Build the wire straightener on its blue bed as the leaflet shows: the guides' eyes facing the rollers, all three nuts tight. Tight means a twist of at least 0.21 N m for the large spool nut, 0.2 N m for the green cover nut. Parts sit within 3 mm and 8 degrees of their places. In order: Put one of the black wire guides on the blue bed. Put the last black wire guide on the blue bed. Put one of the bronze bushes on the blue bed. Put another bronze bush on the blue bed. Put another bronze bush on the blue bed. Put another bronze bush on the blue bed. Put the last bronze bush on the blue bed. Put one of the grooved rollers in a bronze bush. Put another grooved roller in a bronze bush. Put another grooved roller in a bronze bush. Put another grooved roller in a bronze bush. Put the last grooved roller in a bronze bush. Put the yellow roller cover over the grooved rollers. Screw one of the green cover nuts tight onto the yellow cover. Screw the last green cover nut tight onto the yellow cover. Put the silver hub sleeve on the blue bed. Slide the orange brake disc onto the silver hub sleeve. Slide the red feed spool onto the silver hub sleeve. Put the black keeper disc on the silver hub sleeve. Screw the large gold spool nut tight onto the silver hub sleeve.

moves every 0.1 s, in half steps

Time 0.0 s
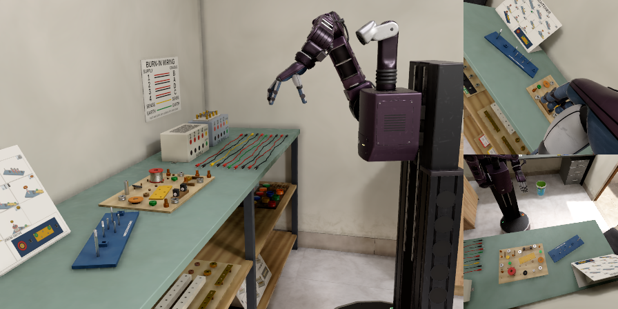C514 R542544589500600500400500502080t513490603i518589604m503590605r489590602l476588586e586490653

R500500498
Rm500499500
Ri498500500m500484499r500491501l500498501
Ri496500500m500463488r500464495l502480506
Ri496500500m501454468r502447472l505455497
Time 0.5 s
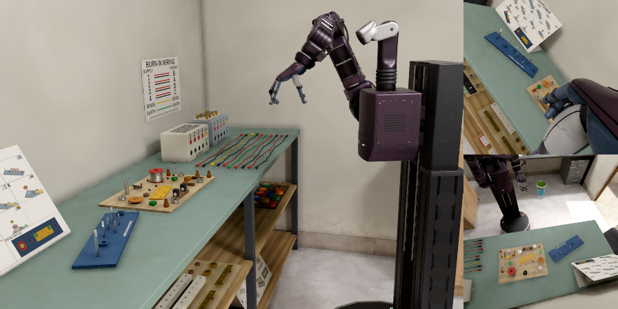C514 R542544588500600500400500502072t513490603i515589604m503560598r489563601l478574591e586490653

Rm502466464r502458456l506449473
Rm501486474r502482464l503470461
Rl501491470
Rm500499495l500500489
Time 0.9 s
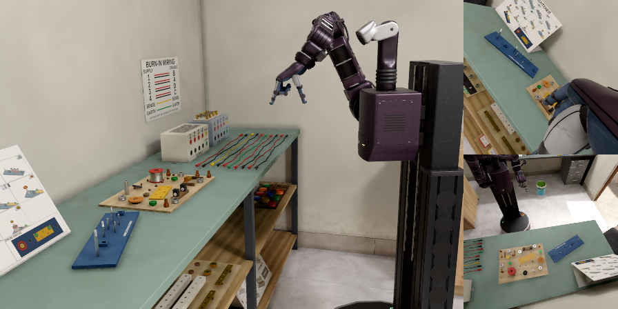C514 R542544588500600500400500502060t513489603i513588604m505537566r491533559l482532553e586490653

Rm500500496r500501496l501500496
R502496500
R502488500r500500498e500488500
R500476498e500476500
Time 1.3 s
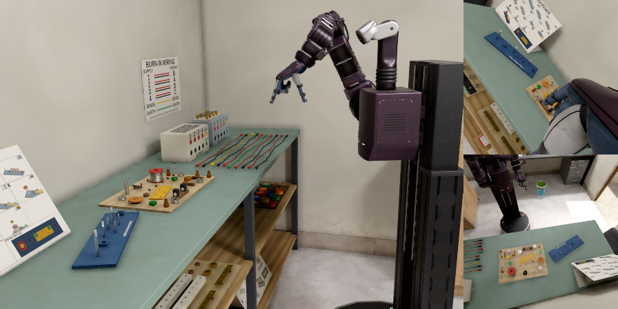C514 R542542589500600500400500503060t513489603i513588604m505537562r492534556l482532551e586489653

R500466498e500462498
R500456498e500458500
R502446498e502454502
R502446498e500456502
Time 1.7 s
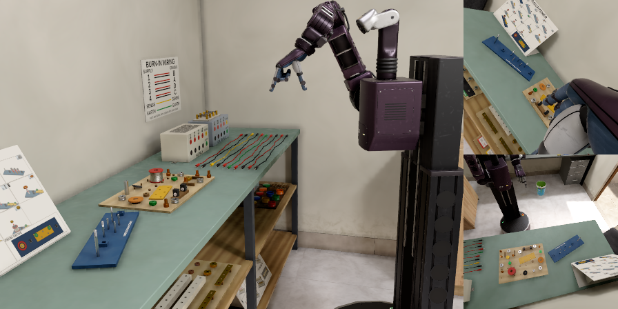C514 R542532588500600500400500503060t513489603i513588604m505537562r492533556l482532551e586481653

R500452500e500456500
R500456500e500456500
R500456498e500456500
R502454498e500456500
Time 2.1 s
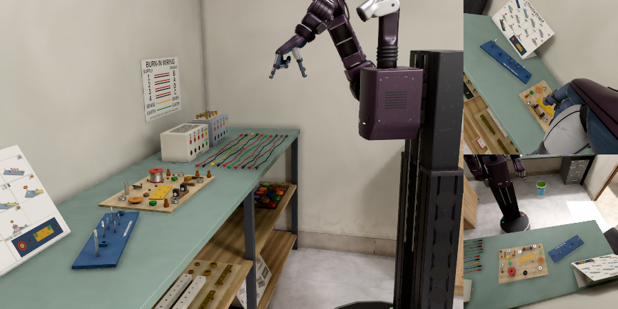C514 R542523589500600500400500503060t513489603i513588604m505537562r492533556l482532551e587472653

R500458498e500456500
R500458498e500456500
R500456498e500456500
R502454498e500456500
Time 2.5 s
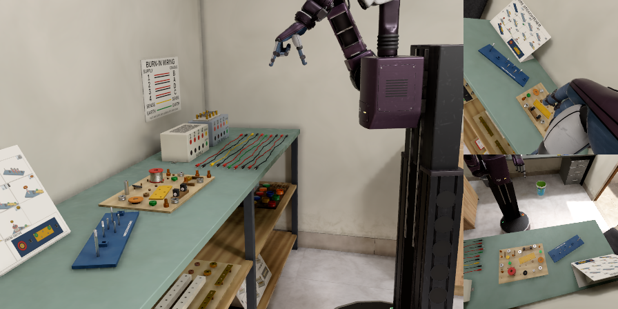C514 R542514588500600500400500502060t513489603i513588604m505537562r492533556l482532551e586463653

R502456500e500456500
R500458500e500456500
R500458498e500456500
R500456498e500456500
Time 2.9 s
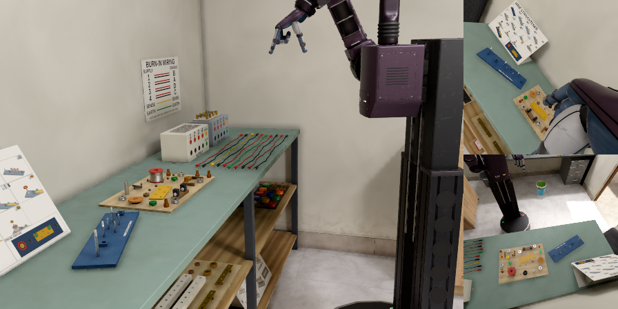C514 R542505589500600500400500502060t513489603i513588604m505537562r492533556l482532551e587454653

R502456498e500456500
R500456498e500456500
R500462498e500456500
R500472498e498460498
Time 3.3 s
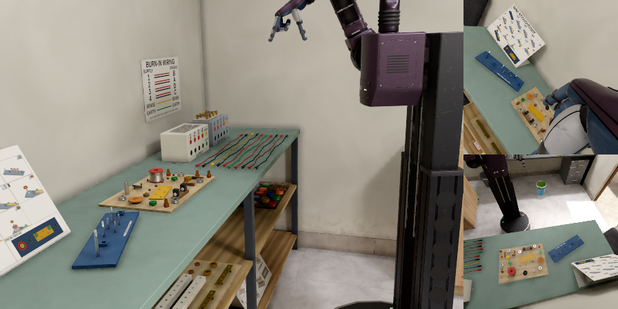C514 R542497589500600500400500502060t513489603i513588604m505537562r492533556l482532551e587445653

R502486498e498476500
Re500492500
hold
R500498500
hold
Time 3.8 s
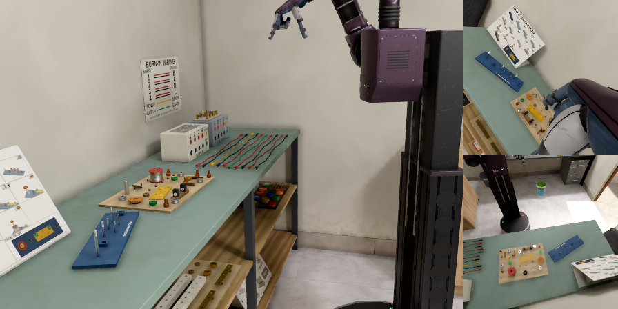C514 R542496589500600500400500502060t513489603i513588604m505537562r492533556l482532551e586442653

hold
hold
R502500496498500498500
R504504492494500496500
R506510488488502492500
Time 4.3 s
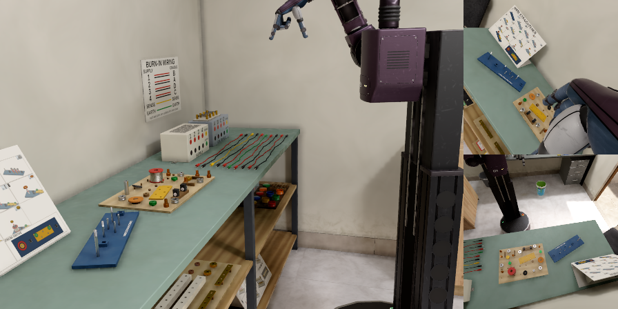C514 R542496588502600497400502503060t513489603i513588604m505537562r492533556l482532551e586442653

R508518482482502486500
R512520476476502480500
R516522470468504474500e458524522
R520522466462508466500e448532528
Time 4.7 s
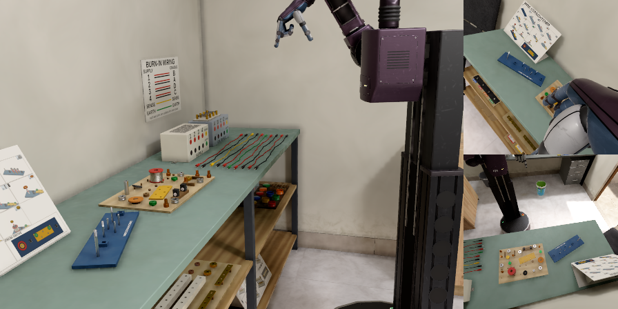C514 R545500583514597482401515503060t513489603i513588604m505537562r492533556l482532551e580445656

R522522464458512460500e444538530
R524518462454514454500e444544534
R526510460448518448500e442554538
R524500462444522440500e438564542
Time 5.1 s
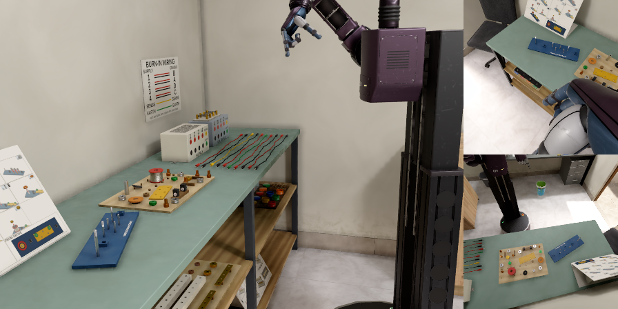C514 R551503573541573445414551502060t513489603i513588604m505537562r492533556l482532551e569454662

R520490466444526432500e438574546
R512482472444530424500e440584548
R502474480442536418500e444594552
R488466492442540410500e450604556
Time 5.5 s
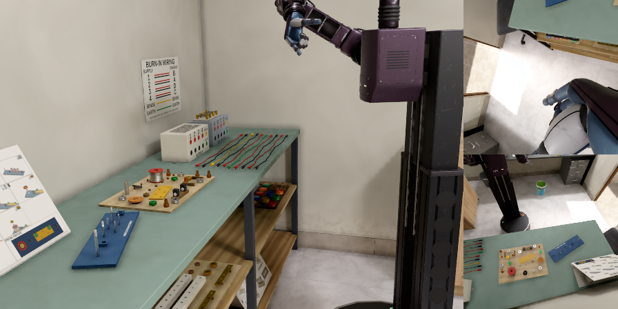C514 R553497567549518415451587490060t513489603i513588604m505537562r492533556l482532551e557470672

R472462506444540402500e458614556
R452464520446540394500e468622556
R432472536446542388500e480630560
R416484552448544384500e494634562
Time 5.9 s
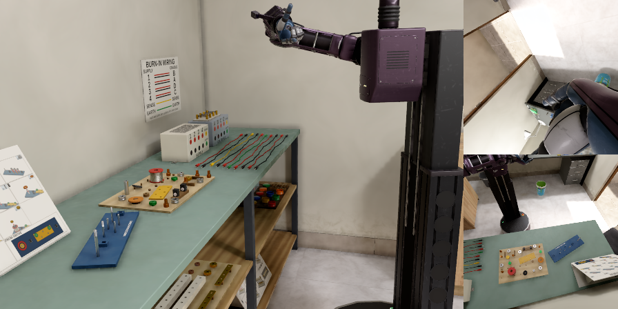C514 R540488573511458410514590459060t513489603i513588604m505537562r492533556l482532551e551493683

R402502570448544380500e508636560
R394524586448542376500e524632560
R388550602446540374500e540632560
R390576614446540376500e554624558
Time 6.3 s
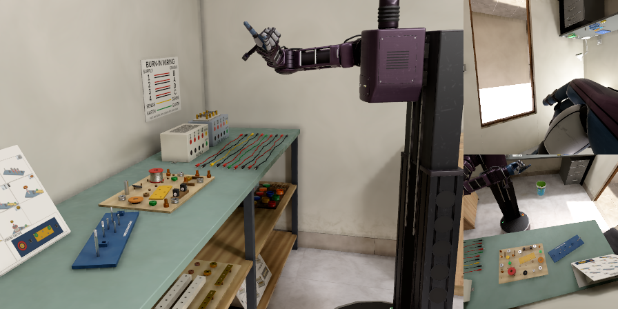C514 R516494592443449436555535424060t513489603i513588604m505537562r492533556l482532551e555519695

R400600624446542378500
R414624632446542378500
R435640638444542384500e588588554
R455654640444546388500e594574550
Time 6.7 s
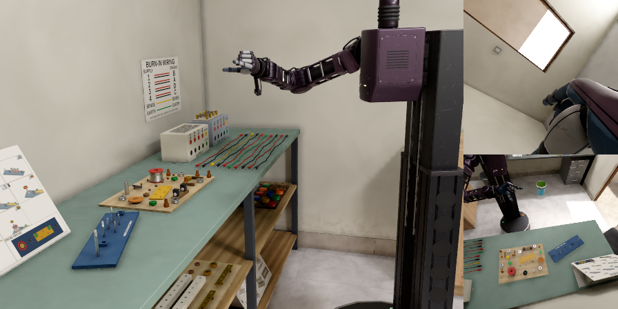C514 R499522621404499471527462411060t513489603i513588604m505537562r492533556l482532551e570540706

R477662642444550394500e598560548
R501664640448550400500
R521660638450554406500
R540650632452558416500
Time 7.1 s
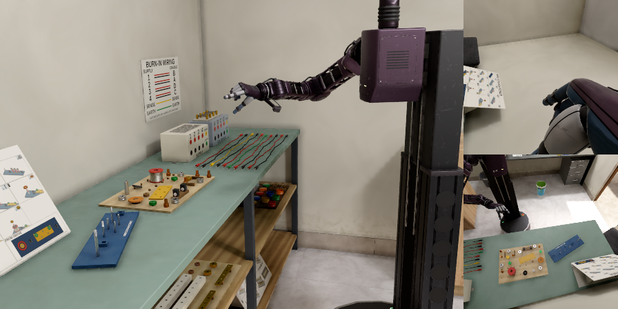C514 R499552647415551491469436430060t513489603i513588604m505537562r492533556l482532551e589549716

R556638626456560424500
R568626622460562430500
R576608616466562438500
R578592606472560446500
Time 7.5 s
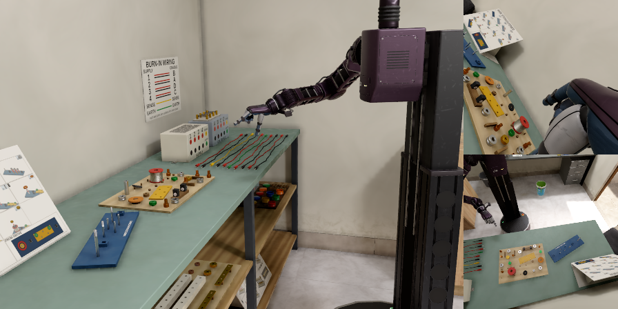C514 R515582675451587500415453478060t513489603i513588604m505537562r492533556l482532551e607549722

R580578596476558452500
R580566586480558458500
R578554576486554464500
R574542568490548468500
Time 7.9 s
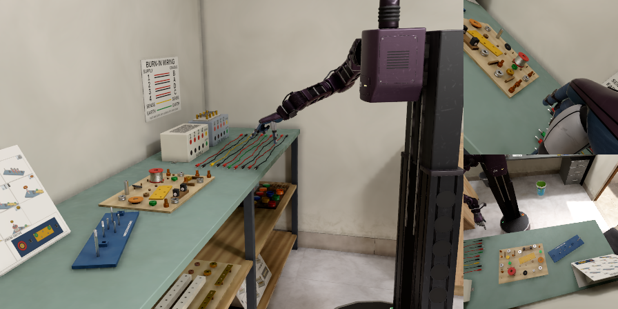C514 R532595693478598501404478519060t513489603i513588604m505537562r492533556l482532551e617542727

R566532558494544472500
R560526550496540476500e518472510
R552520540498534482500e516478508
R544514532498528486500e512480506
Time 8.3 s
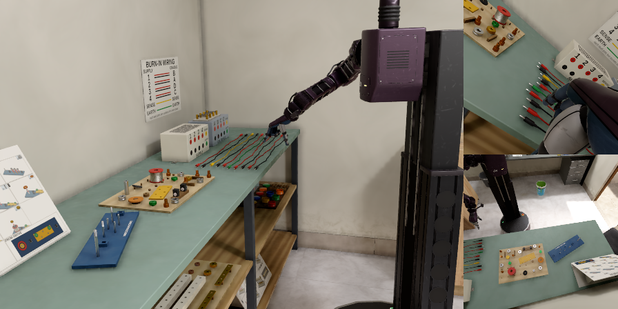C514 R545600703493600501411493544060t513489603i513588604m505537562r492533556l482532551e621535729

R536510526500524488500
R528506520500518490500
R520504512502512494500
R510500506502508496500
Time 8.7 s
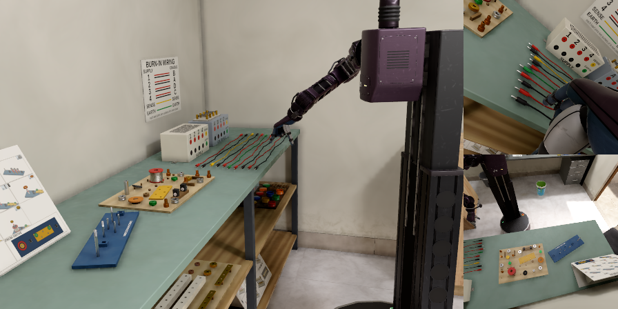C514 R550601706498600501416498554060t513489603i513588604m505537562r492533556l482532551e622532730

R504500500
hold
R500500498
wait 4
R500500496
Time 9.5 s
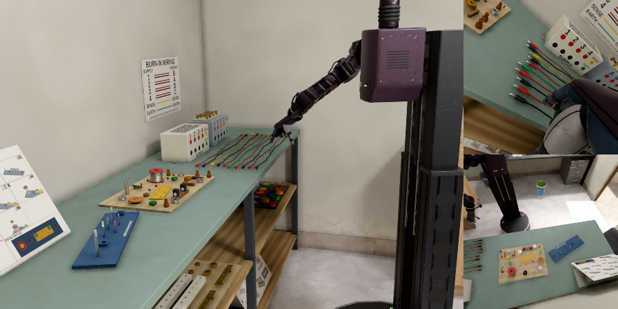C514 R551601707499600501417499555060t513489603i513588604m505537562r492533556l482532551e622532730

hold
hold
hold
B502502501
B510507504
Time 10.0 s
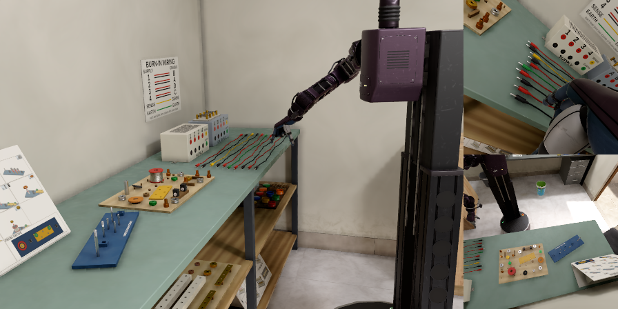C514 R551601706499600501417499555060t513489603i513588604m505537562r492533556l482532551e622532730

B522514508
R492500494 B533522512
B542529516
B548533518
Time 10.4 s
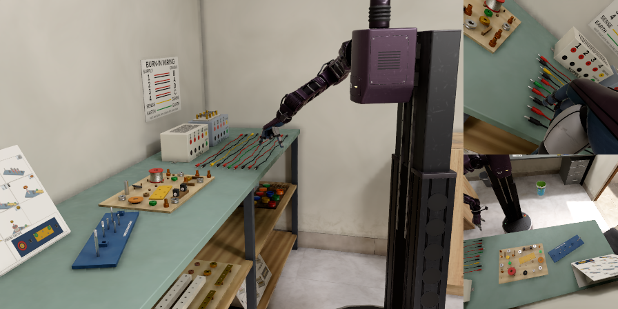C514 R535601695499600501415499552060t513489603i513588604m505537562r492533556l482532551e605533721

B551535519
B550534519
B546532518
B539527515
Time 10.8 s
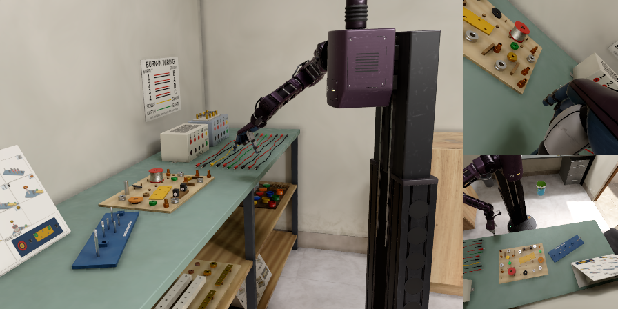C514 R512601677499600502412499548060t513489603i513588604m505537562r492533556l482532551e578532705

B530520511
B519512507
B509506504
B509505504
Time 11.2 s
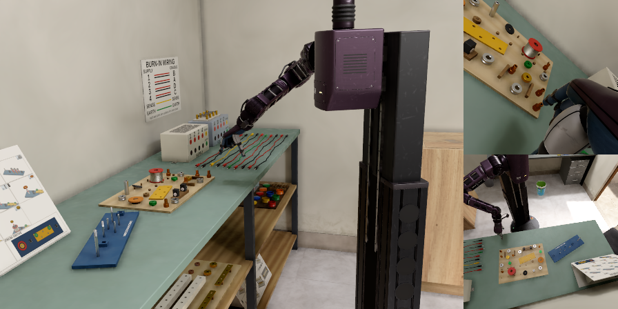C514 R498602666500600502411499546060t513489603i513588604m505537562r492533556l482532551e567532698

B519510507
B533517511
B544523516
B552527519
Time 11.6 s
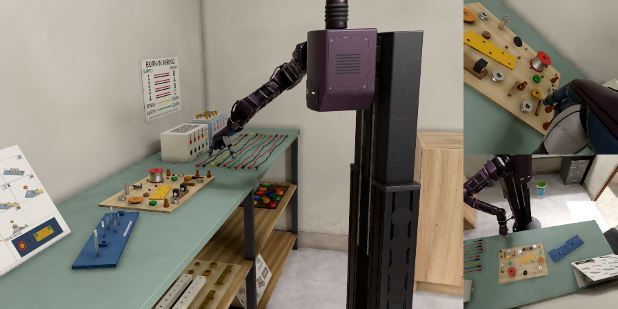C514 R485601656499600501410499543060t513489603i513588604m505537562r492533556l482532551e552533689

B554529520
B555529519
B550526518
B544523516
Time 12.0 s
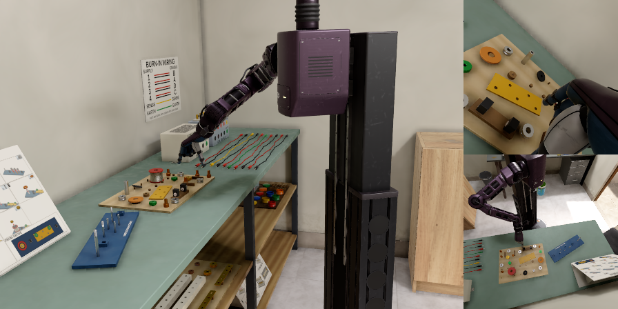C514 R462601637499600501408499538060t513489603i513588604m505537562r492533556l482532551e524532673

B533517512
B521511508
hold
hold
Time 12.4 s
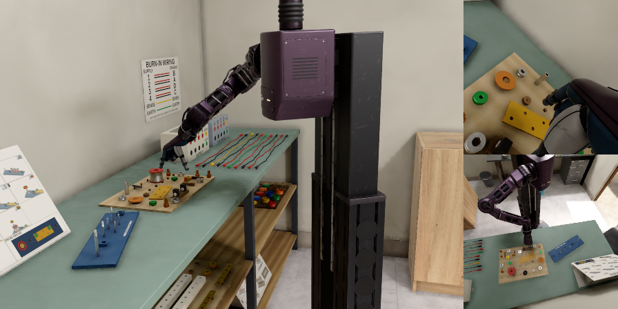C514 R448602625499600502406499535060t513489603i513588604m505537562r492533556l482532551e513532665

hold
hold
hold
hold
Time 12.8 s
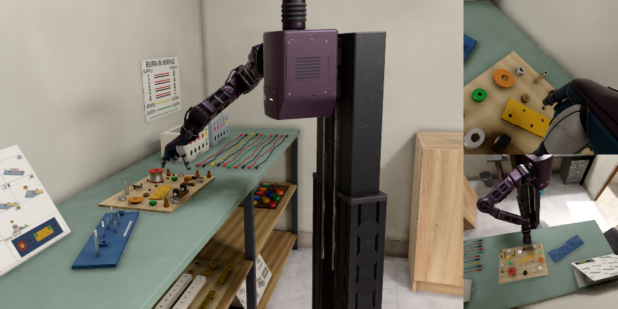C514 R449601626499600501406499535060t513489603i513588604m505537562r492533556l482532551e513532665

hold
hold
E497502
E479512
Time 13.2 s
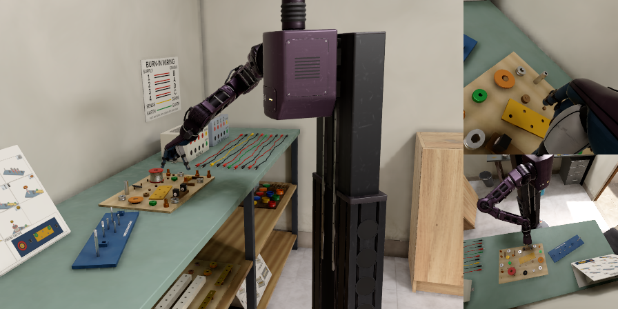C514 R449601626499600501406499535060t513489603i513588604m505537562r492533556l482532551e513532665

E448528
E414546
E393558
E391559
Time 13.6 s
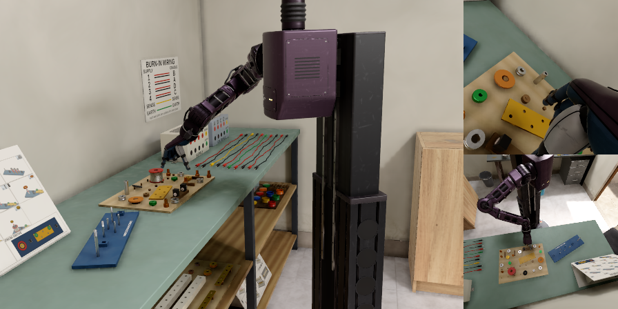C514 R449601626499600501406499535060t513489603i513588604m505537562r492533556l482532551e513532665

E410549
E444531
hold
hold
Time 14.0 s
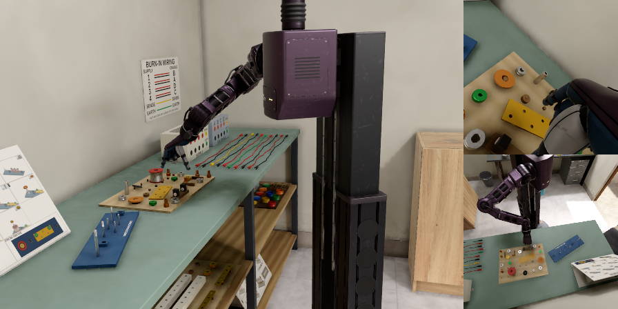C514 R449601626499600501406499535060t513489603i513588604m505537562r492533556l482532551e513532665

hold
hold
hold
hold
R502526495t500506501i499493501
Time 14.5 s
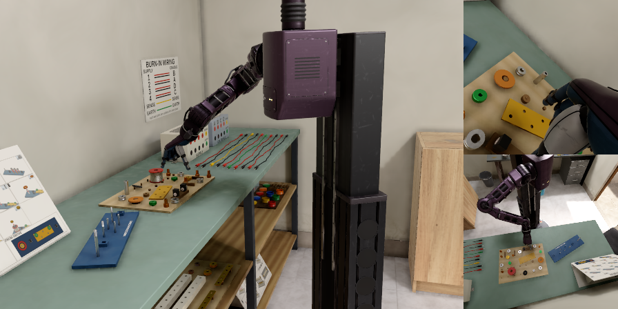C514 R449602626499600501406499535059t513490603i513587604m505537562r492533556l482532551e513532665

R504552490t500512501i499488501
R506566487t500515501i500488500
R506560489t500512500i500493499
R505538491t500512500i500492499
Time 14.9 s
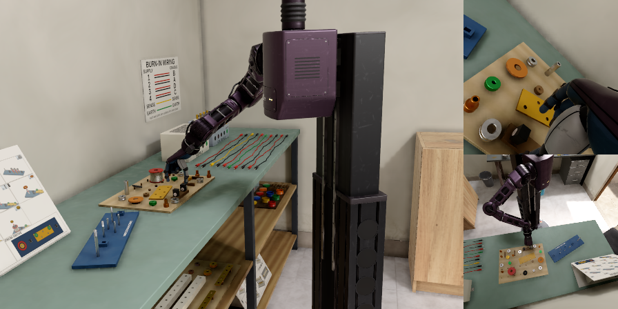C514 R450614624499600501406499535036t513506605i513573605m505537562r492533556l482532551e516544661

R502514495t500512500i500489500
R499502498t500505500i500495500l500500499
Rt501517497i502484497m500500498r500500498l500500498
Rt500502500i500496500m501500500r500501500l500501500
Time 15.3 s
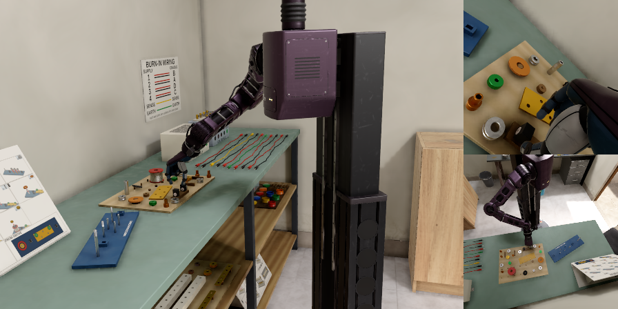C514 R450615624499600501406499535014t513521604i514558604m505537561r492533555l482532549e517546660

Rt500503500i500495500m500500501
R498502501t499496501i499504501r500500501l500500501
R493506505497502499500
R491510506t500498500
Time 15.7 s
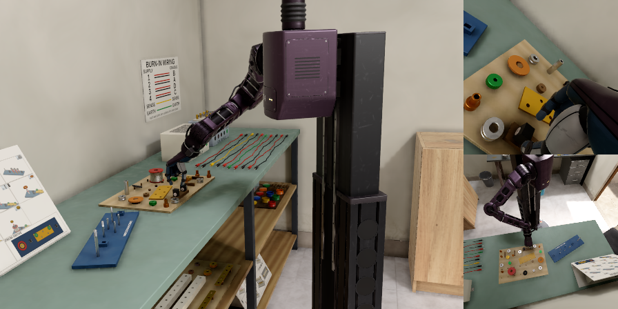C514 R450616625499600501407499536018t513518604i513560605m505537562r492534556l482533550e517546660

R494516502
R500522500
R501526497
R499524498
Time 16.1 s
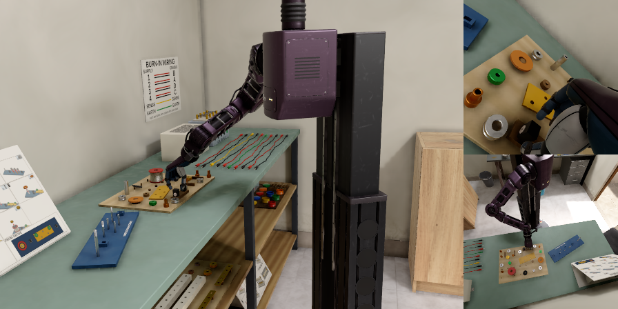C514 R449620625500600500407500536019t513517604i513561605m505537562r492534556l482533550e517549659

R499518498
R499510498
hold
hold
hold
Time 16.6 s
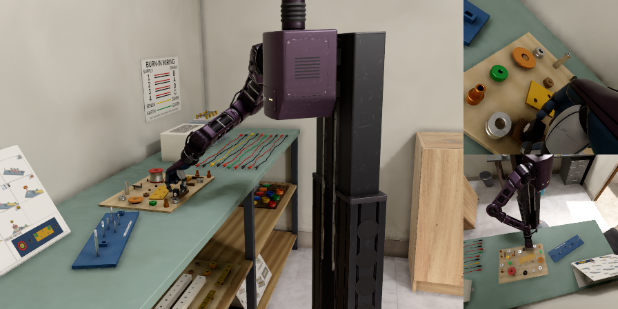C514 R449622625500600500407500536019t513517604i513561605m505537562r492534556l482533550e518551658

Rt500511500i500489500
Rt500505500i500497500r500500499
Rt500504500i500497500
Rt500504500i500495500
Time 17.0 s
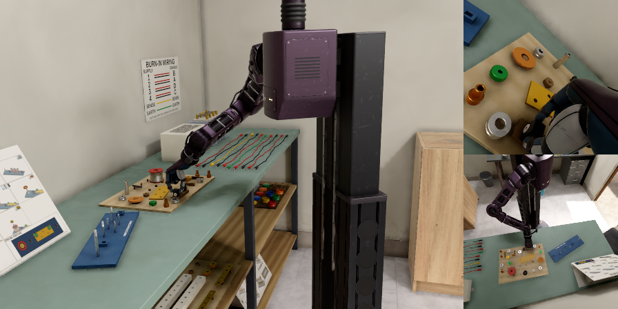C514 R449622625500600500407500536010t513523604i513556605m505537562r492534555l482533550e518551658

Rt500504500i500495500
Rt500504500i500495500
Rt500504499i500496499
Rt500509497i501491497m500500498r500501498l500500498
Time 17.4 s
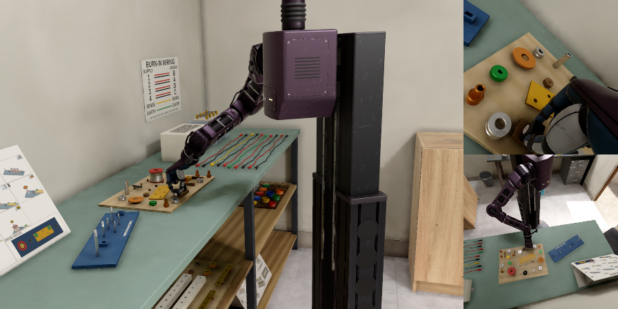C514 R449622625500600500407500536006t513526605i513553606m505537562r492534555l482533550e518551658

Rt501513496i502487495m500500497r500500497l501500498
Rl501500498
Rt501514496i502486496m500500497r500500498l501501498
Ri502487496r500500498l501500498
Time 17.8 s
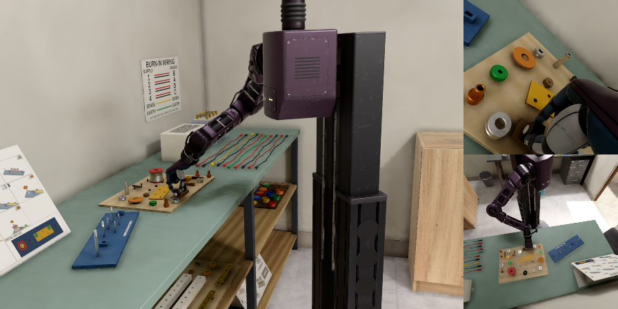C514 R449622625500600500407500536005t512526604i513552605m505537559r492534552l483533547e518551658

Rm500500497r500500498l500500498
hold
Rm500500498r500500498l500500498
Rt501513496i502488496m500500498r500500498
R501494497
R501488497t502512496m500500498r500501499l500501499
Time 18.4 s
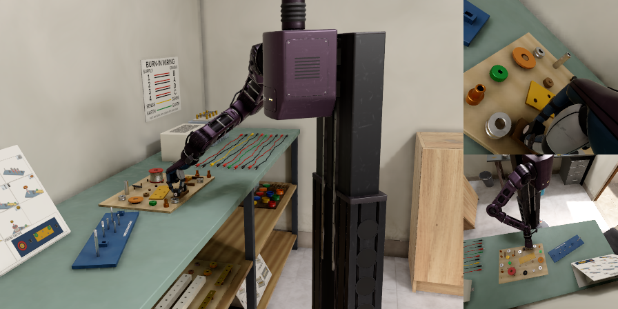C514 R449622625500600500407500536005t512526604i513552606m505537555r492534549l482533545e518551658

R500482500
R500476500m500500498r500501499l500501499
R499454498t501514496i502487496l500501499
R494430500500498500500
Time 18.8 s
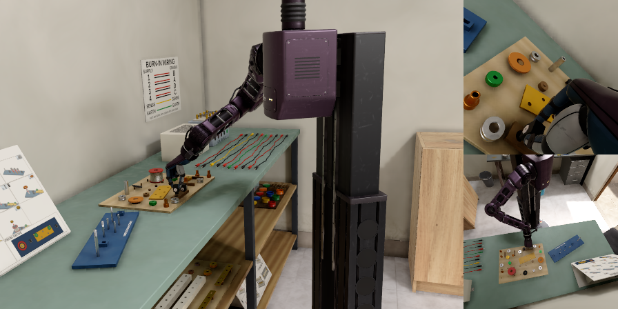C514 R449616625499600500407499536005t513526604i513552606m505537553r492535548l482534543e517547660

R479410506500494500500i502487495r499501499e469418530
R460404514500492500500
R438406518500492500500t501512496i502488495
R427418516501492497500t501513496i502487496r500501500
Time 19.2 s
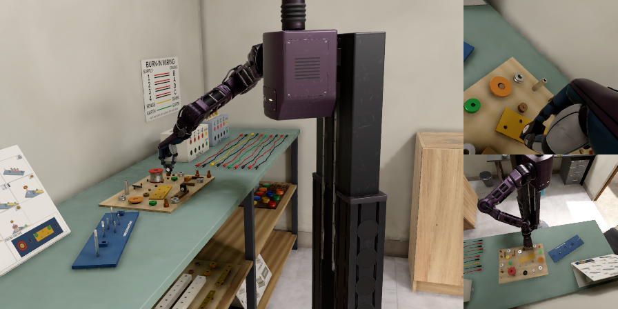C514 R441598628499600500405499532005t513526604i513552605m505537553r491535547l482535543e511531665

R422436488502492499500
R426458450500492500500
R439482412500490500500i502486495
R457500392500490500500e437570439
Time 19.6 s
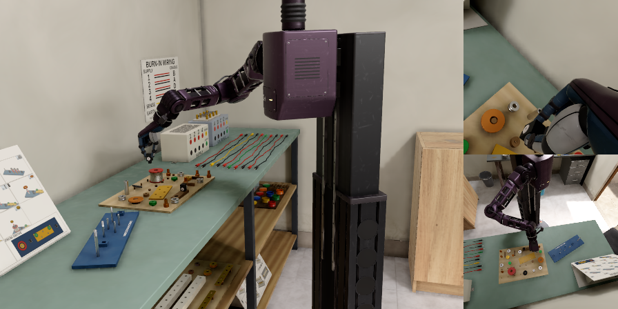C514 R427589621500600500403500526005t513526604i513552606m505537553r491536547l482535543e502543658

R473512384501492502500e432540443
R480516383501492502500e432526443
R482518384500492500500e430516442
R482518384500490500500e423496442
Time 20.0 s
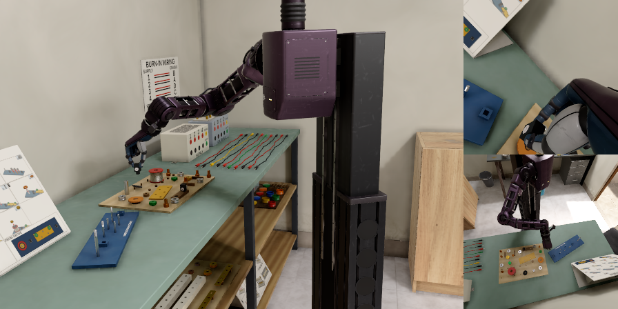C514 R421592597500600501402500520005t513526604i513552605m505537553r491536547l482535543e488550645

R481518383500490500500e420482439
R482518384498492501500e425482431
R484518384498492501500e432488421
R484520384500492500500e442496413
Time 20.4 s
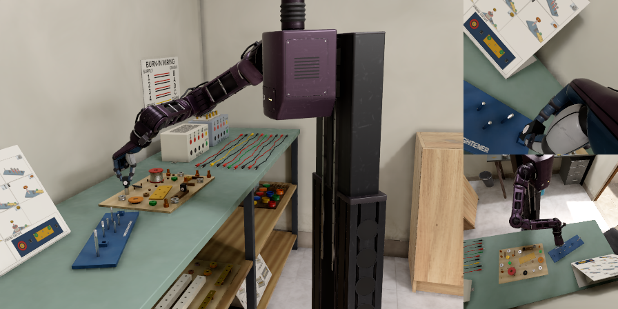C514 R417596574500600501401500514005t513526604i513552605m505537553r491536547l482535543e472547631

R484518384500490500500e447494409
R484518384500490500500e447482405
R483522386501492502500e452476401
R482528389501492502500e468490397
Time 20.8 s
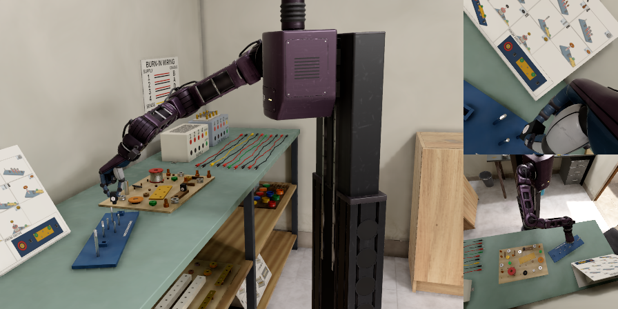C514 R414600554500600501400500509005t513526604i513552605m505537553r491536547l482535543e461544611

R485542396498492501500e488514399
R490556409498492501500e504528406
R494564442500494500500e513530430
R500560472501494502500e515528457
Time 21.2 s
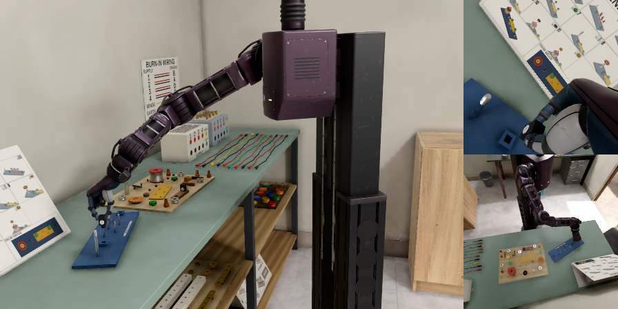C514 R410611533500600501400500503005t513526604i513552605m505537553r491536547l482535543e460548592

R503538492
R504514499
hold
hold
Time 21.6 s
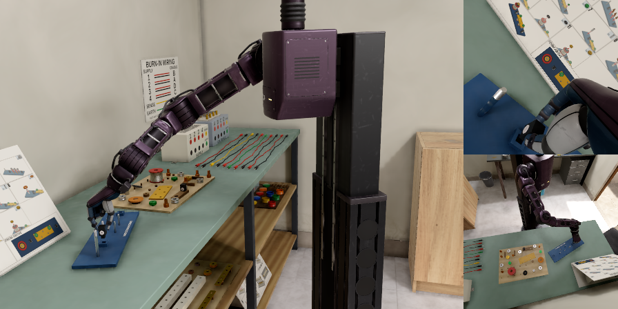C514 R410616532499600501400499501005t513526604i513552605m505537553r491536547l482535543e461550590

hold
hold
hold
R504498500
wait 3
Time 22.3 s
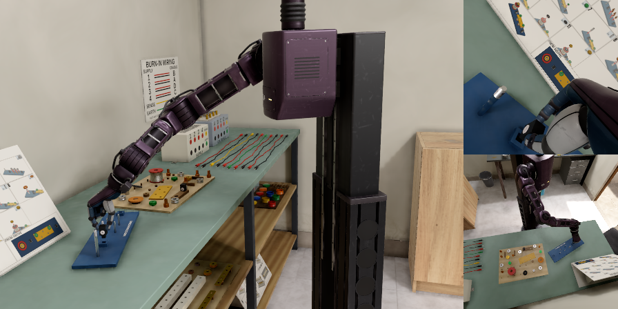C514 R410616532499600501400499501005t513526604i513552605m505537553r491536547l482535543e461550590

R501500502501496502500
R499504503501494502500
R499510503
R503514501
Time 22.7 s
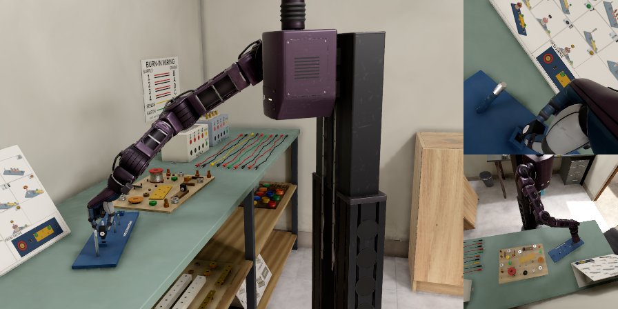C514 R409617533498600502400499499005t513526604i513552605m505537553r491536547l482535543e462551591

R504510499
R501506497
R501506497
R502508499
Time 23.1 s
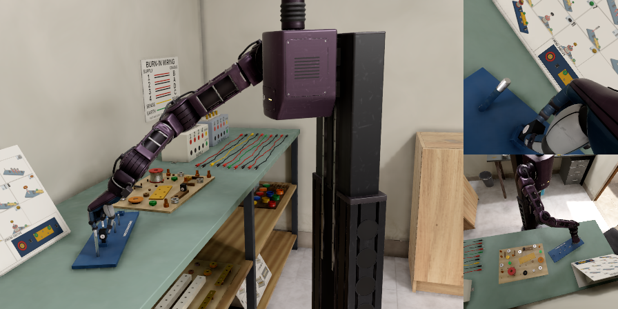C514 R409619533498600502400498499005t513526604i513552605m505537553r491536547l482535543e462551590

R504506499
hold
hold
hold
R502502499
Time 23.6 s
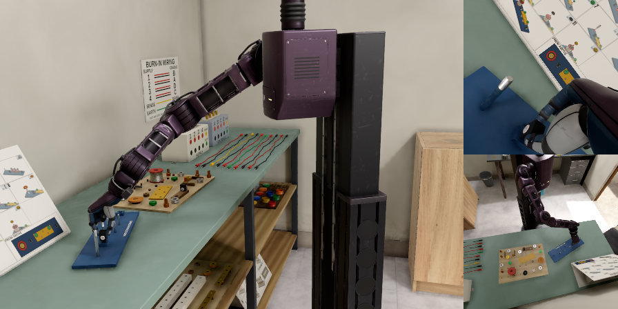C514 R410620533498600502400498499005t513526604i513552605m505537553r491536547l482535543e463552590

R502504499
R502506499
R502506499
R504504499
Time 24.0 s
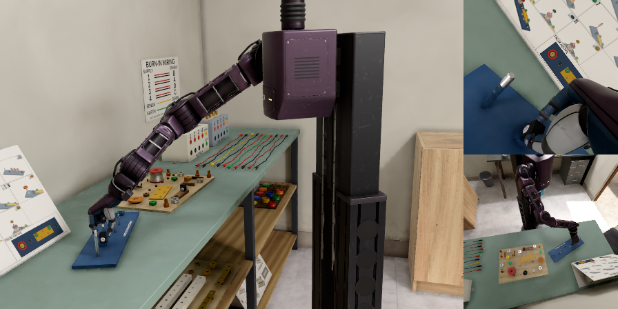C514 R409621533498600502400499499005t513526604i513552605m505537553r491536547l482535543e463553589

hold
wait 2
Rt500507498i501493498
Rt500499500i500499500
R502500499t500498500i500502500
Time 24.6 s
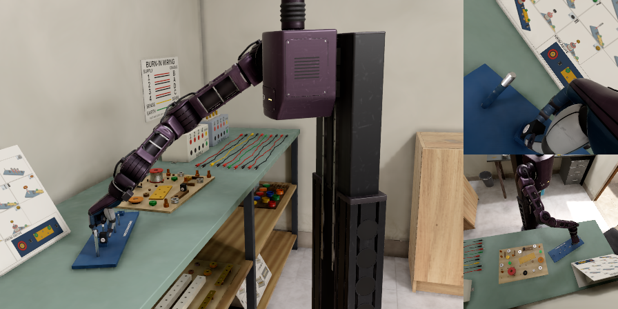C514 R410621533498600502400498499006t513526605i513553606m505537553r491536547l482535543e463553589

Rt500496500i500504500
Rt500491500i500509500m500500502r500500501l500500501
Rt500493500m500498503r500500503l500499503
Rm500499506r500499503
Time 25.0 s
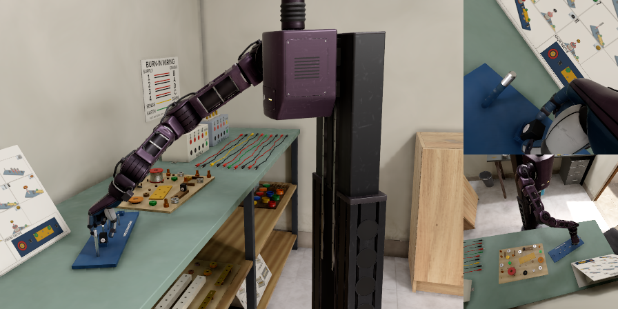C514 R410621533498600502400498499018t513518605i513561606m505537555r492536548l482534544e463553589

Rm500499506r500498505l501499504
Rm500500505r500499503l500500503
Ri500499500m500501503r500500503
R502496499m500501502r500500502l500500501
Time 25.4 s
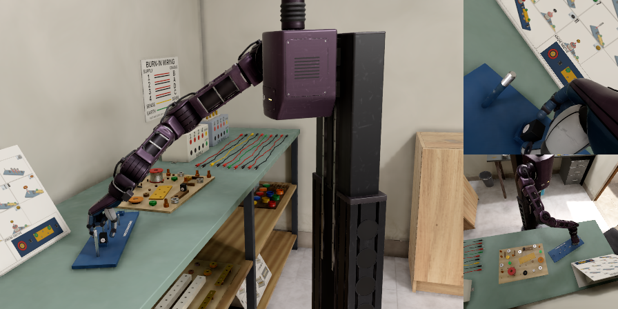C514 R410621533498600502400498499019t512517605i513562606m505536561r492535553l481534548e463553589

R502494499
R501476504r500500501l501500501
R502450510501502502500r500500501
R501436534500504500500l500500501
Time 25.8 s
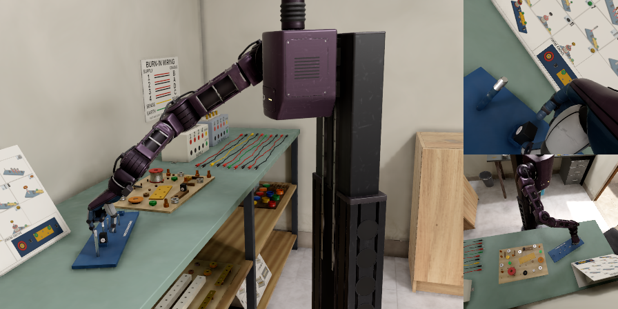C514 R410617534498600502400498499019t512517605i513562606m505537562r492534555l482534549e462551592

R501442568500508500500r500499501l500499501e488468578
R500462599500510500500e496472594
R500482614500510500500e507478600
R501494616499510498500
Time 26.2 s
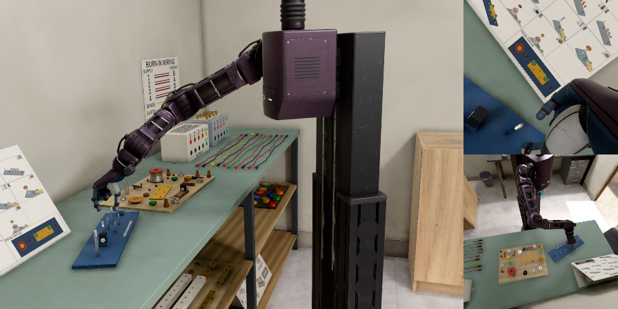C514 R409608552498600501400497505019t512517605i513562606m505537562r492534556l482533550e461546610

R502498613499508498500
R508498613500508500500
R517500614500510500500e535480587
R527500612500510500500
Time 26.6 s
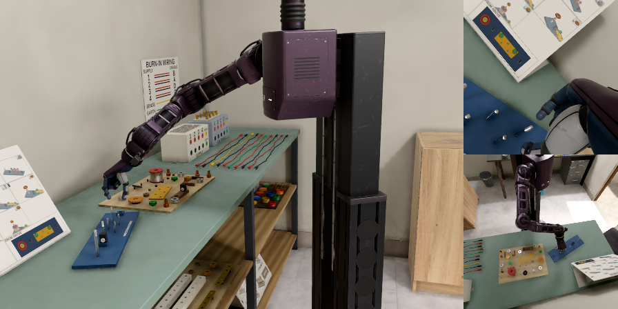C514 R411608575498600501401498512019t513517605i513562606m505537562r492534556l482533550e468543628

R535498611502510499500
R546498605502510499500
R556500598500510500500
R564500595499510498500
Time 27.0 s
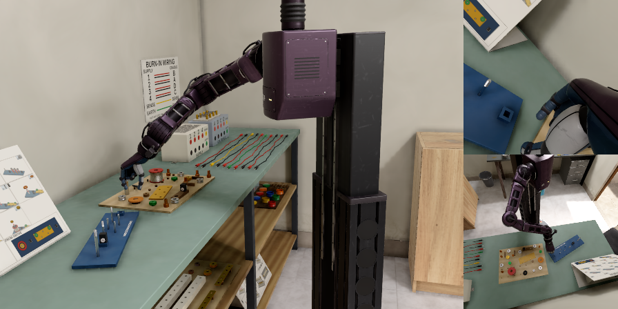C514 R420608597498600501402498518019t513517605i513562606m505537562r492534556l482533550e478538645

R569500593499508498500
R572500590500508500500
R574500589500510500500
R574498589500510500500
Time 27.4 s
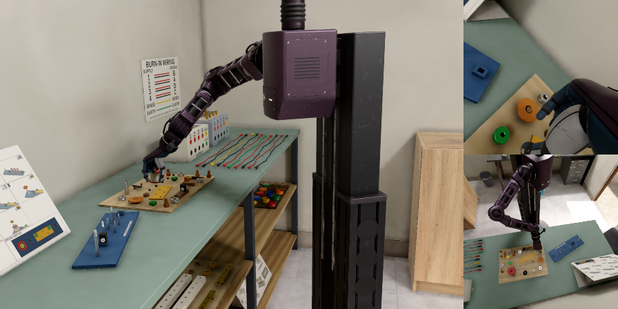C514 R434608616498600501403498525019t512517605i513562606m505537562r492534556l482533550e492531658

R574500589499510498500
R573506587499510498500
R571516586500510500500
R558528570500508500500
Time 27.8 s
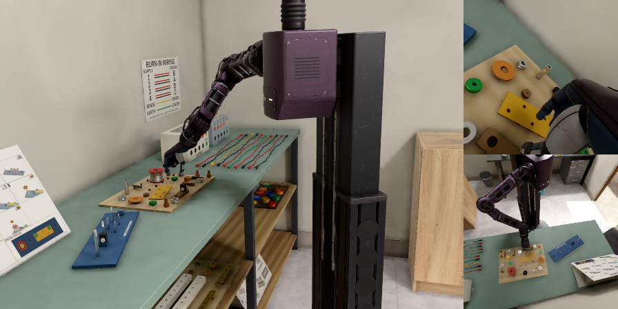C514 R449609634498600500405498531019t512517605i513562606m505537562r492534556l482533550e505521665

R537544544
R516542518500504500500
hold
R499506498
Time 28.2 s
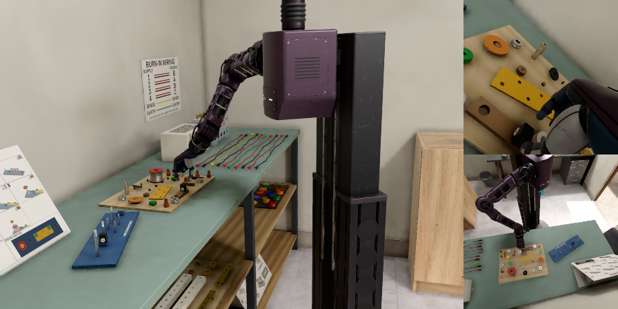C514 R454617640498600500406498534019t512517605i513562606m505537562r492534556l482533550e506522665

R500500500502500499500
hold
hold
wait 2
R499498496
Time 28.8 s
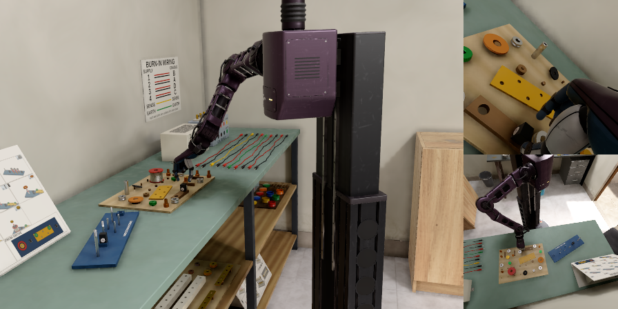C514 R454617640499600501406499534019t513517605i513562606m505537562r492534556l482533550e506522665

R497498497
hold
hold
hold
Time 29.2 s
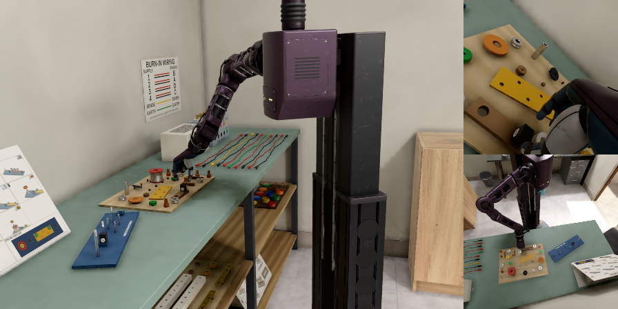C514 R454617640499600501406499534019t513517605i513562606m505537562r492534556l482533550e506522665

R499510498499502498500
R499520498499504498500
R499526498499504498500
R499524498
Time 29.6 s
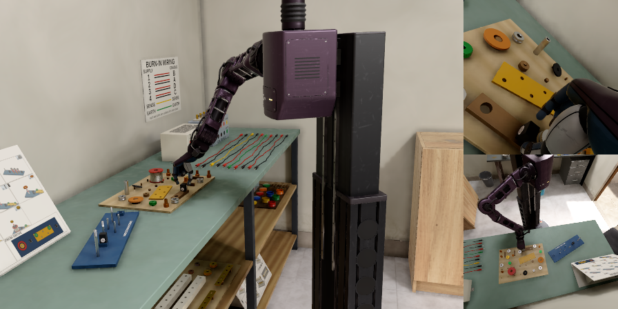C514 R453620640500600500407500536019t513517605i513562606m505537562r492534556l482533550e505525664

R499518498
R501512497
R501506497
hold
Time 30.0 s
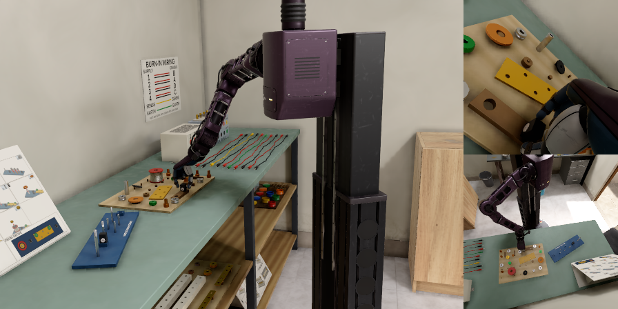C514 R453623640500600500407500536019t512517605i513562606m505537562r492534556l482533550e504527664

hold
hold
Rt500511500i500493500
hold
Rt500505500i500492500
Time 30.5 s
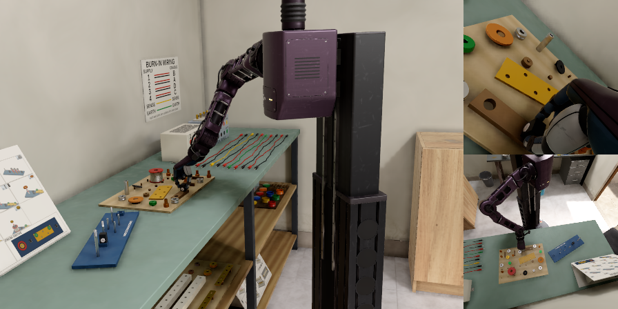C514 R453623640500600500407500536008t513526605i513556606m505537562r492534556l482533550e504527664

Rt500502500
Rt501505499i501493498r500500499l500500499
Rt501511497i502489496m500500498r500500498l501500498
Rt501515495i502486495m500500497r500500497
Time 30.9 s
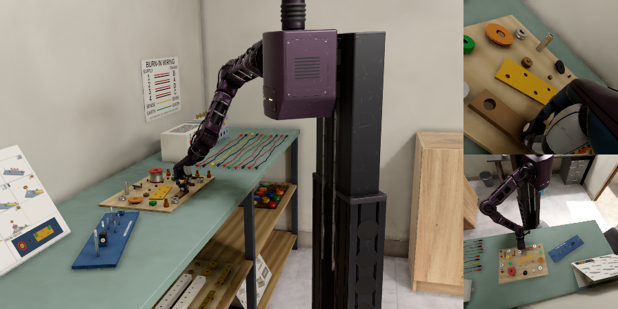C514 R453623640500600500407500536005t513526605i513552605m505537561r492534554l482533549e504527664

Ri502488496l501500498
Ri502487496m500500497r500500498l501500498
Rr500500498l500500498
Rm500500497r500500498l500500498
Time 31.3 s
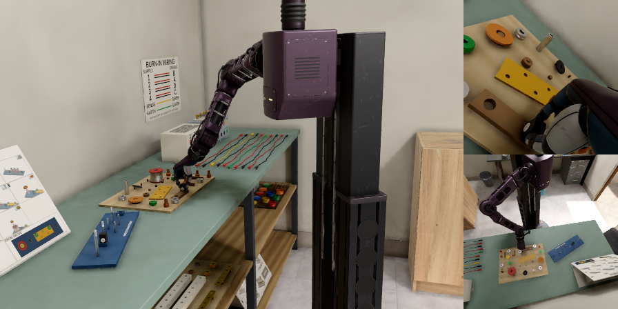C514 R453623640500600500407500536005t512527604i513553606m505537558r492533552l483533546e504527664

hold
Rt502513496i502486495m500500497r500500498l500500498
R499498498
R499492498
R499486498m500501498r500501498l500501499
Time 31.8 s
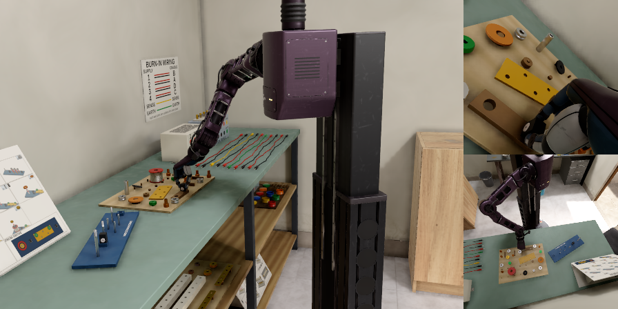C514 R453623640500600500407500536005t513527604i514552605m505537554r492533549l482533544e504527664

R501482497
R501478497
R495460493500498500500
R488444485500494500500
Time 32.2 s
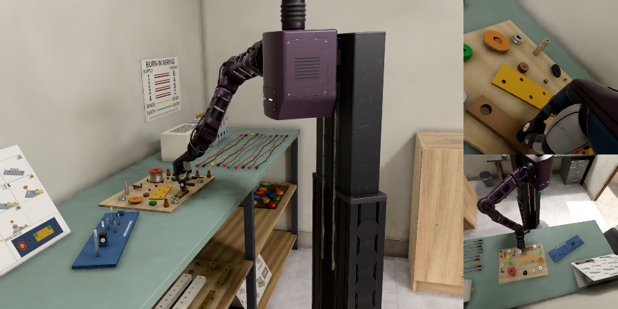C514 R453617639500600500407500536005t513527604i514552605m505538553r492534548l482534544e505523665

R467446461502490499500
R447462437502488499500
R432482420500486500500e449532475
R428494417500486500500
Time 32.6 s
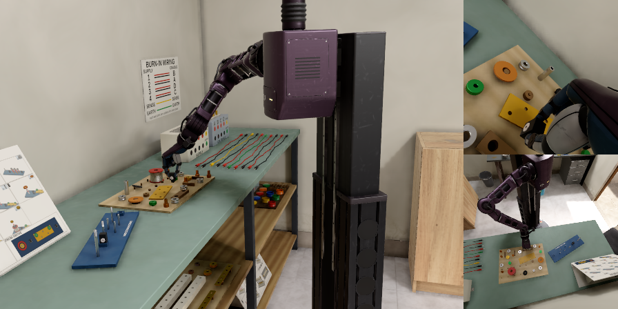C514 R444610629500600501404500528005t513527604i514552605m505538553r492534548l482534544e501524663

R426500417501486502500t502513496r500501499l500501499
R429502418502486499500
R428502417500486500500
R427500415501486502500
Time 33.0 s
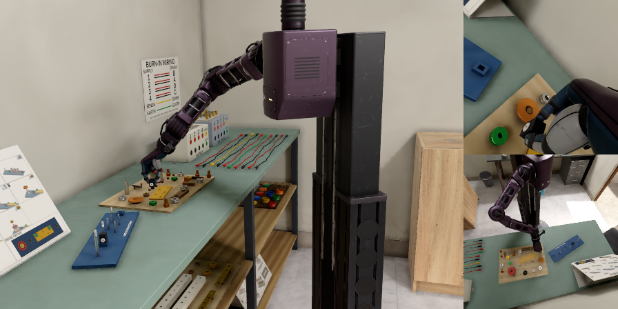C514 R428610613500600501402500519005t513527604i514552605m505538553r492535547l482535543e488533654

R431500418501486502500r499501500
R431502418501486502500e439522438
R432508420501486502500
R438518426503488501500
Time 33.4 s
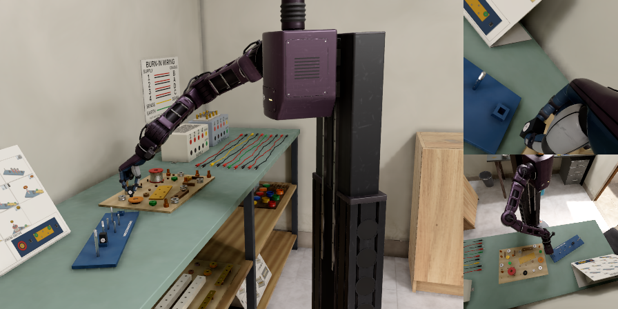C514 R414611596499600502400499509005t513527604i514552605m505538553r491536547l482535543e476538642

R458532448500490500500
R479540474500494500500
R496530491
R501512497501498502500
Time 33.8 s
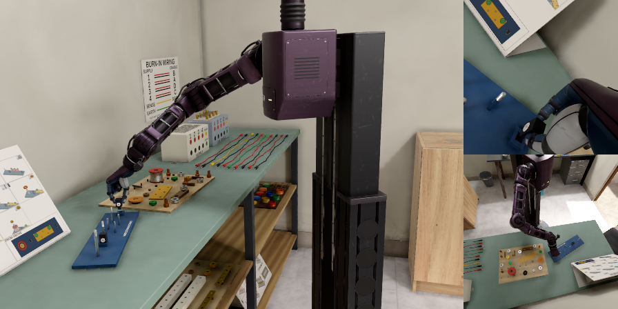C514 R407617589500600502400500504005t513527604i514552605m505538553r491536547l482535543e471543633

hold
hold
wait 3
R504498500
hold
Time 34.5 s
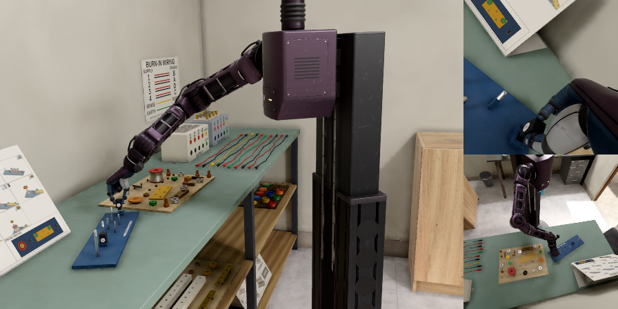C514 R407618589499600502400499503005t513527604i514552605m505538553r491536547l482535543e471543633

hold
hold
R504504499
R504506499501498502500
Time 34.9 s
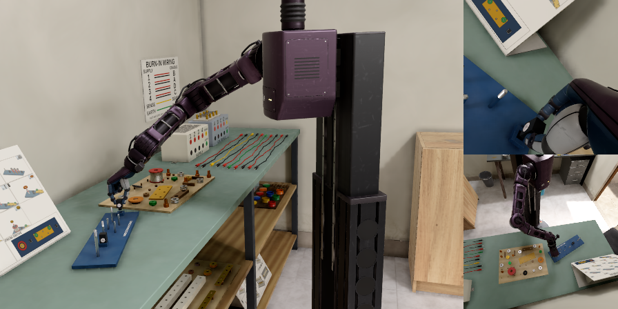C514 R408618589499600502400499503005t513527604i514552605m505538553r491536547l482535543e471543634

R504506499501496502500
R502506499
R502508499
R501508497
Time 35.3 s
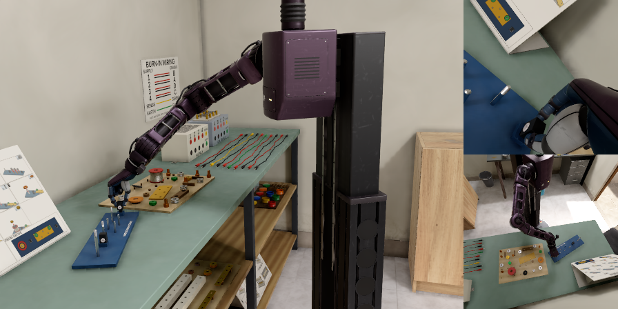C514 R408620590499600503400499502005t513527604i514552605m505538553r491536547l482535543e472544633

hold
hold
hold
R502504499
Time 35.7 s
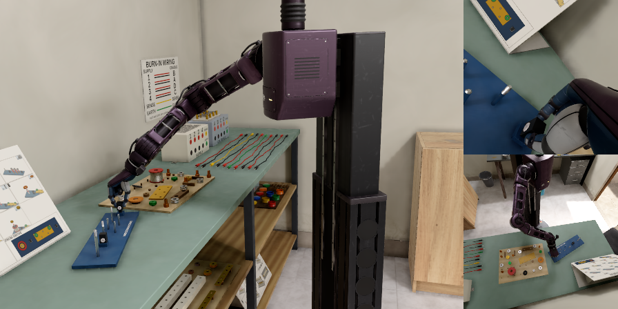C514 R408620589498600502400498502005t513527604i514552605m505538553r491536547l482535543e472544633

R502506499
R501508497
R501508497
hold
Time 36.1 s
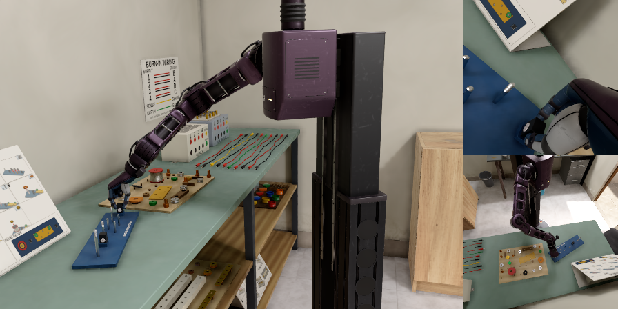C514 R408622589499600502400499501005t513527604i514552605m505538553r491536547l482535543e472545632

hold
hold
Rt501507498i500493498
Rt499500500i500499500
Rt500498500i500502500
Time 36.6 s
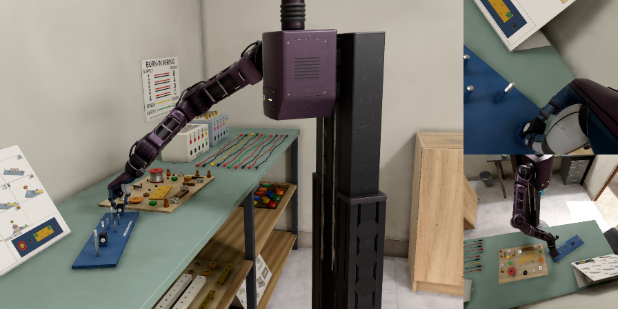C514 R408622589499600502400498501006t513526604i513553606m505538553r491536547l482535543e472546632

Rt500496500i500504500
Rt500494500i500506500m500500502r500500501l500500501
Rm500499506r500499504l500499504
Ri500502500m500498506r500499503
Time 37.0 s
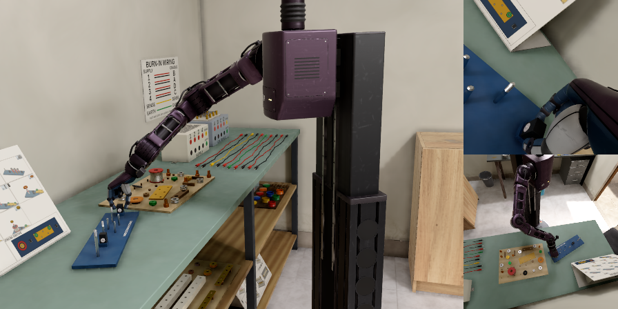C514 R408622589499600502400499502015t512521605i513559606m505537555r491535549l481534544e472546632

Rm500499506r500499505
R502498499m500500504r500499504l501499503
R502494499m500500502r500499504l501499503
R502486499m500500502r500500502
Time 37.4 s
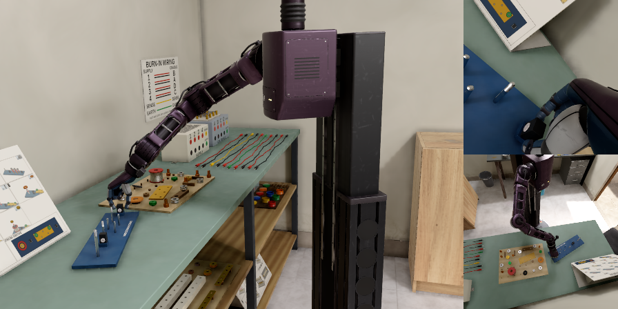C514 R408622590499600502400499502015t512520605i513559606m505536561r491534554l482533548e472545632

R501474497r500500501
R501474497l500500501
R501482497
R502494499
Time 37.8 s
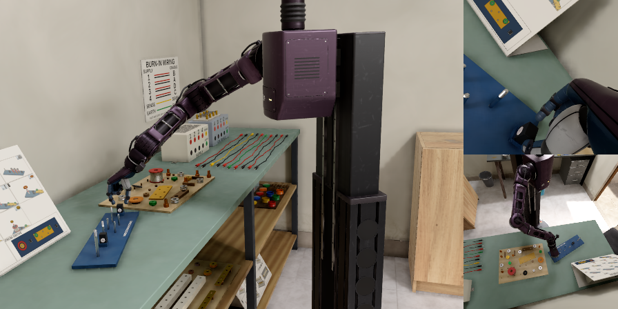C514 R408618589498600502400498501015t512519605i513559606m505536562r491534555l482533550e472543634

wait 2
Rt500499500i500501500
Rt500493501i500509501m499501509
Rt500482501i502517501m498512528
Rt500475499i505524499m499537539
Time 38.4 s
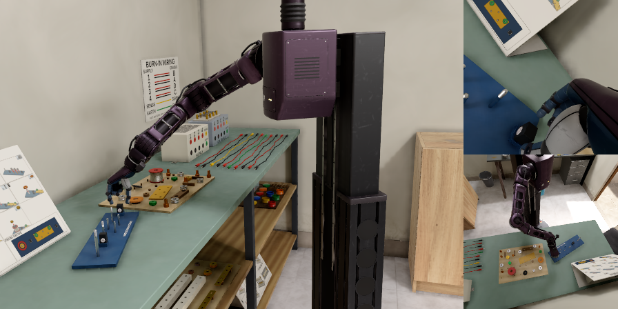C514 R408618589499600502400499502028t512512606i514569607m505537575r491534555l482533550e472543634

Rt501478498i504518498m499548531
Ri505512498m502537513
Rm502521501
hold
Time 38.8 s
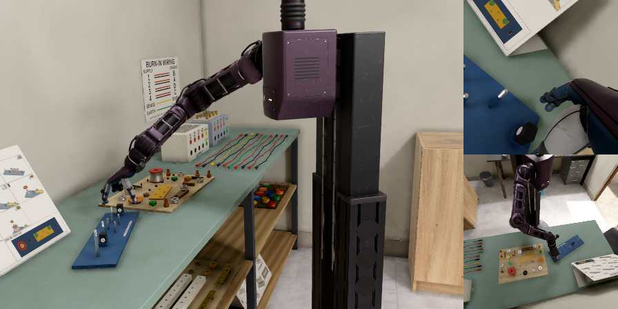C514 R408618589499600502400499502080t513490604i519588605m505585606r491534555l482533550e472543634

hold
hold
hold
hold
R512474504t499515501i500488500m500487500
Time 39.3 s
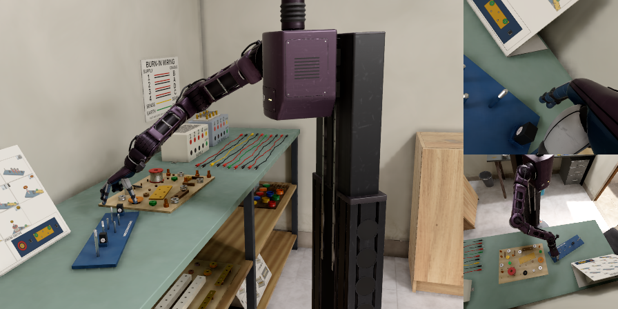C514 R408618589499600502400499502080t513491604i520587605m505589605r491534555l482533550e472543634

R526452511500502500500e510468535
R555460525497504499500t500513500i500490499m500488500
R583482540t500510500i500489500m500488500
R601502548499502498500t500513500i500487500m500488500
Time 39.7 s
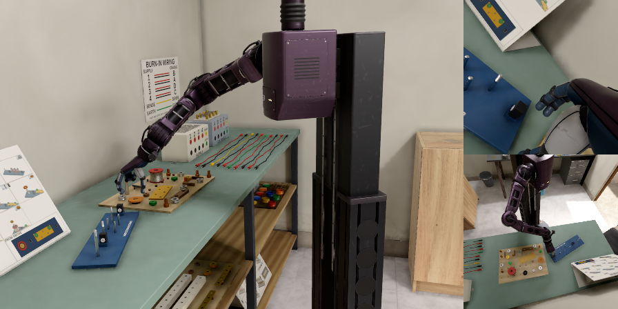C514 R420611596499600501400499503048t513509605i520570605m505571605r491534555l482533550e477538643

R602506550499504498500t500512500i500487500m500488500
R600512546t500503500i499500500m500499500
R592516543499504498500t501507499i500498500m500497500r500500499l500500499
R568528531t500500499m500499500r500500501l501500500
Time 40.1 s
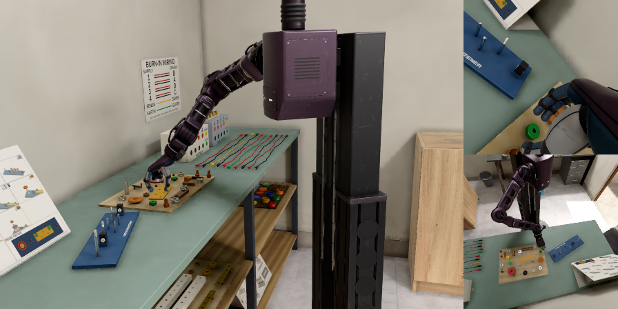C514 R440614605499600501400499506032t513519604i520563605m505564605r491534555l482533549e489536654

R540538519499502498500t500505499i500495499m500495499r500500499l501500499e516502509
R516528507t499500500i500499500m500499500r500500501l500500501e502502499
R504512500t500506500i500498500m500498500r500500499l500500499
Rt500500501i500500501r500500501l500500501
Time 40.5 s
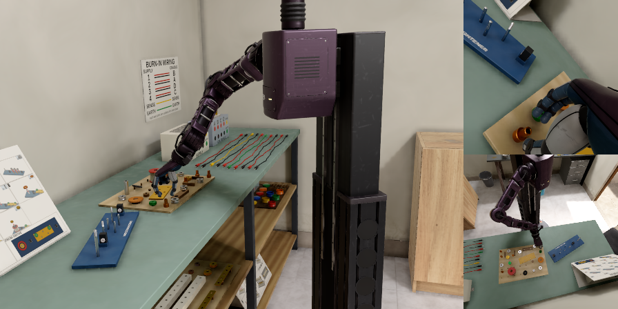C514 R443619607500600500400500507026t513522604i520560605m505561605r491534555l482533549e491536655

Rt501505499i500496499m500496499r500500499l500500499
Rt500497500i500499500m500499500r500500501l500500501
R499506498
R499520498499500498500i500502501
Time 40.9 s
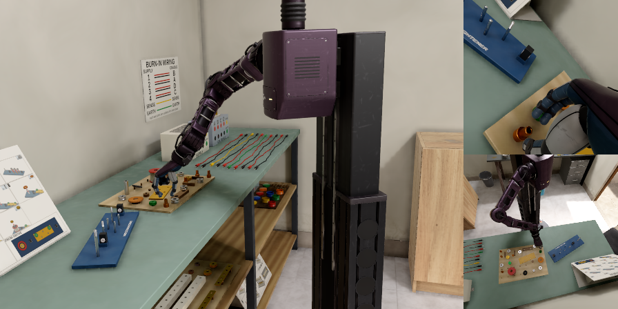C514 R443619607500600500400500507025t513521604i520559605m505559605r491534556l482532550e491537655

R499532498i500501500
R499538498
R500532500
R502520499
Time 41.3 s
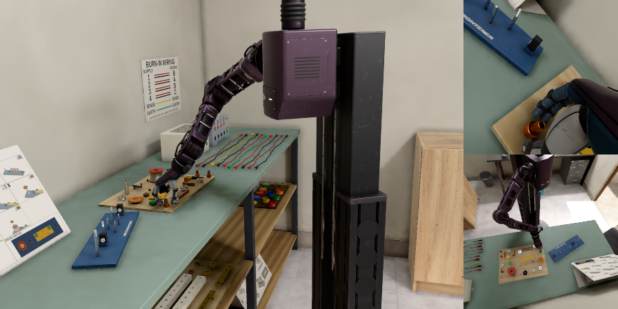C514 R443627607501600500400501507027t513519604i520560605m505559605r491534556l482533550e490540653

R502508499
R501502497
hold
hold
Rt500505500i500495500m500495500
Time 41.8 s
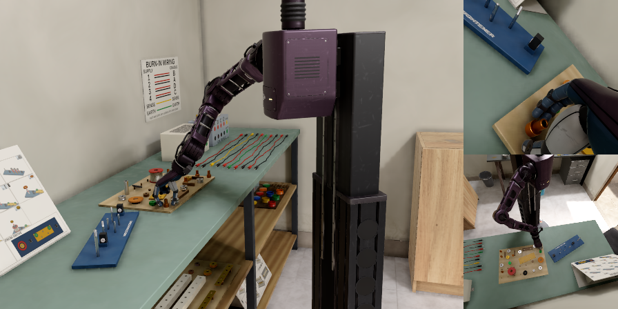C514 R443627607501600500400501507027t513519604i520560605m505559605r491534556l482533550e490541652

Rt500503500i500496500m500498500
Rt500506499m500498499r500500499l501500499
Rt500503500i500495500m500496500l501500500
hold
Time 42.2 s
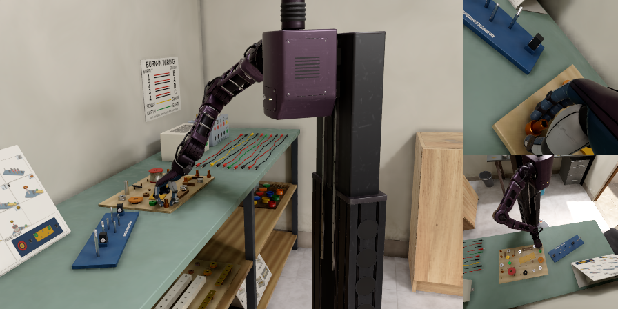C514 R443627607501600500400501507016t513525604i520554605m505555605r491534555l482532550e490541652

Rt500502501i500495500
Rt500503500i500496500m500496500
Rt500504500i500499500m500496500
Rt500503499i499498499m500499500
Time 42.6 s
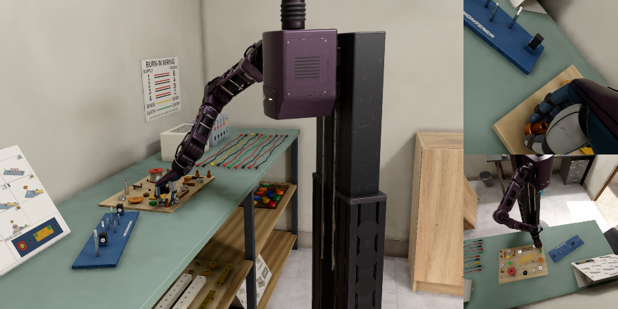C514 R443627607501600500400501507013t513526605i520551606m505551605r491534555l482532550e490541652

Rt501508497i499496498m500498498r500500498l500500498
Rt501509497i499495498
Ri499494498m500496498r500500497l501500498
Rl501500498
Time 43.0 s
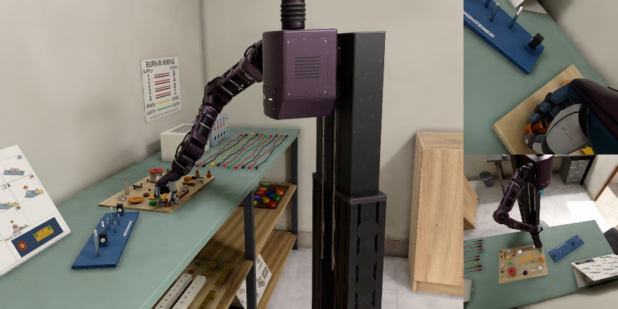C514 R443627607501600500400501507011t513527604i520551605m506551604r492534553l483533548e490541652

Rt501509498r500500498
Rr500500498l500500498
Rr500500498l500500498
R501496497t501510497r500500498
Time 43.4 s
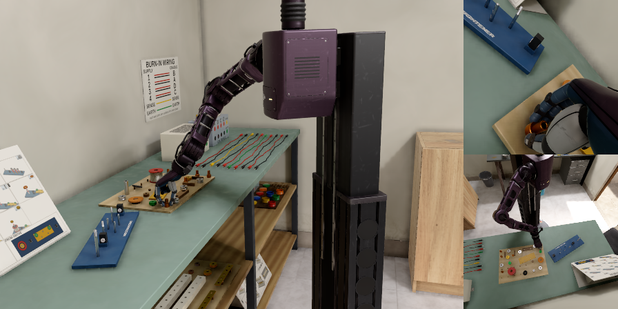C514 R443627607501600500400501507011t513527604i520551605m506551604r492533550l482533545e490541652

R501490497r500500498l500501498
R499472496t501511497r500501498
R497446493m499496499
R486432475498498501500i499493498r500501499l500501499
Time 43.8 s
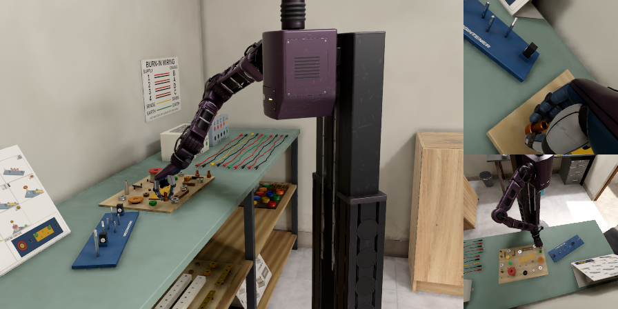C514 R442620606501600500400501507011t513527604i520551605m505551605r492534548l482534544e491538654

R468432446498496501500m500495498r500501499
R454446421t501512496e453502467
R447464409500496500500r500501499l500501499e441516448
R443478404500496500500e439522438
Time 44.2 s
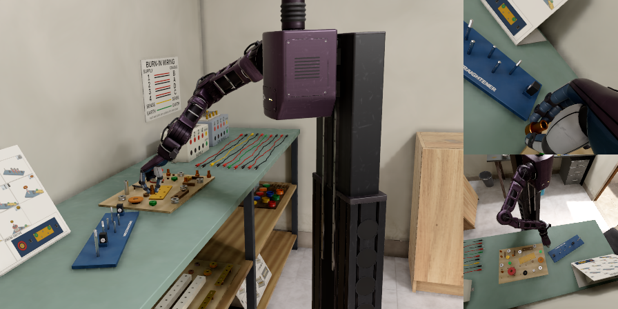C514 R433610590501600499400501504010t513528604i520551605m506551605r492535547l482535543e483538649

R442484402498496501500r499501499e440522429
R442484402499496503500
R442486402499496503500
R444486402501496502500
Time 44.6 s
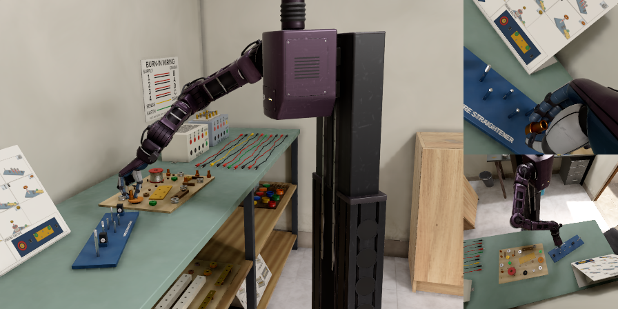C514 R420608571500600498400500501010t513528604i520551605m506551605r491536547l482535542e471542633

R444486402501496502500
R445490404498496501500
R445498405498496501500e463502407
R456514423499496503500
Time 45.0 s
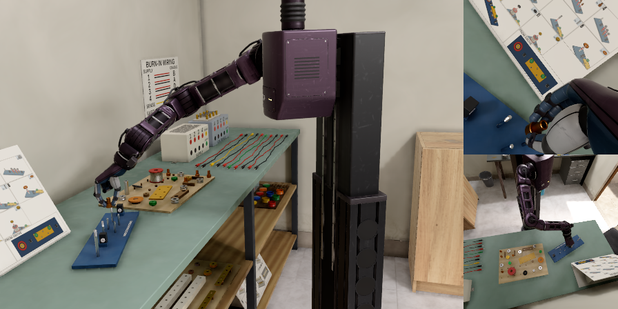C514 R408607552500600498400500498010t513528604i520551605m506551605r491536547l482535542e462544615

R472530451
R489534478
R500520494
hold
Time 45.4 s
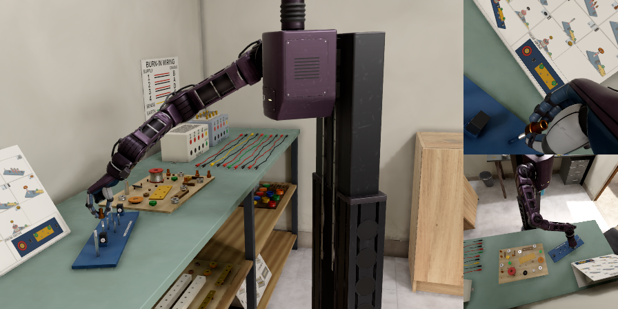C514 R406612547499600498400499498010t513528604i520551605m506551605r491536547l482535542e461547606

R502500499
hold
hold
R504504499
R504508499
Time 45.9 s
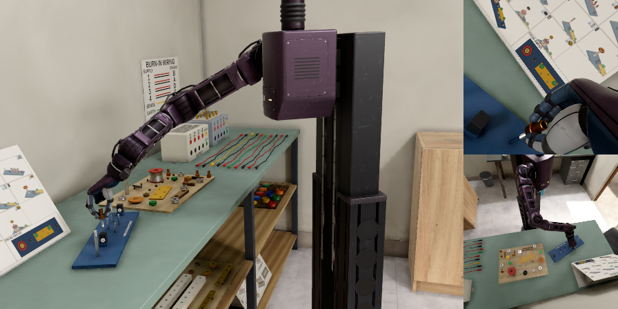C514 R406613547499600498400499498010t513528604i520551605m506551605r491536547l482535542e461547606

R504508499
R502506499
R502506499
R502508499
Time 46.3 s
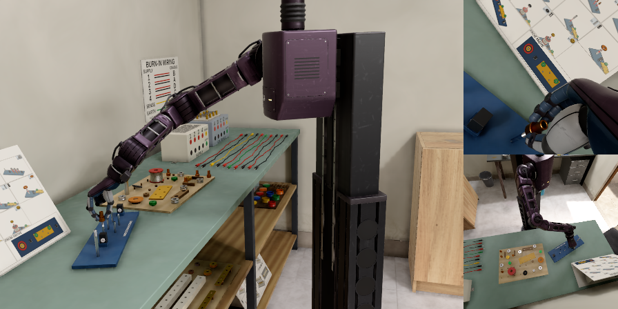C514 R406614547499600498400499498010t513528604i520551605m506551605r491536547l482535542e462548605

hold
hold
hold
R501508497
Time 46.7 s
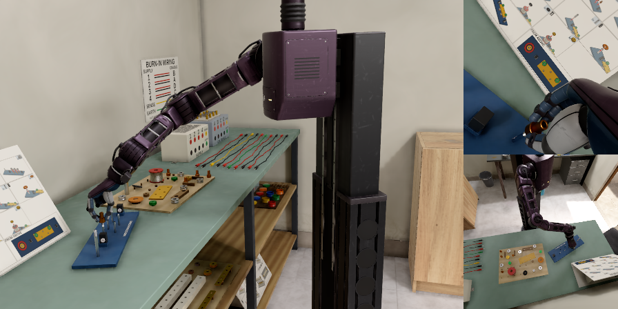C514 R406615547499600498400499498010t513528604i520551605m506551605r491536547l482535542e462549605

R501518497
R501518497
R500510500
R501502497
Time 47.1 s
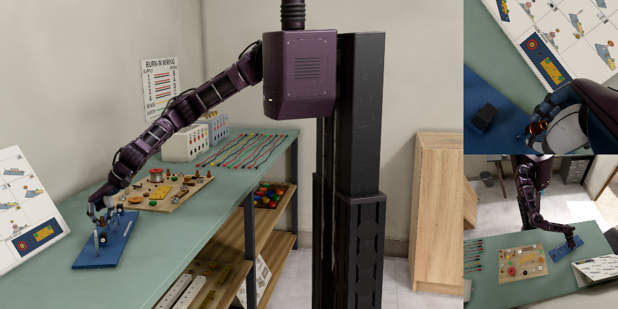C514 R406618547499600498400499498010t513527604i520550605m506551605r491536547l482535542e462550604

R503500497
R504500499
R504500500
R503500501
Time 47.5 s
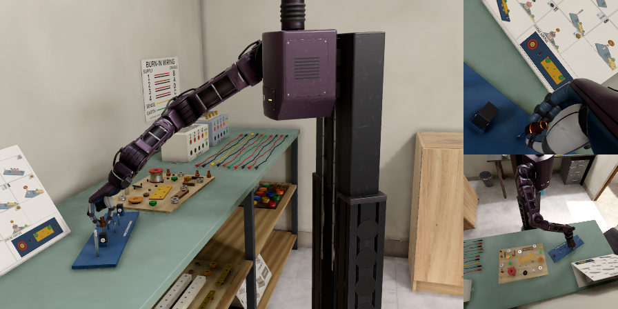C514 R406618547499600498400499498010t512527604i520550605m506551605r491536547l482535542e463550604

R501502502
R500514500
R501526497
R501534497
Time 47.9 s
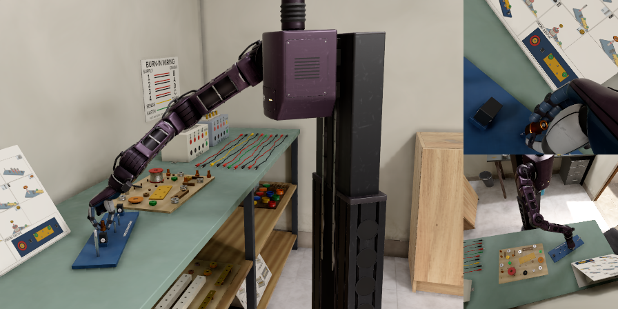C514 R406622547499600498400499498010t512527604i520550605m506551605r491536547l482535542e463552603

R501532497
R502524499
R502514499
hold
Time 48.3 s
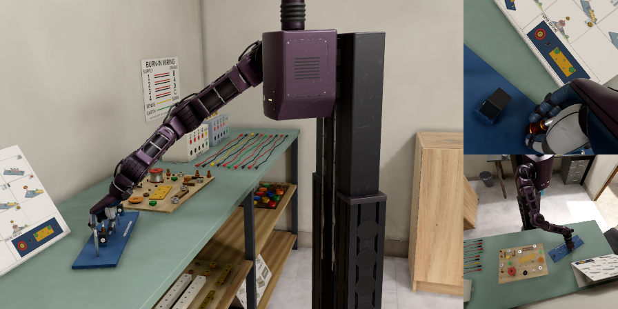C514 R406627547499600498400499498010t512527604i520550605m506551605r491536547l482535542e464554600

hold
hold
Rt502510497i499495498m499496499
Rt501503499i500498499m500499499
Rt500499500i500501500m500501500
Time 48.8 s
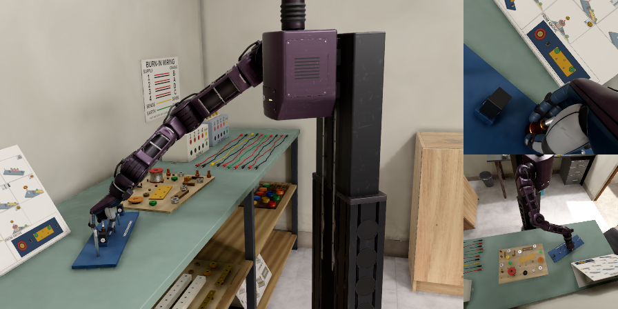C514 R406627547499600498400499498012t513527604i520551605m505551605r491536547l482535542e465554600

Rt500497500i500503500m501503500
Rt500495500i500505500m500505500
Rt500493500i500508500m500508500r500499503l500499503
Rt500495500m500505500
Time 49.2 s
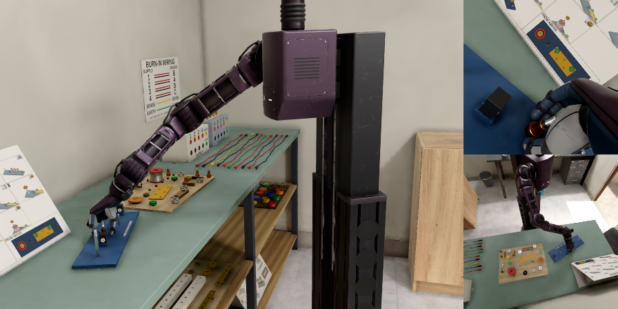C514 R406627547499600498400499498025t513520604i520558605m506558605r491535548l481535544e465554600

Rr500499506l501498505
Ri500501500r500499503l500499502
R503496497l501498503
R503488497r500500502l501499502
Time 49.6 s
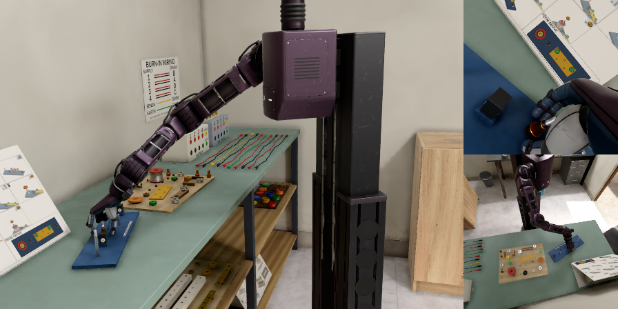C514 R406626547499600498400499498027t513519604i520560605m506559605r491534552l482532548e465554600

R502464499e489478515
R501436502l500500501e483466528
R503414507500504500500r500500502e482458537
R506408521500508500500l500501501e486458546
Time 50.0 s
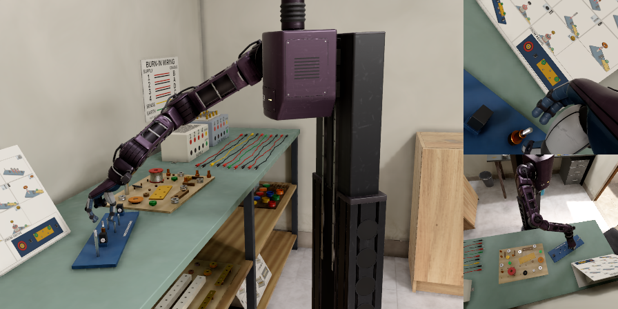C514 R406613548499600498400499499028t513519604i520560605m506559605r491534555l482532549e462549605

R511436554500514500500e499468563
R516472588500518500500e513482577
R519494607502520499500
R520500610502522499500
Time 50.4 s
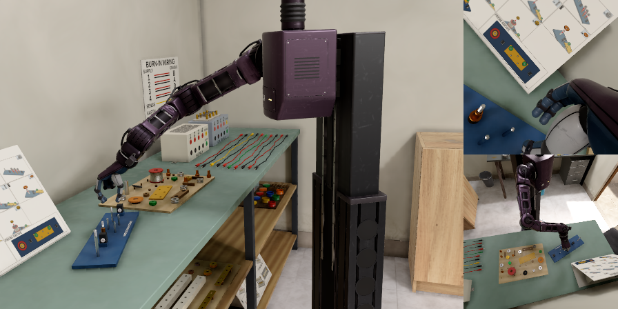C514 R409607566498600498401498512028t513519604i520560605m506559605r491534555l482533550e464544620

R519500607502522499500
R519502607501522497500
R519502609499522498500e536480570
R520502610500522500500e537476567
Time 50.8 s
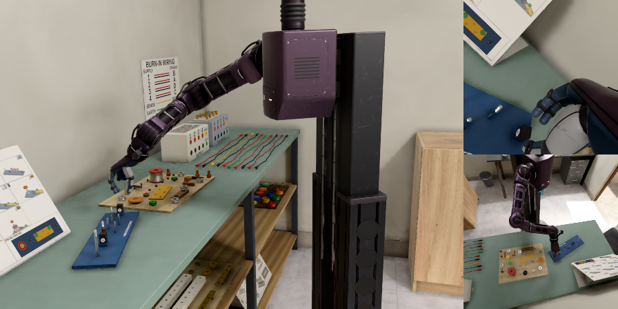C514 R412608586499600498403499525028t513519604i520560605m506559605r491534555l482533550e471542634

R520500610502522499500
R521500608502522499500
R524502604502520499500
R531502606500522500500
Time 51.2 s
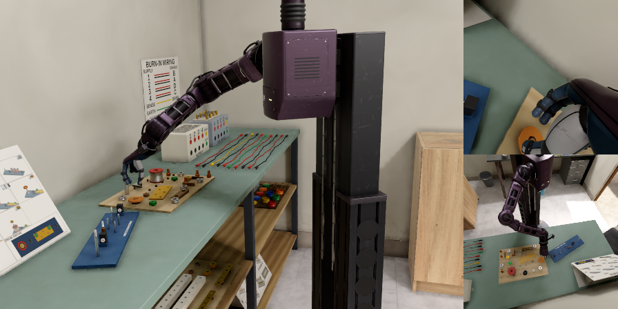C514 R417608611499600499409499541028t513519604i520560605m506559605r491534555l482533550e480537646

R539500603500522500500
R543498599500522500500
R551500596502522499500
R558500593501522497500
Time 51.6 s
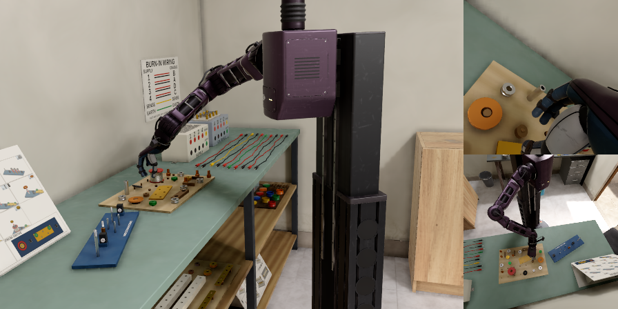C514 R427608631499600499416499555028t513519604i520560605m506559605r491534555l482533550e491532656

R566500590501522497500
R570500584500522500500
R574500583502522499500
R573498581502520499500
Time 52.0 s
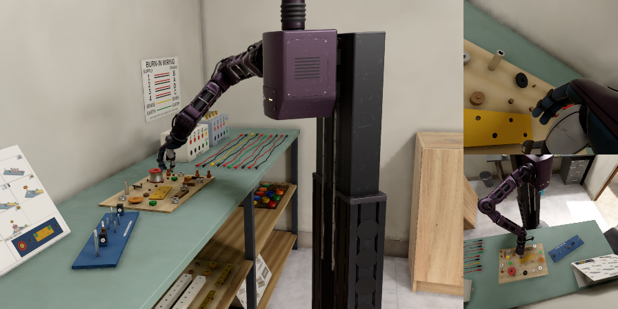C514 R441608649499600500426499567028t513519604i520560605m506559605r491534555l482533550e501524663

R574498583501522497500
R572500583499522498500
R572500583499522498500
R574500583500522500500
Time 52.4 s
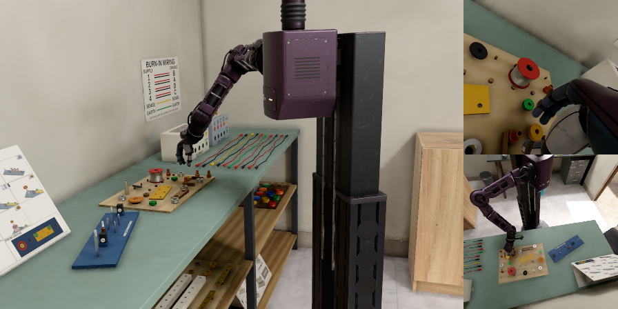C514 R456608666500600500437500578028t513519604i520560605m506559605r491534555l482533550e510515667

R574500583502522499500
R573504581502522499500
R569518576499520498500
R560532569499520498500
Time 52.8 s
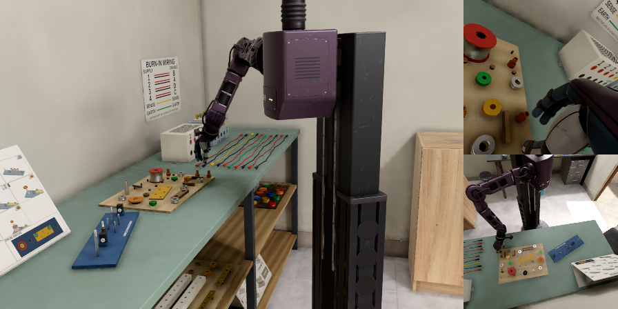C514 R471611682500600499449501586028t513519604i520560605m506559605r491534555l482533550e515508668

R540544547502516499500
R522548523502512499500
R506534504
hold
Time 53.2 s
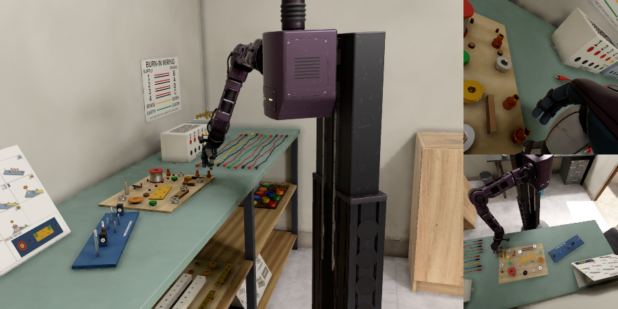C514 R475619688500600500455500590028t513519604i520560605m506559605r491534555l482533550e513513668

hold
hold
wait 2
R497500497
hold
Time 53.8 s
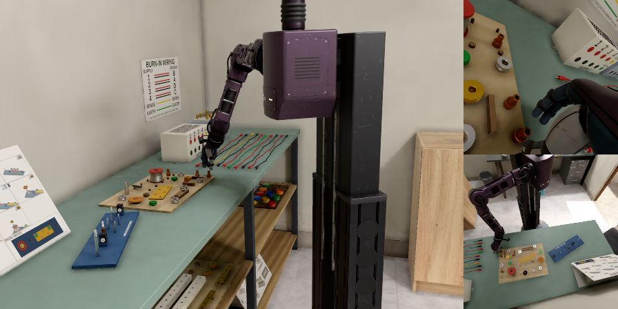C514 R475619687500600500455500589028t513519604i520560605m506559605r491534555l482533550e513514668

hold
hold
R501514497
R501528497498500501500
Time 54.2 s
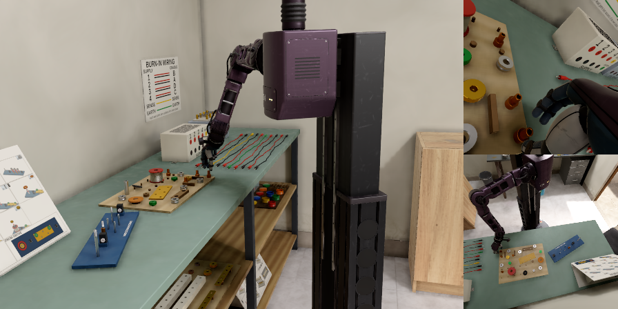C514 R475621687500600500455500589028t513519604i520560605m506559605r491534555l482533550e512515668

R501536497
R499534498
R499524498
R501514497
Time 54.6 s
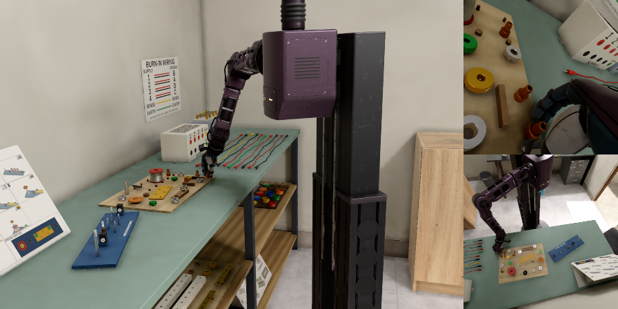C514 R474627687500600499455501589028t513519604i520560605m506559605r491534555l482533550e510520667

R501506497
hold
hold
hold
Rt500511500i500489500m500490500
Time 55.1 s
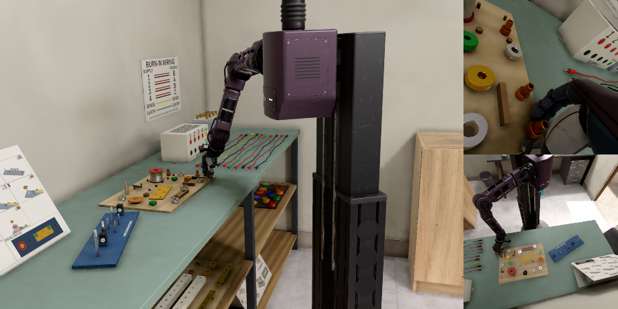C514 R475627687500600499455501589027t513519604i520559605m506559605r491534555l482533550e510521666

Rt500504500i500498500m500499500
Rt500503500i500496500m500497500
Rt500504500i500495500m500496500
Rt500504500i500495500m500496500
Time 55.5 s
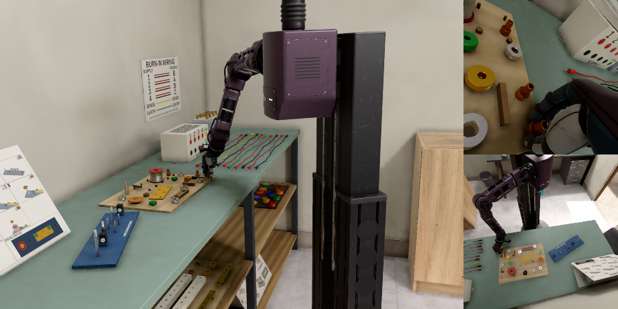C514 R475627687500600499455501589015t513525605i520553606m506554605r491534555l482533550e510521666

Rt500504500i499495500m499495500
Rt500504499i499498499m499499499
Rt501509497i499496498m500497498r500500498l500500498
Rt502514495i499494497m500495497l501500498
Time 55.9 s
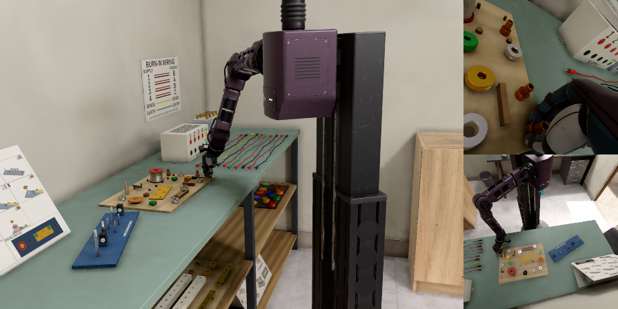C514 R475627687500600499455501589011t513527604i520551605m505552605r491534554l482533549e510521666

Ri499493498r500500498
Rt501512496i499492498m500494498r500500498l501500498
Rr500500498
Rr500500498l500500498
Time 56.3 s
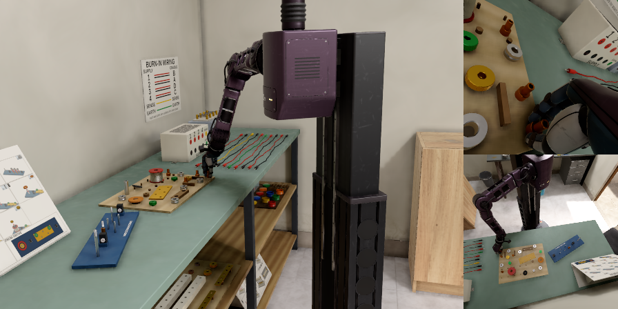C514 R475627687500600499455501589010t513528604i521550606m506552605r491534552l482533547e510521666

hold
Rr500500498l500500498
hold
R499492498
R499480498r500501498l500501498
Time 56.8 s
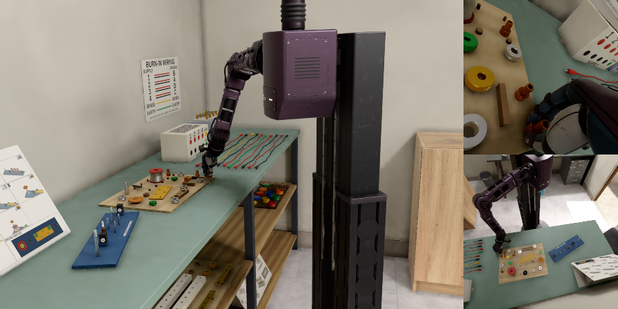C514 R475626687500600499455501589010t512528604i521550606m506552605r492534550l482533545e510521666

R498458494500496500500
R492436490500492500500
R474424472503486501500
R452428450501480502500t502512496r500501499l500501500
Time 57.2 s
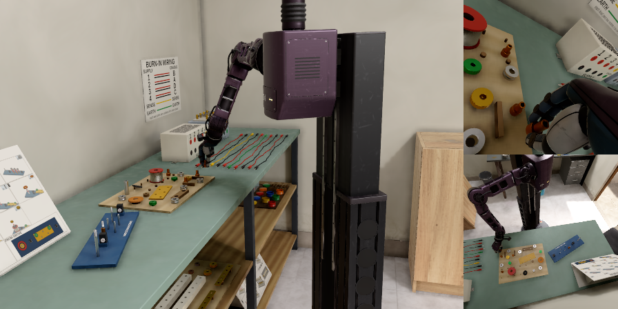C514 R472616685500600500451500587010t512528604i521550606m506552605r492535548l482534543e514512668

R437450433500476500500e510488503
R427472424500476500500
R421488420500478500500
R420494418500478500500
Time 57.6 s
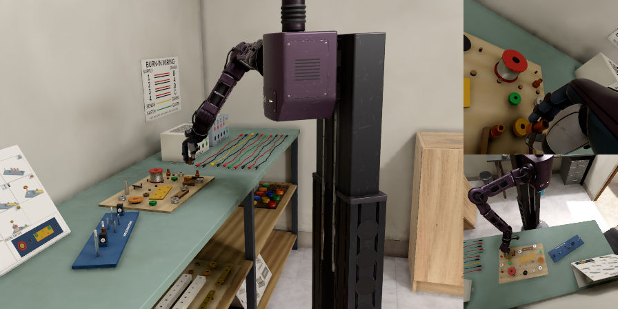C514 R456608669500600500436500577010t513528604i521550606m506552605r492536547l482535543e513512668

R417498417501476502500
R420500418501476502500
R420500418499476503500e451540481
R423500419499476503500
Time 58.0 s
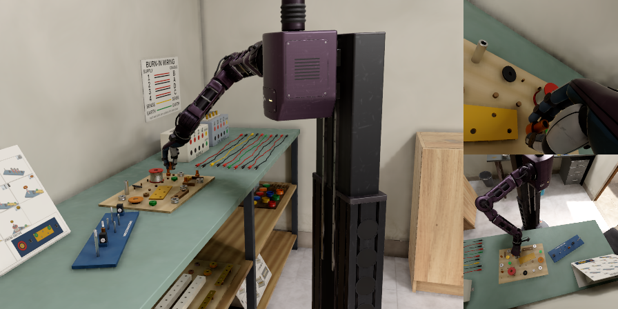C514 R442609655499600500425499566010t513528604i521550606m506552605r492536547l482535543e504521665

R421498415501476502500
R427500413500478500500
R431498407501478502500
R440498403501476502500
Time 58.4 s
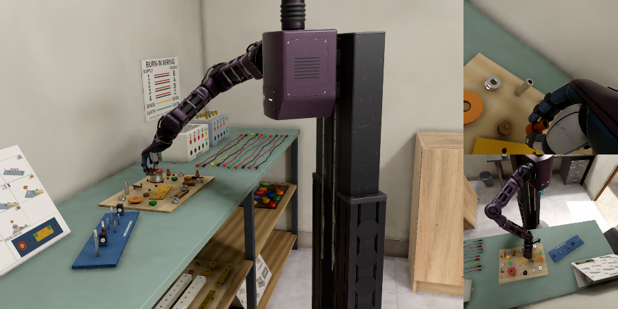C514 R424609635499600500414499552010t513528604i521550606m506552605r492536547l482535543e493529659

R449498400501476502500
R456498395500476500500
R464498394501478502500e449524453
R472498391499478503500
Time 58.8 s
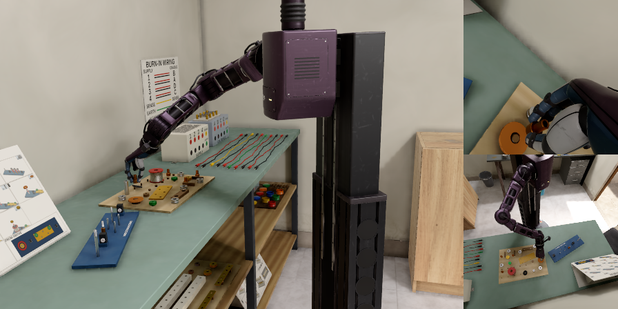C514 R416609616499600500408499538010t513528604i521550606m506552605r492536547l482535543e483535650

R477498389499476503500
R482500389500476500500
R481500387500476500500
R481498387501478502500e456514438
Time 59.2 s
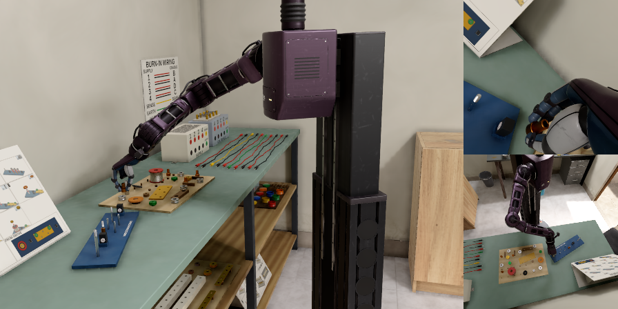C514 R411609594498600500403498523010t513528604i521550606m506552605r492536547l482535543e474541639

R481498387499478503500e459514434
R481500387498476501500e462514431
R485508392500476500500
R485514398501478502500
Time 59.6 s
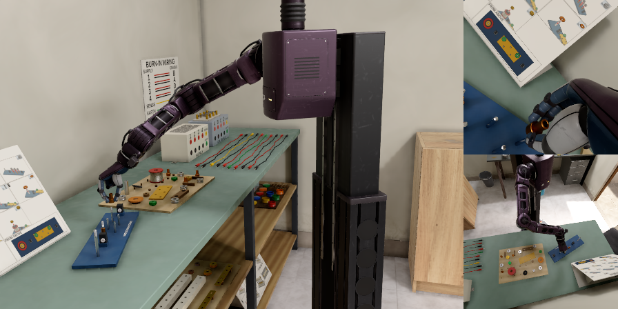C514 R407610569498600499400498504010t513528604i521550606m506552605r492536547l482535543e466544625

R488530427499484503500
R495540459498488501500
R500530485
hold
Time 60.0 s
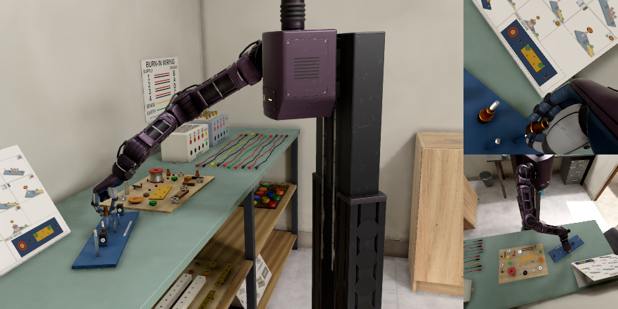C514 R405616561498600498400498497010t513528604i521550606m506552605r492536547l482535543e464548616

R502500499501500502500
hold
hold
R504504500
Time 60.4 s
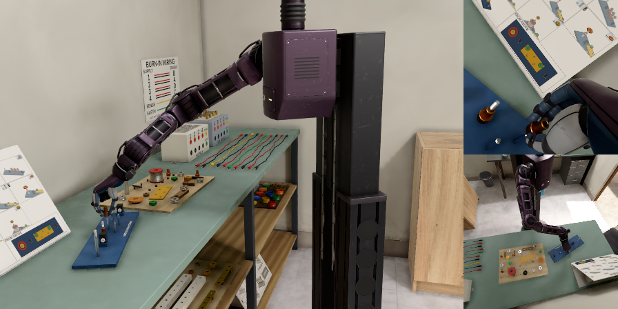C514 R405616561497600499400497497010t513528604i521550606m506552605r492536547l482535543e465548616

R506508500
R506508500499500503500
R504504499
R502506499
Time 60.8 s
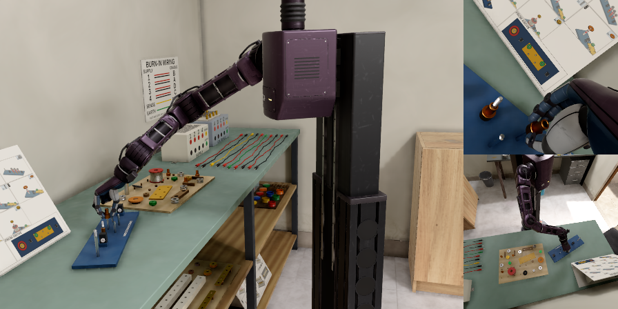C514 R406618561496600498400496497010t513528604i521550606m506552605r492536547l482535543e465549616

R502508499
hold
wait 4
R504498499
hold
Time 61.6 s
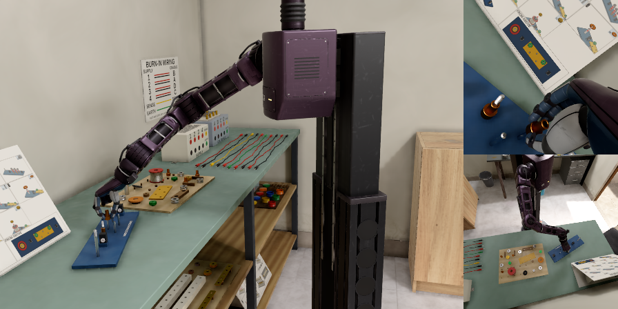C514 R406619561496600498400496497010t513528604i521550606m506552605r492536547l482535543e466550615

hold
R504512499
R504526499
R504534499
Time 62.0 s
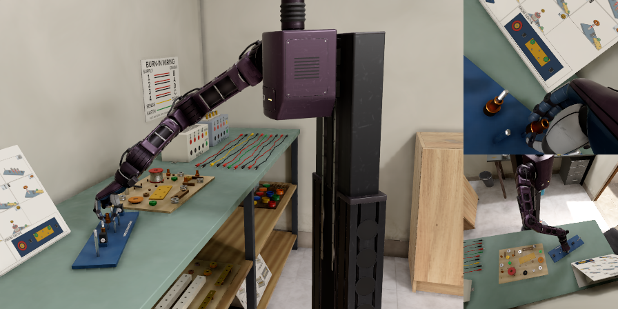C514 R406622561496600498400496497010t513528604i521550606m506552605r492536547l482535543e466551615

R504532499t503511497i497492497m499493497e500510485
R504524499
R502514499
R504506499
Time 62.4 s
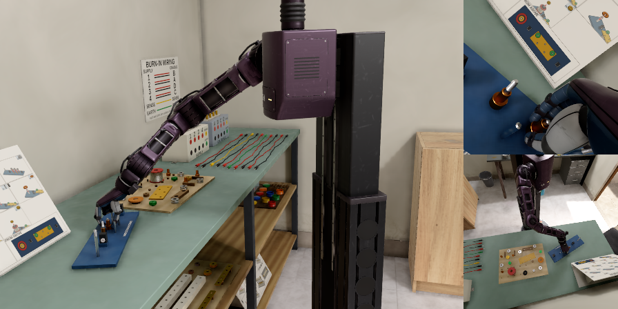C514 R406627561496600498400496497010t514528604i519551606m505551605r492536547l482535543e466553612

hold
Rt500511496i499491497m500495498
hold
hold
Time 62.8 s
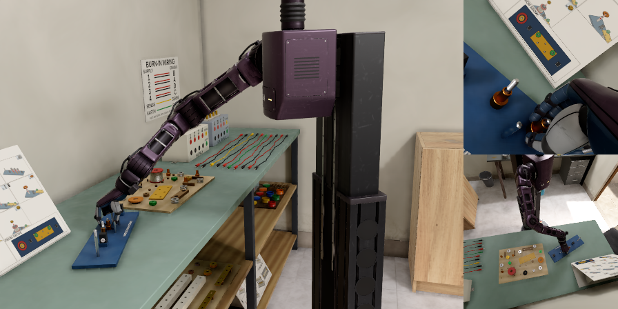C514 R406627561496600498400496497010t513528604i520551606m505551605r492536547l482535543e466553612

Rt500506499i499495499m500497499
Rt501500500i499500500m500499500
Rt501498500i500502500m500502500
R502500499t501496500i500504500m500504500
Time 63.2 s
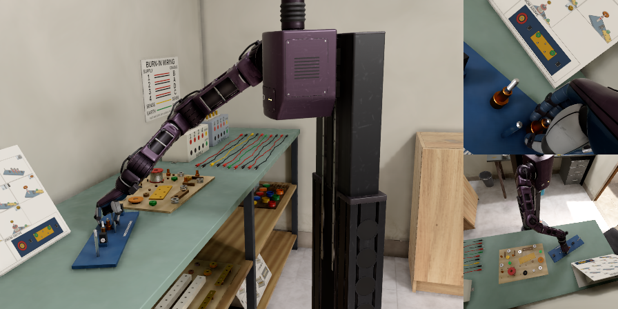C514 R406627561496600498400496497014t514527604i520554606m505554605r492536547l482535543e466553612

Rt500492500i500508499m500507499r500500501l500500501
Rm500507500r500499504l500500503
Rt499494500i500504499m500503500r500499503l500499503
Rt499496500r500498503l501498505
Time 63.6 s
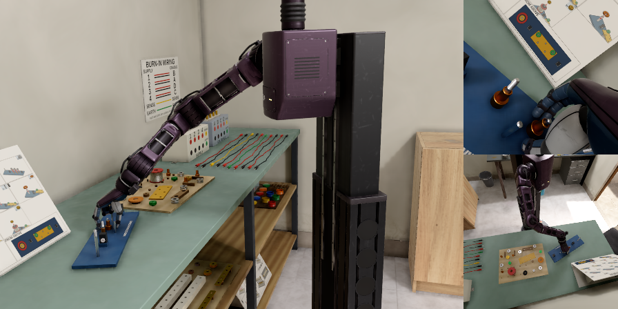C514 R406627561496600498400496497027t513520604i519560605m505560605r492535551l481534546e466553612

R502496499t499497500i500499500r500498503l501498503
R502494499l501499502
R502478499t499500500r500500502l500500502
R502452499t500501500
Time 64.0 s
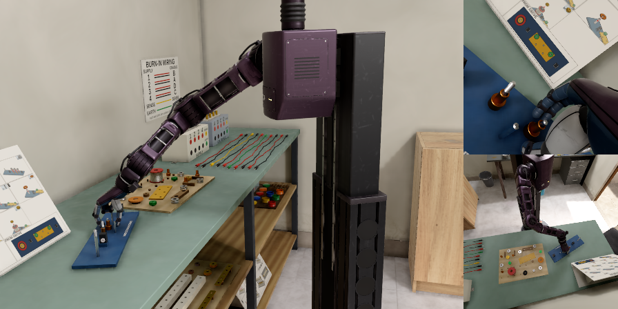C514 R406624561496600498400496497029t512518604i519559605m505559605r492533554l482533549e466552613

R506428509502504499500r500500501
R515418526502508499500r500500501
R525430552499514498500
R535460578499518498500r500501501e522470577
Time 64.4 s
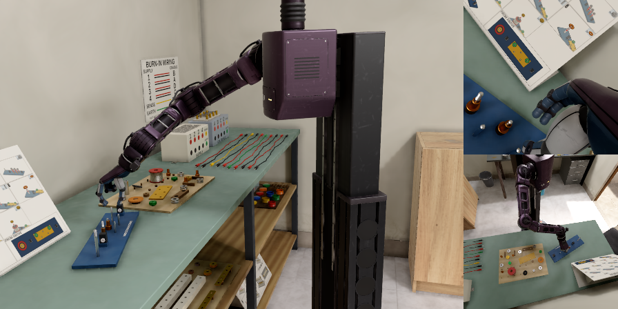C514 R409610569496600499400496504028t512519604i519559605m505559605r492533555l482533550e466546623

R544484594501518497500e534476579
R546496600502518499500e542480578
R546500600502518499500e547480574
R547502602501520497500
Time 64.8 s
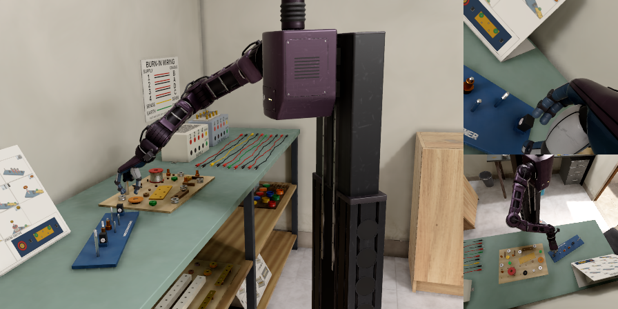C514 R418609589497600500401497517028t512519604i519559605m505559605r492534556l482533550e474541638

R546502600499520498500
R546502600499518498500
R545502598502518499500
R543500599502520499500
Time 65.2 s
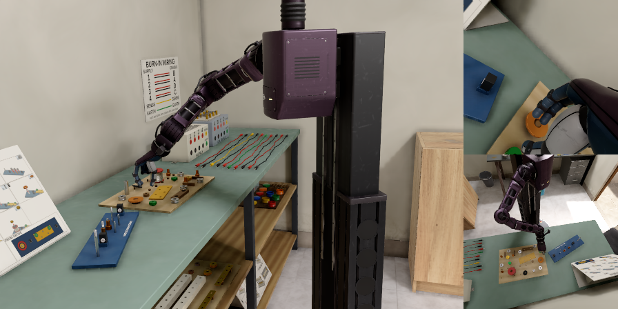C514 R428609610497600500405497530028t512519604i519559605m505559605r492534556l482533550e485536651

R543500599501520497500
R546502600499518498500
R545502598499518498500
R543502599502518499500
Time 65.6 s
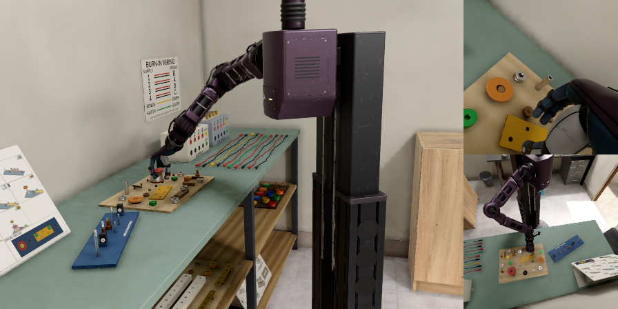C514 R437610630498600500409498542028t512519604i519559605m505559605r492534556l482533550e496529660

R543500599502520499500
R543500599502520499500
R544500601499520498500
R543502599499518498500
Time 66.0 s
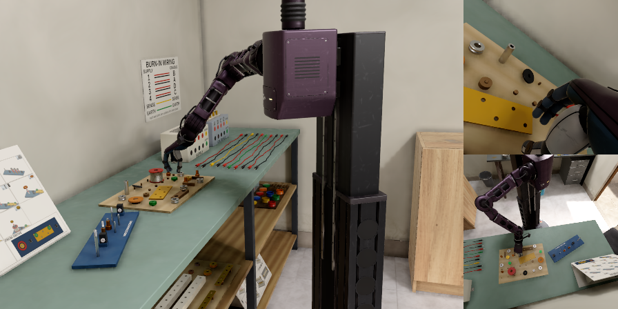C514 R446610651499600500416499554028t512519604i519559605m505559605r492534556l482533550e505521665

R546500600499518498500
R543500599502518499500
R543500597502520499500
R543502599501520497500
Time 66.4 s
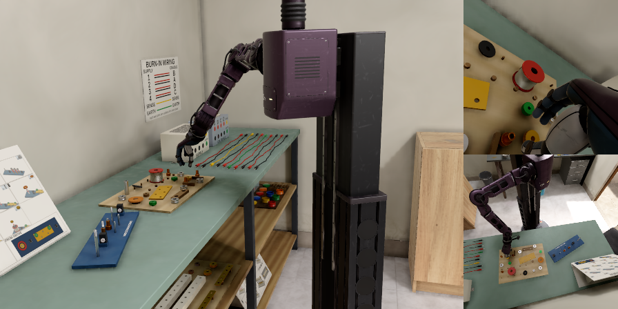C514 R455610671500600501424499565028t512519604i519559605m505559605r492534556l482533550e511513667

R543504597499518498500
R541512593500518500500
R534526575500516500500
R522540545502512499500
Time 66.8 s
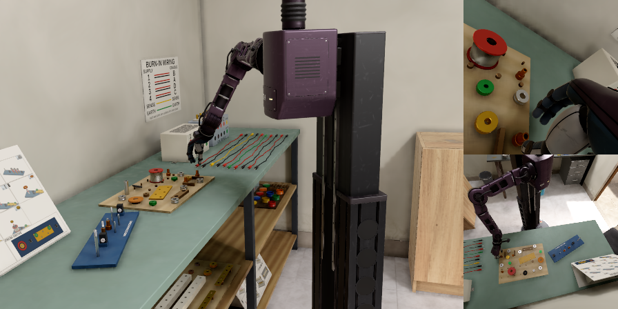C514 R462613687500600500431500573028t512519604i519559605m505559605r492534556l482533550e513512668

R509538518502508499500
R501520504
hold
hold
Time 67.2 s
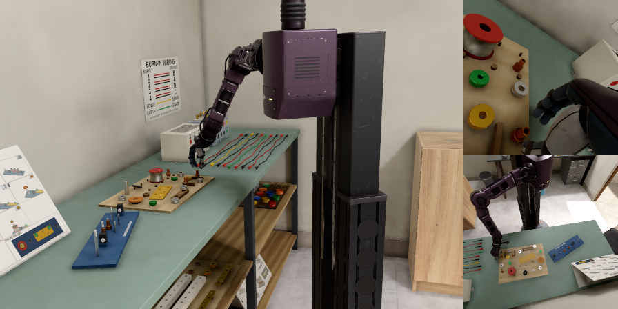C514 R463618690500600500434500575028t512519604i519559605m505559605r492534556l482533550e511516667

hold
hold
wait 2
R497500497
hold
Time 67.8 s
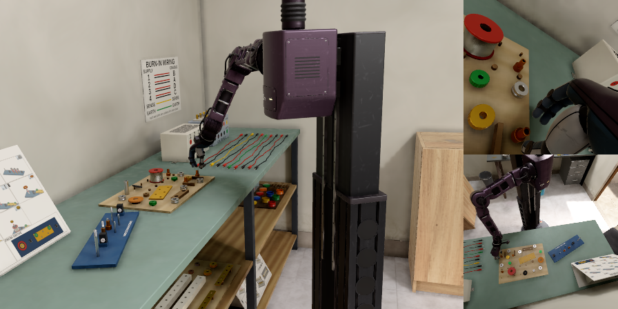C514 R463618690500600500434500575028t512519604i519559605m505559605r492534556l482533550e511516667

hold
hold
R501514497
R501528497498500501500
R499538498
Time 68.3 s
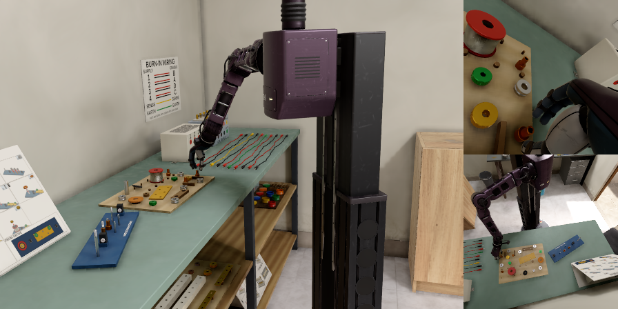C514 R463620690500600500434500575028t512519604i519559605m505559605r492534556l482533550e510518667

R499536498
R499526498
R501514497
hold
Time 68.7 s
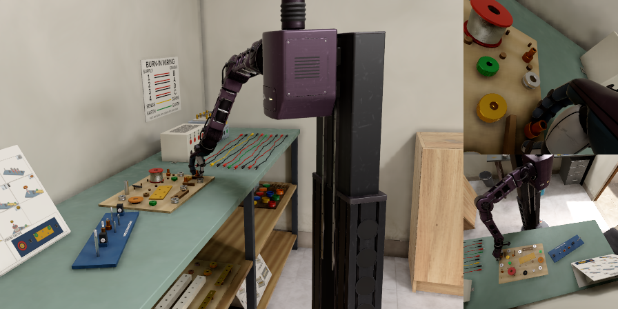C514 R463627690500600499434500575028t512519604i519559605m505559605r492534556l482533550e508523666

hold
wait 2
Rt500505500i500495500m500495500
Rt500511500i501489500m500489500
Rt500501500i500499500m500499500
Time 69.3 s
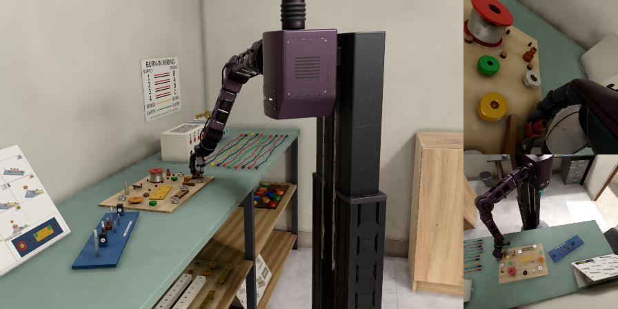C514 R463627690500600500434500575022t513521604i520557605m505557605r492534556l482533550e508523666

Rt501506499i500498499m500498499r500500499l500500499
Rt501500500i500499500m500499500r499500500l501500500
Rt500506499i500495499m500495499r500500499l500500499
Rt501509498i499493499m500494499r500500497l500500498
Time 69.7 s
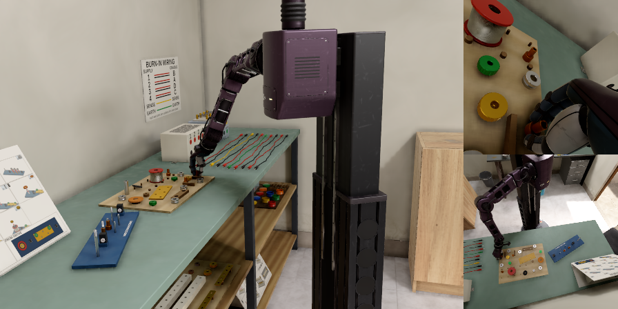C514 R463627690500600500434500575013t513526604i520552605m505552605r491534555l482533550e508523666

Rt501512496m500494497
Rm500495498l501500498
Rt501512496i499493498m500494498r500500498l501501498
Rr500500498
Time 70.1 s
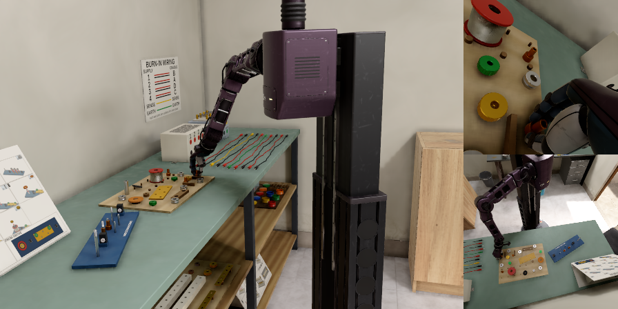C514 R463627690500600500434500575010t513528604i520551605m505551605r492534552l482533547e508523666

Rt501511497r500500498l500500498
hold
Rr500500498l500500498
R499496498
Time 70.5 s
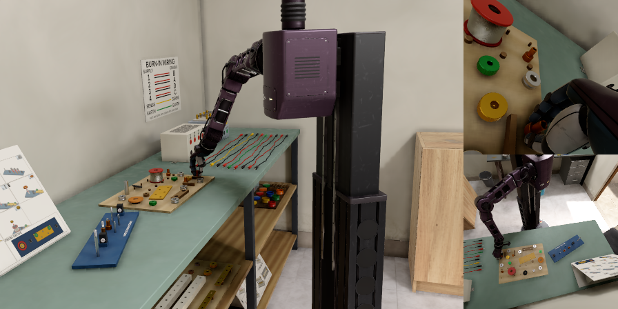C514 R463627690500600500434500575010t513527604i520550605m506550605r492534550l482534545e508523666

R499490498
R499470496500498500500i499494498r500501499l500501499
R496446491500494500500
R486434471500488500500
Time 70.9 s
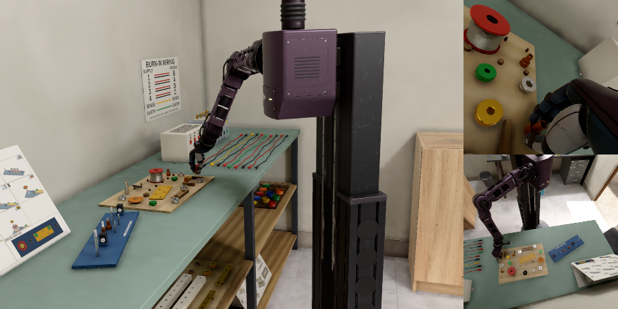C514 R463621689500600500433500574010t513527604i520550605m506550605r492535548l482535543e510518667

R472436440500484500500
R461450417500480500500r500501499
R453468403500478500500
R449484400501478502500
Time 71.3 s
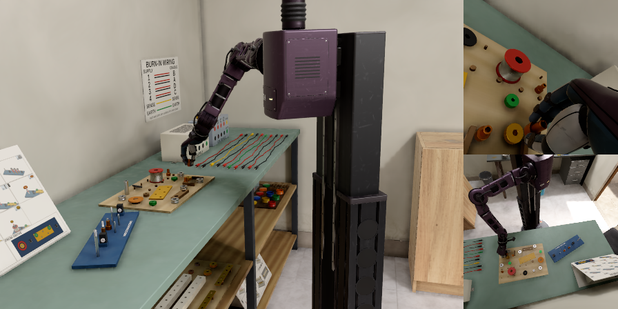C514 R455611675500600500424500565010t513527604i520550605m506550605r492535547l482535543e512512668

R449490398501480502500
R451492397500480500500
R452494396500480500500
R451494397501478502500
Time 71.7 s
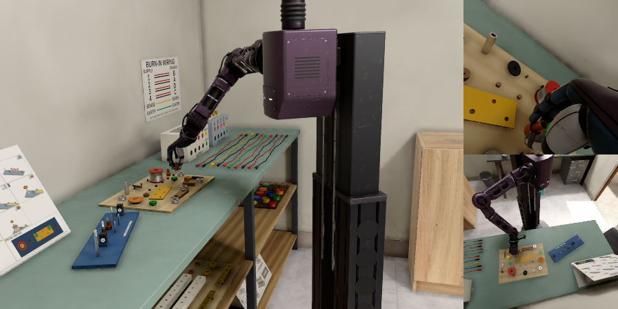C514 R445610654500600501415499553010t513527604i520550605m506550605r492536547l482535543e507518666

R448492396499478503500
R450492395498478501500
R450492395500480500500
R451492397501480502500
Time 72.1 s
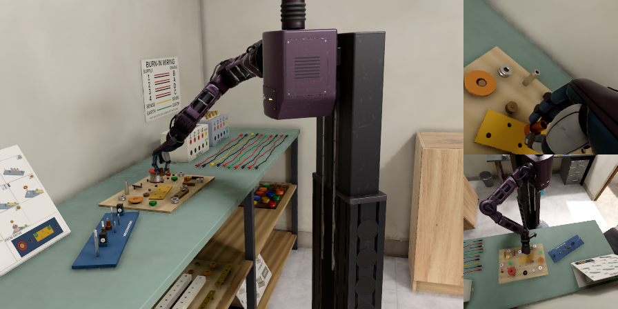C514 R434608634499600500408499539010t513527604i520550605m506550605r492536547l482535543e499527662

R451494399501480502500e447538463
R451494397501478502500
R451492397501478502500
R452492396498478501500
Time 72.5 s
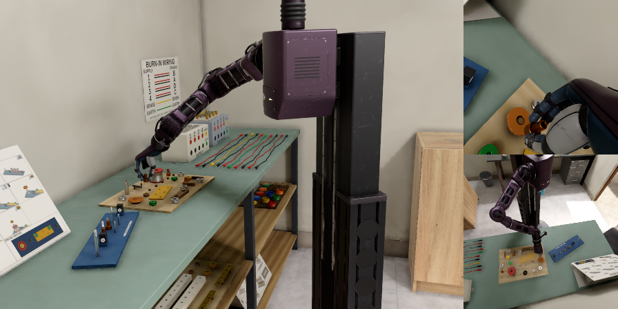C514 R424607613498600501403498525010t513527604i520550605m506550605r492536547l482535543e488535654

R451492399498480501500
R451492397501480502500
R452492396501478502500
R452496396501478502500e447518433
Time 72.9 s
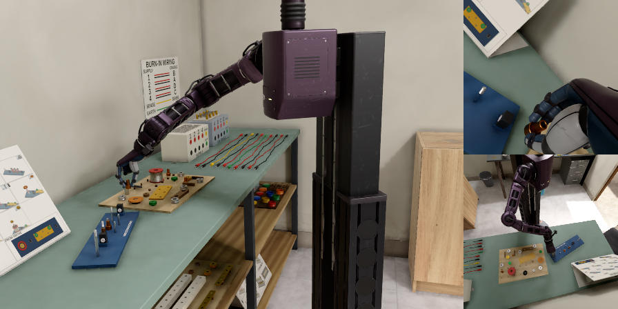C514 R414606592498600500401498511010t513527604i520550605m506550605r492536547l482535543e477541642

R454504400499480503500e450514427
R461518419499482503500e463518435
R478534449498486501500
R491536478500492500500
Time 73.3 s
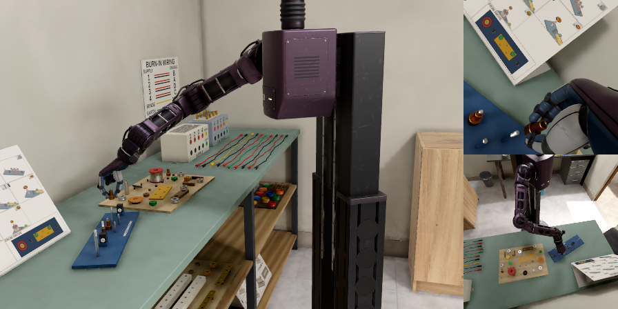C514 R405609576497600499400497498010t513527604i520550605m506550605r492536547l482535543e469545629

R500520494
hold
hold
hold
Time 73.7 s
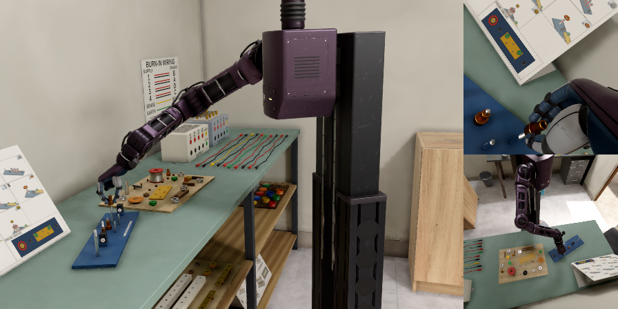C514 R405612575497600499400497497010t513527604i520550605m506550605r492536547l482535543e469546627

hold
hold
R504500500
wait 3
R502502499
R500506500
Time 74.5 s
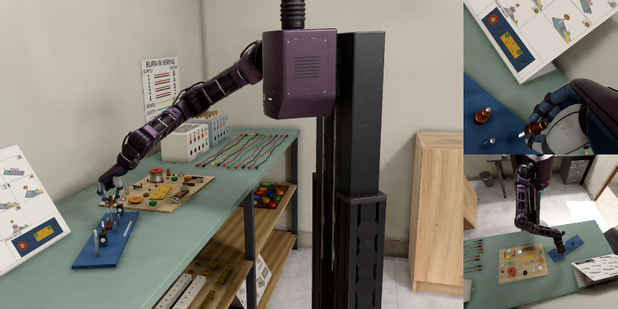C514 R405612576497600499400497497010t513527604i520550605m506550605r492536547l482535543e470546627

R501506497498500501500
R501504497
R501506497
R502508499
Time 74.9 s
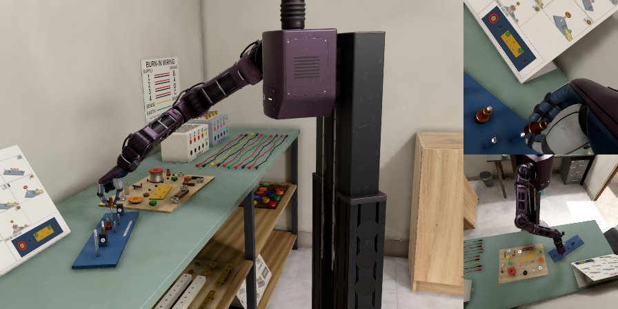C514 R405614576497600498400497497010t513527604i520550605m506550605r492536547l482535543e470547627

hold
hold
hold
R502508499
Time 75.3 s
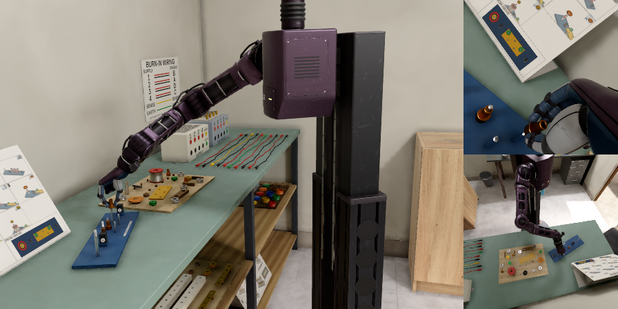C514 R405615576497600498400497497010t513527604i520550605m506550605r492536547l482535543e470548627

R502518499
R501518497
R501510497
R501502497
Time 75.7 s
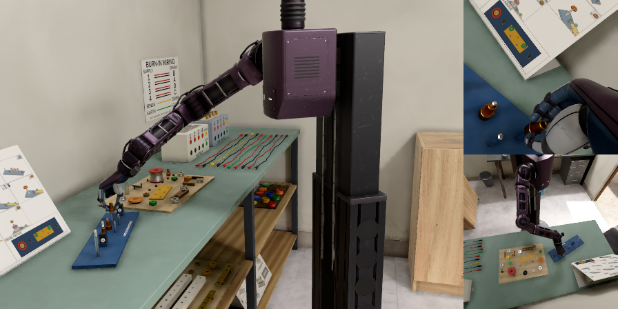C514 R405618575497600498400497497010t513527604i520551605m506550605r492536547l482535543e470549626

hold
R504498499
R504500500
hold
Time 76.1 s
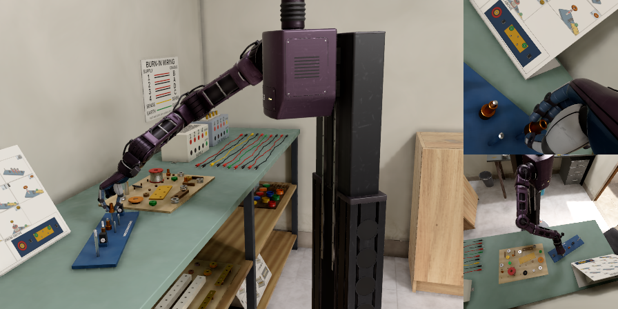C514 R405618575497600498400497497010t513527604i520551605m506550605r492536547l482535543e470549626

R501502502
R502514499
R501526497
R501532497
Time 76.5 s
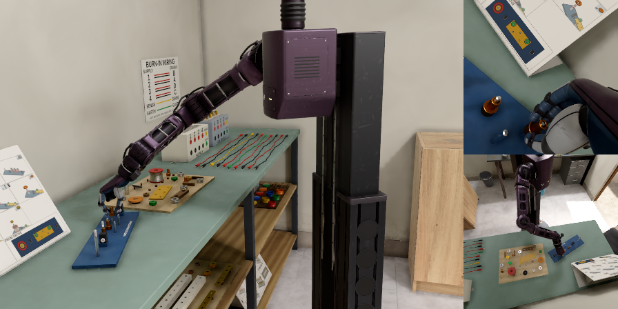C514 R405622576497600498400497497010t514527604i521551605m506550605r492536547l482535543e471551625

R502532499
R502524499
R502514499
hold
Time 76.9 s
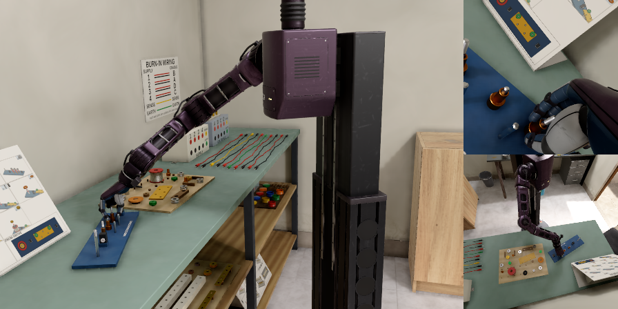C514 R405626576497600498400497497010t514527604i521551605m506550605r492536547l482535543e471553622

hold
hold
Rt501506498i499497499m500497499
Rt499500500i500499500m500499500
Rt500498500i500502500m500502500
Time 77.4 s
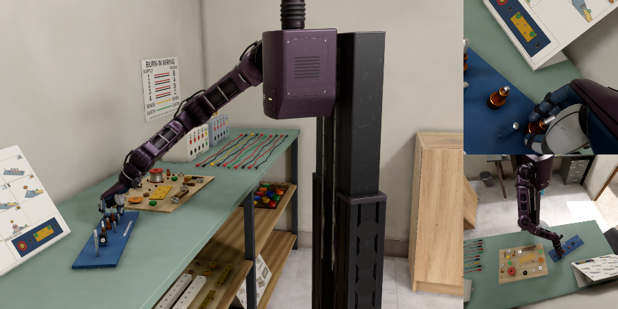C514 R405626576497600498400497497012t514526604i521552606m506551605r492536547l482535543e471554622

Rt500496500i500504500m500504500
Rt500493500i500508500m500509500r500500501l500500501
Rt499494500r500498503l500499503
Ri499504500r500499505
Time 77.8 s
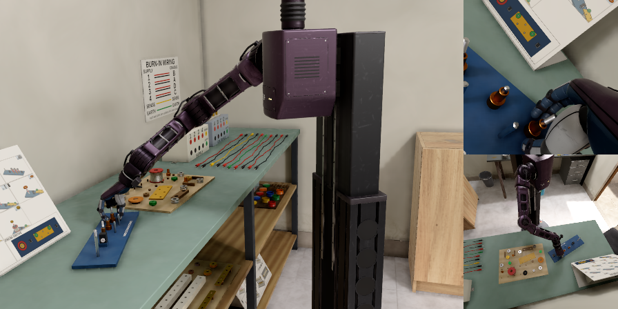C514 R405626576497600498400497497027t513520604i521559606m506559605r492534549l482534545e471554622

Rm500501500r500499503l501498503
Rl501499503
R501494497r500500502l501499502
R501478497
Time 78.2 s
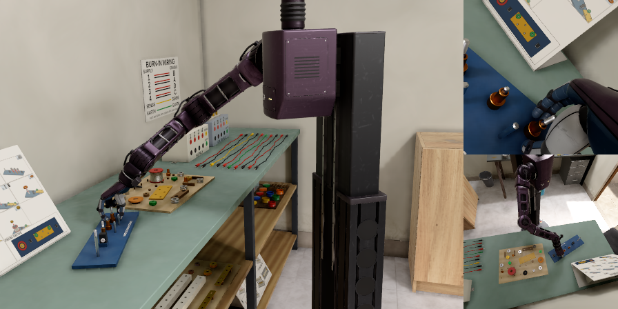C514 R405626576497600498400497497028t513519604i520560605m506560605r492534553l483532548e471553622

R502450499l500500501e491472521
R503424503500502500500r500500502l500500501
R505408513500508500500l500500501
R510416535502514499500
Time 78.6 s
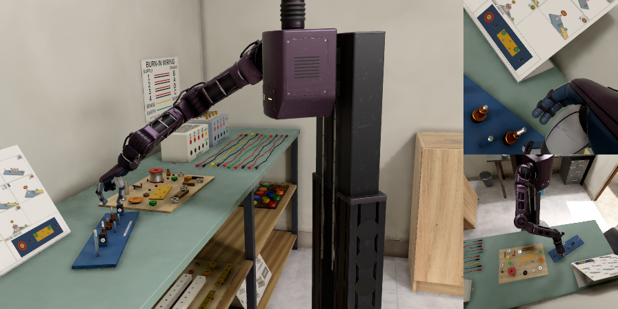C514 R405613577497600498400496499028t513519604i520560605m506560605r492534555l482532549e470547628

R516444569501522497500
R520474595499526498500
R525494606499528498500e538476563
R525500606502526499500e538476558
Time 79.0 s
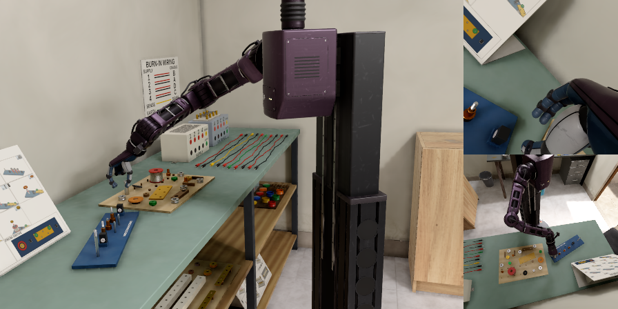C514 R409606594497600499401497516028t513519604i520560605m506560605r492534555l482532550e476541640

R525504606502528499500e538476554
R524504604502528499500
R525504606500528500500
R524504604499526498500
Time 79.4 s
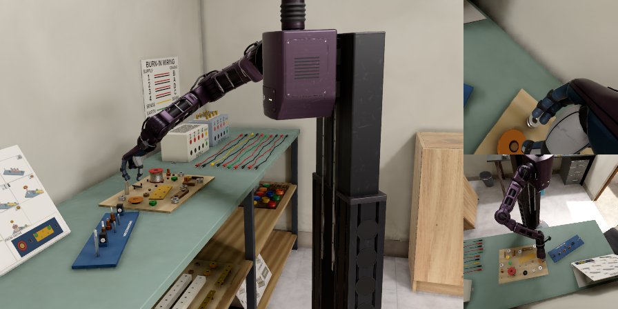C514 R414607616497600500406498535028t513519604i520560605m506560605r492534555l482532550e484537650

R523504607501526497500
R523504607502528499500
R524504604500528500500
R524504604500528500500
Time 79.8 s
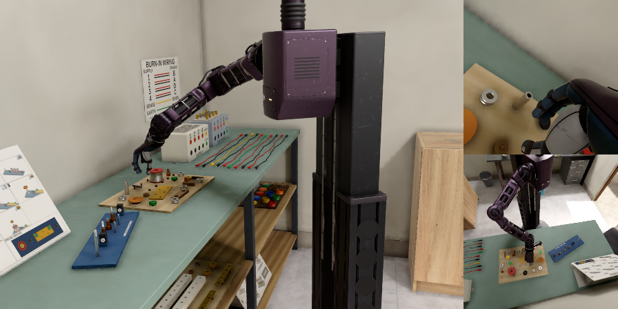C514 R420608640498600500416499554028t513519604i520560605m506560605r492534555l482532550e492532657

R524504604502526499500
R523504607502526499500
R523504607499528498500
R524504604499528498500
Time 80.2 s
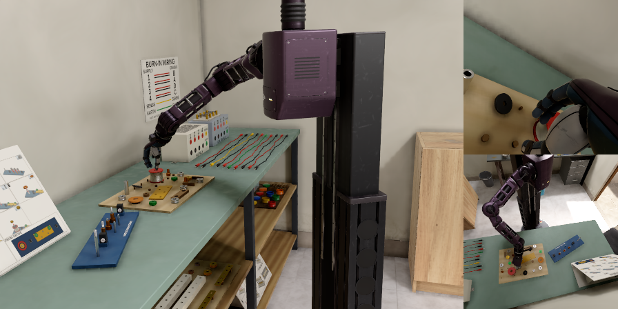C514 R424609662499600500428500569028t513519604i520560605m506560605r492534555l482532550e497529660

R525504606502528499500
R524504604502526499500
R522502605500526500500
R522508603500528500500e494502496
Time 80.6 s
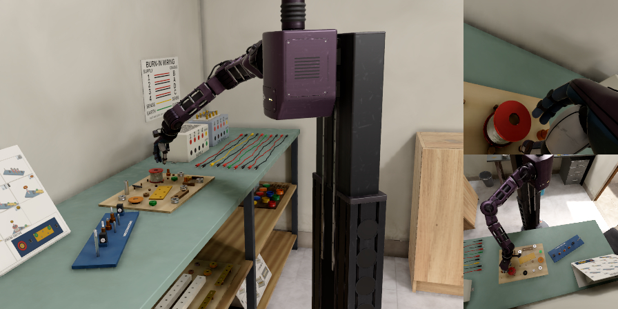C514 R429610684500600500442500581028t513519604i520560605m506560605r492534555l482532550e499527662

R522516599502528499500
R518526579502522499500
R513540549502516499500
R506538519502510499500
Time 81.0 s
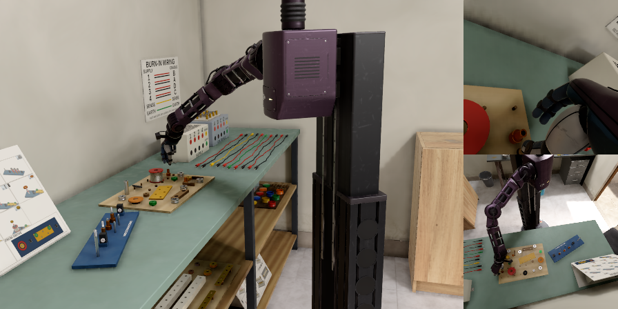C514 R433617699500600500454500589028t513519604i520560605m506560605r492534555l482532550e496532659

hold
R501504497
hold
hold
hold
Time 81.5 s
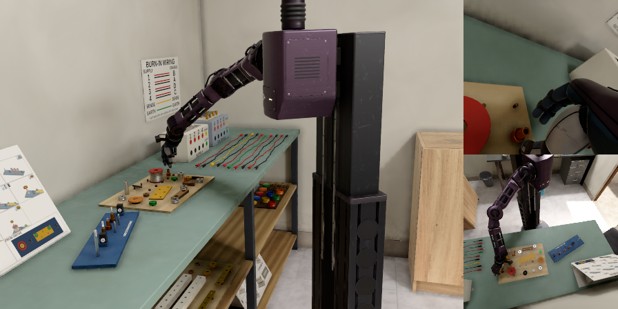C514 R433618699500600501455500589028t513519604i520560605m506560605r492534555l482532550e494534658

hold
R500498496
hold
R499498496
hold
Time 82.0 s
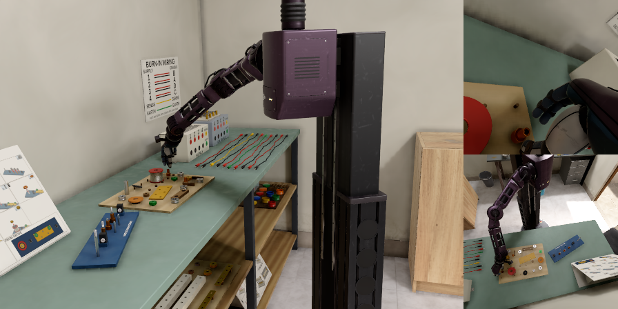C514 R432618699500600501455500589028t513519604i520560605m506560605r492534555l482532550e494534657

hold
hold
R501512497498500501500
R501528497
R503538497
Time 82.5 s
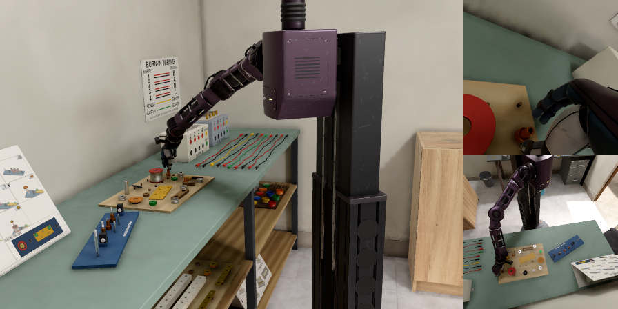C514 R432621699500600500455500590028t513519604i520560605m506560605r492534555l482532550e493537656

R503536497
R501524497
R501514497
hold
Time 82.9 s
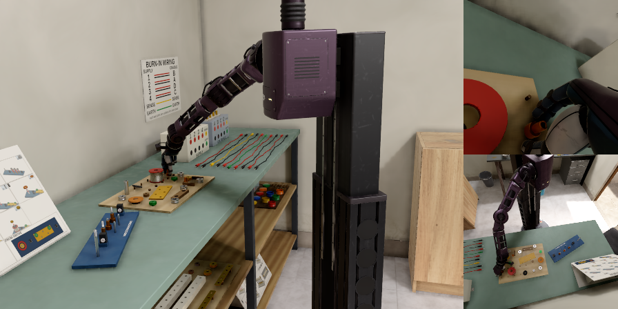C514 R432627699500600500455501589028t513519604i520560605m506560605r492534555l482532550e491542652

hold
hold
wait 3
R503496497
hold
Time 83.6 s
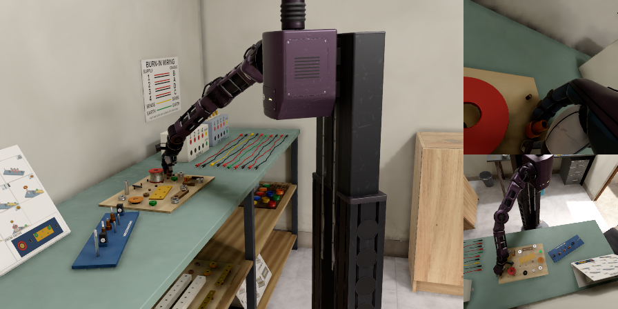C514 R432627699500600500455500589028t513519604i520560605m506560605r492534555l482532550e491542652

hold
hold
Rt500511500i500489500m500489500
Rt500503500i500498500m499498500
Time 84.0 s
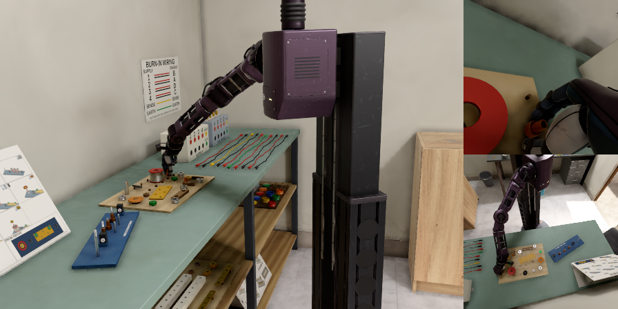C514 R432627699500600500455500589018t513524604i520554606m506554606r492534555l482532550e491542652

Rt500503500i500496499m499496499
Rt500503500i500495499m500495499
Rt500503500i500495500m500495500
Rt500504500i500496500m500496500
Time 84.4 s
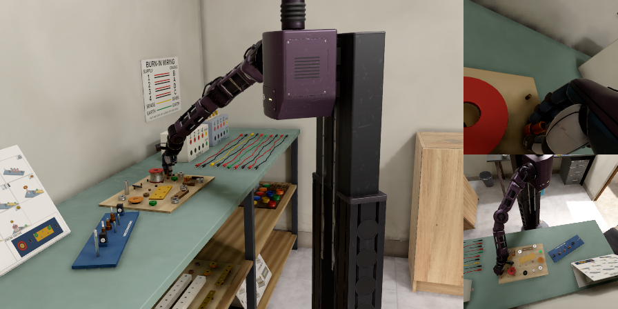C514 R432627699500600500455500589013t513525605i520551605m505551605r492534555l482532550e491542652

Rt500503499i500500499m500500499
Rt501508498i499498499m500498499r500500499l500501499
Rt501513496i499495498m500495498r500500497l500500498
Rm500494498
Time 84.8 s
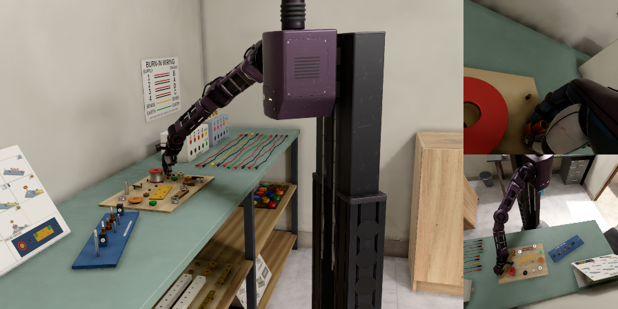C514 R432627699500600500455500589011t513527604i520551605m505551605r492534553l482533548e491542652

Rt501512496i499493498m500493497r500500498l501500498
Rr500500498l501501498
Rr500500498
Rr499500498l500500498
hold
Rr500500498l500500498
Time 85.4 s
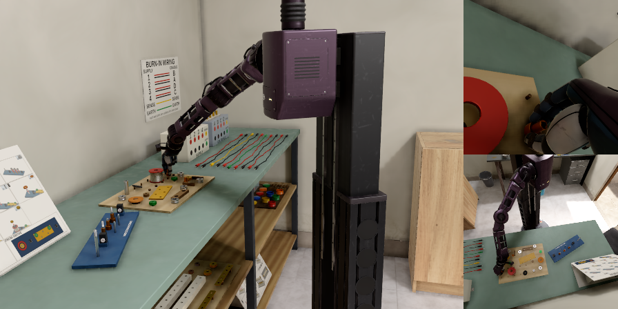C514 R432627699500600500455500589010t513527604i520551605m506551605r491534550l482533545e491542652

R501492497
R501480497
R501456497
R502434493r500501499l500501499
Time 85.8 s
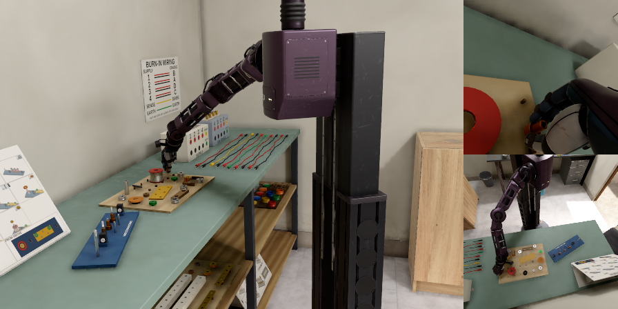C514 R432623699500600500455500589010t513527604i520551605m506551605r492534548l482533544e493539655

R499424470500492500500
R495428439500482500500
R491450411500476500500
R488474393500476500500r499501499l500501500
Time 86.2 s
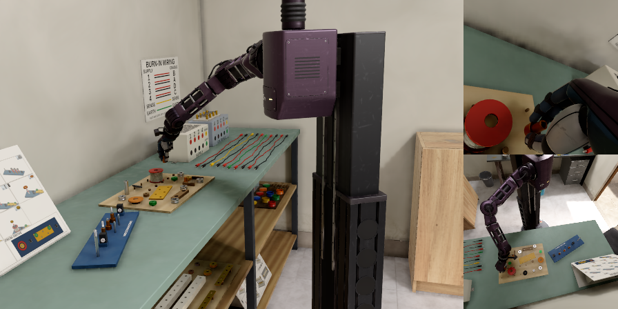C514 R431609686500600501445499584010t513527604i520551605m506551605r492535548l482534543e499527662

R487492385498476501500
R485496386498476501500
R486498387500474500500
R486498387500474500500
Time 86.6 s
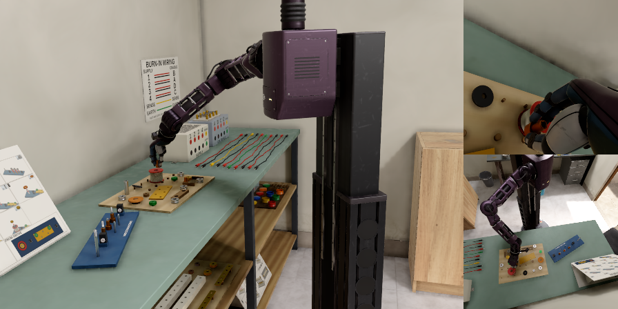C514 R428609666499600501433499574010t513527604i520551605m506551605r491536547l482535543e499527662

R487498385500476500500e478510487
R487498387500476500500e474514484
R486498387500476500500
R486498387500476500500
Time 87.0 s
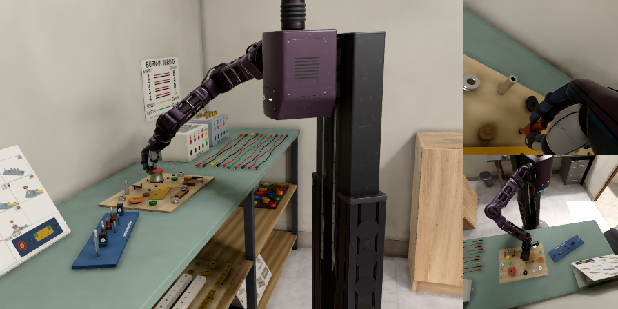C514 R424608641499600501420499560010t513527604i520551605m506551605r491536547l482535543e494530659

R486498387498476501500
R488498389500476500500
R487498387500476500500
R486498387500476500500
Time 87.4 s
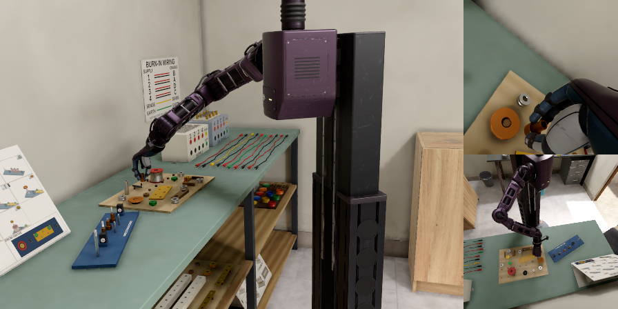C514 R421608618499600501411499546010t513527604i520551605m506550605r491536547l482535543e487536653

R486498389498476501500e462526457
R486496387498476501500e457522452
R488498389500476500500
R487498387501476502500
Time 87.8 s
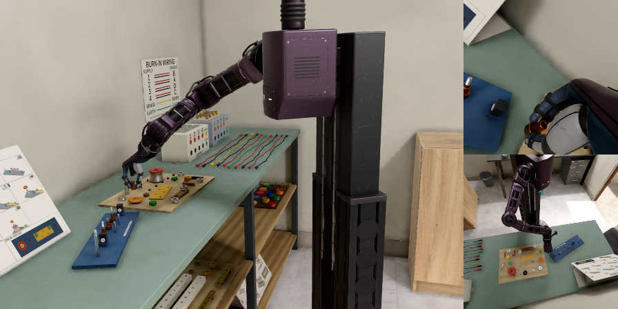C514 R418608595499600500405499530010t513527604i520551605m506550605r491536547l482535543e479542643

R487498387501476502500
R486496387501476502500
R488498389500476500500e461514434
R488498389500476500500
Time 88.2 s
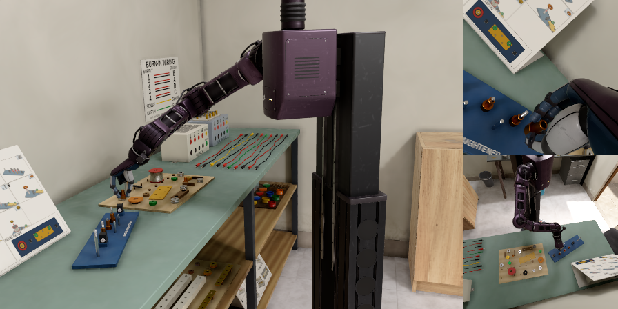C514 R415608573498600500401498514010t513527604i520551605m506550605r491536547l482535543e471547630

R487504391498476501500
R488514399499476503500
R494530429501482502500
R498540462500488500500
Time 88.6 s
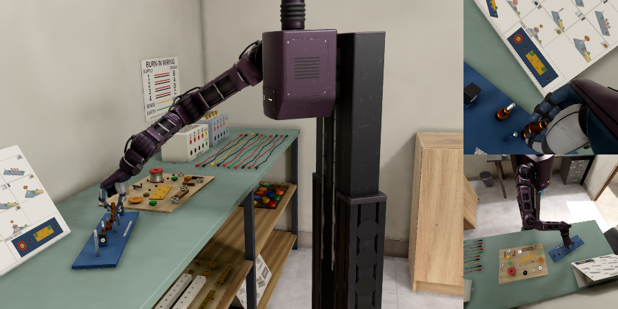C514 R412612555498600501400498499010t513527604i520551605m506550605r491536547l482535543e466550616

R501530487
hold
hold
hold
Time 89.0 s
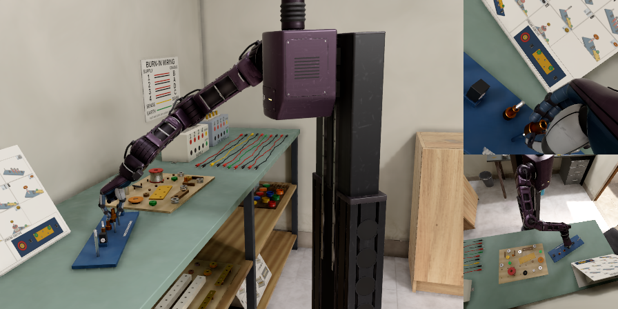C514 R412615554498600500400498498010t513527604i520551605m506550605r491536547l482535543e466552614

R502506499499500503500
R502510499
R502510499499500503500
R504506499
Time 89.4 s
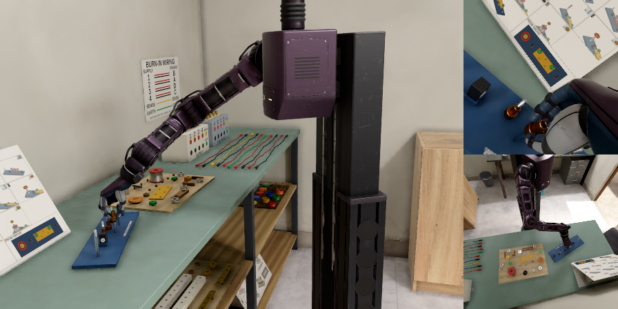C514 R412616555497600499400497498010t513527604i520551605m506550605r491536547l482535543e467553614

R504508499
R503508497
hold
hold
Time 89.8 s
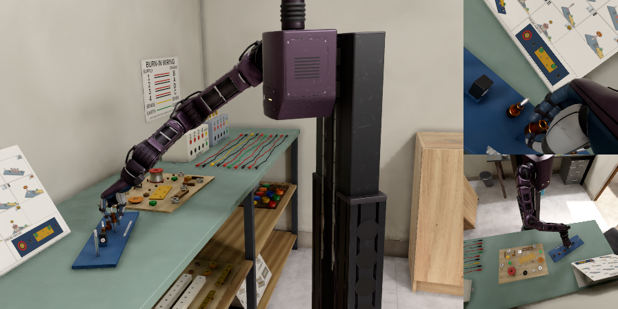C514 R412618554497600499400497497010t513527604i520551605m506550605r491536547l482535543e467554613

R502500499
hold
hold
hold
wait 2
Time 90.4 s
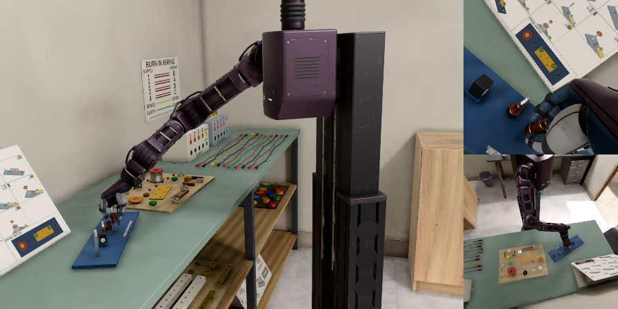C514 R412618554497600499400497497010t513527604i520551605m506550605r491536547l482535543e467554613

R502500499
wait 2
R502498499
hold
R502506499
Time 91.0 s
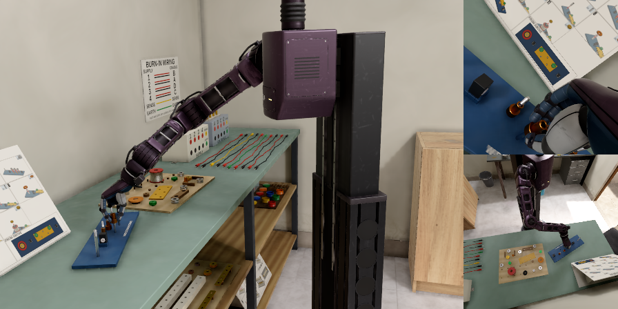C514 R412618555497600499400497497010t513527604i520551605m506550605r491536547l482535543e468554613

R502518499e499502492
R501530497
R501532497
R502528499
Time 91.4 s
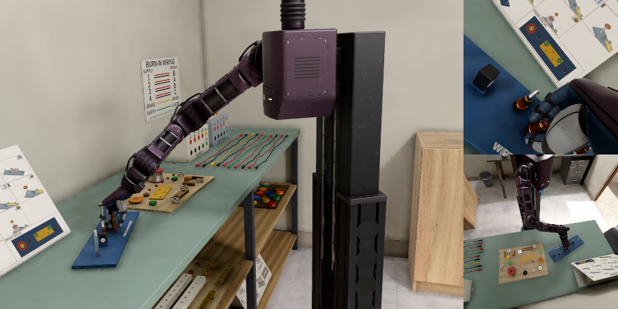C514 R412624555497600499400497497010t513527604i520551605m506550605r491536547l482535543e468556611

R502518499
R502510499
hold
hold
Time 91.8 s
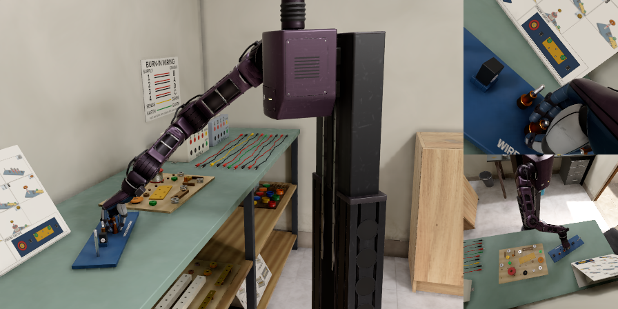C514 R412626555497600499400497497010t513527604i520551605m506550605r491536547l482535543e469557610

hold
Rt500506499i500497499m499496499
Rt499500500i500499500m500499500
Rt500498500i500502500m500502500
Rt500496500i500505500m501505500
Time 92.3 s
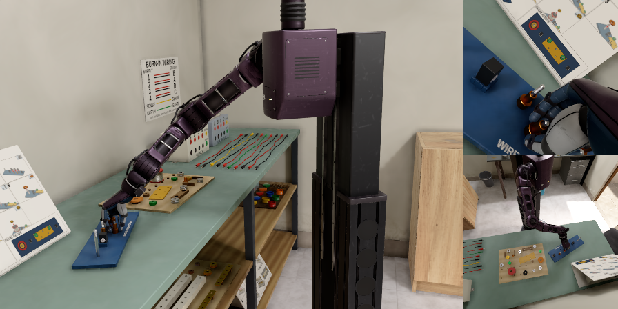C514 R412626555497600499400497497013t513525604i520552605m506551605r491536547l482535543e469557610

Rt500493500i500508500m500509500r500500501l500500501
Rr500499505l500500503
Rt500497500r500499504l500499503
Rm500501500l501498505
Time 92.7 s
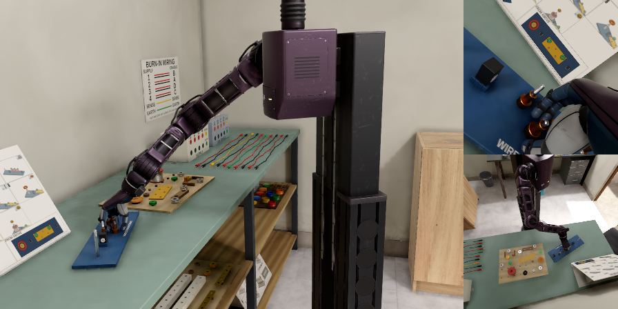C514 R412626555497600499400497497027t513519604i520559605m506560605r491535551l482535545e469557610

Rr500498503l501498503
R501494497l500500501
R502476499r500499502l500500502
R502448499r500500501
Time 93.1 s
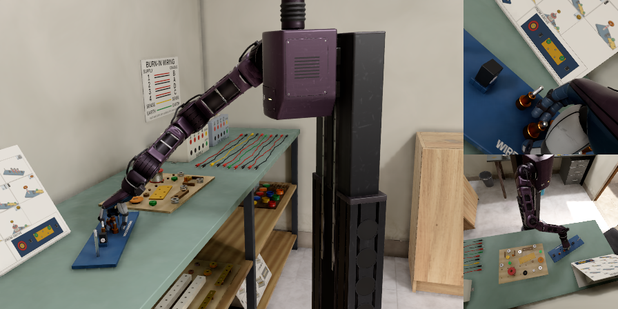C514 R412625555497600499400497497028t513519604i520560605m506560605r491533554l482533548e468556611

R511428511500502500500r500501501l500500501
R523422532500506500500r500501501e497462557
R540434557502508499500l501500500
R552460578501508497500r500500501
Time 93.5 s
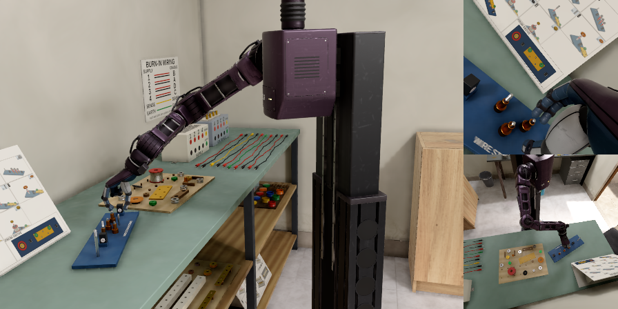C514 R416610561496600499400496501027t513519604i520560605m506560605r491534555l482533550e468550621

R562482592501508497500
R564494595499508498500
R565498595499510498500
R565500593501510497500
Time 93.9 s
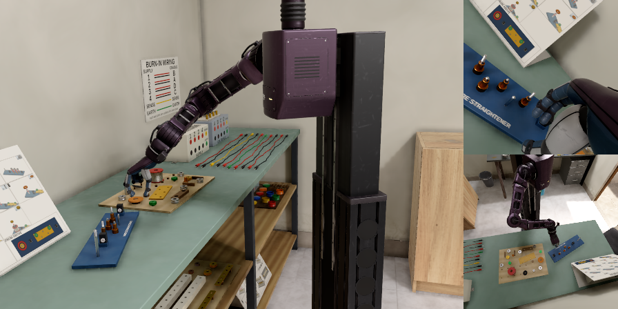C514 R428608580497600499400497507027t513519604i520560605m506560605r492533555l482533550e478546639

R564502595501508497500e555462575
R558502598502508499500e557454572
R554502599501508497500
R549500601501508497500
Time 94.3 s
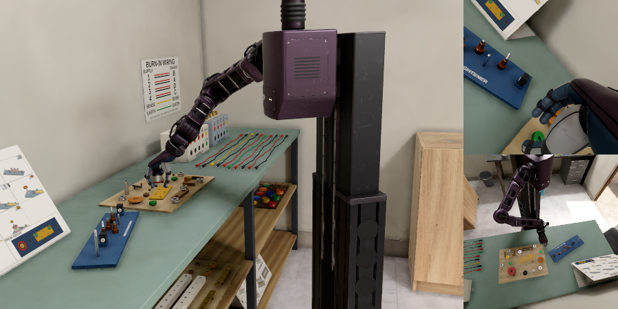C514 R440608599498600500401498513027t513519604i520560605m506560605r492533555l482533550e490537654

R543500603499510498500
R535500604500510500500
R527500607502508499500
R519500609501508497500
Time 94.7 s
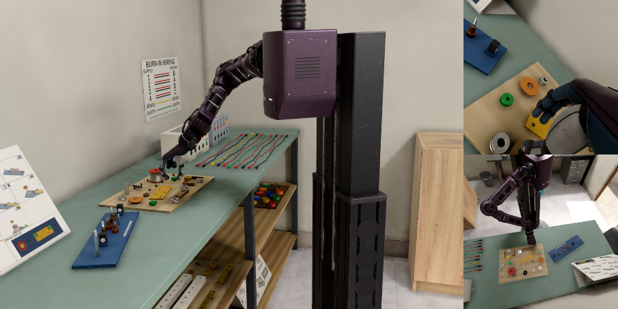C514 R448608621498600500402498519027t513519604i520560605m506560605r492533555l482533550e502526663

R516498612499508498500
R514498611500510500500
R512500611502510499500
R509502610502508499500
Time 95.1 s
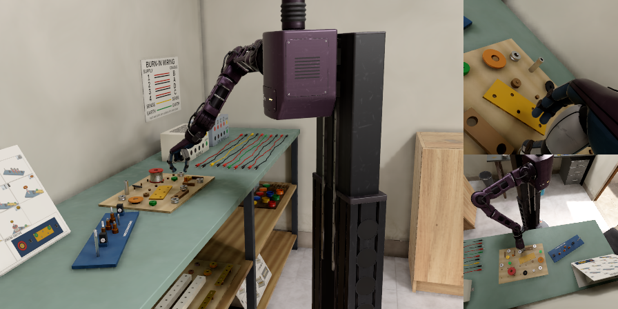C514 R451608644499600500403499525027t513519604i520560605m506560605r492533555l482533550e510515667

R509510608499508498500
R508524602499510498500
R508538581
R506550547502506499500
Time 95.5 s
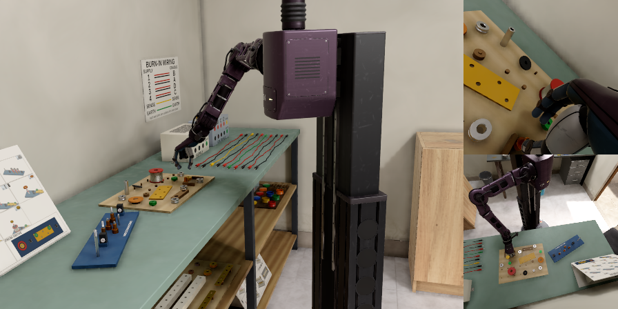C514 R453612663500600499405500530027t513519604i520560605m506560605r492533555l482533550e512513667

R503542518
R499522503
hold
hold
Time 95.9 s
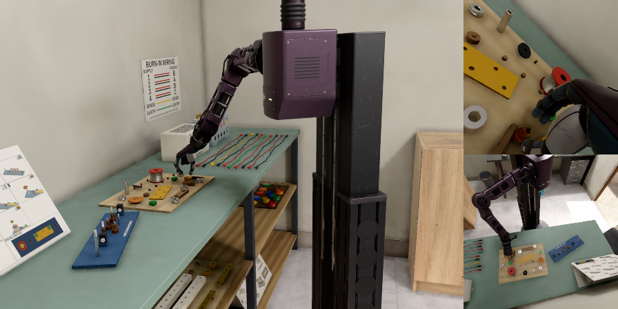C514 R453619667500600500405500532027t513519604i520560605m506560605r492533555l482533550e510517667

hold
hold
hold
R497498497
hold
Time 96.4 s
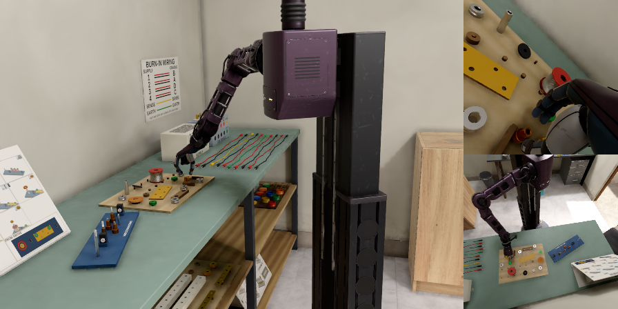C514 R453618667500600500405500532027t513519604i520560605m506560605r492533555l482533550e510517667

hold
hold
R499514498
R500530500
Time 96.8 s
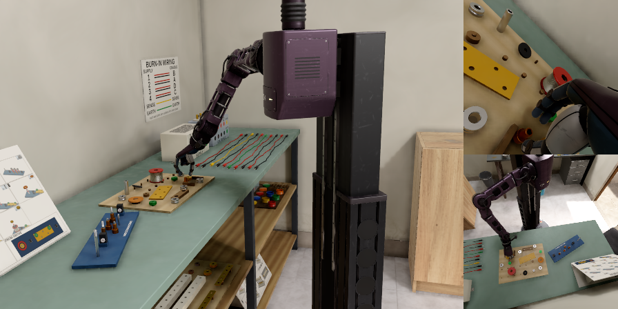C514 R453620667500600500405500532027t513519604i520560605m506560605r492533555l482533550e509518667

R500540500
R501536497
R501526497
R501514497
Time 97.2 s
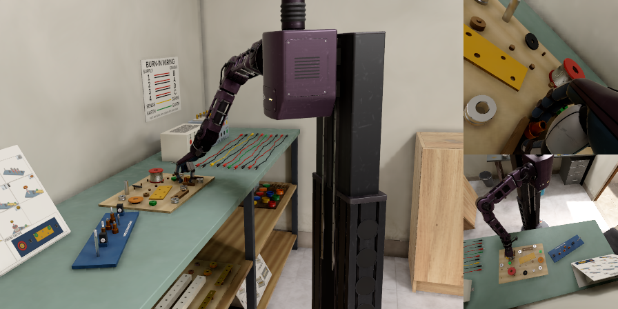C514 R453627667500600500405500532027t513519604i520560605m506560605r492533555l482533550e507524665

hold
R499500498
R499500498
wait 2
Rt500511500i500489500m500489500
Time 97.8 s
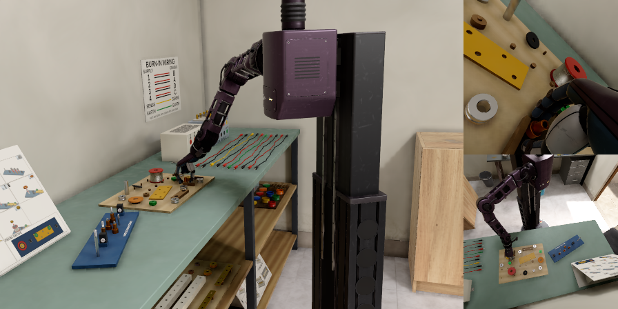C514 R453627667500600500405500532027t513520604i520559605m506559605r492533555l482533550e507525665

Rt500504499i499498499m499498499
Rt500503500i499496500m499496500
Rt500504500i500495500m500495500
Rt500502500i500496500m500496500
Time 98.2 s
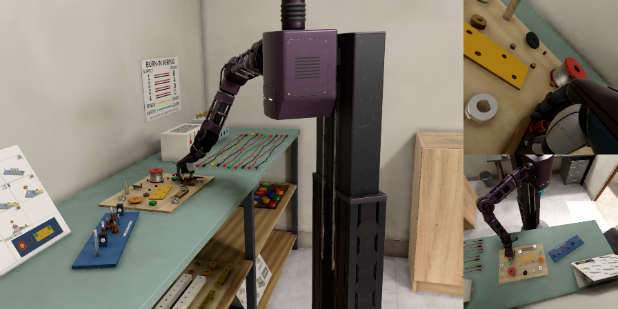C514 R453627667500600500405500532013t513526605i520552606m505552606r492533555l482533550e507525665

Rt500504500i500495500m500495500
Rt500505499i499498499m500498499
Rt501510497i499496498m500496498r500501498l500500498
Rt502514495i499494498m500495497r500500497
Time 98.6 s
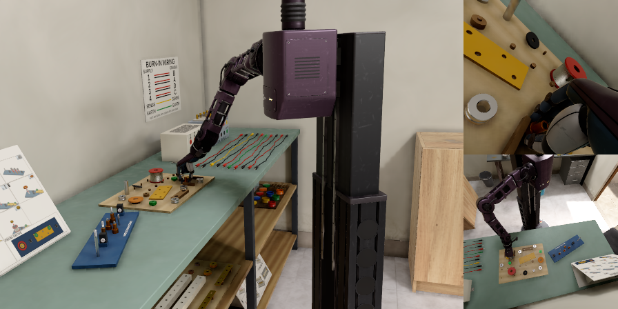C514 R453627667500600500405500532011t513527604i520551605m505551605r492534554l482533549e507525665

Ri499494498l500500498
Rt501513496i499492498m499493497r500500498l501500498
Rt501512496r500500498
Rr500500498l500500498
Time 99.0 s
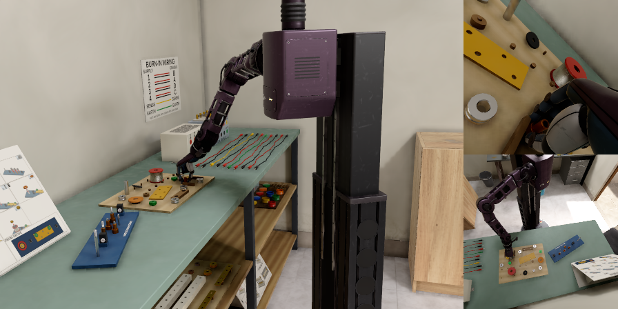C514 R453627667500600500405500532010t513528604i520551606m505551605r492533551l483533546e507525665

hold
Rr500500498l500500498
hold
R501492497
R501480497r500501498l500501499
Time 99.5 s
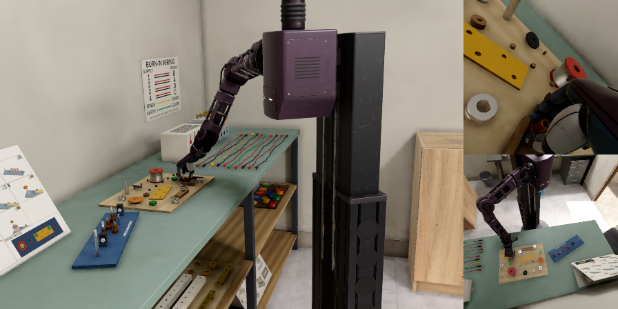C514 R453627667500600500405500532010t513528604i520551606m504551605r492533549l482533544e507524665

R498456494
R494436485498500501500
R482434455
R469448422500498500500t501511497i498494498m501494498r500501499l500501499
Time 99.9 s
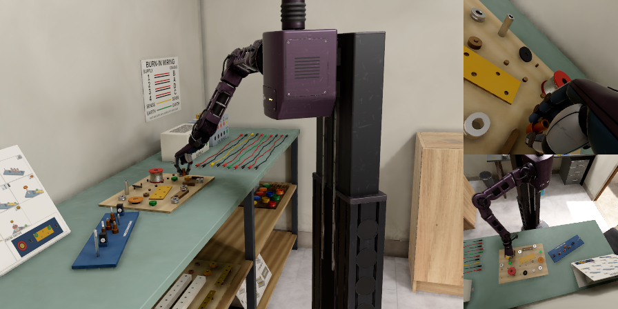C514 R452616664500600499405500532010t513528604i520550605m504551605r492534548l482534544e510517667

R461470401500496500500t501510497m501495498
R458484394t501511497m500494498
R455492391499496503500t501513496i499493498r499501500
R455494391e455540479
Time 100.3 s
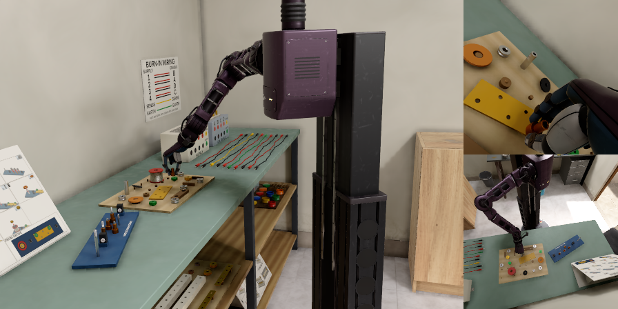C514 R443612643499600499405499530010t513527604i520551606m505551605r492535547l482535543e505521665

R457494392m500494497
R457492390501498502500
R457496390499496503500
R457494390
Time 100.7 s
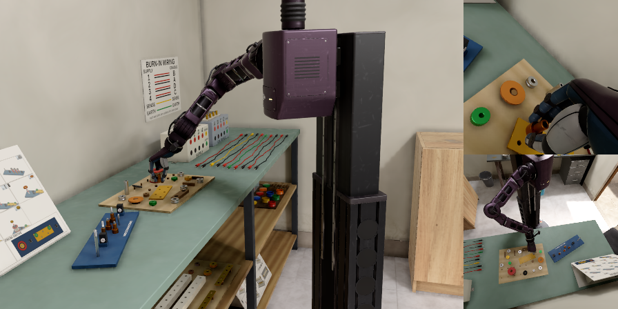C514 R434611622498600499404498528010t512528604i520550606m505551605r491536547l481535543e494531659

R457494392
R457494392501496502500
R457494390
R457494390e440534429
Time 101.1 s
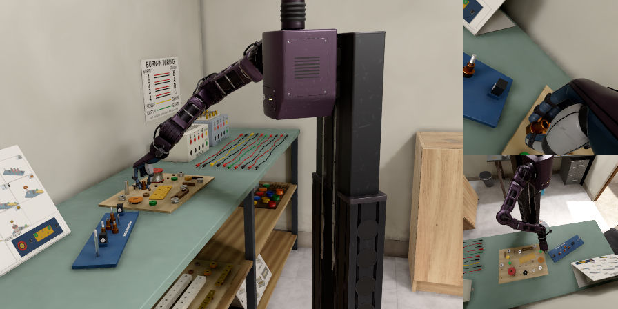C514 R426610603497600499403498526010t512528604i520550606m505551605r491536547l481535543e483540647

R457494390499498503500e439528423
R457494392499496503500
R460500393
R463510401
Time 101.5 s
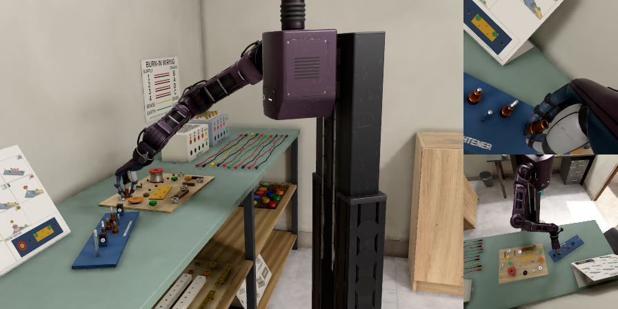C514 R416609581497600498403497524010t512528604i520550606m505551605r491536547l481535543e471546631

R474526429501498502500
R486538460
R497532486
hold
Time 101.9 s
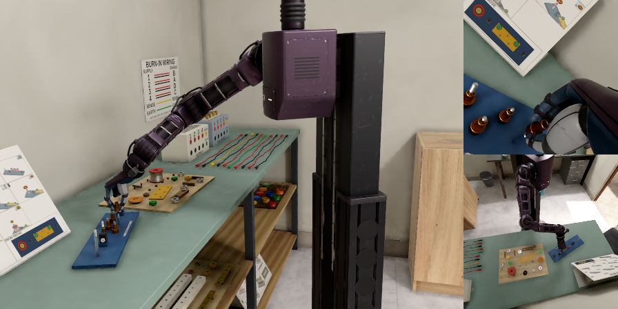C514 R411616568496600499403497523010t512528604i520550606m505551605r491536547l481535543e468551620

R504500499
hold
hold
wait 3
R504498499
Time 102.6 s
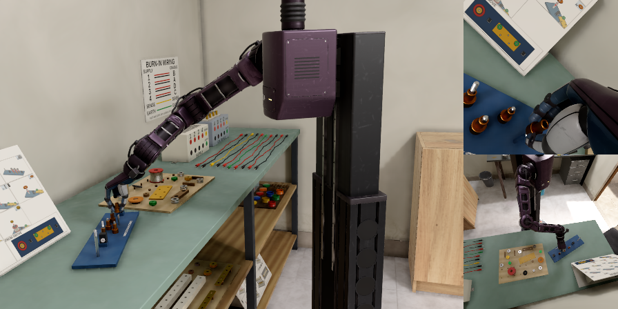C514 R411616568496600499403496523010t512528604i520550606m505551605r491536547l481535543e468551620

hold
hold
hold
R502504499498500501500
R502508499
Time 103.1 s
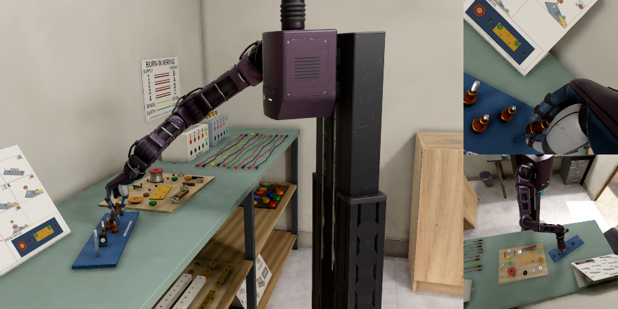C514 R412617568496600498403496523010t512528604i520550606m505551605r491536547l481535543e468551620

R502508499498500501500
R504504499
R502506499
R502508499
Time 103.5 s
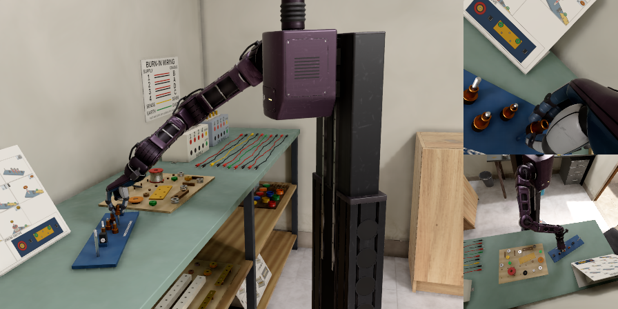C514 R412618569496600497403496523010t512528604i520550606m505551605r491536547l481535543e469552620

hold
Rt502513496i498492497m500494498
hold
hold
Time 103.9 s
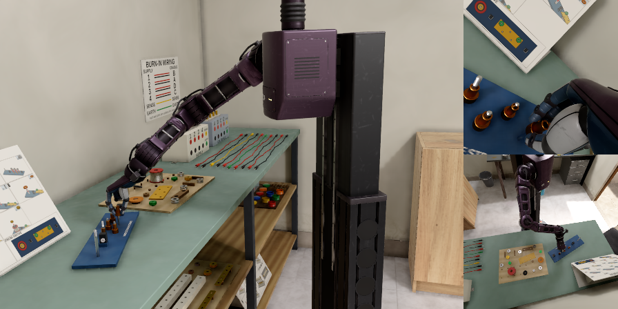C514 R412619568496600497403496523010t513527604i520550605m505551605r491536547l481535543e469552620

R501512497t502511497i499494498m500495498
R501526497t502509497i499495498m500496498e500506489
R502534499
R502532499
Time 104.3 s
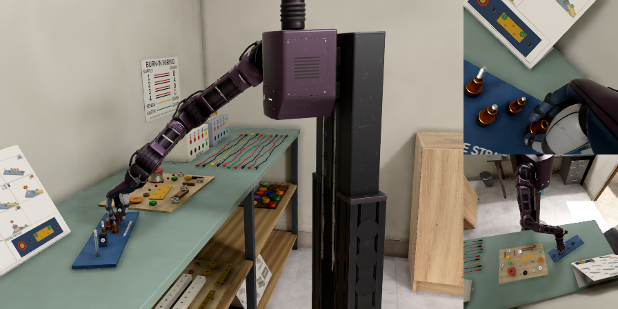C514 R412624569496600497403496523011t513527604i520550605m505551605r491536547l481535543e469554618

R504524499t501510497m500497499
R502514499
hold
hold
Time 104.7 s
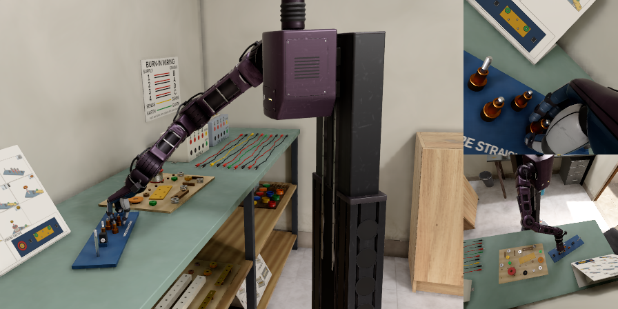C514 R412627568495600497403496523011t513527604i520551605m505551605r491536547l481535543e470555617

hold
Rt500505499i499497499m500498499
Rt501500500i500499500m500499500
Rt500498500i500502500m500502500
Rt500496500i500504500m500504500
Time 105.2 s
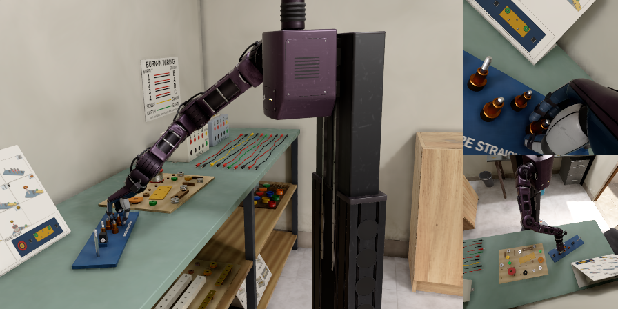C514 R412627569495600497403496523013t513526605i520552606m505552606r491536547l481535543e470555617

Rt500494500i500507500m500507500r500500501l500500501
Rt500496500r501497503l501498504
Ri500503500m500503500r500499505l500499503
Rr500499503l500499504
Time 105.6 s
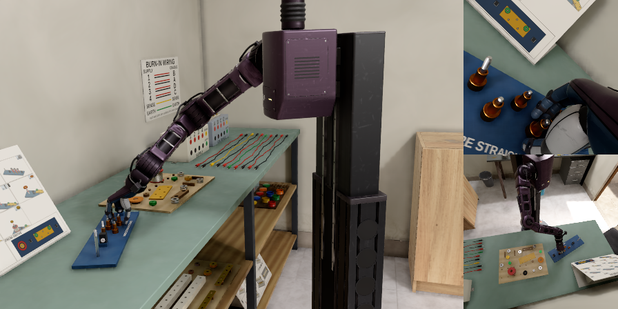C514 R412627569495600497403496523025t513521604i520558606m505558606r492534550l482534546e470555617

R501498497r500500502
R501494497r500500502
R501478497l500500501
R502450499r500500502l501500501
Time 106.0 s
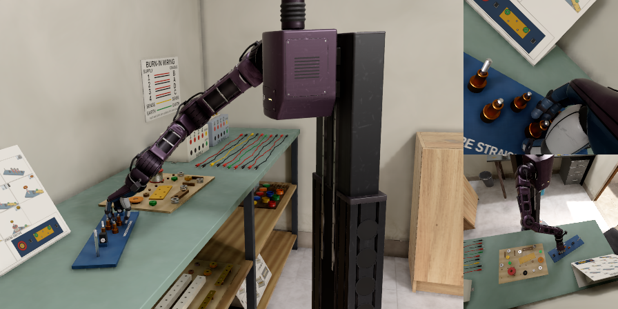C514 R412625568495600497403496523025t513521604i520558606m505558606r492534553l481534548e470555617

R501424504r500500502
R504408509500502500500e489456537
R505422535499508498500r500500501l500500501e497456546
R509454572501512497500r500500501e514464561
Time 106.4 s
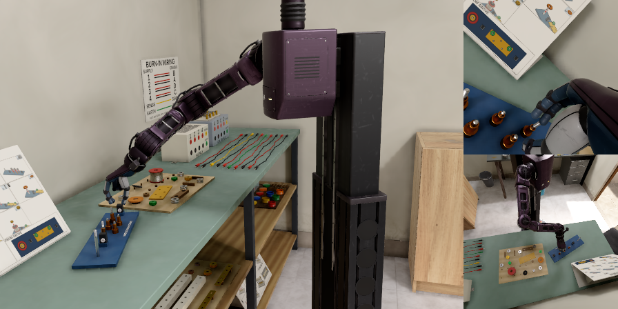C514 R412609571495600497403496525025t513521604i520558606m505558606r492534555l482534549e468547624

R511484599501514497500l500499501e528474571
R513498609502514499500e535476572
R511500610500514500500
R511500610502516499500
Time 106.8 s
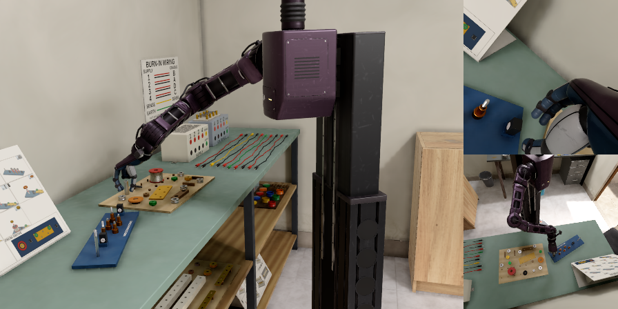C514 R414608593496600498406497535025t513521604i520558606m505558606r492534556l482533550e475542639

R513500604501516497500
R518502605501514497500
R524502604500514500500
R532500603500514500500
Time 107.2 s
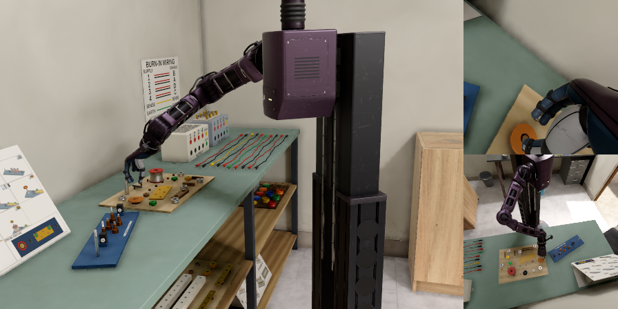C514 R418608615497600499410498544025t513521604i520558606m505558606r492534556l482533550e484537650

R542500600500516500500
R551500596502516499500
R561500590501514497500
R570498584501514497500
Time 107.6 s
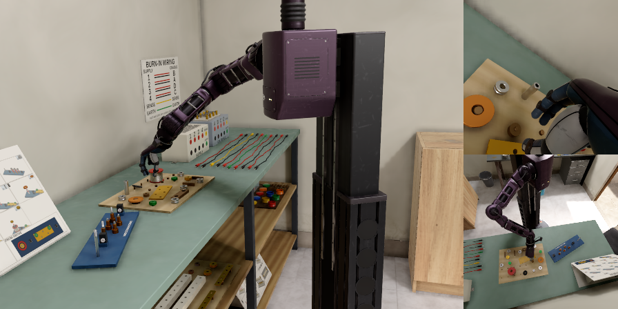C514 R428608635497600499416498554025t513521604i520558606m505558606r492534556l482533550e495530659

R574500578499514498500
R579500574500516500500
R581500573502516499500
R581500573501516497500
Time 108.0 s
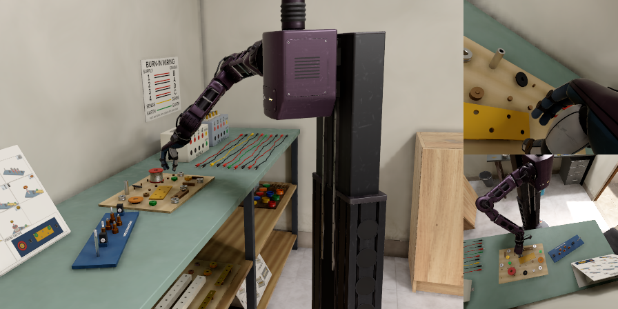C514 R441608648497600499421498561025t513521604i520558606m505558606r492534556l482533550e505520665

R581504573499514498500
R581510573499514498500
R576522567501514497500
R567542562501516497500
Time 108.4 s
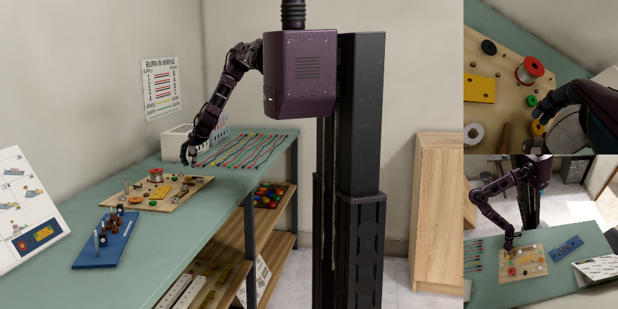C514 R460610665498600500429499570025t513521604i520558606m505558606r492534556l482533550e512512668

R550556545499514498500
R527560524500510500500
R511546506
R504522499502502499500
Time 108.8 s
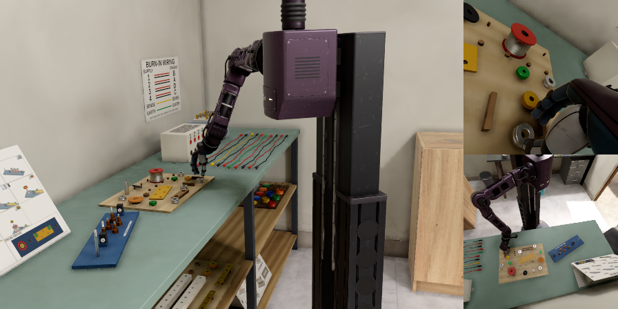C514 R467621672499600499434500575025t513521604i520558606m505558606r492534556l482533550e510518667

hold
hold
hold
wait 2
R497498499
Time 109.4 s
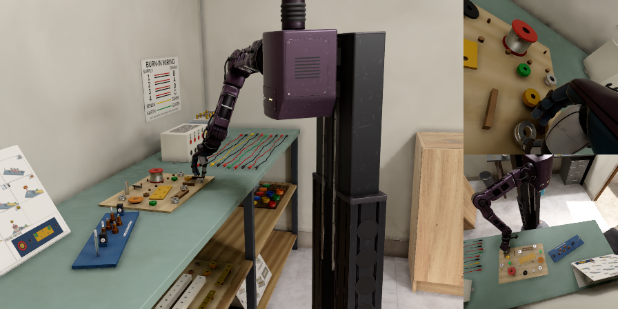C514 R467622671499600500434500575025t513521604i520558606m505558606r492534556l482533550e510518667

hold
R497500499
R499500498
hold
hold
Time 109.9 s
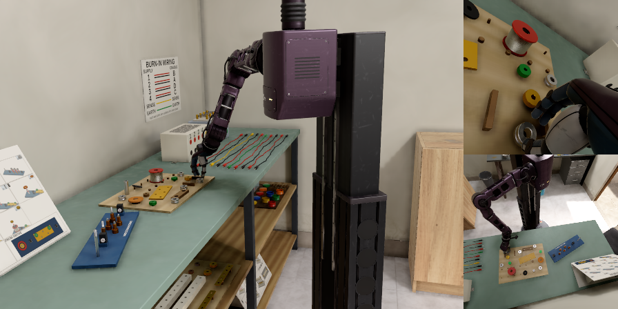C514 R466622672499600500434500575025t513521604i520558606m505558606r492534556l482533550e510518667

R499516498t500493500i500506500m500506500
R499530498501500497500
R499530498
R499516498
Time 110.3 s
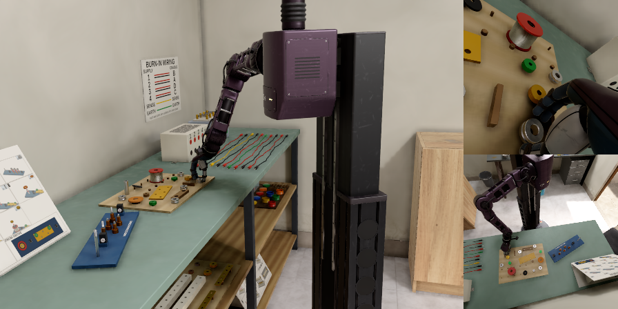C514 R466627672500600500434500575036t513514604i520564606m505564606r492534556l482533550e509522666

R501506497
hold
hold
hold
Rt500507500i500494500m500493500
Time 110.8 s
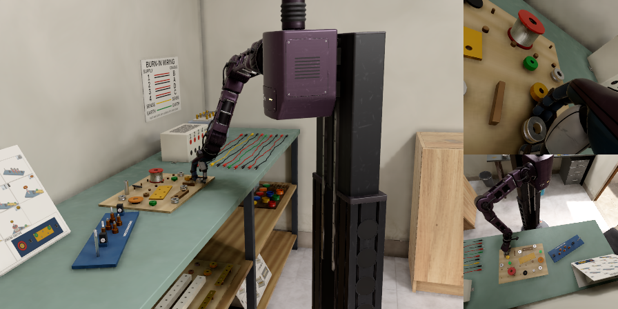C514 R466627672500600500434500575038t513514604i520564606m505564606r492534556l482533550e508523666

Rt500511500m500489500
Rt500505500i500494500m500494500
Rt500504500i500494500m500495500
Rt500503499i500498499m500497498
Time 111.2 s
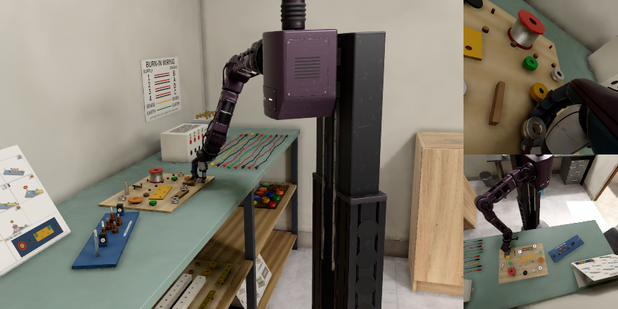C514 R466627672500600500434500575024t513520605i520557606m505557606r492534556l482533550e508523666

Rt500509498i499497499m500495498r500500498l500500498
Rt500510498i499497499l501500498
Rr500500497
Rt500510498i500495499m499494498l501501498
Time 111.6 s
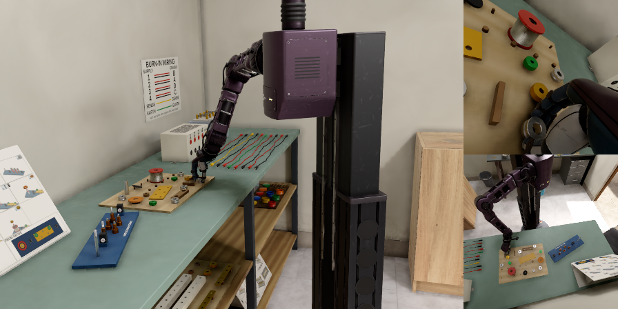C514 R466627672500600500434500575022t513521604i520557605m506556605r492534554l482533549e508523666

Rr500500498
Rr500500498l500500498
hold
R499496498i499496499r500500498l500500498
R499488498
R498470494500498500500r500500498l500501498
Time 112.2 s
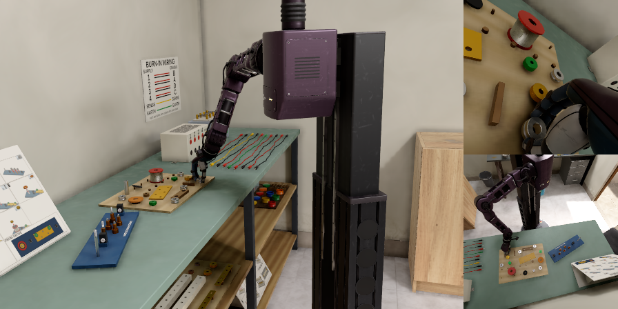C514 R466627672500600500434500575022t513522605i520556605m505556605r492534550l482533545e508522666

R495448487500494500500
R487440467500490500500
R472448434500484500500r500501499l500501499
R460466410500480500500t501511497
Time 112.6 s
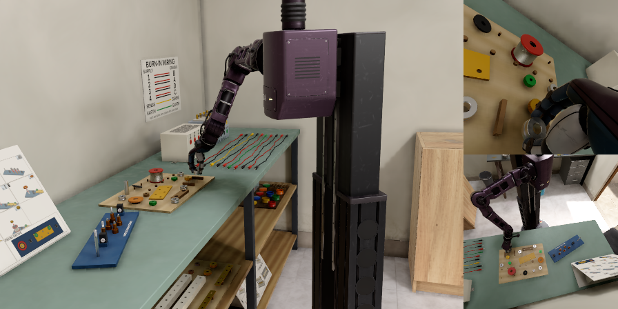C514 R464616665500600500429500571022t513522605i520556605m505556605r492534548l482534544e511515667

R453482398500478500500t501512497i499495499m500494498
R452490394500478500500t501514496i499494498m500493497r500501499
R452494396498480501500t500511497i499495499m500494498
R452494394498480501500t500509498i500496499m501495498e460540481
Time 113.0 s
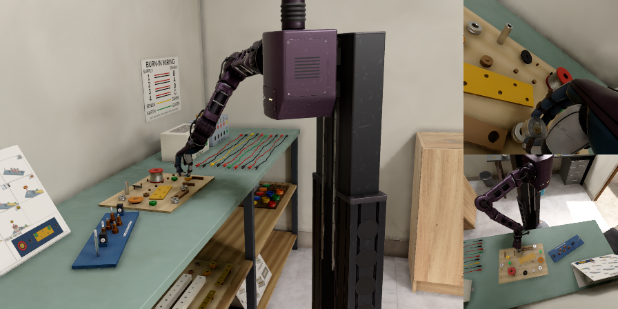C514 R454614645500600500419500559021t513522604i520556605m505556605r492535547l482535543e506522665

R454494395500480500500r499501499e454540475
R452492394500478500500
R454494395500478500500i499496499
R454494395498478501500
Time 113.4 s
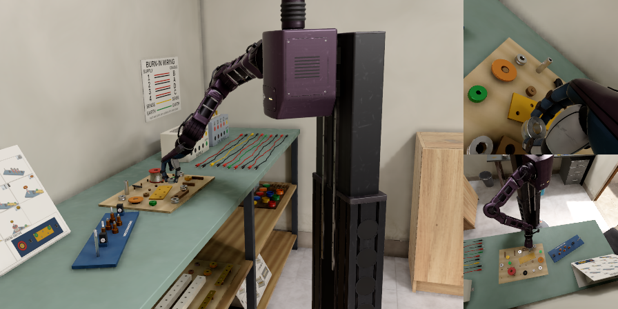C514 R444612624500600500411500546022t513522604i520556605m506556605r491536547l482535543e496531660

R454494395498480501500
R455492397500480500500
R454492395500478500500e443532447
R454492395500478500500
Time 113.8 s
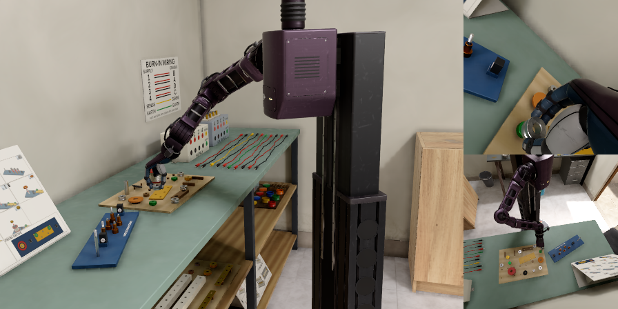C514 R434611603501600500406501533022t513522604i520556605m506556605r491536547l482535543e486539650

R454492395500478500500
R454492395500480500500
R455492397498480501500
R454494395498480501500t500512497i499495499m499494498e452514427
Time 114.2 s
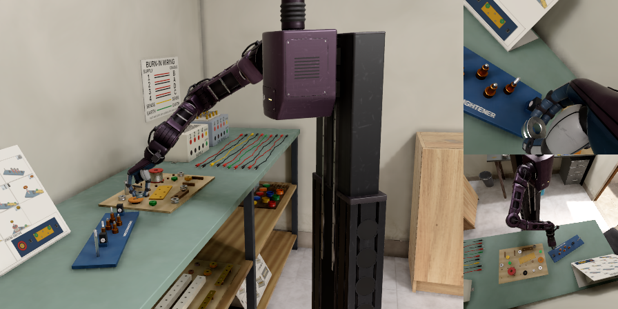C514 R426610585501600500402501520022t513522604i520556605m506556605r491536547l482535543e475544637

R454492395498478501500t501513497i499494499m499493498e452508422
R455496397501478502500t501514496e458508420
R458504398501478502500e463510418
R466518419500482500500t501513496i499494498
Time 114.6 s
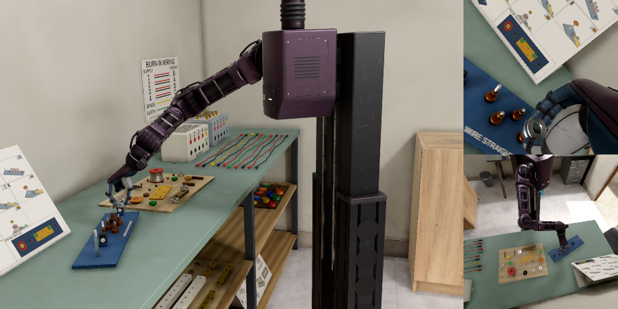C514 R415610561501600500400501503021t513522604i520557606m505556606r491536547l482535543e466546620

R479534448498488501500m500492497
R493536477498492501500
R502522493
hold
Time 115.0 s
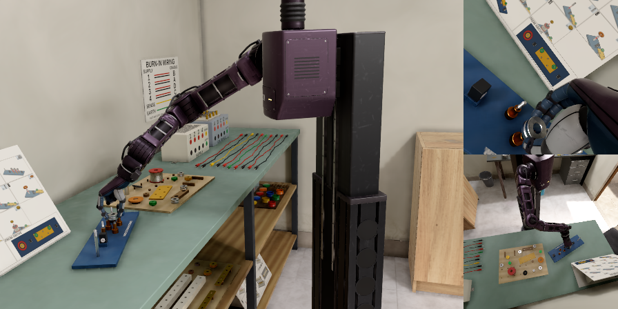C514 R412616554501600499400501497021t513522604i520556605m505556606r491536547l482535543e464549613

Rt500509498i500496499m500495498
hold
hold
hold
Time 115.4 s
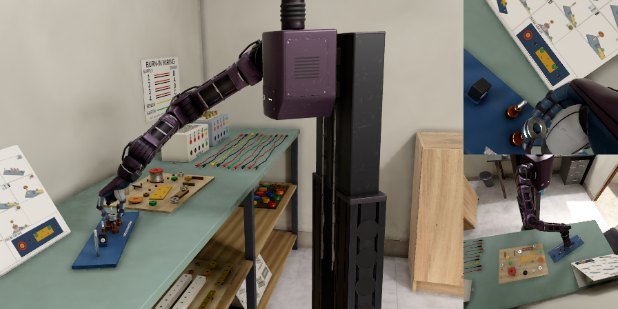C514 R412616554501600499400501497021t513522604i520556605m505556605r491536547l482535543e464549613

hold
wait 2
R504504500501500502500
R504510500501500504500
R504516500
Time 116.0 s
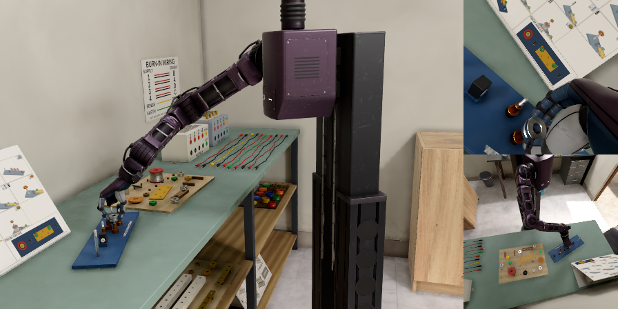C514 R412617555500600500400500497021t513522604i520556605m505556605r491536547l482535543e465550613

R504516499
R502512499
R500508500
R499504498
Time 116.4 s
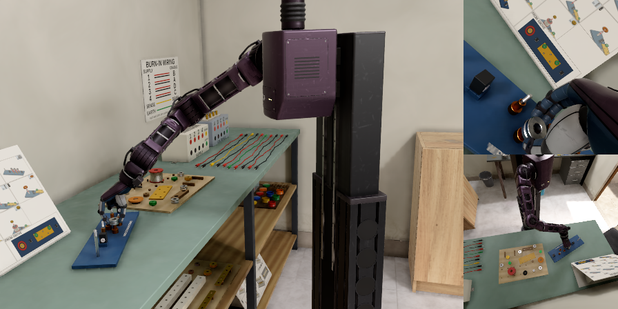C514 R412620555500600500400500497021t513522604i520556605m505556605r491536547l482535543e465551612

R502500495
hold
R506502498
hold
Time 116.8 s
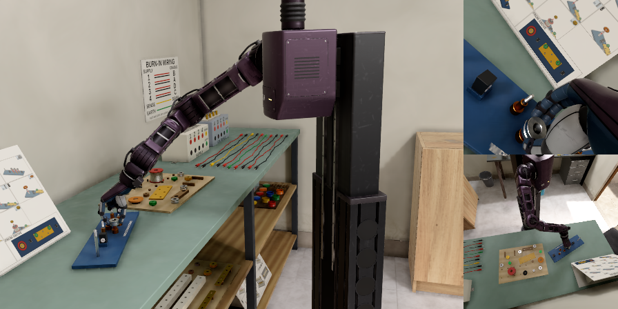C514 R412620554500600500400500497021t513522604i520556605m505556605r491536547l482535543e466552612

R503500503
R501500502
hold
R501500497
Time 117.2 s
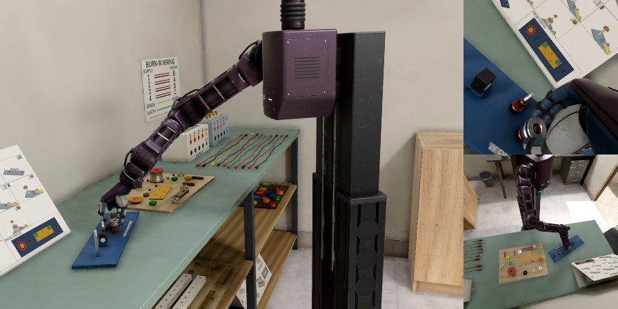C514 R412621555500600500400500497021t513522604i520556605m505556605r491536547l482535543e466552612

hold
hold
hold
R502508499
R502516499
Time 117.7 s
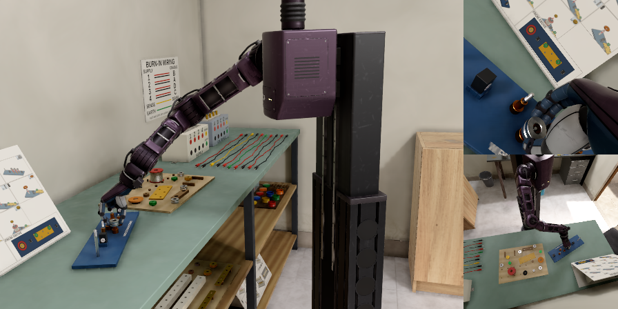C514 R412621555500600500400500497021t513522604i520556605m505556605r491536547l482535543e466552612

R502516499
R501510497
hold
hold
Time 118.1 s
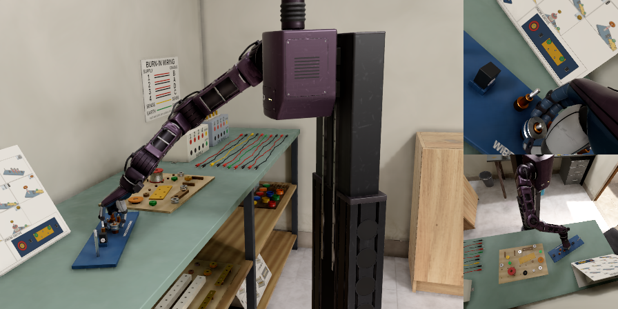C514 R412624555500600500400500497021t513522604i520556605m505556605r491536547l482535543e466553611

hold
R502500499t500505499i499498500m500497499
Rt500501500i500499500m500499500
Rt500498500i500502500m500502500
Rt500496500i500504500m500504500
Rt500493500i500508500m500509500r500500501l500500501
Ri500506500m500507500r500498505l500500503
Rr500499504l500499503
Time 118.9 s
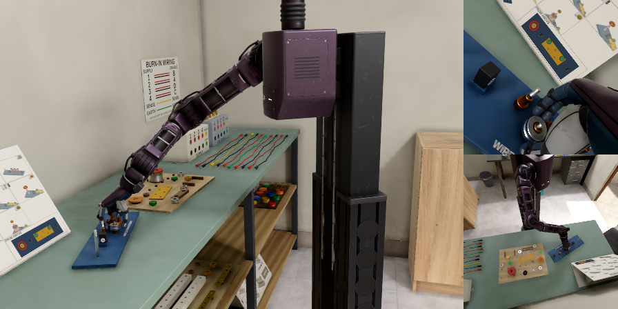C514 R412624555500600500400500497036t513515605i520564605m505564606r491535549l481535544e466554611

Rt500499500r501498503l501498504
Rr500500504l500499503
R501494497r500500504l500500501
R501478497l500500501
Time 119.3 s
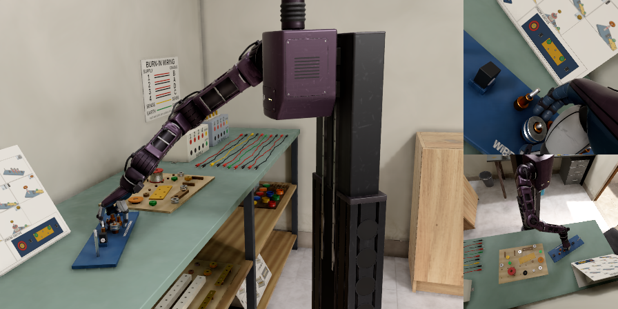C514 R412624555500600500400500497038t513514604i520565605m505565606r491534554l481534548e466553611

R502450499
R500432515500504500500r500500501e488464530
R497430540500508500500l501500501e492458546
R490448568502512499500e502462559
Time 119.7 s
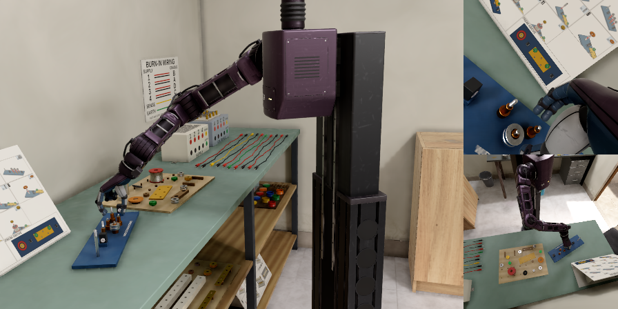C514 R411612558499600499400499499038t513514604i520565605m505565606r491534555l482533549e465547617

R487474591502512499500e512474564
R485496603500514500500e523484564
R484504605500514500500l500499501e525484559
R484508607500514500500e526484554
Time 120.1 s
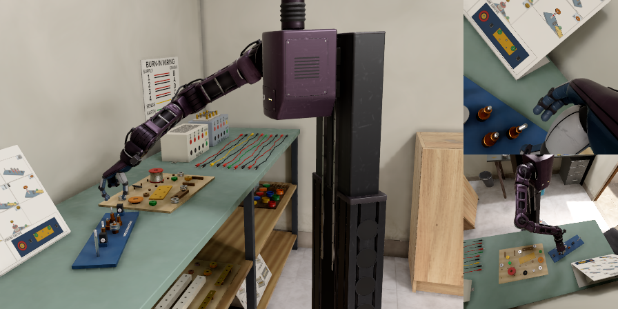C514 R408610578499600500400499509038t513514604i520565605m505565606r491534556l482533550e469543629

R484510607500514500500e526484550
R484510607500514500500
R484508605500514500500
R486508605500514500500
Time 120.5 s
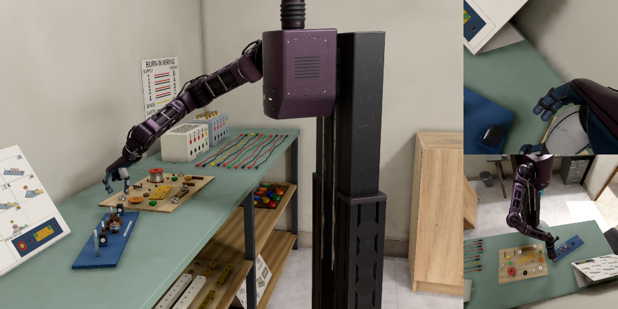C514 R405612600500600499402500518038t513514604i520565605m505565606r491534556l482532550e474540639

R486508605502514499500
R485512603502514499500
R484520601500514500500
R489532580501512502500e503504501
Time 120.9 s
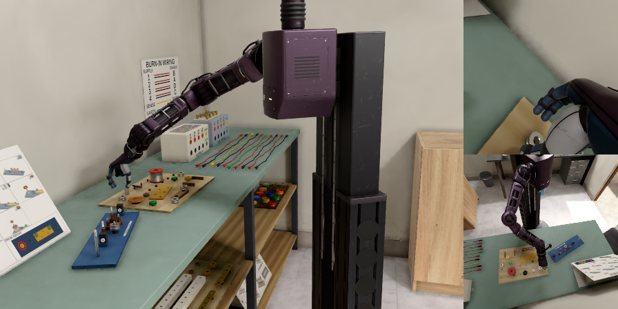C514 R402614619500600500404500527038t513514604i520565605m505565606r491534556l482532550e478539643

R493542548501508502500
R498536518501504502500
R501520504
hold
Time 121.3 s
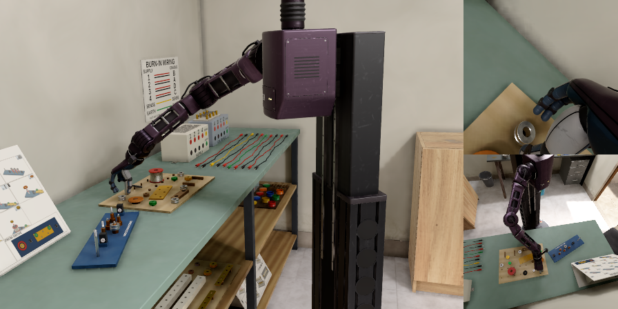C514 R401622628500600500405500532038t513514604i520565605m505565606r492534556l482532550e477541641

hold
hold
R501508497
R500516496501500497500
R500522496
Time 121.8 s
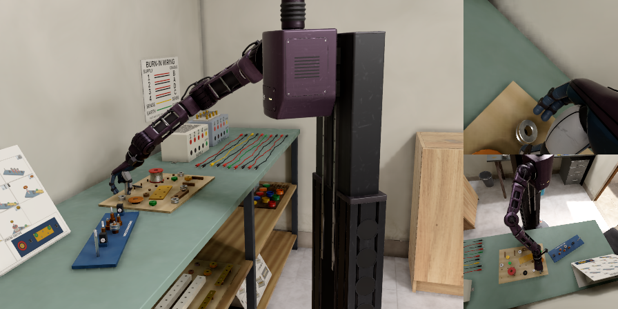C514 R401623628500600500405500532038t513514604i520565605m505565606r491534556l482532550e477543640

R499520498
R502516499
R502510499
R502506499
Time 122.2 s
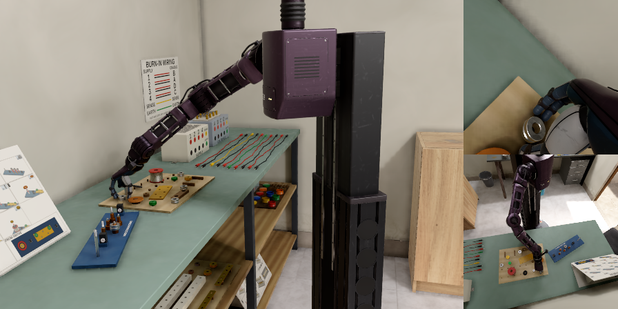C514 R401627628501600500405501532038t513514604i520565605m505565606r492534556l482532550e476545638

hold
hold
hold
Rt500511500i500489500m500489500
Rt500504500i500498500m500497500
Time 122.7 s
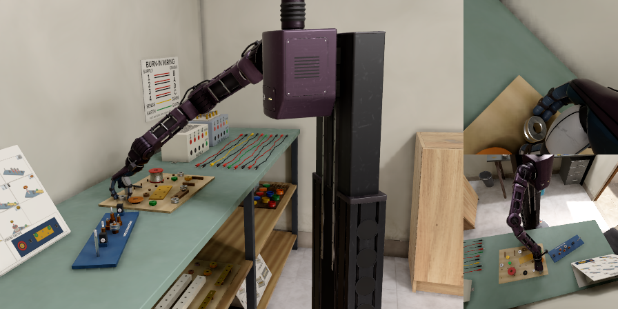C514 R401627628501600500405501532033t513516605i520562606m505563606r491534556l482532550e476545637

Rt500503500i500496500m500496500
Rt500504500i500495500m500495500
Rt500504500
Rt500505500
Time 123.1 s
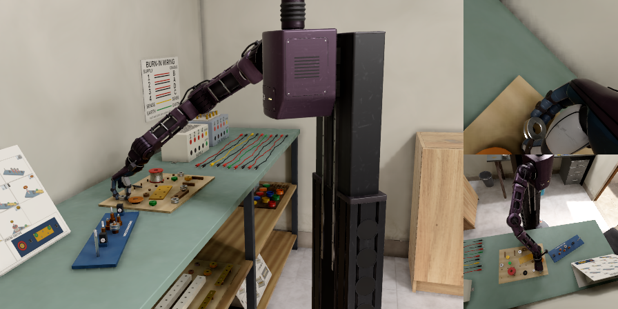C514 R401627628501600500405501532023t513520605i521556606m505556606r491534556l482532550e476545637

Rt500505499i499497499m500498499
Rt501511497i499495498m500496497r500500498l500501498
Rt502515496i499493498m500494497l501500498
Rr500500497l501500498
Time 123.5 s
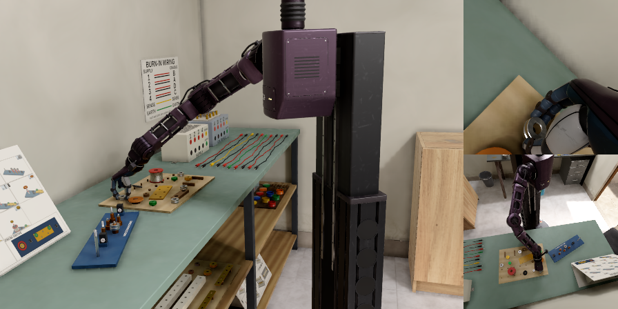C514 R401628628501600500405501532021t513522605i520556605m505556605r492534554l482533549e476545637

Rt501514496i499492498m500493498l501500498
Rr500500498
Ri498492498r500500498l500500498
hold
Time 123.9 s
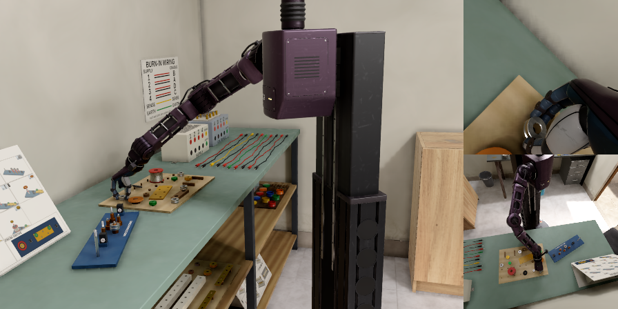C514 R401628628501600500405501532021t512522604i521556606m506556605r492534552l482533546e476545637

Rr500500498l500500498
R502496499
R502490499t502514496r500500498l500501498
R503480497
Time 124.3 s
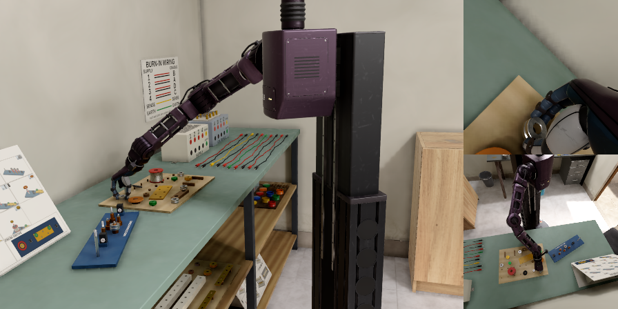C514 R401627628501600500405501532021t512522604i520556606m506556605r492534550l482533544e476545638

R503462492500496500500
R505444485500492500500r500501499l500501499
R509440458501484502500
R516446427500476500500
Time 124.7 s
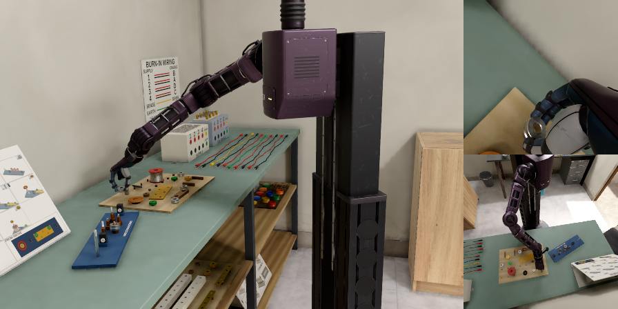C514 R401618625500600500404500526021t513522604i520556606m506556605r492534548l482535543e477540643

R519460406500472500500
R519472400500472500500r500501499e489490494
R520480398498474501500e484496487
R522480397498474501500e482500481
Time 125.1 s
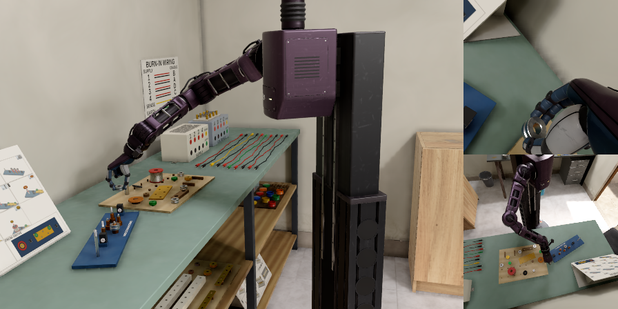C514 R405611605500600500400500507021t513522604i520556606m506556605r492535547l482535543e476538642

R522482397499472498500
R522482397500472500500
R522484397500472500500
R520486399498474501500
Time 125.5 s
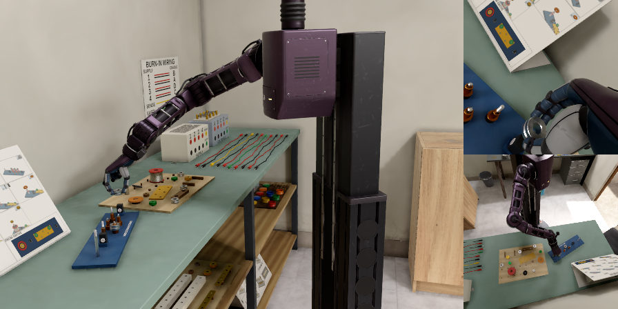C514 R409608584500600500401500488021t513522604i520556606m506556605r492535547l482535543e472539636

R519504406498474501500e476510460
R516524421500476500500
R511542451500482500500
R505546481
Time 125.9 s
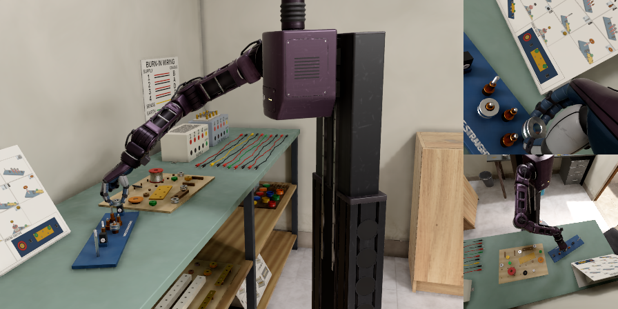C514 R411612569500600500404500472021t513522604i520556606m506556605r492535547l482535543e468542628

R504532499
hold
hold
hold
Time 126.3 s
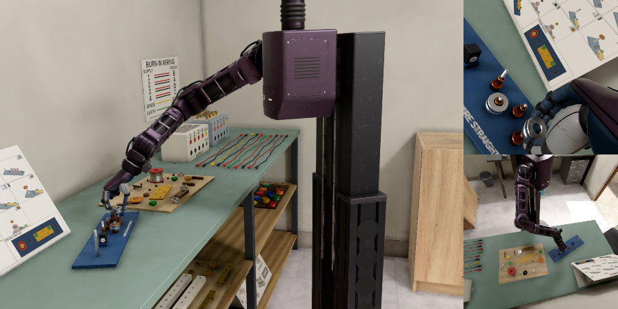C514 R411616569500600499404499471021t513522604i520556606m506556605r492535547l482535543e468545627

hold
R502504499498500501500
R502510499
R502514499497500499500
R502516499
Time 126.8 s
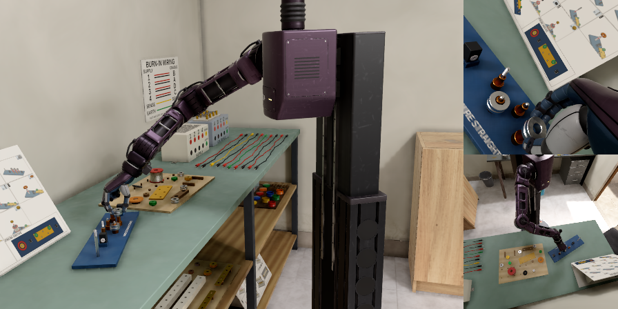C514 R411618569500600498404499471021t513522604i520556606m506556605r492535547l482535543e469546627

R500512500
R500508500
R501502497
R502502495
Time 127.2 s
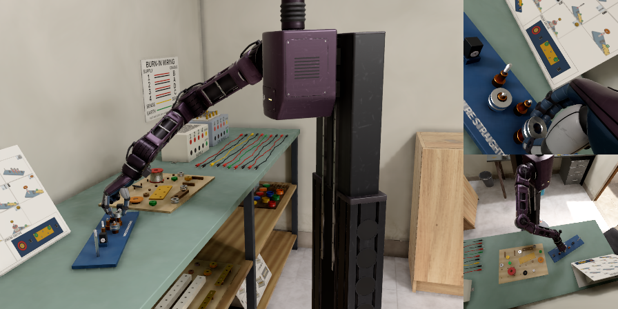C514 R411620569500600498404499471021t513522604i520556606m506556605r492535547l482535543e469547626

R504502494
R506502498
R504502500
R503502503
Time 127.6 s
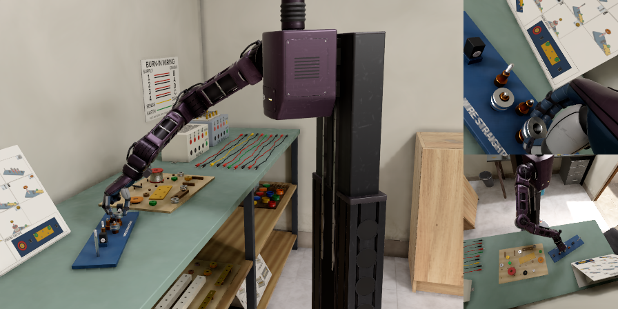C514 R412620569500600498404500471021t513522604i520556606m506556605r492535547l482535543e469547626

R500500500
R499500498
hold
Rt500514497i499492498m499493498r499501499
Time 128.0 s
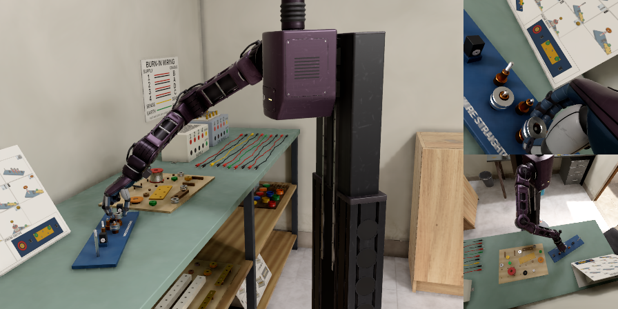C514 R411621569500600498404500471021t513522604i520556606m506556605r492535547l482535543e469547626

hold
hold
hold
R502508499
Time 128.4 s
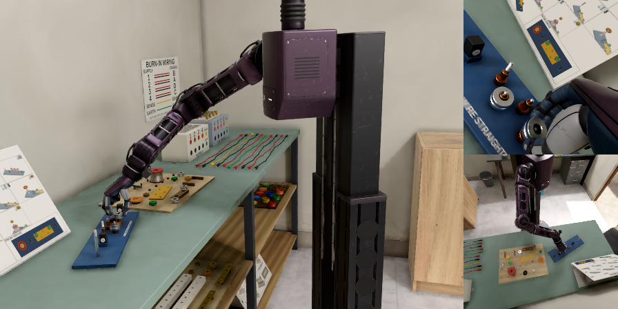C514 R411621569500600498404499471021t512522605i520555606m505556606r491536547l482535543e469547626

R502516499
R501516497
R502510499
R502506499
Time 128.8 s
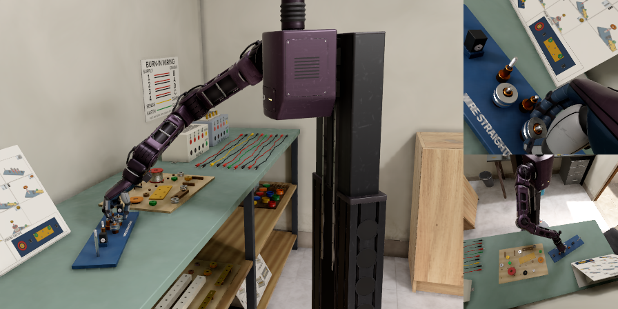C514 R411624569500600498404499471021t512522605i520555606m505556606r491536547l482535543e469549625

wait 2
Rt502511497i499495498m500495498
Rt501504499i500498499m500498499
Rt500499500i500501500m500501500
Rt500497500i500503500m500503500
Rt500495500i500505500m500505500
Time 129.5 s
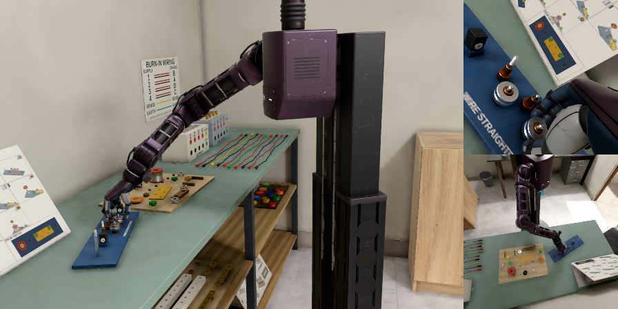C514 R411624569500600498404499471026t512519605i520558605m505558606r491536547l482535543e469549625

Rt500494500i500506500m500506500r500499504l500500502
Rt501497500i500504500m500504500l500499503
Rt501500500r501498508l501498505
Rr501499506l500499503
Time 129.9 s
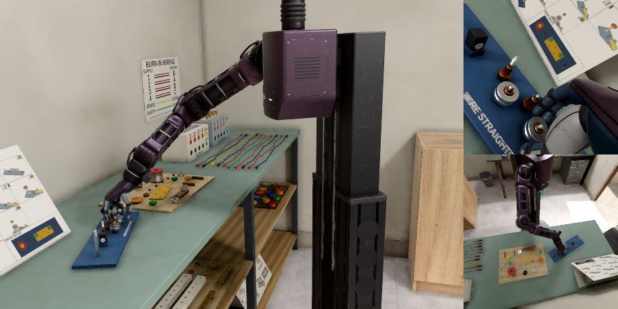C514 R411624569500600498404499471034t512516605i520563605m505563606r492534553l482533547e469549625

R502496499m501499500r500500506l500500503
R502488499r500500506
R502464499l501500502
R505440502500502500500i500499500r500500499
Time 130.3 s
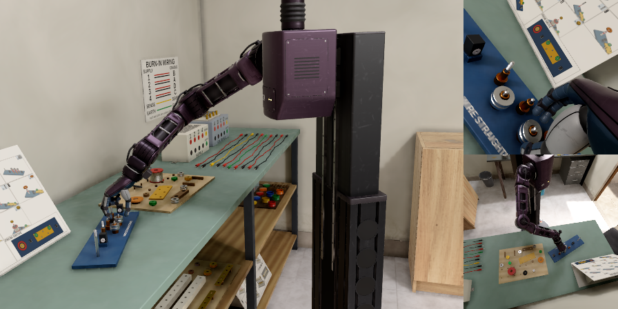C514 R411620569500600498404499471033t513516605i520563605m506562606r492533559l482533549e469548626

R521428520500508500500e505460545
R540432540501514502500r500500497e520460561
R561456562500516500500
R572480573502518499500
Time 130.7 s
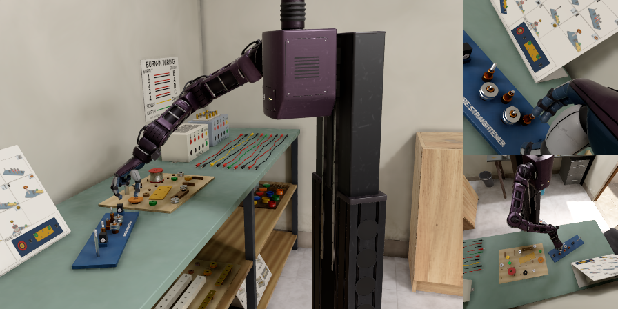C514 R420608578499600498402499481032t513516605i520562605m506562606r492534556l482533550e473541637

R577494579502518499500
R577498579502520499500
R574500583500520500500
R570502584499518498500
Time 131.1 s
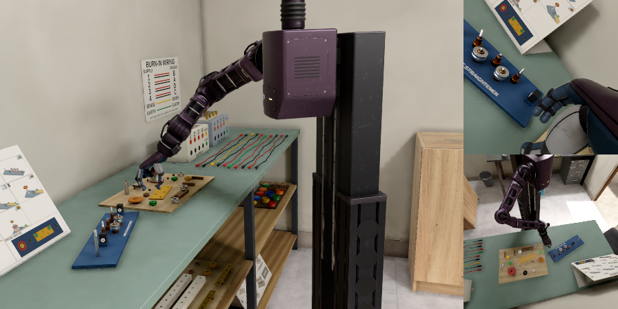C514 R435608595498600498400498494032t513516605i520562605m506562606r492533556l482533550e485537651

R566502590501518497500
R558500593502518499500
R547500597502518499500
R540500600502518499500
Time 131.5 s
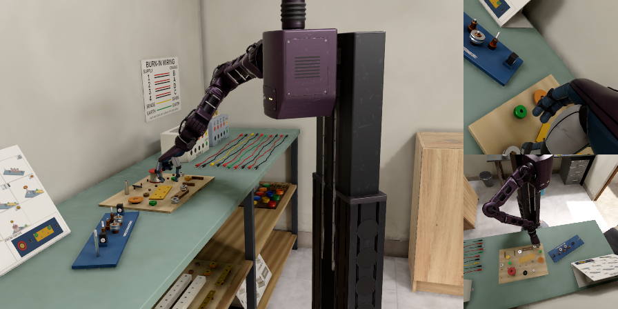C514 R445608612499600499400499505032t513516605i520562605m506562606r492533556l482533550e498529661

R530500604502520499500
R524502604500518500500
R518506605500518500500
R515514604502518499500
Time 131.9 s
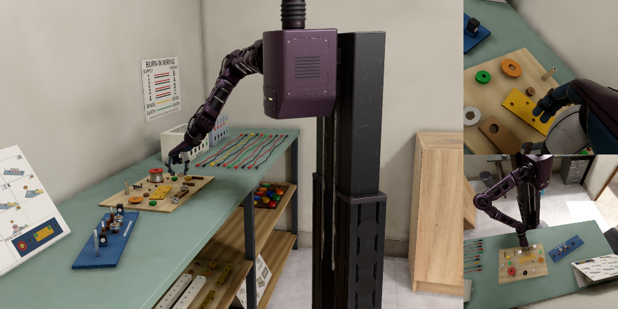C514 R451609633499600499402499518032t513516605i520562605m506562606r492533556l482533550e507519666

R512532596502520499500
R508550581500518500500
R505558550500514500500
R502554521502510499500
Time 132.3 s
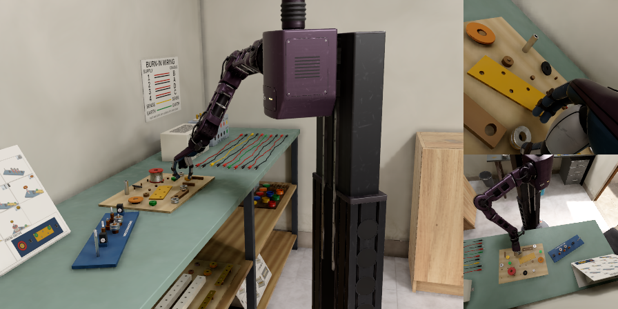C514 R453619650499600499405499531032t513516605i520562605m506562606r492533556l482533550e508519666

R501534504
hold
hold
hold
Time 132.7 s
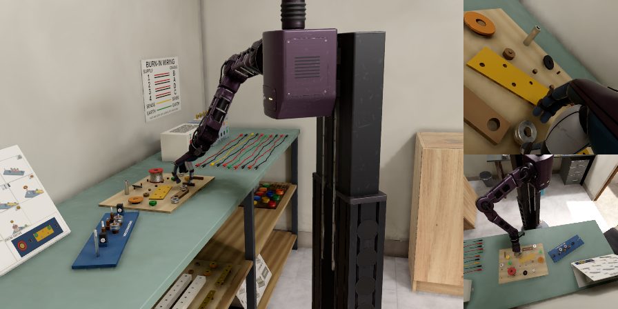C514 R453622651499600500405499532032t513516605i520562605m506562606r492533556l482533550e507523665

hold
hold
R497498497
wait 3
R499508498t500498500i500503500m500503500
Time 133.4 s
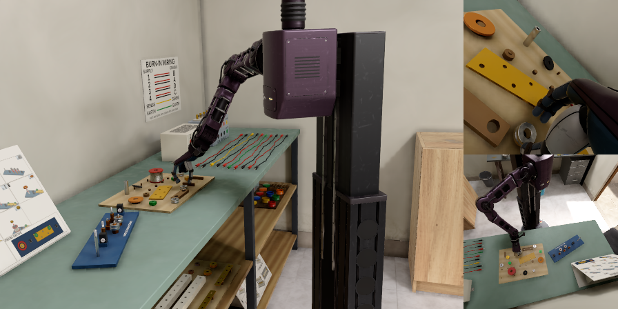C514 R453622651499600500405499532032t513516605i520562605m506562606r492533556l482533550e507523665

R499518498499500498500
R501522497t500498500
R501522497
R499516498
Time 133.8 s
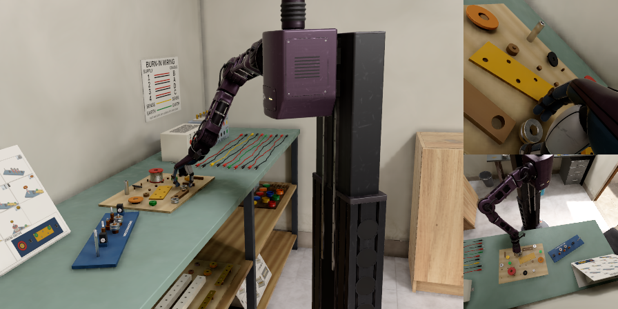C514 R453626651500600500405500532037t512515605i520565605m506565606r492533556l482533550e505526664

R499512498
hold
hold
hold
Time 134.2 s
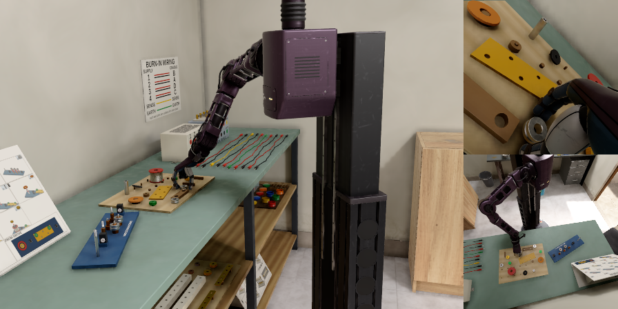C514 R453627651500600500405500532037t512514605i520565605m506565606r492533556l482533550e505527664

Rt500506500i500489500m500489500
hold
Rt500506500i499494500m500494500
Rt500505500i499497500m500500499
Rt500504499i499498499m499497499r500500499
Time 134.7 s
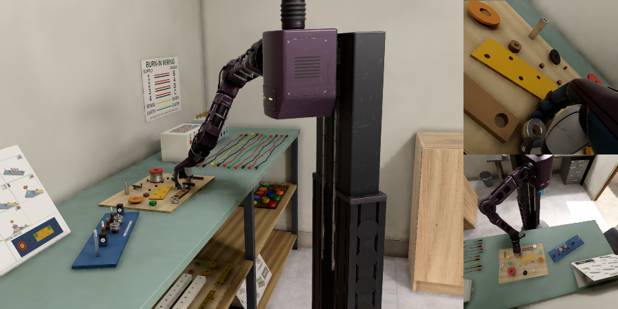C514 R453627651500600500405500532024t513519605i520556606m506557606r492533556l482533550e505527664

Rt501508498i500494499m499493498r500500498l500500499
Rt501513496i499492498m499491497r500500497l500500498
hold
Rt501515497i499493498m500492498r500500497l501500498
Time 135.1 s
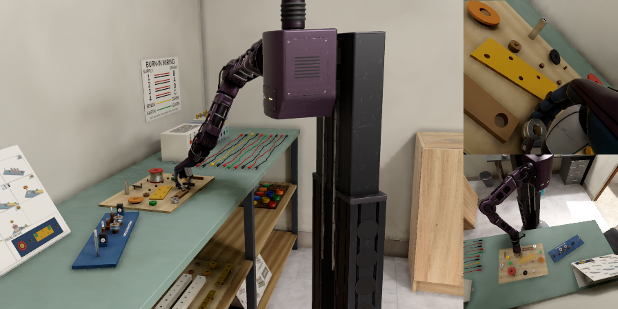C514 R453627651500600500405500532021t513520604i520554605m505554605r492533553l482533548e505527664

Rl501500498
Rr500500498
Rt501514496r500500498l500500498
hold
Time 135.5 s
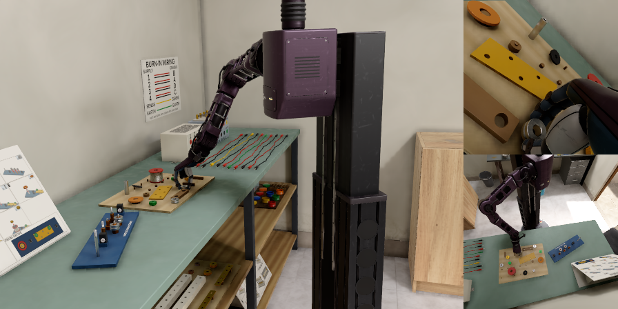C514 R453627651500600500405500532021t513520605i520554605m505554606r492533551l483533546e505527664

Rt500513496m500493497r500500498l500500498
R501492497
R501482497
R498458494500498500500t501515497r500501499l500501499
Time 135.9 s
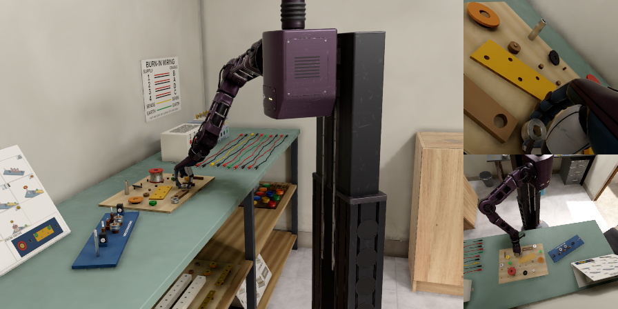C514 R453626651500600500405500532021t512520604i520554605m505554606r492533549l482533544e505526664

R492438486500496500500
R481432458500494500500
R469442428500492500500
R459460408500490500500m500492497r499501499l500501499
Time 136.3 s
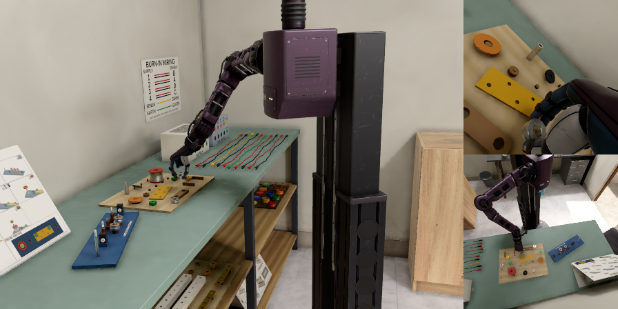C514 R449614643500600500404500529021t512520605i520554605m505554606r492534548l482534543e507520666

R456476399500490500500e461528483
R455486397500490500500
R452488394500490500500
R454492395500492500500
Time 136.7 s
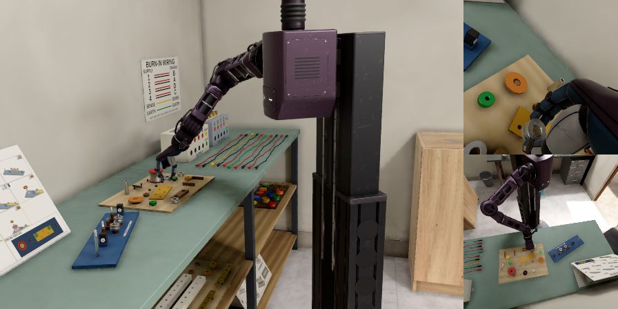C514 R440610623500600500402500522021t512520605i520554605m506554606r491535547l482535542e498527661

R454492395500492500500t501514496r500501500
R455492397500490500500
R455492397500490500500
R457492397500490500500
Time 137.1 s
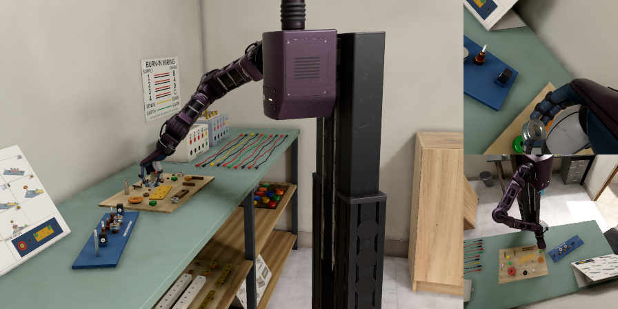C514 R432609605501600500401501516021t512520604i520554605m506554606r491536547l482535542e486536651

R455492397500490500500
R455490397499490503500
R455490397499492503500e445520425
R457490397500492500500e445514421
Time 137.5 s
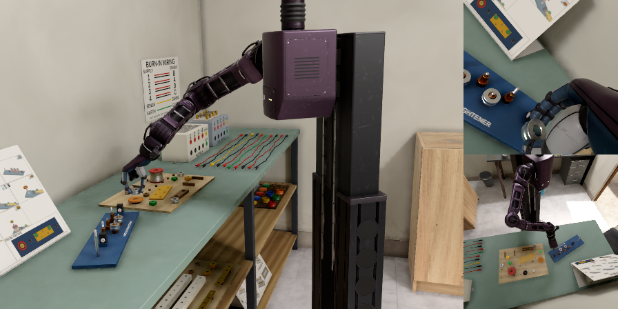C514 R422608585500600500400500510021t512520604i520554605m506554606r491536547l482535542e474542638

R457492397500490500500e450512417
R457492397500490500500
R457492397501490502500
R458498400501492502500
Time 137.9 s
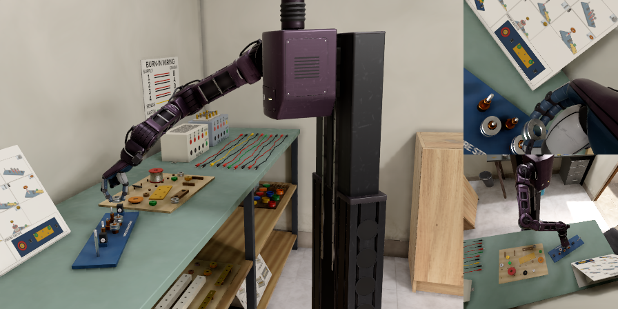C514 R413606564501600500400501503021t512520604i520554605m506554606r491536547l482535542e464544620

R461508408499492503500
R474526435498492501500
R486538465
R497528488
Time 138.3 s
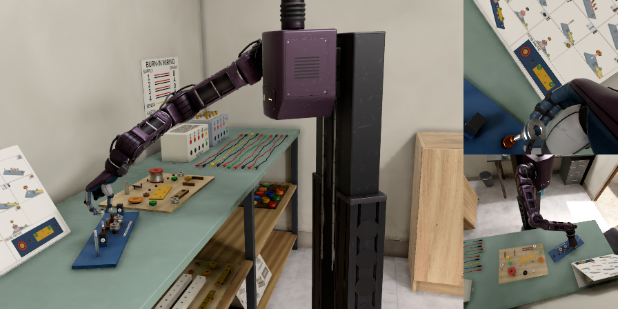C514 R405611547501600500400501497021t512520604i520554605m506554606r491536547l482535542e461548605

R501512497t502515497
hold
hold
hold
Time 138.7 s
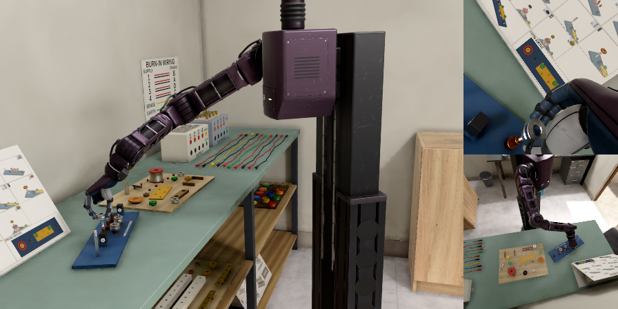C514 R405612547500600500400500497021t512520605i520554605m506554606r491536547l482535542e462549604

hold
hold
R504498500t502514496m499493497
hold
R504498499
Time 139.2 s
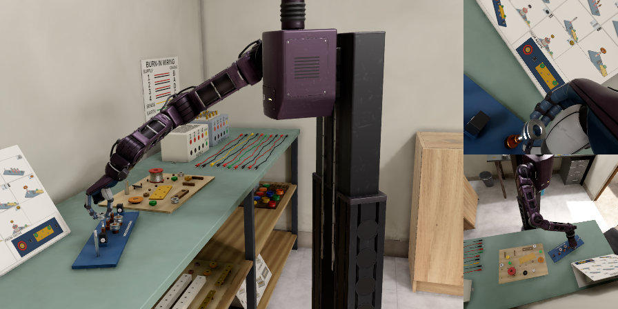C514 R405612547500600500400500497021t513520605i520554605m505554606r491536547l482535542e462549604

hold
hold
R504502499503500501500
R504508499e499498496
R502518499501500502500
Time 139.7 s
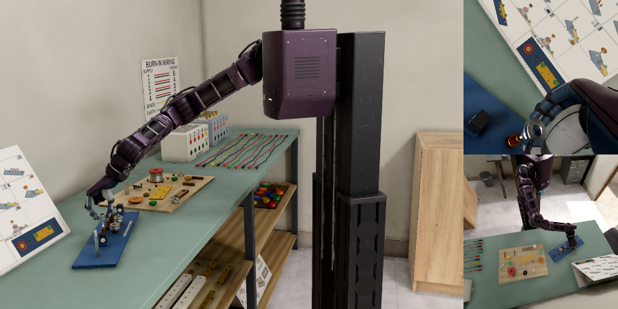C514 R405613547500600501400500497021t513520605i520554605m505554606r491536547l482535542e462549604

R502524499501500502500t500515496i499493498
R504528499
R504526499
R502518499
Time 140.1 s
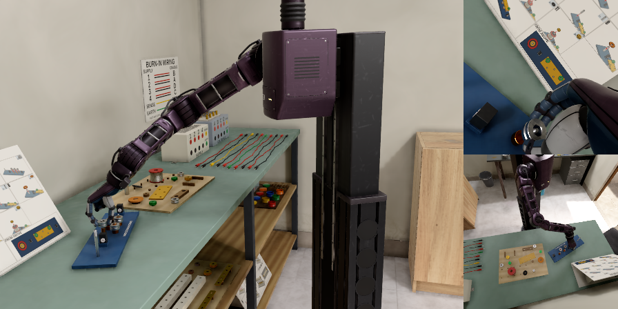C514 R405619547500600501400500497021t512520604i520554605m505554606r491536547l482535542e463551602

R498508501
R499502498
R500500496
R503500497
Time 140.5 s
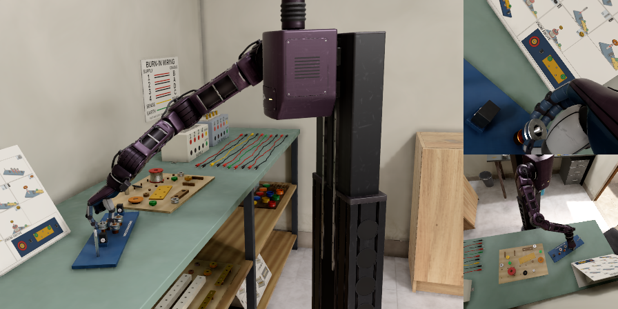C514 R405620547499600501400499497021t512520604i520553605m505554606r491536547l482535542e463552601

R505502496
R504502500
hold
R501500502
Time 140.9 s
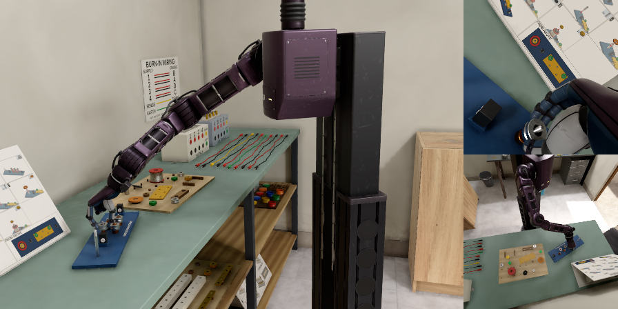C514 R405620547499600501400499497021t511520604i520553605m505554606r491536547l482535542e463552601

R502502499
R501500497
hold
hold
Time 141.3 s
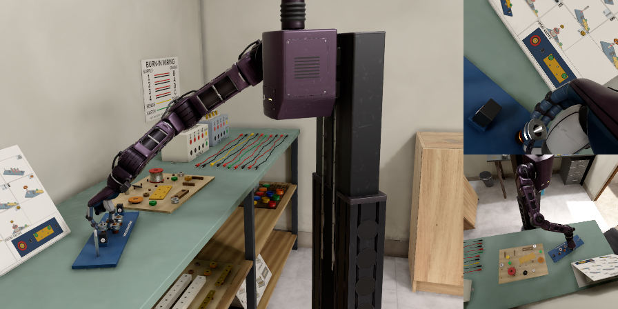C514 R405621547499600501400500497021t512520604i520553605m505554606r491536547l482535542e463552601

hold
R502508499
R502516499
R504516499
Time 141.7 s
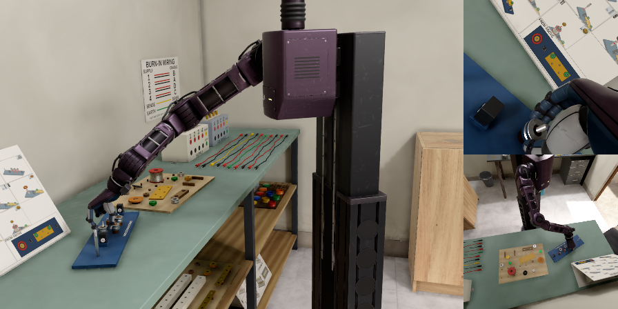C514 R405623547500600501400500497021t512520604i520553605m505554606r491536547l482535542e464553600

R502510499
R502504499
Rt502514496
R502500499
hold
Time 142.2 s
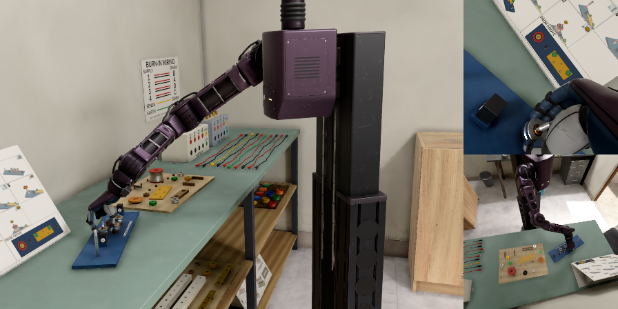C514 R405624547499600501400499497021t512520604i520553605m505554606r491536547l482535542e464553600

hold
Rt501507499i499496499m500496499
Rt500500501i500499500m500499500
Rt500498500i500502500m500502500
Rt500497500i500505500m500504500
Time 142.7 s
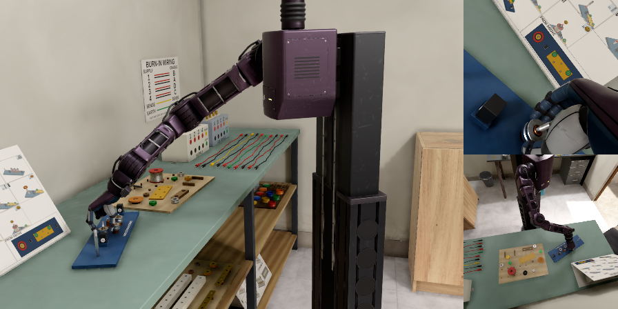C514 R405624547499600501400499497025t512518605i520555605m505556606r491536547l482535542e464553600

Rt500493499i500511499m500511499r500500501l500499501
Rt501493500i500509500m500509500r500499504l500498504
Rt501498500r500499503l500499503
Rm500501500r500499505l501498503
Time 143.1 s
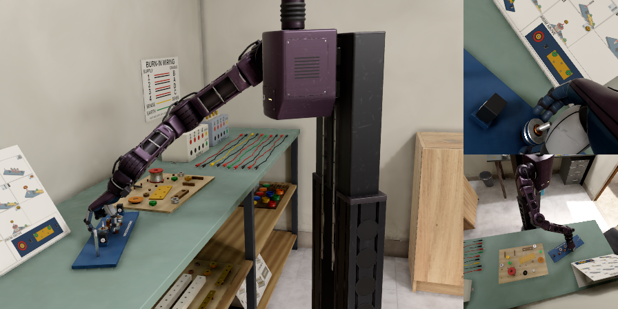C514 R405624547499600501400500497039t512512604i520564605m505565606r492535551l482534546e464554600

Rr500499504l501499504
R502494499t500501500r500499504
R502478499r500500502
R501452497r500500501l500500501
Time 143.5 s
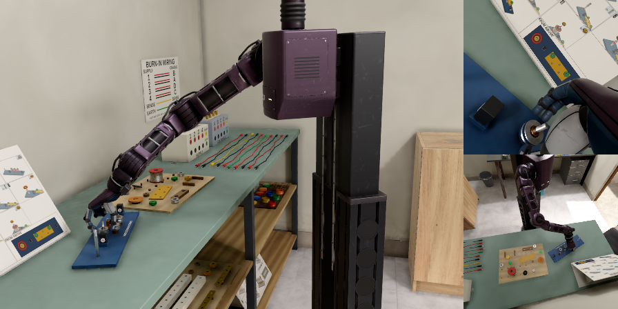C514 R405621547499600501400499497038t512514604i520565605m505565605r492534555l482533549e464553601

R507432506e487466537
R518422523500502500500e487460555
R532436548
R547464570500502500500
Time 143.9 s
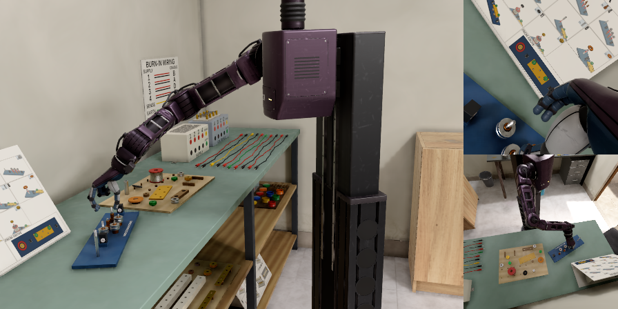C514 R408609552499600501400499498038t512514604i520565605m505565605r492534555l482532550e462546611

R555492584499504498500
R559504589
R559510590
R559512589500502500500e546486583
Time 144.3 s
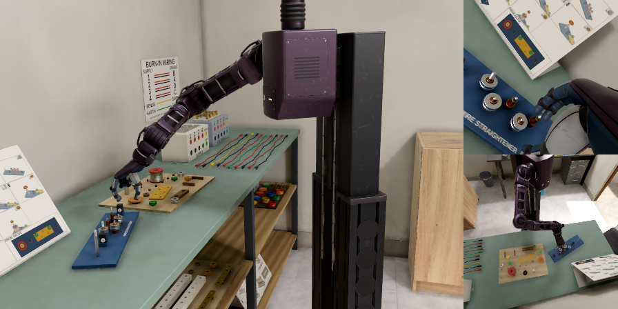C514 R421609572499600500400499500038t512514604i520565605m505565605r492534555l482532550e470545630

R558512587500504500500e546480579
R556512587
R557512589501504497500
R557510589
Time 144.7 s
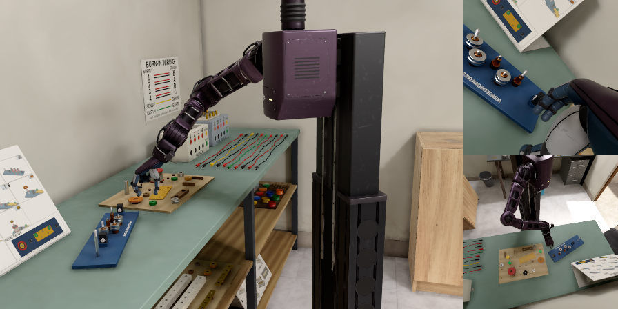C514 R432611590500600500400500503038t512514604i520565605m505565605r492534555l482532550e480541645

R559510589500504500500
R558510587
R555516586500504500500
R552524583
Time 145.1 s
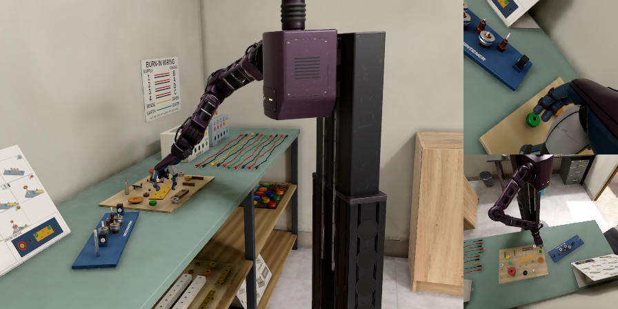C514 R444614608499600500400499505038t512514604i520565605m505565605r492534555l482532550e493534657

R541536566
R526544539499502498500
R510538515
R503520503
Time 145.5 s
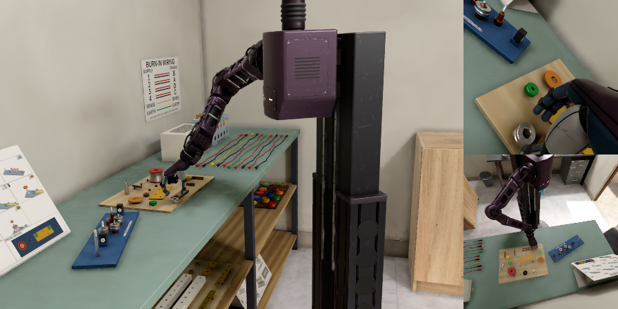C514 R449622616500600499400500506038t512514604i520565605m505565605r492534555l482532550e498534659

hold
hold
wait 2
R499500496
R497500497
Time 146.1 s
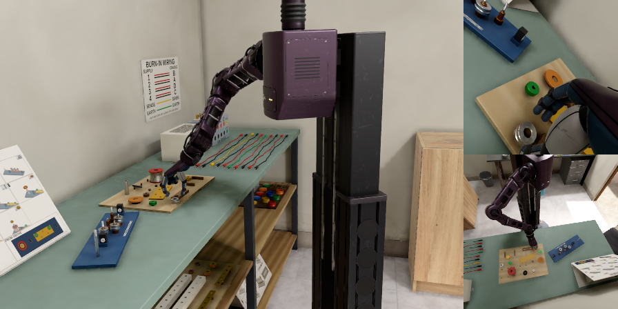C514 R449622615500600500400500506038t512514604i520565605m505565605r492534555l482532550e498534659

hold
hold
hold
R501508497
R501516497502500499500
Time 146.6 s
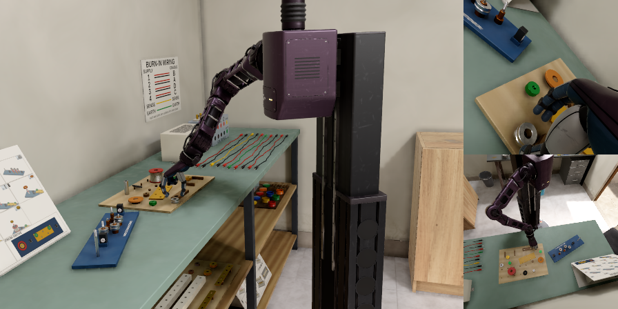C514 R448623615500600500400500506038t512514604i520565605m505565605r492534555l482532550e498534659

R501522497
R500522500
R500516500e493508492
R499512498e494502496
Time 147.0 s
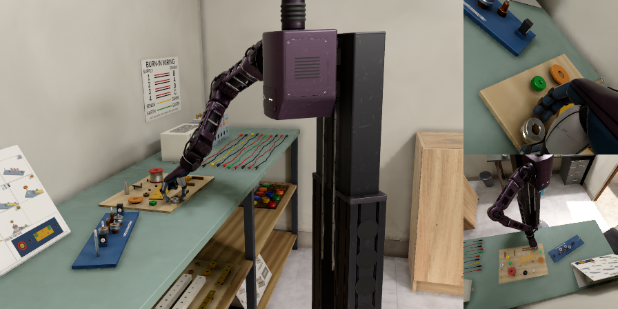C514 R448627616500600500400500506038t512514604i520565605m505565605r492534555l482532550e496537658

hold
hold
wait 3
Rt500511500i500489500m501489500
Rt500504500i499498500m500498500
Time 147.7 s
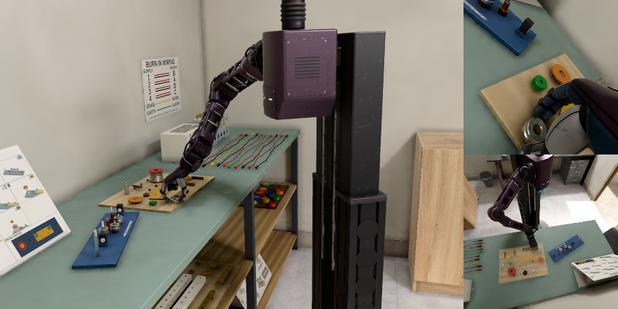C514 R448627615500600500400500506033t512516605i520562606m505562605r492534555l482532550e496537657

Rt500503500i499496500m500497500
Rt500504500i500495500m500495500
Rm500495500
Rt500505500m500495500
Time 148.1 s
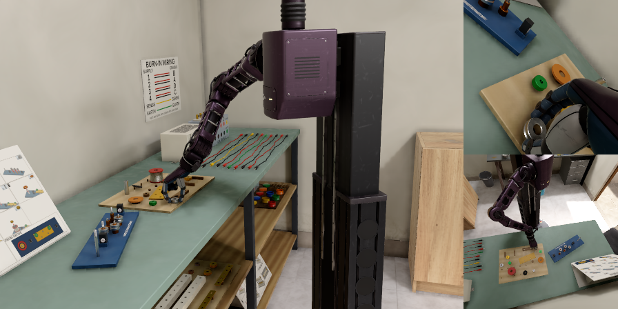C514 R448627615500600500400500506024t512520605i520557606m505557606r492534555l482532550e496537657

Rt501505499i499498499m500498499
Rt501510497i499495498m500496498r500500498l500501499
Rt501515496i499493498m500494497l501500498
Rt501514496r500500497l501500498
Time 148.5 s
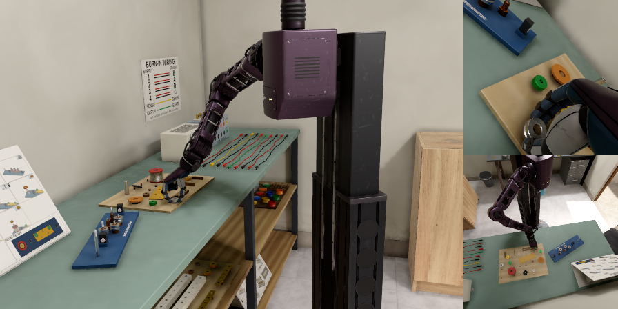C514 R448627616500600500400500506021t513522604i520556605m505556605r492534554l482533549e496537657

Rt501514496i499492498m500493497l501500498
Rr500500498l500500498
Rr500500498l500500498
hold
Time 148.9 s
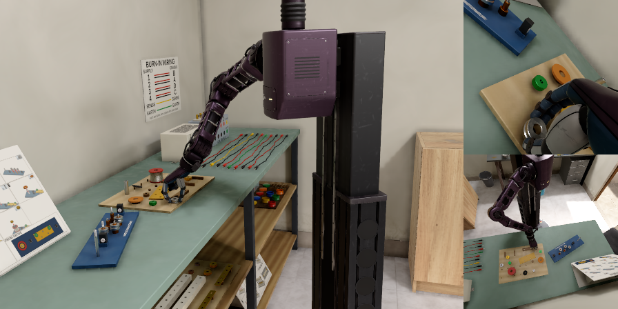C514 R448627615500600500400500506021t513522604i521555605m506556605r492533550l482533545e496537657

Rr500500498l500500498
R502498499
R502492499
R501482497m499493498r500501498l500501499
R495460493
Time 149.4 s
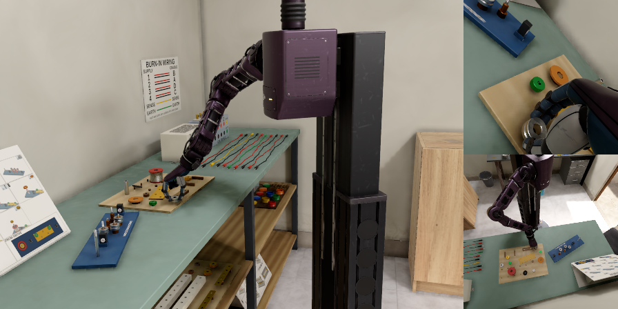C514 R448625615500600500400500506021t513522604i521555605m505556605r492534548l482533544e496536658

R489442483
R470440458500498500500
R450452434500496500500
R437470417500496500500
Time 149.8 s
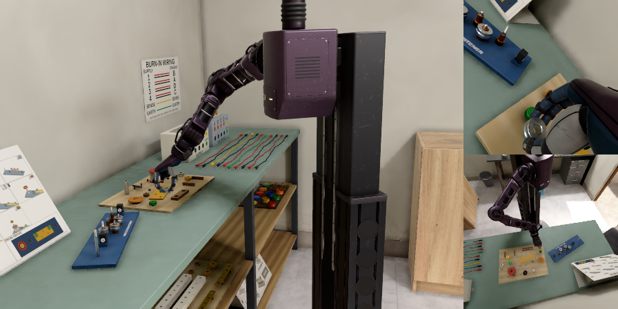C514 R441614606500600500400500505021t513522604i520555605m505556605r492534548l482534543e493534657

R433482412498496501500e439528449
R432488411498496501500
R433488412498496501500
R435488412500496500500
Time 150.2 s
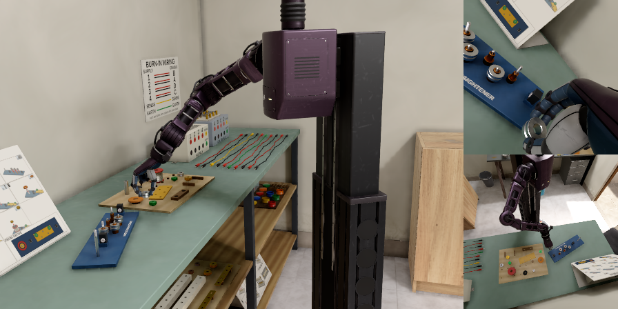C514 R427612589500600499400500502021t513522604i520555605m505556605r492534548l482534543e481540646

R434488410501496502500
R433486412501496502500
R433488412498496501500e447508420
R436496414498496501500e452506418
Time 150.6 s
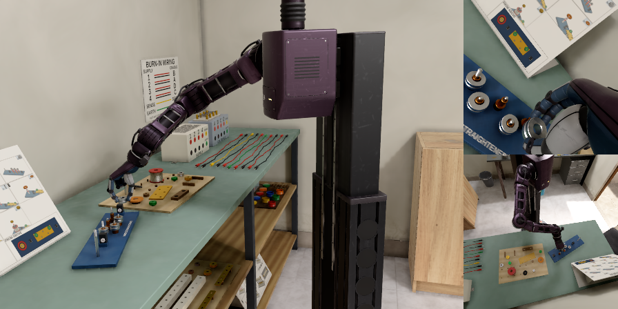C514 R413610571500600499400500499021t513522604i520555605m505556605r492534548l482534543e470544630

R440506420499496503500e461510417
R460524443
R479536469
R496530489500498500500
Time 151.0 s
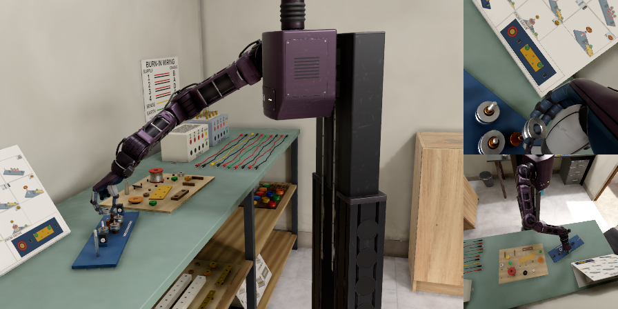C514 R405615561500600499400500498021t513522604i520555605m505556605r492534548l482534543e464547616

hold
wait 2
R502498499
hold
R503498501
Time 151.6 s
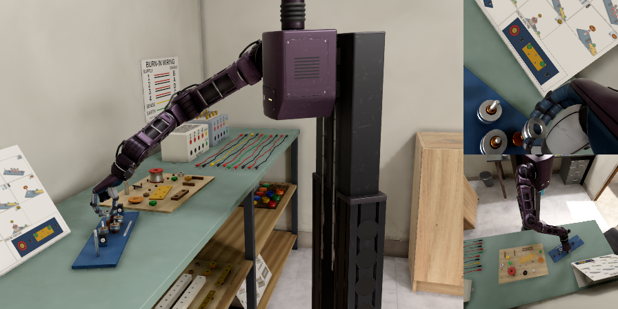C514 R405616561500600499400500497021t513522604i520555605m505556605r492534548l482534543e464547615

hold
hold
hold
R504502499501500502500
R506508498503500503500
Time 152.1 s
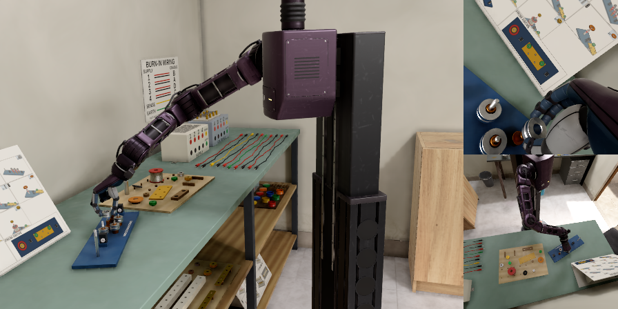C514 R405617561499600499400499497021t513522604i520555605m505556605r492534548l482534543e464548616

R505514496
R501516497
R500512500
R500506500
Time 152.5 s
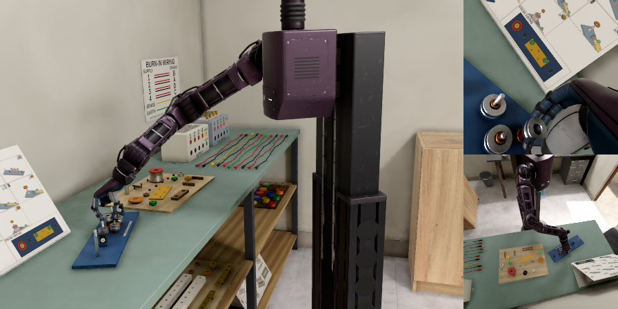C514 R405620561499600500400499497021t513522604i520555605m505556605r492534548l482534543e465549614

R501502497
hold
R505502496
R506502498
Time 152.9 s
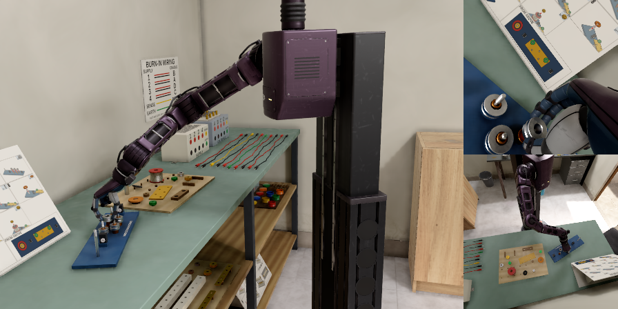C514 R405620561499600500400499497021t513522604i520555605m505556605r492534548l482534543e465550614

R504502500
hold
R503500501
R502500499
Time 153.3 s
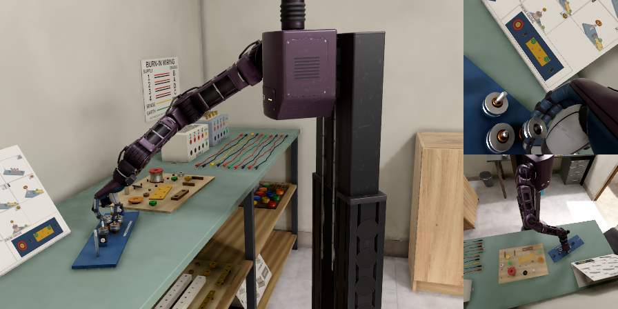C514 R406620561499600500400499497021t513522604i521555605m505556605r492534548l482534543e465550614

hold
hold
hold
R501508497
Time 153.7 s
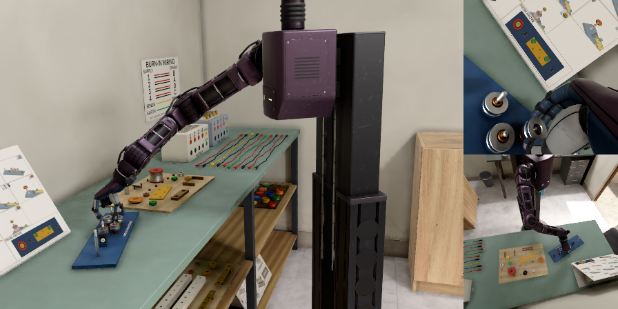C514 R406621561499600500400499497021t513522604i520555605m505556605r492534548l482534543e465550614

R501516497i498491498m501493498r500501499l500501499
R502516499
R502510499
hold
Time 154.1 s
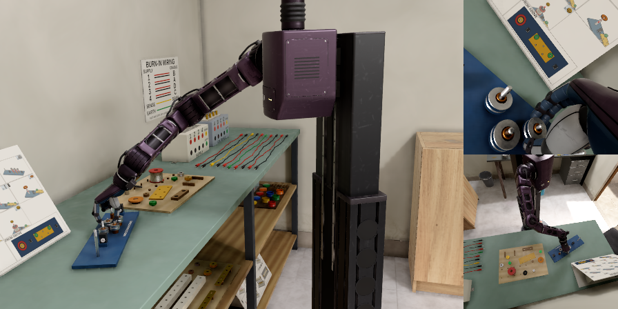C514 R405624561499600500400499497021t513522604i520555606m506556606r492535547l482535543e466552613

hold
Rt501511497i499494498m500495498r499501500
Rt500504499i500498499m500498499r500501500
Rt500499500i500501500m500501500r500499500
Rt500497500i500503500m500503500r500499500
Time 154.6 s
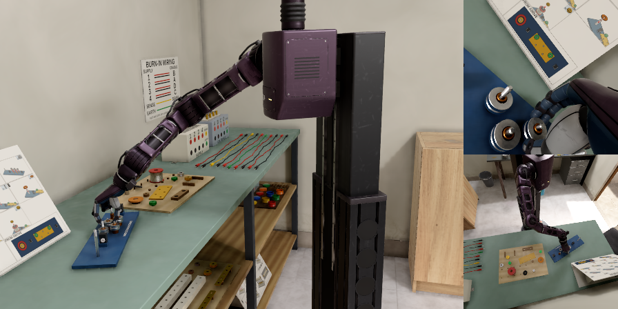C514 R405624561499600500400499497023t512521604i520556606m506557606r492536547l482535543e466552612

Rt500495500i500505500m500505500
Rt500491500i499510500m500508500r500500503l500500502
Rt500495500i500507500m499506500r500499503l500499503
Rt500498500m499503500r500499506l501498505
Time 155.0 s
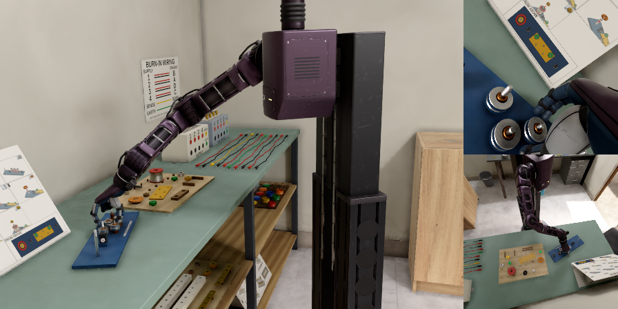C514 R406624561499600500400499497039t512513604i520565606m506565606r492534550l482534545e466552612

Rl500499503
R501496497i500499500r500500502
R502488499r500500502l500500501
R502462499500502500500l501499502
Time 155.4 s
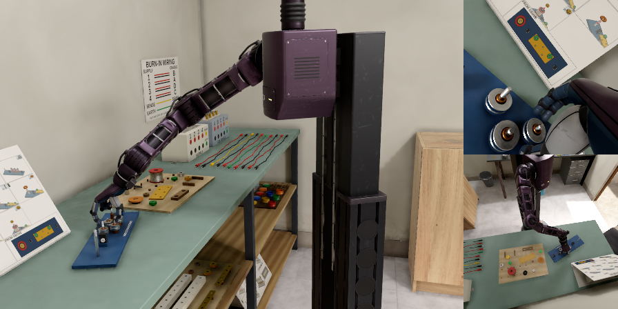C514 R405623561499600500400499497038t512514604i520565606m505565606r492534553l482533548e466551613

R505436507500506500500r500500502l501500503e492468529
R513430538500512500500l500500502e499462552
R522442573500520500500e513468572
R530466598500524500500e528476581
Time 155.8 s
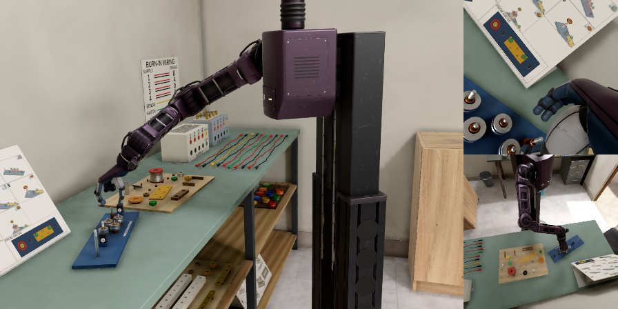C514 R408610571498600500400498507038t512514604i520564606m505565606r492534555l482533550e466545622

R534486607500526500500e536482580
R535498611500526500500e541482576
R533500610500526500500
R533500612502526499500
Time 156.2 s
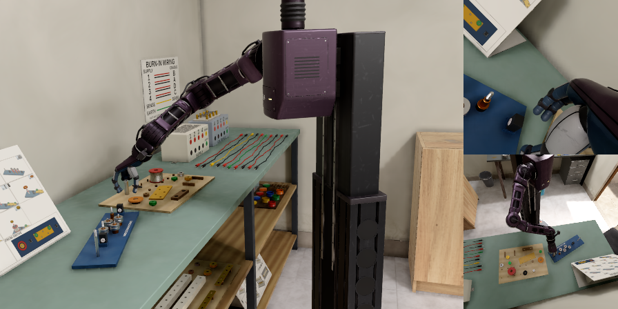C514 R415609594498600500403498525038t512514604i520564606m505565606r492534555l482533550e474541638

R535500611501526497500
R535500611499526498500
R533500612500526500500
R533500612500526500500
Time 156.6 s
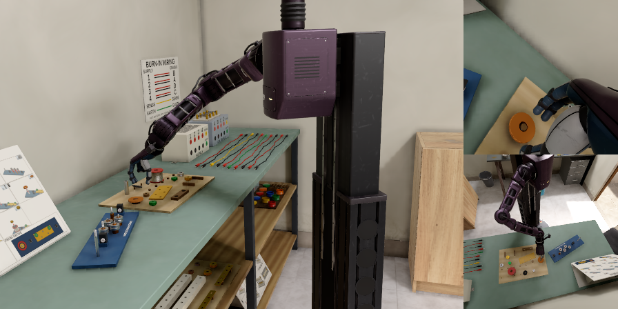C514 R421609614499600500408499540038t512514604i520564606m505565606r492534555l482533550e484537650

R533500610502526499500
R533500610502526499500
R533500612502526499500
R533498612500526500500
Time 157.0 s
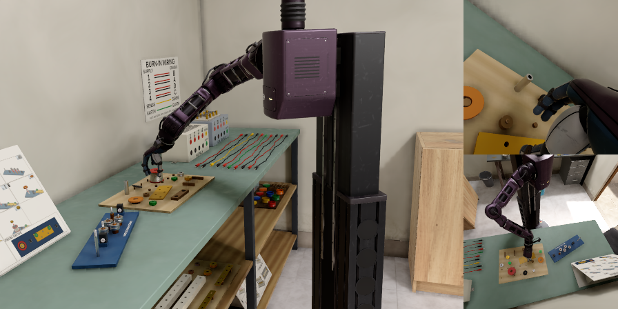C514 R429610639499600501419499558038t512514604i520564606m505565606r492534555l482533550e494530659

R533498610500526500500
R535500609500526500500
R532500608500526500500
R533500610500526500500
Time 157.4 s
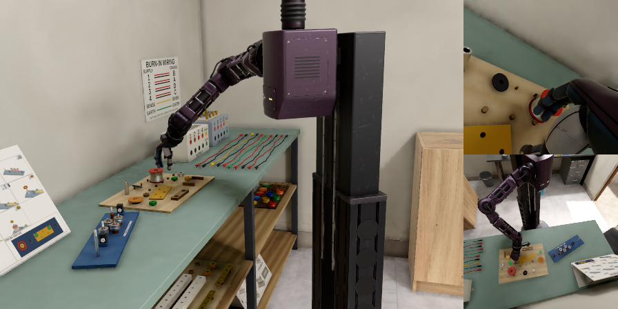C514 R436610662499600500431499572038t512514604i520564606m505565606r492534555l482533550e501524663

R533500612502526499500
R533502610502526499500
R532506608500526500500
R530522604500524500500
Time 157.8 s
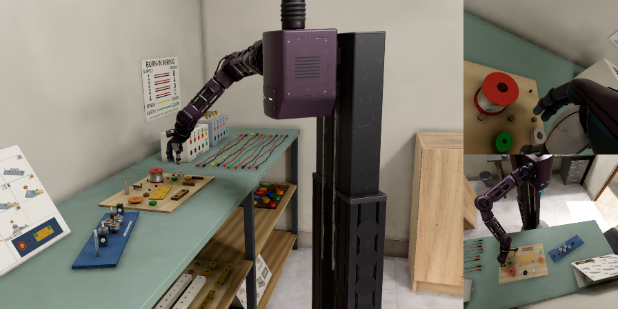C514 R442611685499600500445499584038t512514604i520564606m505565606r492534555l482533550e505520665

R527540590500524500500
R518552557502520499500e477540485
R509554529502514499500e471542481
R500534506
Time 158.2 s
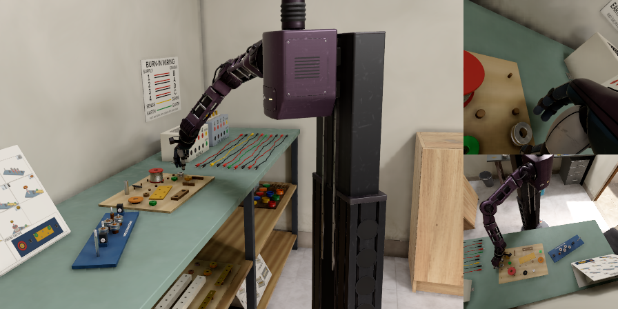C514 R446621696500600500456500590038t512514604i520564606m505565606r492534555l482533550e502527663

hold
R503500497
hold
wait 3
R499500496
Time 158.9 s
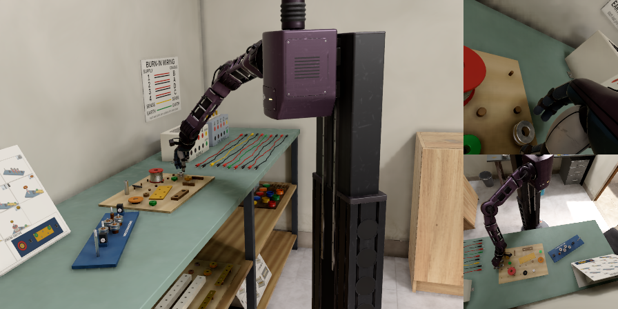C514 R446622696500600501455499590038t512514604i520564606m505565606r492534555l482533550e501528662

hold
hold
hold
R501516497
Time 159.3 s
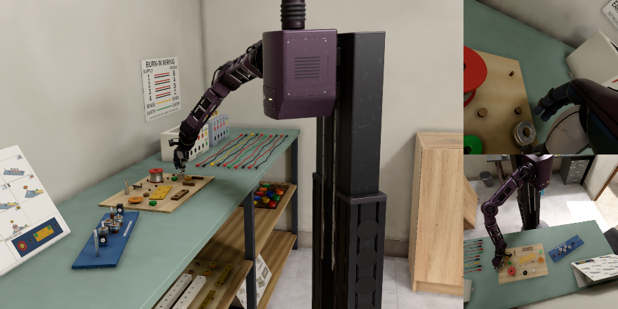C514 R445622696500600501456499590038t512514604i520564606m505565606r492534555l482533550e501528662

R499530498
R499530496
R499516496
R501506497500502500500
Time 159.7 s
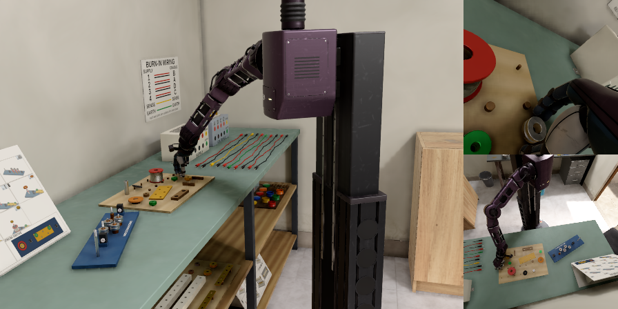C514 R445627696500600501456499590038t512514604i520564606m505565606r492534555l482533550e499533660

hold
hold
hold
Rt500511500i500494500m500489500
hold
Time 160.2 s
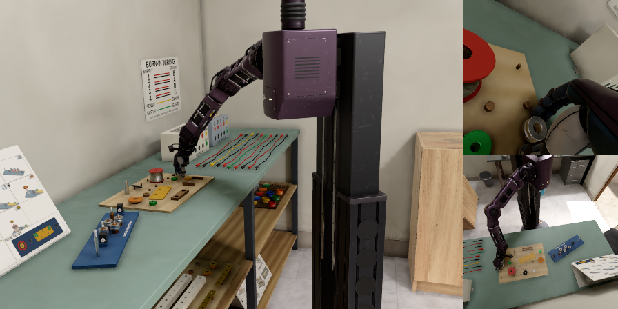C514 R445627696500600500456500590034t512516604i520563606m505562606r492534555l482533550e499533660

Rt500505500i500493500m500494500
Rm500498499
Rt501505499i500497499m500496498l501500499
Rt501511497i499496498m500494497r500500498l501500498
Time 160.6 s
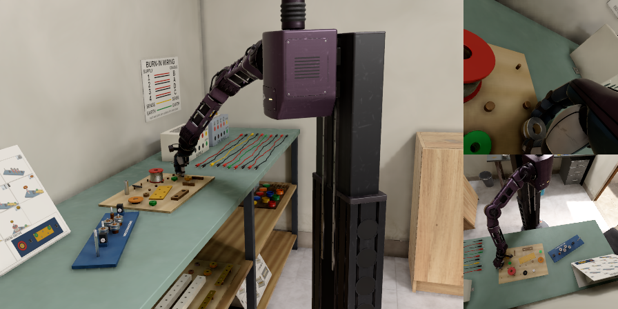C514 R445627696500600500456500590023t512520605i520557606m505556605r492534555l482533550e499533660

Ri499497499m500495499
Rm500495499r500500497l501500498
Ri500496499l500500498
Rt500508498m500494498r500500498l500500498
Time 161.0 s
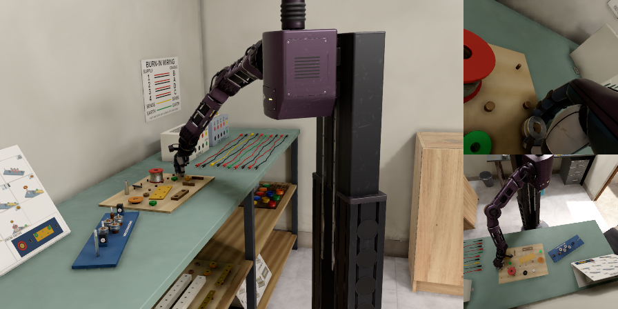C514 R445627696500600500456500590022t513522604i520557605m505557606r492534552l483533547e499533660

Rr500500498l500500498
hold
Rr500500498l500501498
hold
R501492497r500500498l500501498
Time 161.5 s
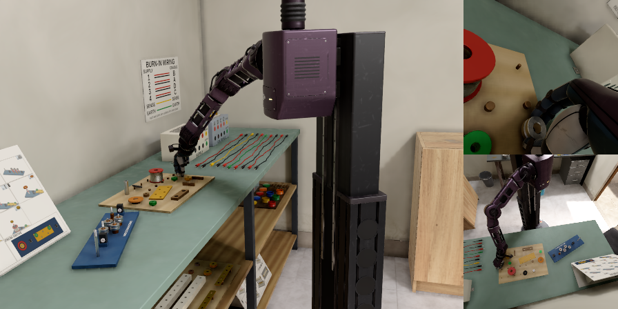C514 R445627696500600500456500590021t513522604i520557605m505556606r492534549l482534544e499533660

R501480497500498500500
R500456494500494500500
R497438482500490500500t500509498r500501499l500501499
R488432453500482500500
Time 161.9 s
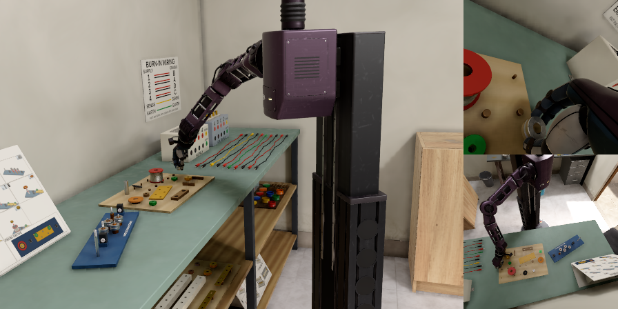C514 R445618693500600501452499588021t512522604i520557605m505556606r492534548l482535543e502527663

R476440423500476500500t501511497i499495499m500493497
R470460402499474498500t501512497r499501499
R467478395499472498500t501513497m499492497
R465488391500472500500r499501500
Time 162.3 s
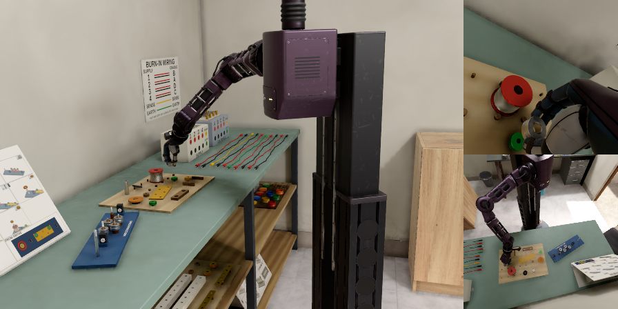C514 R438611674500600501436500577021t513522604i520557605m505556605r491535547l482535543e504522664

R465492391500472500500r500501500
R466494393500474500500t500509498i499496499m500495498
R465492391500472500500
R465492391500472500500
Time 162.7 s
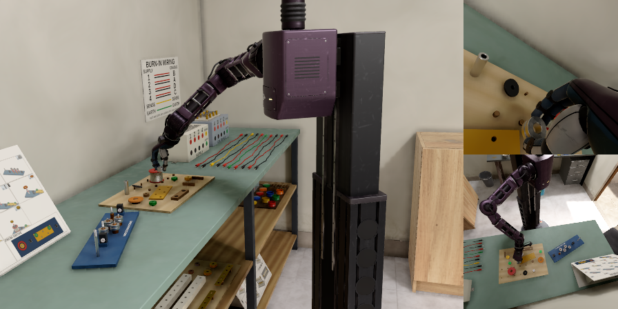C514 R431610653500600501423499563021t513522604i520557605m505556605r492536547l482535543e499525662

R465492391500472500500
R465494389500472500500e460520475
R465492391500474500500
R466492393500474500500
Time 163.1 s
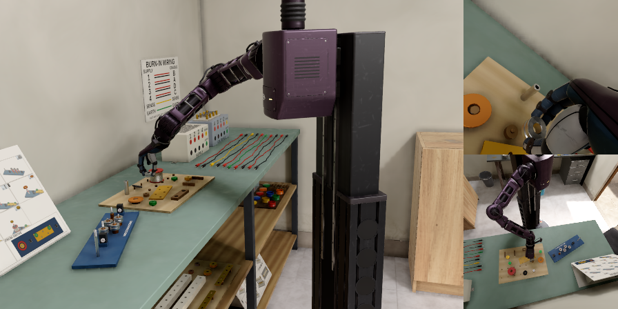C514 R424608631500600501412499547021t512522604i520557605m505556605r492536547l482535543e491530657

R467492390500472500500
R468492392501472502500
R466492393501472502500
R465492391500472500500
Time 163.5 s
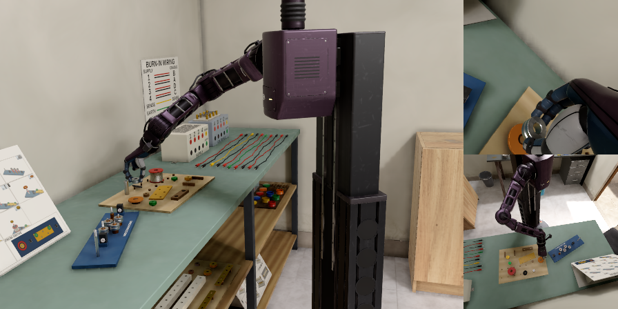C514 R416607609499600502404499529021t512522604i520557605m505556605r492536547l482535543e483536649

R467492390500472500500
R468492392501474502500e451514442
R469494394501474502500
R467500395501474502500
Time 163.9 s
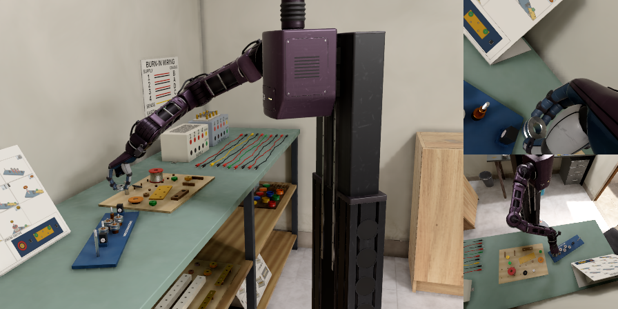C514 R409606588499600502401498511021t512522604i520557605m505556605r492536547l482535543e473539637

R472510401500474500500t499511497m500494498
R481526430500478500500t500512497i500495499
R490536463501486502500t500513497m500493498
R499530486
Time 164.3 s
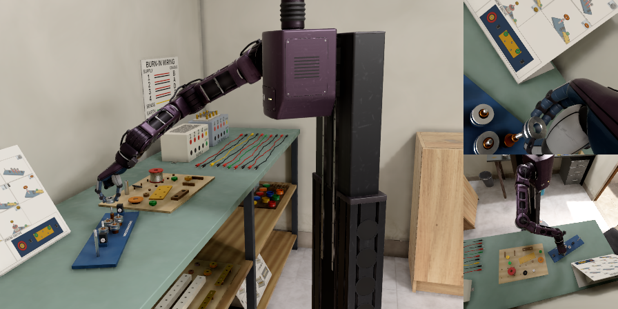C514 R405612575498600503400498497021t512523604i520557605m505556606r492536547l482535543e467544627

R503512497500498500500
Rt500511497
Rt500508498i499496499m500494498
R501498497
R501500497t501509498
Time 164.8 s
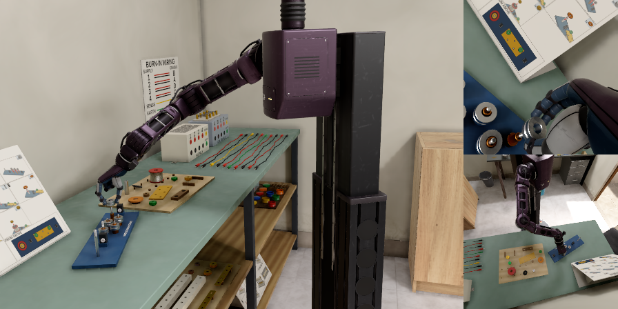C514 R405613575499600503400499497021t511522604i520557605m505556606r492536547l482535543e467544626

R502504499497500499500
R504512499
R503520501
R502524499
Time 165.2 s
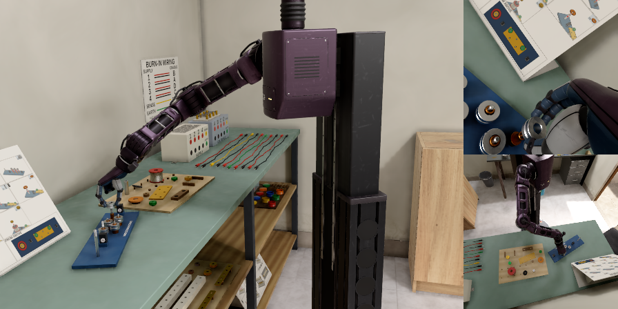C514 R405615575499600501400499497021t512522604i520557605m505556606r492536547l482535543e468546625

R502526499
R502522499
R501514497e498502494
hold
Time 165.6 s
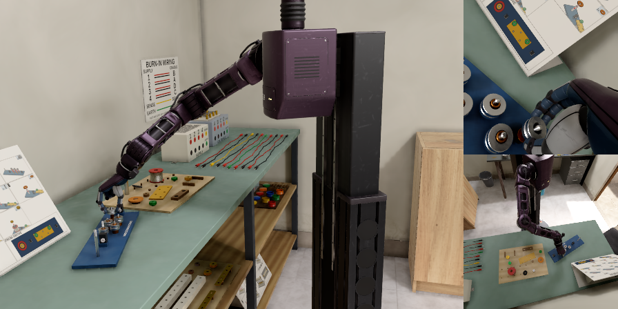C514 R405620575499600501400499497021t512522604i520557605m505556606r492536547l482535543e468548623

R501500497
R503498497
R505500496
R506500498
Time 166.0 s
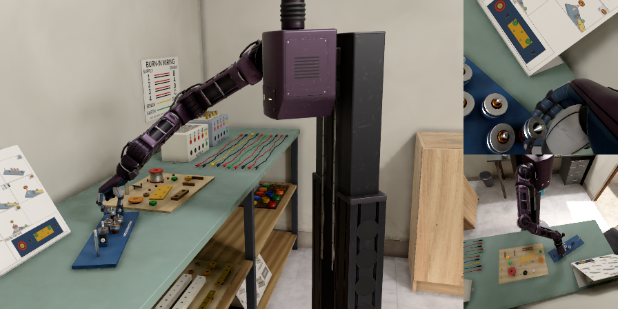C514 R405620575499600501400499497021t512522604i520557605m505556606r492536547l482535543e468548623

R503500501
hold
R502500499
R501500497
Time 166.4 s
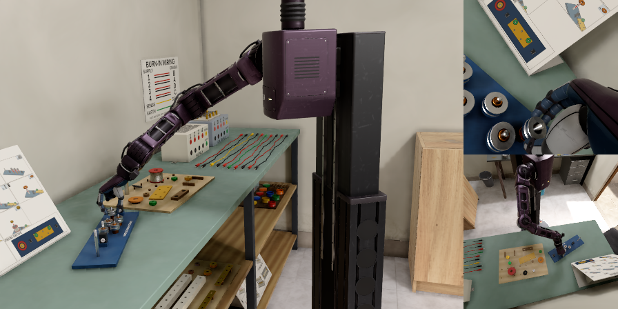C514 R405620575499600501400499497021t512522604i520557605m505556606r492536547l482535543e468548623

hold
hold
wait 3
R503498501
hold
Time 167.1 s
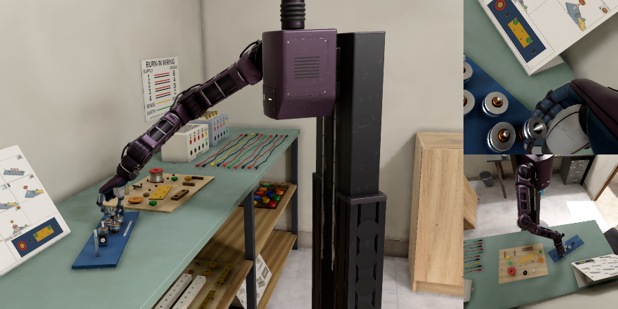C514 R405621575499600501400499497021t512522604i520557605m505556606r492536547l482535543e468548623

hold
hold
R504508499
R504516499
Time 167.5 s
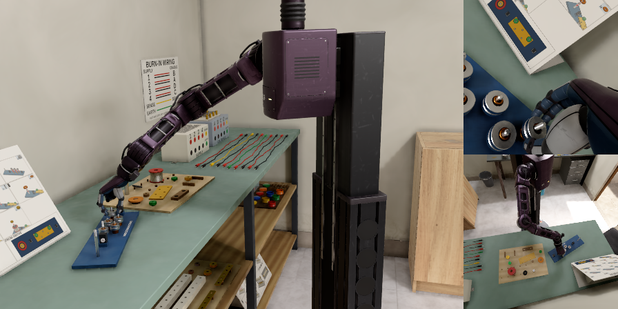C514 R405622575499600501400499497021t512522604i520557605m505556606r492536547l482535543e468548623

R502516499
R502512499t502511497m500493498
Rt501509498m500494498
hold
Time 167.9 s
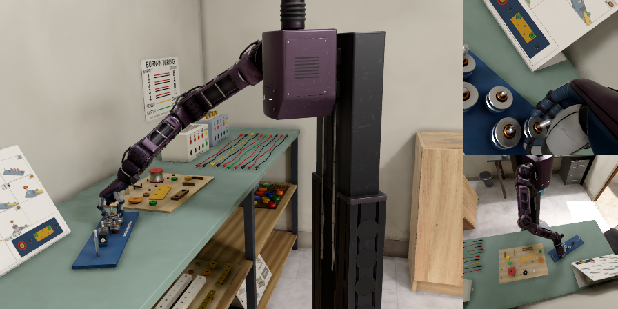C514 R405624575499600501400499497023t512521604i520557605m505557606r492536547l482535543e468550622

hold
Rt500507498i499497499m500496498
Rt500502500i500499500m500499500
Rt500499500i500501500m500501500
Rt500497500i500503500m500503500
Rt500495500i500505500m500505500
hold
Ri500502500m500503500r500500502l500499503
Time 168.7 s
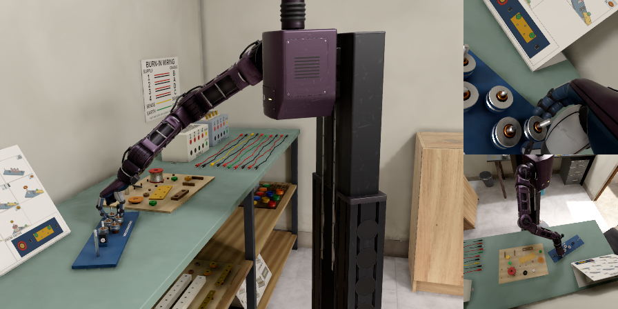C514 R405624575499600501400499497031t512517605i520562605m505561606r492536547l482535543e468550622

Rr500499503
Rr500497504l500499505
R501496497r500499505
R501492497r500500503
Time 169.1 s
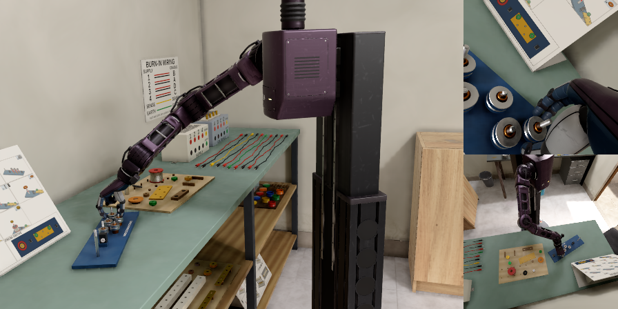C514 R405624575499600501400499497033t512516605i520562605m505563606r492534553l482534548e468550622

R501484497r500501503l500500501
R502480499r500500502l500500501
R504484499
hold
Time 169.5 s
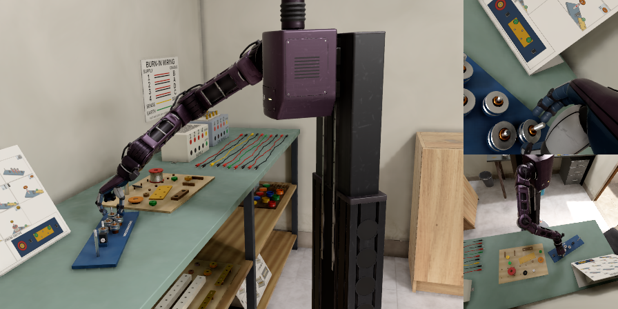C514 R405621575499600501400499497033t512516605i520562605m505563606r492534555l481534549e468548623

R502498499l501499501
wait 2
Ri500501500m500499499
Rt500494501i498508501m500491494
Rt500484501i496518501m499481483
Rt500477499i494522499m500477468
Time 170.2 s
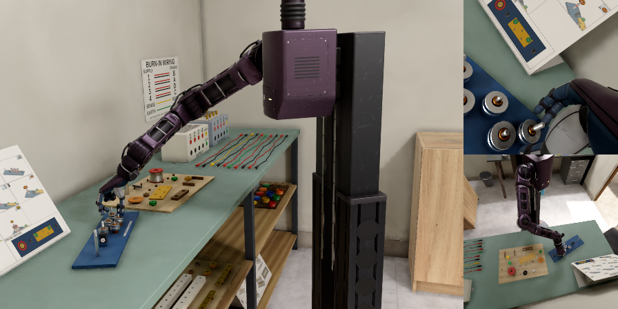C514 R405621575499600501400499497039t512510606i518572607m504552598r492534555l482533550e468548623

Rt501480497i495517497m501485465
Rm501495478
Rm500499491
Rm500500497
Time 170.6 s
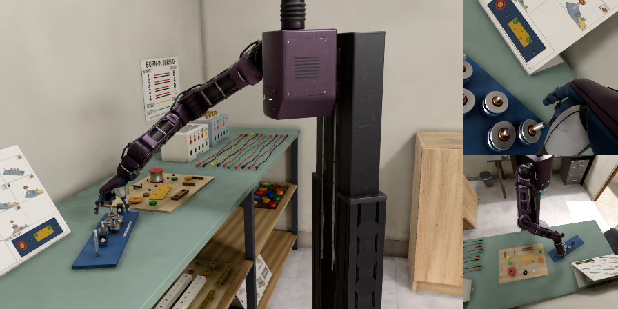C514 R405621575499600501400499497059t513490603i513588604m505537564r492534555l482533550e468548623

hold
hold
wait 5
R502488499e498486501
R502474499e498474501
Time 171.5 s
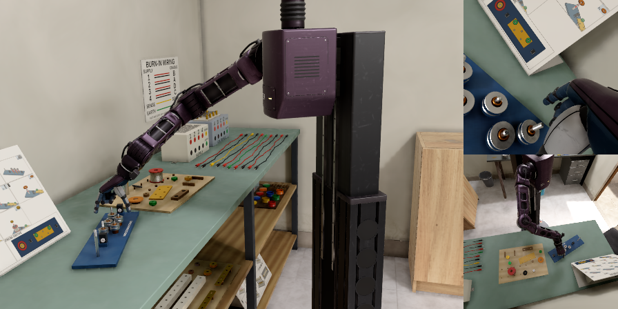C514 R405619575499600501400499497060t513490603i513589604m505537563r492534555l482533550e468547623

R501466497e500466500
R503474497e500474500
hold
R502496499
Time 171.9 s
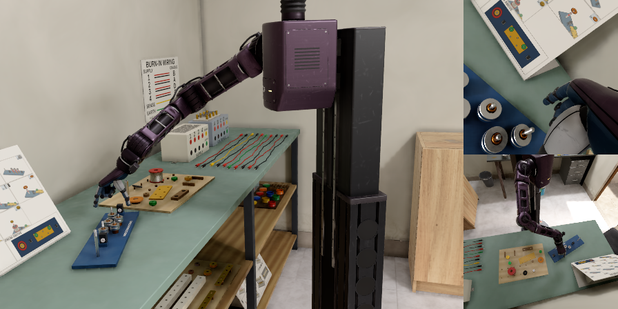C514 R406615575499600501400499497060t513490603i513589604m505537563r492534555l482533550e468542623

hold
hold
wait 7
R502494499t500501501i500499501
R505470507t500507500i499490498
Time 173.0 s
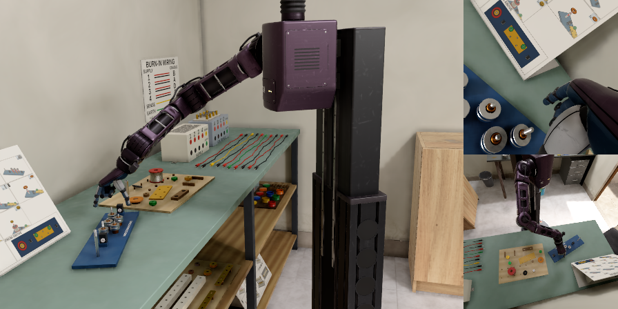C514 R405615575499600501400499497060t513490603i513589604m505537563r492534555l482533550e468542624

R511446522500502500500t499511498i499484492
R523452553500504500500t500513493i500491494
R536476585499506498500t499506494i500497494
R543498603499506498500t500504494i500499497
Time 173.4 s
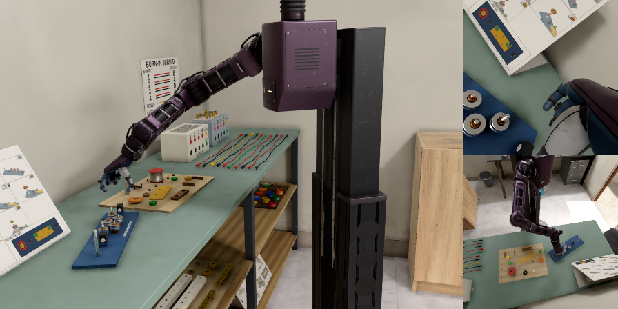C514 R408607583499600501400499499040t513503599i513574598m505537563r492534555l482533550e472537635

R544510605499506498500t500503500i500496498m500500499e550474573
R544516605500506500500t500501498i500500499m500499500e552474566
R543516603499506498500t500501498
R544516605499506498500t500500498
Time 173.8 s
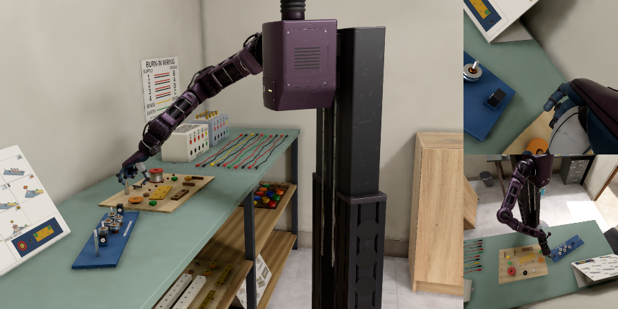C514 R418610607500600501400500504036t513506595i513573595m505536562r492534555l482533550e483532648

R544516605499506498500
R544518605500506500500m500501500
R543518603500506500500
R541528598499506498500
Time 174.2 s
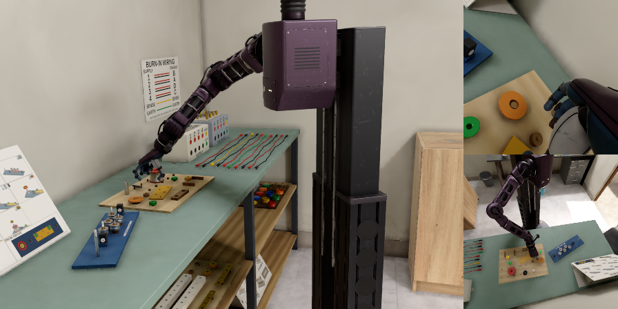C514 R427613628500600500400500508036t513506595i512573595m505537563r492534555l482533550e493527657

R535540589499506498500
R522550556
R510552526500504500500
R503536503
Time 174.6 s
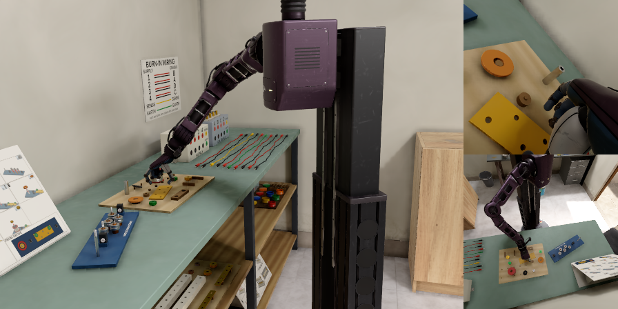C514 R432623641501600499401501511037t513506595i512573595m505537563r492534555l482533550e497529658

hold
hold
hold
R502516499
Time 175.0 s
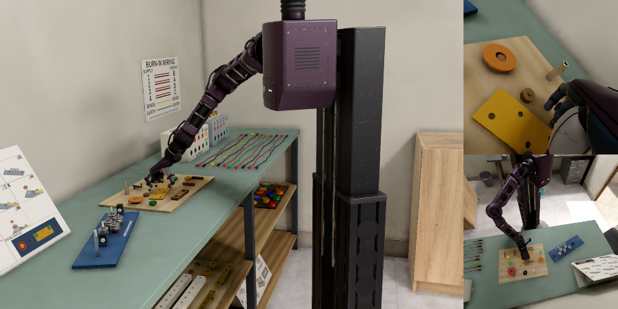C514 R432625641501600499401501512037t513506595i512573595m505537563r492534555l482533550e496531658

R502530499
R501528497
R499516498e493510492
Re494502496
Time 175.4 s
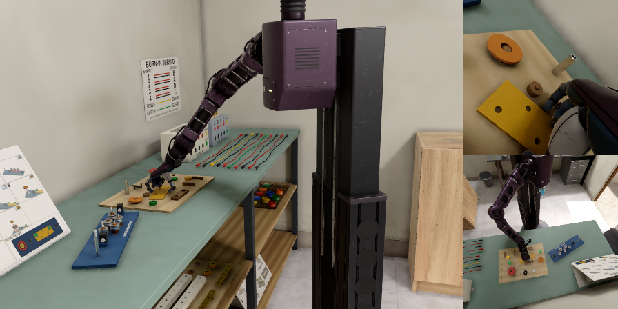C514 R432629641501600499401501511037t513506595i512573595m505537563r492534555l482533550e495534656

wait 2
R501500497
hold
Rt500505496i500495496
R501500497
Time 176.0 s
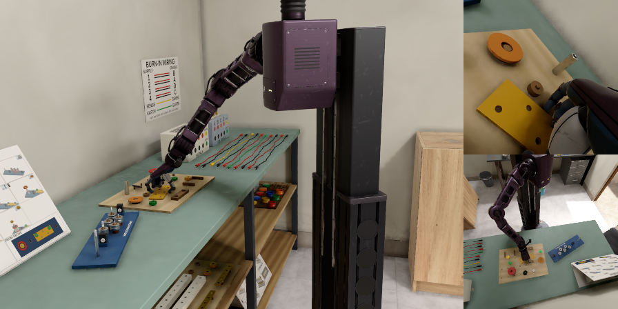C514 R432630641501600499401501512034t513507594i513572594m505537563r492534555l482533550e495535656

R501502497i500495497
R502504499t500504499i500496500
Rt501506500i500499500
Rt501506499i501495499m500500499
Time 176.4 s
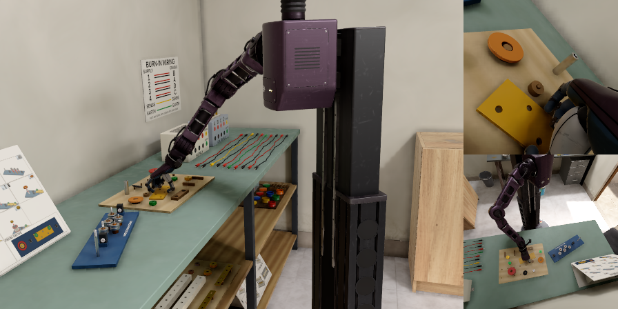C514 R432630641501600499401501512029t513511591i513569592m505537563r492534555l482533550e495535655

Rt501511497i502489497m500500497r500500498l500500498
R499502498t501516496i502484495
Rm500500497r500500497l501500498
Rt500515496m500500497l501501498
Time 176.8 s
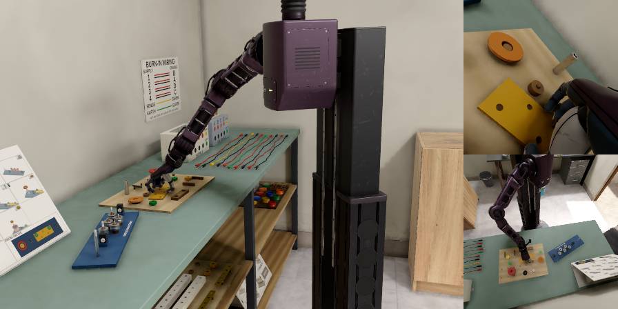C514 R433630641501600499401501511028t514512591i513569591m505537559r492534553l482533548e495535655

Rr500500498
Rm500500497r500500498l500500498
hold
Rm500500498r500500498l500500498
R499500498m500500498r500500498
R499496498
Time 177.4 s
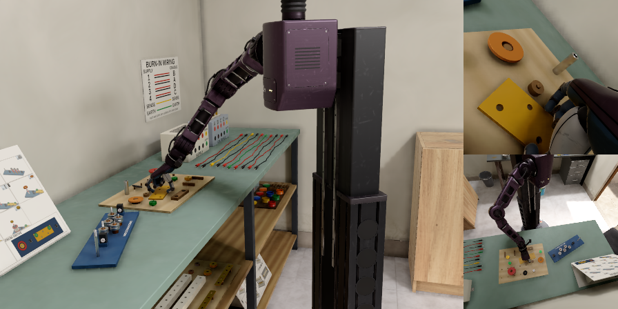C514 R433630641501600499401501512028t514512592i513569592m505537555r492534549l482533544e495535655

R499490498
R499486498m500501498r500501499l500501499
R502482499
R504478499
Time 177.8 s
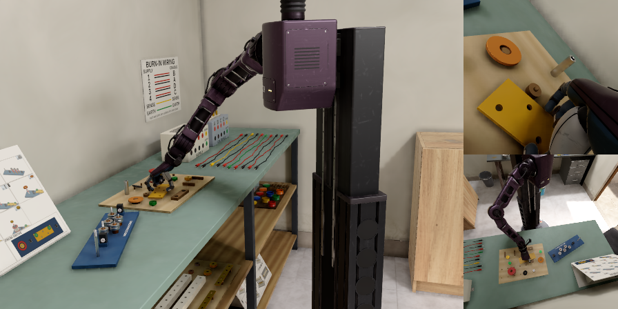C514 R432628641501600499401501512029t514512592i513569592m505538553r492534548l482534544e495533656

R506474498501496502500
R507474495500490500500t499515495r499501499l500501499
R510478494500482500500
R517482489500476500500
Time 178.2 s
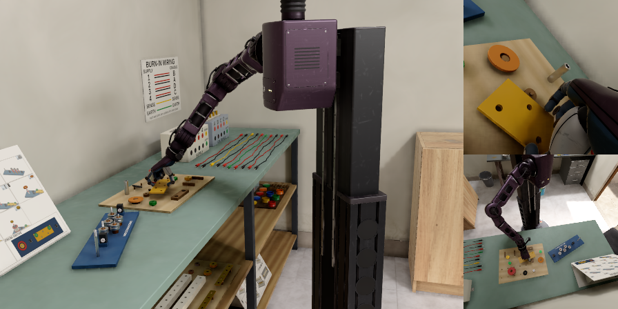C514 R433624641501600499400501507029t514512592i513569592m505538552r492535548l482535543e497529659

R525486486500470500500
R534490482500464500500
R538494481500460500500
R541498477500460500500
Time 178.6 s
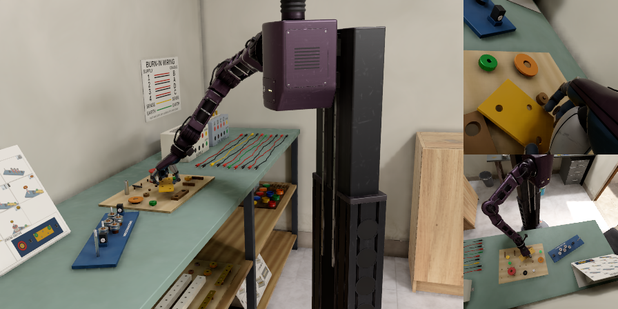C514 R440622638501600500402501481029t513512592i513570592m505538552r491535547l482535543e500526661

R541498477500460500500
R541498477500460500500
R541498477500462500500
R542500477500462500500
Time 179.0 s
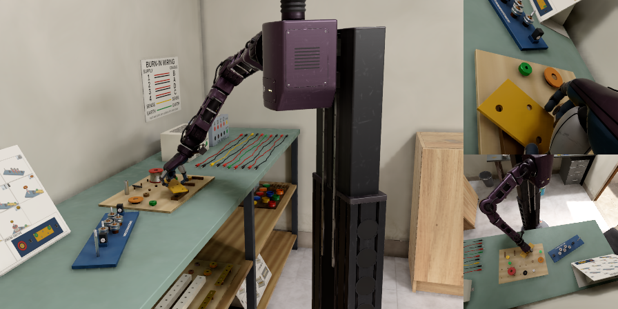C514 R448621633500600500411501454029t513512592i513570592m505538552r491535547l482535543e503524663

R542500477500460500500
R541500477500460500500
R539498478499460498500
R538498481499460498500
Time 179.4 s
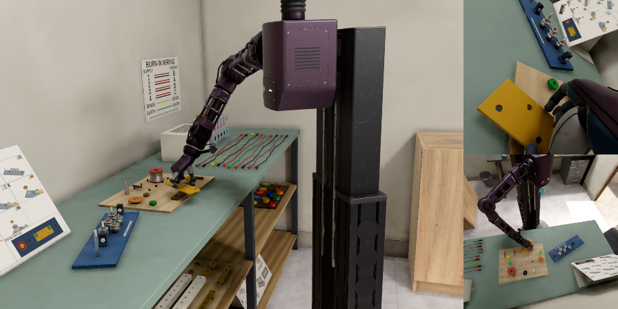C514 R455622629500600501425500434029t513512592i513570592m505538552r491535547l482535543e504523663

R535498480500460500500
R535500480500460500500
R533500480500460500500
R530498484500462500500
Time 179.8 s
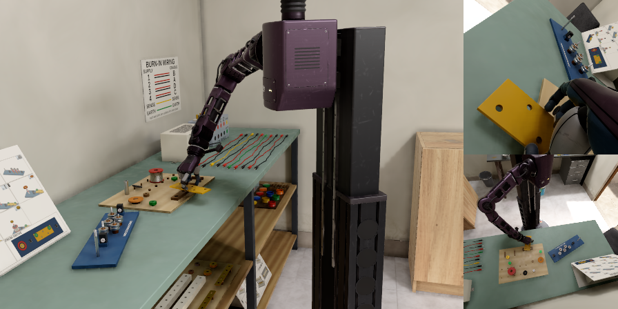C514 R463622625500600501449501414029t513512592i513570592m505538552r491535547l482535543e504522663

R528498484499462498500
R526498485499460498500
R524500484500460500500
R520500486500460500500
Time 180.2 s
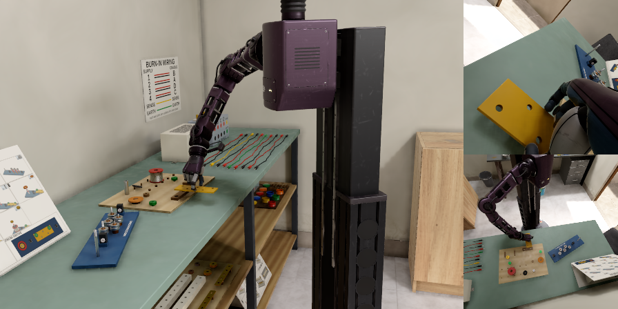C514 R468622623500600500475500403029t513512592i513570592m505538552r491535547l482535543e503522663

R519498488500460500500
R517498489500460500500
R517498489500460500500
R515500490502460499500
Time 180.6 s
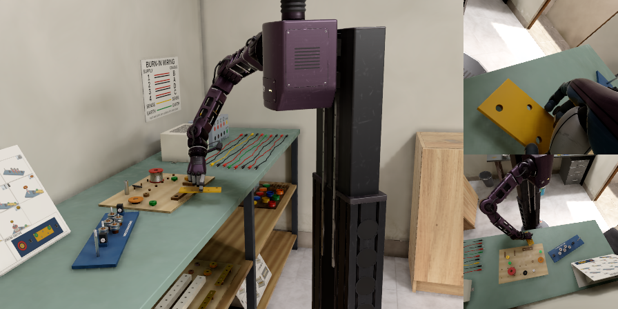C514 R472622620500600500503500400029t513512592i513570592m505538552r491535547l482535543e501523662

R514498492502462499500
R512498493499462498500
R510498492499460498500
R508500493500460500500
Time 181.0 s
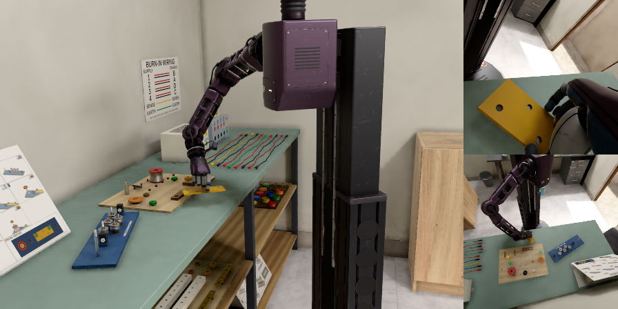C514 R475622619500600500531500405029t513512592i513570592m505538552r491535547l482535543e498525660

R509500494500460500500t498514495i503483496r500501500
R507498495500460500500
R507498495502460499500
R504498494502460499500
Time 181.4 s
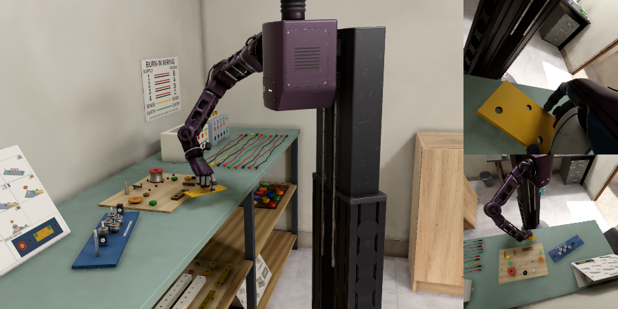C514 R476622619500600500557500418028t512513592i514570592m505538552r491536547l482535543e495527658

R504500494500462500500
R503500497500462500500
R503502497500460500500
R504504499502460499500
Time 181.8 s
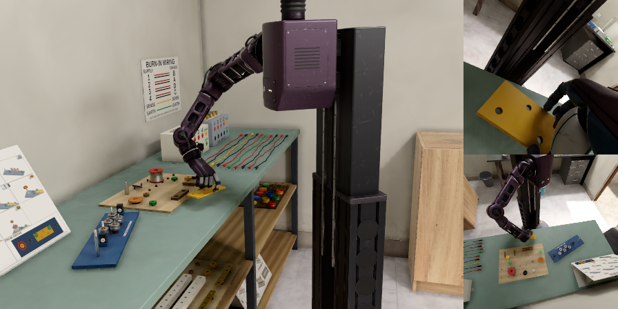C514 R477622618500600500577500436028t511513592i514570593m505538552r491536547l482535543e492529656

R503508497502466499500
R501512497500472500500t502513495i502482494
R501516497500480500500
R502516499500486500500
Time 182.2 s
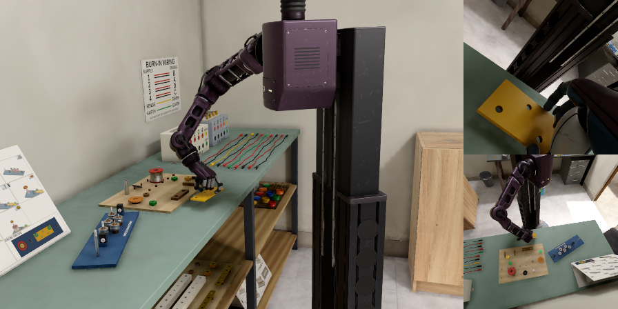C514 R477624618500600500588500453028t513513592i514570593m505538552r491536547l482535543e489532653

R501510497
hold
hold
hold
R499508498502502499500
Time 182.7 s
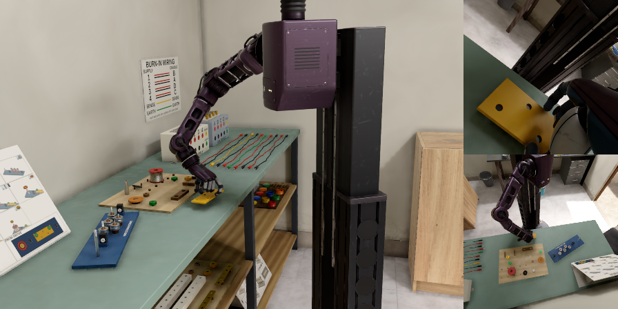C514 R477626618500600500590500456028t514513592i514570593m505538552r491536547l482535543e488533652

R497520499501504497500
R497524499
R498520501
R502514499
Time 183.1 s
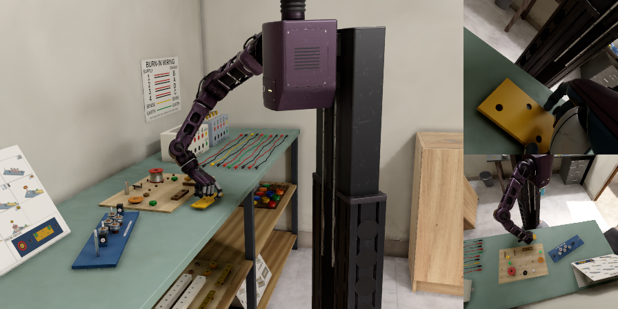C514 R476630618502600501589499454028t514513592i514570593m505538552r491536547l482535543e487536650

R502510499
R501506497
R501504497
hold
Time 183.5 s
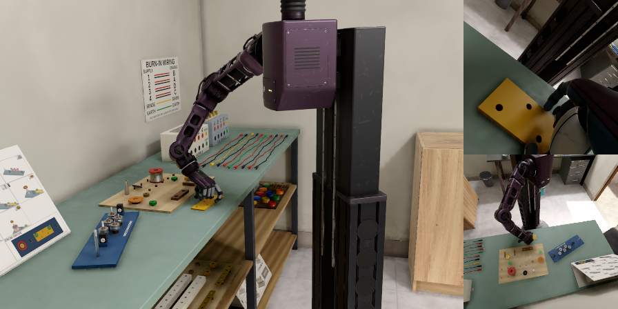C514 R476632618501600501589499454028t514513592i514570593m505538552r491536547l482535543e487537649

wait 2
R499500498t499507498i500491498
Rt500499500i500499500
R501500497t500498500i500502503
Rt501496502i501505505
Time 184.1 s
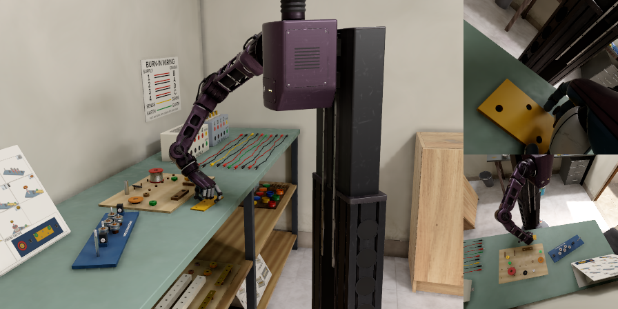C514 R476632618501600501589499454029t513512592i514570593m505538552r491536547l482535543e487537649

R502500499t500496502
Rt500495503i500501501m500500502r500499501l500499501
hold
hold
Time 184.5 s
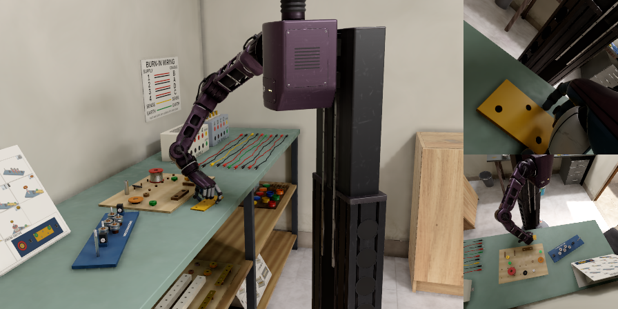C514 R476632618502600501589499454037t514506595i514573597m505538554r491535548l481535543e487537649

hold
R502498499
R499494498t500500501i500501501
R499490498i500500499m500499500r500500501
R499486498t499500500m500499504l500500502
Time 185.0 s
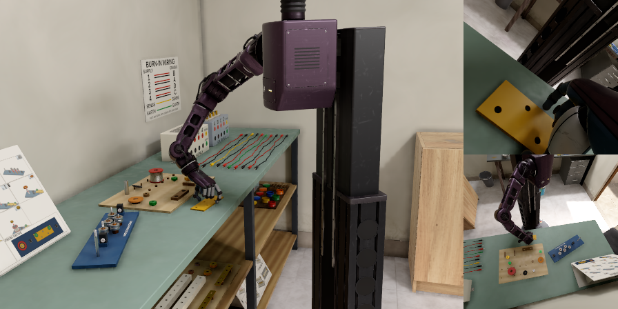C514 R476632618501600501589499454037t513506596i514574597m505538554r491535548l481534543e487537649

R502482499t499500499i499499499m500499506r500498503l501499503
R501480497500508500500m500499506r500499505l500499502
R501480497500524500500m500500504l501498503
R501484497500536500500
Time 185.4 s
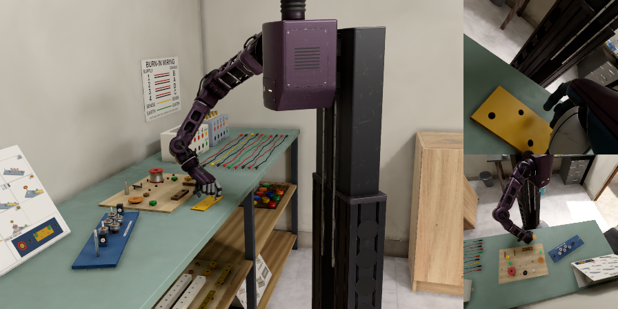C514 R476628618501600501586499448036t513506595i513573596m505536561r491534553l482533547e488534652

R502492499500540500500m500500501r500500502l501499502
R501496497500540500500m500500501
R500498496500540500500l500500501
R499498498501540502500r500500501
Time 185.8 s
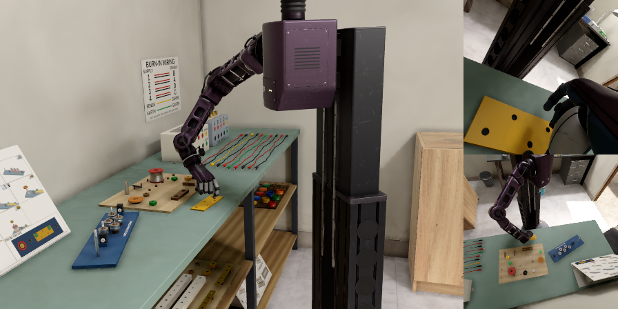C514 R476627618502600500568499426036t512506595i513573596m505537562r492534555l482532549e492532655

R501498497500540500500
R501498497498540501500l500501501
R500498496498540501500
R499498498501540502500
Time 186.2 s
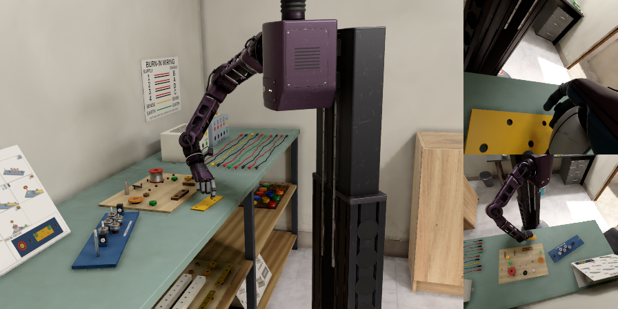C514 R476626617501600500544499410036t512506595i513573596m505537562r492534556l482533550e496530658

R501498497501540502500
R501498497500540500500
R501498497500540500500
R500498496500540500500
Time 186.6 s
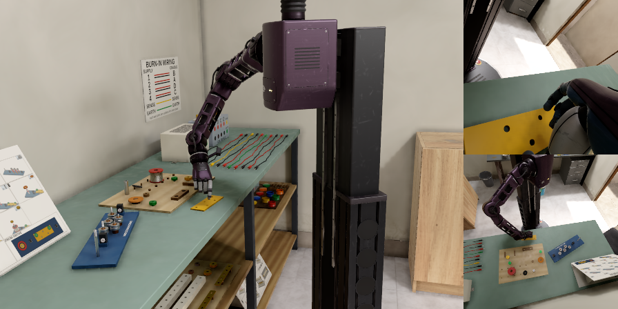C514 R476626617501600500517500401036t512506595i513573596m505537562r492534556l482533550e500528660

R500498496501540502500
R500500496500540500500
R499500498500540500500
R499498498500540500500
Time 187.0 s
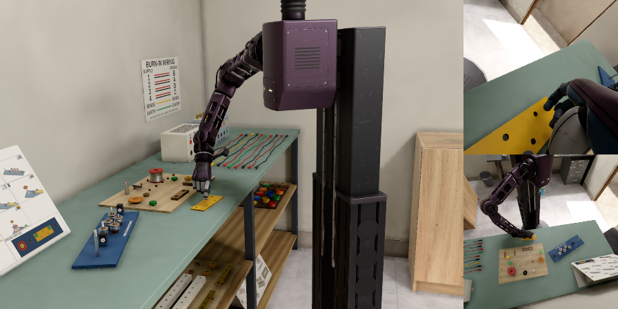C514 R476626617501600500489500401036t512506595i513573596m505537562r492534556l482533550e503526662

R501498497501540502500
R500498496501540502500
R500498496500540500500
R500500494498538501500
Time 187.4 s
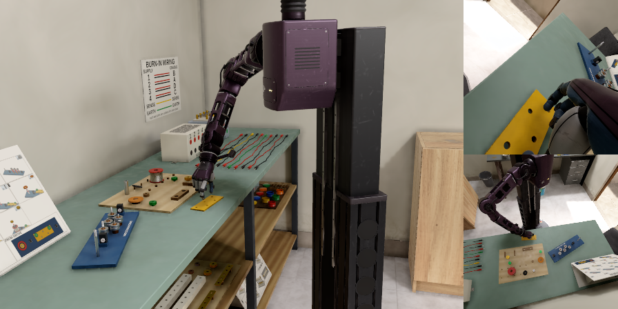C514 R476626617501600500461500408036t512506595i513573596m505537562r492534556l482533550e506525663

R500500494498540501500
R500500496501540502500
R499500496503540501500
R499500498500540500500
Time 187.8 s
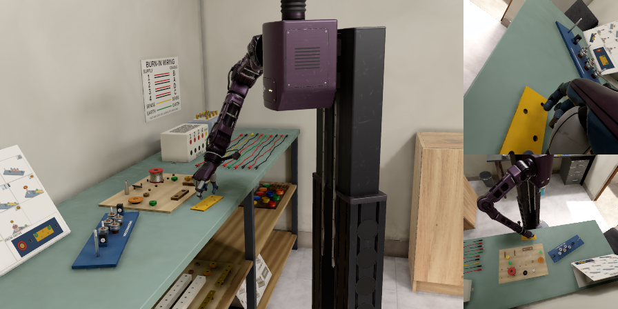C514 R476626616500600500437500422036t512506595i513573596m505537562r492534556l482533550e514528665

R499500496500540500500
R499500498501540502500
R499500496501540502500
R499500498500540500500
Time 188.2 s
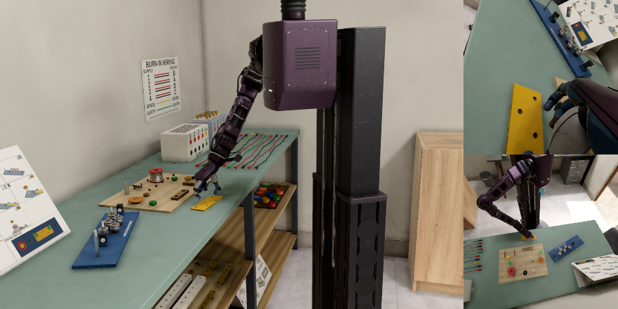C514 R476626616500600500418500443036t512506595i513573596m505537562r492534556l482533550e523532664

R499500496500540500500e526520494
R499500496500540500500
R499500496503540501500
R500502496502540499500
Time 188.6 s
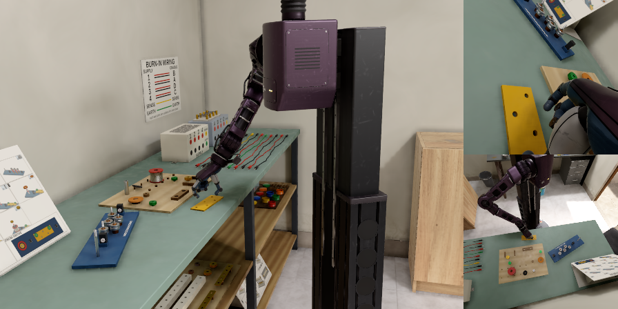C514 R476626616500600499406500465036t512506595i513573596m505537562r492534556l482533550e528537663

R500502496500540500500
R499500496500538500500
R499500496501540502500
R499502496501540502500
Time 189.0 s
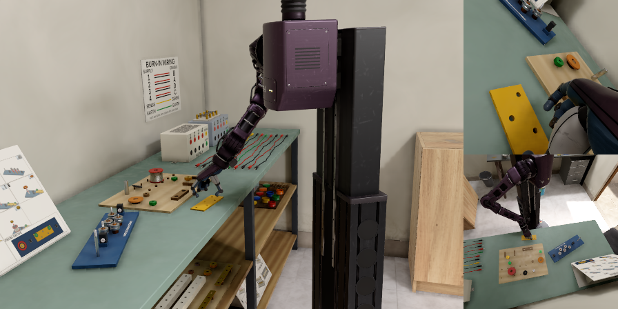C514 R476626616500600500400500496036t512506595i513573596m505537562r492534556l482533550e535543659

R499502496502540499500
R499502496502540499500
R499500496500540500500
R499500496500540500500
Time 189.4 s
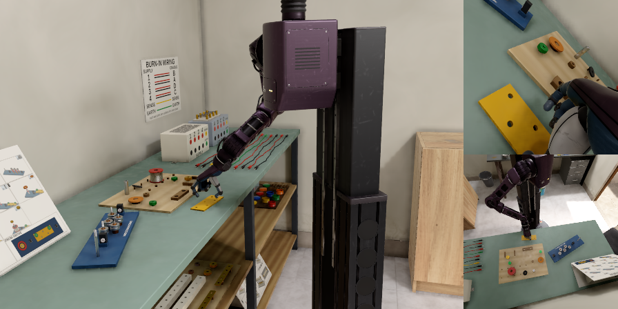C514 R476627616500600500402500521036t512506595i513573596m505537562r492534556l482533550e541551653

R500502496500540500500
R499502496502532499500
hold
R499500498
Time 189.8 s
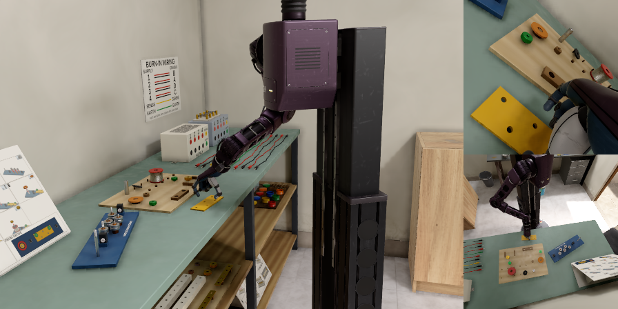C514 R476627615500600500411500545036t512506595i513573596m505537562r492534556l482533550e544558647

R499500498500500500500
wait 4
R497502497
hold
hold
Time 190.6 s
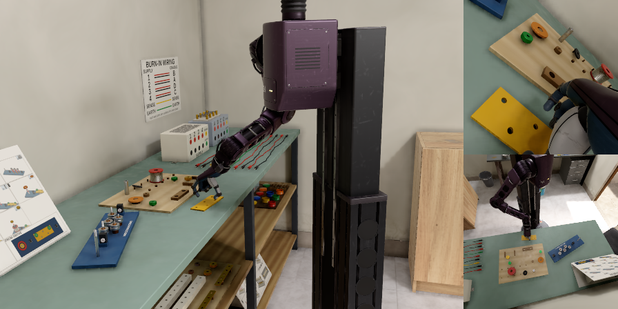C514 R475627615500600500411500545036t512506595i513573596m505537562r492534556l482533550e544558647

hold
R499516498
R499530498e495508493
R499528498e495508493
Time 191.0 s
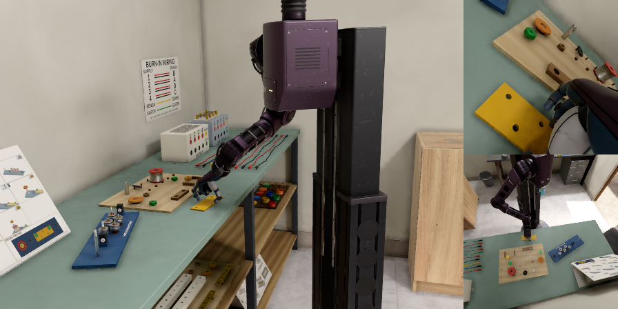C514 R475631615500600500411500545036t512506595i513573596m505537562r492534556l482533550e543559646

R497516499
hold
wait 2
R500502500t500504496i500495496
R500504500
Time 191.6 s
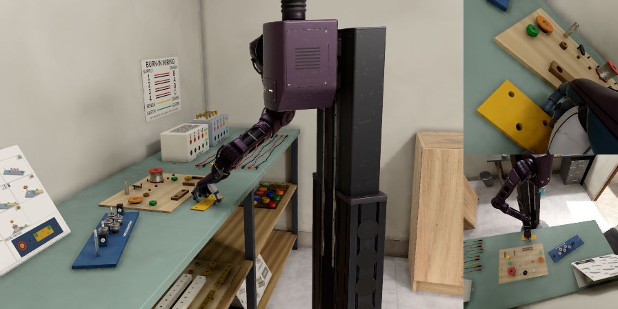C514 R475632615500600500410500545034t513507594i513571595m505537562r492534556l482533550e543560645

R499504498t500504497i500496497
R499504496t501505499i500501500
Ri501497500m500500499r500500499
Rm500500498r500500498l500500499
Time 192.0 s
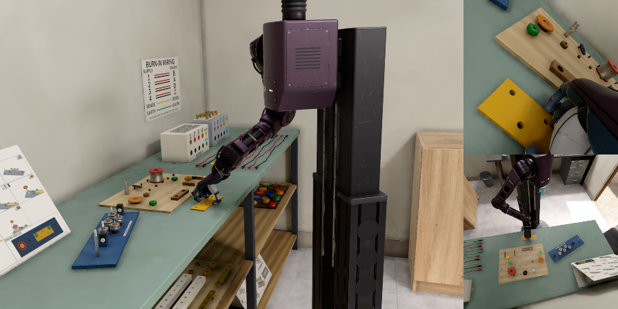C514 R475633615500600500411500545029t513511591i513569592m505537562r492534556l482533550e543560645

Rt501504499i501494498m500500497l500500498
R499504498r500500498
Rl501500498
Rt500504500m500500499
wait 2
R499500498
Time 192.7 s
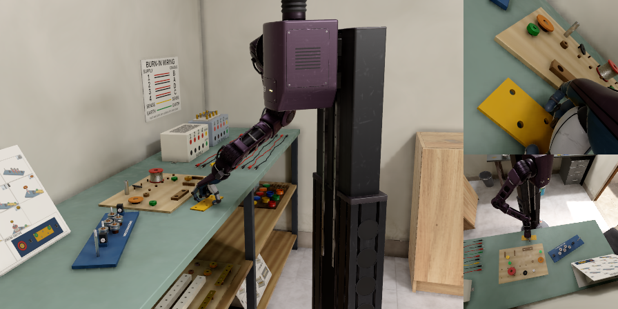C514 R475633615500600500411500545029t513511591i513569591m505537559r492534553l482533547e543560645

R499496498
R499492498
R499486498t500506499i501493499r500501499
R499482498
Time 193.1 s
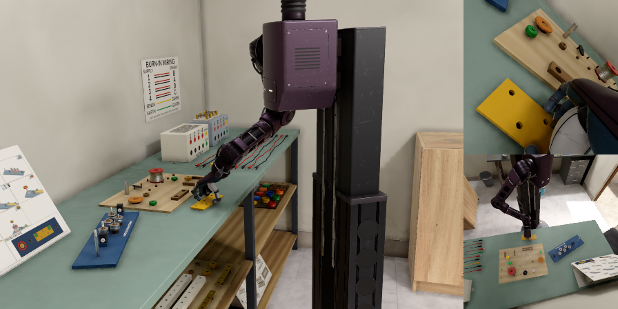C514 R475631615500600500411500545029t513511591i513569591m505537559r492534552l482533547e543559646

R499478498t500508498i501492498m500500498r500501498l500501499
R499468498500498500500
R499456496500496500500t500509498i501490498l500501499
R491444493501494502500
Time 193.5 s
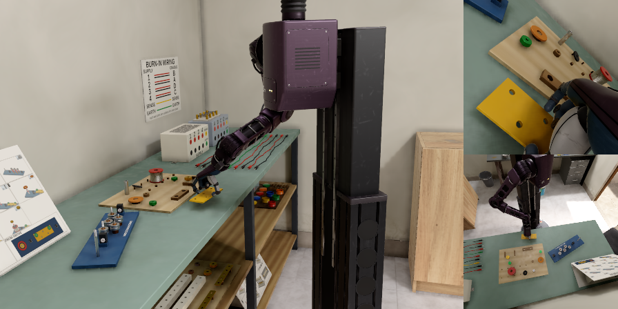C514 R475624615500600500410500543029t514511591i513569592m505537557r492535551l482534546e543557648

R480434488501492502500t499510497i501488497m500500499r500500498l500500499e474474527
R461432477500488500500
R439438466500486500500t500511497i502486497m500501498r500501498l500500499
R423456457500486500500
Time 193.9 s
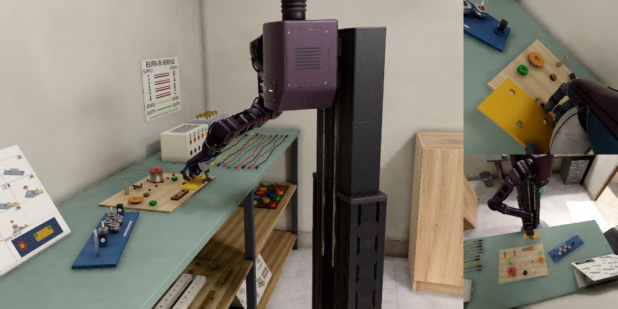C514 R466611610499600500407499536029t514512592i513569592m505537555r492535549l482534545e535554652

R414472452503486501500t500512496i502484495l500501499
R409488450503486501500
R409494450500486500500t499514496i502483495m500500499r500500499l500500499
R412498451498486501500
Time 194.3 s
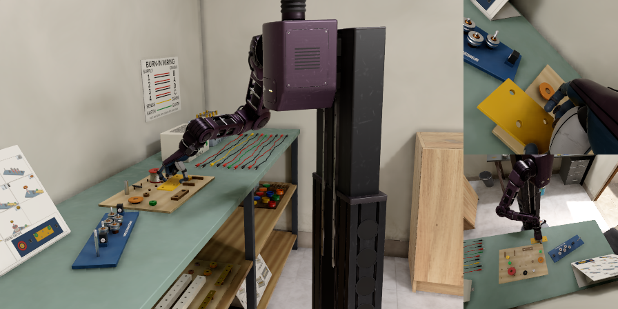C514 R448609601499600501404499526029t514512592i513569592m505538554r492536548l482535544e520562644

R412498451499486503500e427520458
R410498447501486502500
R413498444501486502500
R418498440499486503500
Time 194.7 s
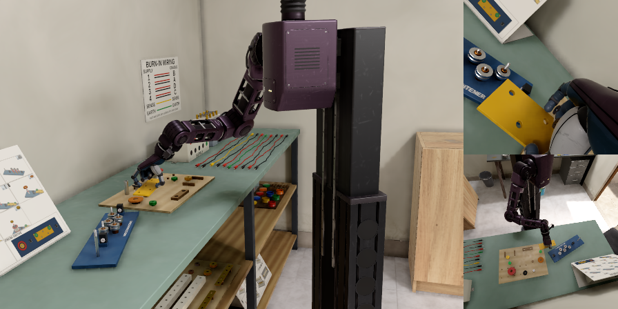C514 R430609590499600501401498516029t513512592i513569592m505538554r492536548l481535543e505566634

R424498433499486503500
R432498426501486502500
R440500418501486502500
R448500413499486503500
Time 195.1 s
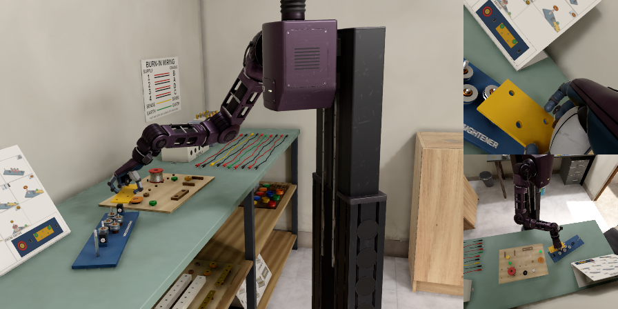C514 R416609576498600501400498506029t513512592i513569592m505538554r492536548l481535543e492568621

R459502413499486503500
R472508423501488502500
R479518437501490502500
R488528458498492501500
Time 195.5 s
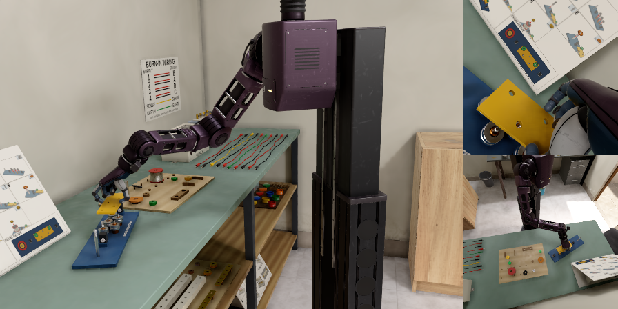C514 R409612561497600501400497498029t513512592i513569592m505538554r492536548l481535543e485568608

R494532481
R500522494
hold
R504500499501500502500
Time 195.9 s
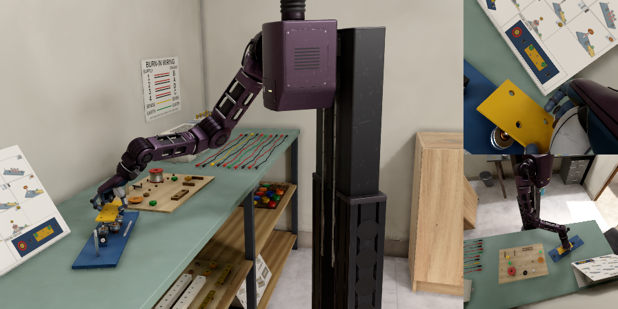C514 R409616560497600500400497497029t513512592i513569592m505538554r492536548l481535543e485568605

hold
hold
R501500497497498497500
R499504498492496497500
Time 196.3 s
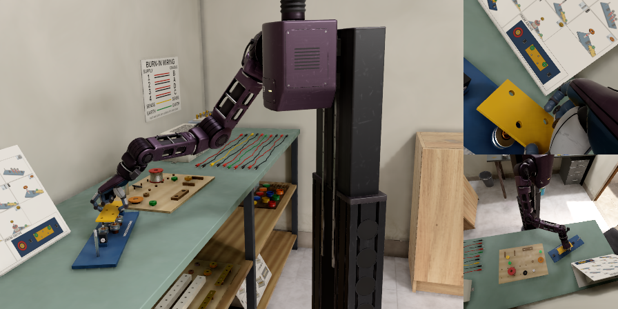C514 R409616560497600500400497497029t513512592i513569592m505538554r492536548l481535543e485568605

R500504500
R502506499
R502506499
R501508497
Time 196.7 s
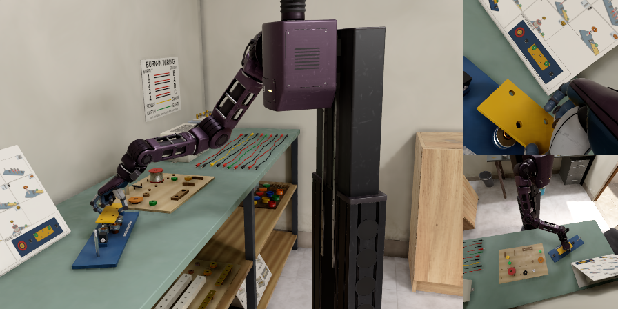C514 R408617560498600497400498495029t513512592i513569592m505538554r492536548l481535543e485568605

hold
R504504499
hold
hold
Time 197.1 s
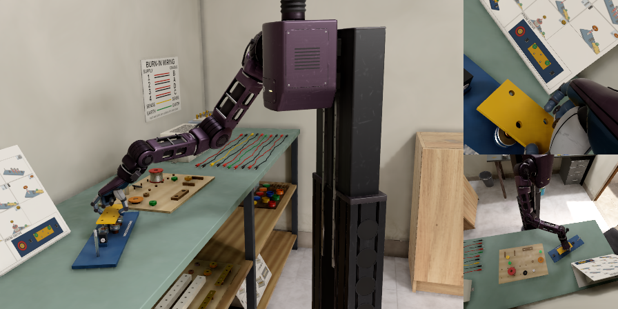C514 R409618560498600497400498495029t513512592i513569592m505538554r492536548l481535543e485569605

R501496497502500499500
R501490497
R499492498e493494503
R498498501e493494505
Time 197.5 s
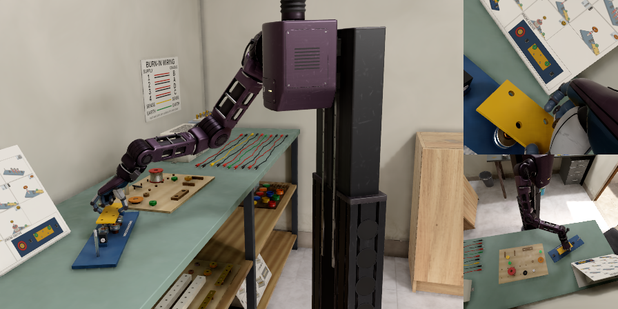C514 R409617560499600498400498495029t513512592i513569592m505538554r492536548l481535543e485568605

R499500498
R500500496
R504500494
R506500498
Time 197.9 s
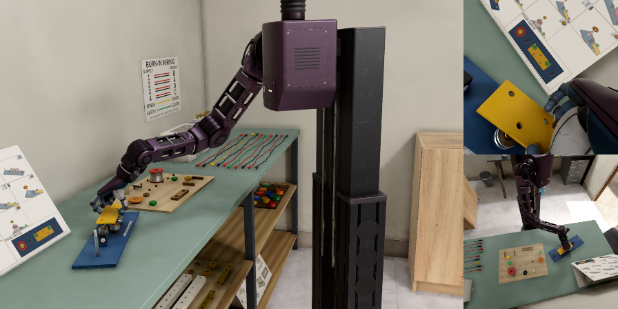C514 R408617559498600498400498495029t512512592i513569592m505538554r492536548l481535543e484568605

R506500500
R503498503
R499498503
R496500501
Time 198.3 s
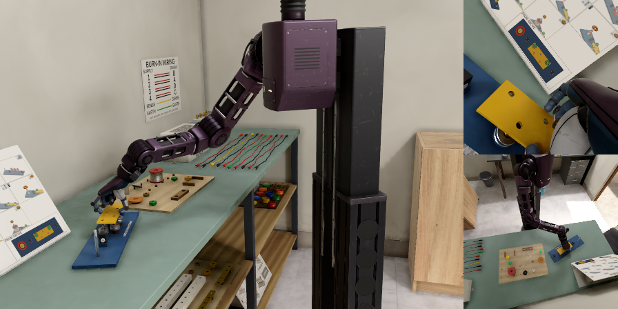C514 R409618560499600498400498495029t513512592i513569592m505538554r492536548l481535543e485568606

R499500496
R502500495
hold
hold
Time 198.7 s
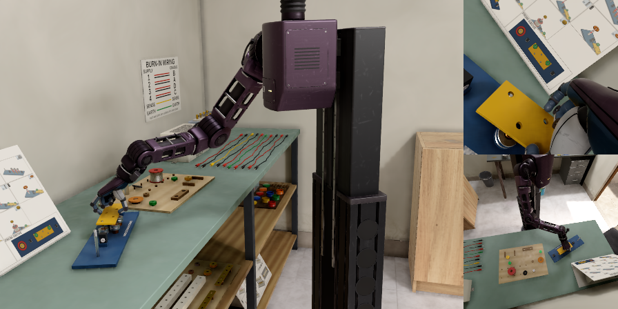C514 R408618560499600498400498495029t512512592i513569592m505538554r492536548l481535543e485568605

hold
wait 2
R504498500
hold
hold
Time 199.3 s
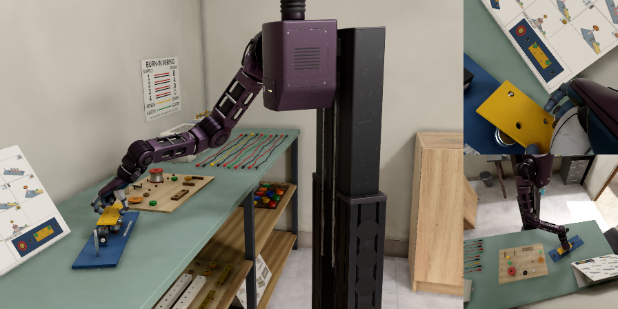C514 R409618560499600498400498495029t512512592i513569592m505538554r492536548l481535543e485568606

hold
R501508497500502500500
R501518497500504500500
R501516497
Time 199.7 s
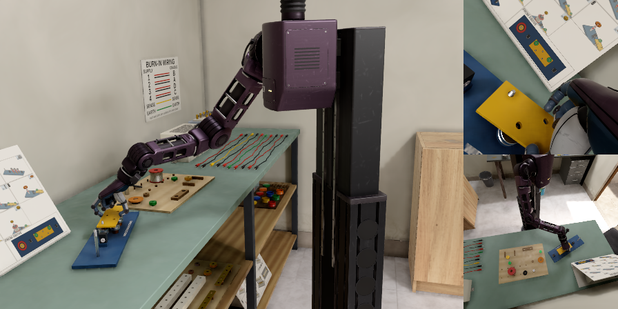C514 R409620560499600498400499497029t513512592i513569592m505538554r492536548l481535543e485568605

R499508498
R501502497
R503500497
R504500499
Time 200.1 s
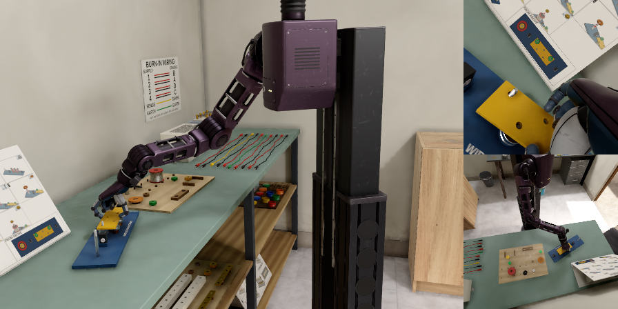C514 R409621560499600497400499497029t512512592i513569592m505538554r492536548l481535543e485569604

R504500499
R503500501
R501500502
R500500500
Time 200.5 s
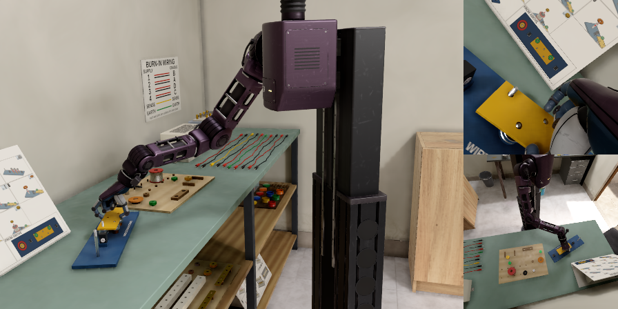C514 R409622560499600497400499497029t512512592i513569592m505538554r492536548l481535543e485569604

R499500498
R500502496
R503506497
hold
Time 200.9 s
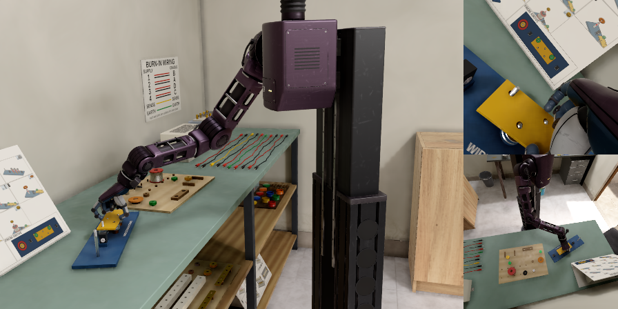C514 R409622560499600497400499497029t512512592i513569592m505538554r492536548l481535543e485569604

hold
hold
R502502499t500507498i502491499
Rt500500501i500499500
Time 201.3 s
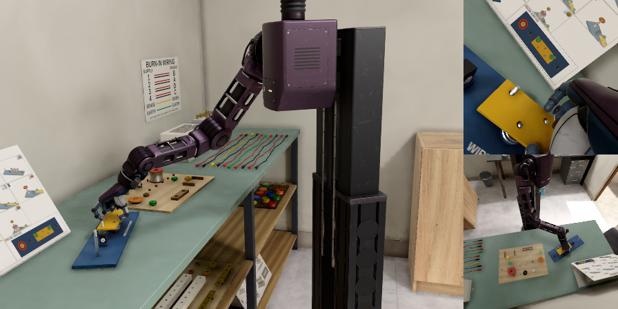C514 R409622560499600497400499497029t513512592i513570592m505538554r492536548l481535543e485569604

Rt499498501i500502503
Rt501495502i500504505
Rt501496502i500504505
Rt500497501
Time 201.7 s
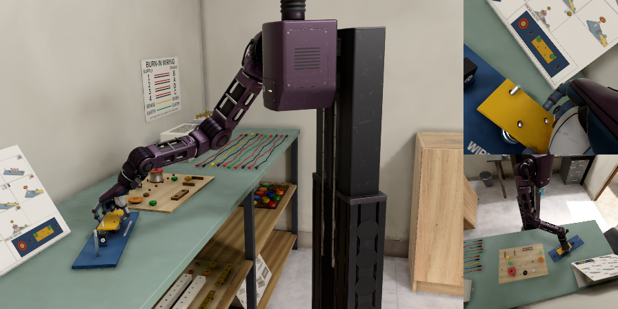C514 R409623560499600497400499497035t513508594i513574598m505538554r492536548l481535543e485569604

Rt499497502i500499499m500500502r500500501l500500501
R501496497i500499498m500499504r500498503l500500502
R501494497t500499501m500499506r500499505l500499503
R501490497r500499504
R502482499r500500503
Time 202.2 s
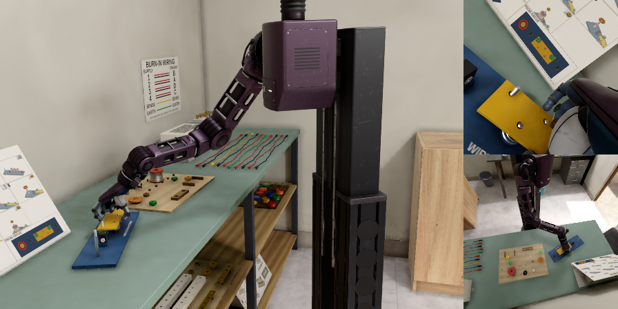C514 R409622559499600497400499497036t512506595i513573596m505537559r492534552l481534546e485569604

R502466499m500500502l501500501
R502464499t500500499m500500502r500500502l501500501
Rl500500501
Rl500500501
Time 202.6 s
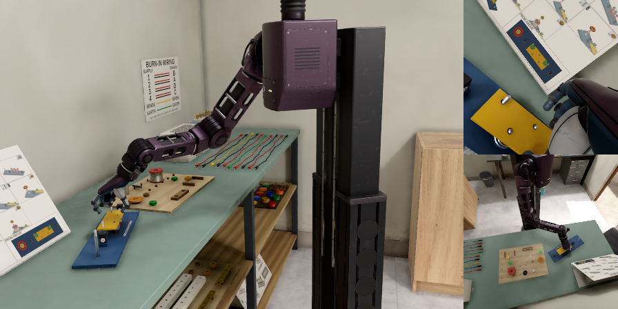C514 R409616560498600497400498497036t512506595i513573596m505537562r492534554l482534548e485568605

Rr500500501l500500501
Rl501499502
Rl500500501
Rt500498502i499502502l500500501
Rt501494507i499507507l500500501
Rt501488509i500512508
Rt503486506i501512505
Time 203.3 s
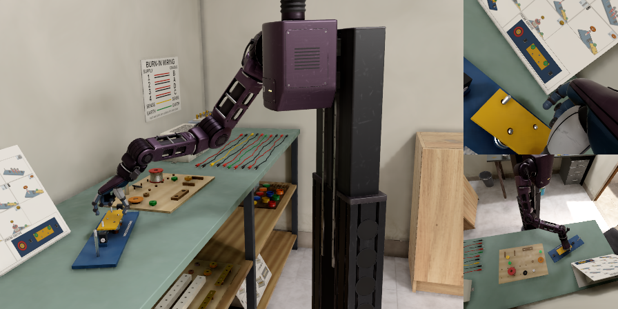C514 R409617560499600497400499497047t513499601i512582603m505537562r492534555l482533550e485568605

Rt500490502i501505502
Ri500502500
Ri500501500
hold
R502494499t499509501i500495501
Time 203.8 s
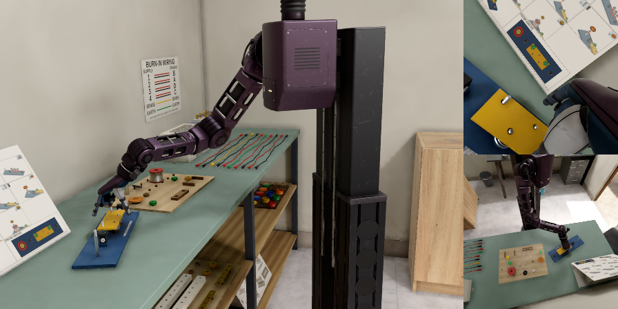C514 R409617559499600497400499497060t513489603i513588604m505537562r492534555l482533550e485568605

R504472505502502499500t500516501i500488501
R508452516t500515501i500488501
R520456546500502500500t500512500i500491499
R532476576500504500500t500512500i500491499
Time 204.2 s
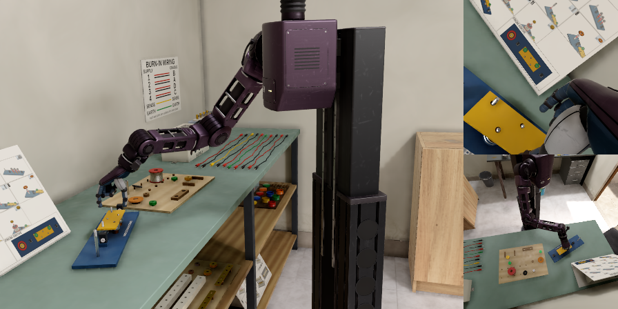C514 R411610564499600498400499498036t513506605i513574606m505537562r492534555l482533550e486568610

R539496594502504499500t500506500i500489500e538494586
R542508595502504499500t500504500i500495500e543488586
R542514595502504499500t500502500i500495500
R541514593501506497500t500502500i500498500
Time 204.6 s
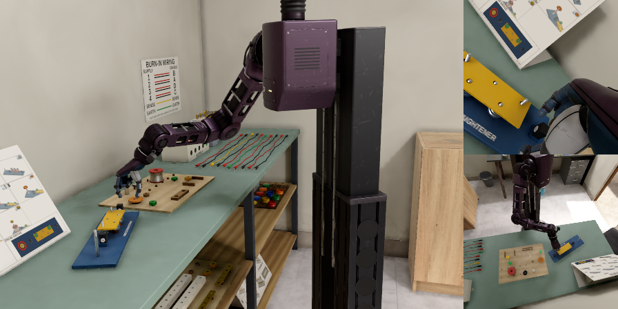C514 R419610583499600499400499501024t513514605i513565605m505537562r492534555l482533550e495566627

R541514593t500502500i500495500
R541514593502504499500t500510498i501488498m500500499r500500498l500500498
R538522590502504499500t500501500i500501500m500500501r499500500l501500500
R535530583502504499500m500500501r500500501
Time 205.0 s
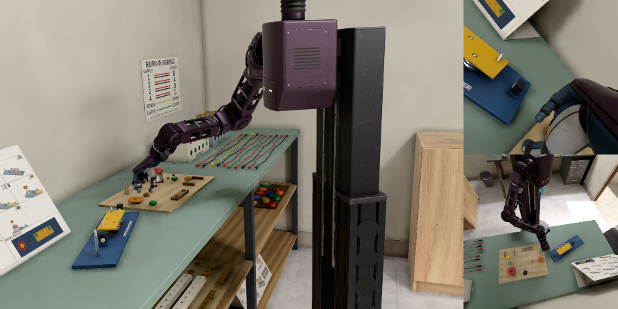C514 R427614602499600500400500504014t513520604i513557605m505537562r492534554l482533549e505561641

R525540557502504499500i499506501r500500501l500500501
R514542529
R505530507
hold
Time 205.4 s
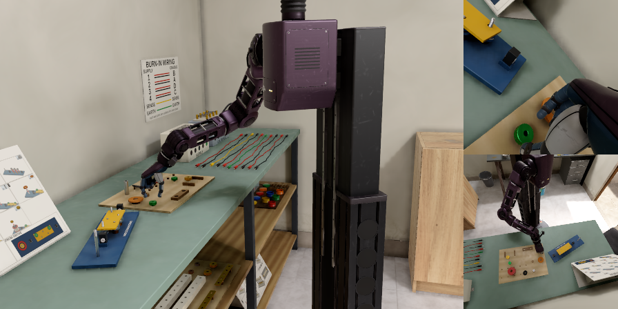C514 R431621610500600500400500506021t513516605i513563606m505537563r492534556l482533550e510560644

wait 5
R499498498
hold
R499500498
hold
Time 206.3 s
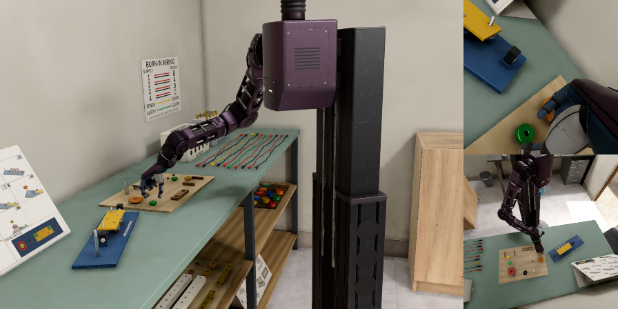C514 R430621610500600500400500506021t513516605i513563606m505537563r492534556l482533550e509560644

hold
R501516497499500498500
R501530497
R499528498
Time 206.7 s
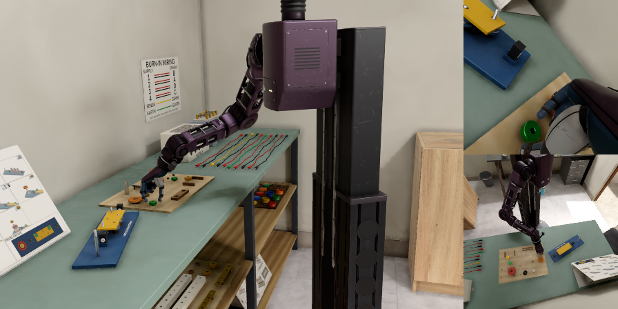C514 R430625610501600500400501506021t513516605i513563606m505537563r492534556l482533550e509561642

R499516498
hold
hold
hold
Rt500511500i501488500
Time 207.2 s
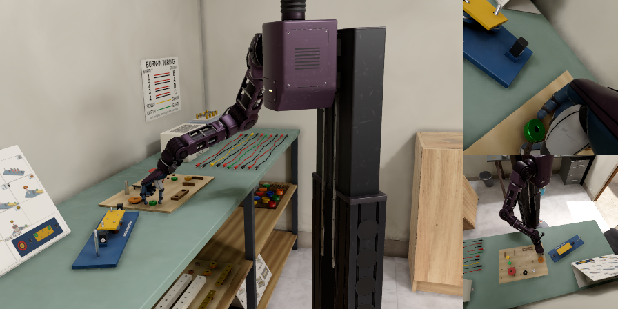C514 R430627610501600500400501506021t513516605i513563606m505537563r492534556l482533550e509562641

Rt500506499i500494499m500500499
Rt500504500i500495500m500500499
Rt500502499i500496499
Rt500507498i501491498r500500499l500500499
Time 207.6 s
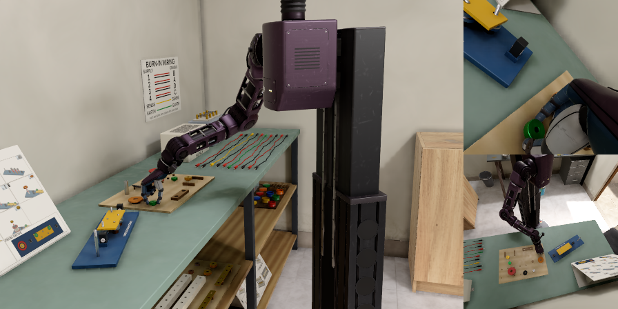C514 R430627610501600500400501506012t513521605i513556606m505537562r492534556l482533550e509562641

Rt501512497i502487496m500500497r500500497l501500498
Rt501514497i502486496
Rm500500497r500500498l501500498
Rm500500497r500500498l500500498
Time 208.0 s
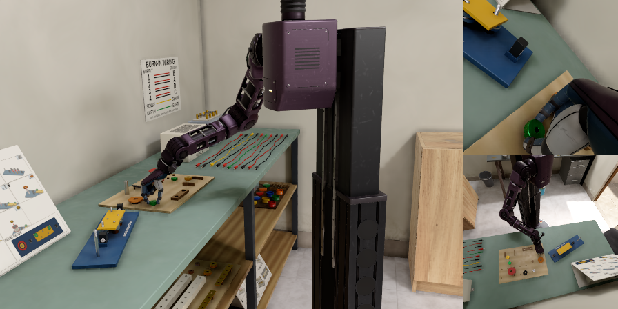C514 R430627610501600500400501506010t513523604i513554605m505537559r492534553l483533548e509562641

Rr500500498l500500498
Rm500500497r500500498l500500498
hold
R500492500m500500498r500500498l500501498
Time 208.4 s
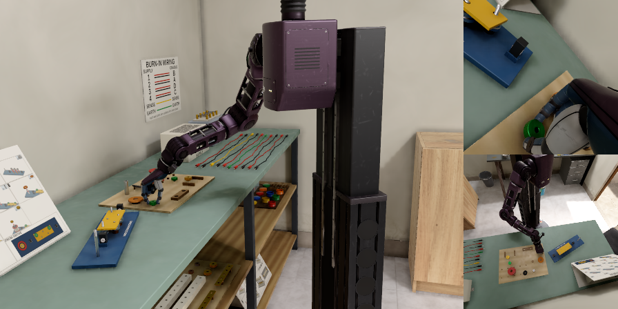C514 R430627610501600500400501506010t513523604i513555605m505537555r492534551l482533546e509562641

R499482498
R500460494500494500500m500501498r500501498l500501498
R496440484500486500500
R486432458500476500500
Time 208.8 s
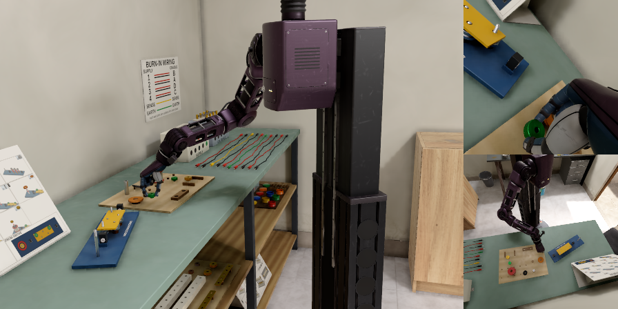C514 R430618608500600500400500500010t513523604i513555605m505538553r492534548l482534543e508559644

R475438430502468499500
R466454408502464499500t502513496r499501499l500501499
R463470401502464499500
R461480395501464502500
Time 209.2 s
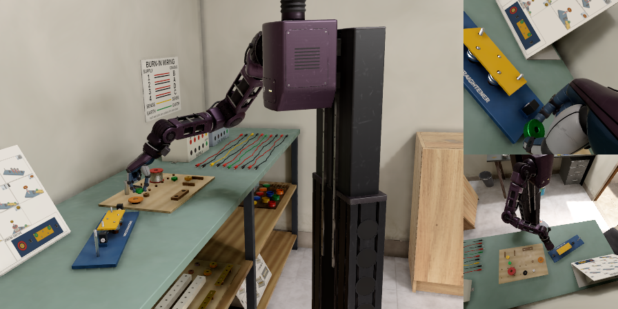C514 R423610593501600501402501479010t513523604i513555605m505538553r491535547l482535543e498558640

R462484394501464502500
R462486394501462502500
R462486394500462500500
R461486395501464502500
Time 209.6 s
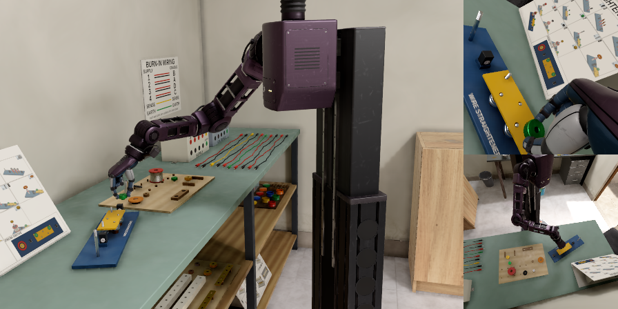C514 R414607569500600502413501451010t513523604i513555605m505538553r491535547l482535542e486560627

R463488396501464502500
R463494396501464502500
R466504404501466502500
R477524432499474503500
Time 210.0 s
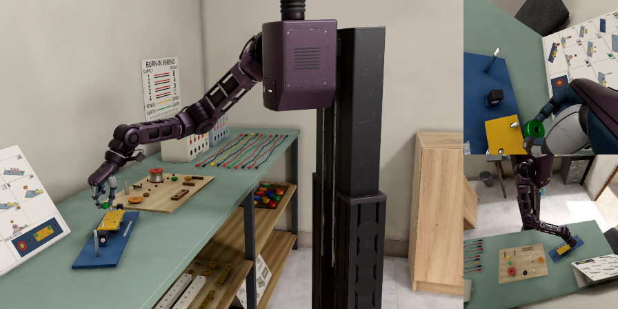C514 R406607549498600503427500431010t513523604i513555605m505538553r491535547l482535542e474558611

R490536463499482503500
R497528488
R501510497500496500500
hold
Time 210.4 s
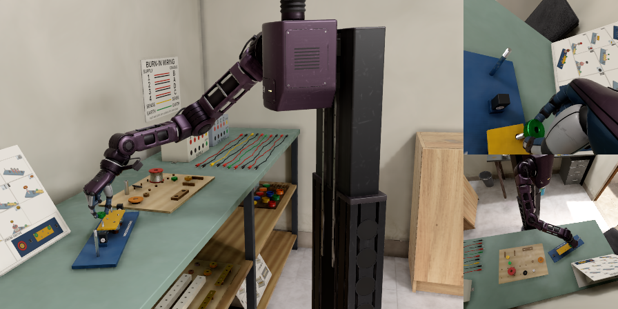C514 R405611547498600502432500427010t513523604i513555605m505538553r491535547l482535542e472558605

hold
hold
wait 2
R504500500
hold
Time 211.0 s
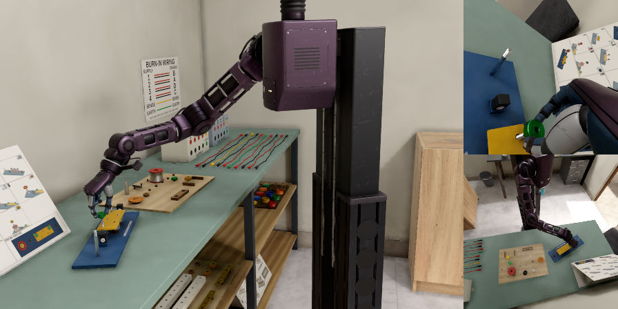C514 R405612547498600502432500427010t513523604i513555605m505538553r491535547l482535542e473558605

hold
hold
R502504499498500501500
R502508499
R502508499499500503500
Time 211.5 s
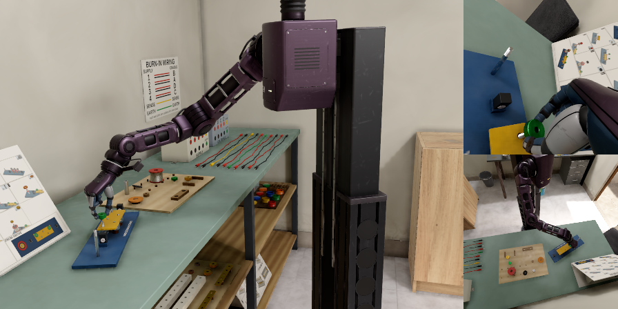C514 R406613547498600501432499427010t513523604i513555605m505538553r491535547l482535542e473558605

R502506499
R502506499
R501508497
hold
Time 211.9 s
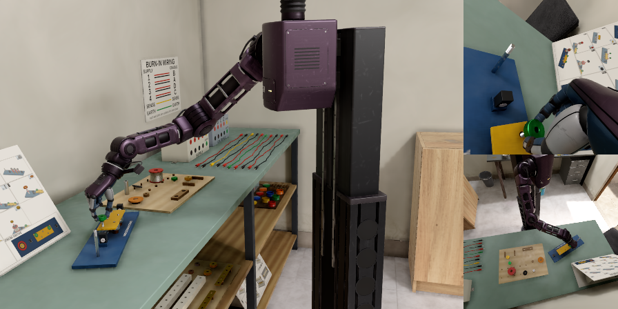C514 R405614547497600501432498427010t513523604i513555605m505538553r491535547l482535542e473559605

hold
hold
R502504499
R502510499t500513496r500501500
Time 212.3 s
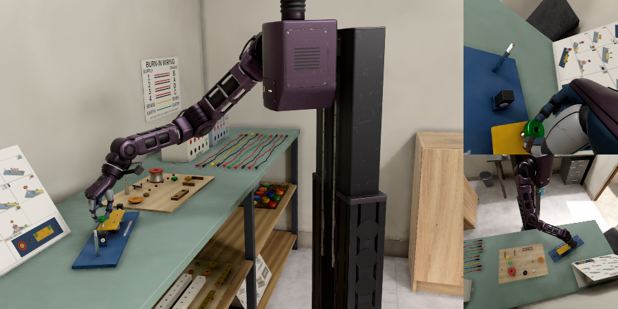C514 R405615547497600501432499427010t513523604i513555605m505538553r491535547l482535542e473559604

R504512499
R502510499
R502506499
hold
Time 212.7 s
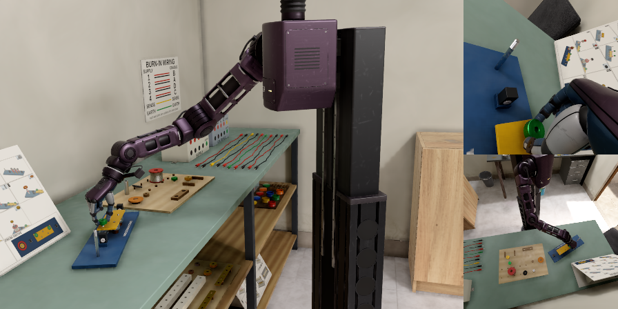C514 R406617547497600501432498427010t512523604i513554605m505538553r491536547l482535542e474559604

hold
R503504514499500496500t501507498i501493498
R507506528497500493500t500499500i500499500
R515506537t500497500i500501500
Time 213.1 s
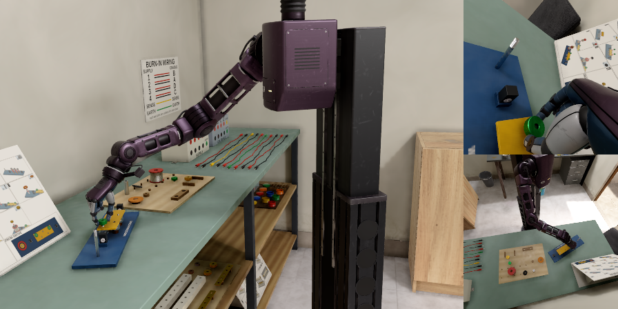C514 R406617549499600500432499427011t513525603i513559606m505538553r491536547l482535542e474559605

R526504539t499493501i500500499
R536502535t500492501i501500499m500499502r500500501l500500501e519502548
R537502528i502494499m500500505r500500503l500498504
R533502508i503490499m500500505r500498505l500499503
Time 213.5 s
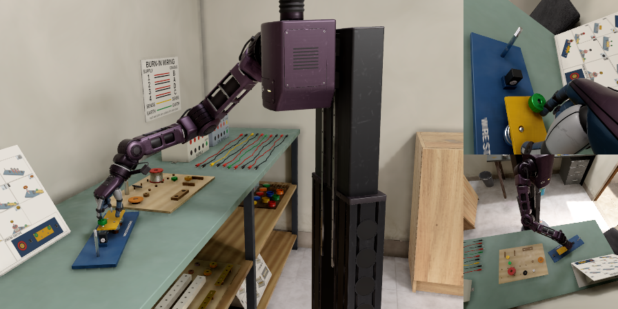C514 R410618556500600500431499428023t513516605i511568605m505537555r491536549l481535544e477559614

R523498487i503493499m500500505r500499503l501499505
R510500477i501499500m500500504r500498503
R502500473i500501501m500499504r500499503l501499503
R491500471i499504501
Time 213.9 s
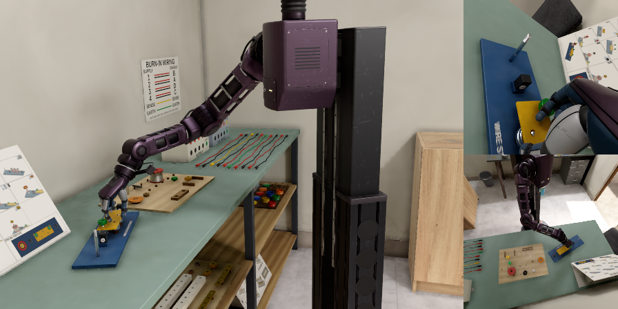C514 R413617553500600500431500427019t513515605i514557604m505537561r491534553l482533549e478560613

R480502467i499507501m500500501r500500502l500500501
R473502465i499512502l500500501
R467502470i498518503
R468502489i497520502
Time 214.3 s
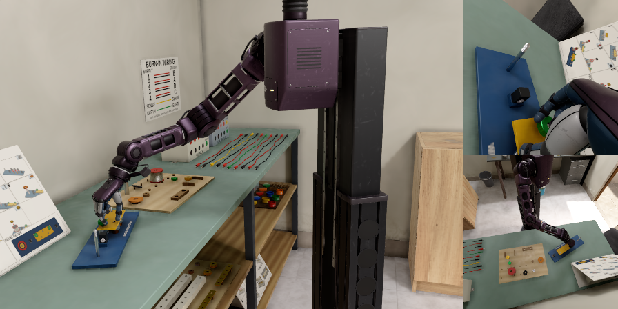C514 R410617547500600499432499427020t513515605i514561606m505537562r491534555l482533550e475559606

R478502509i497511500
R493498520i500499500
R501496523i501494500
R512498525
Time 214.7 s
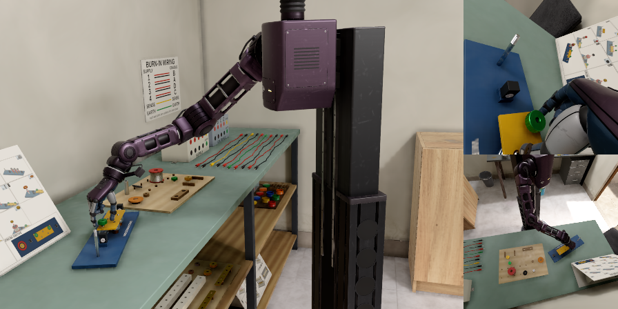C514 R406618550500600499432500427024t513515605i512567606m505537562r491534555l482533550e474558606

R522500528
R529500529i500494499
R533500528502500499500i501489499
R530500512i503484500
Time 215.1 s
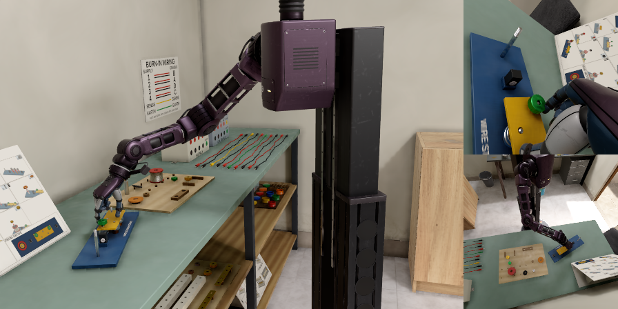C514 R410618556500600500431500428026t513515605i511571605m505537562r491534555l482533550e477559613

R523498489i503487500
R512498476i501497500
R504500473i500502500
R492500473i499505501
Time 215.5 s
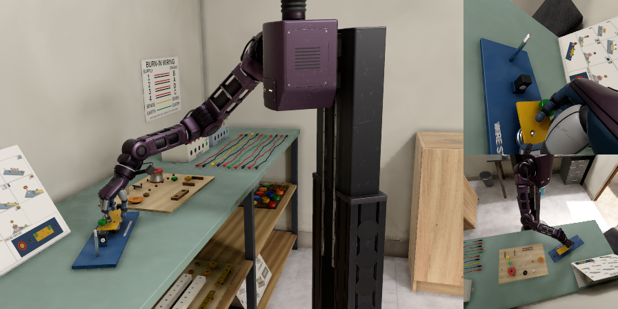C514 R413618554500600500431500427019t513515605i513557605m505537562r491534555l482533550e478560613

R479500469i499508501
R472500466i499512501
R468502468i498518502
R468504489i497523503
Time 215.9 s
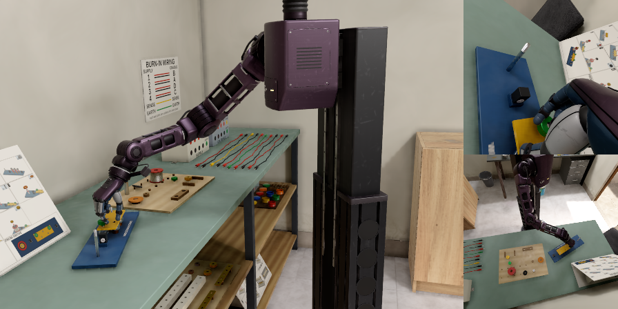C514 R410617547500600500432500427019t513515605i514558605m505537562r491534555l482533550e475560605

R476504510i497516501
R491498521i499500500
R500496522i501493500
R514496525
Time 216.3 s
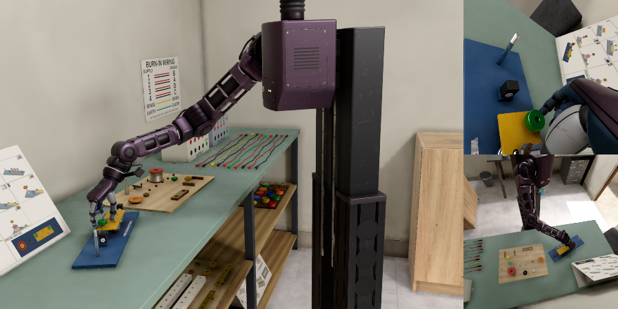C514 R406618550500600500432500427024t513515605i512568606m505537562r491534555l482533550e474558606

R523500525
R529502529i501494499
R531500529i501488499
R530500512i503483500
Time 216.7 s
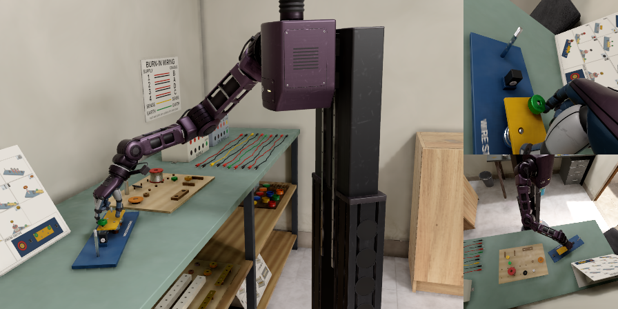C514 R409618555500600500431500428028t513515605i510576605m505537562r491534555l482533550e477560613

R526498490i503486499
R513500478i501497500
R502500473i500503501
R491500471i499505501
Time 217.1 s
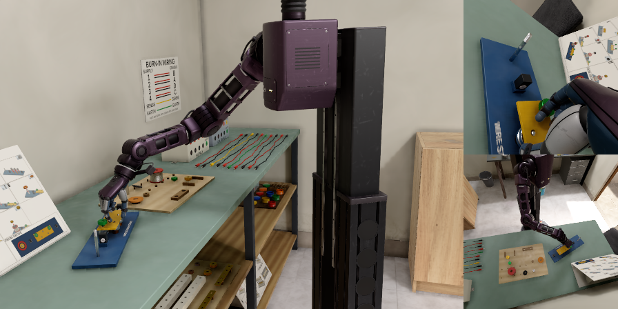C514 R413618553500600500432500427019t513515605i514557605m505537562r491534555l482533550e478561612

R481500469i499508501
R472500466i498512501
R467500470i498517502
R468502489i497521502
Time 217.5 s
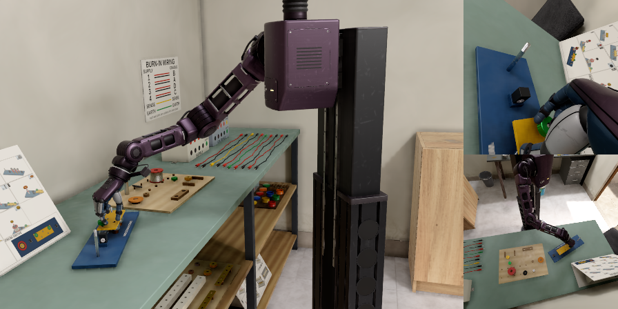C514 R410617547500600500432500427020t513515605i514559605m505537562r491534555l482533550e475560605

R478502509i497514500
R492500518i500499500
R500496522i501494500
R512498525i501493500
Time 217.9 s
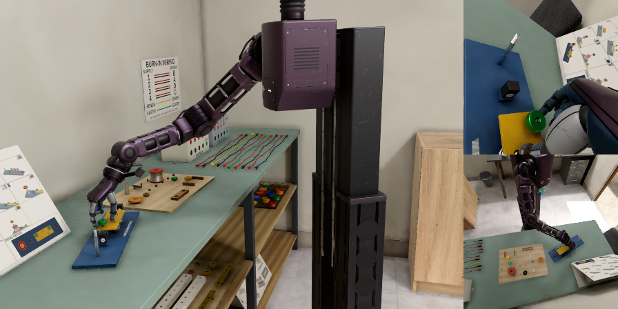C514 R406618550500600500432500427024t513515605i512567605m505537562r491534555l482533550e474559606

R522498528
R530500531i501494500
R531500529i502488500
R530502512i503484500
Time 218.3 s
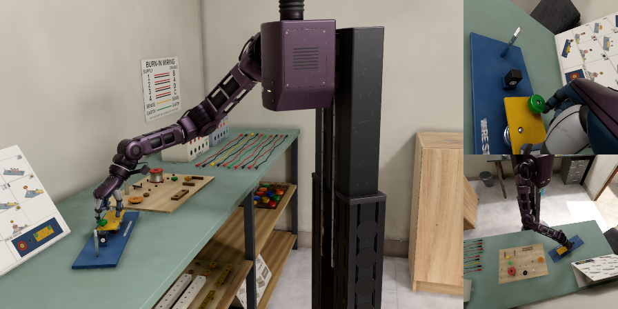C514 R409618555500600500431500428028t513515605i510575605m505537562r491534555l482533550e477560613

R523498489i503487499
R512498476i501498500
R504500473i500503500
R493500472i499505501
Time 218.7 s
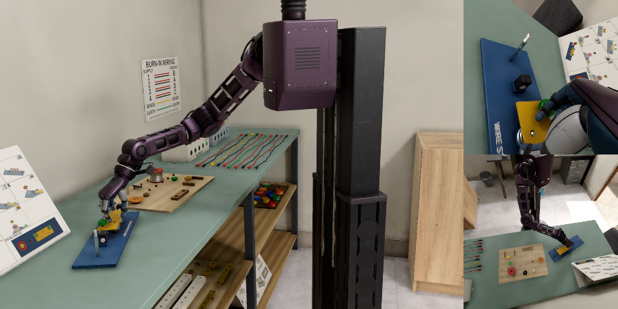C514 R413618554500600500431500427019t513515605i514558605m505537562r491534555l482533550e478561612

R479500469i499508501
R472500466i498511501
R466502468i497517502
R468502489i497521503
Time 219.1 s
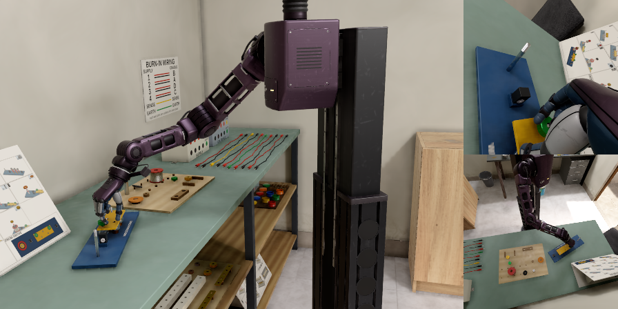C514 R410617547500600500432500427020t513515605i514559605m505537562r491534555l482533550e475560605

R478502511i497515500
R493498520i500499500
R500496522i501494500
R511498523i501493500
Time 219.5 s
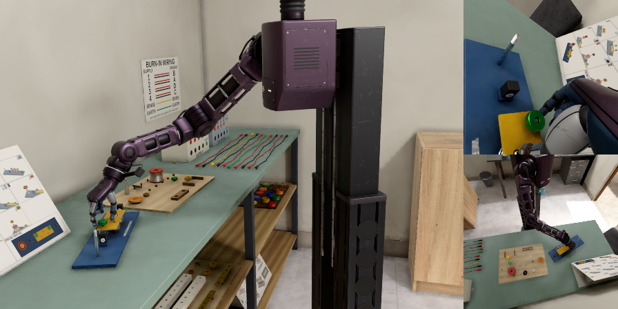C514 R406618550500600500432500427024t513515605i512567606m505537562r491534555l482533550e474559606

R522500528
R530502531i501494500
R533502528i502489500
R532500509i503484500
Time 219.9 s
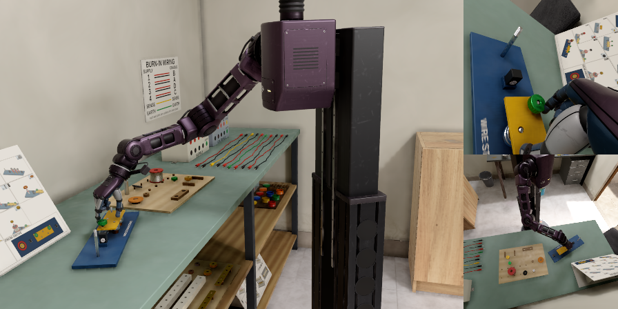C514 R409618555499600500431500428028t513515605i510575605m505537562r491534555l482533550e478560613

R523498489i503487499
R511498478i501497500
R503500475i500503500
R492500473
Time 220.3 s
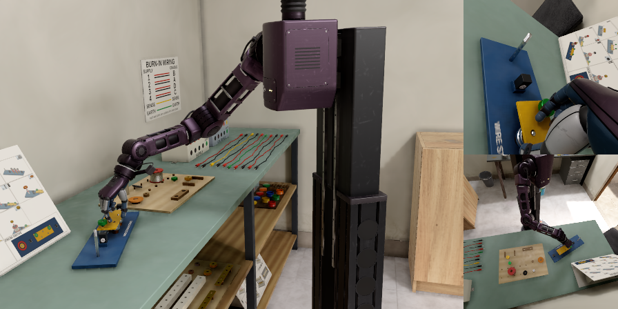C514 R413618553500600500432500427019t513515605i514557605m505537562r491534555l482533550e479561612

R481500469i499507501
R472500466i499512502
R468500468i498518502
R465504482i497523503
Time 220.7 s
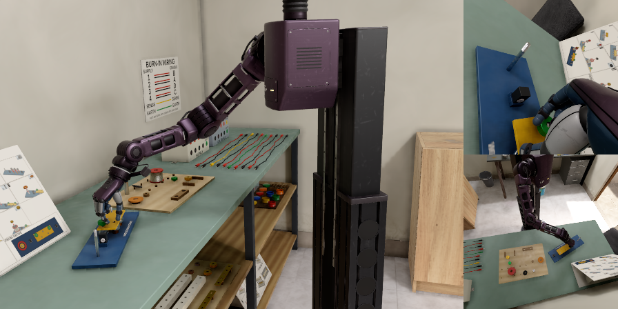C514 R411617548500600500432500427015t513515605i515550603m505537562r491534555l482533550e475560605

R468506500i497518501
R486502503i499501500
Ri500494500
Ri501493500
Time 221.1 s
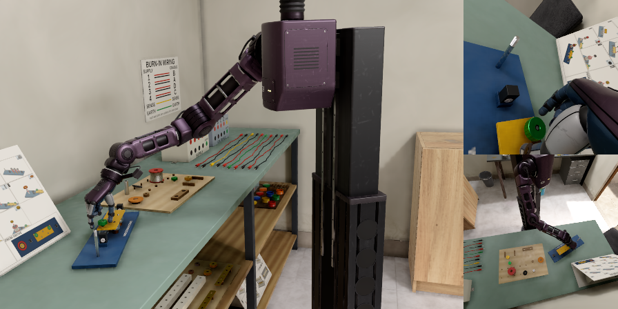C514 R406618547500600500432500427024t513515605i512568606m505537562r491534555l482533550e473559602

Ri501496500
hold
hold
R503498514
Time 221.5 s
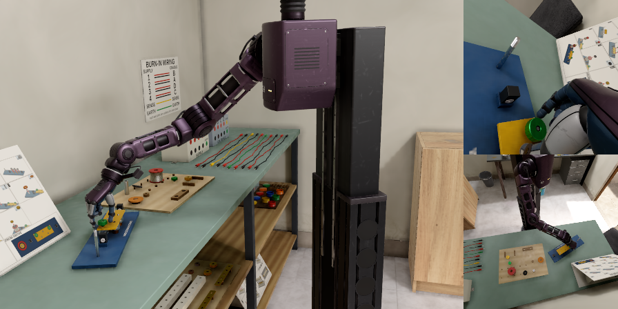C514 R406618547500600500432500427023t513515605i513564606m505537562r491534555l482533550e473559602

R507496528
R515498533e508500542
R524498529e513502544
R531500531i500495499
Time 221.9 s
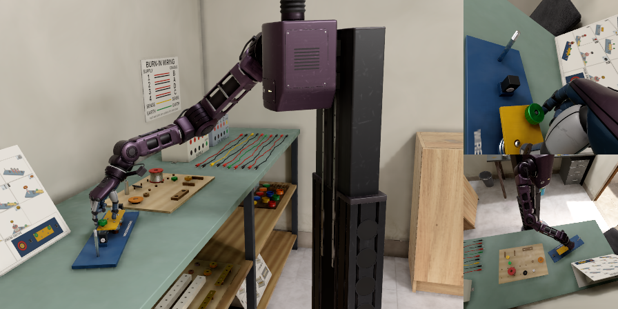C514 R408618553499600500431500427026t513515605i512572606m505537562r491534555l482533550e475559609

R533500528i501490499
R530500510i503485500
R523498489i503487499
R515500473i501497500
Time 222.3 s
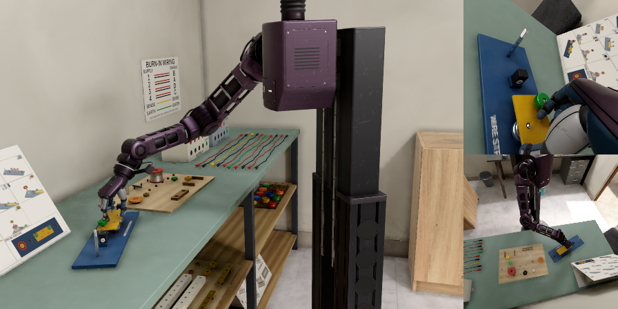C514 R413618556500600500431500427021t513515605i513560605m505537562r491534555l482533550e478560614

R507502469i500502501
R496500469i499505501
R481500469i499507501
R472500468i499510501
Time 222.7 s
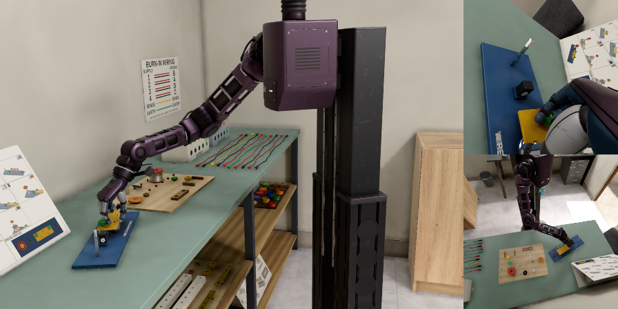C514 R413618550500600500432500427018t513515605i514555604m505537562r491534555l482533550e477561609

R467500472i498513501
R471500492i498511500
R481498512i499502500
R490498523i500497500
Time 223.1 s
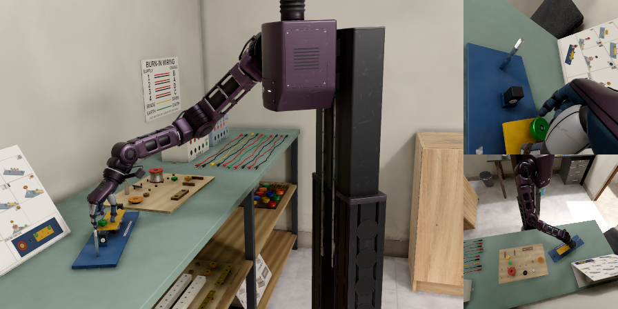C514 R407618548500600500432500427024t513515605i512568605m505537562r491534555l482533550e474559605

R498496522
R510498524
R522500528
R529500529i501495500
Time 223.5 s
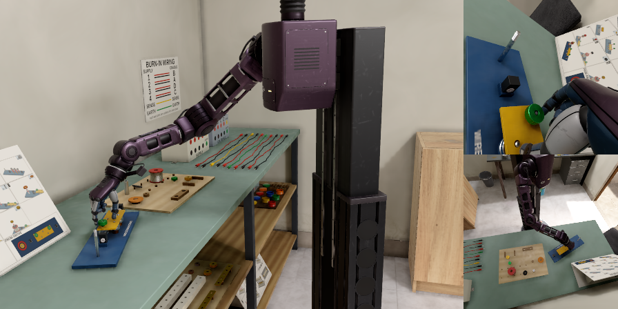C514 R407618552500600500432500427025t513515605i512570606m505537562r491534555l482533550e475559609

R533500528i502489500
R530502510i503485500
R523498489i503489499
R514498475i501499500
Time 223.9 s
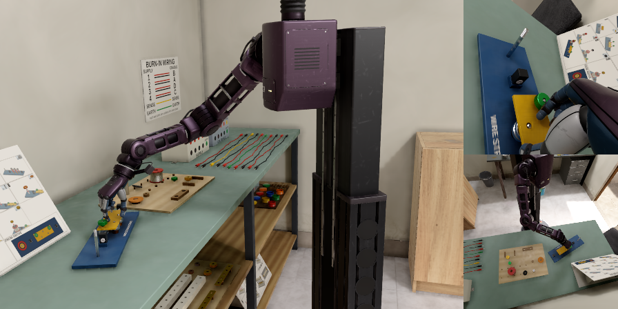C514 R413618556500600500431500427021t513515605i513560605m505537562r491534555l482533550e478560614

R510500470i500503500
R496500469
R482500466i499506501
R472500466i498509501
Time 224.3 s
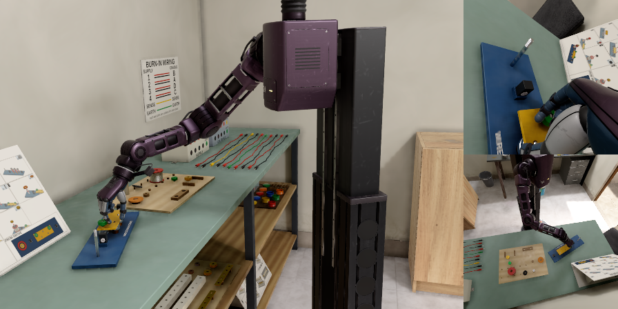C514 R413618550500600500432500427018t513515605i514555604m505537562r491534555l482533550e477561609

R467500472i498512501
R471500492i498511501
R481498512i499502500
R490498523i500498500
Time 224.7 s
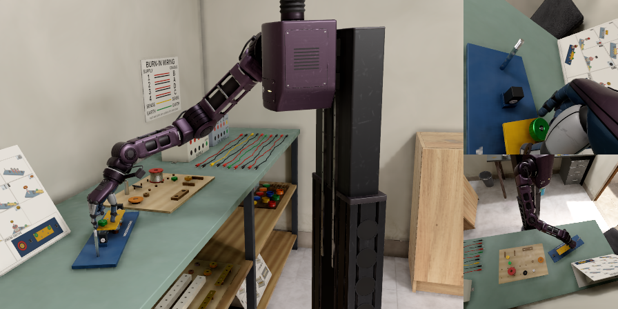C514 R407618548500600500432500427024t513515605i512568606m505537562r491534555l482533550e474559604

R496498523i501496500
R510498524
R522500528
R531500531i501495499
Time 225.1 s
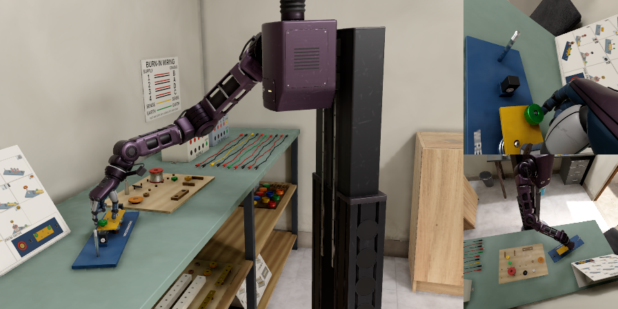C514 R407618553500600500431500427026t513515605i512572606m505537562r491534555l482533550e475559609

R533500528i501490499
R530500510i503485500
R523500489i503488500
R516500474i501496500
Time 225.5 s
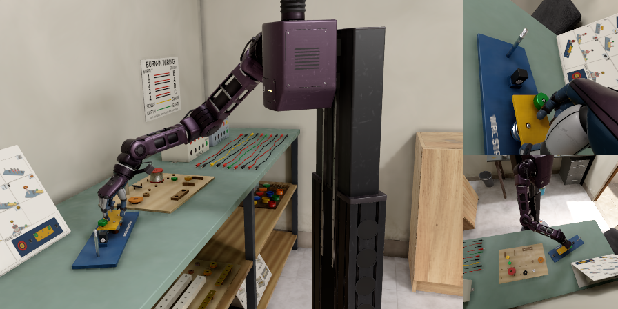C514 R413618556500600500431500427021t513515605i513560605m505537562r491534555l482533550e478561614

R509500468i500502500
R496500469i499505500
R483500468i499507501
R472498468i499509501
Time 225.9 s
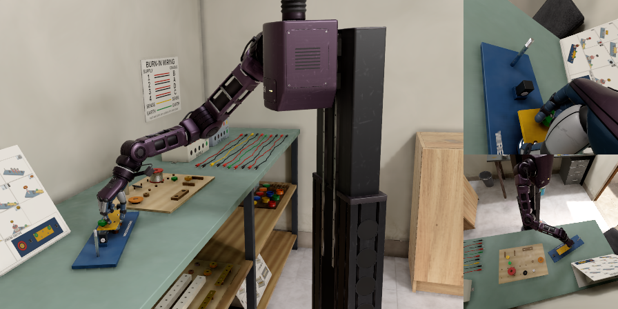C514 R413618550500600500432500427018t513515605i514555604m505537562r491534555l482533550e477561609

R467500472i498512501
R469500493i498511501
R481500512i499502500
R490496523i500498500
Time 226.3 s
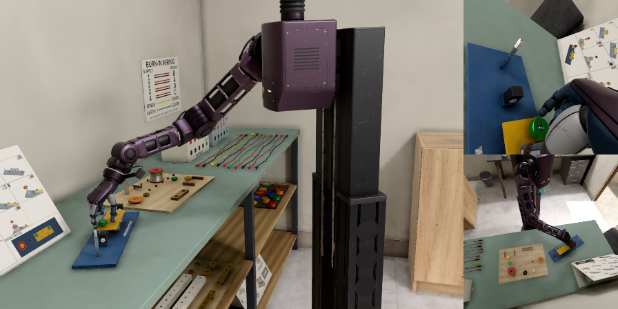C514 R407618548500600500432500427024t513515605i512568606m505537562r491534555l482533550e474559604

R498496522i501496500
R510498524
R522502528i500497500
R531502529
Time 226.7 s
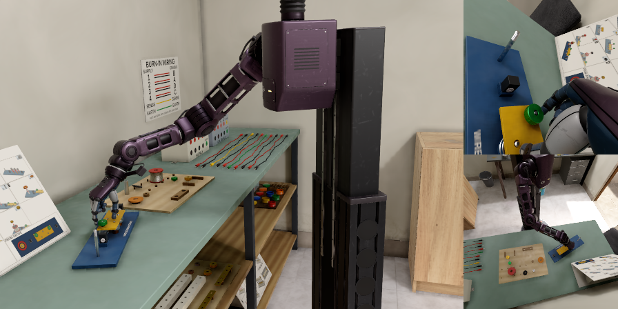C514 R408618553500600500431500427026t513515605i512572606m505537562r491534555l482533550e475559609

R533500528i501489499
R530500510i503486500
R523498489i503489499
R514500475i501499500
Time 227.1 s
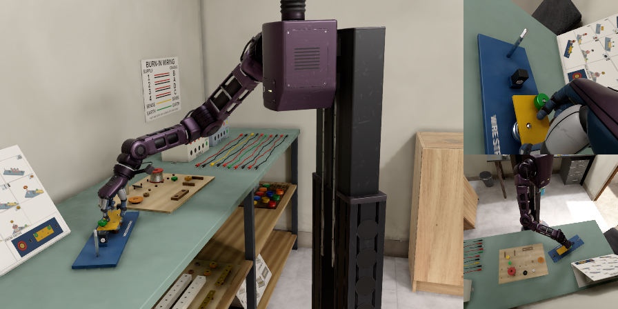C514 R413618556500600500431500427021t513515605i513560605m505537562r491534555l482533550e478561614

R508500471i500503500
R496500469
R482500466i499506501
R472500466i499509501
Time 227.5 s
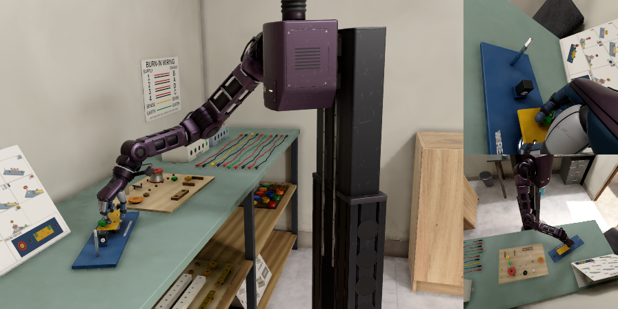C514 R413618551500600500432500427018t513515605i514556604m505537562r491534555l482533550e477561609

R467500470i498513502
R471500492i497512501
R481500512i499503500
R490498523i500498500
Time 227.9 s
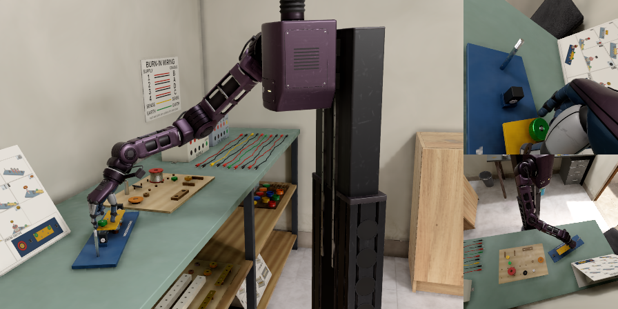C514 R407618548500600500432500427024t513515605i512568606m505537562r491534555l482533550e474559604

R498498522i501496500
R511498523
R522500528
R530500531i501495500
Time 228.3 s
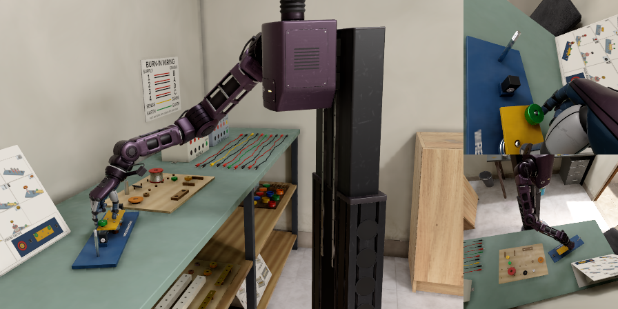C514 R408618553500600500432500427027t513515605i512572606m505537562r491534555l482533550e475560609

R533500528i501489499e516502541
R530500510i503485499
R523498489i503488499
R514500475i501499500
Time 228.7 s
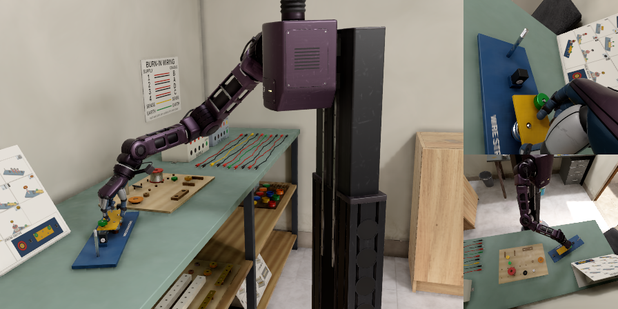C514 R413618556500600500431500427021t513515605i513560604m505537562r491534555l482533550e478560614

R507500469i500503501
R496500469i499504501
R483498468i499506501
R472500468i499509501
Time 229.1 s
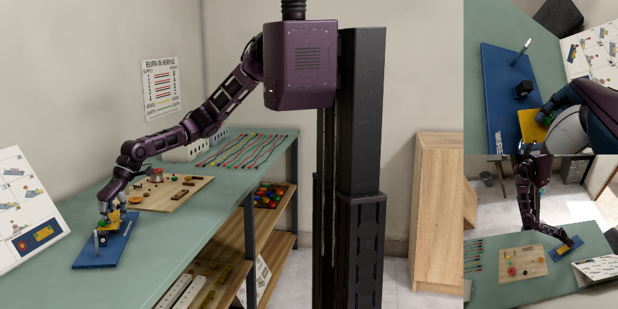C514 R413618550500600500432500427018t513515605i514555604m505537562r491534555l482533550e477561609

R467500470i498513501
R465502488i498513501
R473502502i499504500
R487500505i500498500
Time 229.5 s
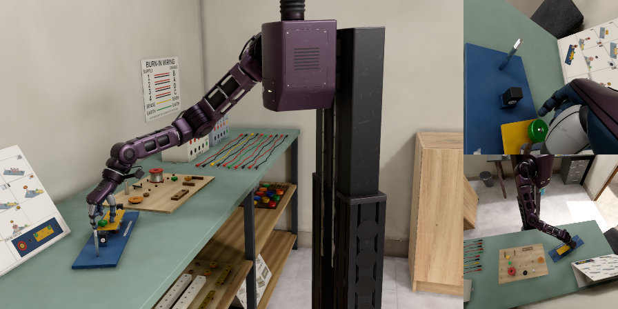C514 R406618547500600500432500427024t513515605i512568605m505537562r491534555l482533550e473559603

Ri500496500
R502498499
Ri500498500
hold
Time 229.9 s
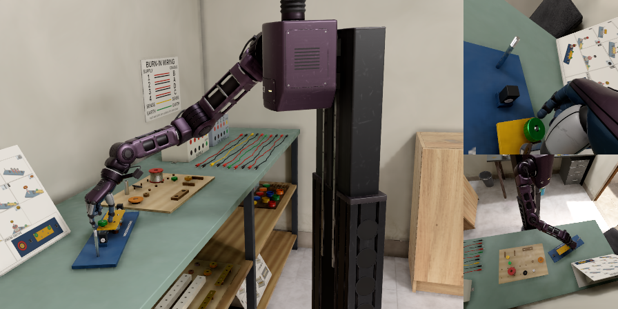C514 R405618547500600500432500427022t513515605i512564605m505537562r491534555l482533550e473558603

R503498507
R506498519
R514496529
R523496530
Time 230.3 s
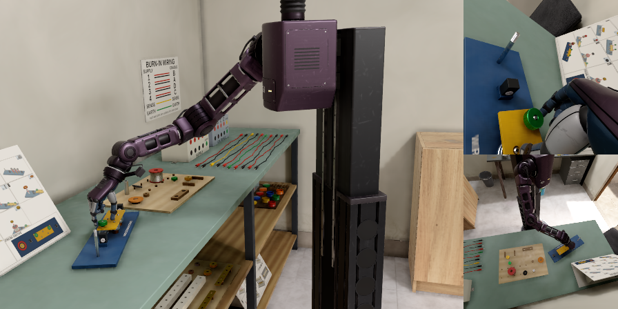C514 R407618551500600500432500427024t513515605i512568606m505537562r491534555l482533550e474559606

R528500532
R531500529i502492500
R531500518i503487500
R527500498i503488499
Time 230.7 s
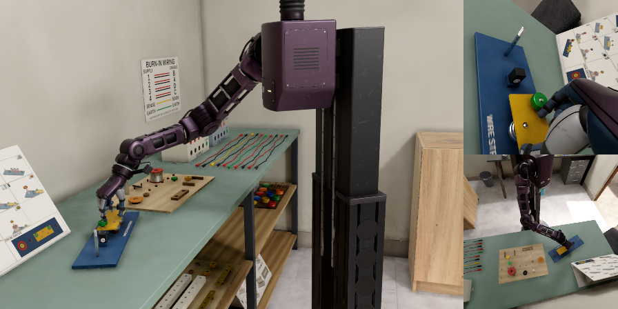C514 R412618556500600500431500427022t513515605i513563605m505537562r491534555l482533550e478560614

R518500480
R512500471i500501500
R503500469i499503501
R487500468i499505501
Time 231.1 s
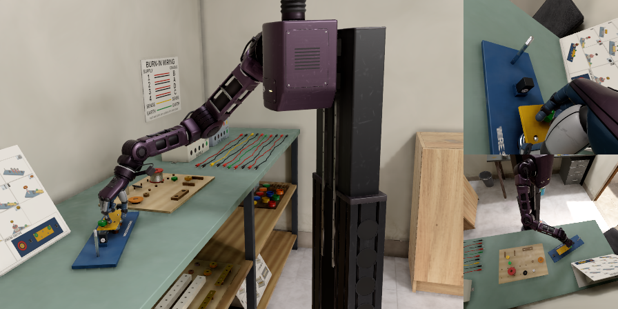C514 R414618551500600500432500427019t513515605i513557605m505537562r491534555l482533550e478561612

R477498468i499507501
R470498469i498511501
R467500483i498513501
R474502504i498509500
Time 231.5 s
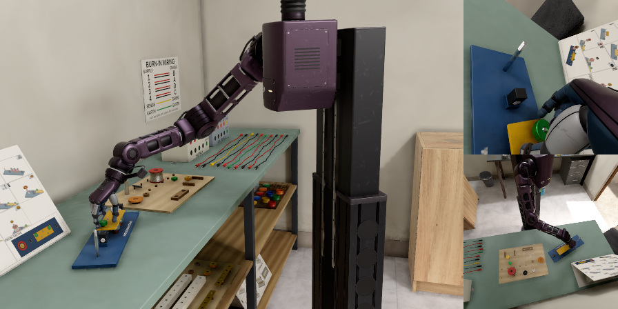C514 R409618547500600500432500427023t513515605i512566606m505537562r491534555l482533550e475560605

R485498517i500499500
R494496522
R505498524i501496500
R517500526
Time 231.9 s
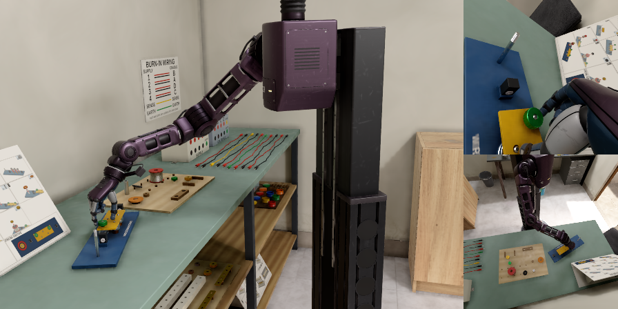C514 R407618551500600500432500427025t513515605i512568606m505537562r491534555l482533550e474559606

R526500528i501496500
R531500531i501492500
R532500522i502486500
R530500499i504483500
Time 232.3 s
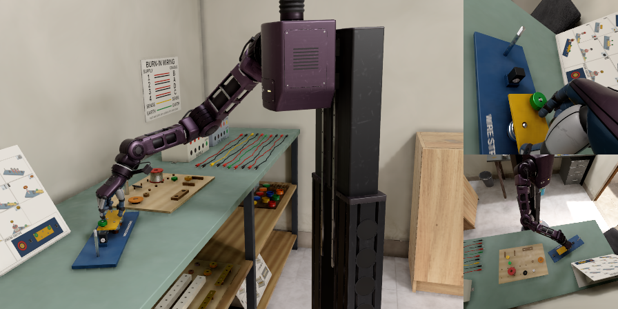C514 R412618557500600500431500427022t513515605i512563606m505537562r491534555l482533550e478560614

R520500479i502490499
R512500471i500500499
R502500471i499504500
R489500468i499505501
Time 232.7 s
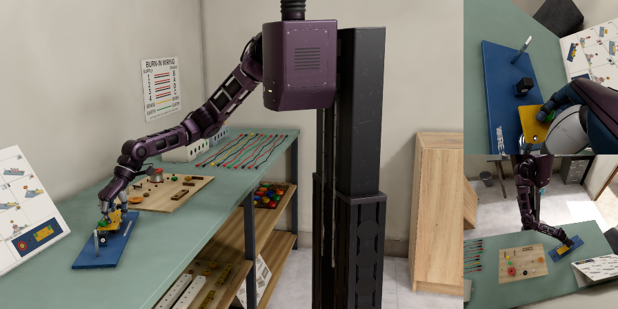C514 R413618551500600500432500427019t513515605i514557604m505537562r491534555l482533550e478561612

R477498468i499506501
R470500467i499511502
R465502477i498515502
R466504496i498514501
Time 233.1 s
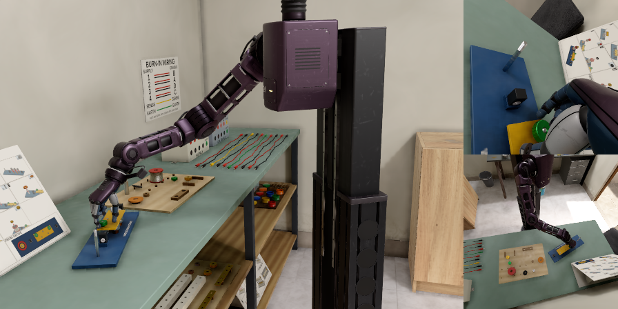C514 R408618546500600500432500427023t513515605i513566606m505537562r491534555l482533550e475560604

R479500506i499502500
Ri500497500
hold
hold
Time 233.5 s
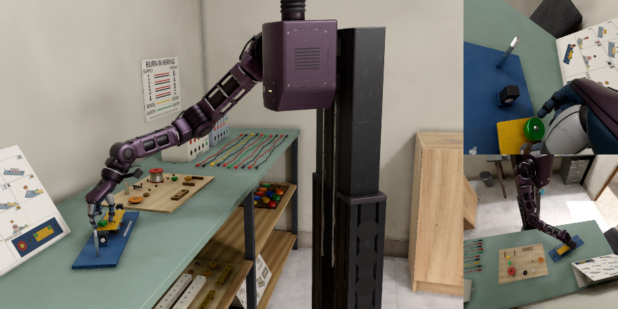C514 R406618547500600500432500427023t513515605i512565606m505537562r491534555l482533550e473559603

R501500497
R501500497500502500500t500505500i500493500
R501500497500506500500
R501500497500510500500t500505500i500492500
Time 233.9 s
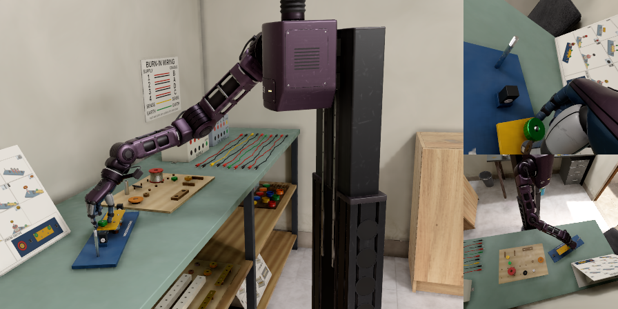C514 R406618547500600500430500429016t513519605i512559606m505537562r491534555l482533550e473559602

R502500499500508500500t500505500i501492500
Rt500504500i501492500
Rt499500500i500496499
Rt501515496i503482494m500500499r500500499l500500499
Rt503530488i506469485m500500497r500500498l500500498
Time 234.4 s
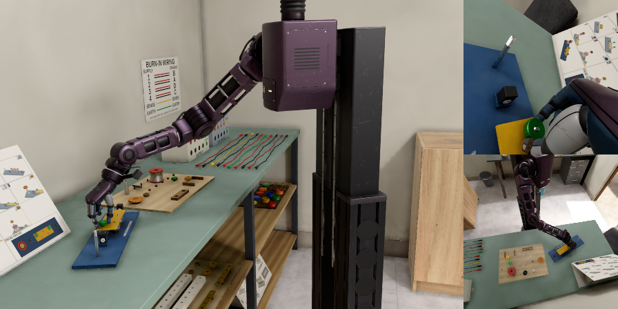C514 R405618547500600500428500431011t513522605i513554606m505537562r491534555l482533550e474559602

Rt505539480i508461476r500500497l501500498
R504498499t504537480m500500497l501500498
Rt504538480i509461475m500500497r500500498l501500498
Ri509460475r500500498
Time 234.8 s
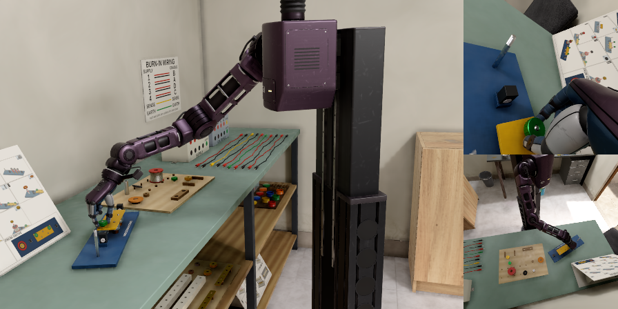C514 R405618547500600500428500431009t514524604i513554606m506537558r492534552l483533548e474559602

Rm500500497r500500498l500500498
hold
Rm500500498r500500498l500500498
Rm500500498r500501498
R501498497500508500500
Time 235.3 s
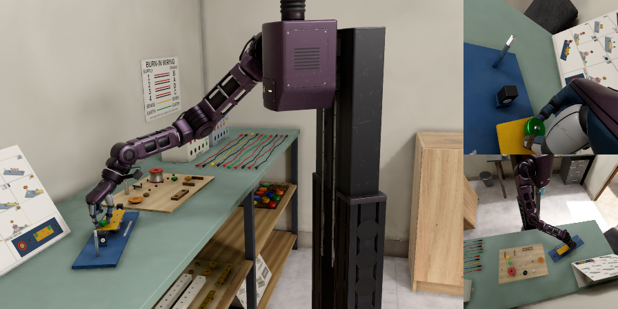C514 R405618547500600500427500431009t514524604i513554606m506537554r492534549l482533545e474559602

R501498497500520500500
R503498497500530500500m500501499r500501499l500501499
R502498499500534500500
R502498499501534502500
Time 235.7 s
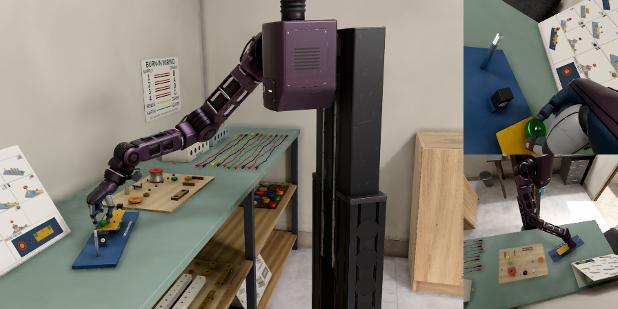C514 R406618547500600499415500447009t510524604i513554606m506538553r492535548l482534544e476562601

R502498499501534502500
R500498500500534500500t509537481r500501499l500501499e507508486
R500498500500534500500
R500498500502530499500
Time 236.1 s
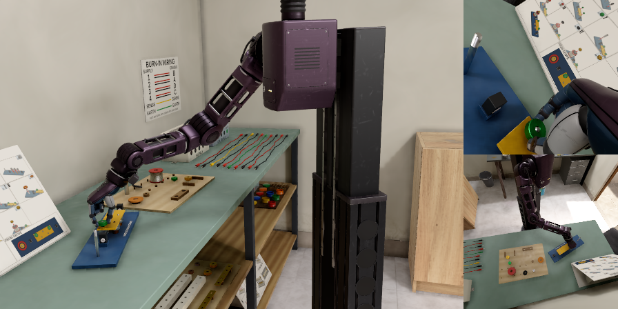C514 R406618547500600499405500469009t508524604i514554606m506538553r492536547l482535543e478564599

R502498499502522499500
R502498499502514499500t511537480
R502498499501512502500
R502498499500496500500
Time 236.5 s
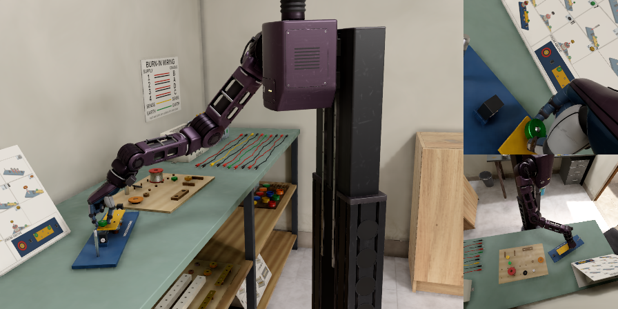C514 R406618547500600500402500478009t508524604i514554606m506538553r492536547l482535543e479565596

Rt512537480i508461476
hold
hold
hold
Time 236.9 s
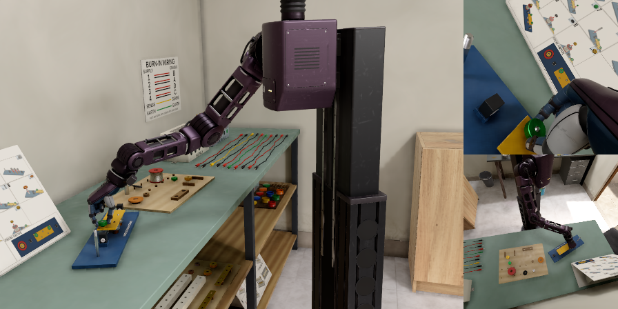C514 R406618547500600500403500474009t510524604i513554606m506538553r492536547l482535543e479565597

Rt506521493i503478491
Rt499500500i500499500
Rt500498500i500502500
Rt500497500i500504500
Rt502492499i500509499m500499502r500500501l500500501
Rt503492500i500510499m500499506r500497503l501498502
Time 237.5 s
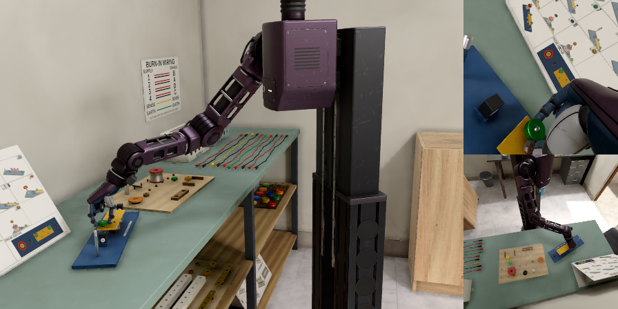C514 R406618547500600500403500474017t510519604i513559606m506538553r492536547l482535543e479565597

Rt502495500i499505499m500498506r500498505l500498504
Rt501499500m500500505r500499503l500499503
Ri500499500m500500504r500500502
Rt501501500r500500502l500501503
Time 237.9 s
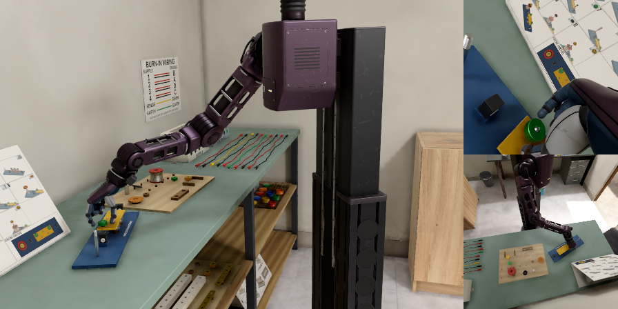C514 R406618547500600500403500474023t512514604i512564605m506536560r492534551l482533546e479565597

R502500499500492500500
R502500499500478500500r500501503l501499502
R502498499501466502500r500500503l501499502
R501498497501462502500r500500502l500500501
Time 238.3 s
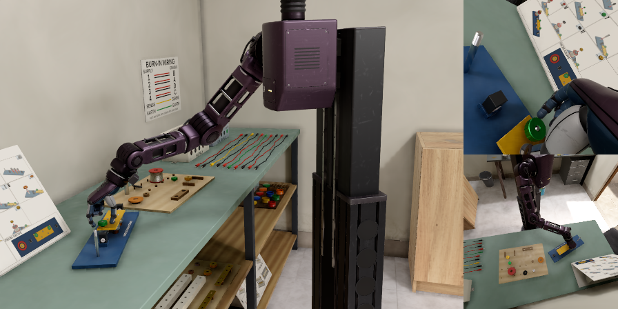C514 R406618547500600500408500462022t513515604i513564605m506536562r492534555l482533550e478564599

R501498497500470500500
R502498499500484500500
hold
hold
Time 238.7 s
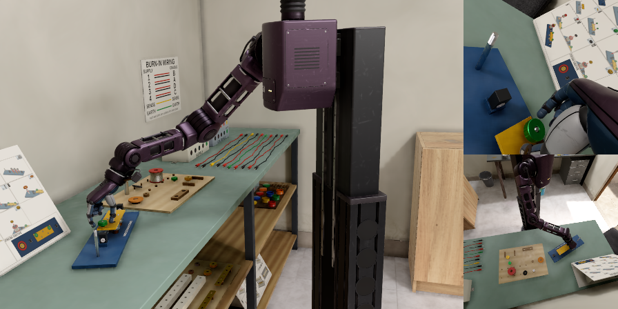C514 R406618547500600500414500449022t513515604i513564605m506536562r492534555l482533550e476562601

Rl501499500
R502500499t500504500i500496500
R502500499500502500500
Rt500504500i500496500
R503500497500502500500t500503500i500496500
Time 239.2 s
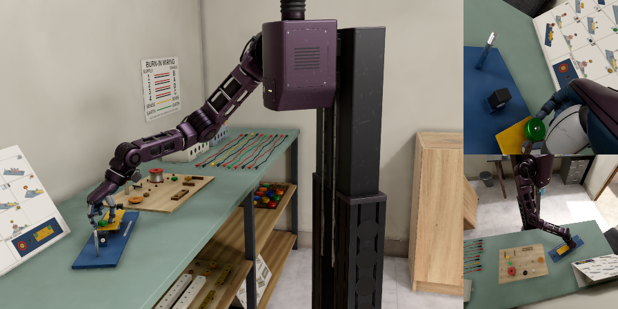C514 R406618547500600500413500450017t513518604i513560605m506536562r492534556l483532550e477562601

Rt500503500
Rt500503500i500496500
R502498499t500503500i500496500
Rt500504500i500501500
Rt500506499i500494499
Rt502520493i503479492m500500498r500500498l500500498
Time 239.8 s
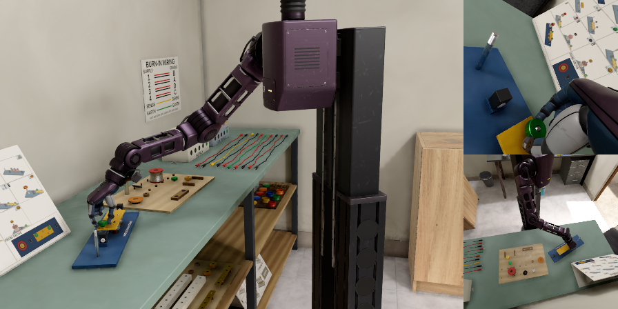C514 R406618547500600500413500450011t513523604i513556605m506536562r492534555l483532550e477562601

Rt504533485i506467483m500500497
Rt504536481i507464479r500500497l501500498
Rt504536481m500500497l501500498
Ri507464480r500500498
Rm500500497r500500498l500500498
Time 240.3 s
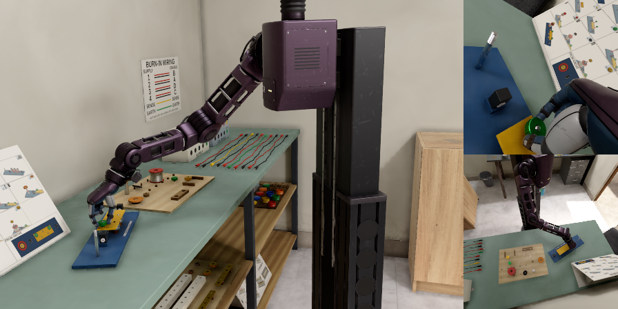C514 R406619547500600500413500451008t514525604i513555605m506536557r492534552l483533547e477562601

R501498497t503535481i507464479r500500498l500500498
hold
R501498497500502500500m500500498r499500498l500500498
R501498497500512500500
R501498497500522500500
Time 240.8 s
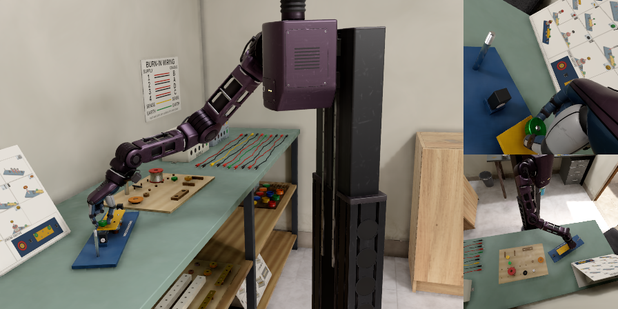C514 R406619547500600500411500455008t513525604i513555605m506537554r492533549l482533544e477563601

R501498497500526500500m500501499r500501499l500501499
R499498498500528500500
R500498500500528500500
R500498500500528500500
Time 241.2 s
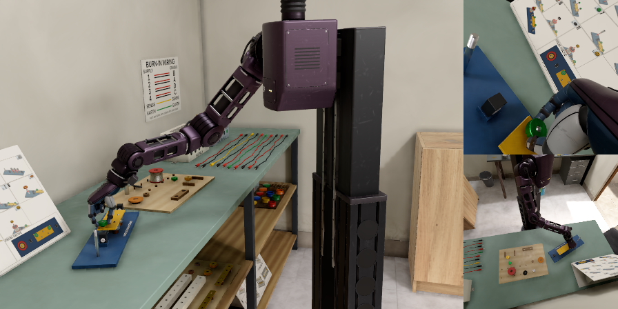C514 R406619547500600499404500473008t510525604i514555605m506537553r492534548l482534543e479565597

R500498500503528501500t508536481m500500499r500501499l500501500
R500498500503530501500
R500498500500530500500
R500498500500530500500
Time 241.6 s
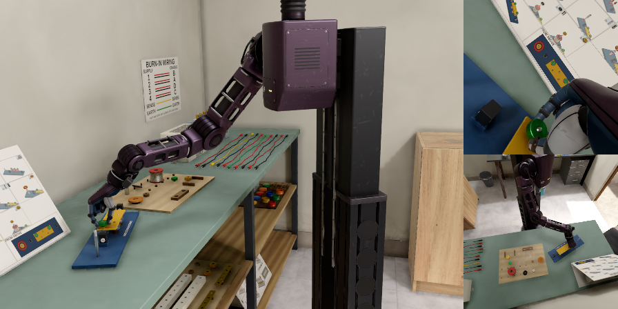C514 R406619547500600499400500493008t507525603i514554605m506537553r492535548l482534543e480566593

R501498502500528500500t512536481i506465480r500501499l500501499
R501498502503526501500
R501498502503522501500
R503498501502516499500t514536480
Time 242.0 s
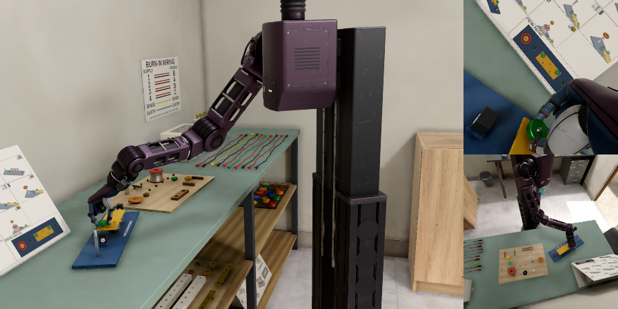C514 R406619547500600500400500508008t507525603i514554605m506537553r492536547l482535542e481567589

R501498502500512500500
R501498502500510500500
R503498501500510500500
R503498501502508499500t514537480i506466481
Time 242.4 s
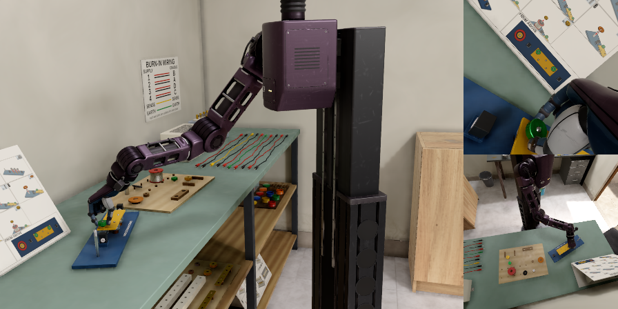C514 R406619547500600500401500517008t508525603i514554605m506537553r492536547l482535542e481567587

R503498501502510499500
R503498501500510500500
R503498501500510500500
R502498499500510500500
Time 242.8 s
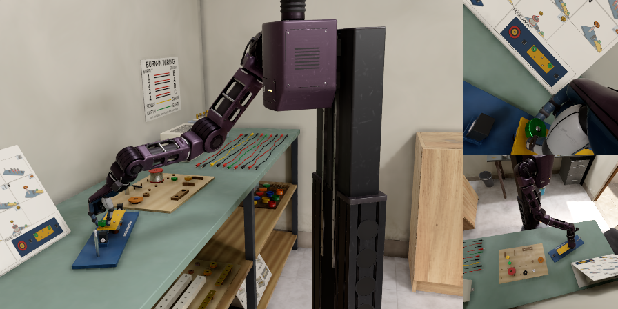C514 R406619547500600500402500522009t510524604i514554605m506537553r492536547l482535542e481567585

R502498499500510500500
R502498499500510500500
R502498499500510500500t513537479i507466481
R502498499500510500500
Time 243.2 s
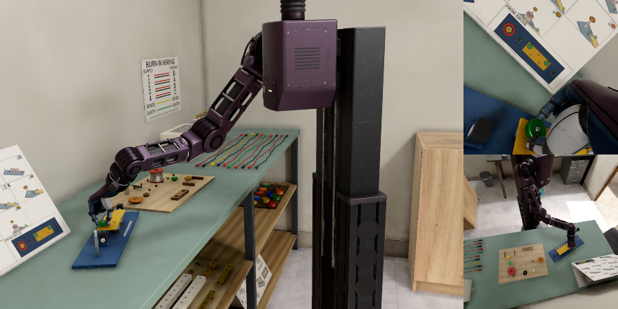C514 R406619547500600500404500529009t511524604i513554605m506537553r492536547l482535542e481566584

R502498499500510500500
R502498499500512500500
R504498499501512502500
R502498499500496500500
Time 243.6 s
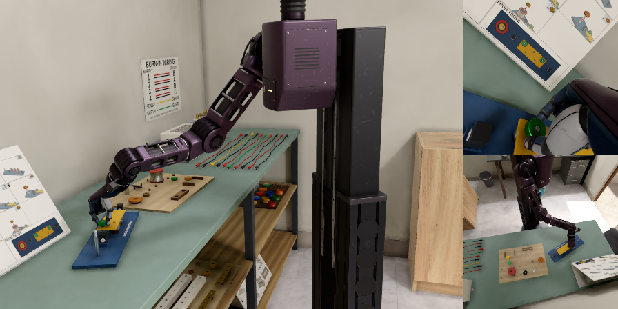C514 R406619547500600500406500535009t512524604i513554605m506537553r492536547l482535542e481566582

hold
hold
hold
hold
R501498497501518502500
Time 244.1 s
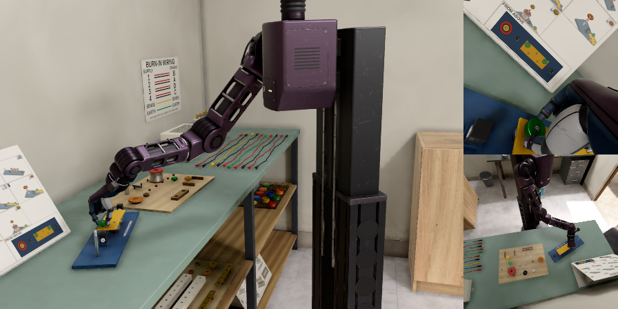C514 R406619547501600500405501531009t513524604i513554605m506537553r492536547l482535542e481566583

R501498497501530502500
R501498497501526502500
hold
hold
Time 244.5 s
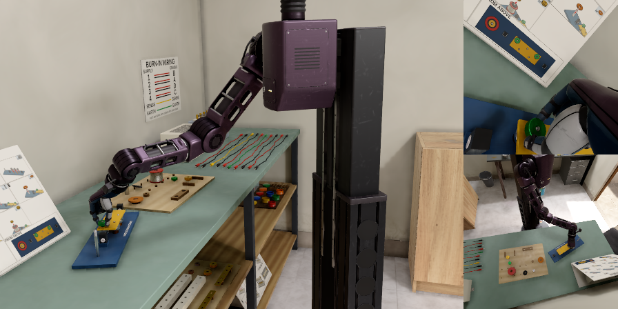C514 R406619547500600500410500544009t513524604i513554605m506537553r492536547l482535542e481565579

hold
Rt506521492i503481493
Rt499500500i500499500
Rt500498500i500502500
Rt501497500i500504500
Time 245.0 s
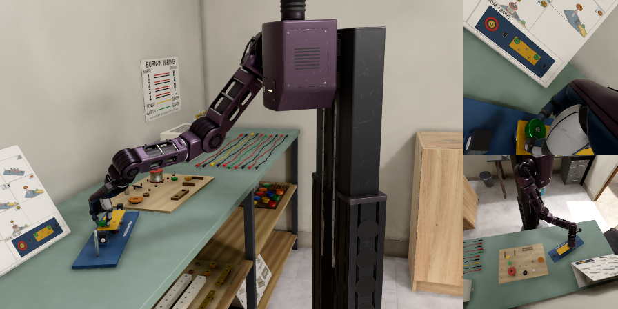C514 R405618547499600500410500544012t511521604i513556605m506537553r492536547l482535542e481565579

Rt502491500i500509500m500499502r500500501l500500501
Rt501491500i500509500m500500505r500498505l500498504
Rt500495500i500504500m500500505r500499504l500499503
Rt500499500m499500505r500498503l501498504
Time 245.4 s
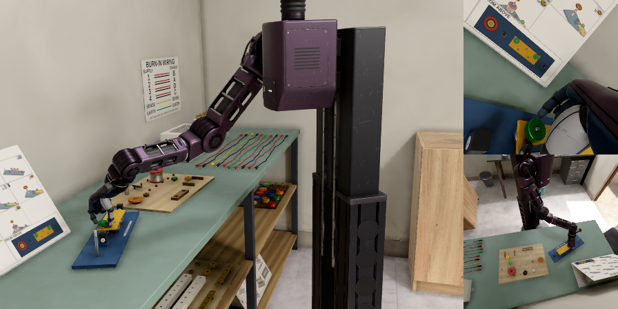C514 R406618547499600500410500544025t513513604i513565605m506537557r492534550l481534545e481565579

Rt500501500m499500505r500499504l500500503
hold
Rt500501500r500501503l500500501
Rm500500501l501499502
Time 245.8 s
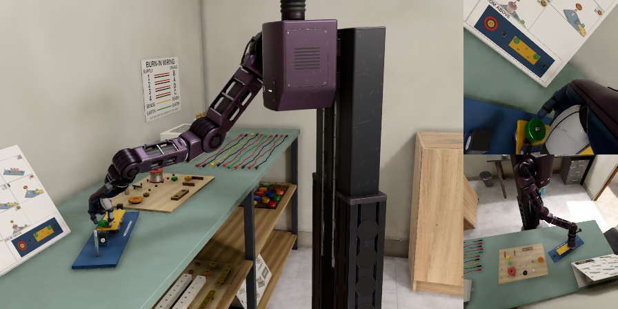C514 R406618547499600500410500544023t513514604i513564605m505537562r492534555l482533549e481565579

Rr500500501
hold
R502496499
R503488501
R505464507500498500500
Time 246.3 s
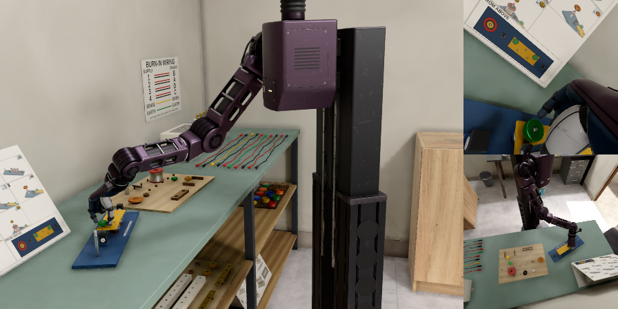C514 R406617547499600500410500544023t513514604i513564605m505537562r492534555l482533550e481565579

R507442519500496500500e513514521
R515444550500494500500e543534515
R525462585502492499500e566548515
R533482610502492499500e569546537
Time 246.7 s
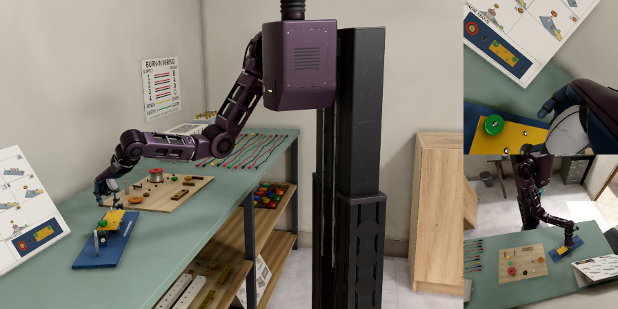C514 R409607559500600500408500540023t513515604i513564605m505537562r492534555l482533550e488571583

R532494614502492499500e555534562
R532500612502492499500e544524579
R532502612500492500500
R531500610500492500500
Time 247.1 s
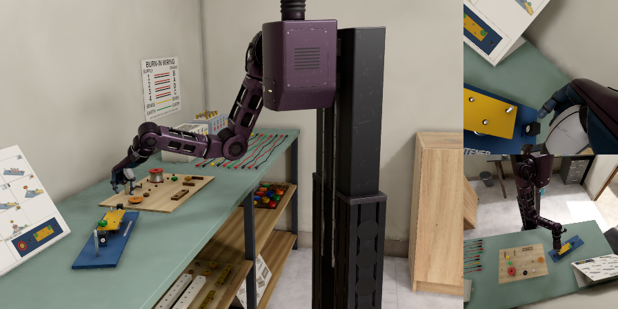C514 R415607583500600500406500534023t513515604i513564605m505537562r492534555l482533550e499577598

R530500609500492500500
R530500609502490499500
R530500609502490499500
R528498609500492500500
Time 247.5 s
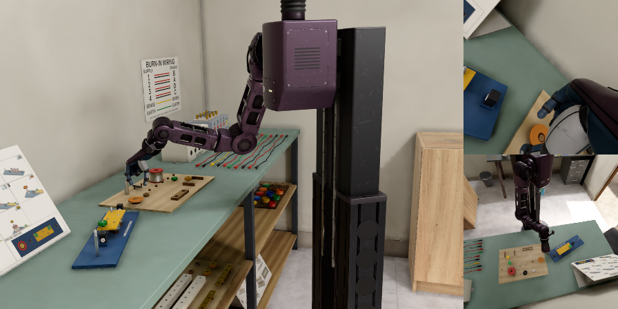C514 R422607605500600500404500528023t513515604i513564605m505537562r492534555l482533550e507577615

R531498610500492500500
R531500610500492500500
R530500609500492500500
R530500609500492500500
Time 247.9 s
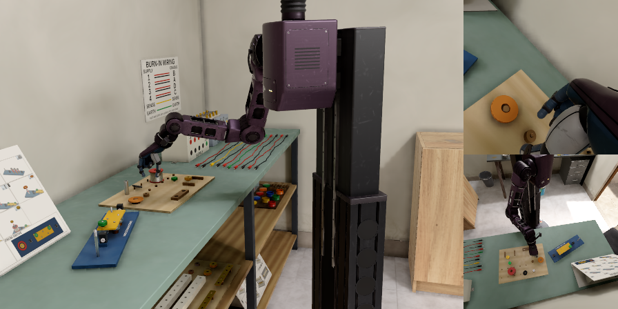C514 R428607628500600500403500522023t513515604i513564605m505537562r492534555l482533550e516572630

R531500610502490499500
R530500609500490500500
R528498609500492500500
R528498609500492500500
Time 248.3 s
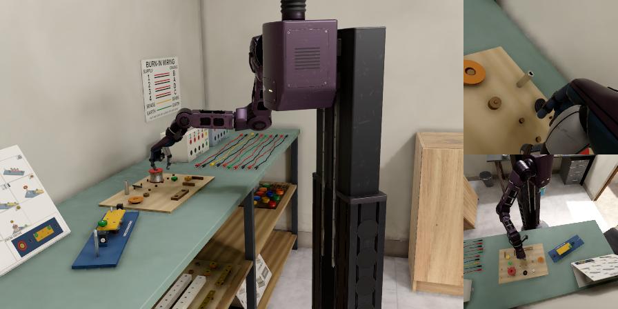C514 R433607648500600499401500516023t513515604i513564605m505537562r492534555l482533550e523563644

R530500609502492499500
R531502610502492499500
R529508605500492500500
R524530587500492500500
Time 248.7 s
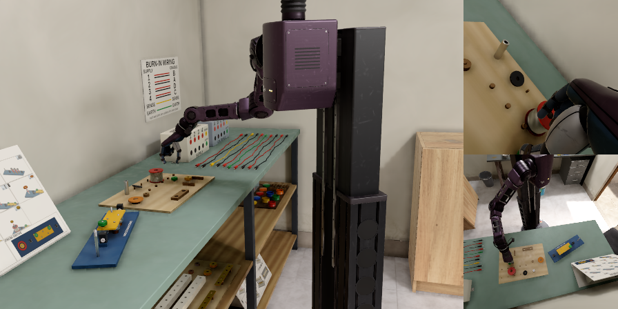C514 R440608673500600499400500510023t513515604i513564605m505537562r492534555l482533550e526554653

R518556566500494500500
R510568535502496499500
R504562509
R501536497
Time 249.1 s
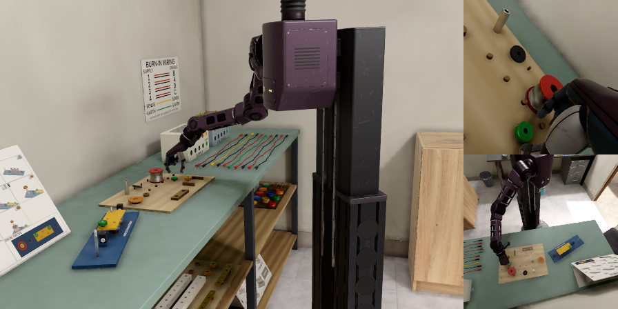C514 R442621679500600499400500507023t513515604i513564605m505537562r492534555l482533550e521555651

R500514496
hold
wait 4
R499498496
hold
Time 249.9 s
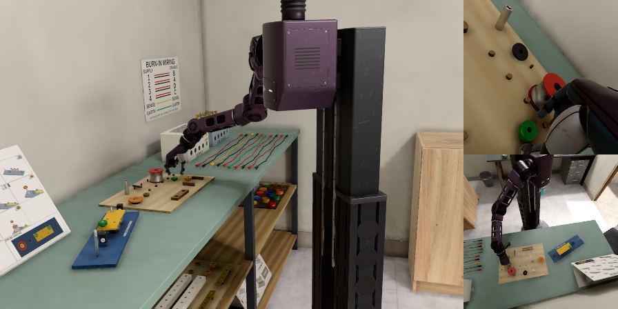C514 R442622679500600500400500507023t513515604i513564605m505537562r492534555l482533550e521556650

hold
hold
R496498500t500503500i500497500
R494500500498498501500t501510499i501491499m500500499r500500498l500500499
R494514500t500504500i500496500m501500500r499500500l500501500
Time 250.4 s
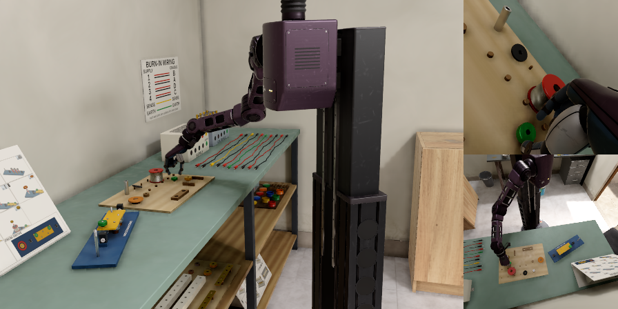C514 R441622680500600499400500506015t513520604i513558605m505537561r492534555l482533549e519556650

R499528498t500497500i500503500m500500501l500500501
R500526496r500500501l500500501
R501514497
R499506498
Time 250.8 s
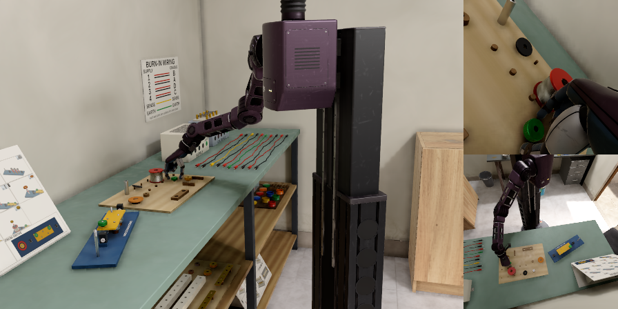C514 R441627680500600499400500506022t513515604i513563605m505537563r492534556l482533550e516558648

hold
R501498497
hold
hold
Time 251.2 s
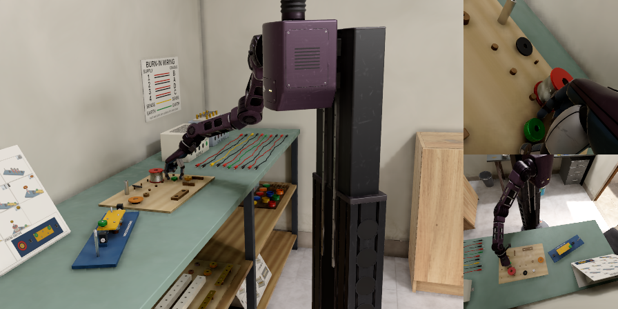C514 R441627679500600499400500506022t513515604i513563605m505537563r492534556l482533550e516558648

Rt500512500i500489500
hold
Rt500503500i500496500
Rt500504499i500496499m500500499r500500499l500500499
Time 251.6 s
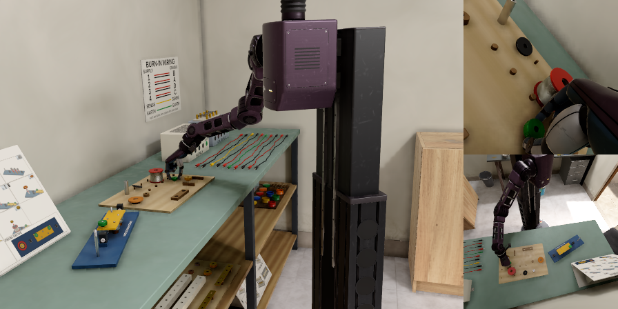C514 R441627679500600499400500506012t513522605i513557605m505537563r492534556l482533550e516558648

Rt500509497i501491497m500500497r500500497l500500498
Rt501512497i502489497l501500498
Rm500500497r500500497l501500498
Rt501512497i501488497m500500497l501500498
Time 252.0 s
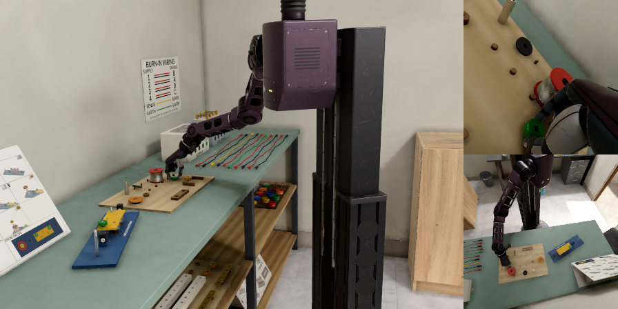C514 R441627679500600499400500506010t513523604i514556605m505537559r492534552l483533548e516558648

Ri501488497r500500498l500500498
Rm500500497r500500498l500500498
Rr500500498l500500498
hold
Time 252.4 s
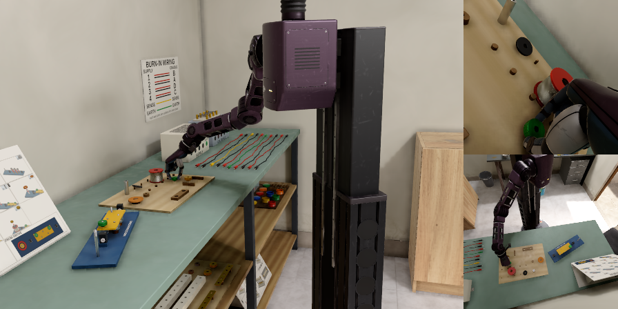C514 R441627679500600499400500506010t513523604i513555605m505537556r492533550l482533545e516558648

R501492497t501513497m500500498r500501498l500501498
R500482496
R500460494500496500500
R496440484500490500500m500501498r499501499l500501499
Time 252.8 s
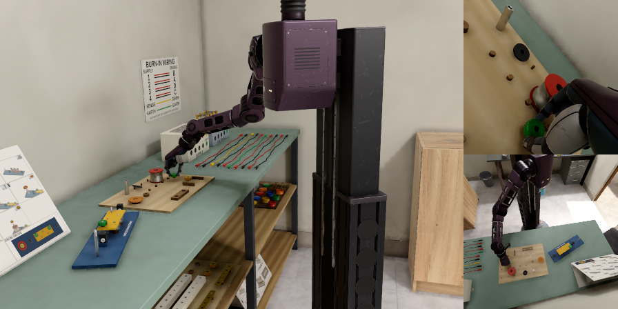C514 R440621679500600499400500505010t513524604i513556605m505537554r492534548l482534544e518557649

R488434459502480499500
R478440429500474500500
R470456409500470500500
R467472399500470500500r500501499
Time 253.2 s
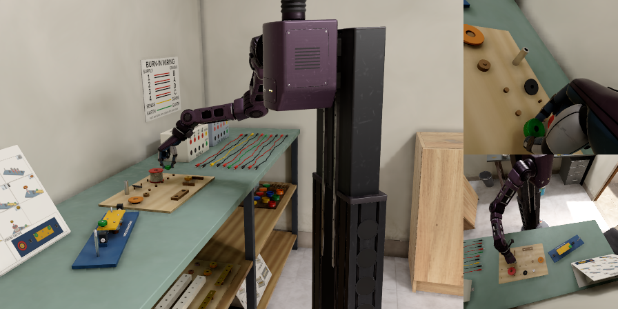C514 R436611665500600500401500486010t513524604i513556605m505538552r491535547l482535543e521553653

R465486396500470500500
R465490396498470501500
R467492395498468501500
R467492395499470503500
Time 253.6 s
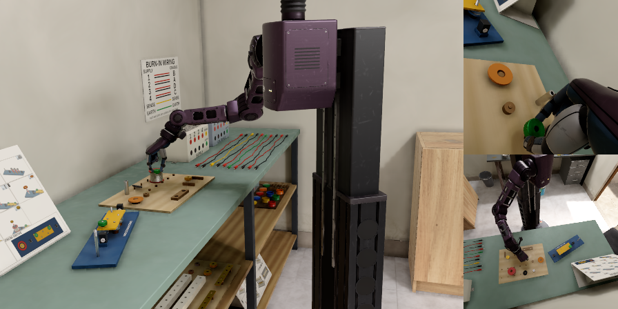C514 R429609644500600500406500466010t513524604i513556605m505538552r491536547l482535543e516555650

R467492395501470502500
R465490396500470500500
R465492396498470501500
R465492396498470501500
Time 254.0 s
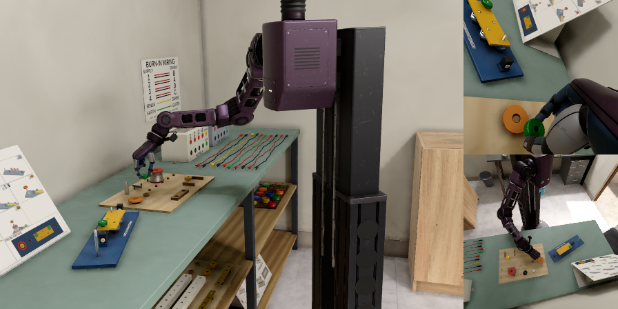C514 R421608623499600500415499447010t513524604i513556605m505538552r491536547l482535543e507558645

R467492395498470501500
R468490397500470500500
R468492397500470500500
R468492397499470503500
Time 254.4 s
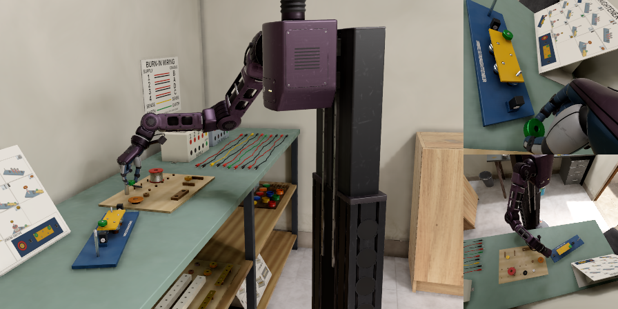C514 R414606602499600500429499430010t513524604i513556605m505538552r491536547l482535543e495560636

R467492395499470503500
R468492397500470500500
R468498399500470500500
R471510406500472500500
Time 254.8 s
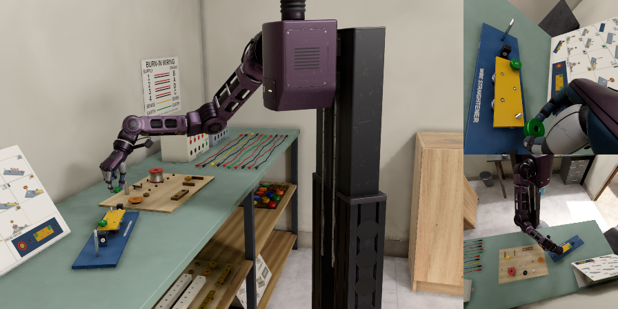C514 R407606582499600499445499416010t513524604i513556605m505538552r491536547l482535543e483560623

R481526435499478503500
R490536465499486503500
R499528487
R502510495500498500500
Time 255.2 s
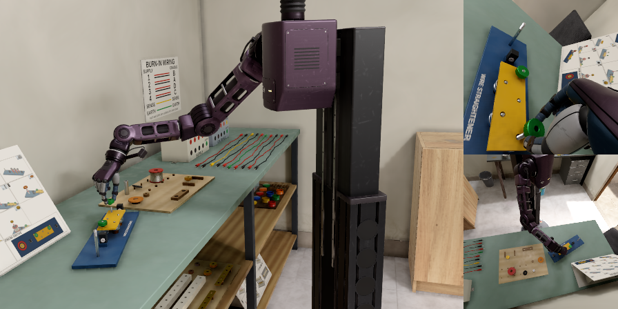C514 R405612575498600499453498412010t513524604i513556605m505538552r491536547l482535543e478560614

hold
R502498499
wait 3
R503500501
hold
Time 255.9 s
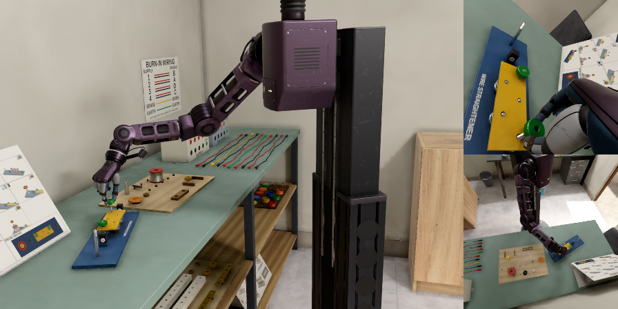C514 R405612575499600499453498412010t513524604i513556605m505538552r491536547l482535543e478560614

hold
R502498499
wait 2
R502504499
R502508499
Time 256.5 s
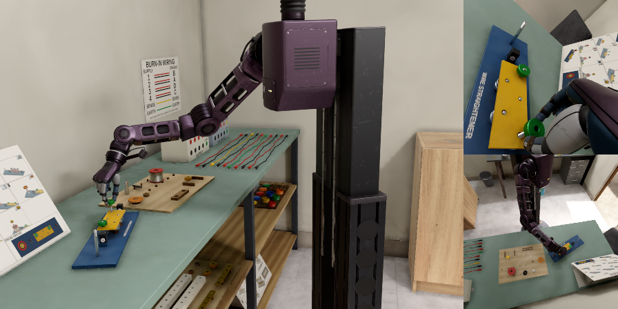C514 R405612575499600499453498412010t513524604i513556605m505538552r491536547l482535543e478560614

R501508497497500499500
R501506497
R502506499500500500500
R504506499
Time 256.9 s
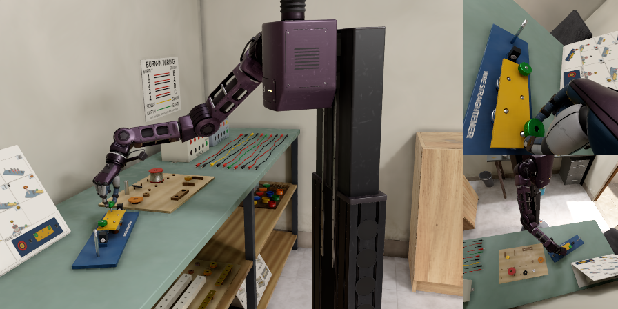C514 R405614575499600498453498412010t513524604i513556605m505538552r491536547l482535543e477560613

R504504499
hold
R501500497
hold
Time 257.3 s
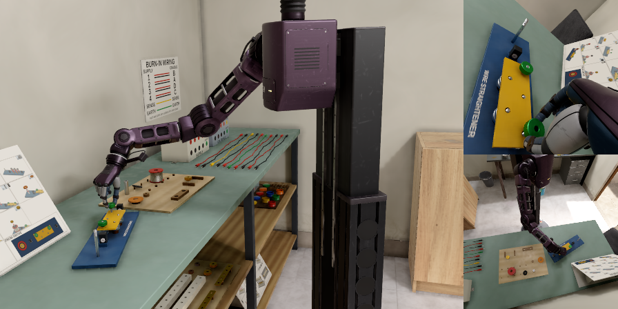C514 R405615575499600498453498412010t513524604i513556605m505538552r491536547l482535543e477560613

hold
hold
R502504499
R502510499
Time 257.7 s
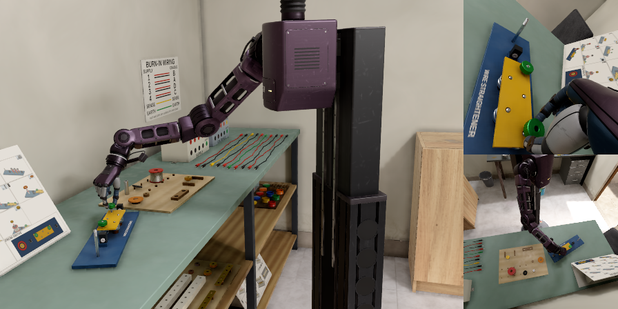C514 R405615575499600498453498412010t513524604i513556605m505538552r491536547l482535543e477560612

R502512499
R501510497
hold
hold
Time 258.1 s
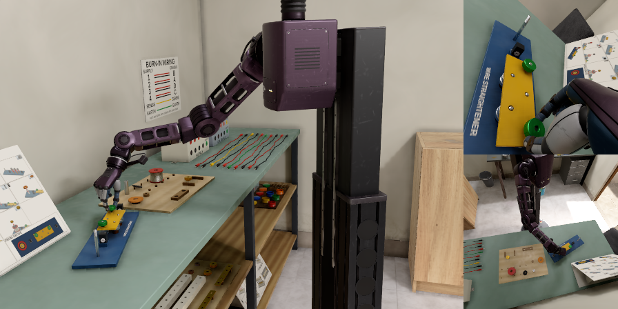C514 R405617575499600498453498412010t513524604i513556605m505538552r491536547l482535543e477560611

R501504513502500499500t501509497i501491497
R500506526506500498500t500503499i500497499
R507506538t500498500i501500500
R515504544t499493501i500499500
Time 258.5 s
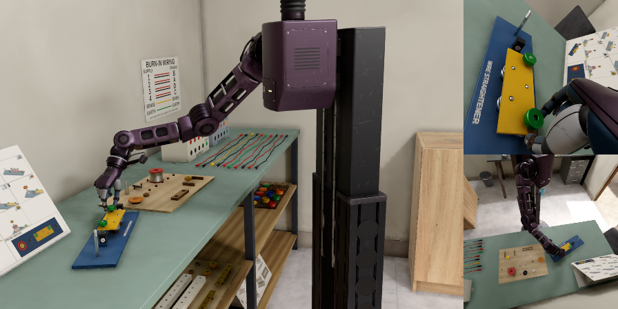C514 R405617579500600500453500412014t513525604i512566606m505538552r491536547l482535543e477560613

R524502544t499492501i501498500
R528502538t500492500i502495499m500499504r500500503l500500502
R530502516t500494500i503490499m500498506r500499503l500499503
R525498492m500499506r500498506l501498505
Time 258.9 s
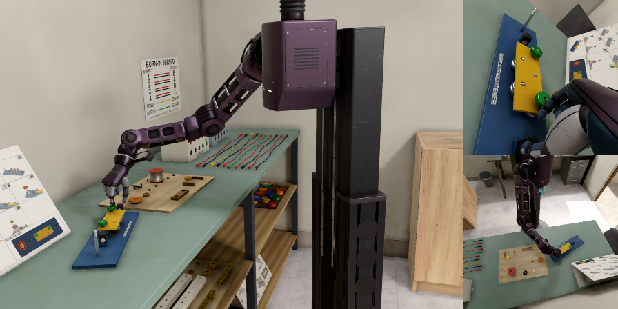C514 R409618586500600500452500412020t513516604i513562605m505536557r491535550l482534545e481561619

R516498481m500500505r500500503l500499503
R510502477m500501504r500500503l500500502
R499502470i500503500l500500501
R488500464i499506501r500500502l500500501
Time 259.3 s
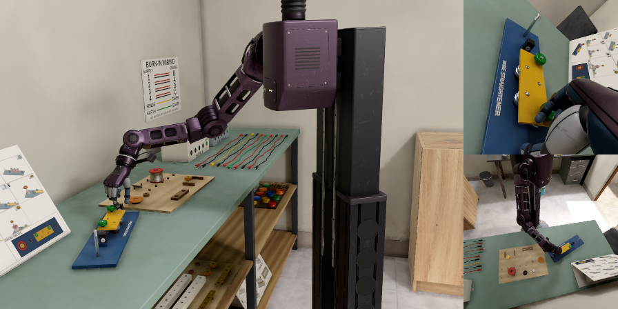C514 R411618582500600500452500412018t513515604i514555604m505537561r491534553l482533548e483562618

R481500458i499510502m500500501l500500501
R476502460i498517503
R472502479i497522503r500499501l501500501
R475502503i497517501
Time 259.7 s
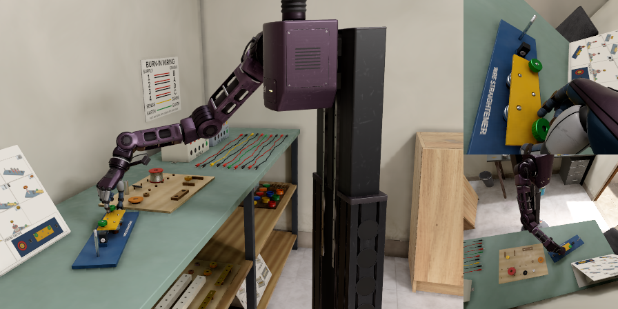C514 R406618576500600500453500412024t513515604i513568606m505537562r492534555l482533549e479561612

R485500517i499501500
R494496522i500494500
R506496526
R514498531
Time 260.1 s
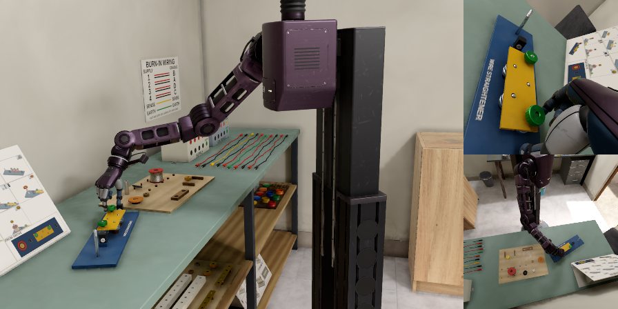C514 R405618580500600500453500412026t513515604i511571606m505537562r492534555l482533550e477560613

R520500535i501494499
R523500536i502488499
R527500519i504483500
R529500497i503484499
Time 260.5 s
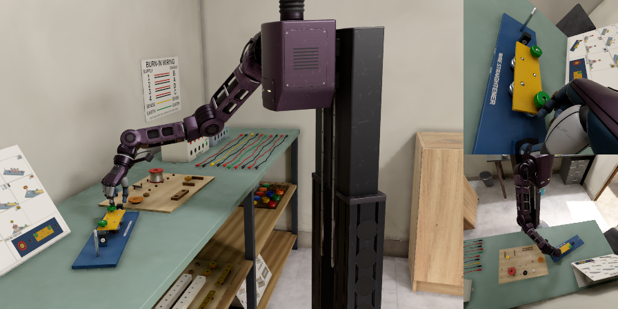C514 R409618586500600500452500412021t513515604i513561605m505537562r492534555l482533550e481561618

R519498482i501496500
R509500475i499502500
R499500470i499505501
R488500464i499507501
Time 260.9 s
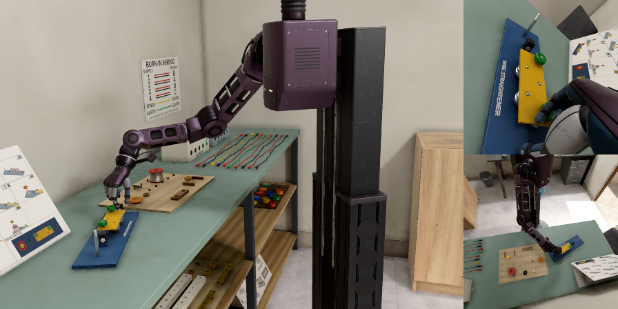C514 R411618581500600500452500412017t513515604i514553604m505537562r492534555l482533550e483562618

R481500458i499511501
R476502460i498517502
R474502478i497523503
R473502502i496520502
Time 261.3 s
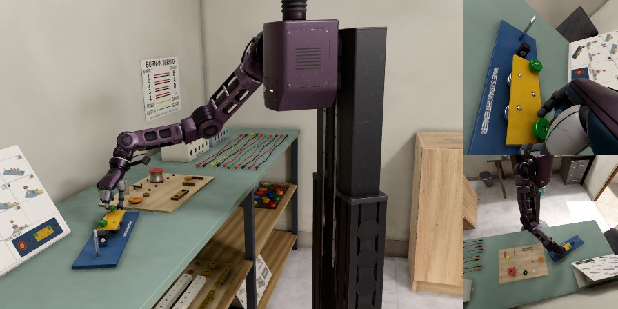C514 R407618576500600500453500412023t513515604i513565605m505537562r492534555l482533550e479561613

R484500515i499502500
R493498520i501494500
R506498526i501493500
R514498531
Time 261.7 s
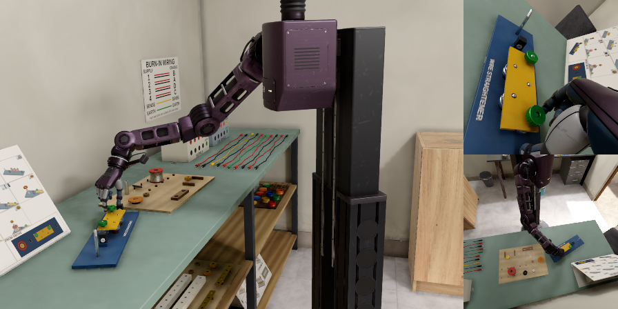C514 R405618580500600500453500412026t513515604i512571606m505537562r492534555l482533550e477560613

R521500537i501493499
R523500536i502488499
R525500520i503483500
R529500497i504482500
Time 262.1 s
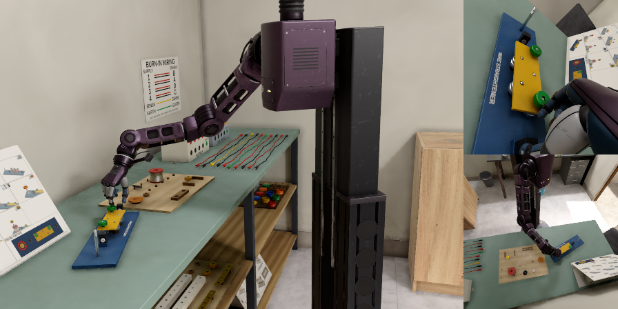C514 R409618586500600500452500412022t513515604i513562605m505537562r492534555l482533550e481561618

R520498481
R512500476i500501500
R499500470i499505500
R488500464i499507501
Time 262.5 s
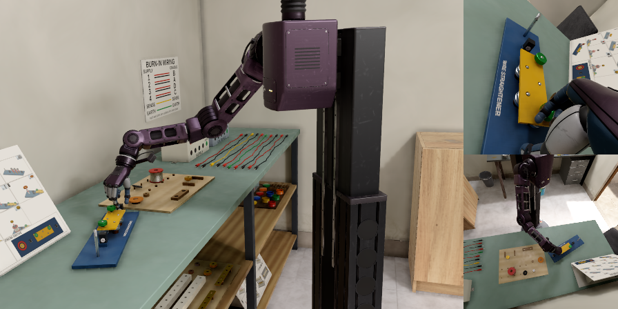C514 R411618581500600500453500412017t513515604i514553603m505537562r492534555l482533550e483562618

R482500460i498511501
R476500460i497517502
R471500477i496522503
R473502502i496518501
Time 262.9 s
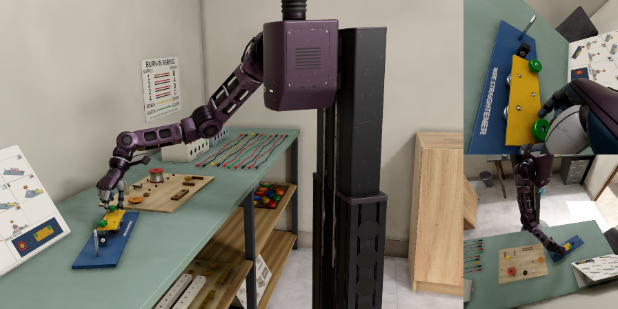C514 R406618576500600500453500412025t513515604i512568605m505537562r492534555l482533550e479561612

R485502517i500502500
R494498522i501495500
R506496526i501493500
R514496531
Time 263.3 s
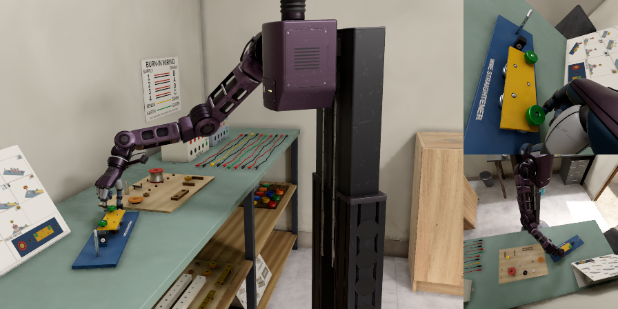C514 R405618580500600500453500412026t513515604i511571605m505537562r492534555l482533550e477560613

R520500535i501494500
R523500536i502489500
R527500519i503484500
R529500497i504482499
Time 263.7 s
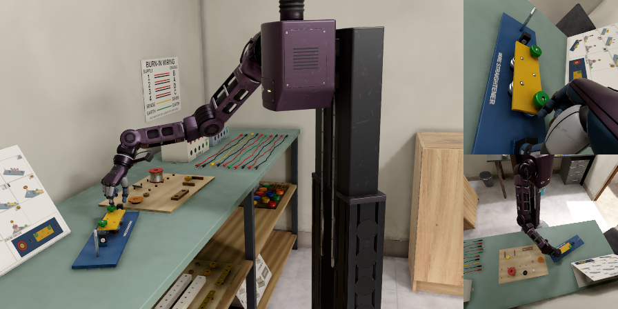C514 R409618586500600500452500412022t513515604i512562605m505537562r492534555l482533550e481561618

R520498479i502492499
R511500474i500501500
R499500470i499505501
R489500466i499507501
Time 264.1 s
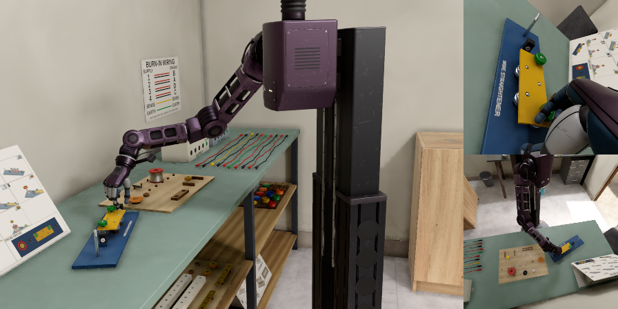C514 R411618581500600500453500412017t513515604i514553604m505537562r492534555l482533550e483562618

R482500460i498511501
R476500462i498517502
R472502479i497521503
R473502502i497518501
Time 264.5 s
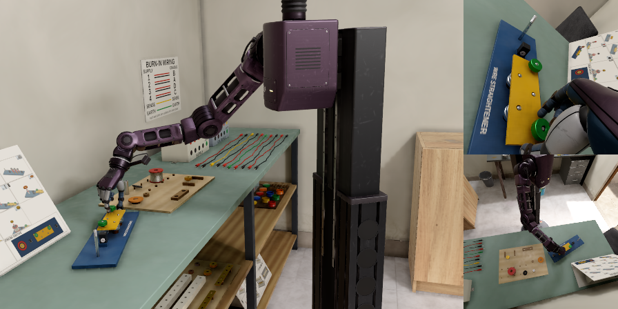C514 R407618576500600500453500412024t513515604i512568606m505537562r492534555l482533550e479561612

R484500515i499502500
R494496522i500495500
R507498528i501493500
R514498531
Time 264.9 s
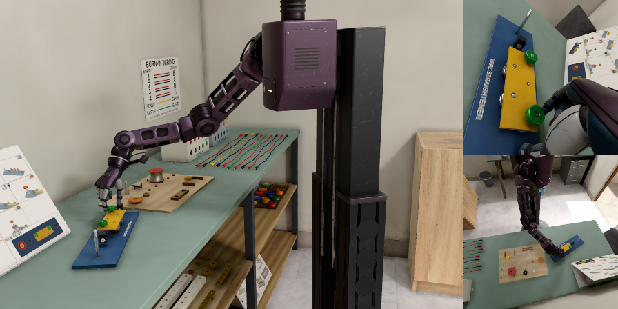C514 R405618580500600500453500412025t513515604i512569605m505537562r492534555l482533550e477560613

R520500535i501494500
R525500535i502489500
R527500519i503484500
R529500497i504483499
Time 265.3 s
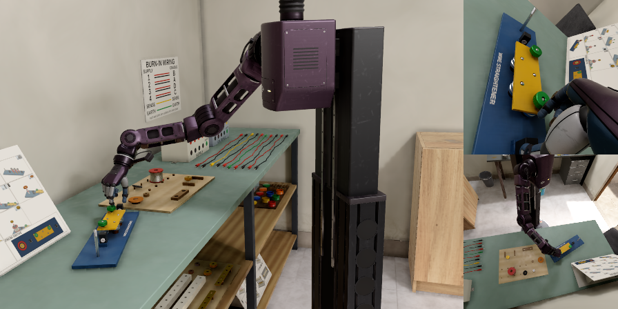C514 R409618586500600500452500412022t513515604i513562605m505537562r492534555l482533550e481561618

R520498479
R509500475i500501500
R499500470i499505501
R489500466i499507501
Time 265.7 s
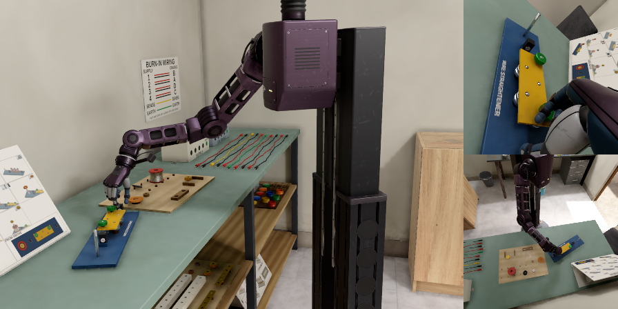C514 R411618581500600500452500412017t513515604i514553604m505537562r492534555l482533550e483562618

R482500460i498511501
R476500460i498516502
R469502471i496522503
R468506489i496521502
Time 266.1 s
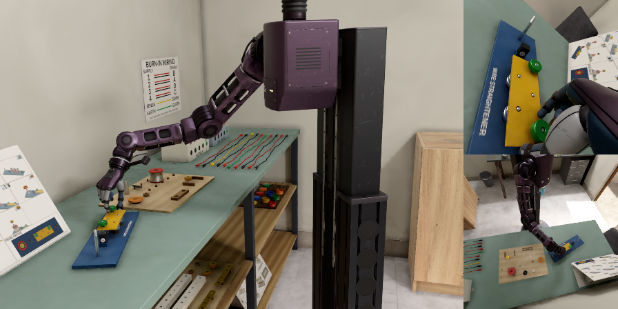C514 R407617575500600500453500412023t513515604i513565605m505537562r492534555l482533550e479561612

R485504500i499503500
Ri501495500
Ri501493500
hold
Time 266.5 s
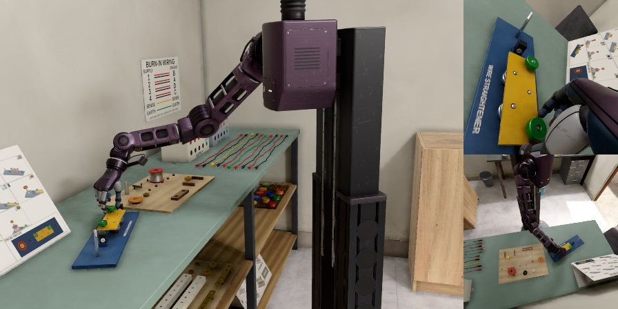C514 R405618575500600500453500412023t513515604i512566605m505537562r492534555l482533550e477560610

hold
R499500498
R500500500
R500498511
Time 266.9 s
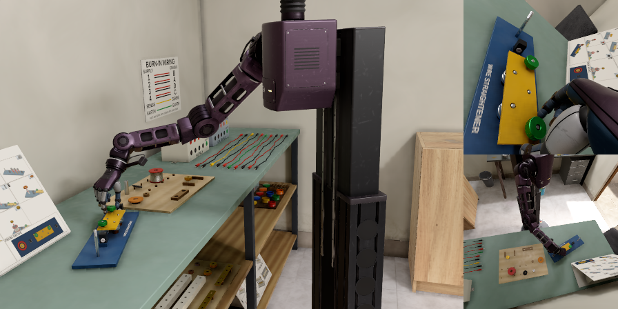C514 R405618576500600500453500412023t513515604i512564605m505537562r492534555l482533550e477560610

R501496525
R507496534
R515498537
R521500537i501495500
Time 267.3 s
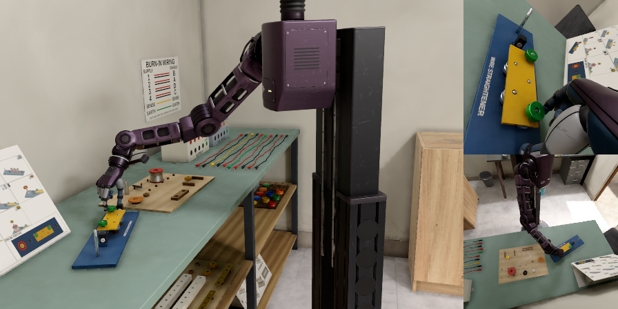C514 R405618582500600500452500412027t513515604i510573605m505537562r492534555l482533550e478560614

R525500535i502490500
R527500515i503485500
R528500495i503486499
R522498479i501496499
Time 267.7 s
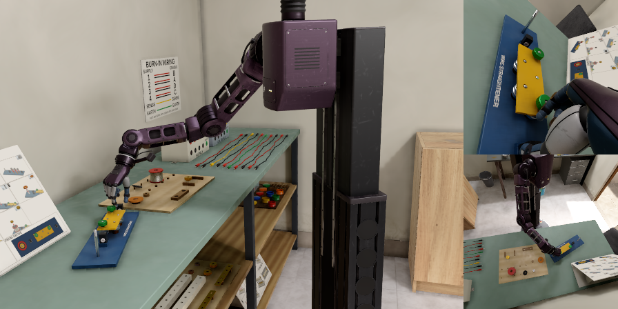C514 R410618585500600500452500412020t513515604i513559605m505537562r492534555l482533550e482562618

R515500473i500502500
R503500469i499504501
R490500465i499506501
R482500460i499509501
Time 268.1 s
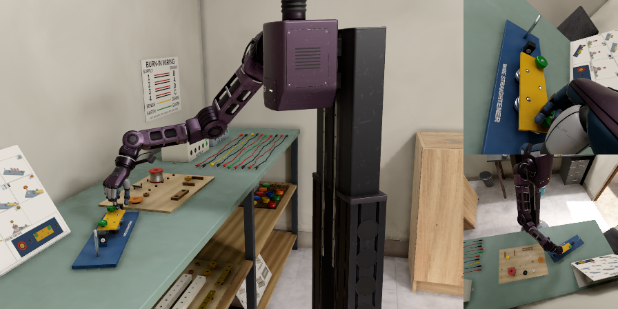C514 R411618579500600500453500412017t513515604i514554604m505537562r492534555l482533550e482563617

R476500462i498513501
R474502482i498513501
R477500507i499505500
R486498519i500498500
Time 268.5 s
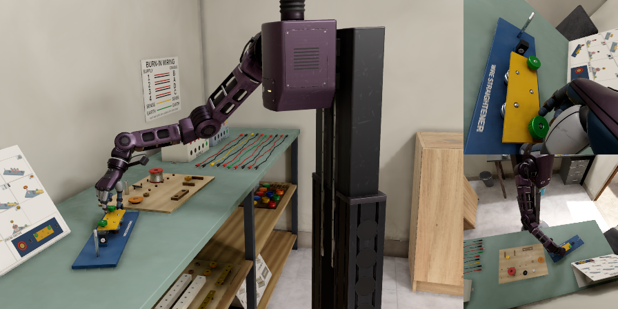C514 R405618577500600500453500412024t513515604i512568605m505537562r492534555l482533550e478561612

R491496521
R504498526i500497500
R513498533i500497500
R521500537i501495500
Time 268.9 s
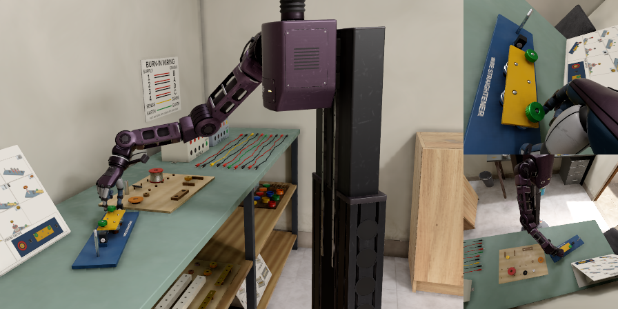C514 R406618582500600500452500412027t513515604i510573605m505537562r492534555l482533550e478560614

R525502535i502489500
R528502517i503485500
R528500495i503486499
R522498479i501496500
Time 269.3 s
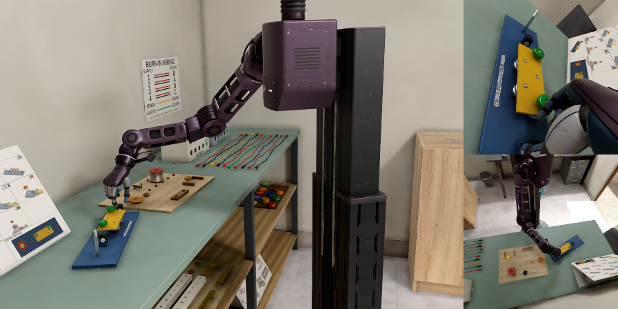C514 R410618585500600500452500412020t513515604i513559605m505537562r492534555l482533550e482562618

R515500473i500502500
R502500467i499504500
R490500463i499506500
R483498462i499509501
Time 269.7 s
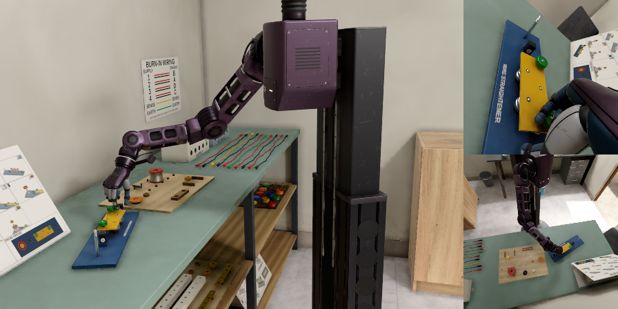C514 R411618579500600500453500412018t513515604i514554604m505537562r492534555l482533550e482563616

R477498464i498513502
R474500484i498512501
R476500505i499504500
R486498519i500498500
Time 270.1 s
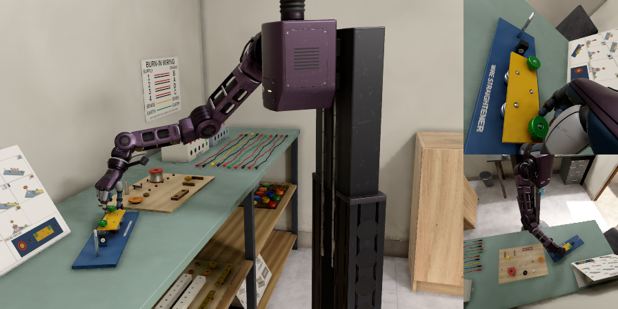C514 R405618576500600500453500412024t513515604i512567605m505537562r492534555l482533550e478561612

R491498521i500496500
R504500526
R513498532
R521500537i501495500
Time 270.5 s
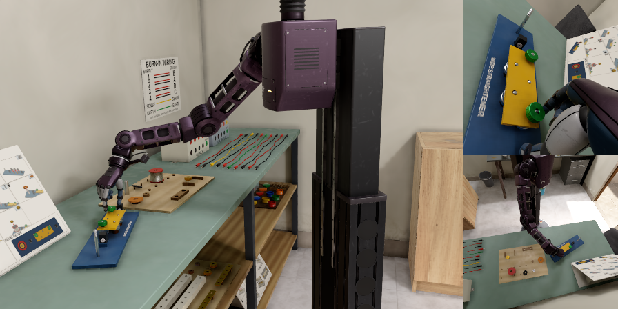C514 R406618582500600500452500412027t513515604i510573605m505537562r492534555l482533550e478560614

R525500535i502490500
R526500518i503485500
R528500495i504484499
R522498479i501495499
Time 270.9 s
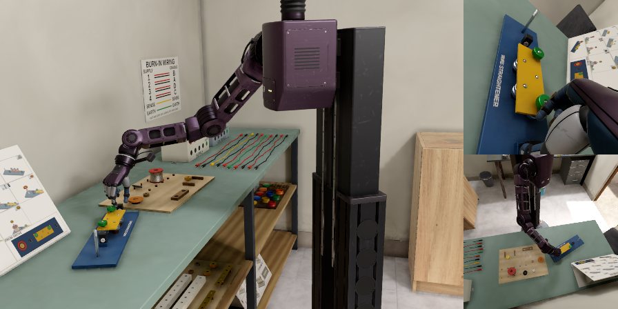C514 R410618585500600500452500412020t513515604i514559605m505537562r492534555l482533550e482562618

R517500472i500502500
R503500469i499505501
R490500465i499506501
R483500462i499509501
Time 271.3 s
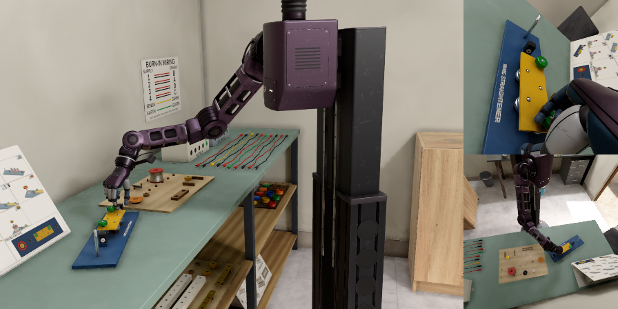C514 R411618579500600500453500412018t513515604i514554604m505537562r492534555l482533550e482563616

R477500464i498513501
R474500482i497513501
R479500506i499503500
R486498519i500498500
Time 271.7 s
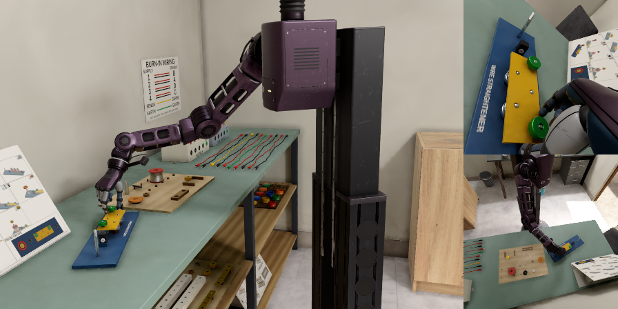C514 R406618577500600500453500412024t513515604i512567605m505537562r492534555l482533550e478561612

R492496523i501496500
R502498527
R513498532
R521500537i501494500
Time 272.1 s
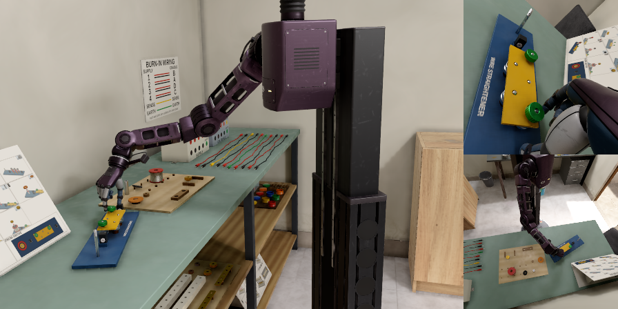C514 R405618581500600500452500412027t513515604i512572605m505537562r492534555l482533550e478560614

R525500535i501489500
R526500518i503484500
R528500495i503485499
R522498479i501496499
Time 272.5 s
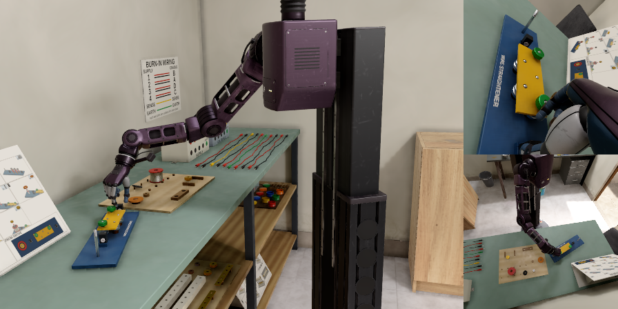C514 R410618585500600500452500412020t513515604i513559605m505537562r492534555l482533550e482562618

R515500473i500503500
R503500469
R490500465i499506501
R483500462i499508501
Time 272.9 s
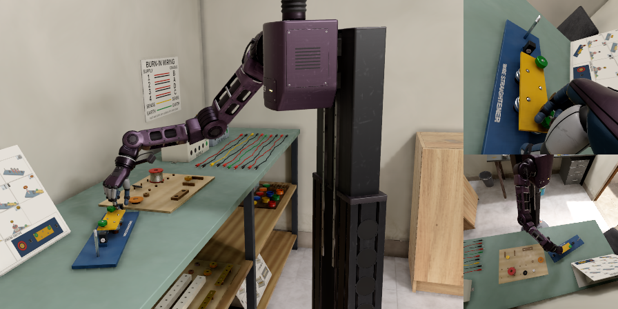C514 R411618579500600500453500412017t513515604i514554604m505537562r492534555l482533550e483563616

R477500464i498512502
R474500482i497513501
R476500505i498505500
R483498517i500499500
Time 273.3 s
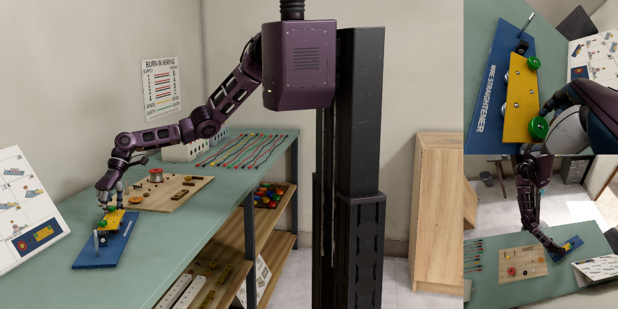C514 R405618577500600500453500412024t513515604i512567605m505537562r492534555l482533550e478561612

R491496521i501496500
R504498526
R515500533
R521500537
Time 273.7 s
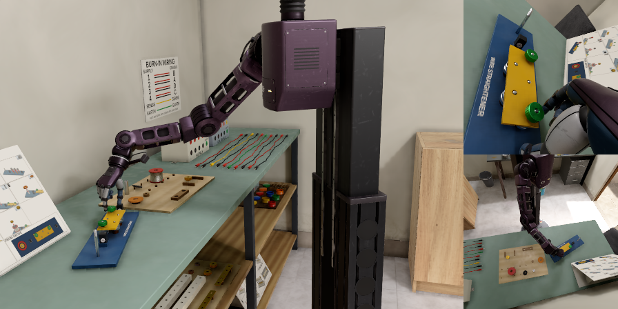C514 R406618582500600500452500412028t513515604i511574605m505537562r492534555l482533550e478560614

R525500535i502490499
R526500518i503484500
R526500496i503487499
R522498479i501496500
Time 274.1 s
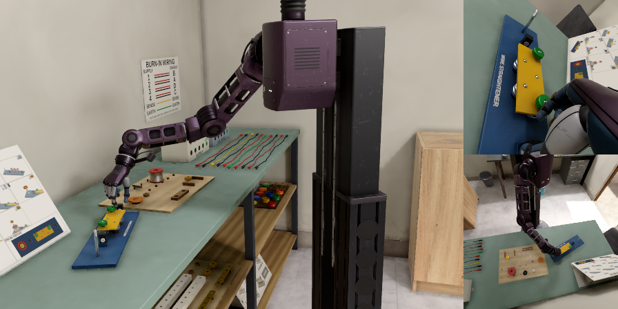C514 R410618585500600500452500412020t513515604i513560605m505537562r492534555l482533550e482562618

R515500473i500502500
R504500466i499504501
R490500465i499505501
R483500462i499508501
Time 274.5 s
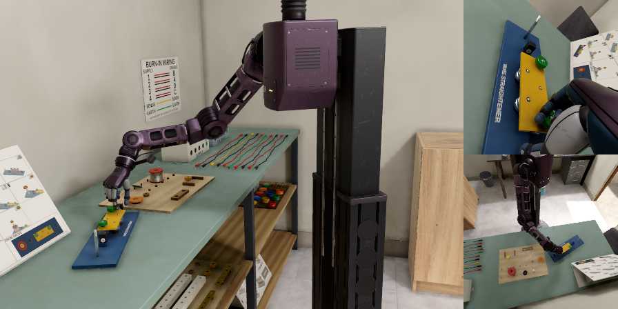C514 R411618579500600500453500412018t513515604i514554604m505537562r492534555l482533550e483563616

R476500462i498512501
R470502478i498513501
R472502494i499505500
R484500502i500499500
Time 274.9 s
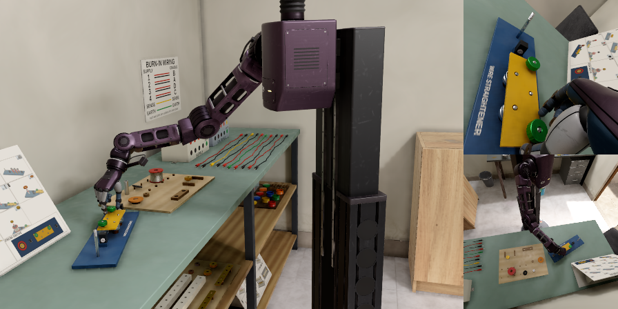C514 R405618575500600500453500412024t513515604i512567605m505537562r492534555l482533550e478561611

Ri500497500
Ri500497500
hold
hold
R501498513
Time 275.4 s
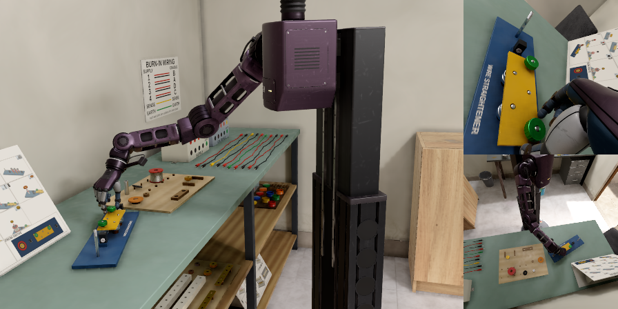C514 R405618575500600500453500412023t513515604i512564605m505537562r492534555l482533550e477560610

R502496527
R508496536
R517498536
R521500537i501495500
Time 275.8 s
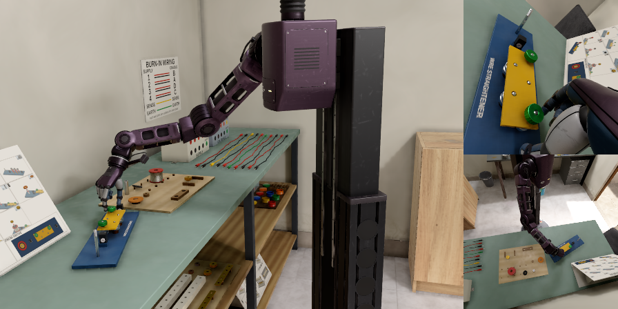C514 R405618581500600500452500412027t513515604i511572605m505537562r492534555l482533550e478560614

R524500534i502490500
R526500518i503484500
R528500495i504485499
R522498479i502494499
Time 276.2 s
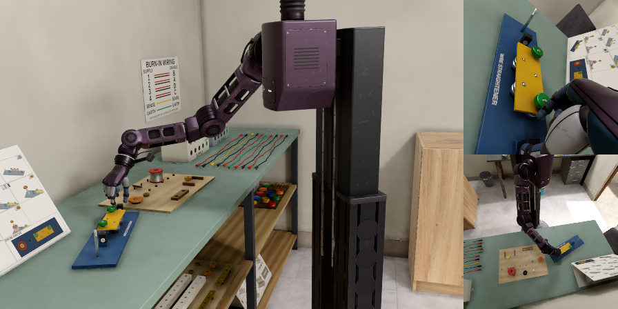C514 R409618586500600500452500412022t513515604i513562605m505537562r492534555l482533550e482562618

R517500472i500502500
R505500468i499504501
R490500465i499505501
R481498462i498506501
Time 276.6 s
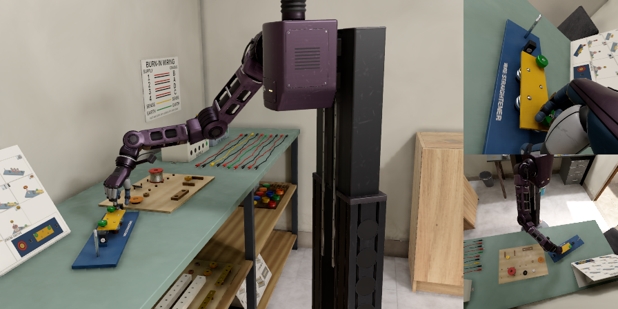C514 R411618580500600500453500412019t513515604i514557604m505537562r492534555l482533550e483563616

R477498464i498511501
R474500482i497511501
R478500504i499505500
R486498519i500499500
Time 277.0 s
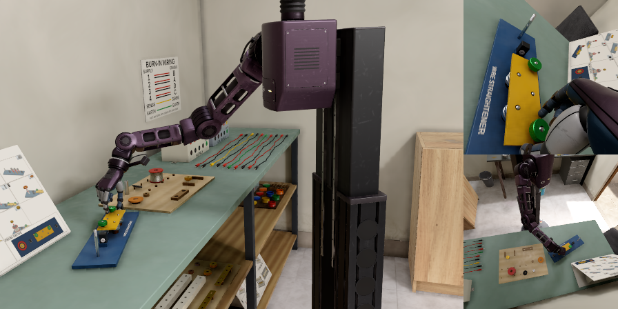C514 R406618576500600500453500412024t513515604i512567606m505537562r492534555l482533550e478561611

R492496523i501497500
R502498527
R513500533
R521500537i501494499
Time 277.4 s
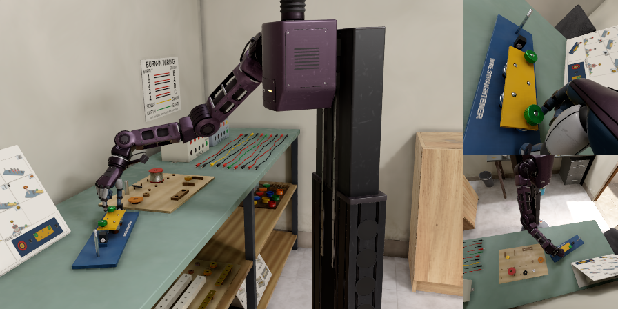C514 R405618581500600500453500412027t513515604i512572606m505537562r492534555l482533550e478560614

R525500535i501489499
R525500520i503482500
R529502497i504480500
R526498479
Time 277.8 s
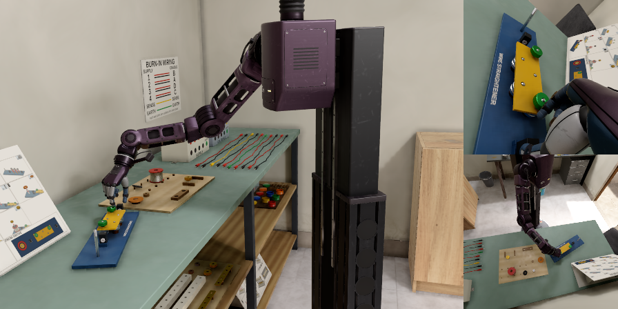C514 R409618585500600500452500412021t513515604i513560605m505537562r492534555l482533550e482562618

R517498472i500501500
R502500467i499505500
R490502463
R483500462i499507501
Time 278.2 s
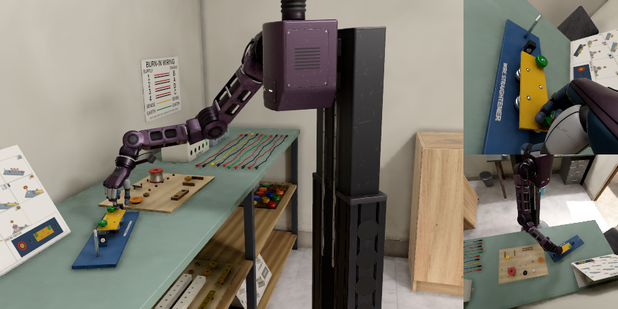C514 R411618580500600500453500412017t513515604i514554603m505537562r492534555l482533550e483563616

R477500464i498512502
R470502478i497514502
R472502494
R484500502i500499500
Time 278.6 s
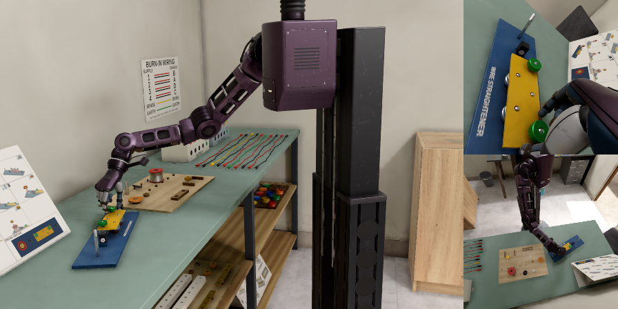C514 R405618575500600500453500412024t513515604i512567606m505537562r492534555l482533550e478561610

hold
Ri501497500
hold
hold
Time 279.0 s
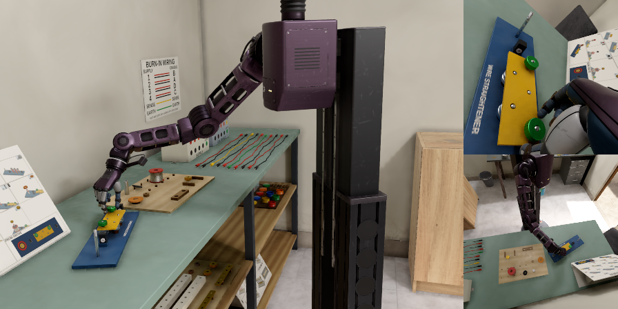C514 R405618575500600500453500412023t513515604i513564605m505537562r492534555l482533550e477560610

R501500497500512500500t500504500i500495500
R502498499500520500500
R504498499499516503500t500504500i500494500
R504498499t500504500i500494500
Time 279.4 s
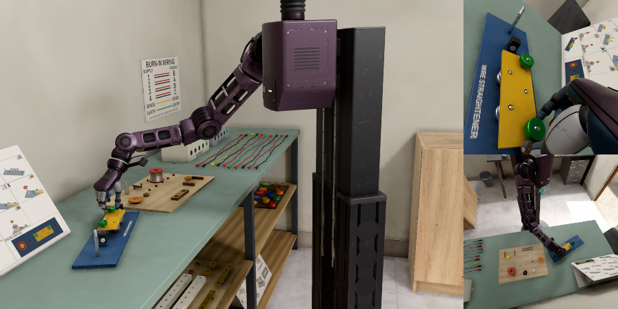C514 R405618575500600500445500417017t513518604i513559606m505537562r492534555l482533550e479562611

R501498497500502500500i500494500
Rt500504500i500494500
R502500499t500504500i500499499
Rt500506499i501491498
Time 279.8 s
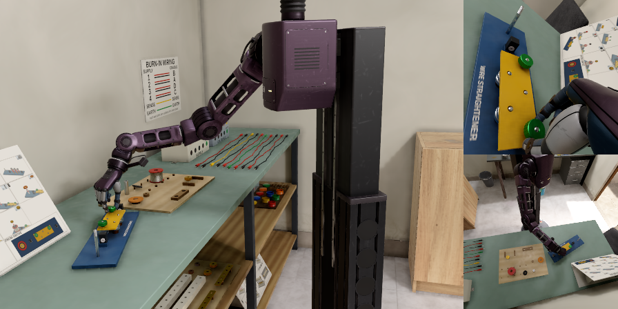C514 R405618575500600500444500417012t513522605i513556606m505537562r492534555l482533550e479562611

Rt502521493i504477491m500500498r500500498l500500499
Rt504533485i507464481m500500497l500500498
Rt505536481i508461476r500500497
Rt505536481m500500497l501500498
Rr500500498l501500498
Rm500500497r500500498
Rr500500498l500500498
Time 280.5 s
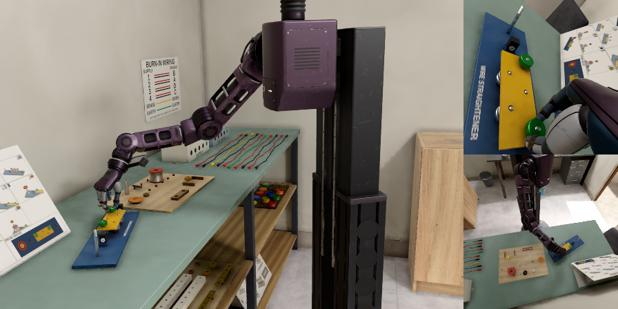C514 R405618575500600500444500417008t512524604i513554605m505537557r492533551l483533546e479562611

R502498499500508500500
R502498499500520500500m500500498r500500498l500500498
R502498499501530502500
R502498499501534502500
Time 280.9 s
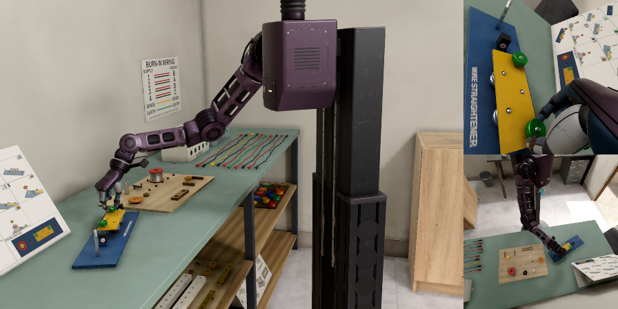C514 R405618575499600500433499426008t510524604i513554605m505537555r492533549l482533544e482564612

R500498500500534500500t508536481m500500498r500501499l500501499
R500498500500534500500
R500498500500534500500
R500498500500534500500
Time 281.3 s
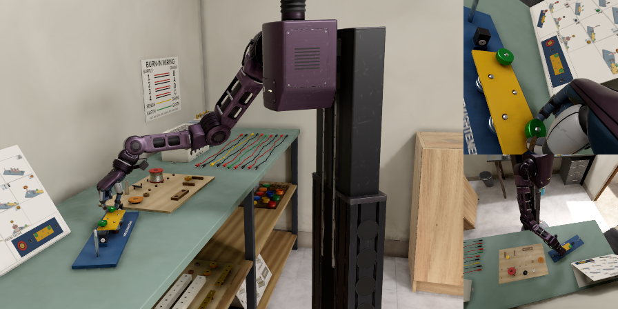C514 R405618575500600499417500444008t510524604i513554605m506537553r492534548l482534543e485567611

R500498500500536500500t510536481m500501499r500501499l500501499
R502498499503536501500
R502498499503530501500
R502498499500496500500
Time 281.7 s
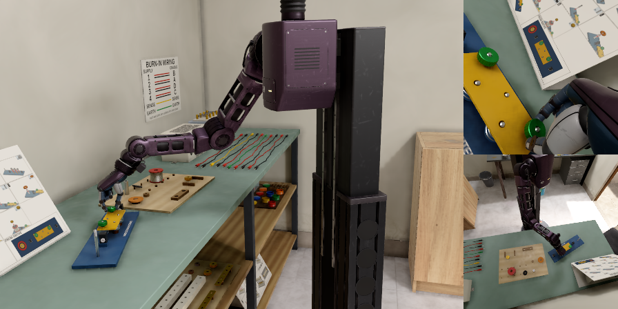C514 R405618575500600500407500462009t510524604i513554605m505538552r492535547l482535542e489570608

Ri508462477r499501500
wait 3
Rt507531486i506468484
Rt503512497i502487496
Rt500499500i500501500
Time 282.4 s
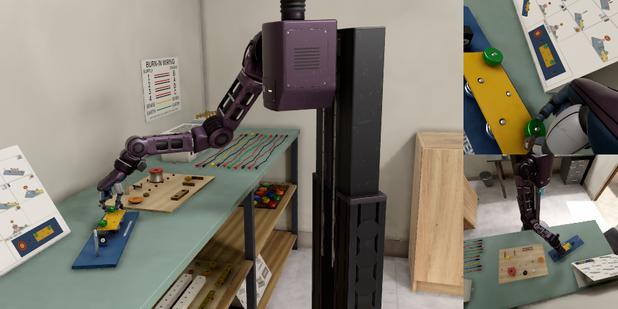C514 R405618575500600500410500456010t511523604i513555606m505538552r491536547l482535542e488569609

Rt500497500i500503500
Rt500496500i500504500
Rt501491500i500509500m500499504r500499503l500499501
Rt501493500i500508499m500499505l500498504
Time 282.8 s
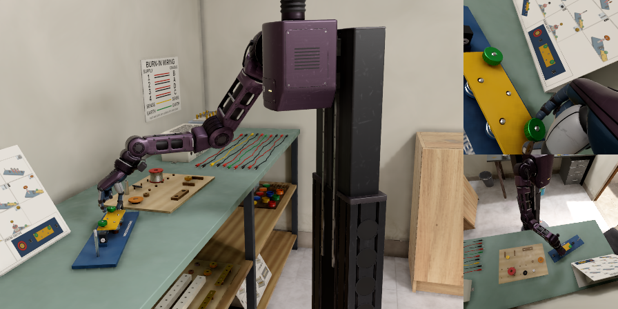C514 R405618575500600500410500456021t512516604i513563606m506537554r491535549l481535543e488569609

R501500497t501496500i500504499m500500505r501498504l500499503
Ri499500500m500500505r500499504l501499505
Rm500500505r500500504
R502498499500498500500t500501500l501499503
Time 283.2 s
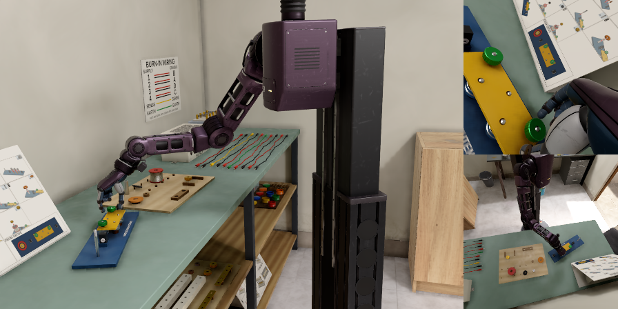C514 R405618575500600500410500456023t512514604i512564605m506537561r491534554l482533549e488569609

R502498499500488500500i500499500r500500502
R502498499500478500500l500500501
R501500497500470500500
R501500497500468500500
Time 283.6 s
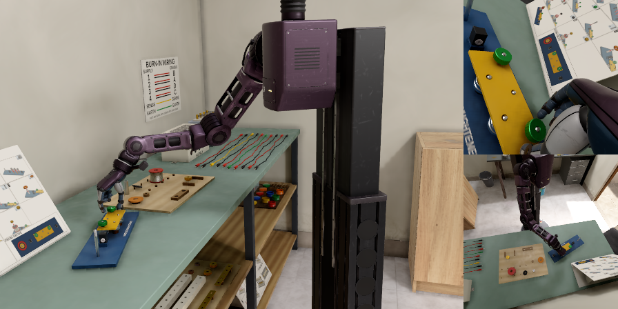C514 R405618575500600500418500442022t512515604i512564605m506537562r492534555l482533550e486567611

R502498499500468500500
R502498499500468500500
R502498499500478500500
hold
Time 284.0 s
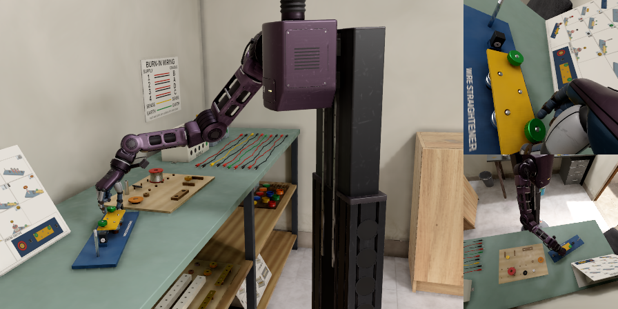C514 R405618575500600500430500428022t512515604i512564605m506537562r492534555l482533550e482564612

hold
hold
R501500497500502500500t500505500i500494500
R499500498502504499500
Ri500494500
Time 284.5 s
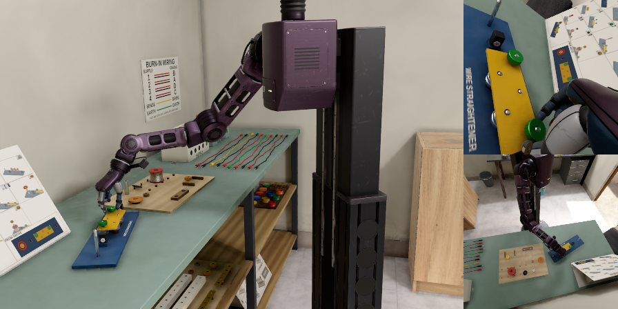C514 R405618575500600500429500430016t512519604i512559606m506537562r492534555l482533550e482564612

R502498499500502500500t500504500i500494500
Ri500494500
Rt500504500
Rt500501500
Rt501515496i503482494m500500499r500500499l500500499
Rt503529488i506469485m500500497r500500497l500500498
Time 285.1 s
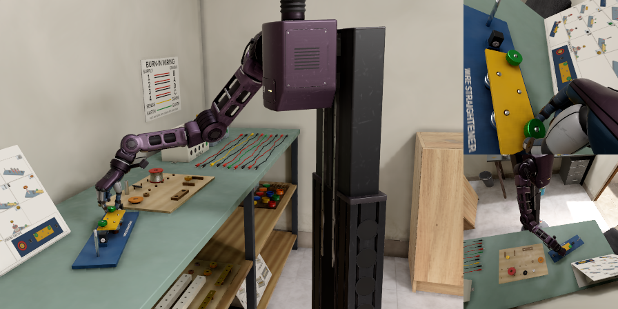C514 R405618575500600500429500430011t513522604i512555606m506537562r492534555l482533550e482565612

Rt505538480i509462476l501500498
Rt504537481i508463477m500500497r500500498l501501498
Rt504537481i508462477m500500497r500500498l501501498
Rr500500498l500500498
Rm500500497r500500498l500500498
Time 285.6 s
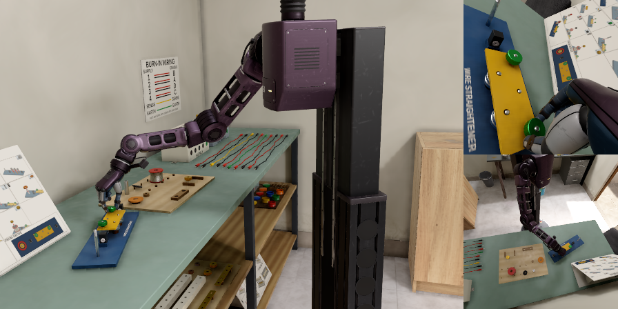C514 R405618575500600500429500430009t513524604i513554605m506537557r492534551l482533546e482565612

hold
Rm500500498r500500498l500500498
Rm500500498r500501498l500501498
R503498497
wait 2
R503498497500506500500m500501499r500501499l500501499
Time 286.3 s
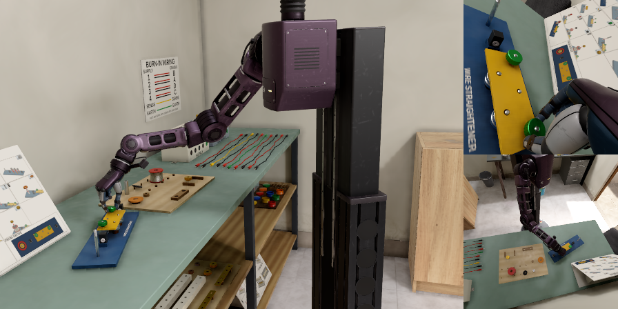C514 R405618575500600500429500430009t513524604i513554605m506537553r492535548l482534543e482565612

R503498497500516500500
R503498497500524500500
R503498497500528500500
R503498497500528500500
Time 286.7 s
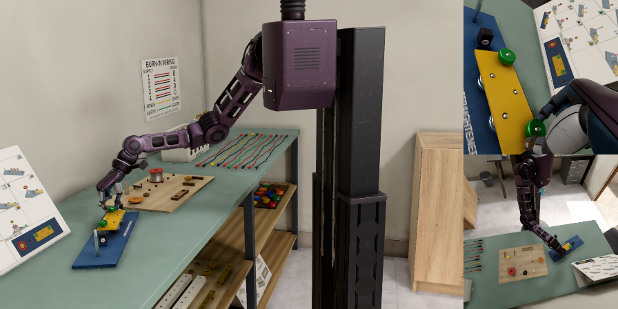C514 R405618575500600500419500441009t511524604i513554606m506538552r492536547l482535542e485567611

R503498497500528500500
R502498499501528502500
R502498499503528501500t510536481
R502498499502530499500
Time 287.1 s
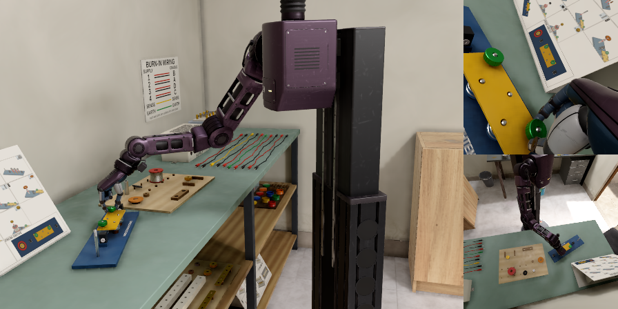C514 R405618575500600500409500458009t507525604i514554606m506538552r492536547l482535542e488569609

R502498499500530500500
R502498499500528500500t513536481
R502498499500528500500
R502498499502528499500t516536481i507462477
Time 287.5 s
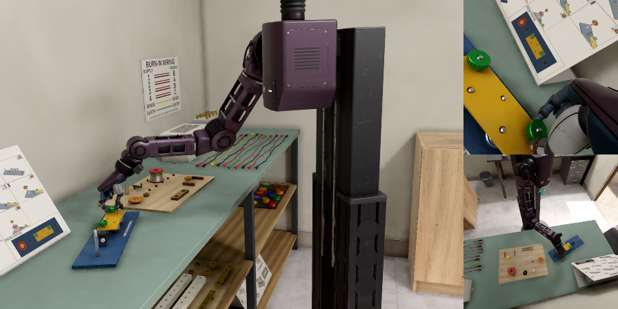C514 R405618575500600499403500477008t505525603i515553605m506538552r492536547l482535542e490571605

R503498501502530499500
R503498501503526501500t518536480
R503498501501518502500
R502498499500512500500
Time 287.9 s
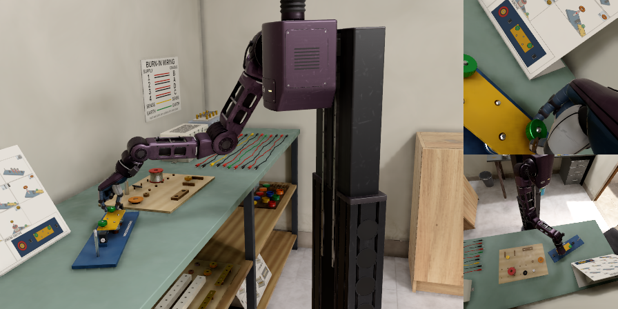C514 R405618575500600500400500494008t506525603i514554605m506538552r492536547l482535542e491573601

R502498499500510500500
R502498499502510499500
R504498499502510499500t518537479i508463477
R502498499500510500500
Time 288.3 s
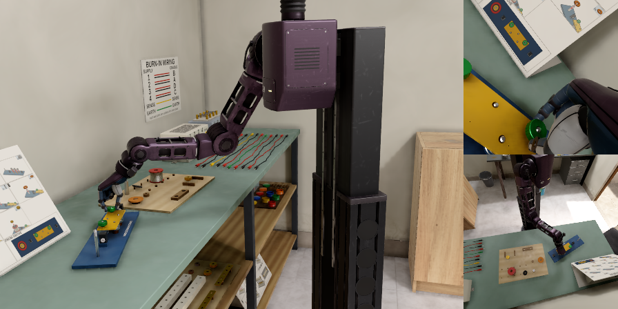C514 R405618575500600500400500500009t507525604i514554605m506538552r492536547l482535542e491573599

R504498499500510500500
R504498499500512500500i508463478e499500496
R502498499500498500500
R502498499
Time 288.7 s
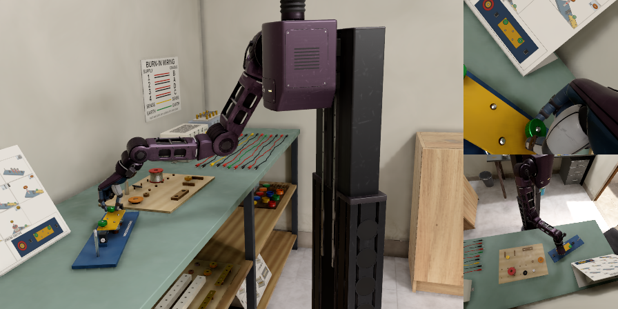C514 R405618575500600500400500505009t511524604i513554605m506538552r492536547l482535542e491573599

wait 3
Rt510526489i505474488
Rt503507498i501493498
Rt500499500i500502500
Rt500497500i501504500
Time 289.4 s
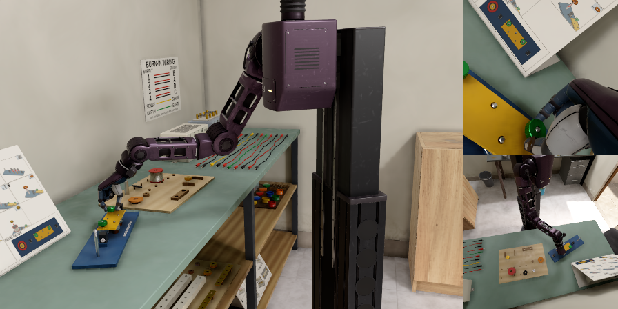C514 R405618575500600500400500502012t511522604i513555606m506538552r492536547l482535542e491573600

Rt501494500i500506500m500500501r500500501l500500501
Rt501490500i500510500m500499504l500499503
Rt501494500i500506500m500500505r500499505l501497503
Ri500502500m500500505r500499504l500499503
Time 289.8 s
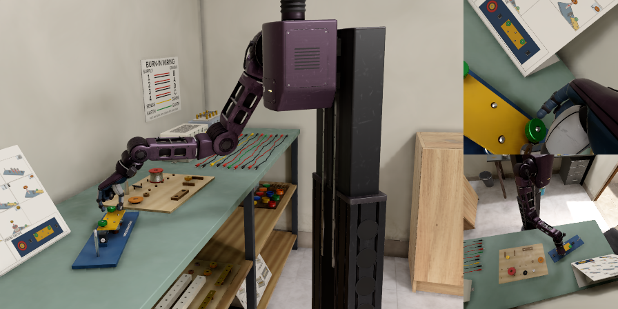C514 R405618575500600500400500502024t512514604i513565606m506538556r492535549l482534545e491573600

Rt500501500m499500505l501498503
Rr500500502
Rm500499503l501499502
Rr500500502
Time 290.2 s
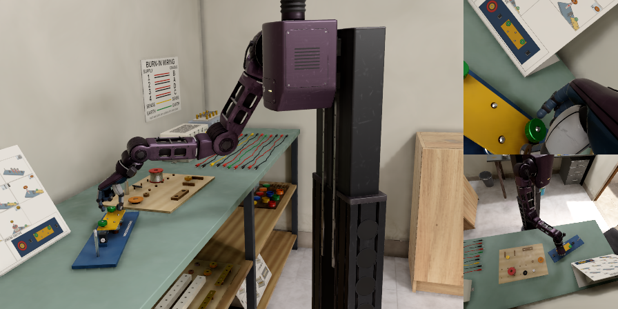C514 R405618575500600500400500502023t512515604i513564606m505537561r492534553l482532548e491573600

Rl500500501
Rr500500502
R501496497l500500501
R501492497r500499501
R501482497l500501501
R502472499
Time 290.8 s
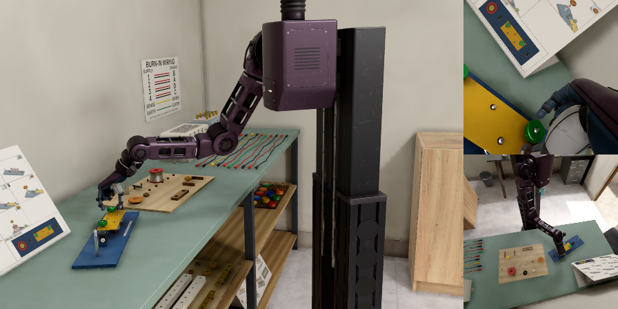C514 R405617575500600500400500502023t512515604i513564606m505537562r492534555l482532550e491573600

R502474499
hold
hold
hold
hold
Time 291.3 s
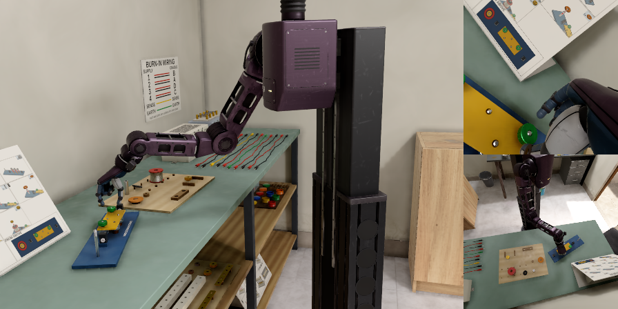C514 R405614575500600500400500502023t512515604i513564606m505537562r492533555l482533550e491573600

hold
R500498500
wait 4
Rt500496501i500505501m499500506
Rt500488501i502514501m499505522
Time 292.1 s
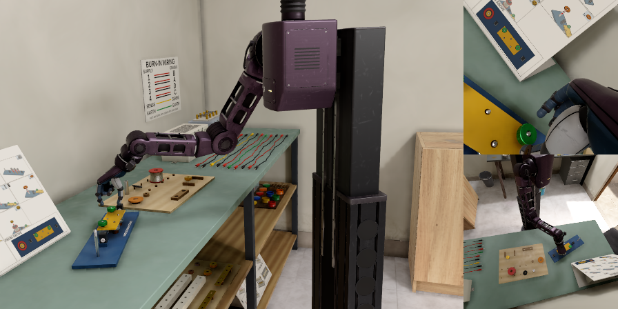C514 R405614575500600500400500502027t512512605i513567606m505536566r492533555l482533550e491573600

Rt500480500i504521499m499525538
Rt500480498i504516498m501547535
Rt500486498i502510498m503543520
Ri503505499m500527503
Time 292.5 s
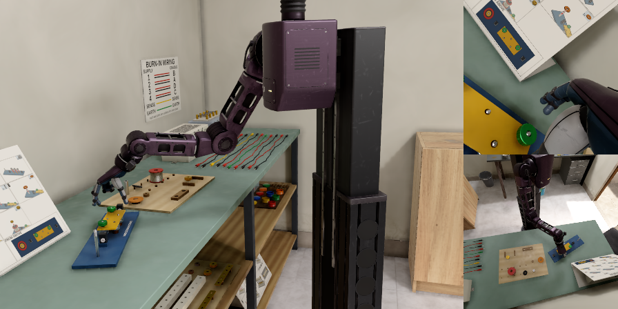C514 R405614575500600500400500502077t512492604i518587605m506577606r492533555l482533550e491573600

Rm500513499
Ri501500500
R502492499t500508501i500492501m499491500
R500468506500502500500t500516501i500488501
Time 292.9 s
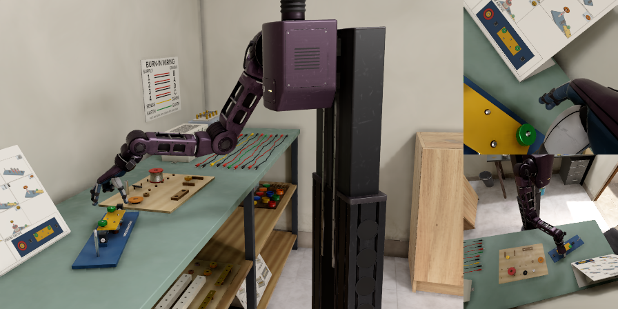C514 R405613575500600500400500502080t512491604i520586605m505586605r492533555l482533550e491573600

R500448522500506500500t500515501i500490500m500488500
R498448555500510500500t500512500i500494499m500488500
R497464585500512500500t500513500i500492499m500488500
R496484603500512500500t500513500i500490500m500488500
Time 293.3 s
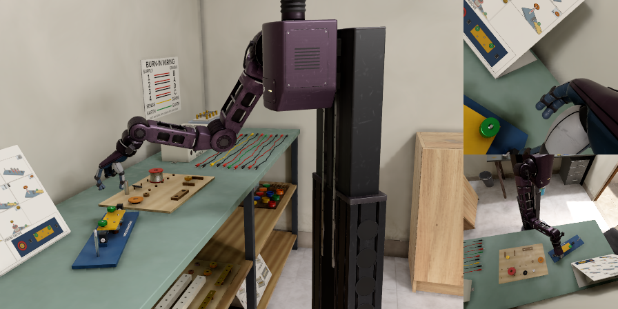C514 R404604588500600499400500509044t512512605i520571606m505567605r492533555l482533550e490572606

R497496607502512499500t500505500i500489500m500495500
R497502607502512499500t500503500i500490500m500495500
R496502605500514500500t500503500i500494500m500496500
R496502605500514500500t501505499i500497499m500496499
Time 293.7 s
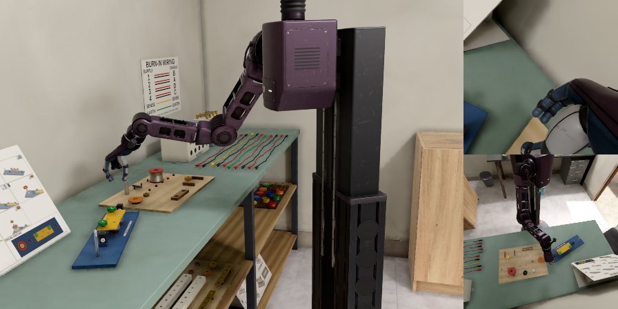C514 R403604610500600499402500518030t512518605i520560606m505561605r492533555l482533550e492569616

R496502605502514499500t501500500i500499500m500498500
R496502605502512499500t501507499i500495499m500496499
R496506605500512500500t500499500i500499500m500500501
R497514602500512500500i500501500m500501500
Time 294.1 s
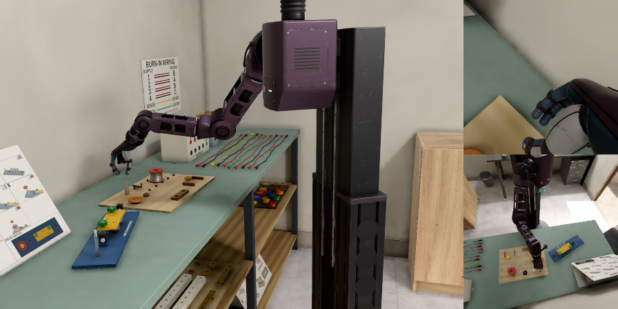C514 R402605631501600499404501527024t513521604i520558605m505558605r492533555l482533550e492566625

R497524589501512502500
R499534556503510501500
R500538526502506499500
R500524506
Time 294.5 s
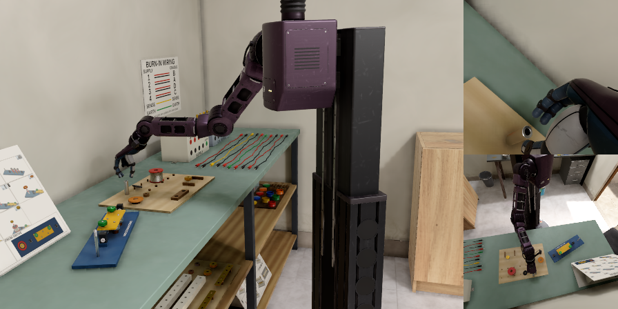C514 R402612642501600500405501532028t513519604i520559605m505560605r492533555l482533550e491563627

R502508499
hold
hold
R501508497
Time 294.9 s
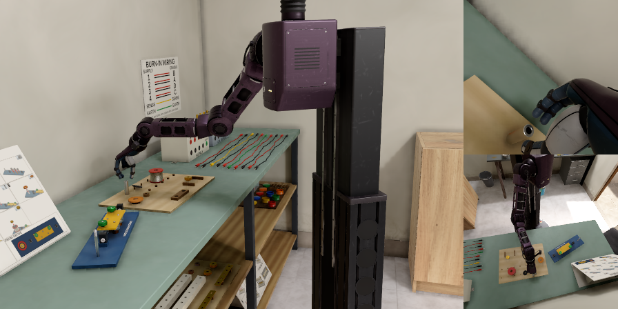C514 R402613642501600500405501532028t513519604i520559605m505560605r492533555l482533550e490563627

R500520500498500501500
R499524498
R501522497
R503518497
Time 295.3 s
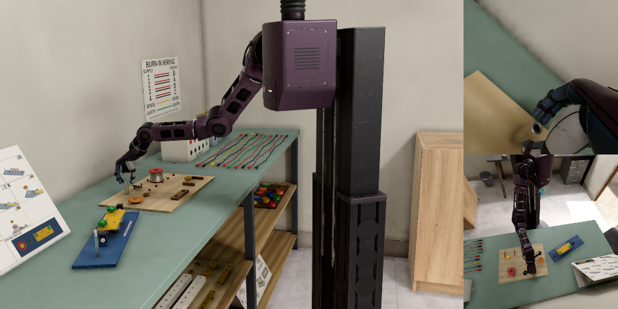C514 R402618642501600499405501532028t513519604i520559605m505560605r492533555l482533550e490563626

R502512499
hold
hold
hold
Rt500511500i500489500m500489500
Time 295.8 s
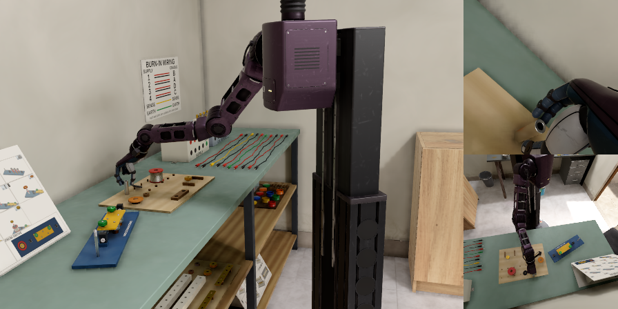C514 R402619642501600499405501532027t513519604i520559605m505559605r492533555l482533550e489563625

Rt500504500i500499500m500498500
Rt500503500i500497500m500497500
Rt500503500i500495500m500495500
Rt500503500i500495500m500495500
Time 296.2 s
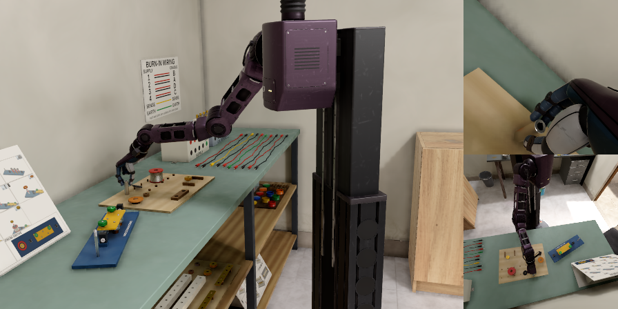C514 R402619642501600499405501532013t513525604i520552606m505552606r492533555l482533550e489563625

Rt500504500i500495500m500495500
Rt500501500i500498500m500499500
Rt500505499i499496499m500497499r500500499l500500499
Rt501510497i499494498m500495497r500500498l500500498
Rt501513495i499493497m500493496r500500497
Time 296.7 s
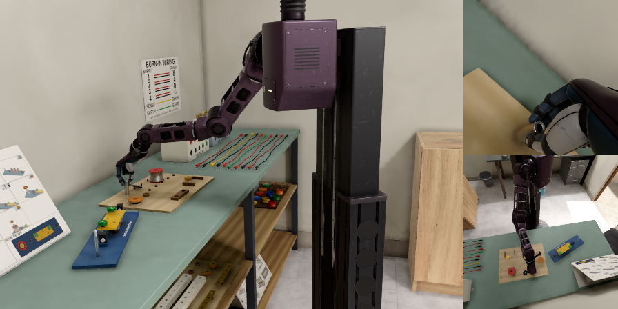C514 R402619642501600499405501532009t513528604i520549605m505550605r492533554l482533549e489563625

Rt501512496m500494497l501500498
Rt500508497i499495498m500495498r500500498l501501498
Rt500508498r500500498
Ri499496499r500500498l500500498
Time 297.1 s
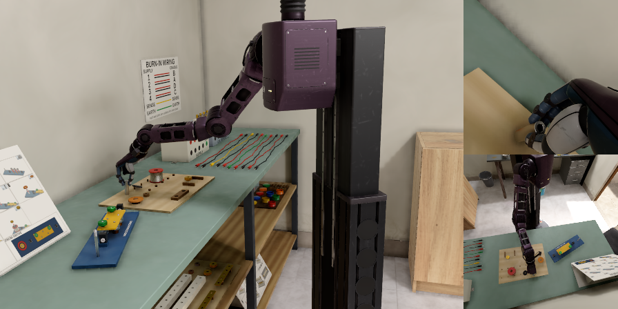C514 R402619642501600499405501532009t513528604i520549605m506550605r492534551l483534547e489563625

Rr500500498l500500498
hold
R502492499r500500498l500500498
R502486499
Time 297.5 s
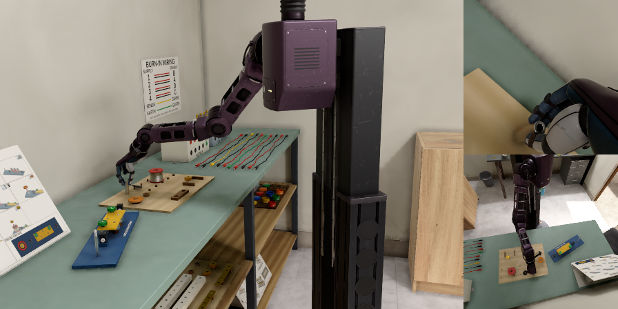C514 R402618642501600499405501532009t513528604i520549605m506550605r492533549l482534544e489563625

R502480499
R503476497t501509497r499501499l500501499
R503456497500498500500
R503434490500494500500
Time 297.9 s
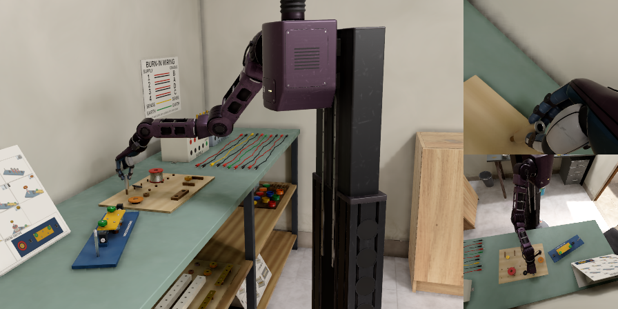C514 R402612642501600499405501531009t513528604i520549605m506550605r491534548l482534543e490563627

R503420464500488500500t502511497i499494498m499493498r500501499
R507422435500482500500t502512496m499493497
R507440409502480499500i498493498r500501499
R509464393501478497500t501512496m500493497r500501500
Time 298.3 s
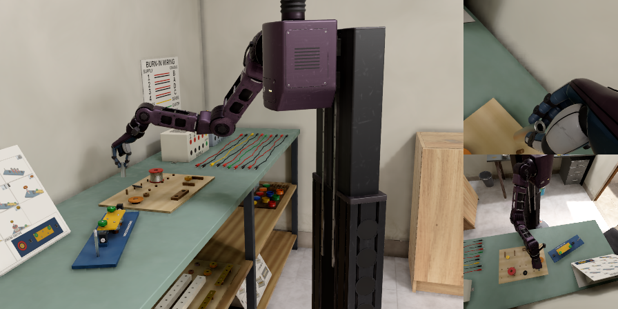C514 R403599631500600500402500522008t514528604i520549605m505549605r492535547l482535543e492564628

R508480385499478498500
R508488385499478498500r500501500
R508490385499478498500
R509492387499478498500
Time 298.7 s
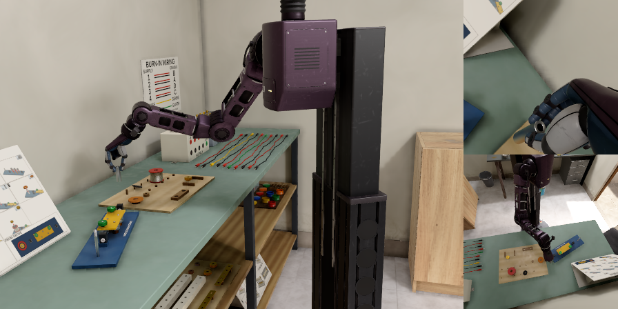C514 R404596605502600500400502504008t514528604i520549606m505549605r492536547l482535543e491567621

R509492382500478500500
R510492384500480500500
R508492385500480500500t500510497i499494498m500494498l500501500
R508492385499478498500t500511496m500494497
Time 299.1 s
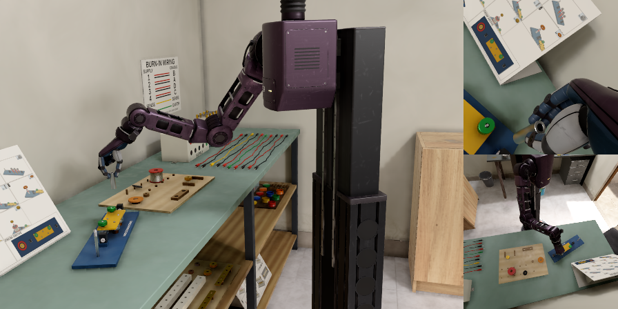C514 R405595582502600501401502490008t513528604i520549606m505549606r492536547l482535543e488569611

R510492384499478498500t500510497
R510492384500478500500t500508497i499495498m500495497
R509492387500478500500t500508498m500495498
R510490384500478500500e472484455
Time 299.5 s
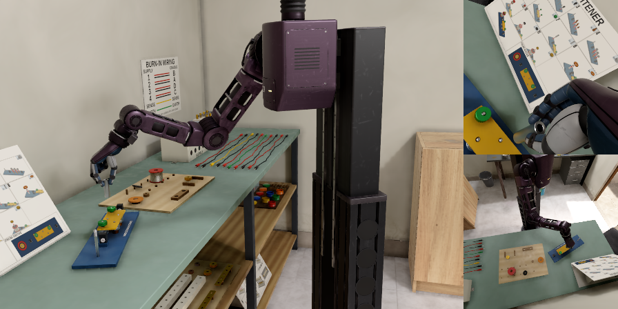C514 R407593559503600502403503474009t513527604i520548605m505549605r492536547l482536543e484568600

R510490384500478500500t501510497e460472471
R510492384502478499500e453462478
R509492387502480499500t501512496m499494497e450456472
R509492387500480500500t502513496i499495498e451452463
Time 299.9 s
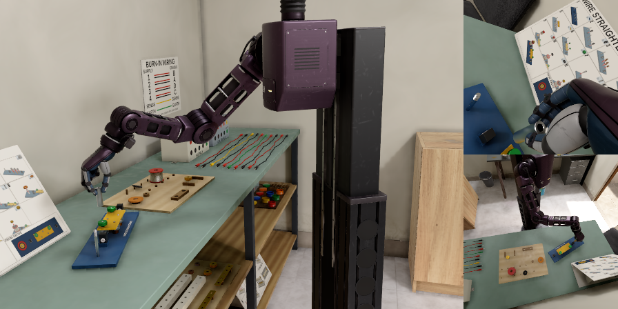C514 R408592539503600504408504462008t513528604i520548605m505549605r492536547l482536543e475561593

R511500386499478498500i499494498m500493497e456450455
R511510397499480498500e463452450
R507526426500484500500t501512496e481472458
R505538457498490501500e499492470
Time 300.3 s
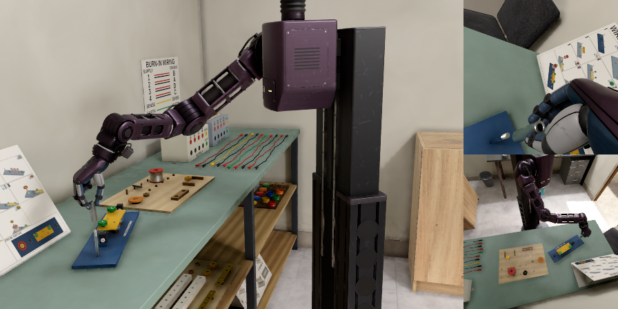C514 R409596518503600505414505449008t513528604i521549605m506549605r492536547l482536543e467553584

R502528484498494501500
R503510497
Rt500510497i498495498m499494497
Rt500508498i498496499m499495498
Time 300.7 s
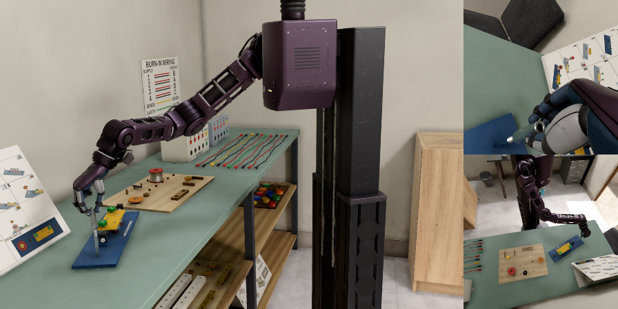C514 R409598517502600504415504448008t513528604i520549605m505549605r492536547l482536543e468553582

hold
R504502499499500503500
R504506500499500509500
R504508500497500510500
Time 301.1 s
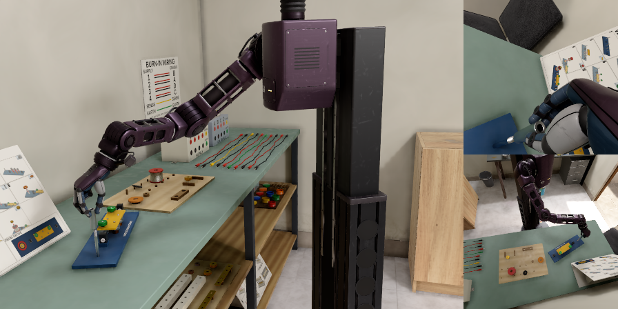C514 R409599517499600503415501448009t513528604i520549606m505549605r492536547l482536543e469554583

R504506500
R504506499
R504508499
R504508499
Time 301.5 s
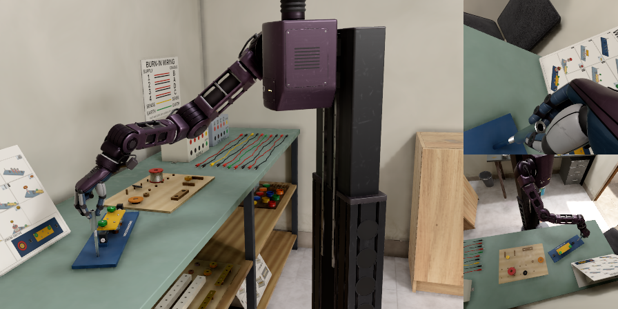C514 R410600517497600502415499448008t513528604i520549606m505549605r492536547l482536543e470555583

hold
Rt501511497i499495498m500494498
Rt501512496i499494498m500494497
Rt501513496m500493497
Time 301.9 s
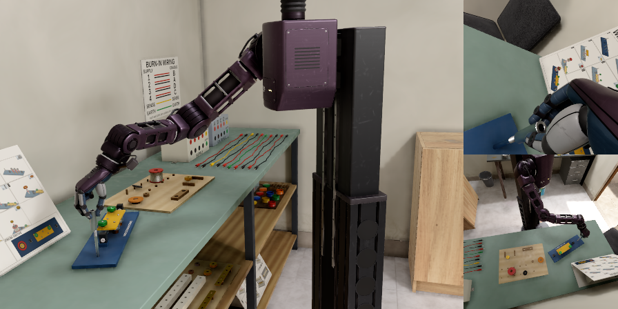C514 R410600517497600502415499448008t513528604i520548605m505549605r492536547l482536543e470555583

R502502499
R502496499
R502488499
R504488499t500510497i499495498m500494498
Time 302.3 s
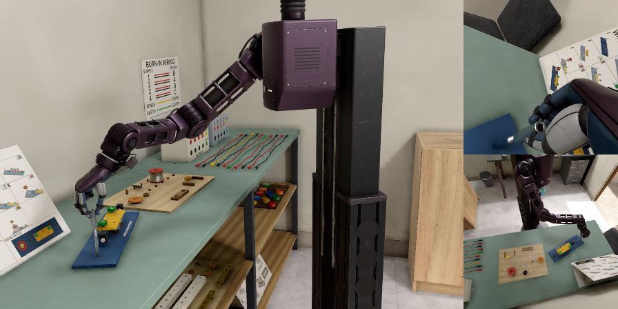C514 R410599517498600503415499448008t513528604i520549606m505549605r492536547l482536543e469555584

Rt500508497i499496498m500495498
hold
R502498499
hold
R501500497501500502500
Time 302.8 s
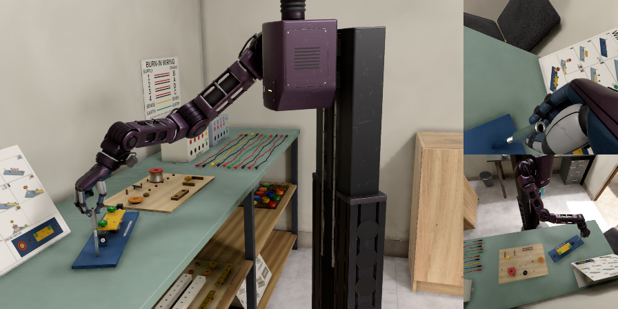C514 R410599517498600502415499448008t513528604i520549605m505549606r492536547l482536543e469555584

R503502497
R503504497501500502500
R504504499
R502506499
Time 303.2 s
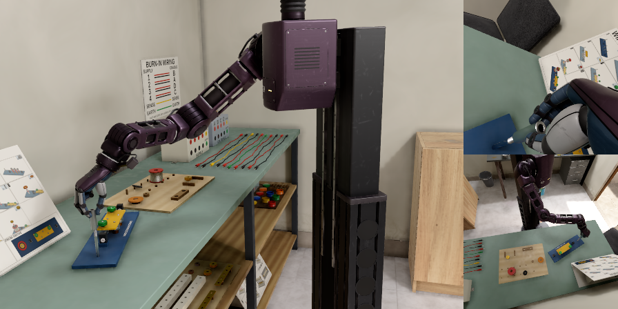C514 R410600517497600503415499448008t513528604i520549605m505549606r492536547l482536543e470555583

R502508499
R502506499
R504504499
hold
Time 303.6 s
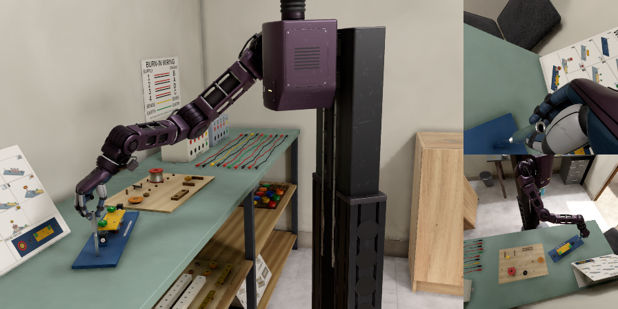C514 R410601517497600503415499448008t513528604i520549605m505549606r492536547l482536543e470555583

hold
hold
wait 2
R502512499
R502524499
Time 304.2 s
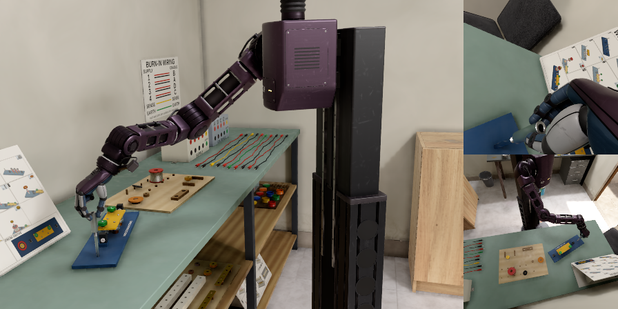C514 R410602517497600503415499448008t513528604i520549605m505549606r492536547l482536543e470556583

R502532499
R502532499
R502532499
R503530497
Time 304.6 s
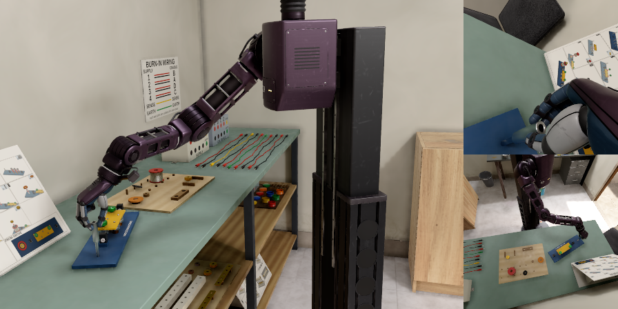C514 R410608517497600503415499448008t513528604i520549605m505549606r492536547l482536543e472557581

R501530497
R502532499
R502532499i500497499m500495497
R502530499
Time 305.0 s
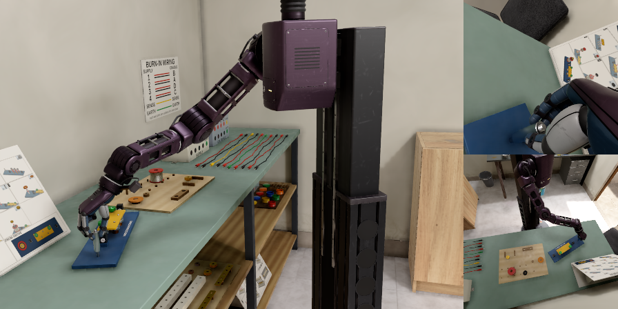C514 R410615517497600503415499448008t513527604i520548605m505549605r492536547l482536543e473558579

R502522499
R502514499
hold
hold
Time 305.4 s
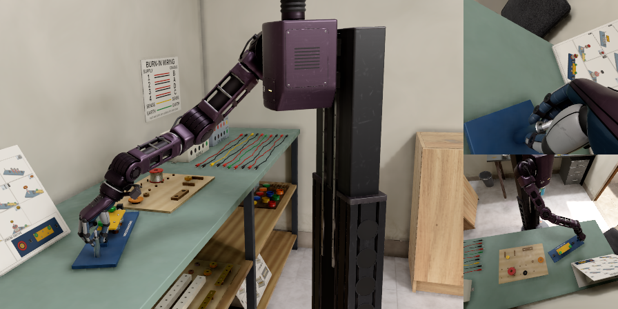C514 R410619517497600503415499448008t513527604i520548605m505549605r492536547l482536543e474558577

hold
Rt500507499i499498500m500496499
Rt500502500i500499500m500499500
Rt500499500i500501500m500501500
Rt500497500i500503500m500503500
Rt500495500i500505500m500505500
Rt500494500i500508500m500507500r500498502l500498502
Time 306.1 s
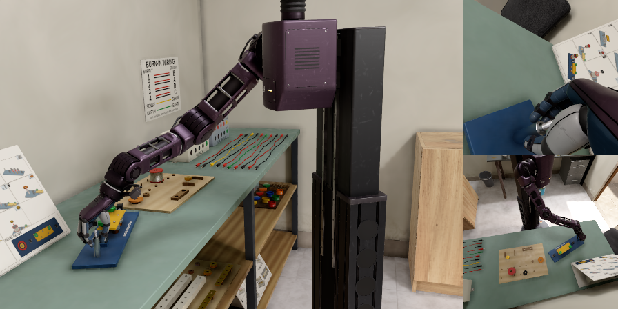C514 R410619517497600503415499448017t513523605i520553605m505554605r492536547l482535543e474558577

Rt500497500i500506500r500497503l500499502
Rr500499505l500499503
Rr500500503
R502496499r500500502l501498503
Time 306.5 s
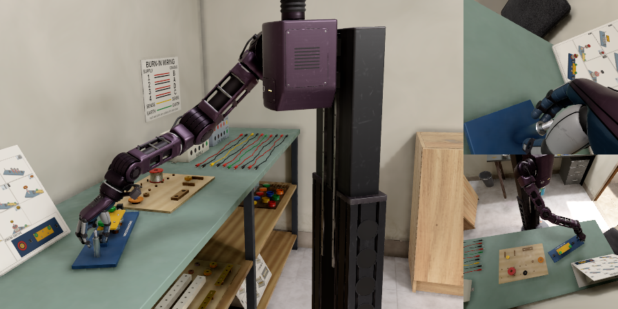C514 R410619517497600503415499448024t513521604i520558605m505558605r492534552l482534546e474558577

R502492499r500500502l501498503
R502480499l501499503
R502472499r500500502
R502478499r500500502
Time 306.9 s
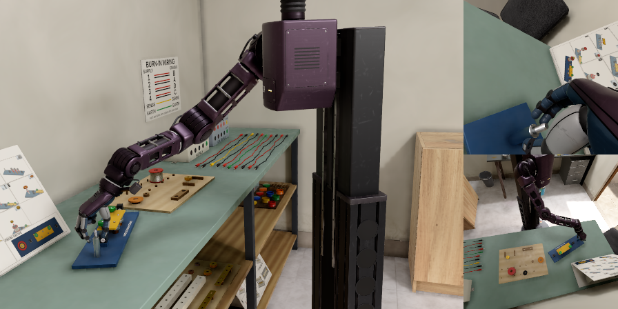C514 R410615517497600503415499448024t513521604i520558605m505558605r492534554l482532550e473558579

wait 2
R501498497
hold
Rt500499500i500502500m500499500
Rt500493501i499509502m500492495
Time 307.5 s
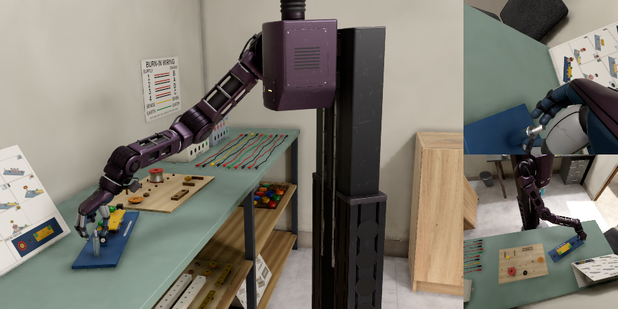C514 R410614517497600503415499448025t512520605i520559605m505557605r492534555l483532550e473558579

Rt500482502i497520502m499482481
Rt500474500i494526499m500481468
Rt500477497i494521496m500490468
Rm501496480
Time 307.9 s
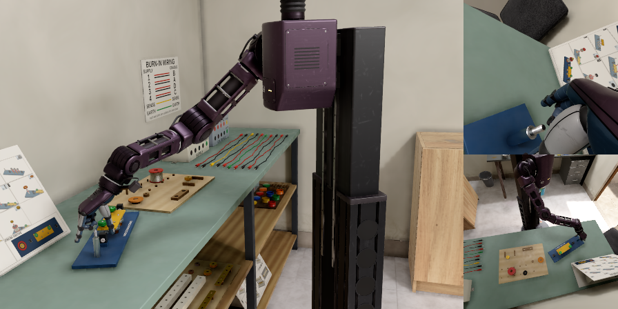C514 R410614517497600503415499448055t512494604i514586605m505537569r492534555l483532550e473558579

Rt500493498
Rm500500495
hold
hold
hold
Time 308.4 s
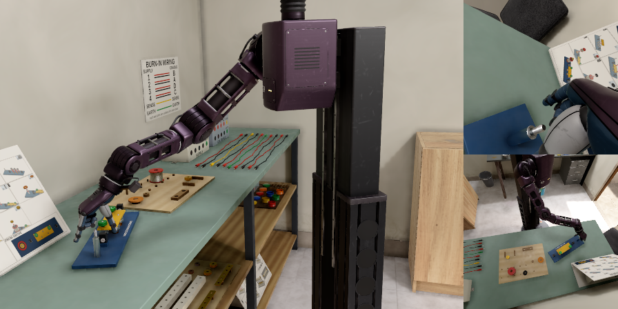C514 R410614517497600503415499448060t512489603i513587604m505537563r492534555l483532550e473558579

hold
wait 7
R502472506498504501500t500507500i499493500
R501448519495510498500t501513497i500488494
R502448553491516495500t500514491i500488491e494506567
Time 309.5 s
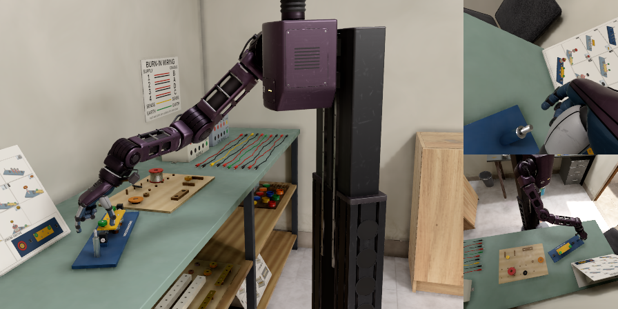C514 R410608519498600500413498452044t513500602i513577602m505537562r492534555l483532550e473558582

R504468587489522494500t500506494i500496494e505514588
R505492605489524494500t500503495i500499497e517518597
R505504610486526493500t500504499i500496499
R506510607486526493500t500502498i500499498
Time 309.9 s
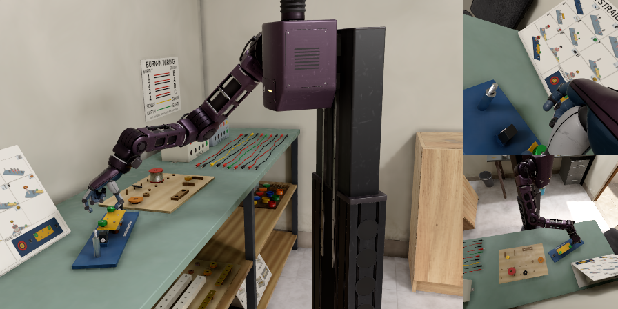C514 R411606540502600491405499468035t513506596i513572596m505537562r492534555l483532550e475561601

R507512609487526494500
R506512607486524497500t500499499
R505512610486524497500
R504510608486526497500
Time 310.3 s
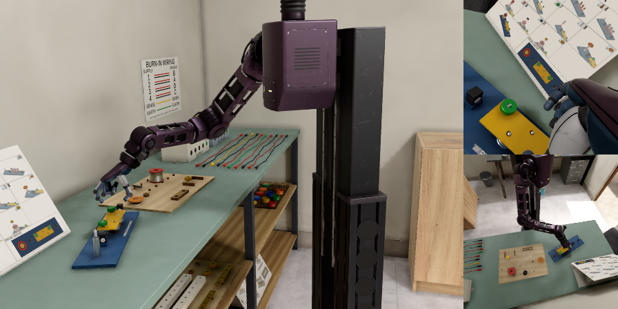C514 R412609562502598481401499485036t513506595i513573595m505537562r492534555l483532550e484563618

R506510607486526497500
R506512607487526499500e539486573
R506512607487524499500e540482568
R506512607485524500500e540480562
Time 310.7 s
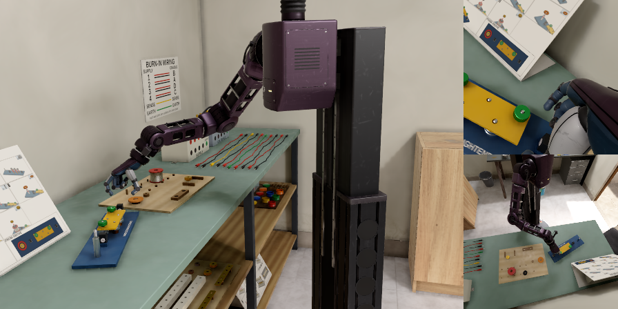C514 R413611584499596471400499503037t513506595i513573595m505537562r492534555l483532550e492561632

R506512607485526500500
R507512609486526501500
R507512609486526501500
R506520601486524503500
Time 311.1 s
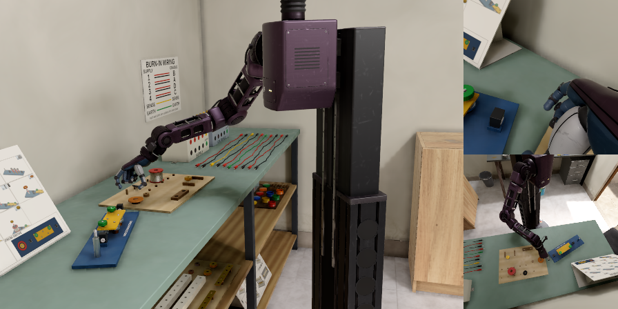C514 R414613606492592462402500521037t513506595i513573595m505537562r492534555l483532550e500557642

R505532593488524503500
R504544565491518504500
R502546533494512502500
R501532508496506501500
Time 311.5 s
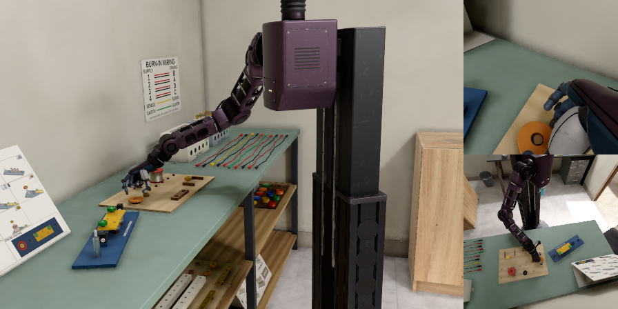C514 R414622618486589457405500531037t513506595i513573595m505537562r492534555l483532550e503557644

hold
hold
hold
R502516499
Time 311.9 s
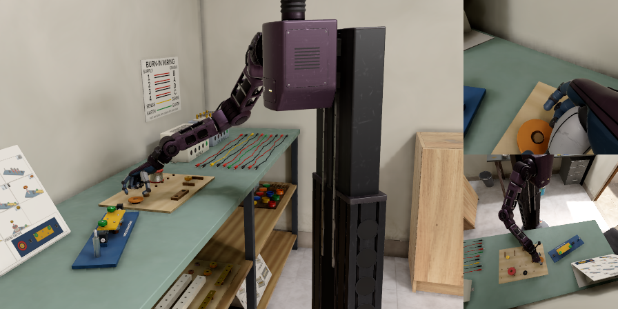C514 R414622618485589457405500532037t513506595i513573595m505537562r492534555l483532550e503558643

R500530500
R499528498502502499500
R499516498
hold
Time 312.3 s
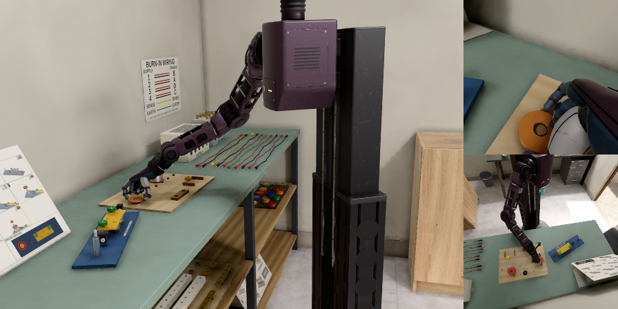C514 R414628618485589457405500533037t513506595i513573595m505537562r492534555l483532550e502560641

hold
hold
Rt500505496i500495496
R501500497
R501502497i500495497
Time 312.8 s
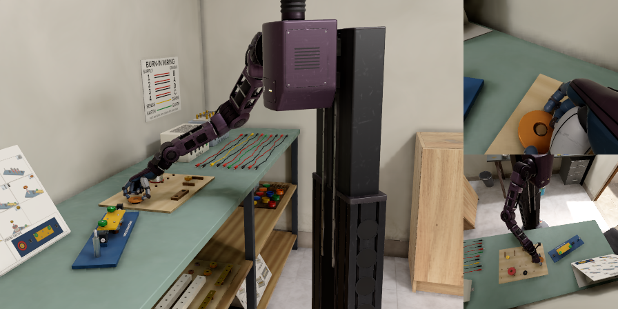C514 R414628618485589457405500533030t513510591i513569592m505537562r492534555l483532550e502560641

Rt500504499i500496499
Rt500502500i500495500
Rt500503500i500497500
Rt500508499i501492498m500500498r500500498l500501499
Rt500514497i502487496m500500497l500500498
Rt500516496i502485495r500500497
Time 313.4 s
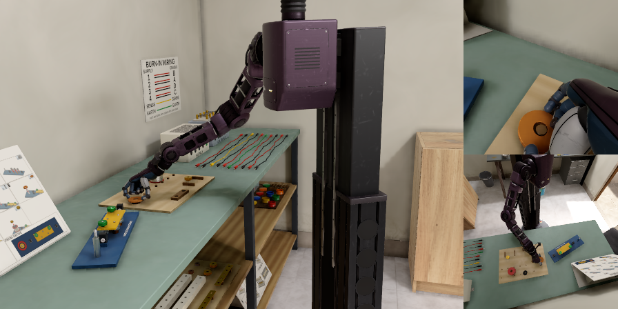C514 R414628618485589458405500533029t514511591i513569592m505537560r492534554l482533548e502560640

Rt500516496i502484495m500500497l501500498
Rr500500498l501500498
R501502497m500500497r500500498
Rr500500498l500500498
R501500497
R501498497m500500498r500500498l500500498
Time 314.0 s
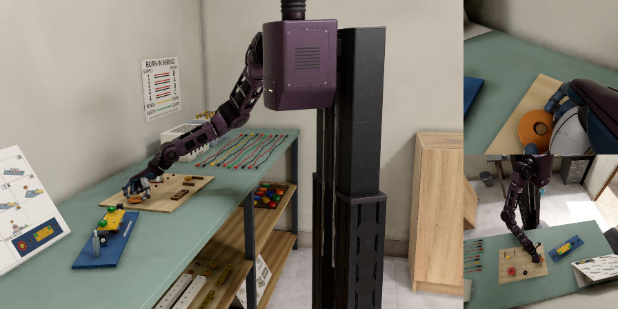C514 R414628618485589458405500533028t514512592i513569592m505537556r492534550l483533545e502560641

R501492497
R501488497
R501482497m500500498r500501499l500501499
R502480499t501509497i501493498
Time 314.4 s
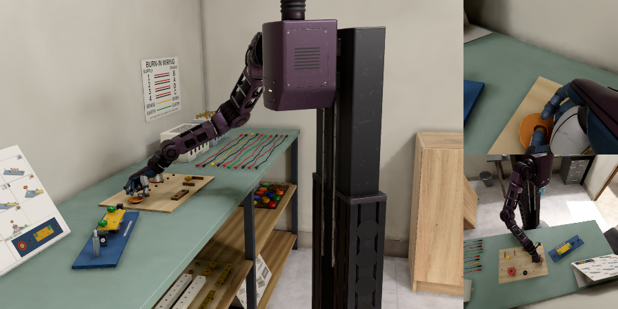C514 R414625618485589458405500533006t514526588i515553587m505537554r492534548l482533544e503559641

R502474499500498500500t502508498i501494500m500501498
R501474497t500495503i499500505m500499509r500499507l500499507
R500482496t500495504i499500505
Rt500497503i500499503l500500505
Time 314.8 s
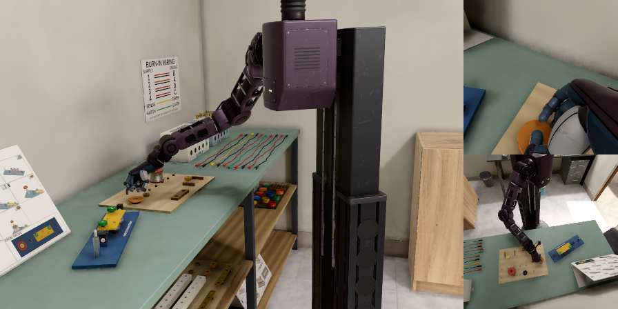C514 R414621618486589457405500532005t514525590i515551592m505536561r492533554l482532550e504558644

R501498497t500502501i500496501
Rt500505500i501495500
Rt500505500i501495500
Rt500504500i501494499
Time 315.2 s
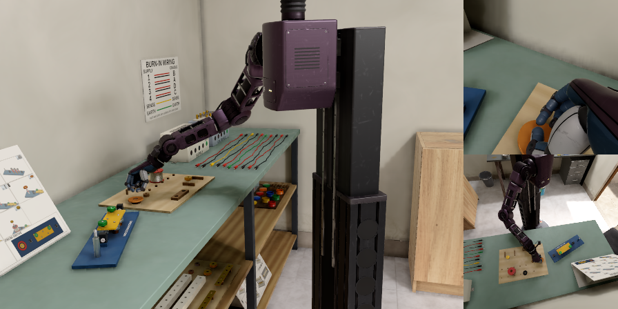C514 R414621618486589457405500532000t515530591i516546592m505536562r492533555l482533550e504558644

Rt500498500i500500499
R500500500t499485500i498518500
R500502500498500501500t498475504i497527504
R500502500t498480504i497524504
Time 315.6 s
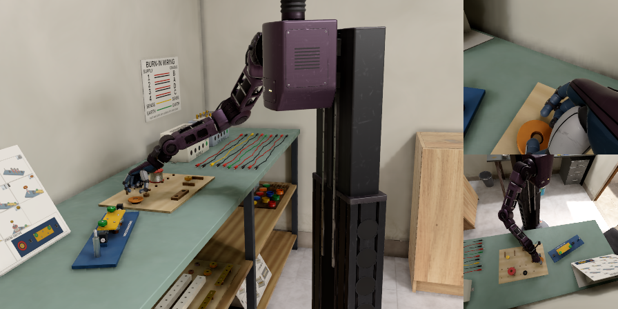C514 R414622618485589457405500532025t513513594i514565595m505536562r492533555l482533550e503557644

R502502499t499488502
R502500499
hold
hold
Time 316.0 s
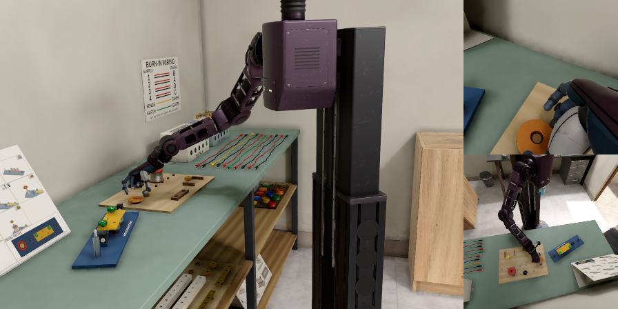C514 R414622618485589457405500532036t513505595i513573596m505536562r492533555l482533550e503557644

R501516497499500498500
R499530498500500496500
R499528496
R499516498
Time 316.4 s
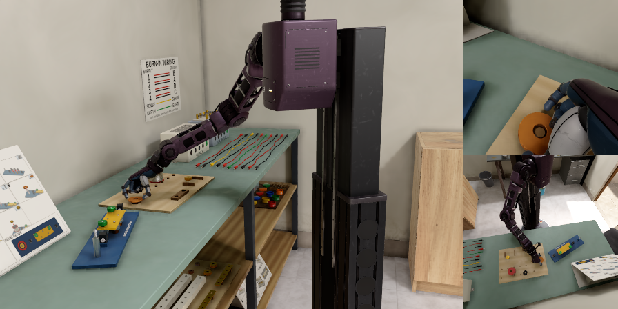C514 R414626618487589456405502532036t513505594i513573596m505536562r492533555l482533550e501558642

hold
hold
R501500497
hold
hold
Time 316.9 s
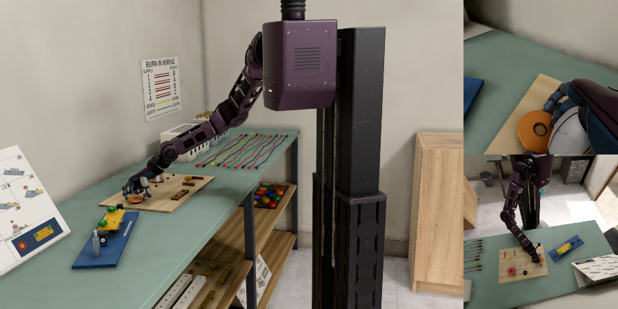C514 R414627618487589457405502532036t513505594i513573596m505536562r492533555l482533550e501559641

R501498497
Rt500503498i500495496
Rt500505496
R501500497i500496497
R501502497t500505498i500497499
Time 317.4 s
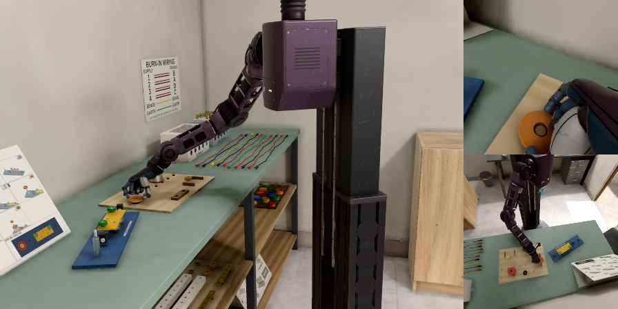C514 R414627618487589457405502532029t513510591i513568592m505536562r492533555l482533550e501559641

Ri501495499
R502500499t501504500i501495500
Rt501505499i501495499m500500499l500500499
Rt500511498i501490497m500500498r500500498l500500498
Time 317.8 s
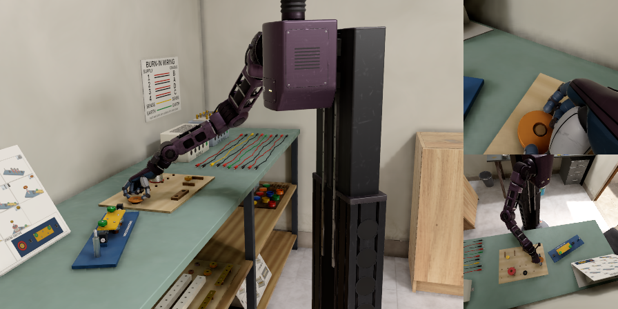C514 R414628618487589457405502532028t514511591i513568592m505536562r492533555l482533550e501559641

Rt500516496i502485495m500500497
R501500497r500500497l501500498
Rm500500497l501500498
Rr500500498
Rm500500497r500500498l500500498
hold
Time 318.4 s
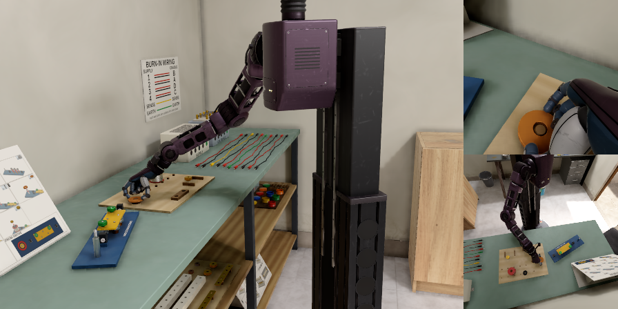C514 R414628618487589457405502532027t514512592i513568592m505536556r492533551l483533546e501559641

Rm500500497r499500498l500500498
R501496497
R501492497
R499486498m500501499r500501499l500501499
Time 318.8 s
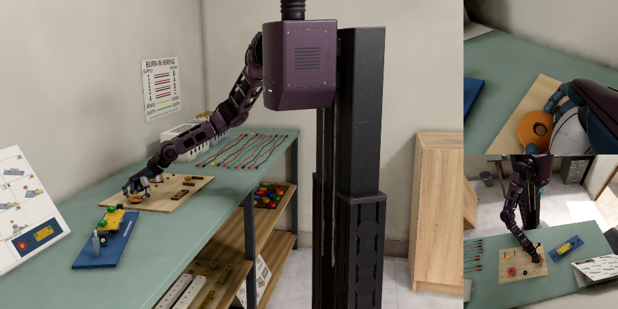C514 R414627618487589457405502532027t514512592i513568592m505536554r492533549l482533544e501559641

R499484498
R501480497
R501474497
R501462497m500501499r500501499l500501499
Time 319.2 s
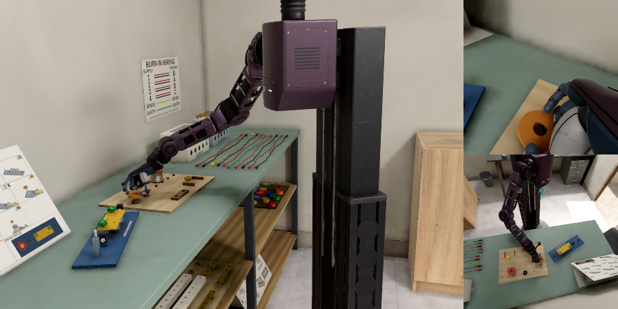C514 R414623618487589457405502532028t514512592i513568592m505537553r492534549l482534544e502558643

R500452489500496500500
R500444474500492500500
R501444452500488500500
R497450428500484500500r500501499
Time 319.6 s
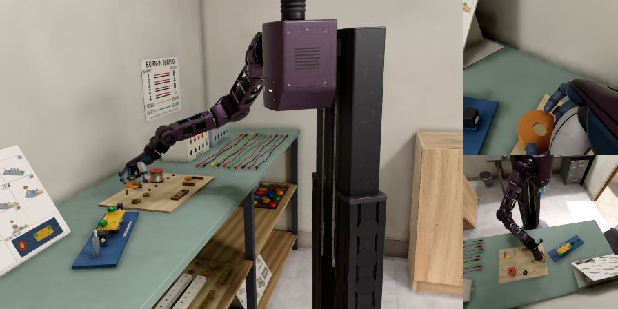C514 R414612612490589456403502526028t514512592i513568592m505538553r492535548l482535543e503555646

R497462411500482500500
R497474400500484500500
R498484397500484500500
R496488398498484501500
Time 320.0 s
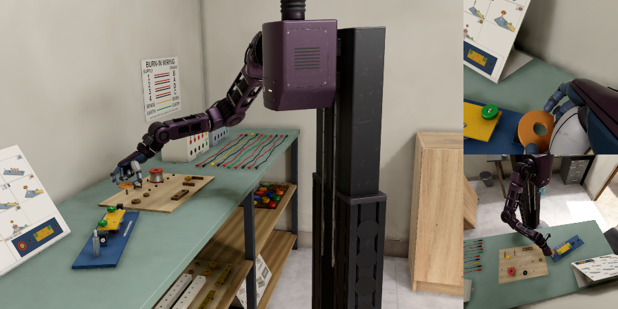C514 R413607592495589455401501515028t514512592i513568592m505538553r492536547l482535543e499558641

R498490397498482501500
R497492396500484500500
R497492396500484500500
R497492396500484500500
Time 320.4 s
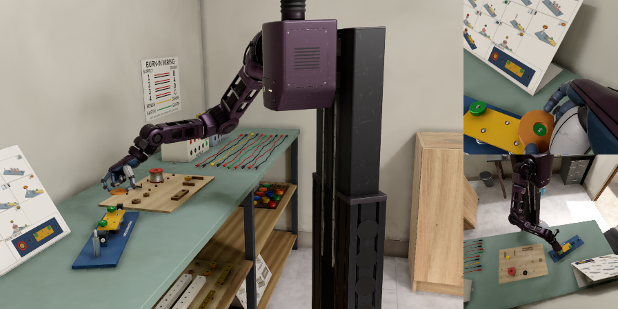C514 R412605571500589455400502503028t514512592i513568592m505538553r492536547l482535543e492562630

R497492400501484502500e466508447
R498492397501484502500
R498490397500484500500
R498490397500484500500
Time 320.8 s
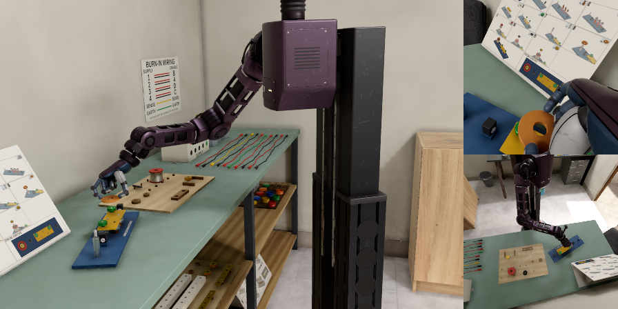C514 R411604551505589455400501492028t514512592i513568592m505538553r492536547l482535543e485564618

R498492397500484500500
R499492399500484500500
R498492397498484501500
R498492402499484503500
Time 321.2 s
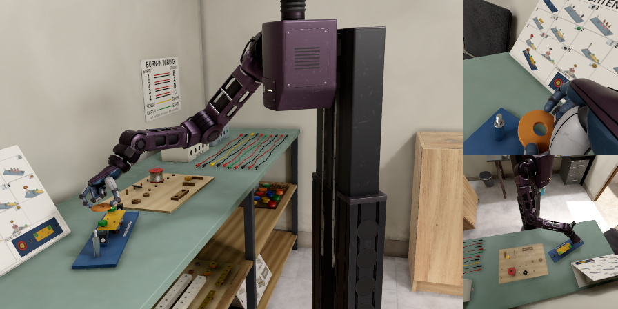C514 R410603530510589455402501481028t514512592i513568592m505538553r492536547l482535543e479564603

R499500410501486502500
R500510425500488500500
R500522446500490500500
R502532471500492500500
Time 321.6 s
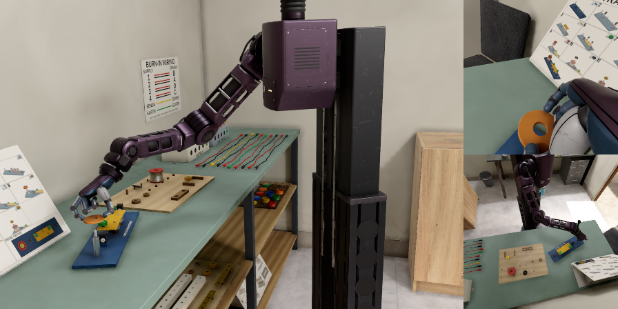C514 R410606517514589457404501472028t514512592i513568592m505538553r492536547l482535543e475561590

R502530488
hold
hold
hold
hold
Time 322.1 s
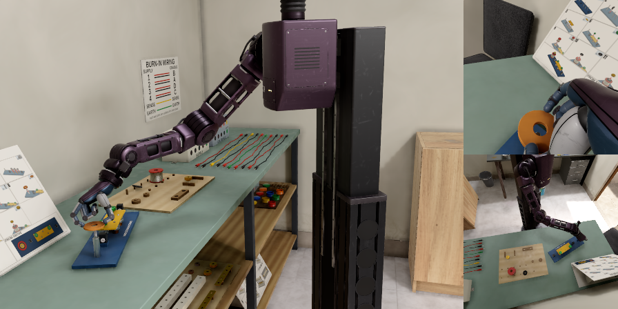C514 R410609516514589457404501471028t514512592i513568592m505538553r492536547l482535543e475561588

R502504499
R502510499
R504518499
R504524499
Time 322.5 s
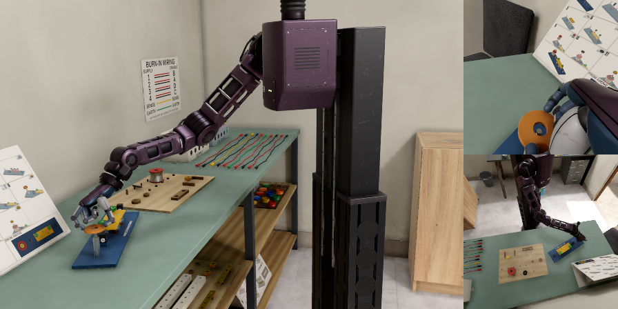C514 R410611516514589457404501471028t514512592i513568592m505538553r492536547l482535543e475562587

R502528499498500501500
R500528500
R500518500
R500508500
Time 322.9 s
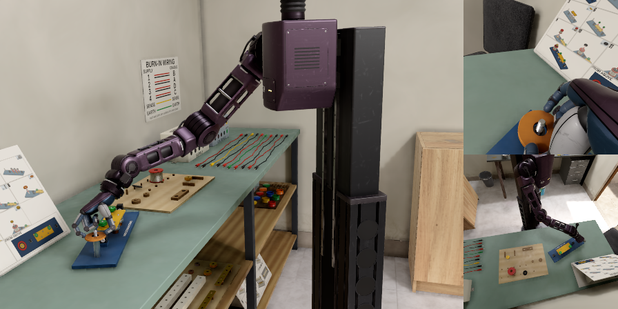C514 R410616516514589456404501471028t514512592i513568592m505538553r492536547l482535543e476562585

R501502497
R502502495
R504502494
R506502498
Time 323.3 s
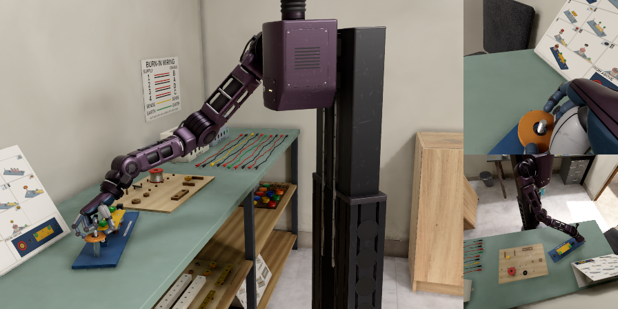C514 R410616516514589456404501471028t514512592i513568592m505538553r492536547l482535543e476562585

R504502500
R503504503
R501504502t499514495
R500506500
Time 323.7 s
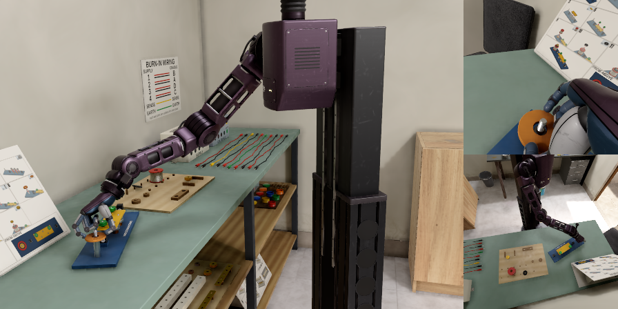C514 R410616516514589456404500471028t514513592i513569592m505538553r492536547l482535543e476562585

hold
hold
R503502501
R503498501501500502500
hold
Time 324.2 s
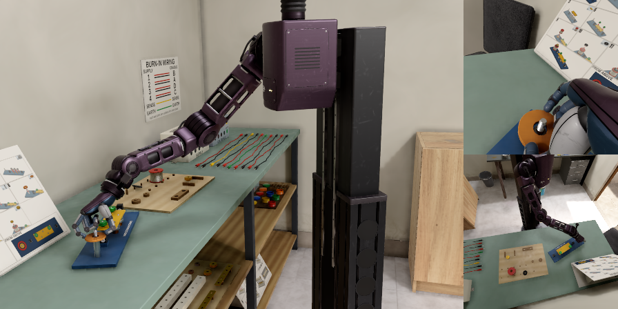C514 R410616516513589456404500471028t514513592i513569592m505538553r492536547l482535543e476562585

R500500500
R499500498
R500502496
R505502496
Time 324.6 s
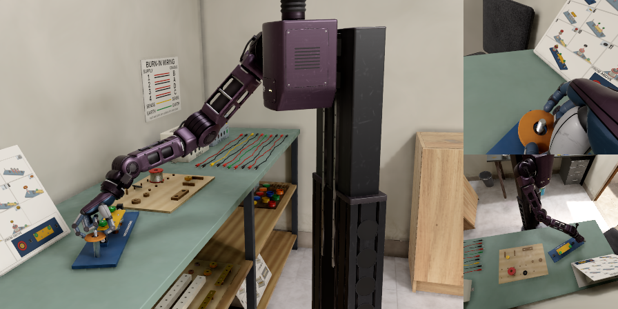C514 R410616516513589456404500471028t514513592i513569592m505538553r492536547l482535543e476562585

R507502497
R505502502
R503502503
R501502502
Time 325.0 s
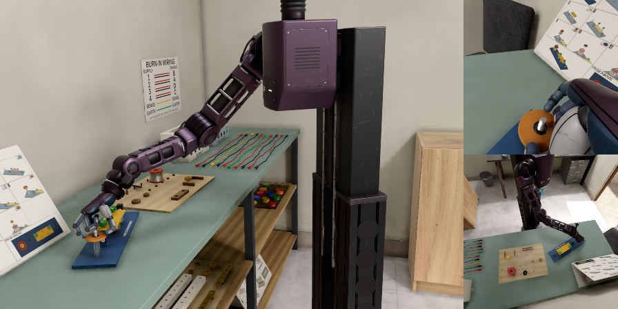C514 R410616516513589456404500471028t514513592i513569592m505538553r492536547l482535543e476563586

R498502501
R499500498
R501502497
hold
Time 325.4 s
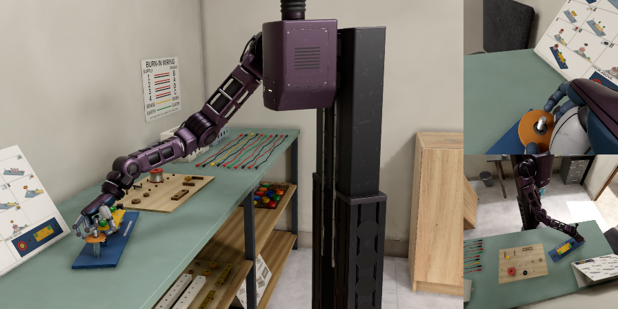C514 R410617517513589456404500471028t513513592i513569592m505538553r492536547l482535543e476562585

hold
hold
R502512499
R502528499
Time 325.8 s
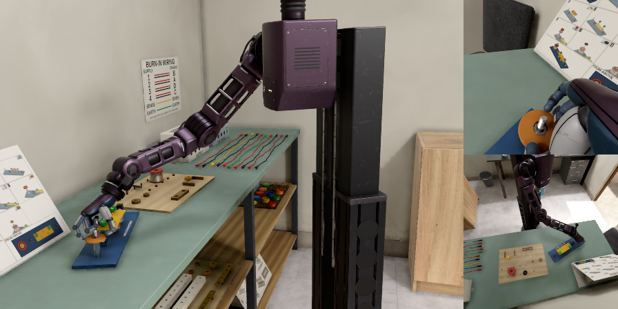C514 R410618517513589456404500471028t513513592i513569592m505538553r492536547l482535543e476562585

R501536497
R501536497
R502536499
R502534499
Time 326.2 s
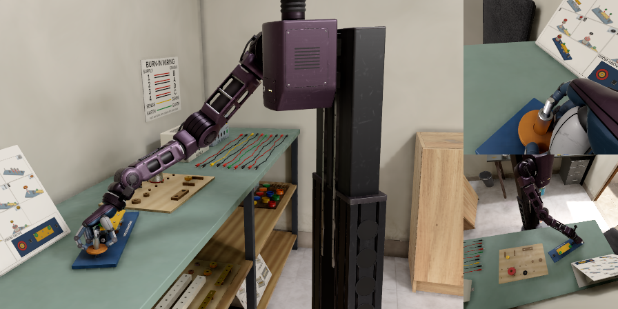C514 R410626516513589456404500471028t513513592i513569592m505538553r492536547l482535543e476561580

R501526497
R501514497
R502506499
hold
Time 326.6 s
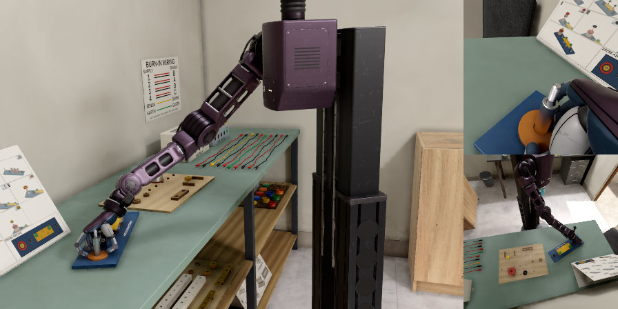C514 R410629516513589456404500471028t513513592i513569592m505538553r492536547l482535543e476560576

hold
Rt499510497i502487497
Rt499504499i500495499
Rt499499500i500501501
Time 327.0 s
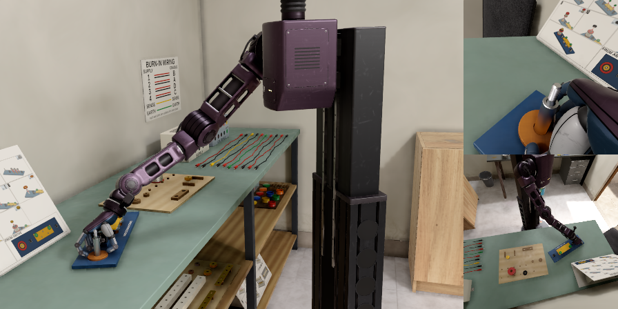C514 R410629516513589456404500471028t513513591i514569592m505538553r492536547l482535543e476560576

Rt500497501i500503504
Rt501496502i500505505
Rt500496502i500503504
hold
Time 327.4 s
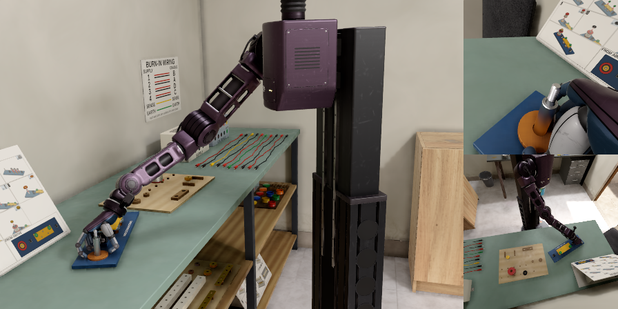C514 R410629516513589456404499471034t513508593i514572597m505538553r492536547l482535543e476560576

Ri500502502
Ri500503501
R502502499499500498500i499503501
R502500499
R502496499i499504501
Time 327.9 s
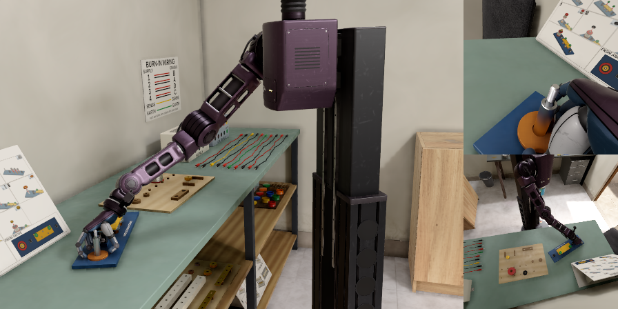C514 R410629516513588455404499471034t513508594i514572598m505538553r492536547l482535543e476560576

R502490499
R501472497
R501450497t500498502i500498498m500499503r500499502l500500501e499508546
R502428499t500498501i500497497m500500505r500498505l500498504
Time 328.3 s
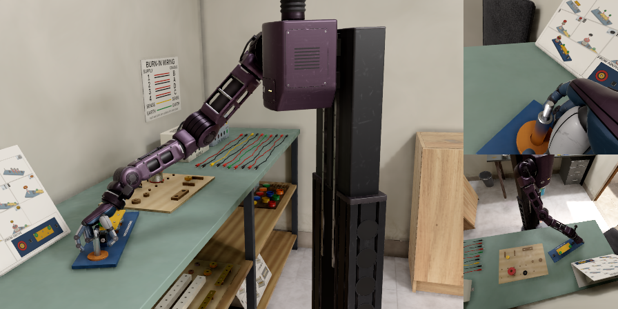C514 R410622516513589456404500471036t513507595i513574597m505538554r492535548l482535543e476561581

R504422500m500500505r500500504l500499503
R503446501m500500505r500500503
Rm500499504l501499503
Rm500499504r500500502
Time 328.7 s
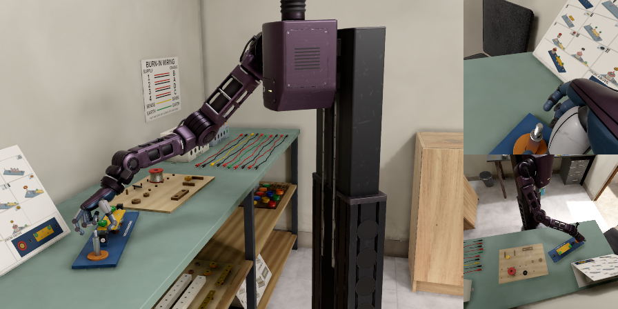C514 R410613517513589456404500472036t513506595i513573596m505537561r492534552l482533548e475562588

hold
R503498497r500500502l500500502
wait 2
Rr500499501
Ri500501500
Rt500498502i500503502m500500503
Rt500494507i502508508m499503519
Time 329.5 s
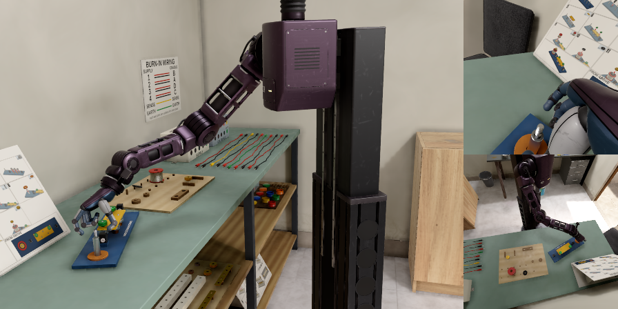C514 R410613516513589455404500471036t513506595i513573596m505537563r492534555l482533550e475562588

Rt501489509i504512509m499521536
Rt502487506i505511505m500541536
Rt500490501i505504501m501548521
Ri503502500m501531506
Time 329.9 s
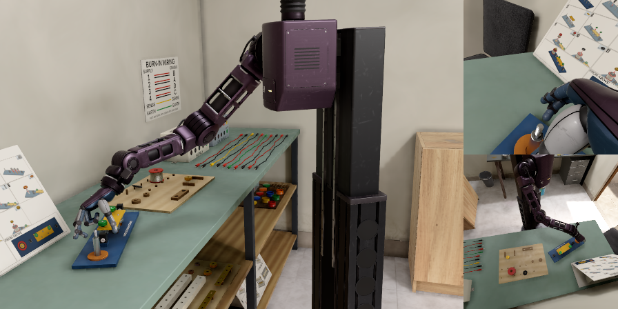C514 R410613517513588455404500471077t514491604i518588605m505574605r492534555l482533550e475562588

Rm501516500
Rt499499500
hold
hold
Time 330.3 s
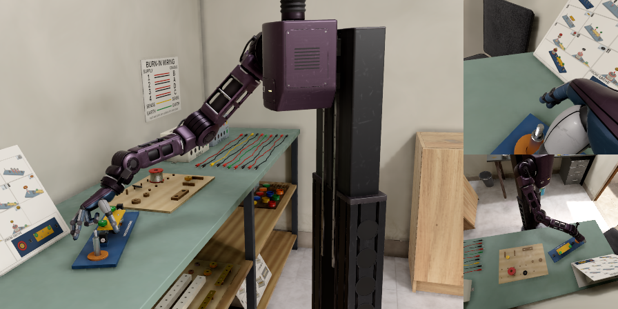C514 R410613516513589455404500471080t512489603i520587605m505590605r492534555l482533550e475562588

hold
R502470506503502501500t500505501i500495500m500495500
R504444520503504503500i500495500
R507444555505508502500t500506501i500497500m500495500
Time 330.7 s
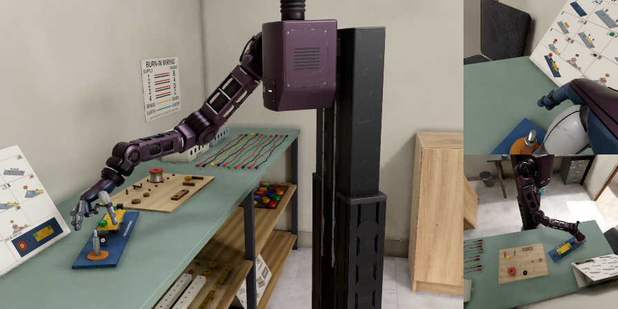C514 R410606519511589456404499473076t512494604i519580607m505585605r492534555l482533550e476562591

R509464587507510502500t500505501i501501499m500495500
R510482606510512503500i501503498
R509494610510512503500t500502500i501503498
R510502612509512501500t500502500i500507498m500499500e525494589
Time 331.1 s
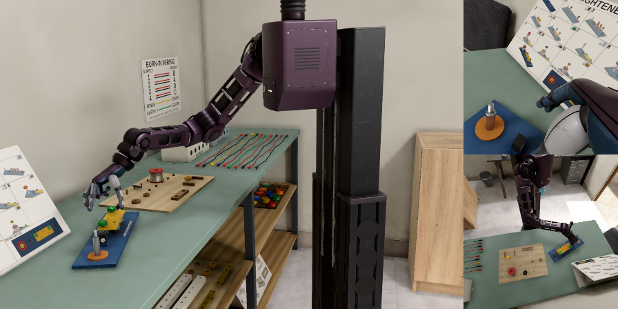C514 R412603541506592461402499482069t512498605i520579607m505581605r492534555l482533550e480564608

R510504612509512501500t500510501i500502499m500495500r500500499l500500499
R510502612509510501500t500499500i500503498m500499500r499500500l501500500
R512502611511510500500t500497499i500502498m500501500r500500501l500500501
R512502611511512500500i500504498r500500501l500500501
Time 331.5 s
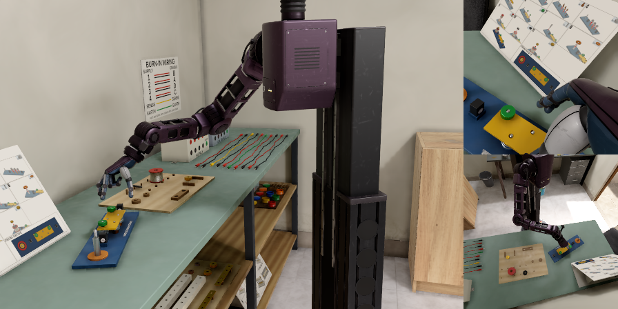C514 R414604561503594466401499488067t512500605i519579607m505580605r492533555l482533550e486561625

R509502610510512503500i500504498
R509502608509512501500i501504498
R509502610509512501500t500501500i501505498
R509502610509512501500t501510501i500503499m500495500r500500499l500500499
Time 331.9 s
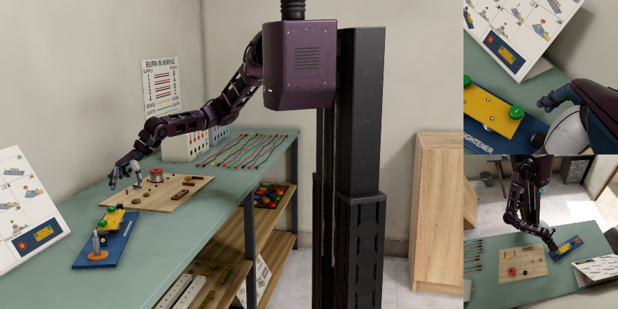C514 R416604584500596472400499497069t512498604i520580607m505581605r492533556l482533551e493556638

R509502610511512500500t500500501i500504498m500500501r500501500
R509502610511512500500t500498500i500503498m500501500
R509502610511512500500i501503498e525452552
R509502610511510500500i501503498
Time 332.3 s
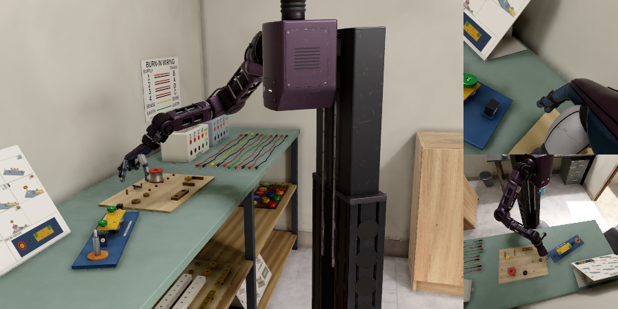C514 R418605610497598480400498506068t512499605i520579607m505580605r492534556l482533550e499549649

R508502613510512498500t500499500i500503498r500499500
R509502608508512499500i500503498
R509502610508512499500t500504500i500506498m500498500
R509502610511512500500t501514501i500502500m500494500r500500498l500500499
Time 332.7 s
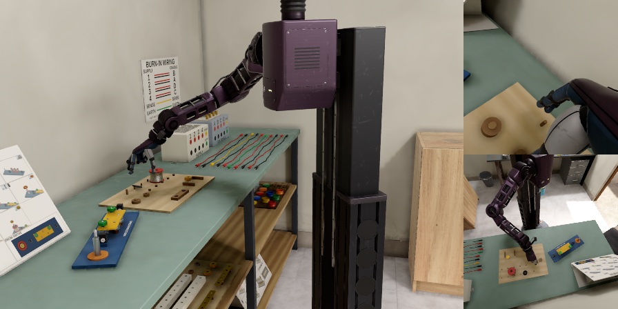C514 R420606634497599486401499514066t513501605i520580607m505579605r492533556l482533550e503539657

R509500608511512500500t501522500i500496501m500489500r500500497l501500498
R507500609510512498500t500495500i500501499m500503500r500500501l500500501
R507502611510512498500i501503498r500500502
R507502611510512498500i501505498
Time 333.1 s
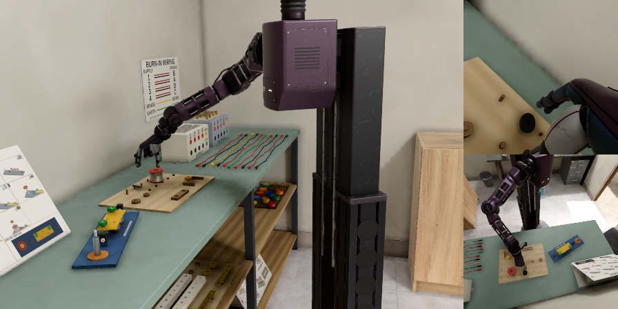C514 R421606657497600493403498522065t513501605i520579607m505580605r492533556l482533550e505533661

R509504610510512498500t500494499i501505498
R508508607510512498500i500504498
R509518598510512498500i500504498
R506534569508510499500i500504498
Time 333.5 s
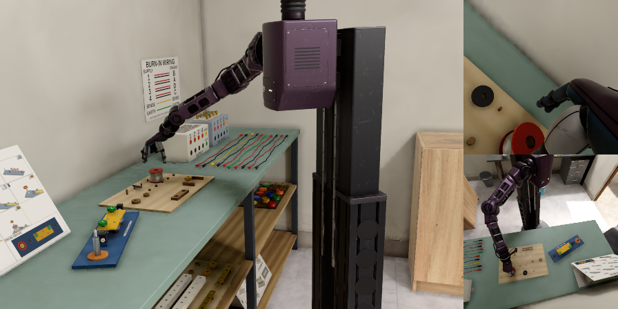C514 R423609678498600499405498530069t513498605i520579607m505581605r492534556l482533550e504532660

R503542535506506498500i500504498
R500532511i500503498
Ri500503498
Ri501503498
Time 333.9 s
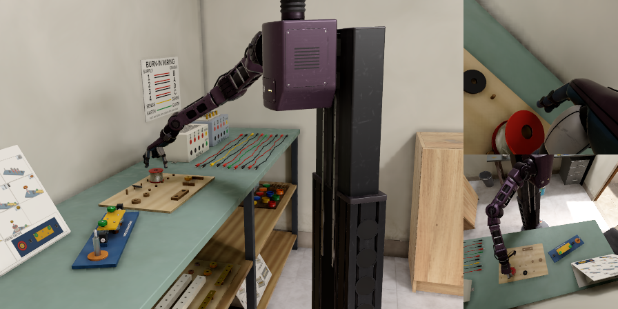C514 R423614681499600500405499532069t513498605i519579607m505581605r492534556l482533550e501537657

Ri501504498
Ri501504498
Ri500504498
Ri500503498
R502498495i500503498
Ri500503498
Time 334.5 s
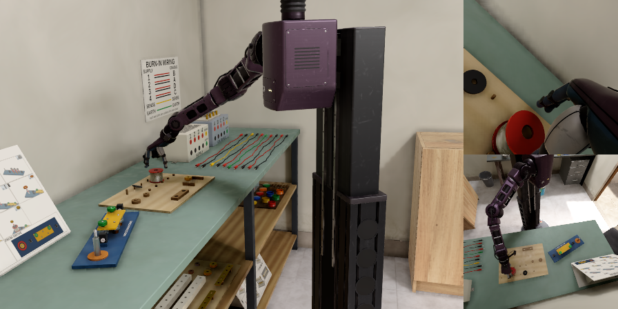C514 R423614681499600500405498532069t513498605i520579607m505581605r492534556l482533550e501537657

R502498495i500504498
Ri500504498
Ri501504498
Ri501504498
R501504497i500503498
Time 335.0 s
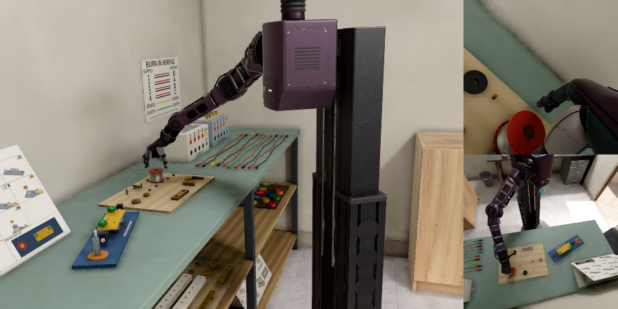C514 R423614681499600501405498532069t513498605i520579607m505581605r492534556l482533550e502537657

R499514498499502498500i500503498
R499522498i500503498
R499524498499500498500i500504498
R501522497i500504498
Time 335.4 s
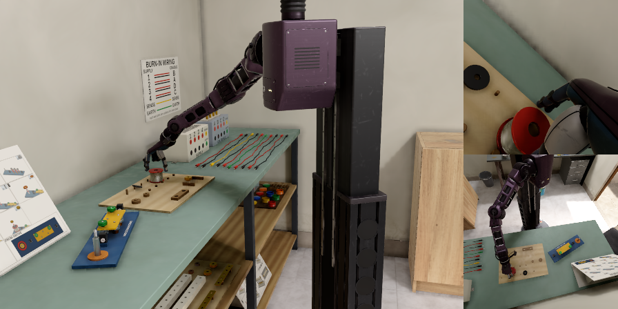C514 R423618681500600500405500532069t513498605i520579607m505581605r492534556l482533550e500541654

R501516497i501504498
R501508497i501504498
Ri501503498
Ri500503498
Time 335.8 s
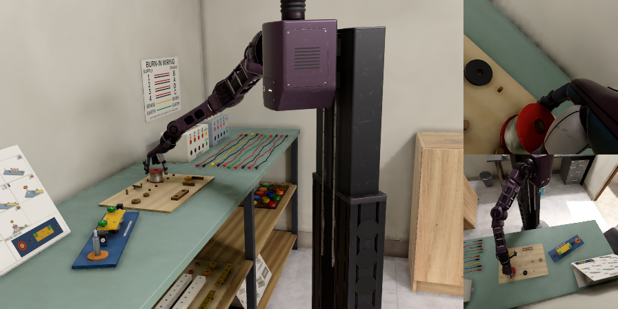C514 R423621681500600500405500532069t513498605i520579607m505581605r492534556l482533550e498543653

Ri500503498
Ri500504498
Rt500505500i500503498m500494500
Rt500511500i500496498m500488500
Rt500511500m500488500
Rt500510500m500495500
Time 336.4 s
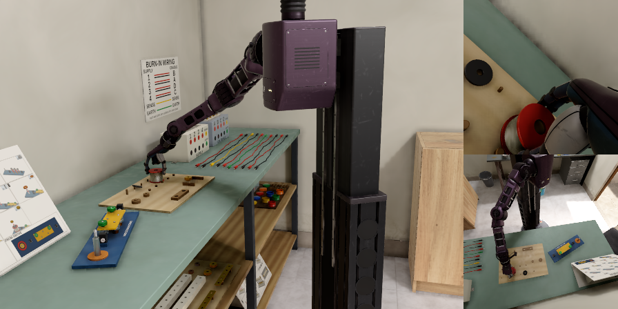C514 R423621681500600500405500532053t513507605i520575606m505570605r492534556l482533550e498543653

Rt500503500i500492499m500495500
Ri501500500m500498500
Rt500508499i500498500m500494499r500500498l501500498
Rt501516498i499496500m500492498
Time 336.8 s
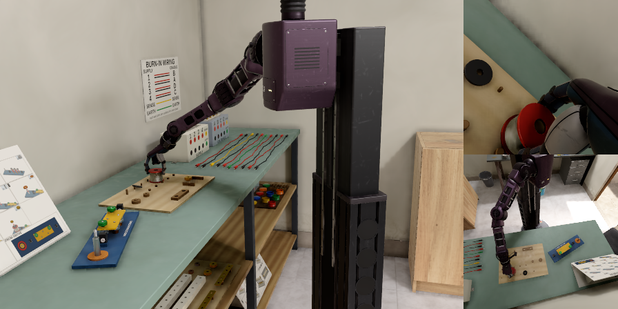C514 R423621681500600500405500532049t513509605i520572605m505569605r492534555l482533550e498543653

Rt501517498i499494500m500491498r500500497
Rt500518497i500492499m500487497l501500498
Ri500492499m500486497r500500498
Rr500500498l500500498
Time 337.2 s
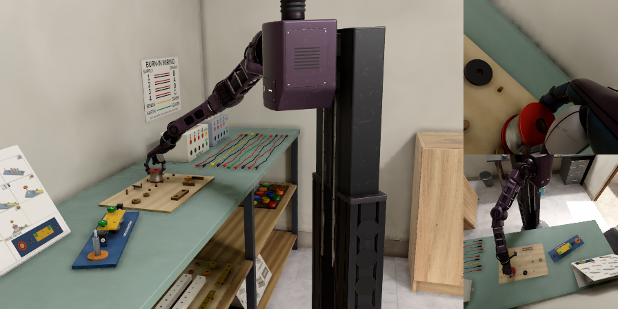C514 R423621681500600500405500532044t513512604i520569605m506568605r492533552l483533547e498543653

Rr500500498l500500498
hold
Ri499494500r500500498l500500498
hold
R503494497
Rr500501498l500501499
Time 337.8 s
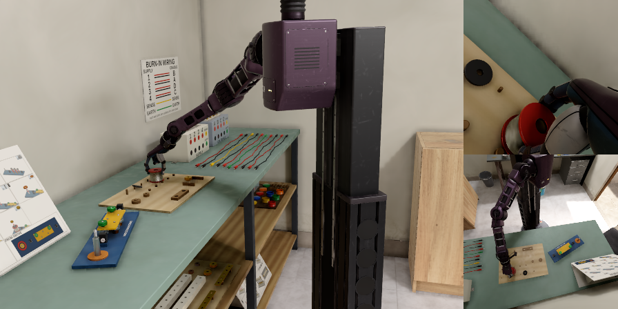C514 R423621681500600500405500532044t513512604i520569605m506568605r492533549l482533544e498543653

hold
hold
R503488497
R503478497r499501499l500501499
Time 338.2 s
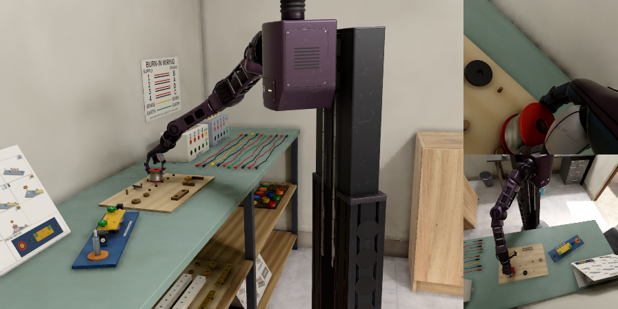C514 R423620681500600500405500532044t513512604i520569605m506568605r492534548l482534543e499542653

R502452495502498499500
R501428487500494500500
R500410461501488502500
R498412434500484500500
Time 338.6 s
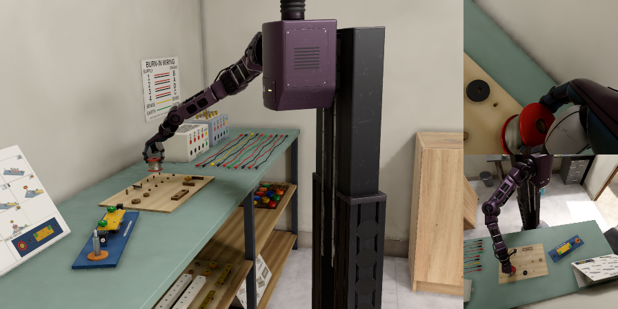C514 R422606677500600501404499527044t513512604i520569605m506568605r491535547l482535543e503533660

R495430407500484500500
R495456390500484500500
R493476380500482500500
R493486380498482501500
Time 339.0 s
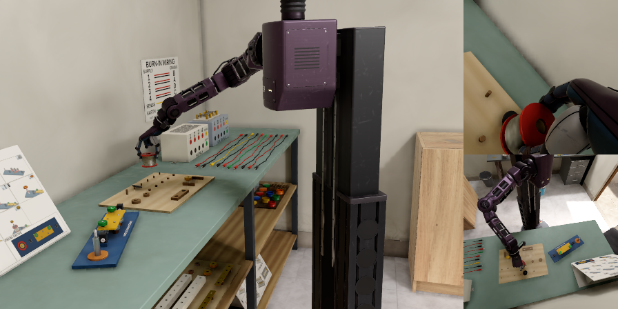C514 R421599655500600501401499515044t513512604i520569605m506568605r491535547l482535543e505526663

R493490380498482501500
R493492380500484500500
R493490380500484500500
R494492382500484500500e474540474
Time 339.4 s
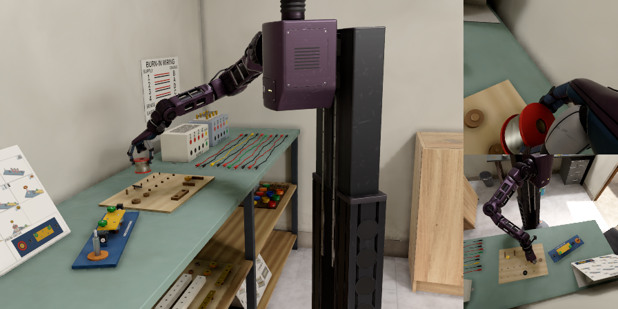C514 R419597632499600501400499504044t513512604i520569605m506568605r491535547l482535543e502534659

R493492380500482500500e470540467
R491492381500482500500
R492492383498482501500
R494492382498484501500
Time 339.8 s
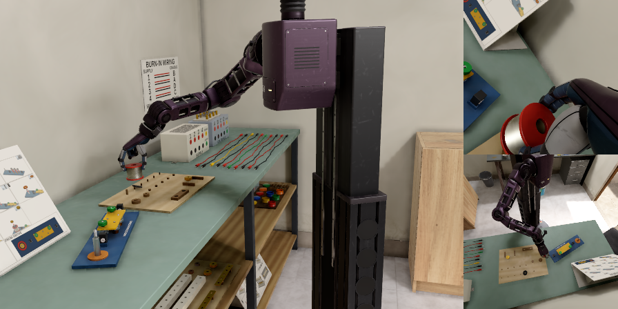C514 R417597608499600501400499492044t513512604i520569605m506568605r491535547l482535543e495543651

R494492382500484500500
R494492382501482502500
R494492382501482502500
R494492382500484500500
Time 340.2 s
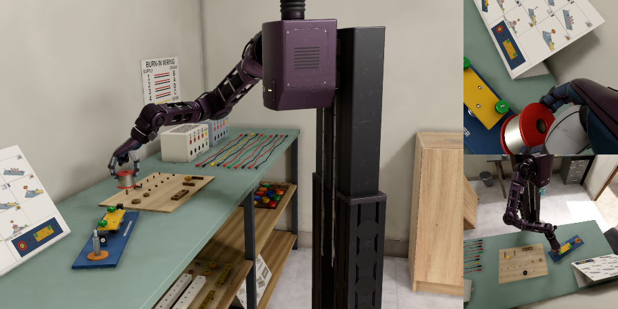C514 R415596584499600501402499480044t513512604i520569605m506568605r491535547l482535543e487551639

R494490382500484500500
R494492382500482500500
R494492382498482501500e459514424
R494492382499484503500e459508419
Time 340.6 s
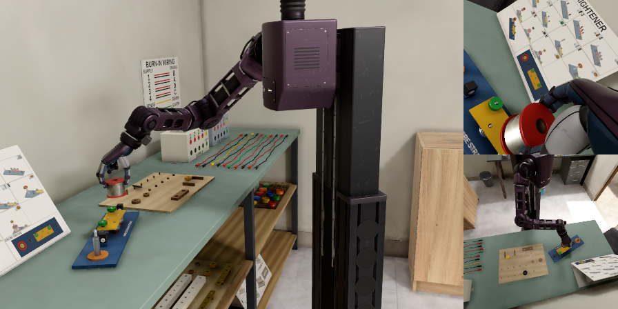C514 R413595563499600501405499470044t513512604i520569605m506568605r491535547l482535543e479556623

R494490382501484502500
R495490384500484500500
R494490382498482501500
R495492384499484503500
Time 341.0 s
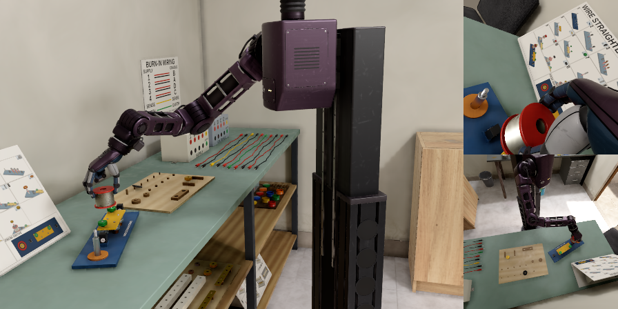C514 R411594537499600501410499457044t513512604i520569605m506568605r491535547l482535543e472556605

R495498384501484502500
R498508391501484502500
R500526423498486501500
R500538457498490501500
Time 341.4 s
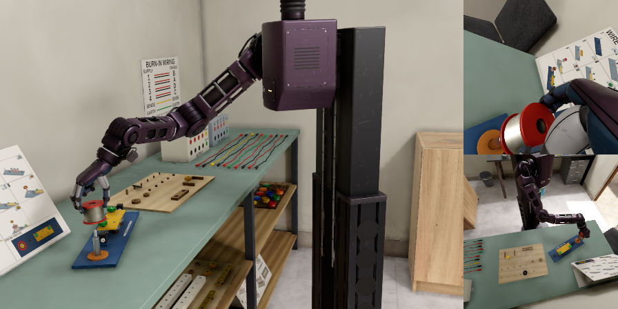C514 R410597518498600501414499448044t513512604i520569605m506568605r491535547l482535543e469554587

R501528487
hold
hold
R502498499
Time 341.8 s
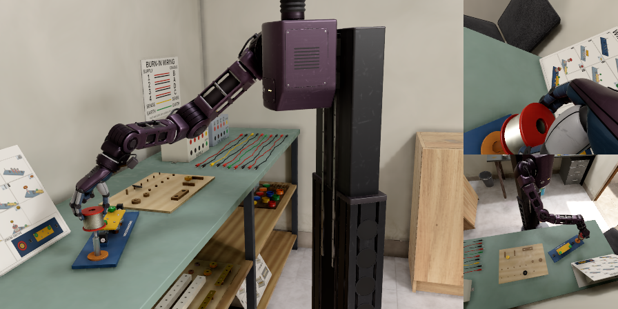C514 R410600517498600500415499447044t513512604i520569605m506568605r491535547l482535543e469555585

hold
hold
R504500499503500503500
R504506499506500504500
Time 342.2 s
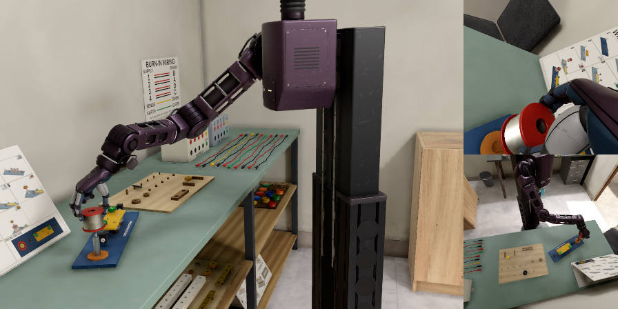C514 R410601517497600502415498447044t513512604i520569605m506568605r491535547l482535543e470555584

R506516498506500504500
R504522499
R504526499
R502524499
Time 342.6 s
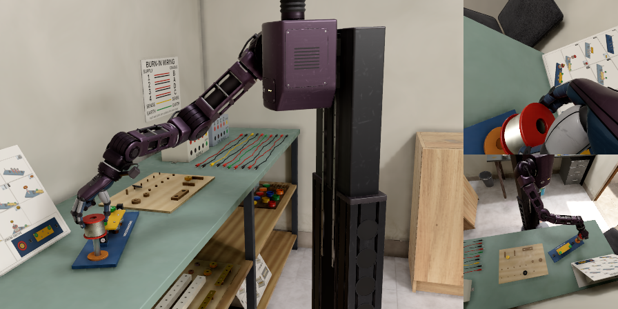C514 R410606517496600504415499447044t513512604i520569605m506568605r491535547l482535543e471556583

R500514500
R501506502
R501500497
hold
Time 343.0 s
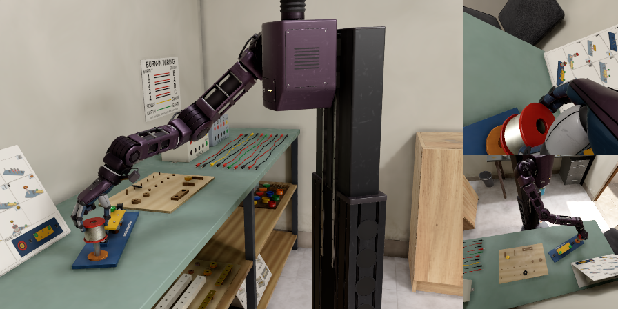C514 R410608517496600504415498447044t513512604i520569605m506568605r491535547l482535543e471557582

R505498496
R506498498
R506498500
R503498503
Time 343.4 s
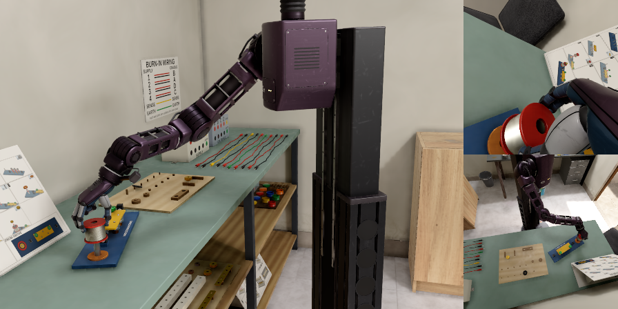C514 R410608517496600504415498447044t513512604i520569605m506568605r491535547l482535543e471557582

R503498501
R501500497
Rt501517498i500494500m499486497r500501500
hold
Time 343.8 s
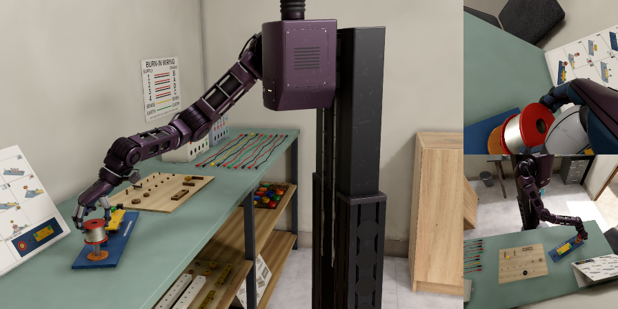C514 R410609517496600504415498447044t513512604i520569605m505568605r491535547l482535543e472557582

R502496499
hold
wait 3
R503498501
hold
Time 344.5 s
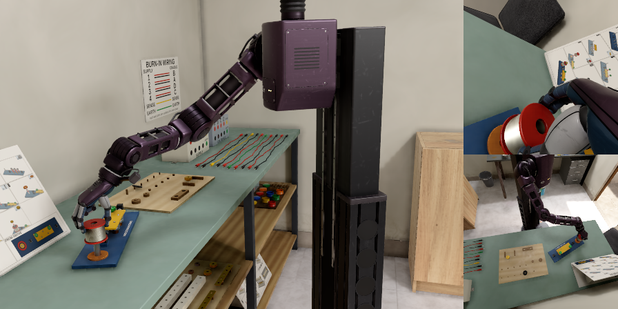C514 R410609517496600504415498447044t513512605i520569605m505567606r491536547l482535543e472557582

R503498501
hold
hold
hold
R502510499
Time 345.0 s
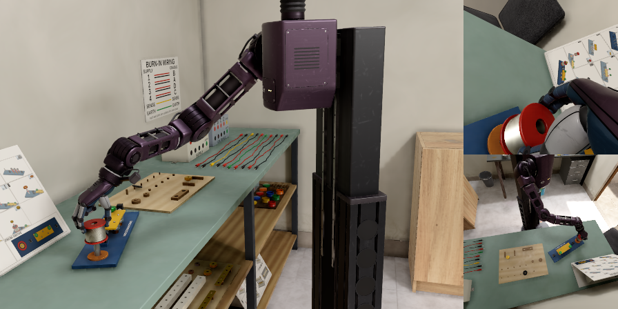C514 R410609517496600504415498447044t513512605i520569605m505567606r491536547l482535543e472557582

R502524499
R504532499
R504528499
R504526499
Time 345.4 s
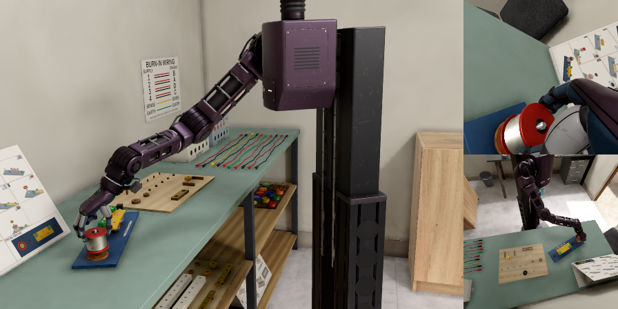C514 R410615517496600504415498447044t513512605i520569605m505567606r491536547l482535543e473558580

R502526499
R502520499t499518497m500486496
R502510499
R502502499
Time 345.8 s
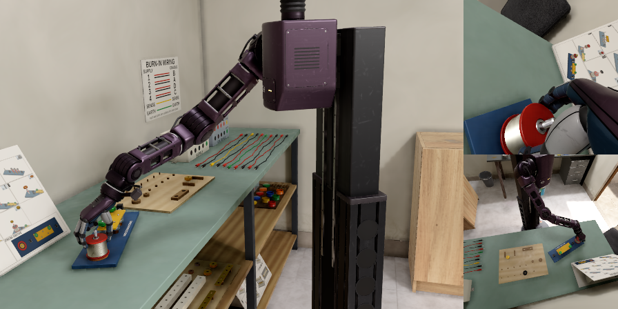C514 R410619517496600504415498447044t513512604i520569605m505567606r491536547l482535543e474558578

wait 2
R502502499t500509499i500497500m500493498
Rt501500500i500500501m500499500
Rt500498500i500502500m500502500
Rt500497500i500504500m500504500
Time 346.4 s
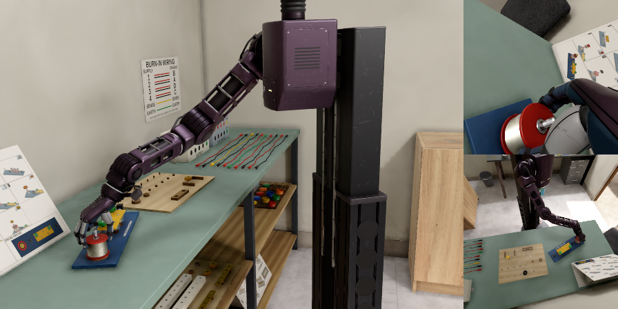C514 R410619517495600504415498447046t513510604i521569606m505568605r491536547l482535543e474558578

Rt500490500i500511499m500511500r500500501l500500501
Rt500490500i500508500r500497503l500499504
Rt500494500m500506500r500498505
Rr500499503
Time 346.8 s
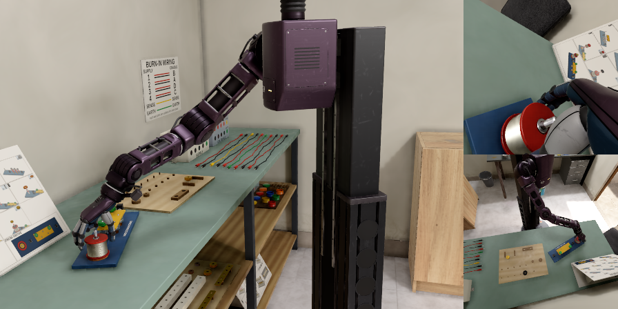C514 R410620517496600504415498447066t513500605i521579606m505579606r492533550l482534546e474558578

Rr500500502l501498503
R502494499r500499502l501499503
R502482499r500500502
R502466499r500500502e488494518
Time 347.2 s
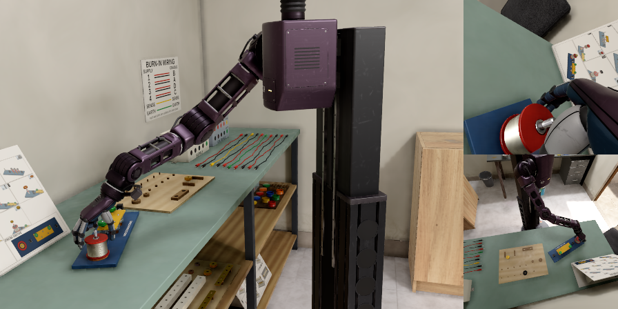C514 R410619517496600504415498447066t513500605i521579606m505579606r492533553l482532549e474558579

R502466499l500500501
R502480499r500500501
R502494499r500501501
hold
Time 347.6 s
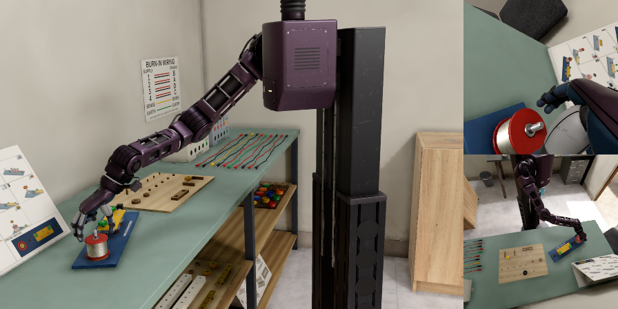C514 R410614518496600504415498448066t513500605i521579606m505579606r492533555l482532550e472558581

Rr500500501
Ri499500500
Rt500499500i499501500m500495499
Rt500496500i497505500m499480493
Rt500492499i495508499m499463475
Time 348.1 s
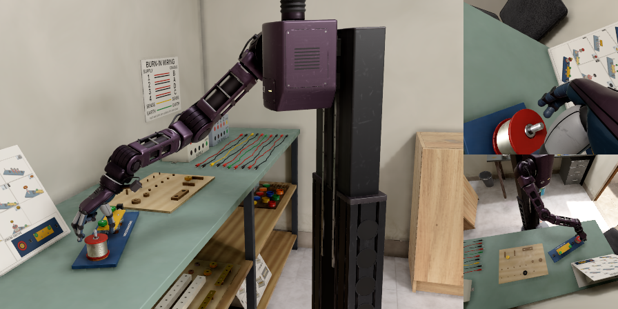C514 R410614517496600504415498447063t513497605i518583606m505564601r492533556l482532550e472558581

Rt500491499i494508498m500466462
Rm501481467
Rm501495483
Rm501499494
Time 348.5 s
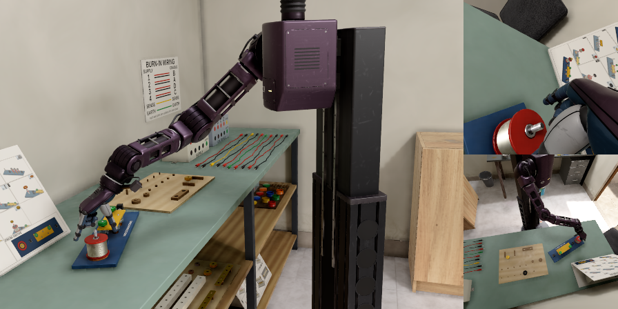C514 R410614517496600504415498447060t513490603i513589604m505537564r492533556l482532550e472558581

hold
R503494501500502500500t500506501i499495501m500500499
R501470508499506498500t500511498i499489497
R501446523496514495500t500514492i500488494
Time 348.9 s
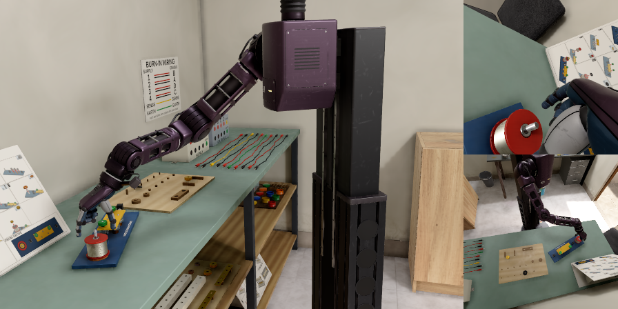C514 R410612518496600504414499449051t513496604i512582605m505537562r492533556l482532550e472558582

R499448556493524494500t500513488i500487487
R499468591491532493500t500510490i500491491
R497490613488536492500t500503499i500497499m500500499r500500499
R499502617488538492500t500500499i500498498m500499500r500501500
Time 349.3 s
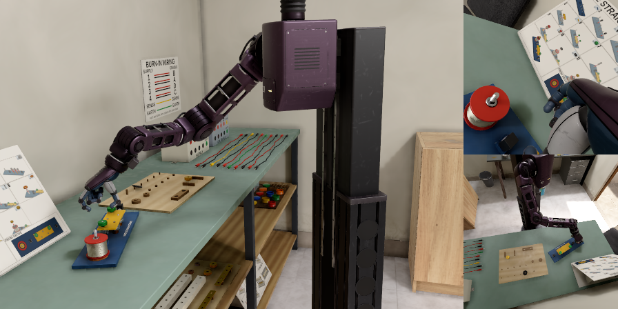C514 R410605537502600496404500470031t513509594i512569595m505537562r492534555l482532550e473560596

R499508617488538492500t500500499i501499499m500499500e525510585
R498508615489536494500t500506498i501494497m500500498r500500498l500501498
R499508617487536494500t500500499i500500499m500501500r500499500l500501500
R499508617487538494500t500502498i500498498
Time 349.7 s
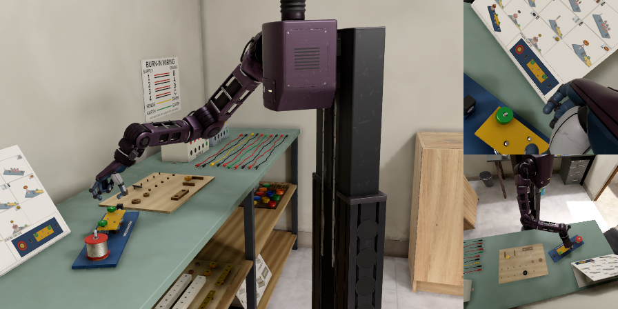C514 R409606560504599486400503496027t513511592i513566592m505537561r492533555l482533549e479562613

R499508617488538496500t500499498i500502499r500500501
R500508614488536498500i500502500
R500508614487536499500
R500508614487536499500l500499500e535488561
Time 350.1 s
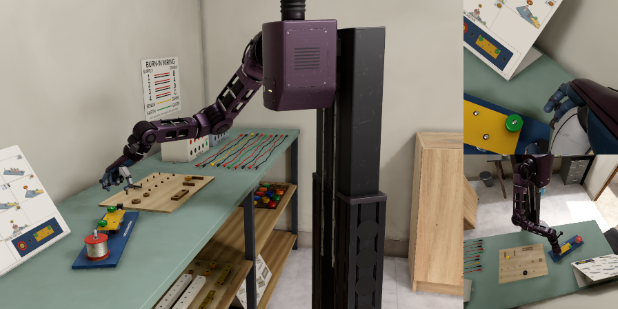C514 R409608584500597476403506522028t513511590i513568591m505537562r492534555l482533550e487562626

R499508617487538501500e534484558
R499508617486538501500
R501508616486538503500
R500508614486536503500
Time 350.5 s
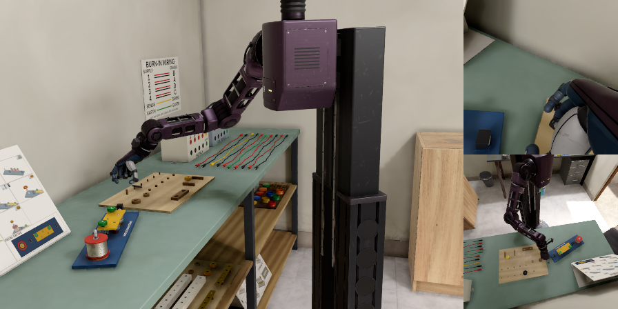C514 R409610607492594467411508546028t513511590i513568591m505537562r492534555l482532550e495559637

R500508614489536504500
R500508614487538505500
R502508613487538505500
R501508611488536507500
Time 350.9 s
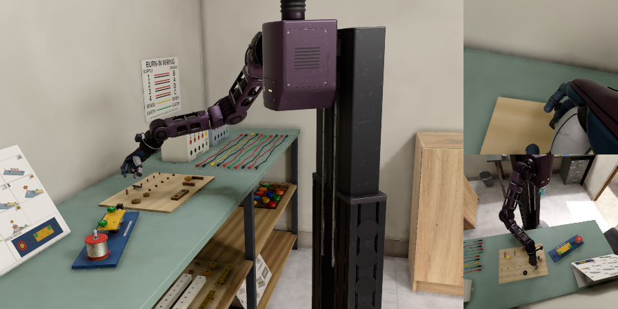C514 R408611631479590462426511566028t513511590i513568591m505537562r492534555l482532550e500557643

R499508612490536508500
R501512611490538508500e507490512
R501524607490538508500
R502536596490536508500
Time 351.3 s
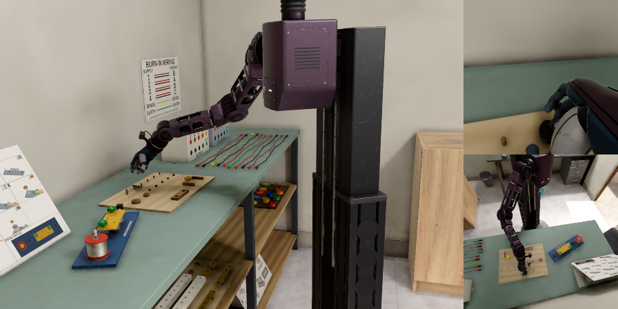C514 R408615654465586462444513582028t513511590i513568591m505537562r492534555l482532550e502555645

R502548566494528507500
R502552533496520506500
R501534508
R499512498501504502500
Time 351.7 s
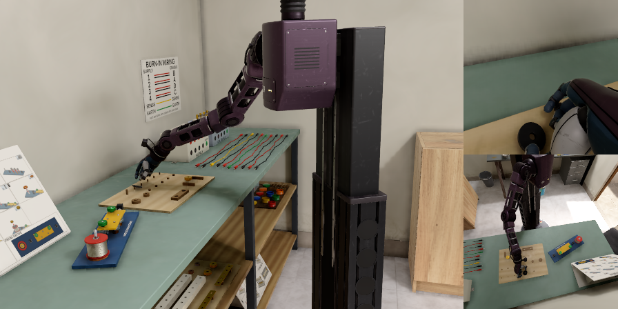C514 R408623661457583464454514588028t513511590i513568591m505537562r492534555l482532550e499558641

hold
hold
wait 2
R500500496
hold
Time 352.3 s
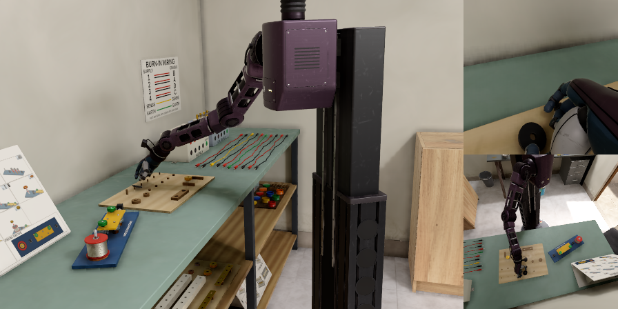C514 R408623661457583465454514588028t513511590i513568591m505537562r492534555l482532550e498558640

R500498496
hold
hold
hold
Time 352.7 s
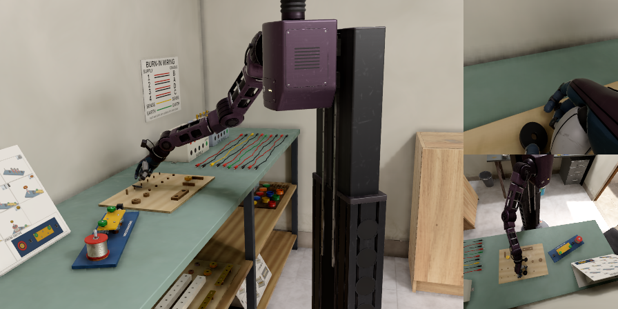C514 R408623660457583465454514588028t513511590i513568591m505537562r492534555l482532550e498558640

R498514494
R494528490
R493526488
R497514493
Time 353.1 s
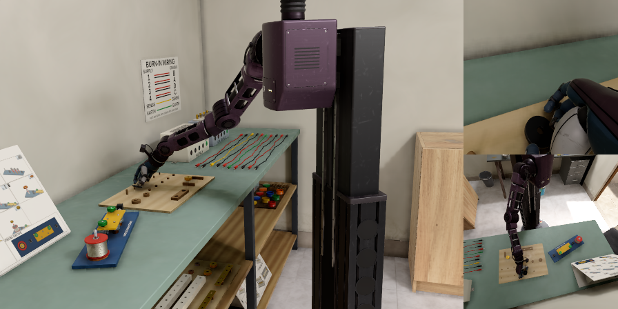C514 R407627659457583464454514588028t513511590i513568591m505537562r492534555l482532550e495559637

R501504497
hold
hold
R501500497t500505500i500495500
hold
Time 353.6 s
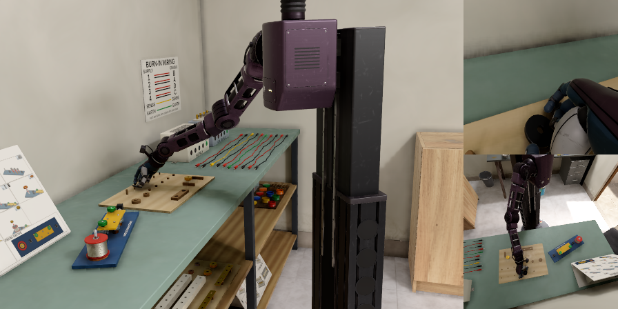C514 R407628659457583465454514588027t513512590i513567591m505537562r492534555l482532550e494559636

Rt501504500i501495500
Rt501502500i501495500
Ri501495500
Rt500501500i500495500
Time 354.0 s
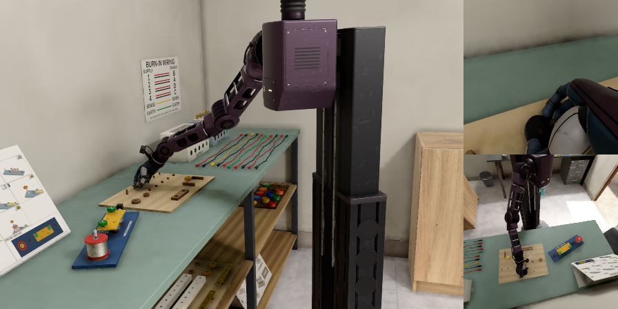C514 R406628659457583465454514588020t514516591i514561592m505537562r492534555l482532550e494559636

Rt499500500i500498499
Rt500505498i501494497m500500498r500500498l501501498
Rt501510497i502490495m500500497
Rt501511497i502489495r500500497l501500498
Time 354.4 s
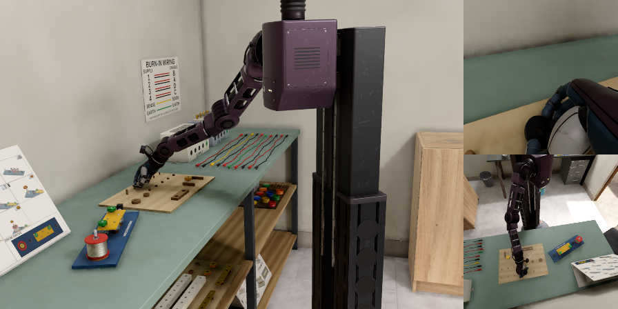C514 R407628659457583465454514588020t514516591i514560592m505537560r492534554l482533548e494559636

Rt500513496i502486495m500500497l500500498
R501500497r500500498
Rm500500497r500500498l500500498
Rr500500498l501501498
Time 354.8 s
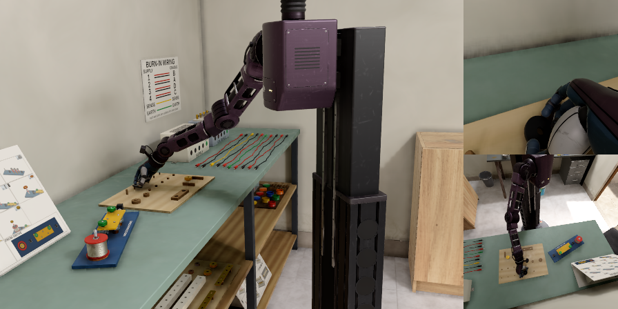C514 R407628659457583465454514588020t514516591i514560592m505537557r492533551l482533546e494559636

hold
Rm500500498r500500498l500500498
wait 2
R501498497m500501498r500501499l500501499
R501494497
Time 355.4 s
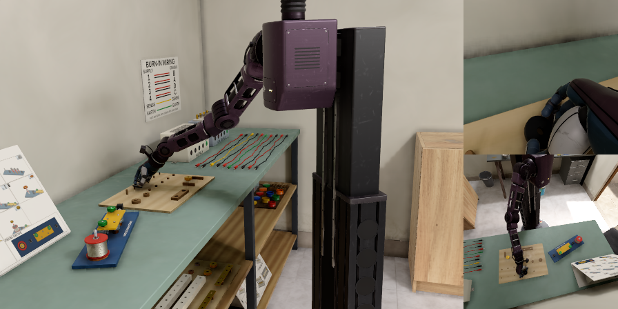C514 R407628659457583465454514588020t514516591i514560592m505538553r492534548l482534543e494559636

R501490497
R501484497
R501480497r499501499l500501500
R501476497
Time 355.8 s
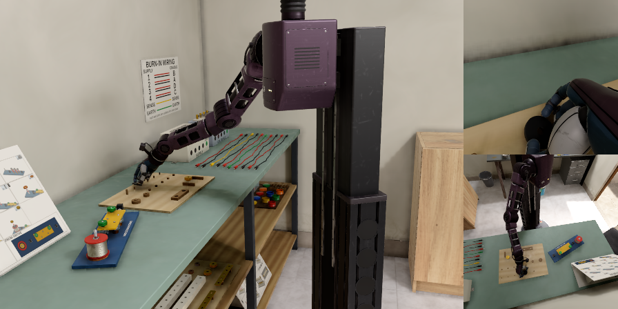C514 R406625659457583465454514588020t514516591i514560592m505538553r492535548l482535543e496559637

R503468497500498500500
R502456493500496500500
R502446482502490499500
R500438468504486499500
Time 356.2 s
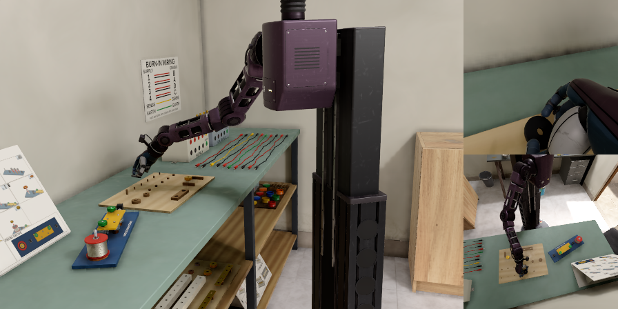C514 R407618658458583464452513587020t514516591i514560592m505538553r491535547l482535543e500557642

R501442442505482496500
R503454419505480496500e513490516
R503468404505478496500
R503480400505476496500
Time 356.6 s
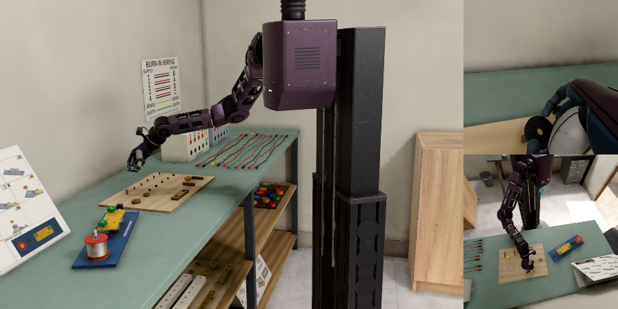C514 R407609644465586462441511580020t514516591i514560592m505538553r491535547l482535543e503556645

R502490396505476496500
R502492396505478496500
R502494396506478498500
R502494396506478498500
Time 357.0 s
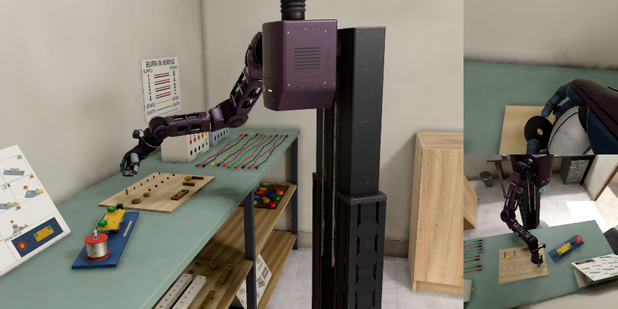C514 R407607620474588461428510569020t514516591i514560592m505538553r491535547l482535543e501559641

R502494396506476498500
R503494398506478498500e478512472
R503494398506478498500
R503492398506478498500
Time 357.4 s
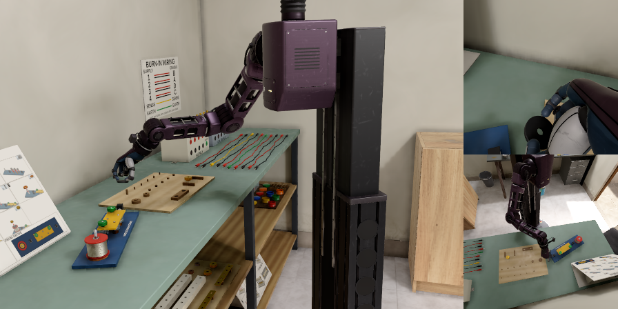C514 R408606600482591461419508557020t514516591i514560592m505538553r491535547l482535543e497562634

R503492398506478498500
R504494395506478498500
R504494397506478500500
R504494395506478500500
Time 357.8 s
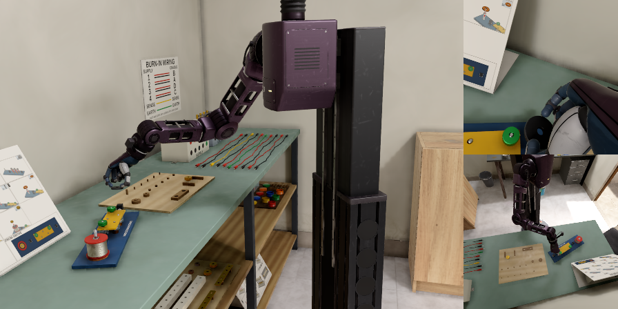C514 R408605582488592463412507546020t514516591i514560592m505538553r491535547l482535543e492565624

R502492396504478500500e469504448
R503494398506478500500e469500448
R503494398506478500500
R504494397506478500500
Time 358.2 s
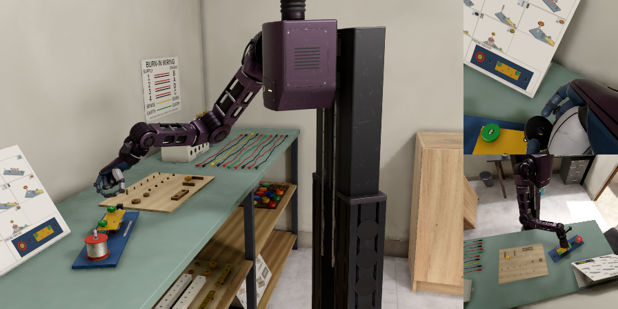C514 R408604561494594466405506532020t514516591i514560592m505538553r491535547l482535543e485566613

R504492397505478502500
R504492397505478502500
R504494397507478502500
R504494397507478502500
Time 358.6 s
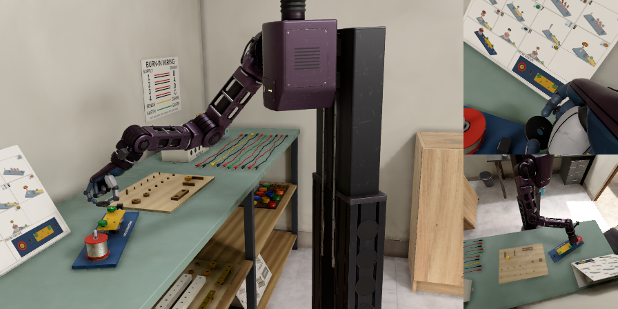C514 R409603538499595470401504515020t514516591i514560592m505538553r491535547l482535543e480565599

R505494399505478502500
R505498403505480502500e478480433
R504508417505482502500
R504518434505484502500
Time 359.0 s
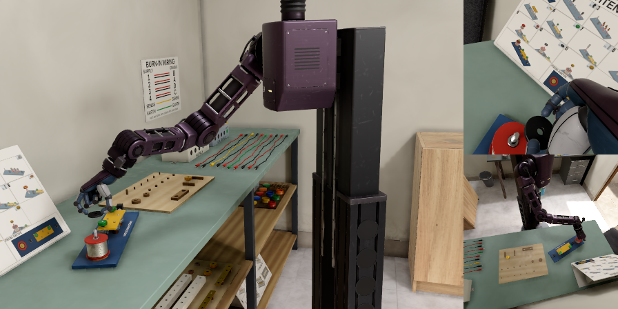C514 R409604519502596474400502502020t514516591i514560592m505538553r491535547l482535543e475562585

R503528460503488501500
R503532480501492502500
R502524493
hold
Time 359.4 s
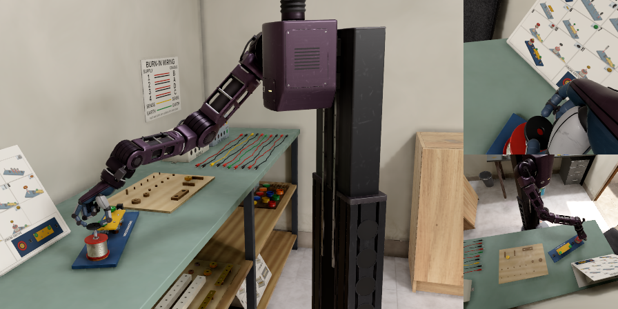C514 R409609516502597475400502497020t514516591i514560592m505538553r491535547l482535543e476561580

hold
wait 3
R503498501
hold
R503500501
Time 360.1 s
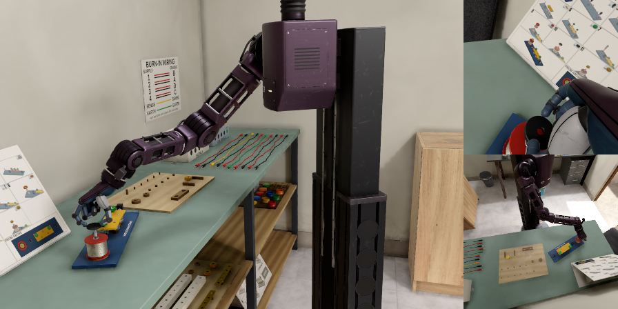C514 R409609516502597475400502497020t514516591i514560592m505538553r491535547l482535543e476561580

hold
hold
hold
R502504499
R502508499
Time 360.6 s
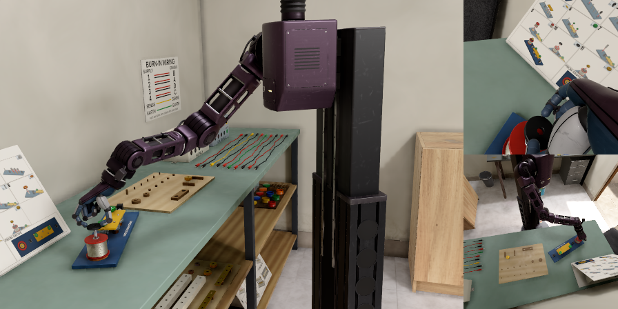C514 R409610516502597475400502497020t514516591i514560592m505538553r491535547l482535543e476561580

R502508499
R502506499
R502506499
R502508499
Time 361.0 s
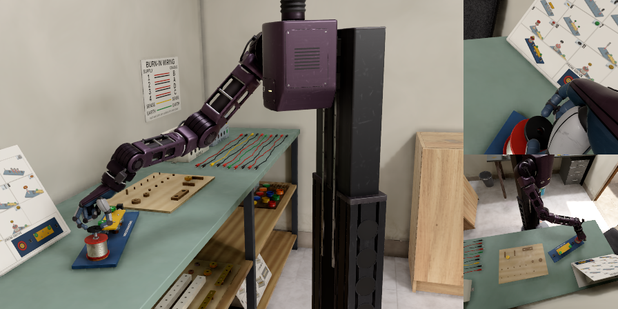C514 R409611516502597475400502497020t514516591i514560592m505538553r491535547l482535543e476561579

hold
R502504499
R502500499
hold
hold
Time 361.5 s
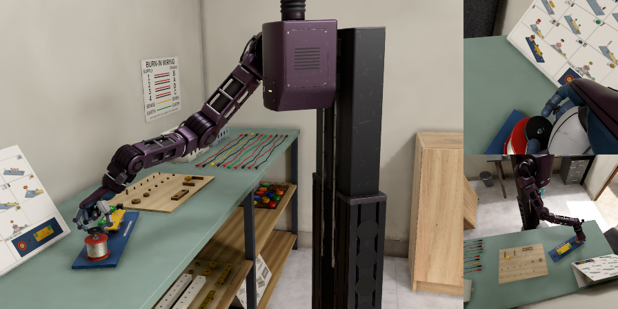C514 R409612516502597475400502497020t514516591i514560592m505538553r491535547l482535543e476562579

R502510499
R502518499
R502518499
R500510500
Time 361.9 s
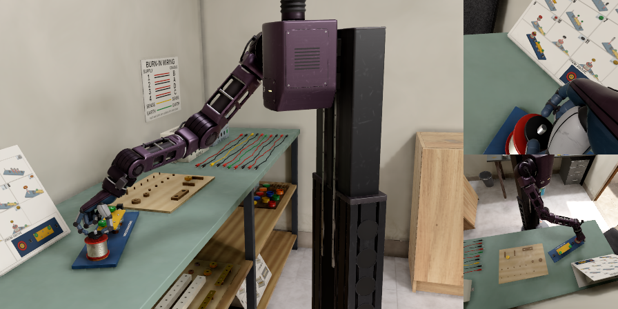C514 R409615516502597475400502497020t514516591i514560592m505538553r491535547l482535543e477562578

R502504499
R501500497
R503502497
R506502498
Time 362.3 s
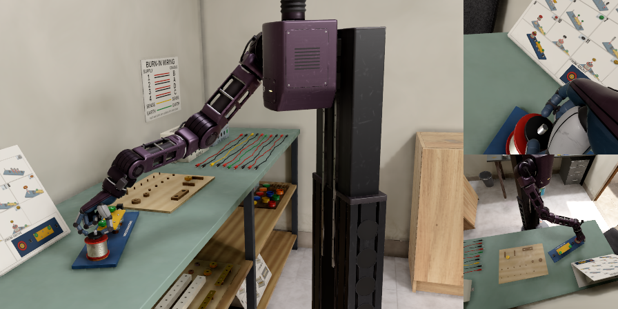C514 R409615516502597475400502497020t514516591i514560592m505538553r491535547l482535543e477562578

R506502500
R503500501
R501500502
hold
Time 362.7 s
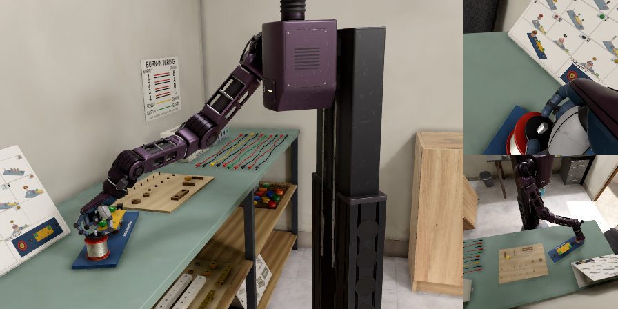C514 R410616516502597475400502497020t514516591i514560592m505538553r491535547l482535543e477562578

R500502500
R502506499
hold
R502502499
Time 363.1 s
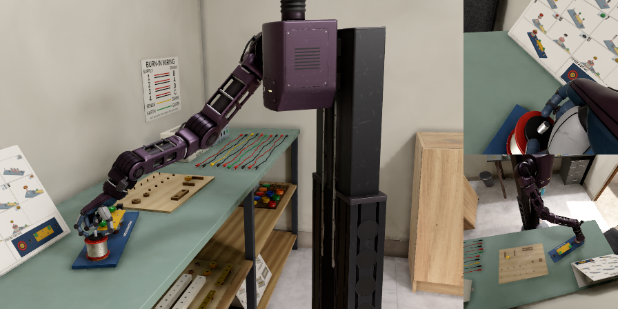C514 R410616516502597475400502497020t514516591i514560592m505538553r491535547l482535543e477562578

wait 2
Rt500507498i501493498
Rt500499500i500499500
Rt500498500i500502500
Rt499495500i500505500
Ri499508500m500499502r500500501l500500501
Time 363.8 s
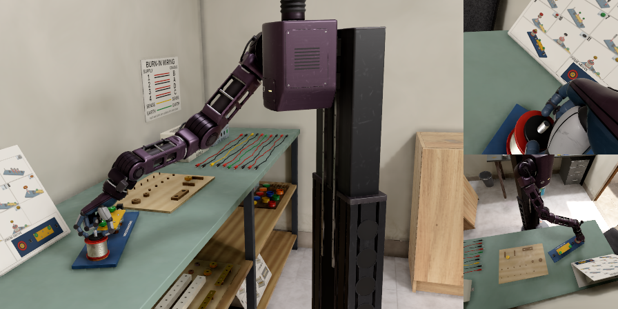C514 R409617516502597475400502497023t514514591i514562592m505538553r491535547l482535543e477562578

Ri499505499m500499505l500498504
Rt500500499r500499505l500499503
Rm500500505r500499504l501498504
Rm500500505l501499503
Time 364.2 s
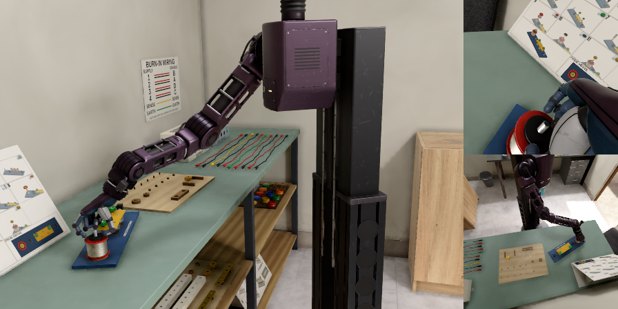C514 R410617516502597475400502497028t513512591i513567591m505537558r491534551l482534547e477562578

R501496497r500500502
R501494497
R502492499r500500502l500500501
R502482499l500500501
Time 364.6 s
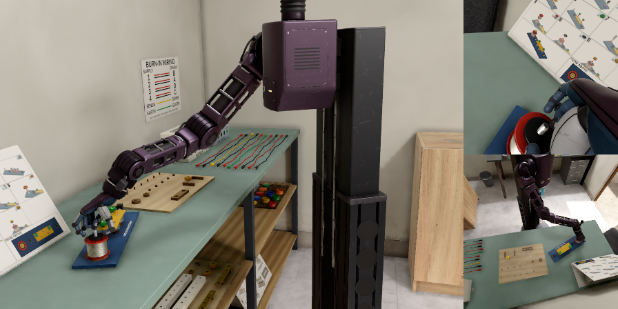C514 R409616516502597475400502497027t513512590i513567591m505537562r491534554l482533549e477562578

R502466499r500500502
R502464499
R502480499
hold
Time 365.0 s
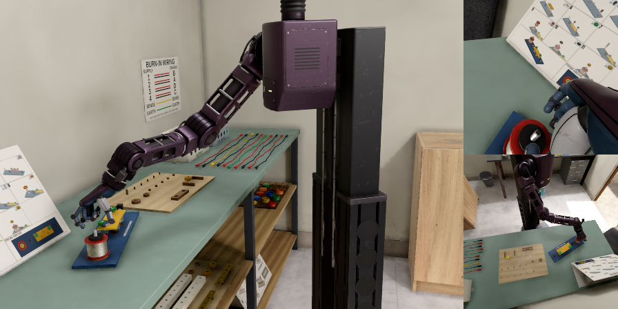C514 R410610516502597474400501497027t513512590i513567591m505537562r491534555l482533550e476562580

hold
hold
Rt500499503i499502504
Rt503494510i499509511
Rt500486513i499517512
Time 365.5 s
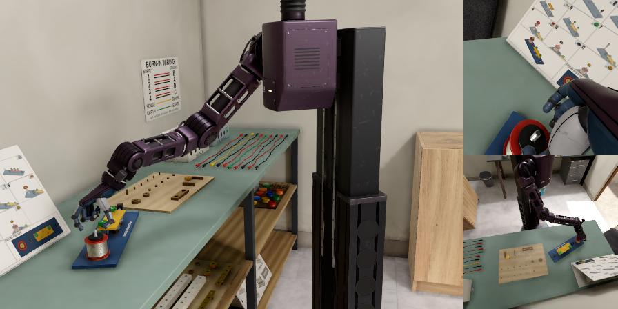C514 R409610516502597475400502497031t514510595i512571597m505537562r491534555l482533550e476562580

Rt499481509i501515507
Rt499486503i501510501
Rt499493500
Rt499497499
hold
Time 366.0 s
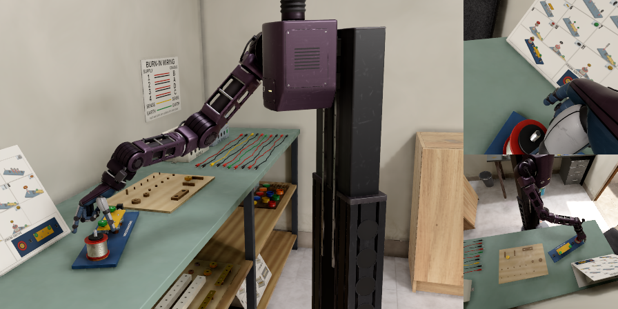C514 R409610516502597475400502497060t513490604i512589604m505537562r491534555l482533550e476562580

hold
hold
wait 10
R503488518503504501500t500504501i500495501
R503478540503508501500t500513502i500483502
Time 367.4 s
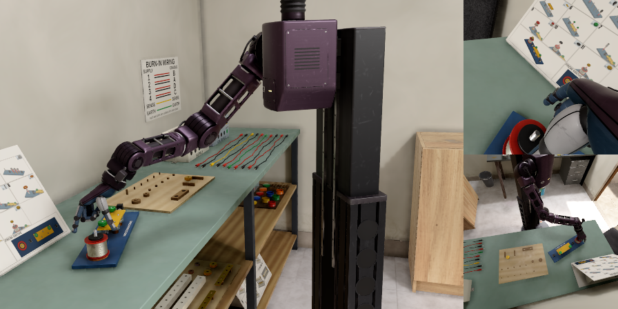C514 R410610517502597475400501498059t512490603i512587604m505537562r491534555l482533550e476562581

R503482572503514501500i500484501e503510561
R502492596504518499500t500509500i500487500
R500500610504520499500t500504500i500495500
R501500611504520500500t500503498i500495500
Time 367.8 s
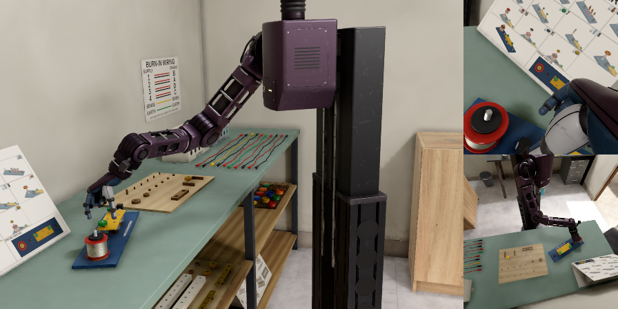C514 R410607535499597477400501509036t513504606i512569605m505537562r491534555l482533550e478564594

R502500609506520500500t500504498i500496500
R502500609506520500500t500508499
R500500610506520498500t500502500i500495500e517498571
R500500610504520499500t500509500i501489499m500500499r500500498l501500499e517494571
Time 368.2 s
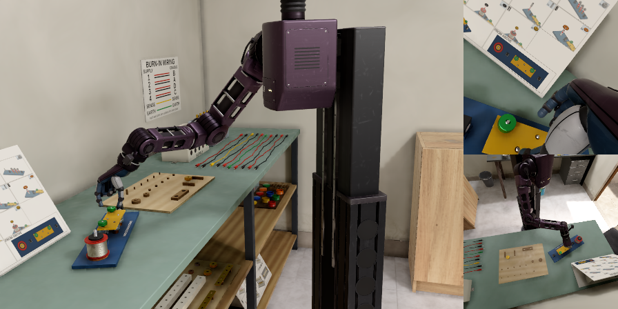C514 R410608558497598481403501523028t513510604i512565605m505537562r491534555l482533550e483566609

R500500610506520500500t500503500i500498500m500500501r501500500l501500500e518492566
R501500607506520500500i500504500r500500501e520490561
R506502607506522498500r500500501l500500501e522488560
R510500608504522499500
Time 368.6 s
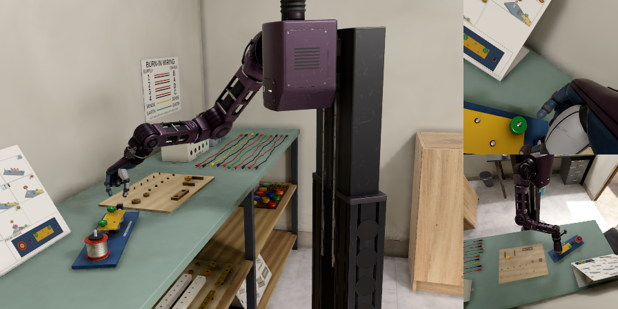C514 R410608580495599485407501537025t513513604i513564605m505537563r492534556l482533550e487564622

R516500610504520499500
R520500606506520498500
R529500605506520498500
R536498602506520498500
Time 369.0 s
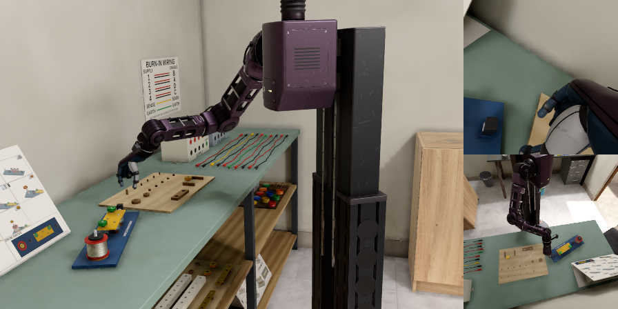C514 R414608603494599488413501550025t513513604i513565605m505537563r492534556l482533550e494561634

R544498601506520498500
R549498597504520499500e544466562
R553500595504520499500
R553498595506522498500
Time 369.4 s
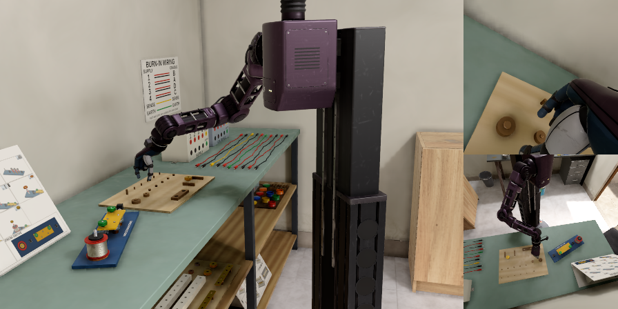C514 R424608623494599492421500562025t513513604i513565605m505537563r492534556l482533550e504554647

R555500595505522496500
R555500595505520496500
R553500595505520496500
R553498595503520497500e535440544
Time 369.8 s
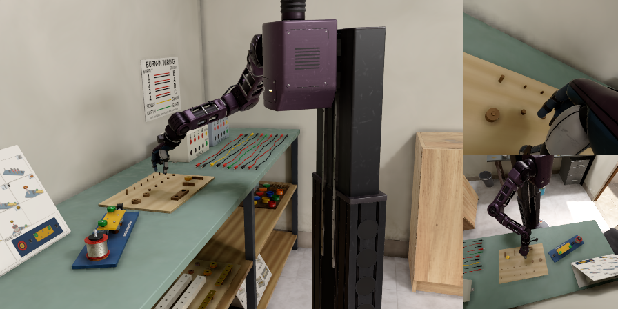C514 R435608643495600495431500573025t513513604i513565605m505537563r492534556l482533550e513545656

R553498595503520497500e527434541
R555500595505520496500
R555504595505522496500
R552512593505522496500
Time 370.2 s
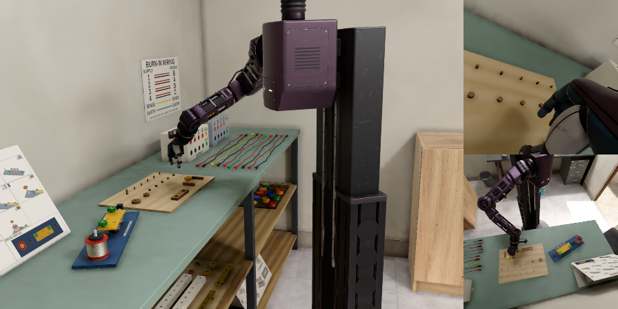C514 R446608663496600498443500582025t513513604i513565605m505537563r492534556l482533550e518533664

R548530584502520495500
R542546574502518495500
R528556549503516497500
R513552521504510499500
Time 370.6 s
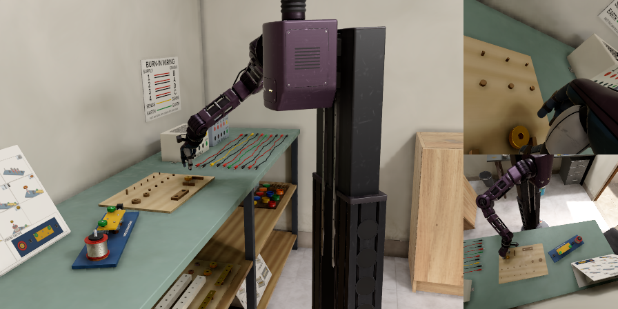C514 R455616678499600499454500589025t513513604i513565605m505537563r492534556l482533550e522534664

R503534503
R501512497502502499500
R499500498
hold
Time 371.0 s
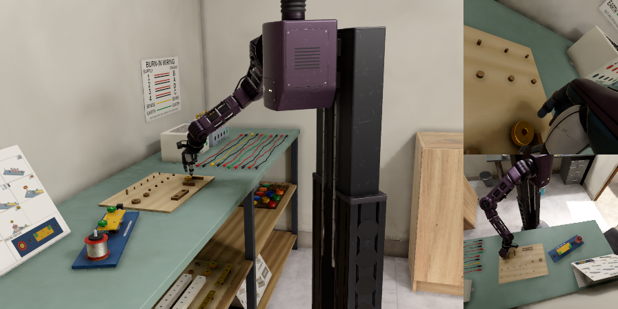C514 R455621679500600500456499590025t513513604i513565605m505537563r492534556l482533550e522539662

hold
hold
hold
R499498496
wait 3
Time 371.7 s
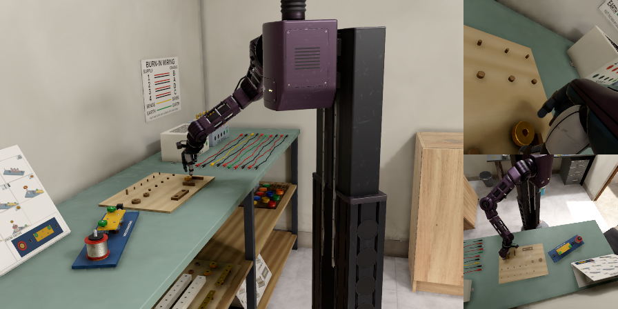C514 R455621679500600501456499590025t513513604i513565605m505537563r492534556l482533550e522539661

R499508498
R499518496497500499500
R499522496
R499522498
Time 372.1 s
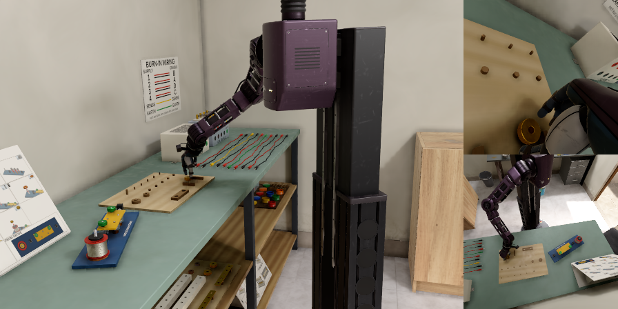C514 R455624678500600499456501590025t513513604i513565605m505537563r492534556l482533550e522541660

R499518498
R499512498
R499504498
hold
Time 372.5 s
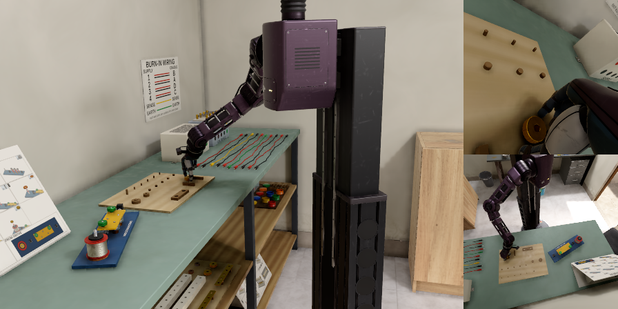C514 R454627678500600499456501590025t513513604i513565605m505537563r492534556l482533550e521544659

hold
Rt500506500i500494500
Rt500512500i500488500
Rt500512500i500488500
Rt500502500i500498500
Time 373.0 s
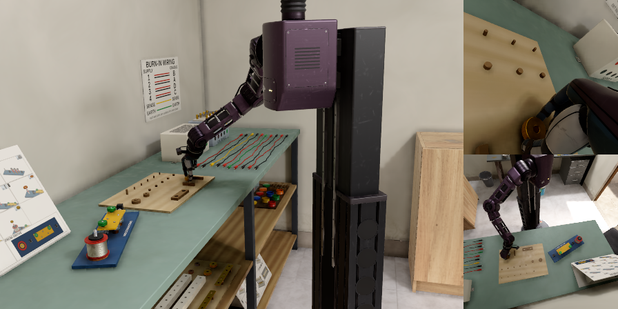C514 R454627678500600499456501590014t513520605i512558606m505537563r492534556l482533550e521544659

Rt500505498i501494498m500500498r500500499l500500499
Rt501511497i502489496m500500497r500500497l500500498
Rt501513497i502488497l501500498
Rt501514497i501488497m500500497r500500498l501500498
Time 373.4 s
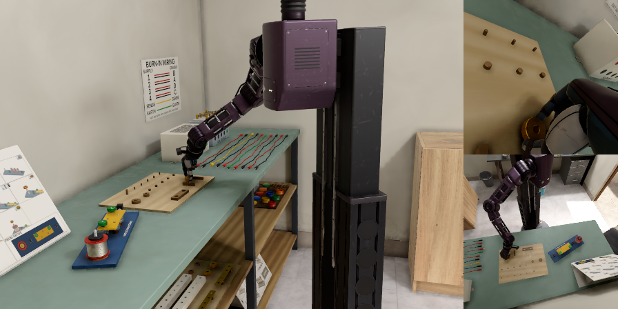C514 R455627678500600499456501590013t513521604i513557605m505537560r492534553l482533548e521544659

Ri501488497r500500498l501500498
Rm500500497r500500498l500500498
Rr500500498l500500498
hold
R499494498m500500498r500500498l500500498
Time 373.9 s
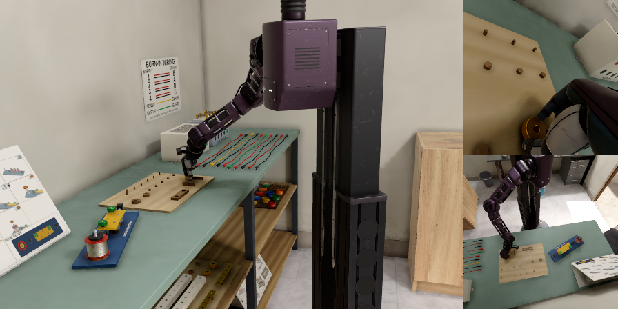C514 R455627678500600499456501590013t513521604i512557605m506537557r492534551l482533546e521544659

R499488498
R499470498500496500500
R498444494500490500500m500500498r500501498l500501499e497440529
R489426477502480499500
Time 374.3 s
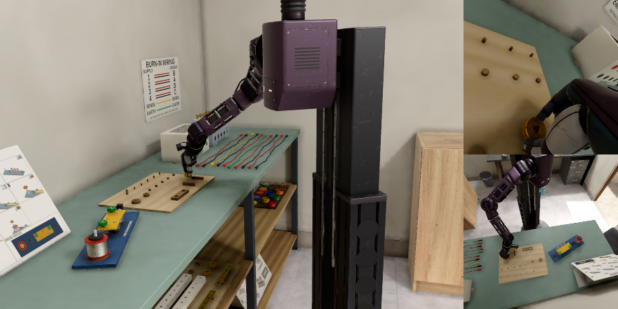C514 R454623678500600499454501589013t513521604i512557605m506537555r492534549l482533544e522538662

R474424450500468500500
R462440425500462500500
R451460410500460500500
R446478401500460500500m500501499r499501499l500501499
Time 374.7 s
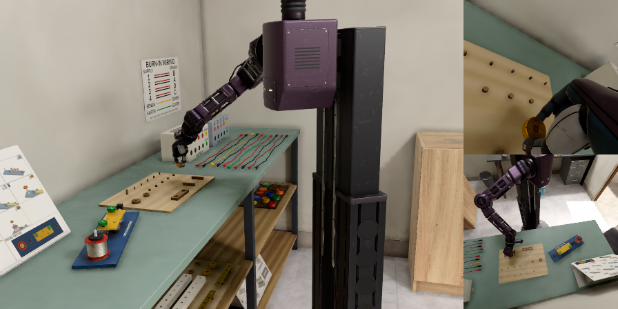C514 R447609665500600500433500574013t513521604i512557605m506537553r492535548l482534543e518529665

R445492399500460500500
R445498399500460500500
R444500397498460501500
R447498398498462501500
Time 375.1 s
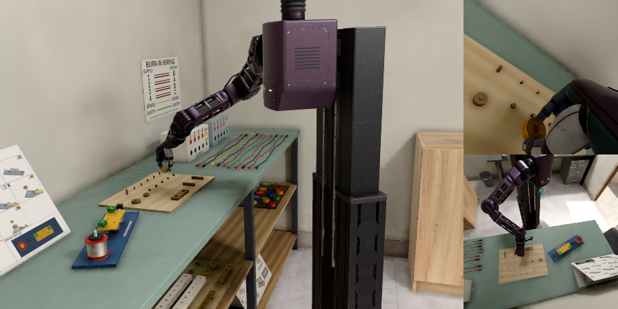C514 R436608645500600500415500553013t513521604i512557605m506538552r491535547l482535542e513539660

R447498398500462500500
R447498398500460500500
R446500401498460501500
R448498400498460501500
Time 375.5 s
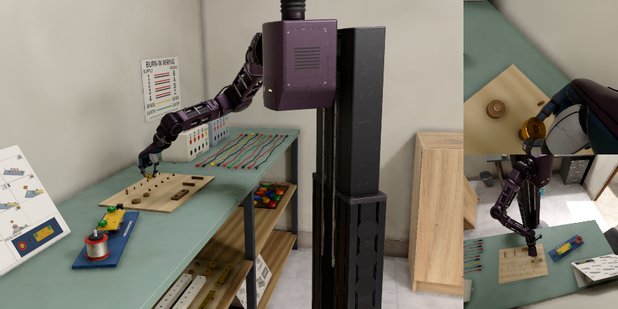C514 R426608628501600501405500531013t513521604i512557605m506538552r491535547l482535542e504548652

R448498396498460501500
R454496394501460502500
R460496393501462502500
R468494392498462501500
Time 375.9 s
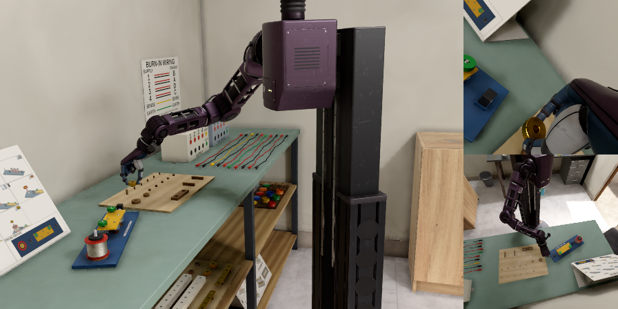C514 R415608604500600501400500500013t513521604i512557605m506538552r491535547l482535542e494554641

R475492389498460501500
R483490386498460501500e455506451
R489488386500460500500e457504450
R496488387500462500500e460502449
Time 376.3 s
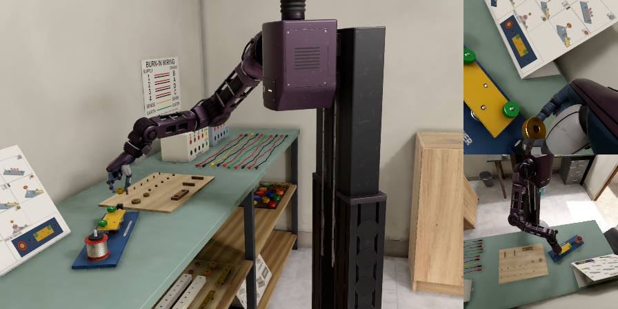C514 R410606584500600500403500476013t513521604i512557605m506538552r491535547l482535542e484556631

R500488386498462501500e462502446
R504486385498460501500
R504486385498460501500
R504486385500460500500
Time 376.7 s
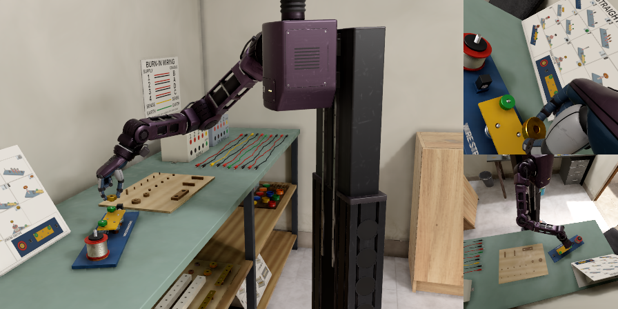C514 R410604559500600500415500447013t513521604i512557605m506538552r491535547l482535542e476556619

R503486387500462500500
R504486386500462500500
R504486386498462501500
R504488386498460501500
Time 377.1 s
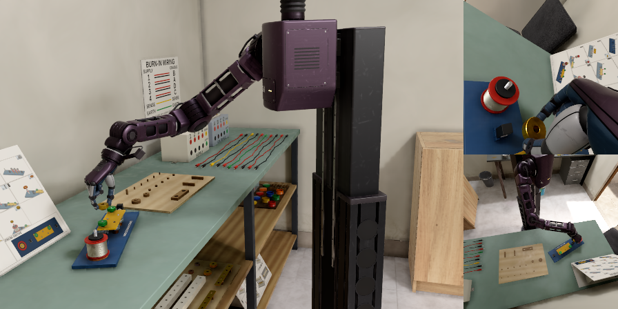C514 R410602535500600500433500426013t513521604i512557605m506538552r491535547l482535542e469554603

R503490389498462501500
R503504409501468502500
R503526443501478502500
R504534477500488500500
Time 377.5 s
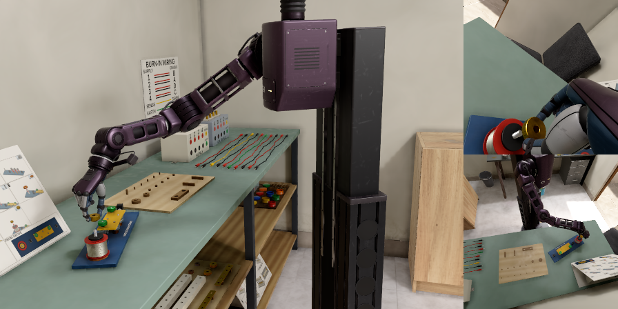C514 R410603517500600500451500413013t513521604i512557605m506538552r491535547l482535542e466550586

R504520494
hold
hold
hold
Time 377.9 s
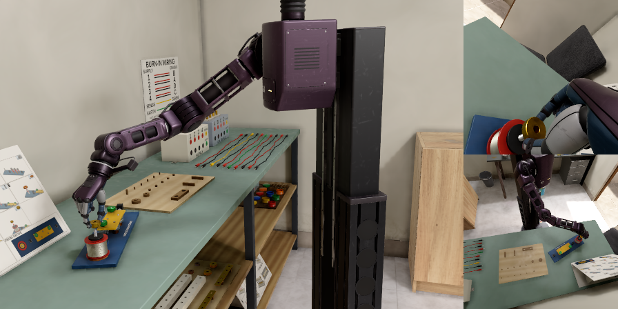C514 R410606517501600499453500412013t513521604i512557605m506538552r491535547l482535542e466551584

hold
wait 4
R503504501
R503508501503500501500
R502508499
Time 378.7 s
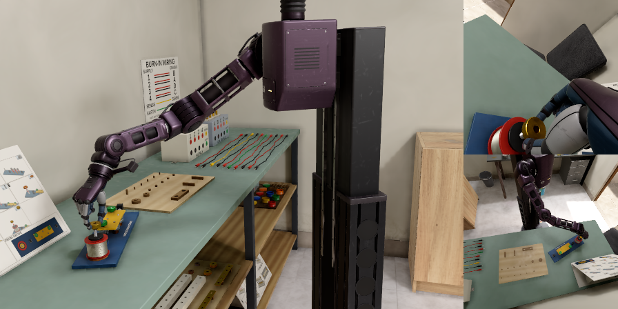C514 R410607517500600500452500412013t513521604i512557605m506538552r491535547l482535542e466551584

R501504497
R502504499
R502506499
R504506499
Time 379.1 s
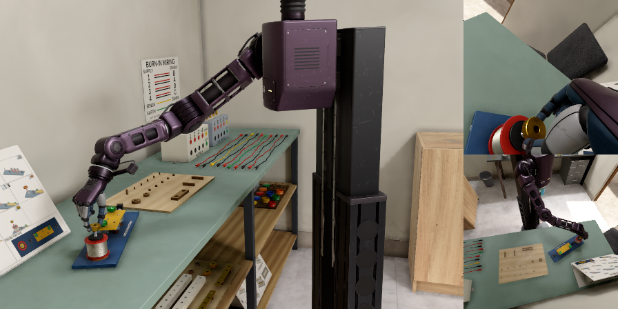C514 R410608517500600501453501412013t513521604i512557605m506538552r491535547l482535542e466551583

hold
hold
hold
R502504499
R502508499
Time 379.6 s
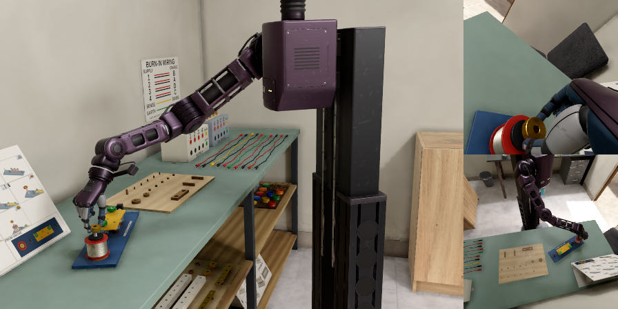C514 R410609517500600501453501412013t513521604i512557605m506538552r491535547l482535542e467551583

R502510499
R502510499
hold
hold
hold
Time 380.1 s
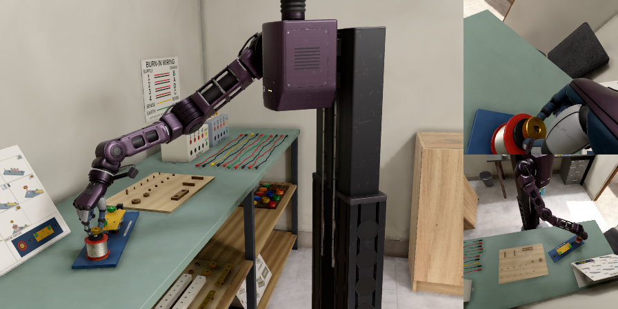C514 R410611517500600500453500412013t512521604i512557605m506538552r491535547l482535542e467551582

R500504515t500509498i502490498
R500506532t500503499i501497499
R506506543500500500500t500498500i500500499
R517504547t500493501i500498500
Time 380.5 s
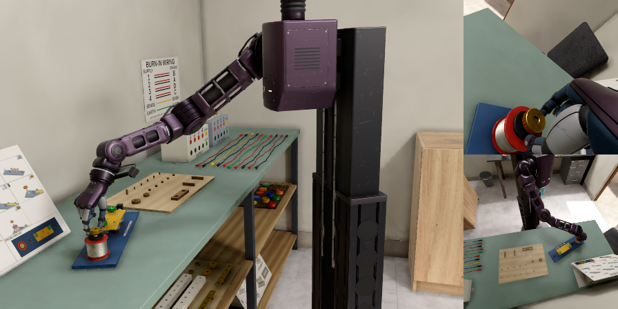C514 R410611521500600500453500412016t513524604i511567606m506538552r491535547l482535542e467553586

R523504547t500491501i501496500
R529504540t500492501i502492500m500499504r500500503l500499503
R533502517t500494500i503488500m500498506r500499503
R527498492t500497500m500498506r500499506l501498505
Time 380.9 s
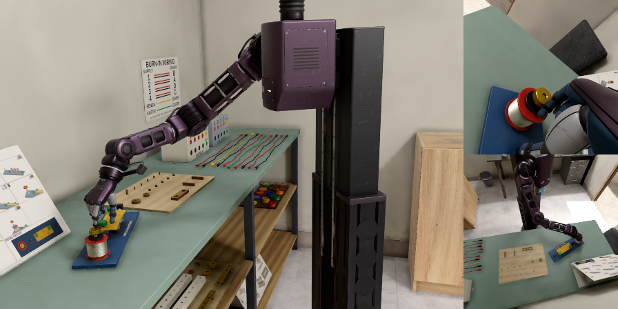C514 R414612529500600500452500412024t513514605i512565605m506537556r491535549l481534545e470556596

R518498476i501500500m500500505r500500504l500500503
R512500470i500502500m500501504r500500502l500500503
R502502467i500505500r500500502
R489502461i500508501
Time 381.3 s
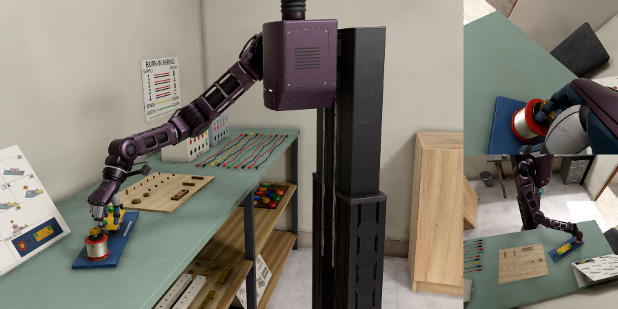C514 R417611525500600500453500412021t513513605i513558605m506537561r491535553l481534548e470556593

R480502456i499512501l501500501
R473502459i498517501r500500501
R471502481i497516500
R478500504i499505500l500499501
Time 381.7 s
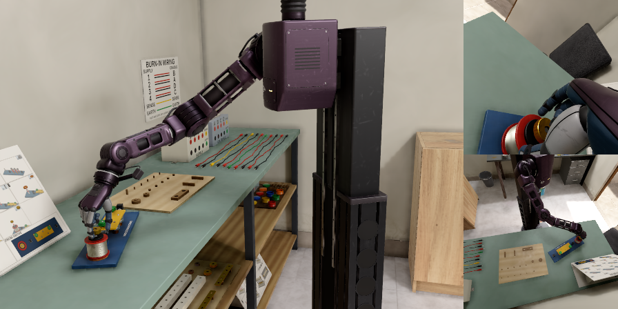C514 R412612517500600500453500412027t513513605i513570605m506537562r491534555l482533549e468553584

R485496521i500497500r500499501
R491496527i500494500
R501498530
R513500533i500496500
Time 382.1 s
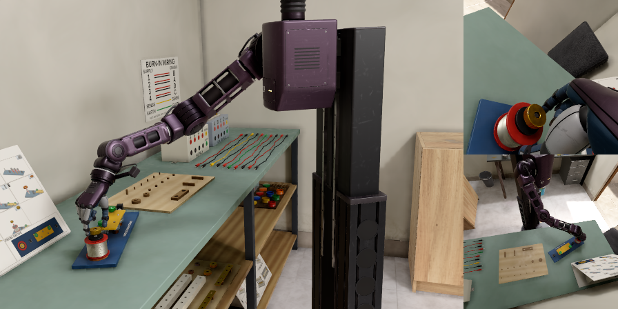C514 R410611522500600500453500412029t513513605i512572605m506537562r491533556l482532550e468553586

R522500539i501492500e507512555
R526500539i502488500e507510555
R531500520i504483501
R532500494i503488500
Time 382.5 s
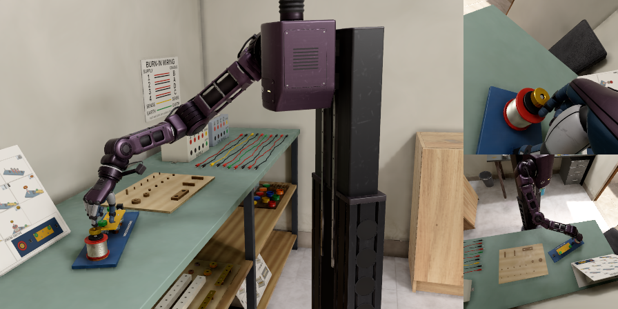C514 R414612529500600500452500412025t513513605i513564605m506537562r491533556l482532550e469555596

R520500475i500499500
R512502470i499504500
R500500468
R490500463i499509501
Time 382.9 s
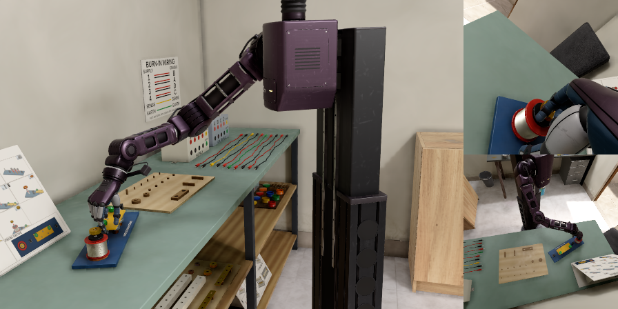C514 R417611524500600500453500412021t513513605i513557604m506537562r491533556l482532550e470556593

R479500457i499512501
R473502459i498517502
R469502482i497517501
R476500505i499506500
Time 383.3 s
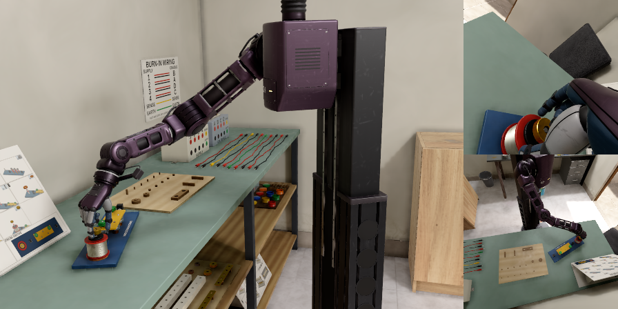C514 R412612517500600500453500412027t513513605i512570606m506537562r491533556l482532550e468553584

R485498521i500497500
R491498527i501495500
R504498531i500495500
R513500533
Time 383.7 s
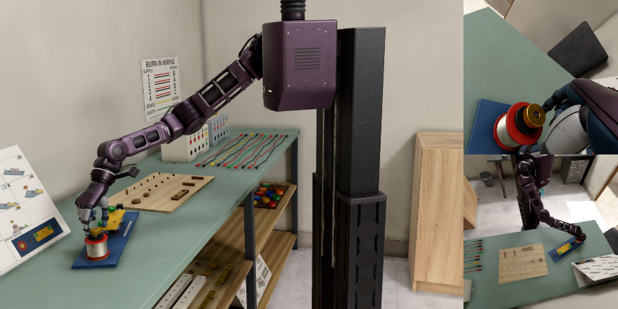C514 R410611522500600500453500412029t513513605i512572606m506537562r491533556l482532550e467553587

R522500539i501493500
R528500538i502488500
R533500517i504484500
R531500492i503487499
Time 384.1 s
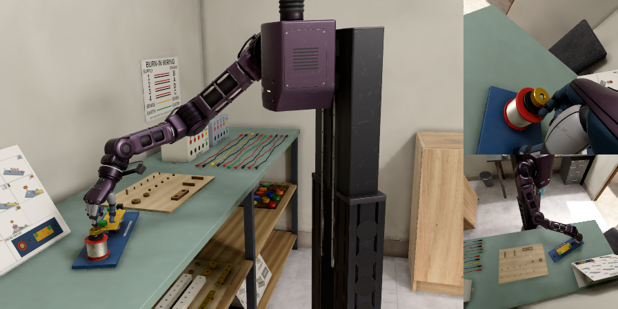C514 R414612529500600500452500412025t513513605i512564605m506537562r491533556l482532550e469556596

R520500475i501499500
R512502470i499504500
R502502467
R490500463i499509501
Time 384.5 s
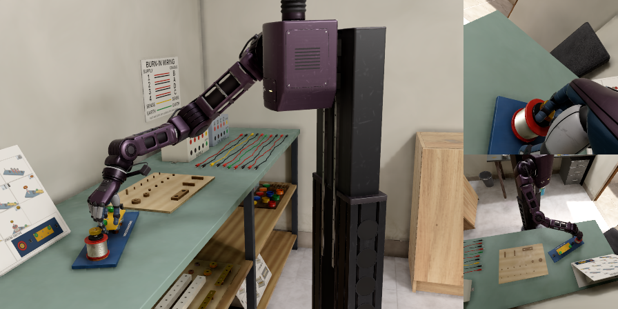C514 R417612525500600500453500412021t513513605i513557604m506537562r491533556l482532550e470556593

R481500458i499513502
R473500459i498517502
R471502481i497517501
R476500505i499505500
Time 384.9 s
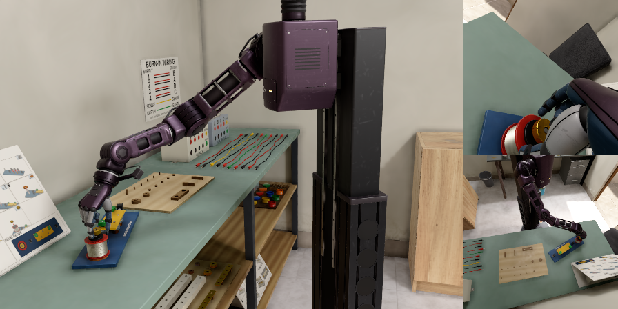C514 R412612517500600500453500412028t513513605i512570606m506537562r491533556l482532550e468553584

R485498521i500497500
R491496527i501494500
R504498531
R514500535
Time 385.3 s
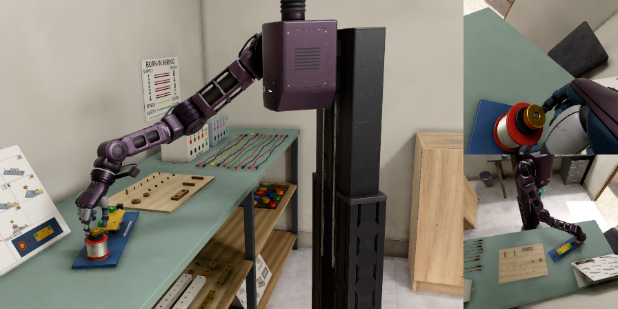C514 R410611521500600500453500412028t513513605i513571606m506537562r491533556l482532550e467553587

R520502539i500492499
R526500539i501486500
R531500520i503482500
R532498494i503486499
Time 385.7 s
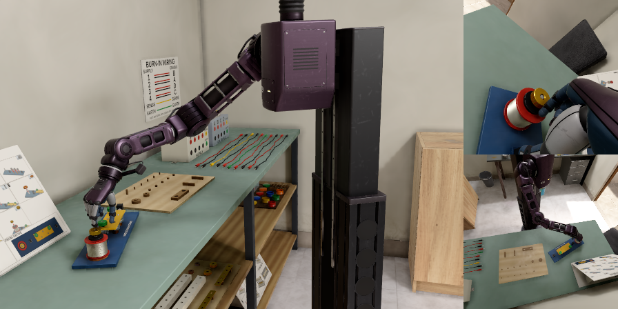C514 R413612529500600500452500412026t513513605i511568605m506537562r491533556l482532550e470556596

R520500475i501498500
R512502470i500504501
R500500468
R490500463i499509501
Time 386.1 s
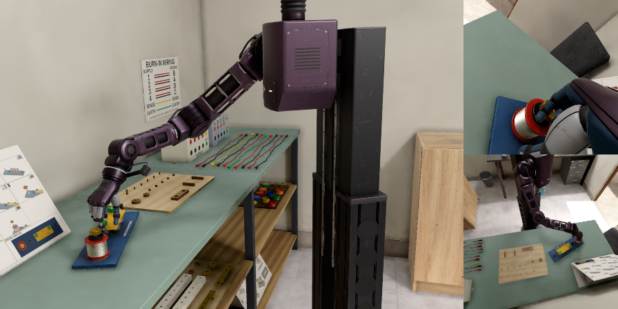C514 R416612525500600500453500412021t513513605i513558605m506537562r491533556l482532550e470557593

R481500458i499512501
R475500458i498517501
R468502480i497518501
R476502505i498507500
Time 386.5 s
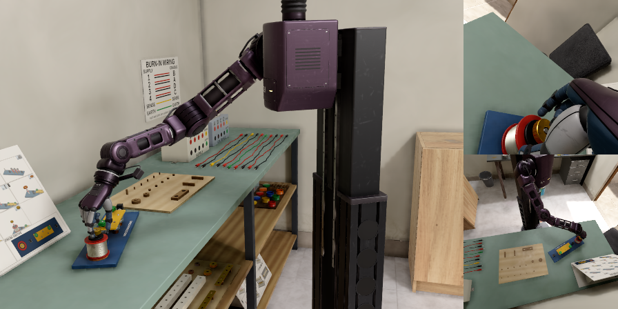C514 R412612517500600500453500412027t513513605i513569605m506537562r491533556l482532550e468554583

R485498521i500498500
R491496527i501495500
R504498531
R513500533i500496500e504508548
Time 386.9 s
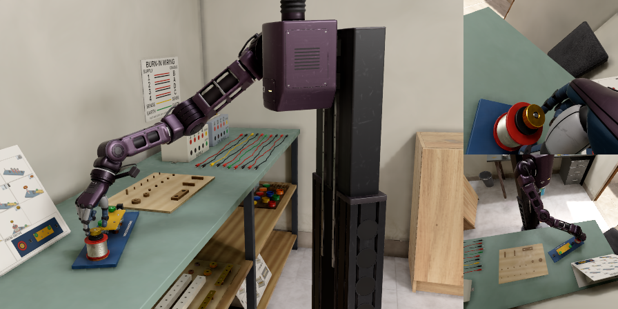C514 R410611521500600500453500412028t513513605i512571605m506537562r491533556l482532550e468553586

R522500539i500492500e507510555
R526500539i501487500e510510552
R531502520i504483500
R532500494i503487500
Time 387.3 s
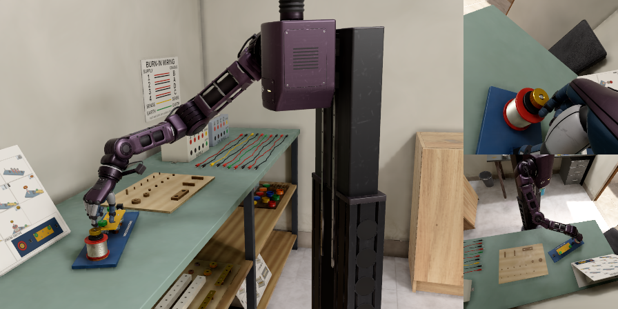C514 R413612529500600500452500412025t513513605i512564605m506537562r491533556l482532550e469555596

R522500474i501499500
R513500469i499504501
R500502468i499505500
R490500463i499508501
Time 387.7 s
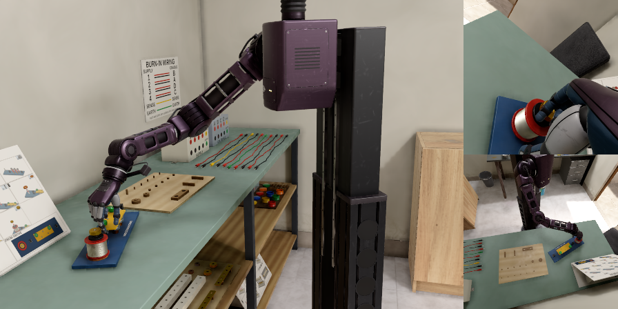C514 R416612524500600500453500412021t513513605i513557605m506537562r491533556l482532550e470556593

R481500458i499512501
R473500459i498517502
R466504475i497518501
R471506492i498507500
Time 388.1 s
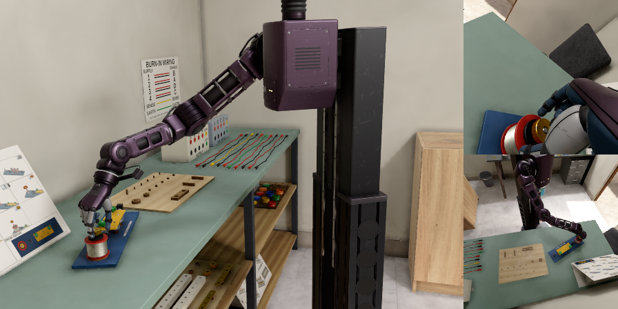C514 R412612517500600500453500412027t513513605i512570606m506537562r491533556l482532550e468553583

R486502501i500498500
Ri501495500
Ri501495500
hold
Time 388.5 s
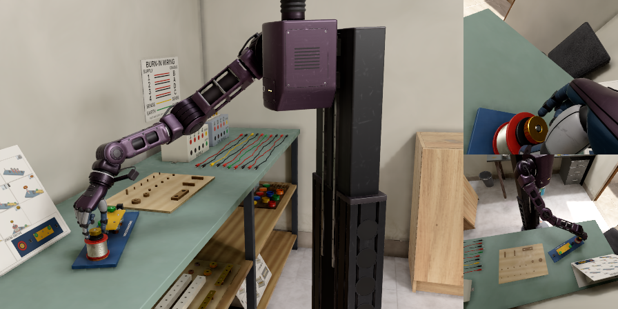C514 R410612517500600500453500412026t513513605i513566606m506537562r491533556l482532550e467552581

hold
R500498515
R500494532
R507494540
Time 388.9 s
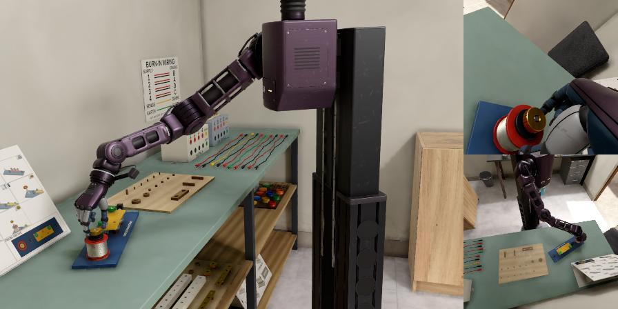C514 R410612521500600500453500412027t513513605i513569606m506537562r491533556l482532550e467552584

R515496539
R522500539i500493500
R525500537i501487500
R531500518i504483500
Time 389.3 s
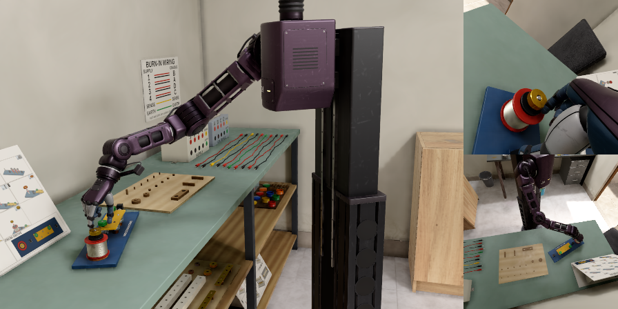C514 R412612528500600500452500412027t513513605i511569605m506537562r491533556l482532550e469555594

R532498494i504485499
R525498475i501497500
R517502467i499503501
R505502464i499505501
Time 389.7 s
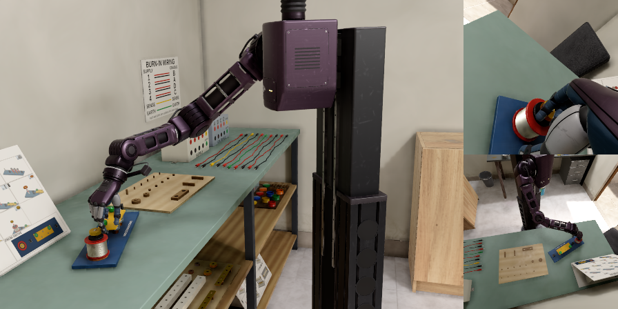C514 R417612524500600500453500412022t513513605i513559605m506537562r491533556l482532550e470557594

R492500462
R480498461i499508500
R474498463i498511500
R472500483i498510500
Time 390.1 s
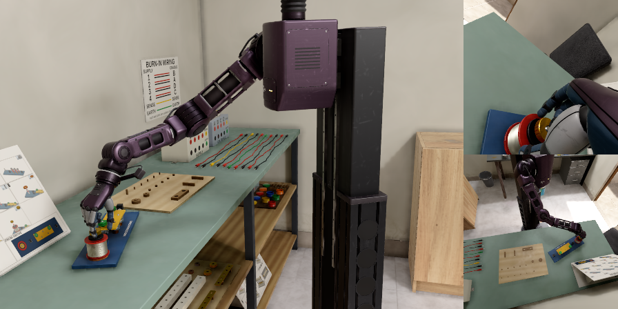C514 R413612517500600500453500412026t513513605i512567605m506537562r491533556l482532550e469554585

R476498505i499502500
R483498522i500498500
R490496528i501497500
R502498532i501498500
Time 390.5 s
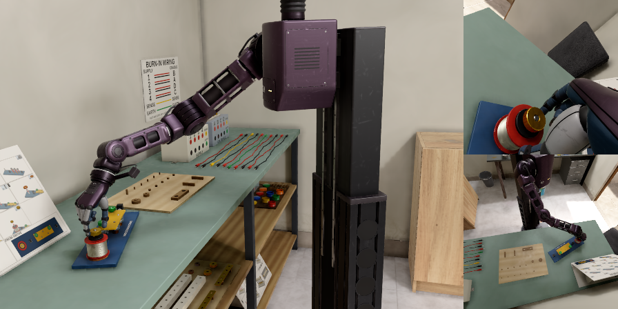C514 R410611521500600500453500412028t513513605i512570605m506537562r491533556l482532550e467553585

R514500535i500496500
R524502538
R526502539i502487500
R530500521i504482501
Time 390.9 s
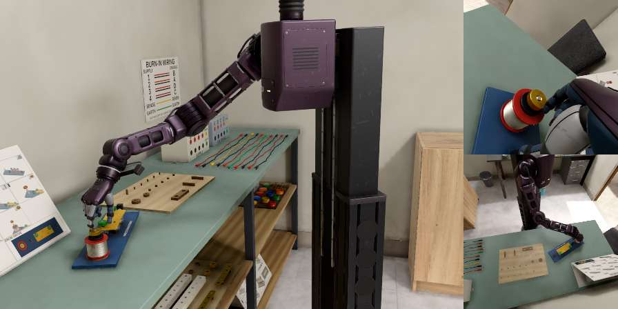C514 R412612529500600500452500412027t513513605i511569605m506537562r491533556l482532550e469555594

R532500494i504484500
R525500475i501497500
R519502467i499504500e499500487
R506500465
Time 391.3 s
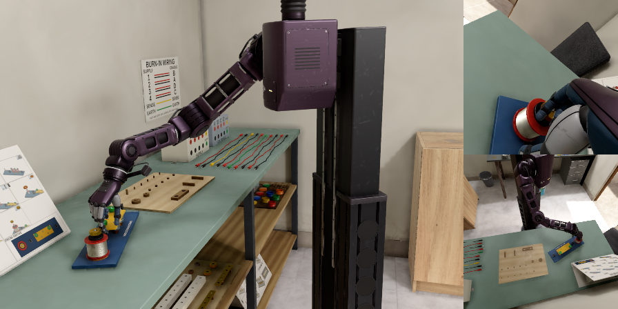C514 R417612525500600500453500412023t513513605i514560605m506537562r491533556l482532550e470557594

R490498463i499506500
R480498461i499508501
R474498461i498511501
R472500483i498510500
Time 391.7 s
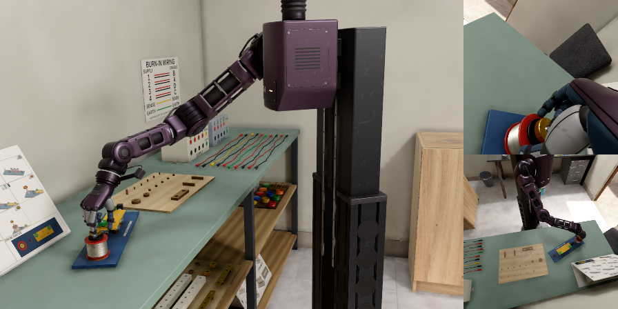C514 R413612517500600500453500412026t513513605i512567606m506537562r491533556l482532550e468554585

R474500506i499502500
R483498522i500498500
R491496527i501497500
R504498531
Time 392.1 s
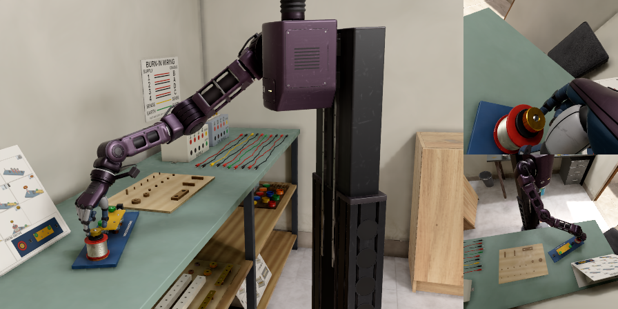C514 R410611521500600500453500412028t513513605i513570605m506537562r491533556l482532550e467553585

R514500535i500496500
R521502541i500492500
R526502539i501487500
R530500521i504482500
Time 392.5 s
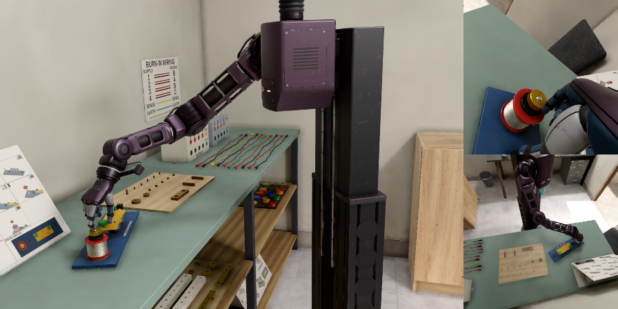C514 R411612528500600500452500412029t513513605i510573605m506537562r491533556l482532550e469555594

R532500494i503485500
R525498475i501498500
R519502467i500504501
R505500464
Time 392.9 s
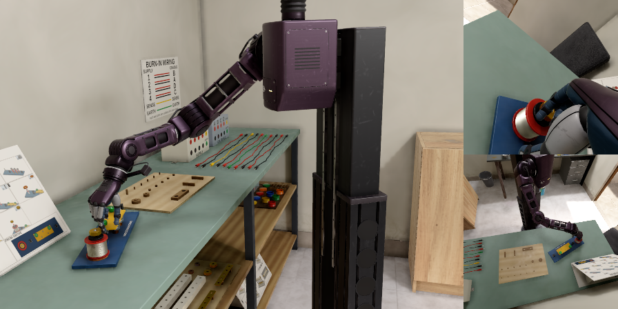C514 R417612524500600500453500412023t513513605i513560605m506537562r491533556l482532550e470557594

R492500462i499506500
R482498460i499507500
R474500463i498510500
R472500483i498508500
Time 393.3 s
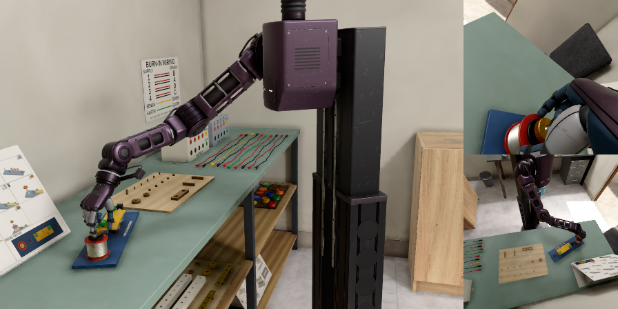C514 R414612518500600500453500412025t513513605i513566605m506537562r491533556l482532550e469554585

R477498507i499502500
R483498522i500498500
R490498528
R501498530
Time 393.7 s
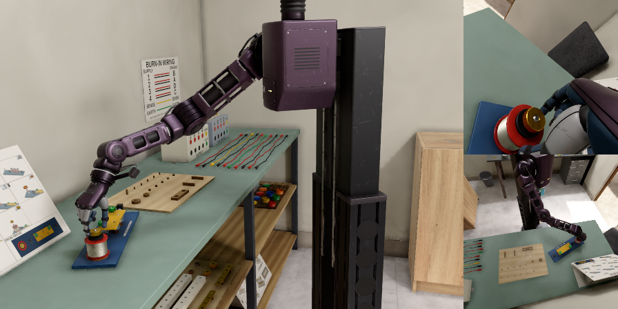C514 R410612521500600500453500412028t513513605i512570605m506537562r491533556l482532550e467553584

R514500535
R522500539i501493500
R526500539i502488501
R530500521i504483501
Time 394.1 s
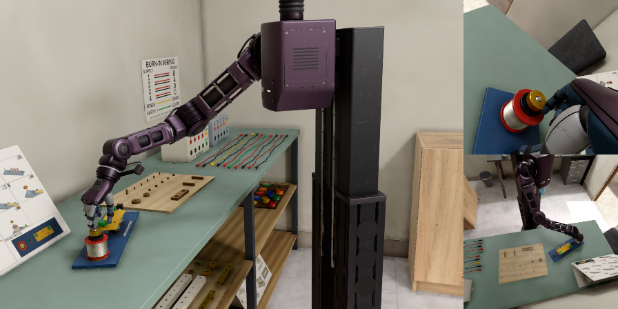C514 R412612528500600500452500412027t513513605i511568606m506537562r491533556l482532550e469555594

R533500496i504485500
R525500475i501497500
R519502467i499503500
R505500464i499505500
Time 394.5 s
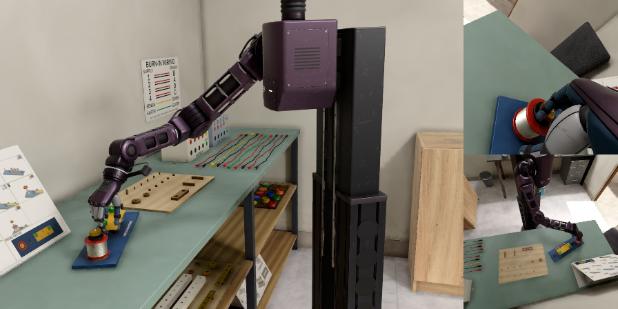C514 R417612524500600500453500412023t513513605i513561605m506537562r491533556l482532550e471557594

R492498462i499506500
R480498461i499508500
R474498463i498510501
R472500483i498509500
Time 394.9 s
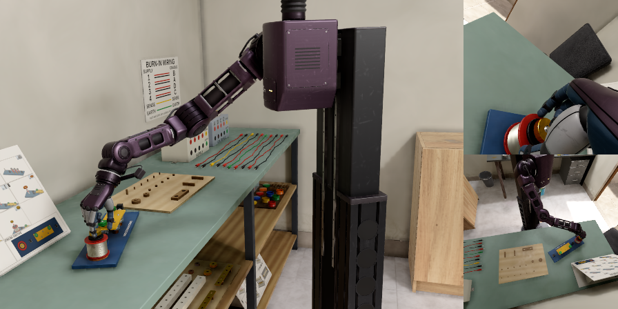C514 R413612517500600500453500412026t513513605i512567605m506537562r491533556l482532550e469555585

R476500505i499502500
R483498522i500498500
R491496527
R502498532
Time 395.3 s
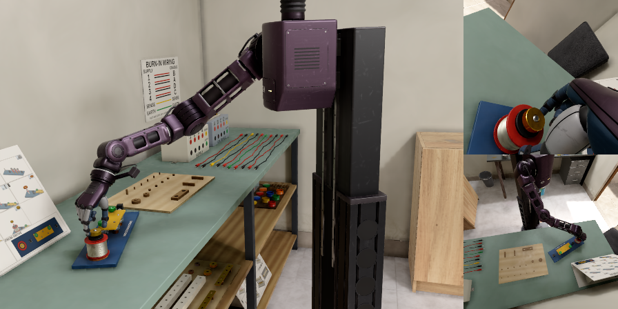C514 R410611521500600500453500412028t513513605i512570605m506537562r491533556l482532550e468553585

R514500535i501496500
R522502539i501493500e507512555
R526502539i502487500e509510555
R531502520i504483500
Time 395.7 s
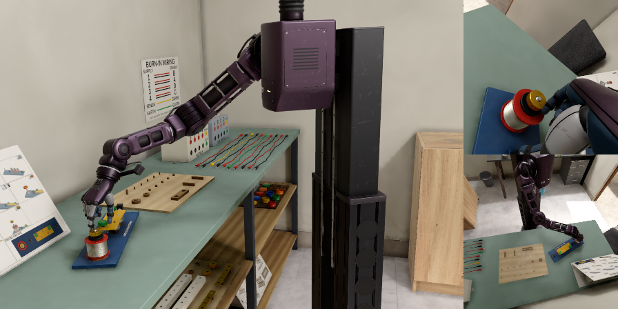C514 R413612528500600500452500412026t513513605i511568605m506537562r491533556l482532550e469555594

R532500494i504486500
R522498474i501499500
R517500467i499504501
R506500465i499505500
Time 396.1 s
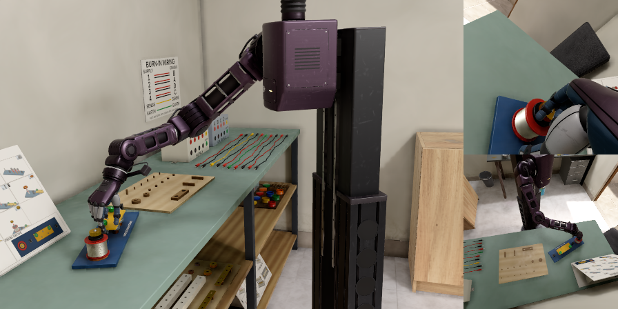C514 R417612525500600500453500412022t513513605i514560605m506537562r491533556l482532550e470556594

R492500464i499506500
R482500460i499507500
R476500460i498511501
R468502478i497511501
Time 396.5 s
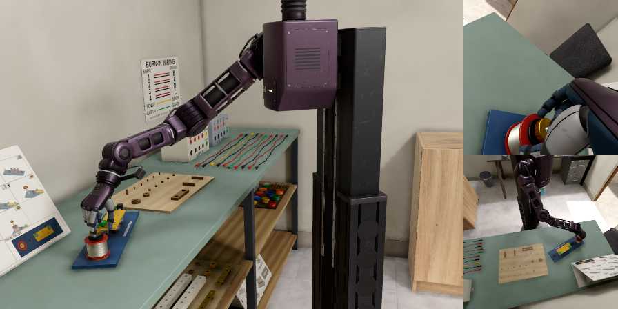C514 R414612517500600500453500412026t513513605i512567605m506537562r491533556l482532550e469554585

R470502495i499503500
R482502503i500498500
hold
Ri501497500
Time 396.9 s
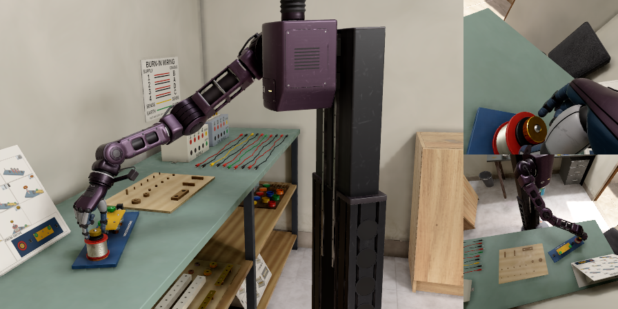C514 R410612517500600500453500412026t513513605i512567605m506537562r491533556l482532550e467552581

hold
hold
R502498499500514500500t500505500i500495500
R502498499498524501500
R504498499499520503500t500505500i500495500
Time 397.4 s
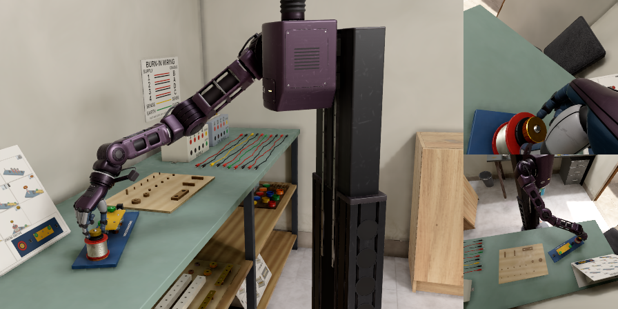C514 R410612517500600500446500416020t513516605i513562605m506537562r491533556l482532550e468553582

Rt500505500i500495500
Rt500505500i500495500
Rt500505500i500495500
Rt500508498i501492498
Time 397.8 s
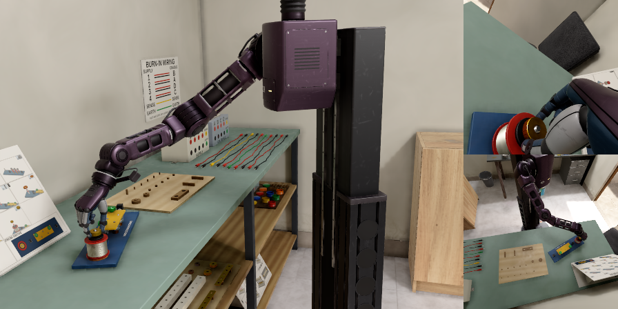C514 R410612517499600500442499418015t513520605i513558606m506537562r491533556l482532550e468554583

Rt502523492i504478492m500500498r500500498l501500498
Rt504536483i506466482m500500497
Rt504538481i506464480r500500497
Ri506463479m500500497l501500498
Rt505538481r500500498
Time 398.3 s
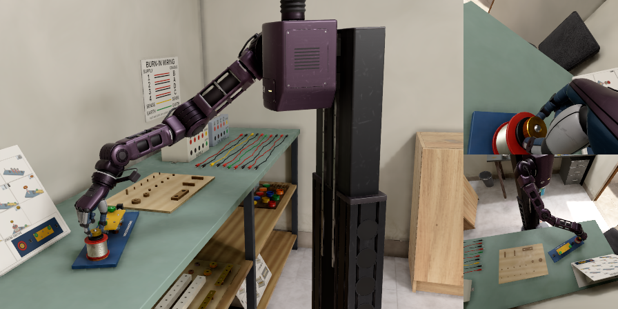C514 R410612517499600500442499418011t512522604i513556605m506537558r492533553l483533548e468554583

Rm500500497r500500498l501500498
Rr500500498l500500498
hold
R502498499500508500500m500500498r500500498l500500498
R502498499500520500500
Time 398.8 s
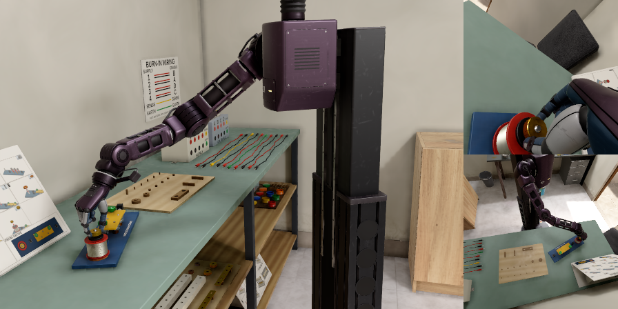C514 R410612517500600500440499420011t512522604i513556605m506537555r492533550l482533545e468554583

R502500499500530500500
R502498499500534500500m500501498r500501499l500501499
R502498499500534500500
R500500500500534500500
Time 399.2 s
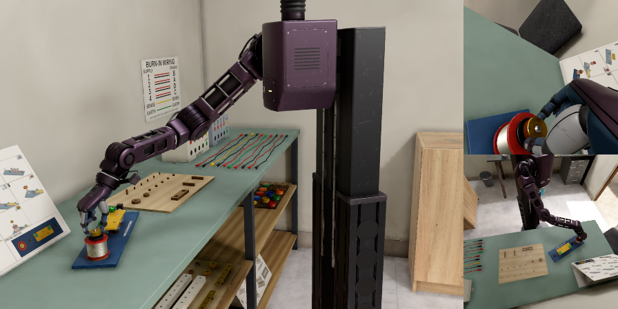C514 R410612517500600500425500434012t511523604i513556605m506538553r492534549l482533544e471556582

R500498500500534500500
R502498499500534500500t507538480r500501499l500501499
R502500499501530502500
R500498500501522502500
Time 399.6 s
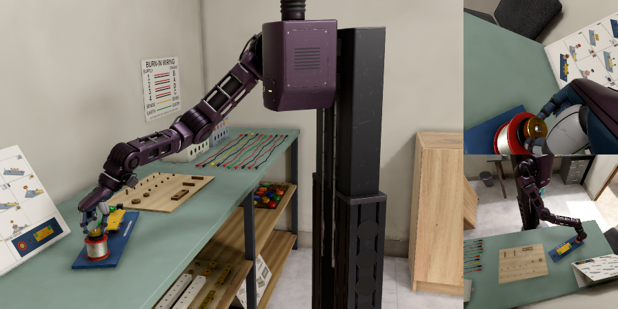C514 R410612517500600500411499454012t511523604i513556605m506538553r492535548l482534543e473558580

R500498500500514500500
R500500500500512500500r500501499l500501500
R500500500500512500500
R502498499500512500500
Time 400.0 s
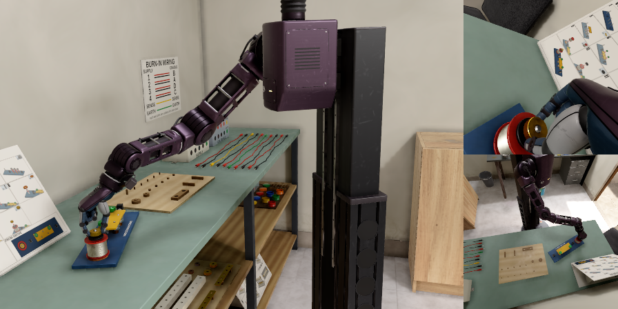C514 R410612517500600499407500462012t511523604i513556605m506538553r492536547l481535543e474559578

R500498500502510499500
R500498500501510502500
R500498500501512502500
R502498499500512500500
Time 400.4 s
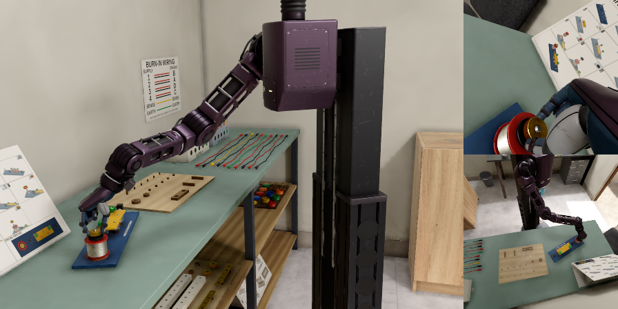C514 R410612517499600500405499469012t510523604i513556605m506538553r492536547l481535543e475559577

R500498500500512500500e498494494
R501498502500512500500t510538480i507464480
R501498502500512500500
R500500500500512500500
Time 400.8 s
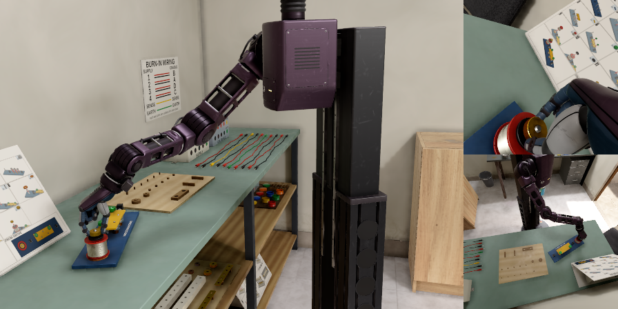C514 R410612517500600500403500477012t511523604i513556605m506538553r492536547l481535543e475559576

R502500499500512500500
R502498499500496500500
hold
hold
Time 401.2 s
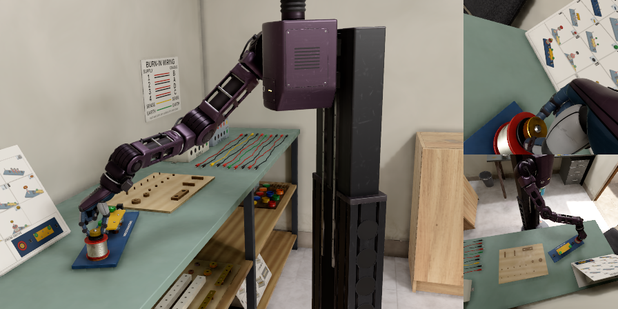C514 R410612517500600500403500476012t512523604i513556605m506538553r492536547l481535543e475559576

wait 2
Rt505521493i503480493
Rt501500500i500499500
Rt500498500i500502500
Rt500497500i499504500
Rt501490499i500510500m500499502r500500501l500500501
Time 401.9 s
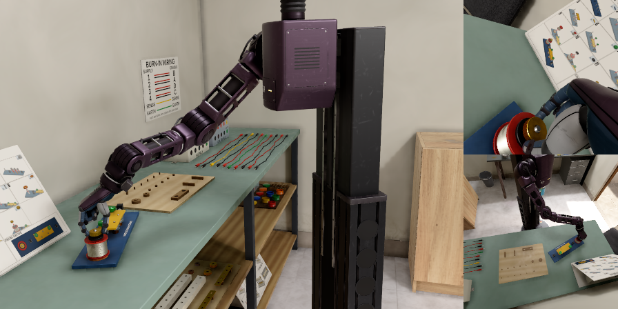C514 R410612517500600499403500476016t511519605i513559605m506538553r492536547l481535543e475559576

Rt501490500i499510500m500500505r500497503l501498504
Rt501495500i500504500m500500505r500498505l500499503
Rm500500505r500499503l500498504
Rt501502500i500498500m499499504r500500502l500499503
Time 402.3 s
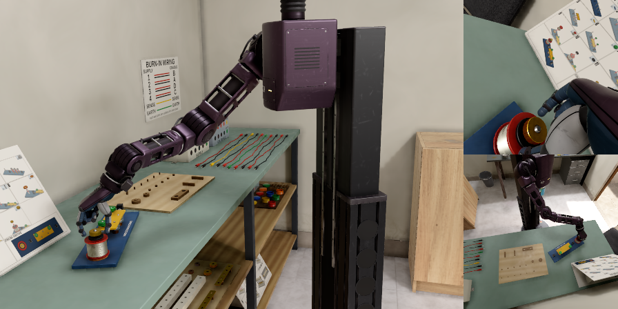C514 R410612517500600499403500476028t512511604i513567605m506538558r492534551l482534546e475559576

Rt500501500m499499504r500500502l501499503
R502500499500492500500t500501500
R502500499501476502500r500500502
R503498501501466502500r500500502l500500501
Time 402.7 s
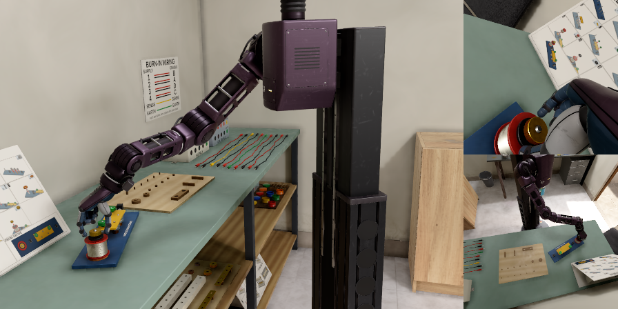C514 R410612517500600500405500470026t513513604i513566605m505537562r492533553l482533549e474559577

R502498499500462500500
R502498499500460500500
R500498500500460500500r500500501
R502498499500460500500
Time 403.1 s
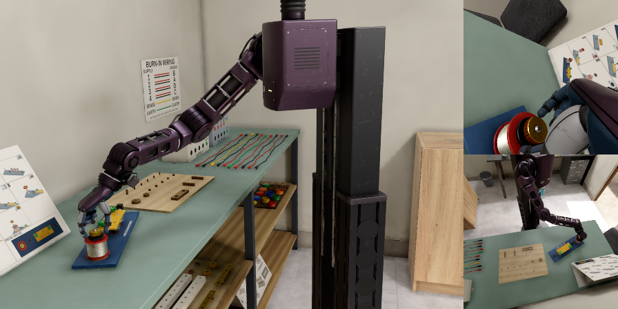C514 R410612517500600500416500445026t513513604i513566605m505537562r492533555l482533550e472557581

R502500499500460500500
R502500499500460500500
R500498500500462500500
R502498499502470499500
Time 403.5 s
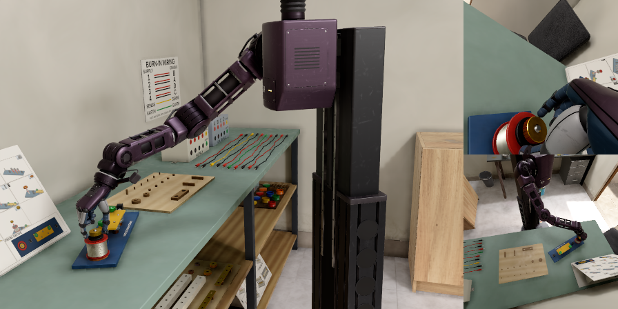C514 R410612517500600500432500426026t513513604i513566605m505537562r492533555l482533550e469554583

hold
hold
R504500499500500500500
hold
Rt500505500i500495500
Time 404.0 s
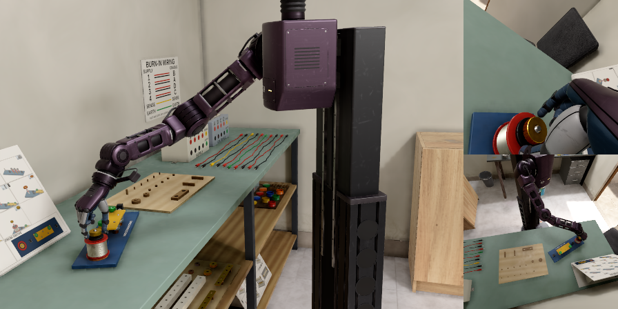C514 R410612517500600500440500420025t513513604i513566605m505537562r492533555l482533550e468553582

R502500499500502500500
Ri500495500
R502498499500502500500t500504500i500495500
Rt500504500i500495500
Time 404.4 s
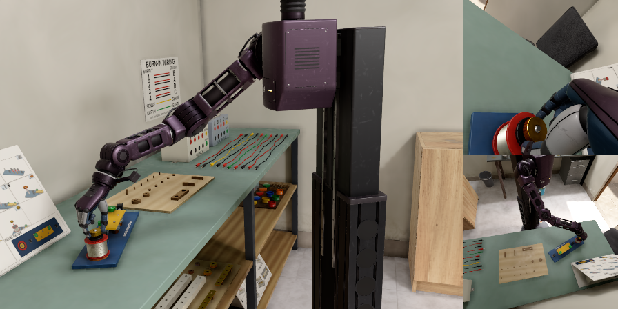C514 R410612517500600500439500421016t513519604i513559605m505537562r492533555l482533550e468553582

Rt500504500i500495500
Rt500504500i499500500
Rt500507499i500491498
Rt502522492i503476491m500500498r500500498l500500498
Rt504535484i507464482m501500497l501500498
Rt504537481i507463479r500500497l501500498
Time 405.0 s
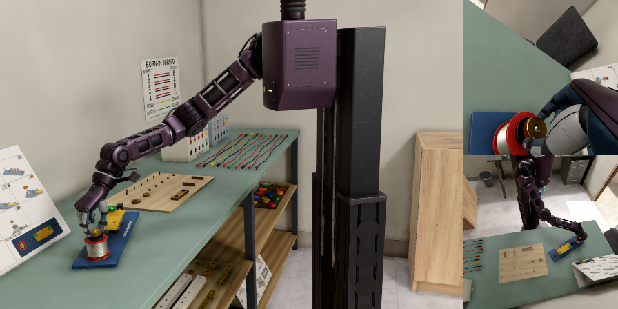C514 R410612517500600500439500421011t513522604i512557605m505537560r492533554l482533548e468554582

Rt504537481i508462479m500500497l501500498
Rr500500498
Rm500500497r500500498l500500498
Rr500500498l500500498
hold
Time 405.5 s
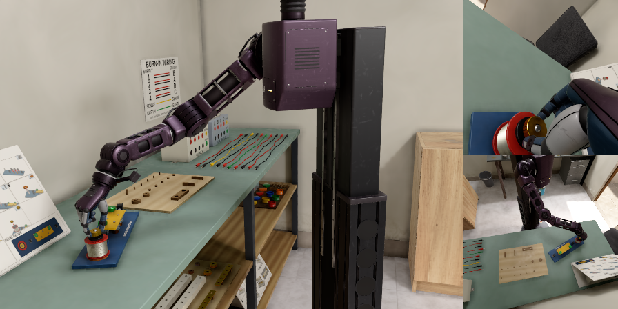C514 R410612517500600500439500421011t514523604i512557605m506537556r492533550l483533545e469554582

R501498497500506500500m500500498r500500498l500500498
R501498497500518500500
R501498497501526502500
R501498497501528502500t504537481m500501498r499501499l500501499
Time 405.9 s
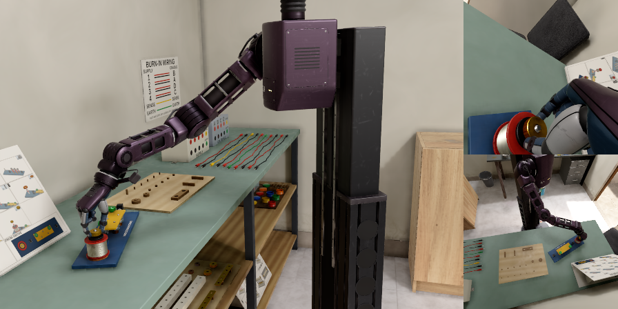C514 R410612517500600500429500429011t512523604i513557605m506537554r492533549l482533544e469555582

R502498499500528500500
R502498499500528500500
R500498500500528500500
R500498500501528502500t509536481r500501499l500501500
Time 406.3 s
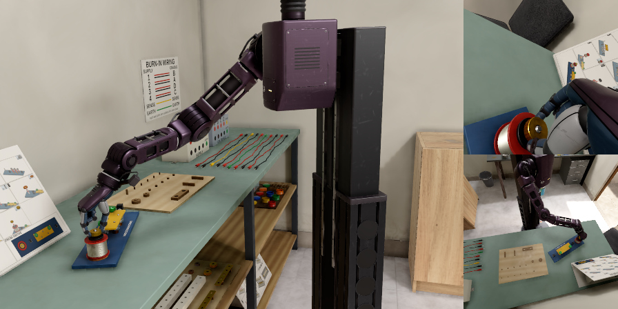C514 R410612517500600500417500444011t508523604i514557605m506538553r491534548l482534543e472557581

R500498500501528502500
R500498500500530500500
R498498501500530500500t513536482r500501499l500501499
R501498502500530500500
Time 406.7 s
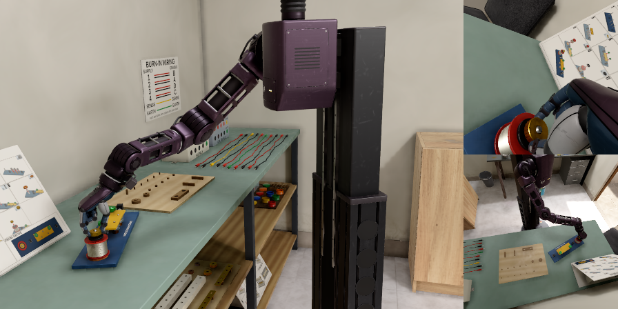C514 R410612517500600500408500462011t506523603i514556605m506538553r492535547l482535543e474558579

R501498502501528502500t514537481i506463479e503500486
R501500502502528499500
R501498502502526499500
R501498502500520500500t515537480r500501500
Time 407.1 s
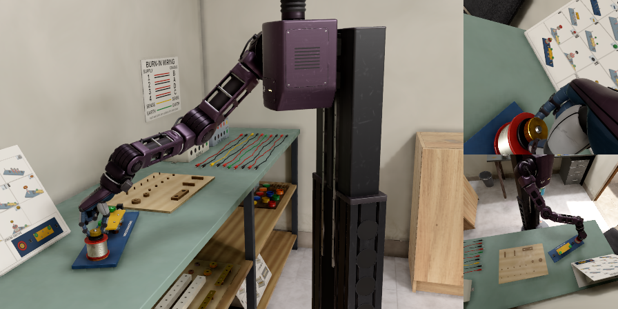C514 R410612517500600500402500479011t506523603i514556605m506538553r492536547l482536542e474558575

R501498502500512500500
R501498502500510500500
R501498502502510499500t516537480i506464480
R503498501502510499500
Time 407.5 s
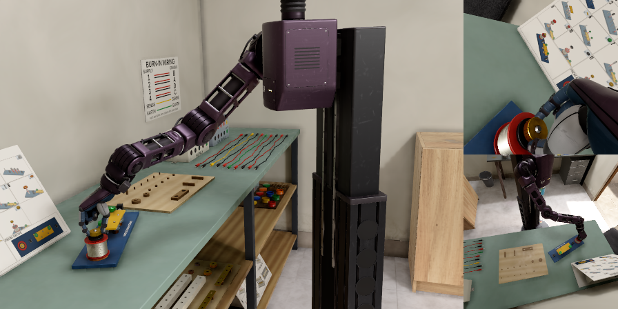C514 R410612517500600500401500486011t507523604i514556605m506538553r492536547l482536542e475558574

R503498501500510500500
R503498501500510500500t516538480
R502498499500496500500
hold
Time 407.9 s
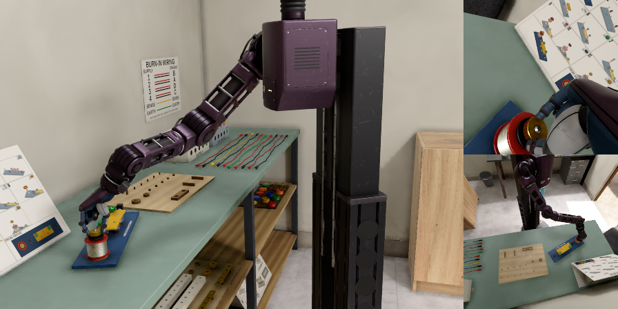C514 R410612517500600500401500486011t509522604i514556605m506538553r492536547l482536542e475558573

hold
R502498499500502500500
Rt515538479
Rt509521493i502480493
Rt499500500i500499500
Rt500498500i500502500
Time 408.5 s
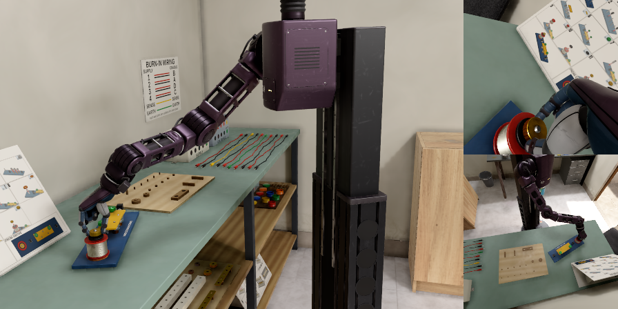C514 R410612517500600500401500486013t509521604i514557605m506538553r492536547l482536542e475558574

Rt500497500i500504500
Rt502489500i500510500m500499502r500500501l500499501
Rt504490500i500511500m500499506r500497503l500498504
Rt503495500i499504500m500498506r500499504l500499503
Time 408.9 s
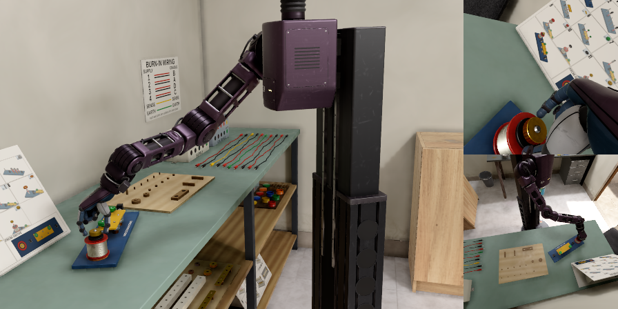C514 R410612517500600500401500486026t510512604i514566606m506537555r492535548l481534544e475558573

Rt502500500m500500505r500498504l501499505
Rt501502500m500500504r500499505l500500503
hold
Rr500500503l500500501
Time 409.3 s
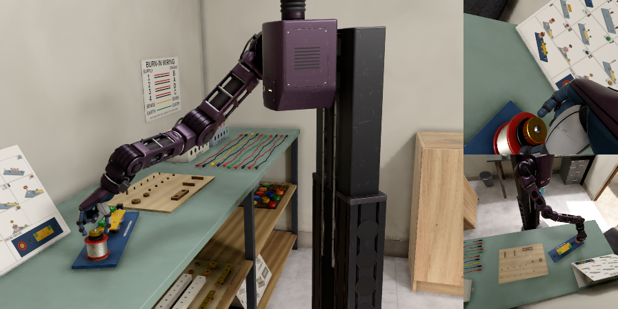C514 R410612517500600500401500487026t512512604i513566605m506536561r492533553l482534548e475558573

Rm500501501l501499502
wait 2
R502496499
R502488499
R505462502
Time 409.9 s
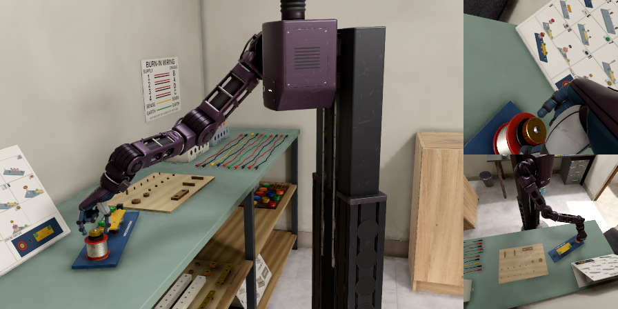C514 R410612517500600500401500486026t512513604i513566605m506537562r492534555l482533550e475558574

R514438507
R540430525
R560434537e492508576
R559446528499498503500e445454590
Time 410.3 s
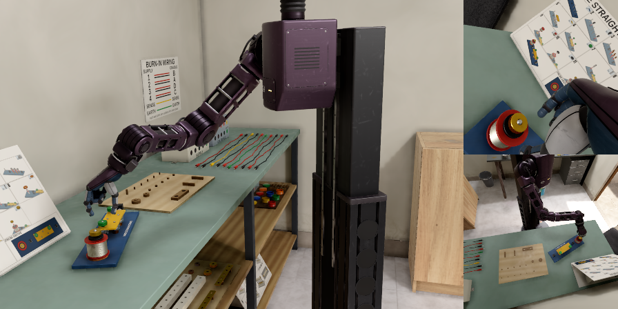C514 R416598521499600499401499487026t513513604i513566605m506537562r492534555l482533550e474560584

R543472528502500499500e426418579
R531488531e441422558
R529488525e458436540
R531482518e465440531
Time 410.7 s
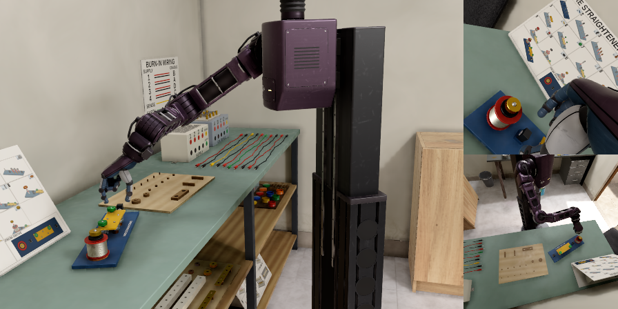C514 R424594526499600500401499486026t513513604i513566605m506537562r492534555l482533550e463546596

R537478522e465430531
R554466534e459402533
R573454549e456370530
R583448557e463356525
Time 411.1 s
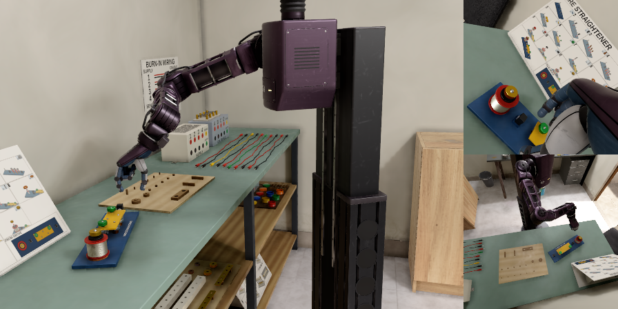C514 R434587533498600500401498486026t513513604i513566605m506537562r492534555l482533550e455528603

R584446559e477362511
R577440560
R558434554e500370504
R503440529e507372495
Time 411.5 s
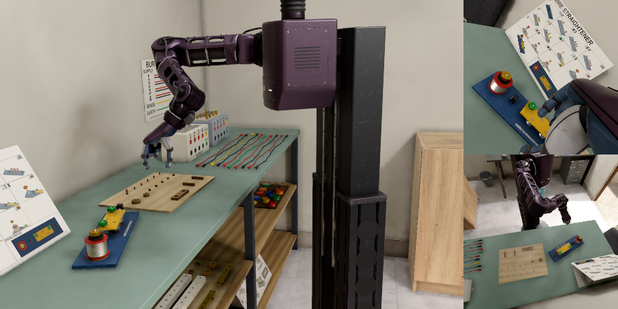C514 R448577544499600499401499486026t513513604i513566605m506537562r492534555l482533550e452502606

R451452500e511398489
R436472485e508448493
R451490485e503482497
R476500492
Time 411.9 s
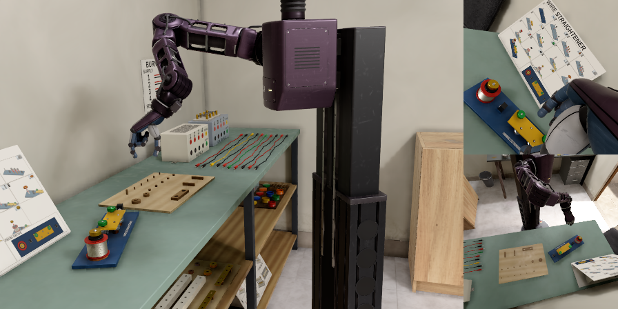C514 R439570544500600500401500487026t513513604i513566605m506537562r492534555l482533550e454489604

R492500497
R501498497500500500500
hold
hold
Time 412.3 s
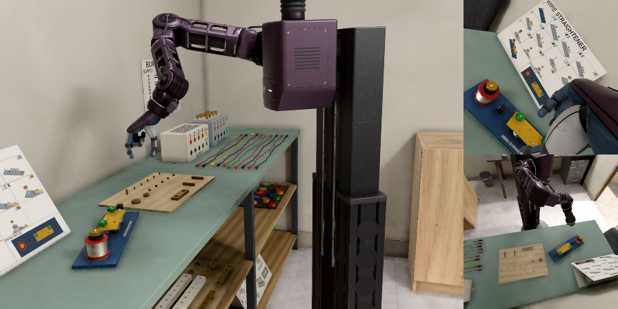C514 R438570544500600500401500487026t513513604i513566605m506537562r492534555l482533550e454489604

hold
hold
hold
hold
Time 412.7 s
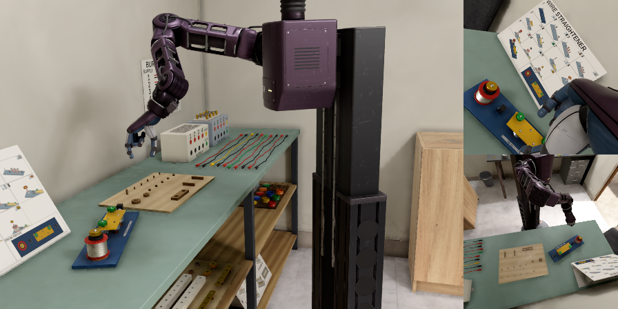C514 R438570544500600500401500487026t513513604i513566605m506537562r492534555l482533550e454489604

hold
hold
hold
hold
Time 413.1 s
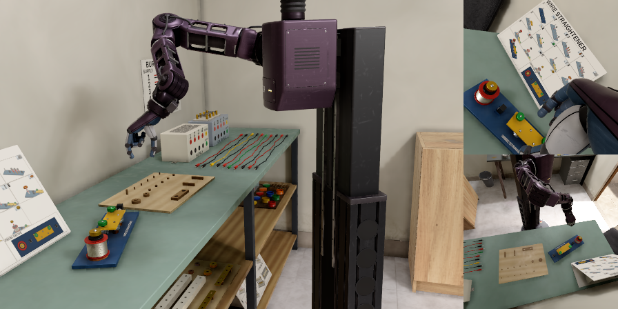C514 R438570544500600500401500487026t513513604i513566605m506537562r492534555l482533550e454489604

done
